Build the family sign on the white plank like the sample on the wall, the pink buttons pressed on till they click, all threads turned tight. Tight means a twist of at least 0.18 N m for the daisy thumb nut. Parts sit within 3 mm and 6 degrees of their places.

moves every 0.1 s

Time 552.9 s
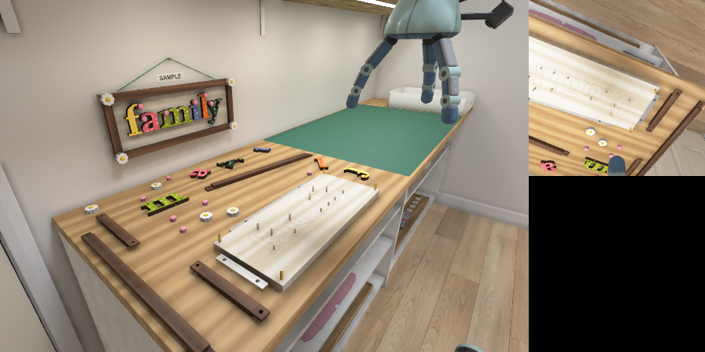C525 R552523361500600501427501432142t500418647i571541647m429541647e633446331

hold
B500500502
B501499506
B501497513
B502495519
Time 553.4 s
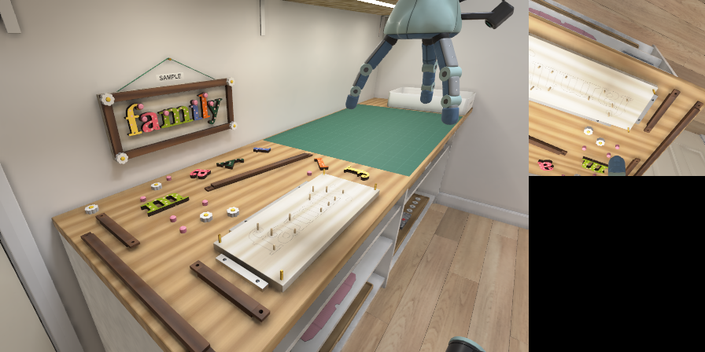C525 R552523360500600501428501431142t500418647i571541647m429541647e633446332

B502494526
B503493532
B504492538
B504490543
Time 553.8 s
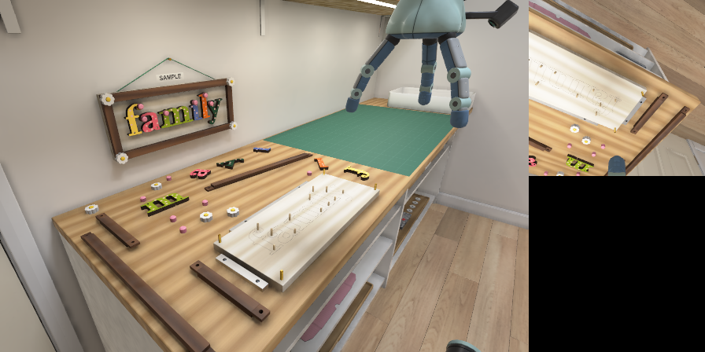C525 R551523355500600501435501424142t500418647i571541647m429541647e634446335

B504489548
B505488555
B506487558
B507486563
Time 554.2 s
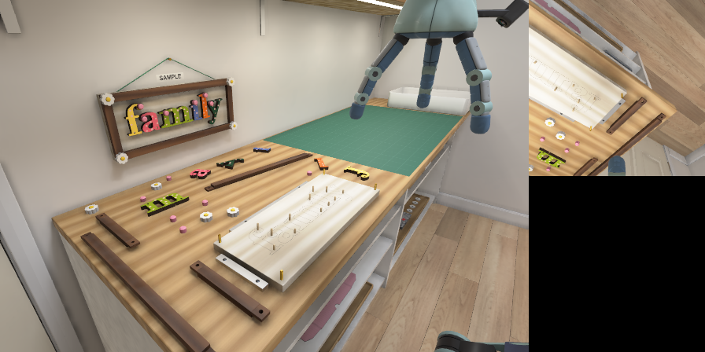C525 R549523346500600501448501415142t500418647i571541647m429541647e635446340

B507486567
B507485572
B507484574
B508483577
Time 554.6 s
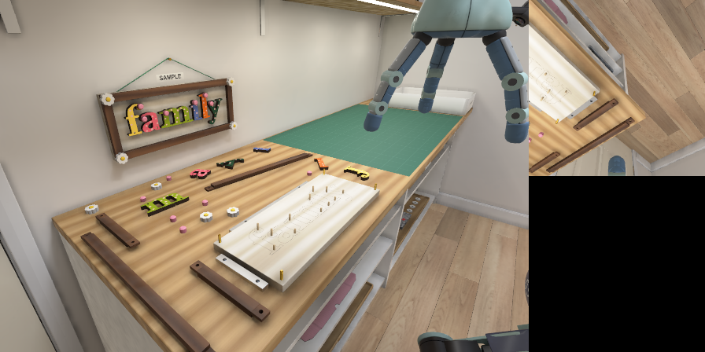C525 R550523335500600501467501405142t500418647i571541647m429541647e634446347

B509482580
B509482581
B509482583
B508482582
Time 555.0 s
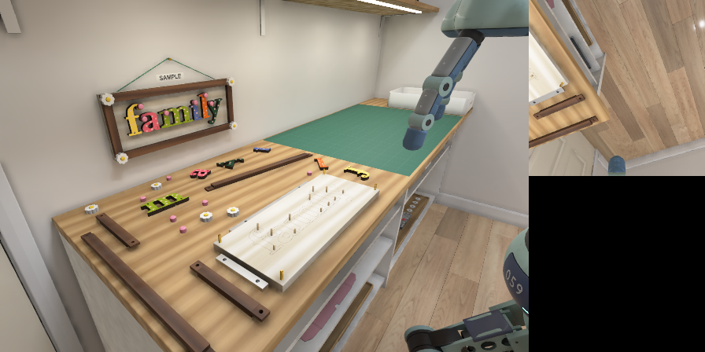C525 R553523323500600501492501400142t500418647i571541647m429541647e632446356

B508482584
B509482586
B509482583
B509482582
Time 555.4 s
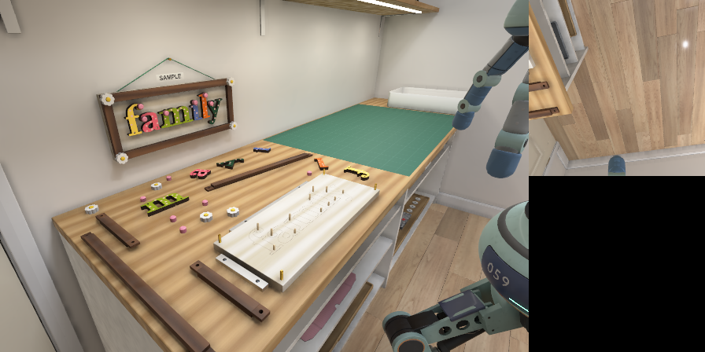C525 R560523312499600501518501402142t500418647i571541647m429541647e628446363

B508482580
B508483579
B508484576
B507484573
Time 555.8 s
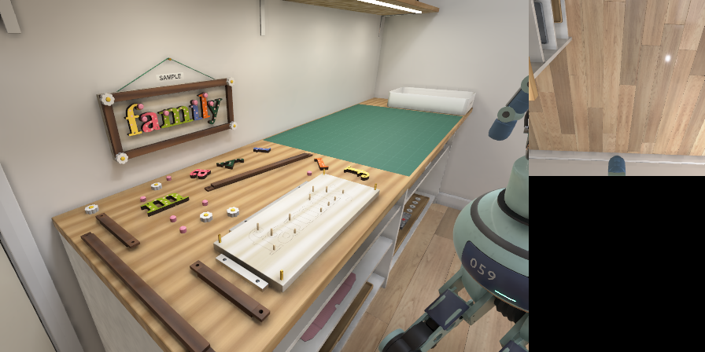C525 R568523303499600501541501409142t500418647i571541647m429541647e622446369

B507484570
B507485567
B506487562
B506488558
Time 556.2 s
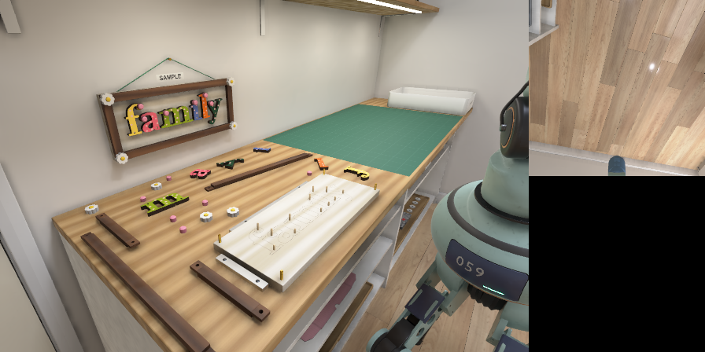C525 R577523297499600501559501419142t500418647i571541647m429541647e616446373

B505488552
B504489547
B504491543
B504492537
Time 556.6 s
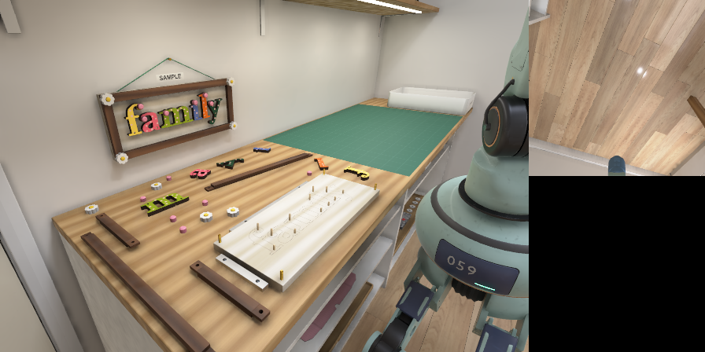C525 R584523294499600500570501429142t500418647i571541647m429541647e611446375

B503493530
B502495524
B501496518
B501497511
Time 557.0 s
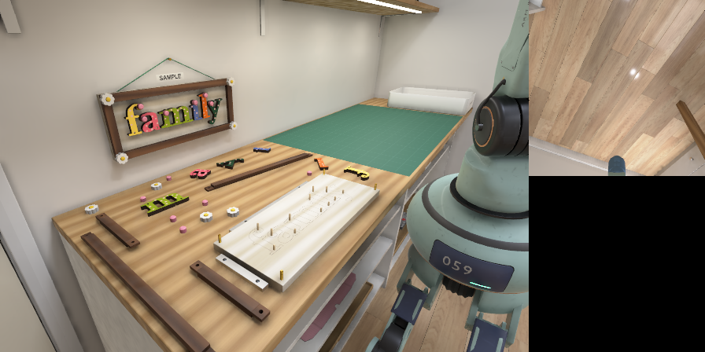C525 R588523293499600500575501434142t500418647i571541647m429541647e609446375

B501499505
hold
hold
hold
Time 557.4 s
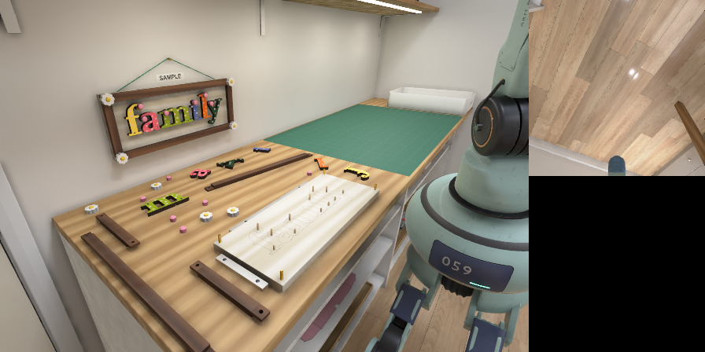C525 R588523292499600500576501435142t500418647i571541647m429541647e608446375

hold
hold
hold
R492504511500504500500t500509500i492495500m508495500
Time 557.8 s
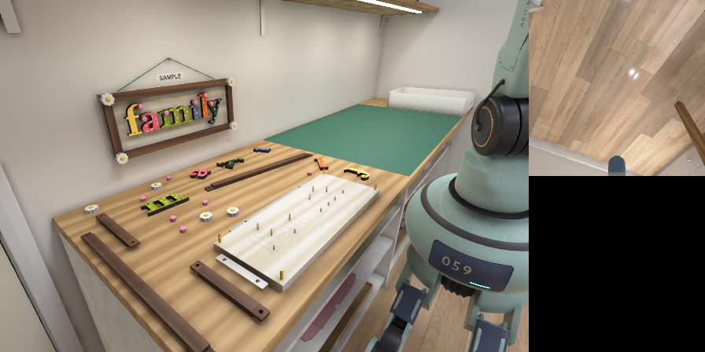C525 R588523293499600500575501434142t500419647i570541647m430541647e608446375

R483509524500509500500t500512500i490494500m510494500
R475513536500514500500t500511500i491495500m509495500
R469516544500517500500t500508499i491495499m509495499
R467517546500518500500t500506500i491495500m509495500
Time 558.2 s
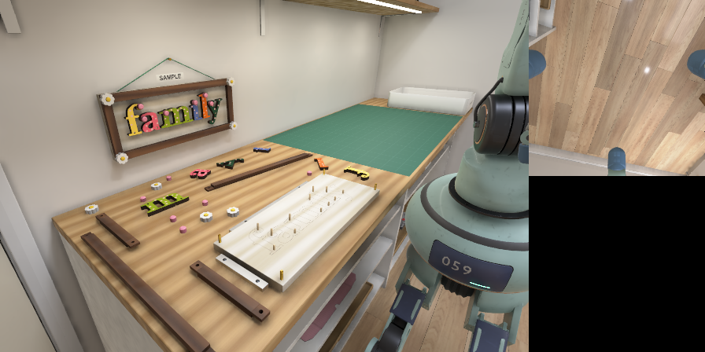C525 R576529309500600500559500420117t500433647i557533647m443533647e614445383

R466517547500518501500t500505500i491495500m509495500
R465517547501518501500t500506500i490494500m510494500
R465518548501518501500t500507500i490494500m510494500
R466518547501518501500t500508500i490494500m510494500
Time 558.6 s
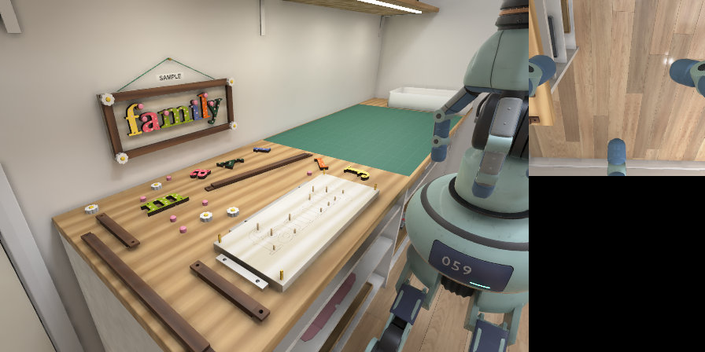C525 R560537329500600499535499406094t500441647i546526647m454526647e622445383

R466517548501519501500t500508500i490494500m510494500
R466517548501519501500t500508500i490494500m510494500
R465518549501518500500t500508500i491495500m509495500
R465518548501518500500t500508500i495498500m505498500
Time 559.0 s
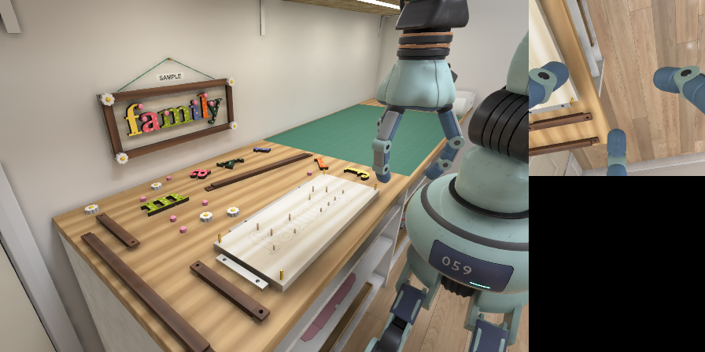C525 R545545349501600499508499400070t500451647i535520647m465520647e621446375

R464519548501519501500t500511500i497498500m503498500
R465518548501518501500t500501500i498499500m502499500
R467518549501519501500t500509498i486492496m514492496
R477519552501520500500t500505500i499500500m501500500
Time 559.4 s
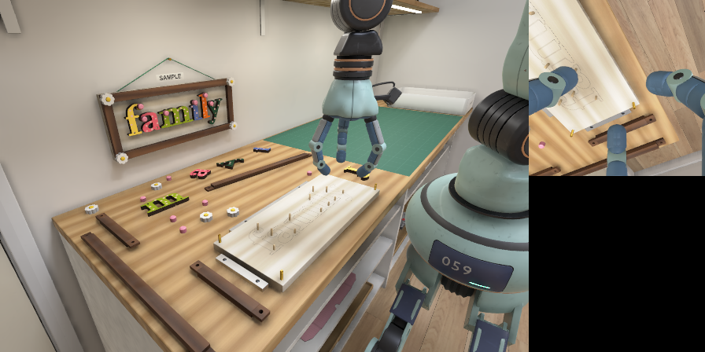C525 R530553370500600499479499402053t500459646i527516645m473516645e608447369

R491520554501520500500
R508519553501519501500
R523518551501519501500t500501500
R530518549502518500500
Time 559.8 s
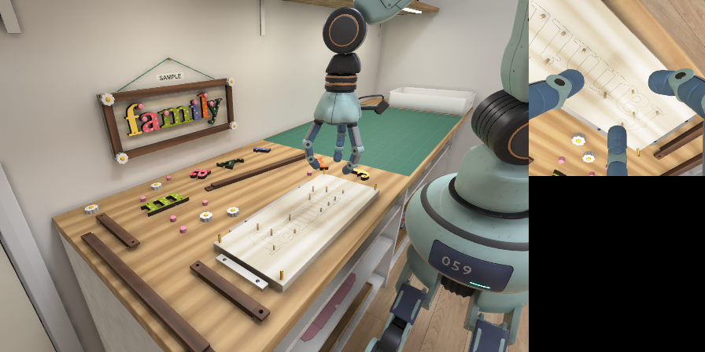C525 R535561393500600499452499412058t500462647i532519647m468519647e602448370

R532518549502518499500i501500500
R532518549501518499500
R532517549501517500500
R533518549501518500500
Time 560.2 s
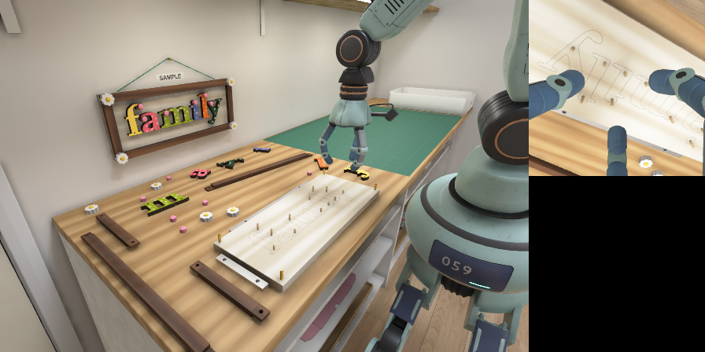C525 R548568415499600499431499428059t500463647i532519647m468519647e599448373

R533518549501518499500
R533518550501518499500
R532517549501518499500
R533518549501518499500
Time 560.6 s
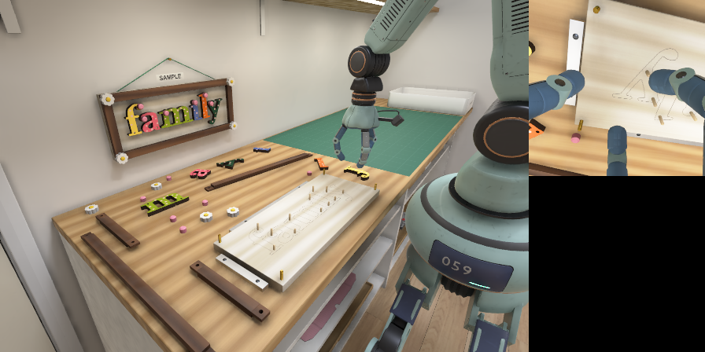C525 R562576436499600499414499450059t500463647i532519647m468519647e592449384

R532518549501518499500
R533519550501518499500
R531519547501517498500
R524520536501513499500
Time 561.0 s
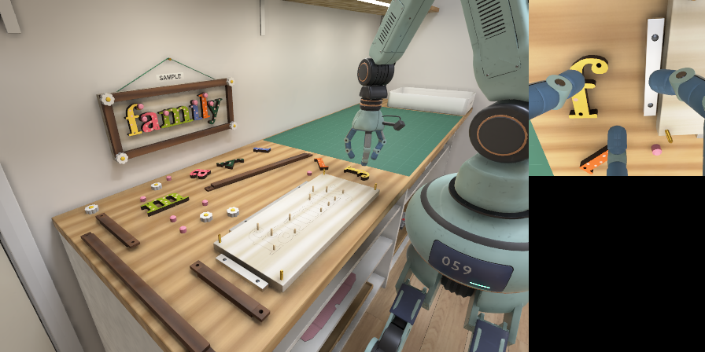C525 R575584457500600499404500473059t500463647i532519647m468519647e589453403

R515520523501508499500
R508513512501504499500
hold
hold
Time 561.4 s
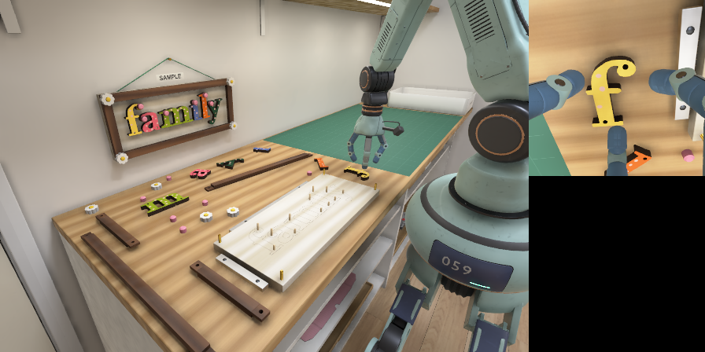C525 R578588461500600499402500479059t500463647i532519647m468519647e588455412

R500500500501500500500
hold
hold
R499511499500499500500
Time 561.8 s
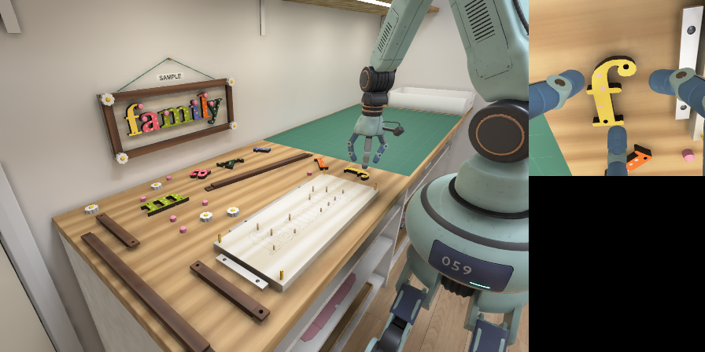C525 R578589462500600500402500478059t500463647i532519647m468519647e588455412

R498521498
R498524499500499499500
R499521499
R500513499
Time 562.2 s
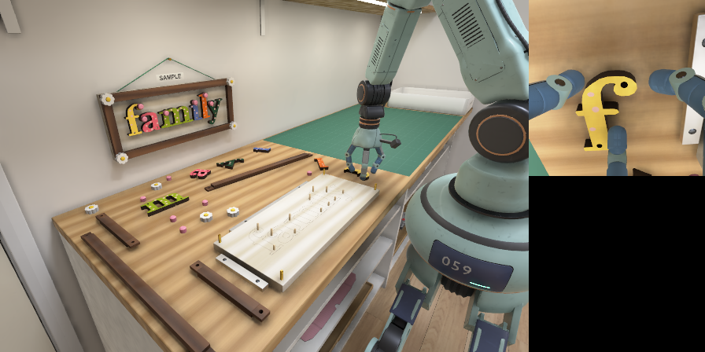C525 R577598461501600500403501477059t500463647i532519647m468519647e583460418

hold
hold
hold
hold
R500501500500500501500
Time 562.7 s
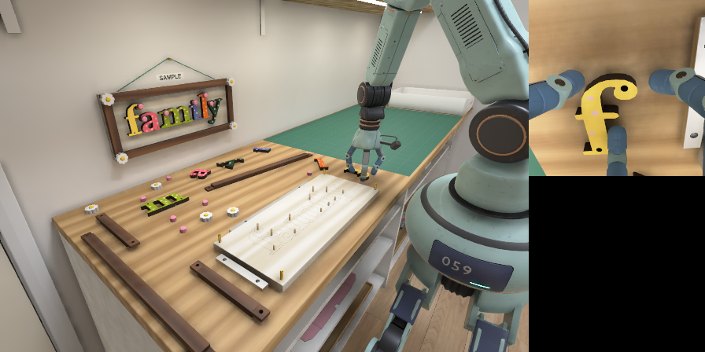C525 R577599461501600500403501477059t500463647i532519647m468519647e583460419

R500502500
R500503500
R500503500
R500502500
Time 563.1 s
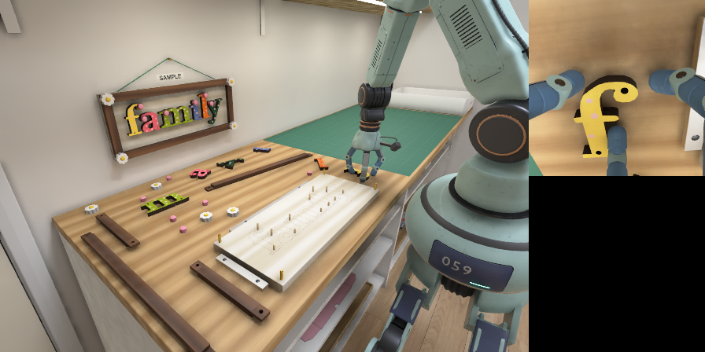C525 R577600461500600500403500477059t500463647i532519647m468519647e583461420

R500502500
R500503500
R500500500
hold
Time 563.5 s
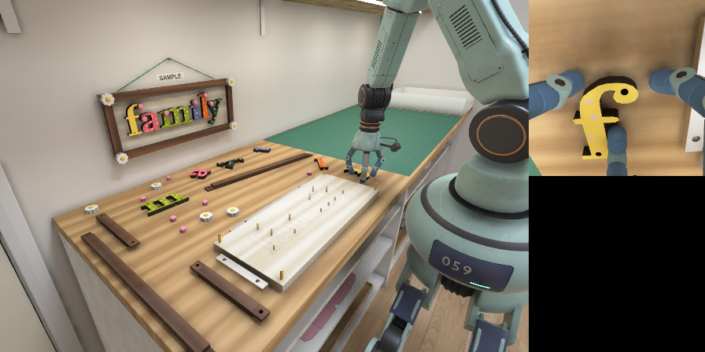C525 R577600461500600500403500477059t500463647i533519647m468519647e583461420

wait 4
R500499500
hold
R500499500
hold
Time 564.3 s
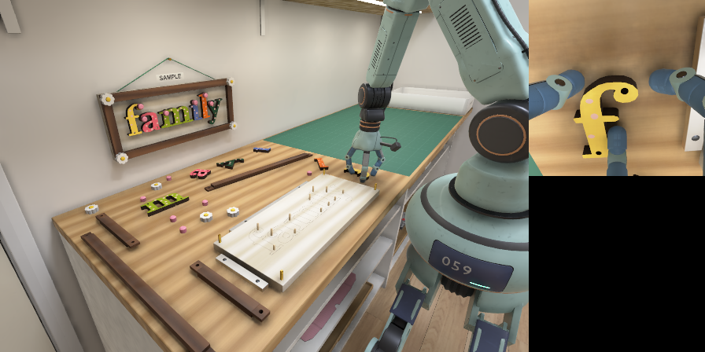C525 R577600461500600500403500477059t500463647i533519647m468519647e583461420

hold
hold
Rt500511500i490495500m509494500
hold
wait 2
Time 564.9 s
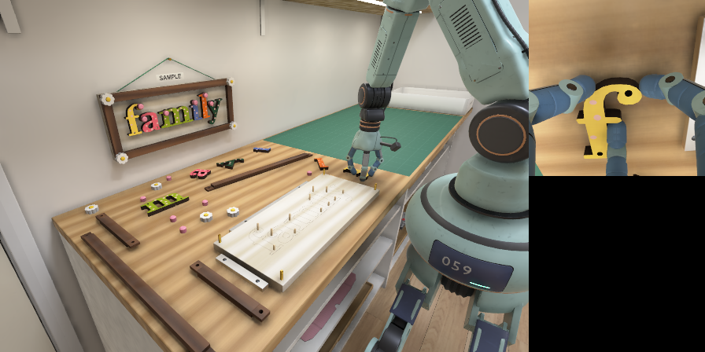C525 R577600461500600500403500477041t500472647i525515647m475514647e583461420

Rt500503500i497498499m504498499
Rt500504500i496497499m506497498
Rt500505499i495496498m508496497
Ri493495498m509495497
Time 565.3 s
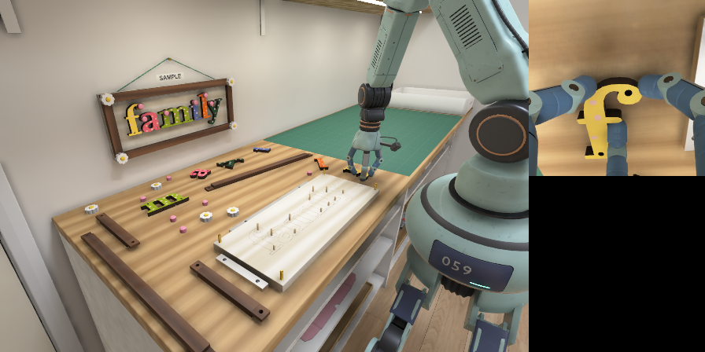C525 R577600461500600500403500477040t500473647i525514647m476514647e583461420

Rt500506497i492495497m510494496
Ri491496497m510493496
hold
hold
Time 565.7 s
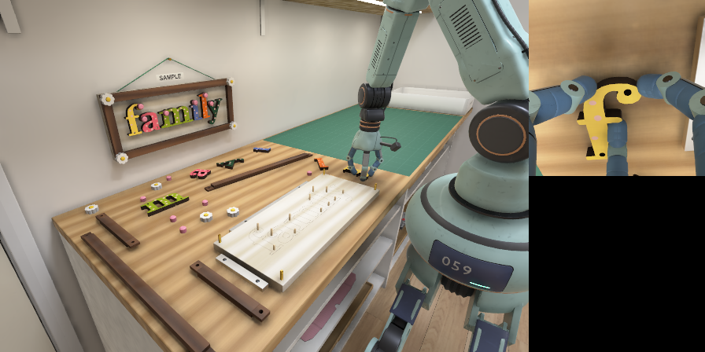C525 R577600461500600500403500477039t500473647i524513647m477514647e583461420

R500486500
R497471499500502500500
R486465494500511500500
R473467490500520500500
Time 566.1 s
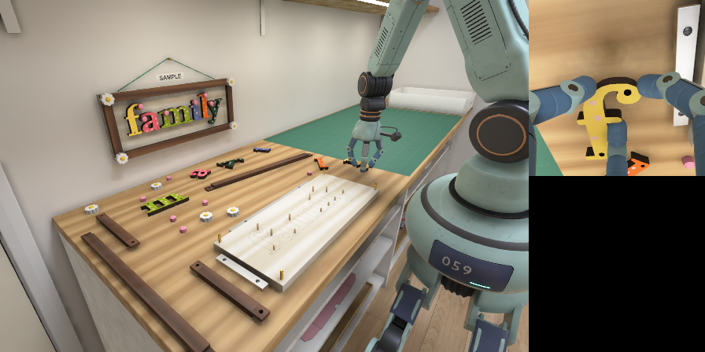C525 R575590460500600500401500484039t500473647i524513647m477514647e586456411

R463479486500528500500
R459493483499532500500
R460500481499533500500
R462501478500533500500
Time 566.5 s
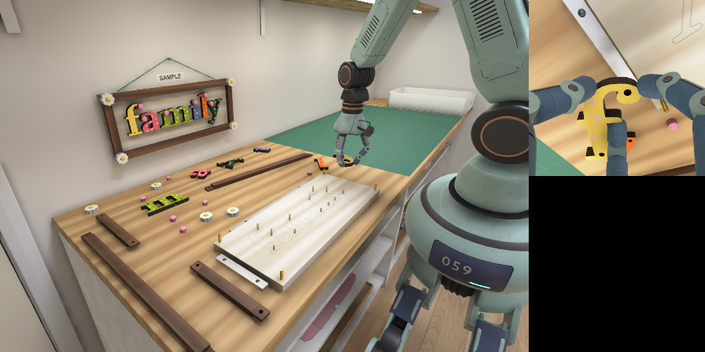C525 R558584452501600500404501529039t500473647i524513647m477514647e582455402

R464500473500534501500
R467500470500535501500
R470500470499534501500
R469500469499534501500
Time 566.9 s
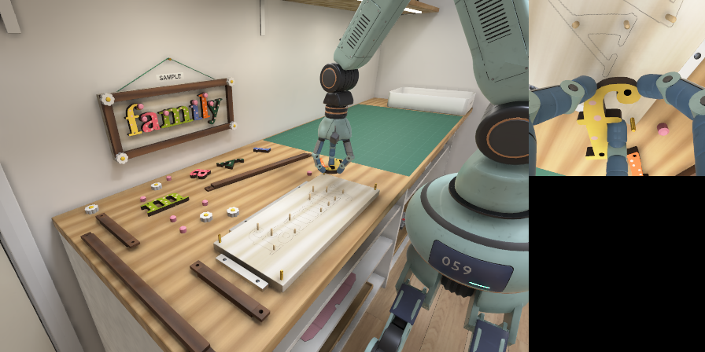C525 R544584439501600500431500572039t500473647i524513647m477514647e578455394

R469500468499534500500
R469500468500534500500
R469500469500534501500
R470500469499534501500
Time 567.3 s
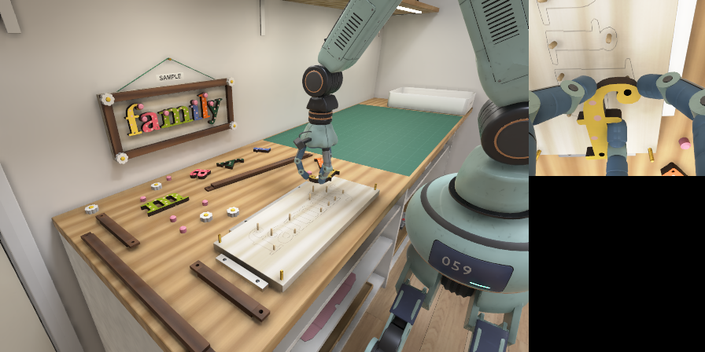C525 R531584425501600501475500597039t500473647i524513647m477514647e574456388

R470500469499534501500
R470501469500534500500
R469500469500534500500
R470500469500534501500
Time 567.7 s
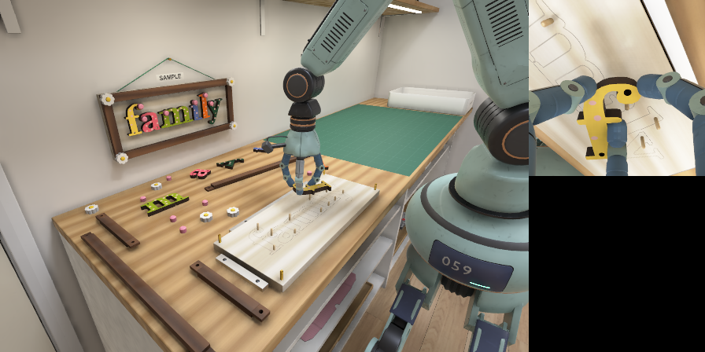C525 R518584411501600501526499597039t500473647i524513647m477514647e570459382

R470500469499534501500
R469500469499534500500
R470500470500533500500
R470500469500534501500
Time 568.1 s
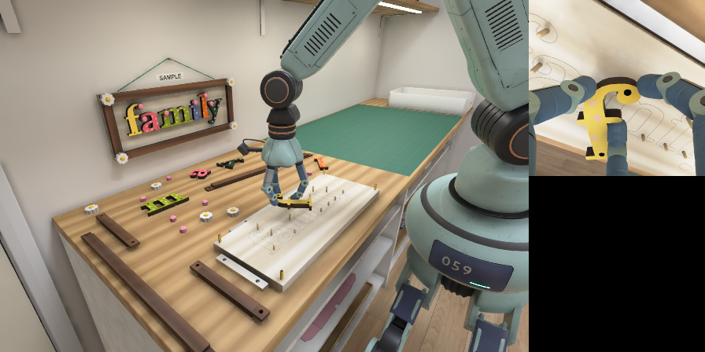C525 R505584397501600501570499571039t500473647i524513647m477514647e565462377

R471501469500533501500
R471503471500532500500
R477509477499526500500
R486513485499516501500
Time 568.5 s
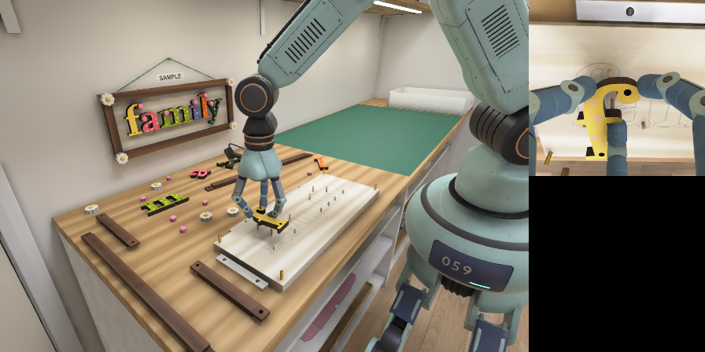C525 R493586384501600501594499533039t500473647i524513647m477514647e558468373

R494509493500508501500
R498503498
hold
hold
R501501500
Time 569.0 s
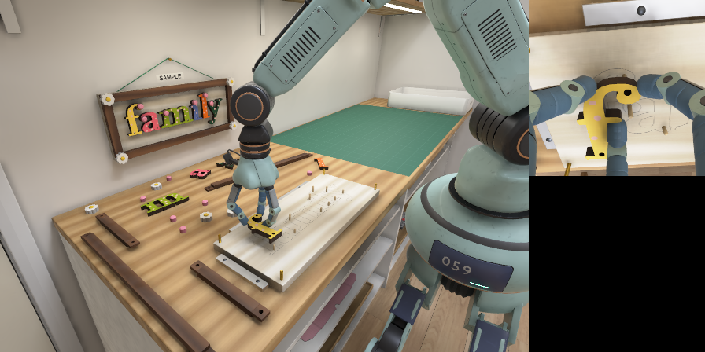C525 R491589382500600501597500526039t500473647i524513647m477514647e557469372

R501501498501500500500
R501502497
R501504498501501501500
R500506500
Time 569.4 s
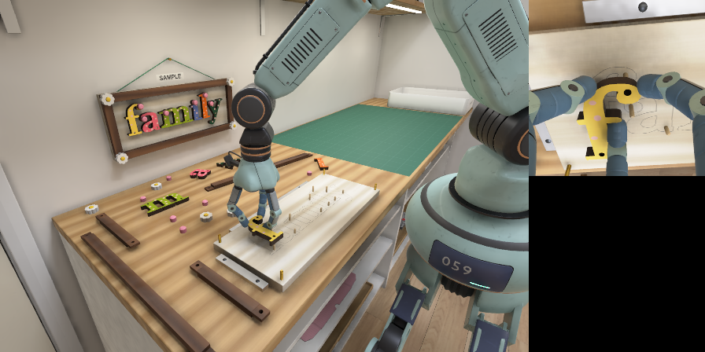C525 R492590381499600502597500525039t500473647i524513647m477514647e557469372

R500506500500500500500
R500506500
R500506500
R500506500
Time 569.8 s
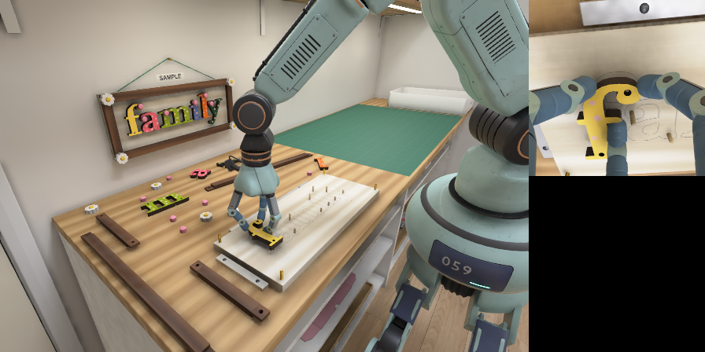C525 R492592381499600502597500525039t500473646i524513647m476514647e555471372

R500505500
R500505500
hold
R500502500
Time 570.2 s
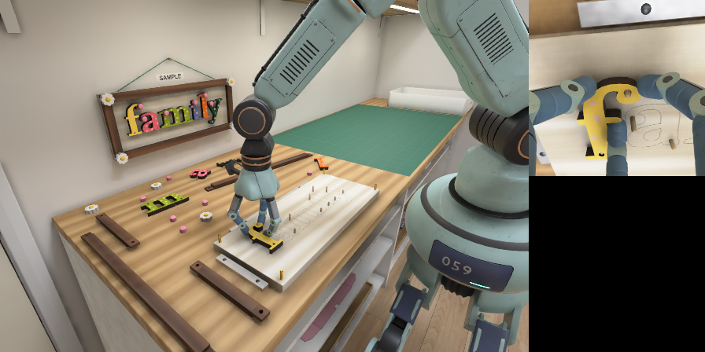C525 R492594381499600502597500525039t500473646i524513647m476514647e554472372

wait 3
Rt500501500i499500500m501500500
Rt500501500i499500500m501500500
R500499500t500498500i502501500m498501500
Rt500496500i503502500m497502500
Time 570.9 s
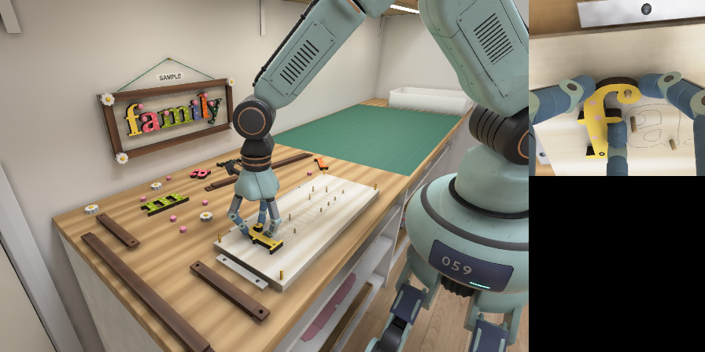C525 R492594381499600502597500525042t500471647i526514647m475515647e554472372

Rt500493499i506504499m494503499
Rt500494500
Rt500497500i503502500
Ri501501500
hold
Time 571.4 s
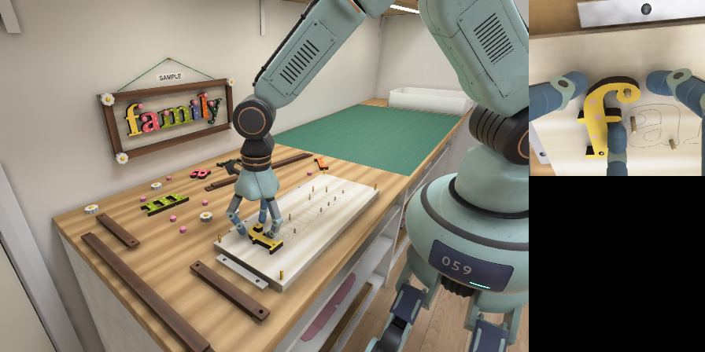C525 R492594381499600502597500525054t500465647i531517647m470518646e554472372

R500499500
R500497500
R500494500
R501488502500498500500
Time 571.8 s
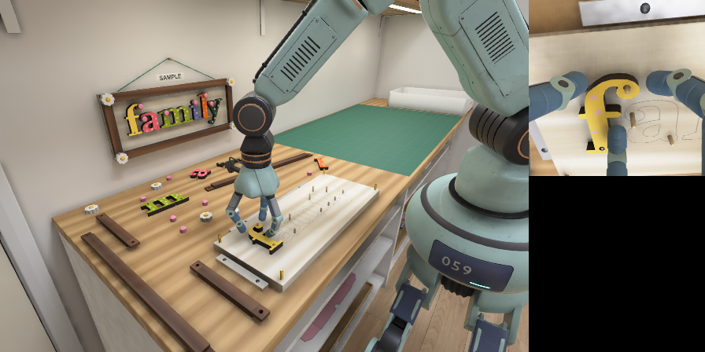C525 R492592381499600502597500526054t500465647i531517647m469518646e555471372

R503479506500496500500
R509478515500488500500
R517485529500477499500
R522493538500470499500
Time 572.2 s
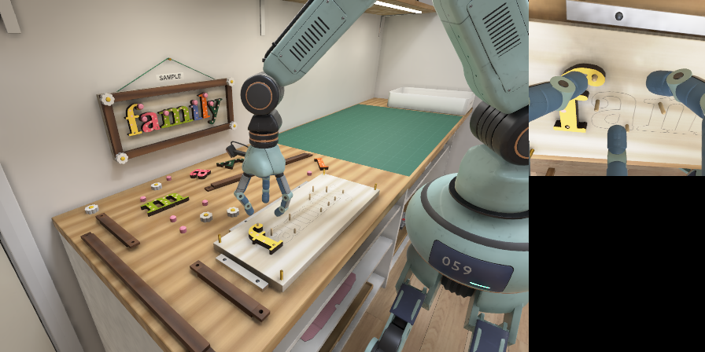C525 R497585391500600502587500549054t500465647i530517647m469518646e560466374

R524498541500468499500
R524499541500467500500
R524500541501467500500
R524500541501467499500
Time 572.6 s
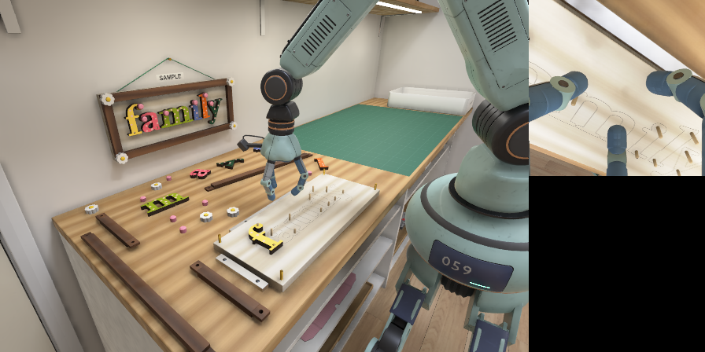C525 R507584409499600501554499584054t500465647i531517647m469518646e564462381

R524500542501466499500
R523500540500467499500
R525500541500467499500
R524500541501467499500
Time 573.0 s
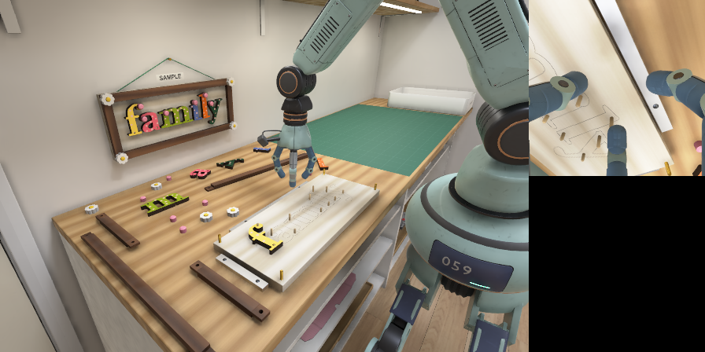C525 R517584427500600501507499600054t500465647i531517647m469518646e567461389

R523500540501467500500
R524500541500467500500
R525500541500467499500
R524500540501467499500
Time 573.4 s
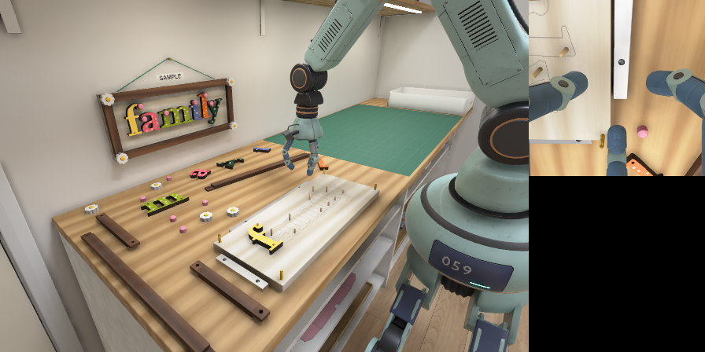C525 R527584445500600500458500591054t500465647i531517647m469518646e569461398

R524500541501466499500
R524500541501466499500
R524500541500467500500
R524499541500467500500
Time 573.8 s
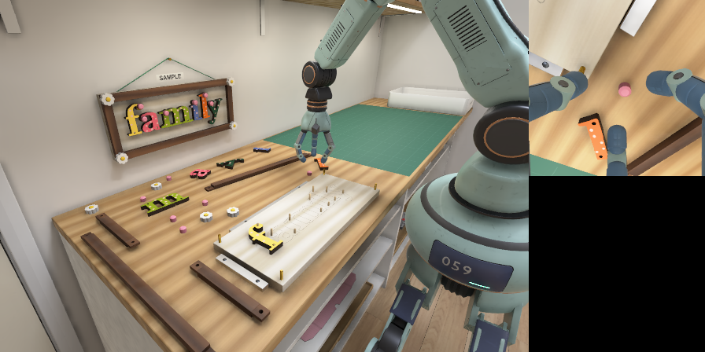C525 R537584464500600500420500560054t500465647i531517647m469518646e571462409

R524500541501467499500
R524500541501467499500
R524501541500467500500
R521504535500471500500
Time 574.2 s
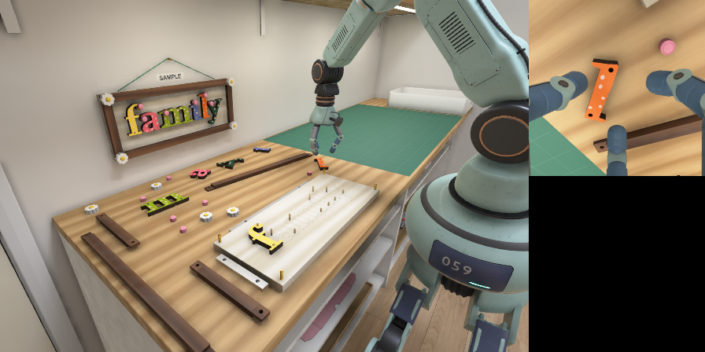C525 R547584482500600499401500515054t500465647i531517647m469518646e574465420

R515510525501479500500
R508510514501488499500
R503505506
R500501501501499500500
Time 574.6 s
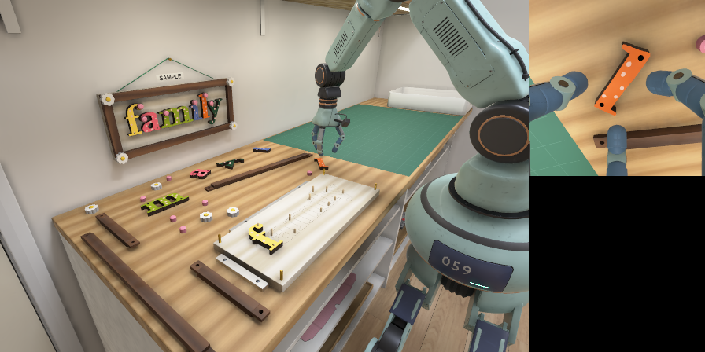C525 R550587487501600500400501499054t500465647i531517647m469518646e575469426

hold
R500500499500500500500
hold
R498504500500501500500t500505500i496498500m504498500
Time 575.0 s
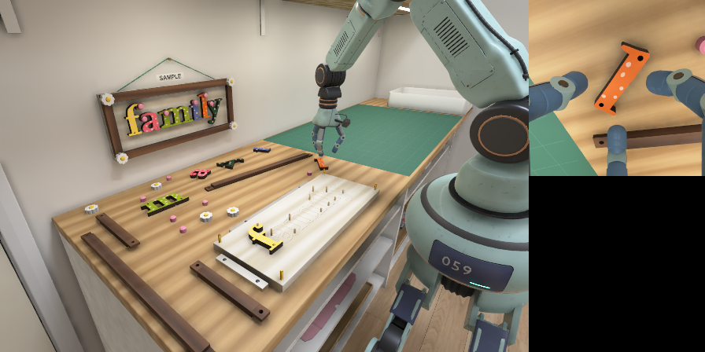C525 R550588487501600500400501499054t500465647i530517647m469518646e575468426

R495510499500502500500
R492516498500502500500
R491522498500502500500t500503499i496498499m503498499
R493523499500502500500t500507498i491495497m508495498
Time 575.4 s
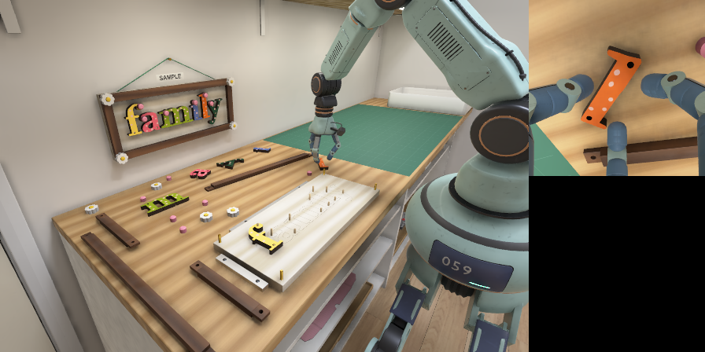C525 R547595486501600500400501502043t500471646i526515646m474515646e572472428

R496519499t500499500i499500500m501499500
R498512500i502501501
R500505500t500496501
Rm498501501
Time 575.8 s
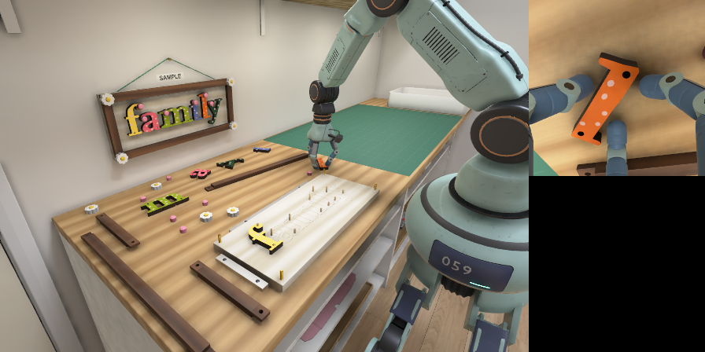C525 R546600486501600500400501503043t500470646i525515646m475515646e570475431

hold
hold
Rt500511500i491495500m509495500
hold
hold
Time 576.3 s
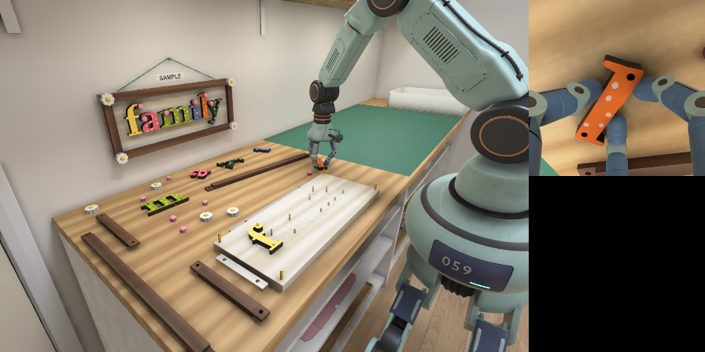C525 R546600486501600500400501503028t500479647i519511647m481511647e570475431

hold
Rt500505500i496496500m505496500
Rt500506499i495495499m506495499
Rt500508498i494494498m507494498
Rt500509497i494493497m506493497
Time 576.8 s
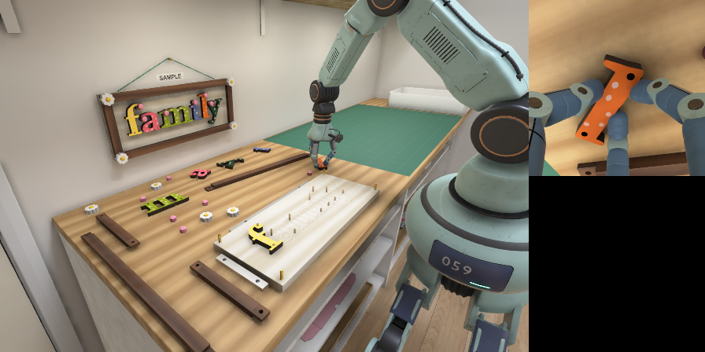C525 R546600486501600500400501503023t500479648i516510647m485510647e570475431

Rt500510496i494492496m504493497
Rt500511495i497492496m501492497
hold
hold
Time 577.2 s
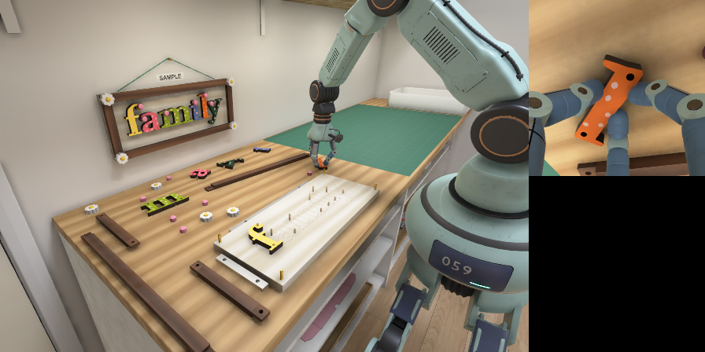C525 R546600486501600500400501503021t500480648i515510646m486510646e570475431

R500487500
R500473498500502500500
R498465490500511500500
R496465482500520500500
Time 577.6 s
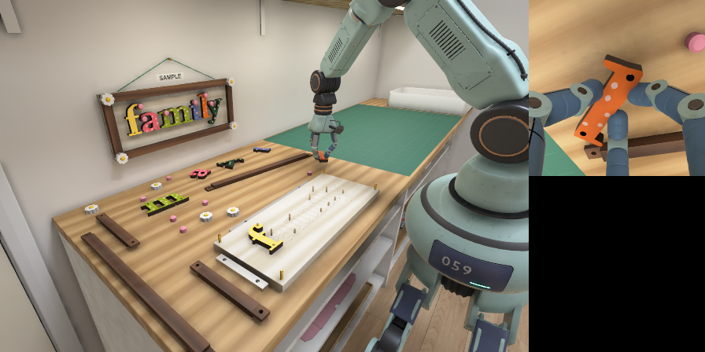C525 R546590485501600500400501510021t500479647i514510646m486509646e572470425

R495478475500526500500
R495493471500531500500
R494499470499533500500
R495500471499532500500
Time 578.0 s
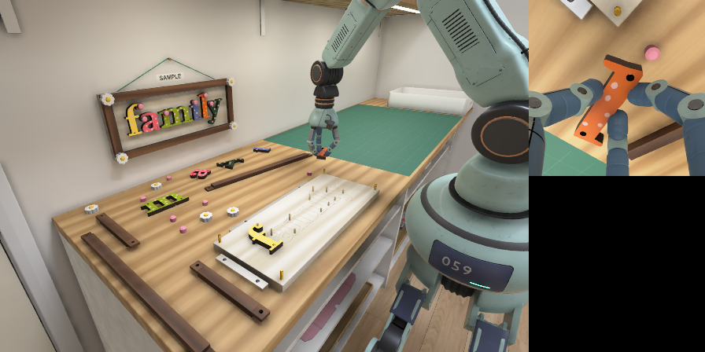C525 R544584473501600501414500552021t500479647i514510646m486509646e574463415

R495500471500532500500
R494500470500533500500
R494500470500533501500
R495500471499532501500
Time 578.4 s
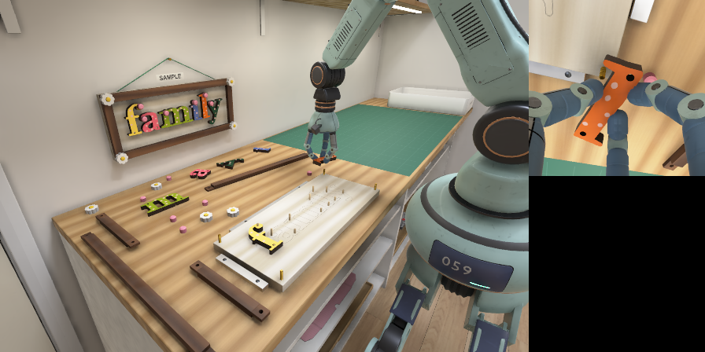C525 R542584460500600501449499586021t500479647i514510646m486509646e574460407

R495500470499533500500
R495500470500532500500
R494500470500533500500
R494499471499533500500
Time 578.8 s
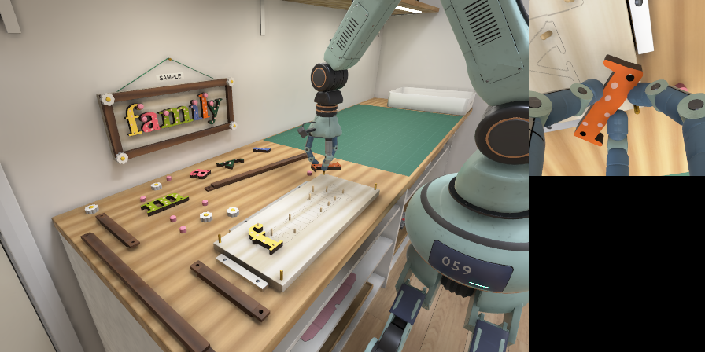C525 R540584446500600501495499600021t500479647i514510646m486509646e575458399

R495500470499533500500
R495500470500532500500
R495501470500533500500
R495502472500531501500
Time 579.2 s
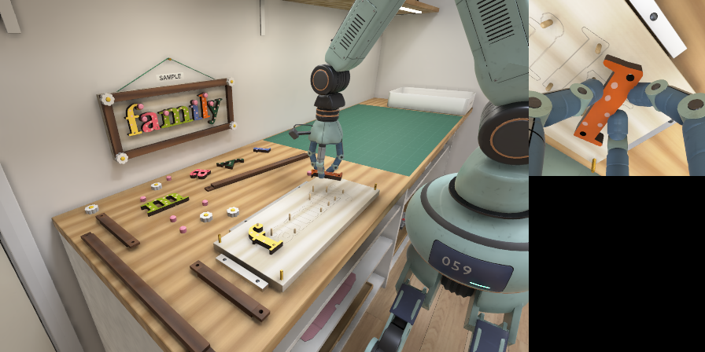C525 R538585433501600501544499590021t500479647i514510646m486509646e576456391

R496508479499524501500
R497513486499515500500
R498510494500508500500
hold
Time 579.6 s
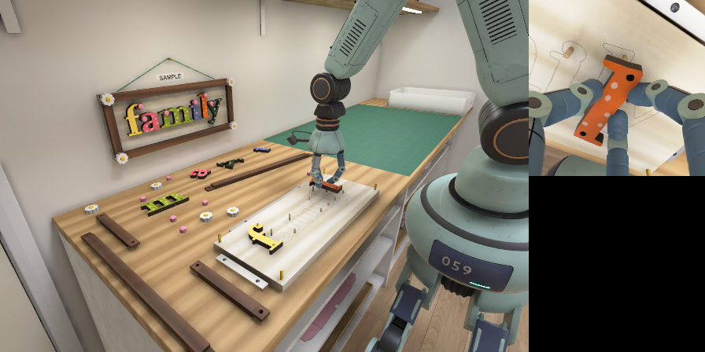C525 R537589426500600501565499576021t500479647i514510646m486509646e574457389

hold
hold
R500502500496498502500
R499503499494497503500
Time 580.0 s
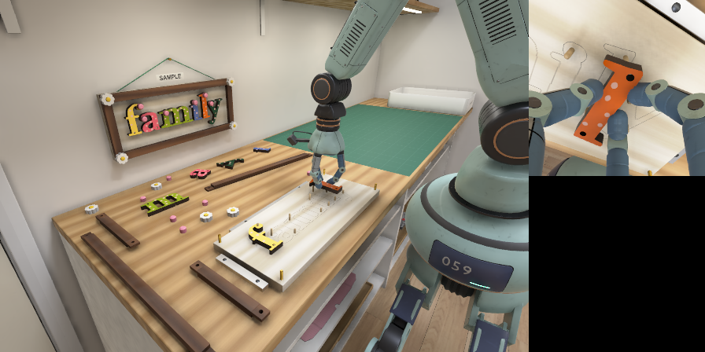C525 R537589426499600499565502576021t500479647i514510646m486509646e574457390

R498502500496498503500
hold
R500500500500500500500
hold
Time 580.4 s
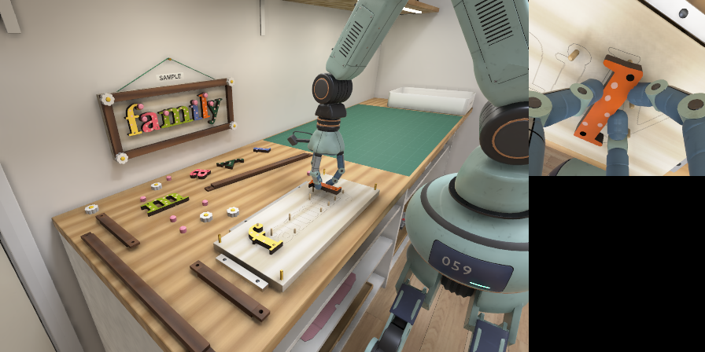C525 R536589426497600495564506577021t500479647i514510646m486509646e574457391

hold
hold
R500502500
R500505500
R500506500
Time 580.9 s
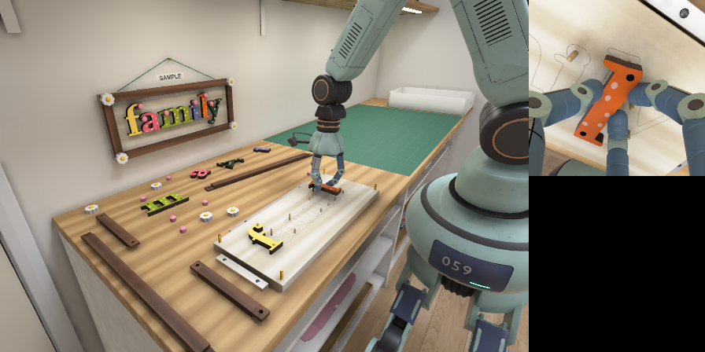C525 R536590426497600495564506577021t500479647i514510646m486509646e573458392

R500506500
R500505500
R500505500
R500506500
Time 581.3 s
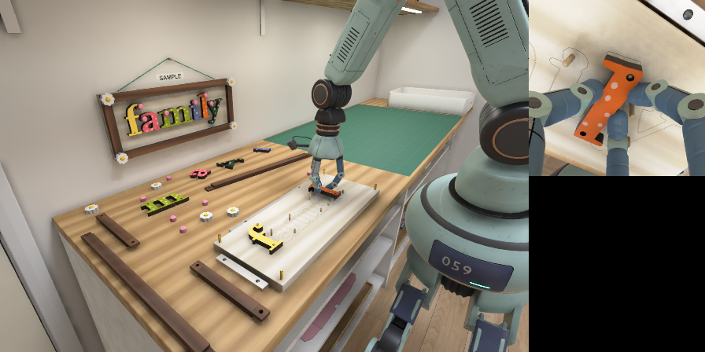C525 R536593426497600495564506577021t500479647i514510646m486509646e571459393

R500506500
R500504500
R500502500
hold
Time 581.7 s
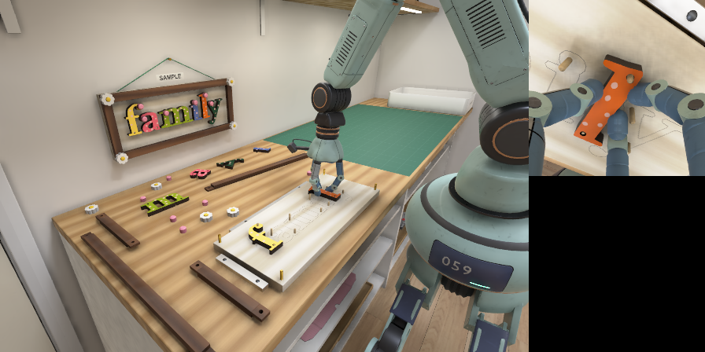C525 R536595426497600495564506577021t500479647i514510646m486509646e570460394

hold
Rt500501499i502500500m498500500
Rt500501500i501500500m499500500
Rt500499500
Rt500498500i502501500m498501500
Rt500496499i504502500m496502500
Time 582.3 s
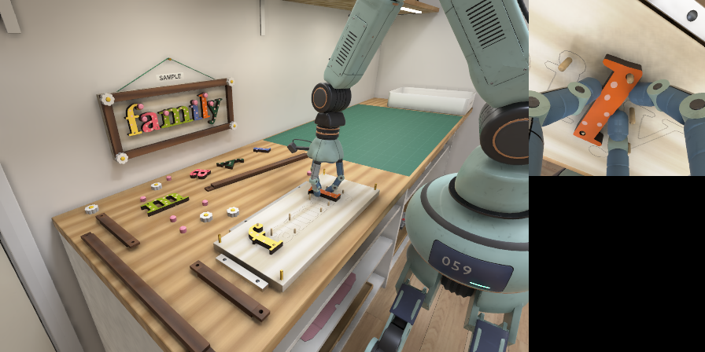C525 R536595426497600495564506577024t500477648i515511646m485510646e570460394

Rt500493499i509504500m491504500
Rt500495499
Rt500498500i505501501
R500499500t500501500
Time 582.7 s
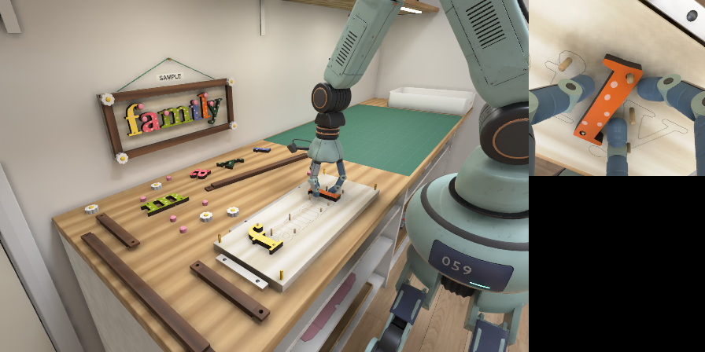C525 R536595426497600495564506577040t500471647i523514646m477514646e570460394

hold
R500498500
R500496500
R500492500
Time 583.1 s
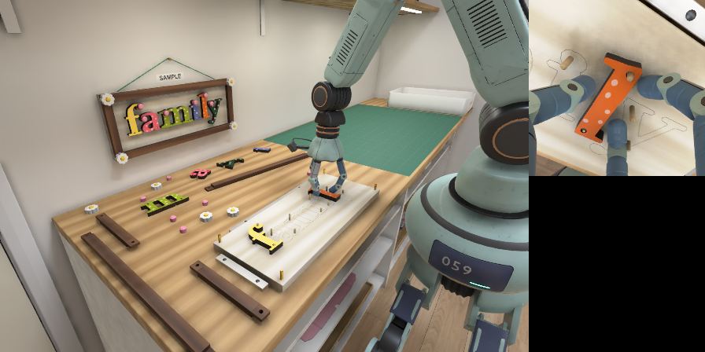C525 R536594426497600495564506577040t500472647i524514647m476514646e571459393

R501484500
R501478500
R500484500
hold
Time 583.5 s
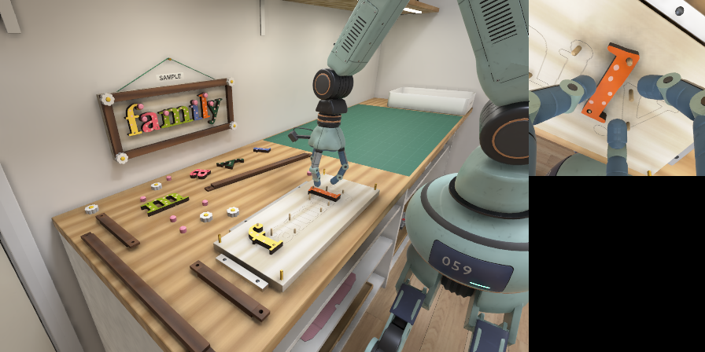C525 R537586426497600495564506577040t500472647i524514647m476514646e576456390

hold
hold
R497490507501499500500t500505500i496498500m503498501
R493481516502498501500
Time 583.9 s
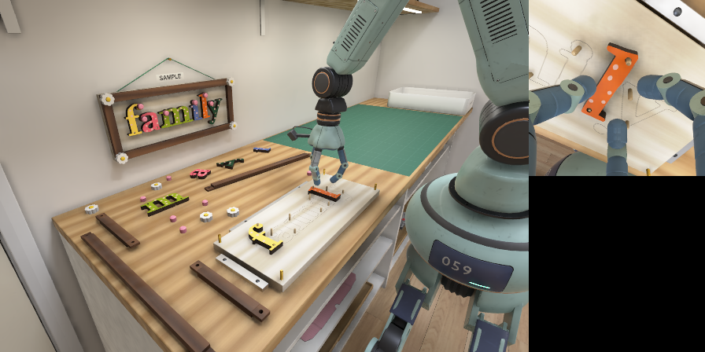C525 R536585427497600496563505577038t500473647i523513647m476514646e576456390

R487483533504497503500i496498500m504498500
R482491547505495503500t500504498i496498498m504497498
R479495555506494503500t500501500i499499500m502499500
R479496557507494504500
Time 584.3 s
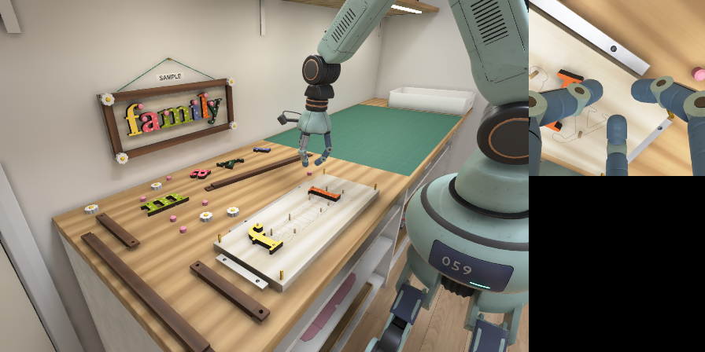C525 R528579446493600502558503582028t500479646i519511646m481511646e574458397

R479496556508494504500
R478496555508494503500
R478497555508494503500
R478497556508495504500
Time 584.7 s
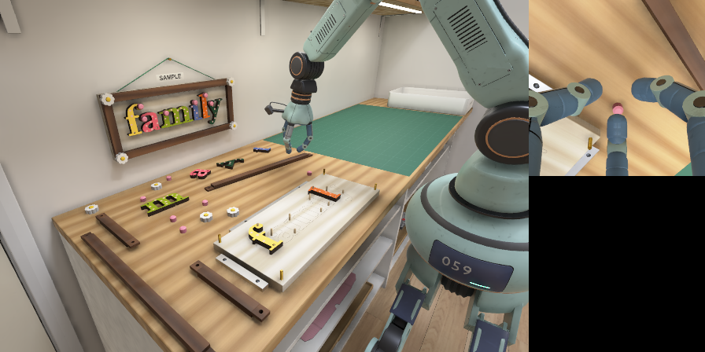C525 R518578470487599511550497587029t500478647i520511647m480512647e569464408

R479496556508495504500
R479496556508494503500
R478497556508494503500
R478497555508494503500
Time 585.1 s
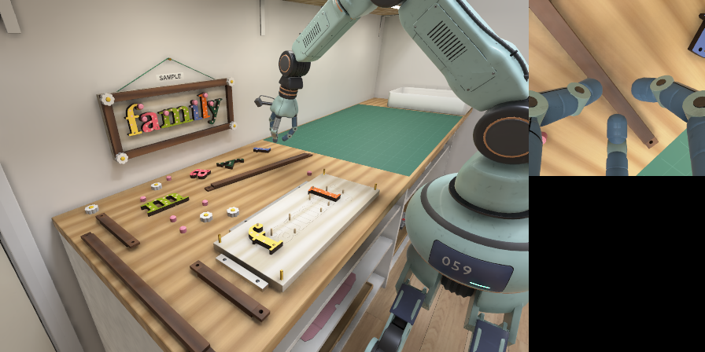C525 R507576494481596520543490590029t500478647i520511647m480512647e564473421

R478497555509494503500
R480498553509495503500
R484505541507496502500
R489510527504497501500
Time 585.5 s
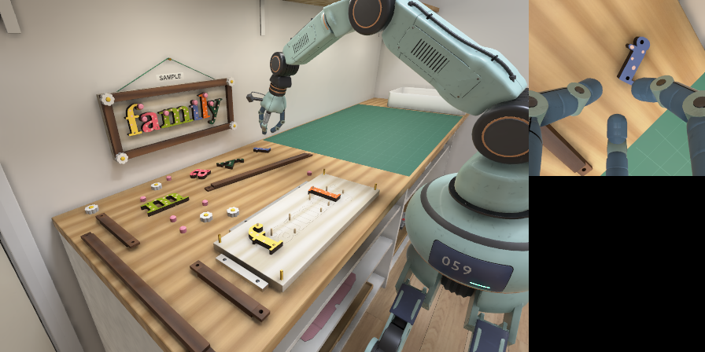C525 R498576516476593528536481591029t500478647i520511647m480512647e561485433

R494507514503499501500
R498503504
hold
hold
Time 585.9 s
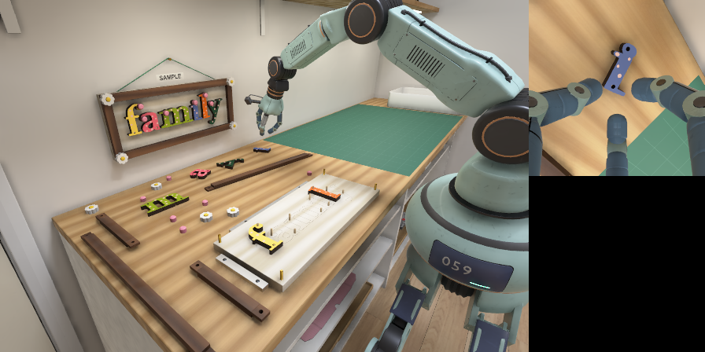C525 R497578520475592530536479591029t500478647i520511647m480512647e560488435

R499507509
R498515518
R498522527499500500500
R497524531
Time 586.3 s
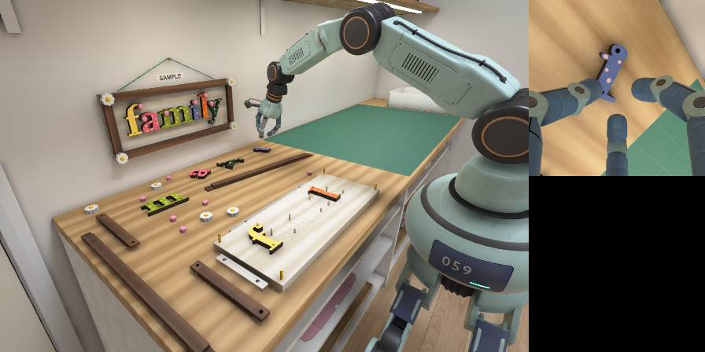C525 R496583527476592530536480591029t500478647i520511647m480512647e559497441

R497527532
R497527531500500500500
R498524522
R499520511
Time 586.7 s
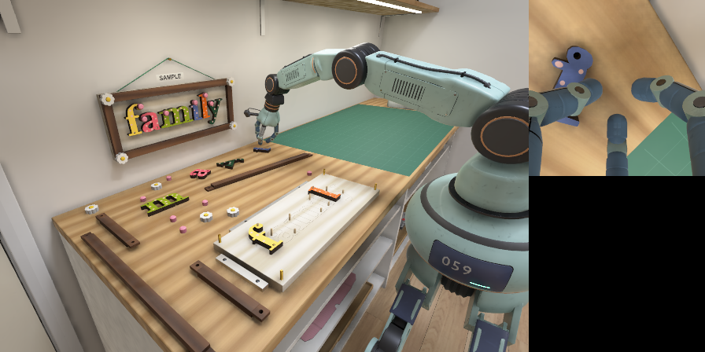C525 R494595539476593529536481591029t500478647i520511647m480512647e559518451

R499511503
R499503499
R499501493499500499500
R500500486497500498500
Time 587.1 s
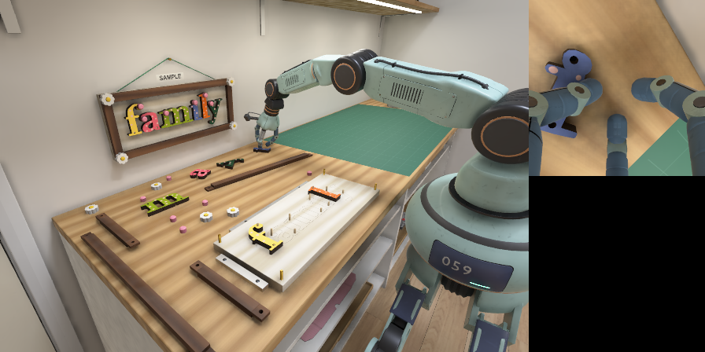C525 R494598538476593529535481591029t500478647i520511647m480512647e558520452

R501500480496500497500
R501499476496500497500
R500499474496500497500
R500500474496500497500
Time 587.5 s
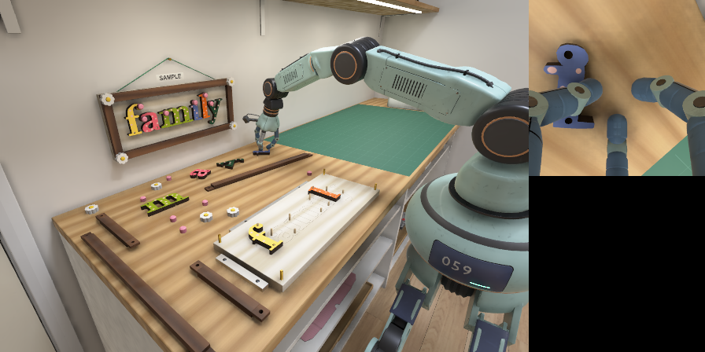C525 R495597528480595524535484592029t500478647i520511647m480512647e556511447

R501501474496500497500
R502500475497500497500
R501500476497500498500
R500500479498500498500
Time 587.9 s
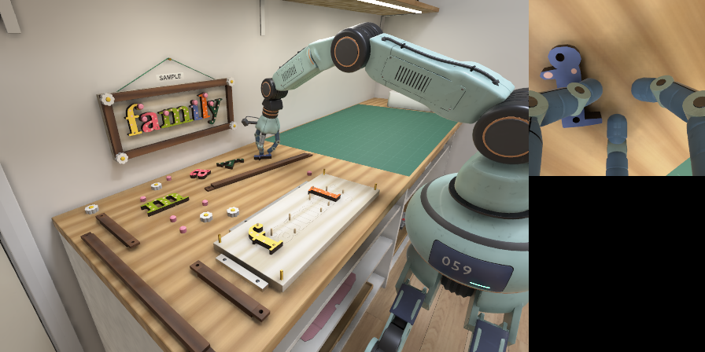C525 R496598517484597519534487593029t500478647i520511647m480512647e555504442

R501500484
R501500489499500499500
R500500494
hold
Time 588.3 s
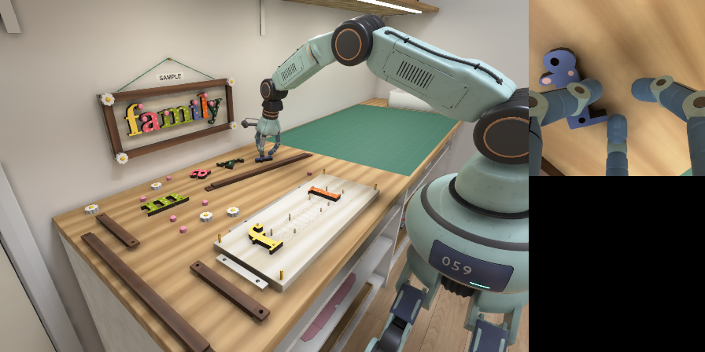C525 R496598512486597518534488593029t500478647i520511647m480512647e554500439

hold
hold
R500493503t500493500i506504500m494503500
R499486504
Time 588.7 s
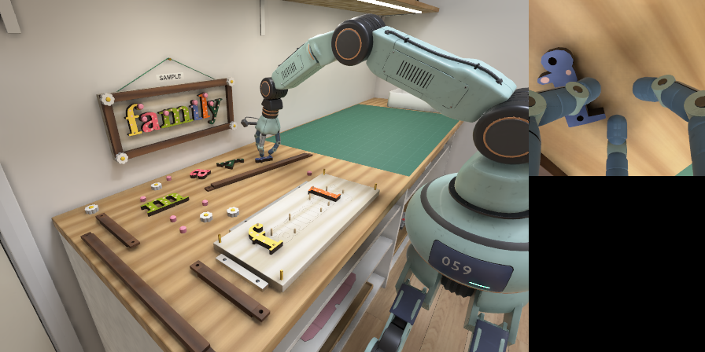C525 R496596513485597518534488593035t500474647i522512647m478513647e554500439

R499480502499500500500t500494500
R498476498498502499500
R492475492495511498500
R484478484490520497500
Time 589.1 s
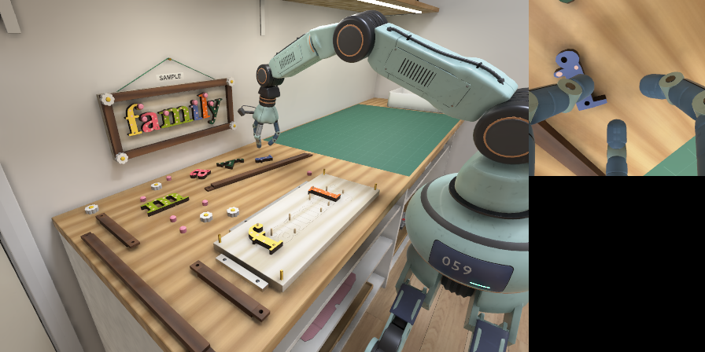C525 R494586510489598514544492589043t500471647i525515647m475515647e555498438

R480488480488524495500
R481497481489524494500
R485507485492519495500
R490511490495513497500
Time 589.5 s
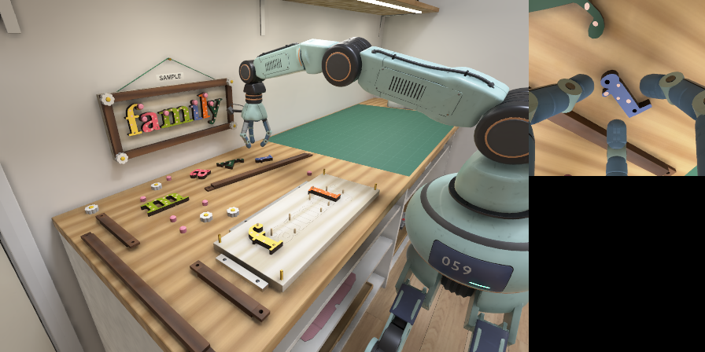C525 R487586502500600502570499572043t500471647i525515647m475515647e549513440

R496508495
R499503498499501500500
hold
R500500500500500500500
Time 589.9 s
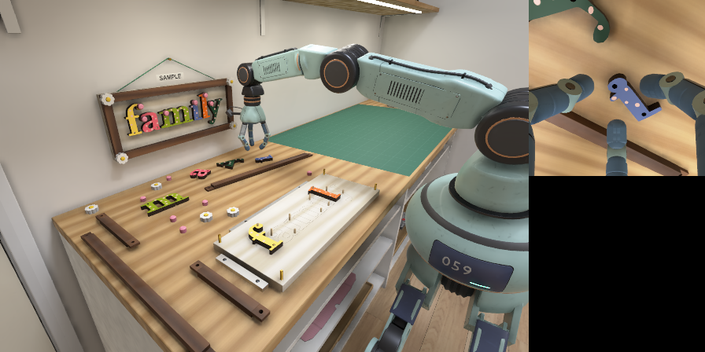C525 R486587501500600501572499570043t500471647i525515647m475515647e548517441

R501501500
R504506499
R508513498
R511520497
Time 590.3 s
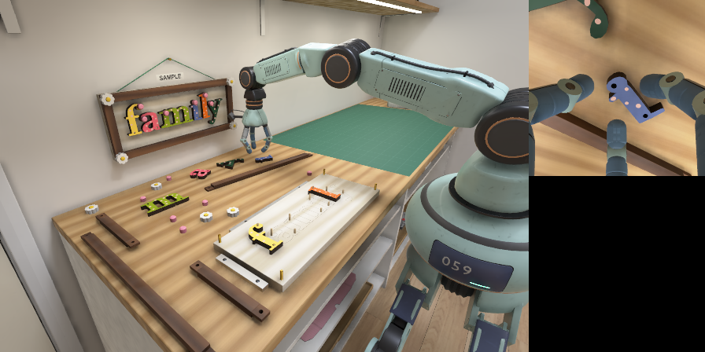C525 R489591501500600501572499569043t500471647i525515647m475515647e549514440

R511524497
R507521498
R503517499
R500509499
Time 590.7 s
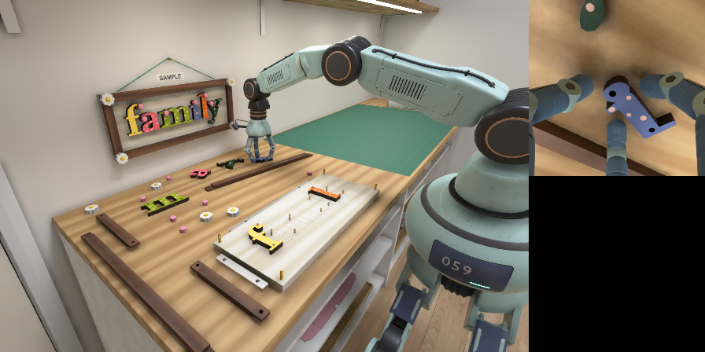C525 R491599500500600501572499570043t500471647i525515647m475515647e549512439

hold
R500500500
hold
Rt500510500i491495500m509495500
hold
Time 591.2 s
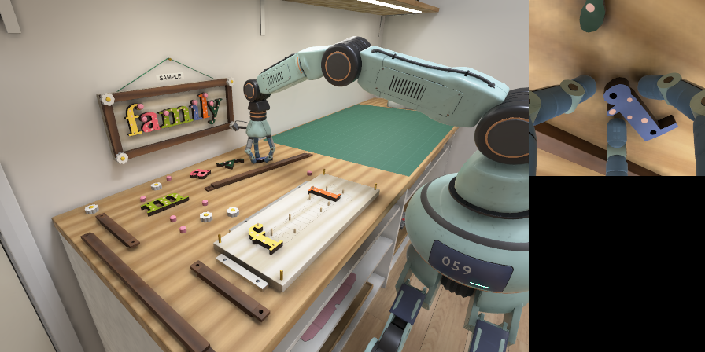C525 R491599500500600501572499570034t500475647i522513647m478513647e549512439

hold
hold
Ri498498499m502499499
Rt500502499i496498499m503498498
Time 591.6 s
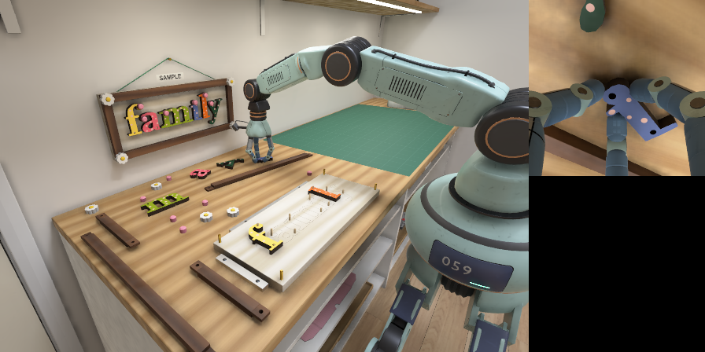C525 R491599500500600501572499570025t500480647i518510647m482510647e549512439

Rt500503498i495497498m505498497
Rt500504498i494497498m505497497
Rt500505498i493497497m506498497
Ri493496497m506498498
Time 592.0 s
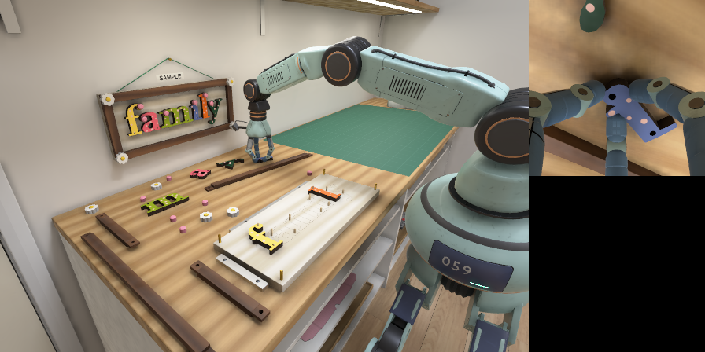C525 R491599500500600501572499570023t500481646i517510647m483510646e549512439

hold
hold
R500487500
R501472497500501500500
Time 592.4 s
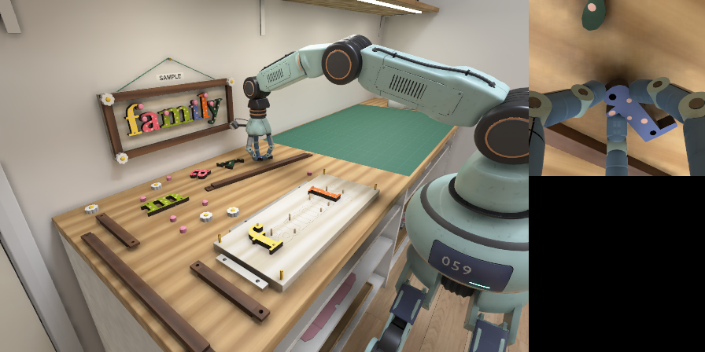C525 R491596500500600501572499569023t500481646i517510647m483510646e549511439

R507465484500506500500
R513466469500511500500
R517478456500515500500
R520491449499518500500
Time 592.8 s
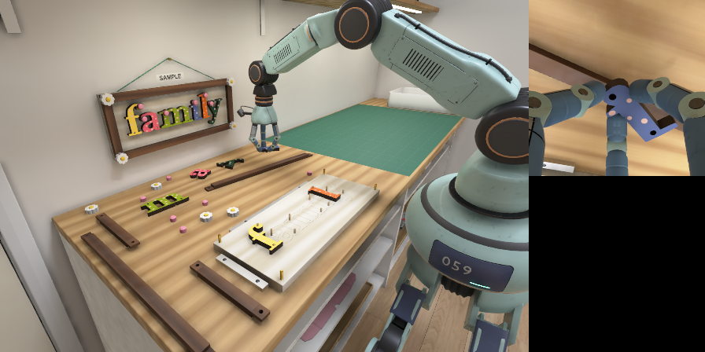C525 R498584485500600501583500555023t500481646i517510647m483510646e552491429

R522498445499520499500
R523500444499520499500
R522500445499520499500
R522500446499520499500
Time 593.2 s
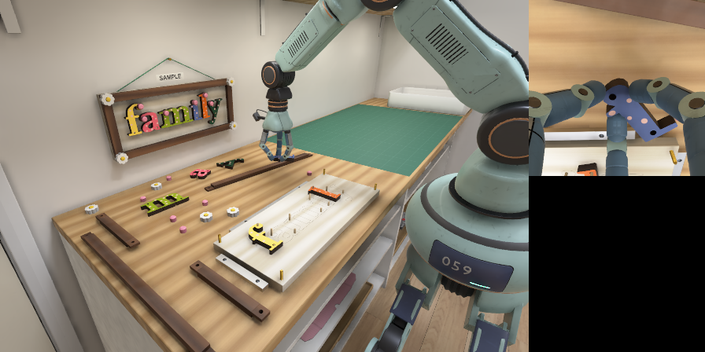C525 R508584461500600501596500528023t500481646i517510647m483510646e558474412

R522501445499520500500
R522500445499520500500
R522500446499519499500
R523500445499520499500
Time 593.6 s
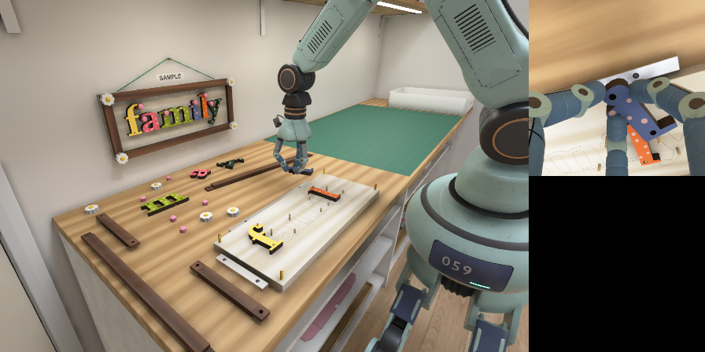C525 R519584438500600501600500498023t500481646i517510647m483510646e565463397

R522501445499520499500
R520502449500518500500
R516508460500514500500
R511513475499509499500
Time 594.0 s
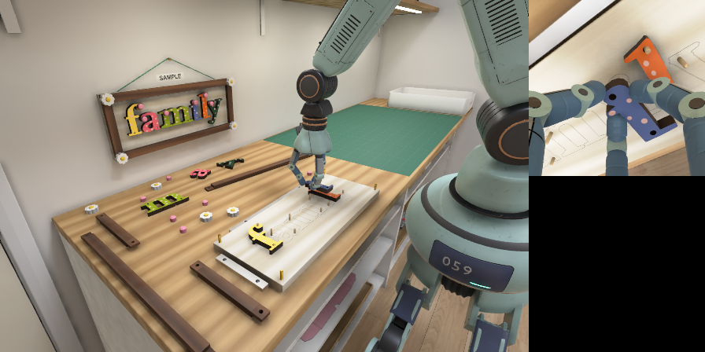C525 R527587418500600502597501474023t500481646i517510647m483510646e573457385

R505510489499505499500
R501504497
R500500500499500500500
hold
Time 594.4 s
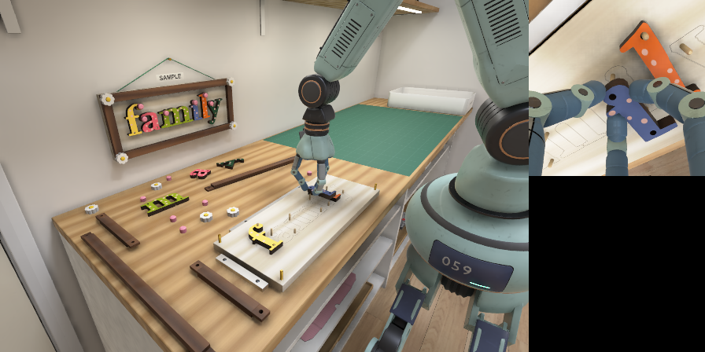C525 R528588417500600501596500471023t500481646i517510647m483510646e572458385

hold
hold
R499502500502500498500
R499504500503500497500
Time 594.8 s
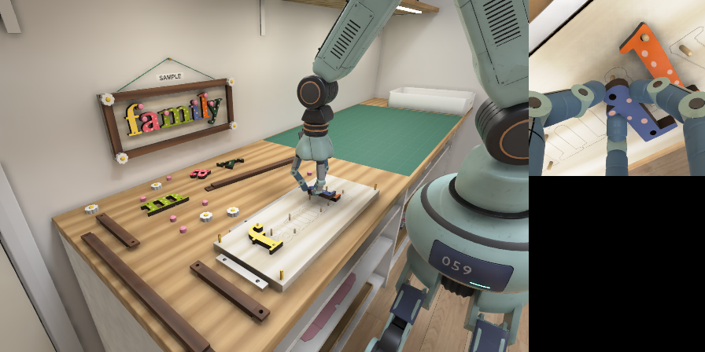C525 R528589417502600502596499471023t500481646i517510647m483510646e571458385

R499505499
R500505499
R500505500
R500505500
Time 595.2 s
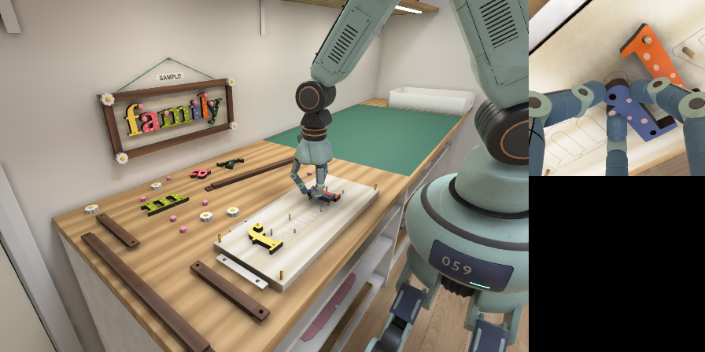C525 R528591417503600503596498471023t500481646i517510647m483510646e569459385

R500506500
R500506500
R500506500
R500505500
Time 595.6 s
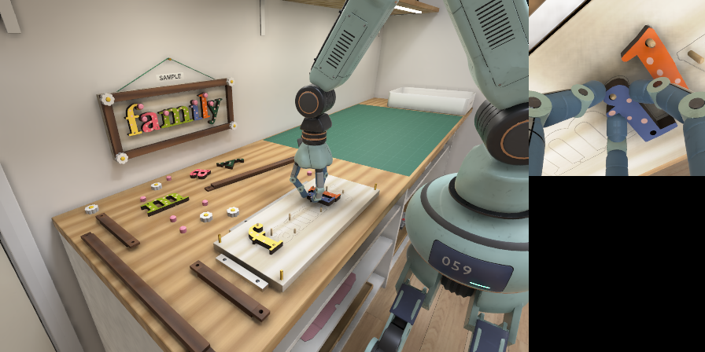C525 R528594417503600503596498471023t500481646i517510647m483510646e568460386

R500504500
hold
R500501500
hold
hold
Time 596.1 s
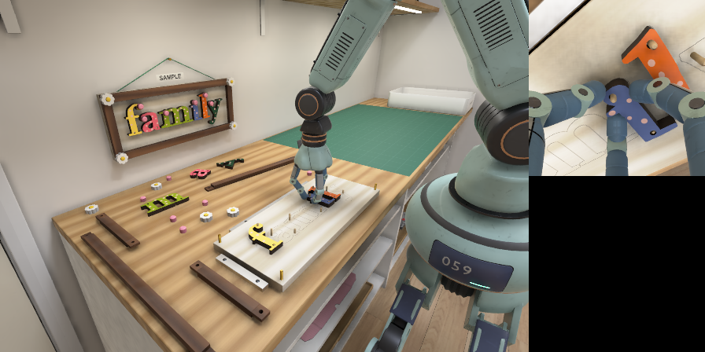C525 R528595417503600503596498471023t500481646i517510647m483510646e567461386

Rt500500501i499500500m501500500
R500499500t500500501i499500500m501500500
R500498500t500499500i501500500m499500500
R500498500t500497499i502501500m497501500
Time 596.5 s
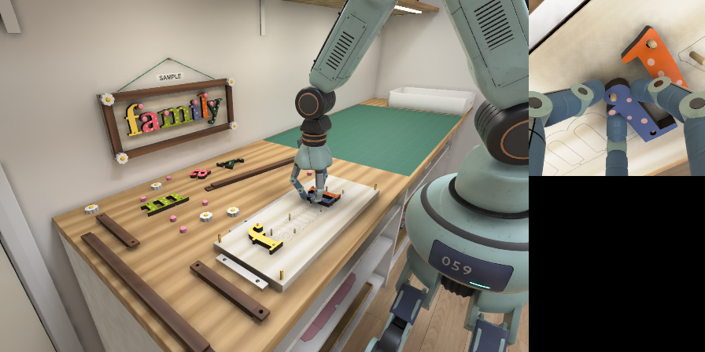C525 R528594416503600503596498471026t500480647i518510647m482510647e567461386

R500496500t500495499i504502499m496503499
R500491501t500486499i513508499m487508499
R501482505500498500500t500488500i511507499m489507500
R502476513500495500500t500491500i508505500
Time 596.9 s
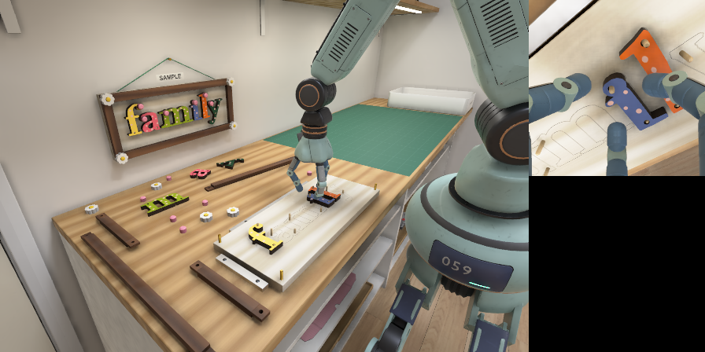C525 R528589418502600503596499473051t500467646i529517646m471517646e570459385

R504481532499487499500
R505488551499479499500
R506495559499475500500
R507498561500474500500
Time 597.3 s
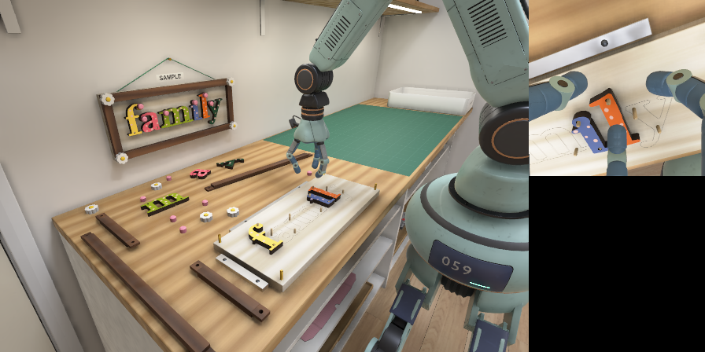C525 R530584440502600502600498505054t500465646i530518647m470518646e571459394

R508499561500474500500
R508499562500474500500
R507499562500474500500
R507499561500473500500
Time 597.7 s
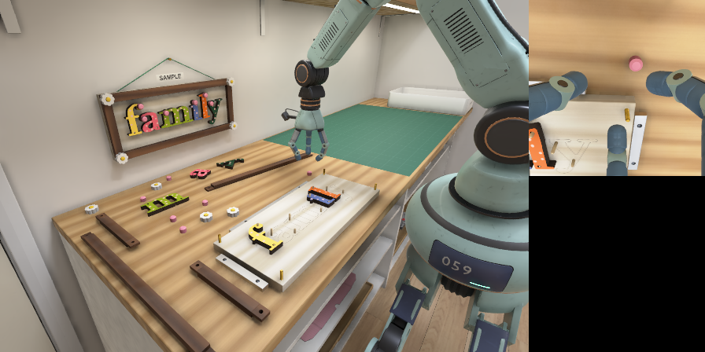C525 R532583467502600501591498542054t500465646i530518647m470518646e569464410

R507499560500474500500
R507499561500474500500
R507500562500474500500
R507500560500474501500
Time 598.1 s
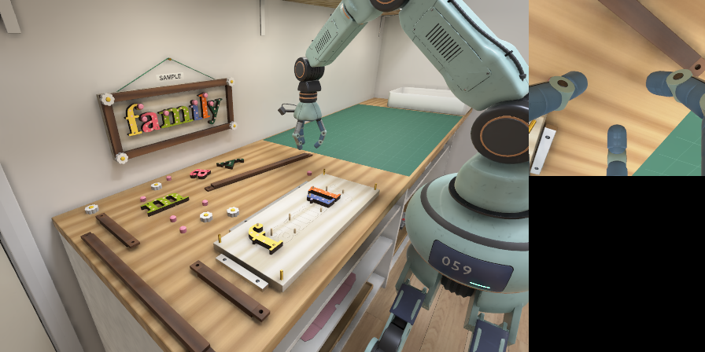C525 R534583494501600500567499574054t500465646i530518647m470518646e569473427

R507499560500474501500
R507501558500475501500
R505507545501481500500
R503511531501487500500
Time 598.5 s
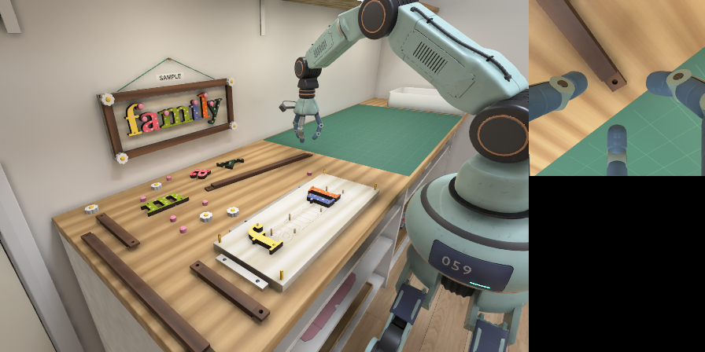C525 R536584516501600500540500592054t500465646i530518647m470518646e570486443

R501508515501493500500
hold
hold
hold
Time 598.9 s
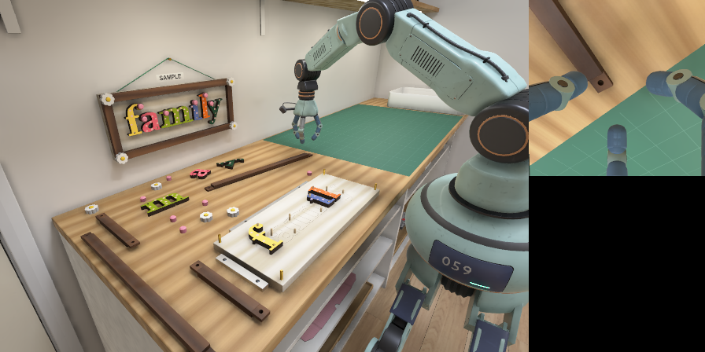C525 R536586518501600500536499593054t500465646i530518647m470518646e570489446

R491501491
R481501481
R470502471
R462502464
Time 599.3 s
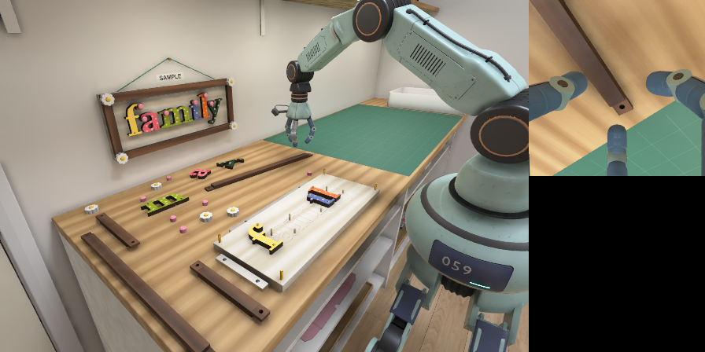C525 R527587508501600501537499593054t500465646i530518647m469518646e566487441

R458503460
R457503458
R456504458
R457505459
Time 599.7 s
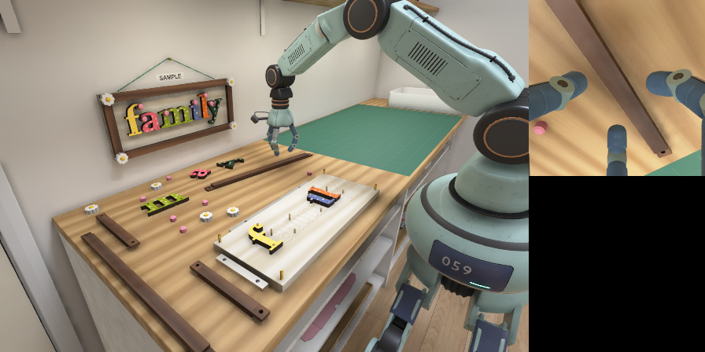C525 R508588489501600501537499593054t500465646i530518647m469518646e558486430

R461512463
R469520470
R481525482
R494524494
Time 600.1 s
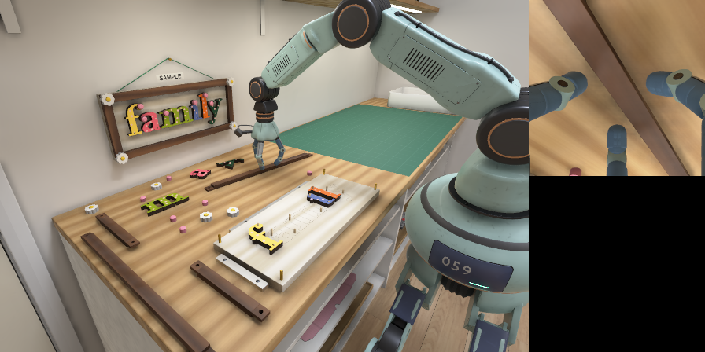C525 R497597478501600501537499593054t500465646i530518647m469518646e550490424

R500515500
R501504501500500501500
hold
R500500500
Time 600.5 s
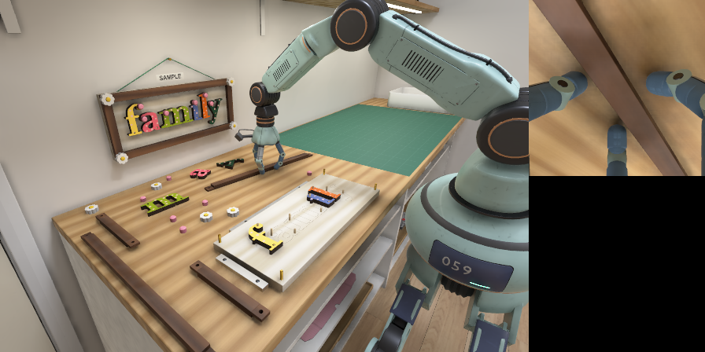C525 R497599478500600501537499593054t500465646i530518647m469518646e549492425

Rt500509500i491495500m509495500
Rt500514500i488493500m512493500
hold
hold
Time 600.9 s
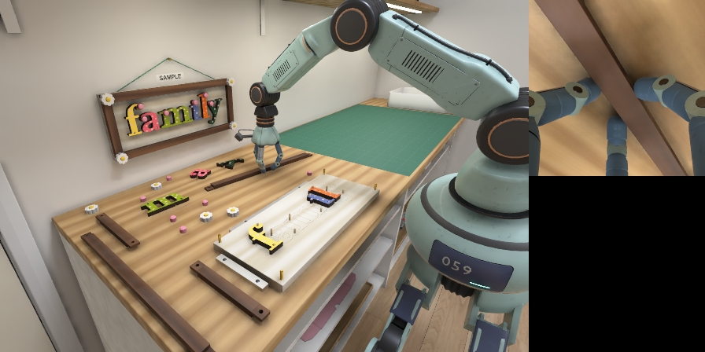C525 R497599478500600501537499593031t500477647i521512647m479512647e549492425

Rt500504500i496497499m503498500
Rt500505500i494496499m504498500
Rt500506500i492495498m506497500
Rt500506499i490493497m507497499
Rt500506498i488492495m507498498
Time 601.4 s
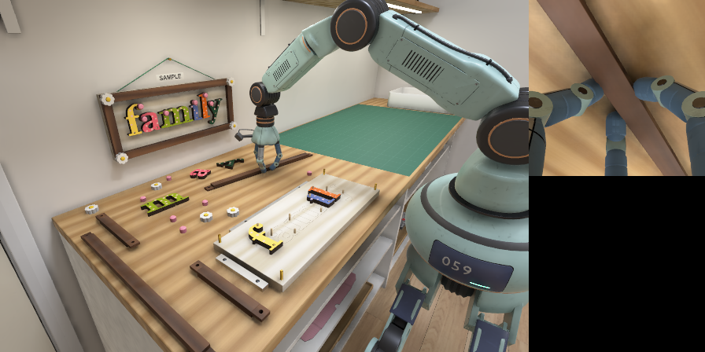C525 R497599478500600501537499593027t500480648i520512648m482509648e549492425

Rt500504496i487491493m506500497
hold
hold
hold
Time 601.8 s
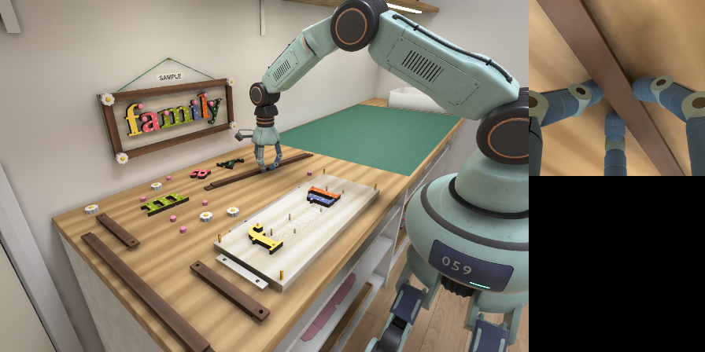C525 R497599478500600501537499593026t500479646i520511647m483508646e549492425

R500486500
R500472497
R502465484500499500500
R505466468500497500500
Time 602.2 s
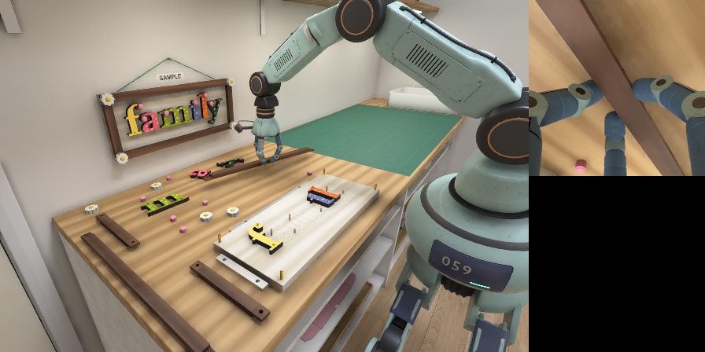C525 R498590476500600501536499593026t500479646i520511647m483508646e552485421

R507478454500496500500
R508491445499495500500
R508498442499495500500
R508499443500495499500
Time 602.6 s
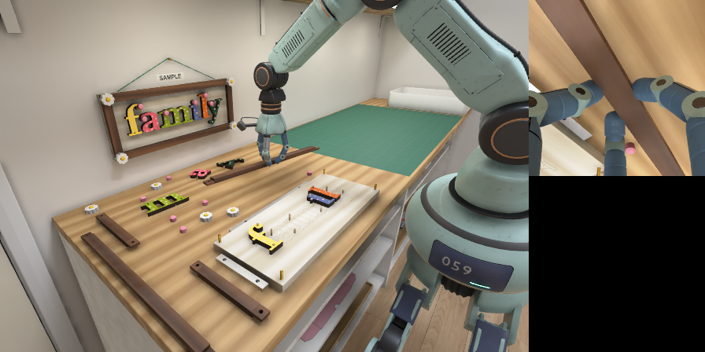C525 R502584453499600501529499596026t500479646i520511647m483508646e557472406

R508500442500495499500
R508500441499495500500
R508500443499495500500
R508502445499495500500
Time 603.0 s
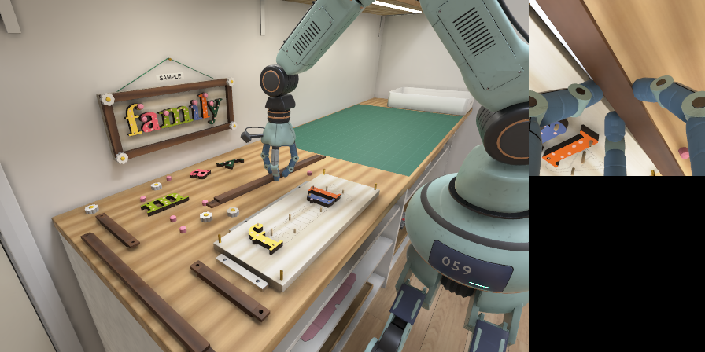C525 R506584428499600501522499598026t500479646i520511647m483508646e562465392

R507507458499496500500
R505511473
R502508488499499499500
hold
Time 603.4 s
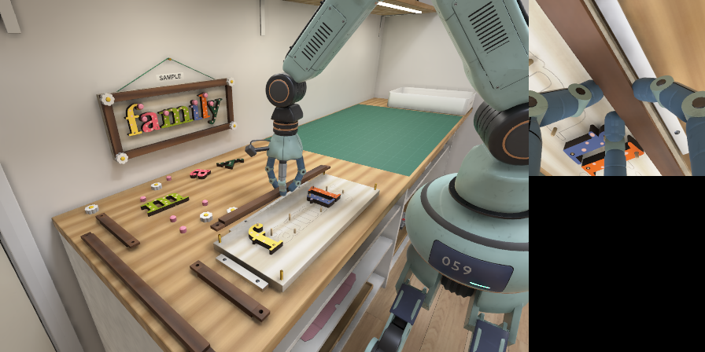C525 R509588415500600501518499598026t500479646i520511647m483508646e563463386

R499500500
hold
hold
hold
R500501500503499501500
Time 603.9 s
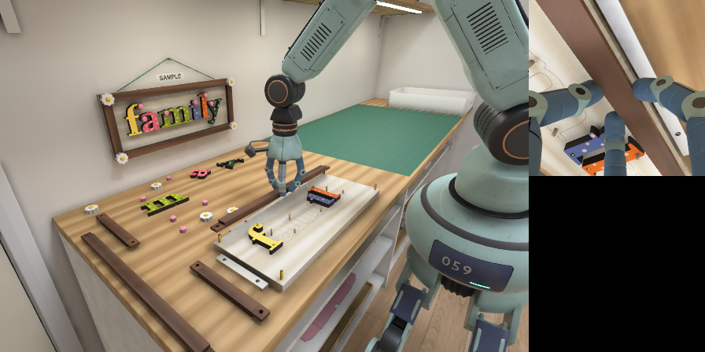C525 R509588415500600500518500598026t500479646i520511647m483508646e563464386

R500502499505498502500
hold
hold
hold
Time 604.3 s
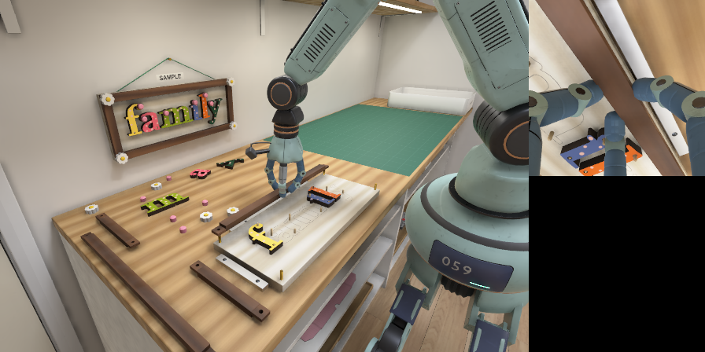C525 R509588415498600504516496599026t500479646i520511647m483508646e563463384

R501500500
hold
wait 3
R500501500
R500502500
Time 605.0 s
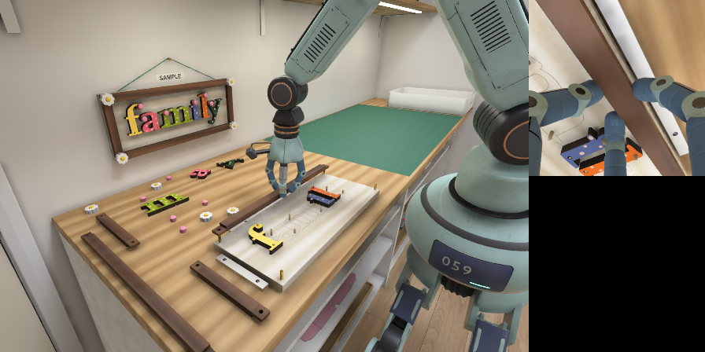C525 R509588415498600504516496599026t500479646i520511647m483508646e563463384

R500503500
R500503500
R500502500
R500503500
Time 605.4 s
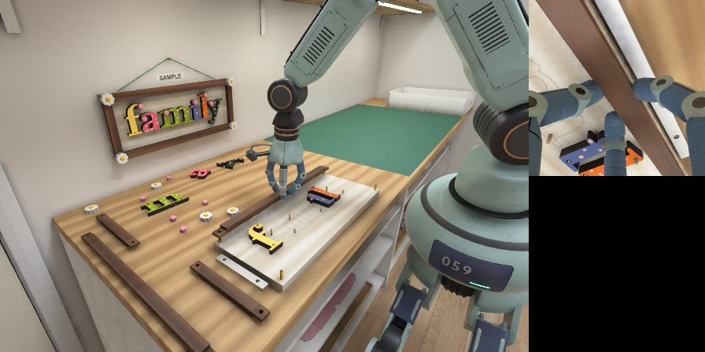C525 R509590415498600504516496599026t500479646i520511647m483508646e563464385

R500504500
R500505500
R500505500
R500505500
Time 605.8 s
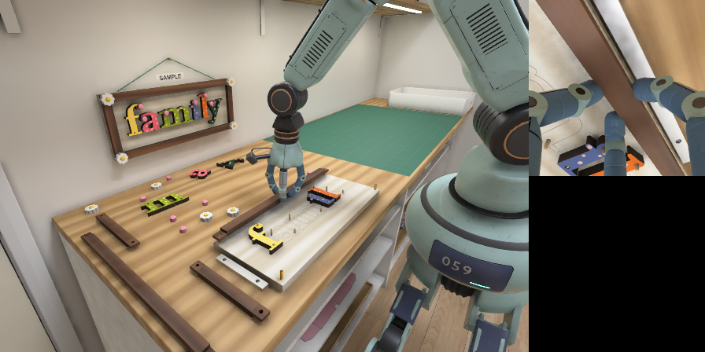C525 R509592415498600504516496599026t500479646i520511647m483508646e561465385

R500506500
R500505500
R500504500
R500503500
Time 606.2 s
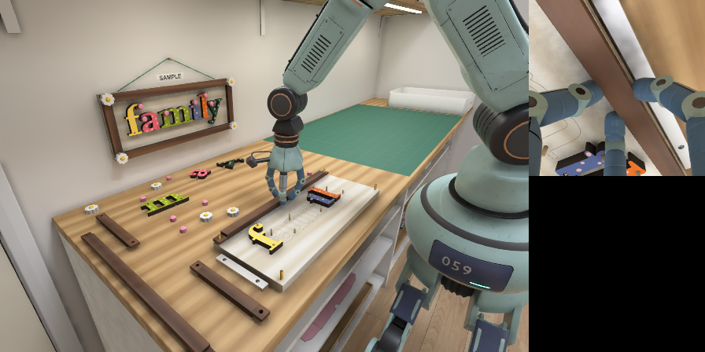C525 R509594415498600504516496599026t500479646i520511647m483508646e560466385

hold
hold
hold
Rt500500501i499500499m500501500
Rt500500501i499500500m501500500
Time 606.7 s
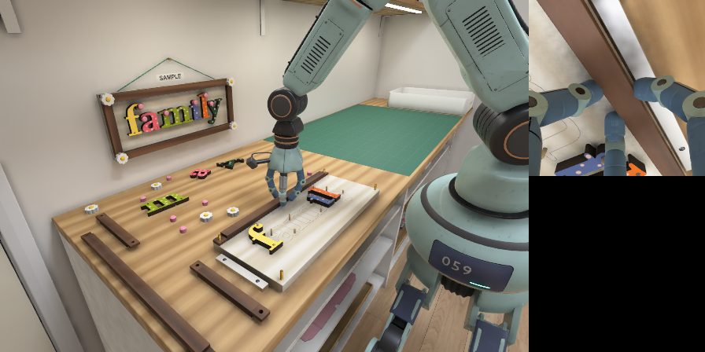C525 R509594415498600504516496599027t500479646i521512647m482508646e560466385

R500499500t500498500i501501500m498501500
Rt500496499i503501500m496502500
Rt500491499i507504499m491506500
Rt500491500m492506500
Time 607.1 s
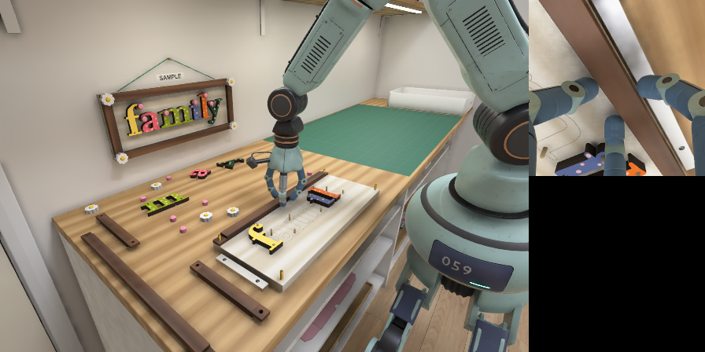C525 R509594415498600504516496599039t500473646i525515647m477511646e560466385

Rt500495501i504502499m495505500
Ri501500500
hold
R500499500
R500497500i499500500
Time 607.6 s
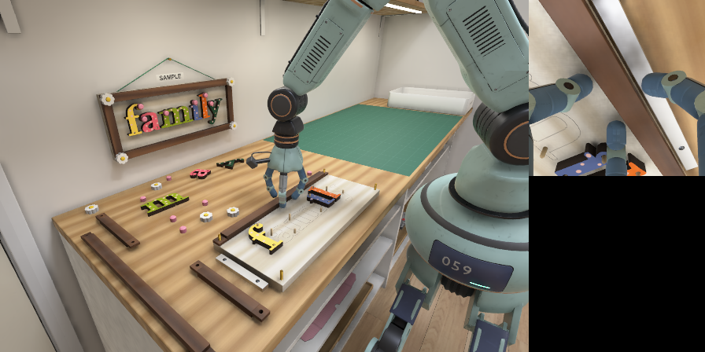C525 R509594415498600504516496599046t500469647i527515647m474515646e560466385

R500494500
R500487500
R500479500
R501481500
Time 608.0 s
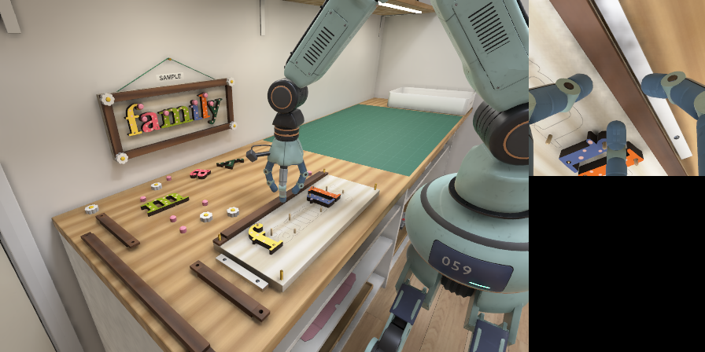C525 R509588415498600504516496599045t500469647i527516647m474515646e563463384

R500491500
R499498500
hold
hold
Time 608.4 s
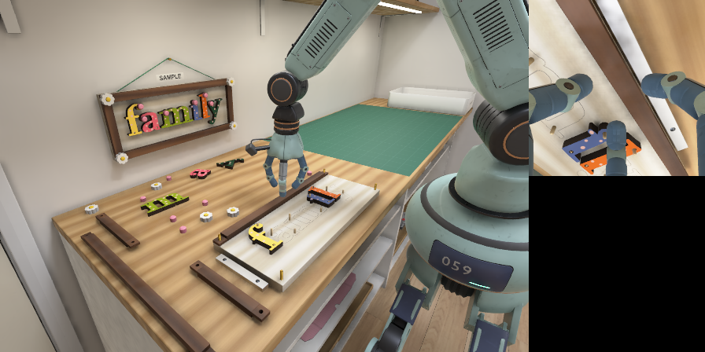C525 R509586415498600504516496599045t500469647i527516647m474515646e565462384

R498491506501500501500t500505500i495497500m504498500
R494483514
R488486528502500503500t500505500i495497500m504498500
R481495541503499504500t500504500i496497500m504498500
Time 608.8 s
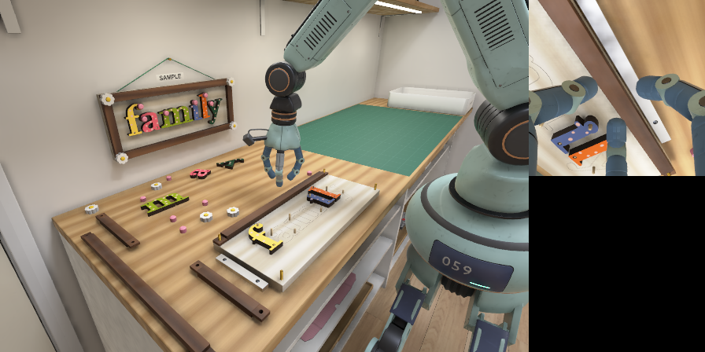C525 R506581421496600506516495599036t500474647i522513647m477513646e566462386

R478499549504499505500t500504499i495497498m504498499
R477500550504499506500t500511496i486492494m513493495
R477500550505499506500t500503499i496498498m504498499
R477501551505499506500t500507498i492495497m508495497
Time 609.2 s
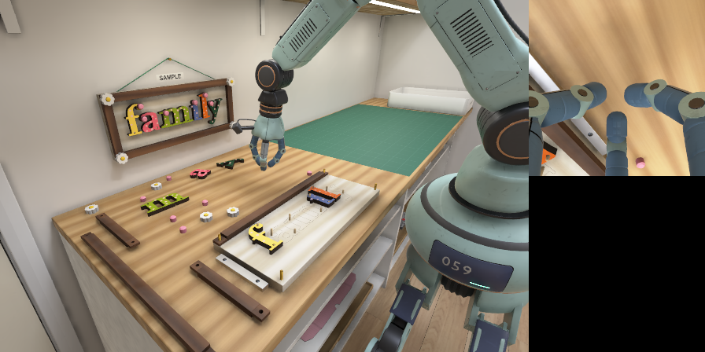C525 R495581443488599511515491598016t500483644i513507643m486508644e560467396

R478501550505499506500t500495502i507504503m495503503
R478501551505499506500t500495502
R478501550505499505500
R478501549504500505500
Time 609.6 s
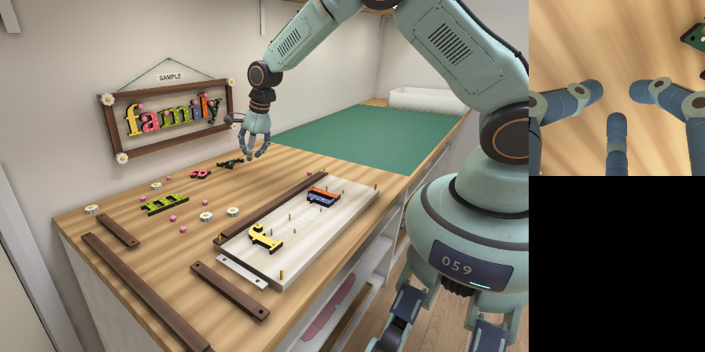C525 R484581465480597517514486598027t500478646i518510646m482511646e554475407

R477501549504500506500
R477501551505499506500
R478502549505499506500
R478503547505499506500
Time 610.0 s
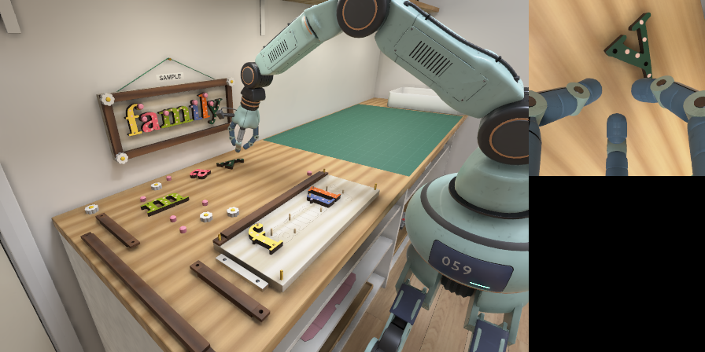C525 R474581486472594522515482597029t500478647i519511646m481511647e550487420

R483508536504499505500
R489512523
R495508510
R498502502501500501500
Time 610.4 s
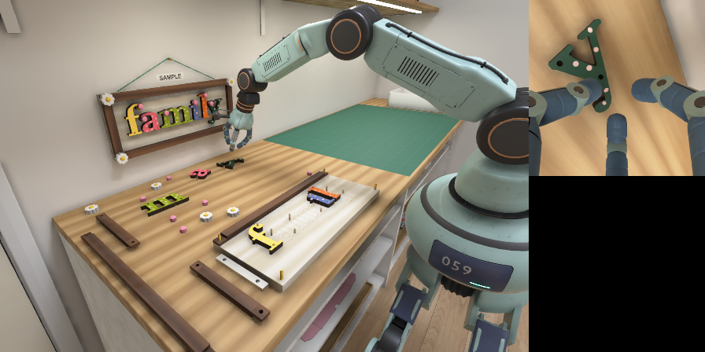C525 R468585497469592524515479597029t500478647i519511646m481511647e548497427

hold
hold
R498509505499500499500
R495517509498500498500
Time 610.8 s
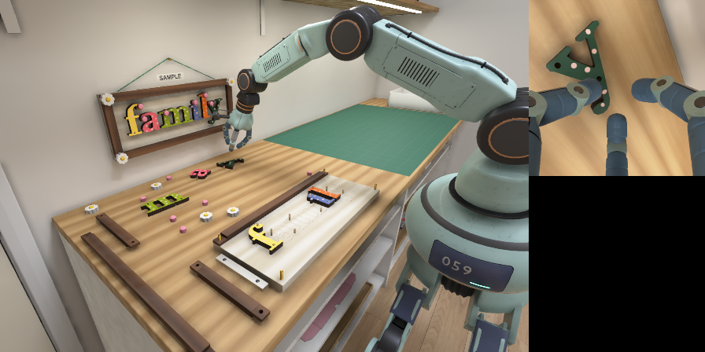C525 R467586498468592525515479597029t500478647i519511646m481511647e547498428

R491523514498499497500
R489524516498499497500
R490521513498500498500
R492515508
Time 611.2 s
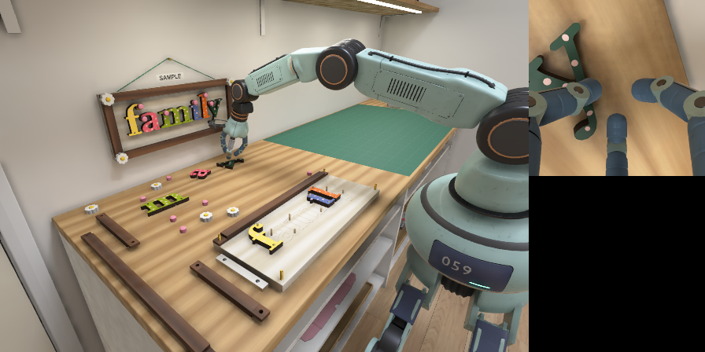C525 R463596504473594521514482597029t500478647i519511646m481511647e544516435

R495507504
R499501500
R503500495499500499500
R507500489498500498500
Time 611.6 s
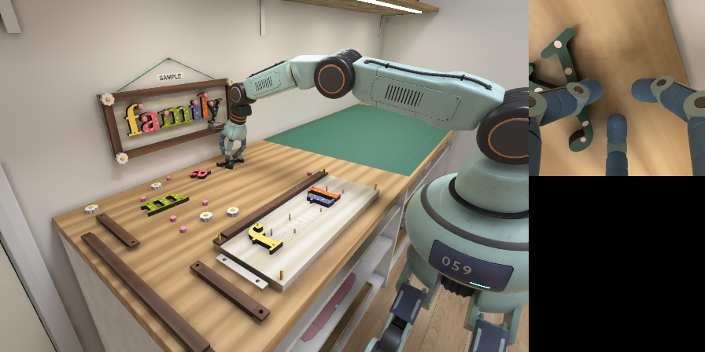C525 R463597504473594521513482598029t500478647i519511646m481511647e544519435

R511501484498500497500
R513499480497500496500
R513499479497500496500
R513500479497500496500
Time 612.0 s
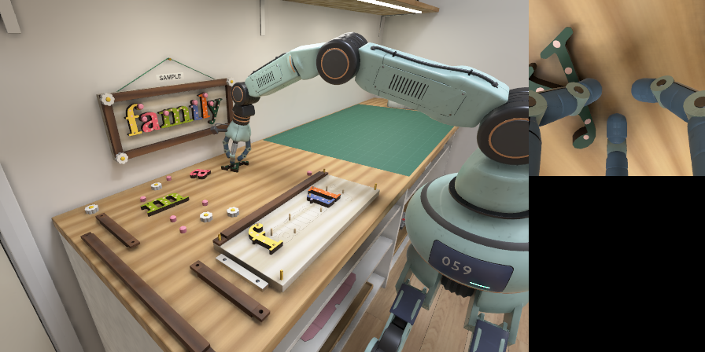C525 R468598496478596517513485598029t500478647i519511646m481511647e544509431

R513500480497500496500
R511500483
R509501487499500498500
R506500491
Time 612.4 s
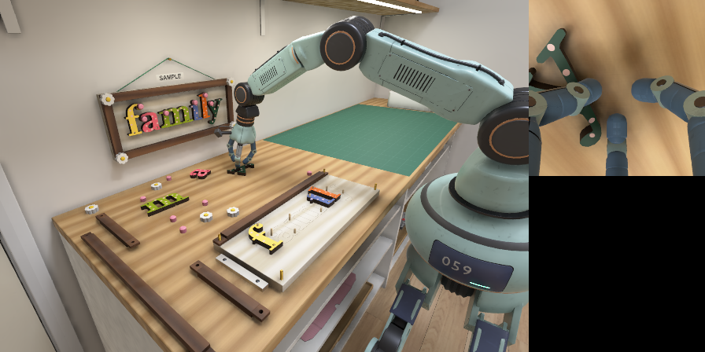C525 R474598488482597515512487598029t500478647i519511646m481511647e545502427

R503500496
R501500498499500500500
R500500500
hold
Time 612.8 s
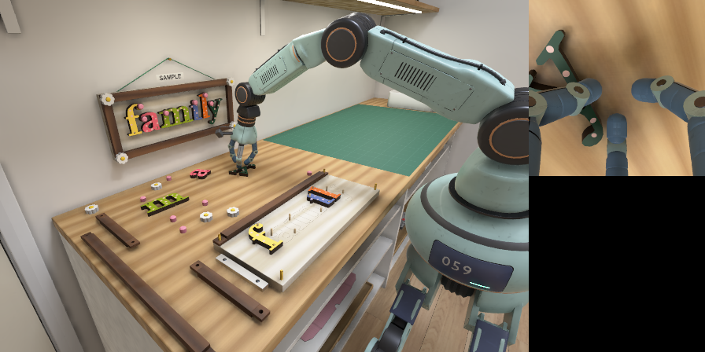C525 R474598487482597514512488599029t500478647i519511646m481511647e545500426

hold
hold
R499494502t500488500i511506500m489506500
R498487503t500487500i512507500m488507500
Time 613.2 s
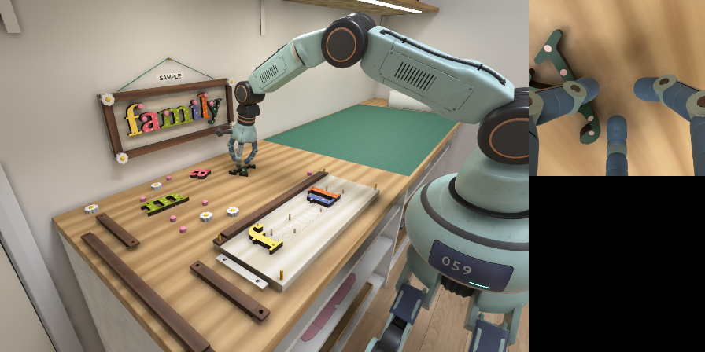C525 R474596488482597514512488599040t500471647i524514646m476514647e545500426

R498479502500499500500
R499474499500496499500
R501475495501487496500
R502480492502477494500
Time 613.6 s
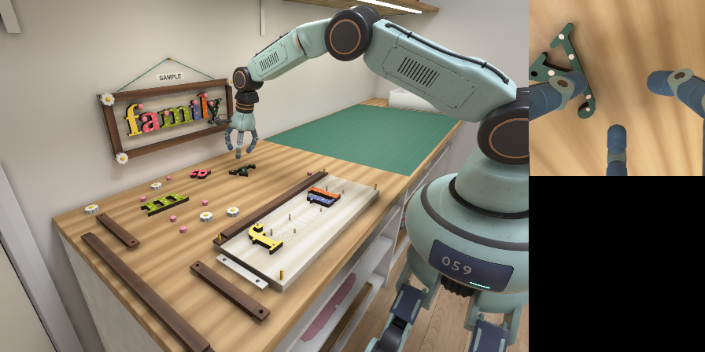C525 R474586487484598513498487599055t500465647i531518646m469518647e546497425

R502489490502471493500
R503496490502469493500
R503500490502469494500
R502500489501470494500
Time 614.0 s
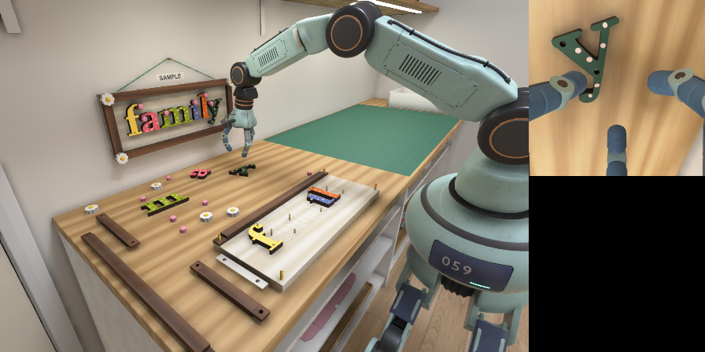C525 R476584482488599510453486587056t500465647i531518646m469518647e547495424

R502500489501470494500
R502500489500469494500
R502499490500469495500
R502499490500470495500
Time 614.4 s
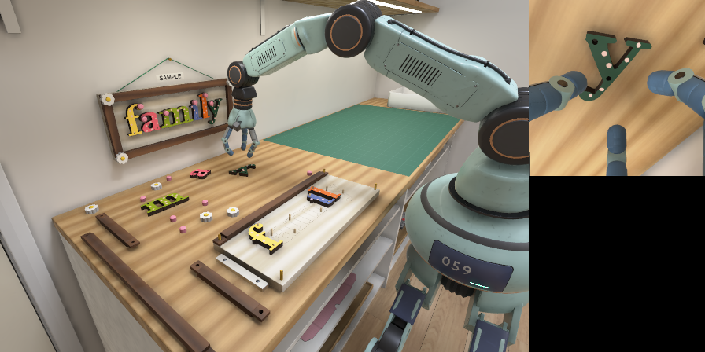C525 R477584477493600506417491556056t500465647i531518646m469518647e546495422

R503499490499470495500
R503500490499470495500
R502500490499470496500
R502501490498471496500
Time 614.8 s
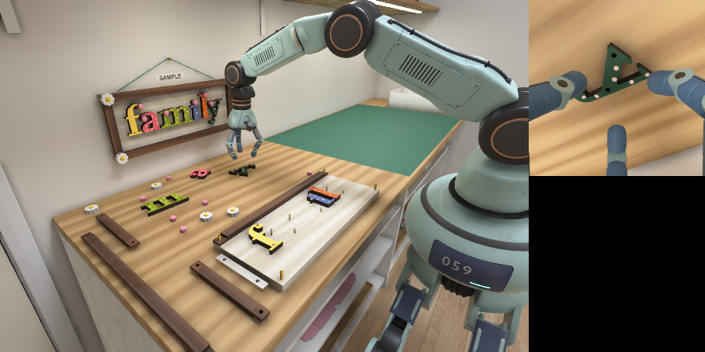C525 R478584473498600503401498513056t500465647i531518646m469518647e545495421

R502507492498477497500
R501511495499485498500
R500508498500492499500
R500503499500498500500
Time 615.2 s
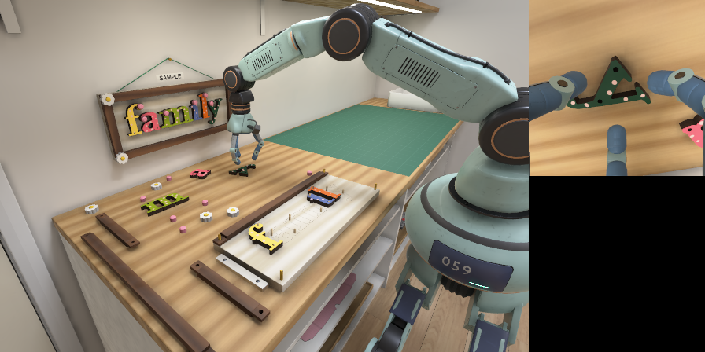C525 R479587471500600501400500493056t500465647i531518646m469518647e544496421

hold
hold
R498507504
R495514508
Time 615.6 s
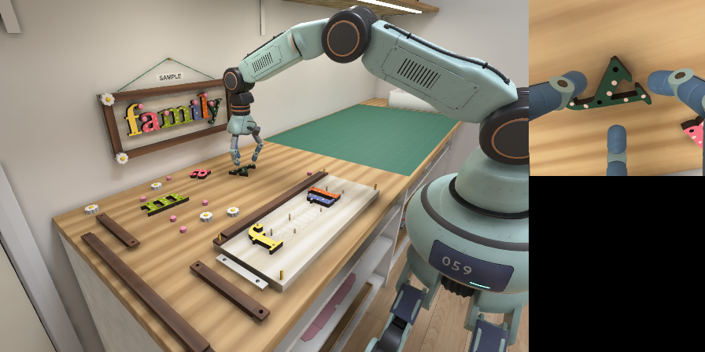C525 R478589472500600501400500494056t500465647i531518646m469518647e544498421

R494520510
R494524510
R496521506
R498517502
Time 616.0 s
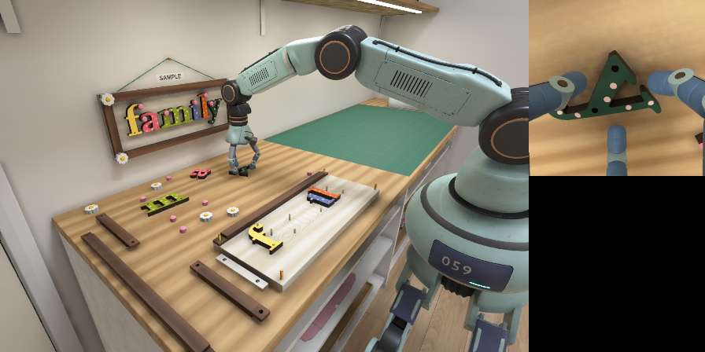C525 R476598475500600501400500494056t500465647i531518646m469518647e541507425

R500509500
hold
hold
R500500501
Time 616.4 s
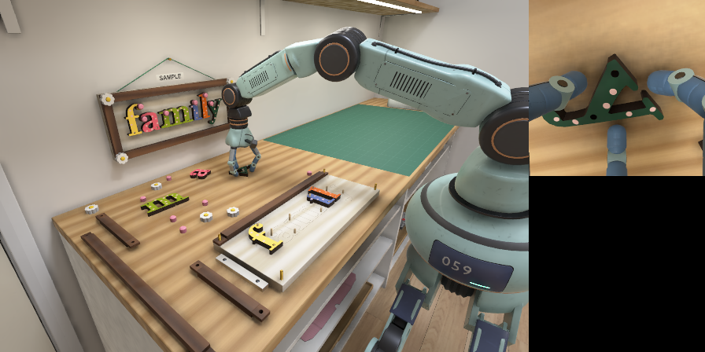C525 R476599475500600501400500494056t500465647i531518646m469518647e541508425

hold
Rt500510500i492495500m508495500
Rt500511500i490494500m510494500
hold
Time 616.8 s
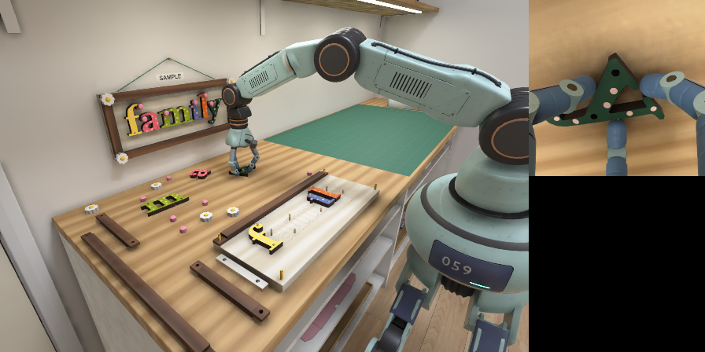C525 R476599475500600501400500494039t500474647i524514647m476514647e541508425

hold
Rt500502500i496498500
Rt500503500i494497500m503498499
Rt500505499i493496499m504498498
Ri492495498m506497498
Rt500506497i492494496m507497497
Ri492494495
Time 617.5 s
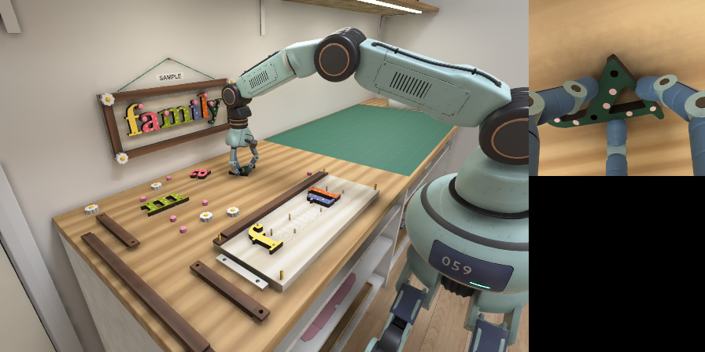C525 R476599475500600501400500494035t500475647i521513648m478513647e541508425

hold
hold
hold
R500487499
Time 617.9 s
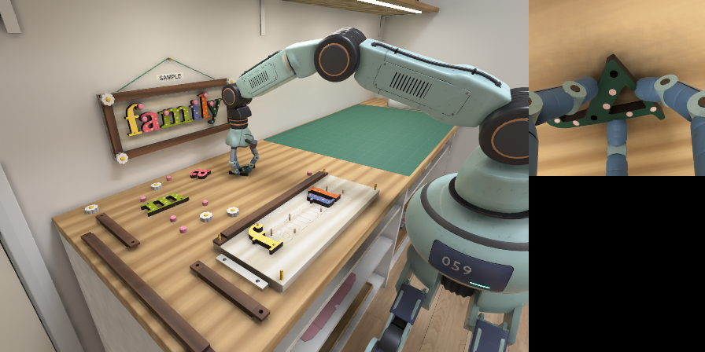C525 R476599475500600501400500494034t500475647i521513646m478513646e541508425

R502474498500501500500
R511465492500509500500
R522465485500517500500
R531476479500525500500
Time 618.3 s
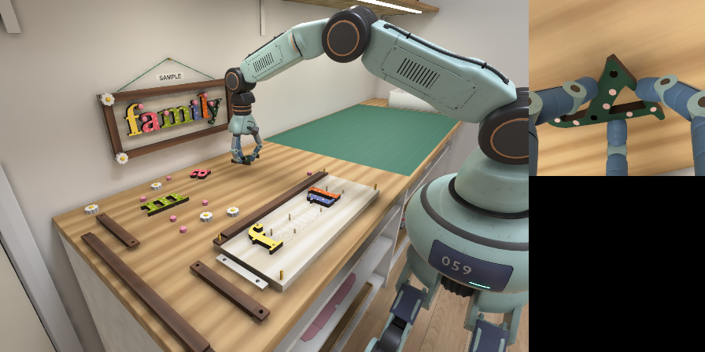C525 R481586472500600501400500507034t500475647i521513646m478513646e545494421

R537491475499530500500
R540498473499532500500
R540500473499532499500
R540500473499531499500
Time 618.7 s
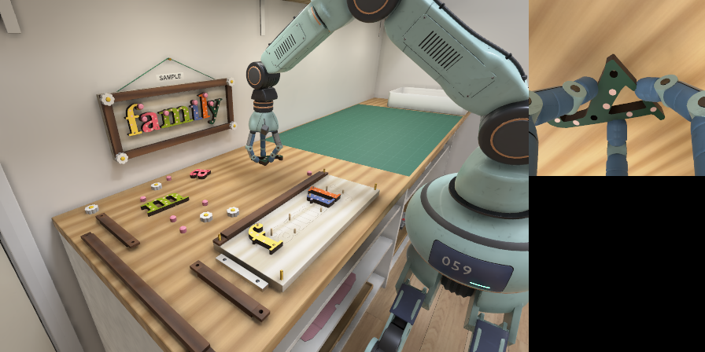C525 R498584461499600501414499551034t500475647i521513646m478513646e554477412

R540500473500532499500
R539500474500531499500
R540500473499532499500
R540500473499532500500
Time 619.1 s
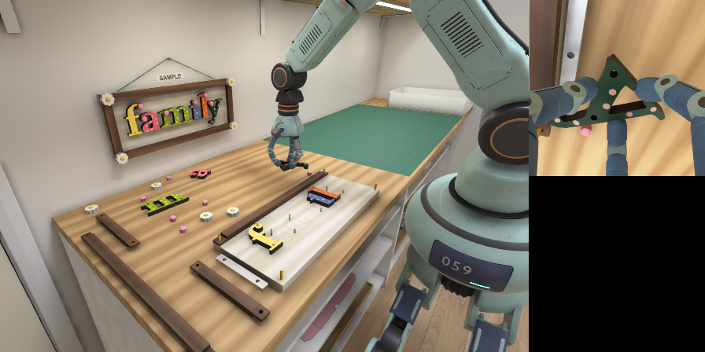C525 R516584450500600501448499585034t500475647i521513646m478513646e564466403

R540500473500532500500
R540499473500532499500
R540500473499532499500
R539501474499531500500
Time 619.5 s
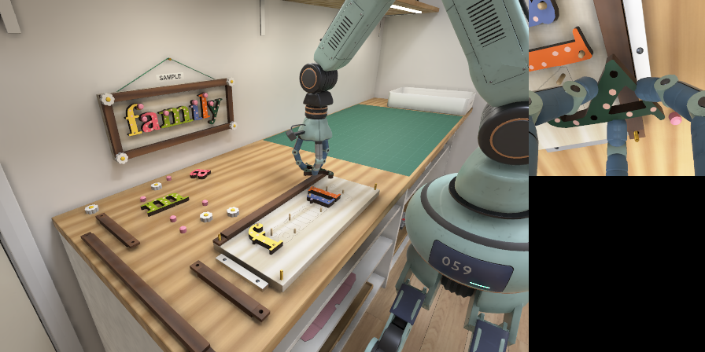C525 R534584439500600501493499600034t500475647i521513646m478513646e573458395

R537502475499530500500
R528508481500523499500
R518513488500515499500
R508510494
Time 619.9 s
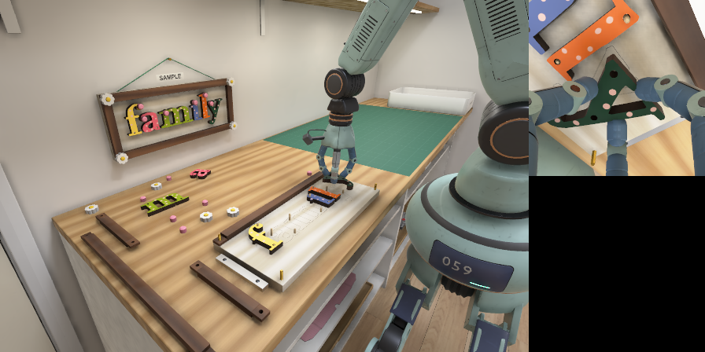C525 R546587431500600501528499596034t500475647i521513646m478513646e579454390

R503504498499502499500
hold
hold
hold
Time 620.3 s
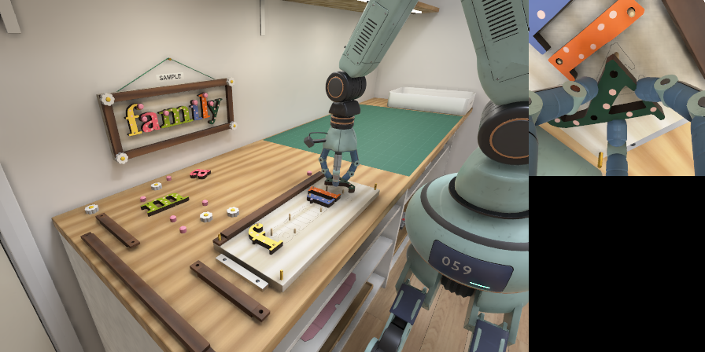C525 R547588430501600500530500595034t500475647i521513646m478513646e578455391

hold
R499501500
R499503501499502500500
R499504501499503499500
R499505501
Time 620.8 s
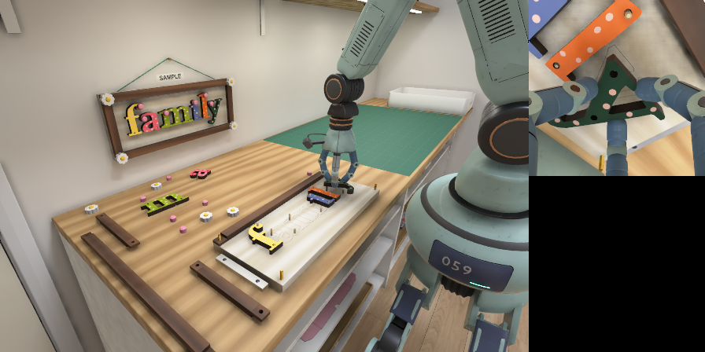C525 R547590430502600499533500595034t500475647i521513646m478513646e577456392

R499506500
R500506500
R501505500
R500505500
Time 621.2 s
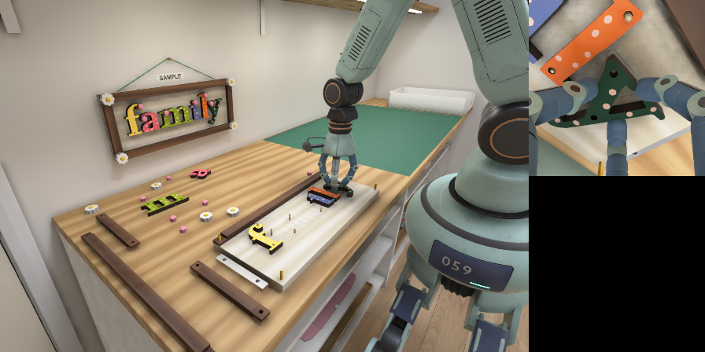C525 R547592430502600499532500595034t500475647i521513646m478513646e575457393

R500506500
R500506500
R500505500
R500503500
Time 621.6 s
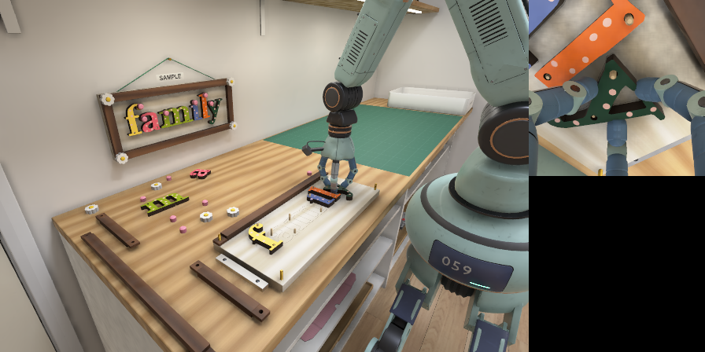C525 R547595430502600499533500595034t500475647i521513646m478513646e573458394

hold
hold
R500500500t500501500i500499500m500500501
Rt500501500i500499500m500500501
R500499500t500499500i501500500m499500500
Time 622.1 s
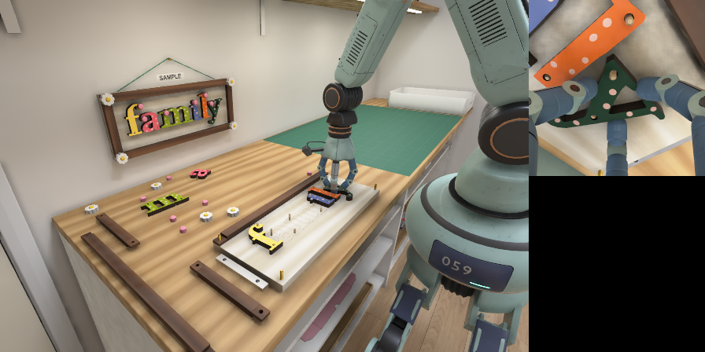C525 R547595430502600499532500595036t500474647i522513647m477513647e573458395

Rt500497500i502501500m498501499
hold
hold
Ri501501500m498501500
hold
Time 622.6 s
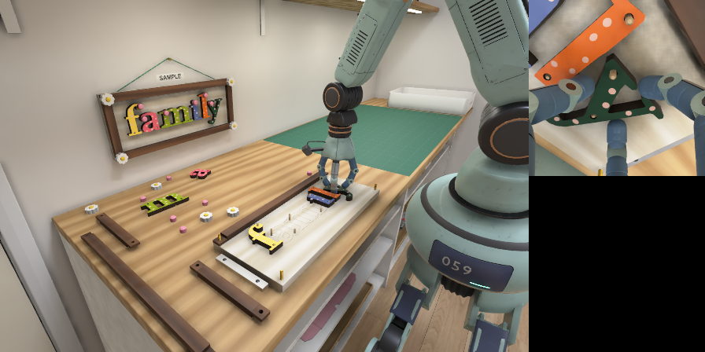C525 R547594430502600499533500595042t500471647i524515647m475514646e573458395

Ri501500500
Ri501500500
R500498500
R500495500
R500491500
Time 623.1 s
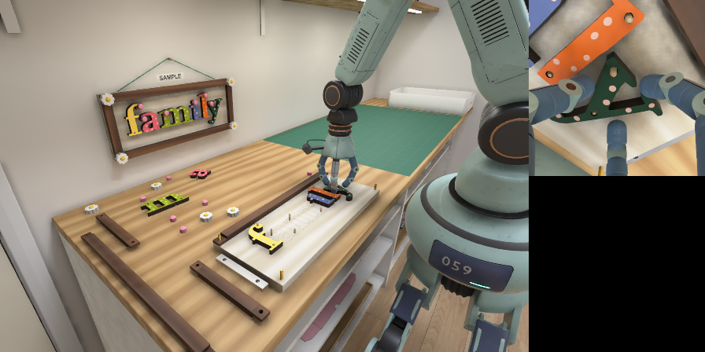C525 R547593430502600499533500595043t500471647i525515647m475515646e574457394

R500484500
R500479500
R500485500
hold
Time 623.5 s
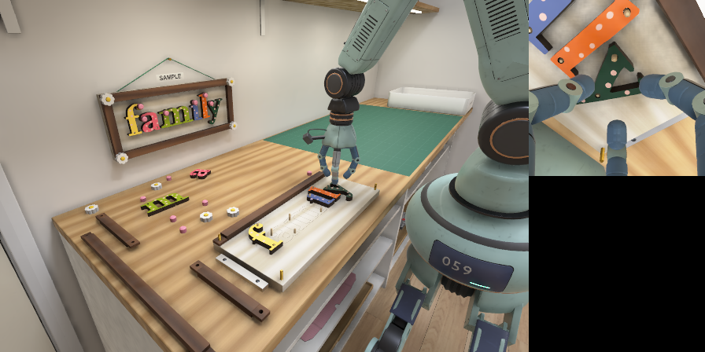C525 R547586430501600499533500595043t500471647i525515647m475515646e579454390

R500500500
hold
R499498500t500507500i495497500m505497500
R493490503500499501500t500513500i489494500m510494500
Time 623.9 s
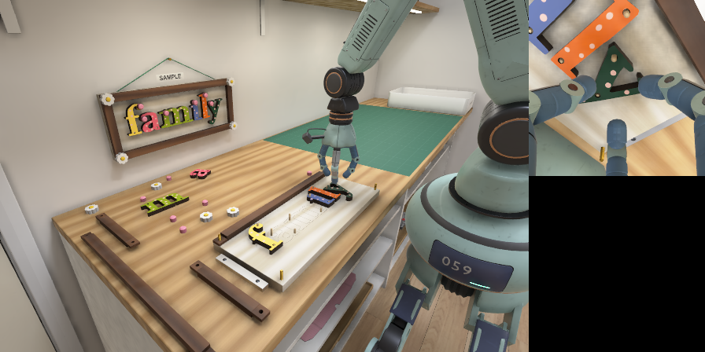C525 R546585431502600499532500595037t500475647i523514647m477514647e579454390

R485483508501498503500t500513500i489494500m510494500
R470485516503497505500t500506500i495497500m509495500
R456491523504495507500t500503500i495497500m505497500
R449495526505494508500t500503499i496498499m502499499
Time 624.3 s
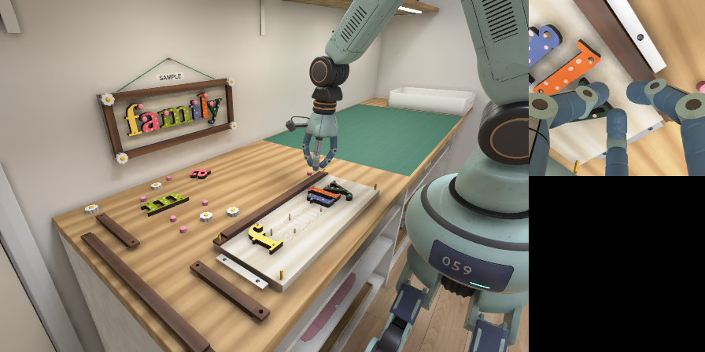C525 R531580438493600503527499596016t500484647i514509647m486508647e578455391

R449496526505494508500t500508497i491494496m507496496
R449497526506494508500t500501500i499499500m501499500
R448497527506494509500t500498501m500500501
R448497527506495509500
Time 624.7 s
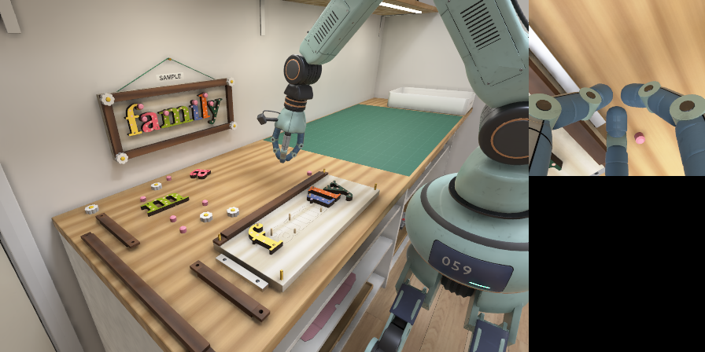C525 R508578449481598510518494598011t500486647i512507646m488507646e569460397

R447497528506495509500
R447497527507494508500
R448497527507494508500
R449497527507495509500
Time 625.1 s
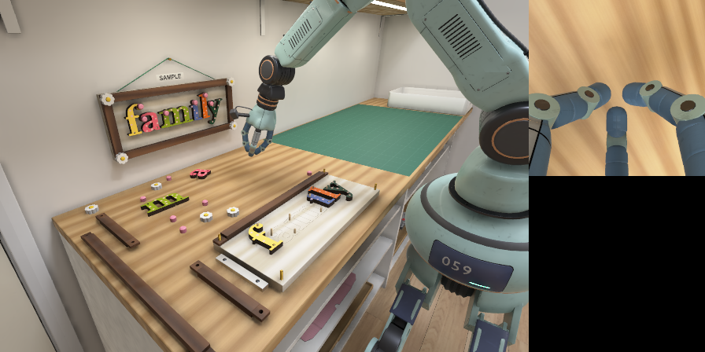C525 R484577460469594516511487598013t500486647i512507647m488507646e560469403

R448497527507495509500
R447497527507494508500
R448498527508494508500
R448498527508495508500
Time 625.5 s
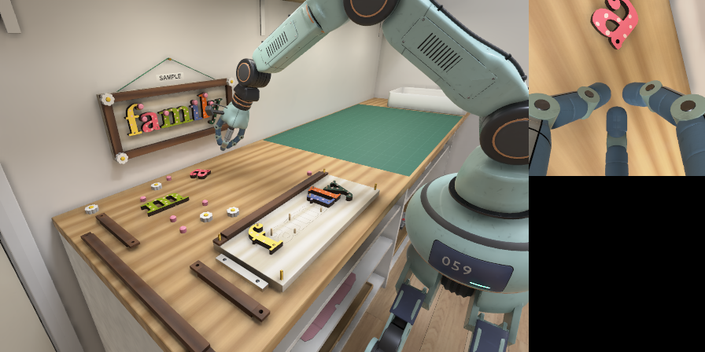C525 R461575472457587522505478597013t500485647i512507647m488507646e551480410

R451499526507495507500
R461505521506496506500
R474510514505498505500
R487507506
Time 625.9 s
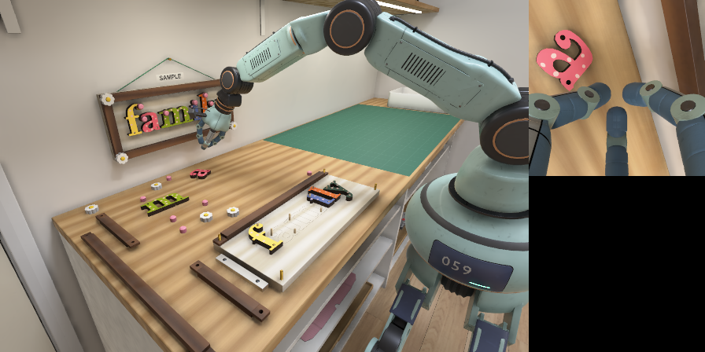C525 R445577479450582526503471596013t500485647i512507647m488507646e544493416

hold
R500501500
hold
hold
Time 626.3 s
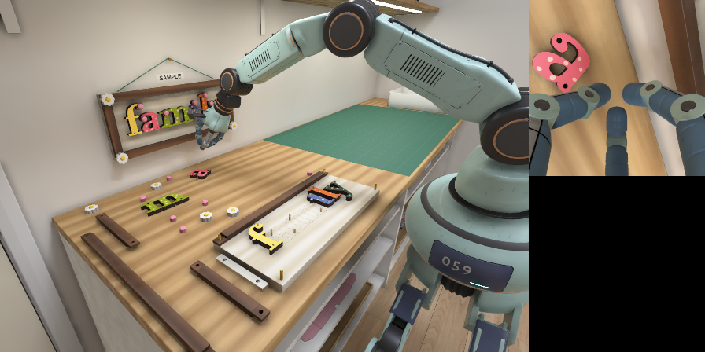C525 R445578479449582527503471596013t500485647i512507647m488507646e543494416

hold
R494508498500499500500
R488517496
R483524494
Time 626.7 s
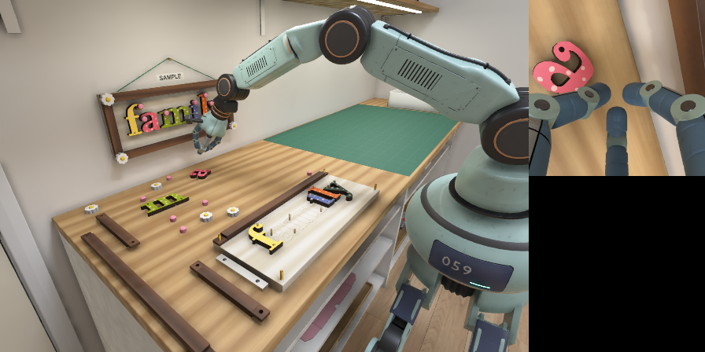C525 R442582478449582526502471596013t500485647i512507647m488507646e541498416

R480529493499500499500
R478531494
R479528496
R483521499500499500500
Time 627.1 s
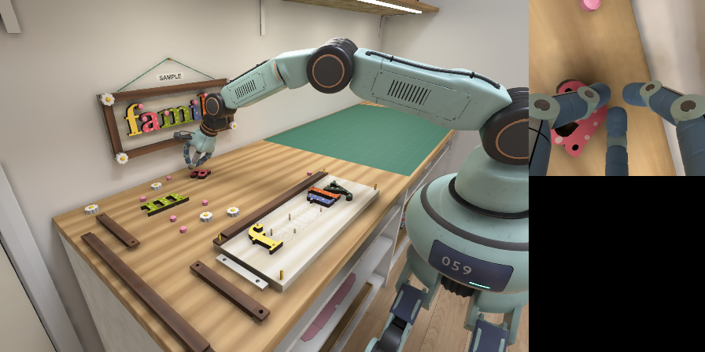C525 R433595475450583525501472596013t500485647i512507647m488507646e535513418

R487515502
R494507503
R499502501500500500500
R507499497498500496500
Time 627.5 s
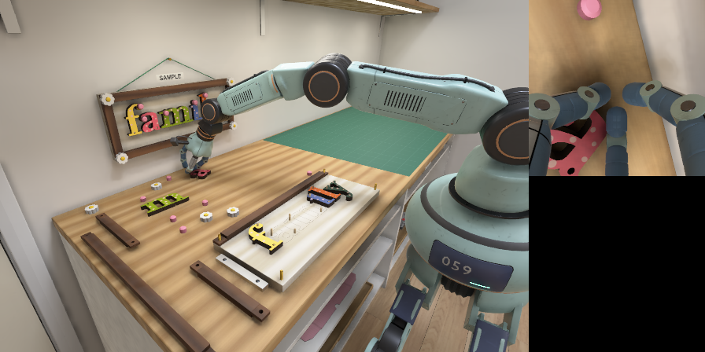C525 R431598476451584525500472596013t500485647i512507647m488507646e534521419

R514499492496500492500
R519499490494500490500
R523500488493500488500
R524500487493500488500
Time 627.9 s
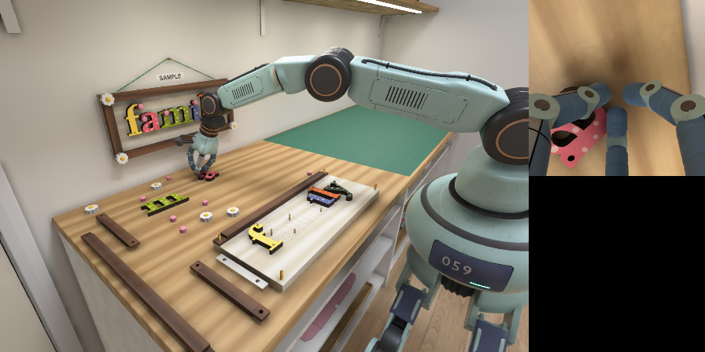C525 R440598471465592517497480598013t500485647i512507647m488507646e535518419

R524500487494500489500
R523501488495500490500
R521500488496500492500
R517500491497500495500
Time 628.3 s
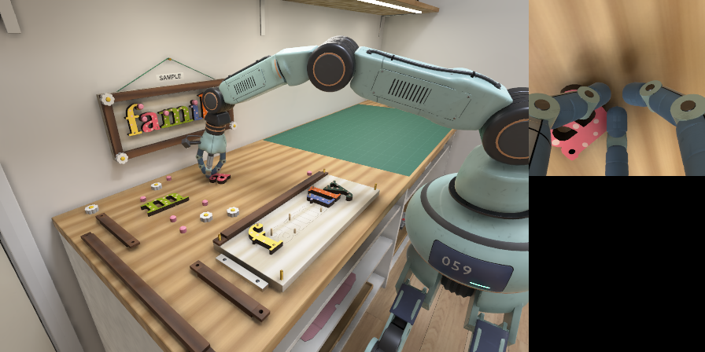C525 R450598466478597512495487599013t500485647i512507647m488507646e536512418

R512500493498500497500
R506500497
R501500499500500499500
hold
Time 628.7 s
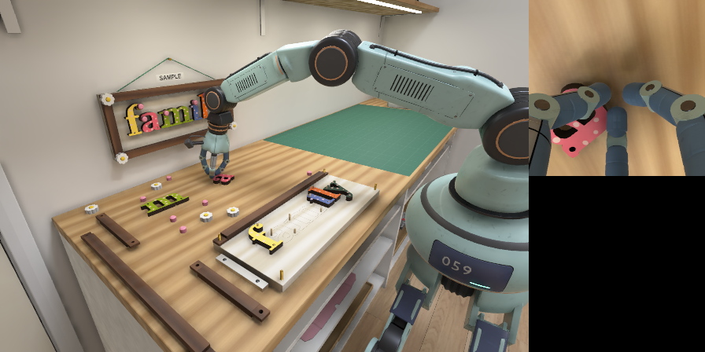C525 R453598465480597511495488599013t500485647i512507647m488507646e536509417

hold
R498493501t500495500i505503500m495503500
R497486502t500483500i515509500m485509500
R498479501500501500500t500472500i525514500m475514500
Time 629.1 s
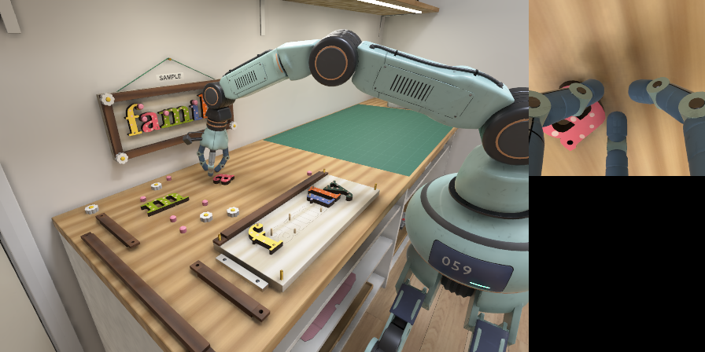C525 R452594465480597511495488599032t500475647i520512647m480512646e536509417

R502475499499503499500t500475500i522513500m478513501
R509475497495512496500m485508500
R515481495492522493500
R519490494491527492500
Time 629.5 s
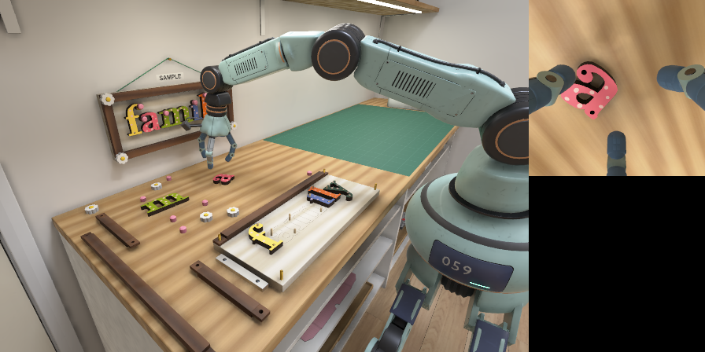C525 R457585464489599507517495598074t500455647i538522647m461522647e538506417

R519498493492527491500m499501500
R515504495494521492500
R510509497496514494500
R505507498498508497500
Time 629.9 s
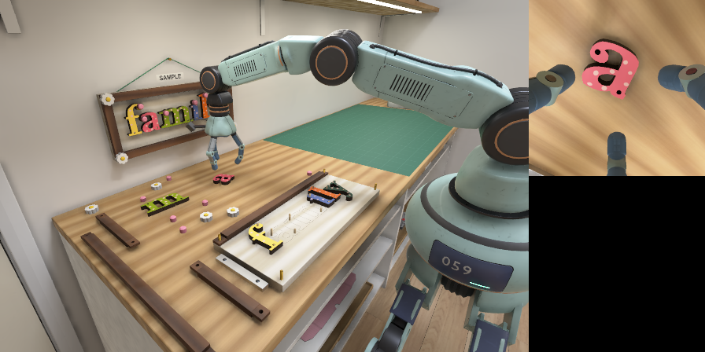C525 R463587462500600501544499590075t500454647i539523647m461523647e537509418

hold
hold
hold
R500507500
R501515500
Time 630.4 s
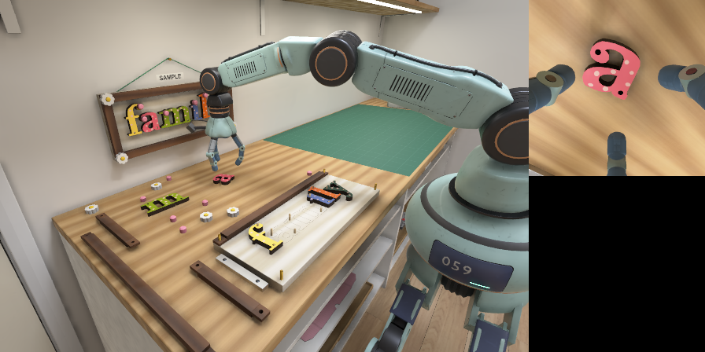C525 R463588462500600501545499589075t500454647i539523647m461523647e537510419

R501521500
R500523500
R500522500
R500516500
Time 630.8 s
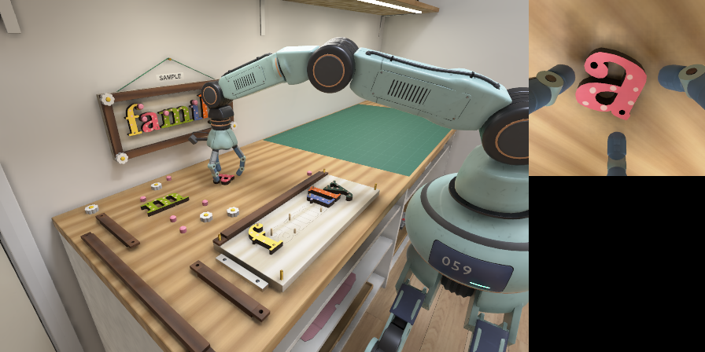C525 R463597462500600501545499589075t500454647i539523647m461523647e536513419

R500508500
hold
hold
hold
Rt500512500i490494500m510494500
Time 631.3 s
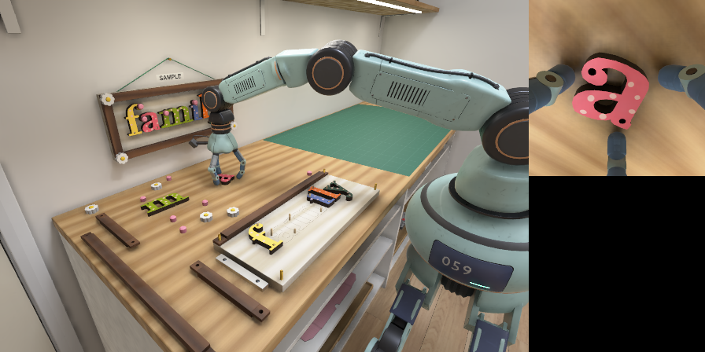C525 R463599462500600501545499590075t500454647i539523647m461523647e536514419

hold
hold
hold
Rt500502499i497498499
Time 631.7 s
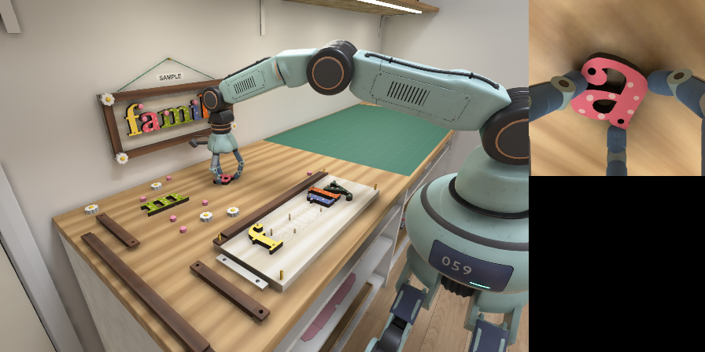C525 R463599462500600501545499590055t500465647i531518647m470517647e536514419

Rt500503498i496497498m502499499
Rt500504498i495496498m503499499
Rt500505498i494496498m504499499
Ri493495498m505498499
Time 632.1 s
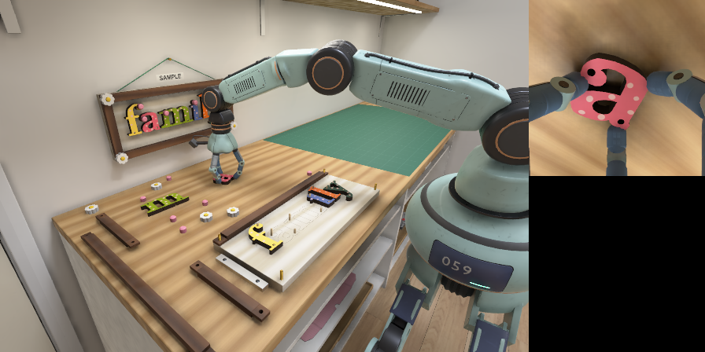C525 R463599462500600501545499590053t500466646i530518646m470517647e536514419

hold
hold
R500487500
R501472497500501500500
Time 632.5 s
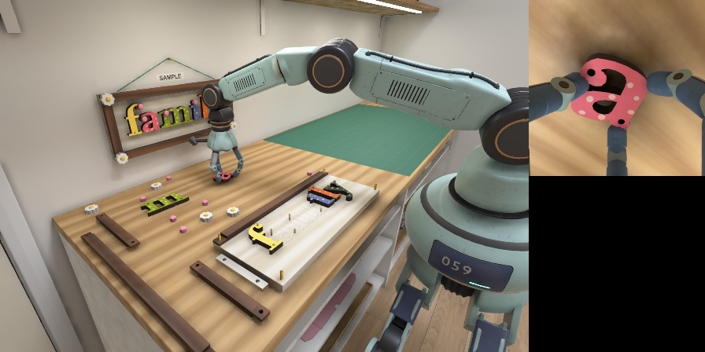C525 R463596462500600501545499589052t500466646i530517646m471517647e536513419

R508464485500502500500
R515465470500504500500
R521477458500506500500
R525491450500506499500
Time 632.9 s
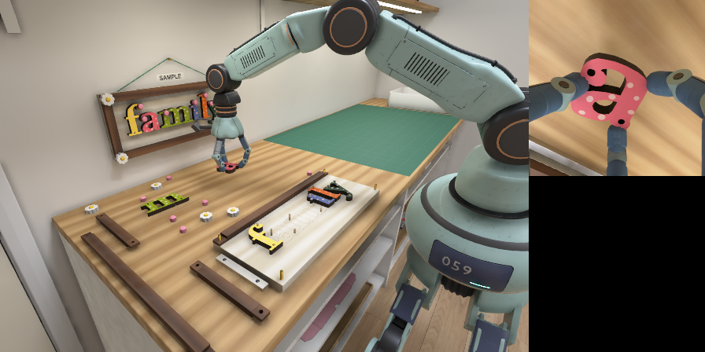C525 R471584447499600501551499586052t500466646i530517646m471517647e541493409

R527499448500506499500
R527500447499507499500
R528500446499507499500
R527500447499507499500
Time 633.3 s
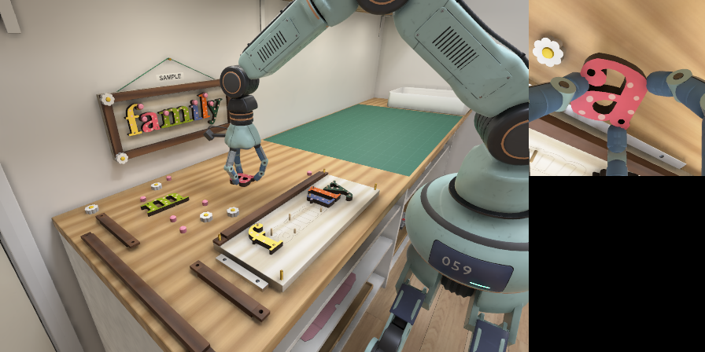C525 R484584425500600501559499581052t500466646i530517646m471517647e549477394

R527500447500507500500
R527500447500507500500
R528500447499507499500
R527500448499506499500
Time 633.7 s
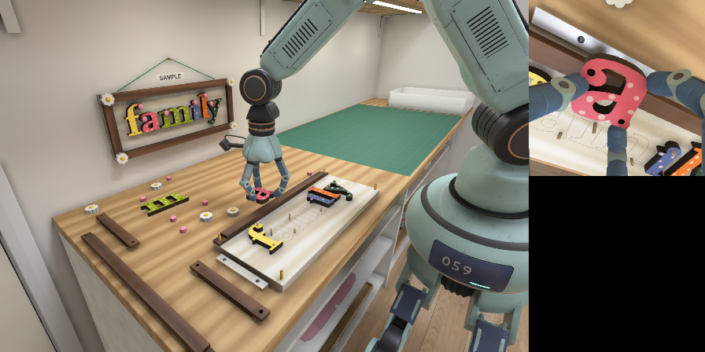C525 R496584402500600501567500574052t500466646i530517646m471517647e559467382

R527501447499506499500
R525502450499506499500
R519508462500505500500
R512513477500503500500
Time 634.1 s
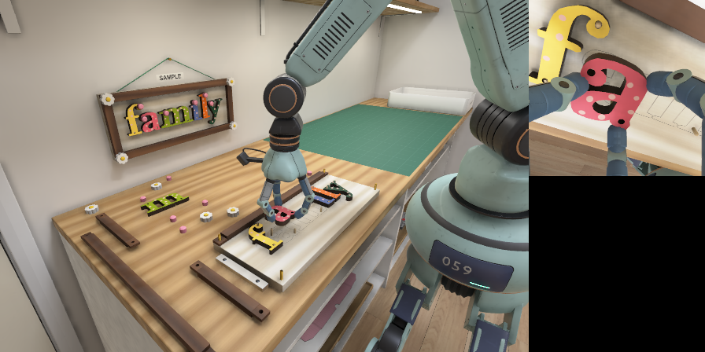C525 R507586383499600502573499569052t500466646i530517646m471517647e567462372

R506510489
hold
hold
hold
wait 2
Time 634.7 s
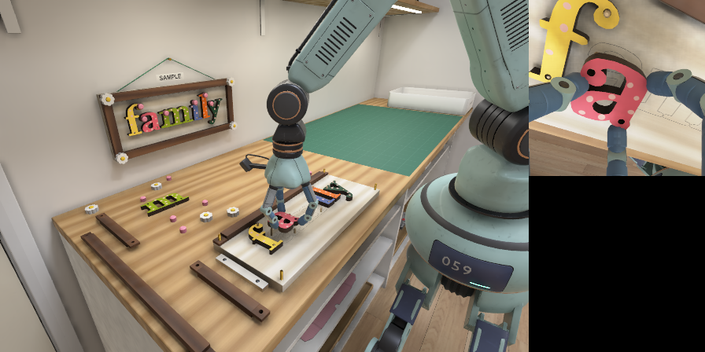C525 R508588381500600501573500568052t500466646i530517646m471517647e566462371

R500502500
R499504500
R499505500
R500505500
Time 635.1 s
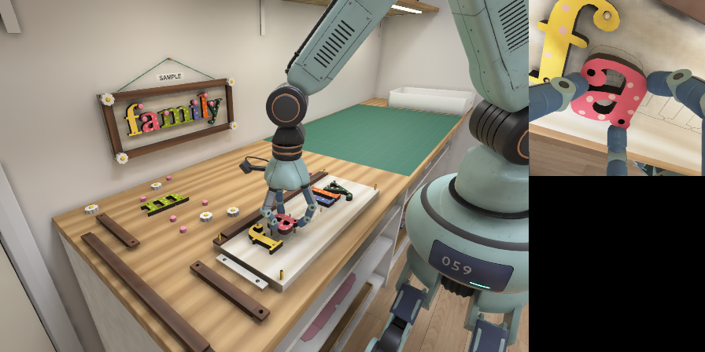C525 R507590381500600501573500568052t500466646i530517646m471517647e565463371

R501506500
R500506500501500500500
R500505500
R500505500
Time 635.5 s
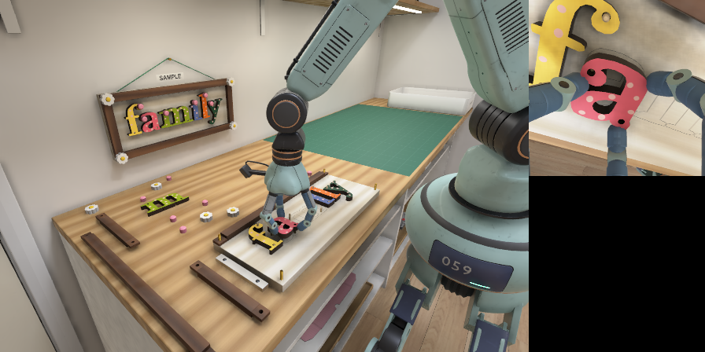C525 R507592381500600502573499568052t500466646i530517646m471517647e564464371

R500506500
R500506500
R500504500
R500502500
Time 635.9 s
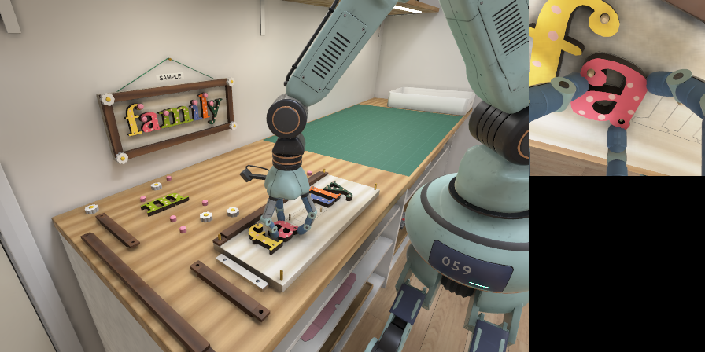C525 R507594381500600502573499568052t500466646i530517646m471517647e562465371

R500501500
hold
hold
Rt500500501i499500500m500499500
Rt500500501i499500500m500499500
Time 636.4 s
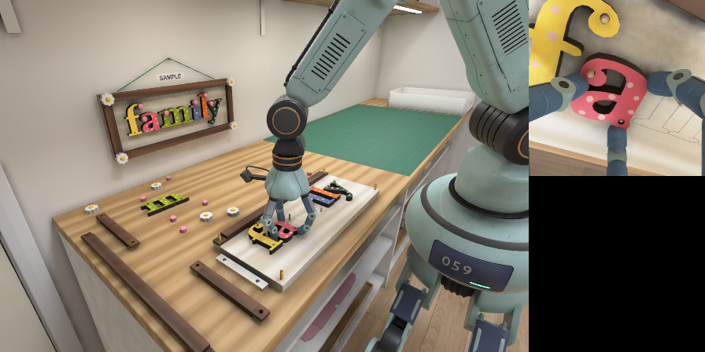C525 R507595381500600502573499568053t500466646i530518646m471517647e562465371

R500499500t500499500i501500500m499501500
Rt500498499i503501500m497502500
Rt500497499i503502500m497503500
hold
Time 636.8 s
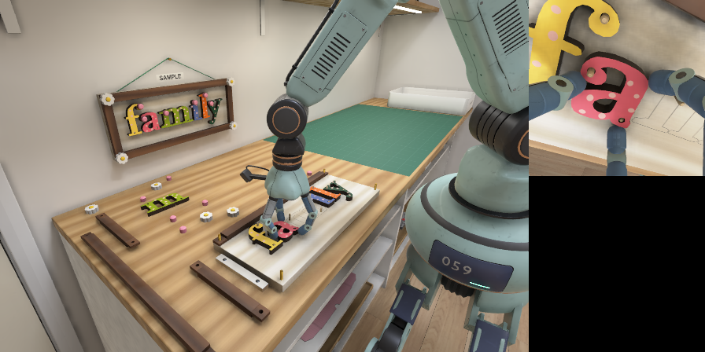C525 R507594381500600502573499568058t500463646i532519647m468518647e562465371

hold
Rt500499500i501500500m498501500
Rt500499501
Rt500499501
R500498500
R500495500t500499500
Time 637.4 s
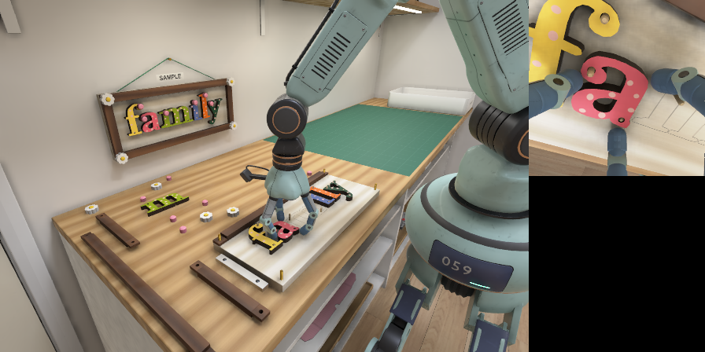C525 R507594381500600502573499568063t500461647i534520647m466520647e562465371

R500491500
R499483501500499500500
R496478503499497500500
R490484508499493500500
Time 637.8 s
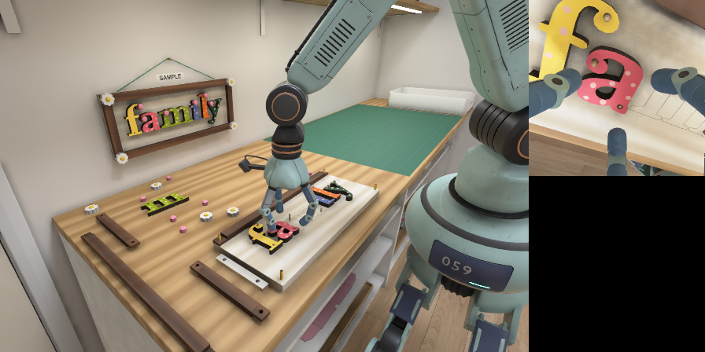C525 R507587382499600501572500570063t500460647i534520647m466520647e566462371

R486494511499490499500
R489500508500493499500
hold
hold
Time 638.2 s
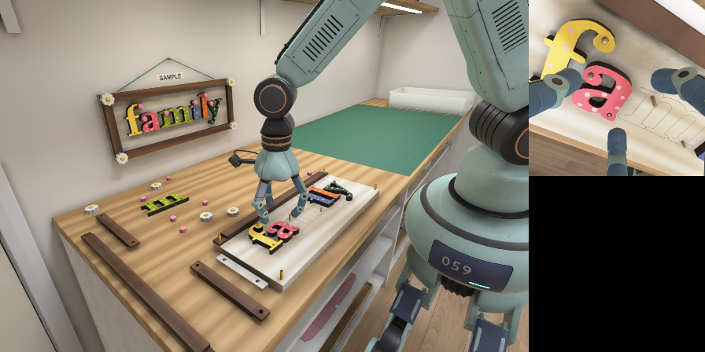C525 R502586385500600501565499576063t500460647i534520647m466520647e564463373

hold
hold
B506502500
B515505500
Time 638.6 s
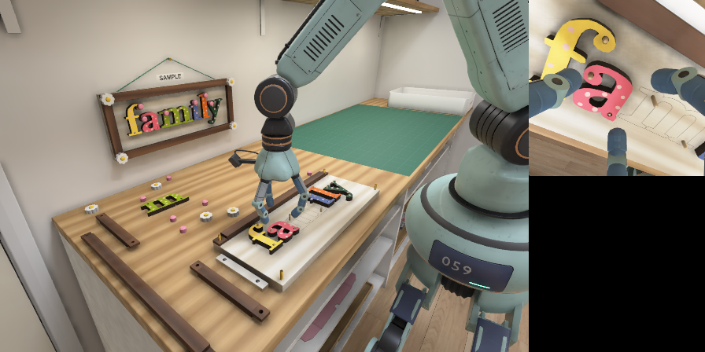C525 R502586385500600501565499576063t500460647i534520647m466520647e564463372

B527509500
R499500498500500500500 B537512499
B545515499
B553517499
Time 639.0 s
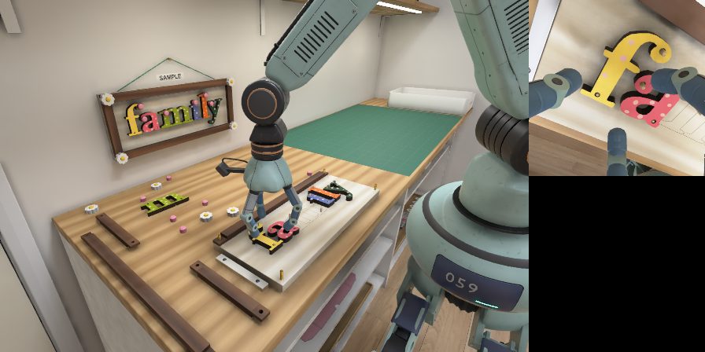C525 R496586370500600500565500576063t500460647i534520647m466520647e558463357

B557519500
B560520500
B561520499
B561519499
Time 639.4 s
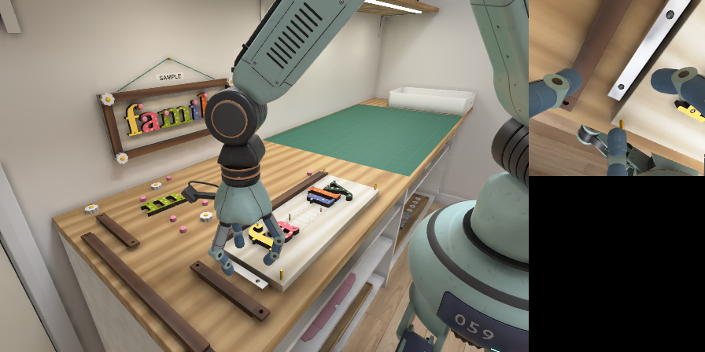C525 R486586344500600501565500576063t500460647i534520647m466520647e547463332

B557518499
B553518499
B547516499
B539513500
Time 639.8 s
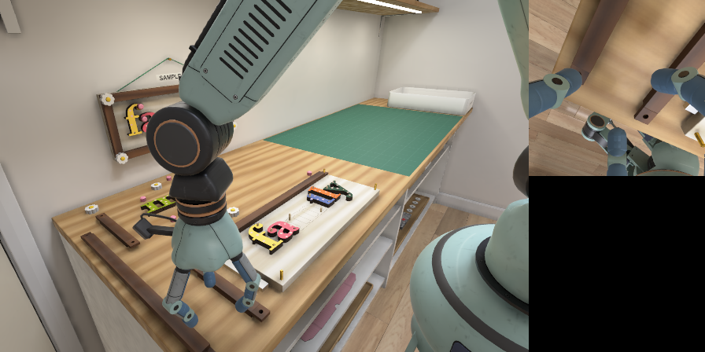C525 R476586321500600501565499576063t500460647i534520647m466520647e538463309

B528509500
B519506500
hold
hold
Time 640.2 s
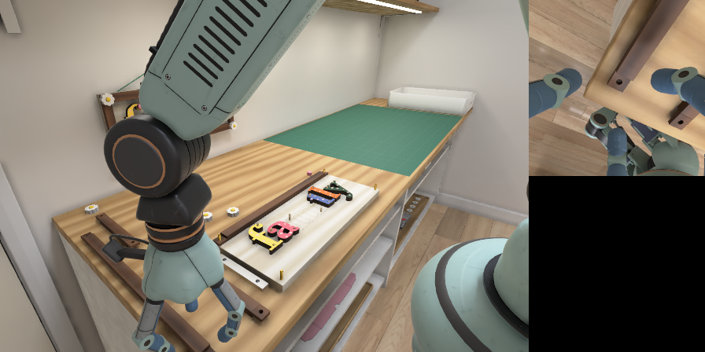C525 R472586312500600501565499576063t500460647i534520647m466520647e534463300

R501500502
hold
hold
hold
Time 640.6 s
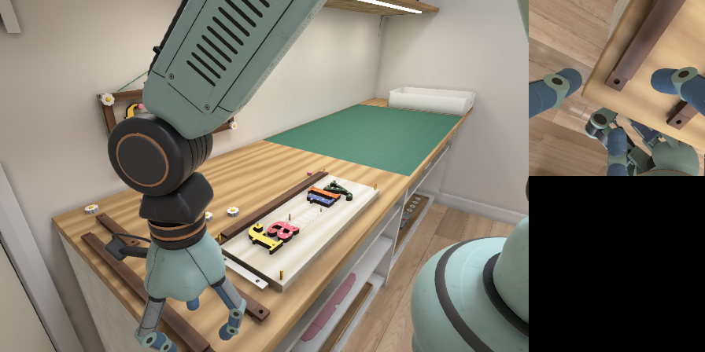C525 R473586313500600501565500576063t500460647i534520647m466520647e534463301

hold
R492501509t500505500i497498500m504497500
R482502518t500508498i490494497m510494497
R472502528t500504500i497498500m503498500
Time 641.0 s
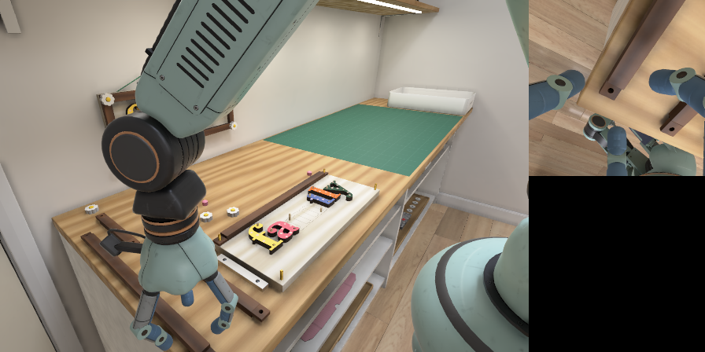C525 R469586317500600501565500576055t500464646i531518646m469518646e531465303

R466503536t500510498i488493497m512493497
R462504541t500499501i503502501m498501501
R459504543m497502501
R459504542500499501500
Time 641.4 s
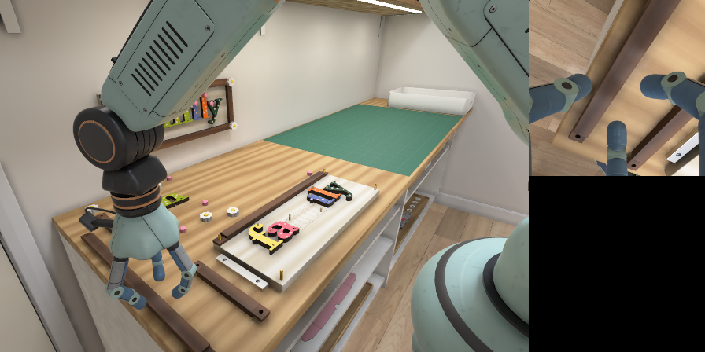C525 R452588334501600500565499576048t500467646i528516646m473516646e519476312

R460505541
R464513537t500499500
R471522529
R483525516
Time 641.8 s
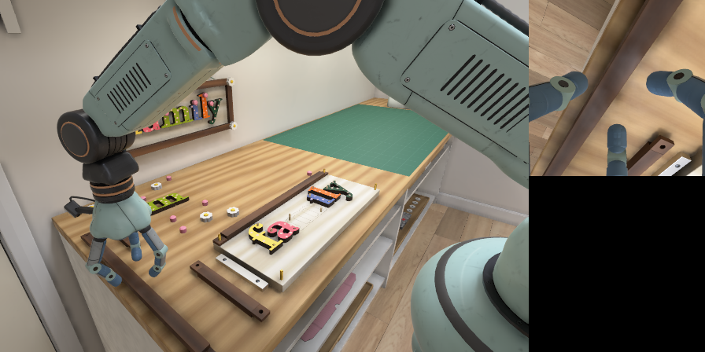C525 R436593349501600500565500576054t500465646i530518646m470517647e508492322

R495523506
R500513500
R500505499
hold
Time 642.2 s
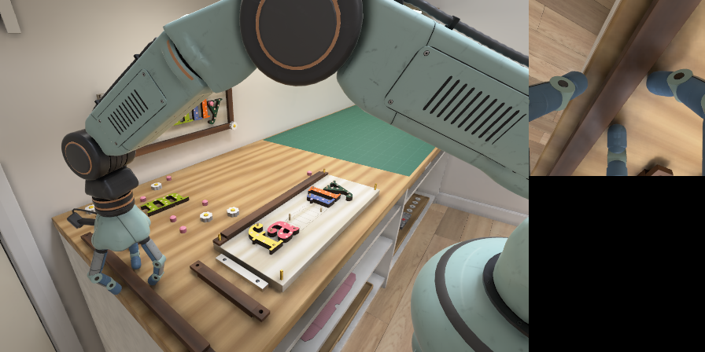C525 R434599350500600500565500576054t500465646i530518646m470517647e506496324

hold
Rt500509500i491495500m509495500
Rt500514500i488493500m512493500
hold
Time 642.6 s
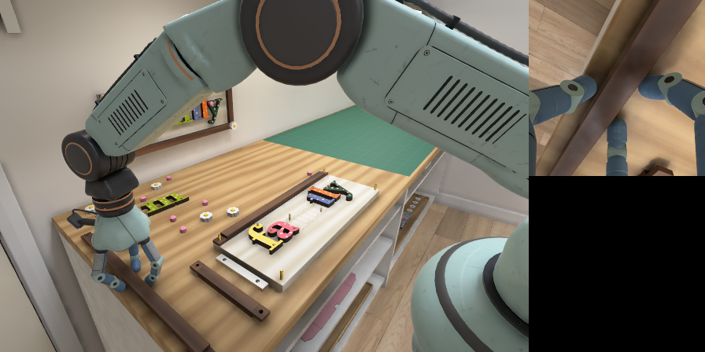C525 R434599350500600500565500576035t500475647i522513647m478513647e506496324

hold
Rt500504500i496497500m504497500
Rt500506499i495496500m504496499
Rt500508498i494495499m505495498
Rt500509497i493494498m506494497
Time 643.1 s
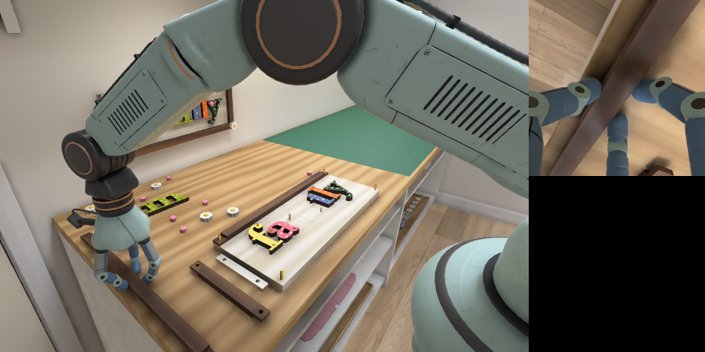C525 R434599350500600500565500576028t500478648i518512647m482512647e506496323

Rt500510496i494493498m505493497
Rt500511495i496492497m505492497
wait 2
R500487500
R502474501500499500500
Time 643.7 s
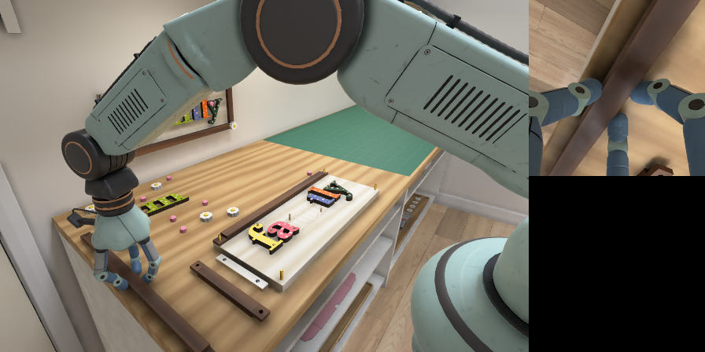C525 R434598350500600500565500576026t500478647i516511647m483511647e507495323

R514465505501494500500
R528464509501488500500
R541475513500482500500
R550490517500479499500
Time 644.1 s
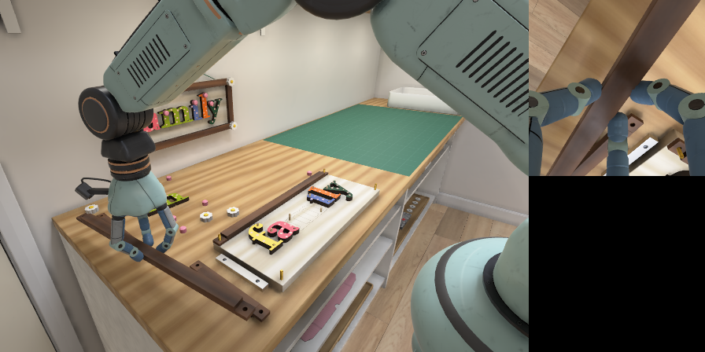C525 R445584354499600501551500586026t500478647i516511647m483511647e516481323

R552498518500478499500
R553500518500477499500
R554500518500477499500
R554499518500477499500
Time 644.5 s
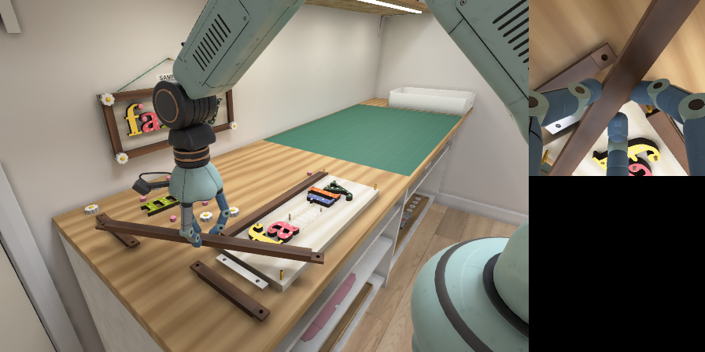C525 R469584363500600501519499598026t500478647i516511647m483511647e527470324

R554499518500477499500
R554500518500477499500
R553500518500477499500
R554500518501476499500
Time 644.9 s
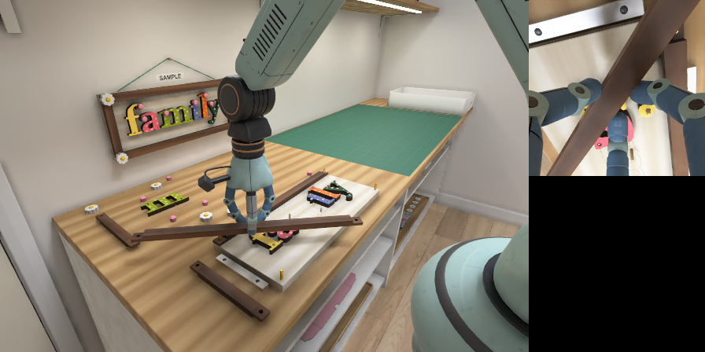C525 R492584372500600500484500599026t500478647i516511647m483511647e537462327

R553499518501477499500
R553499518500477499500
R554500519500477499500
R554500519500477499500
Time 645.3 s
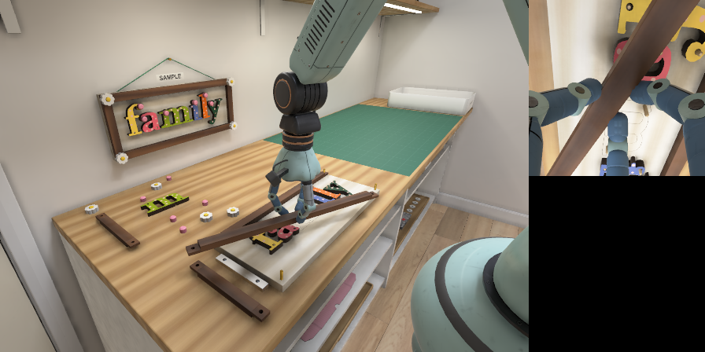C525 R515584380499600500451499587026t500478647i516511647m483511647e547457330

R553500518501477499500
R551502517501478499500
R539507514500483499500
R525511510500489498500
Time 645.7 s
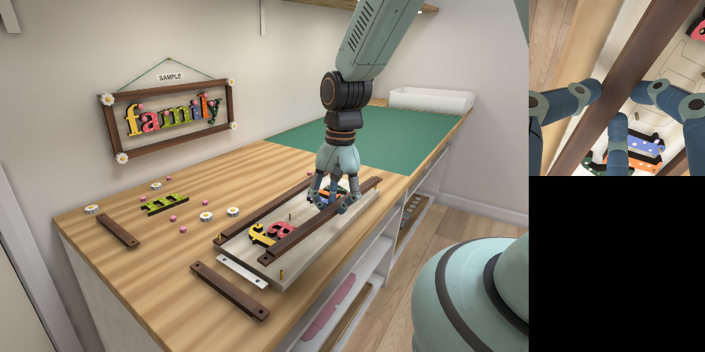C525 R536585388499600500427499568026t500478647i516511647m483511647e554455335

R511508505
R503503501
R500500500500499500500
hold
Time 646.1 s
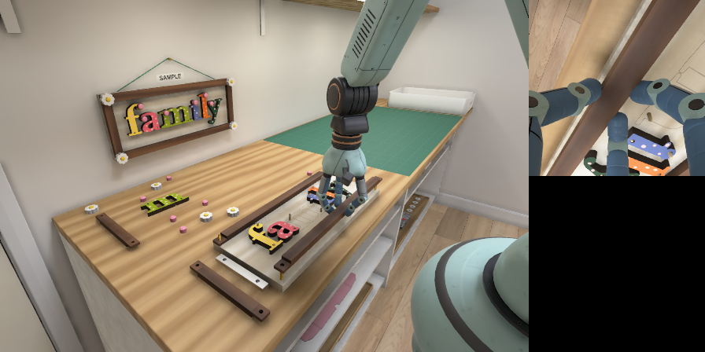C525 R539587389501600501424500564026t500478647i516511647m483511647e554456337

hold
hold
hold
R499501500500501499500
R499502500
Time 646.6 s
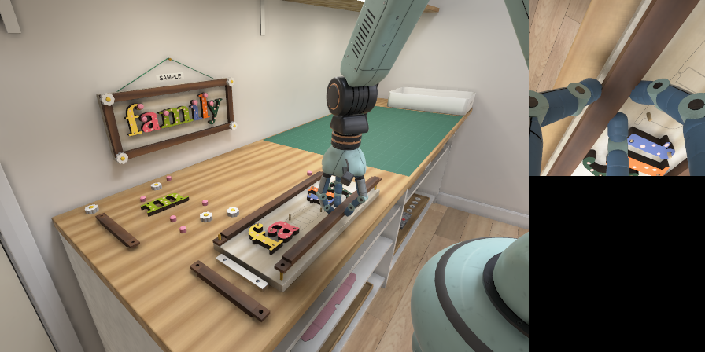C525 R539587389501600501424500565026t500478647i516511647m483511647e554456338

R500502500
hold
hold
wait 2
R500502500
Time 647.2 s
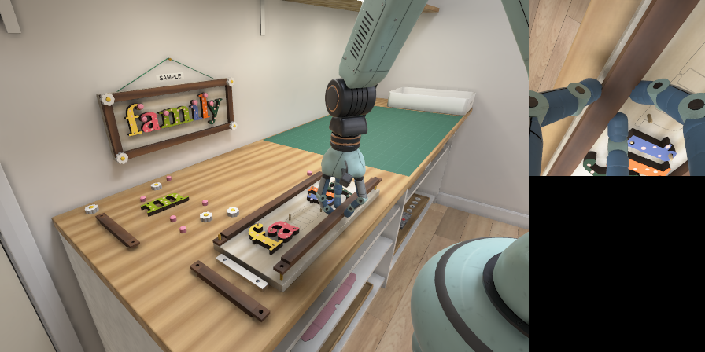C525 R539588389501600501424501565026t500478647i516511647m483511647e554457338

R500503500
R499502500
R500502500
R500502500
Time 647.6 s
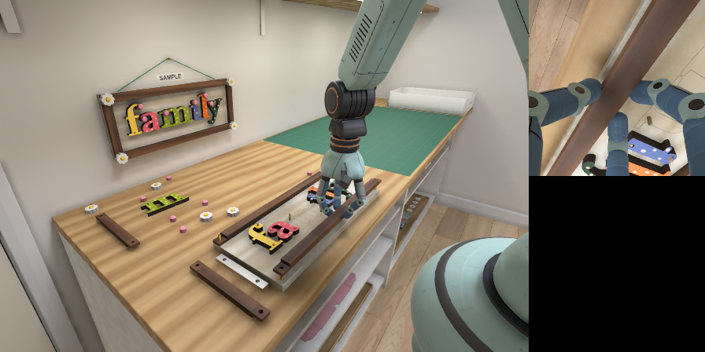C525 R539589389501600501424501565026t500478647i516511647m483511647e553457339

R500503500
R500504500
R500505500
R500506500
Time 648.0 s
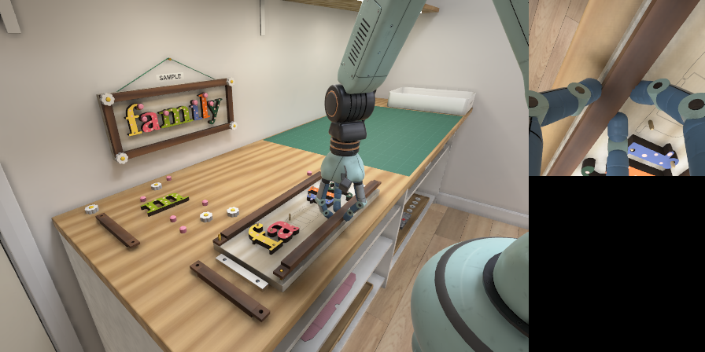C525 R539591389501600501424501565026t500478647i516511647m483511647e552458340

R500506500
R500505500
R500505500
R500504500
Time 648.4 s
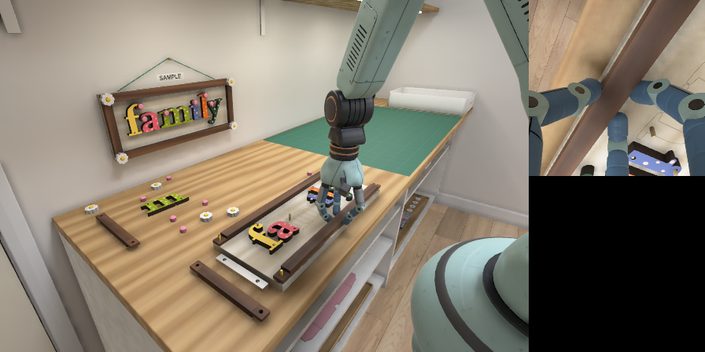C525 R539593389501600501424501565026t500478647i516511647m483511647e551459342

R500503500
hold
hold
hold
R500499500t500501500i501500500m499500500
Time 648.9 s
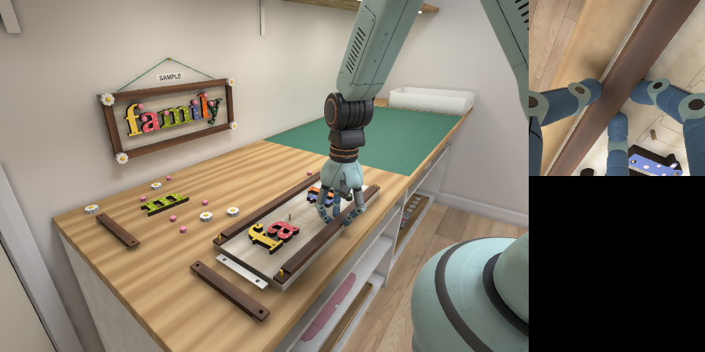C525 R539594389501600501424501565026t500478647i516511647m483511647e551459342

Rt500501500i499500500m501500500
R500498500t500498500i502501500m498501500
R500498500t500496500i504501500m496501500
R500495500t500490499i511505499m490504499
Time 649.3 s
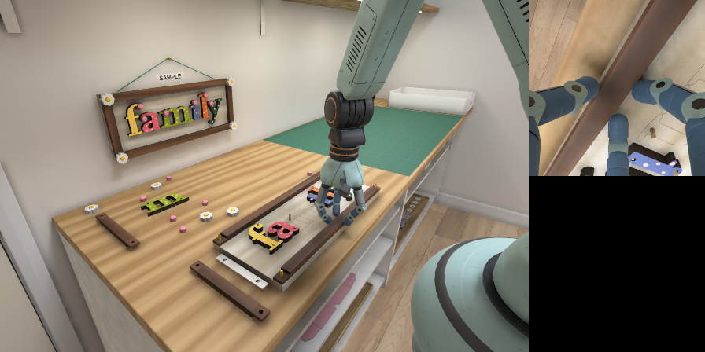C525 R539593389501600501424501565032t500474648i519513647m480513647e551459342

R499491499t500487499i513506500m488506500
R495484497500499501500t500492499i510505500m491505500
R489478493500497501500t500497500
R473482482499494500500t500501500i502500500
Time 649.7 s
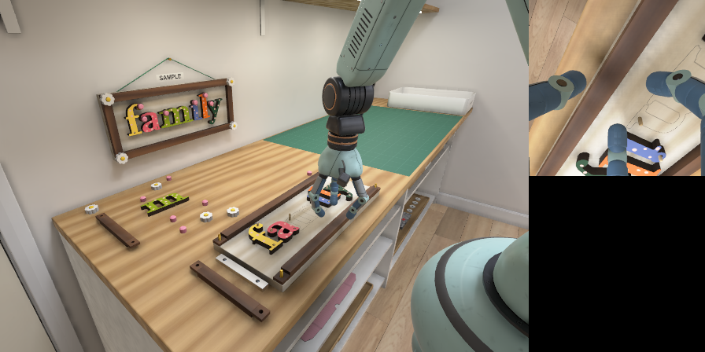C525 R535586386500600501422500563055t500464647i530518647m470518647e553456336

R458489472499490500500m499500500
R451496468500488500500
R450499467500488500500
R450500467500488500500
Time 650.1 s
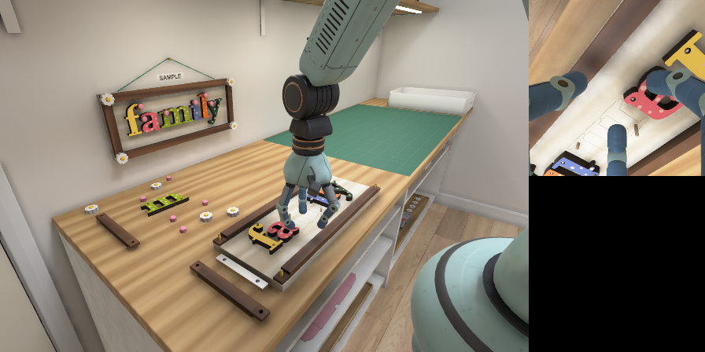C525 R514584372501600501412501548054t500465647i531517647m470518647e548456326

R448499466500488501500
R450499466499488501500
R450500466499487501500
R450501467499488501500
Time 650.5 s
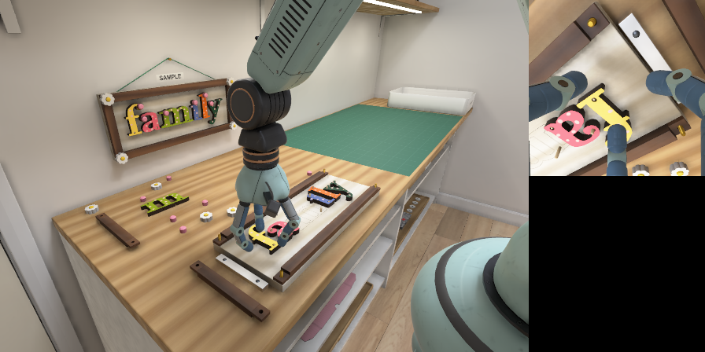C525 R493584356501600501405501531054t500465647i531517647m470518647e541459318

R452502468499489501500
R462507476499491501500
R475511484500494501500
R488508492500497501500
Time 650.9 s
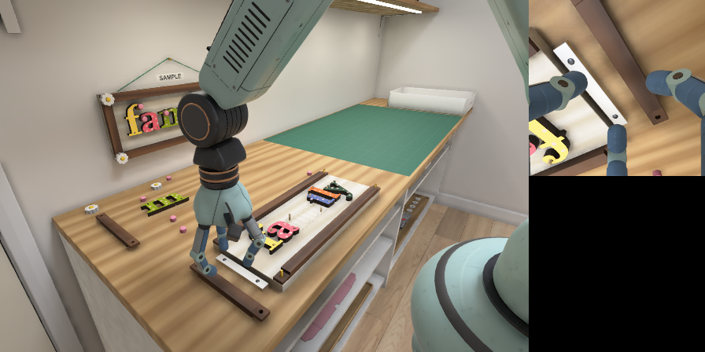C525 R479587347501600502402500520054t500465647i531517647m470518647e533463315

R496503497
hold
hold
hold
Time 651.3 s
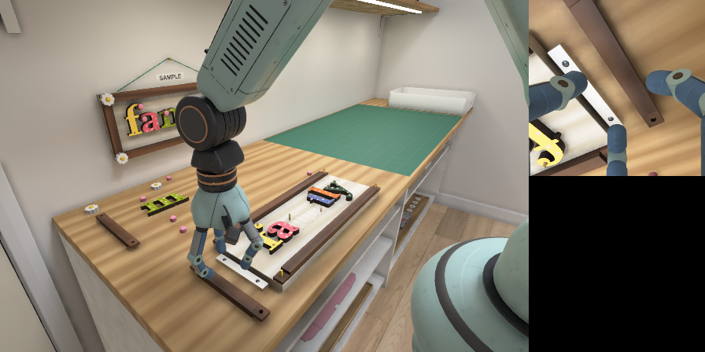C525 R478587346500600501402500519054t500465647i531517647m470518647e533464315

R501507499500499500500
R501515498
R501522498
R501524498
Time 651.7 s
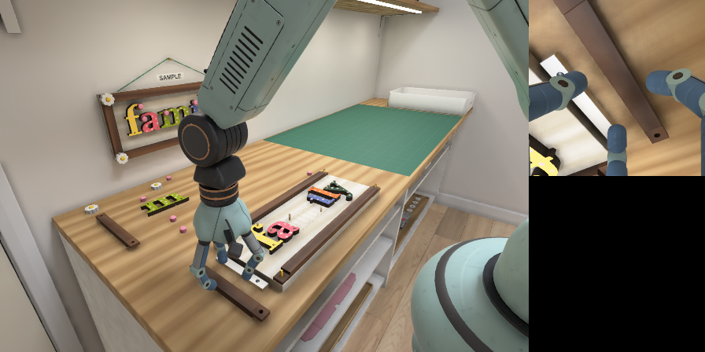C525 R479594346500600501402500519054t500465647i531517647m470518647e530466316

R501521499
R500515500500499500500
R500509500
hold
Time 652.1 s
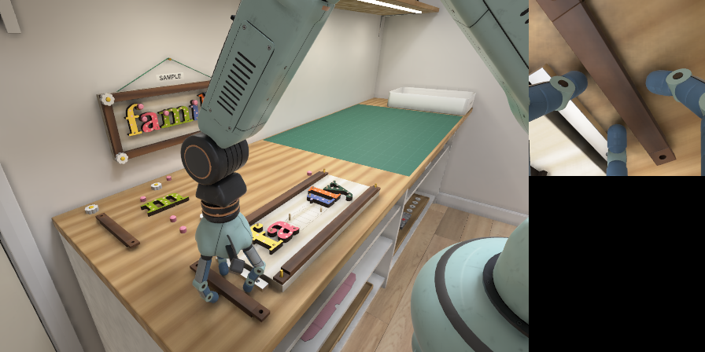C525 R479600345500600501402500518054t500465647i531517647m470518647e526470317

hold
hold
Rt500514500i488493500m512493500
hold
hold
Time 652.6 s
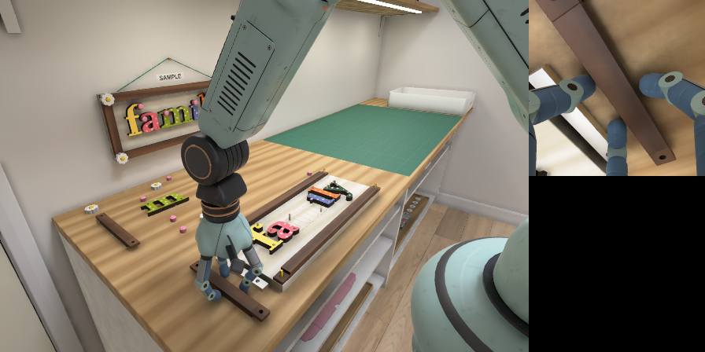C525 R479600345500600501402500518036t500475647i523513647m477513647e526470317

hold
Rt500503499i495497498m504498499
Rt500504499i492496497m505498499
Rt500505498i490495495m506498498
Rt500505498i488494495m506498498
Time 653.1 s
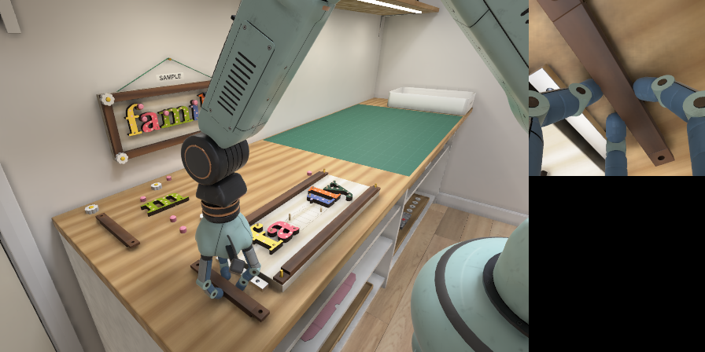C525 R479600345500600501402500518028t500479647i520512647m481510647e526469317

Ri487493494m507499498
Ri486491494m507500498
hold
hold
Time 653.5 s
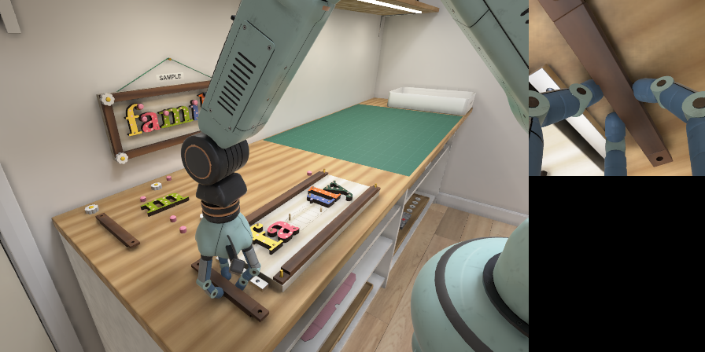C525 R479600345500600501402500518026t500480646i519512647m482509647e526470317

R500489500
R501476501
R506467508
R511465517
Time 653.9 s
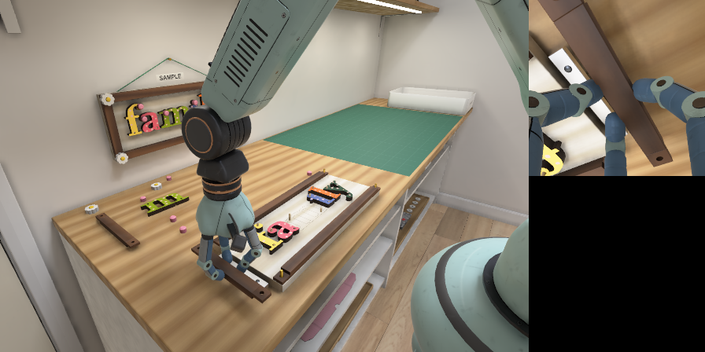C525 R481589348500600501402500518026t500480646i519512647m482509647e531465316

R518478529
R522495535
R517509527
R510516516
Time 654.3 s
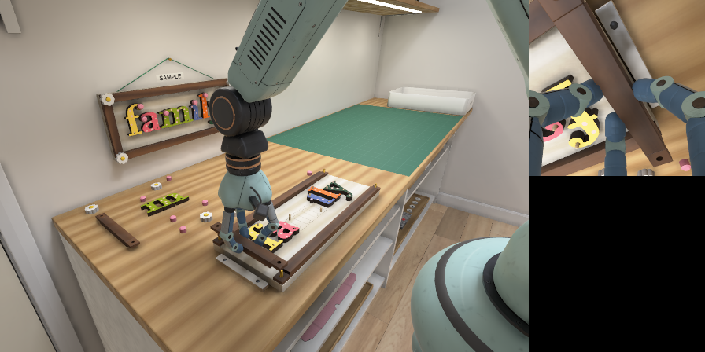C525 R488588360500600500402500518026t500480646i519512647m482509647e535462321

R503511506
R501504501500500500500
hold
R500500500
hold
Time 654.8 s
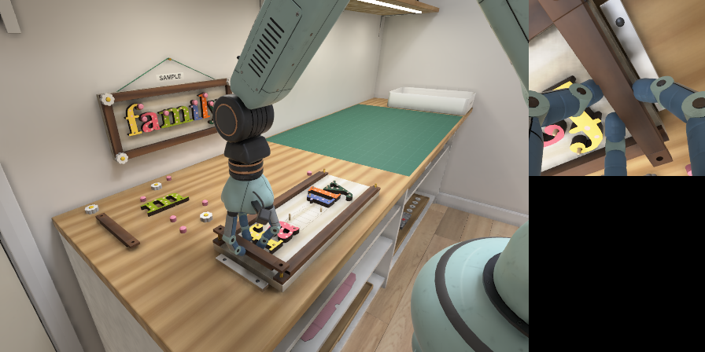C525 R488590361500600501402500518026t500480646i519512647m482509647e534464323

R499501500501498500500
R499502499501497499500
hold
hold
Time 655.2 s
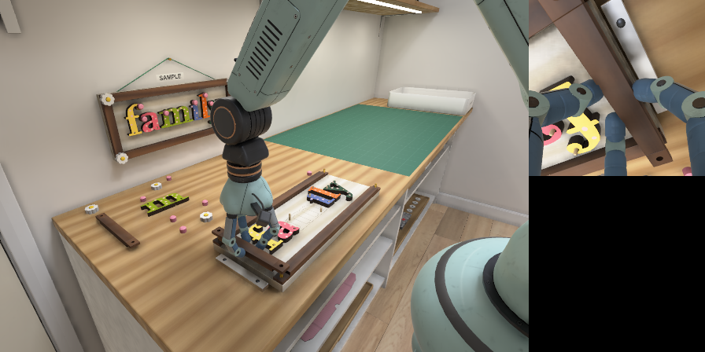C525 R488590361501600501401501515026t500480646i519512647m482509647e533464322

hold
R500501500
hold
R500502500
R500503500
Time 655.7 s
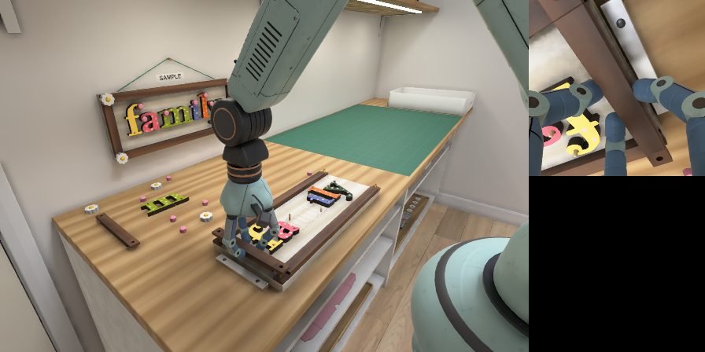C525 R488591361501600501401501515026t500480646i519512647m482509647e533464323

R500503500
R500502499
R500503499
R500505500
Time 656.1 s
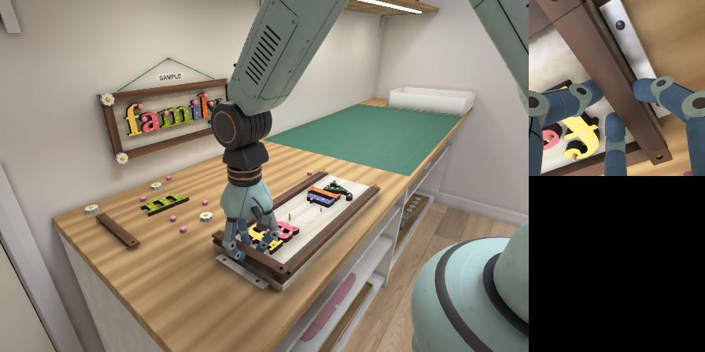C525 R488592361501600501401501515026t500480646i519512647m482509647e532465323

R500506500
R500506500
R500504500
R500502500
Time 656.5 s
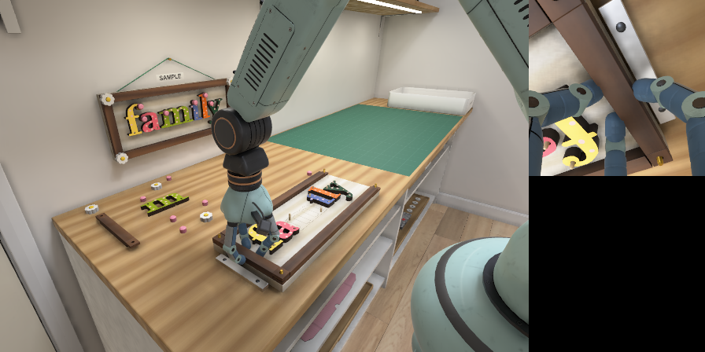C525 R488594361501600501401501515026t500480646i519512647m482509647e531466324

hold
hold
Rt500499500i499499500m500501500
R500499500t500499500
R500498500t500499500i501501500m499501500
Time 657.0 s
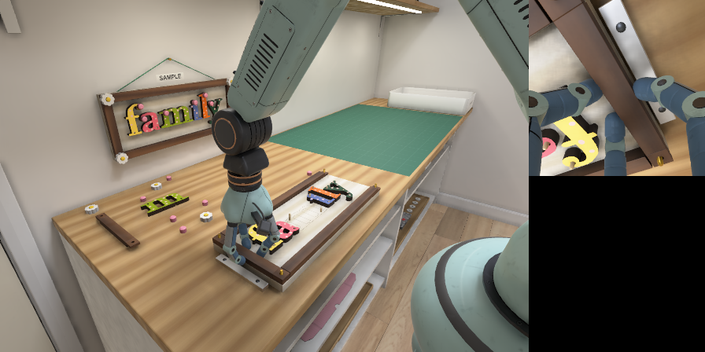C525 R488594361501600501401501515028t500478647i520512648m481509647e531466324

R500498500t500497500i502501499m497502500
R499495500t500495500i504502499m495504500
R499491500500499500500t500490500i507504499m492506500
R498484503500497500500t500494500i505503500m494505500
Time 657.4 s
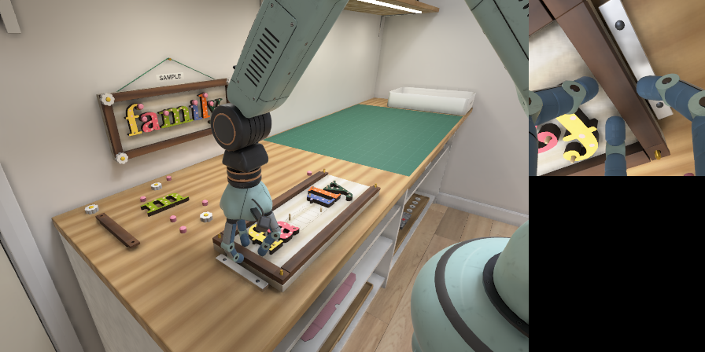C525 R488592361501600502401501515039t500473647i524514647m476512647e532465323

R495479508500493500500i503501500m497503500
R486482523500481500500
R476489538500469500500
R471496545499463500500
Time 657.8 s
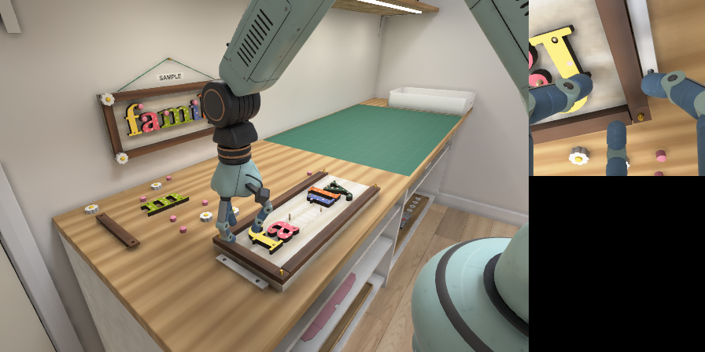C525 R482585370501600502401501487046t500469647i527515647m473515647e532466327

R471499547500462500500
R471500548500461500500
R470500547500460500500
R470501547500461501500
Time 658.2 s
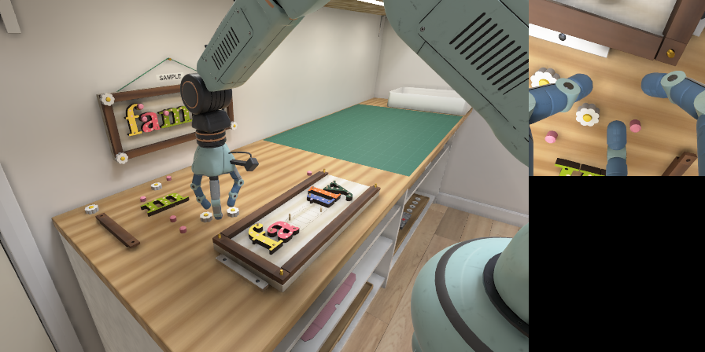C525 R468584390501600500425501434046t500469647i527515647m473515647e524478340

R472503544501463501500
R480509533501472501500
R487513520500483501500
R494508509500492501500
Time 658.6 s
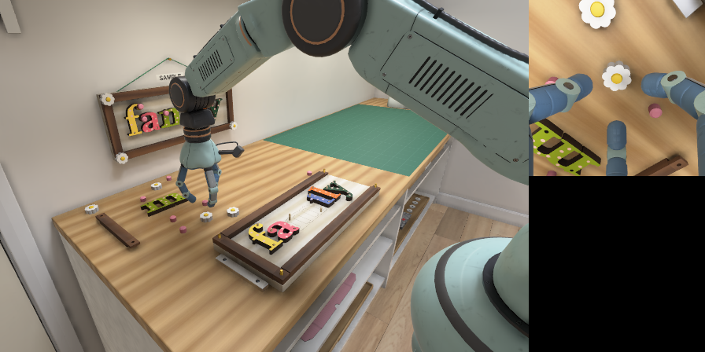C525 R459588405501600500459500409046t500469647i527515647m473515647e518492351

hold
R500500500501500500500
hold
hold
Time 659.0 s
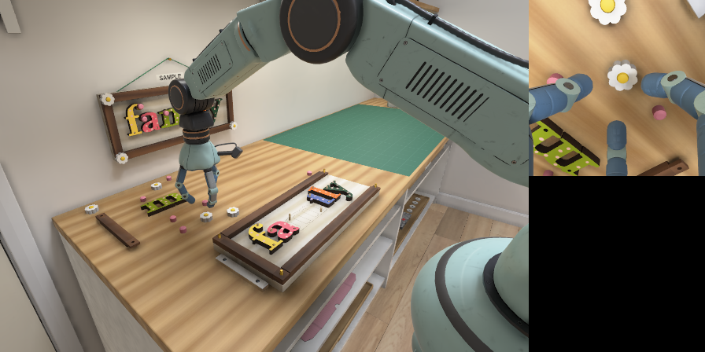C525 R458588405501600501461501408046t500469647i527515647m473515647e518493351

R500511497t500501499i498499499m502499499
R500522495t500501500i499499500m501500500
R500526496m501500500
R500523498
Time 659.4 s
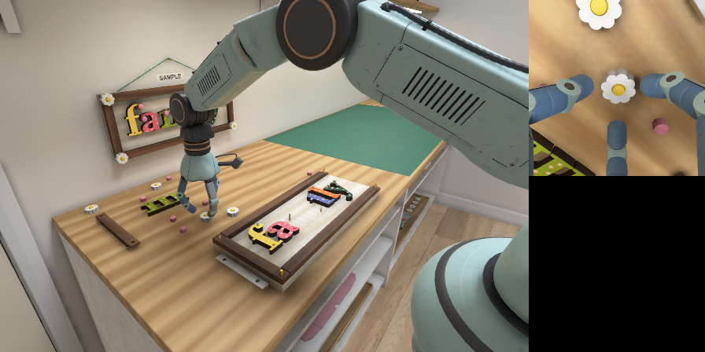C525 R458596404501600501461501408044t500470646i526515647m474515647e516496352

R500514499
hold
hold
hold
Rt500505500i495498500m504497500
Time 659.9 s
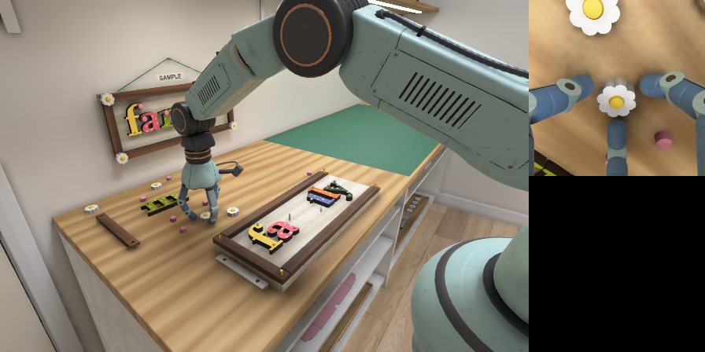C525 R458599404501600501461501408044t500470647i526514647m474515647e516497352

hold
Rt500505500i495497500m504497500
Rt500505500i495497500m505497500
Rt500505500i495497500m505498500
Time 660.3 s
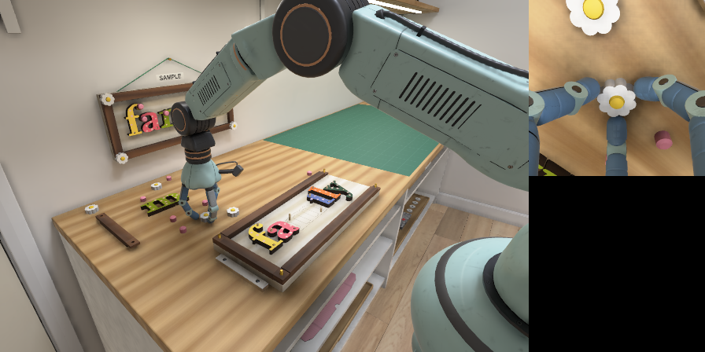C525 R458599404501600501461501408032t500477647i520512647m479512647e516497352

Rt500505500i495497500m505498500
Rt500501500i499499500m502499500
Rt500504498i494497497m506496497
Rt500508496i489494494m511493494
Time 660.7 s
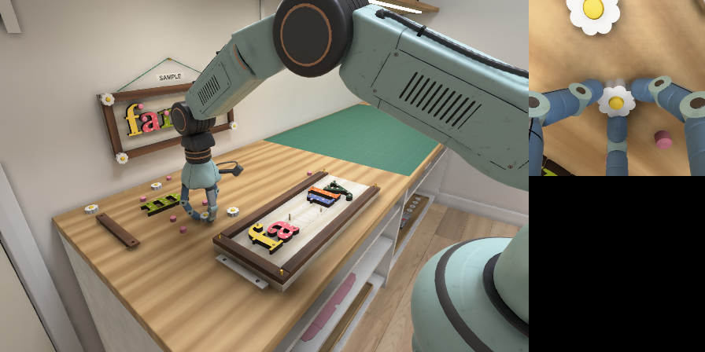C525 R458599404501600501461501408027t500479647i518510647m481511647e516497352

Rt500511495i485492492m514491492
hold
Rm513492493
Ri487492493
hold
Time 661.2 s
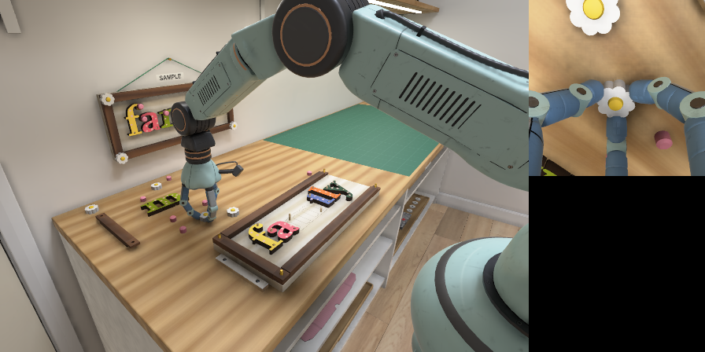C525 R458599404501600501461501408024t500480646i517510646m482510646e516497352

hold
R500487500
R502474498500499500500
R509465488500494500500
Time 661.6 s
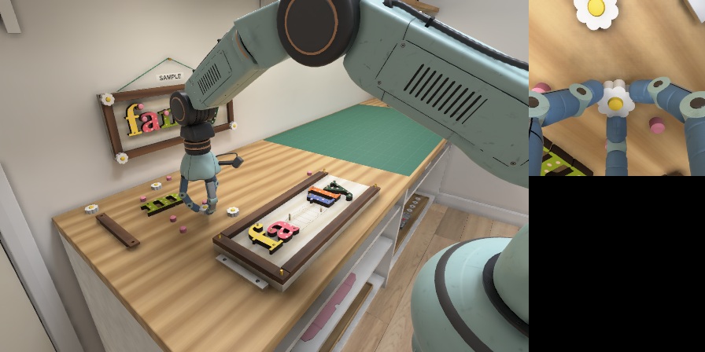C525 R459592403500600501462501407024t500480646i517510646m482510646e517494351

R516465476500489500500
R524474464500484500500
R529488456500480500500
R532494453500478500500
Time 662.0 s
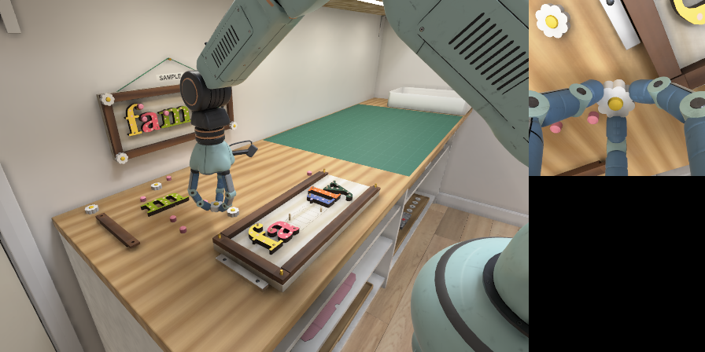C525 R470583387499600501488501401024t500480646i517510646m482510646e525476339

R532496454500478499500
R532496453499479499500
R532496453499479499500
R531496454500478499500
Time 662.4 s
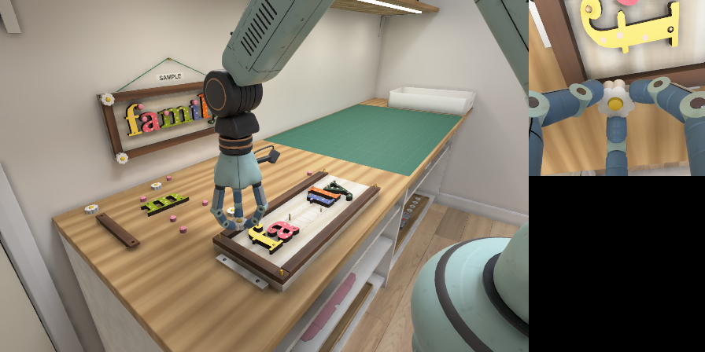C525 R485581367499600501521501402024t500480646i517510646m482510646e535463325

R531496454500478499500
R531497454499479499500
R530499456499480499500
R523504466499485499500
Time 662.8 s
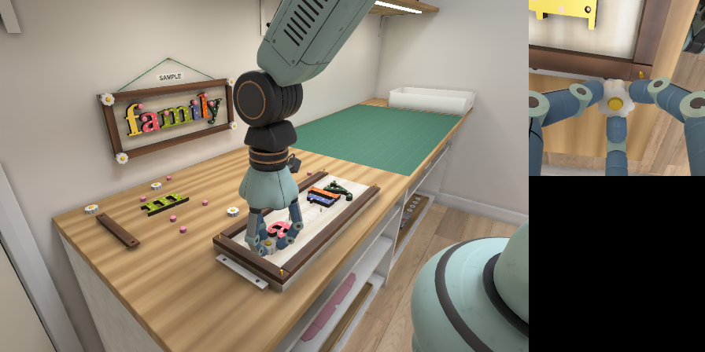C525 R499581347500600501550501413024t500480646i517510646m482510646e546455313

R515509478500490499500
R507507490500495500500
hold
R500500500499500500500
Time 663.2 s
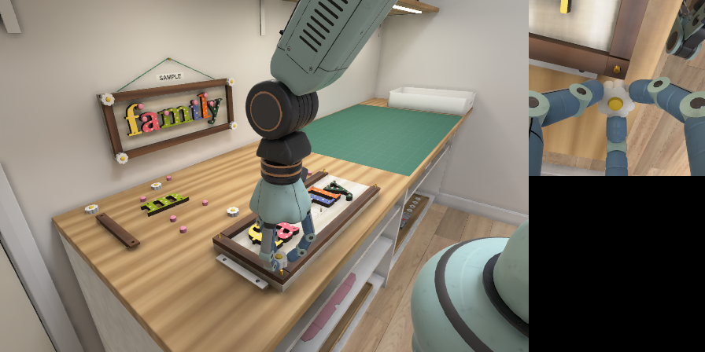C525 R502583343499600501556501417024t500480646i517510646m482510646e549454310

hold
hold
R502506503
R504512506
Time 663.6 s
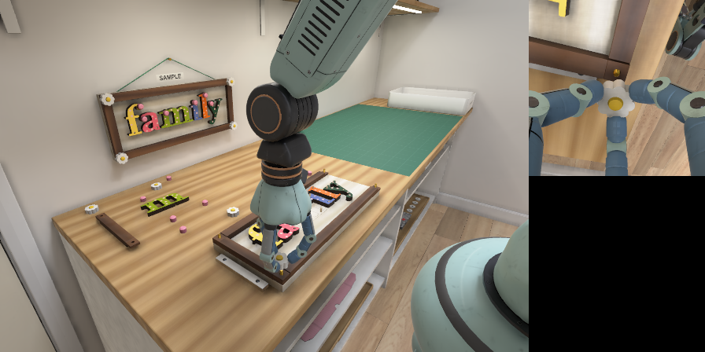C525 R503585344500600501556501417024t500480646i517510646m482510646e548455311

R503514506
R502513504
R502509502
R501506501
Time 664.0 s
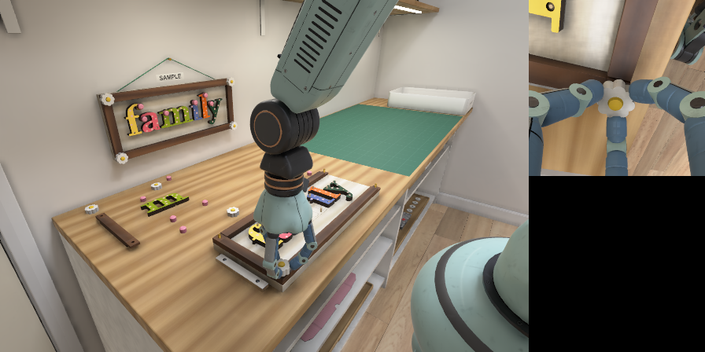C525 R504589346500600501556501417024t500480646i517510646m482510646e544457313

R500504500
R499503500t500511495i488492494m512492494
hold
hold
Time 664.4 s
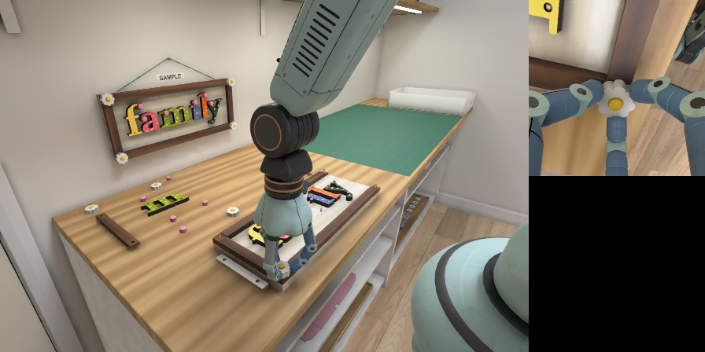C525 R504590346500600501556501417024t500480646i517510646m482510646e543457314

R500501500500523500500t500512495i486491493m514491493
R500501500500547500500t500513494i485490492m515491492
R500501500500556500500m515490492
R500501500500556500500
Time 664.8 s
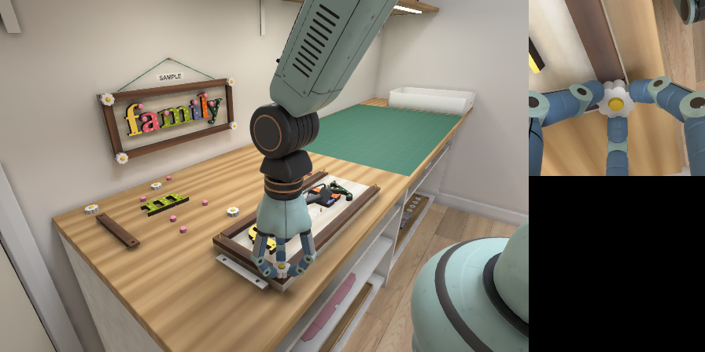C525 R504590346500600501493501400024t500480646i518509646m483511646e543457313

R500501499500556500500
R500501499500555500500
R500501500499556500500
R500501500499556500500
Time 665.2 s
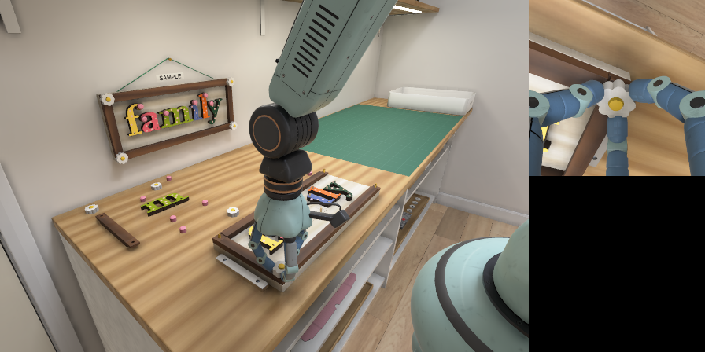C525 R503591346500600501421500438024t500480646i518509646m483511646e543457313

R499501500500555500500
R499501500500556500500
R500501500500556500500i484492492m514489492
R500501500500555500500
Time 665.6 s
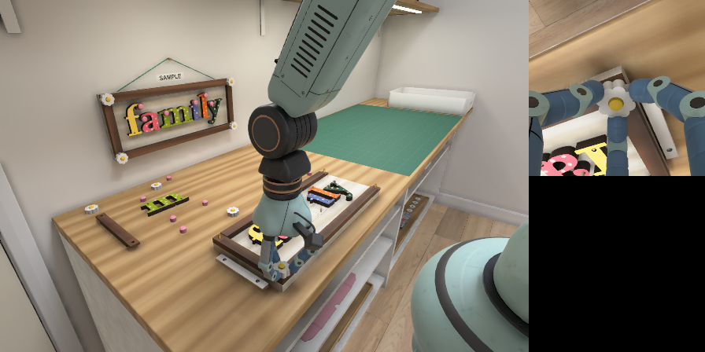C525 R503591346500600501402500518024t500480646i517509646m483510646e542457313

R500501500500556501500
R500501500500556501500
R499501500500556500500
R499501500500555500500
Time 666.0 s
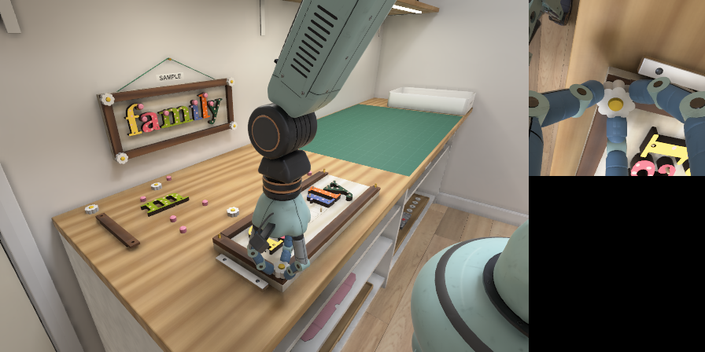C525 R503591346500600501448499585024t500480646i517510646m482510646e542457313

R500500500500555500500
R500501500500555501500
R500501500500556501500
R500500500500555500500
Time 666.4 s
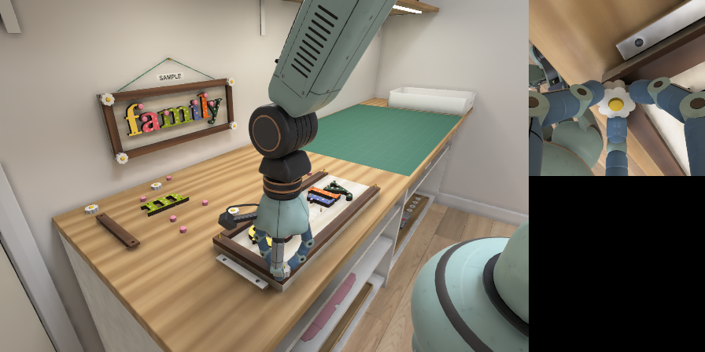C525 R503591346500600501530499596024t500480646i517510646m482510646e542457314

R500501500500555500500
R500501500500555501500
R500500500500556501500
R500501500500555500500
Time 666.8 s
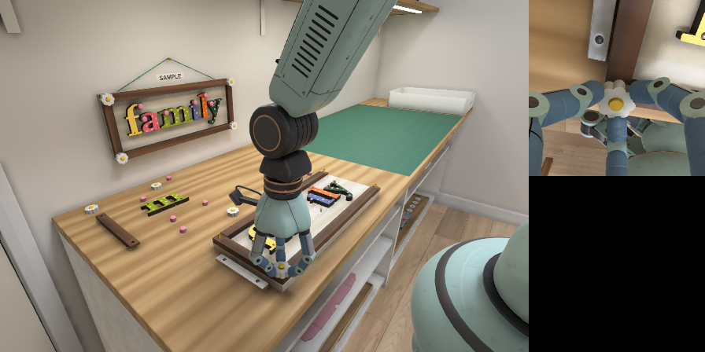C525 R503591346500600501590500543024t500480646i517510646m482510646e543457314

R500501500500555500500
R500500500500556500500
R500501500500556500500
R500501500500551500500
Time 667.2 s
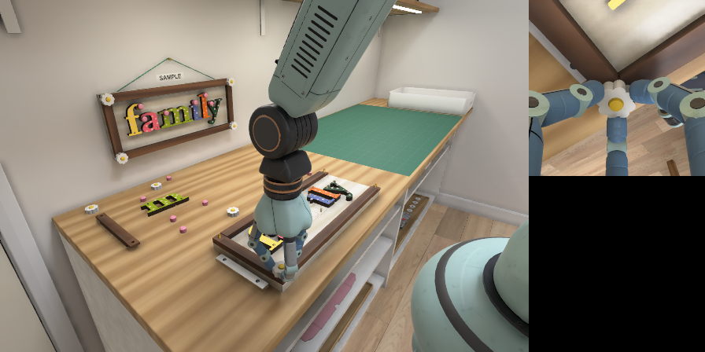C525 R504591346500600501592500462024t500480646i517510646m482510646e542457314

R500500500500532500500
R500501500500512500500
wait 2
Rt500509496i489492494m511491494
R500500500500499500500t500503499i496497499m504497499
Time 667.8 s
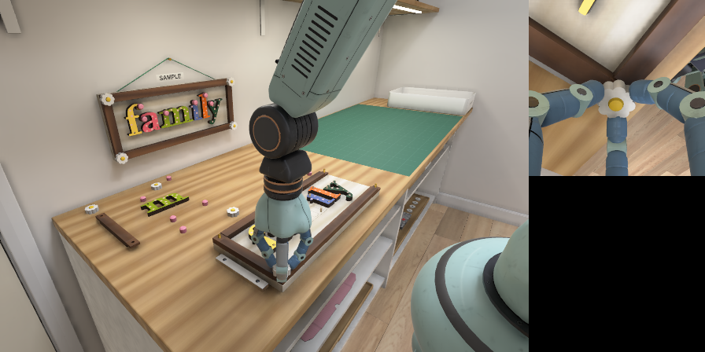C525 R504591346500600501583500444024t500480646i517510646m482510646e542457314

R500500500500498500500t500499500i501501500m499501500
R500501500500494500500t500497500i502502500m497502500
R499501500500476500500t500495500i504503500m496502500
R499501500500457500500t500494500i506503500m495503500
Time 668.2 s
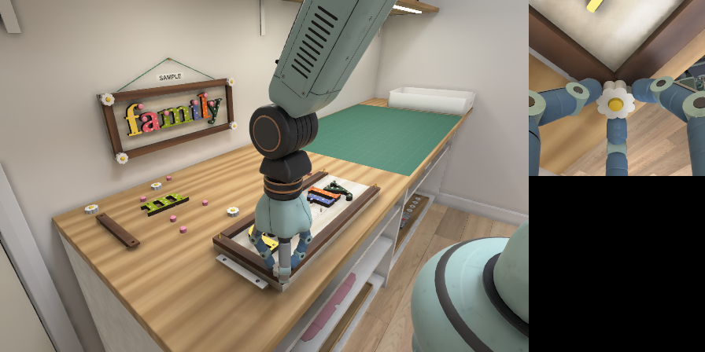C525 R503591346500600501591500459031t500476646i520512647m480512646e542457314

R500501500500447500500t500496500m497502500
R500501500500444500500i503501500
R500501500500443500500i501500500
R500500499500444500500
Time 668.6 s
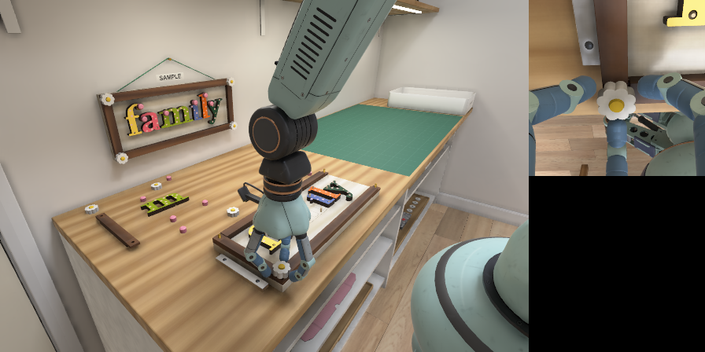C525 R503591346500600501592500539039t500473646i524514647m477514646e542458314

R500500499500444500500
R500501500500444500500
R500501500500445500500
R500500500500444500500
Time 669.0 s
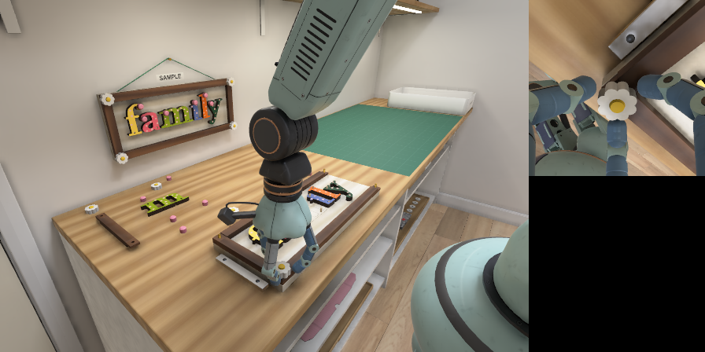C525 R503591346500600501531499595039t500473646i524514647m477514646e542458314

R500500500500444500500
R500500500500444500500
R500500500500443499500
R500500500500443499500
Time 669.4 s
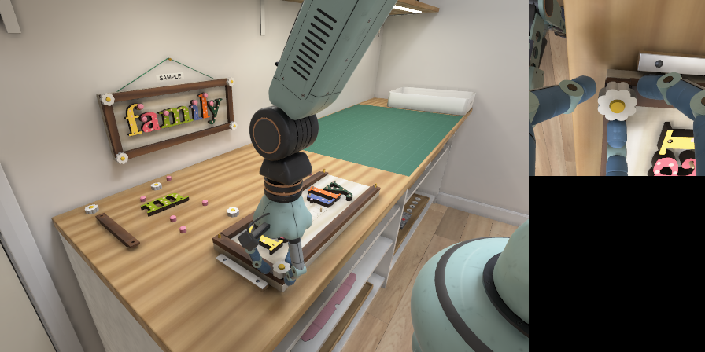C525 R503591346500600501449500586039t500473646i524514647m477514646e542458314

R500500500500443500500
R500500500500445500500
R500500500500444500500
R500500500500444500500
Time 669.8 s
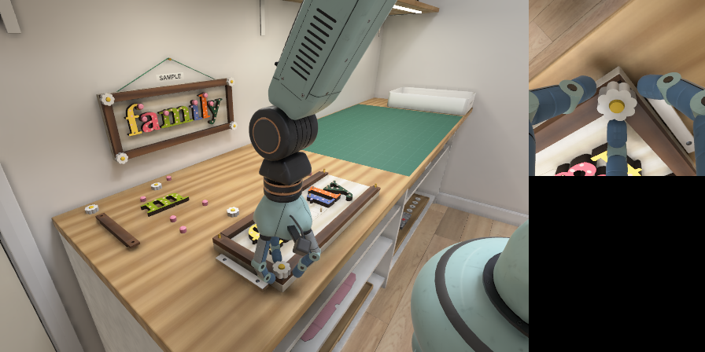C525 R503591346500600501402500517039t500473646i524514647m477514646e542458314

R500500500500444500500
R500500500500444500500
R500500500500444500500
R500500500501444500500
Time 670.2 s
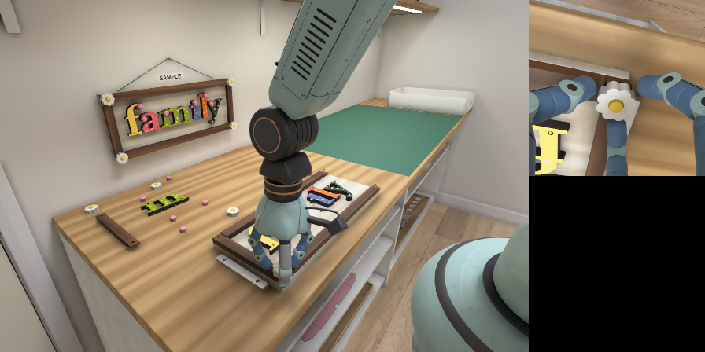C525 R503591346500600500422500437039t500473646i524514647m477514646e542458314

R500500501501444500500
R500500500500444499500
R500500500500444499500
R500500500500443500500
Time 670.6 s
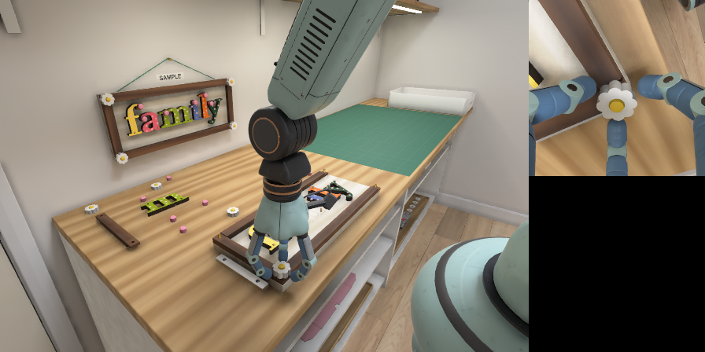C525 R503591346500600501497501400039t500473646i524514647m477514646e542458314

R500500500500445500500
R500500500500448500500
R500500500500468500500
R500500500500487500500
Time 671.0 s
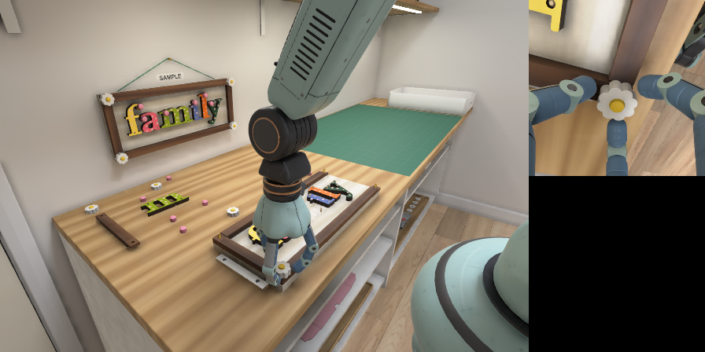C525 R503591346500600500561500421039t500473646i524514647m477514646e542458314

hold
hold
R500500500500501500500t500504500i495498500m504498500
R500500500500502500500
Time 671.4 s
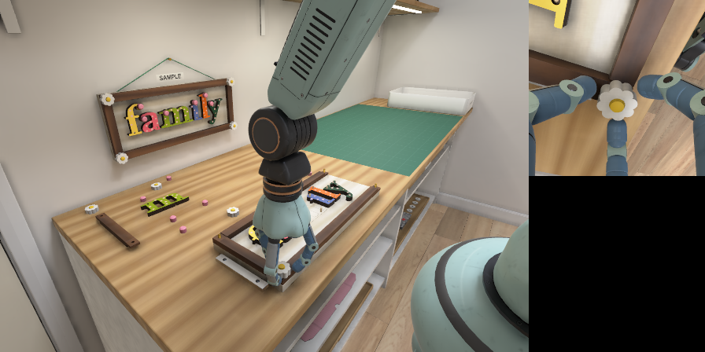C525 R503591346500600500563500422037t500473646i523513647m477513646e542458314

Rt500504500i495498500m504498500
R500500500500502500500t500504500i495497500m504497500
Rt500504500i496497500m504497500
R500500500500505500500t500504501i498498500m502499500
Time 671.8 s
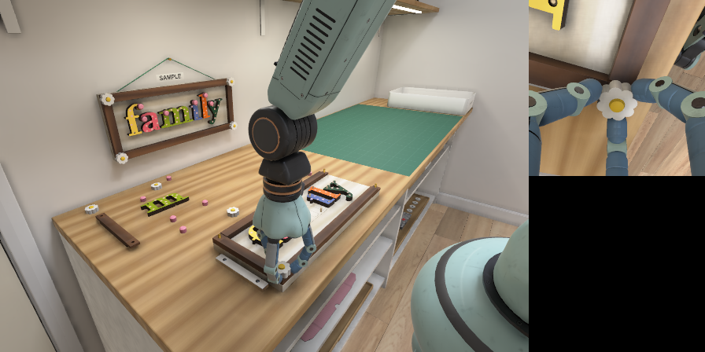C525 R503591346500600500561500421027t500478646i518511647m481511647e542458314

R500500500500523500500t500502499i496497498m504498498
R500501500500542500500t500507497i489494495m510494495
R500501500500552500500t500511494i483491491m515491492
R500500500500555500500t500512494i482491490m516491491
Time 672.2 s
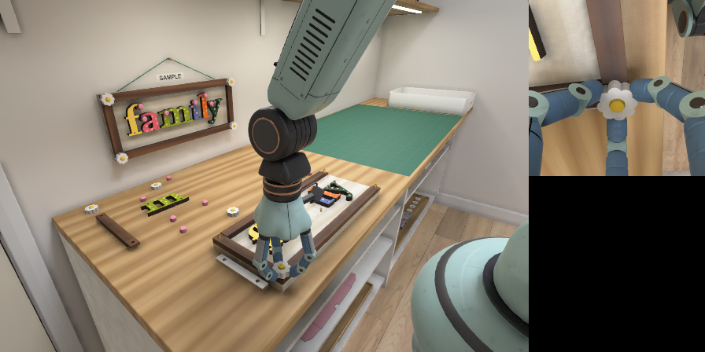C525 R503591346500600500511500401025t500479646i518510647m483510646e542458314

R500500500500556500500m515491492
R500500500500556500500m515492492
R500499500500557500500
R500499500500557500500i483492491
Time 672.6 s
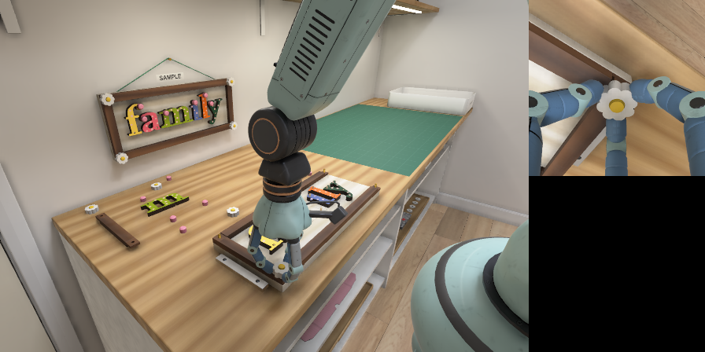C525 R503592346500600500432501426024t500479646i517509646m483509646e542458314

R500500500500556501500
R500500500500556501500
R500499500500557500500
R500499500500556500500
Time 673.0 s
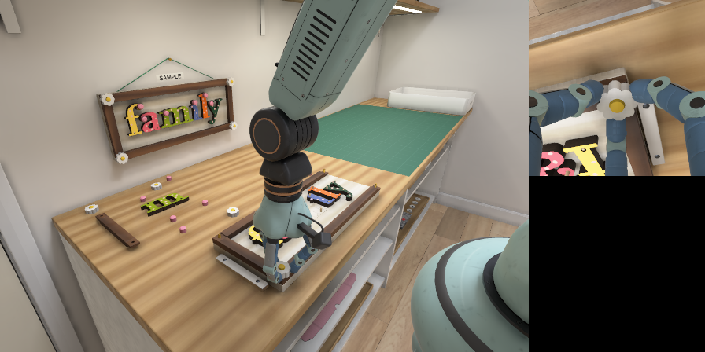C525 R503592346500600501400500503024t500480646i517510646m483509646e542458314

R500500499500556500500
R500499499500556500500
R500499500500557500500
R500500500500557501500
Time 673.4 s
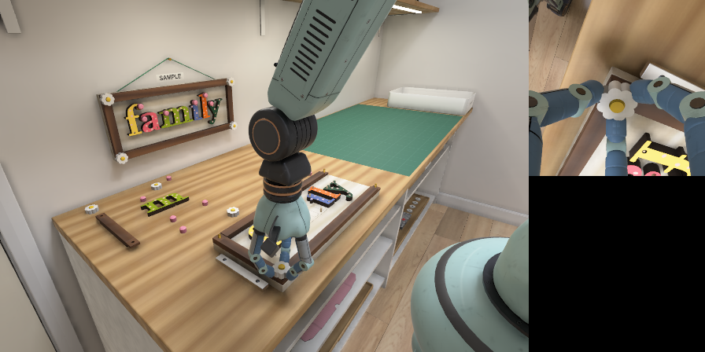C525 R503592346500600501436500577024t500480646i517510646m483509646e542458314

R500499500500557501500
R499499500500556500500
R499500500500557500500
R500499500500556501500
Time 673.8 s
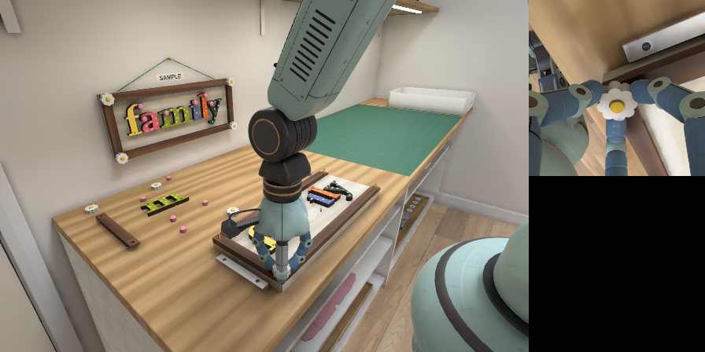C525 R503592346500600501516499599024t500480646i517510646m482509646e542458314

R500499500500556501500
R500500500500556500500
R500499500500557500500
R500499500500556500500
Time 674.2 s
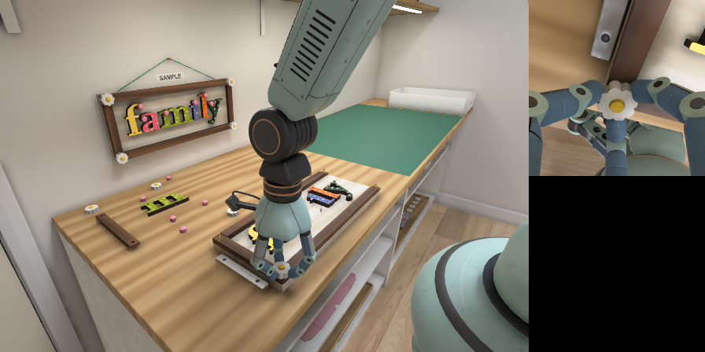C525 R503592346500600501585499553024t500480646i517510646m483509646e542458314

R500500500500556501500m516494492
R500499500500557501500
R500499500500557500500
R500500500500553500500
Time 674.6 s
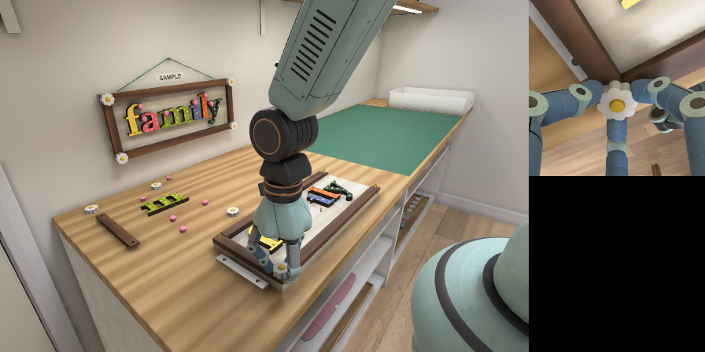C525 R503592346500600501596500471024t500480646i517510646m483510646e542458314

R500499500500533500500
R500499500500512500500
hold
hold
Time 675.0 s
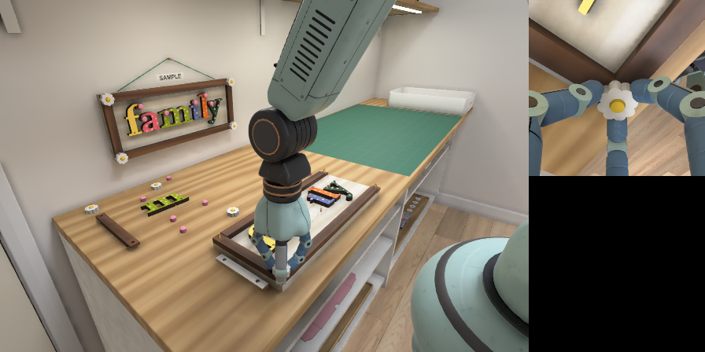C525 R503592346500600501583500444024t500480646i517510646m483510646e542458314

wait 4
R501498501
hold
R500499500
hold
Rt500506498i491495496m508496497
R500499501500499500500t500499500i499500500m500500501
R500499501500498500500t500498500i502501500m498501500
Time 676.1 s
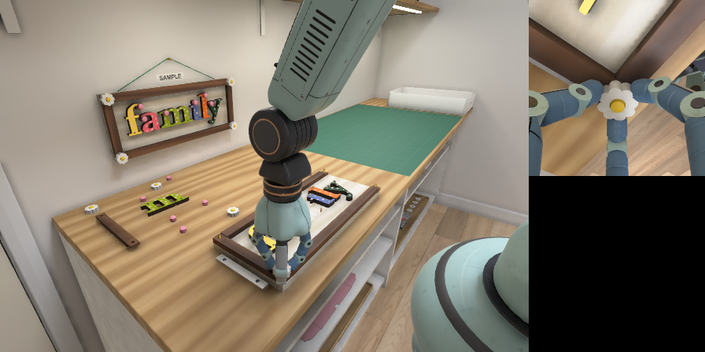C525 R503592346500600501583500445026t500479646i518511647m482511647e542458314

Rt500496500i503502500m497502500
R500500500500487500500t500496500i504502499m497502499
R500500500500466500500
R500499500500451500500t500499500i502501500
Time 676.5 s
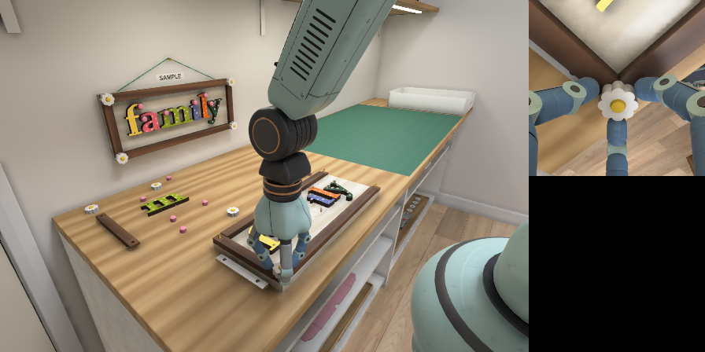C525 R503591346500600501594500467034t500475646i522513646m479512646e542458314

R501499500500445500500t500499500i502501500m498501500
R500500500500444500500t500499500
R500500500500444500500t500498500
R500500500500443500500
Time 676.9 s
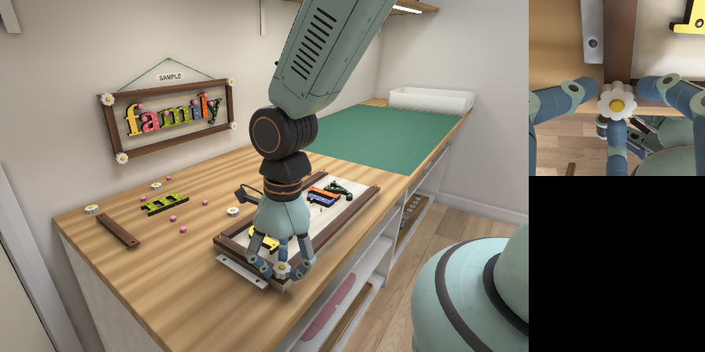C525 R503591346500600501588500547037t500474646i523514646m477513646e542458314

R500500500500442500500m499500500
R500500500500442500500
R500500500500444500500
R500500500500444500500
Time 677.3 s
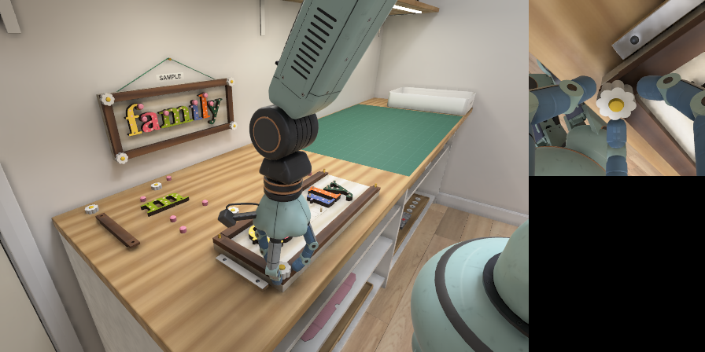C525 R503591346500600500521500598039t500473646i523514646m476513646e542458314

R500500500500443500500
R500500500501444500500
R500500500501444500500
R500500500500444499500
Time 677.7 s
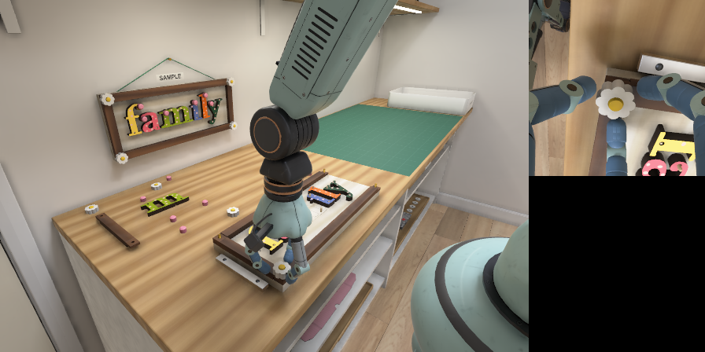C525 R503591346499600501440499580039t500473646i523514646m476513646e542457314

R500500500500443499500
R500500500500445500500
R500500500500445500500
R500500500500443500500
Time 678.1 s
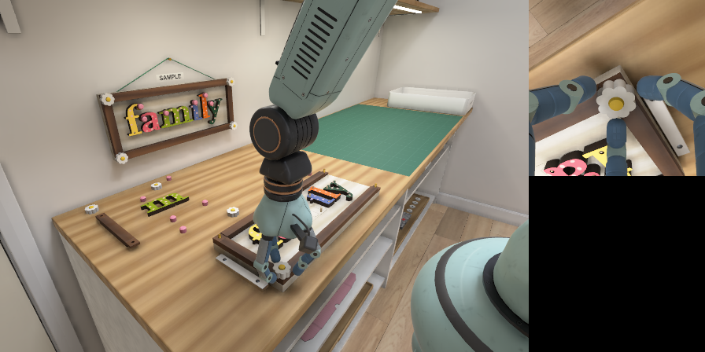C525 R503591346500600501400500507039t500473646i523514646m476513646e542458314

R500500500500444499500
R500500500500445499500
R500500500500444500500
R500500500500443500500
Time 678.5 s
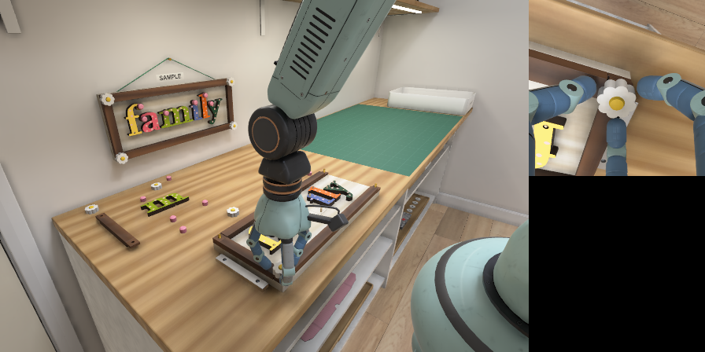C525 R503591346500600500429500430039t500473646i523514646m476513646e542458314

R500500500500443500500
R500500500500444500500
R500500500500443500500
R500500500501443500500
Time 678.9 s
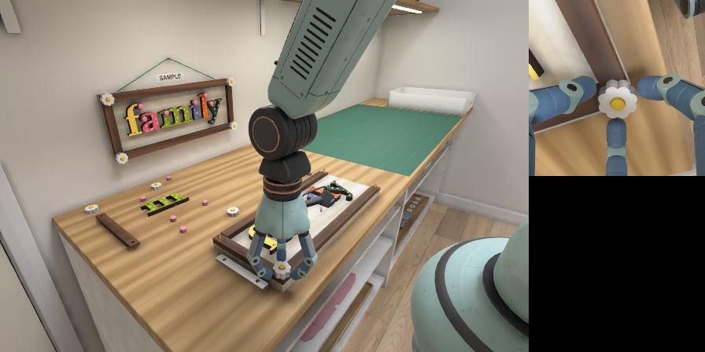C525 R503591346500600500507500400039t500473646i523514646m476513646e542458314

R500500500501445500500
R500500500500457500500
R500500500500479500500
hold
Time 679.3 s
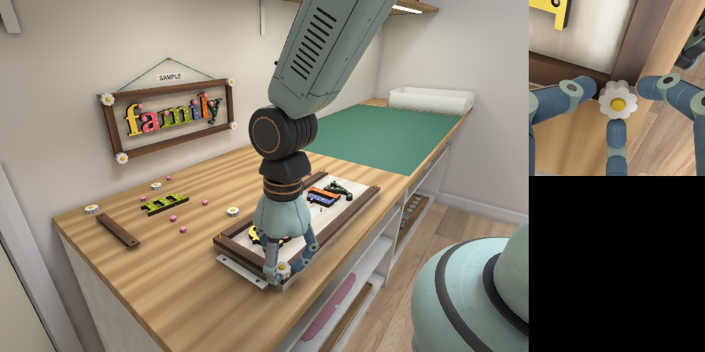C525 R503591346500600501562501422039t500473646i523514646m476513646e542458314

hold
hold
hold
R500501500
hold
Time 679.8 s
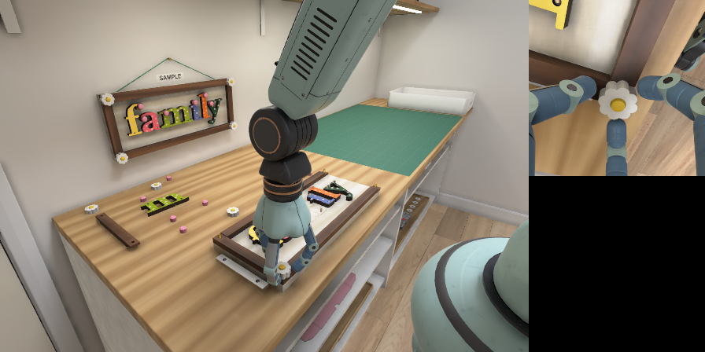C525 R503591346500600501563501422039t500473646i523514646m476513646e542458314

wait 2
Rt500503500i496498500m504498500
R500500500500501500500
Rt500503500i496498500
R500500500500502500500t500503500i496498500m504498500
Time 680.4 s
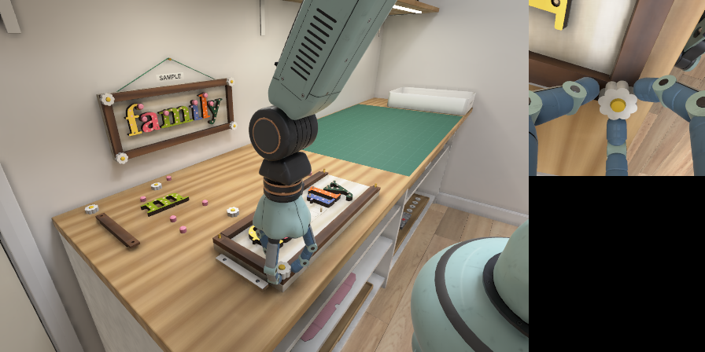C525 R503591346500600501562501421032t500475646i520512646m479512646e542458314

Rt500503500i496497500m504498500
R500500500500505500500t500503501i501500500m504498500
R500500500500523500500t500503501m499500500
R500500500500542500500t500504501
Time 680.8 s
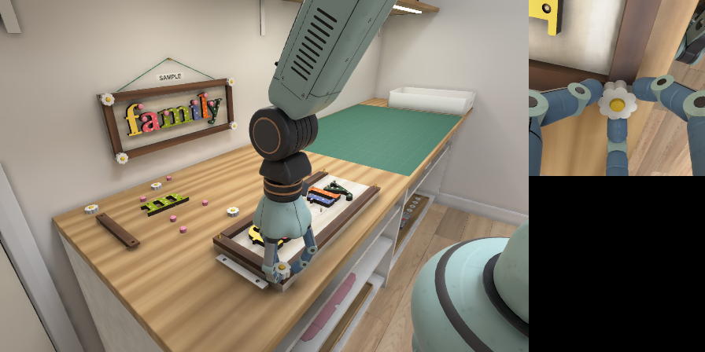C525 R503591346500600501548501412028t500479647i520511647m482511647e542458314

R500500500500551500500t500501499i498499499m502498499
R500500500500554500500t500505497i492496497m509495497
R500501500500557501500t500510495i486492494m514492494
R500500500500556501500t500514494i483491492m516490491
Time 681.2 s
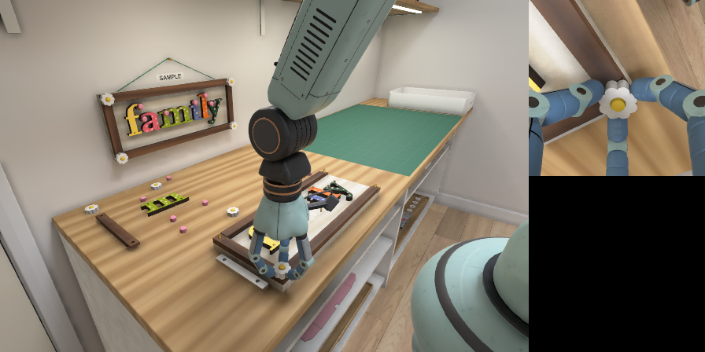C525 R503591346500600501469501405025t500480646i519509646m483510646e542458314

R500500500499556500500i483493492
R500500500499556500500
R499500500500557500500m515490492
R499500500500557500500
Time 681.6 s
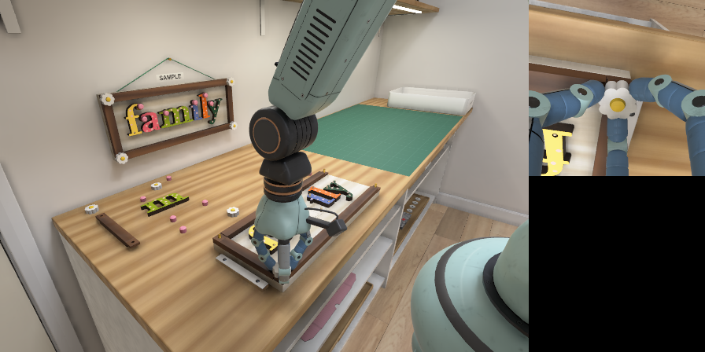C525 R504592346500600501408501460024t500480646i519509646m484510646e542458314

R499500500500557501500
R499500500500557501500
R499500500500556500500
R499500500500556500500
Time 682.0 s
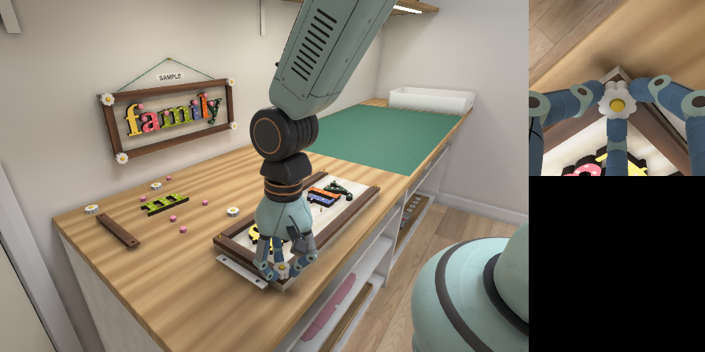C525 R504592346500600501409500542024t500480646i519509646m483510646e542458314

R499500500500557500500
R499500500500556501500t500512494i484495492m515489491
R499500501500557501500
R499500501500557500500
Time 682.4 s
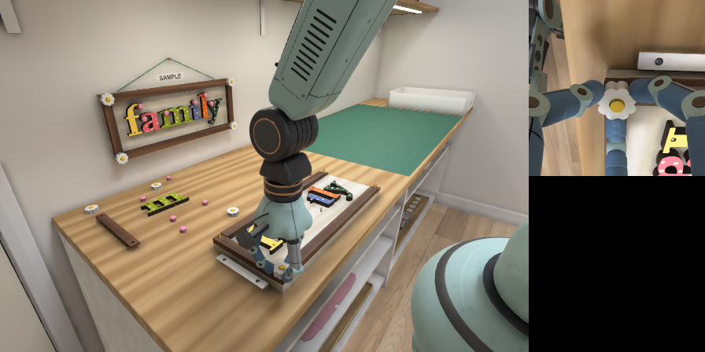C525 R503592346500600501473499596024t500480646i518509646m483509646e542458314

R499500500500556500500
R500500500500556501500
R500500500500557501500
R500500501500556500500
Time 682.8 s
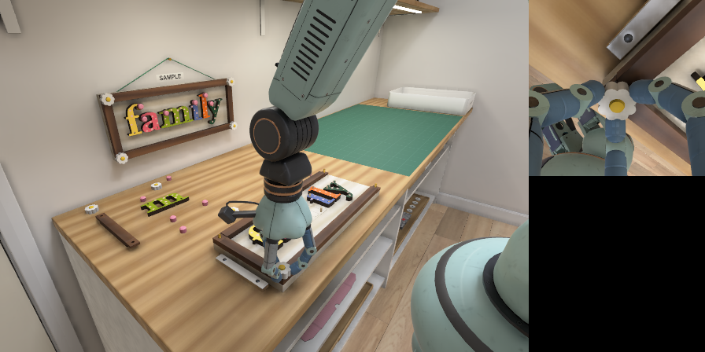C525 R503592346500600500554500584024t500480646i517510645m482509646e542458314

R500500500500557500500
R500500500500556500500t500512495i486493493
R500499500500556500500
R500499500500556500500
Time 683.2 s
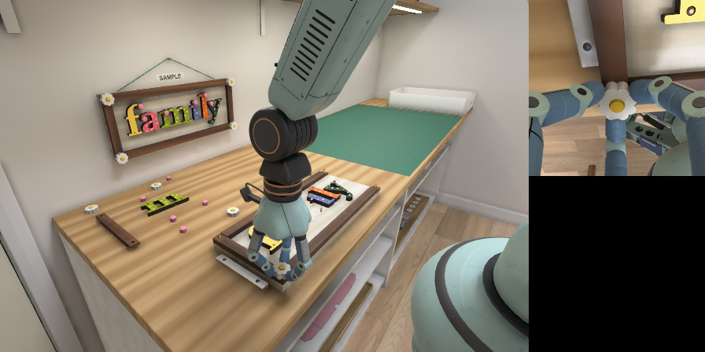C525 R503592346500600500599500514024t500480646i518510645m482509646e542458314

R500500500500557500500
R500500500500552500500
R500500500500532500500
R500500500501511500500
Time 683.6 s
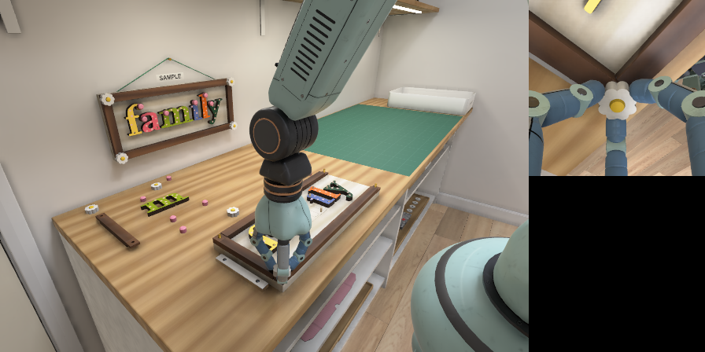C525 R503592346500600500585500447024t500480646i518510646m482509646e542458314

hold
R500499500500500500500
hold
Rt500509497i488495495m513492494
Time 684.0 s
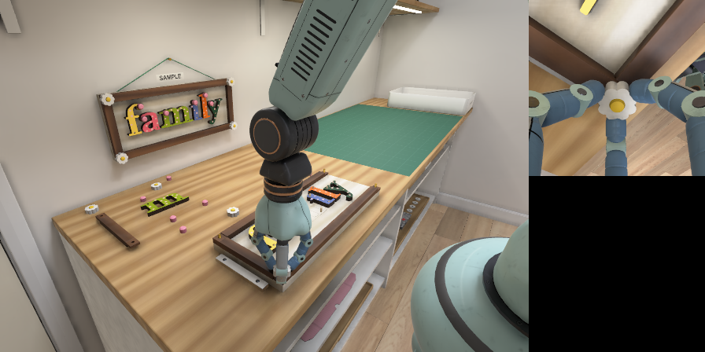C525 R503592346500600501584500445024t500480646i518510646m482509646e542458314

Rt500503499i496498499m504497498
R499500500500499500500t500499500i501500500m499500500
Rt500497500i503501500m497501500
R500500500500495500500t500495500i504502500m496502500
R500500500500476500500t500494500i505503500m495503500
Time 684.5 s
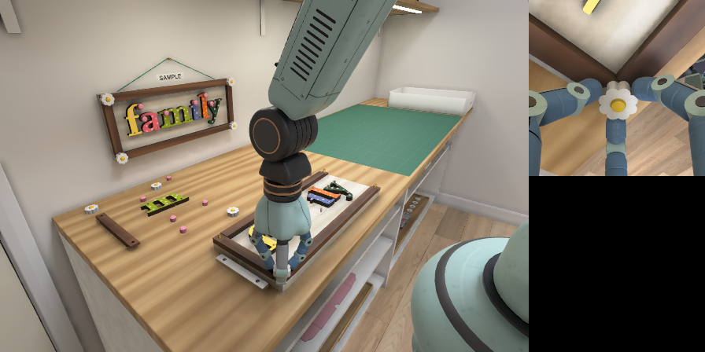C525 R503592346500600501586501448031t500477646i521511646m480511646e542458314

R500500500500457500500t500496500i503502500
R500500500500447500500i501502500m498502500
R501500500500445500500
R501500500500444500500
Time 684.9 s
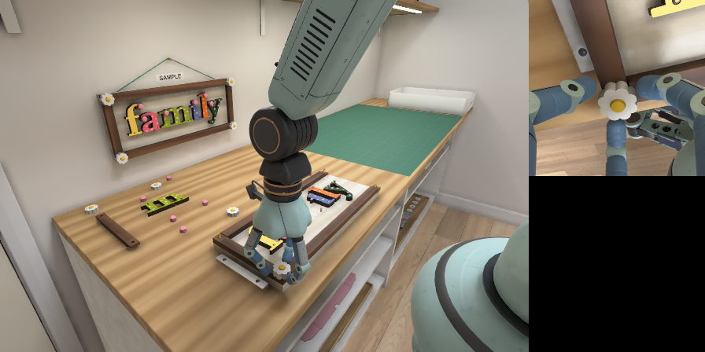C525 R503592346500600500598500520038t500473646i523513646m476513646e542458314

R500500500501444500500
R500499500501444500500
R500499500500445499500
R500500500500444499500
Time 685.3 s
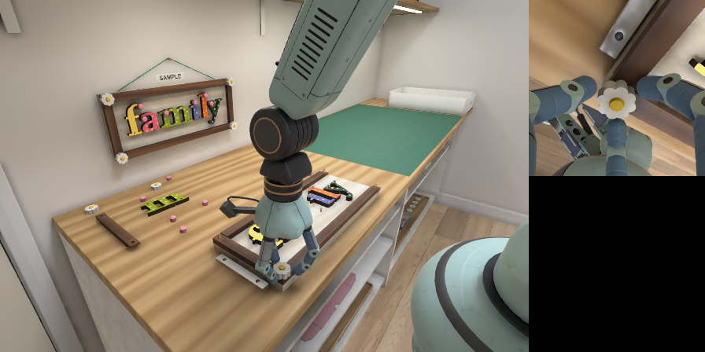C525 R503591346500600501551499586038t500473646i523514646m476513646e542458314

R500501500500443500500
R500500500500443500500
R500500500500444500500
R500500500500444500500
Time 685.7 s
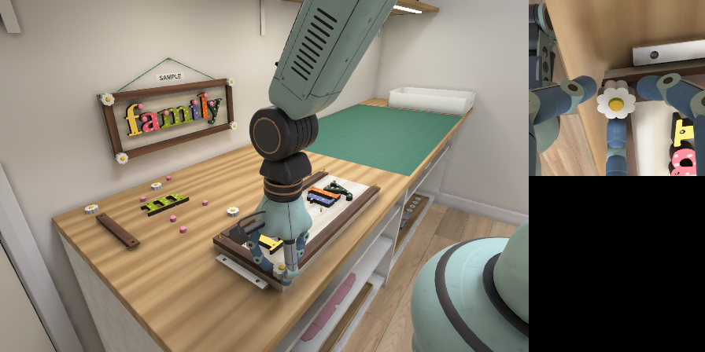C525 R503591346500600501468499595038t500473646i523514646m476513646e542458314

R500500500500443499500
R500500500500445499500
R500500500500444500500
R500500500500443500500
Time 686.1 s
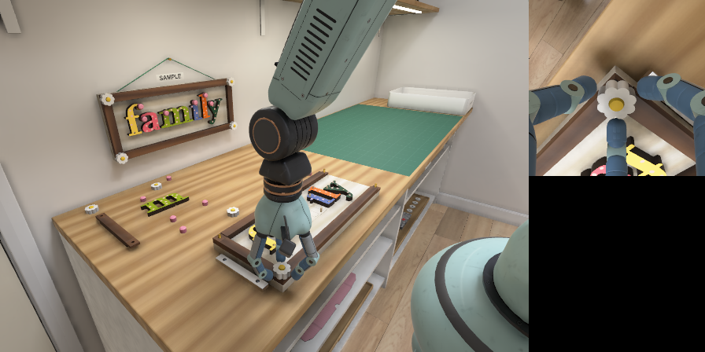C525 R503591346500600501408500539038t500473646i523514646m476513646e542458314

R500500500500443500500
R500500500500443500500
R500500500500445499500
R500500500500444499500
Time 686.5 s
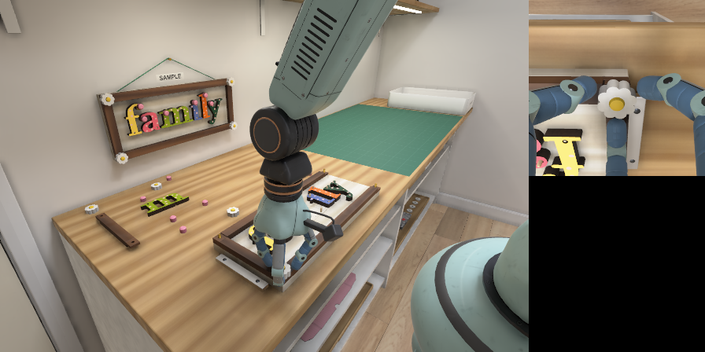C525 R503591346500600500410500456038t500473646i523514646m476513646e542458314

R500500500500443500500
R500500500500443500500
R500500500500443500500
R500500500500444500500
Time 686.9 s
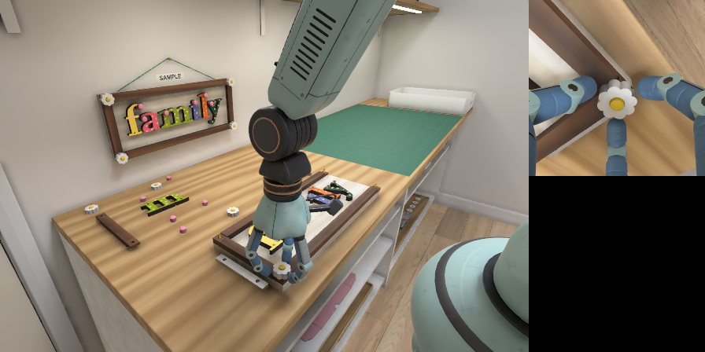C525 R503591346500600500475500403038t500473646i523514646m476513646e542458314

R500500500500445500500
R500500500501444500500
R500500500500447500500
R500500500500467500500
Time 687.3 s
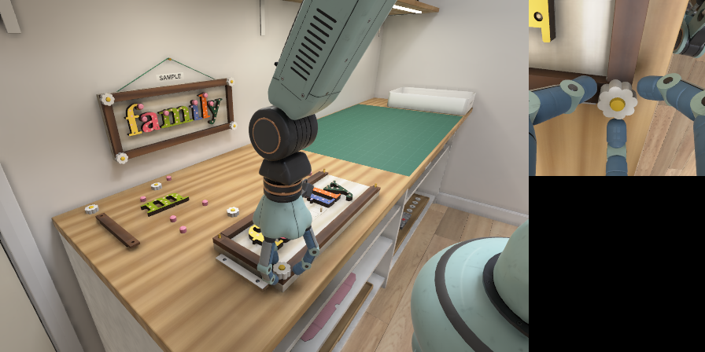C525 R503591346500600501554500416038t500473646i523514646m476513646e542458314

R500500501500488500500
R500500500
hold
Rt500505500i497498500m504498500
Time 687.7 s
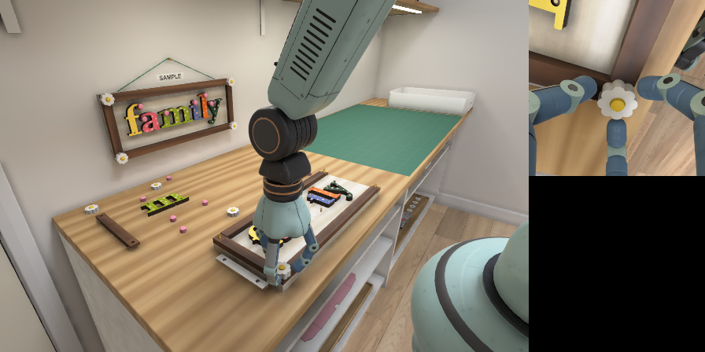C525 R503591346500600501562500422038t500473646i523514646m476513646e542458314

R500500500500501500500
Rt500505500i497498500m504498500
R500500500500501500500t500505500i496498500m504498500
R500500500500502500500t500505500i497498500m504498500
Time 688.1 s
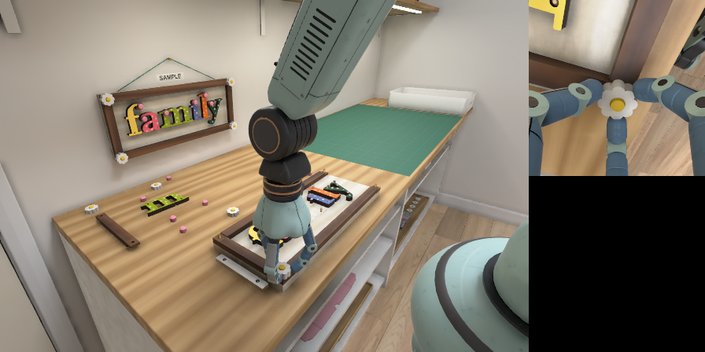C525 R503591346500600501561500421028t500479647i519511646m480511647e542458314

Rt500502500i496498500m501500500
R500500500500505500500t500503499i498498499m503498499
R500500500500523500500t500507497i491495496m510494496
R500500500500542500500t500512494i486492493m515490492
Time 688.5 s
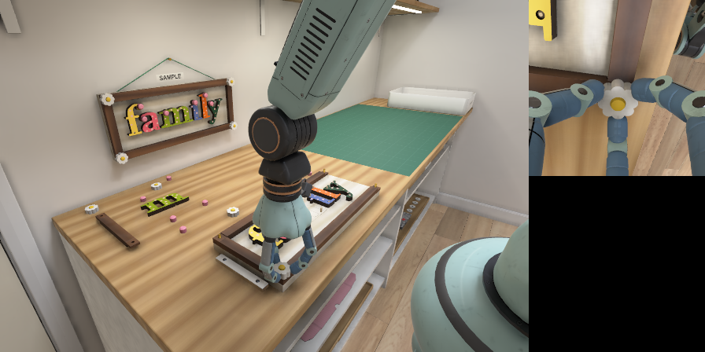C525 R503591346500600501540500408026t500480647i519510646m482511647e542458314

R500500500500551500500t500510496i489494495m511492494
R500500500500556501500t500510496i488494494m511492494
R500500500500557501500t500511495i486494493m512492493
R500500500500556500500t500512494i484493492m514491492
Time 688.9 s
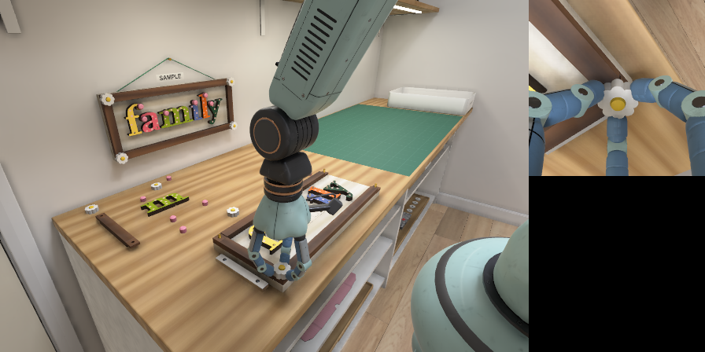C525 R503591346500600501458501409024t500481646i518510646m483510646e542458314

R500500500500556500500t500513494i484493492
R500500500500556500500m514490492
R500500500499556500500
R500500500499557500500
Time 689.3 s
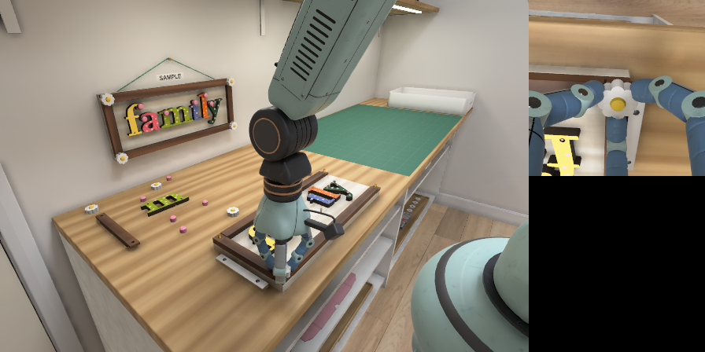C525 R504592346500600500404500471024t500481646i518510646m482510646e542458314

R499500500500556500500
R499500500501557500500
R499499500500556501500
R499500500500556501500
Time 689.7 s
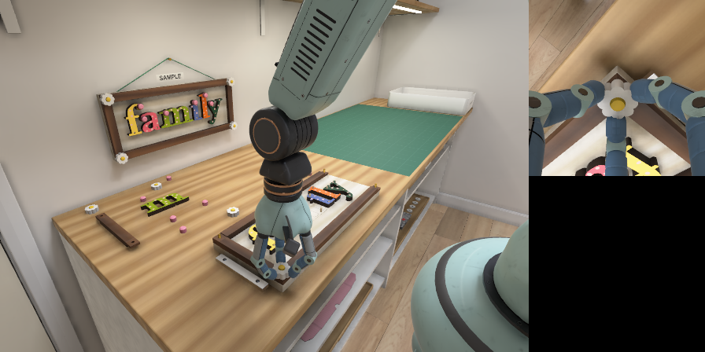C525 R504592346500600500415500552024t500481646i518510646m482510646e542458314

R499500500500556500500
R499499500500557500500
R500500500500556501500
R500500500500557501500
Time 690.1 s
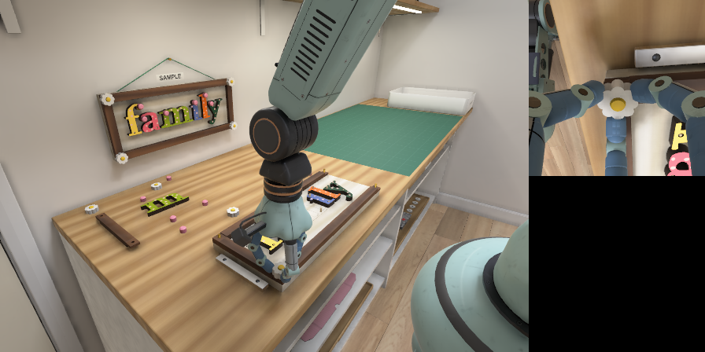C525 R503592346500600500483500599024t500481646i518510646m482509646e542458314

R500499500500557500500
R500500501500558500500
R500500501500557500500m515492492
R500499501500555500500
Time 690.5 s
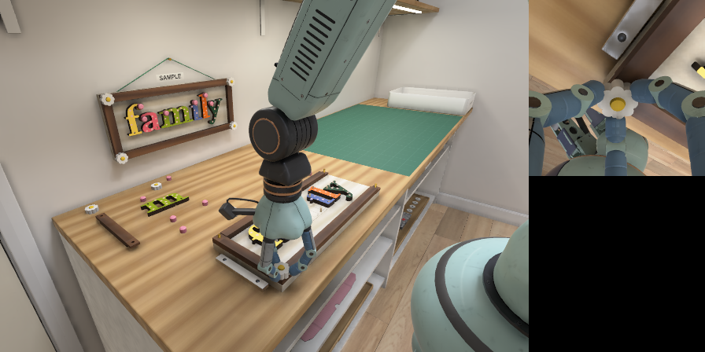C525 R503592346500600500564500577024t500481646i518510646m482509646e542458314

R500500501500555500500
R500500501500556500500
R501499501500557500500
R501500501500557500500
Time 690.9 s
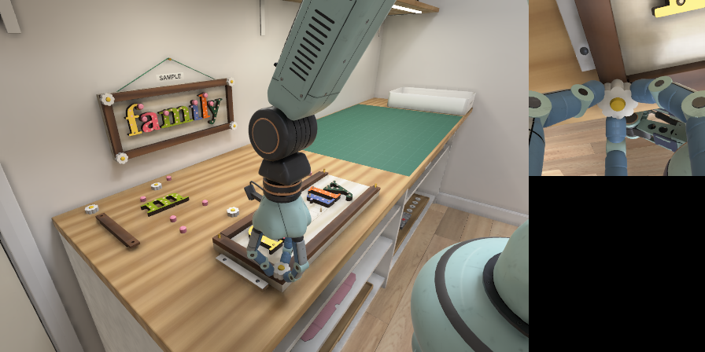C525 R503592346500600500600500502024t500481646i518510646m482509646e542458314

R501500501500555500500
R501499500500552500500
R501500500500533500500
hold
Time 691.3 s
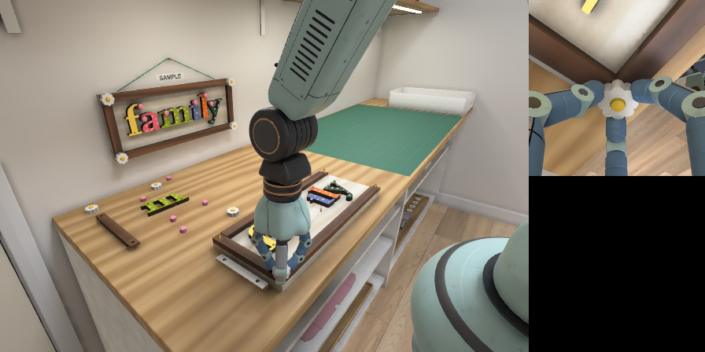C525 R503592346500600500583501445024t500481646i518510646m482509646e542458314

R501499500500502499500
hold
hold
R501500500500499500500t500510496i488494495m512495495
R501500500500498500500t500503499i496498499m504498499
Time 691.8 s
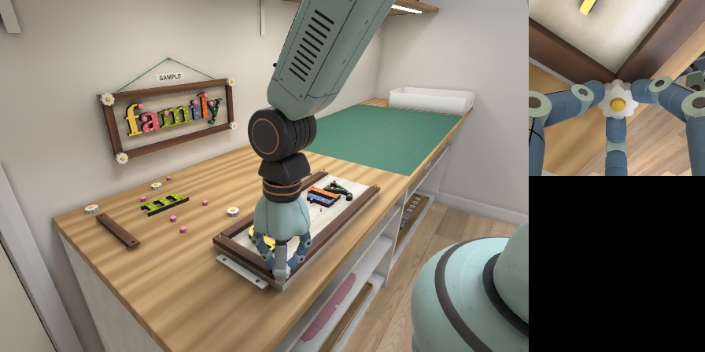C525 R503592346500600500583500444024t500481646i518510646m482510646e542458314

Rt500499500i501501500m499500500
R501500500500495500500t500497500i503502500m497501500
R501500500500477500500t500495500i504502500m496502500
R500500500500458500500t500493500i505503500m495504500
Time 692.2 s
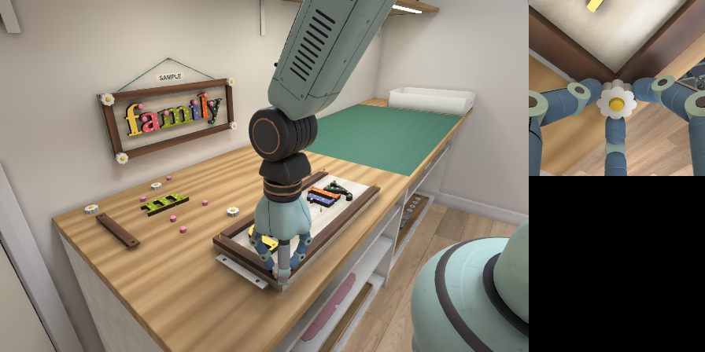C525 R503592346500600500591500459031t500477647i521512646m479511647e542458314

R500500500500450500500t500495500i503502500m497503500
R500500500500447500500
R500500500500446500500
R500500500500445500500
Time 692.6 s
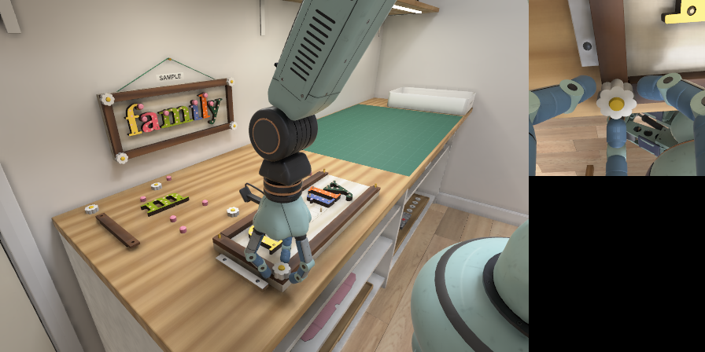C525 R503592346500600501593500536039t500472647i524514646m476513647e542458314

R500500500500446500500
R500500500500445500500
R500500500500447500500
R500500500500446500500
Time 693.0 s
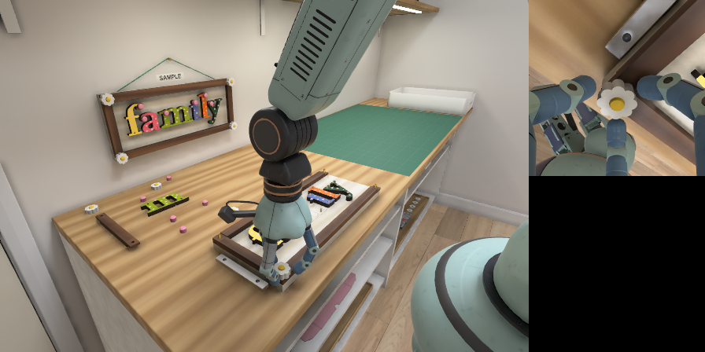C525 R503592346500600501538499593039t500472647i524514646m476513647e542458314

R500500500500446500500
R500500500500445500500
R500500500500447500500
R500500500500445500500
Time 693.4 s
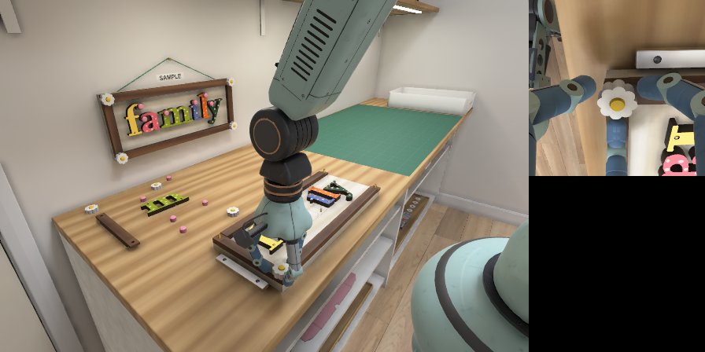C525 R503592346500600501459499591039t500472647i524514646m476513647e542458314

R500500501500445500500
R500500501500445499500
R500500500500445499500
R500500499500446500500
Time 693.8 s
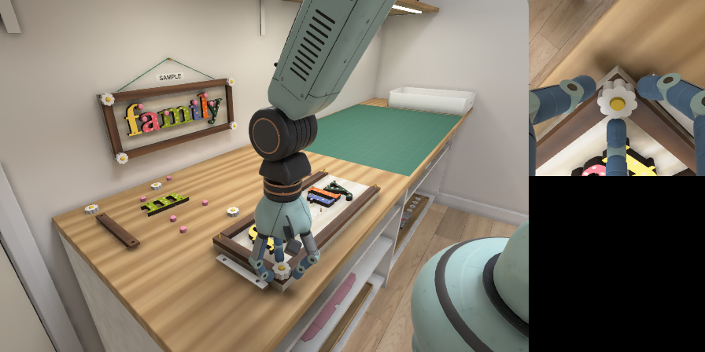C525 R503592346500600500405500531039t500472647i524514646m476513647e542458314

R500500500500446500500
R500500500500449500500
R500500500500469500500
R500500500500489500500
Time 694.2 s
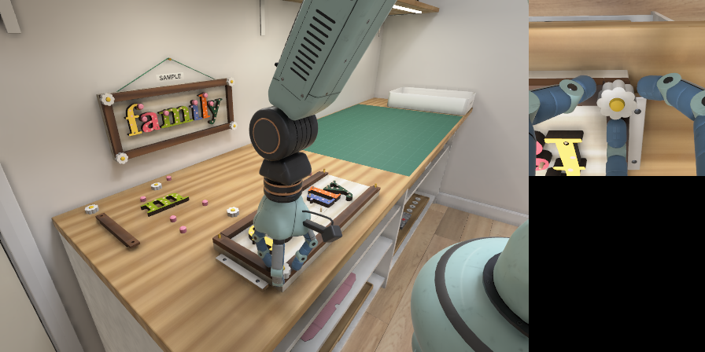C525 R503592346500600500406500465039t500472647i524514646m476513647e542458314

hold
hold
R500500500500501500500t500505500i496498500m505498500
hold
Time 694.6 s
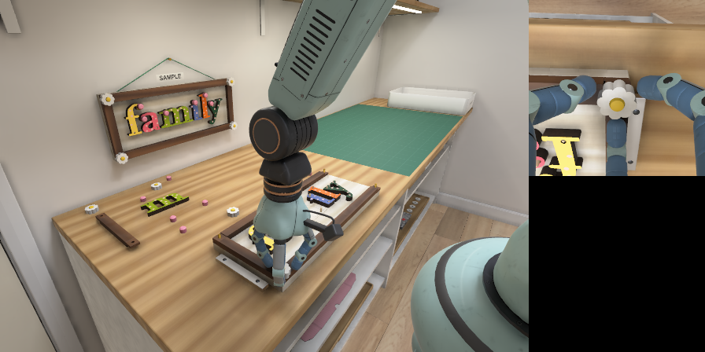C525 R503592346500600500407500464038t500473647i523513646m477513647e542458314

R500500500500502500500t500505500i496498500m505498500
Rt500505500i496498500m505497500
R500500500500502500500t500505500i496498500m504497500
R500500500500505500500t500505500i496497500m500499500
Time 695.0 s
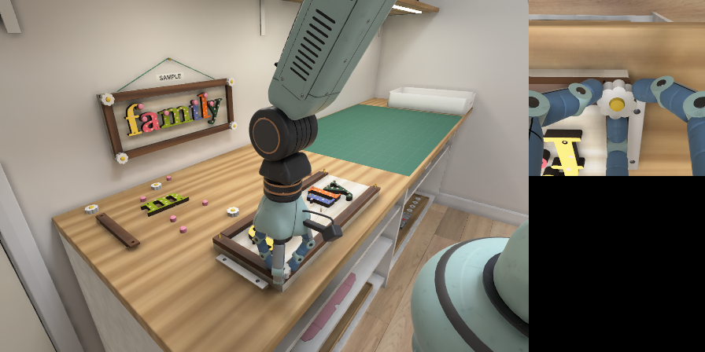C525 R503592346500600500406500466027t500479647i519511647m481511647e542458314

R500500500500520500500t500507497i492495496m509494495
R500500500500538500500t500514493i483490491m518489490
R500500500500548500500i483490490m519488489
R500500500500551500500t500514493i483490490
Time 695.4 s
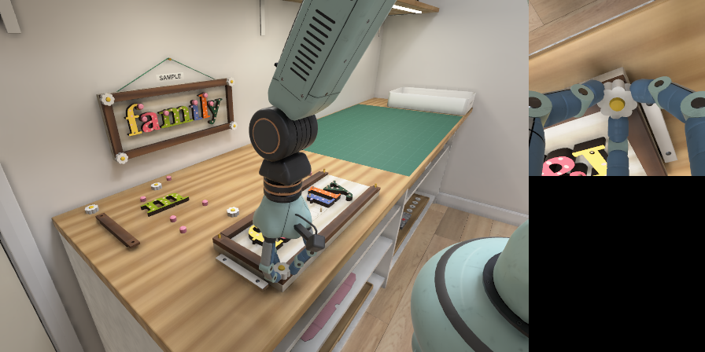C525 R503592346500600500401500514024t500481647i518510646m483511646e542458314

R500500500500552500500i483491490m517488490
R500499500500551500500t500516492i481490489m519487488
R500499500500551500500t500518491i479488487m521485487
R500499500500550501500t500518490i478488486m522485485
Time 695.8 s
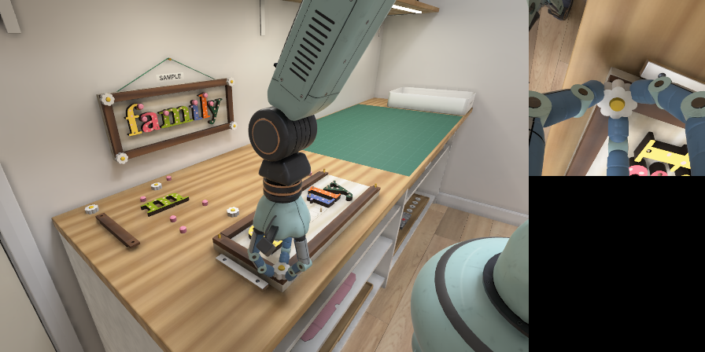C525 R503592346501600500440500580024t500481646i517510646m484511646e542458314

R500499500500542501500
R500499500500534500500
R500499500500529500500t500516492i481489489m519486488
R500499500500527500500t500513494i485492492m514488492
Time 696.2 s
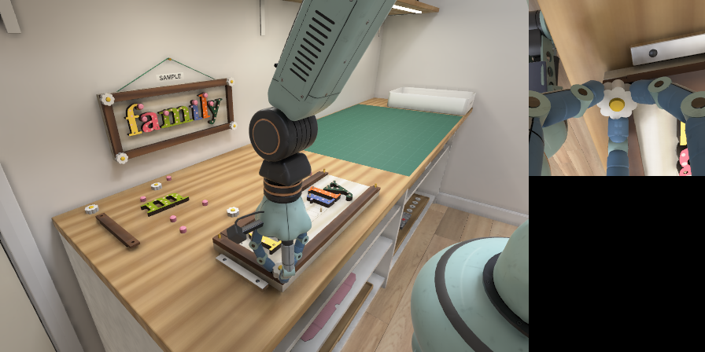C525 R503592346500600500490500600023t500481646i517510646m484511646e542458314

R500499500500528500500
R500499500500528500500
R500499500500528500500
R500499500500528500500
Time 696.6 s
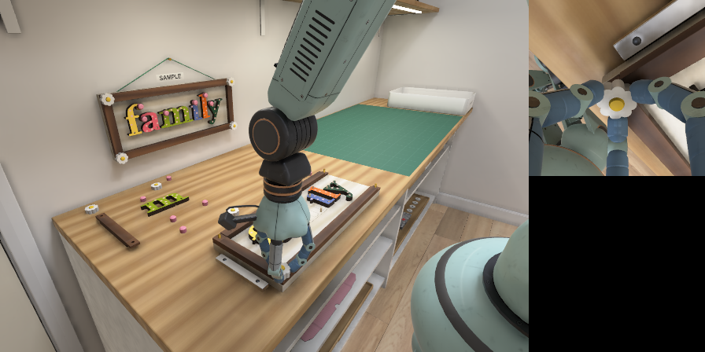C525 R503592346500600500533499595024t500480646i517510646m483510646e542458314

R500499500500527500500
R500499500500527500500
R500499500500528501500
R500499500501528501500
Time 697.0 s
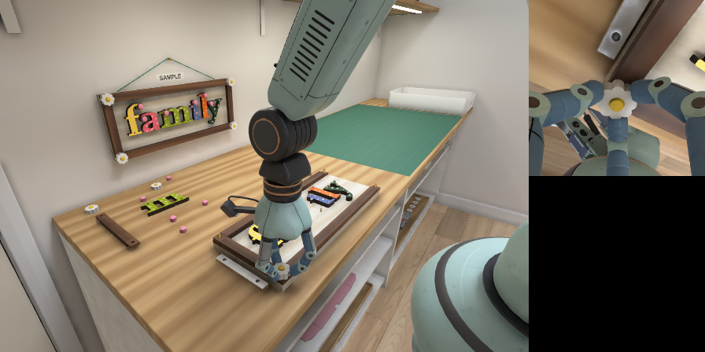C525 R503592346500600500568500573024t500480646i517510646m483511646e542458314

R500499500500528500500t500514493i483492491m516487490
R500499500500527500500t500516492i481491489m518486488
R500499500500528500500t500518491i478490488m520484487
R500499500500529500500t500519490i477490486m520483486
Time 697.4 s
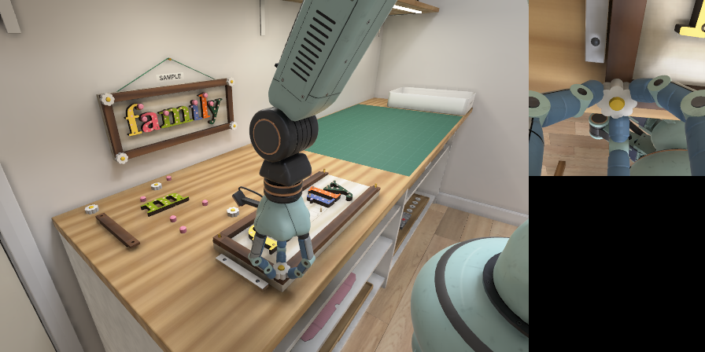C525 R503592346500600501592500539024t500480646i518509646m485512646e542458314

R500499501500528500500
R500499501500527500500i475492486m518481487
R500499500500521500500
R500499500500513500500
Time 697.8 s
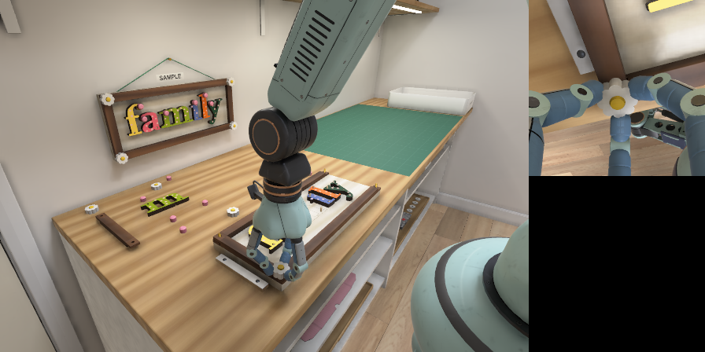C525 R503592346500600501600500503024t500480646i520507646m486512646e542458314

R501499500500511500500i473494486m516480487
R501499500500510500500
R501499500500510500500i471495486m517486489
R500500500500499500500
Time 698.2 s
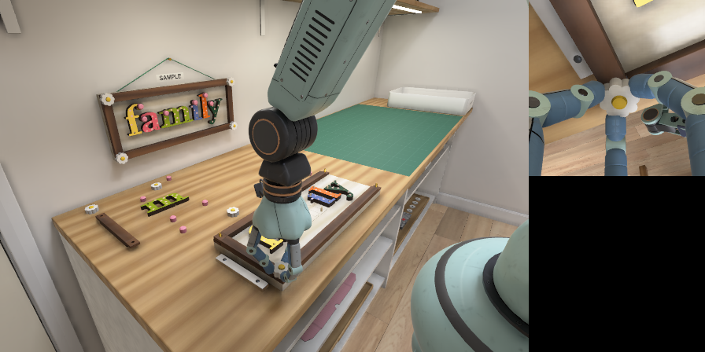C525 R503592346500600501599500488023t500481646i521507646m485508645e542458314

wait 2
Rt501517491i471495485m518486488
hold
Rt501515493i474496488m516488490
Rt500506497i489498496m507495496
R501499500t500499500i501500500m499500500
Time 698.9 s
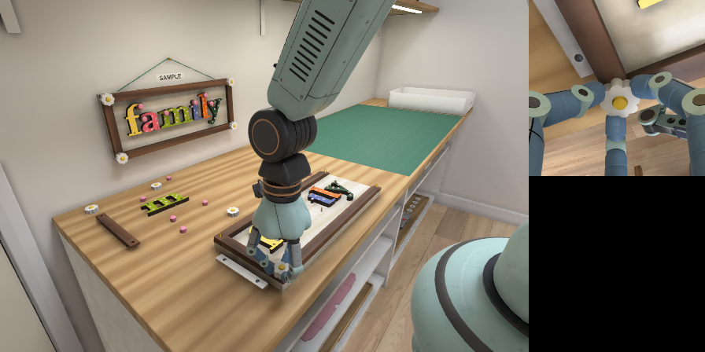C525 R503592346500600501600500493024t500481646i521508646m484508646e541458314

Rt500497500i502501500m498501500
Rt500496500i503503500m496502500
Rt500486500i510509500m486508500
Rt500485500i509509500m487508500
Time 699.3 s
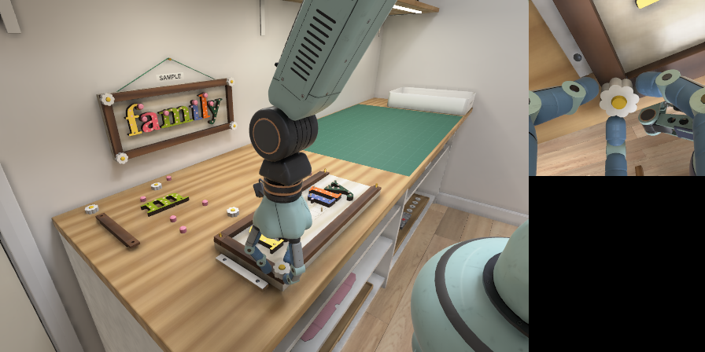C525 R503592346500600501600500492042t500471646i528513647m476513646e542458314

Rt500490500i505506500
Rm496503500
Rt500500501
Rm500501501
hold
R500499500
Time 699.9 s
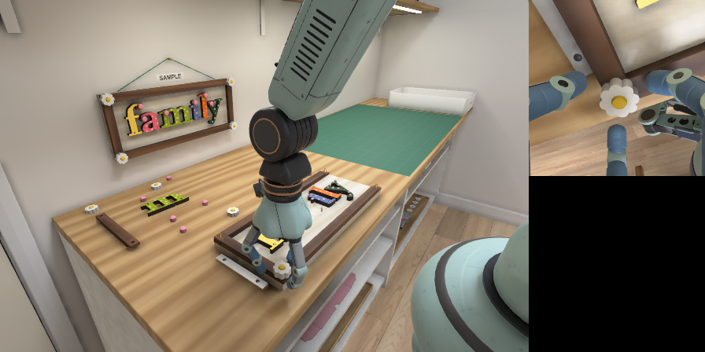C525 R503592346500600501600500492055t500465647i531517647m469518647e542458314

R500496500
R499492501
R495487504
R490482508500501500500
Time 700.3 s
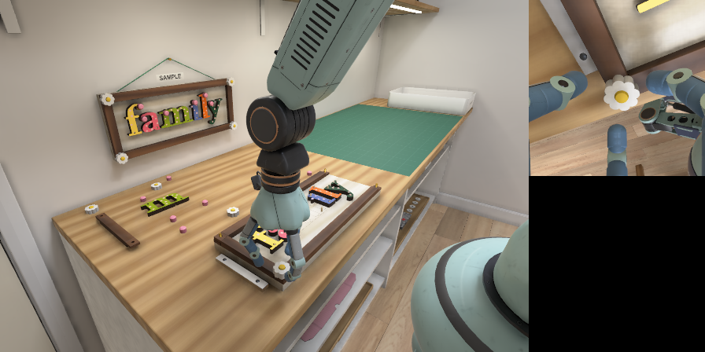C525 R502587347500600501600500492055t500465647i531517647m470518647e544457313

R477485517
R464492528500502500500
R457499534500502500500
R455501535500502500500
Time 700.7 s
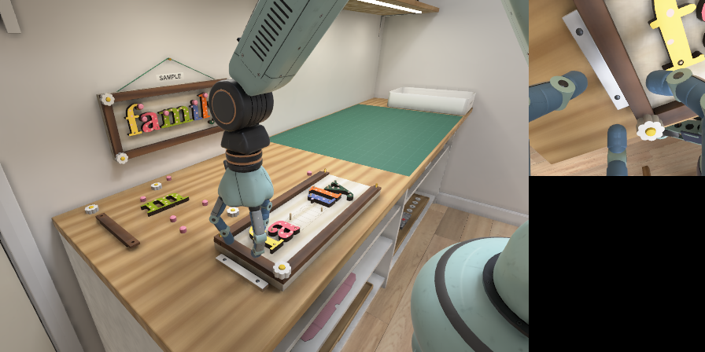C525 R486584359500600500599500489055t500465647i531517647m470518647e538461319

R455500535500502500500
R455500535500502501500
R455501535501502501500
R455501535501502501500
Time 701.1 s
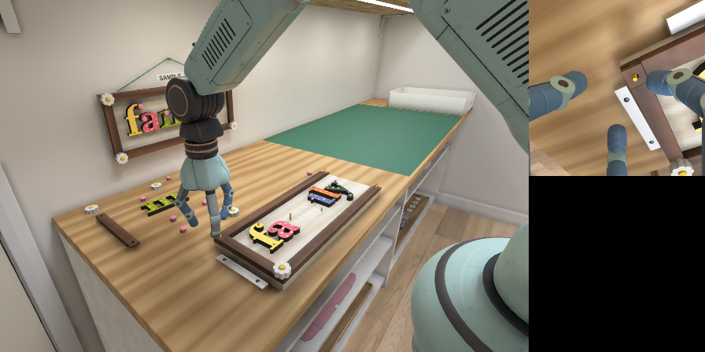C525 R466584373501600501599499486055t500465647i531517647m470518647e526472329

R455500535500503501500
R455500535
R454501535501502501500
R456501534501502501500
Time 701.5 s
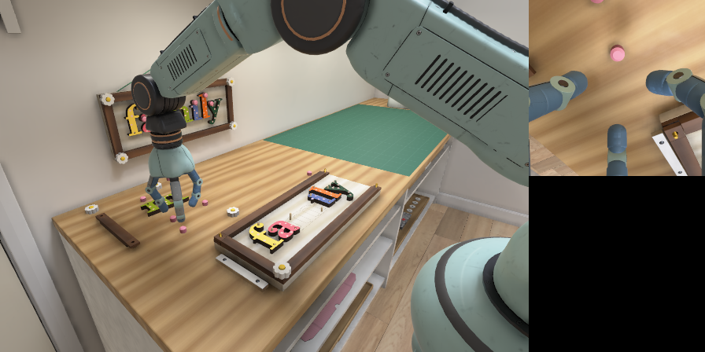C525 R445584388501600501598499482055t500465647i531517647m470518647e514490341

R463501529501502501500
R472502522
R484501512
hold
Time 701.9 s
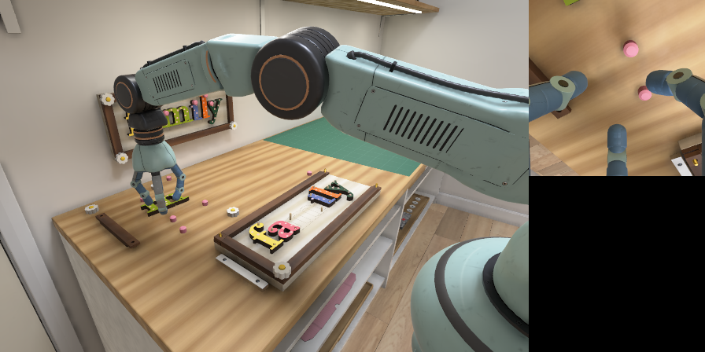C525 R435585396501600501598500481055t500465647i531517647m470518647e508510350

R498499501
hold
hold
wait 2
B501499500
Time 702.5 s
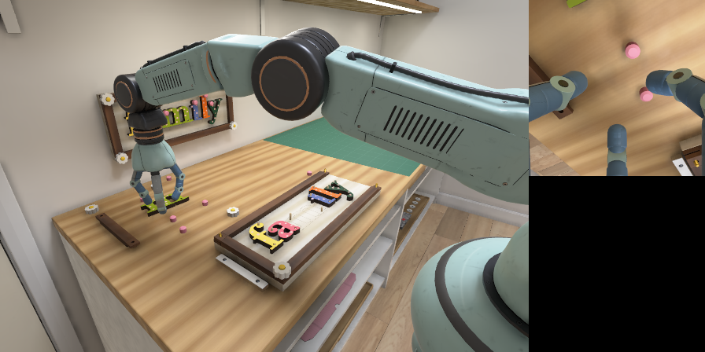C525 R435585396500600501598500481055t500465647i531517647m470518647e508511350

B506494500
B513486500
B521478500
B527473500
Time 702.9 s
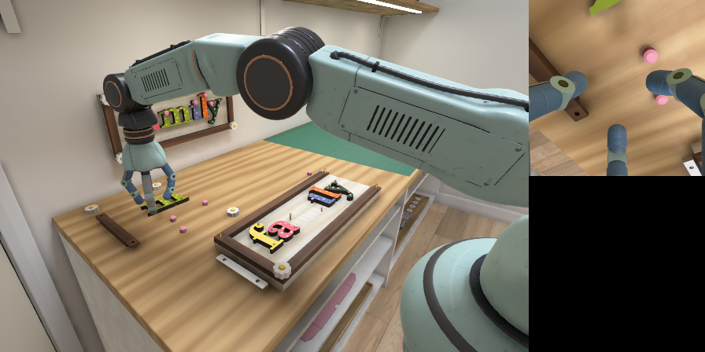C525 R428584395500600501598501481055t500465647i531517647m470518647e501511349

B529470501
R500500499 B530469501
B528471500
B525475500
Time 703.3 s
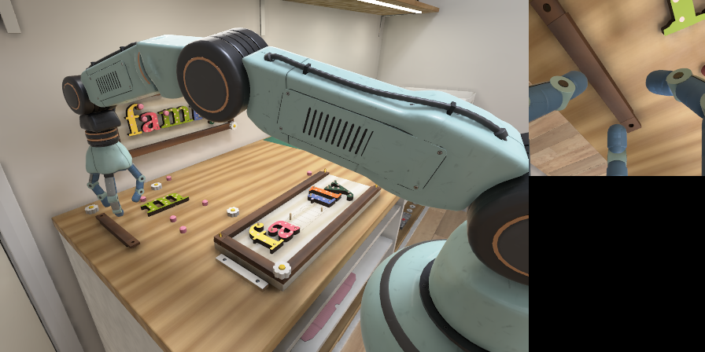C525 R409585394500600501598500481055t500465647i531517647m470518647e482510348

B519481500
B511488500
hold
hold
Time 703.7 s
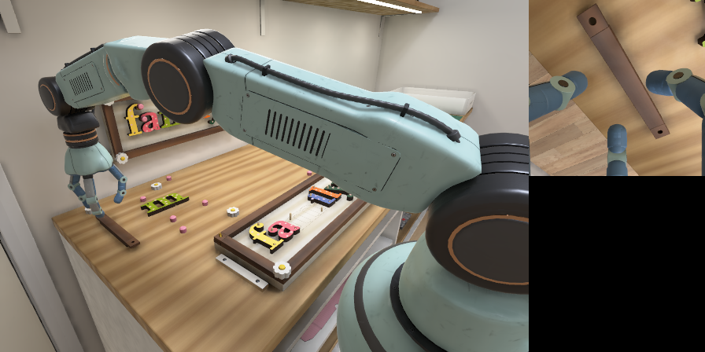C525 R400585393500600501598500481055t500465647i531517647m470518647e474511348

hold
hold
hold
hold
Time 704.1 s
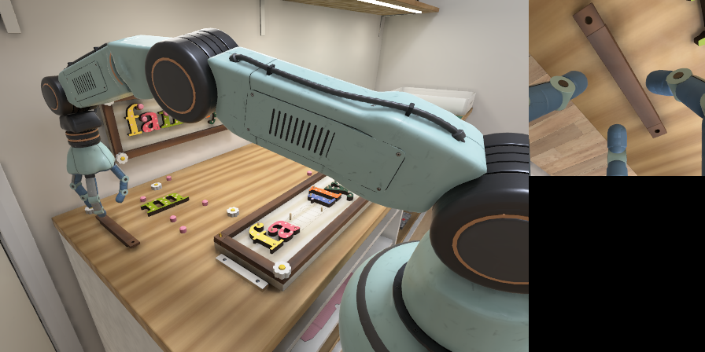C525 R401585394500600501598500481055t500465647i531517647m470518647e475510348

R500508500
R500517499
R499525498
R499527499
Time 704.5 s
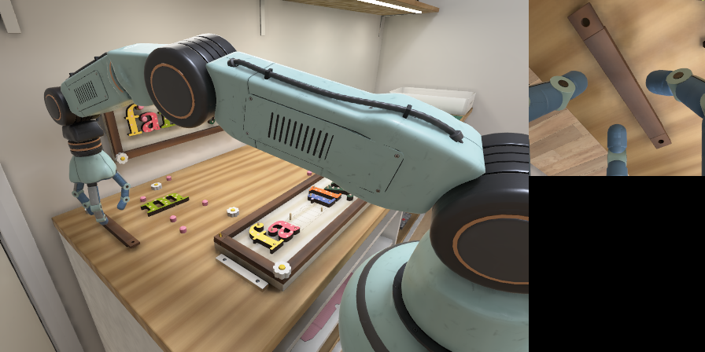C525 R401591393500600501598500481055t500465647i531517647m470518647e474513348

R500525500
R500519500
R499509500
hold
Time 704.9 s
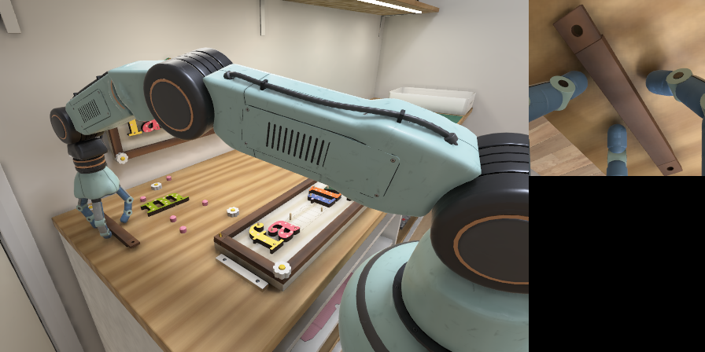C525 R401599393500600501598500481055t500465647i531517647m470518647e473517348

hold
hold
Rt500514500i488494500m512493500
hold
hold
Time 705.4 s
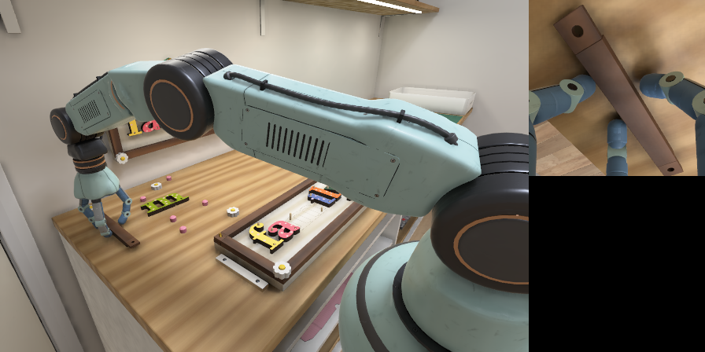C525 R401599393500600501598500481036t500475647i523513647m477513647e473517348

Ri495497500
Rt500503499i495497499m503498499
Rt500504499i492495499m504498499
Rt500505498i490494497m505498498
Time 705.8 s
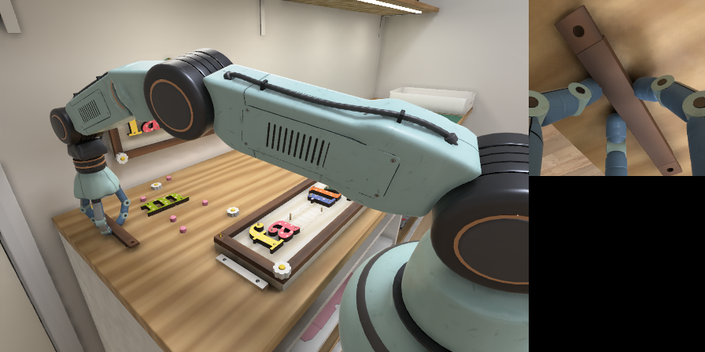C525 R401599393500600501598500481028t500478647i520512648m481510647e473516348

Rt500505498i489493496m506498498
Rt500505498i487492495m506499498
Rt500505498i486492493m507500498
hold
hold
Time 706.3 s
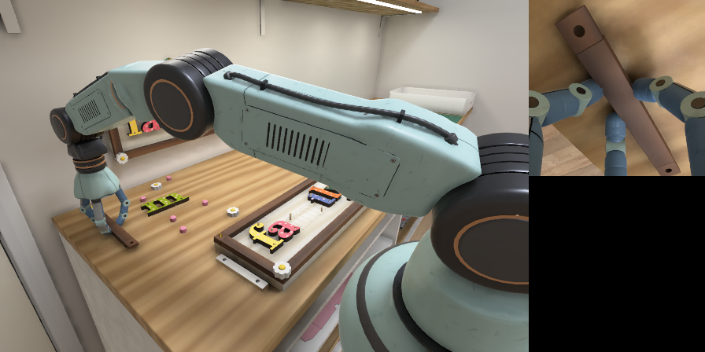C525 R401599393500600501598500481027t500479647i519511648m482509647e473516348

R501487500
R503474501
R514465505
R528465509
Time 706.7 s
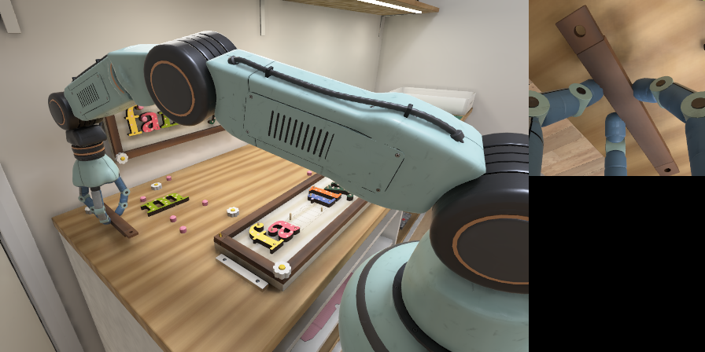C525 R404590394500600501598500481027t500479647i519512648m481509647e475509347

R542476513
R551491516
R555499518
R555500517
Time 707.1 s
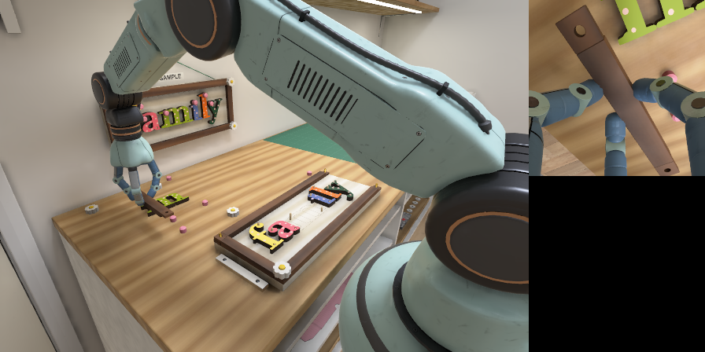C525 R424584401499600501598501481027t500479647i519512648m481509647e485490347

R556500517
R555499517
R555499517
R554500517
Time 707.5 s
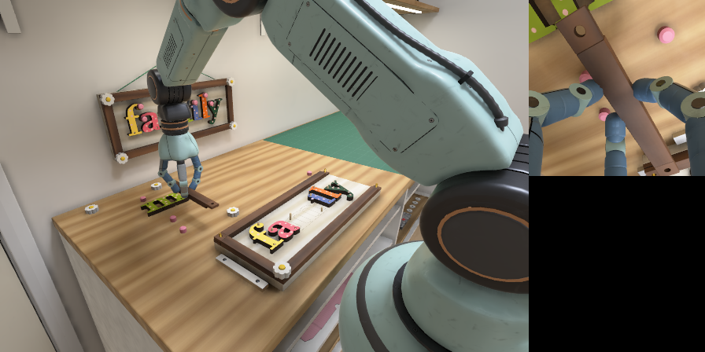C525 R448584409499600501598501481027t500479647i519512648m481509647e496479350

R555500518
R555500518
R556500517
R554499517
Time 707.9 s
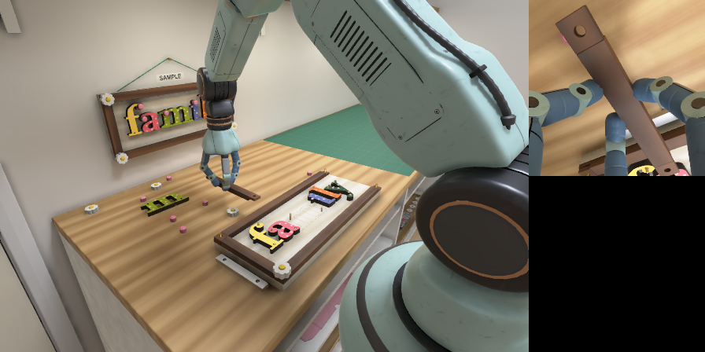C525 R472584418499600501598501482027t500479647i519512648m481509647e507473354

R553500517
R554500517
R555500517
R554500517500500499500
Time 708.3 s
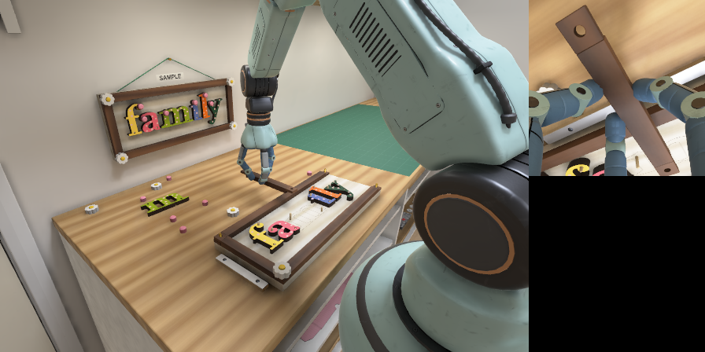C525 R496584426499600501598501482027t500479647i519512648m481509647e517470359

R555500517
R555500517
R554500517
R554500517
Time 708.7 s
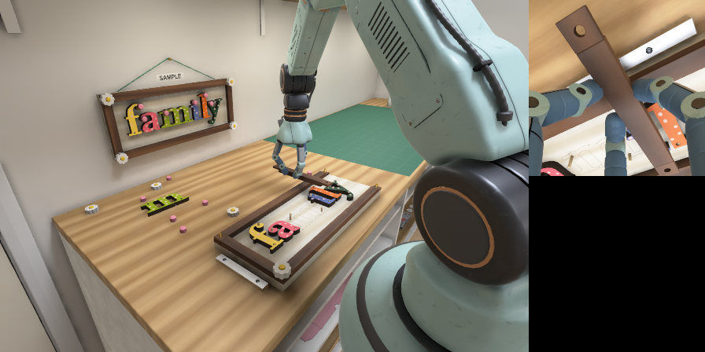C525 R520584434500600500598500482027t500479647i519512648m481509647e529469365

R555499518500500499500
R556500518
R556502517
R551504515
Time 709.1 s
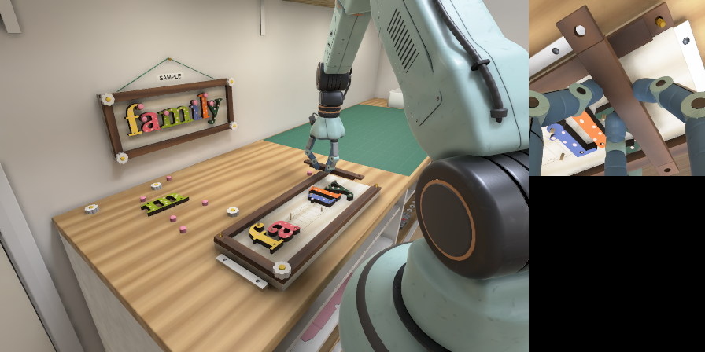C525 R544584443500600500598500482027t500479647i519512648m481509647e541471372

R536510511
R521517507
R509512503
R502504501
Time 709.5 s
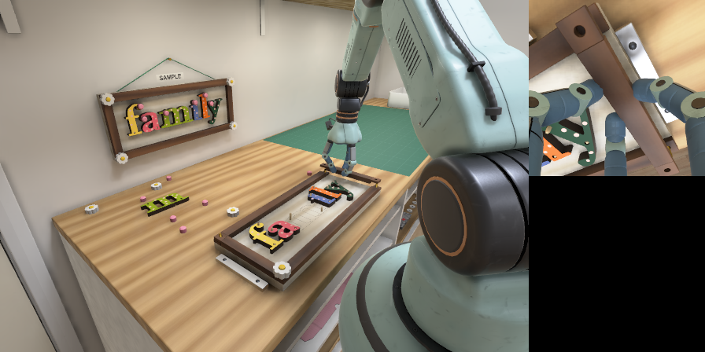C525 R555589447500600500598500482027t500479647i519512648m481509647e547475377

hold
hold
R501501500501498499500
R503502500502497499500
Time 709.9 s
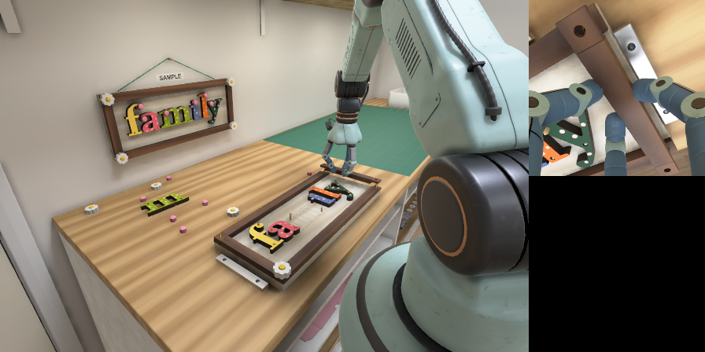C525 R555589447501600501599499483027t500479647i519512648m481509647e547475377

hold
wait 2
R500500501
hold
hold
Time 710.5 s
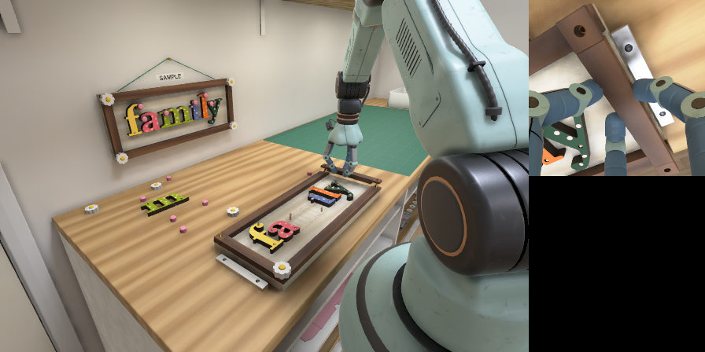C525 R556590447501600502599499484027t500479647i519512648m481509647e547475377

hold
R500501500
R500502500
R500502500
R500502500
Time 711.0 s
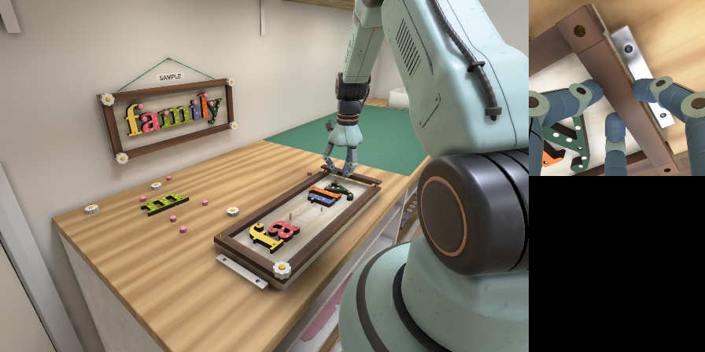C525 R556591447501600502599499484027t500479647i519512648m481509647e547476377

R500503500
R501503500
R501503500
R500504500
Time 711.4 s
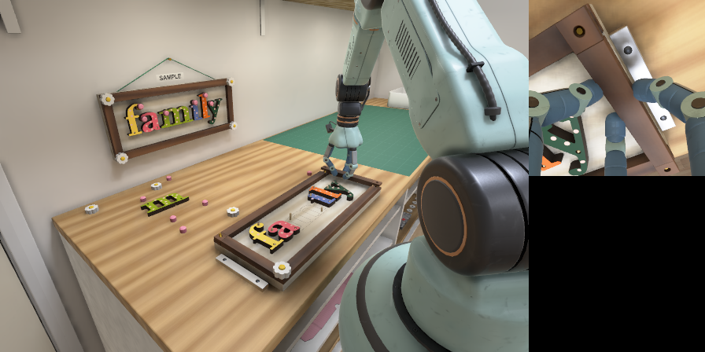C525 R556592447501600502599499484027t500479647i519512647m481509647e548476377

R500505500
R500506500
R500505500
hold
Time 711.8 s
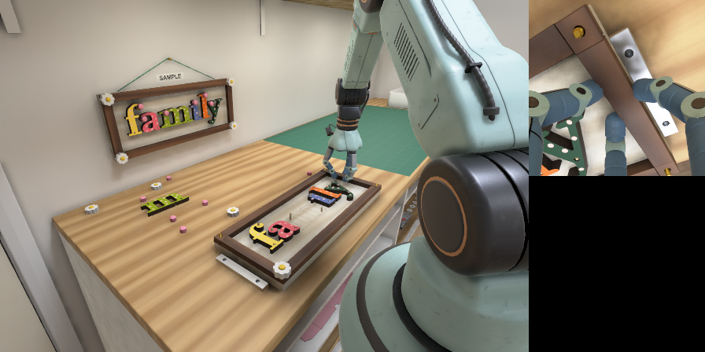C525 R556594447501600502599499484027t500479647i519512647m481509647e548477378

hold
Rt500499500i499499499m500501500
Rt500499500i500499500
Rt500501500i499500500m500501500
R500499501t500498500i501501500m498501500
R500497501t500496500i503502500m497502500
R500495500t500488500i510505499m490507500
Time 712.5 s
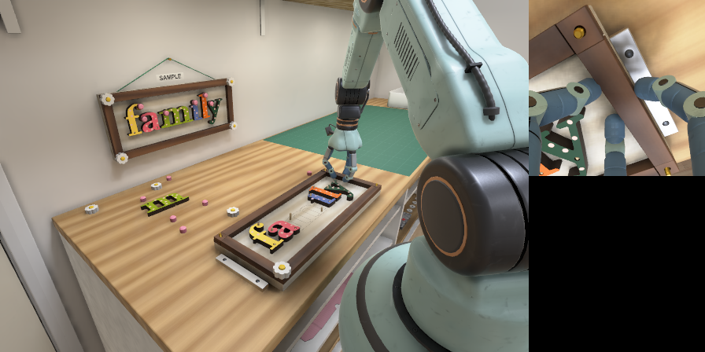C525 R556594447501600502599499484032t500476647i521513648m479510647e547477378

R500491500t500475499i519510499m480513500
R495483499500499500500t500472500i523513499m476515500
R487477498t500481499i517510499m483511499
R468482496500497500500t500492500i509505499m491506499
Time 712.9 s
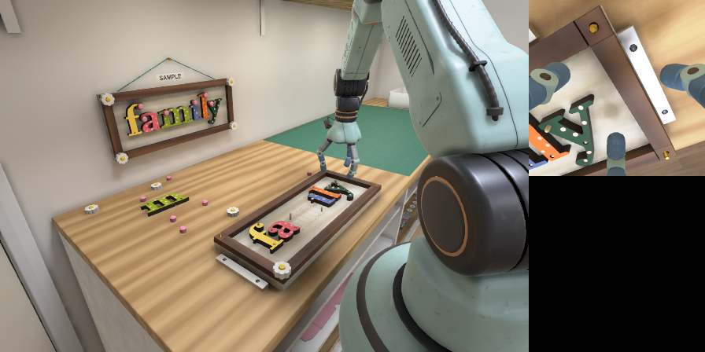C525 R553587447501600502599499485084t500448647i543525647m457524647e546474375

R451491494499496500500
R442496493499495500500
R441499492500495501500
R441500491500495501500
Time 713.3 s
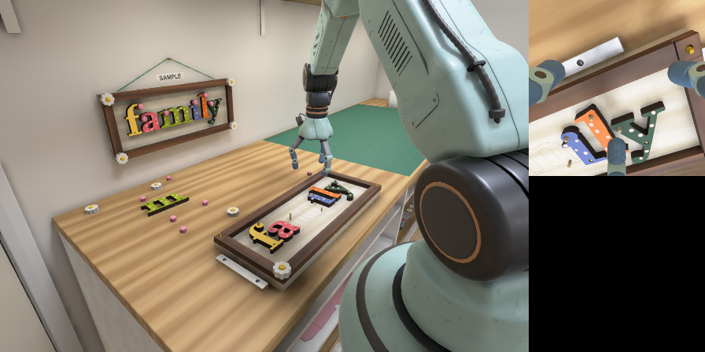C525 R530584443501600502600499492090t500446647i546526647m454526646e534472371

R440500491500494501500
R440500492500494501500
R441500492500495501500
R441500492500495501500
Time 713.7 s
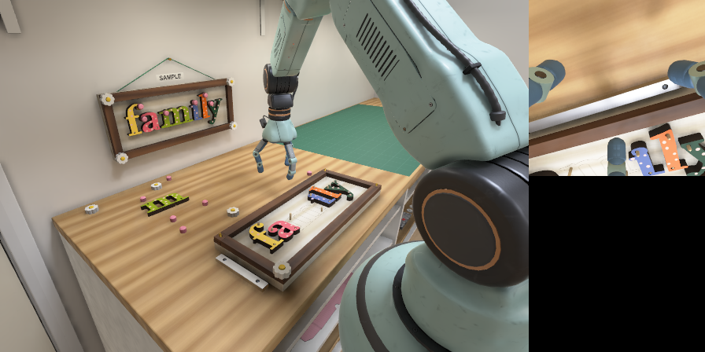C525 R504584438501600502600499500090t500447647i546526647m454526646e521474367

R442500493500495501500
R442500492500495501500
R441500492500495501500
R441500492500494500500
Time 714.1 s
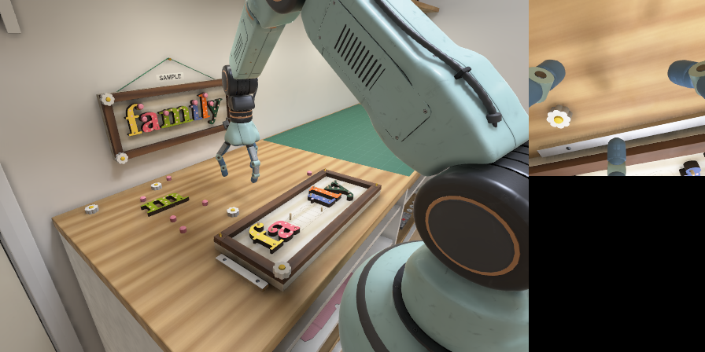C525 R478584434500600502600499508090t500447647i546526646m454526646e509479364

R441500493500494500500
R441500492500495501500
R441500492500495501500
R441500492500495501500
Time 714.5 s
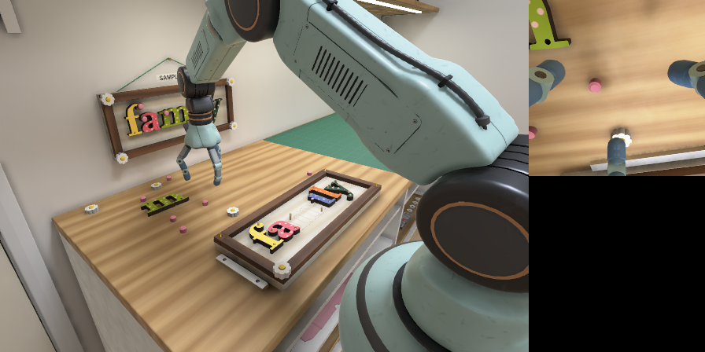C525 R453584430501600502599499516090t500447647i546526646m454526646e498488362

R441500492500495501500
R442500493500494501500
R444502493500494501500
R457507495500496501500
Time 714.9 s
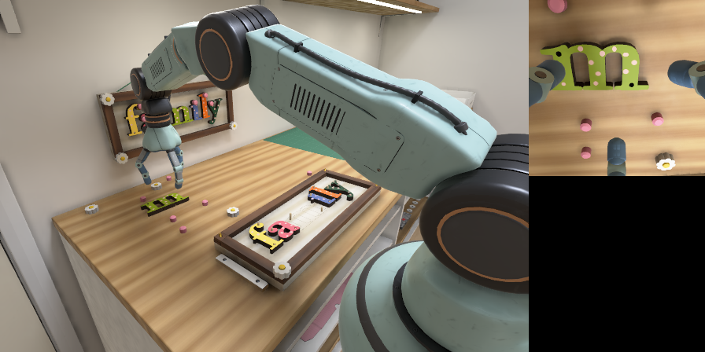C525 R427584426500600502597499525090t500447647i546526646m454526646e487505363

R472511497
R486508498500499501500
hold
R499500500
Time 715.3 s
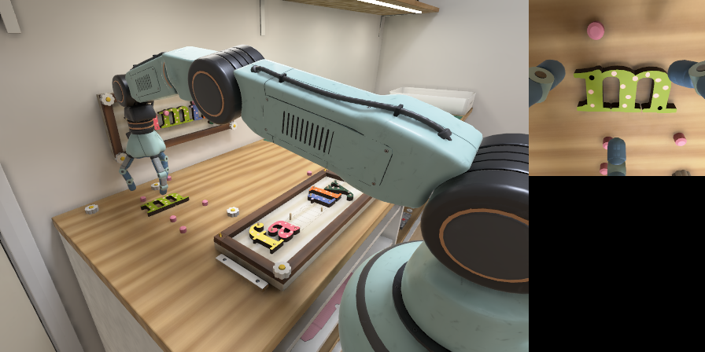C525 R420587424500600502596500527090t500447647i546526646m454526646e483516364

hold
hold
R502507499
R504514498499499500500
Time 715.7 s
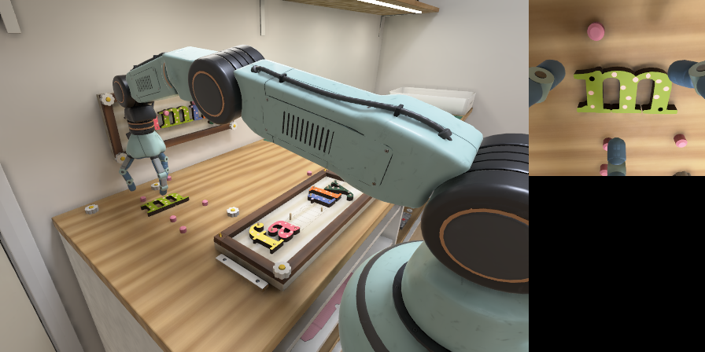C525 R420588424500600502596500527090t500447647i546526646m454526646e483515364

R504520497499498499500
R503523498
R502522499
R501516500
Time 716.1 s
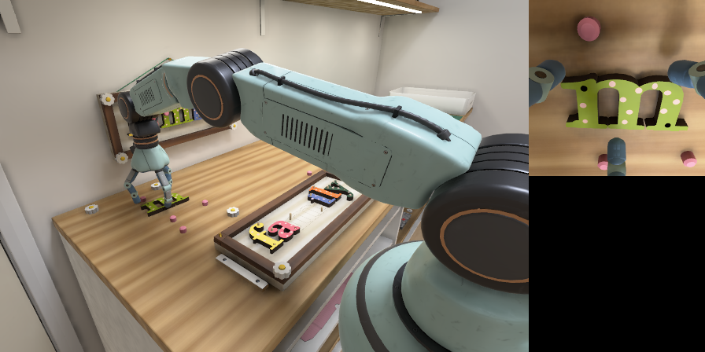C525 R421598423501600501596499528090t500447647i546526646m454526646e483517364

R501508500
R500502500
hold
R500500500
Rt500510500i492495500m509495500
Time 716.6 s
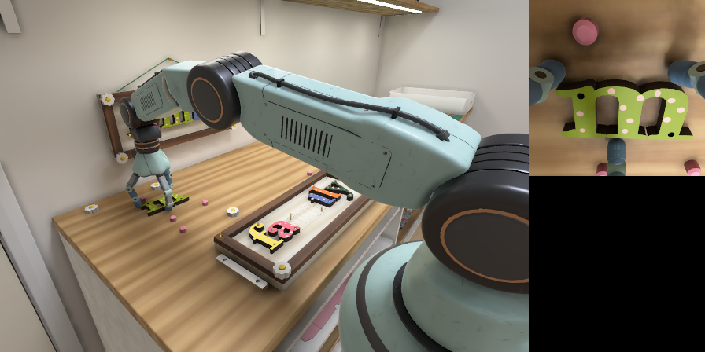C525 R421600423500600501596499528090t500447647i546526646m454526646e483518364

Rt500512500i490494500m510494500
hold
hold
Rt500505499i495498500m506497500
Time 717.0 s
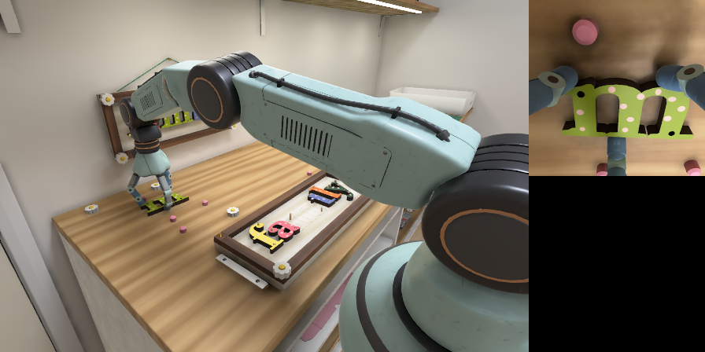C525 R421600423500600501596499528072t500457647i538521647m461522647e483518364

Rt500507499i493498500m510495500
Rt500508499i492498500m513494500
Ri491498499m515492498
Rm517490497
Rt500505499i493501498m518488495
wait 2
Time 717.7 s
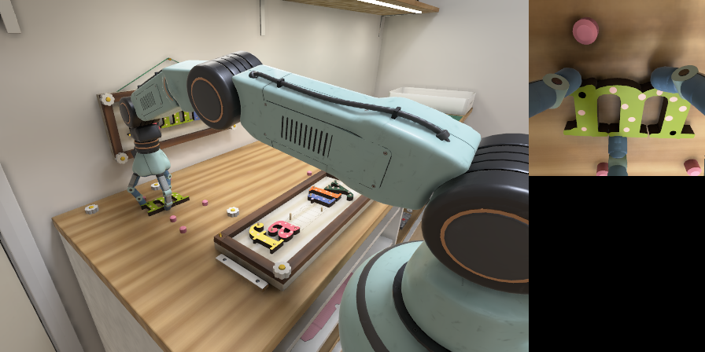C525 R421600423501600501596499528067t500460647i535519646m462523648e483518364

R500487500
R502474499
R514466496500499500500
R529466492
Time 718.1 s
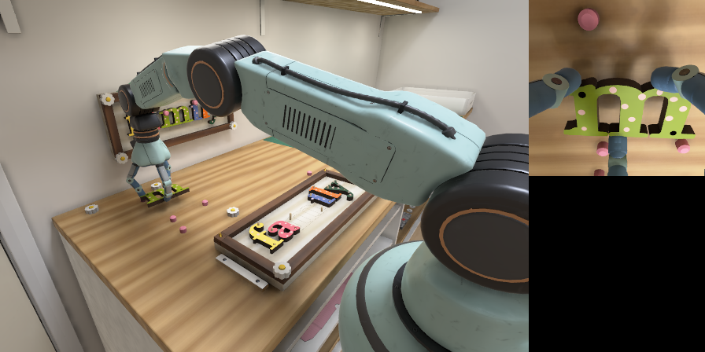C525 R424591423500600501596499529067t500460647i535518646m463523647e484509363

R542476488
R551491485500499499500
R555498483499498499500
R556499483
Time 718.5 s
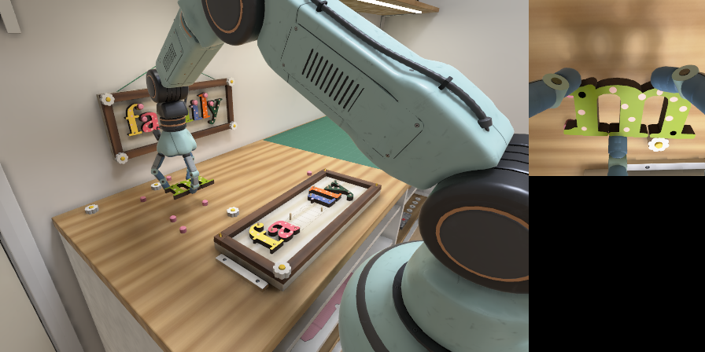C525 R445584417500600501595500531067t500460647i535518646m463523647e494485355

R555500484499499499500
R555500484500498499500
R556500484
R554500484499499499500
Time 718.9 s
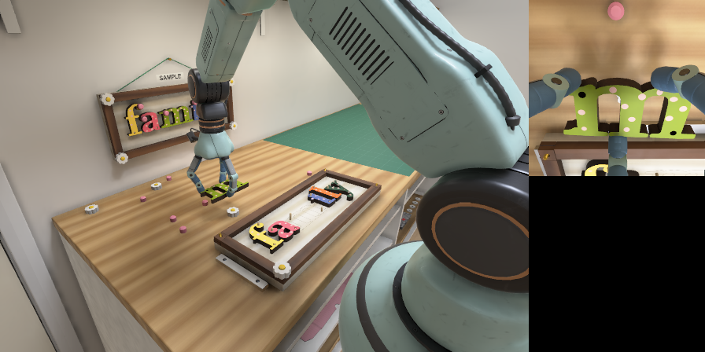C525 R469584411500600501594500533067t500460647i535518646m463523647e505471349

R555500483499499499500
R555500484500498499500
R556500484
R555500484499499499500
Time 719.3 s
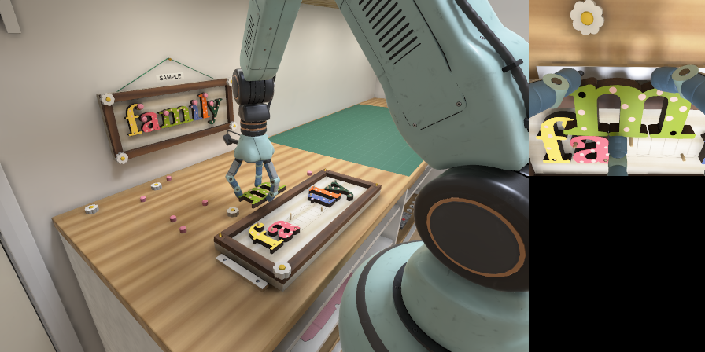C525 R494584404500600501594500535067t500460647i535518646m463523647e516462345

R554501484499498499500
R551503485
R539508489
R525513493
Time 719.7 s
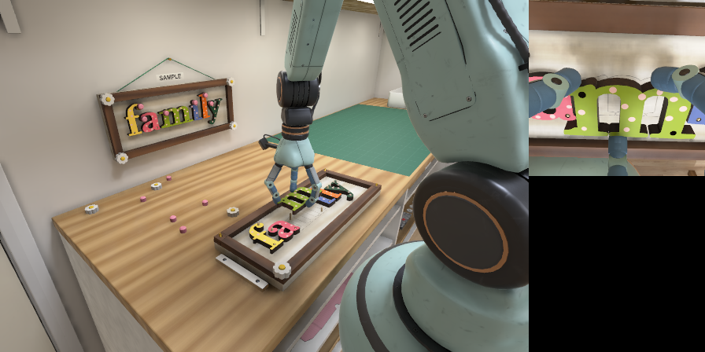C525 R515586399500600500593500537067t500460647i535518646m463523647e525457343

R511510497
hold
hold
hold
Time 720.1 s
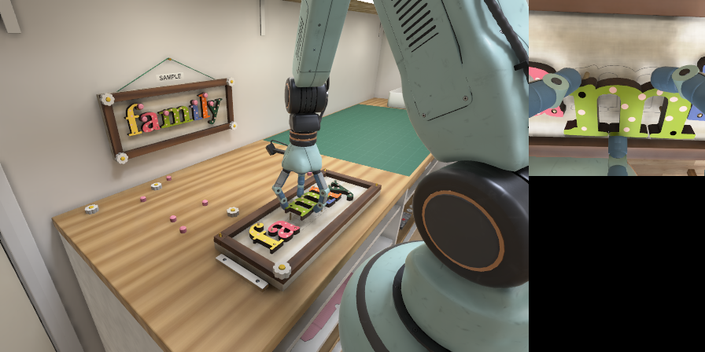C525 R518588398501600500593499537067t500460647i535518646m463523647e526458345

R499502500
R499503499499500500500
R500504499
R500505500499500500500
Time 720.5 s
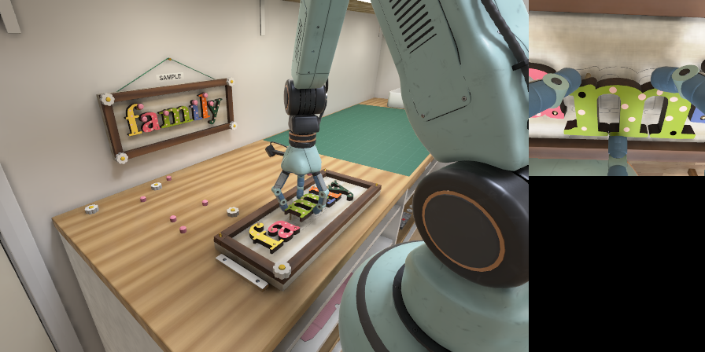C525 R518590398501600499593500537067t500460647i535518646m463523647e525458346

R500506500
R500506500
R500505500
R500505500
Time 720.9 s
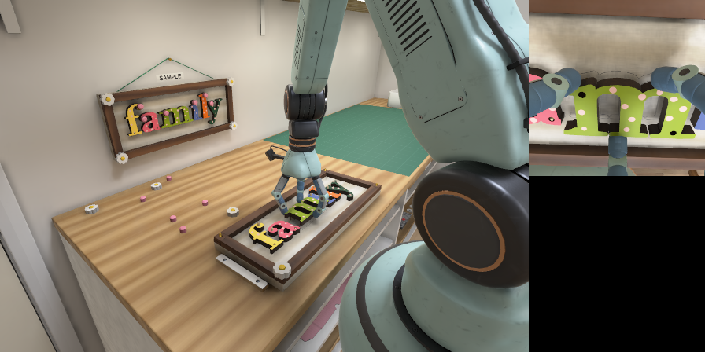C525 R518592398501600499593500537067t500460647i535518646m463523647e524460348

R500506500
R500506500
R500504500
R500503500
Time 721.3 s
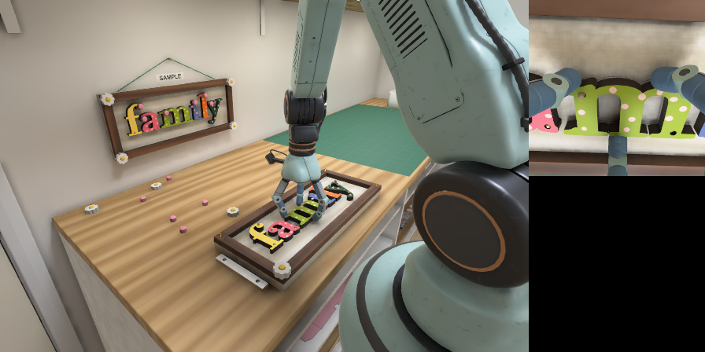C525 R518594398501600499593500537067t500460647i535518646m463523647e524461349

R500502500
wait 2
Rt500499500i501502500m501498499
Rt500499500i500501500m501499500
Ri501501500m499500500
Rt500497500i502502500m499501500
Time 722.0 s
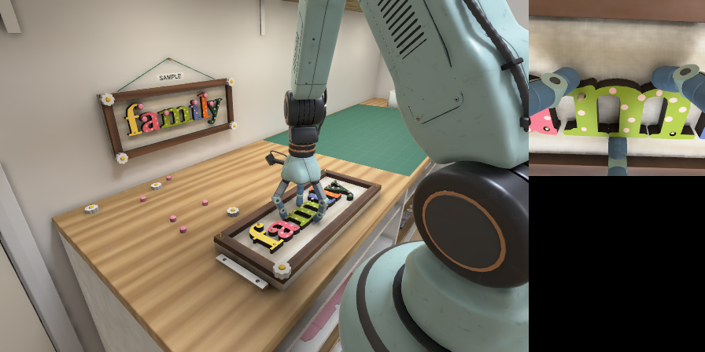C525 R518595398501600499593500537070t500458647i536519646m460524648e524461350

Rt500495500i504503500m497502500
Rt500490500i509507500m493504499
Rt500493500i507506500m495502499
Rm498500499
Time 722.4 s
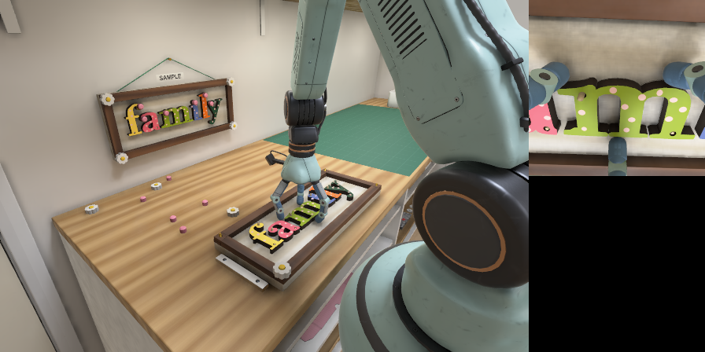C525 R518595398501600499593500537086t500449647i543525646m455527647e524461350

Ri501501500
R500499500m501499500
R500498500
R500495500
R499491500500499500500
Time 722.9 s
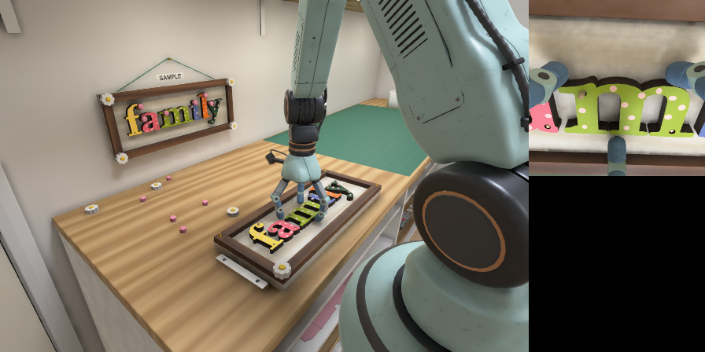C525 R518594398501600499593500537086t500449647i544525646m456525647e524460349

R496482501500496500500
R491476502500489500500
R478481506500472500500
R465490511500456501500
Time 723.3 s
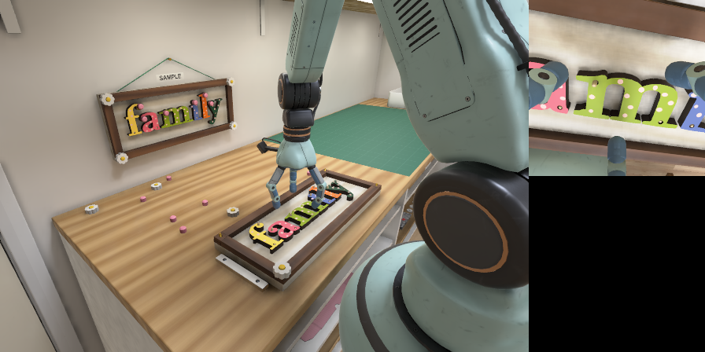C525 R513586399501600499583500556086t500449647i544525646m456525647e524458343

R459496513500449501500
R458499513500447501500
R457500512500446501500
R458501512500447501500
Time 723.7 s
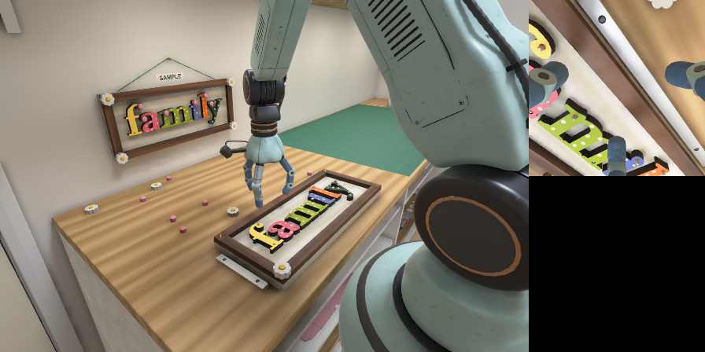C525 R495585404501600499519500598086t500449647i544525646m456525647e516462345

R458501512501447501500
R461502512501450501500
R470508509500461500500
R480513506500474500500
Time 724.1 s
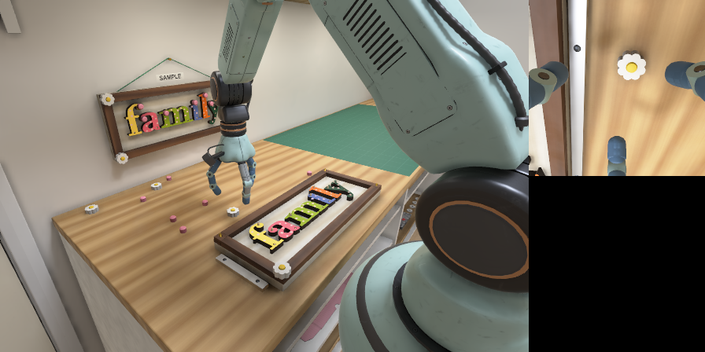C525 R478586408501600500450501586086t500449647i544525646m456525647e508468349

R490510503500487501500
hold
hold
hold
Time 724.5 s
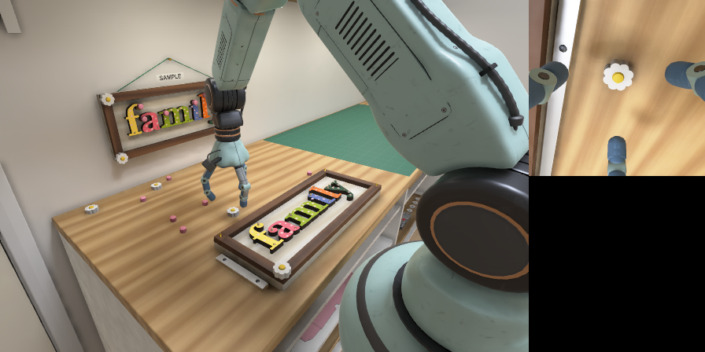C525 R476589409501600500440500580086t500449647i544525646m456525647e506470350

Rt500506500i494497500m505497500
Rt500512500i489494500m510494500
Rt500512500m510494500
Rt500512500i490494500m510494500
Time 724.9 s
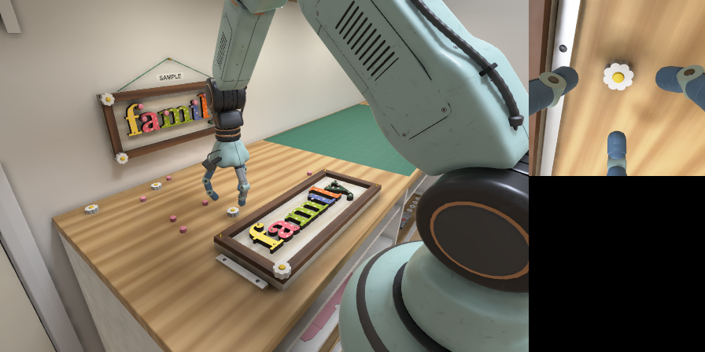C525 R476589409501600500440500580067t500459647i536521646m464521647e506470350

Rt500511500i490494500m510494500
Rt500505499i494497499m506497499
Rt500516495i481489493m520489493
Rt500504499i496498499m505497499
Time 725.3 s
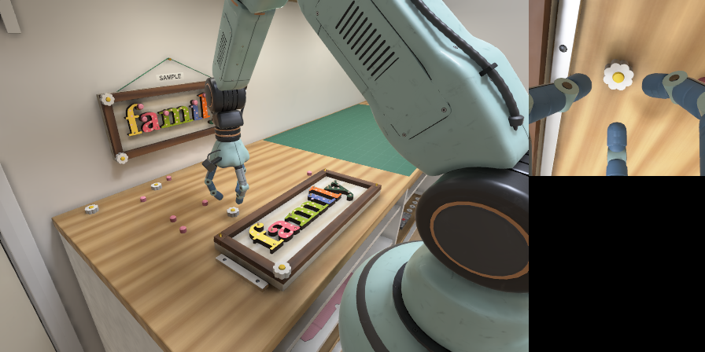C525 R476589409501600500440500580042t500471645i524514645m475515645e506470350

Rt500513496i485491494m515491494
Rt500494503i507504504m493504504
Rm493504503
Rt500492503
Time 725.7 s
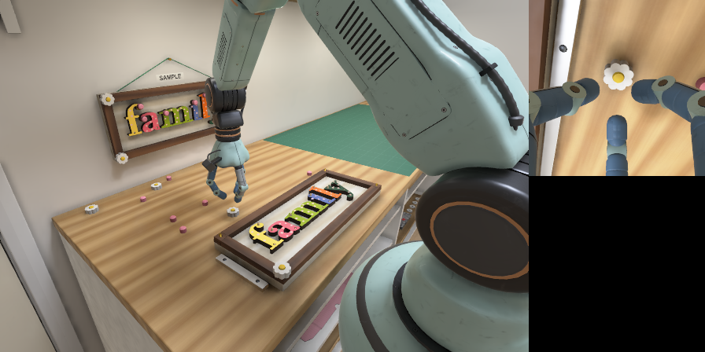C525 R476589409501600500440500580035t500473646i522513645m478513646e506470350

hold
hold
hold
R499511500
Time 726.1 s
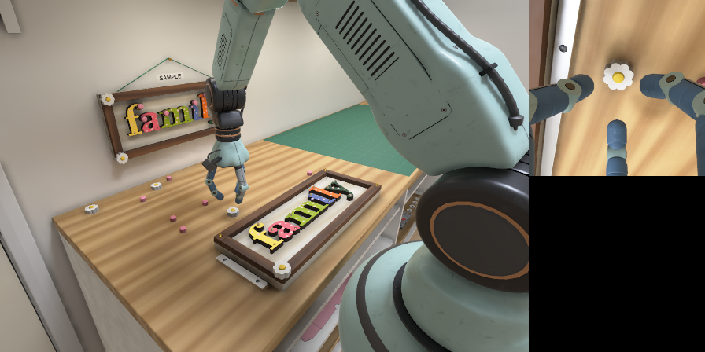C525 R475589409500600500440500580043t500470647i526515647m475515646e506470350

R499523500
R499526500
R499523500
R500514499
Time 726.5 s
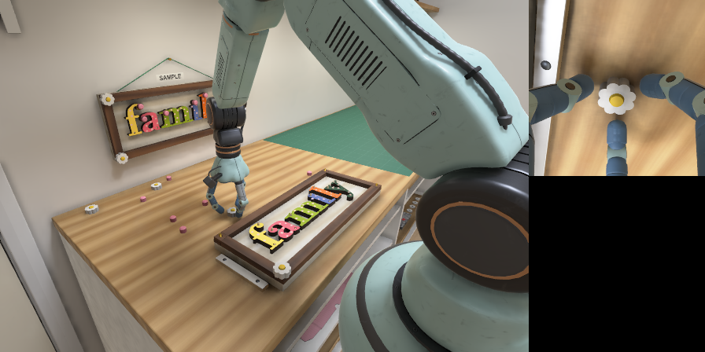C525 R475599409501600500440500580043t500470647i526515647m475515646e503475354

hold
hold
hold
Rt500506500i495497500m504498500
hold
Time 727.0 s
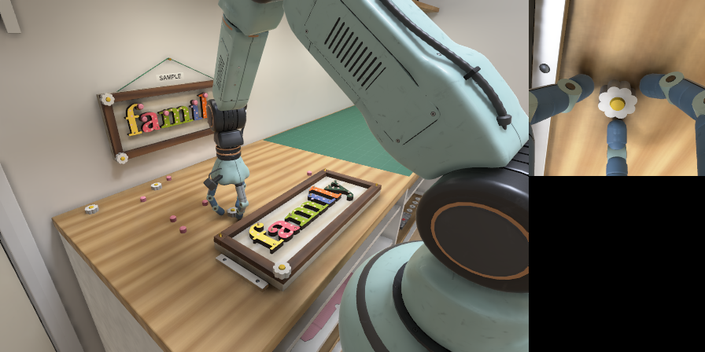C525 R475600409500600500440500580041t500472647i525514647m475514646e503476354

Rt500506500i495497500m504498500
Rt500506500i495497500m504498500
Rt500505500i495497500m504498500
Rt500506500i495497500m504497500
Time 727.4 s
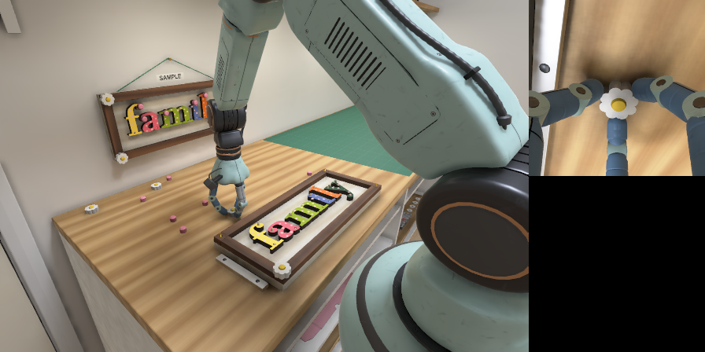C525 R475600409500600500440500580028t500480647i519511647m480512647e503476354

Rt500501500i499499500m500499500
Rt500505498i494496497m505497498
Rt500509496i488493494m511494495
Rt500512494i485491492m515492493
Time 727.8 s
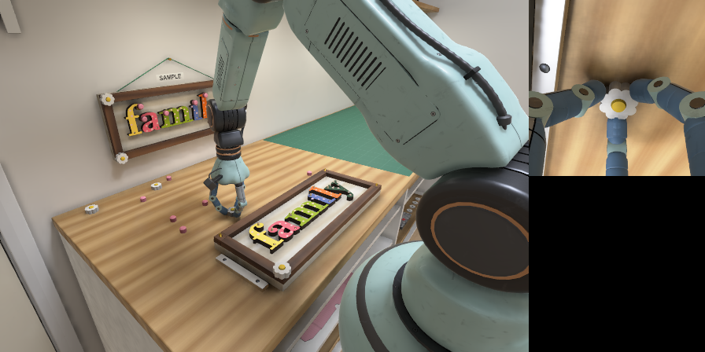C525 R475600409500600500440500580025t500481647i517510647m481511647e503476354

Rm514492493
Rt500510495i486492493
hold
hold
R500487500
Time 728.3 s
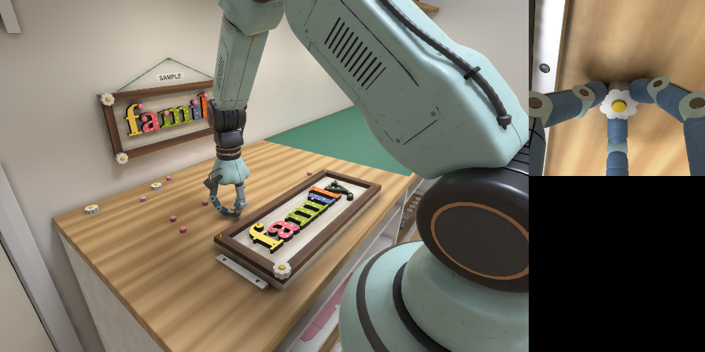C525 R475600409500600500440500580024t500482646i517510647m481511646e503476354

R503473501500498500500
R515465503500491500500
R530464505500483500500
R544475508500475500500
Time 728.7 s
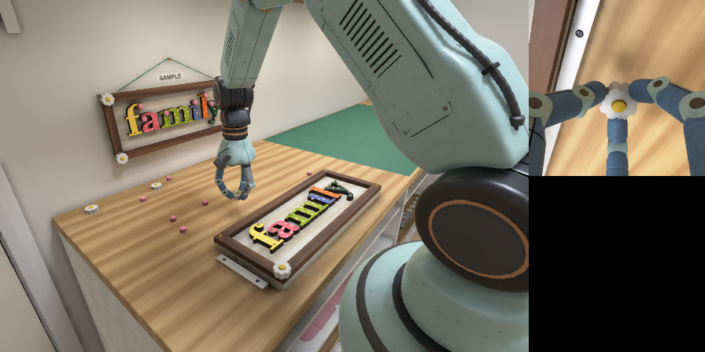C525 R482586410500600500430500571024t500482646i517510647m481511646e510468350

R552490510500470499500
R556496511500469499500i485493493
R558497511500468499500
R557497511500467499500
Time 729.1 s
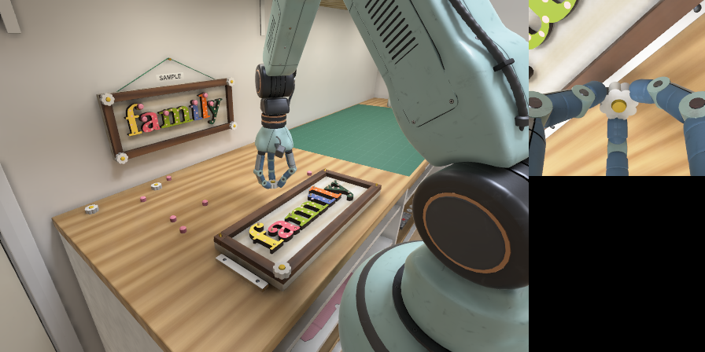C525 R506583415500600500405500532024t500482646i517510647m481511646e522463352

R556498511500467499500
R557498510500468499500
R558497511500468499500
R557497511500468499500
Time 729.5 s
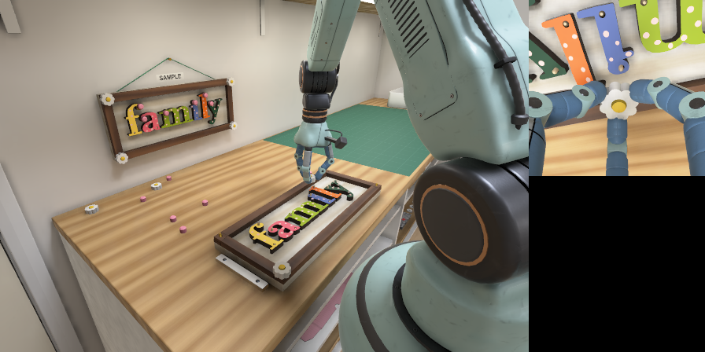C525 R531581421500600500401500484024t500482646i517510647m481511646e534461356

R555498511500468499500
R556497511500467499500
R557497511500467499500
R556498510500468499500
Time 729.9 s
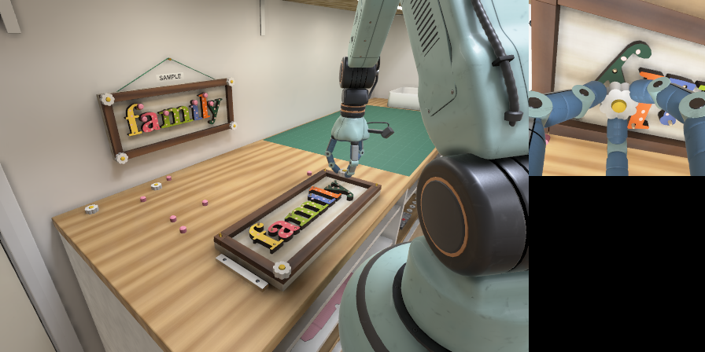C525 R555580426500600500421500439024t500482646i517510647m481511646e546462361

R553499510501470499500
R541505508500477499500
R527510505500484499500
R513508503500492499500
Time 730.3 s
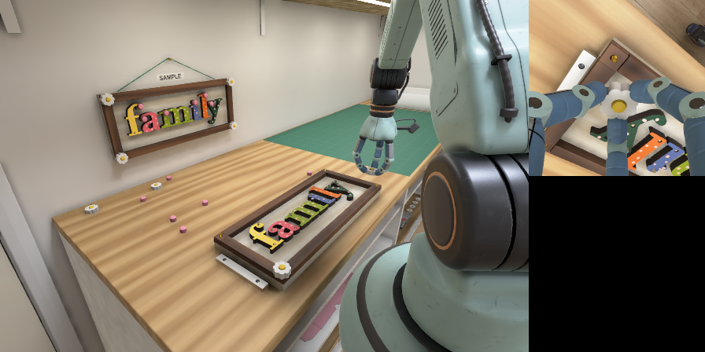C525 R573582430500600500447500415024t500482646i517510647m481511646e556465365

hold
hold
R499500500501500500500
hold
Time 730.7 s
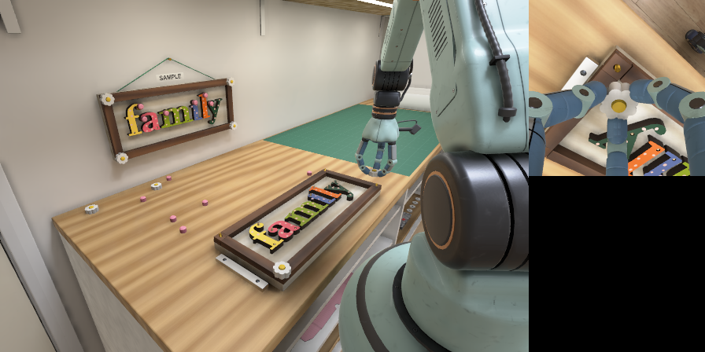C525 R574583430501600500449501414024t500482646i517510647m481511646e557465366

hold
R505506500
R509512500
R509514500
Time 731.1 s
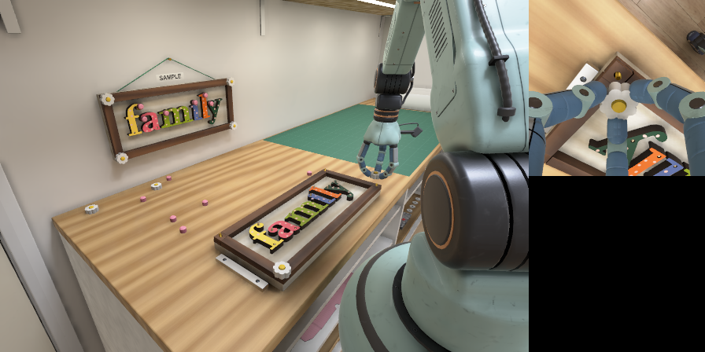C525 R576585431501600500449501414024t500482646i517510647m481511646e558466367

R506513500
R503509500
R500505500
R500504500
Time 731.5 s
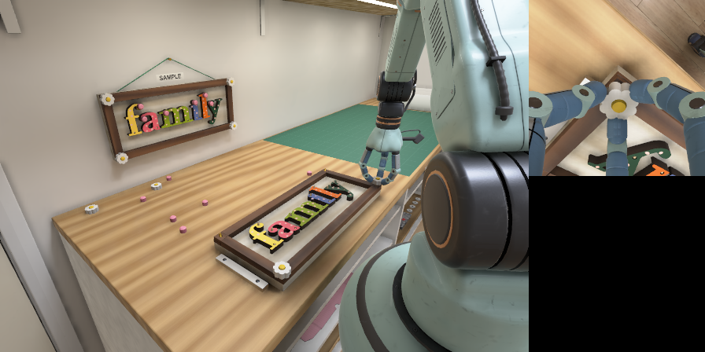C525 R578589431501600500449501414024t500482646i517510647m481511646e559468369

R500504500
hold
hold
hold
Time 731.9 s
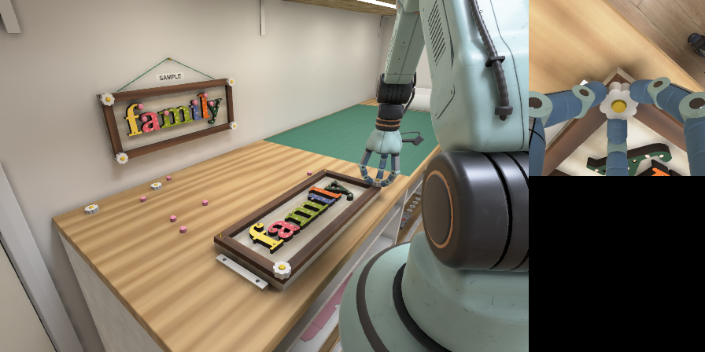C525 R578590431501600500449501414024t500482646i517510647m481511646e559468370

R500500500500523500500i484493492m515491492
R500500499500546500500t500511495i483492491m516490491
R500500499500554500500
R500500499500556500500i482493491
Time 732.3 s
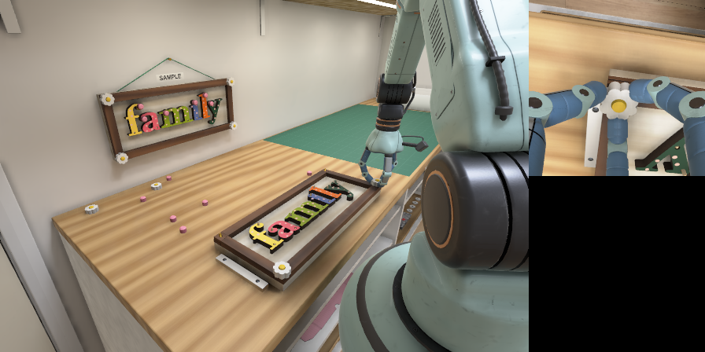C525 R578591430501600500407501463024t500482646i517509647m482511646e559468370

R499500499500556500500
R499500499500556500500
R499500499500556500500
R499500499501555500500
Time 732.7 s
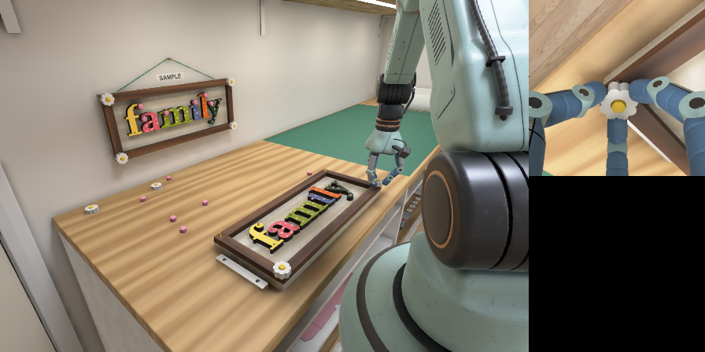C525 R577591430501600500410501544024t500482646i517509646m482511646e559468370

R498500500501555500500
R498500500500556501500
R498500500500556501500
R498500501500556500500
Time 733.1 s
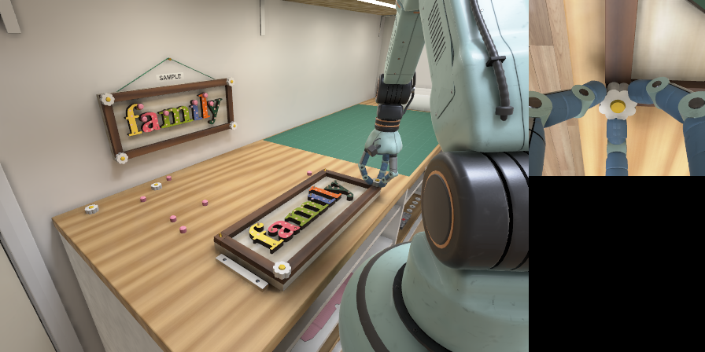C525 R577591430501600500473500596024t500481646i516509646m481511646e559468369

R498500501500556500500
R499500501500556500500
R499500501500556500500i484495492
R499500501500556500500
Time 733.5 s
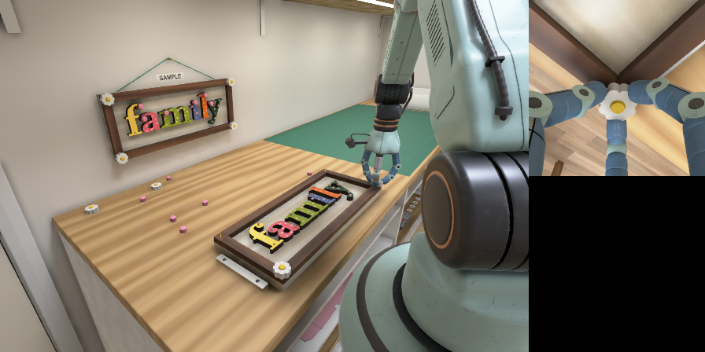C525 R576591430501600500554500584024t500482646i516509646m480511646e559468370

R499500501501556500500
R500500502501556500500
R500500502500555500500
R500500502500555500500
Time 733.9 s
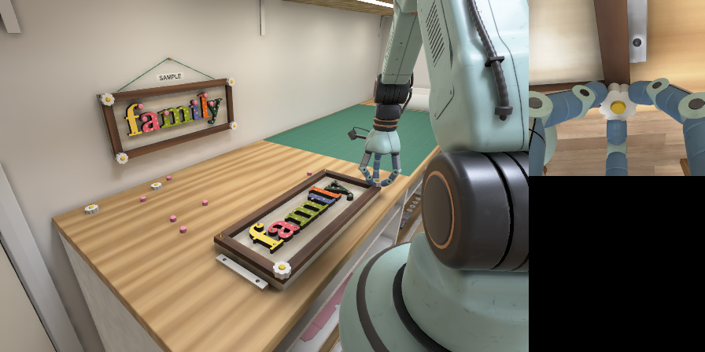C525 R576591431501600500599499516024t500482646i516510646m480511646e559469370

R500500501501555500500
R501500501501556500500
R501500501500556500500
R501500501500556500500
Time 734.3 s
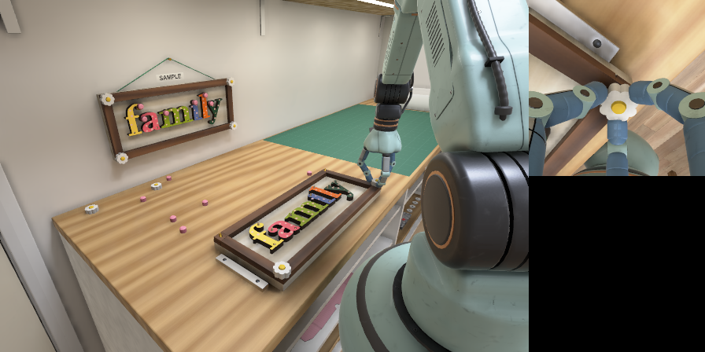C525 R577591431501600500577499437024t500483646i516510646m481512646e559469370

R501500500501556500500
R501500500501555500500
R501500500500555500500
R501500500500551500500
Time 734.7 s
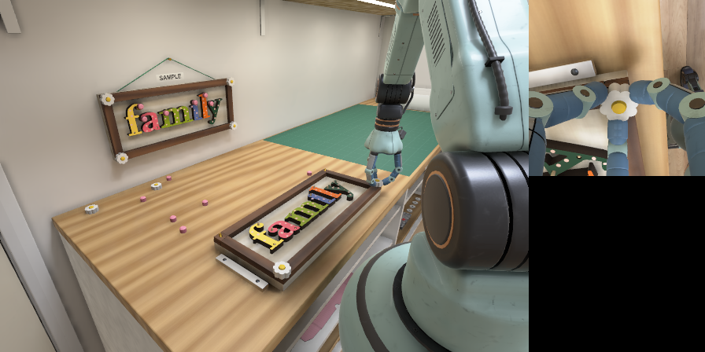C525 R578591431501600500506500400024t500483646i516510646m481512646e559469370

R500500500500532500500
hold
R499500500500502500500t499510496i483494491m517489491
hold
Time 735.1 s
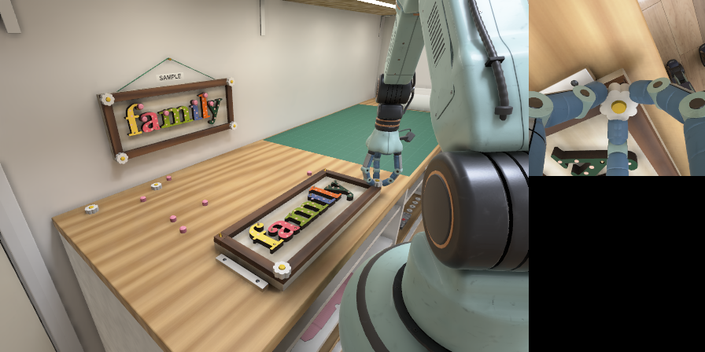C525 R578591431501600500486500401024t500482646i517510646m481512646e559469370

hold
Rt500507497i487496494m513491494
R500500500500498500500t500503499i495498498m505497498
Rt500499500i501500500m499500500
R499500500500494500500t500497500i503502500m497502500
R499500500500476500500t500495500i504503500m496502500
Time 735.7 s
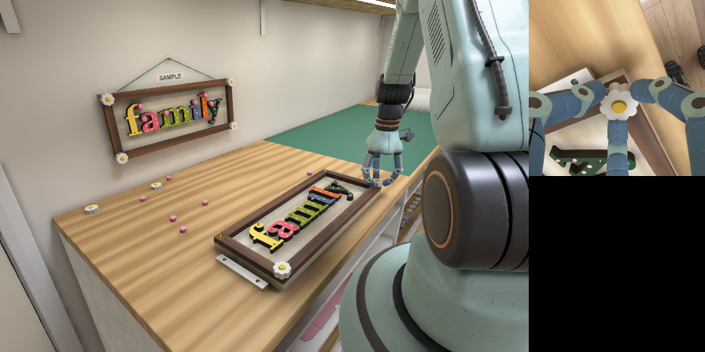C525 R578591431501600500490500400028t500480647i519511647m479513646e559469370

R499500500500457500500t500491500i506503500m494503500
R499501499500448500500t500493500m497501500
R499501499500444500500t500496500i503501500m500499500
R500500499500444500500m501499500
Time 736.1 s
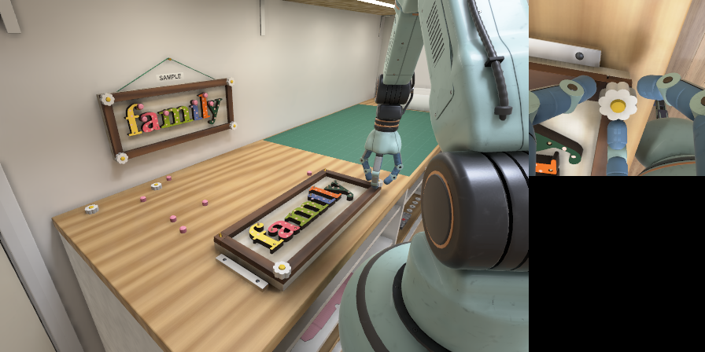C525 R577591431501600500559499419040t500472647i524514647m475515646e559469370

R500500499500443500500
R500501500500444500500
R500501500500444500500
R500500500500443500500
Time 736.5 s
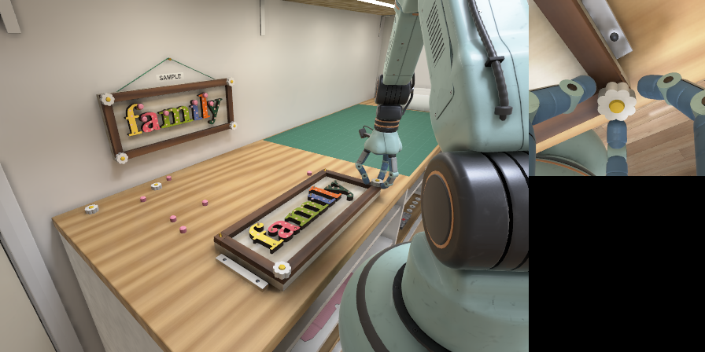C525 R577591430501600500600499493040t500472647i524514647m476514646e559469370

R500500500500444500500
R500500500500444500500
R500500500499445500500
R500500500499443500500
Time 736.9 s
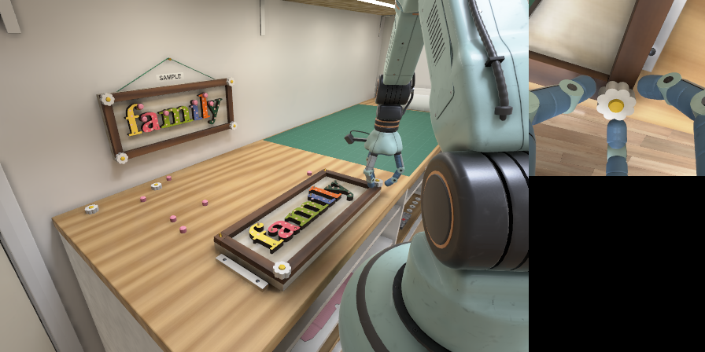C525 R577591430501600500571499570040t500472647i524514647m476514646e559469370

R500500500500444500500
R500500500500443500500
R500500500500444500500
R500500500500443500500
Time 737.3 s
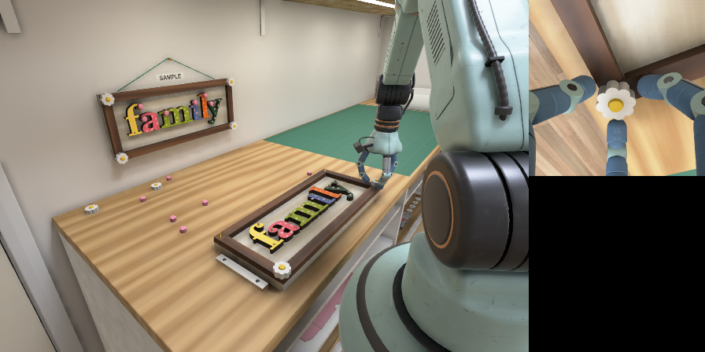C525 R577591430501600500495500600040t500472647i524514647m476514646e559469370

R500500500500443500500
R500500500500443500500
R500500500500443500500
R500500500500443499500
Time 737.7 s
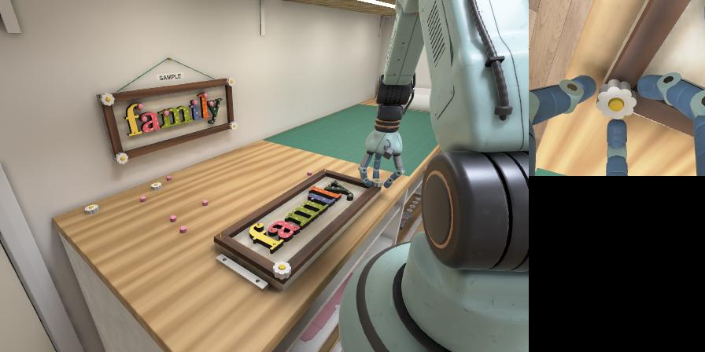C525 R577591430500600500421500561040t500472647i524514647m476514646e559469370

R500500500500444499500
R500500500499444500500
R500500500499444500500
R500500500500444500500
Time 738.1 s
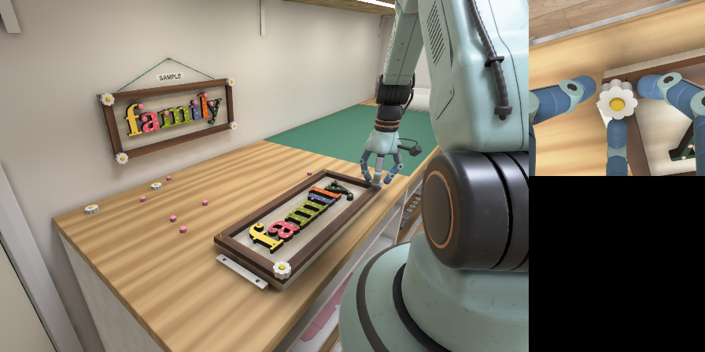C525 R577591430501600500402501481040t500472647i524514647m476514646e559469370

R500500500500443500500
R500500500500444500500
R500500500500448500500
R500500500500467500500
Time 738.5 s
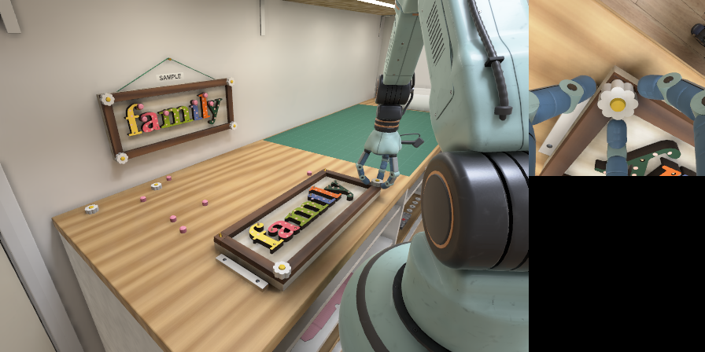C525 R577591430501600500448500415040t500472647i524514647m476514646e559469370

hold
hold
hold
Rt500505500i496498500m503498500
R500500500500501500500
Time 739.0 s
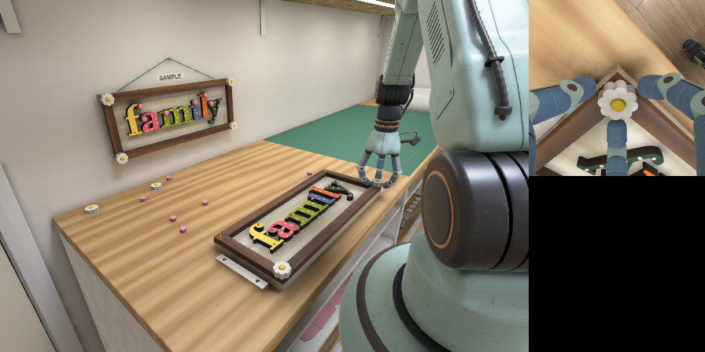C525 R577591430501600500457500410038t500473647i524513647m476514646e559469370

Rt500505500i496498500m504498500
R500500500500502500500t500505500i496498500m504498500
Rt500505500i496498500
R500500500500505500500t500505500i499500500m504498500
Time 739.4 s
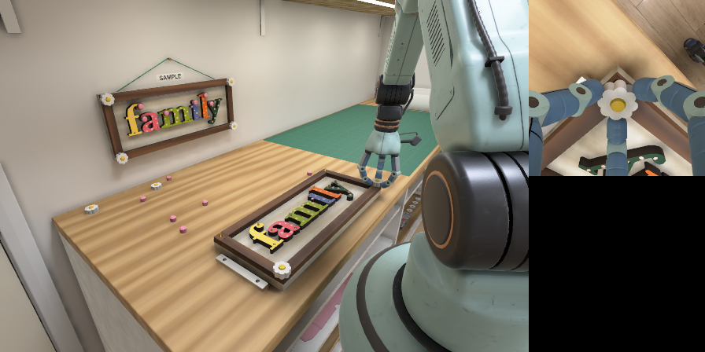C525 R577591430501600500455500411028t500479647i520511647m481511646e559469370

R500500500500523500500t500499500m501499501
R500500500500542500500t500505498i493496497m505496498
R500500500500552500500t500510495i487492494m510493494
R500500500500555500500t500515493i482490491m515491491
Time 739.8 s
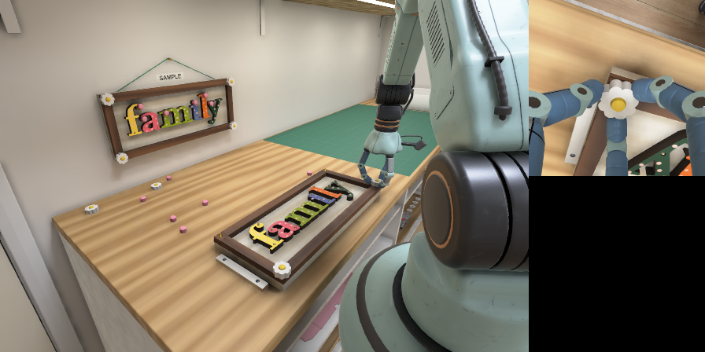C525 R577591431501600500416500446025t500480647i519511647m483510646e559469370

R500500500500557500500m514492492
R499500500500556500500
R499500500500556500500m513493493
R499499500500556500500t500513494
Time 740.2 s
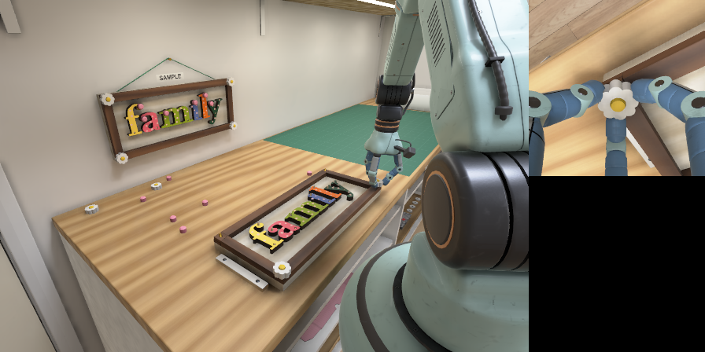C525 R577591430501600500404501528024t500481646i518510646m483509645e559469370

R499499500501557500500
R499500500501557500500
R499499500500556500500i485490492
R499499501500557500500
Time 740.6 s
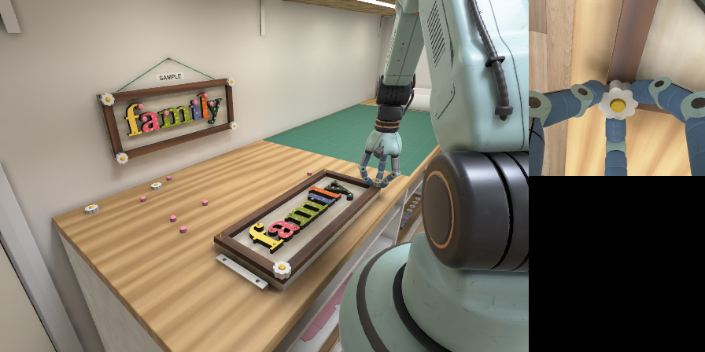C525 R577591430501600500458500591024t500481646i518510646m483509646e559469370

R499500501500557500500
R499499500501556500500
R500499500501556500500
R500500501500557500500
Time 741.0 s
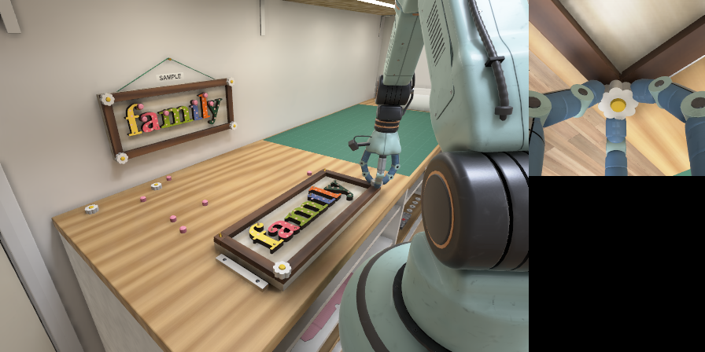C525 R577591430501600500541500591024t500481646i518510646m483509646e559469370

R500500501500556500500
R500499501501556500500
R500499501501556500500
R500500501500556500500
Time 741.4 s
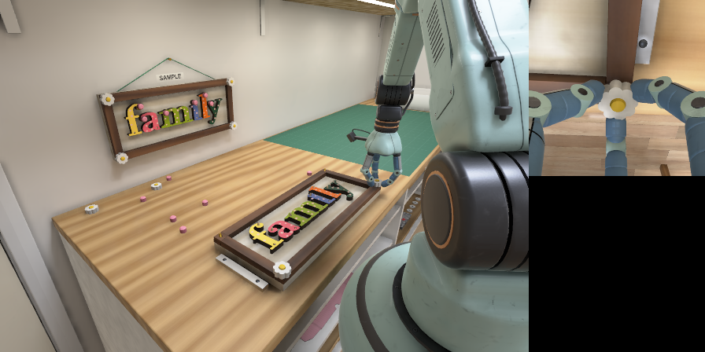C525 R577591430501600500596499529024t500480646i518510646m483509646e559469370

R500500501500556500500
R501499501500556500500i486489492m514494493
R501499501500557500500
R501500500500557500500
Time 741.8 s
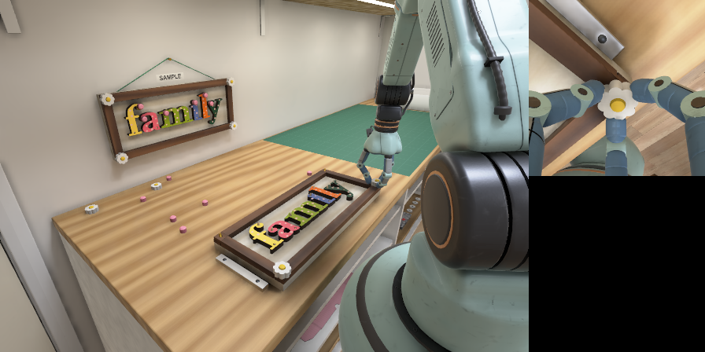C525 R577591430500600500585500447024t500480646i518510646m483509646e559469370

R501500500501556499500
R501499500500557499500
R501499500500556500500
R501500500500552500500
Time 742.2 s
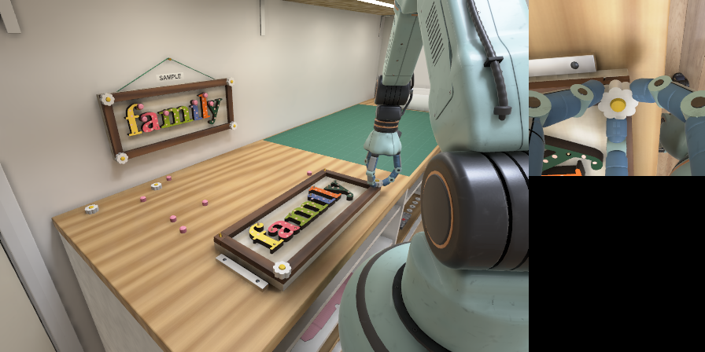C525 R577592430501600500516500401024t500480646i518510646m483509646e559469370

R501499500500533500500
R501499500500511500500
hold
hold
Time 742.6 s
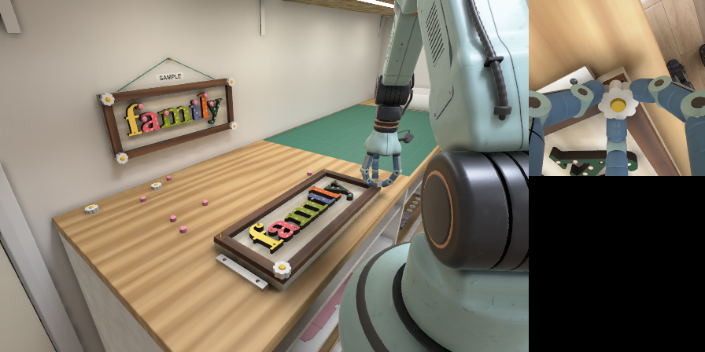C525 R577592431501600500486500401024t500481646i518510646m483510646e559469370

Rt500507497i492494496m507497497
R501499499500498500500t500501500i499500500m501500500
Rt500498500i502501500m498501500
R501500500500495500500t500496500i504502500m497502500
R501500500500476500500t500493500i505503500m495503500
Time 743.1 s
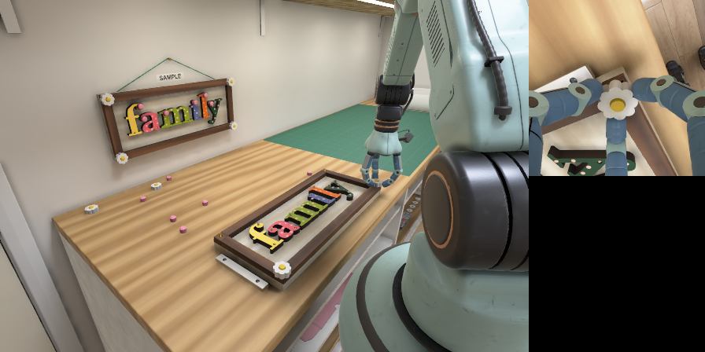C525 R577591431501600500490500401029t500478647i520511647m480511646e559469370

R500500500500456500500t500494500m494504500
R500500499500446500500
R500500499500445500500t500499500m499501501
R500499500500444500500
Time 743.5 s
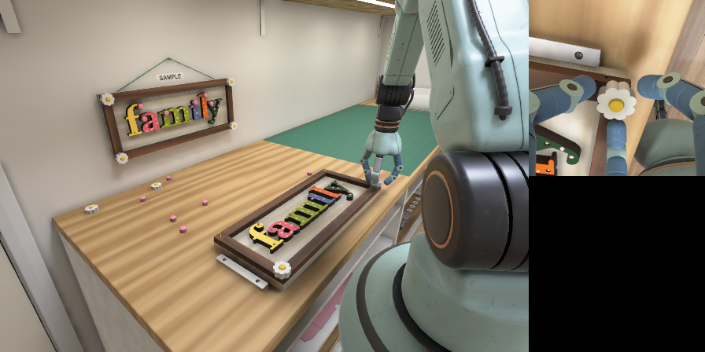C525 R577591430501600500560500420040t500472647i524514647m475514646e559469370

R500499500500444500500m501500500
R500500500500444500500
R500500500500444500500
R500500500500443500500
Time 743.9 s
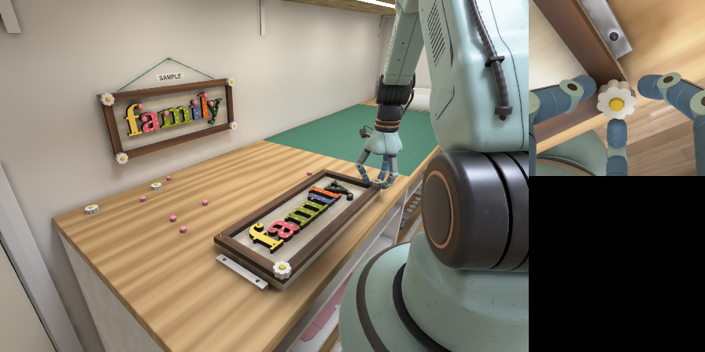C525 R577591430501600500600500492040t500472647i524514647m476514646e559469370

R500500500500443500500
R500500500500444500500
R500500500500444500500
R500500500500443499500
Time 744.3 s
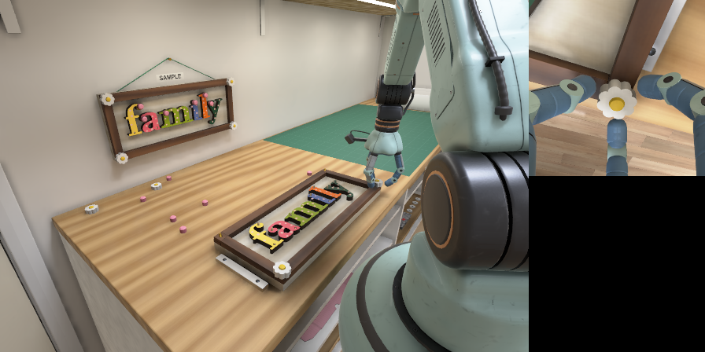C525 R577591430500600500571500570040t500472647i524514647m476514646e559468370

R500500500500444499500
R500500500499444500500
R500500500499443500500
R500500501500443500500
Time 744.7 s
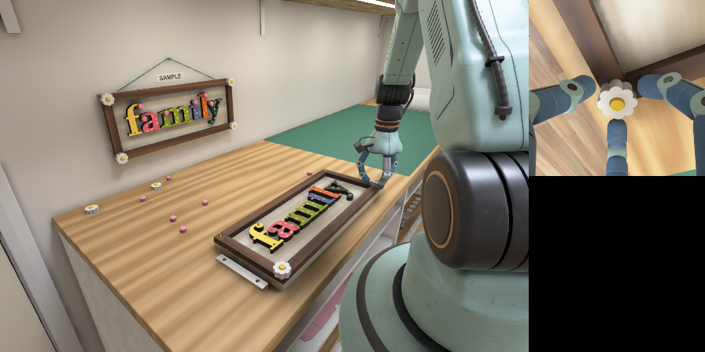C525 R577591430501600500495500600040t500472647i524514647m476514646e559469370

R500500500500443500500
R500500500500443500500
R500500500500444500500
R500500500500444500500
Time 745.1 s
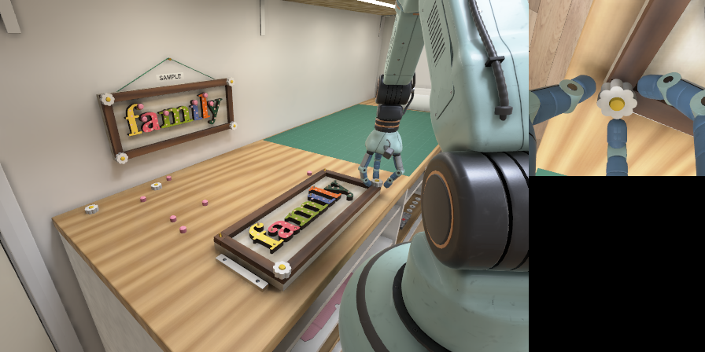C525 R577591430500600500421500562040t500472647i524514647m476514646e559469370

R500500500500443499500
R500500500500444499500
R500500500500445500500
R500500500500445500500
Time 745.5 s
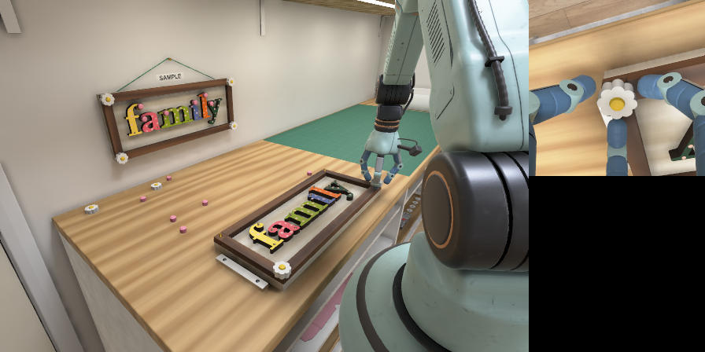C525 R577591430501600500402501482040t500472647i524514647m476514646e559469370

R500500500500443500500
R499500500500444500500
R500500500500448500500
R500500500500466499500
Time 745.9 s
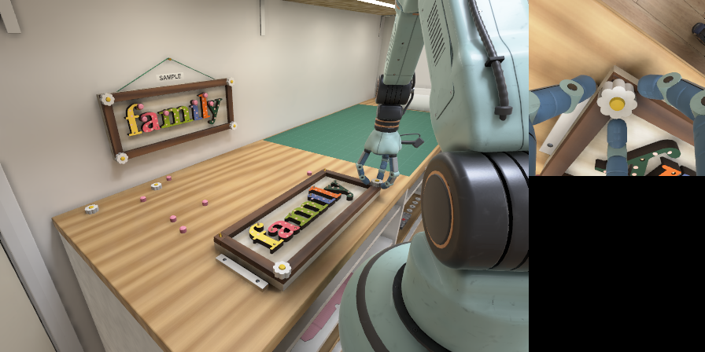C525 R577591430500600500448500415040t500472647i524514647m476514646e559469370

hold
hold
hold
Rt500506500i495497500m504498500
R500500500500501500500
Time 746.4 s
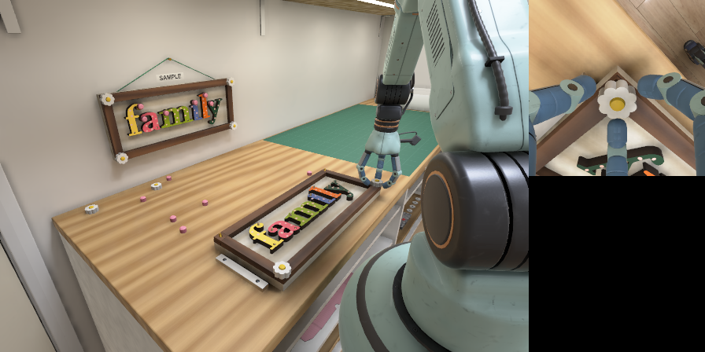C525 R577591430501600500457501410038t500473647i523513647m477514646e559469370

Rt500506500i495497500m504498500
R500500500500502500500t500506500i495497500m504497500
Rt500506500i499500500
R500500500500505500500t500500499m504497500
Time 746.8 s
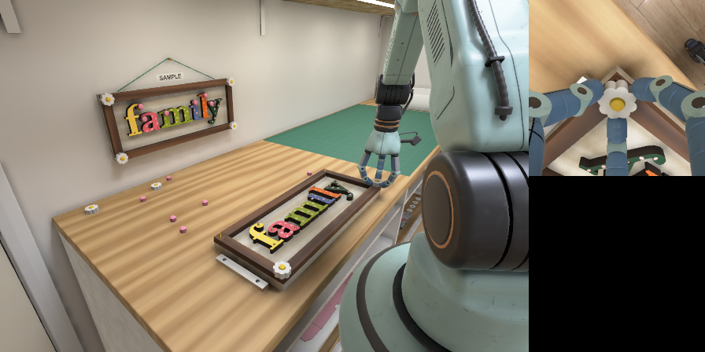C525 R577591431501600500455501411027t500480648i520511648m481511647e559469370

R500501500500523501500t500504498i495497498m502498499
R500501500500542501500t500509496i488493495m508495496
R500500500500552500500t500513495i485491493m511493494
R500500500500555500500t500513495i484491492m513491493
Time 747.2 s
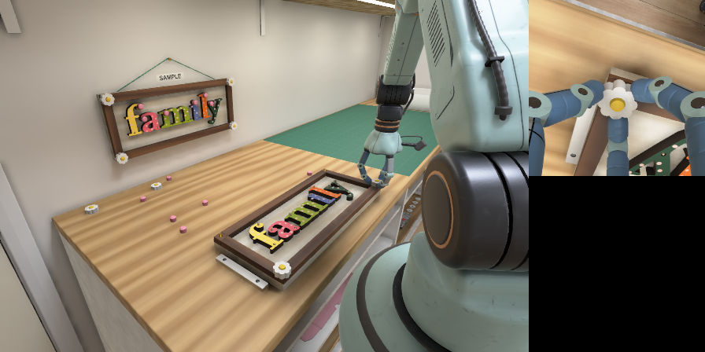C525 R577591430501600500415501447025t500481647i518510647m483511646e559469370

R500500500500556500500t500514494i483490491m514490492
R500500500500557500500m514489492
R500500500500556500500
R500500500500557500500
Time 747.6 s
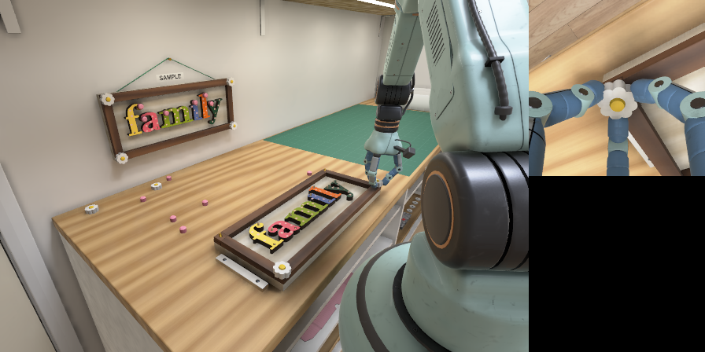C525 R577591430501600500404501528024t500481647i518511647m483511646e559469370

R500500500500557500500
R500500500500557500500
R500500500501556500500
R500499500501557500500
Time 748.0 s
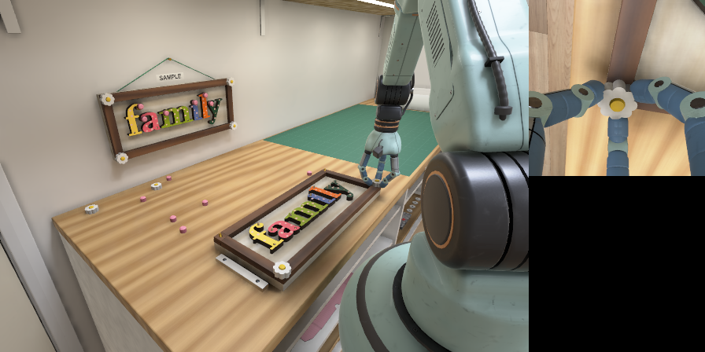C525 R577591430501600500458500591024t500481647i518511647m483511646e559469370

R500499500500557501500
R500500501500556501500
R500500500500556500500
R500500500500557500500
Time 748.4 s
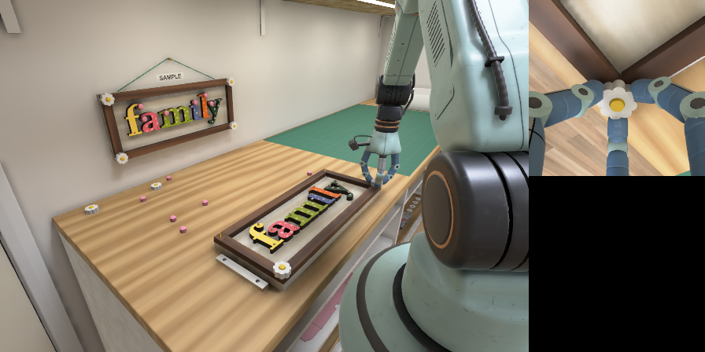C525 R577591430500600500541500591024t500481647i518510647m483511646e559469370

R500500500501557500500
R500499500501558500500
R500500501500557500500
R500500501500555500500i484489491m514488492
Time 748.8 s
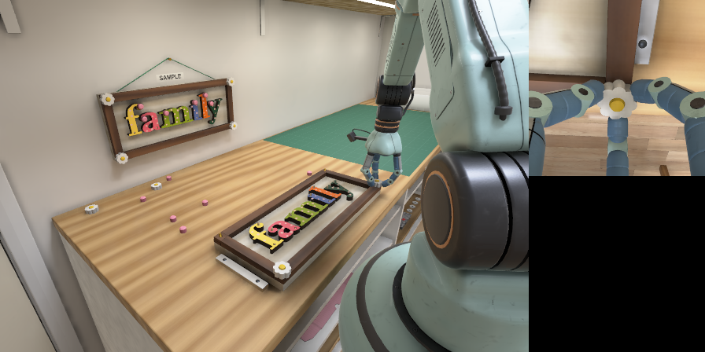C525 R577591430500600500596500529024t500481647i517510647m483511646e559469370

R500499500500556500500
R500500500500556500500
R500500500500556500500
R500499500500557500500
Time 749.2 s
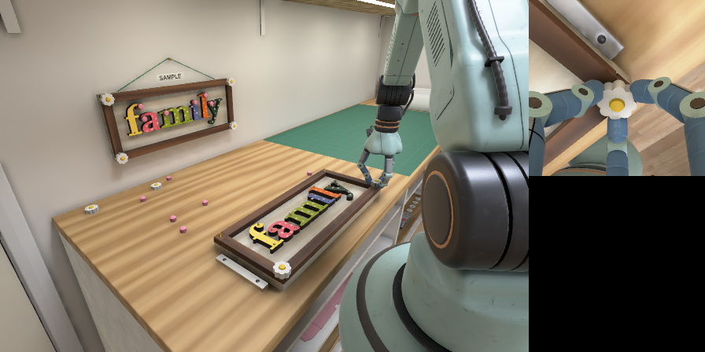C525 R577591430500600500585500448024t500481647i517510647m483510646e559469370

R500500500500557500500
R500500500500557499500
R500499500500556499500
R500500500500553500500
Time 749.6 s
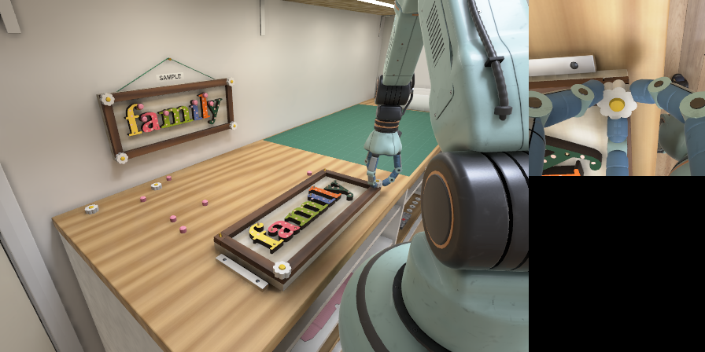C525 R577591430501600500517500401024t500481647i517510647m483510646e559469370

R500500500500533500500
R500499500500512500500
Rt500512495i487490493m512489493
Rt500510496i490491495m509491495
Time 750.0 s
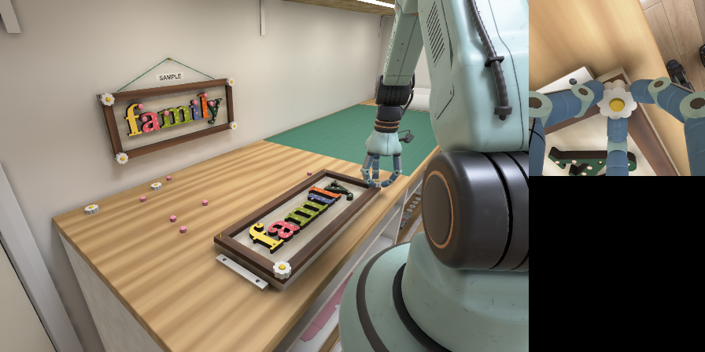C525 R577591430501600500487500401025t500480647i518510647m483510646e559469370

hold
Rt500511495m509491494
Rt500506498i494496498m505495498
R500500500500499500500t500501500i499500500m501500500
Rt500498500i502501500m498501500
R500500500500499500500t500496500i503502500m497502500
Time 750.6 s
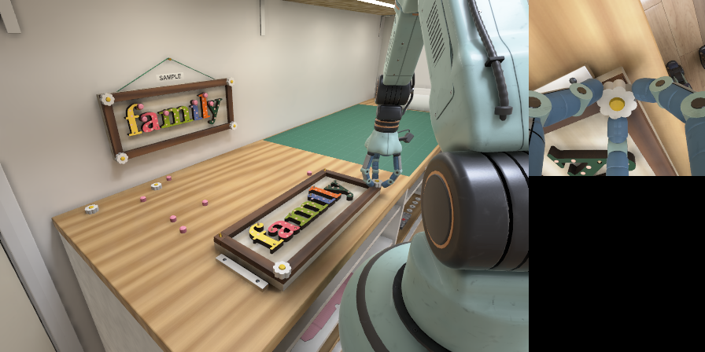C525 R577591430501600500488500401028t500478647i519512648m481512647e559469370

R500500500500486500500t500492499i506503499m494503499
R500500500500465500500m494503500
R500500500500451500500t500496499i503501499m497501500
R500500500500446500500
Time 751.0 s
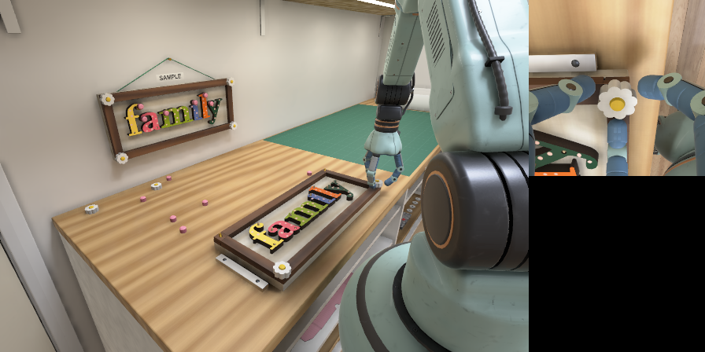C525 R577591430501600500542500409040t500472646i524514646m476514646e559469370

R500500500500444500500t500501500
R500500500499444500500
R500500500499443500500
R500500500500444500500
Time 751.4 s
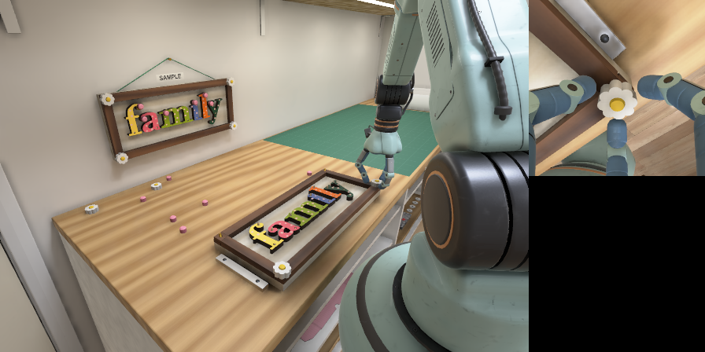C525 R577591430501600500596499472039t500473646i524514646m476514646e559469370

R500500500500445500500
R500500500500445500500
R500500500500444500500
R501500500500444500500
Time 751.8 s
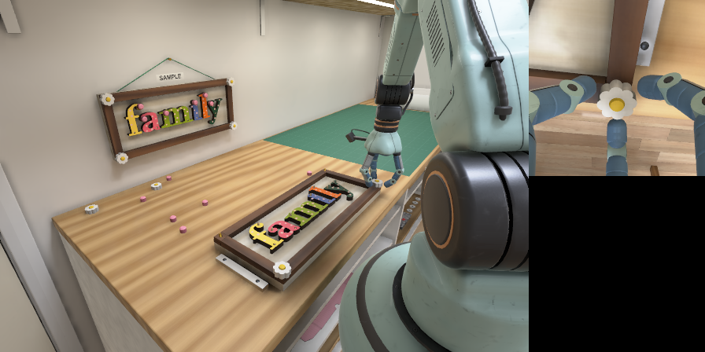C525 R577591430501600500585499553039t500473646i524514646m476514646e559469370

R500500500500444500500
R500500500500442500500
R500500500500444500500
R500500500499444500500
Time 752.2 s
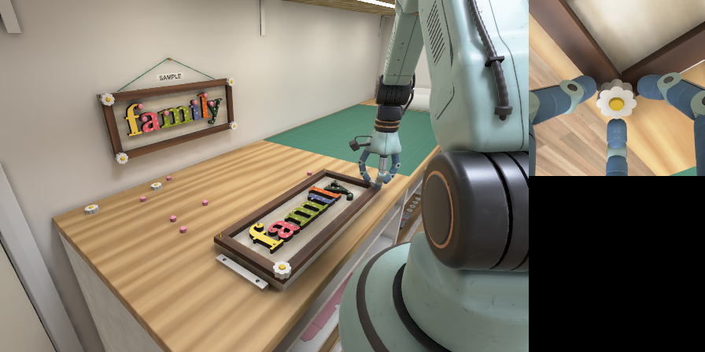C525 R577591430501600500516500599039t500473646i524514646m476514646e559469370

R500500500499444500500
R500500500500443500500
R500500500500444500500
R500500500500444500500
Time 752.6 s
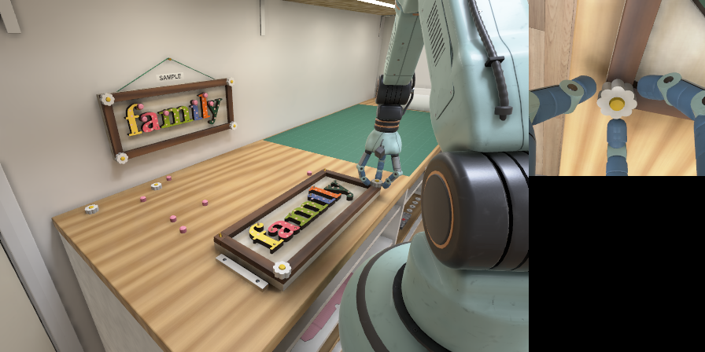C525 R577591430501600500436500577039t500473646i524514646m476514646e559469370

R500500500500443500500
R500500500500444500500
R500500500500444500500
R500500500500444500500
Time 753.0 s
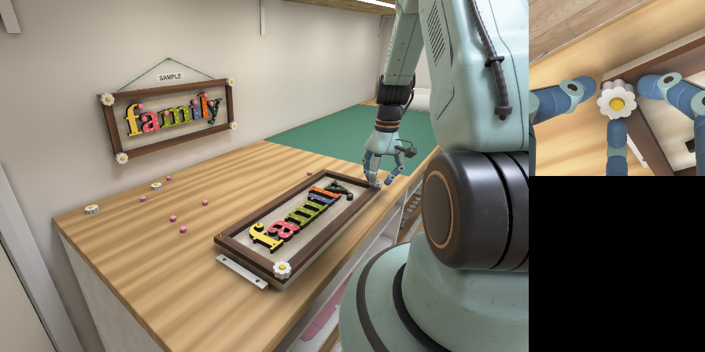C525 R577591430500600500400500502039t500473646i524514646m476514646e559469370

R500500500500444499500
R500500500500444499500
R500500500500445500500
R500500500500444500500
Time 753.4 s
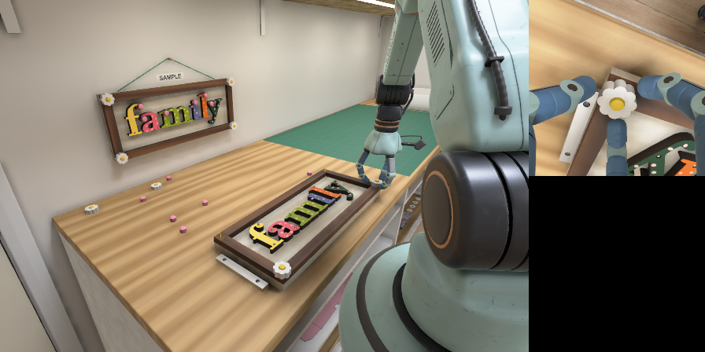C525 R577591430501600500433500426039t500473646i524514646m476514646e559469370

R500500500500457500500
R500500500500480500500
hold
hold
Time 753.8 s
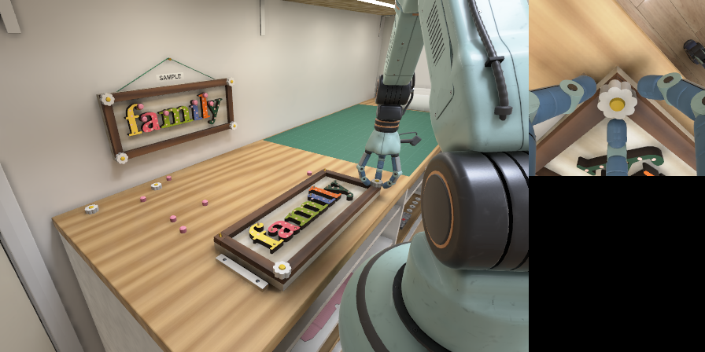C525 R577591430501600500457500410039t500473646i524514646m476514646e559469370

Rt500505500i496498500m504498500
R500500500500501500500
Rt500505500m504498500
R500499500500502500500t500505500i496498500m504498500
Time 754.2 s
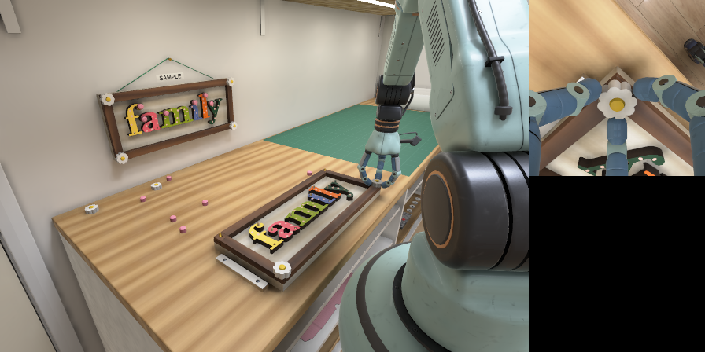C525 R577591430501600500456500410030t500478647i520512646m480512646e559469370

Rt500505500i496498500m504498500
R500500500500505500500t500499500i496498500m504497500
R500501500500523500500t500502499i499500499m501499499
R500501500500542500500t500507497i494496497m507496497
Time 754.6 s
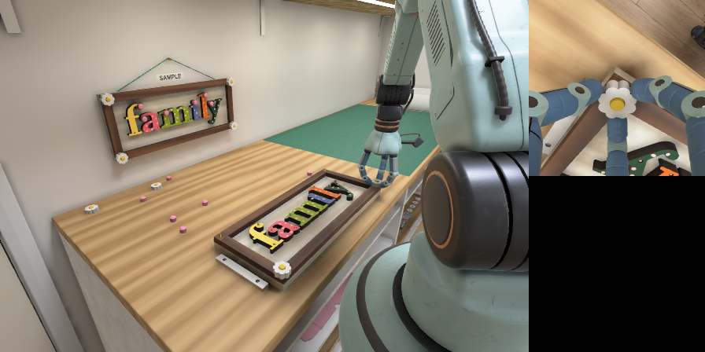C525 R577591430501600500435501424027t500479647i519510647m482511647e559469370

R500500500500552500500t500513495i487493494m512492493
R500500500500555500500t500514494i483492491m516489491
R499499500500555500500
R499499500500557500500i483493492
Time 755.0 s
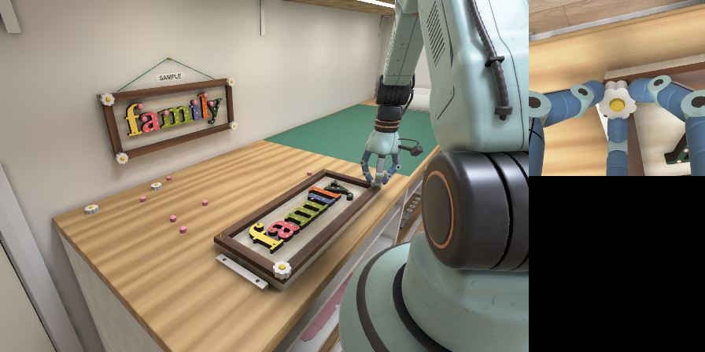C525 R577591430501600500400501496024t500481646i518509646m483511646e559469370

R500499500500557500500
R500499500500557500500
R500499501501557500500
R500499501501556500500
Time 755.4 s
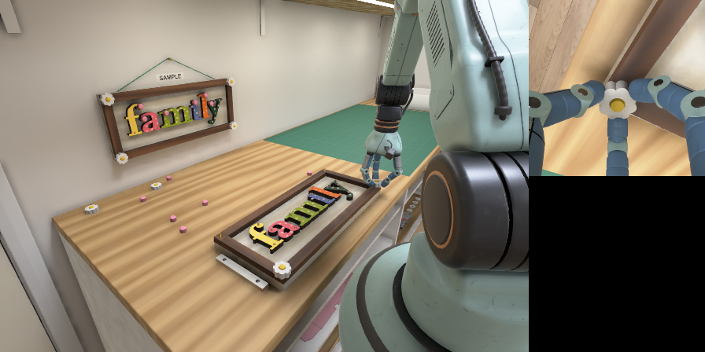C525 R577591430501600500432501573024t500481646i518509646m483511646e559469370

R500499501500557500500
R500499501500557500500
R500499500501557500500i483494492
R501499500501556500500
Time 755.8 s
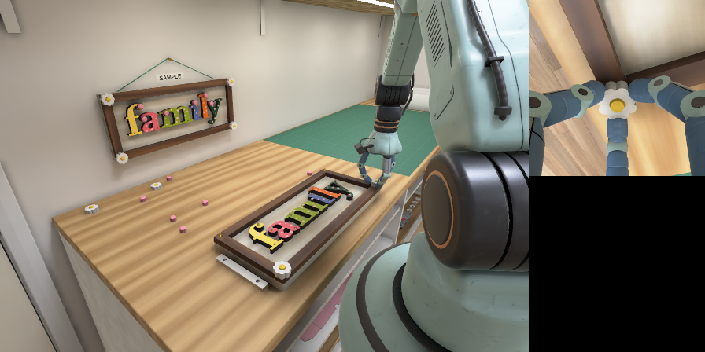C525 R577591430501600500510500600024t500481646i518509646m483511646e559469370

R501499501500557501500
R501499501500557500500
R501499500501557500500
R501499500501556500500
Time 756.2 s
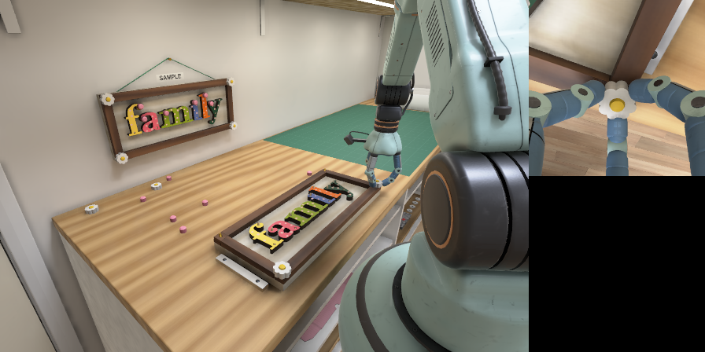C525 R577591430501600500582499558024t500481646i518509646m483511646e559469370

R501499500500556500500
R501499500500557500500i483495492
R501499500500557500500
R501499500500556500500
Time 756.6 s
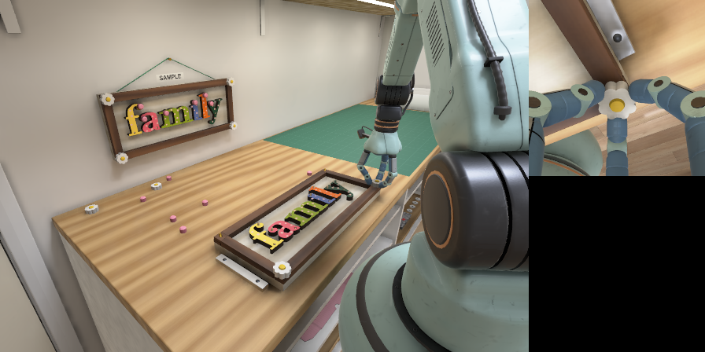C525 R577592431500600500597500477024t500481646i517510646m482510646e559469370

R500499499500557500500
R500499499500557500500
R500499499500557500500
R500499499500557500500
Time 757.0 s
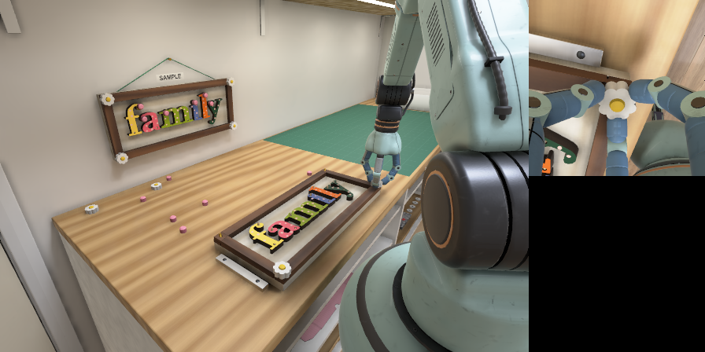C525 R577592431500600500545500411024t500481646i517510646m482510646e559469370

R500499499500556500500
R500499499500552500500
R499499499500532499500
R499499500500512499500
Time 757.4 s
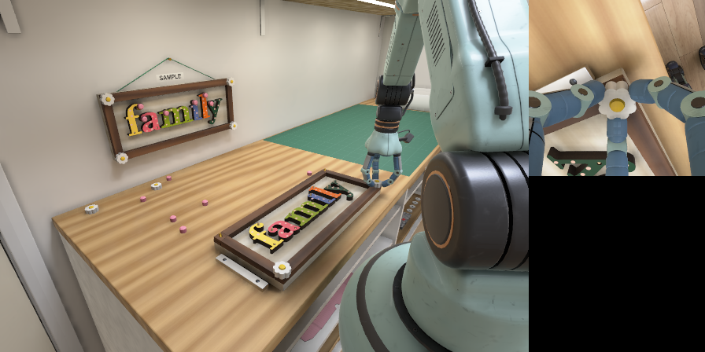C525 R577592431501600500487500401024t500481646i518510646m482510646e559469370

hold
hold
R500499500500499500500t500509496i487496494m512492494
R500499499500498500500t500503499i495499498m504497498
Rt500499500i501500500m499500500
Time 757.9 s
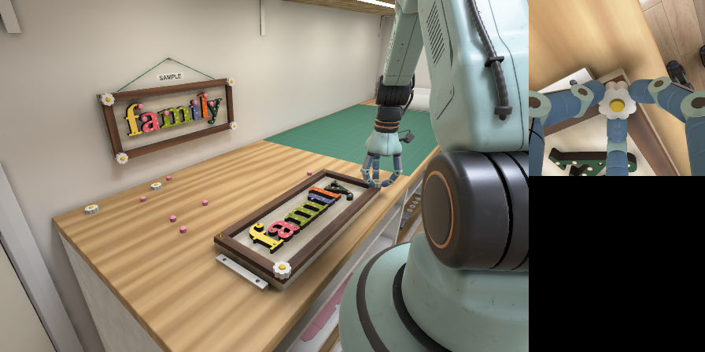C525 R577592431501600500487501401025t500480646i518510646m482510646e559469370

R499499500500495500500t500497500i503502500m498502500
R499500500499477500500t500495500i504503500m496503500
R500500500499457500500t500494500i505504500m495503500
R500500500500448500500t500495500i504502500m496502500
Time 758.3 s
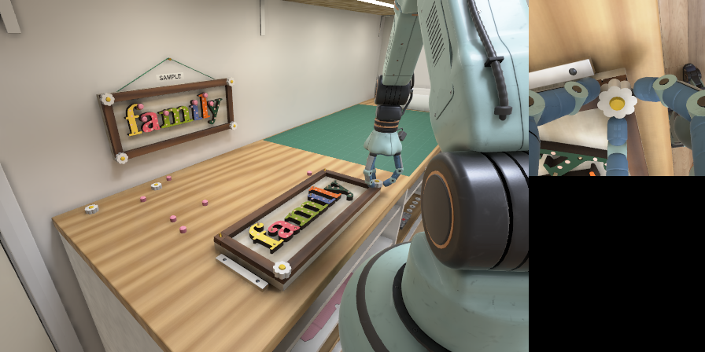C525 R577591430501600500521499402035t500475647i522513646m478513647e559469370

R500500500500446500500i502501500
R500500500500445500500t500499500
R500500500500446500500
R501500500500446500500
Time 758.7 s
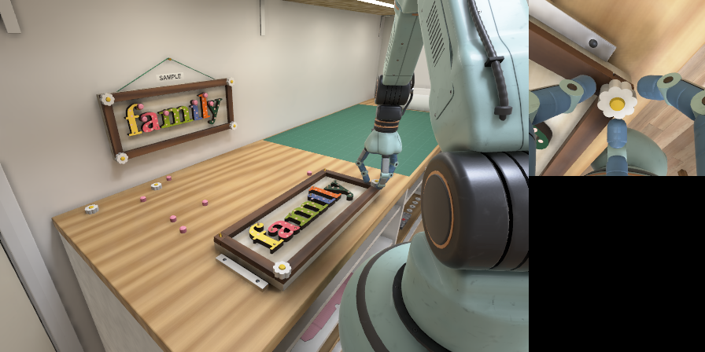C525 R577591430501600500586499449039t500472647i524514646m476514647e559469370

R500500500500446500500
R500500500499446500500
R500500500499445500500
R500500500500446500500
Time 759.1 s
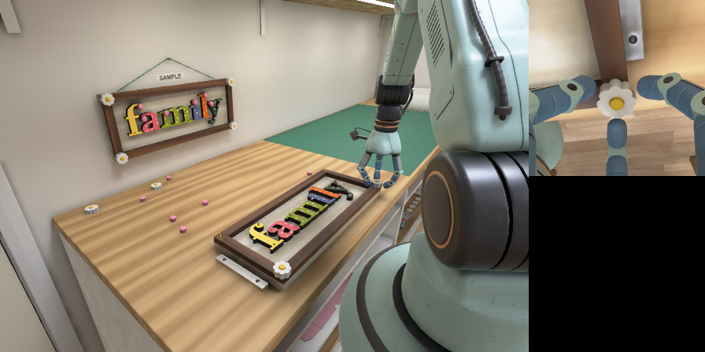C525 R577591430501600500596499529039t500472647i524514646m476514647e559469370

R500500500500446500500
R500500500500445500500
R500500500500444500500
R500500500500446500500
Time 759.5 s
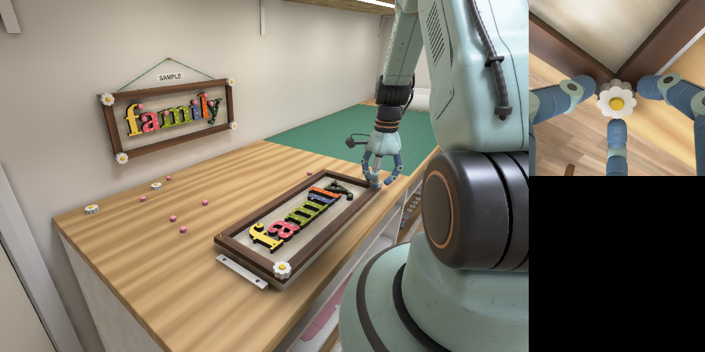C525 R577591430501600500543499591039t500472647i524514646m476514647e559469370

R500500500499446500500
R500500500499444500500
R500500500500445500500
R500500500500445500500
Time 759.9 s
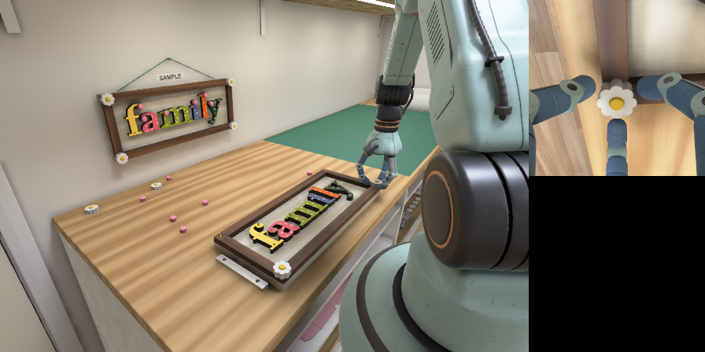C525 R577591430501600500463500593039t500472647i524514646m476514647e559469370

R500500500500445500500
R500500500500444500500
R500500500500449500500
R500500500500468500500
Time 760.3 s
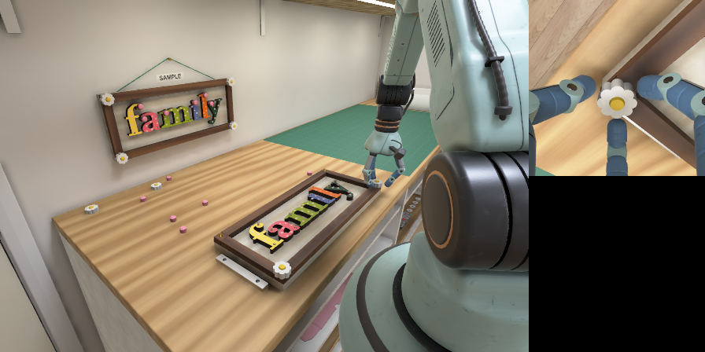C525 R577591430500600500407500537039t500472647i524514646m476514647e559469370

R500500500500489500500
hold
hold
Rt500505500i496498500m504497500
R500500500500501500500
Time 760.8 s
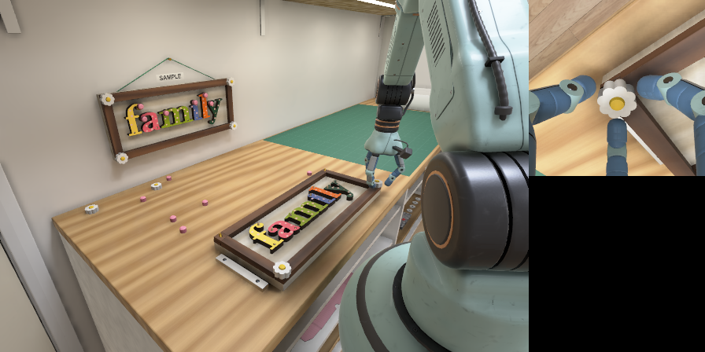C525 R577591430500600500404500527038t500473647i523513646m477514647e559469370

R500500500500502500500t500505500m504498500
R500500500500502500500t500505500i496498500m504498500
Rt500505500m504498500
R500500500500505500500t500505500i496498500m504498500
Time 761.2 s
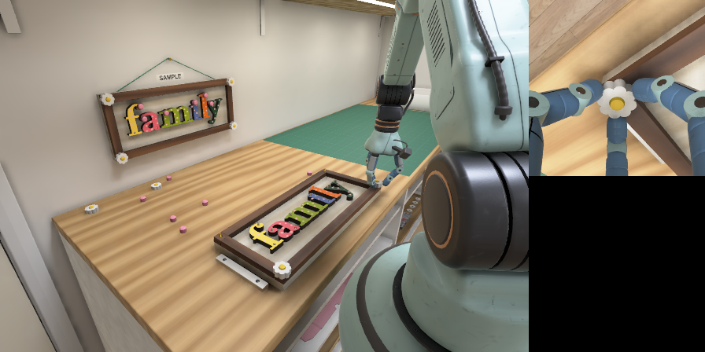C525 R577591430500600500404500530028t500479647i519511647m481511647e559469370

R500500500500522500500t500504498i496497498m505497498
R500501500500540500500t500511494i487492493m514492492
R500501500500549500500t500517491i479488488m520487487
R500500500500552500500t500515493i482491490m517488490
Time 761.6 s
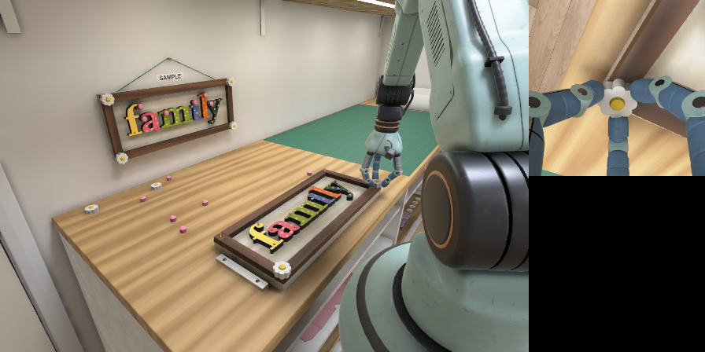C525 R577592430500600500432500573024t500481646i518510646m484511646e559469370

R500499500500553500500t500516492i480490489m518487489
R500499500500553500500t500518491i478488487m520486487
R500499500500553500500m521485486
R500499500500553500500i478488487
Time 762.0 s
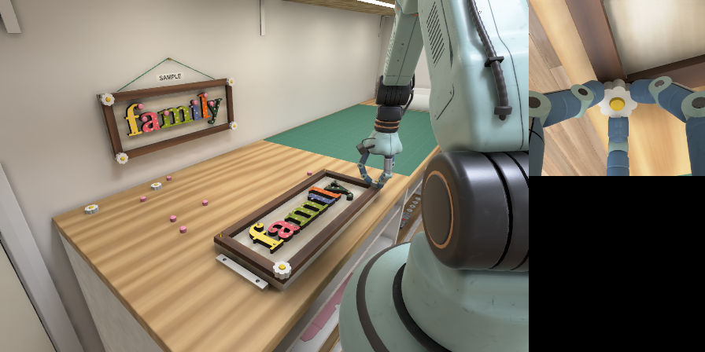C525 R577592430501600500505500600024t500481646i518510646m484511646e559469370

R500499500500554500500
R500499500501551500500
R500499500501543500500
R500499500500533500500
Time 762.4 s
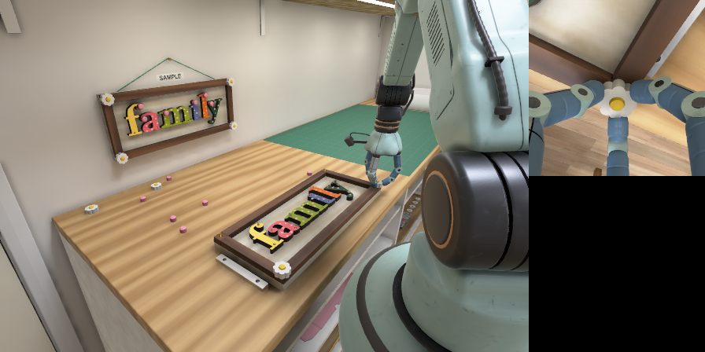C525 R577592430501600500572499570024t500481646i517510646m484511646e559469370

R500499500500529500500
R500499500500528500500m520484487
R500499500500528500500
R500499500500528500500
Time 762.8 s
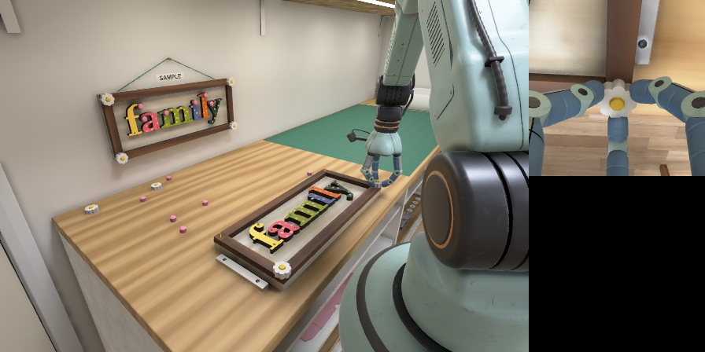C525 R577592430501600500594500534024t500481646i517510646m484511646e559469370

R500499500500528500500t500516492i481490489m517486489
R500499500500528500500t500513494i485492492m513488492
R500499500500529500500t500515493i482491490m515486490
R500499500500528500500t500517491i479490488m517484488
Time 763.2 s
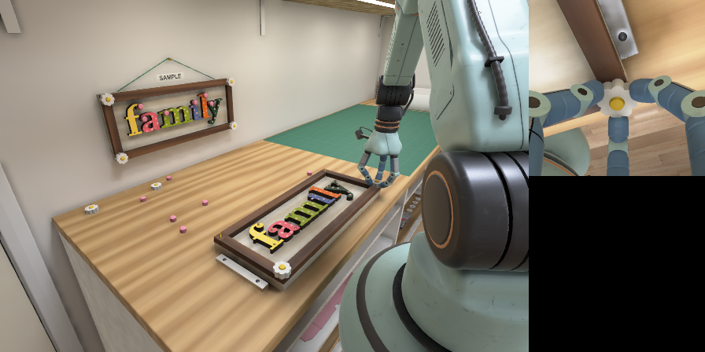C525 R577592430500600500600500492024t500480646i518509646m484511646e559469370

R500499501500528500500t500519490i477489486m519483486
R500499501500528499500i477490487m519482487
R500499501501528499500
R500499500501527500500i476491487m517481487
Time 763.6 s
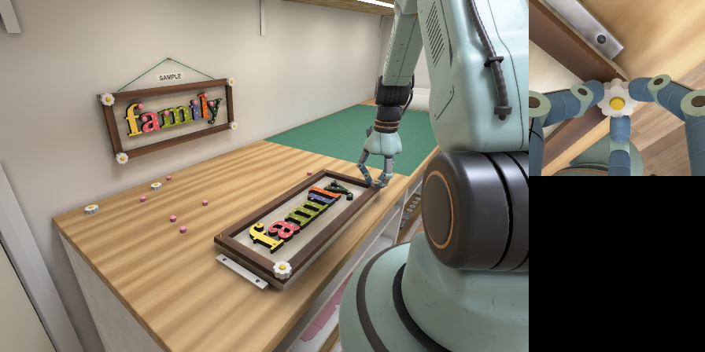C525 R577592430501600500588499452024t500481646i519508646m485512646e559469370

R501499500500521500500
R501499501500514500500i474493486m515479487
R501499501500510500500
R501499501500510500500
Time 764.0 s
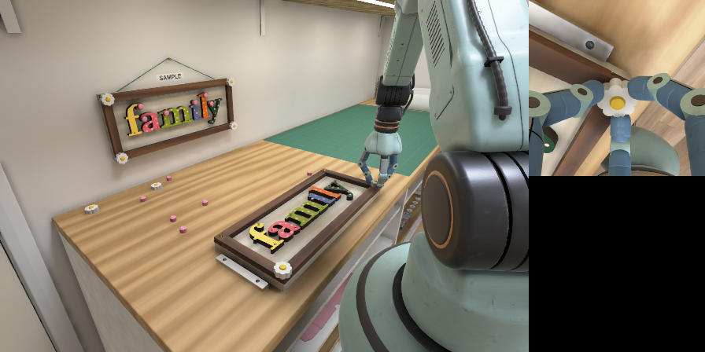C525 R577592430500600500574500433024t500480646i519507646m485512646e559469370

R500500500500497500500i474495486m515478487
hold
R501500500500497500500i473494486m518486488
Ri474492486m520490488
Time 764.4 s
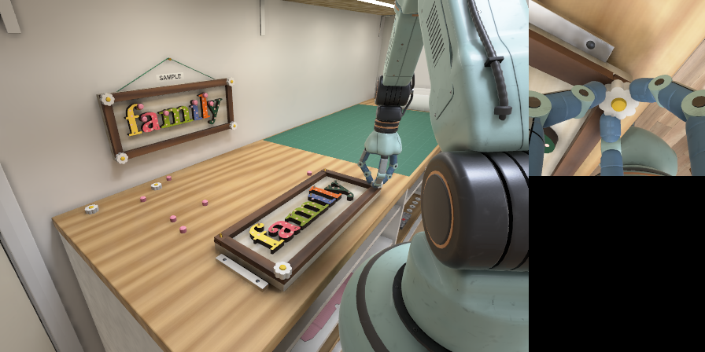C525 R577592430500600500576500435023t500482645i519509646m481504645e559469370

hold
R500499500t500509496i486496494m511495495
Rt500499500i500499500m500499500
Rt500497500i501501500m498500500
Rt500496500i503502500m496501500
Rt500493500i505504500m495504500
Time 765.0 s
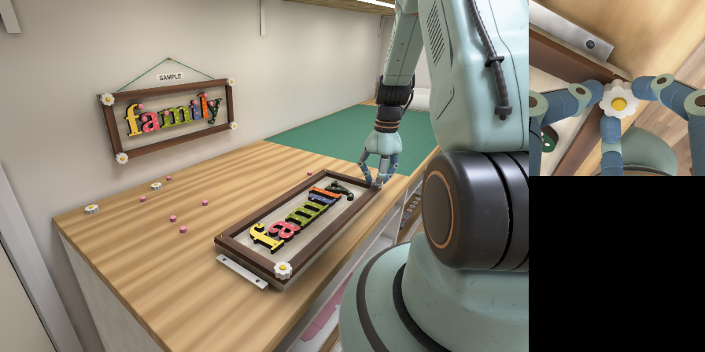C525 R577591430500600500576500435028t500479646i521510646m479505646e559469370

Rt500493500i505504500m495507500
Rt500495501i502503501m497507501
Ri500501500m499505501
hold
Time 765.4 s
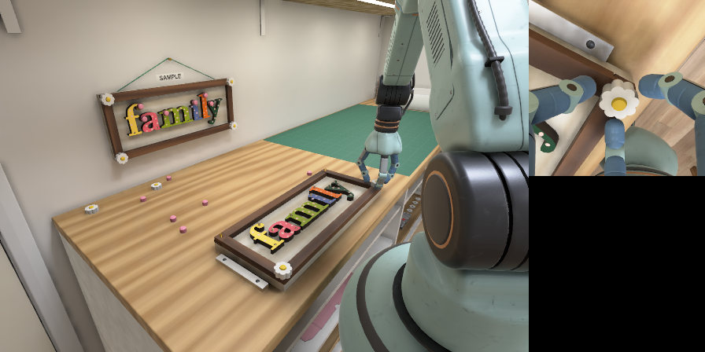C525 R577591430500600500576500435040t500472646i525514647m475513646e559469370

R500499500
R500497500m500501500
R500494500
R500487500
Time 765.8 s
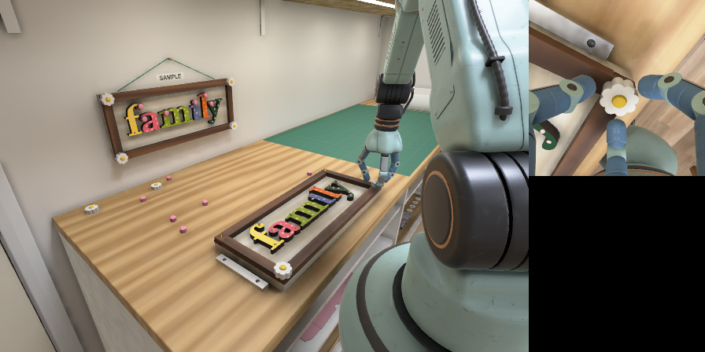C525 R577590430500600500576500435040t500472647i524514646m475514647e559468369

R500479500
R500480500
R500490500
hold
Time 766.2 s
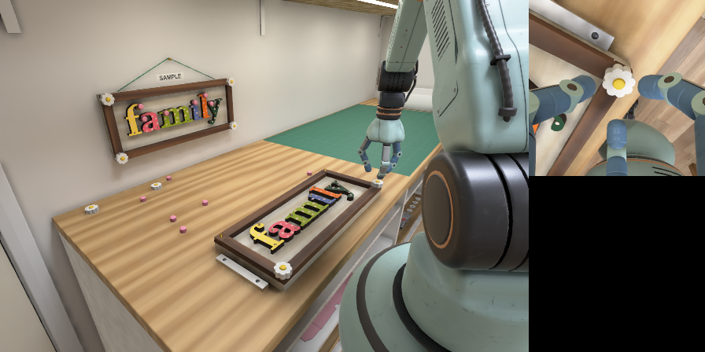C525 R577583430500600500576500435041t500472647i524514646m475514647e558465366

hold
R493491501501497501500t500505500i496498500m504498500
R483483502502493501500
R466487505503487502500t500505500m504498500
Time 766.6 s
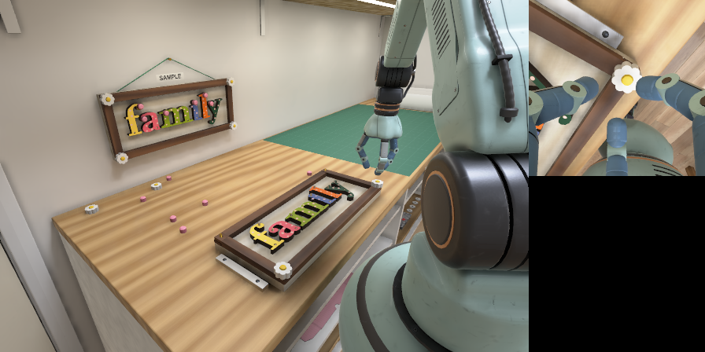C525 R574580431500600501579501439035t500476647i522513646m477513647e557463364

R450495508505482504500t500505500i496498500m504498500
R444500509506479505500t500505500i496498500m504498500
R444501509507479504500t500505500i496498500m504497500
R442502509507479504500t500505500i496498500m504497500
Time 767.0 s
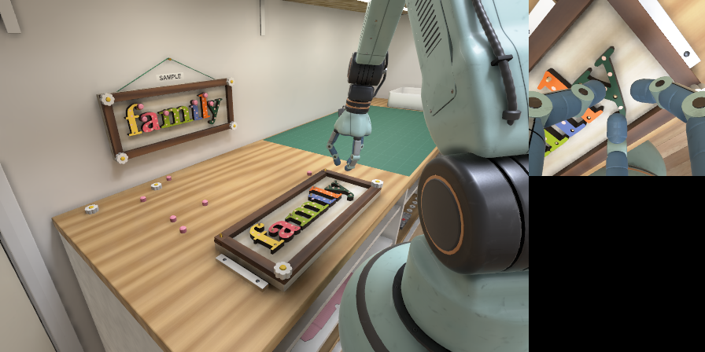C525 R550578434493599508593510465024t500482647i518510646m482511647e546462361

R441503509508479504500t500505500i496498500m504497500
R442503510509478503500t500505500i496498500m505498500
R444502509509479503500t500505500i496498500m505498500
R443502509509479503500i496497500m505498500
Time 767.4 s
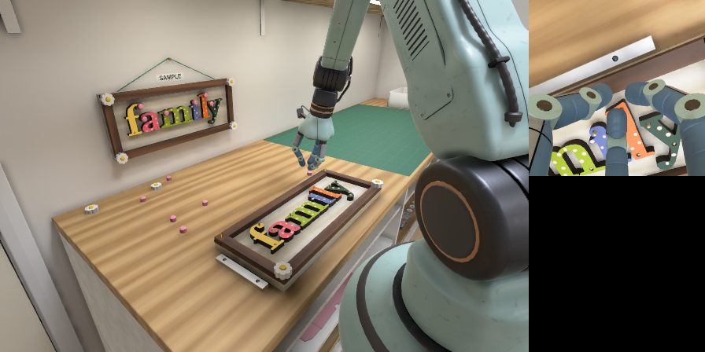C525 R524579437484597516599516498013t500488647i513508646m487508647e536463360

R443502510509479502500i496497500m504497500
R443502510510480501500t500501499i499499499m501499499
R443502509511480501500t500505498i494497497m506496497
R443502509511480501500t500501500i499500500m501500500
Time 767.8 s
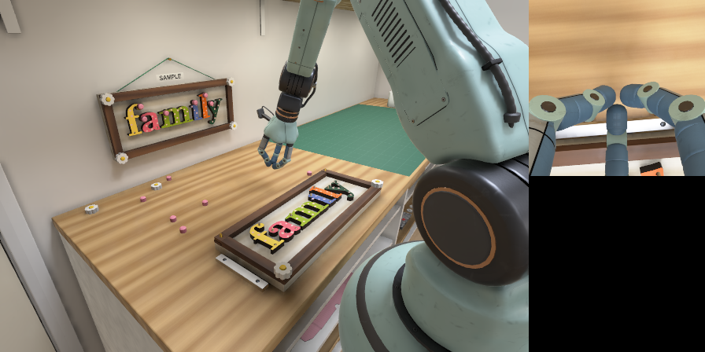C525 R499580441476594524594516531005t500491646i510506645m491505646e525466359

R443502510511480500500t500503499i495497498m505497498
R443503510512480500500t500507496i491494495m510494494
R443503510512480500500t500498501i500500501m499500501
R443502509512481499500i502501502
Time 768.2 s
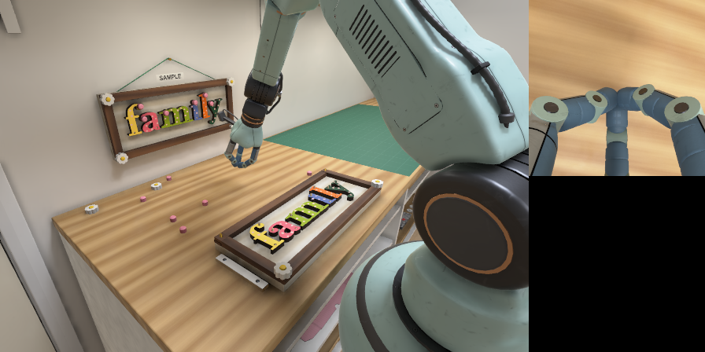C525 R474581444468590531580508560000t500492645i507504645m493504645e515472360

R443502510513482498500
R442502510514482498500
R442502510514481498500
R443502510514482498500
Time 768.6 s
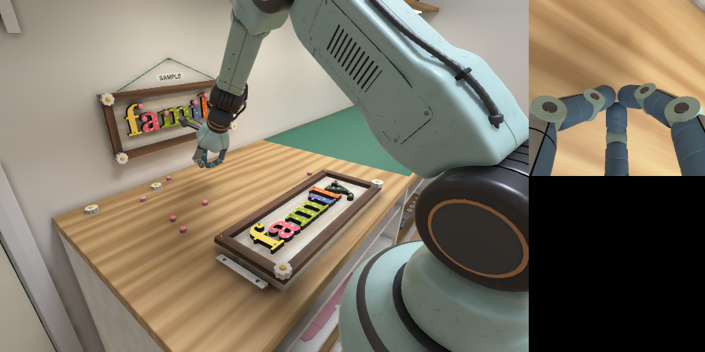C525 R448582447461584538560492579004t500490647i509505647m492505647e505479360

R442503510515482497500
R442505510515482496500
R446508509514484497500
R462515507510489498500
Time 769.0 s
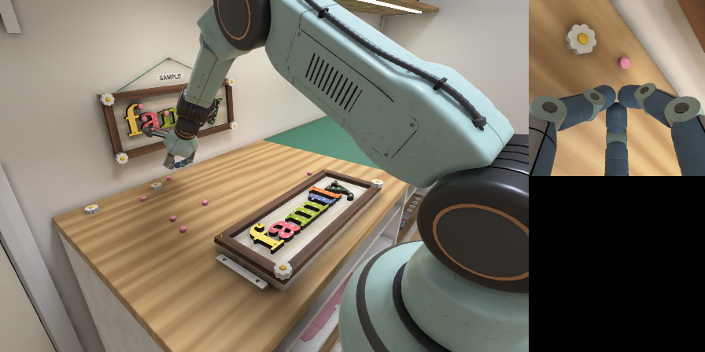C525 R424584451455577544538472588004t500490647i509505647m492505647e495491362

R479520504506494499500
R492514503
hold
hold
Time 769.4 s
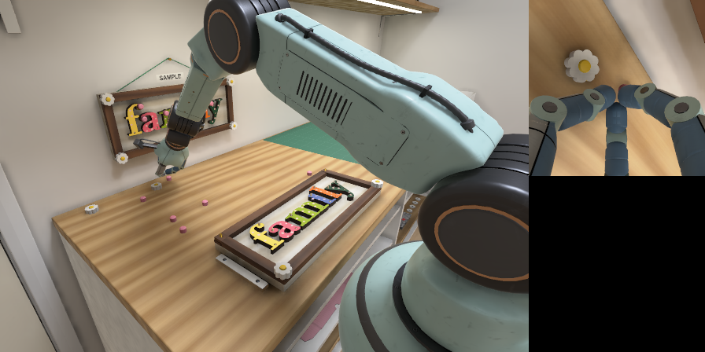C525 R418590452453575546533467588004t500490647i509505647m492505647e491497363

hold
R491505500499500499500t500506500i496498500m504498500
R481510499498500498500
R474514500497500496500i495497500m505498500
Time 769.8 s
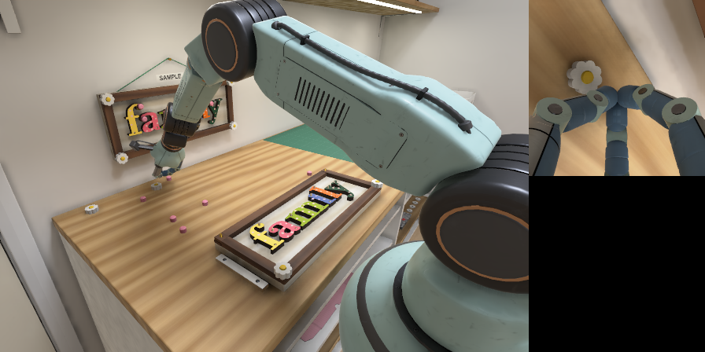C525 R414592451454577545532467589000t500493648i507504647m493504647e489501364

R473514503496500496500t500505497i495497497m506497497
R479514505t500506497i493496496m507496496
R488512506
R495507504500500500500
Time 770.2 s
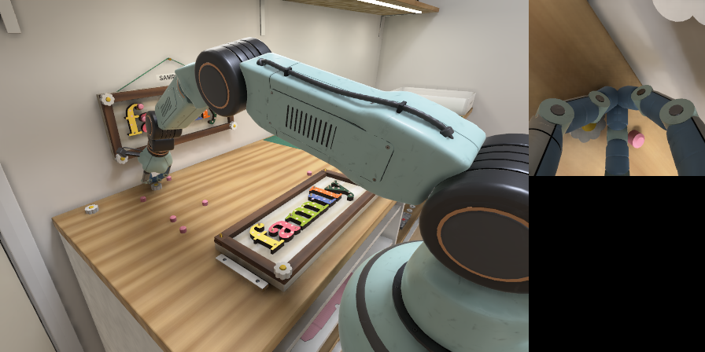C525 R405598453457580542531469590000t500493647i507504647m494504648e486514366

R499502501m507496497
R505500494496500497500t500506497
R511499488492500493500
R516498484490500490500
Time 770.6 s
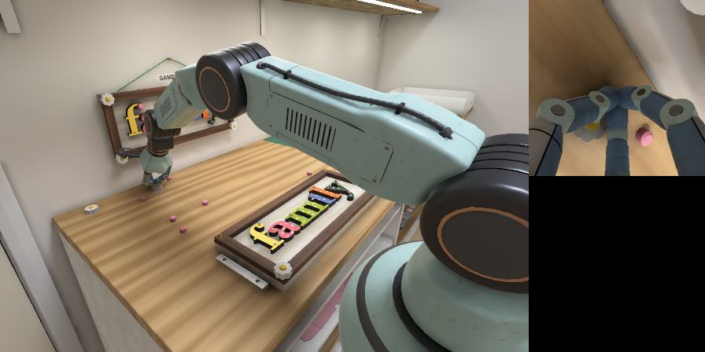C525 R408598450462585537529473592000t500493648i507504647m494504648e486514367

R519499482489500489500t500505497m506496496
R519499480489500489500t500510495i489493494m511493493
R519500480490500490500t500513493i484490490m516490489
R519500481491500492500t500514493
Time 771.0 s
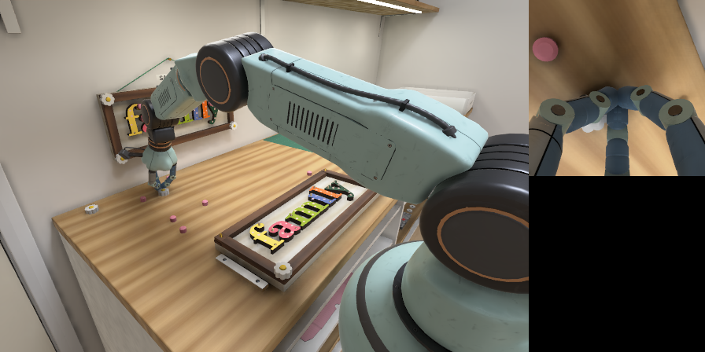C525 R417598442477594524526482595000t500494647i506504647m494504648e486511366

R518500483493500494500t500513493
R514500486495500495500
R509500490i485491490m515491490
R504500495499500498500
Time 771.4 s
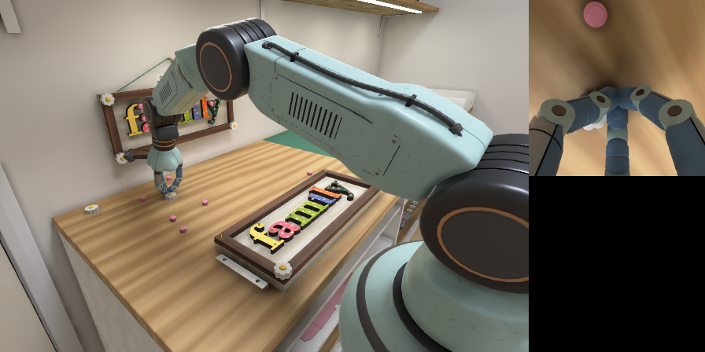C525 R423598436483597517525487596000t500494647i506504647m494504647e487506364

R502500498499500499500
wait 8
Rt500507496i492495495m508495495
Rt500504498i495497497m505497497
hold
hold
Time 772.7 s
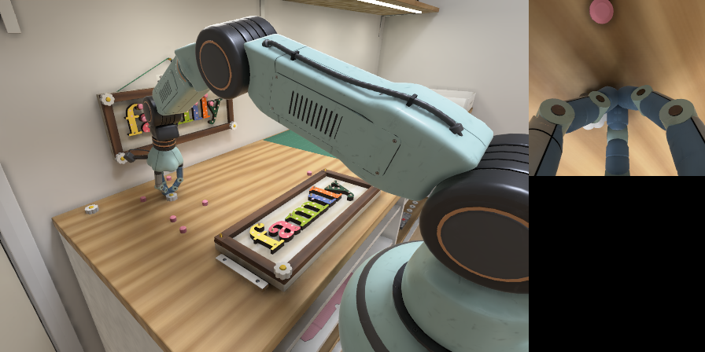C525 R424598435484597516525488596000t500494647i507504648m494504648e487506364

R499494501t500504498i495497497m505497497
R497487503t500500498i498499498m502499498
R498480502t500497499i502501499m498501499
R496476500501500501500t500496499i503502499m497502499
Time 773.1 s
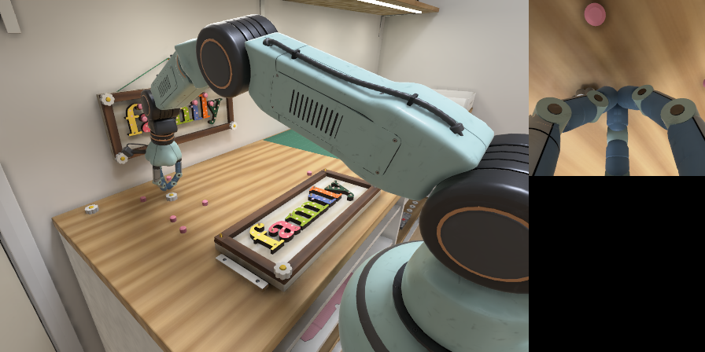C525 R423593436484597516525488596001t500492647i507505647m493505647e488505364

R485472495503498504500
R471474491505495508500i501501500m499501500
R459483489508493512500
R454496487510492513500
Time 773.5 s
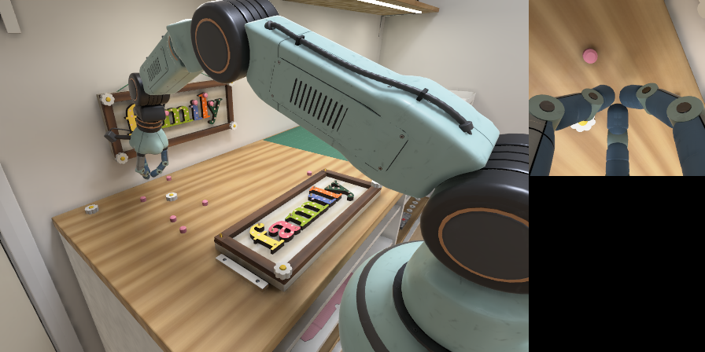C525 R411583433472593522520483597006t500489646i509506646m491506647e487499359

R450500486511492514500t500501500i499499500m500499500
R451502486511493514500
R452505487512493513500
R456508488511494512500
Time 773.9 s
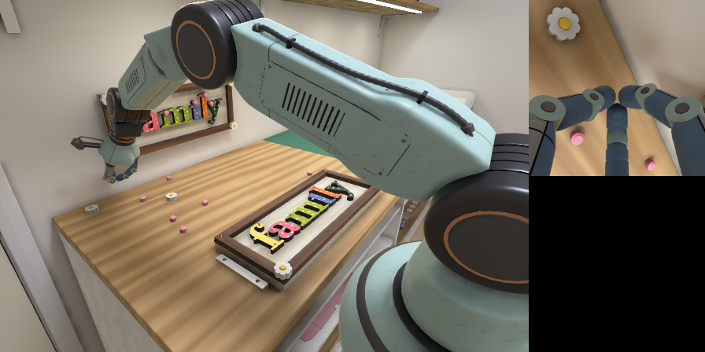C525 R390583426451581532514471595005t500490646i508505647m491505647e481502353

R469515492508496509500
R485520497504498505500
R494514499502499502500
hold
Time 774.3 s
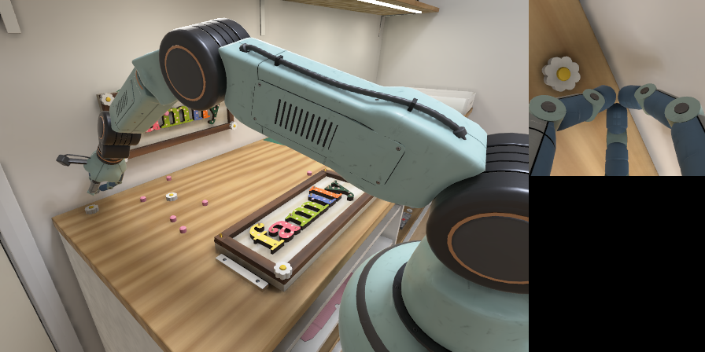C525 R381590424443574535513466593004t500490646i508505646m491505647e478508352

hold
hold
R493503497499500499500t500495500i504502500m497502500
R486507494498500498500
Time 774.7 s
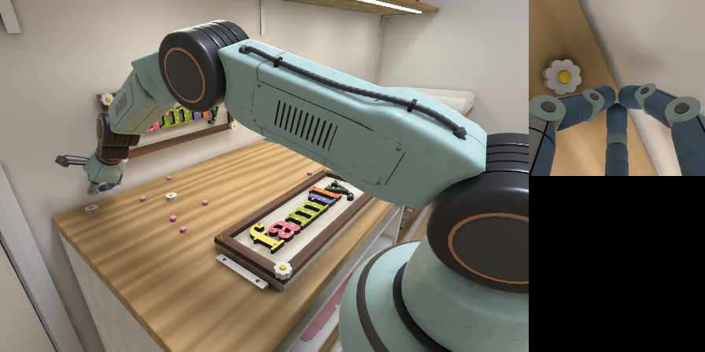C525 R379590423443575535512466593006t500489646i509506646m490506647e477509352

R481511491498500497500
R479513490498500497500
R485515492
R493514497
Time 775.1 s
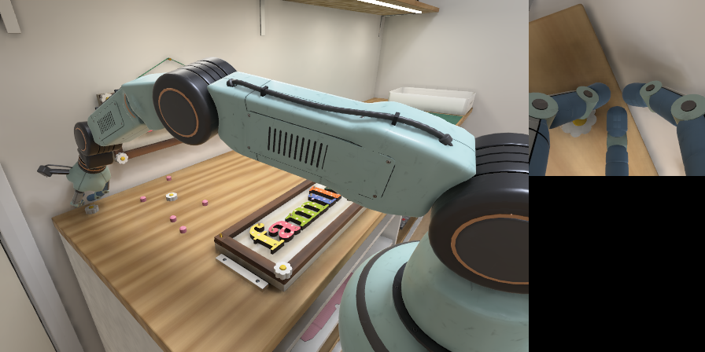C525 R372596419447578533511468594013t500485646i512507646m488507647e474520352

R498508499500499500500
R501503499499499499500
R506500496497500496500
R513499492495500492500
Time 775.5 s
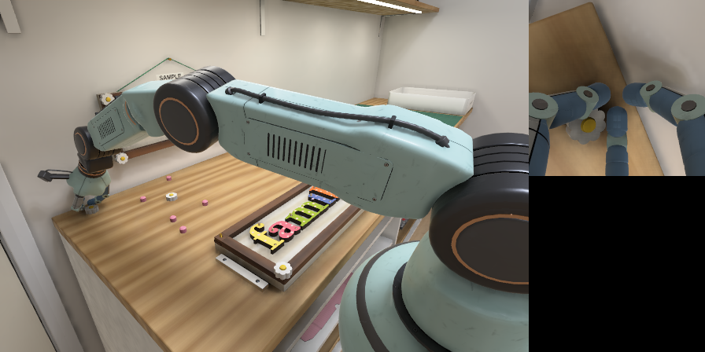C525 R373598418449580531510469595013t500485646i512507647m488507647e473522352

R519499488493500489500
R522500486492500488500
R523500486492500488500
R523500485493500489500
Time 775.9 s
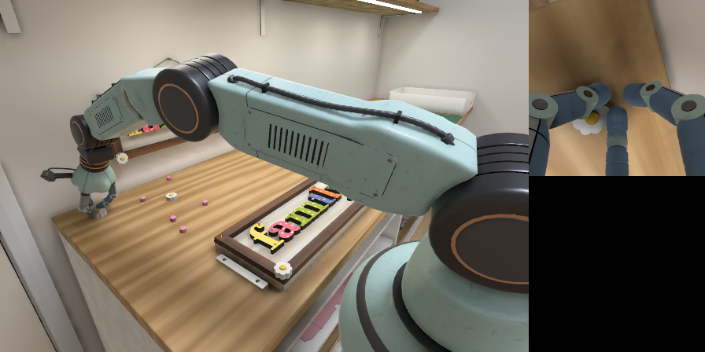C525 R382598413463590523505478597013t500485646i512507647m488507647e474518351

R524500485493500490500
R523500485494500491500
R522500486495501492500
R521500486496501493500
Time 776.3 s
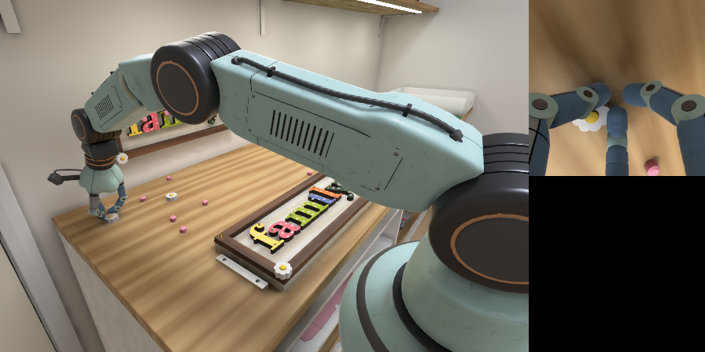C525 R393598406476596515503485599013t500485646i512507647m488507647e475511349

R516500489497500495500
R511500493
R506500497499500499500
R502500499
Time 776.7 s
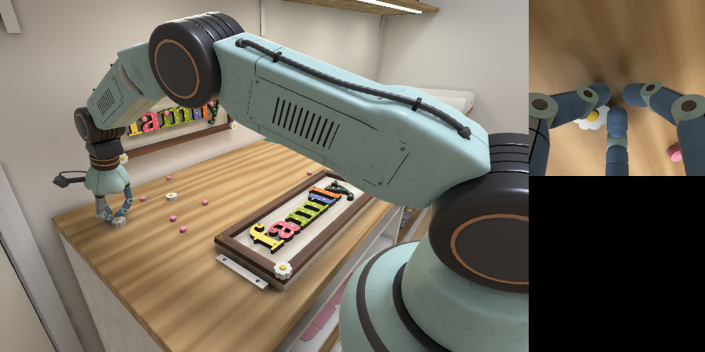C525 R398598403480597513503488599013t500485646i512507647m488507647e476506348

hold
hold
hold
hold
R498494501t500488500i511506500m489506500
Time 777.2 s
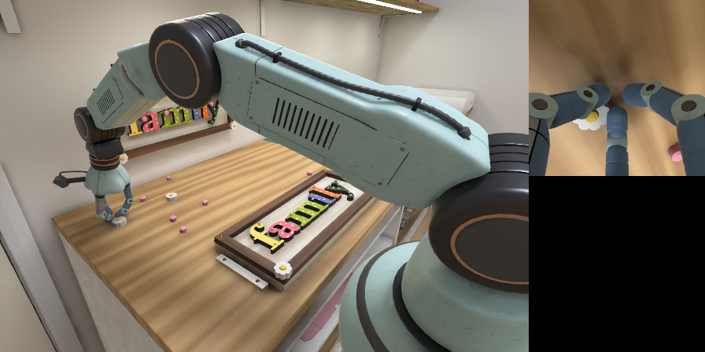C525 R398598403480597512503488599014t500485646i512507647m488507647e476506348

R497487502t500485500i513507500m486508500
R498481502500499499500
R500477500500496498500
R504476497500485494500i503502500m498501500
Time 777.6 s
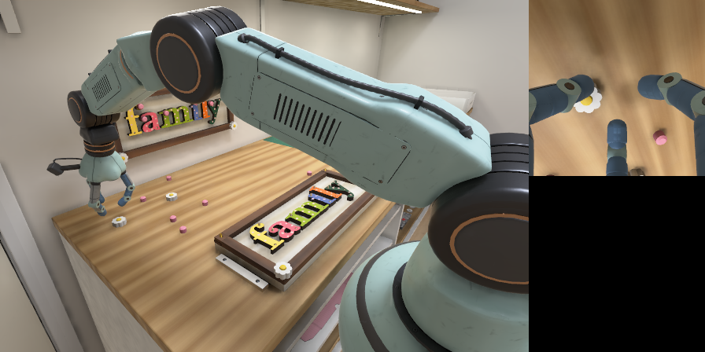C525 R398589403482598512497488599042t500470646i525514647m475515647e477504348

R508479495499472489500
R510488494497463487500
R510499494496463488500
R507508495497472491500
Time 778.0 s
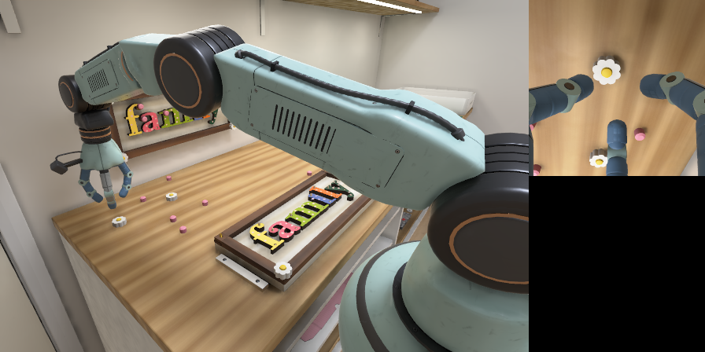C525 R402585401496600503447496585043t500470646i526515647m475515647e476509350

R505513496498482494500
R502509498498492497500
R501503499499497499500
hold
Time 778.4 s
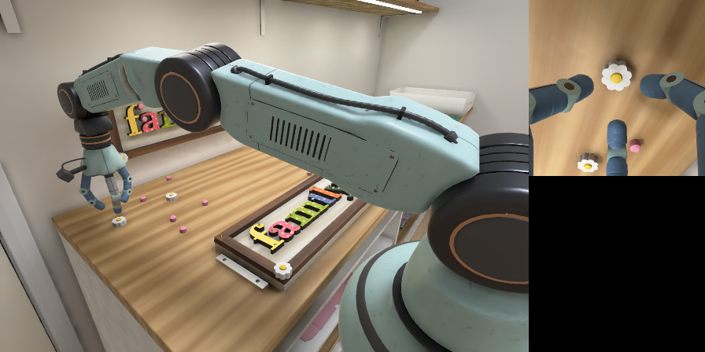C525 R404588400500600501437499578043t500470646i526515647m475515647e475515352

R500500500
hold
R500502500
R500512500
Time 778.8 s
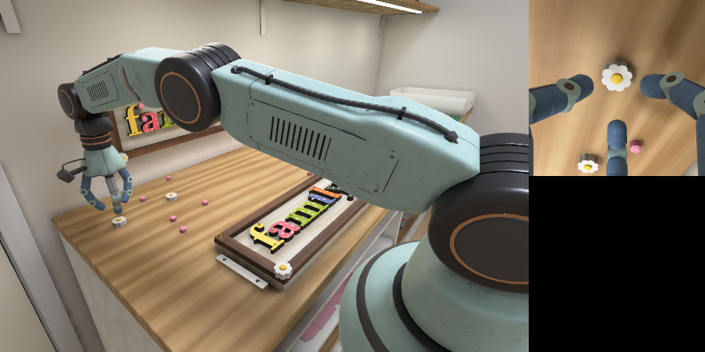C525 R404589400500600501437499578043t500470646i526515647m475515647e475515352

R500522500
R500526500
R500523501
R500513500
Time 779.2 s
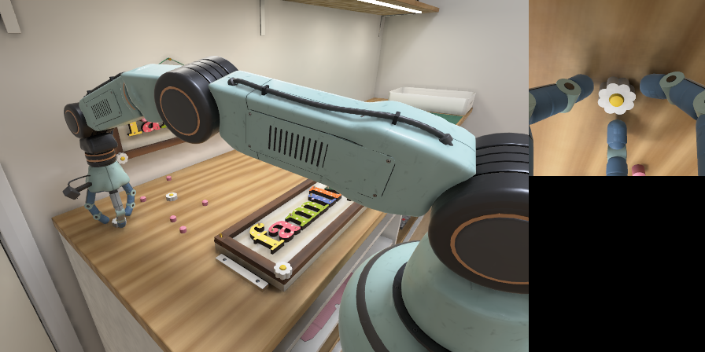C525 R404599400500600501437500578043t500470646i526515647m475515647e474519352

hold
R500500500
hold
Rt500504500i496498500m504497500
hold
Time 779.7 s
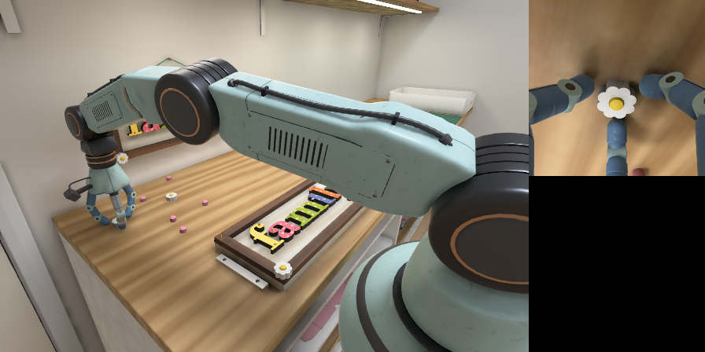C525 R403600400500600501437499578040t500472646i524514647m476514647e474520352

Rt500504500i496498500m505497500
Rt500504500i496497500m505497500
Rt500504500i496497500m505498500
Rt500504500i496497500m505498500
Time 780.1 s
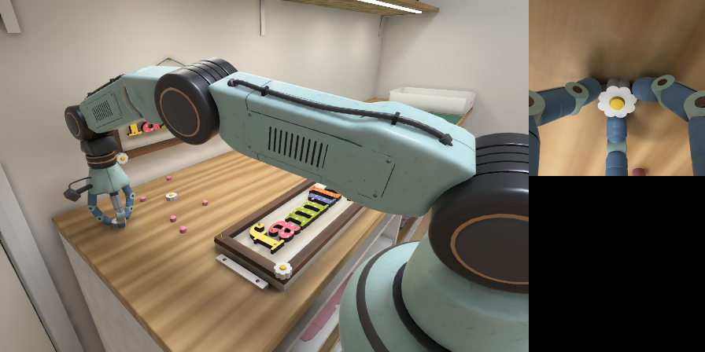C525 R403600400500600501437499578029t500477646i520511647m482511647e474520352

Rt500504500i496498500m505497500
Rt500501500i498499499m503498499
Rt500505498i492496496m507495496
Rt500509496i487493493m512493493
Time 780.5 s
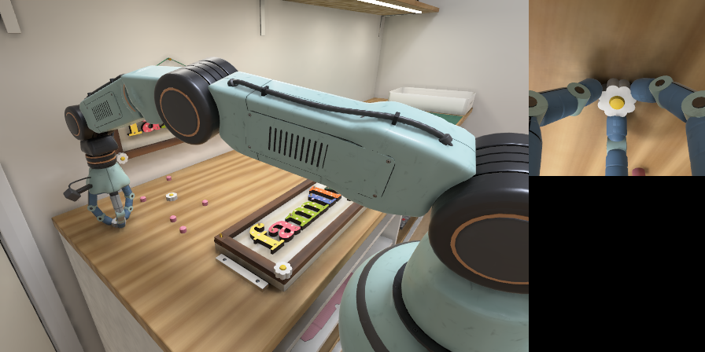C525 R403600400500600501437499578026t500478647i518510646m483509647e474519352

Rt500510495i486492493m514492492
Ri487493494
Rm513493493
hold
hold
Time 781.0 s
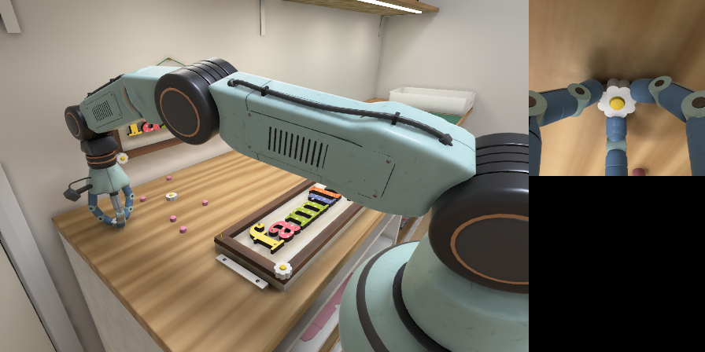C525 R404600400500600501437499578025t500479646i518510646m483509646e474520352

R500486500
R502472499500497500500
R513464494500485500500
R525464489500470500500
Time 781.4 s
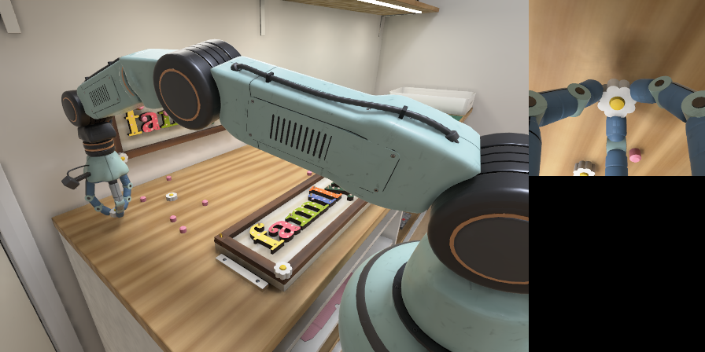C525 R406590399500600501430499572025t500479646i518510646m483509646e476510350

R534475484500458500500
R539490481500451499500
R542496481500448499500
R543497481500448499500
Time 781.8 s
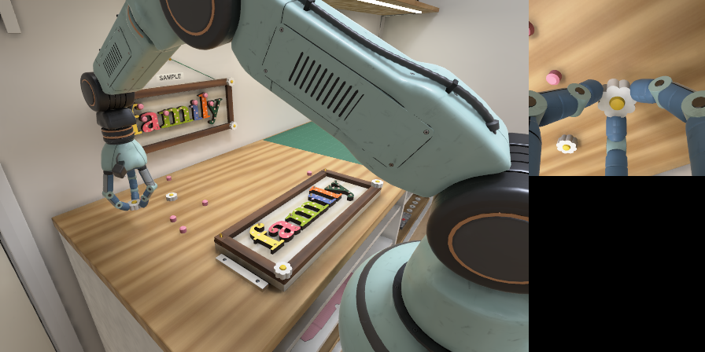C525 R422583392499600501400499509025t500479646i518510646m483509646e485486342

R543497480500448499500
R542497480500448499500
R542497480500447499500
R542497481500448498500
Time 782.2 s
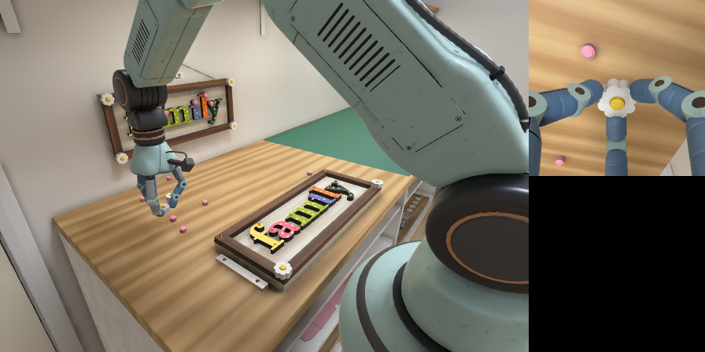C525 R441582384499600501424500435025t500479646i518510646m484509646e495471334

R542497481500447498500
R542496480500446499500i487492494m513494494
R542497480500447499500
R540499481500451499500
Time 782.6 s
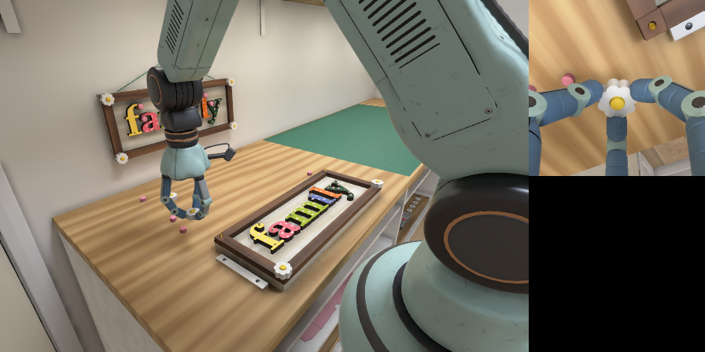C525 R460580376500600501493501400025t500479646i518510646m484509646e505462327

R531504486500461499500
R521509491500473499500
R510507496500486499500
R503503498
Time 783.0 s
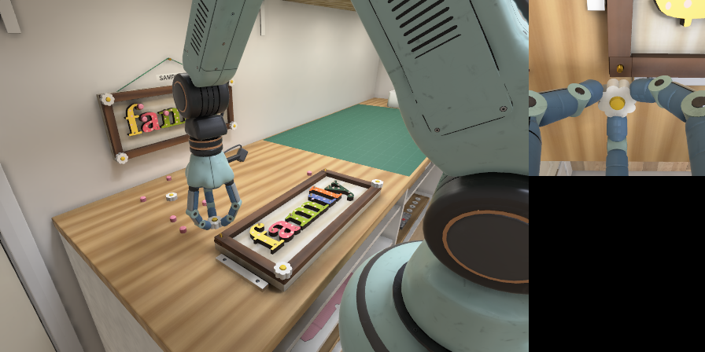C525 R470583372500600501535501406025t500479646i518510646m484510646e509459324

hold
hold
R502506503
R505512505
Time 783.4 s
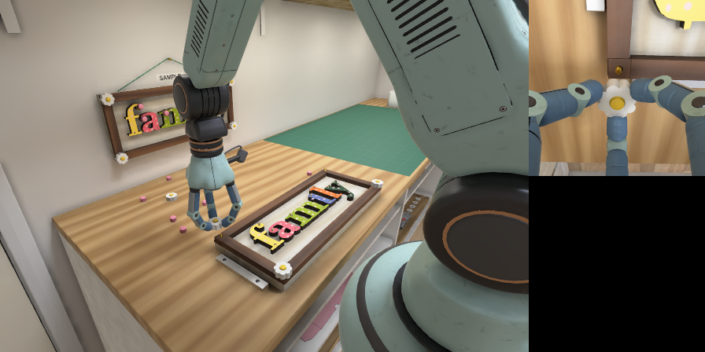C525 R471584372500600501536501407025t500479646i518510646m484510646e509459325

R505514504
R503513502
R501509501
R500505500
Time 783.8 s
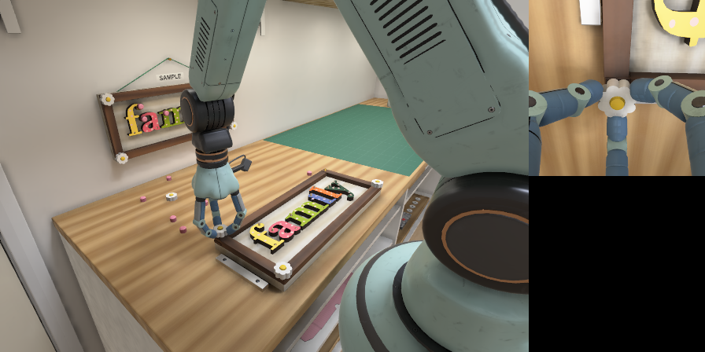C525 R472589373501600501535501406025t500479646i518510646m484510646e507461328

R500504500
R500504500
hold
hold
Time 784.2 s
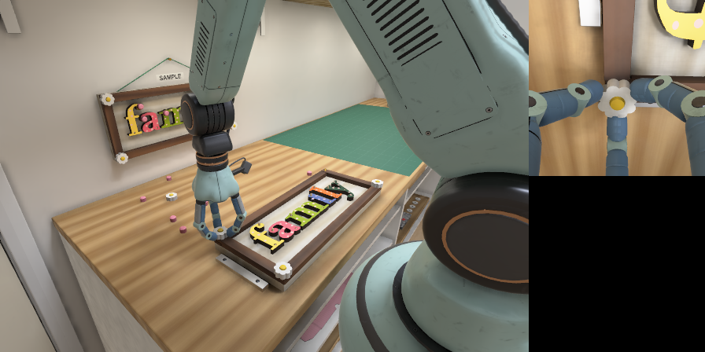C525 R472591373500600501535501406025t500479646i518510646m484510646e506462328

R500501500500523500500t500510496i485493493m514492493
R500501500500547500500t500511495i484492492m515492492
R500501500500555501500m515491492
R500501500500556501500
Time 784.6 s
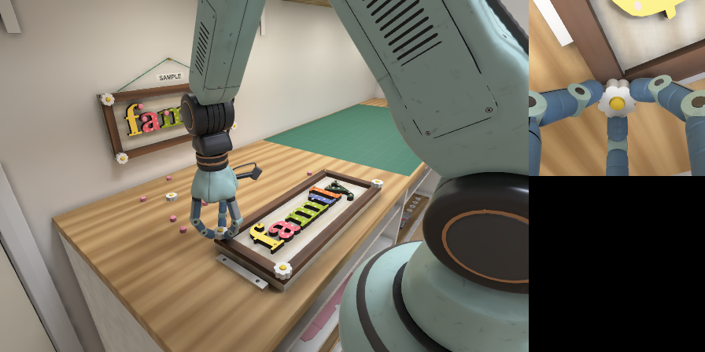C525 R472591373500600501482501402024t500479646i519509646m484510646e506462328

R500501500499556500500
R500501500499557500500
R500501500500556500500
R500501500500555500500
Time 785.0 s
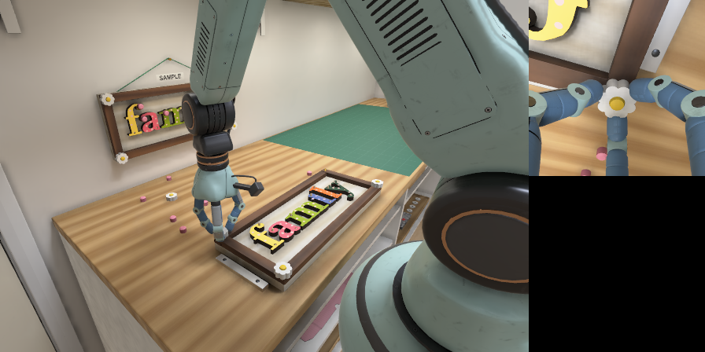C525 R472591374500600501414500448024t500479646i518509646m484510646e506462329

R500501500500556500500
R500501500500556500500
R500501499500556500500
R500501499500556500500i483494492
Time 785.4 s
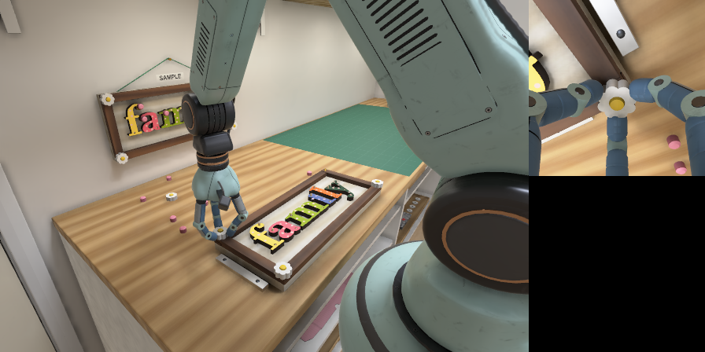C525 R472591374500600501404500530024t500479645i518509646m484510646e506462329

R500501500500555500500
R500501500500556501500
R499501500500556501500
R499501500500555500500
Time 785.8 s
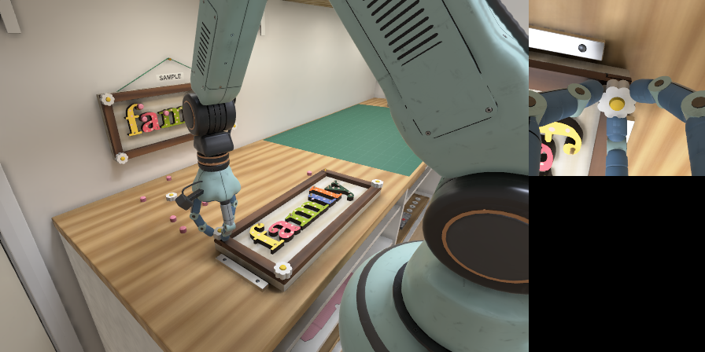C525 R472591373500600501457499590024t500479645i518510646m484509646e506462329

R499501500500556500500
R499501500500556500500
R500501500500556501500
R500501500500555501500
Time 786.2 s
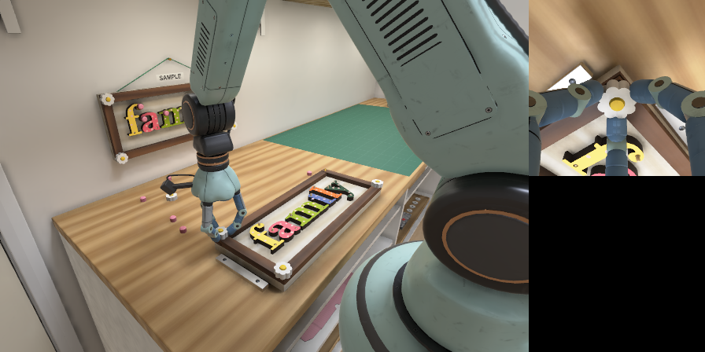C525 R472591373500600501539499592024t500479645i518510646m483509646e506462329

R499501500500556500500
R499501500500556500500
R499501500500555500500
R500501500500556500500
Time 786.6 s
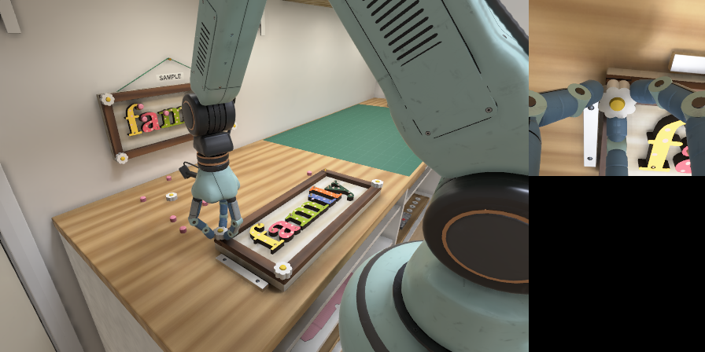C525 R472591373500600500594500533024t500479645i518510646m483509646e506462329

R500501500500556500500
R499501500500555500500
R499501500500556500500
R500501500500552500500
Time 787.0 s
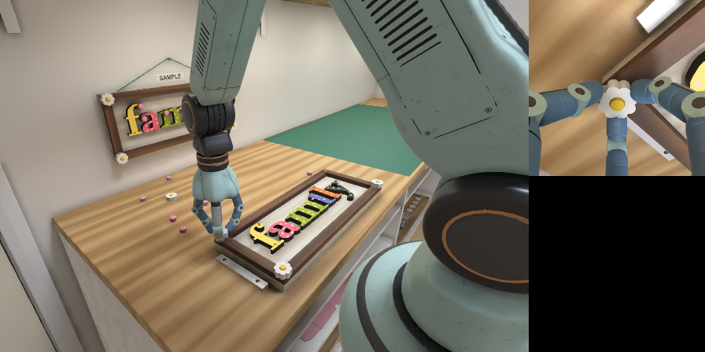C525 R472591373500600500588500452024t500479645i518510646m484509646e506462329

R500501500500533500500
Ri485492493
R500500500500502500500
hold
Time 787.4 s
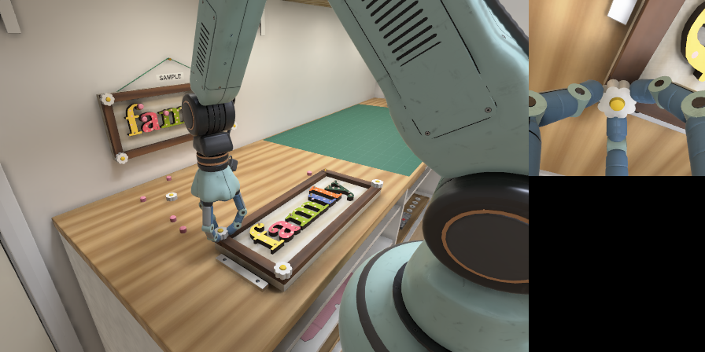C525 R472591373500600500570500428024t500479645i518510646m484509646e506462329

R500501500
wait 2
R500501500500499500500t500506498i492496496m508495496
Rt500501500i499500500m501500500
R500501500500498500500t500498500i502501500m498501500
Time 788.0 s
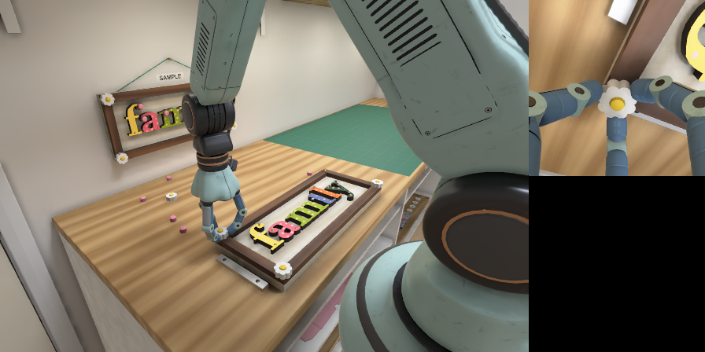C525 R472591373500600500570500429026t500478646i519510646m483510646e506462329

R500501500500494500500t500496500i503502500m497502500
R500501500500477500500t500496500i503502500m497502500
R500500500500457500500
R500500500500447500500t500499500i502501500m496502500
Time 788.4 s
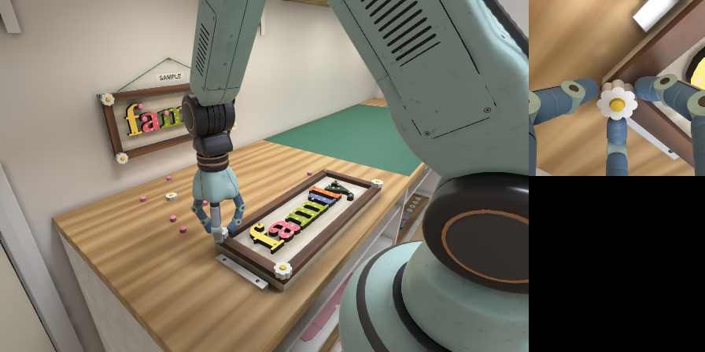C525 R472591373500600500594500467034t500474646i522512646m480512647e506462329

R500500501500444500500t500499500i502501500
R500500501500444500500
R500500500500443500500
R500500500500444500500i501501500m499501500
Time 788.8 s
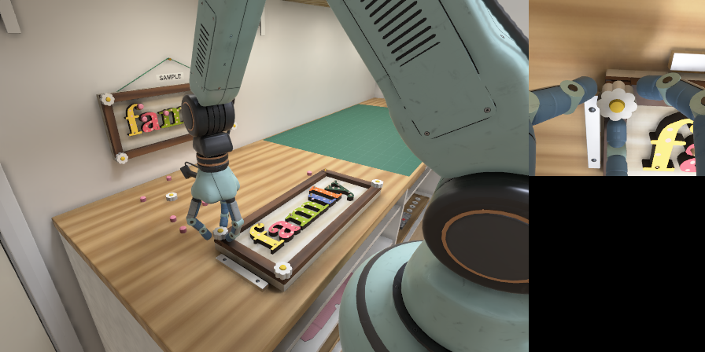C525 R472591373501600500587499549038t500473646i523513646m477513646e505462329

R500500500500443500500
R500500500500445500500t500499501
R500500500500444500500
R500500500500443500500
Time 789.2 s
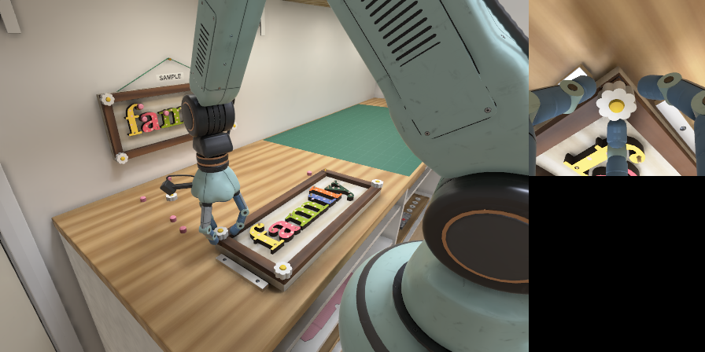C525 R472591373500600501521499598039t500472647i524514646m476514647e506462329

R500500500500444500500
R500500500500444500500
R500500500500443500500
R500500500500444500500
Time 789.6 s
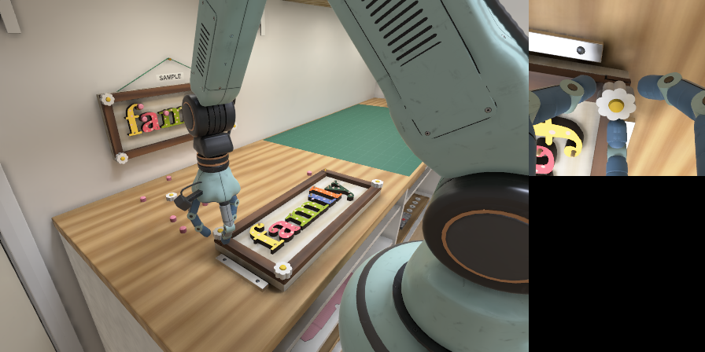C525 R472591373500600501440499580040t500472647i524514646m476514647e506462329

R500501500500443500500
R500501500500445499500
R500500500500444499500
R500500500500444500500
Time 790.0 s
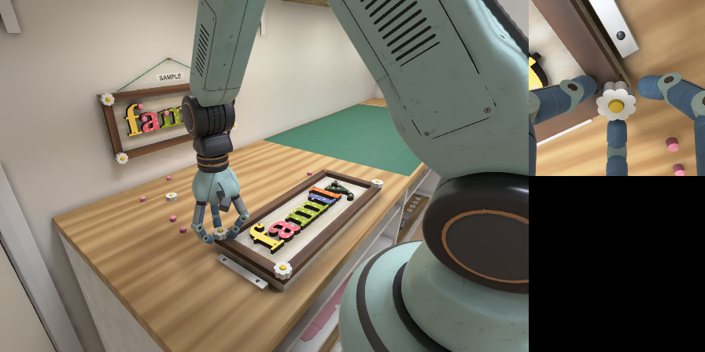C525 R472591373500600501400500507040t500472647i524514646m476514647e505462329

R500500501500445500500
R500500500500445500500
R500500500500444500500
R500500500500443500500
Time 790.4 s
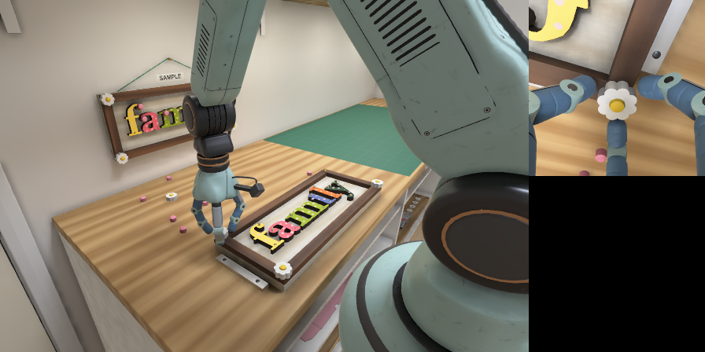C525 R472591374500600500429500430040t500472647i524514646m476514647e506462329

R500500500500444500500
R500500500500445500500
R500500500501443500500
R500500500501444500500
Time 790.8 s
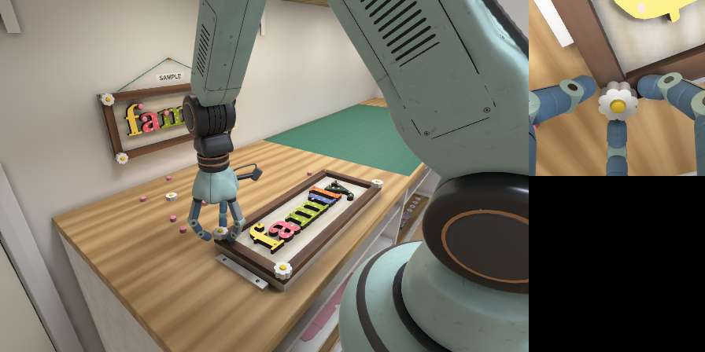C525 R472591374500600501505501400040t500472647i524514646m476514647e506462329

R500500500500448500500
R500500500500468500500
R500500500500488500500
hold
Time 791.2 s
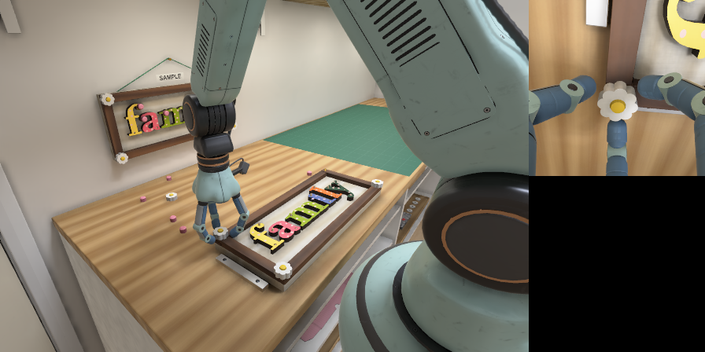C525 R472591373500600500544500410040t500472647i524514646m476514647e506462329

hold
R500500500500501500500t500506500i496498500m504498500
R500500500500502500500
Rt500506500m504498500
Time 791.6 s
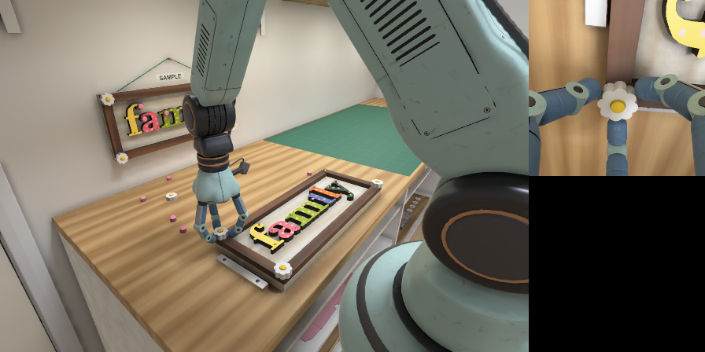C525 R472591374500600500542500409032t500477647i521512646m479512647e506462329

R500500500500501500500t500506500i496498500m504497500
R500500500500501500500t500506500i496498500m504497500
R500500500500505500500t500501499i496498500m504497500
R500500500500523500500t500504498i496498498m504497498
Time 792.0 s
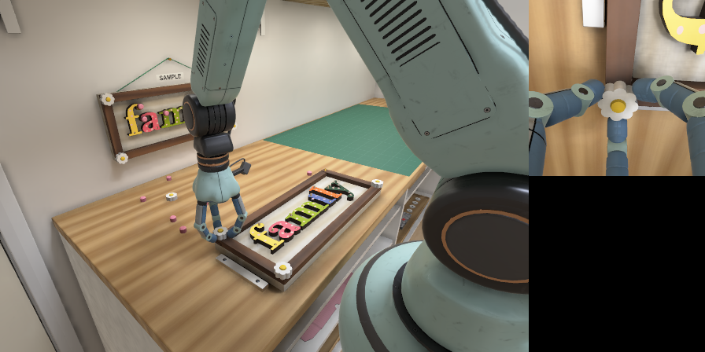C525 R472591374500600500534500406027t500480647i519511647m481511647e506462329

R500500500500543500500t500509496i490494495m510494495
R500500500500552500500t500513494i487492493m514491492
R500500500500555500500t500514494i485492493m514490492
R500500500500556500500i485492492m514489492
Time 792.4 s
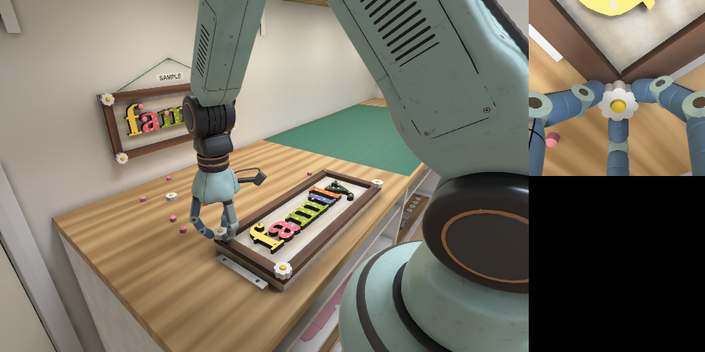C525 R472592374500600501458501409024t500481647i518511646m483511646e506462329

R500499500500557500500
R500499500500556500500
R500500500500557500500
R500500500500557500500
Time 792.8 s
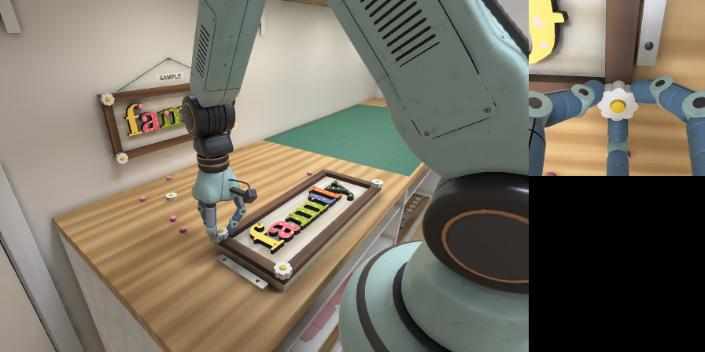C525 R472592374501600501404501472024t500481647i518511646m483511646e505462329

R499499500500557501500
R499499500500557501500
R499499500499556500500
R500500500499558500500
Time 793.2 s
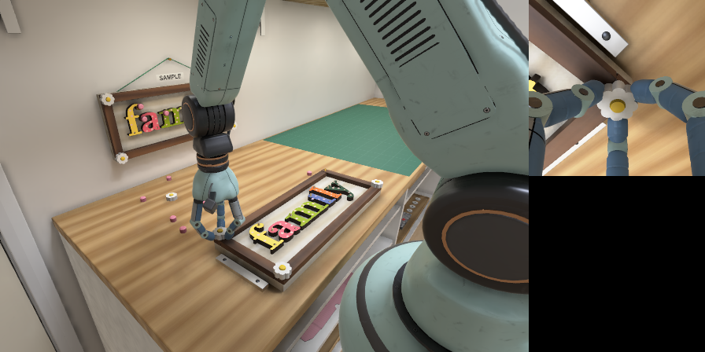C525 R472592374501600500416501555024t500481647i518511646m483511646e505462329

R500500500500557501500
R500499500501556500500
R500499500500556500500
R500500500500556501500m513488492
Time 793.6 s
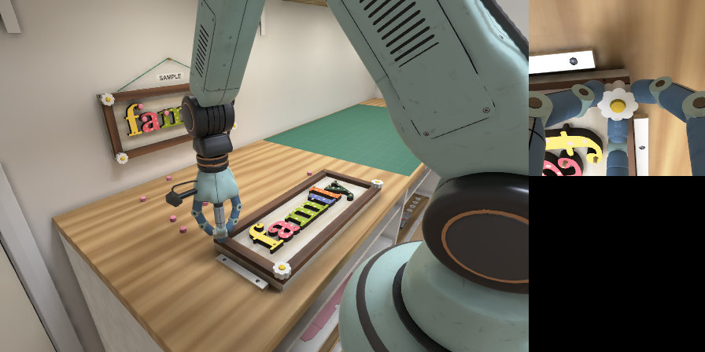C525 R472592374500600500486500599024t500481647i518511646m483511646e505462329

R500500500500556501500
R500499500500557500500
R500499500500556500500
R500500500500556500500
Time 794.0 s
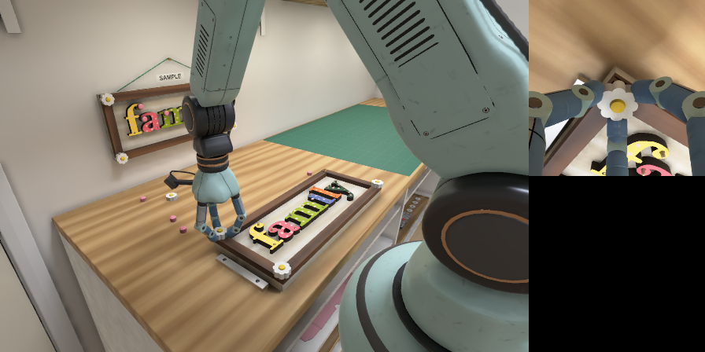C525 R472592373500600500565500576024t500481647i518511646m483510646e505462329

R501499500500556500500
R501499500500557500500
R501500500500556500500
R501500500500557500500
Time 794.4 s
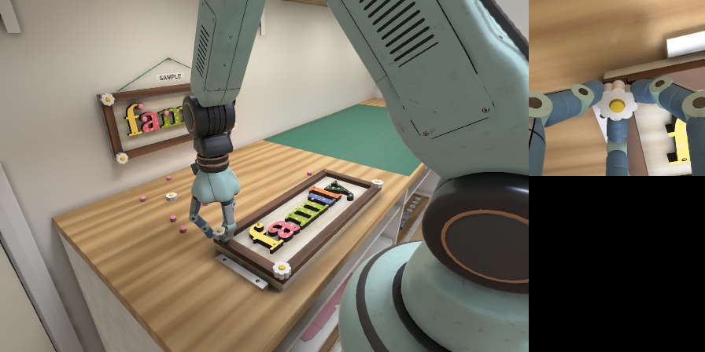C525 R472592374500600500600500500024t500481647i518510646m483510646e505462329

R501499500500557499500
R501499500500556499500t500514493i487491493
R501500500500552500500
R501499500500533500500
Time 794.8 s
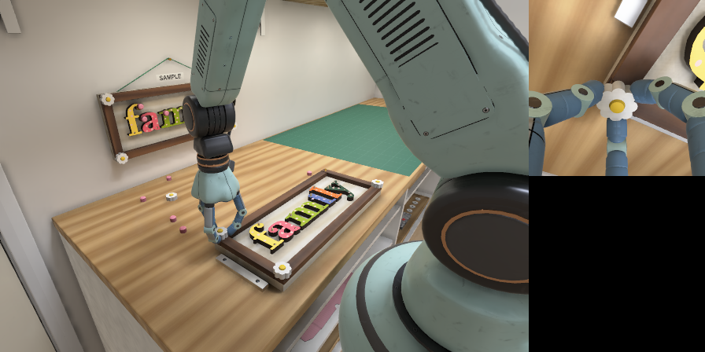C525 R472592374500600500571500429024t500481647i518510646m482510646e505462329

hold
R500499500
hold
Rt500511495i490493495m510491494
Rt500504499i497498499m504497499
R501499500500499500500t500499500i501500500m499501500
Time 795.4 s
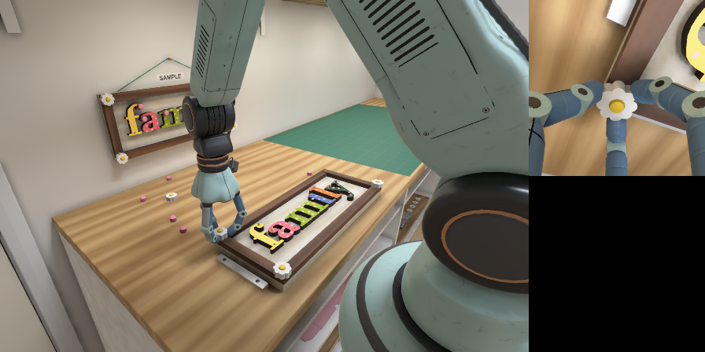C525 R472592374500600500568500427025t500480647i518510646m482510646e505462329

Rt500497500i503501500m497502500
R500500500500495500500t500495499i504502499m496502499
R500500500500476500500t500493499i506503500m495503499
R500500500500456500500t500495500i503502501m497502500
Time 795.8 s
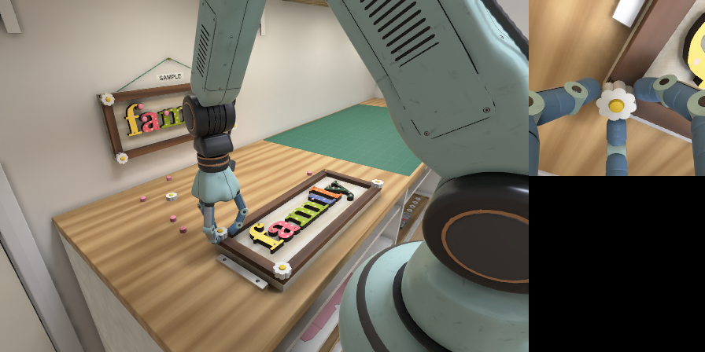C525 R472592374500600500579500439035t500475646i522512646m478512646e505462329

R500500500501448500500
R500500500501445500500
R500500499500443500500
R500500500500444500500
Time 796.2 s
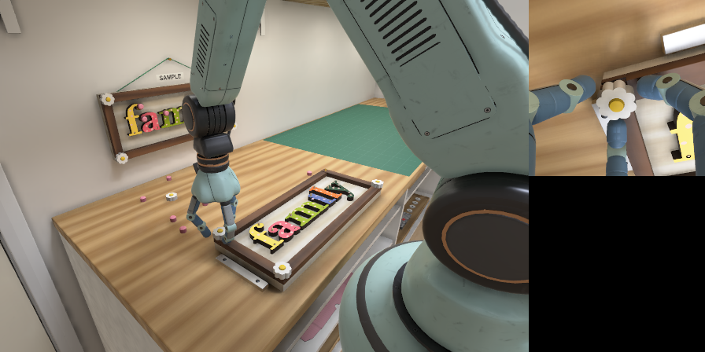C525 R472592373500600501599500516039t500472647i523513647m476514646e505462329

R500500500500444500500
R500499500500445500500
R500499500500443500500
R500500500500443500500
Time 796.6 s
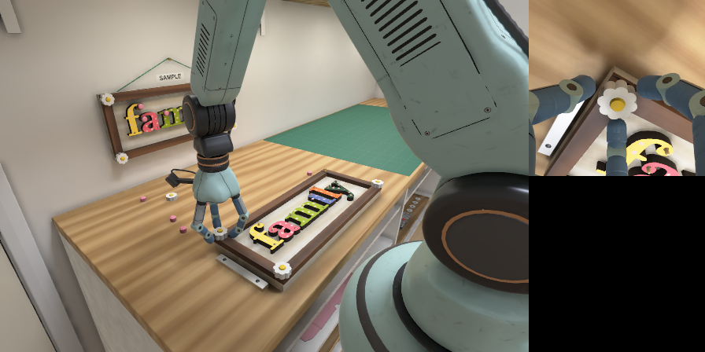C525 R472591373500600501554500584039t500472647i523513647m476514646e506462329

R500500500500443500500
R500500500500443499500
R500500500500443499500
R500500500500443500500
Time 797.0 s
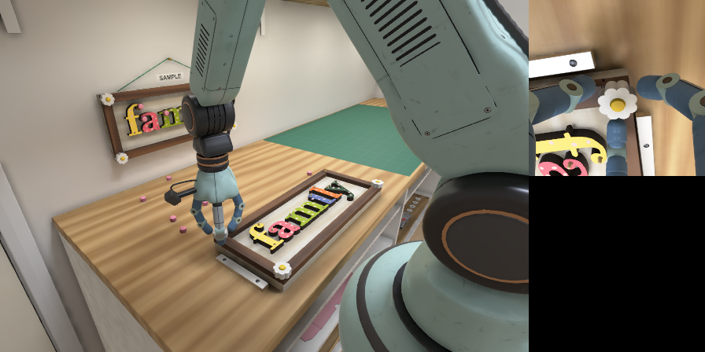C525 R472591373501600501471500596039t500472647i523513647m476514646e506462329

R500500500500443500500
R500500500500443500500
R500500500500444500500
R500500500500443500500
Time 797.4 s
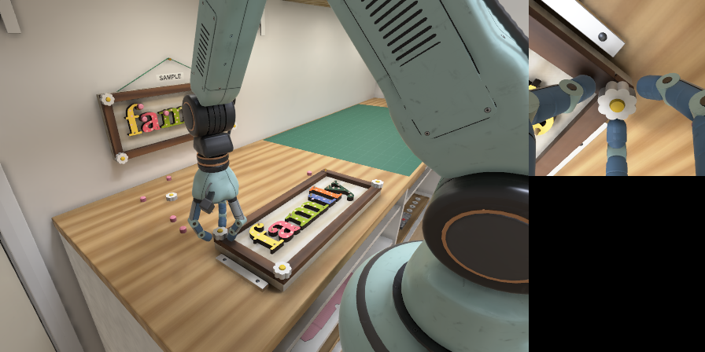C525 R472591373500600501409500541039t500472647i523513647m476514646e506462329

R500500500500444500500
R500500500500445500500
R500500500500444499500
R500500500500444499500
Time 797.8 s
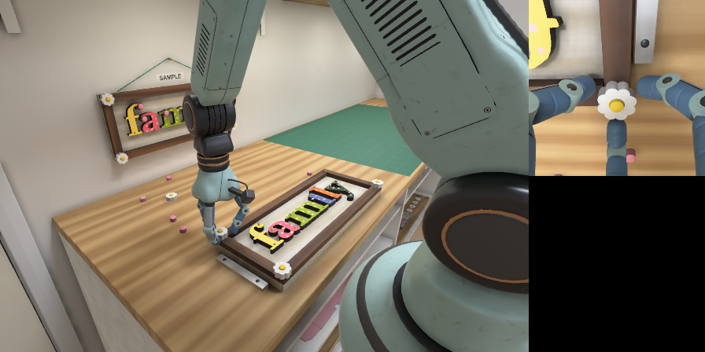C525 R472591373500600500409500458039t500472647i523513647m476514646e506462329

R500500500500443500500
R500500500500443500500
R500500500500444500500
R500500500500444500500
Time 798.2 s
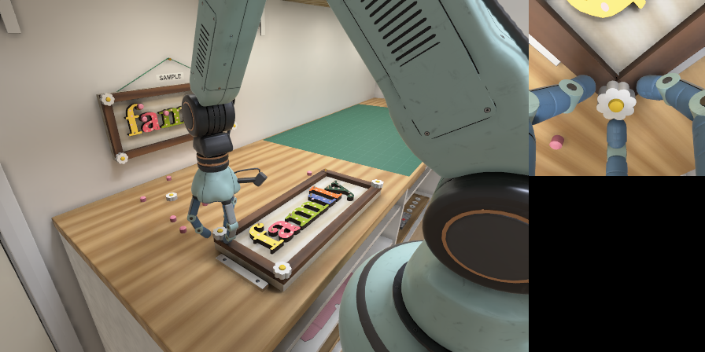C525 R472591373501600500472500404039t500472647i523513647m476514646e505462329

R500500500500444500500
R500500500500448500500
R500500500500466500500
hold
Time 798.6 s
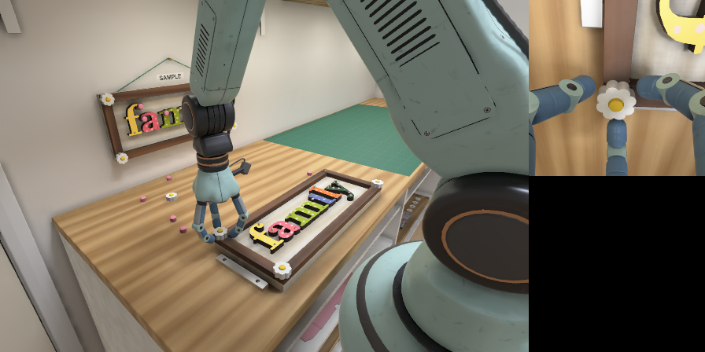C525 R472591373501600500541500409039t500472647i523513647m476514646e505462329

hold
hold
Rt500505500i495497500m504498500
R500500500500501500500
Rt500505500i495497500
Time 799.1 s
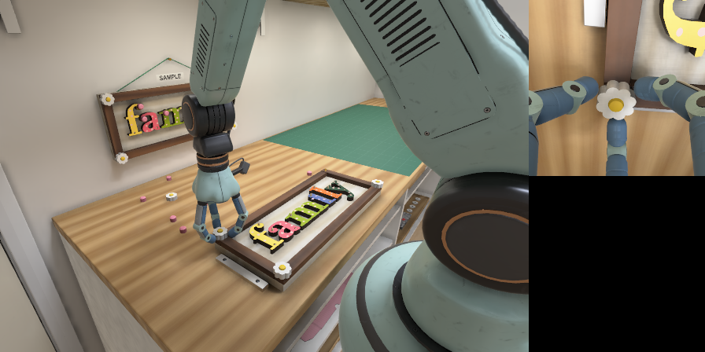C525 R472591373501600500542500409033t500476647i520512647m479512646e505462329

R500500500500501500500t500505500i495497500m504498500
R500500500500502500500t500505500i495497500m504498500
R500500500500505500500t500500499i499500499m504498500
R500500500500523500500t500504498i495497498m502498499
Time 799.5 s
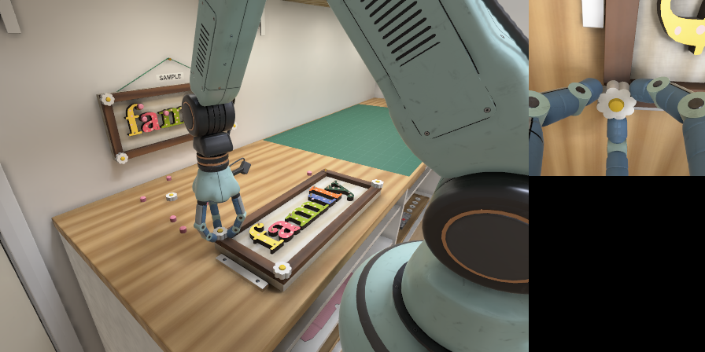C525 R472591374501600500538500407027t500478647i518510648m481511647e506462329

R500501500500542500500t500509496i489494494m508495495
R500501500500552500500t500514495i483491491m514491492
R499500500500555500500t500514494i481491490m516490491
R499500500500557500500i482492491m515490492
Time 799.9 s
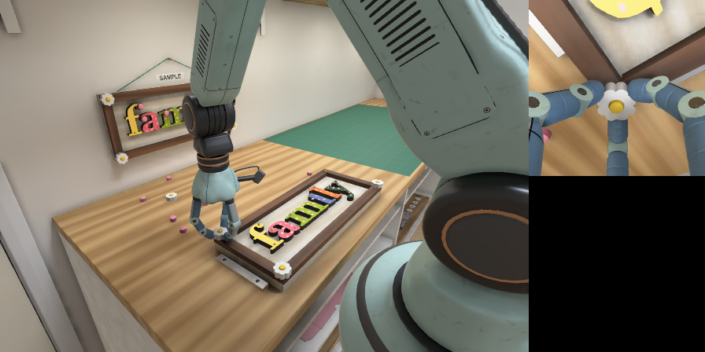C525 R472592374501600500467500406024t500480646i517508646m483511646e505462329

R499500500500556500500t500512495i481492491
R499500500500556500500i481493491
R499500500500556500500m515489492
R500500500500556500500
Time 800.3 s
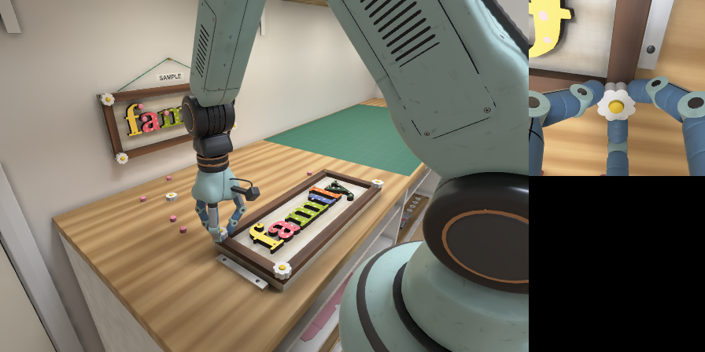C525 R472592373501600500407501463024t500480646i517508646m482511646e505462329

R500500501500555500500
R500500501500557500500
R500500501501557500500
R500500501501556500500
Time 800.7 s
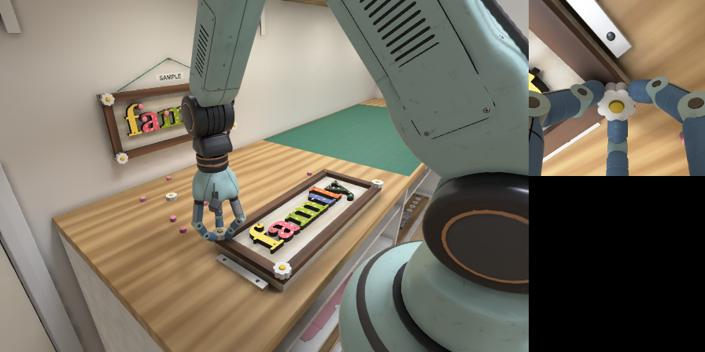C525 R472592373501600500411500545024t500480646i517509647m482511646e505462329

R501500501500557501500
R501500501500557501500
R501500500500556500500
R501500500500557500500i481494491
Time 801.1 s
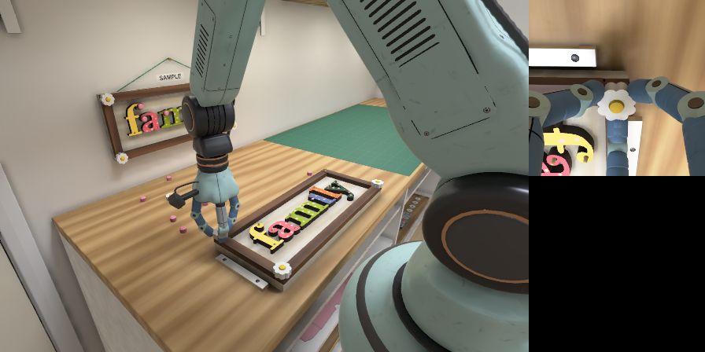C525 R472592373500600501476499597024t500480646i517509647m482511646e505462329

R501500500500556500500
R501500500500556500500
R502500500500557500500
R502500500500556500500
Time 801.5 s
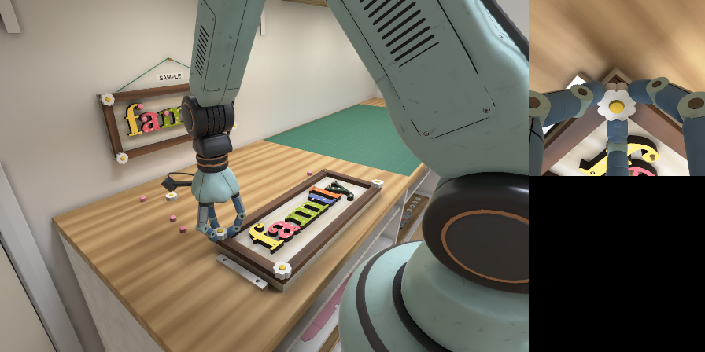C525 R472592374500600501556499583024t500480646i517509647m482511646e505462329

R501500499500556500500
R501500499500556500500
R501500499500556500500
R501500499499557500500i480494490m515489491
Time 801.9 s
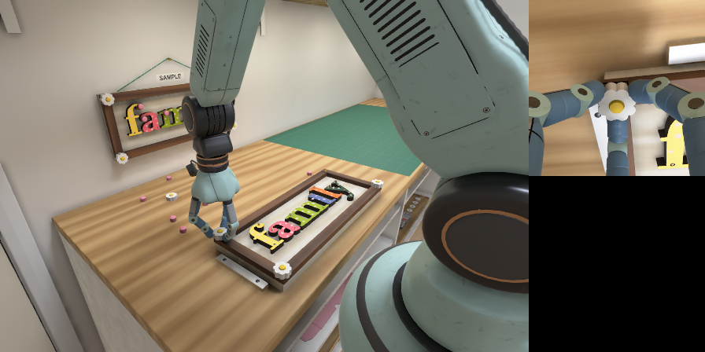C525 R472592374500600501599500512024t500481646i517509647m482511646e505462329

R501500499499556500500
R501500498500557500500
R500500498500552500500
R500500498500533500500
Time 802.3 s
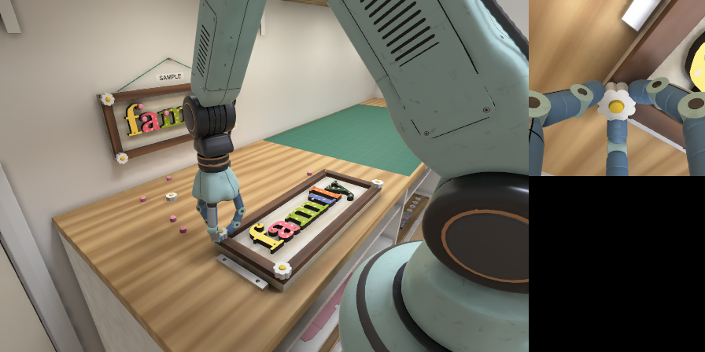C525 R472592374500600500576500435024t500480646i516509647m482511646e505462329

R500500499500512500500
hold
hold
Rt500509497i486495494m512492494
R499500499500498500500t500503499i495499498m504497498
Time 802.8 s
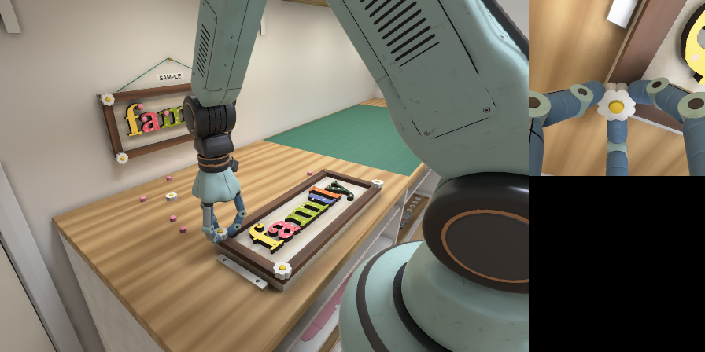C525 R472592374500600501569501427024t500480646i516509647m482511646e506462329

Rt500499500i501501500m499500500
R500500499500495500500t500497500i503502500m497502500
R500500499500476500500t500495500i504502500m496502500
R500500499500456499500t500494500i506504500m494503500
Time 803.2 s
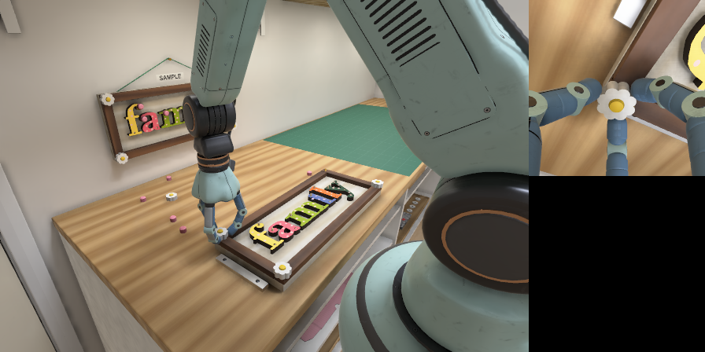C525 R472592374500600501580501440031t500477647i519511647m479512646e506462329

R500500500500447499500t500495500i505503500m497502501
R500500500500445500500t500498500i503502500m499501500
R500500500500444500500
R500500500500443500500
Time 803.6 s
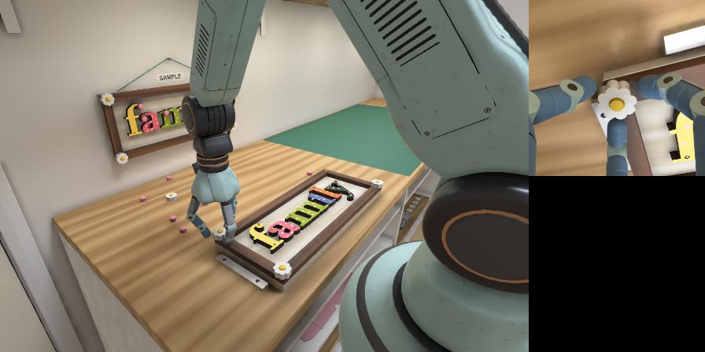C525 R472592373500600501598499518039t500472647i524514647m477514646e505462329

R500500500500444500500
R500499500500444500500
R500499500500444500500m499500500
R500500500500444500500
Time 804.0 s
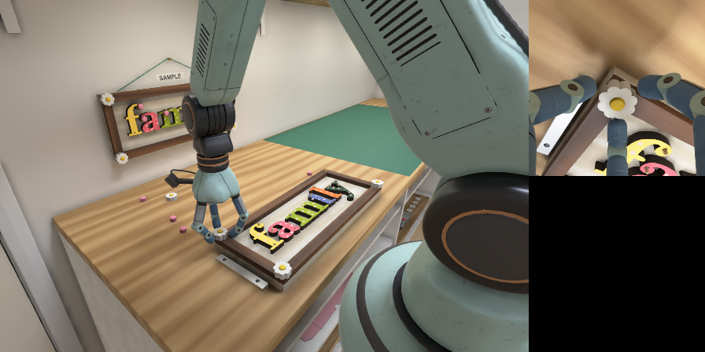C525 R472591373500600501552499585039t500473647i524514647m477514646e506462329

R500500500500443500500
R500500500500443499500
R500500500500444499500
R500500500500443500500
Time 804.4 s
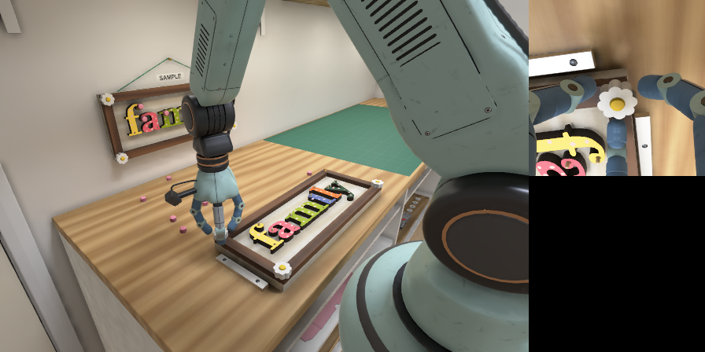C525 R472591373500600501469499595040t500473647i524514647m476514646e506462329

R500500500500444500500
R500500500500444500500
R500500500500445500500
R500500500500444499500
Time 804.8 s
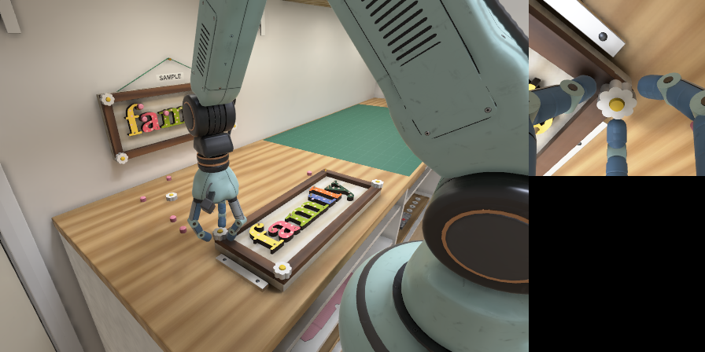C525 R472591373500600501408500539040t500473647i524514647m476514646e506462329

R500500500500444499500
R500500500500444500500
R500500500500443500500
R500500500500445500500
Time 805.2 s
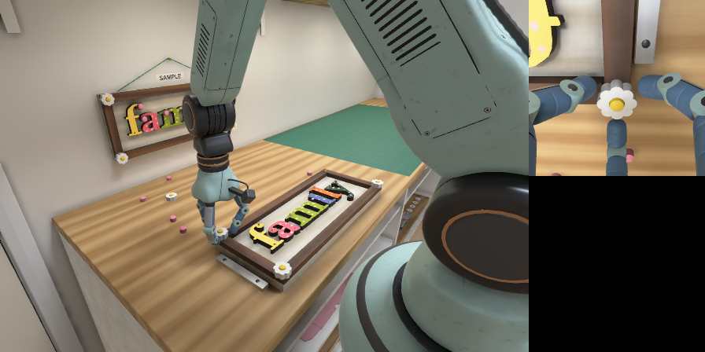C525 R472591373500600501410500456040t500473647i524514647m476514646e506462329

R500500500500445500500
R500500500500444500500
R500500500500443500500
R500500500500443500500
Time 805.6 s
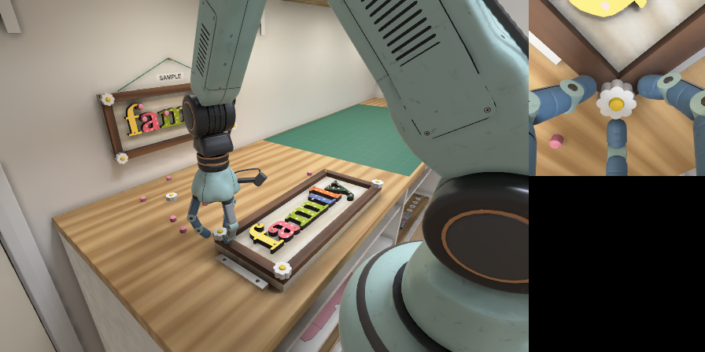C525 R472591373500600500473500404040t500473647i524514647m476514646e506462329

R500500500500444500500
R500500500501448500500
R500500500501468500500
R500500500500488500500
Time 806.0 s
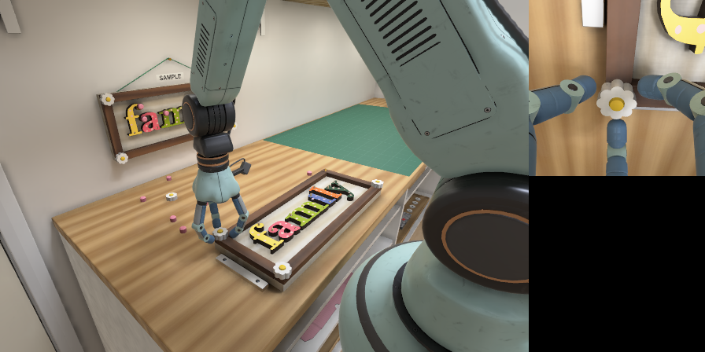C525 R472591373500600501541501409040t500473647i524514647m476514646e506462329

hold
hold
R500500500500501500500t500505500i495497500m504498500
hold
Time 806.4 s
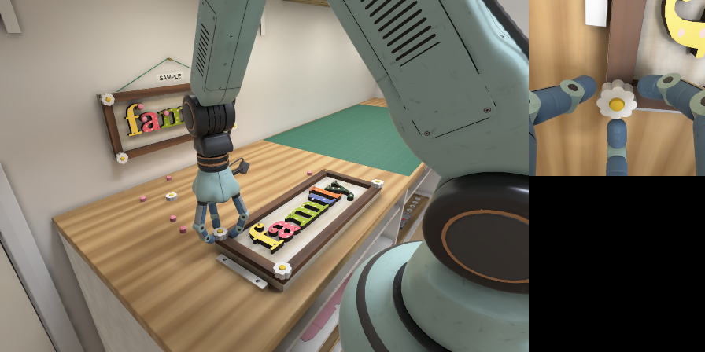C525 R472591374500600500542500409038t500474647i523513647m476514646e506462329

R500500500500502500500t500505500i495497500m504498500
Rt500505500i495497500m504498500
R500500500500501500500t500505500i495497500m504498500
R500500500500505500500t500501499i499499499m504498500
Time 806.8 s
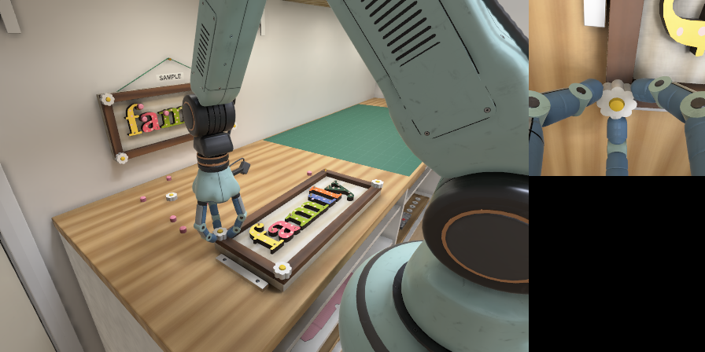C525 R472591374500600500541500409027t500479647i518511648m481511647e506462329

R500500500500523500500t500504498i495497497m504497498
R500501500500542500500t500509496i488494494m510494495
R500501500500552500500t500511496i487493494m511492494
R500500500500556500500i487493494
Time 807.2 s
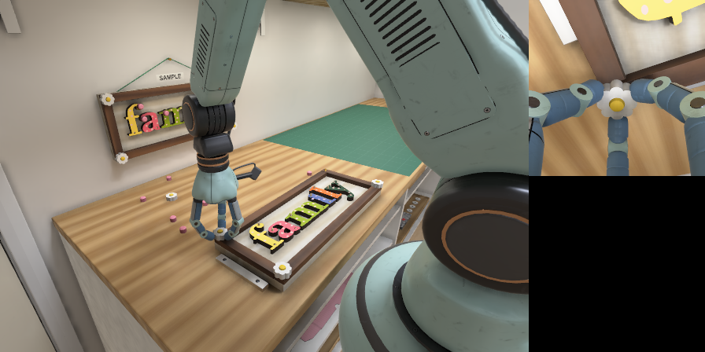C525 R472591374500600501488501401025t500480647i517510646m482512646e505462329

R500500500500557500500t500511495i485492493m512491493
R500500500500557500500t500513494i484491492m514490492
R500500500500556500500i483491491m514489492
R500500500500556500500
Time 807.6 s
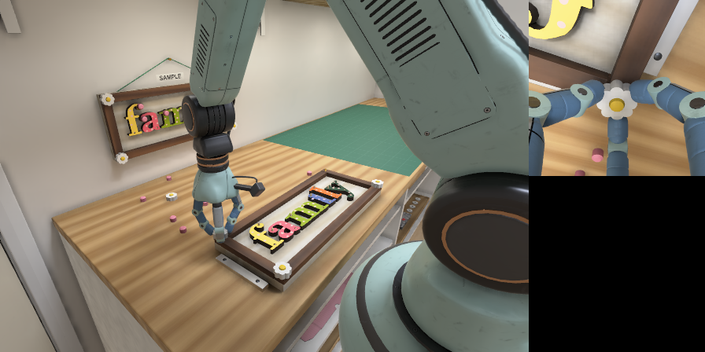C525 R472592373500600501417501444024t500480646i517510646m482511646e505462329

R500500500500556500500
R500500500500557500500
R500500500500556501500
R500500500500557501500
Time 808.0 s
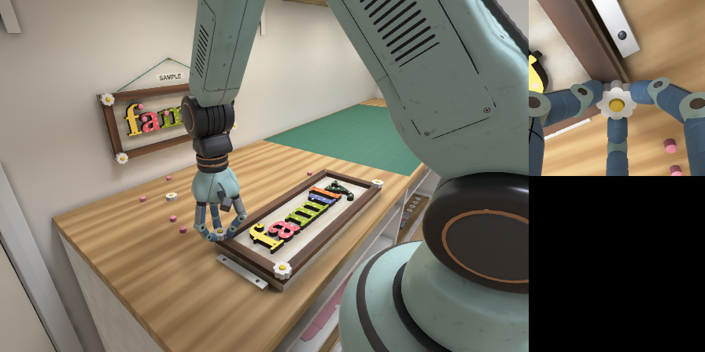C525 R472592373500600501403500525024t500480646i517510646m482511646e505462329

R500500500500556500500
R500500500500556500500
R500500500500557500500
R500500500500557501500
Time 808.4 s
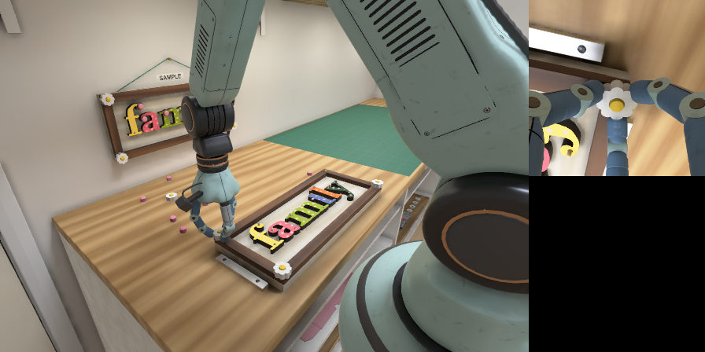C525 R472592373501600501455500589024t500480646i517510646m482511646e505462329

R500500500500557501500
R500500500500557500500
R500500500500556500500
R500500500500556500500i485490492
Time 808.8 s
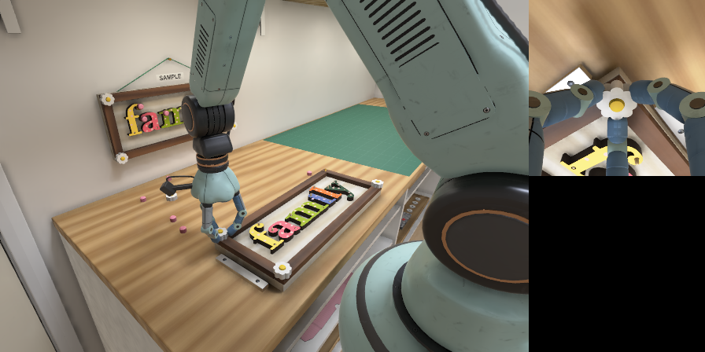C525 R472592373500600501538499592024t500480646i517510646m482511646e505462329

R500500500500556500500
R500500500500556500500
R500500500500557500500
R500500500500556500500
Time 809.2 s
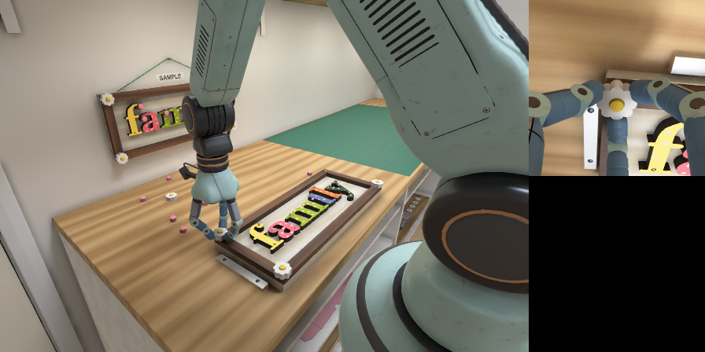C525 R472592374500600500595500532024t500480646i517510646m482511646e505462329

R500500500500557500500
R500500500500557500500
R500500500500556500500
R500500500500553500500
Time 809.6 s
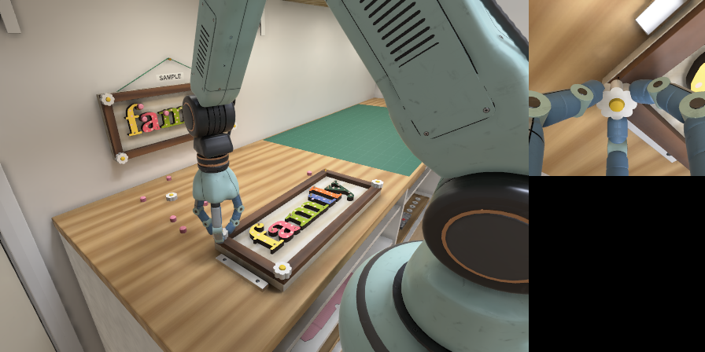C525 R472592374500600500586500449024t500480646i517510646m482511646e505462329

R500500500500532500500
R500499500500512500500
Rt500511495i487492493m512490493
Rt500509496i489493495m509491495
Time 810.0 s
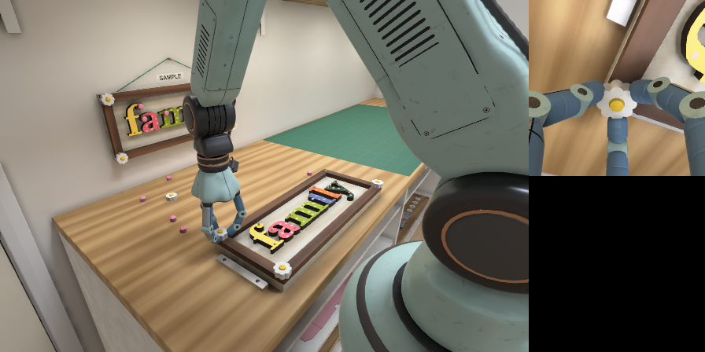C525 R472592374500600500568500427025t500480646i517510646m482511646e505462329

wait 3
R499499500
hold
hold
Rt500505498i494496497m505496497
R500499500500499500500t500499500i499500500m501500500
Rt500498500i502501500m498501500
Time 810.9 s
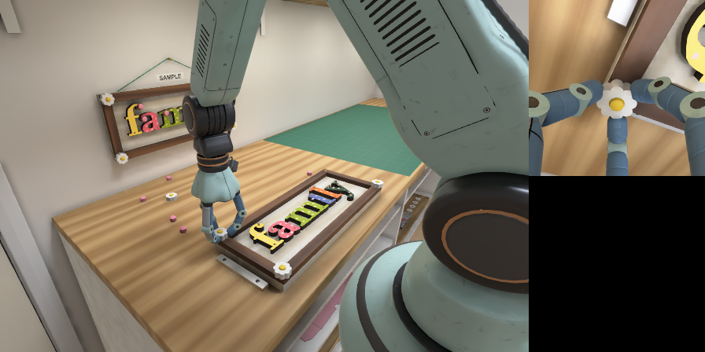C525 R472591374500600500569500428027t500479647i518511647m481511647e505462329

R499499500500495500500t500496500i504502500m496502500
R499500500500477500500t500494500i506503500m494503500
R500500499500458500500i506503499m496502500
R500500499500450500500t500497500i503502500m498501500
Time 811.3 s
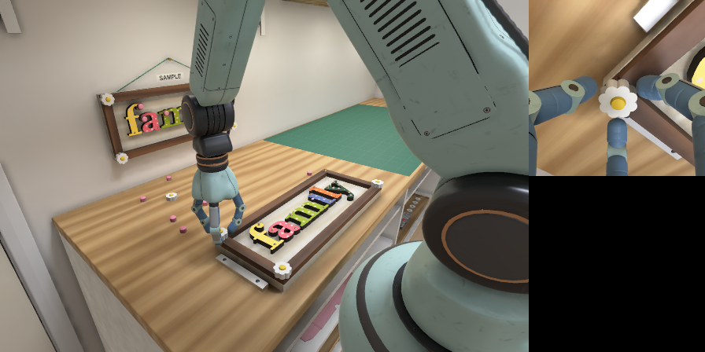C525 R472591373500600500593500464039t500473647i524514647m476514647e505462329

R500500500500447500500
R500500500500446500500
R501500500500445500500
R500500500500446500500
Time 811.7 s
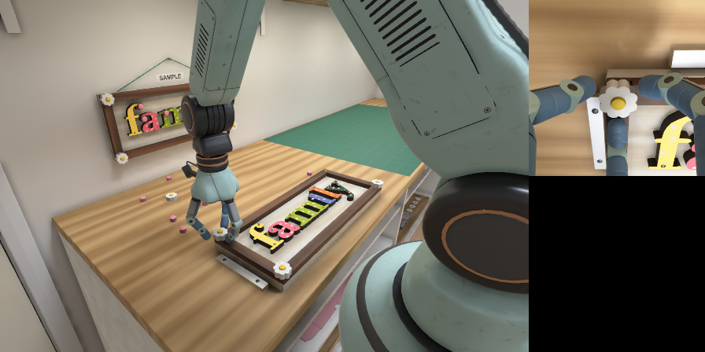C525 R472591373500600500590499543040t500472647i524514647m476514647e505462329

R500500500500445500500
R500500500500445500500
R500500500500446500500
R500500500500446500500
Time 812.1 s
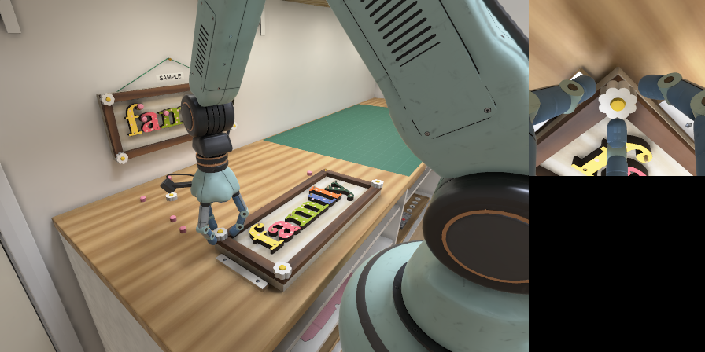C525 R472591373500600501530499595040t500472647i524514647m476514647e505462329

R500500500500446500500
R500500500500445500500
R500500500500446500500
R500500500500445500500
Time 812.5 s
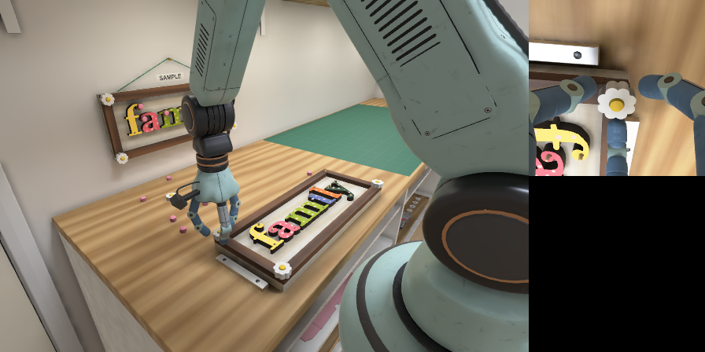C525 R472591373500600501450499587040t500472647i524514647m476514647e506462329

R500500500500446500500
R500500500500446500500
R500500500500446500500
R500500500500446499500
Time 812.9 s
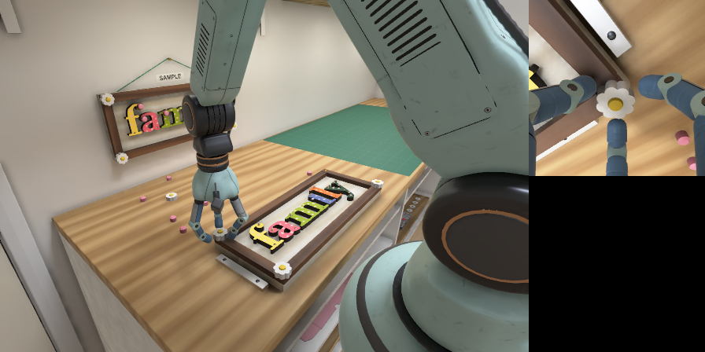C525 R472591373500600500403500522040t500472647i524514647m476514647e506462329

R500500500500446499500
R500500500500445500500
R500500500500449500500
R500500500500469500500
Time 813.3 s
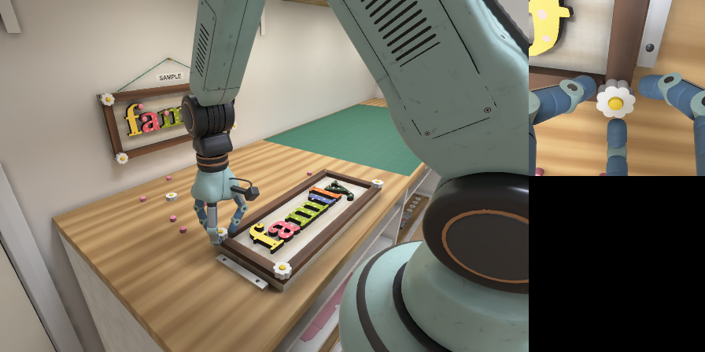C525 R472591373500600500414500449040t500472647i524514647m476514647e506462329

R500500500500489500500
hold
hold
R500500500500501500500t500505500i495497500m504497500
hold
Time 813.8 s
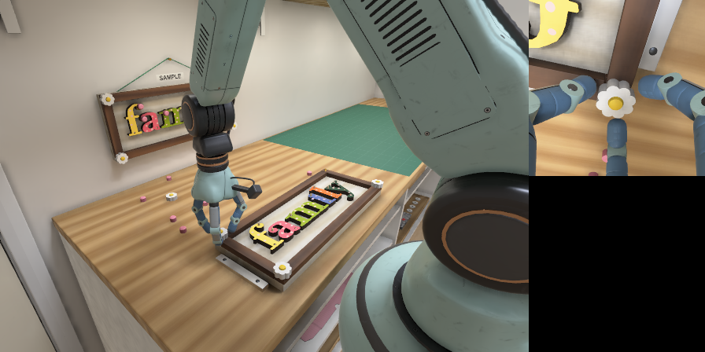C525 R472591373500600500416500446038t500473647i524514647m477514647e506462329

R500500500500502500500t500505500i495497500m504498500
Rt500505500i495497500m504498500
R500500500500501500500t500501500i495497500m504498500
R500500500500505500500i495497500m504498500
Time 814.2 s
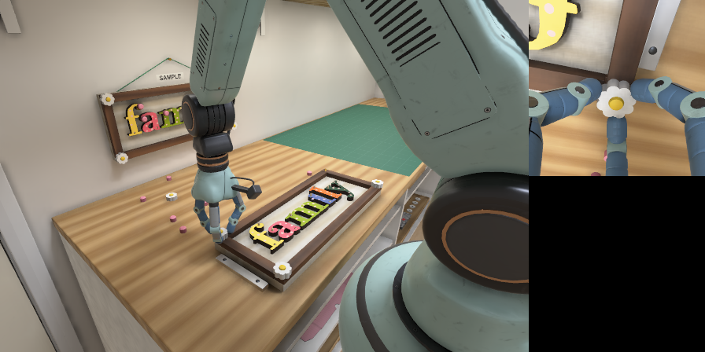C525 R472591373500600500415500447028t500478647i518511647m481511647e506462329

R500501500500522500500t500505498i495497497m505497498
R500501500500539500500t500514495i486492492m513492493
R500500500500549500500t500519491i478489486m520487487
R500500500500552500500t500516493i480492489m517488489
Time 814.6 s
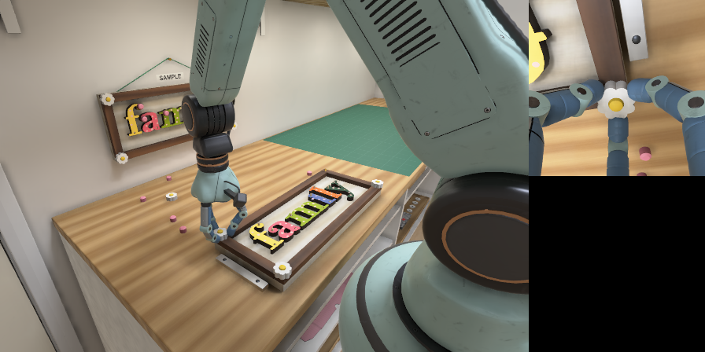C525 R472591373500600500400500496024t500480646i517508646m483511646e505462329

R499500500500552500500t500516492i478491488m519486488
R500499500500553500500t500518491i476490486m521485486
R500499500500554500500i475490485m522484485
R500499500500553500500
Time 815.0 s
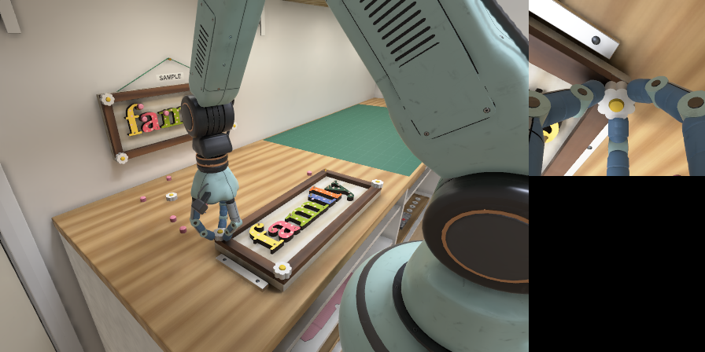C525 R472592373501600500427500568023t500480646i517508646m483511646e505462329

R500499500500554501500t500518491
R500499500500551501500
R500499500500543500500
R500499500500533500500
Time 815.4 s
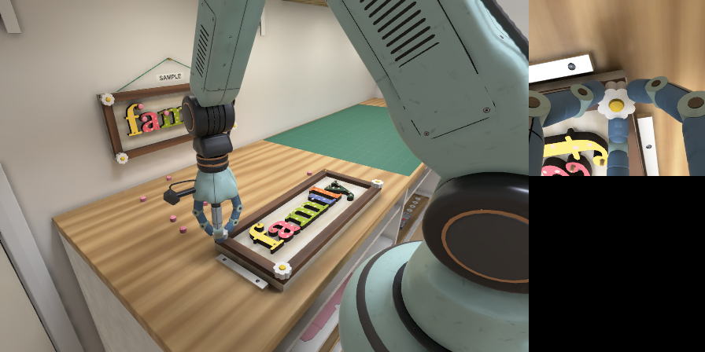C525 R472592373500600500492500600023t500481646i517508646m483511646e505462329

R501499499500529500500i475491485m521483485
R501499499500528500500
R500499500500528500500
R500499500500528500500
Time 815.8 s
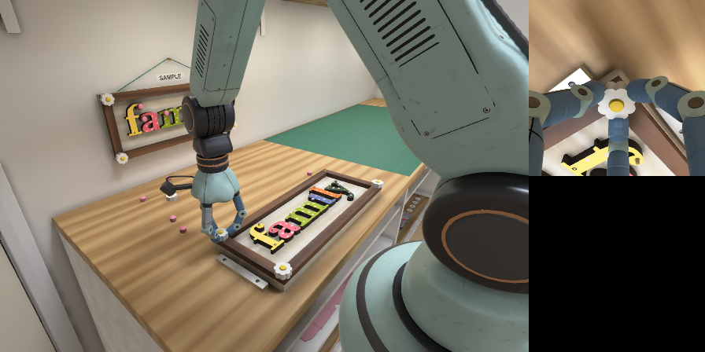C525 R472592373500600500534500594023t500481646i517508646m483512646e505462329

R500499500500528500500i474492485m521482485
R500499500500527500500
R500499500500521500500i473495485m519480485
R500499500500513500500
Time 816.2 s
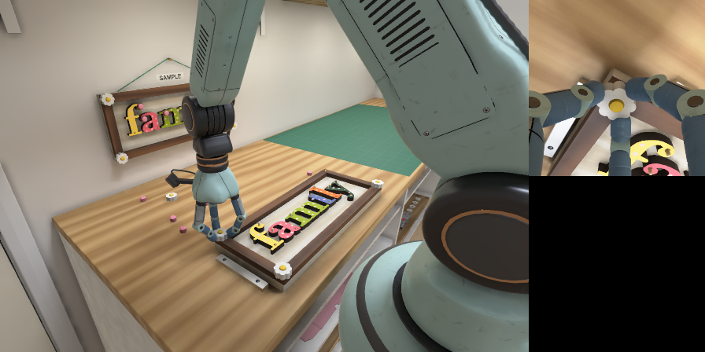C525 R472592373500600500566500575023t500481646i518506646m484513646e505462329

R500499499500510500500i472497485m518478485
R500499499500509500500
R500499500500510500500
R500499500500510500500i471498485m518477485
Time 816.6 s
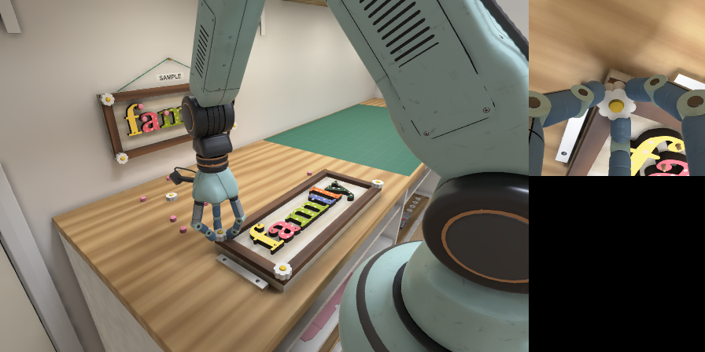C525 R472592373500600500576500565023t500481646i517506646m484513646e505462329

R500499500500510500500
R500500500500499500500i471499486m517476485
hold
Ri471500486m517475485
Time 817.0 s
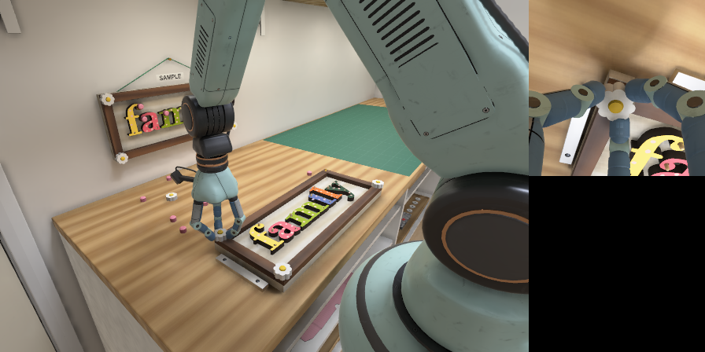C525 R472592373500600500577500564023t500481646i516507646m483513646e505462329

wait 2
Rt500513494i478497490m517483489
Rt500505498i493500497m505493497
R500499500t500499500i501501500m499500500
Rt500497500i502502500m497501500
Rt500495500i503503500m496502500
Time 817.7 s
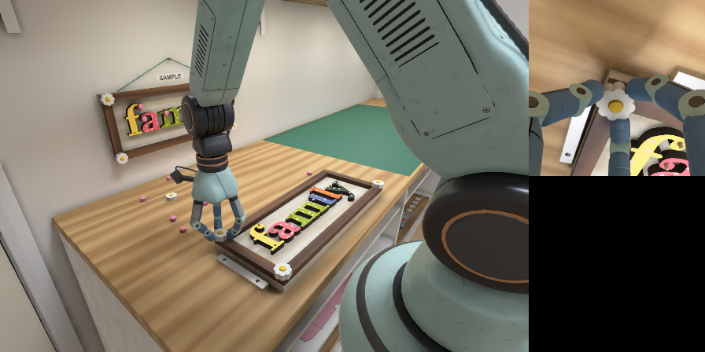C525 R472592373500600500577500564027t500479646i518507646m481514647e505462329

R500500500500500500500t500491500i508507500m492502500
Rt500493500
Ri505505500m496500500
hold
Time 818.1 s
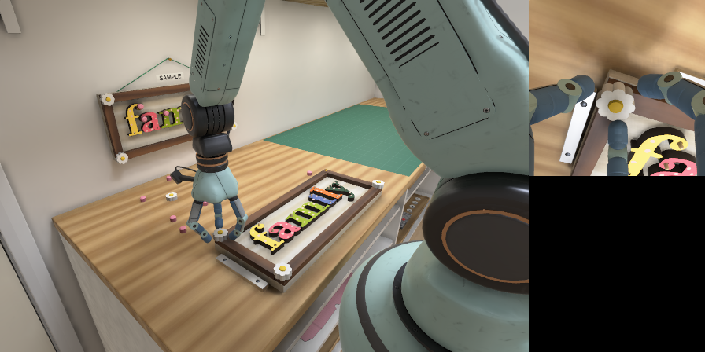C525 R472592373500600500577500564043t500471646i525514646m474516647e505462329

R500499500
R500498500
R500495500
R499492501500499500500
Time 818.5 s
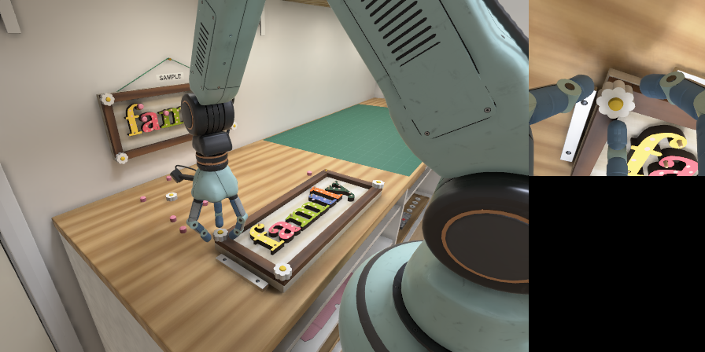C525 R472590373500600500577500564044t500471646i526515646m474515647e506462329

R496486506500495500500
R491482514500489500500
R481487528500479500500
R471495541500469500500
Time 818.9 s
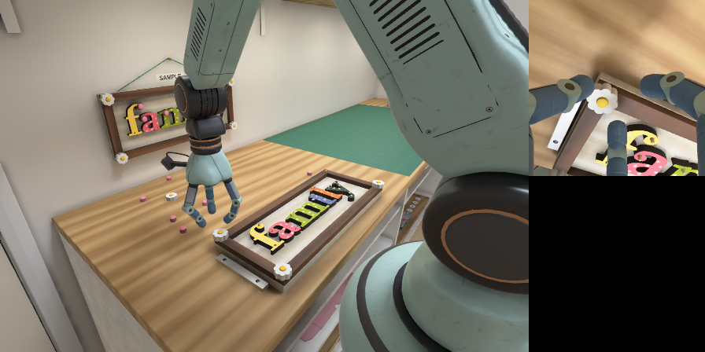C525 R467584380500600500565500576044t500471646i526515646m474515647e506462330

R466499548500463500500
R466501547500463500500
R467501548501463501500
R467501548501463501500
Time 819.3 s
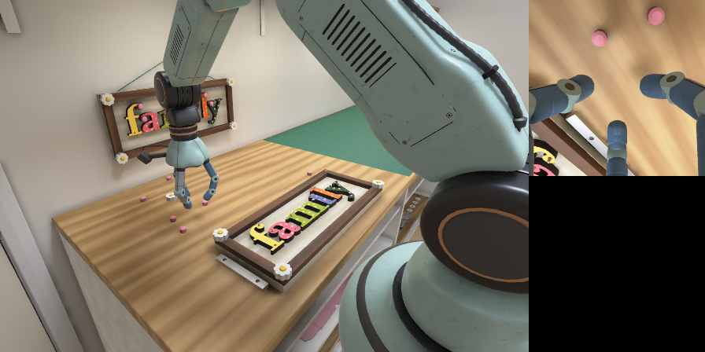C525 R452584400501600500514500599044t500471646i526515646m474515647e498474344

R466501549501462501500
R466501548501462501500
R467501547501463501500
R468502544501466500500
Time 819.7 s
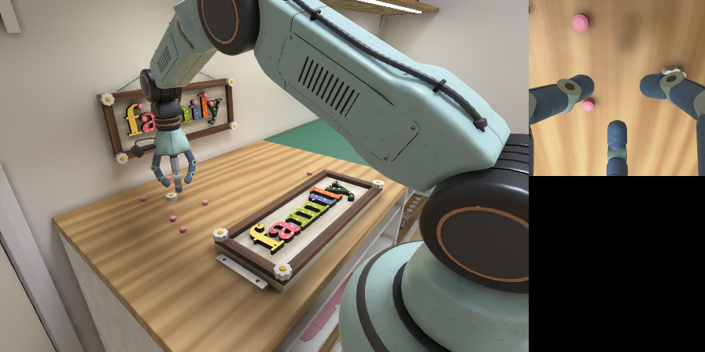C525 R437584421501600500459500591044t500471646i526515646m474515647e490493359

R475507535501473500500
R482513525500481501500
R490510513500490501500
R496504504501496501500
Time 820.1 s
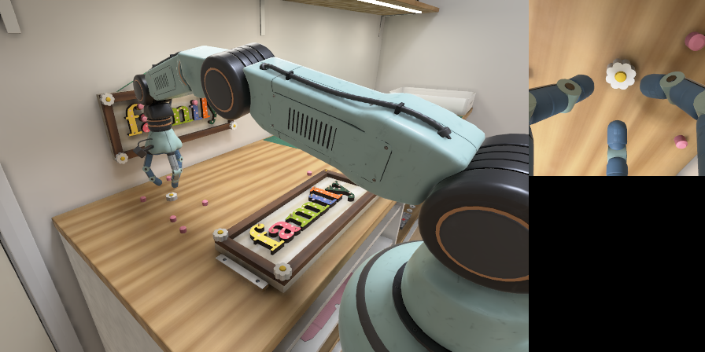C525 R429588432501600500434501575044t500471646i526515646m474515647e487516369

hold
hold
R499511500
R499523500
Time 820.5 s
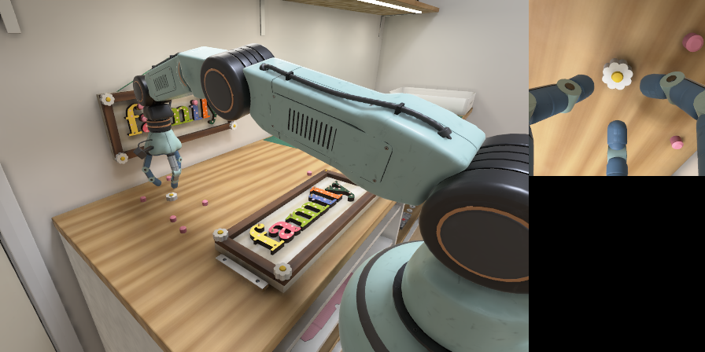C525 R428590432501600501433500574044t500471646i526515646m474515647e487516369

R499527499
R500523499
R500513500
hold
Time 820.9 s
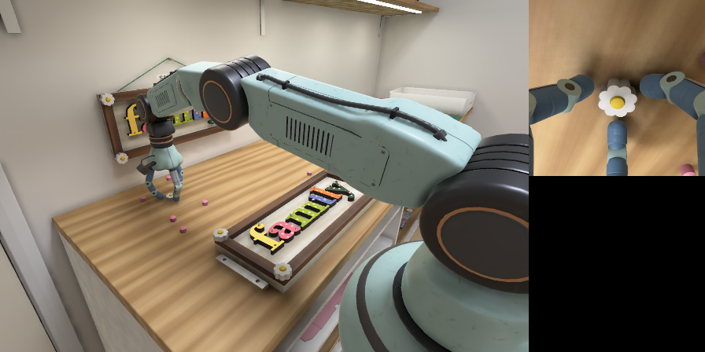C525 R428599431501600501433500574044t500471646i526515646m474515647e486520369

hold
R500500500
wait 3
R500501500
hold
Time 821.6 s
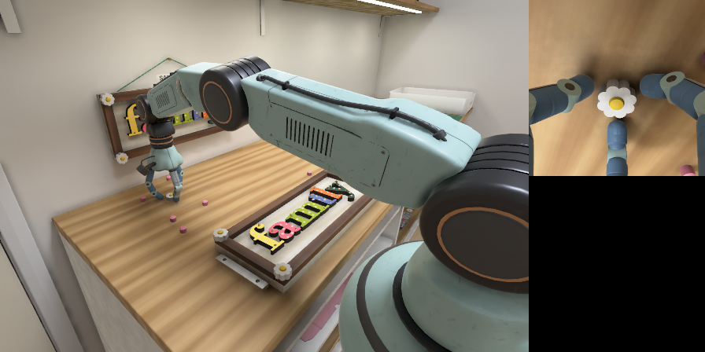C525 R428600431501600501433500574044t500471646i526515646m474515647e486520369

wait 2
Rt500504500i496498500m504497500
hold
Rt500504500m504497500
Rt500504500i496498500m504498500
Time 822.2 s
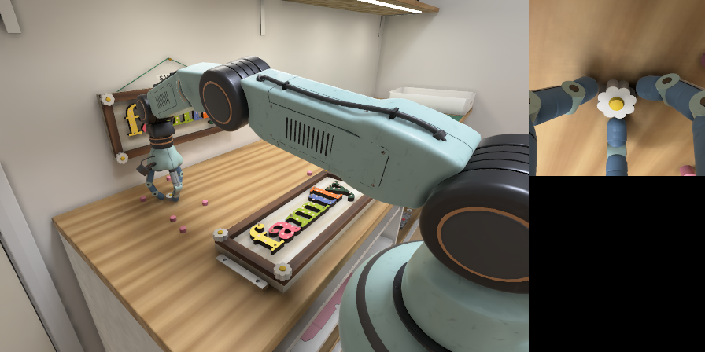C525 R428600431501600501433500574036t500475646i522513646m478513647e486520369

Rt500504500i496498500m504498500
Rt500504500m504498500
Rt500504500i496498500m504497500
Rt500504500i496498500m505497500
Rt500501499i498498499m503498498
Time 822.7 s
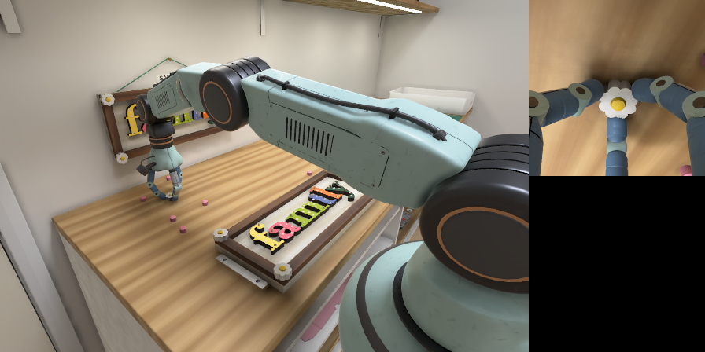C525 R428600431501600501433500574027t500479647i519511647m481511647e486520369

Rt500505497i493495496m508495495
Rt500509495i488493493m513493492
Rt500511495i487493493m513493493
Rt500510496i487494494
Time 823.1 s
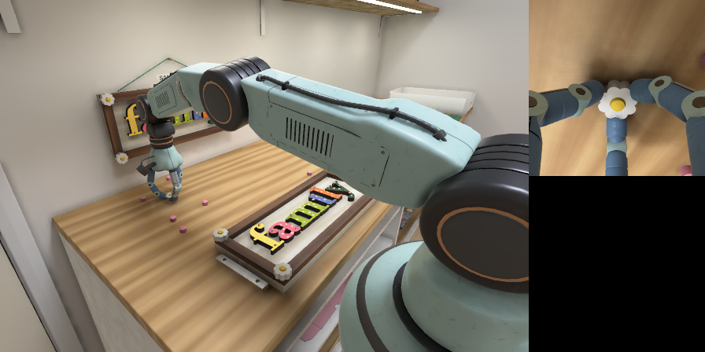C525 R428600431501600501433500574025t500480646i518510646m483510646e486520369

Rm512493494
hold
hold
R501486500
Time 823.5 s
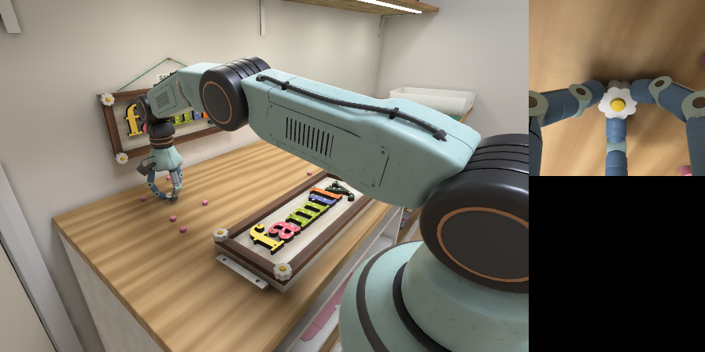C525 R428600431501600501433500574024t500480646i518510646m483509646e486520369

R504472501500499500500
R517465503500492500500
R532465506500483500500
R546476509500476500500
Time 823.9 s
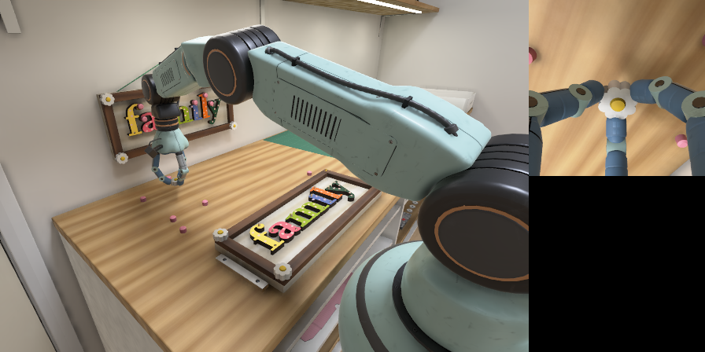C525 R435586433500600501424499565024t500480646i518510646m483509646e490506368

R555490510500471500500
R557497510500470499500
R559497511500469499500
R559497511500469499500
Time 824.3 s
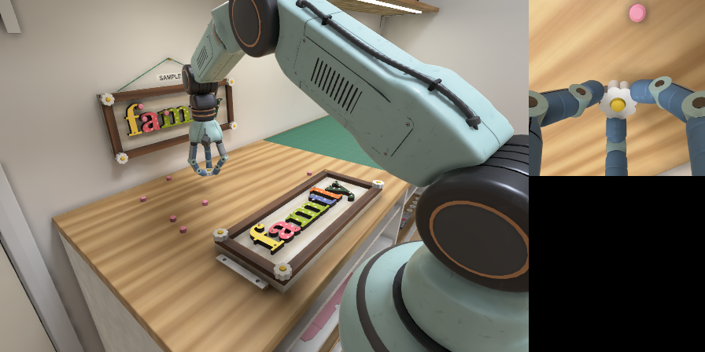C525 R460583438500600501403500526024t500480646i518510646m483509646e501490368

R559498511500469499500
R557498511500470499500
R557497511500469499500
R557497510500469499500
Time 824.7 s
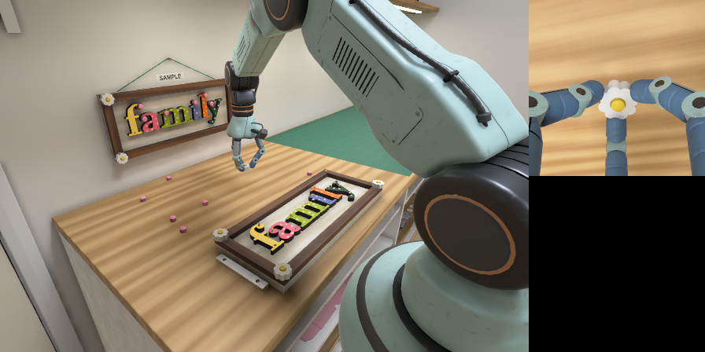C525 R485582444500600501402500480024t500480646i518510646m483509646e513482370

R558497511500469499500
R558498511500469499500
R558498511500469499500
R558498510500469499500
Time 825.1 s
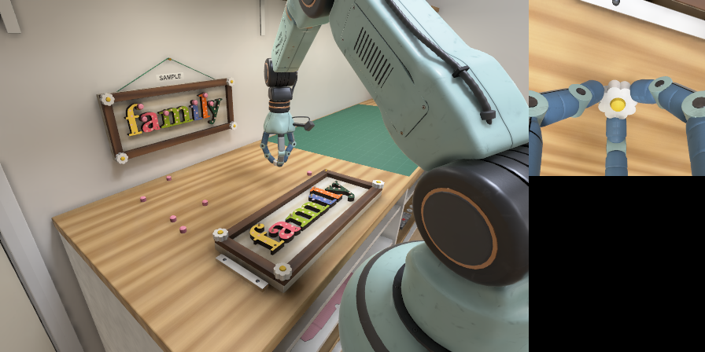C525 R511581449500600500422500437024t500480646i518510646m483509646e525479374

R558497510500470499500
R559498511500469499500
R556500511500470500500i488493494m513494495
R542505508500478500500
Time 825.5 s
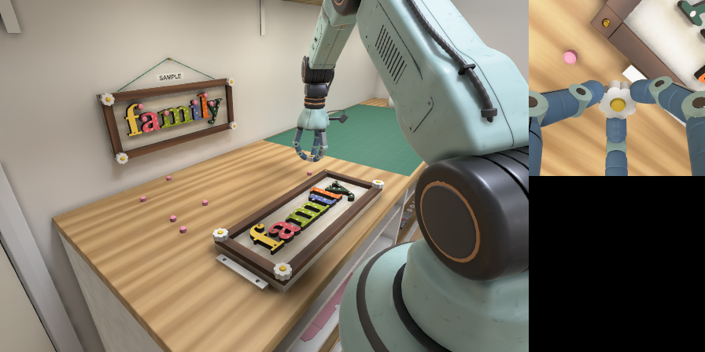C525 R536581455500600500458500409025t500480646i518510646m483510646e538478378

R527509505501485499500
R513508502501492499500
R504503501
Rt500506498i492495496m509496496
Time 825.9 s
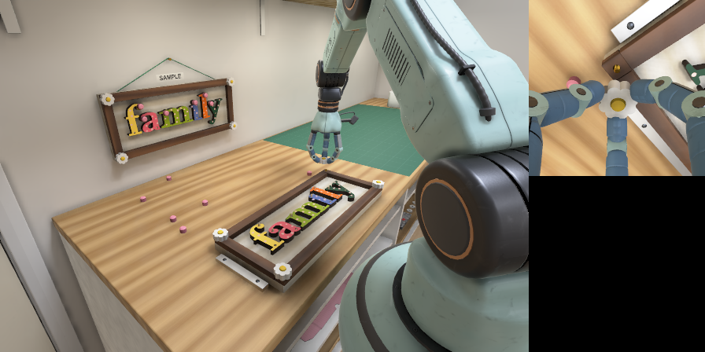C525 R543583456500600501471501404025t500480646i518510646m483510646e542480380

hold
R500501500
R504506500i491496496m508495496
R507511500
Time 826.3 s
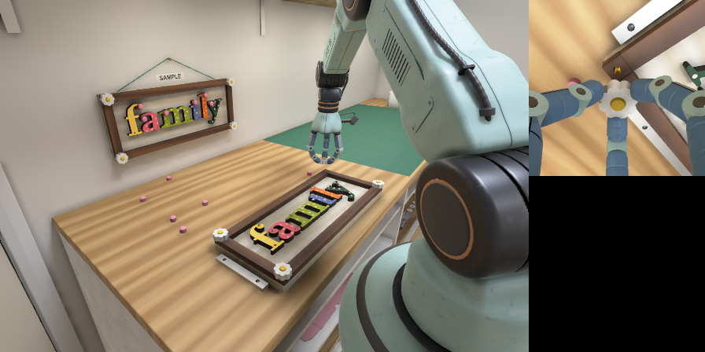C525 R544584456501600501471501404025t500480646i518510646m483510646e542480380

R507513501
R505513500
R503510500
R501505500
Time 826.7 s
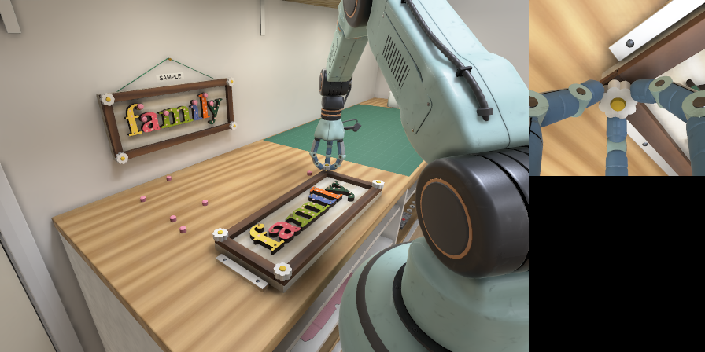C525 R546590457500600501471501404025t500480646i518510646m482510646e543482382

R500503500
R500504500
hold
Rt500508497i489494495m510494495
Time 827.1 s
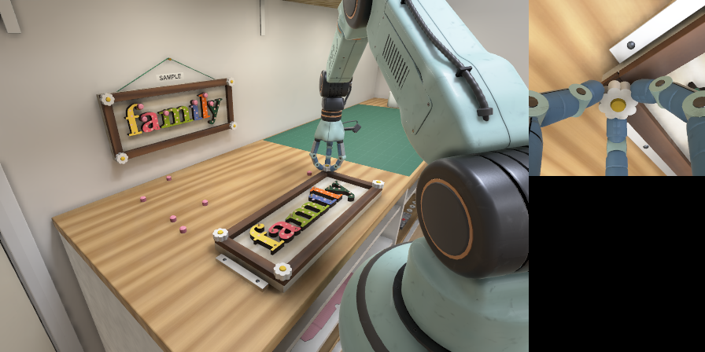C525 R546590457500600501471501404025t500480646i518510646m483510646e543483382

Rt500509496i488493494m512494494
Ri487493494m512493494
Rt500509496
R499501500
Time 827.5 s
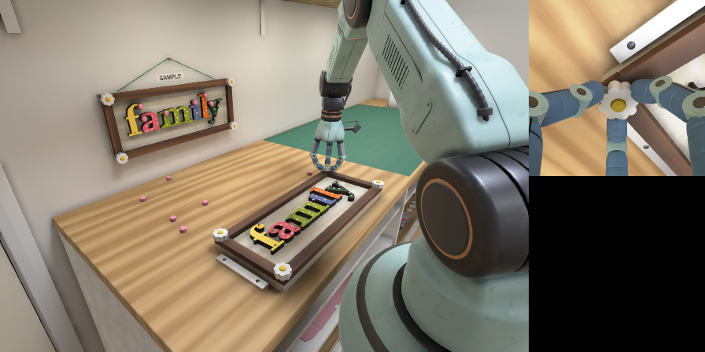C525 R546590457500600501471501404024t500480645i518510646m483510646e543483382

R498500500
R499500499
hold
R501500499
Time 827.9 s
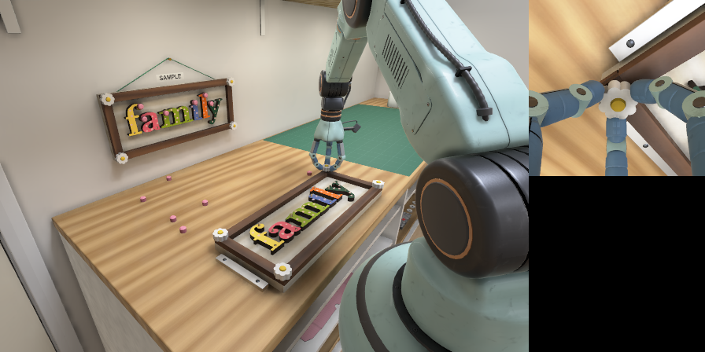C525 R546590457501600501471501404024t500480646i518510646m483510646e543482382

R501500499
R501500500
R501500501
hold
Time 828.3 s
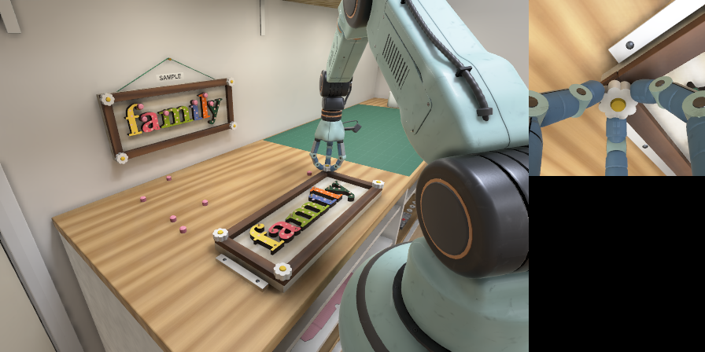C525 R547590457501600501471501404024t500480646i518510646m483510646e543482382

R500500501
hold
R499500501
hold
R499501500
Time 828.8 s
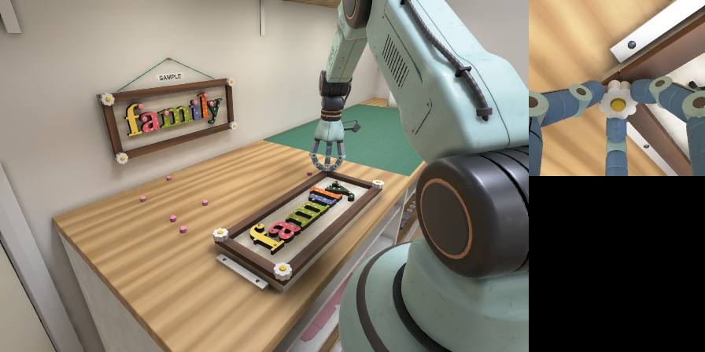C525 R546590457501600501471501404024t500480646i518510646m483510646e543483382

R499501499
R500500499
Rm512495495
hold
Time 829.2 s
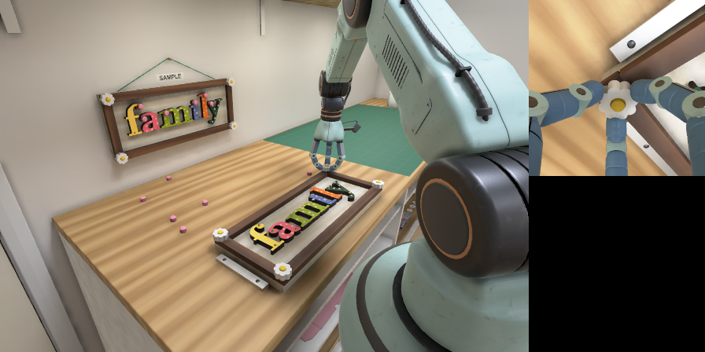C525 R546590457501600501471501404025t500480646i518510646m483510646e543482382

hold
R500502499
R500504499
R500504500
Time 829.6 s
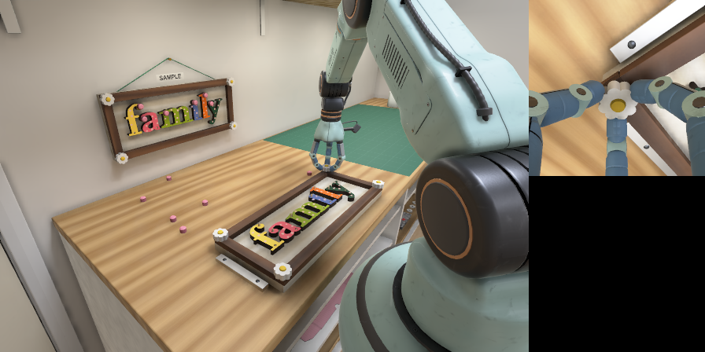C525 R546590457501600501471501404025t500480646i518510645m483510646e543483382

hold
R500502499499499500500
hold
hold
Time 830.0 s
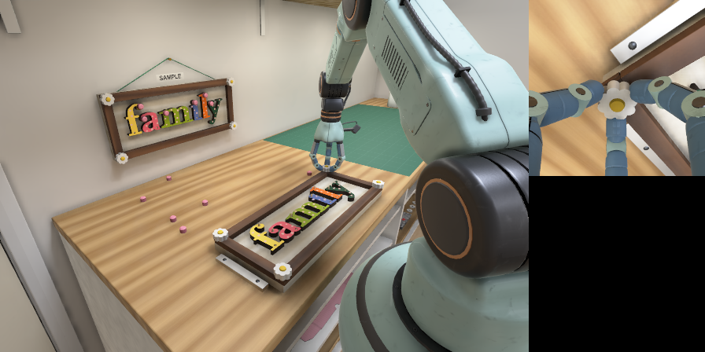C525 R546591457501600500472501404025t500480646i518510645m482510646e543483383

R501502499500524500500t500512495i486493493m515493493
R501502499500547500500
R501502499500555500500
R501502498499556500500m515492492
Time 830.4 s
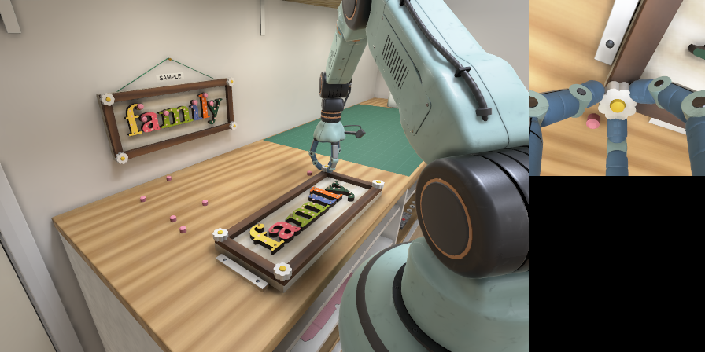C525 R546591457501600501419501441024t500480646i517509645m483510646e543483383

R501501498499556500500
R501502498500556500500
R501502498500556500500
R501501498500557500500
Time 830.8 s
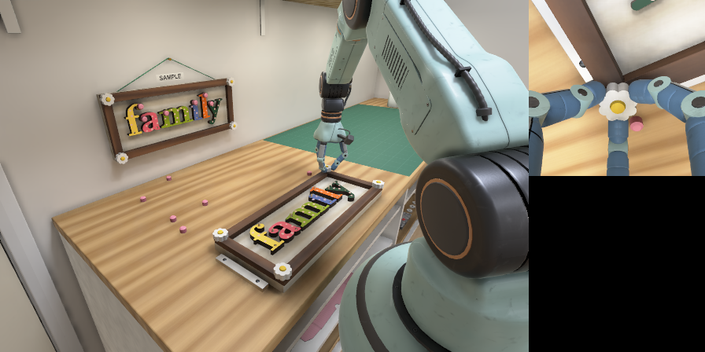C525 R547591457501600501402501520024t500481645i517509645m482512646e543483382

R501501499500556500500i485494493m515489492
R500501499500557500500
R500501499500557501500
R501501498500557501500
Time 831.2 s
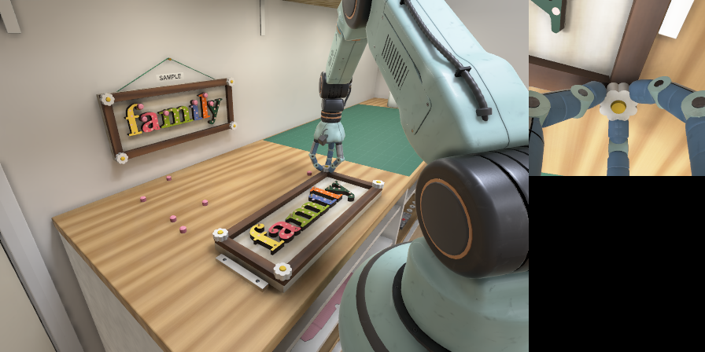C525 R546591456500600501450499587024t500482645i517510645m483512646e543483382

R501501498499556500500
R501501499499556500500i484495493m514487492
R500502499500557500500
R501501499500556500500
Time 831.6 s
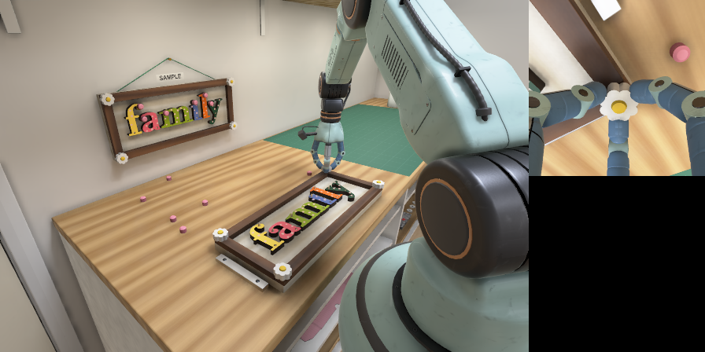C525 R546591456501600501532499595024t500482645i518510646m483512646e543483382

R501501499500556500500
R501502499500556500500
R500502498500557501500
R500501498500557501500
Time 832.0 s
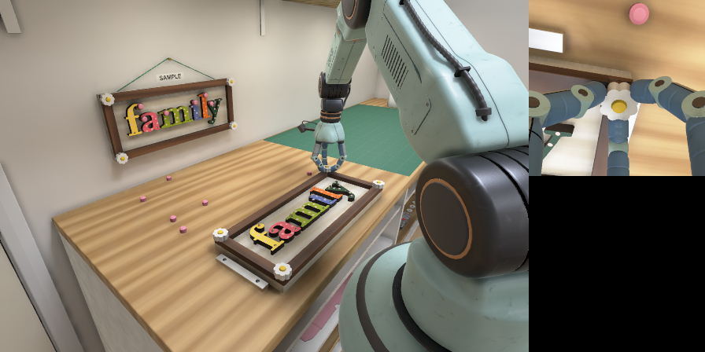C525 R546591457501600501592499539024t500482645i518510646m483512646e543483382

R500501499499557500500i483496493m514487492
R500502499499555500500
R500502498500556500500
R500501498500557500500
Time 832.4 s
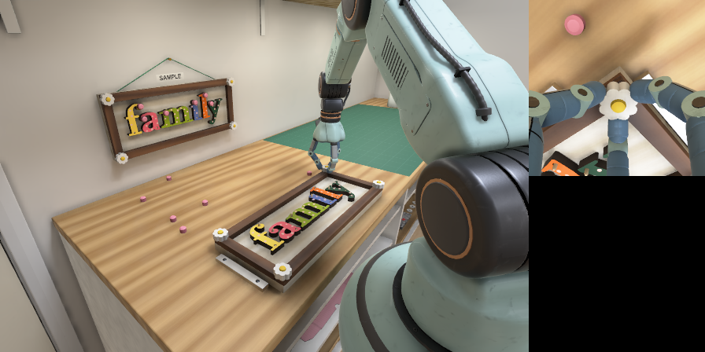C525 R546591457501600501591499458024t500481645i518510646m483511646e543483383

R500502498500556500500
R500502498500556501500
R500501499500557501500i483497492m514487492
R499502499499552500500
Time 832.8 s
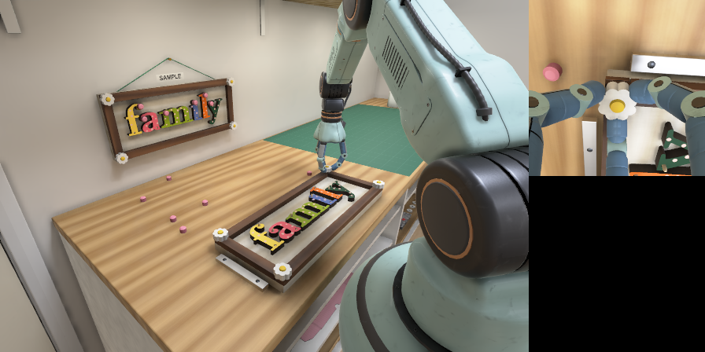C525 R547591457500600500530500405024t500481646i517510645m482510646e543483383

R499502499499534500500
R499501499500512500500
Ri484498493m514489492
hold
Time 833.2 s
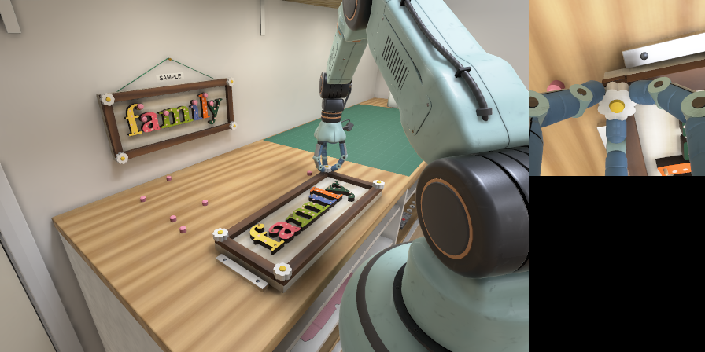C525 R547591457501600500511500401024t500480646i517510645m482510646e543483383

R500500500
hold
hold
hold
R500500500
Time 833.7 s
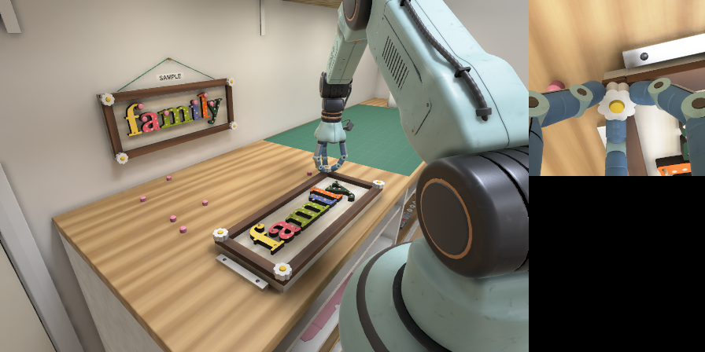C525 R547591457501600500511500401024t500480646i516510645m481510646e543483383

hold
hold
hold
Ri487496494m515490492
R499501499t500505498i493499498m508495497
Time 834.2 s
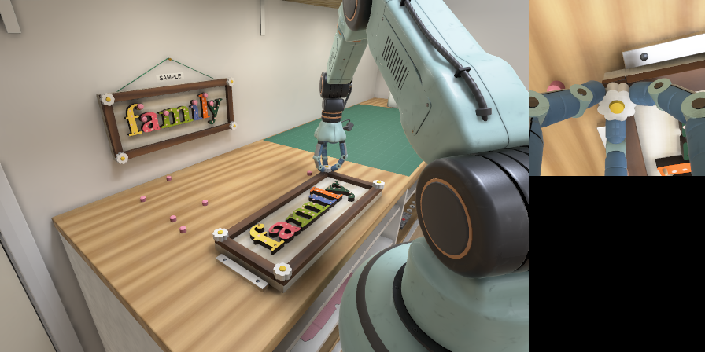C525 R547591457501600500511500401024t500480646i516510645m481510646e544483383

R498501499500499500500t500499500i501500500m500500501
R498501499500498500500t500498500i502501500m498501500
R498502499500495500500t500496500i503503500m496502500
R499501499500477500500
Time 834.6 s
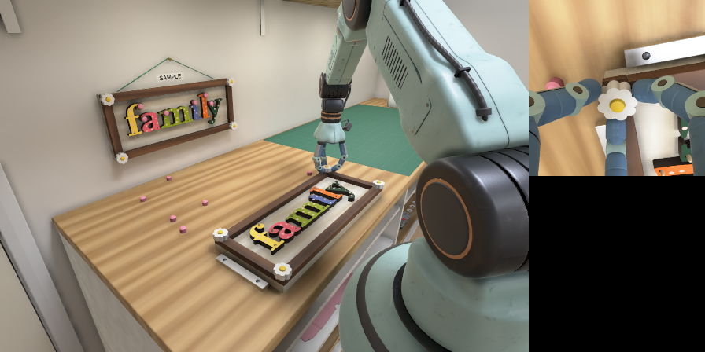C525 R546591457500600500519500402031t500477646i520512646m479511647e543483383

R500500499500457500500t500498500
R501500500500447500500t500498500i501501500m498501500
R501500500500445500500t500498500i502500500m499501500
R501500499500444499500i503500501m499501500
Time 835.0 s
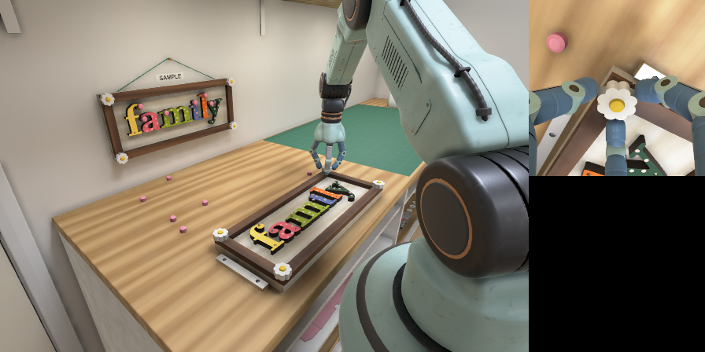C525 R546591457501600500583500445036t500474646i521513646m476512647e543483383

R501500499500444500500t500498501m500501500
R500500500500443500500i502501501m500501500
R500500500500443500500
R500500500500444500500
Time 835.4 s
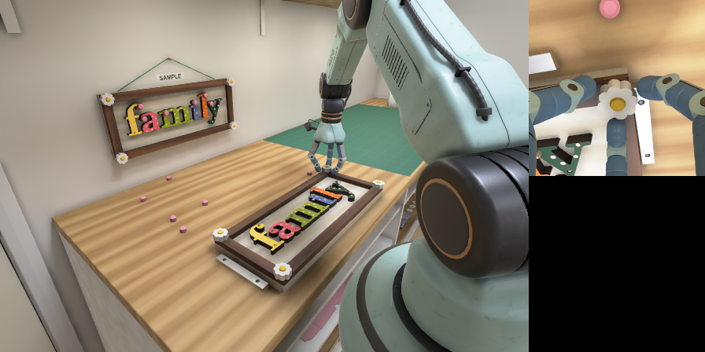C525 R547591456501600500596499527038t500472647i523514647m477513647e543483383

R500500500500445500500
R500500500500443500500
R500500500500443500500
R500500500500444500500
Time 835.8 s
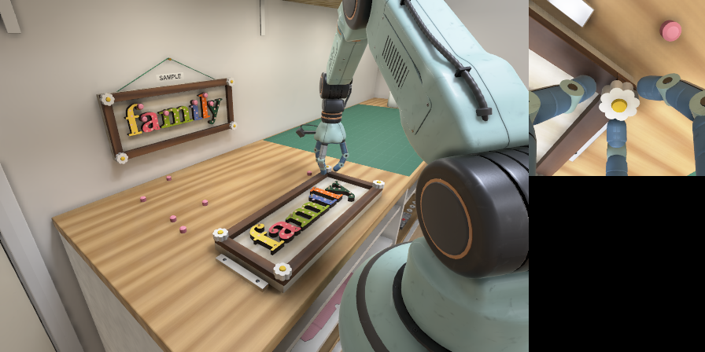C525 R547591456500600500543499590039t500472647i523514647m476513647e543483382

R500500500500443500500
R500500500500444499500
R500500500500444499500
R500500501500444500500
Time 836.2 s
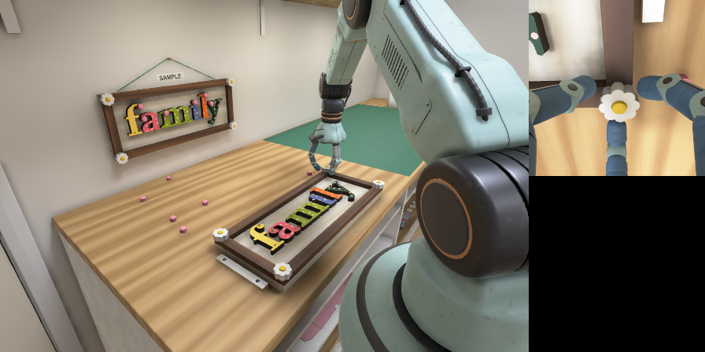C525 R547591456501600501460500592039t500472647i523514647m476513647e543483382

R500500501499444500500
R500500500499444500500
R500500499500443500500
R500500500500444500500
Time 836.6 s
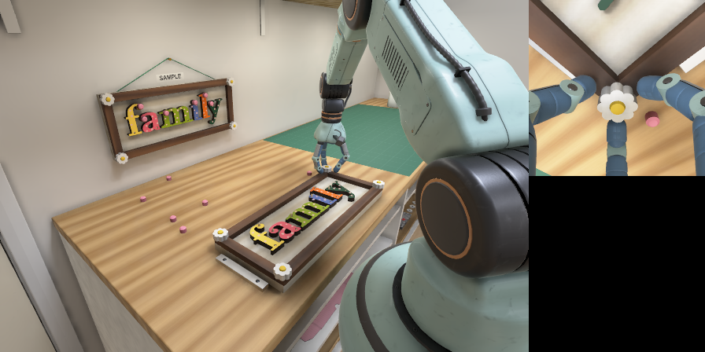C525 R547591456500600500405500530039t500472647i523514647m476513647e543483383

R500500500500444500500
R500500500500445500500
R500500500500444500500
R500500500500443500500
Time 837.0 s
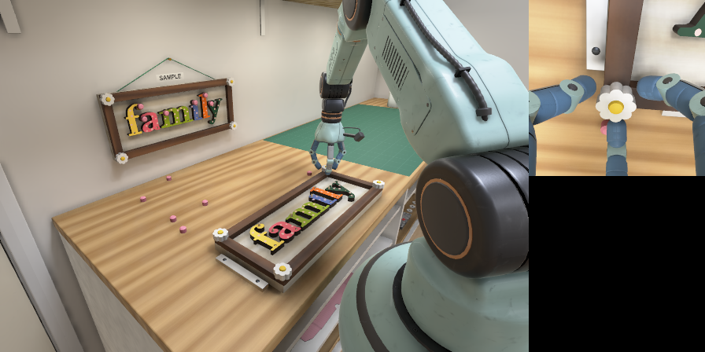C525 R547591456500600500414500449039t500472647i523514647m476513647e543483383

R500500500500444500500
R500500500500443500500
R500500500501447500500
R500500500501467500500
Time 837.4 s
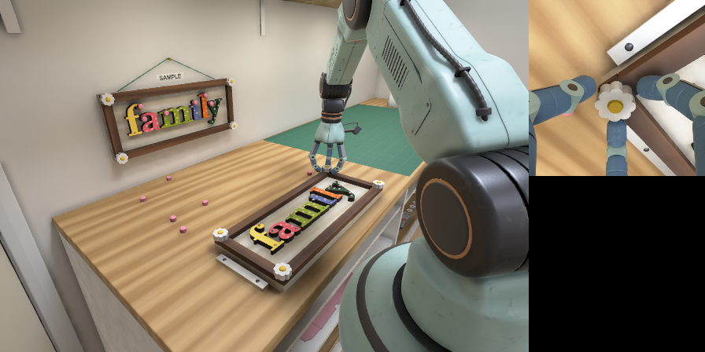C525 R547591457500600500475500403039t500472647i523514647m476513647e543483383

R500500500500488500500
R500500500
hold
Rt500506500i496497500m505498500
R500500500500501500500
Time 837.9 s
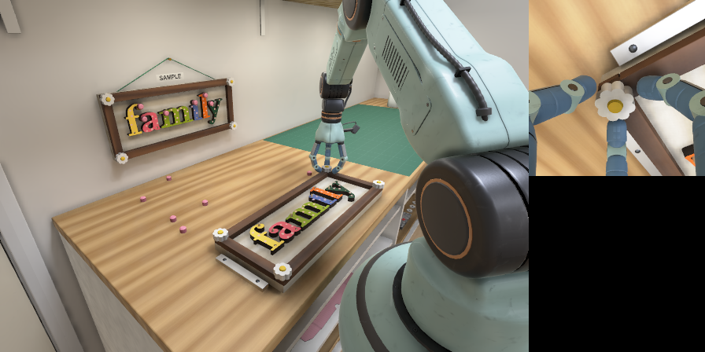C525 R547591456500600500480500402037t500474647i523513647m477513647e543483383

R500500500500502500500t500506500i495497500m505497500
Rt500506500i495497500m505497500
R500500500500501500500t500501500i495497500m504497500
R500500499500501500500t500502499i499499499m501499499
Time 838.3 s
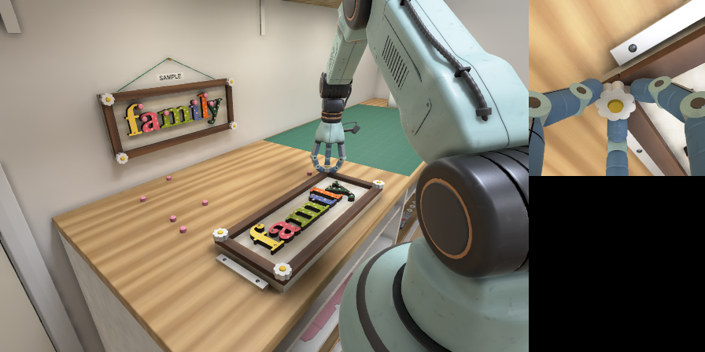C525 R547591457500600500478500402027t500479648i518510647m482511647e543483383

R500500499500505500500t500507496i493496496m507495496
R500500500500523500500t500513494i488493493m513492493
R500500500500542500500t500516493i484491492m517490491
R500500500500553500500i485491492
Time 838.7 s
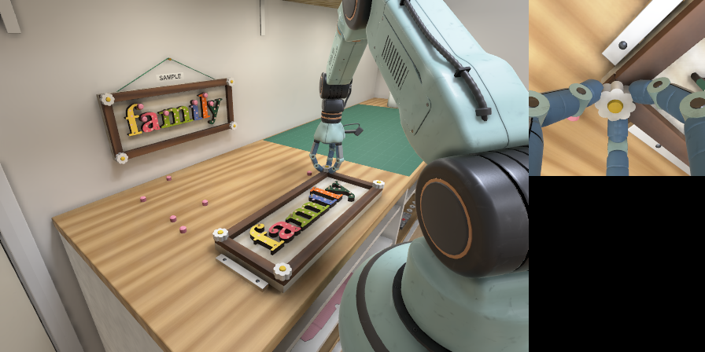C525 R546591456500600500447501415024t500479647i517510646m483511646e543483383

R500500500500556500500
R501499500500556500500m515489491
R501499499500556500500m515488491
R501500499500556500500
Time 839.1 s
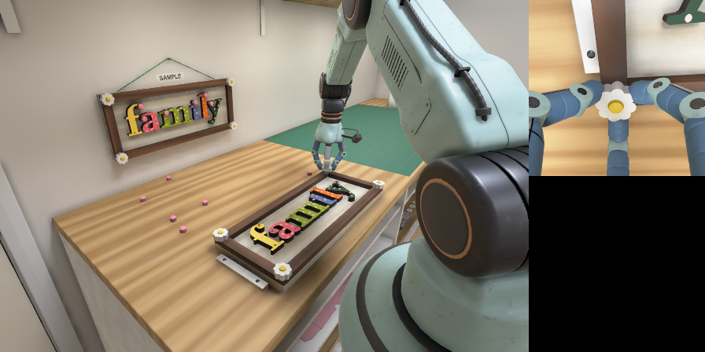C525 R547592456501600500401501484024t500480646i516510646m483511646e543483383

R500500500500556500500
R500499500500556500500
R500499500500557500500
R500500499500557501500
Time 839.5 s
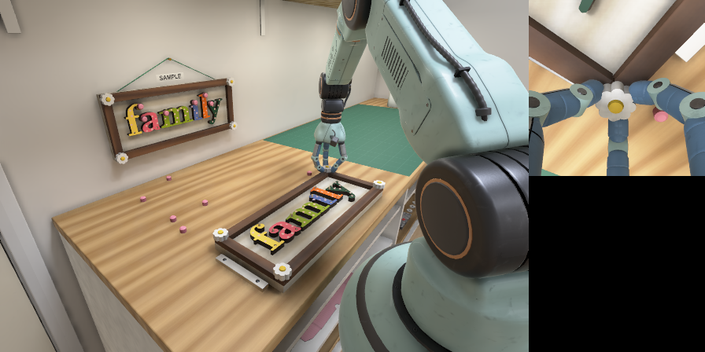C525 R547592457501600500423501564024t500480646i516510646m483511646e543483383

R500499499500556501500
R500499500500557500500
R500500500500556500500
R500500500500558500500
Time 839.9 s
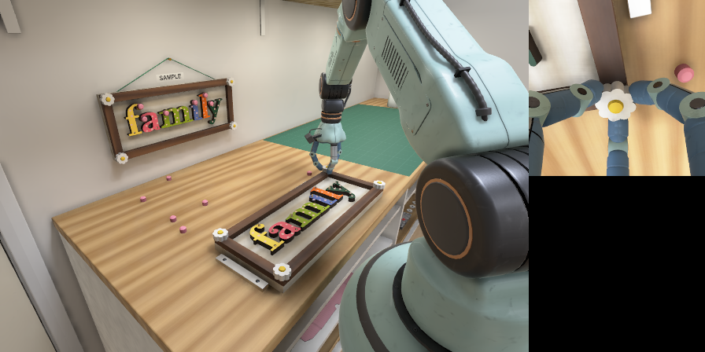C525 R547592457501600500497500600024t500480646i516510646m483511646e543483383

R500499499500557500500
R500499499500556500500
R500500499500557500500i486490492m514487491
R499500500501557500500
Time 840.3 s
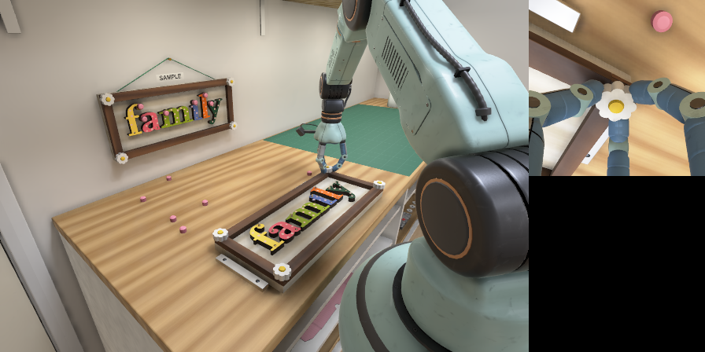C525 R547592457501600500573499568024t500480646i517510646m484511646e543483383

R499499500501557500500
R499499499500556501500
R499500500500557501500
R500500500500557500500
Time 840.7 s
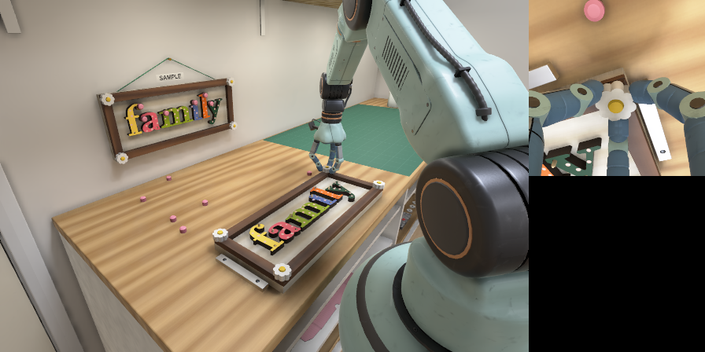C525 R547592456500600500599500489024t500480647i517510646m484511646e543483383

R500499500500556500500
R500499500500557500500
R500499500500558500500
R500499500500557500500
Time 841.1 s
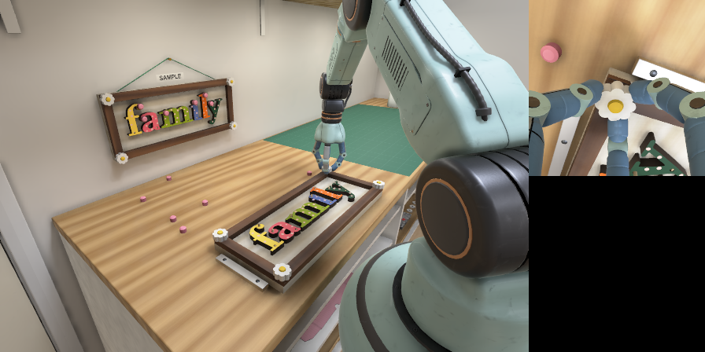C525 R547592456500600500556500417024t500480647i517510646m483511646e543483383

R500500500500552500500m514486491
R500500500500532500500
R500499500500511500500
hold
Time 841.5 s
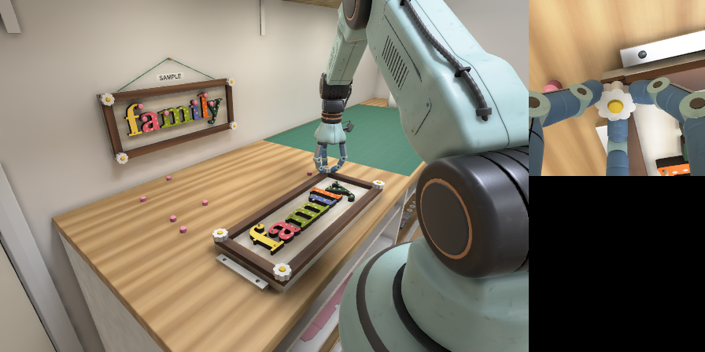C525 R547592456500600500509500400024t500480647i516510646m483510646e543483383

hold
R500499501500499500500t500511496i489493495m511490494
Rt500504498i496497498m504496498
R500500500500498500500t500499500i501500500m499500500
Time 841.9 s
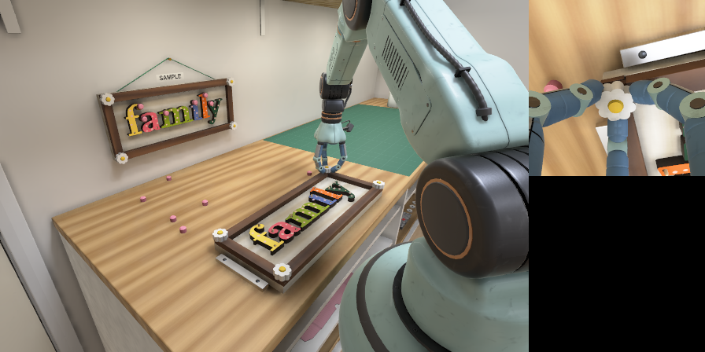C525 R547592456500600500510500401025t500479647i517510646m483511647e543483383

R500500500500494500500t500497500i503501500m497501500
R500500500500477500500t500495500i504502500m496502500
R500500500500457500500t500494500i506503500m494503500
R500500500500446500500t500496500i506503500m496502500
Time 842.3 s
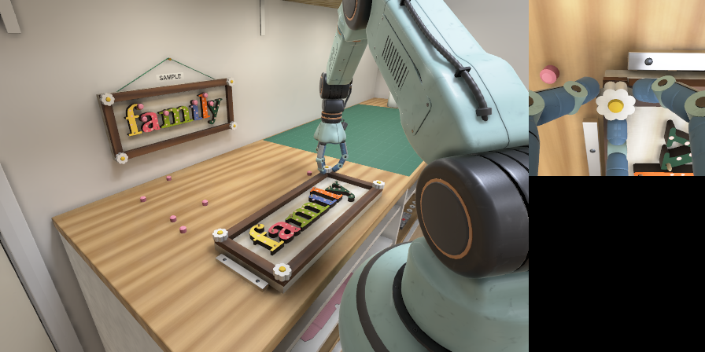C525 R547591456500600500544500410034t500474647i521512646m478513647e543483383

R500500500500445500500i504501500
R500500499500444500500
R500500499500444500500
R500500500500444500500
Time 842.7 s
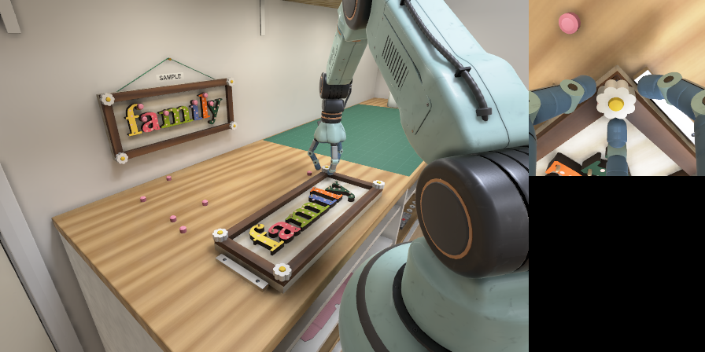C525 R547591456501600500596499473039t500472647i524513646m476514647e543483383

R500500500500443500500i499500500
R500500500500443500500
R500500500500443500500
R500500500500444500500
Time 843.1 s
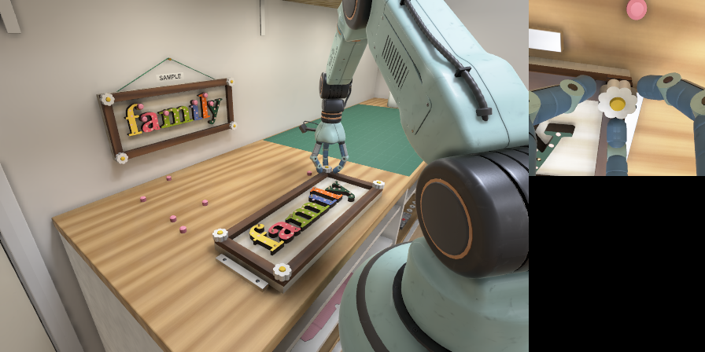C525 R547591456501600500583499555039t500472647i524513646m476514647e543483382

R500500500500444500500
R500500500500443500500
R500500500500444500500
R500500500500444500500
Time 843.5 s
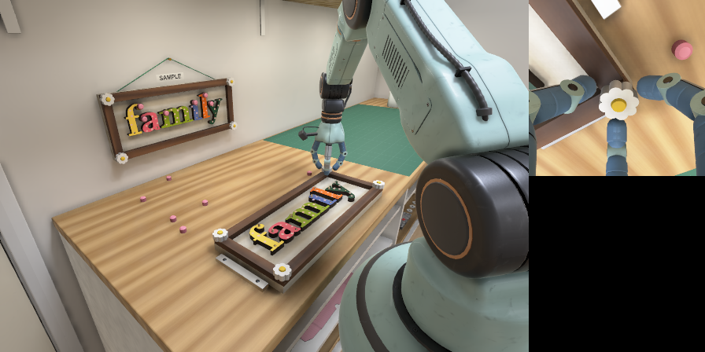C525 R547591456501600500514500599039t500472647i524513646m476514647e543483382

R500500500500443500500
R500500501500443500500
R500500501500443499500
R500500500500444499500
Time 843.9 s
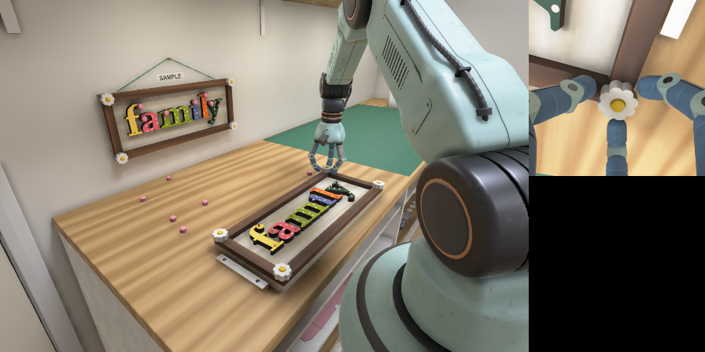C525 R547591456501600500434500575039t500472647i524513646m476514647e543483383

R500500499500444500500
R500500500500443500500
R500500500500444500500
R500500500500443500500
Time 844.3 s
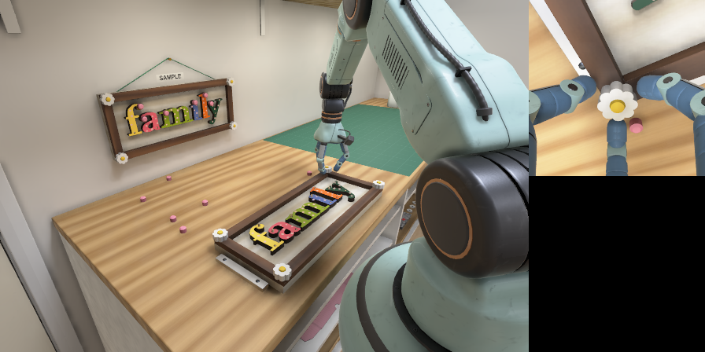C525 R547591456500600500400500499039t500472647i524513646m476514647e543483382

R500500500500444499500
R500500500500444499500
R500500500500443500500
R500500500500443500500
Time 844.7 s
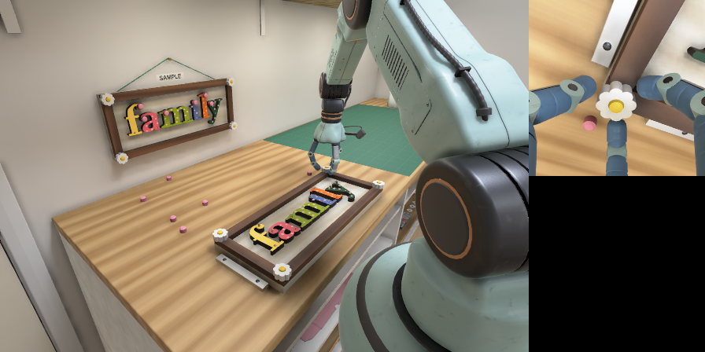C525 R547591456501600500435501424039t500472647i524513646m476514647e543483382

R500500500500448500500
R500500500500467500500
R500500500500488500500
hold
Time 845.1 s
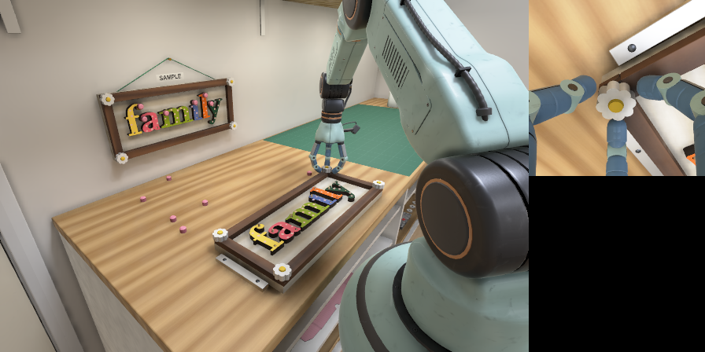C525 R547591456500600500479500402039t500472647i524513646m476514647e543483383

hold
Rt500506500i496498500m504497500
R500500500500501500500
Rt500506500m505497500
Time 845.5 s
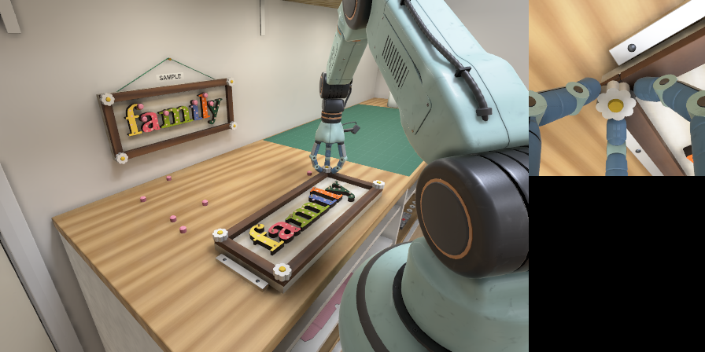C525 R547591456501600500479500402031t500477647i521512646m479512647e543483383

R500500500500502500500i496498500m505498500
Rt500500499i496498500m505498500
R500500499500505500500t500500499i496498500m500500499
R500500499500523500500i499499500m500500499
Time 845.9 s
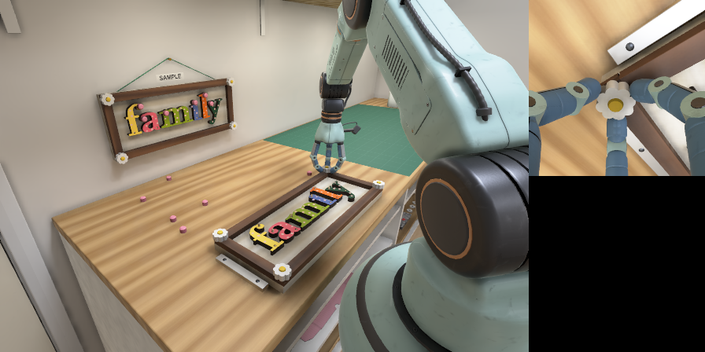C525 R546591456501600500470500405028t500477647i518510647m481511647e543483382

R500500500500542500500t500508498i495497498m507496497
R500500501500552500500t500512496i490495495m513492494
R500500501500556500500t500515494i483492491m518489491
R500500500500557500500m517488491
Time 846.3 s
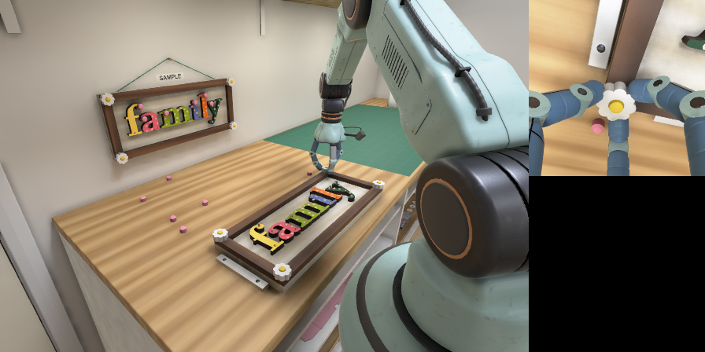C525 R547591456501600500411501454024t500481646i518509646m483512646e543483382

R500500500500557500500t500512495i483492491
R500500500500556500500
R500500500500555500500
R501500500500555500500
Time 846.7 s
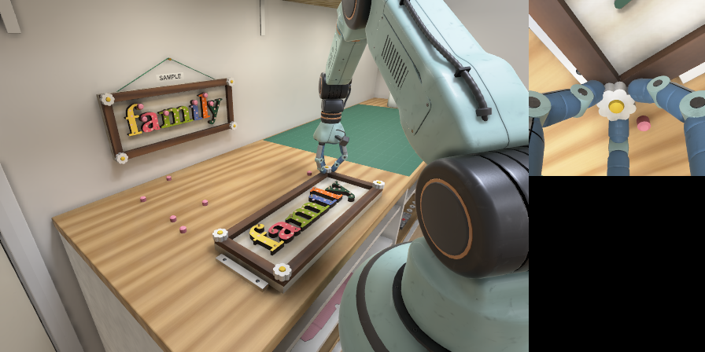C525 R546591456501600500407501536024t500481646i518509646m483512646e543483382

R501500500500556500500
R501500500500557500500
R501500500500556501500
R501500500500556501500i483494492m516487491
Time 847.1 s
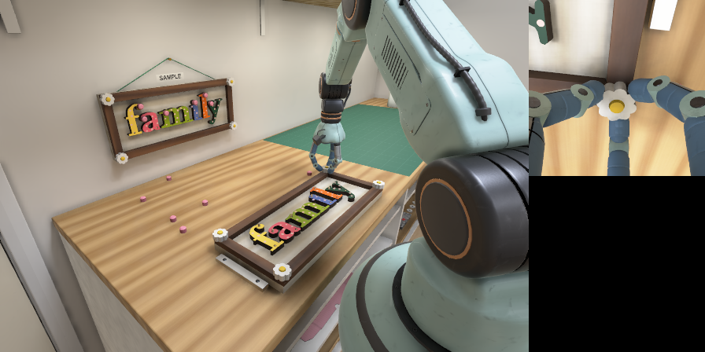C525 R546592456500600500466500594024t500481646i518509646m483512646e543483383

R501500500500556500500
R501500500500556500500
R501500499500557500500i482494491
R502500499500556500500
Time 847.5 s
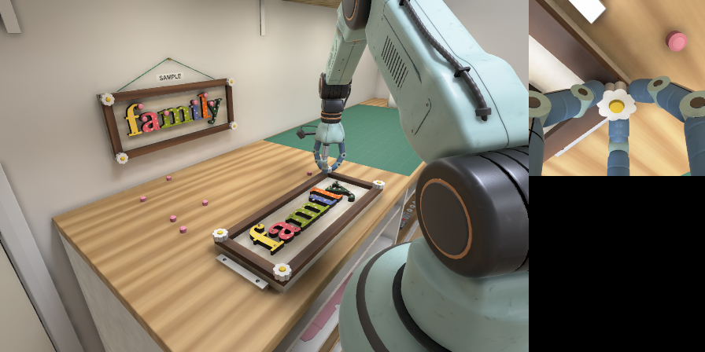C525 R546592456501600500549499587024t500481646i518509646m483512646e543483383

R501500499500555500500
R501500499500556500500
R501500499500556500500
R500500499500557500500
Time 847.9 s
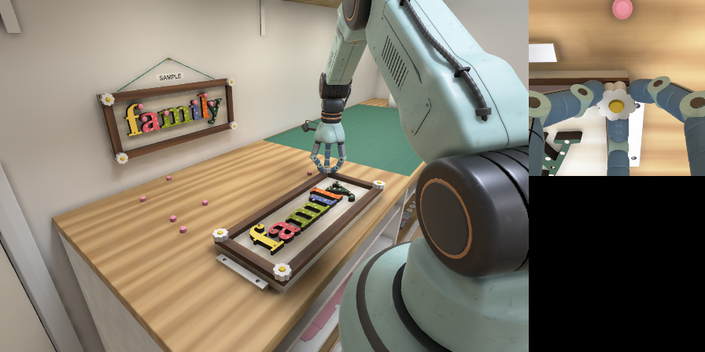C525 R547592457501600500598499522024t500481646i518509646m483512646e543483383

R500500499500557500500
R500500499500557500500
R500500499500556500500
R500500499500557500500
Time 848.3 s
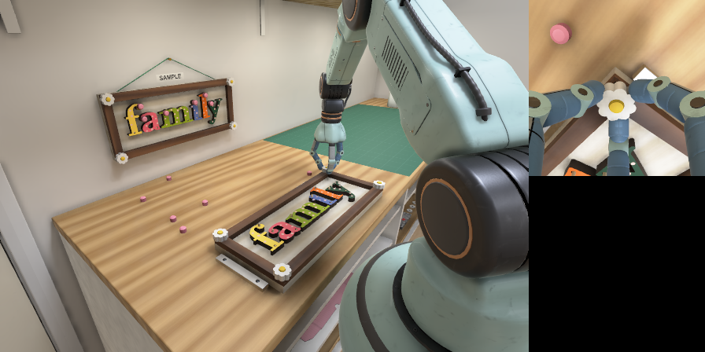C525 R547592457501600500580499440024t500481646i518509646m483512646e543483383

R500500499500556500500i482495491m516487491
R499500499500557500500
R499500499500552500500
R499500499500533500500
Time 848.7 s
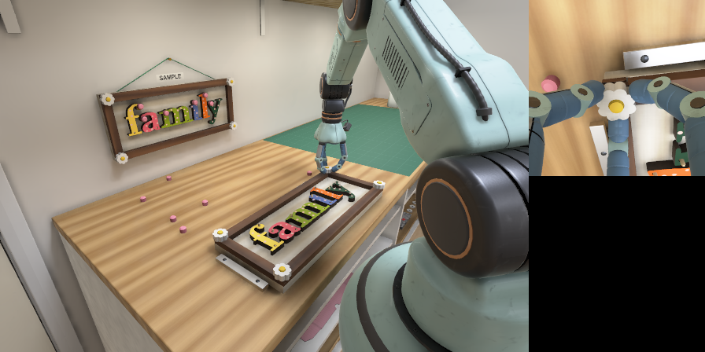C525 R547592456501600500515500401024t500481646i517510646m483511646e543483383

R499500499500512500500
hold
hold
R499500499500499500500t500509496i487496494m512490493
R499500500500498500500t500503499i495499498m504497498
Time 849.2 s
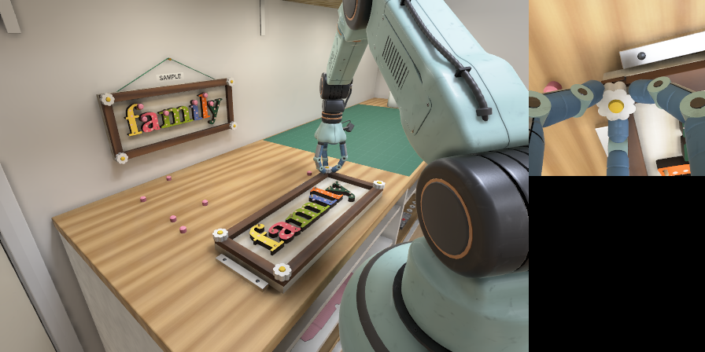C525 R547592456501600500510500400024t500480646i517510646m483511646e543483383

Rt500499500i501501500m499501500
R499500499500494500500t500497500i503502500m497502500
R499500499500476500500t500495500i504502500m496502500
R499500499500456500500t500493500i505503500m495502500
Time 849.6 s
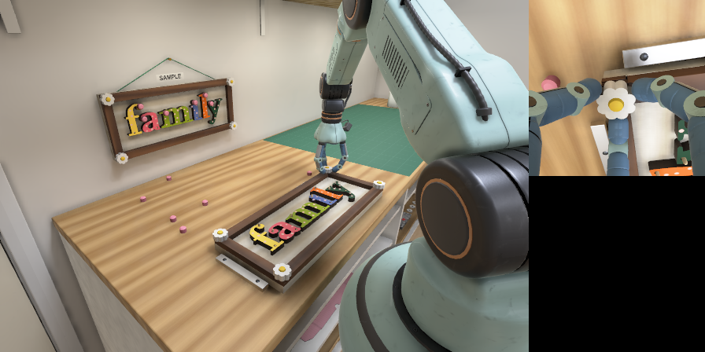C525 R547592456501600500526500403031t500477647i520511646m480513647e543483382

R500500500500446500500t500494500i505503500
R501500500500444500500t500497500i503502500
R501500500500443500500t500501500i501501500m499500500
R500499500500443500500t500501500
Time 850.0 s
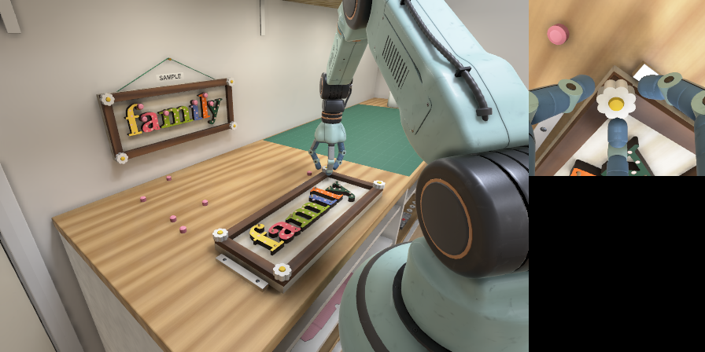C525 R547592456501600500588500453040t500472647i524514646m477514647e543483382

R500499500500443500500
R500500500500445500500
R500500500500443500500
R500500500500444500500
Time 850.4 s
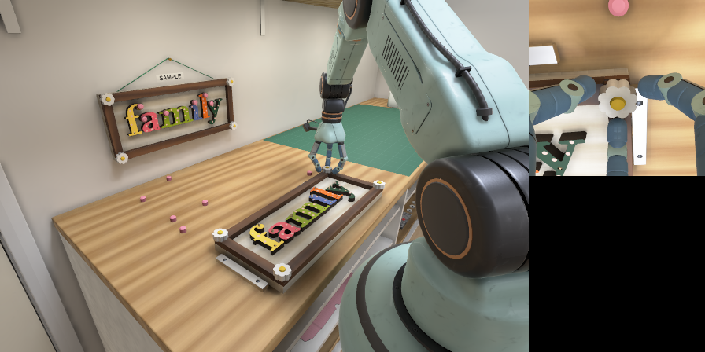C525 R547591456501600500593499536039t500472647i524514646m477514647e543483382

R500500500500443500500
R500500500500443500500
R500500500500443500500
R500500500500443499500
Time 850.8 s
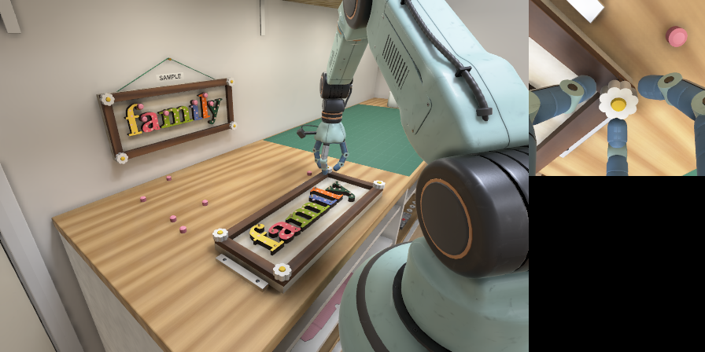C525 R547591456500600500534500594039t500472647i524514646m477514647e543483382

R500500500500444499500
R500500500500443500500
R500500500499444500500
R500500500500444500500
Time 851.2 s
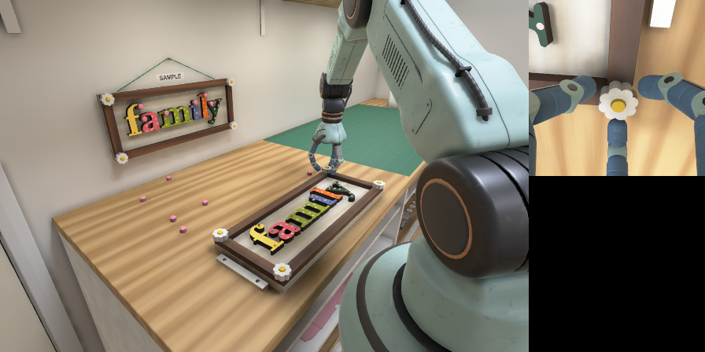C525 R547591456501600500451500587039t500472647i524514646m477514647e543483382

R500500500500444500500
R500500500500443500500
R500500500500444500500
R500500500500443499500
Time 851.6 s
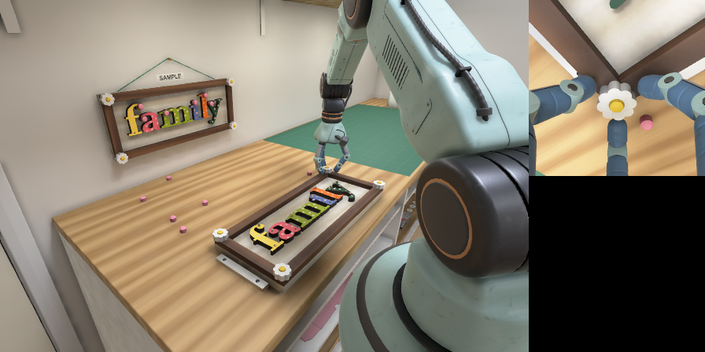C525 R547591456500600500402500520039t500472647i524514646m477514647e543483382

R500500500500444499500
R500500500500443500500
R500500500500443500500
R500500500500443500500
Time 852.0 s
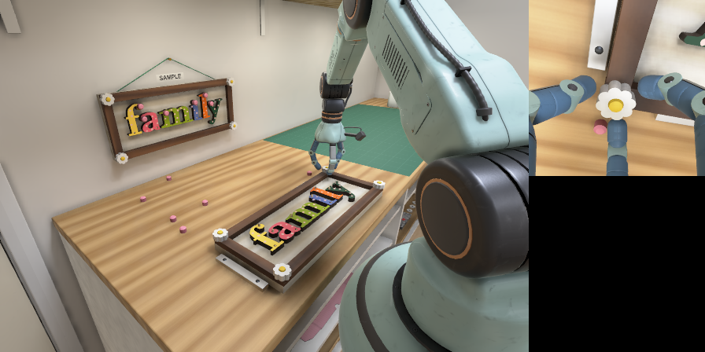C525 R547591456501600500421501439039t500472647i524514646m477514647e543483382

R500500500500444500500
R500500500500448500500
R500500500500468500500
hold
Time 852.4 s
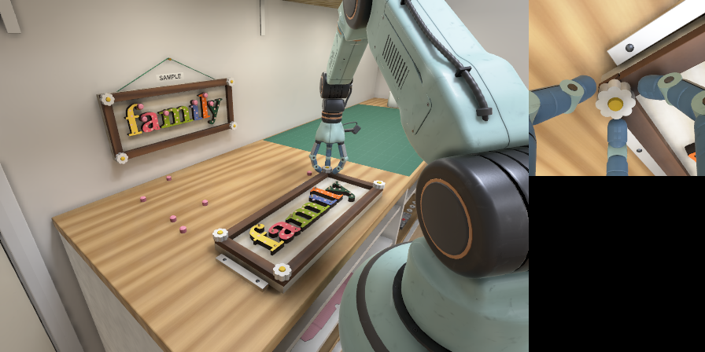C525 R547591456500600500479500402039t500472647i524514646m477514647e543483382

hold
hold
Rt500505500i496498500m504497500
R500500500500501500500
R500500500500502500500t500505500i496498500m504497500
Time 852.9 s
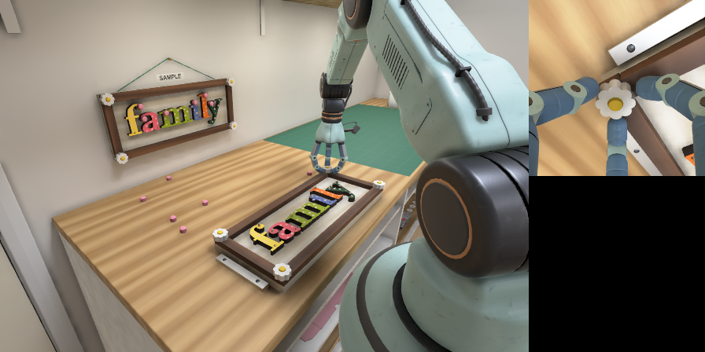C525 R547591456500600500479500402033t500476647i522513646m479512647e543483382

Rt500505500i496498500m505497500
R500500500500501500500t500501500i496498500m505497500
R500500500500505500500i496498500m500500499
R500500500500523500500i496497500m500500499
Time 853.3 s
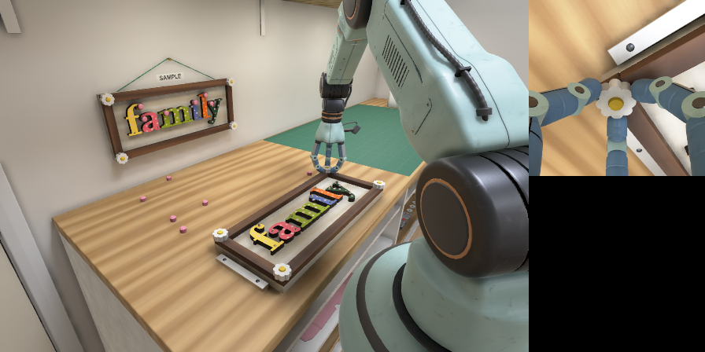C525 R547591456500600500475500403028t500477647i518511647m481511647e543483382

R501501500500542500500t500504499i498499499m504497498
R500501500500552500500t500509497i493496496m510493496
R500500500500556500500t500513495i487494493m516490493
R500500500500556500500t500514494i483493491m518488491
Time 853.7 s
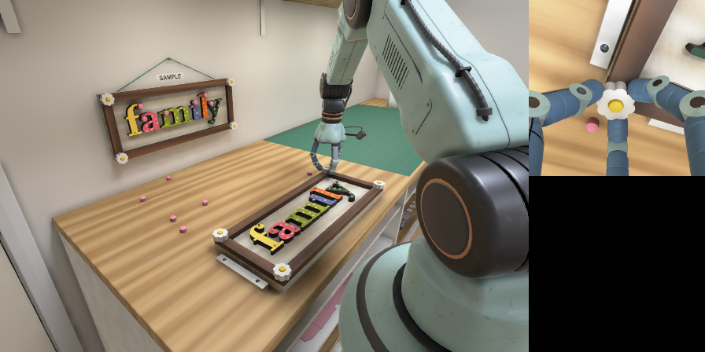C525 R547591456501600500417501444025t500480647i518508646m483511647e543483382

R500500500500556500500t500513494
R500499500500557500500
R500499500500556500500i483494492
R500500500500556500500i483495492m516487491
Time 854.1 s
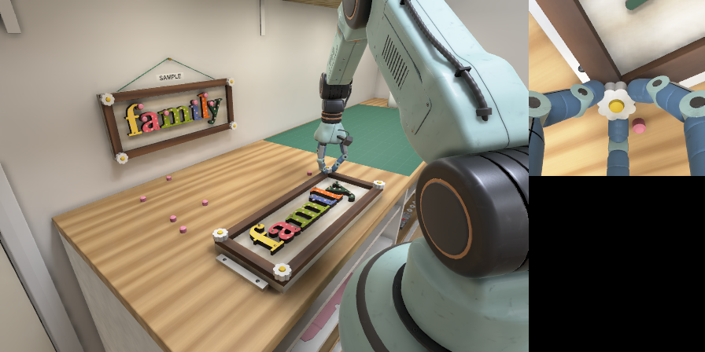C525 R547592456501600500403501526024t500481646i517508646m483512647e543483382

R500500500500556500500
R501499500500557500500
R501499500500556501500
R501499500500557501500
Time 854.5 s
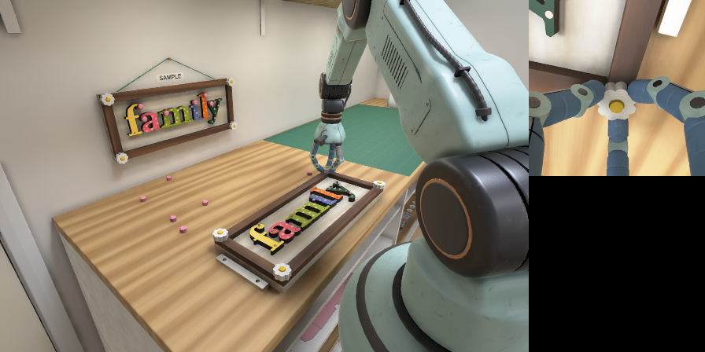C525 R547592456501600500457500590024t500481646i517509646m483511647e543483382

R501499500500556500500i482495492
R501500500500556500500
R500500500500555500500
R500499499500557500500
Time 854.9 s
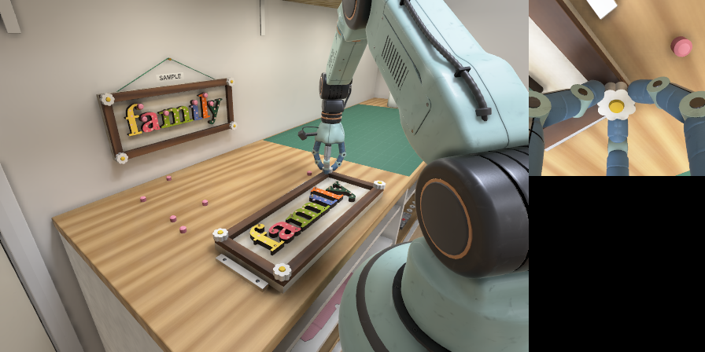C525 R547592456501600500538499592024t500481646i517509646m483511647e543483383

R500499499500557500500i482496491
R500500499500557501500i481497491m514483491
R500500499500554501500m512478490
R500499498500542500500i484497492m509475490
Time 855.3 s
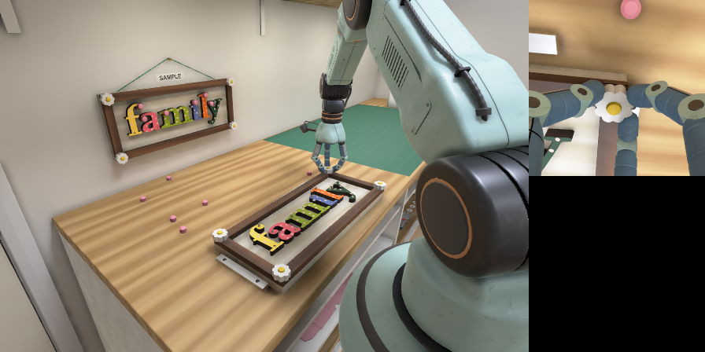C525 R547592457501600500594499533023t500480646i513510645m489519646e544483383

R499499497500527500500i488496494m506472491
R498499497500521500500
R499499497500519500500
R498499497500519501500i490496495
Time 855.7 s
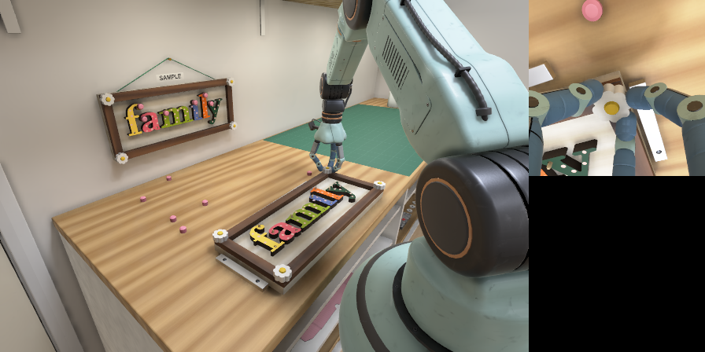C525 R547592457501600501600499498022t500479647i511510645m489516646e543483383

R498500497499521501500
R499500497499534500500
R499500497500548500500
R498500497500556500500i492496496
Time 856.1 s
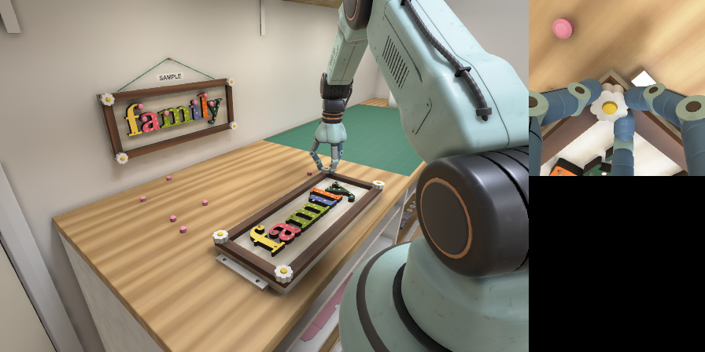C525 R547592457501600501586500449021t500478647i511510644m488514646e544483383

R498500498499556500500
R498500499500557500500
R499500500500553500500t500516493i494497496
R499500500500533500500
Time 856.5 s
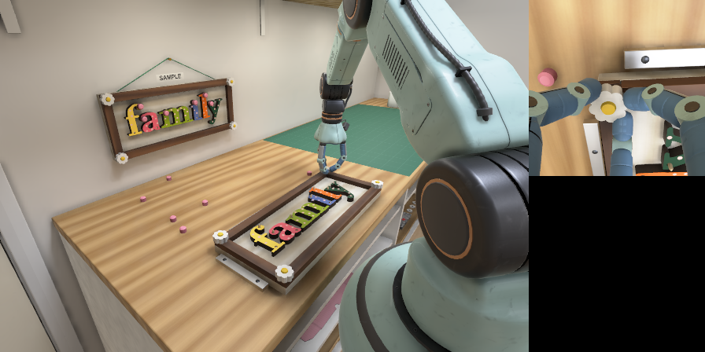C525 R547592456501600500521500402021t500477647i510509644m487514646e543483382

R500500501500512500500i496496497
hold
hold
Ri497496498
Rt500513495i498497499m510486493
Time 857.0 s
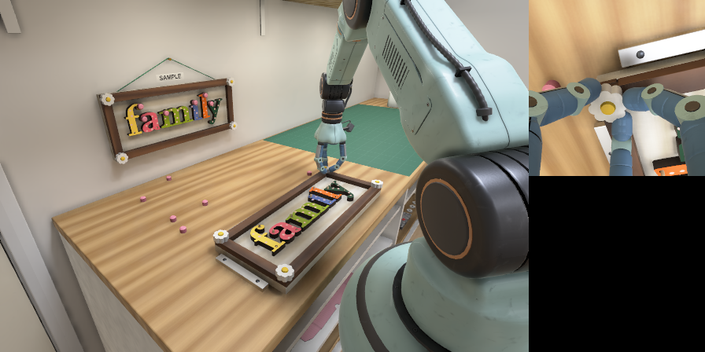C525 R547592456501600500510500401021t500477647i510508644m486514646e543483382

Rt500504498i499499499m503495498
R500500500500499500500t500499500i501501500m499500500
R500500500500498500500t500497500i503502500m497501500
R500500500500495500500t500496500i504503500m495502500
R499500500500476500500t500495500i509504502m491501500
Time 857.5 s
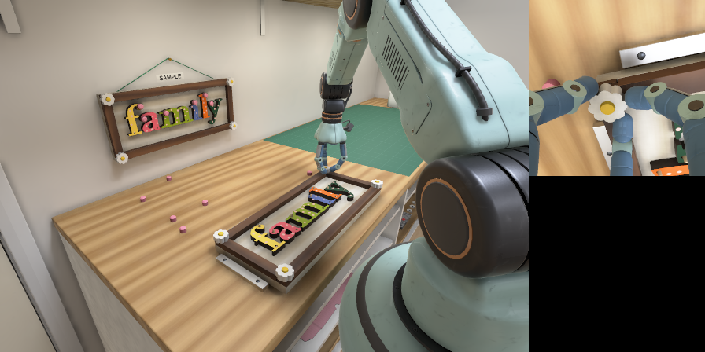C525 R547592456501600500514500401027t500474647i512510644m484515647e543483382

R498500500500456500500t500496499i510504502m492500500
R498500500500446500500t500499499m495499500
R498500501500442500500t500502499i505501501m498499500
R498500501500442500500t500502500
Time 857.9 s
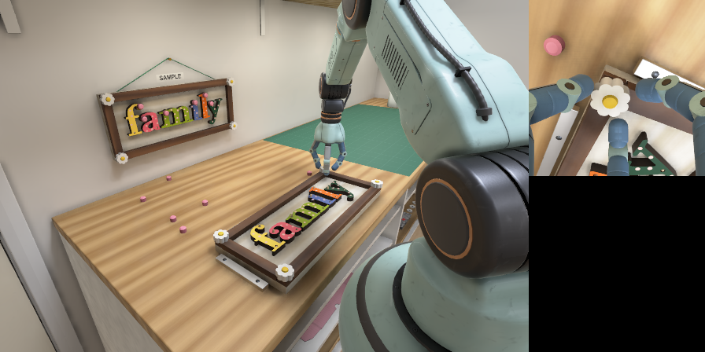C525 R546591456501600500578500438039t500471646i522514646m476515647e543483382

R498500500500442500500i502500501m500499500
R499500500500443500500
R500500500500442500500
R500500500500442500500
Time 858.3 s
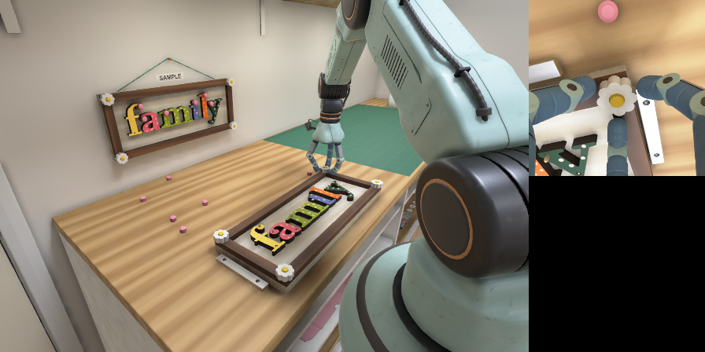C525 R546591456500600500598500520039t500472647i524514647m476514647e543483382

R500500500500441500500
R500500500500441499500
R500500500500441499500
R500500500500442500500
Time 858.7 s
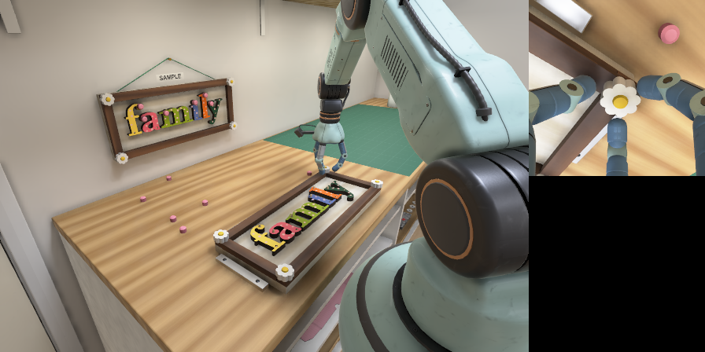C525 R546591456501600501546499589039t500472647i524514647m476514647e543483382

R500500500499442500500
R500500500499442500500
R500501500500442500500
R500500500500441500500
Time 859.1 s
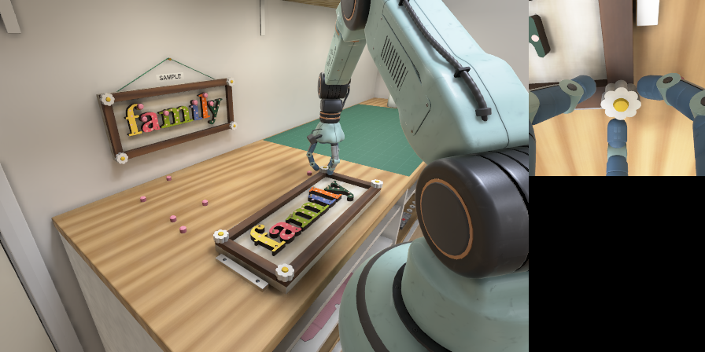C525 R546592456501600500461500592039t500472647i524514647m476514647e543483383

R500500499500446500500
R500500500500467500500
R500500500500488500500
hold
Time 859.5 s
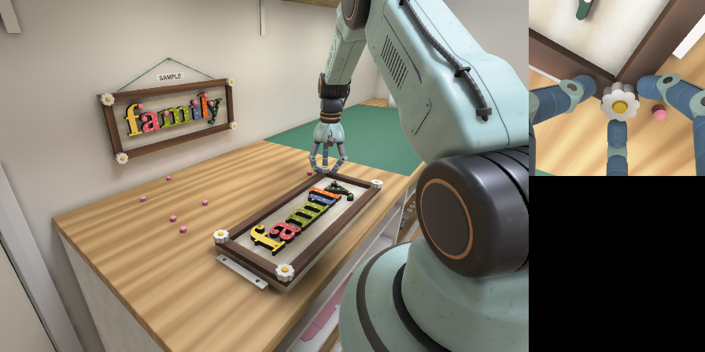C525 R546591456500600500420500560039t500472647i524514647m476514647e543483383

hold
R500500500500501500500t500505500i496497500m504497500
R500500500500502500500
Rt500505500i495497500m504497500
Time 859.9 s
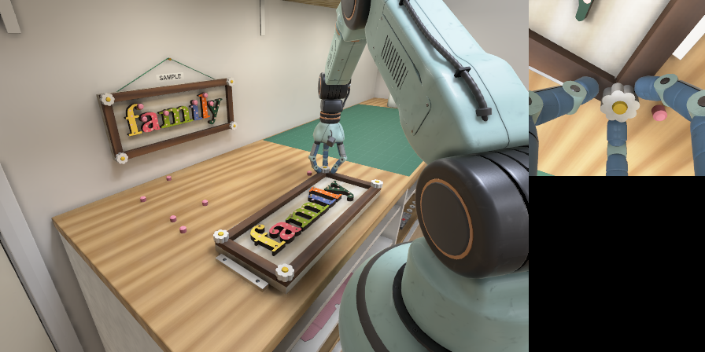C525 R546592456500600500421500561033t500476647i521512647m479512647e543483382

R500500500500501500500t500505500i495498500m501500500
R500500500500502500500t500505500i495498500
R500500500500505500500t500505500i499500500
R500500500500519500500t500505500
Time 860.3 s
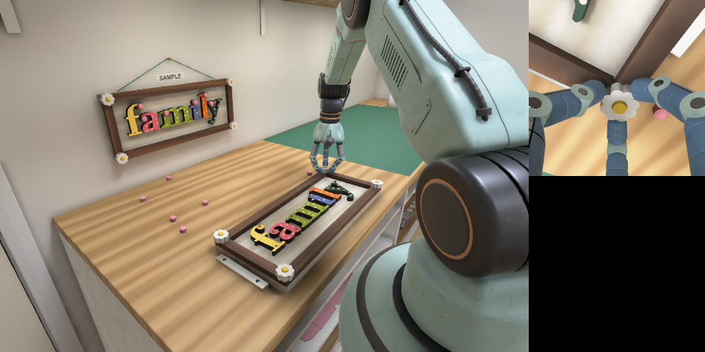C525 R545591456500600500424500564027t500481647i519510647m479513647e543483382

R500500500500534500500t500503498i493497497m506496497
R500500500500543500500t500510495i483491492m515490493
R500500501500546500500t500516491i474487485m523486487
R501500501500546500500t500517491i472487483m524485486
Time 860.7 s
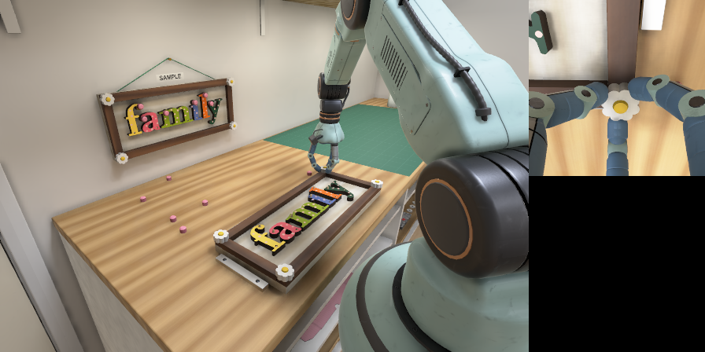C525 R545592456501600500473500596023t500484646i519507647m481512646e543483383

R501500500500547500500i472489484
R502500500500547500500i472491484
R501499500500547500500
R501499500500540500500
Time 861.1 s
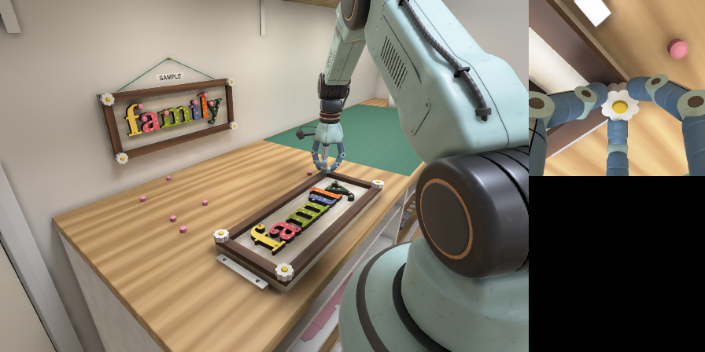C525 R545592456501600500542500591022t500484646i518507647m481511646e543483383

R501500500500532500500
R501500500500528500500t500511494i478495489m516489491
R500499500500527500500t500511495i478496490m516490492
R500499499500528500500
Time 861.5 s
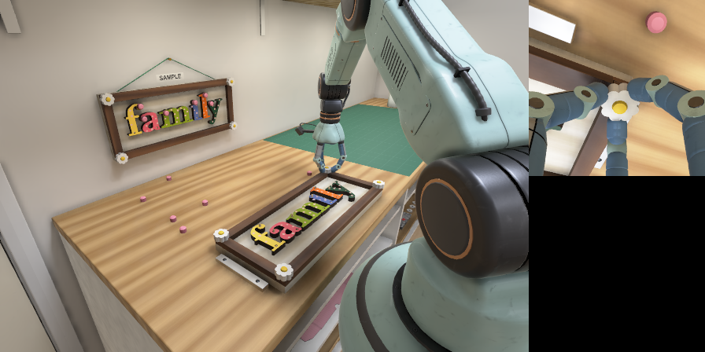C525 R546592456501600500578500563023t500484646i518508647m481511646e543483383

R500500499500528500500
R500500499500527500500t500511494i478493488m519489490
R500500499500528500500t500513493i476492486m521487488
R500500499500528500500t500515492i473491484m523486486
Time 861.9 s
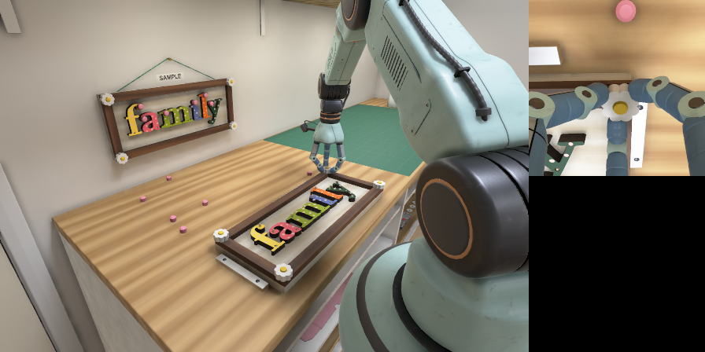C525 R546592456501600500597499526023t500484645i517509647m480512646e543483383

R500499500500528500500i472490484m524485486
R500499500500528500500t500515492i472491484
R499499499500528500500
R499499499500528500500
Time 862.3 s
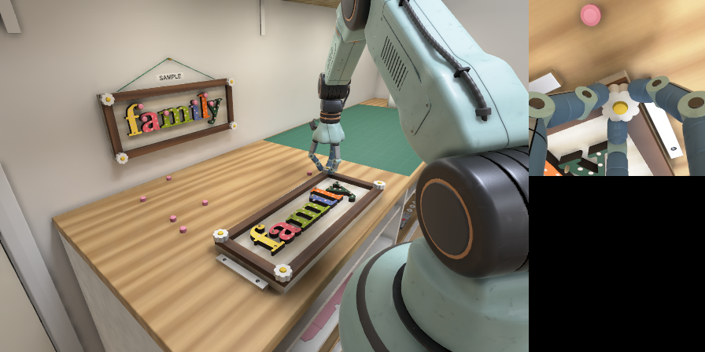C525 R546592456501600500599499484022t500484645i517508647m481512646e543483383

R499499499500528500500
R500499499500528500500
R500499499500528500500i471494484
R499499500501528500500
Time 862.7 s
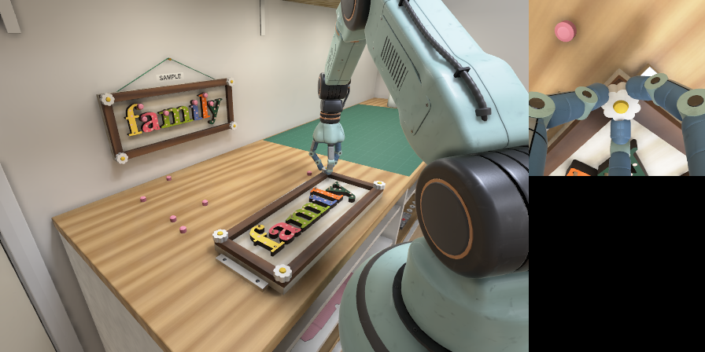C525 R546592456501600500584499445022t500485645i519506646m483514646e543483383

R499499500501527500500i469497484m521481486
R499499499500520500500
R500499499500514500500i467500484m518477486
R499499499500511500500t501514492i466501483m517476485
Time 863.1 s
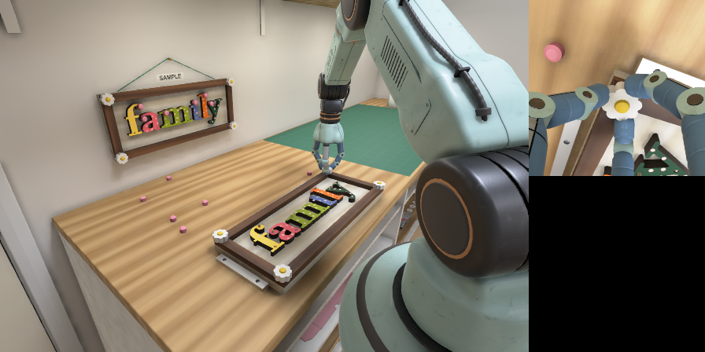C525 R546592456501600500563500423023t500485645i520504646m485517646e543483383

R500500500500498500500t501514493i466502483m517475486
hold
Rt501514493i466502483m517475486
R499500499
Rt501514493m517474486
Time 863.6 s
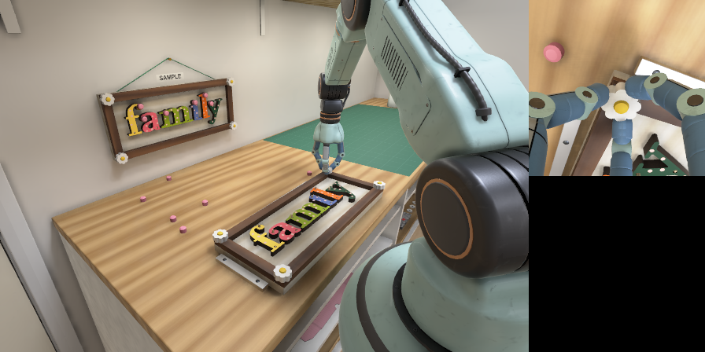C525 R546592456501600500565500424023t500485645i519505646m483515646e543483383

Rt501510495i475497488m513481491
R499499499t500503499i493500498m504494498
Rt500499500i501501500m499501500
Rt500497500i502503500m497502500
Rt500494500i504504500m495502500
Rt500489500i505508499m491501500
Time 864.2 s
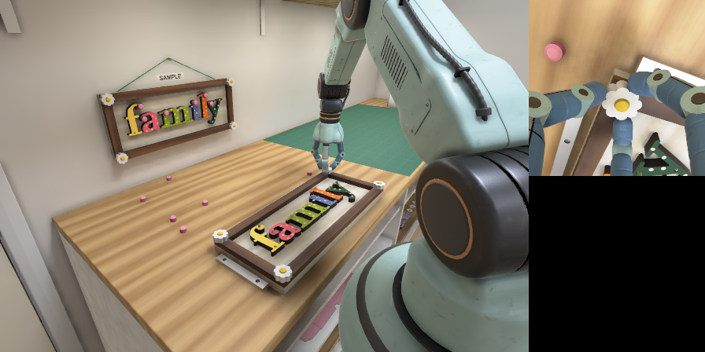C525 R546592456501600500565500424030t500481646i523506647m481517646e543483382

Ri505508499m494499500
Rt500495501i501506500m497497500
hold
R500499500
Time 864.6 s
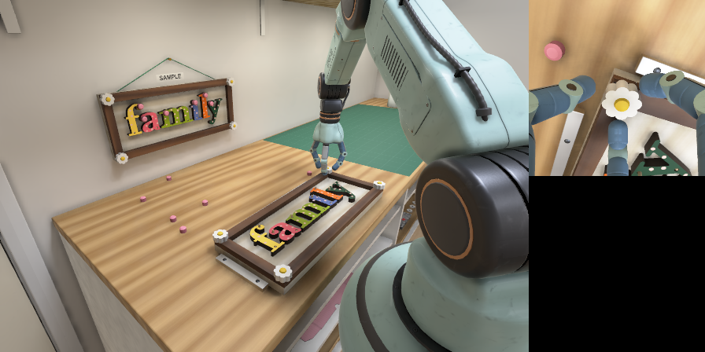C525 R546591456501600500565500424042t500472647i526514646m475515646e543483382

R500498500i499500500
R500495500t500499500
R500490500
R500482500
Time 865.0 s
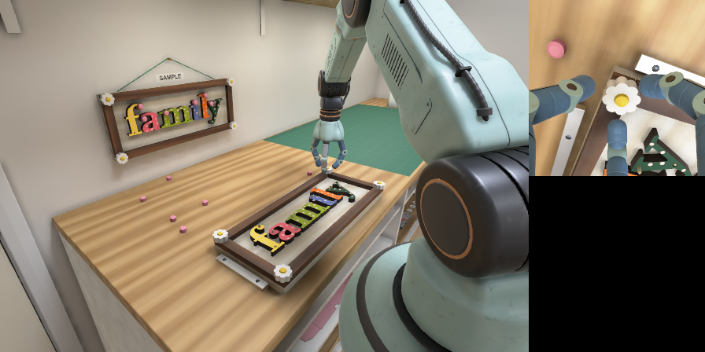C525 R546589456501600500565500424042t500472647i525514646m475515646e543482382

R500478500
R500486500
hold
hold
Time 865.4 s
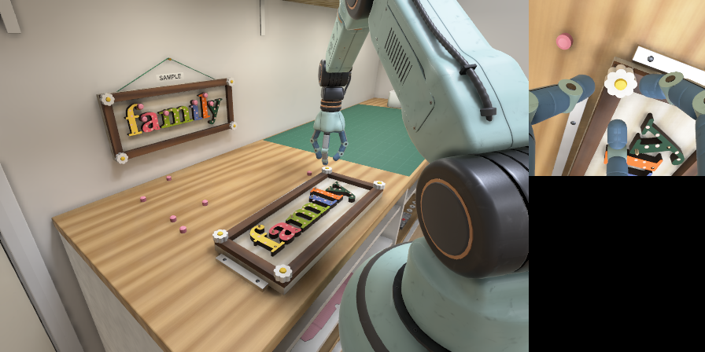C525 R546583456501600500565500424042t500471647i525514646m475515646e543479380

hold
R493491500501496501500t500505500i496498500m504497500
R483483501502491502500
R466487502505482503500t500505500i496498500
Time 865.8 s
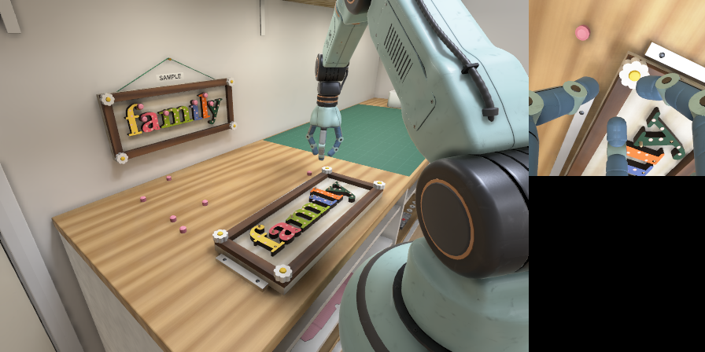C525 R540579457499600503572503430034t500476647i522513647m478512646e542478378

R451496503507475504500t500505500i496498500m504498500
R443501503509471504500t500505500i496498500m504498500
R443502503510471504500t500505500i496498500m504498500
R441502502511471503500t500505500i496498500m504498500
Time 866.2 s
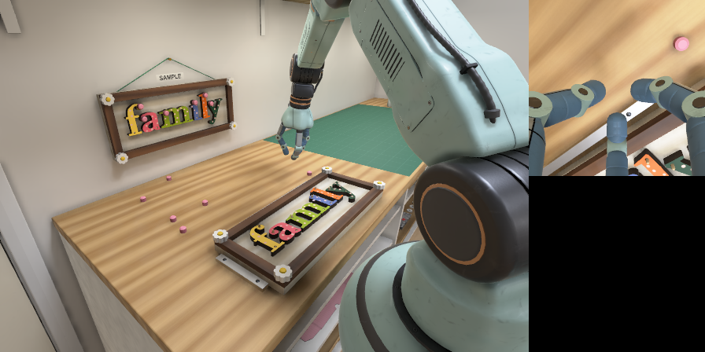C525 R515579457490599513594514468024t500481647i518511647m482510646e532476374

R442503502511471502500t500505500i496498500m504498500
R443503503512471502500t500505500i496497500m504498500
R443503503513472501500t500505500i496497500m504497500
R443503503513472500500t500505500i496497500m504497500
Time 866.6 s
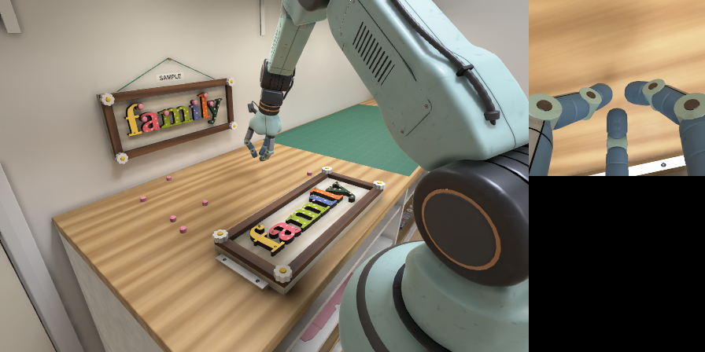C525 R490580458480595524598517514013t500488647i514508647m487508647e522477370

R443503503514472499500t500503500i495498500m504497500
R441503503515472499500i499500500m501500500
R443503503515474498500t500505497i493496496m507496496
R443503503516474497500t500501500i499499500m501500500
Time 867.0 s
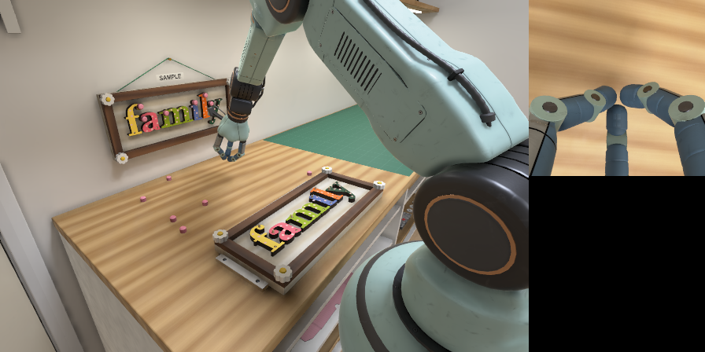C525 R464581459470589534584507555003t500492645i509505645m492505645e512481368

R442503503517474496500t500504498i495497497m505497497
R441503503518474495500t500507496i491495495m509495495
R442503503518475495500t500498501i500500501m500500501
R443506503519476494500m498501502
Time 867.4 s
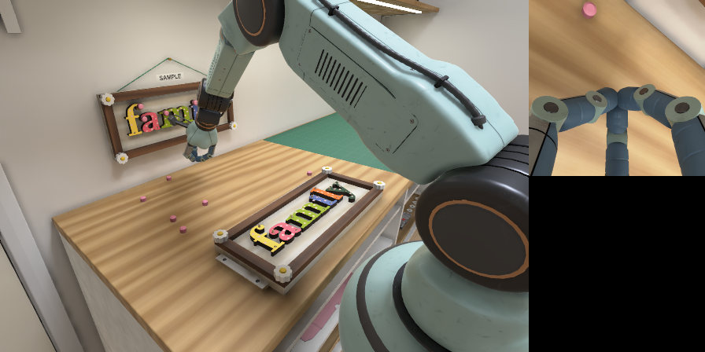C525 R438582459461581544556483581001t500492646i508504645m493505645e502488366

R446509503518478494500
R463516503513485496500
R481521502507493498500
R493515501503497500500
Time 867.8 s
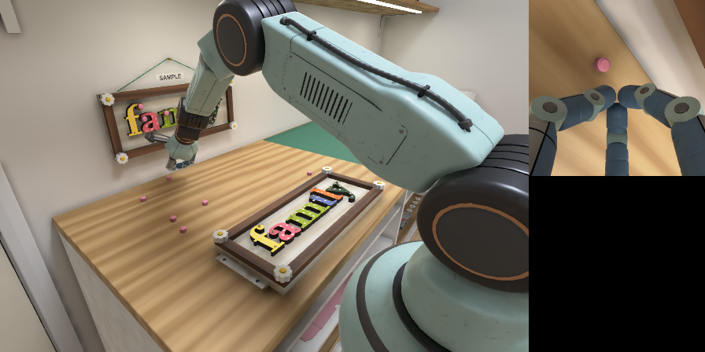C525 R424589460457576549539467586004t500490647i508505646m492505646e494498367

hold
hold
hold
R493505504t500505500i496498500m504498500
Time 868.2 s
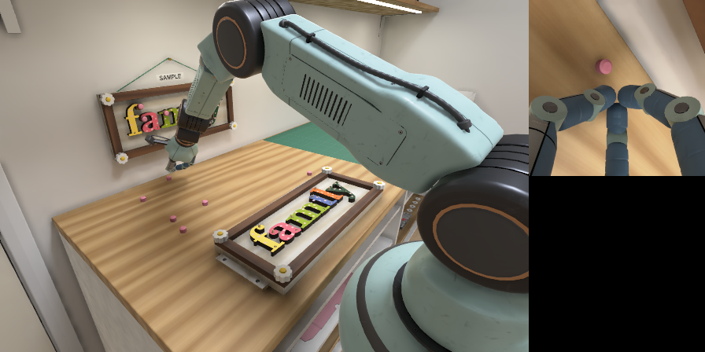C525 R424590460456575549538467586004t500490647i508505646m492505646e494499367

R485510508
R479515512t500505500i496498500m504498500
R476516514t500504498i496498498m503498498
R481515513t500506497i494496497m506496497
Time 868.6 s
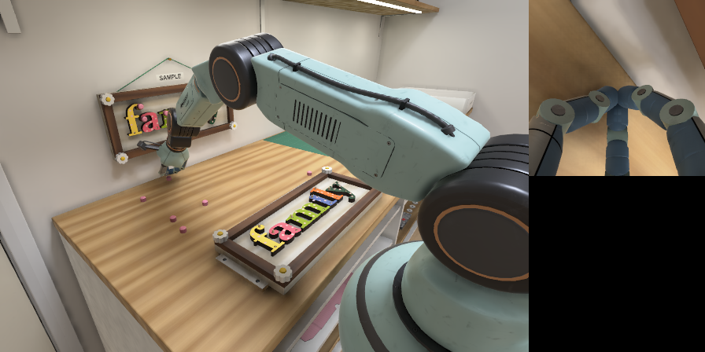C525 R414596465456576549538467586000t500493648i507505647m493505647e490511371

R490511510i494496496
R496506505m506496497
R500502501500500499500
R504499495497500497500i494496497
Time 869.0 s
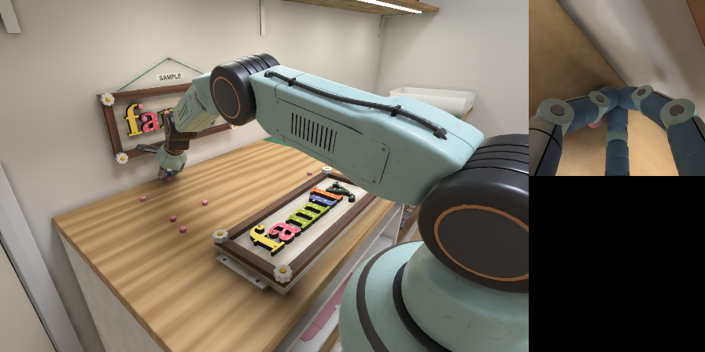C525 R413599466457577548538467586000t500493647i506504647m493504647e490519373

R508499489494500495500
R512499486491500493500
R514499483489500491500t500509496i489493494m510494494
R516499482489500491500t500513493i485491490m515491490
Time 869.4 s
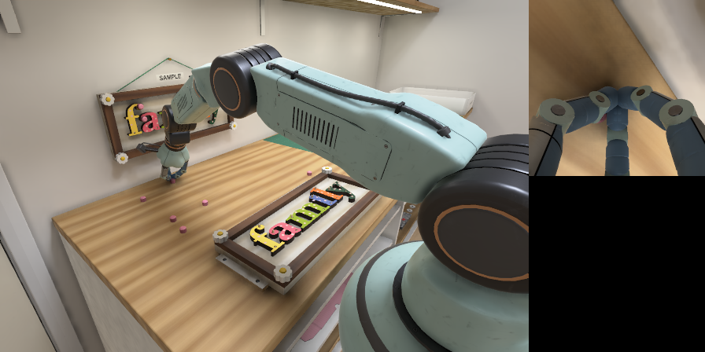C525 R419599460467587537535474590000t500494647i506504647m494504647e490515372

R516499482490500491500i485490490
R516499482491500492500
R516500481491500493500
R515500481492500494500i485491490
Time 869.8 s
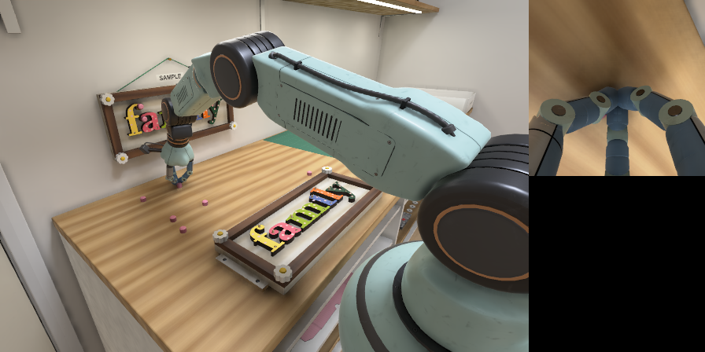C525 R427598451477594526532482593000t500494647i506504647m494504647e491511371

R515500482493500494500
R514500483495500495500
R513500485495500496500
R510500488496500497500
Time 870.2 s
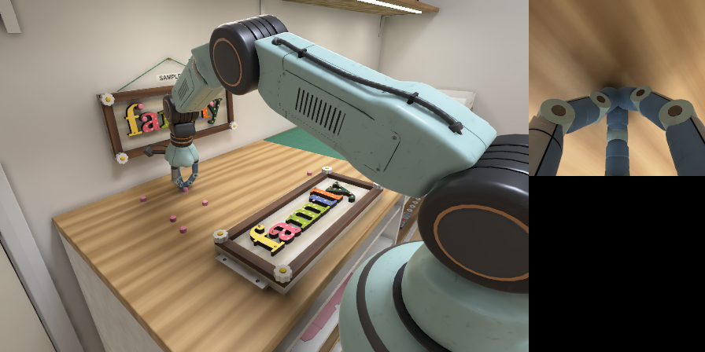C525 R433598444484597519531487594000t500494647i506504647m494504647e491505369

R507500492
R503500496499500499500
R501500498
hold
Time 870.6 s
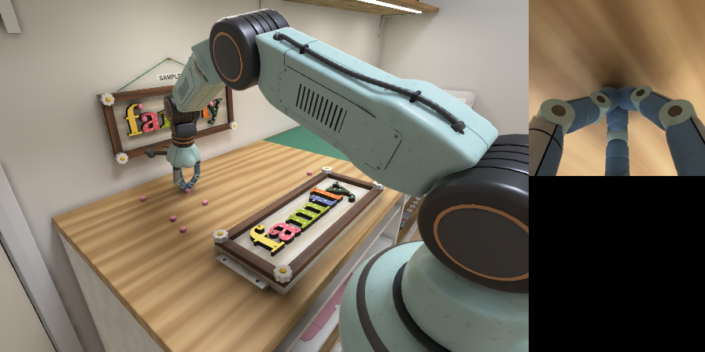C525 R435599443485597517531488594000t500494647i506504647m494504647e492503368

hold
R498493502
R497486503t500507495i490494493m510494493
R498480502t500498498i500499497m501499497
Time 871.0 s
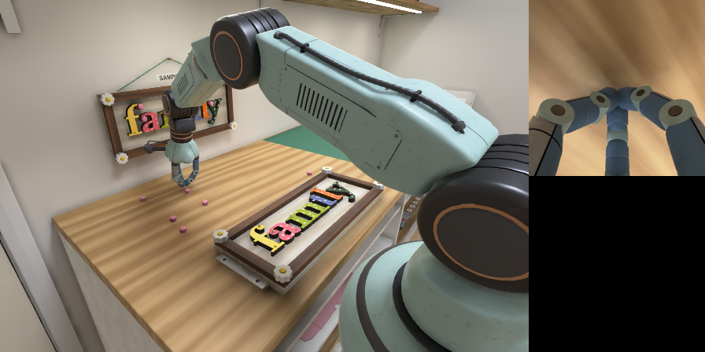C525 R434595443485597517531488594000t500494647i506504647m494504647e492503368

R497475499t500492499i506503499m494503499
R485472492501497501500t500493500i506503500m494503500
R471474485502493502500i505503501m495503501
R461487480503491503500
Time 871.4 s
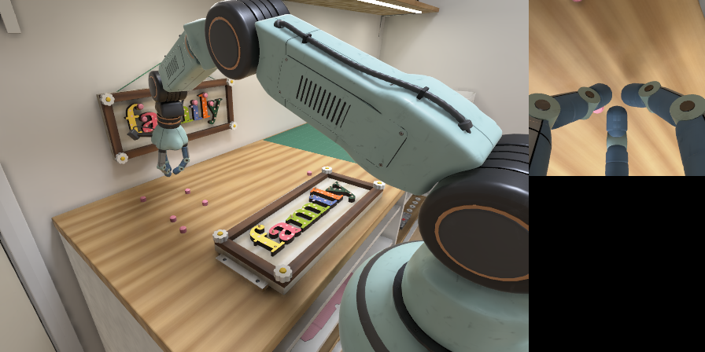C525 R425583439482597518525486596011t500486646i512507646m488507646e491499364

R459501479504491504500t500499500
R471514485503493503500
R485519492
R495514498500499501500
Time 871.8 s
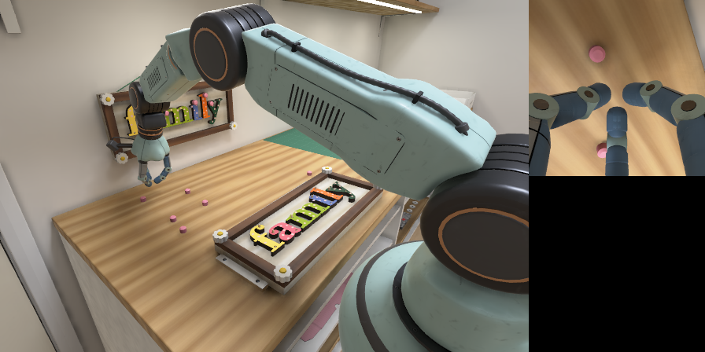C525 R415589433477595520518484597013t500486646i512507647m488507646e486502361

hold
R500500500
hold
R499501500
R493504500
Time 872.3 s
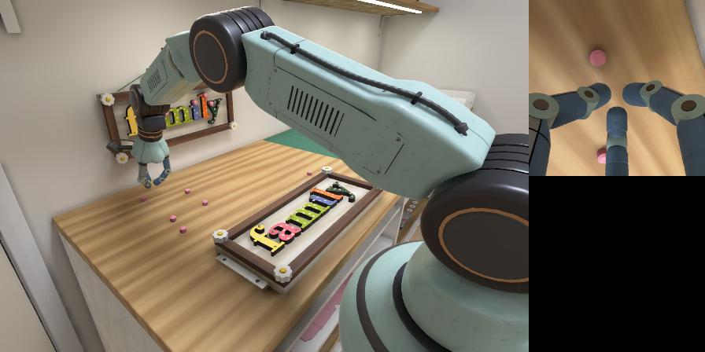C525 R414590433477595520518484597013t500486646i512507647m488507646e486503361

R486507499
R479512499
R476515499
R483516499
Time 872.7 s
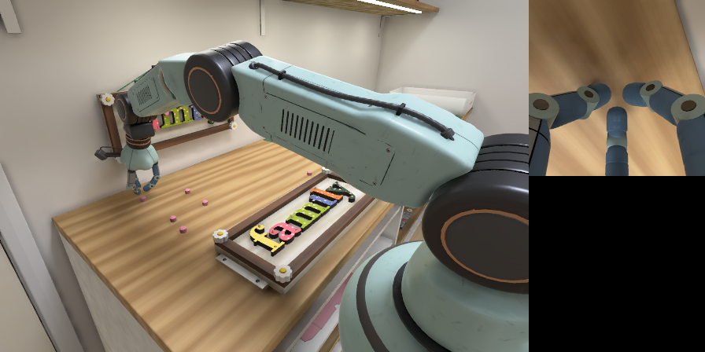C525 R405595432477595520518484597013t500486646i512507647m488507646e482514362

R492515500
R498509500
hold
R505500496500500499500
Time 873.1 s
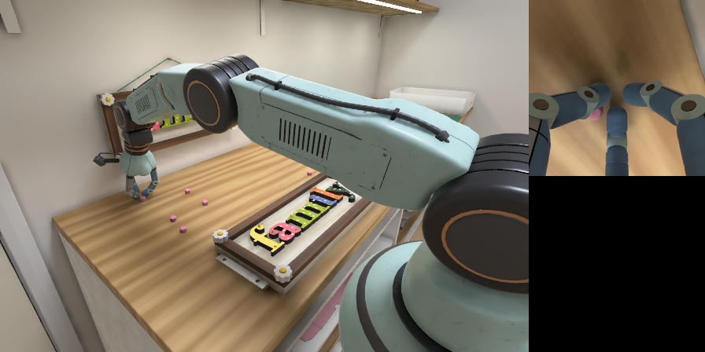C525 R404598432477595520518484597013t500486646i512507647m488507646e481519363

R510500491499500498500
R514499487497500497500
R517500486497500497500
R517500486498500497500
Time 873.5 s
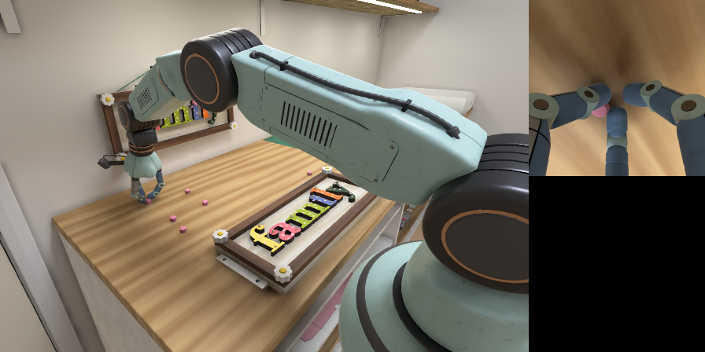C525 R411598427481597517517486598013t500486646i512507647m488507646e482510360

R515500487498500498500
R511500490498500498500
R508500493
hold
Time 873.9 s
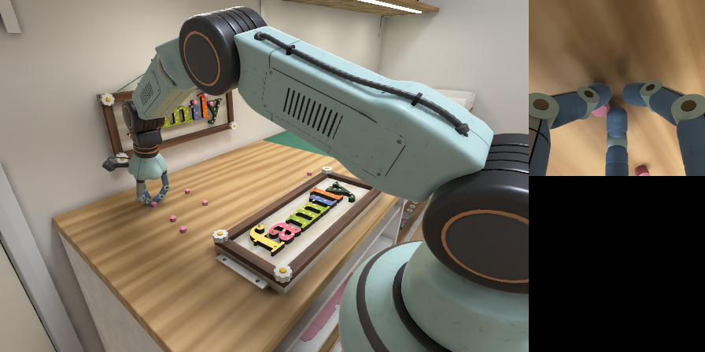C525 R416599423483597515517488598013t500486646i512507647m488507646e483503358

hold
hold
R498494501t500504500i496498500m504498500
R497486502
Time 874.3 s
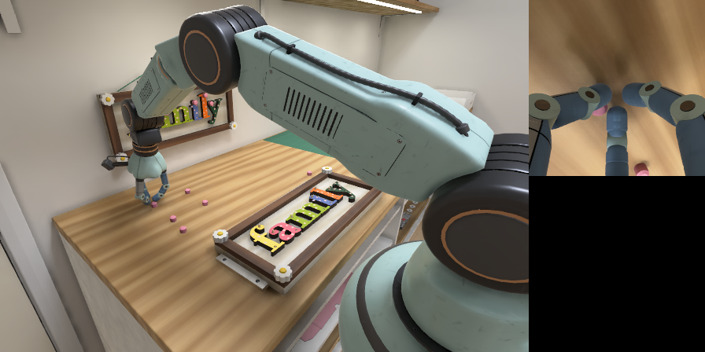C525 R415597423483597515517488598009t500487646i511506647m489506647e483503357

R498476502t500505500i495497500m504498500
R500471501t500505500i495497500m504497500
R500467500t500504500i495497500m504497500
R500469500t500505500m504497500
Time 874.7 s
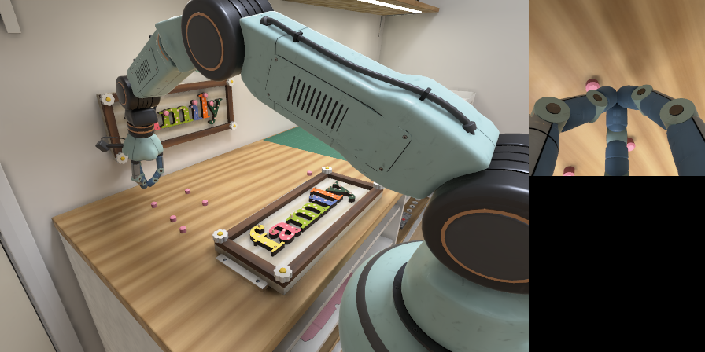C525 R415584423483597515517488598000t500492647i507504648m493504647e485498356

R500481500t500503498i495497497m504498497
R500494501t500505497i493496496m506497496
R500500501m506496496
Rt500505498
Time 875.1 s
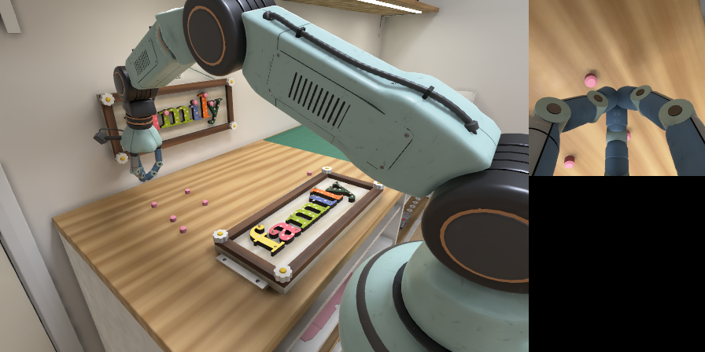C525 R415581423483597515517488598000t500493647i506504647m493504647e486497356

Rt500504499m506497498
Rt500494503i504502502m496502502
Rt500469508i527515507m480512507
Rt500448505i542524505m454527505
Rt500438498i556533498m445532499
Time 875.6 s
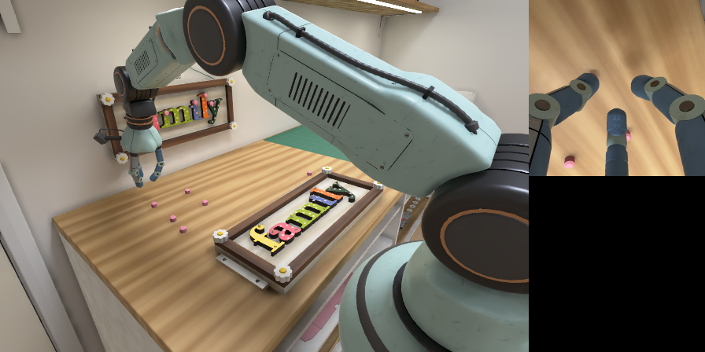C525 R415581423483597515517488598049t500464654i527515654m475515654e486497356

Rt500457494i542524494m456525494
Rt500476494i527516493m474515493
Rt500489495m488507495
hold
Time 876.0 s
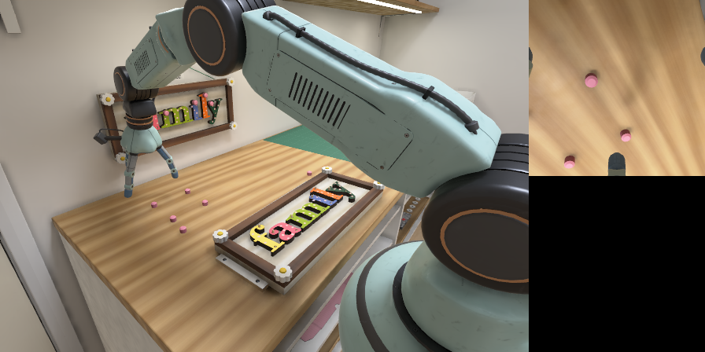C525 R415581423483597515517488598142t500420648i569540648m431540648e486497356

R500502499499499499500t500504499i497498499m503498499
R503511497496499495500t500518500i490494499m510494499
R506521496493499491500t500516500m510494500
R506526495491498489500i492495499m509495499
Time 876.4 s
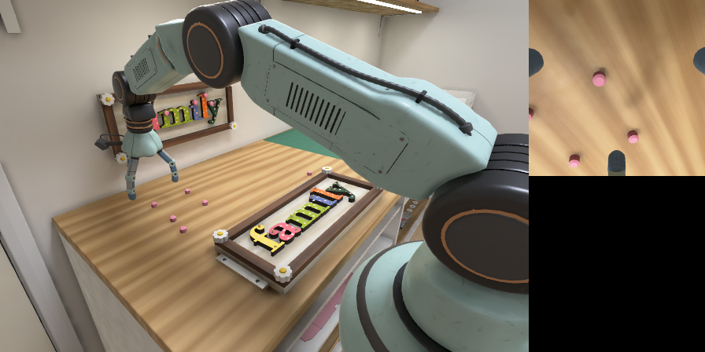C525 R417585422490599509515492599124t500433647i561536647m439535647e484503358

R506524494491498490500t500503500i491495500m510494500
R505515496494499494500t500503500i490494500m510494500
Rt500504500i490494500m511494500
Rt500506500i490494500m511494500
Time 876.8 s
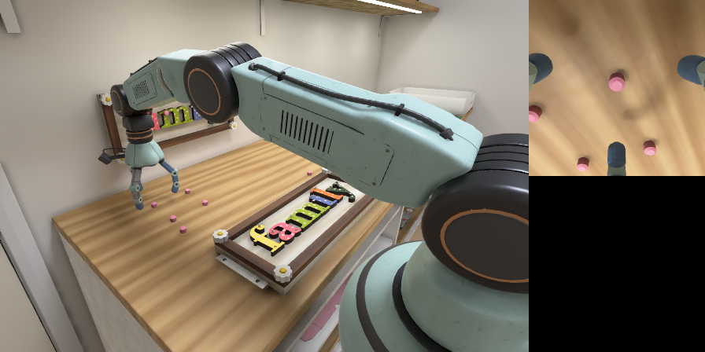C525 R419592420500600501513499599103t500437647i551529647m450529647e482515362

Rt500507500i490494500m510494500
Rt500508500i490494499m511494497
Rt500508500i490494495m510494493
Rt500509500i490494491m510494490
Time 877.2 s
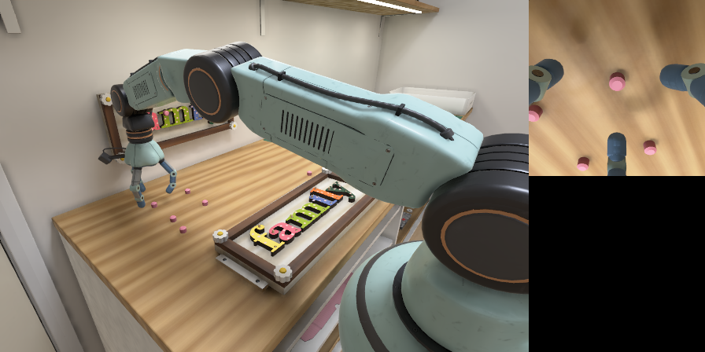C525 R419592420500600501513499599077t500447647i538522645m464521644e482515362

Rt500509500i488493487m511494489
Rt500511495i490494491m510494493
Rt500512490i490495495m509495496
Rt500512488i492495499m507496499
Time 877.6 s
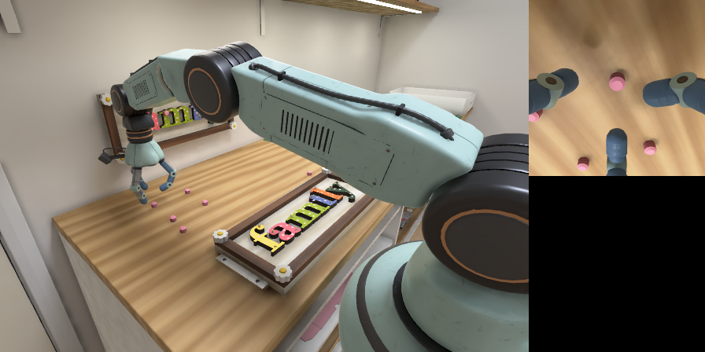C525 R419592420500600501513499599049t500460642i525514633m476514633e482515362

Rt500512490i495497499m505497499
Rt500509495i497498500
Rt500507498
Rt500505500
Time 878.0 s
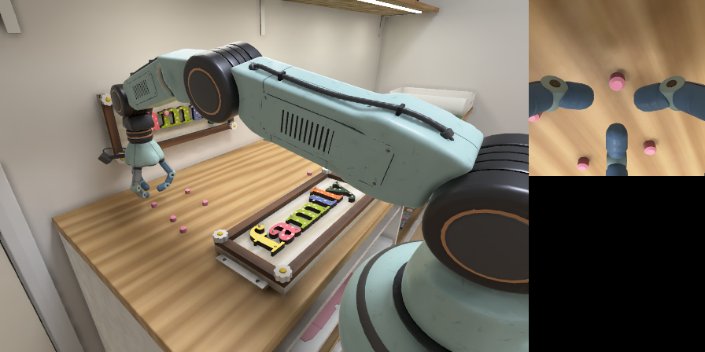C525 R419592420500600501513499599032t500473633i520511633m481511633e482515362

Rt500505500
Rt500499501
Rt500502500
hold
hold
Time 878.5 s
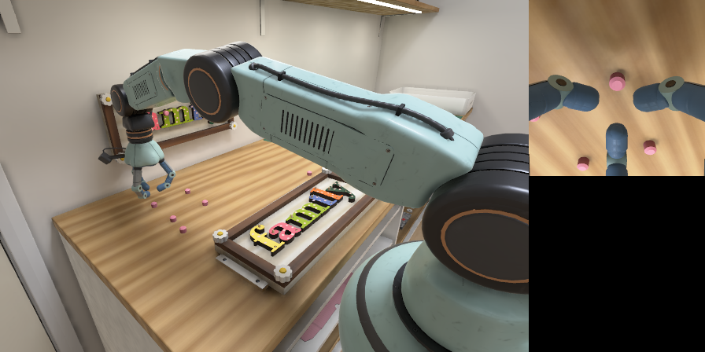C525 R419592420500600501513499599029t500477633i520511633m481511633e482515362

hold
R500512500500500499500
R500523500
R499527500
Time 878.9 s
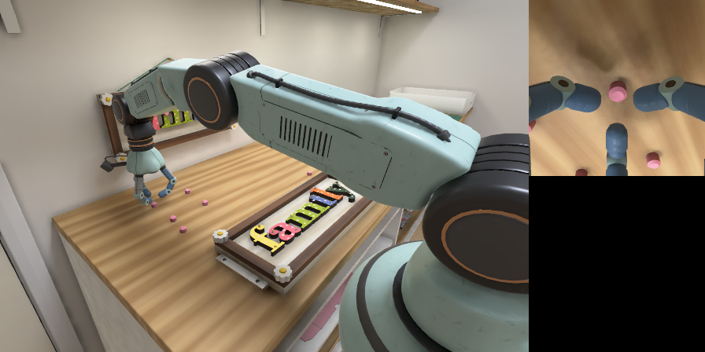C525 R419599420501600501513499599029t500478633i520511633m481511633e482518363

R499522500
R500514500
hold
hold
hold
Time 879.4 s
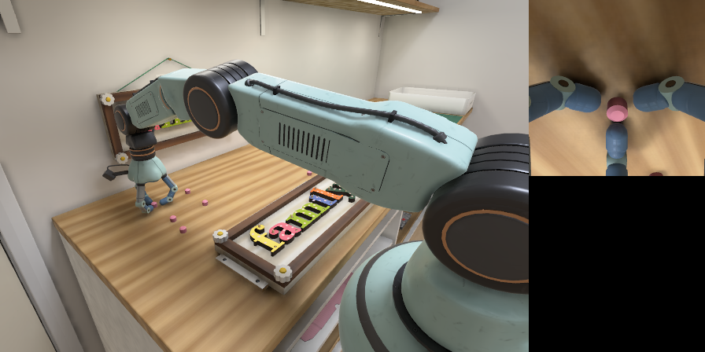C525 R419603420501600501513499599029t500478633i520511633m481511633e481521363

R500500500t500505500i495497500m504498500
hold
Ri495497499m504498500
Rt500504500i495497499m504497500
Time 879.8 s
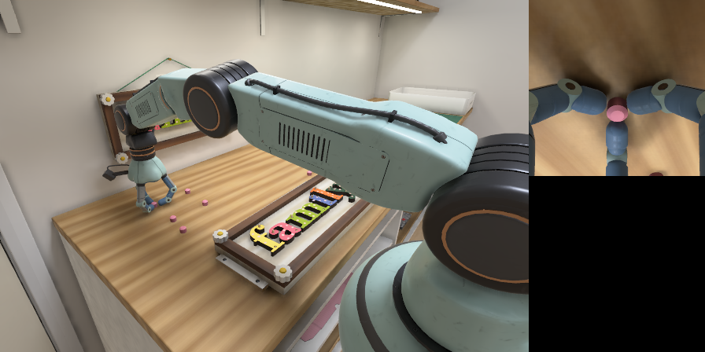C525 R419603420501600501513499599019t500483633i515508633m485509633e481521363

Rt500504500i495497500m504497500
Rt500504500i496498500m504497500
Rt500500499i499500500m501500500
Rt500501498i497499497m503499497
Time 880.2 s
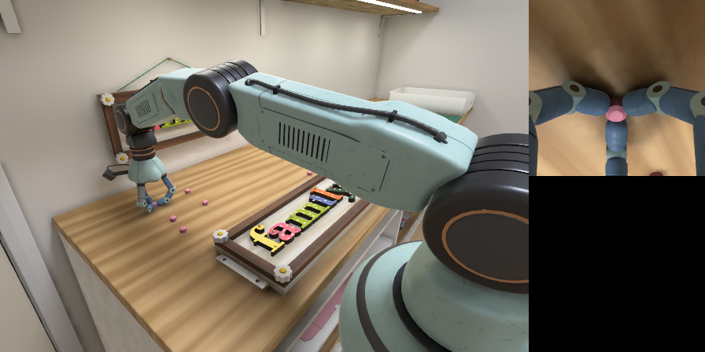C525 R419603420501600501513499599014t500485633i512507633m487507633e481521363

Rt500503496i494497495m506497495
Rt500505497i493496495m507496495
hold
hold
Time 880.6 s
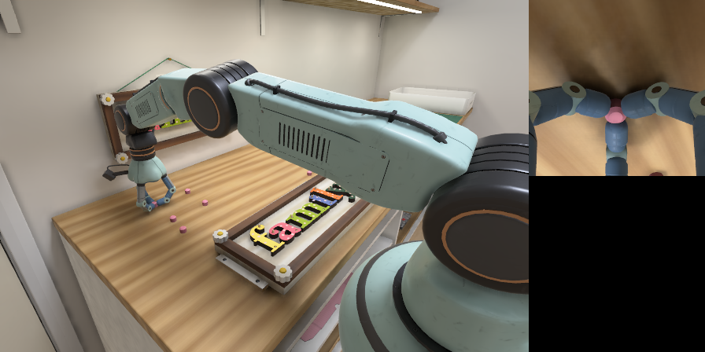C525 R419603420501600501513499599012t500486632i511506632m488507632e481521363

R500488500
R502475499
R512466494
R525466487
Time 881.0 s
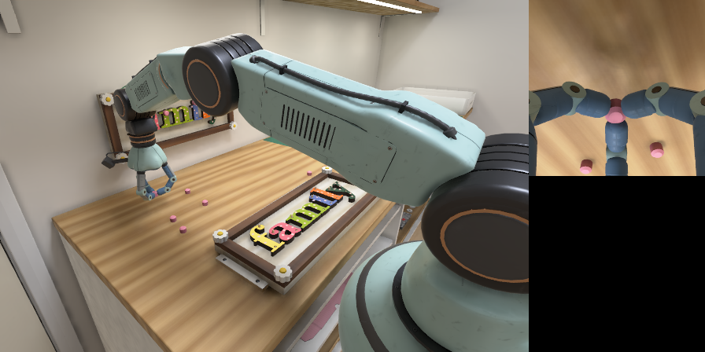C525 R422592419500600501513499599012t500486632i511506632m488507632e482512361

R537476481500501500500
R545491477500502500500
R549497474
R550499473499501499500
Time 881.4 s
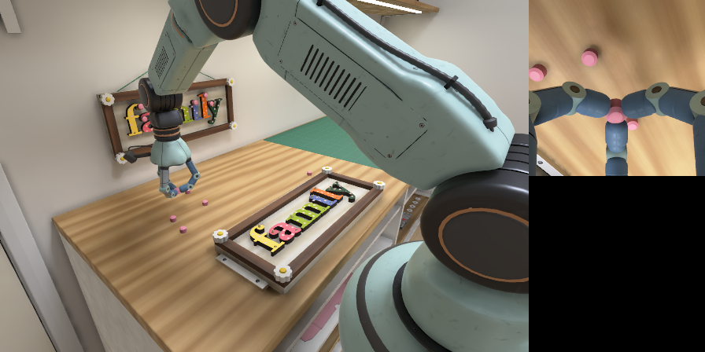C525 R442588409499600501514499599011t500486632i511506632m488507632e491486352

R549500475499501499500
R550500475499502499500
R549500474
R549500474500501499500
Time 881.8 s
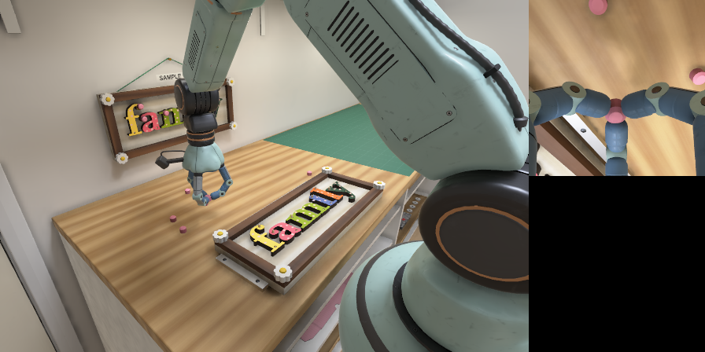C525 R464588399500600501516499599011t500486632i511506632m488507632e501471344

R549500475500501499500
R549499475499502499500
R548500475
R545502477
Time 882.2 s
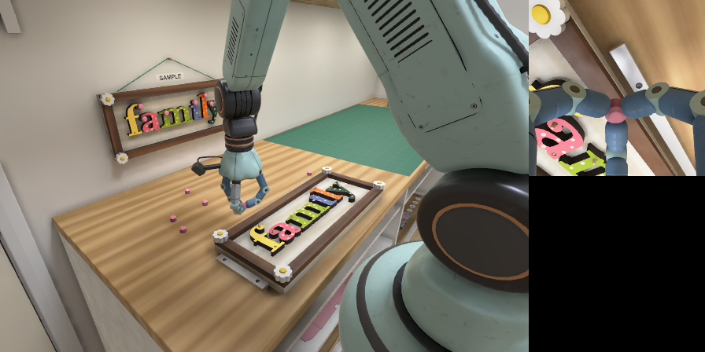C525 R486588388500600501518499598011t500486632i511506632m488507632e511461337

R534507482500501499500
R522510488
R510508495
hold
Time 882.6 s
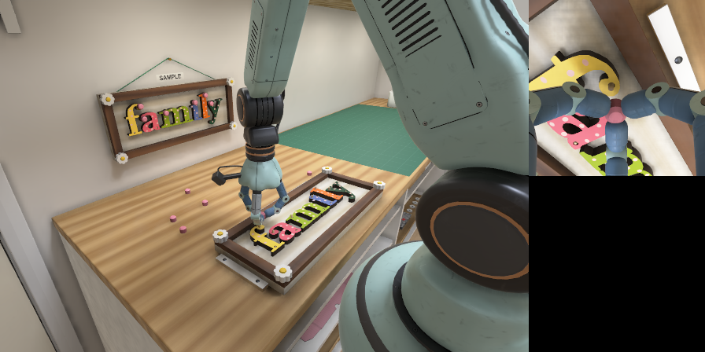C525 R494591384500600501519499598011t500486632i511506632m488507632e515459335

hold
hold
R497505497
R494510495i494495496
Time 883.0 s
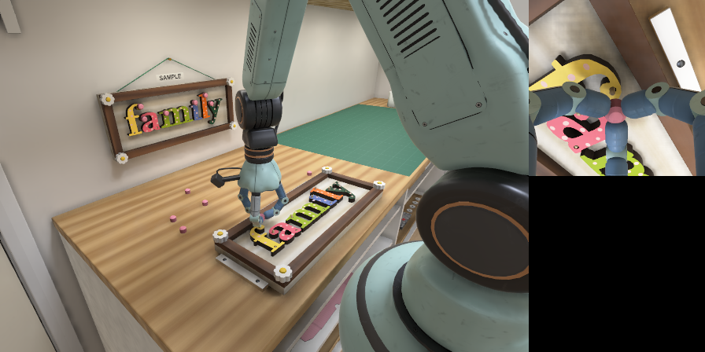C525 R494592383500600501519499598011t500486632i511506632m488507632e514459336

R496509496
R499505499
R500503500
R500503500
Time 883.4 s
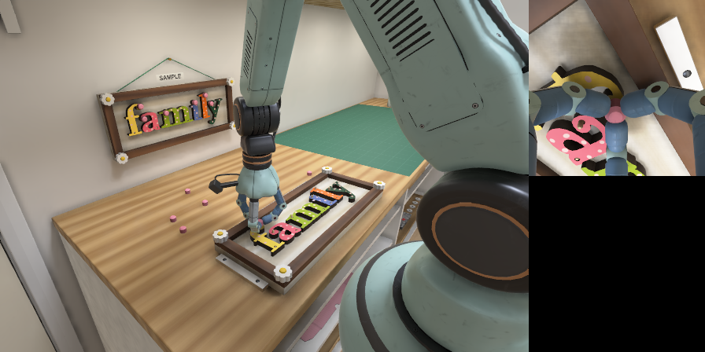C525 R493595383500600501519499598011t500486632i511506632m488507632e512461337

hold
hold
hold
R500502500t500508495i489494491m511493492
R500505500t500513491i483490484m517489486
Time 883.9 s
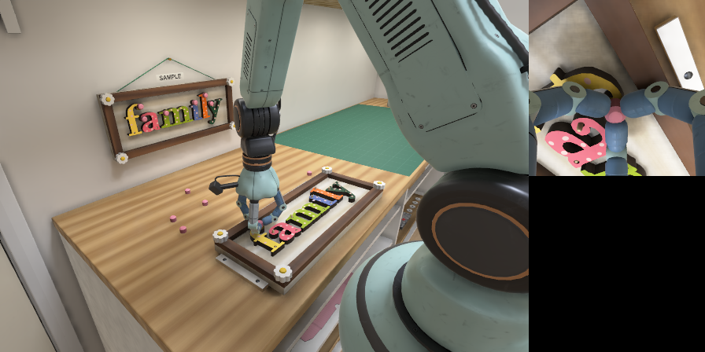C525 R493596383500600501519499598011t500486632i511505631m488506631e512461337

R500506500t500514490i481489483m518489484
R500505500
R500505500
hold
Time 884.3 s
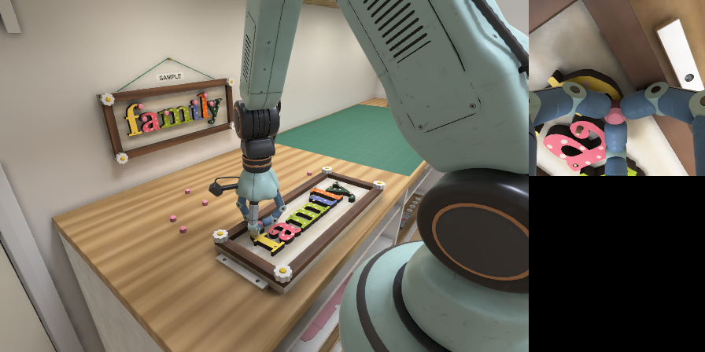C525 R493596383500600501519499598011t500486631i511506631m488506631e511461338

Rm519489485
hold
Rt500511493i486491489m515491489
R500502500t500504498i495497497m506497497
R500500500t500499500i501500500m499500500
R500499500t500497500i503502500m497501500
R500498500t500495500i504502500m496502500
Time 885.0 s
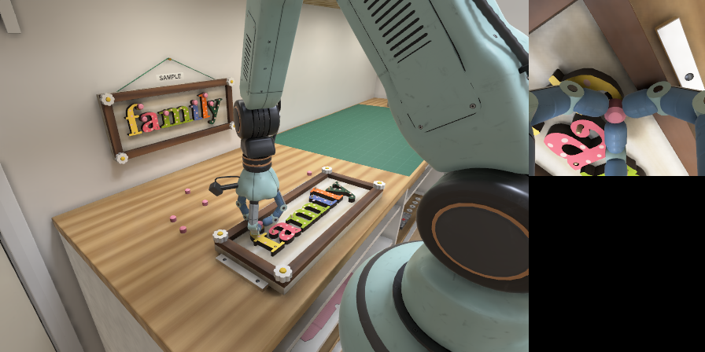C525 R493596383500600501519499598015t500484632i513507631m486507631e511461337

R500495500t500493500i507504500m494504500
R499491500t500495501i506504501m495504501
R493486501500501500500m497503501
R483482503500502500500
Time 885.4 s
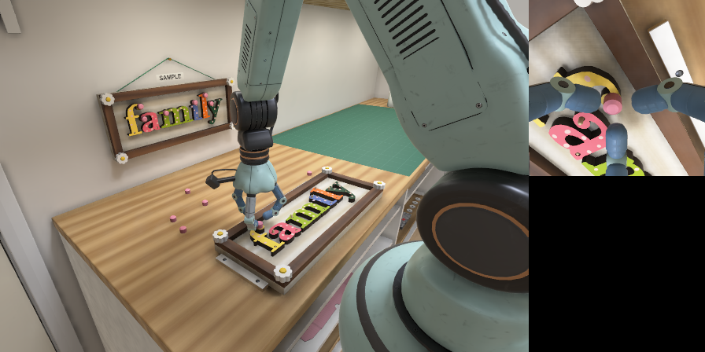C525 R491591383500600501520499598028t500478632i519511632m481511632e513460335

R466487507499503500500i501501501
R451494510499505500500
R444499511500506500500
R442500511500507500500
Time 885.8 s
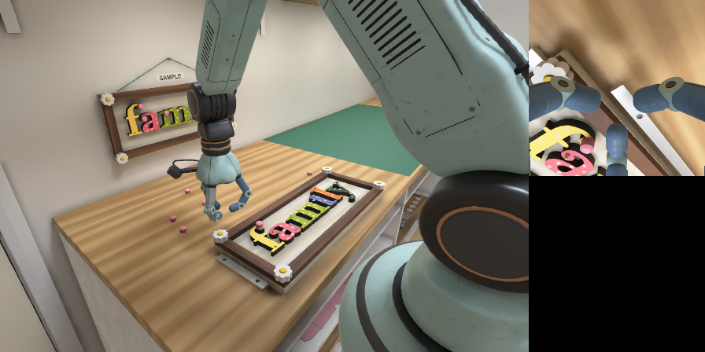C525 R469588387501600500527499596029t500478633i519511632m481511632e506464335

R444501511500506501500
R446503511500506501500
R459509508500505501500
R473513505
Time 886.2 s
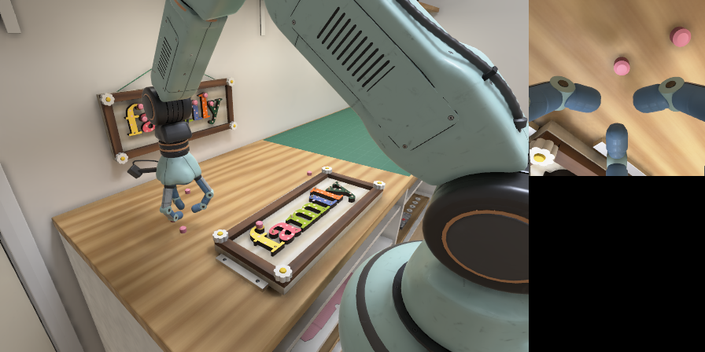C525 R448591390501600500535499594029t500478633i519511632m481511632e495474339

R488509503501501501500
R497503501
hold
hold
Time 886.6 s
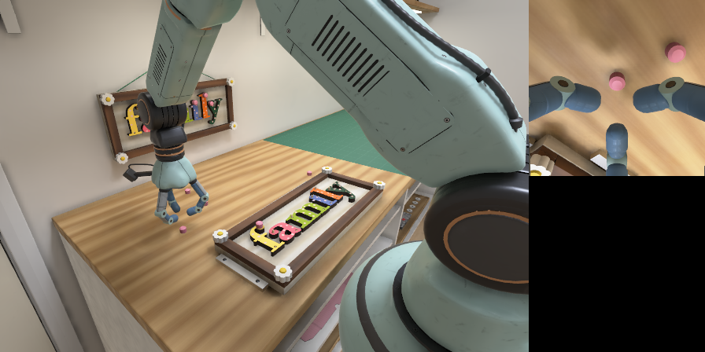C525 R447592390501600501536499593029t500478633i519511632m481511632e493476340

R500511500
R500523500
R500526500
R500522500
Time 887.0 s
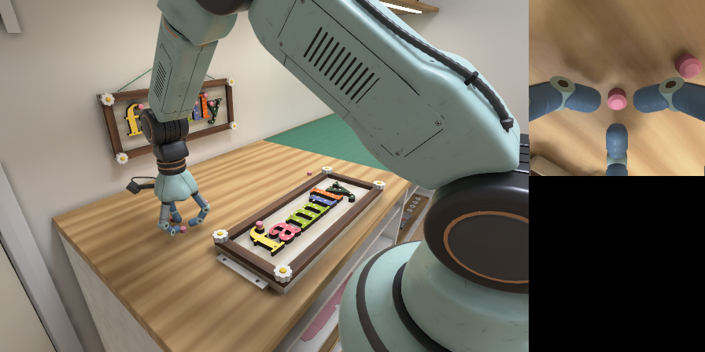C525 R447601390501600501536499593029t500478633i519511632m481511632e490480342

R500514500
hold
hold
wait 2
Rt500505500i496498500m504498500
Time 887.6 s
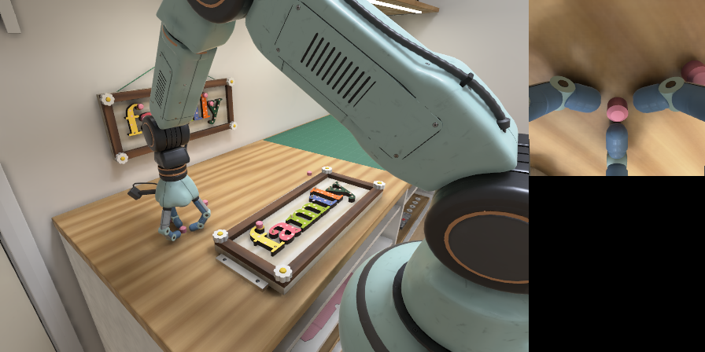C525 R447604390500600501536499593029t500478633i519511632m481511632e489482343

hold
Rt500505500i496497500m504498500
Rt500504500i496497500m504497500
Rt500503500i496497500m504497500
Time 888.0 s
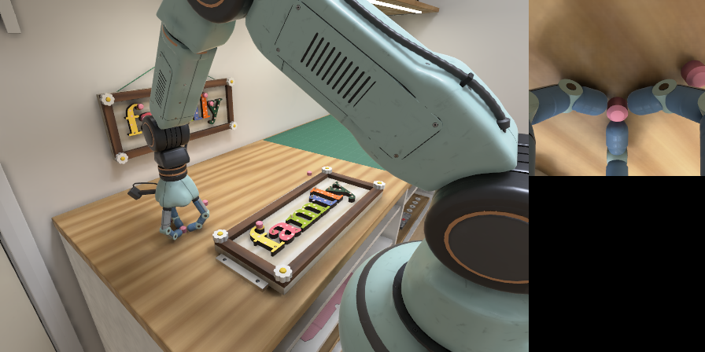C525 R447603390500600501536499593018t500484633i515508633m485509632e489482343

Rt500504500i496498500m504498500
Rt500504500i496498500m504498500
Rt500500499i498499499m502499499
Rt500502497i495497496m504497496
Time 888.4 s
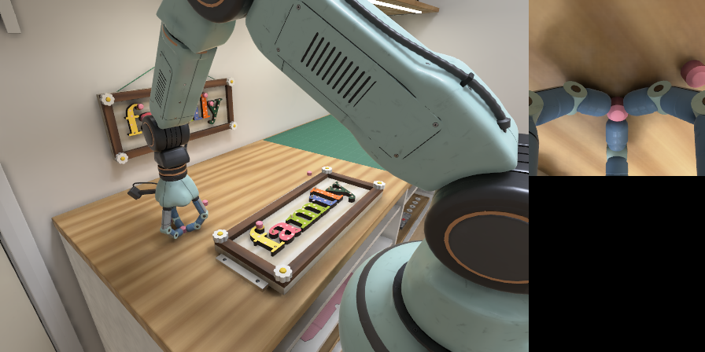C525 R447603390500600501536499593013t500485633i513507633m488507633e489482343

Rt500504496i493496494m507496494
hold
Rm506497496
hold
hold
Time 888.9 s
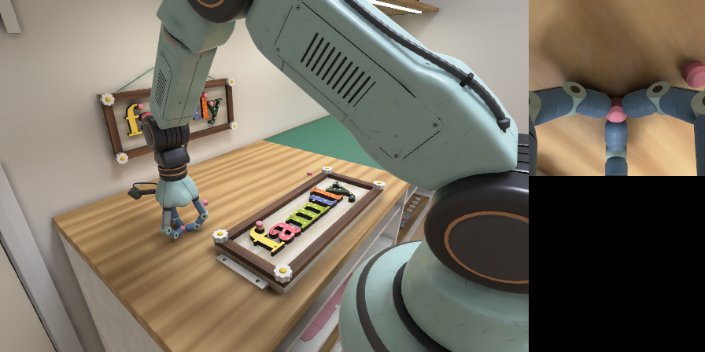C525 R447603390500600501536499593011t500486632i512506632m488506631e489482343

R500488500
R502476499
R512467496499502500500
R524465494499505500500
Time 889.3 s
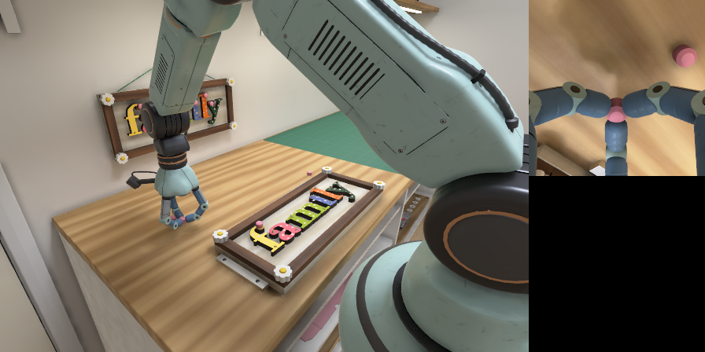C525 R449595390500600501537499593011t500486632i512506632m488506631e493476340

R538476490500507500500
R547490487500508500500
R551497485500509499500
R552499486500510499500
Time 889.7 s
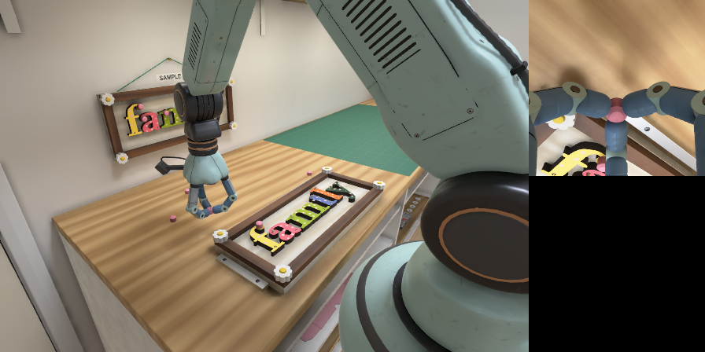C525 R468588385500600501548499588011t500486632i512506632m488506631e505464335

R551499486499510499500
R552499485499509499500
R550500486500509499500
R549502487500509499500
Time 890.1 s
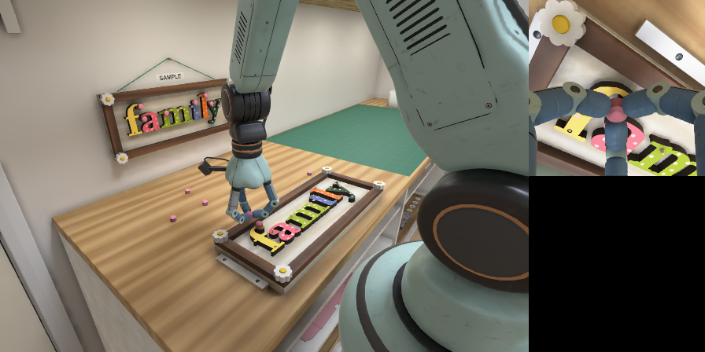C525 R491588379500600500560500580011t500486632i512506632m488506631e515457331

R536506490500506499500
R523510493500504499500
R511508497500502499500
hold
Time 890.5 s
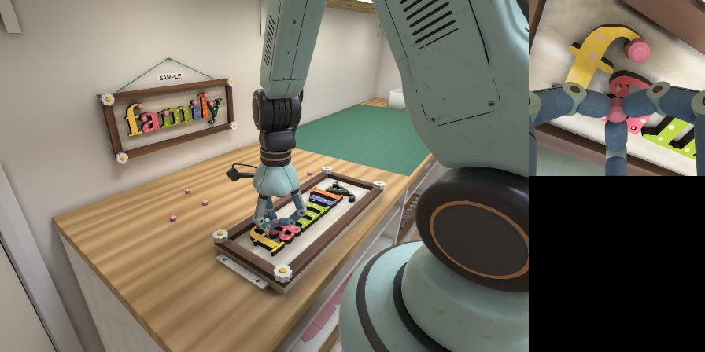C525 R502591376500600500565500576011t500486632i512506632m488506631e518456331

hold
hold
R497506501
R495511502
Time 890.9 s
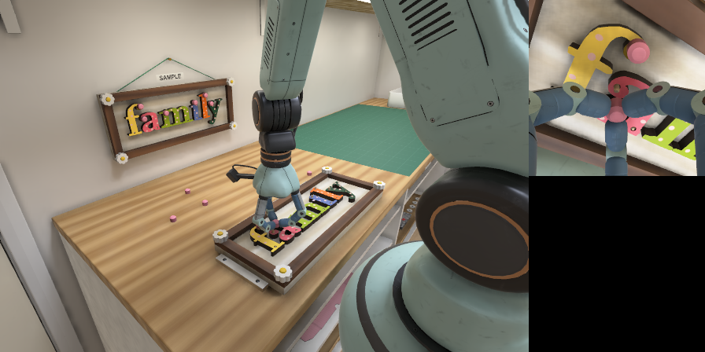C525 R502592377501600500565499576011t500486632i512506632m488506631e517456332

R496509501
R498505500
R500503500
R500503500
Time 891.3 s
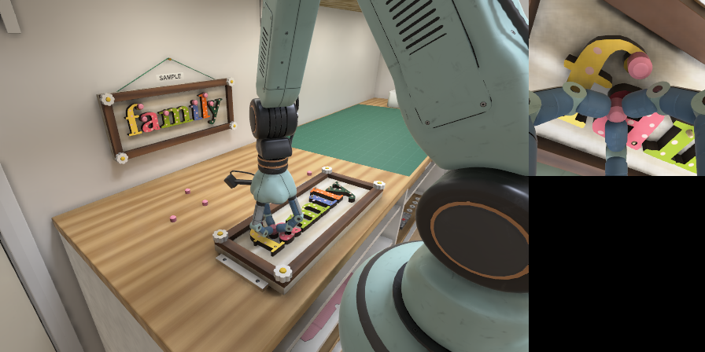C525 R501595377501600500565499576011t500486632i512506632m488506631e515458334

hold
hold
hold
R500502500t500508495i489493492m511494492
R500504500t500513492i483489486m517491486
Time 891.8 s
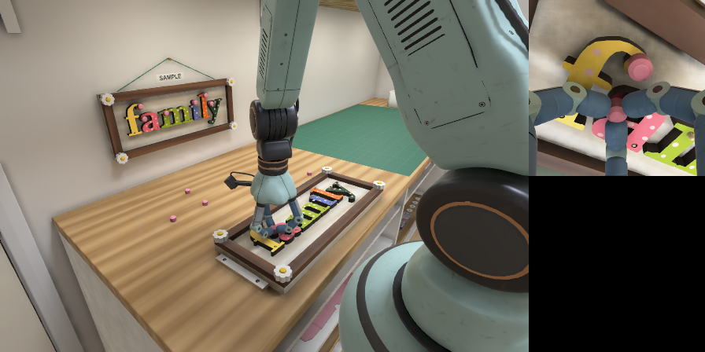C525 R501595377501600500565499576011t500486631i512506632m488506631e515458335

R500505500t500514490i481489483m519490483
R500506500m519490485
hold
hold
R500502500t500510493i485491488m515492489
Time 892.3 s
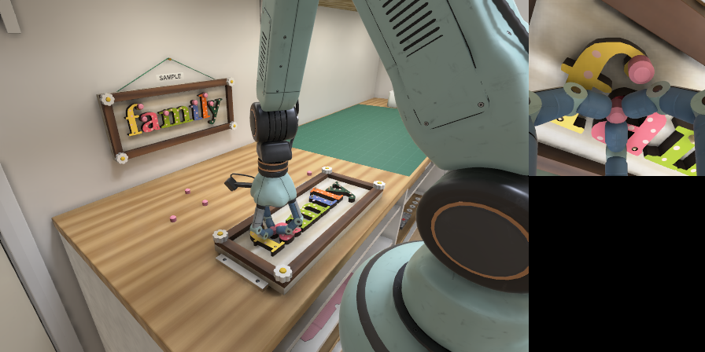C525 R501596377501600501565499576011t500487631i512506631m488506631e515459335

R500500500t500504498i494497497m506497497
R500499500t500499500i501500500m499500500
R500498500t500497500i503502500m497502500
R500495500t500495500i504503500m496503500
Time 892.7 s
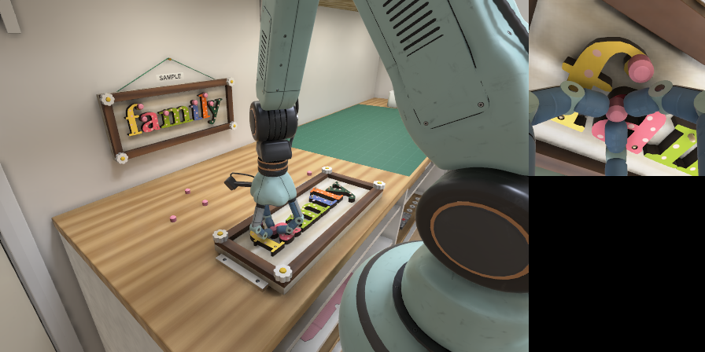C525 R501596377501600500565499576015t500484631i514507632m486507631e515458335

R499491501t500493500i506504500m494504500
R494486503t500494501i505503501m495503501
R486483506t500497501
R471487512
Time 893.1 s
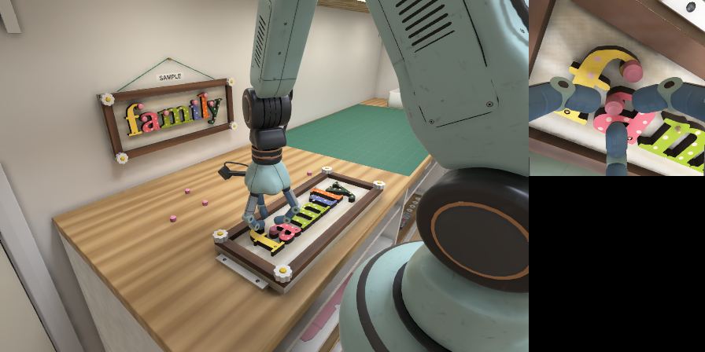C525 R496589379501600501565499576028t500478632i519511632m481510632e517457331

R457493519m499501501
R451498522
R448500522
R448500522500500501500
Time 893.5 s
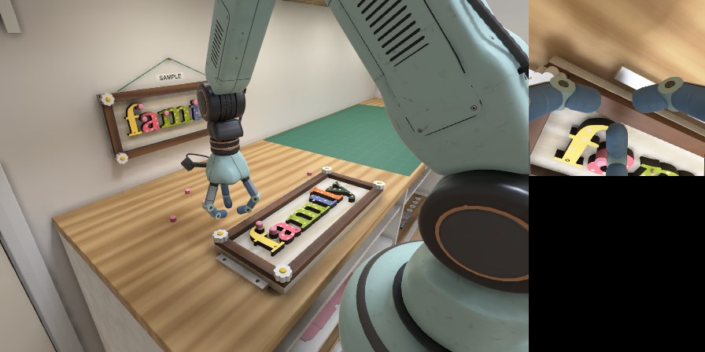C525 R474588387501600500565499576028t500478632i519511632m481511633e508463336

R449500522
R450501522
R449501522
R449501522
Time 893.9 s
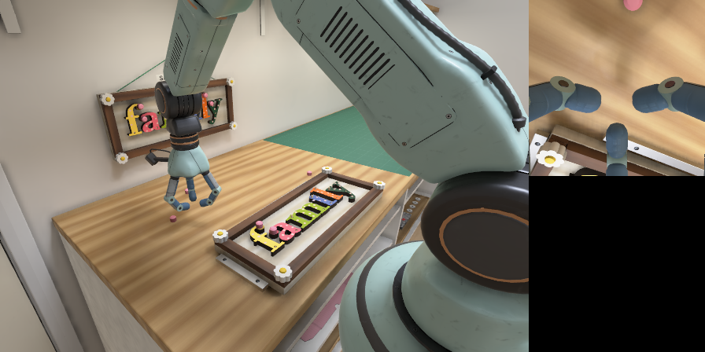C525 R451588397501600500565499576028t500478632i519511632m481511633e497473342

R453503521
R464508516
R477512510
R489509505
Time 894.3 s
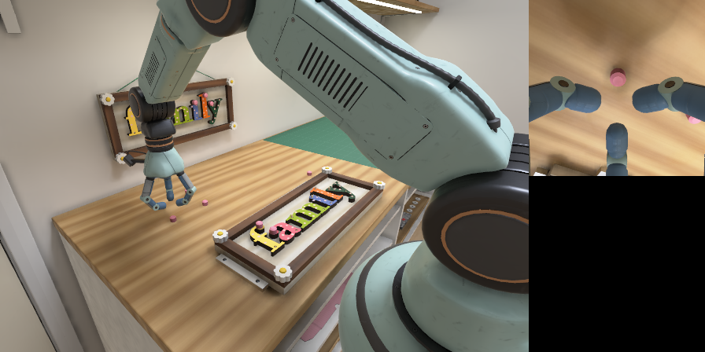C525 R437592402501600500566499576028t500478632i519511632m481511633e489485348

hold
R500500500
hold
R500502500
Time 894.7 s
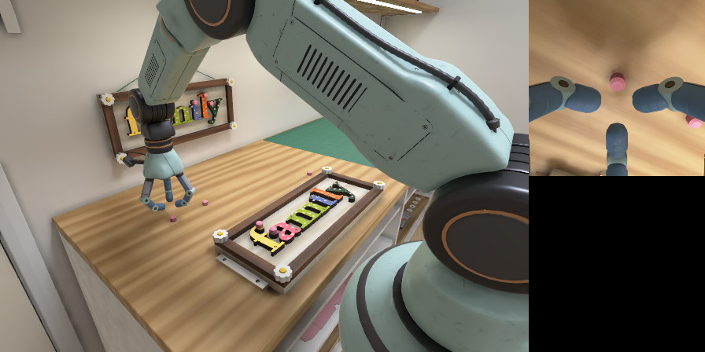C525 R437592402500600501566499576028t500478632i519511632m481511633e489486348

R500511500
R500522500
R500525500
R501524500
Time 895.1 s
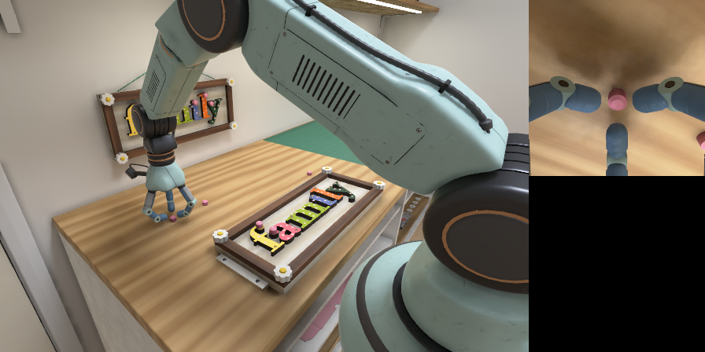C525 R437601402501600501565499576028t500478632i519511632m481511633e487489350

R501514500
hold
hold
hold
Rt500505500i496498500m504497500
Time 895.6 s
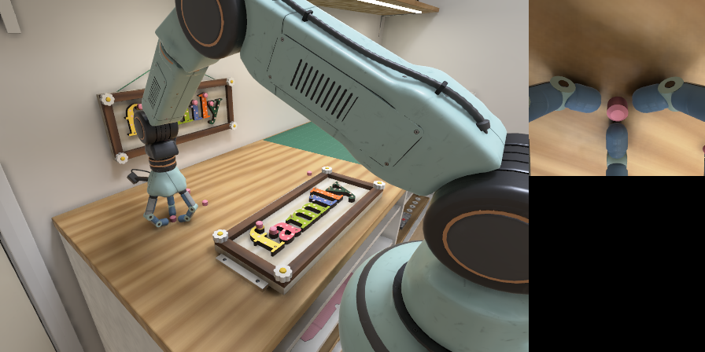C525 R437603402500600501565499576028t500478632i519511632m481511633e486491350

hold
Rt500505500i496498500m504497500
Rt500504500i496498500m505498500
Rt500503500i496498500m505498500
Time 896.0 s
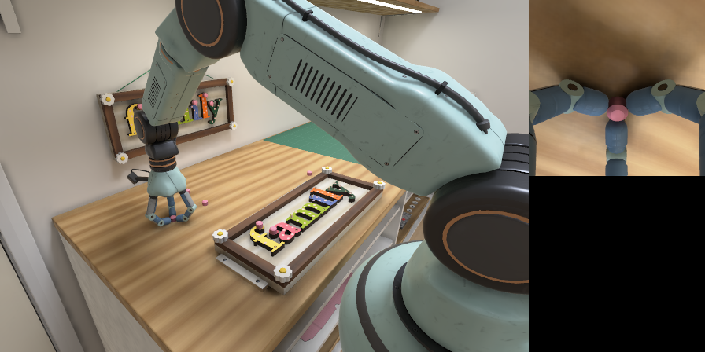C525 R437603402500600501565499576016t500484633i514508633m486508633e486491350

Rt500504500i496498500m505498500
Rt500504500i498499500m502499500
Rt500500499i498499498m502499498
Rt500502497i495497496m505497495
Rt500504496i492495494m508495494
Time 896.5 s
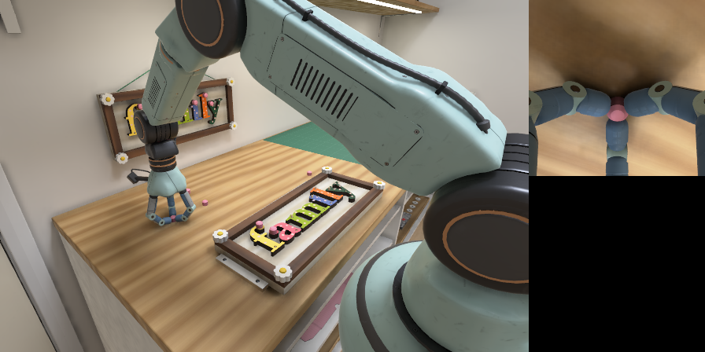C525 R437603402500600501565499576013t500486632i513507632m488507632e486491350

Ri493496495m507496495
Ri494497496m506497496
hold
hold
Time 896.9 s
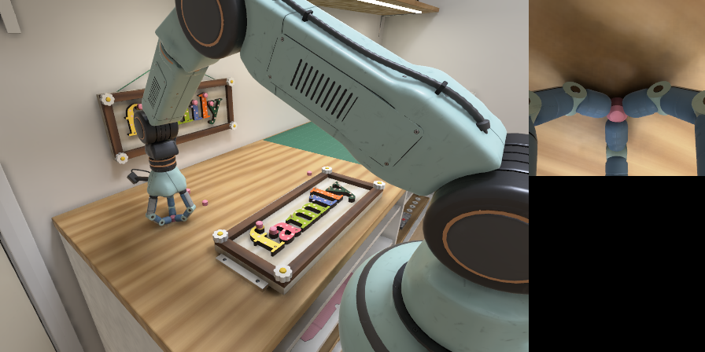C525 R437603402500600501565499576011t500486632i512507632m489506632e486491350

R500487500
R503473500
R516466497
R531467494
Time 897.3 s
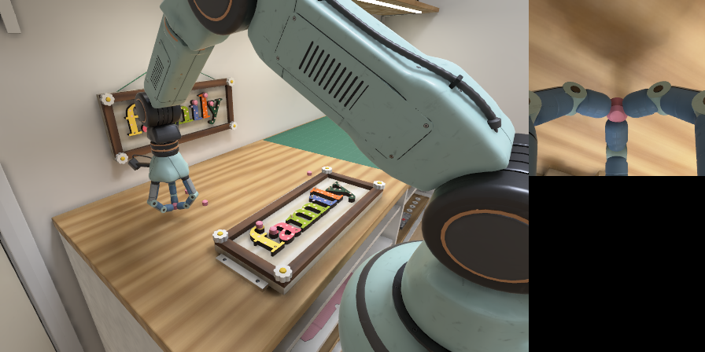C525 R442592402500600501565499576011t500486632i512507632m489506632e490484348

R545477492
R554491491
R557498491
R558499490
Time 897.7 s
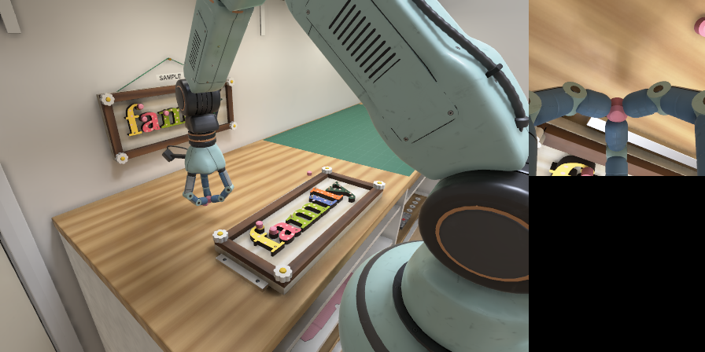C525 R465588398500600501565500576011t500486632i512507632m489506632e501470343

R557499490
R557500490
R558500490
R558500490
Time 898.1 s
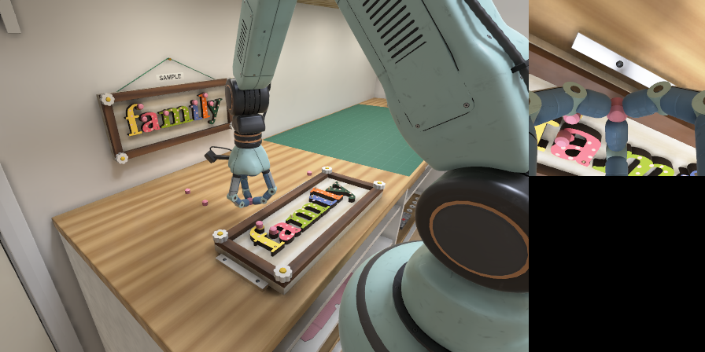C525 R491588395500600500565500576011t500486632i512507632m489506632e513462341

R558500490
R553501491
R541506493
R527511495
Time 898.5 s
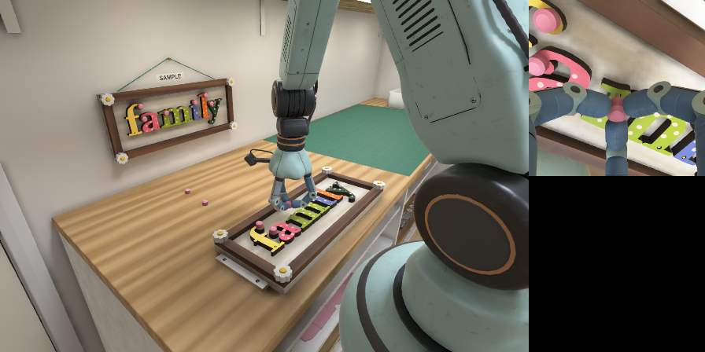C525 R512589391499600500565500576011t500486632i512507632m489506632e522457340

R513508498
R504503500
hold
hold
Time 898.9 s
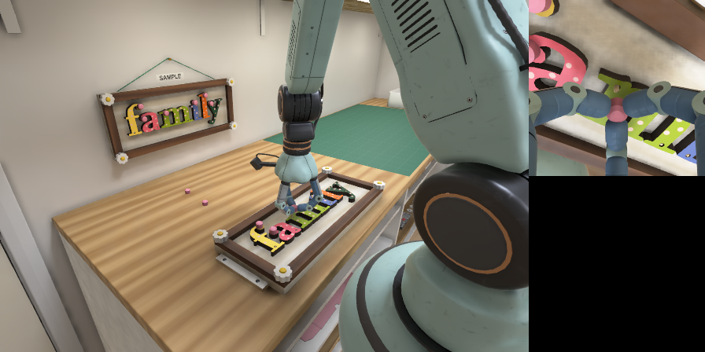C525 R514591391500600500565500576011t500486632i512507632m489506632e523458342

R497505500
R495510501
R496509501
R498506500
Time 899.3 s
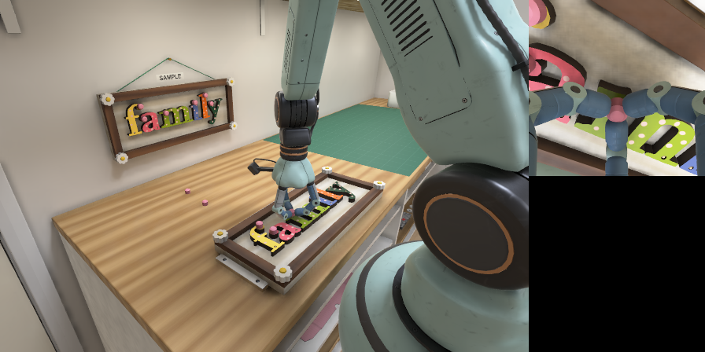C525 R512594391500600500565500576011t500486632i512507632m489506632e521459344

R500503500
R500503500
hold
hold
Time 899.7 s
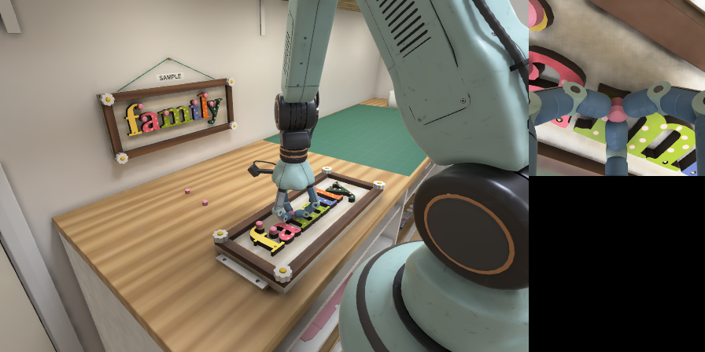C525 R512595391500600500565500576011t500486632i512507632m489506632e521460345

hold
R500502500t500508495i489493492m511494493
R500504500t500513491i483490485m517491486
R500505500t500514490i481489483m519490484
R500506500
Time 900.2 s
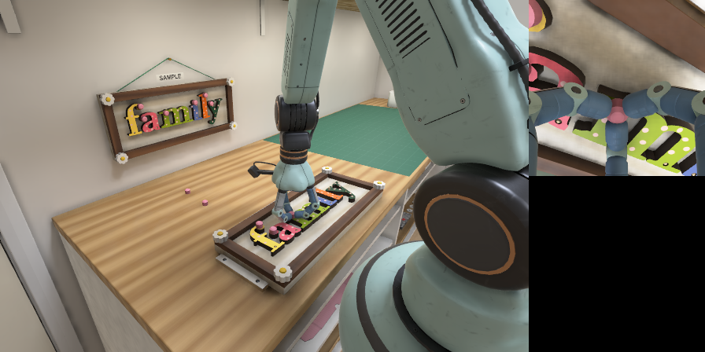C525 R512596391500600500565500576011t500487631i512507631m489506631e520460345

hold
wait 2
R500502500t500507496i489494493m510494493
R500500500t500500501i499500500m501500500
R500499500t500498500i502501500m498501500
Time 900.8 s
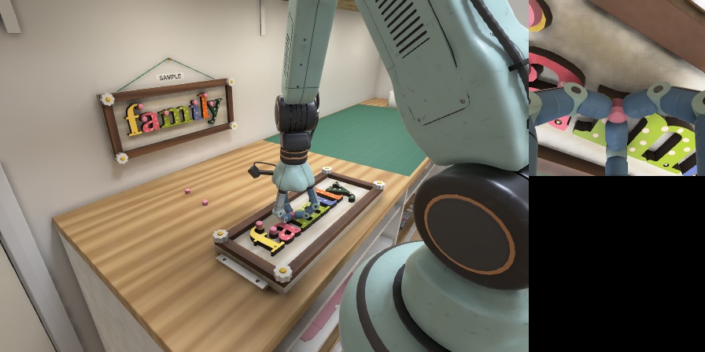C525 R512596391500600500565500576011t500487631i512507631m489506631e520460345

R500498500t500496500i504502500m497502500
R500496500t500493500i506503500m494504500
R499492501t500493500i506503500m493504500
R495486503t500495501i504502501m495503501
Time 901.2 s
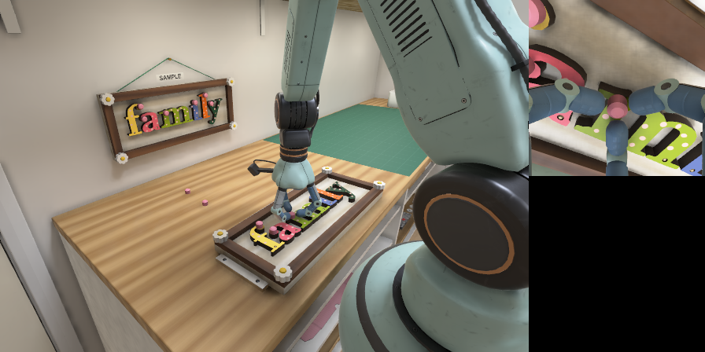C525 R512594392500600500565500576024t500480631i518510632m483510632e521459344

R488482507t500498501
R474486515
R461494522
R454498526
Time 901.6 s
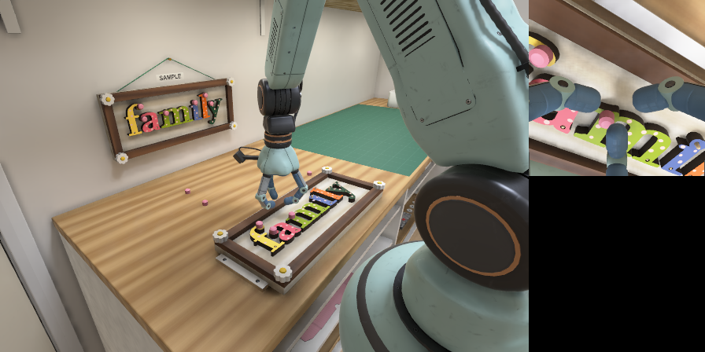C525 R502588397501600500565499576029t500478632i519511632m481511632e518460343

R452500527
R453500527
R453500526
R454501526
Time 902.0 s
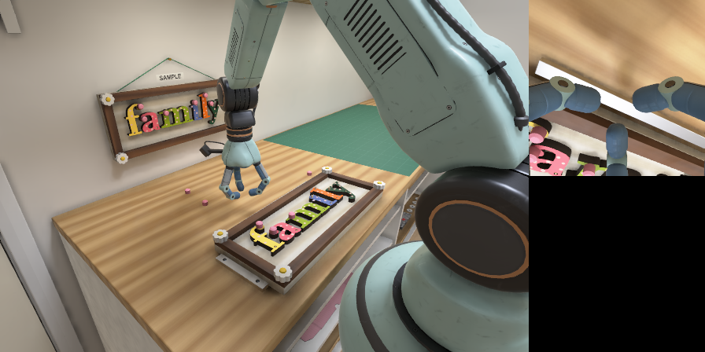C525 R480588408501600500565499576029t500478632i519511632m481511632e508469349

R454501526
R453501527
R456503525
R468508518
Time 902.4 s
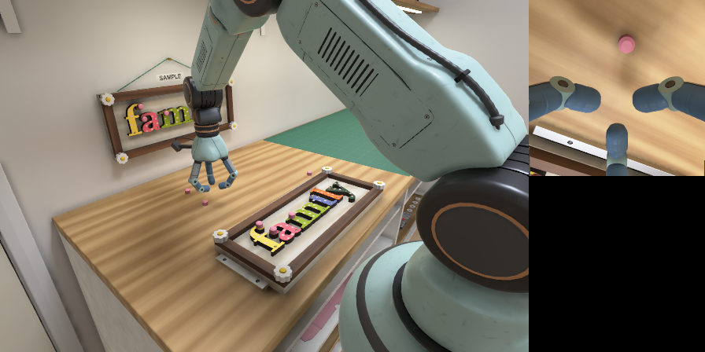C525 R460589419501600500566499575029t500478632i519511632m481511632e499481357

R480512511
R491509505
hold
hold
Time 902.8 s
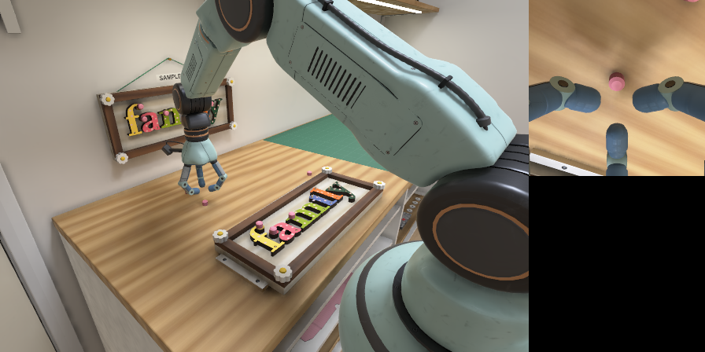C525 R454592422501600500566499576029t500478632i519511632m481511632e496487360

hold
R500511500
R500523500500499500500
R500527500
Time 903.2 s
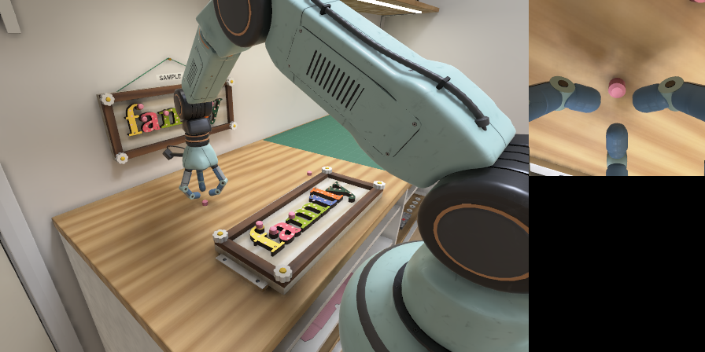C525 R454597422501600500565499576029t500478632i519511632m481511632e495489361

R500522500
R500514500
hold
hold
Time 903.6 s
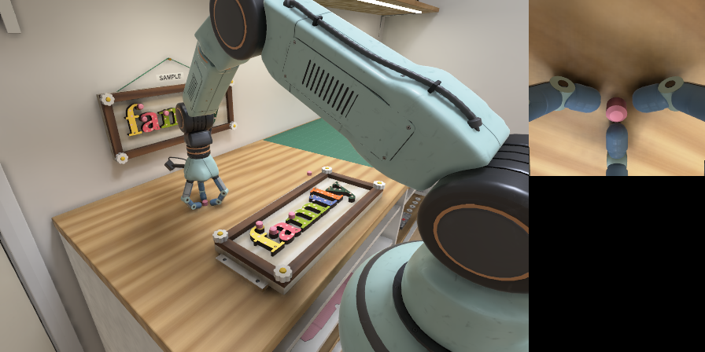C525 R454603422501600500565499576029t500478632i519511632m481511632e494492362

hold
Rt500506500i496498500m504498500
hold
Rt500505500i496498500m504497500
Rt500504500i496498500m504497500
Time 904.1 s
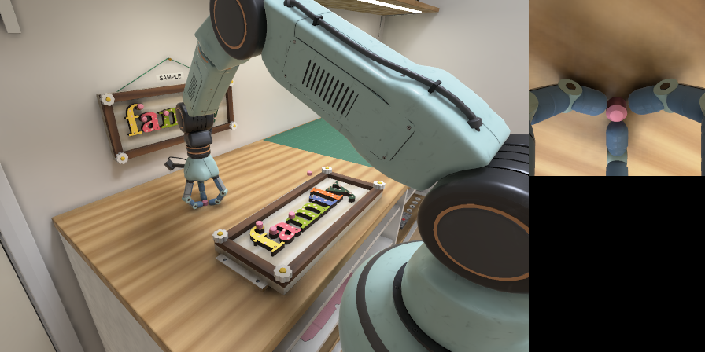C525 R454603422501600500565499576020t500483632i516509632m484509633e494492362

Rt500503500i496498500m504497500
Rt500504500i496498500m504498500
Rt500504500i496498500m505498500
Rt500500499i498499499m502499499
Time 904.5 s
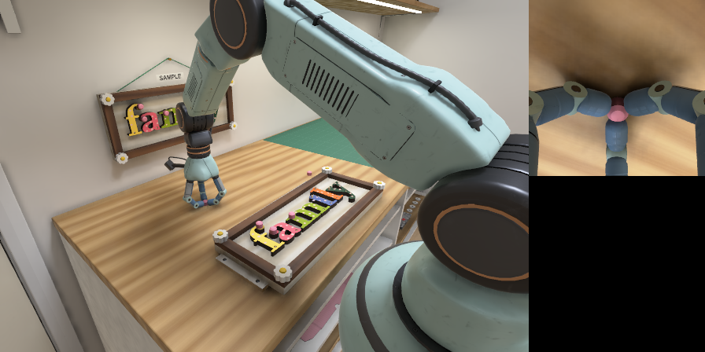C525 R454603422500600500565499576013t500487633i513507633m487507633e494492362

Rt500502497i496497496m505497496
Rt500504496i493496494m507496494
hold
hold
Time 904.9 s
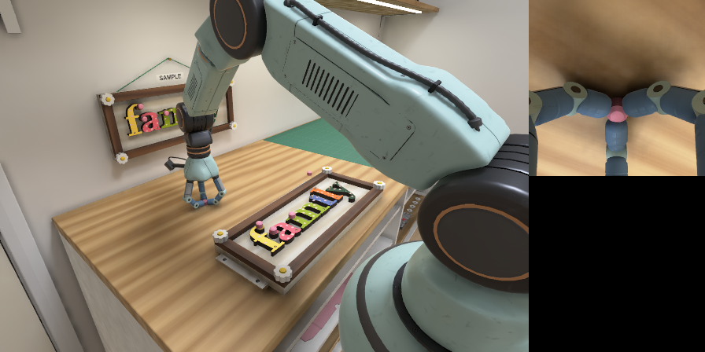C525 R454603422501600500565499576011t500486632i512506632m488506632e494492362

R500487500m506497496
R503473499
R516466498
R530467497
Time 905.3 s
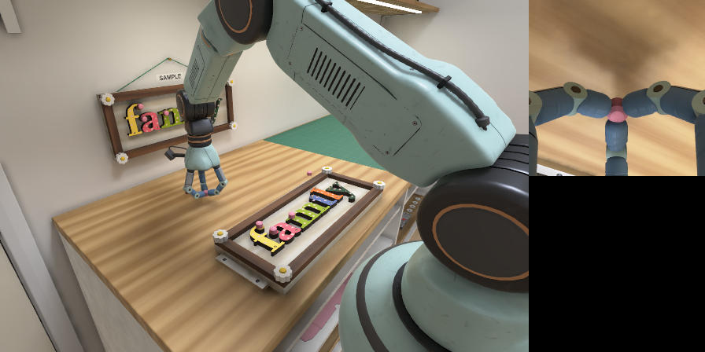C525 R457594422500600501565499576011t500486632i512506632m488506632e497485360

R544478495
R553490494
R556498494
R557500493
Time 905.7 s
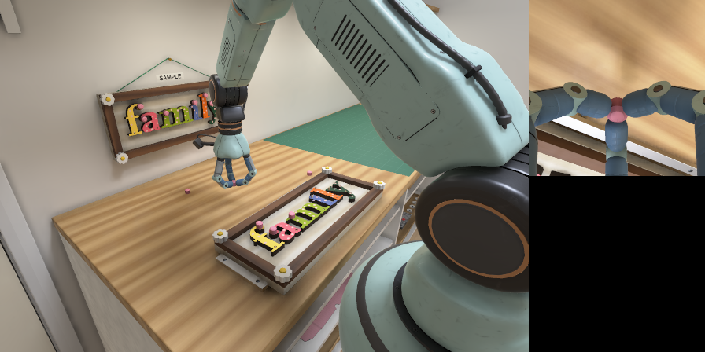C525 R479588420500600501565500576011t500486632i512506632m488506632e508474356

R558500493
R558499493
R557499494500501499500
R556499494
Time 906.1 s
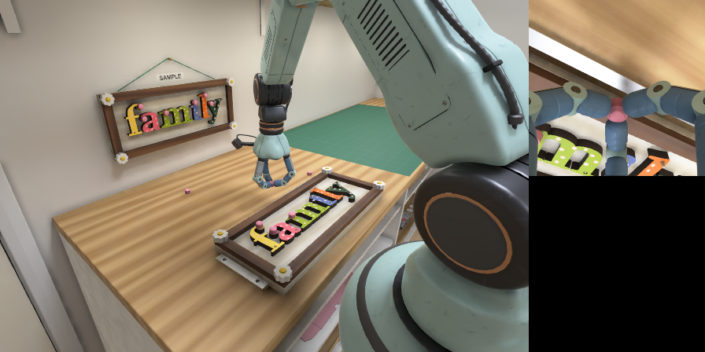C525 R504588418500600501565500576011t500486632i512506632m488506632e520466356

R557500493
R554501494
R541507495
R526511497
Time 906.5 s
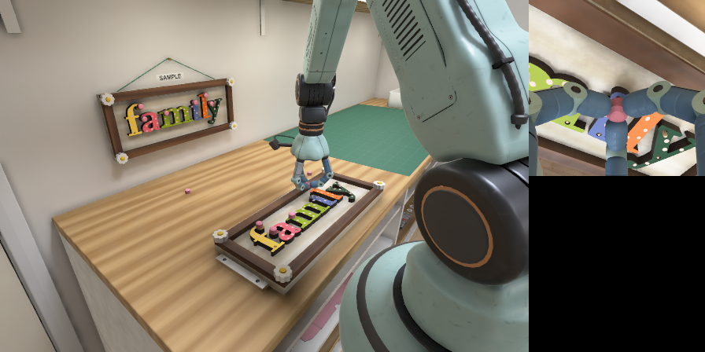C525 R526589416500600500565500576011t500486632i512506632m488506632e530462357

R513508499
hold
hold
hold
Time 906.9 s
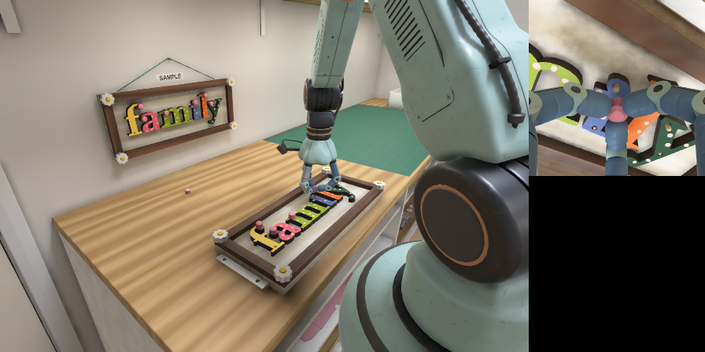C525 R530591415500600500565500576011t500486632i512506632m488506632e532463358

R497506501
R495510501
R496509501
R498505500
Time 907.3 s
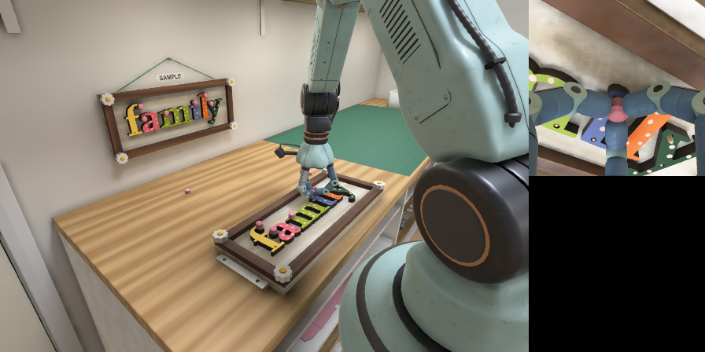C525 R528594416501600500565499576011t500486632i512506632m488506632e530465360

R500504500
R500503500
hold
Rm505496496
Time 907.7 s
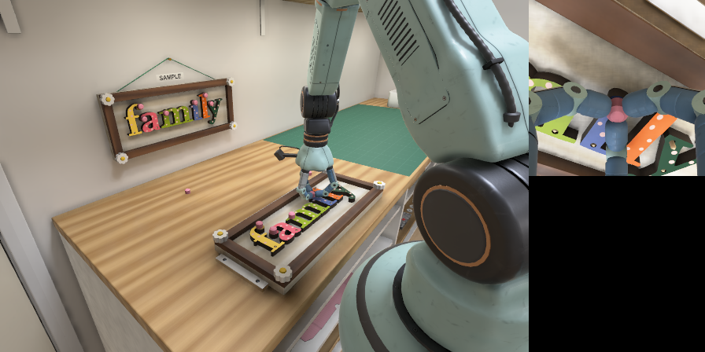C525 R528595416501600500565500576011t500486632i512506632m488506632e530465361

hold
hold
R500502500t500508495i489495492m511494492
R500505500t500513491i483491486m517490485
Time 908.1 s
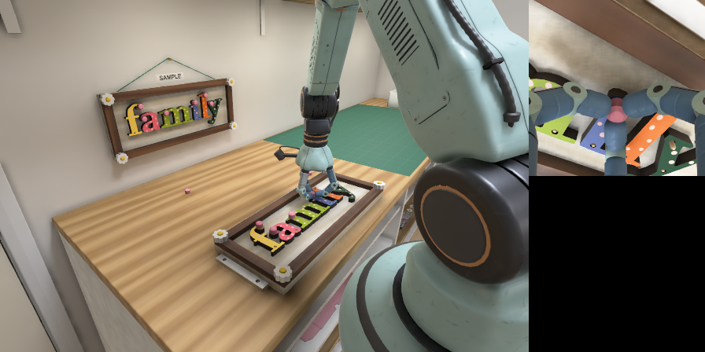C525 R528595416501600500565499576011t500487632i512507631m488506632e530465361

R500506500t500514490i481490484m519489483
R500506500
hold
Ri481489485m519489484
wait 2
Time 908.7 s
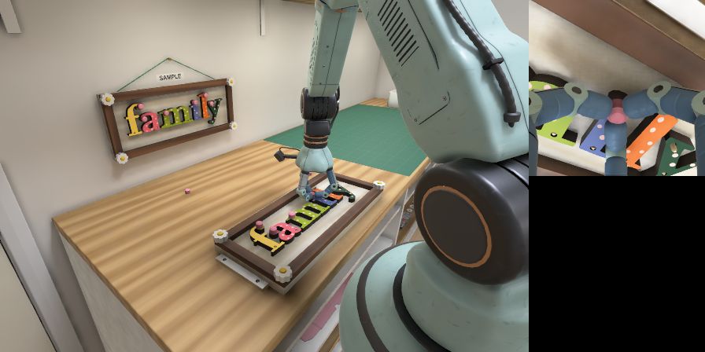C525 R528596416500600501565499576011t500487631i512507631m488506631e530466361

R500508500t500517488i477487479m523487478
R500509500t500517487i476486478m524487477
R500509501t500518487
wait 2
R500504501t500509494i486492490m514492490
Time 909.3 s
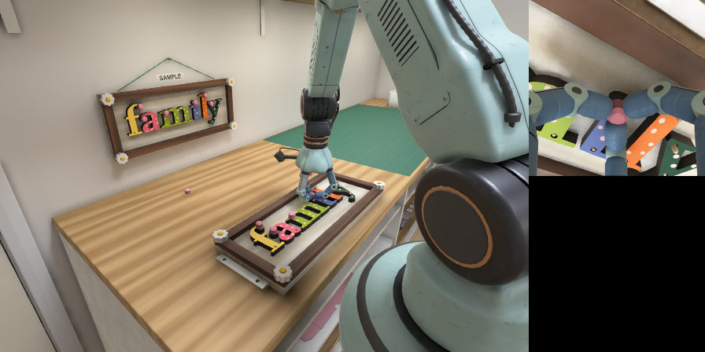C525 R528596415500600501565499576011t500487631i512507631m488506631e530466361

R500500501t500499500i499500500m501500500
R500499501t500498500i501501500m499501500
R500498501t500496500i504502500m497502500
R500495500t500493501i506504500m494504500
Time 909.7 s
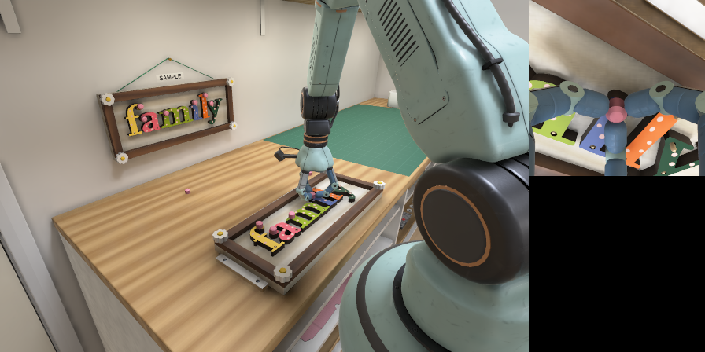C525 R528595416501600500565499576017t500484631i514508631m486507632e530466361

R499492500t500492501i506503501m494505500
R494486502t500495501m496503501
R485482504i502501501
R469487509
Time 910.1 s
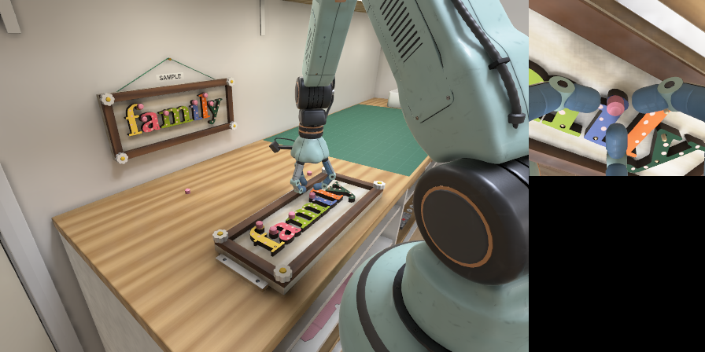C525 R523589417501600500565499576028t500477632i519511632m481511632e529463358

R454494514
R448499516
R447500516
R445500516
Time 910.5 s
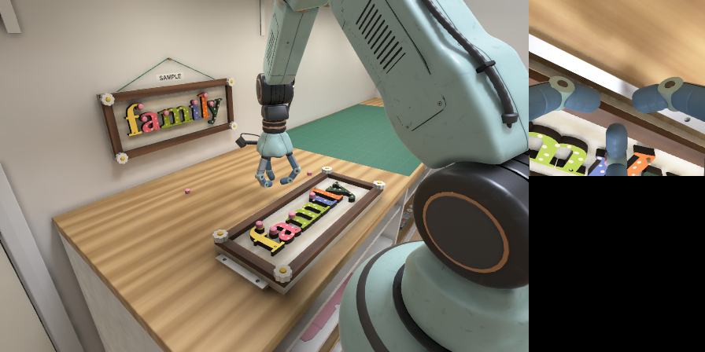C525 R500588423501600500565499576028t500477632i519511632m481511632e519469359

R446500516
R447501516
R447501516
R447500516
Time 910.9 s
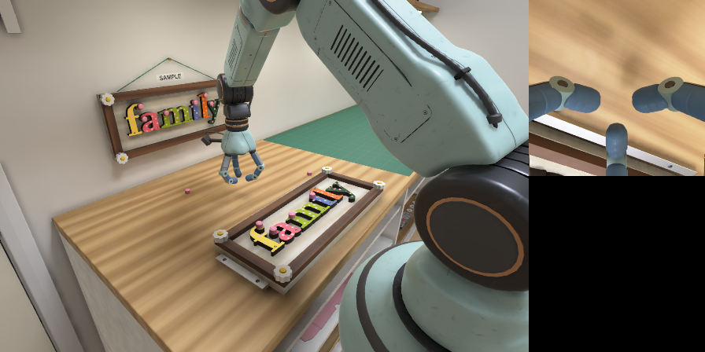C525 R476588430501600500566499576028t500477632i519511632m481511632e508478362

R446500516
R447501516
R447501516
R446501517
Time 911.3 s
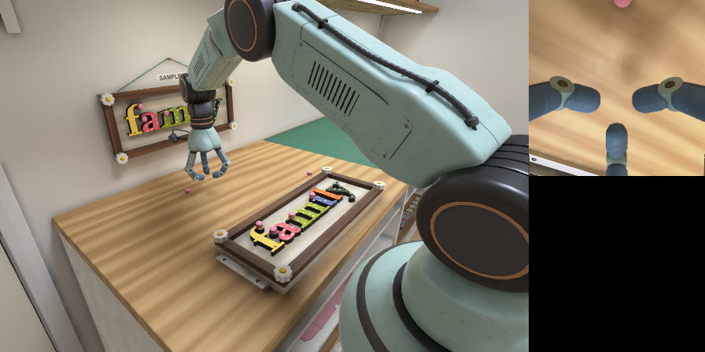C525 R453588436502600500566499575028t500477632i519511632m481511632e498493367

R449503516
R461508512
R475512508
R489508505
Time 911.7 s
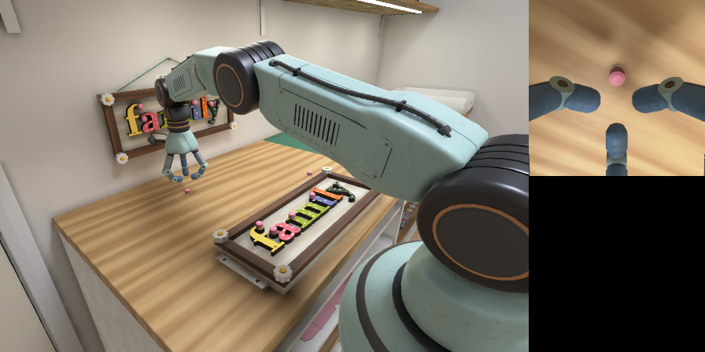C525 R438592440501600500566499575028t500477632i519511632m481511632e491514373

hold
hold
R500500500
R500503500
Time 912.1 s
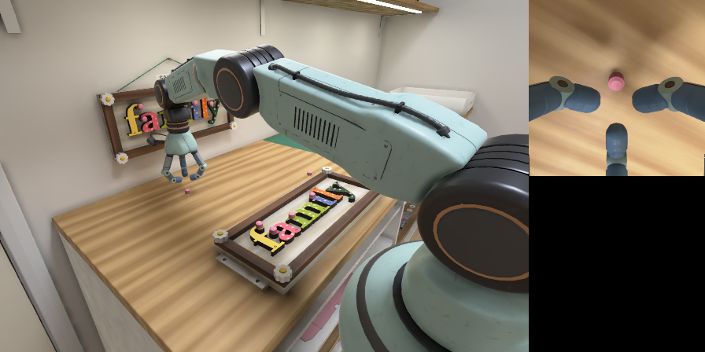C525 R438592440501600501566499575028t500477632i519511632m481511632e491516373

R500512500
R499522500
R499526500
R500522500
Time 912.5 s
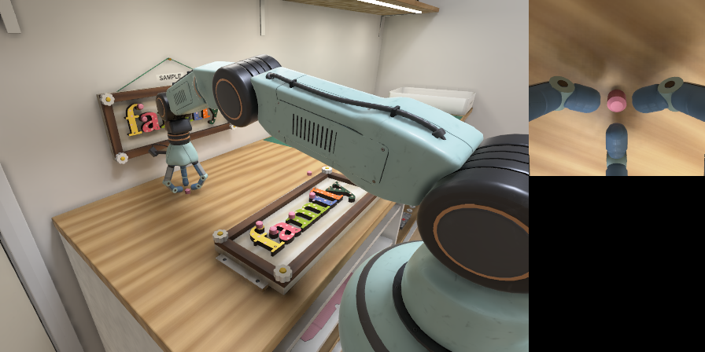C525 R437601440501600501566499575028t500477632i519511632m481511632e490520374

R501513500
hold
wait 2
R500500500
Rt500506500i496498500m504498500
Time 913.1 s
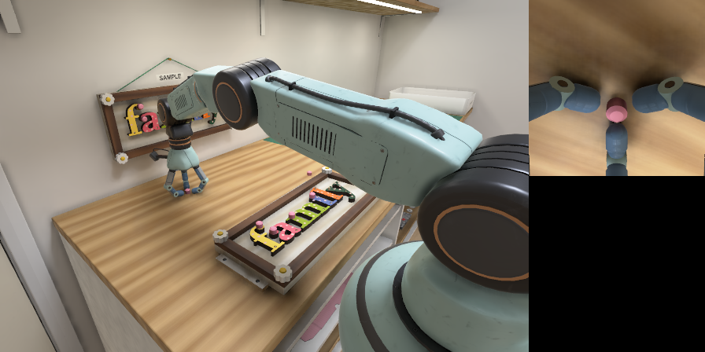C525 R437603440501600501566499575028t500478632i519511632m481511632e490521374

hold
Ri496498500m504498500
Rt500503500i496498500m504498500
Rt500503500i496498500m504498500
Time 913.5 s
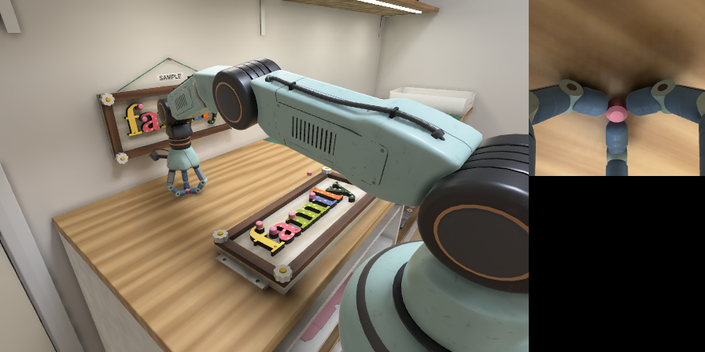C525 R437603440501600501566499575017t500484632i514508632m486508633e490521374

Rt500503500i496498500m504498500
Rt500504500i496498500m504497500
Rt500500499i499499499m501499499
Rt500501498i496498497m504498497
Rt500504496i494496494m507496494
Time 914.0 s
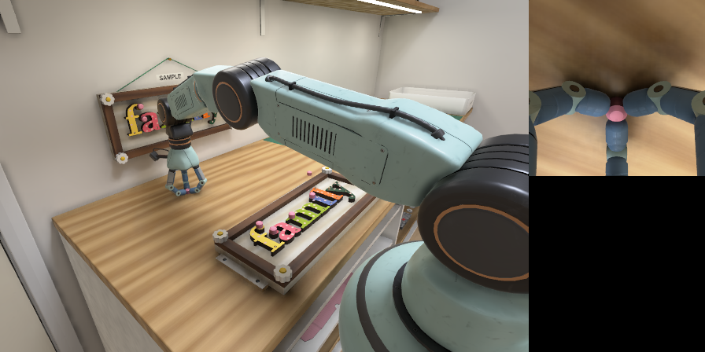C525 R437603440501600501566499575013t500485632i512507632m488507633e490521374

hold
Rt500504498i494497496m506497496
hold
Ri495497497
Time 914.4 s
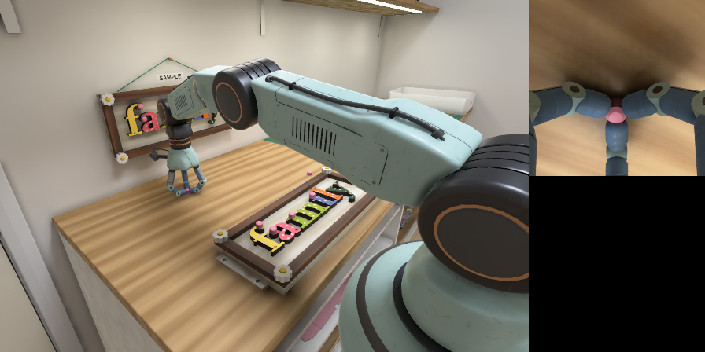C525 R437603440501600501566499575011t500486631i511507631m488507632e490521374

hold
R500498500
R500487500
R503476500
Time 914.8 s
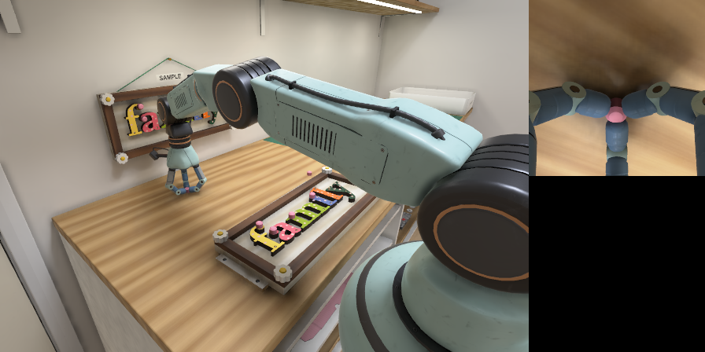C525 R437601440501600501566499575012t500486631i512506631m488507632e490520374

R514467498500501500500
R528467495500502500500
R542476493500502500500
R550491491500502500500
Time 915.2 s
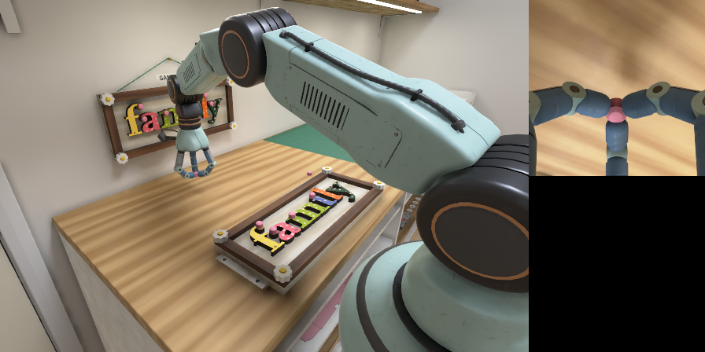C525 R449589439500600501567499574012t500486631i512506631m488507632e496500370

R554498490500503500500
R555499490499503499500
R554499491499503499500
R554500491500503499500
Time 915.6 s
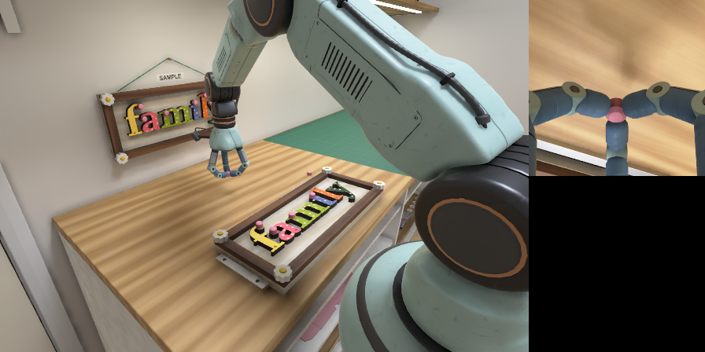C525 R473588435500600501570500571012t500486631i512506631m488507632e506483366

R555500490500503499500
R556499490499503499500
R554499491499503499500
R554500491500503499500
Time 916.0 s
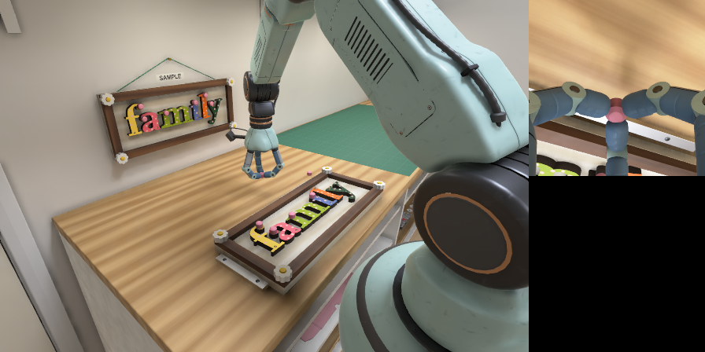C525 R498588432500600501573500568012t500486631i512506631m488507632e517474364

R554500491500503499500
R555499491500503500500
R554500491500503500500m505496497
R551502492499502499500
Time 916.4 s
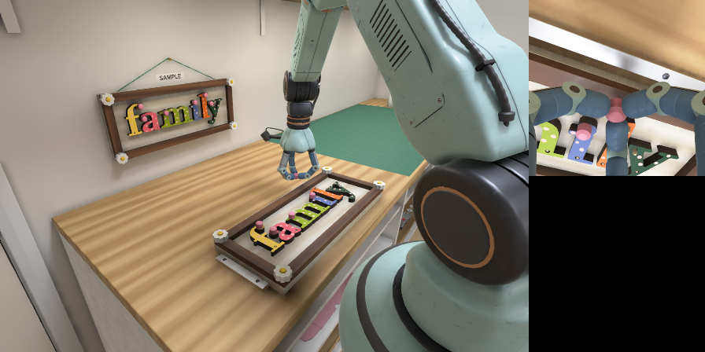C525 R521588428499600501576500565012t500486631i512506631m488507632e529468363

R540507494499502499500
R525510496
R512508498
R503503499
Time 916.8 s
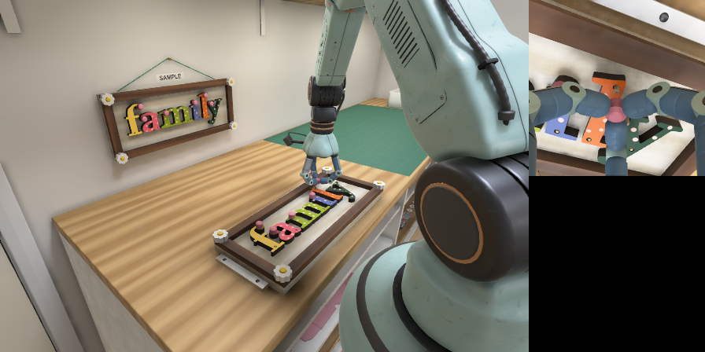C525 R534591427500600500577500563012t500486632i512506631m488506632e535467365

hold
hold
R497505501
R495510503
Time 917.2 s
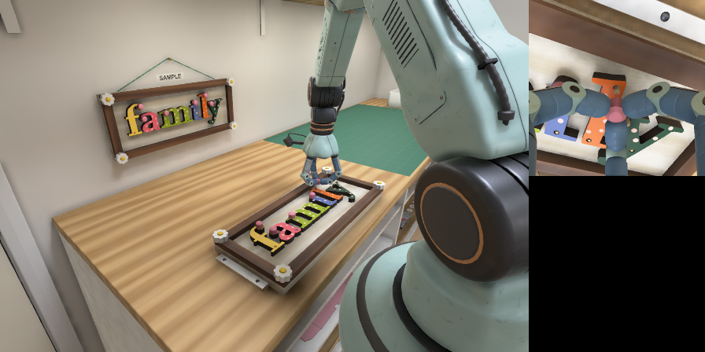C525 R533592427500600500577500563012t500486632i512506631m488506632e534468365

R497510502
R499505501
R500503500
R500503500i496497498m506496496
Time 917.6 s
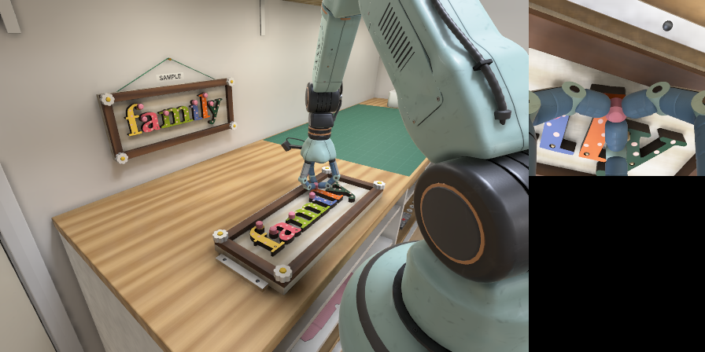C525 R533595427500600500577500563012t500486632i512506631m488506632e533469367

hold
hold
hold
R500502500t500509494i488493492m512493491
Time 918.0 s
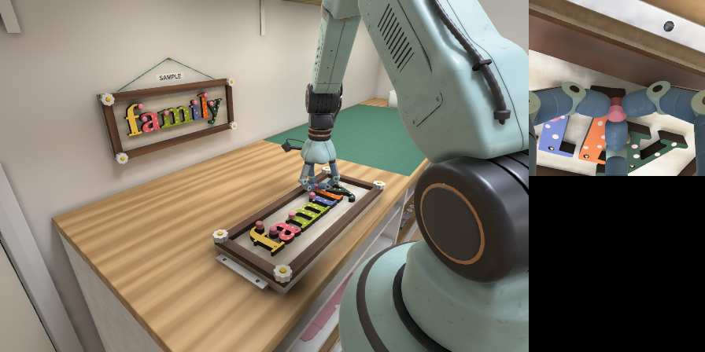C525 R533595427500600500577500563012t500486632i512506632m488506632e533470368

R500504500t500516488i480489483m519489482
R500505500t500519485i477487477m523487476
R500506500i477487478
R500508500m523486477
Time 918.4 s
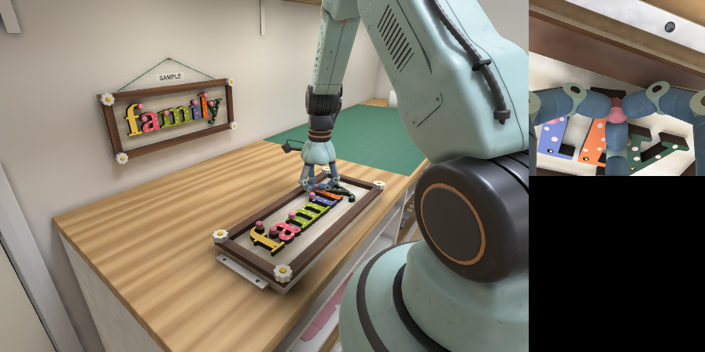C525 R533596427500600500577500563011t500486631i511506631m489506631e533470368

R500509500i477486478
R499509501i476487477m524487477
hold
hold
R500504501t500510494i486492490m514492490
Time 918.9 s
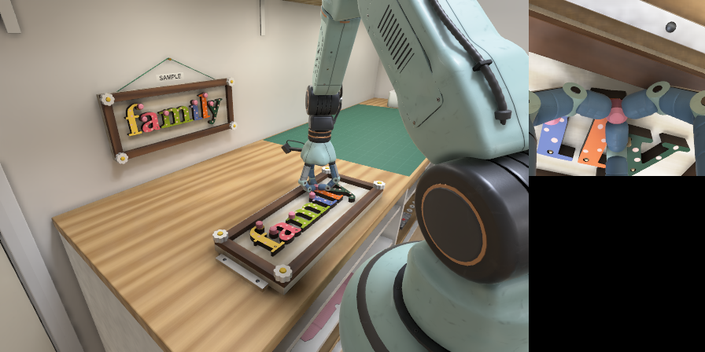C525 R533596427500600500577500563011t500487631i511506631m489507631e533470368

R500500501t500499500i499499500m501499500
R500499501t500498500i501501500m499501500
R499499500t500496500i503502500m497502500
R499496500t500493500i507504500m494504500
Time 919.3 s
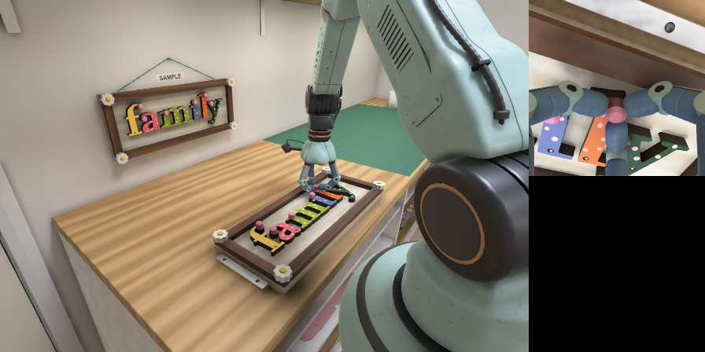C525 R533596427500600500577500563016t500483631i513508631m486508631e533470368

R500492501t500493501i508504501m493504501
R501486505t500496501i505503501m495503501
R501482513
R503486530
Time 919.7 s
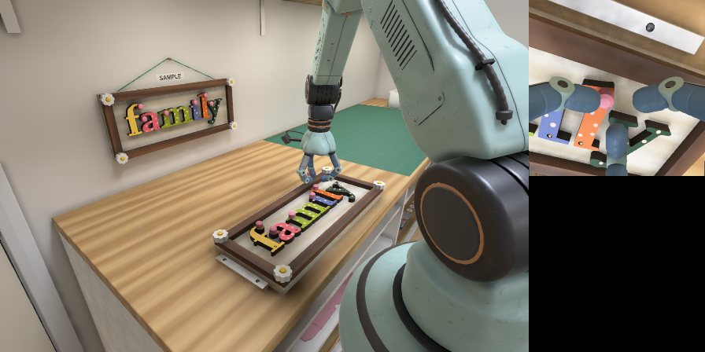C525 R533589431500600500577500563029t500478632i519511632m481511632e534468366

R505493545
R506498552
R505500553
R505502553
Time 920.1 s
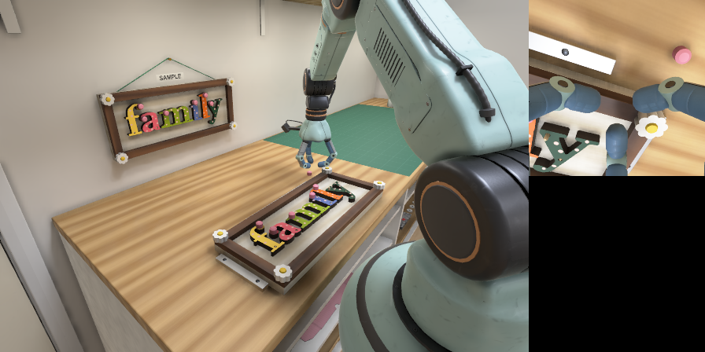C525 R534588454501600499578500563029t500478632i519511632m481511632e536479378

R505504549
R504508538
R503512524
R501508511
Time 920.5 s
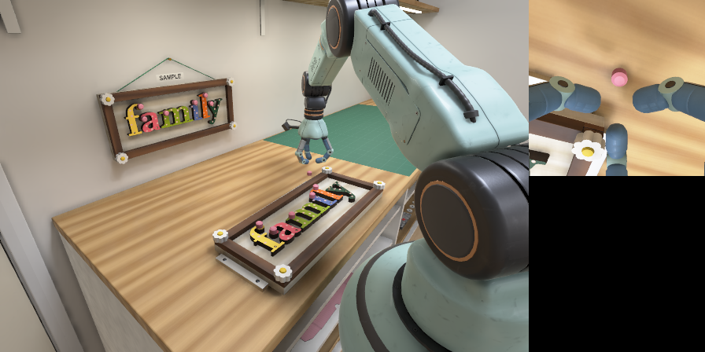C525 R536592468501600499578500563029t500478632i519511632m481511632e539494389

hold
hold
R500500500
R500502500
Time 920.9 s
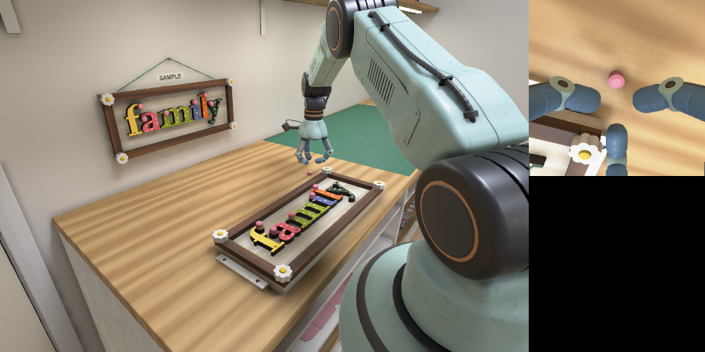C525 R535592469501600500578500563029t500478632i519511632m481511632e539494389

R499512500
R498522500
R498525500
R499523500
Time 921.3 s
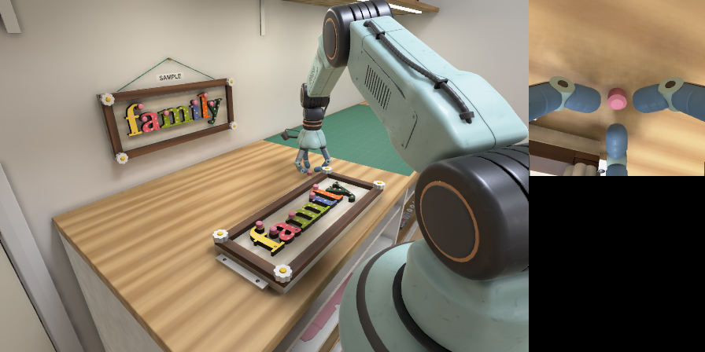C525 R535601469501600500578500563029t500478632i519511632m481511632e538498391

R500514500
hold
hold
hold
Rt500505500i496498500m504498500
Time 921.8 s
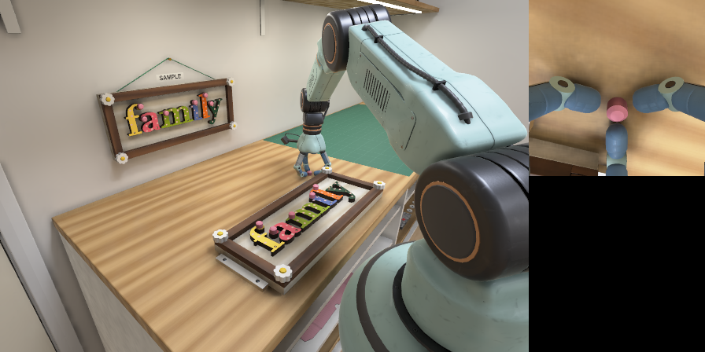C525 R535603469500600500578500563029t500478632i519511632m481511632e538500392

hold
Rt500505500i496498500m504498500
Rt500503500i496498500m504498500
Rt500503500i496498500m504498500
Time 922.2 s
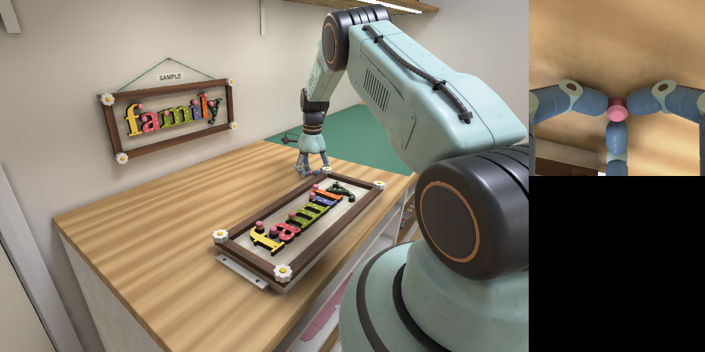C525 R535603469500600500578500563017t500484632i514508632m485509632e538500392

Rt500503500i496498500m504498500
Rt500504500i496497500m504498500
Rt500499500i499499500m501500500
Rt500501498i497498497m503498497
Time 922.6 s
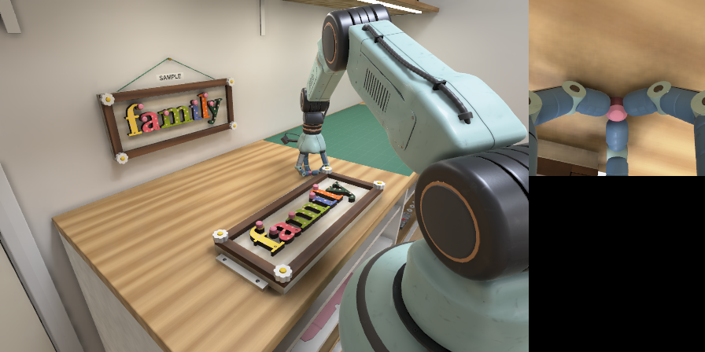C525 R535603469500600500578500563014t500485633i512507633m487508633e538500392

Rt500503497i494497495m506496495
Rt500505497i493496495
Ri494497496
hold
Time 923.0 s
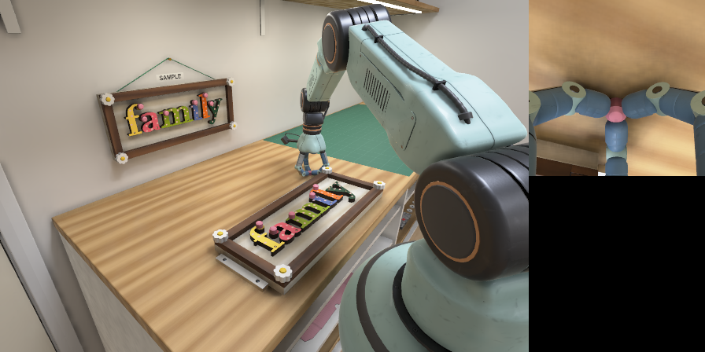C525 R535603469500600500578500563012t500486632i511507632m488507632e538500392

hold
R500489500
R500477498
R502467489
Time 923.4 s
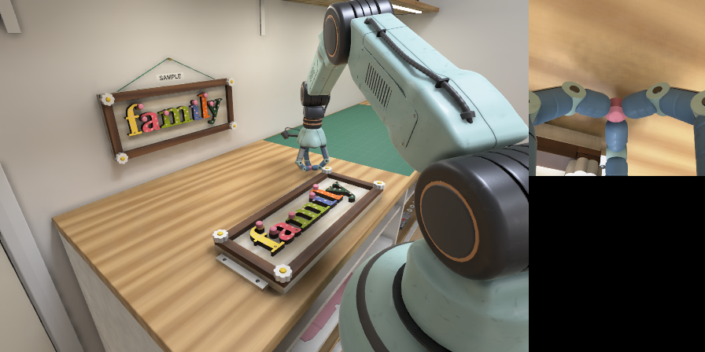C525 R535597468500600500578500563012t500486632i511507632m488507632e538497391

R504465477
R506475464
R507489454
R508496449
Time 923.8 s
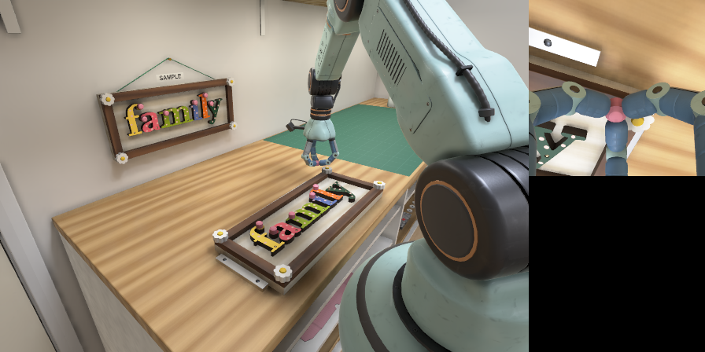C525 R538588451500600501577499563012t500486632i511507632m488507632e539480379

R509498449
R509500450
R508502453
R506506464
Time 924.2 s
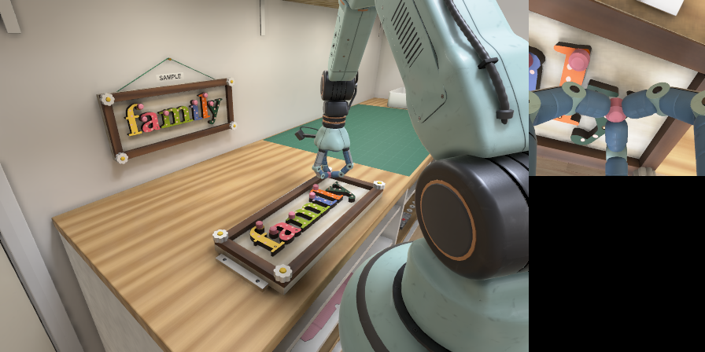C525 R543588430500600501577499563012t500486632i511507632m488507632e539467367

R504510478
R502508489
R500503497500500499500
hold
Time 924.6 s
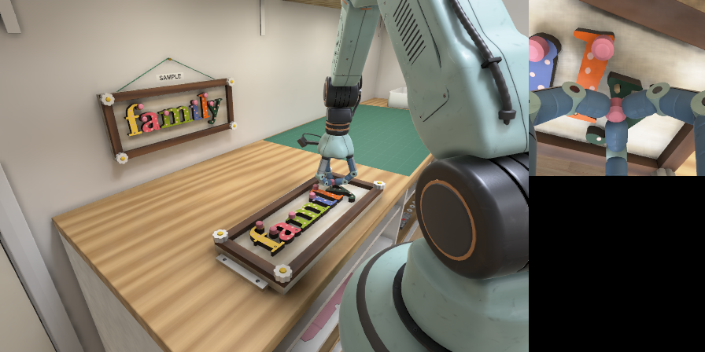C525 R543591425501600501577499563012t500486632i511507632m488507632e539466365

Ri495496497
hold
R498505502
R496510503
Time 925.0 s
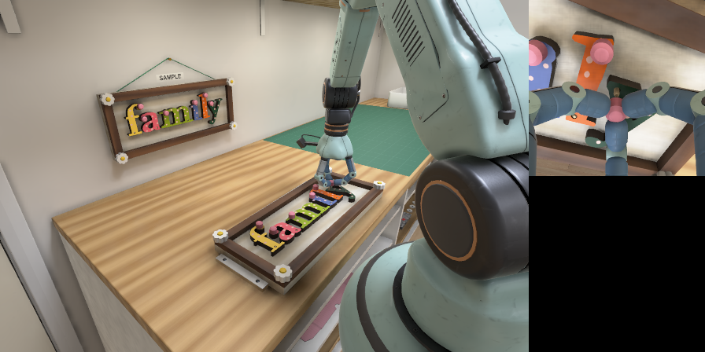C525 R543592426501600501577499563011t500486632i511506632m488506631e539467366

R496509502
R499505501
R500503500
R500503500
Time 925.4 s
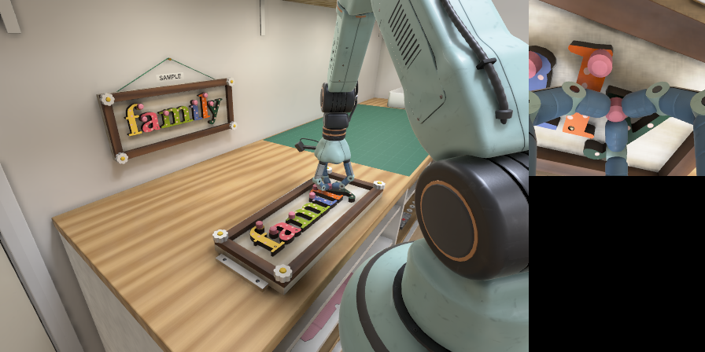C525 R542595426501600501577499563011t500486632i511506632m488506631e538468367

R500502500
hold
hold
R500502500t500509494i488493491m512493492
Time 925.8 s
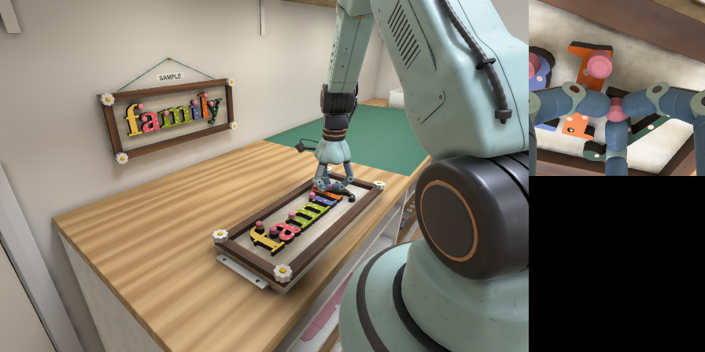C525 R542595426501600501577499563011t500486632i511506632m488506631e538468368

R500504500t500515489i481488482m519489483
R500505500t500519485i477486476m523487477
R500507500m523487478
R500508500i477486477
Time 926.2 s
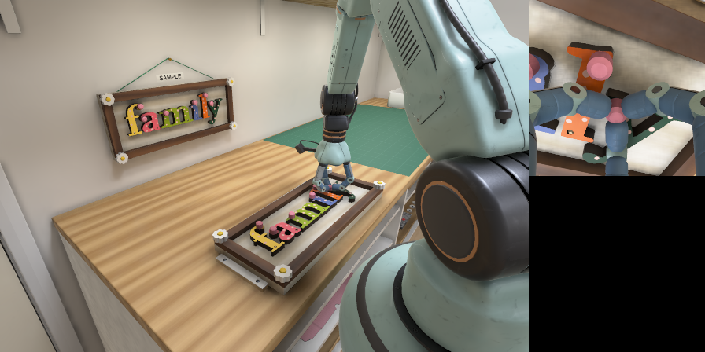C525 R542596426501600501577499563011t500486631i511506631m488507631e538469368

R500509500t500518486
R500509501
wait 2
R500505500t500510494i487492490m514492491
R500500500t500500499i499500500m501500500
R500499501t500498500i501501500m499501500
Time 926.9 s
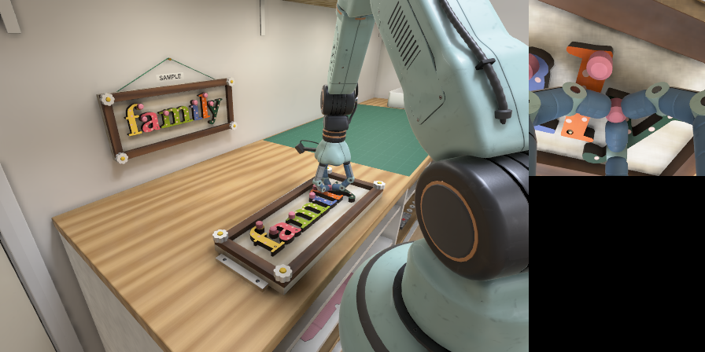C525 R542596426501600501577499563011t500486631i511506631m488506631e538469368

R499497500t500496500i503502500m497502500
R499493500t500490501i510506500m491505500
R500489500t500482504i523513507m478513508
R500484500t500481508i519511508m481511509
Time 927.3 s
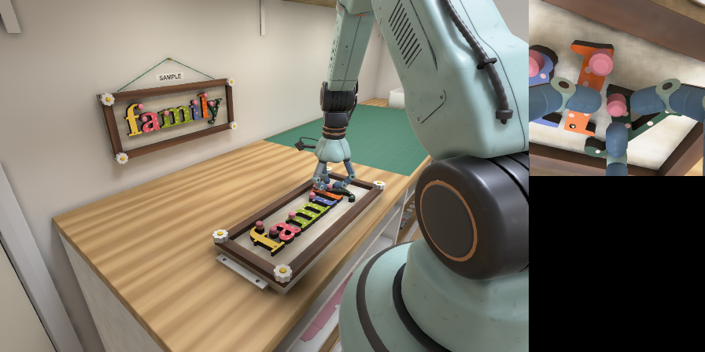C525 R542593426501600501577499563033t500475633i521512633m479512633e538467367

R499476501t500488507i512507507m488507507
R493466503t500495504
R487458506
R481456508
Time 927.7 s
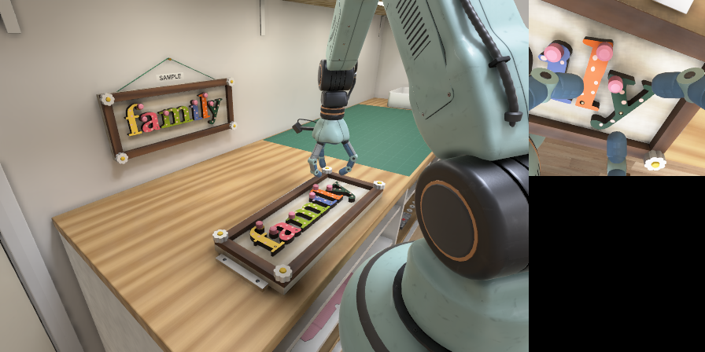C525 R539579427501600501577499563060t500463640i533519640m467519640e538462359

R478459509
R481469508499500501500
R485477506t500498500
R492488503
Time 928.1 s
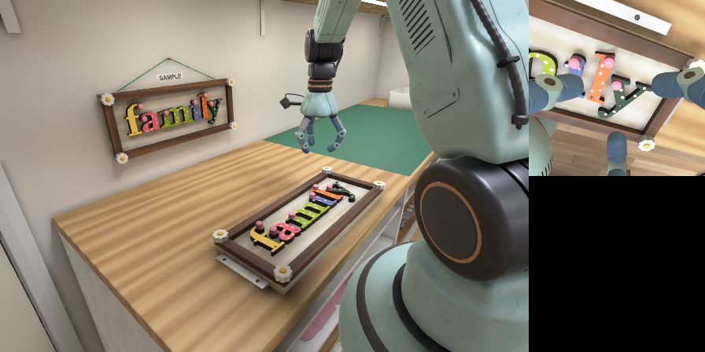C525 R531565430501600500578499563060t500463640i533519640m467519640e536460355

hold
hold
hold
hold
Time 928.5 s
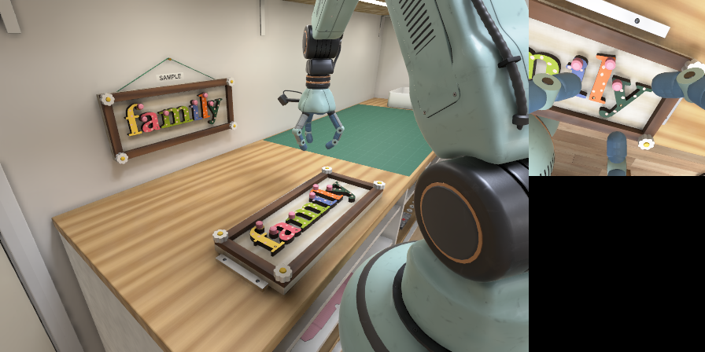C525 R530564431500600500578500563061t500461640i533519640m467519640e536460355

hold
hold
hold
hold
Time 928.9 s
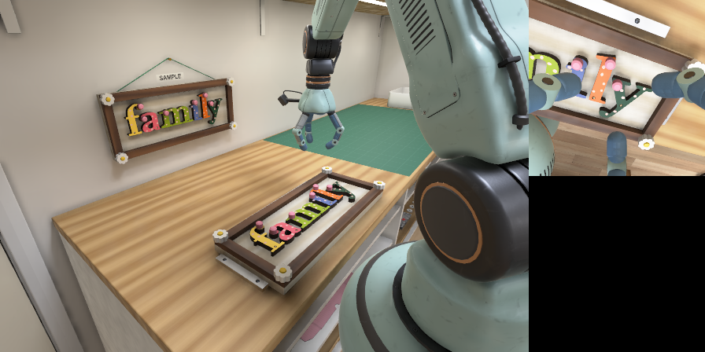C525 R530564431500600500578500563061t500461640i533519640m467519640e536460355

done
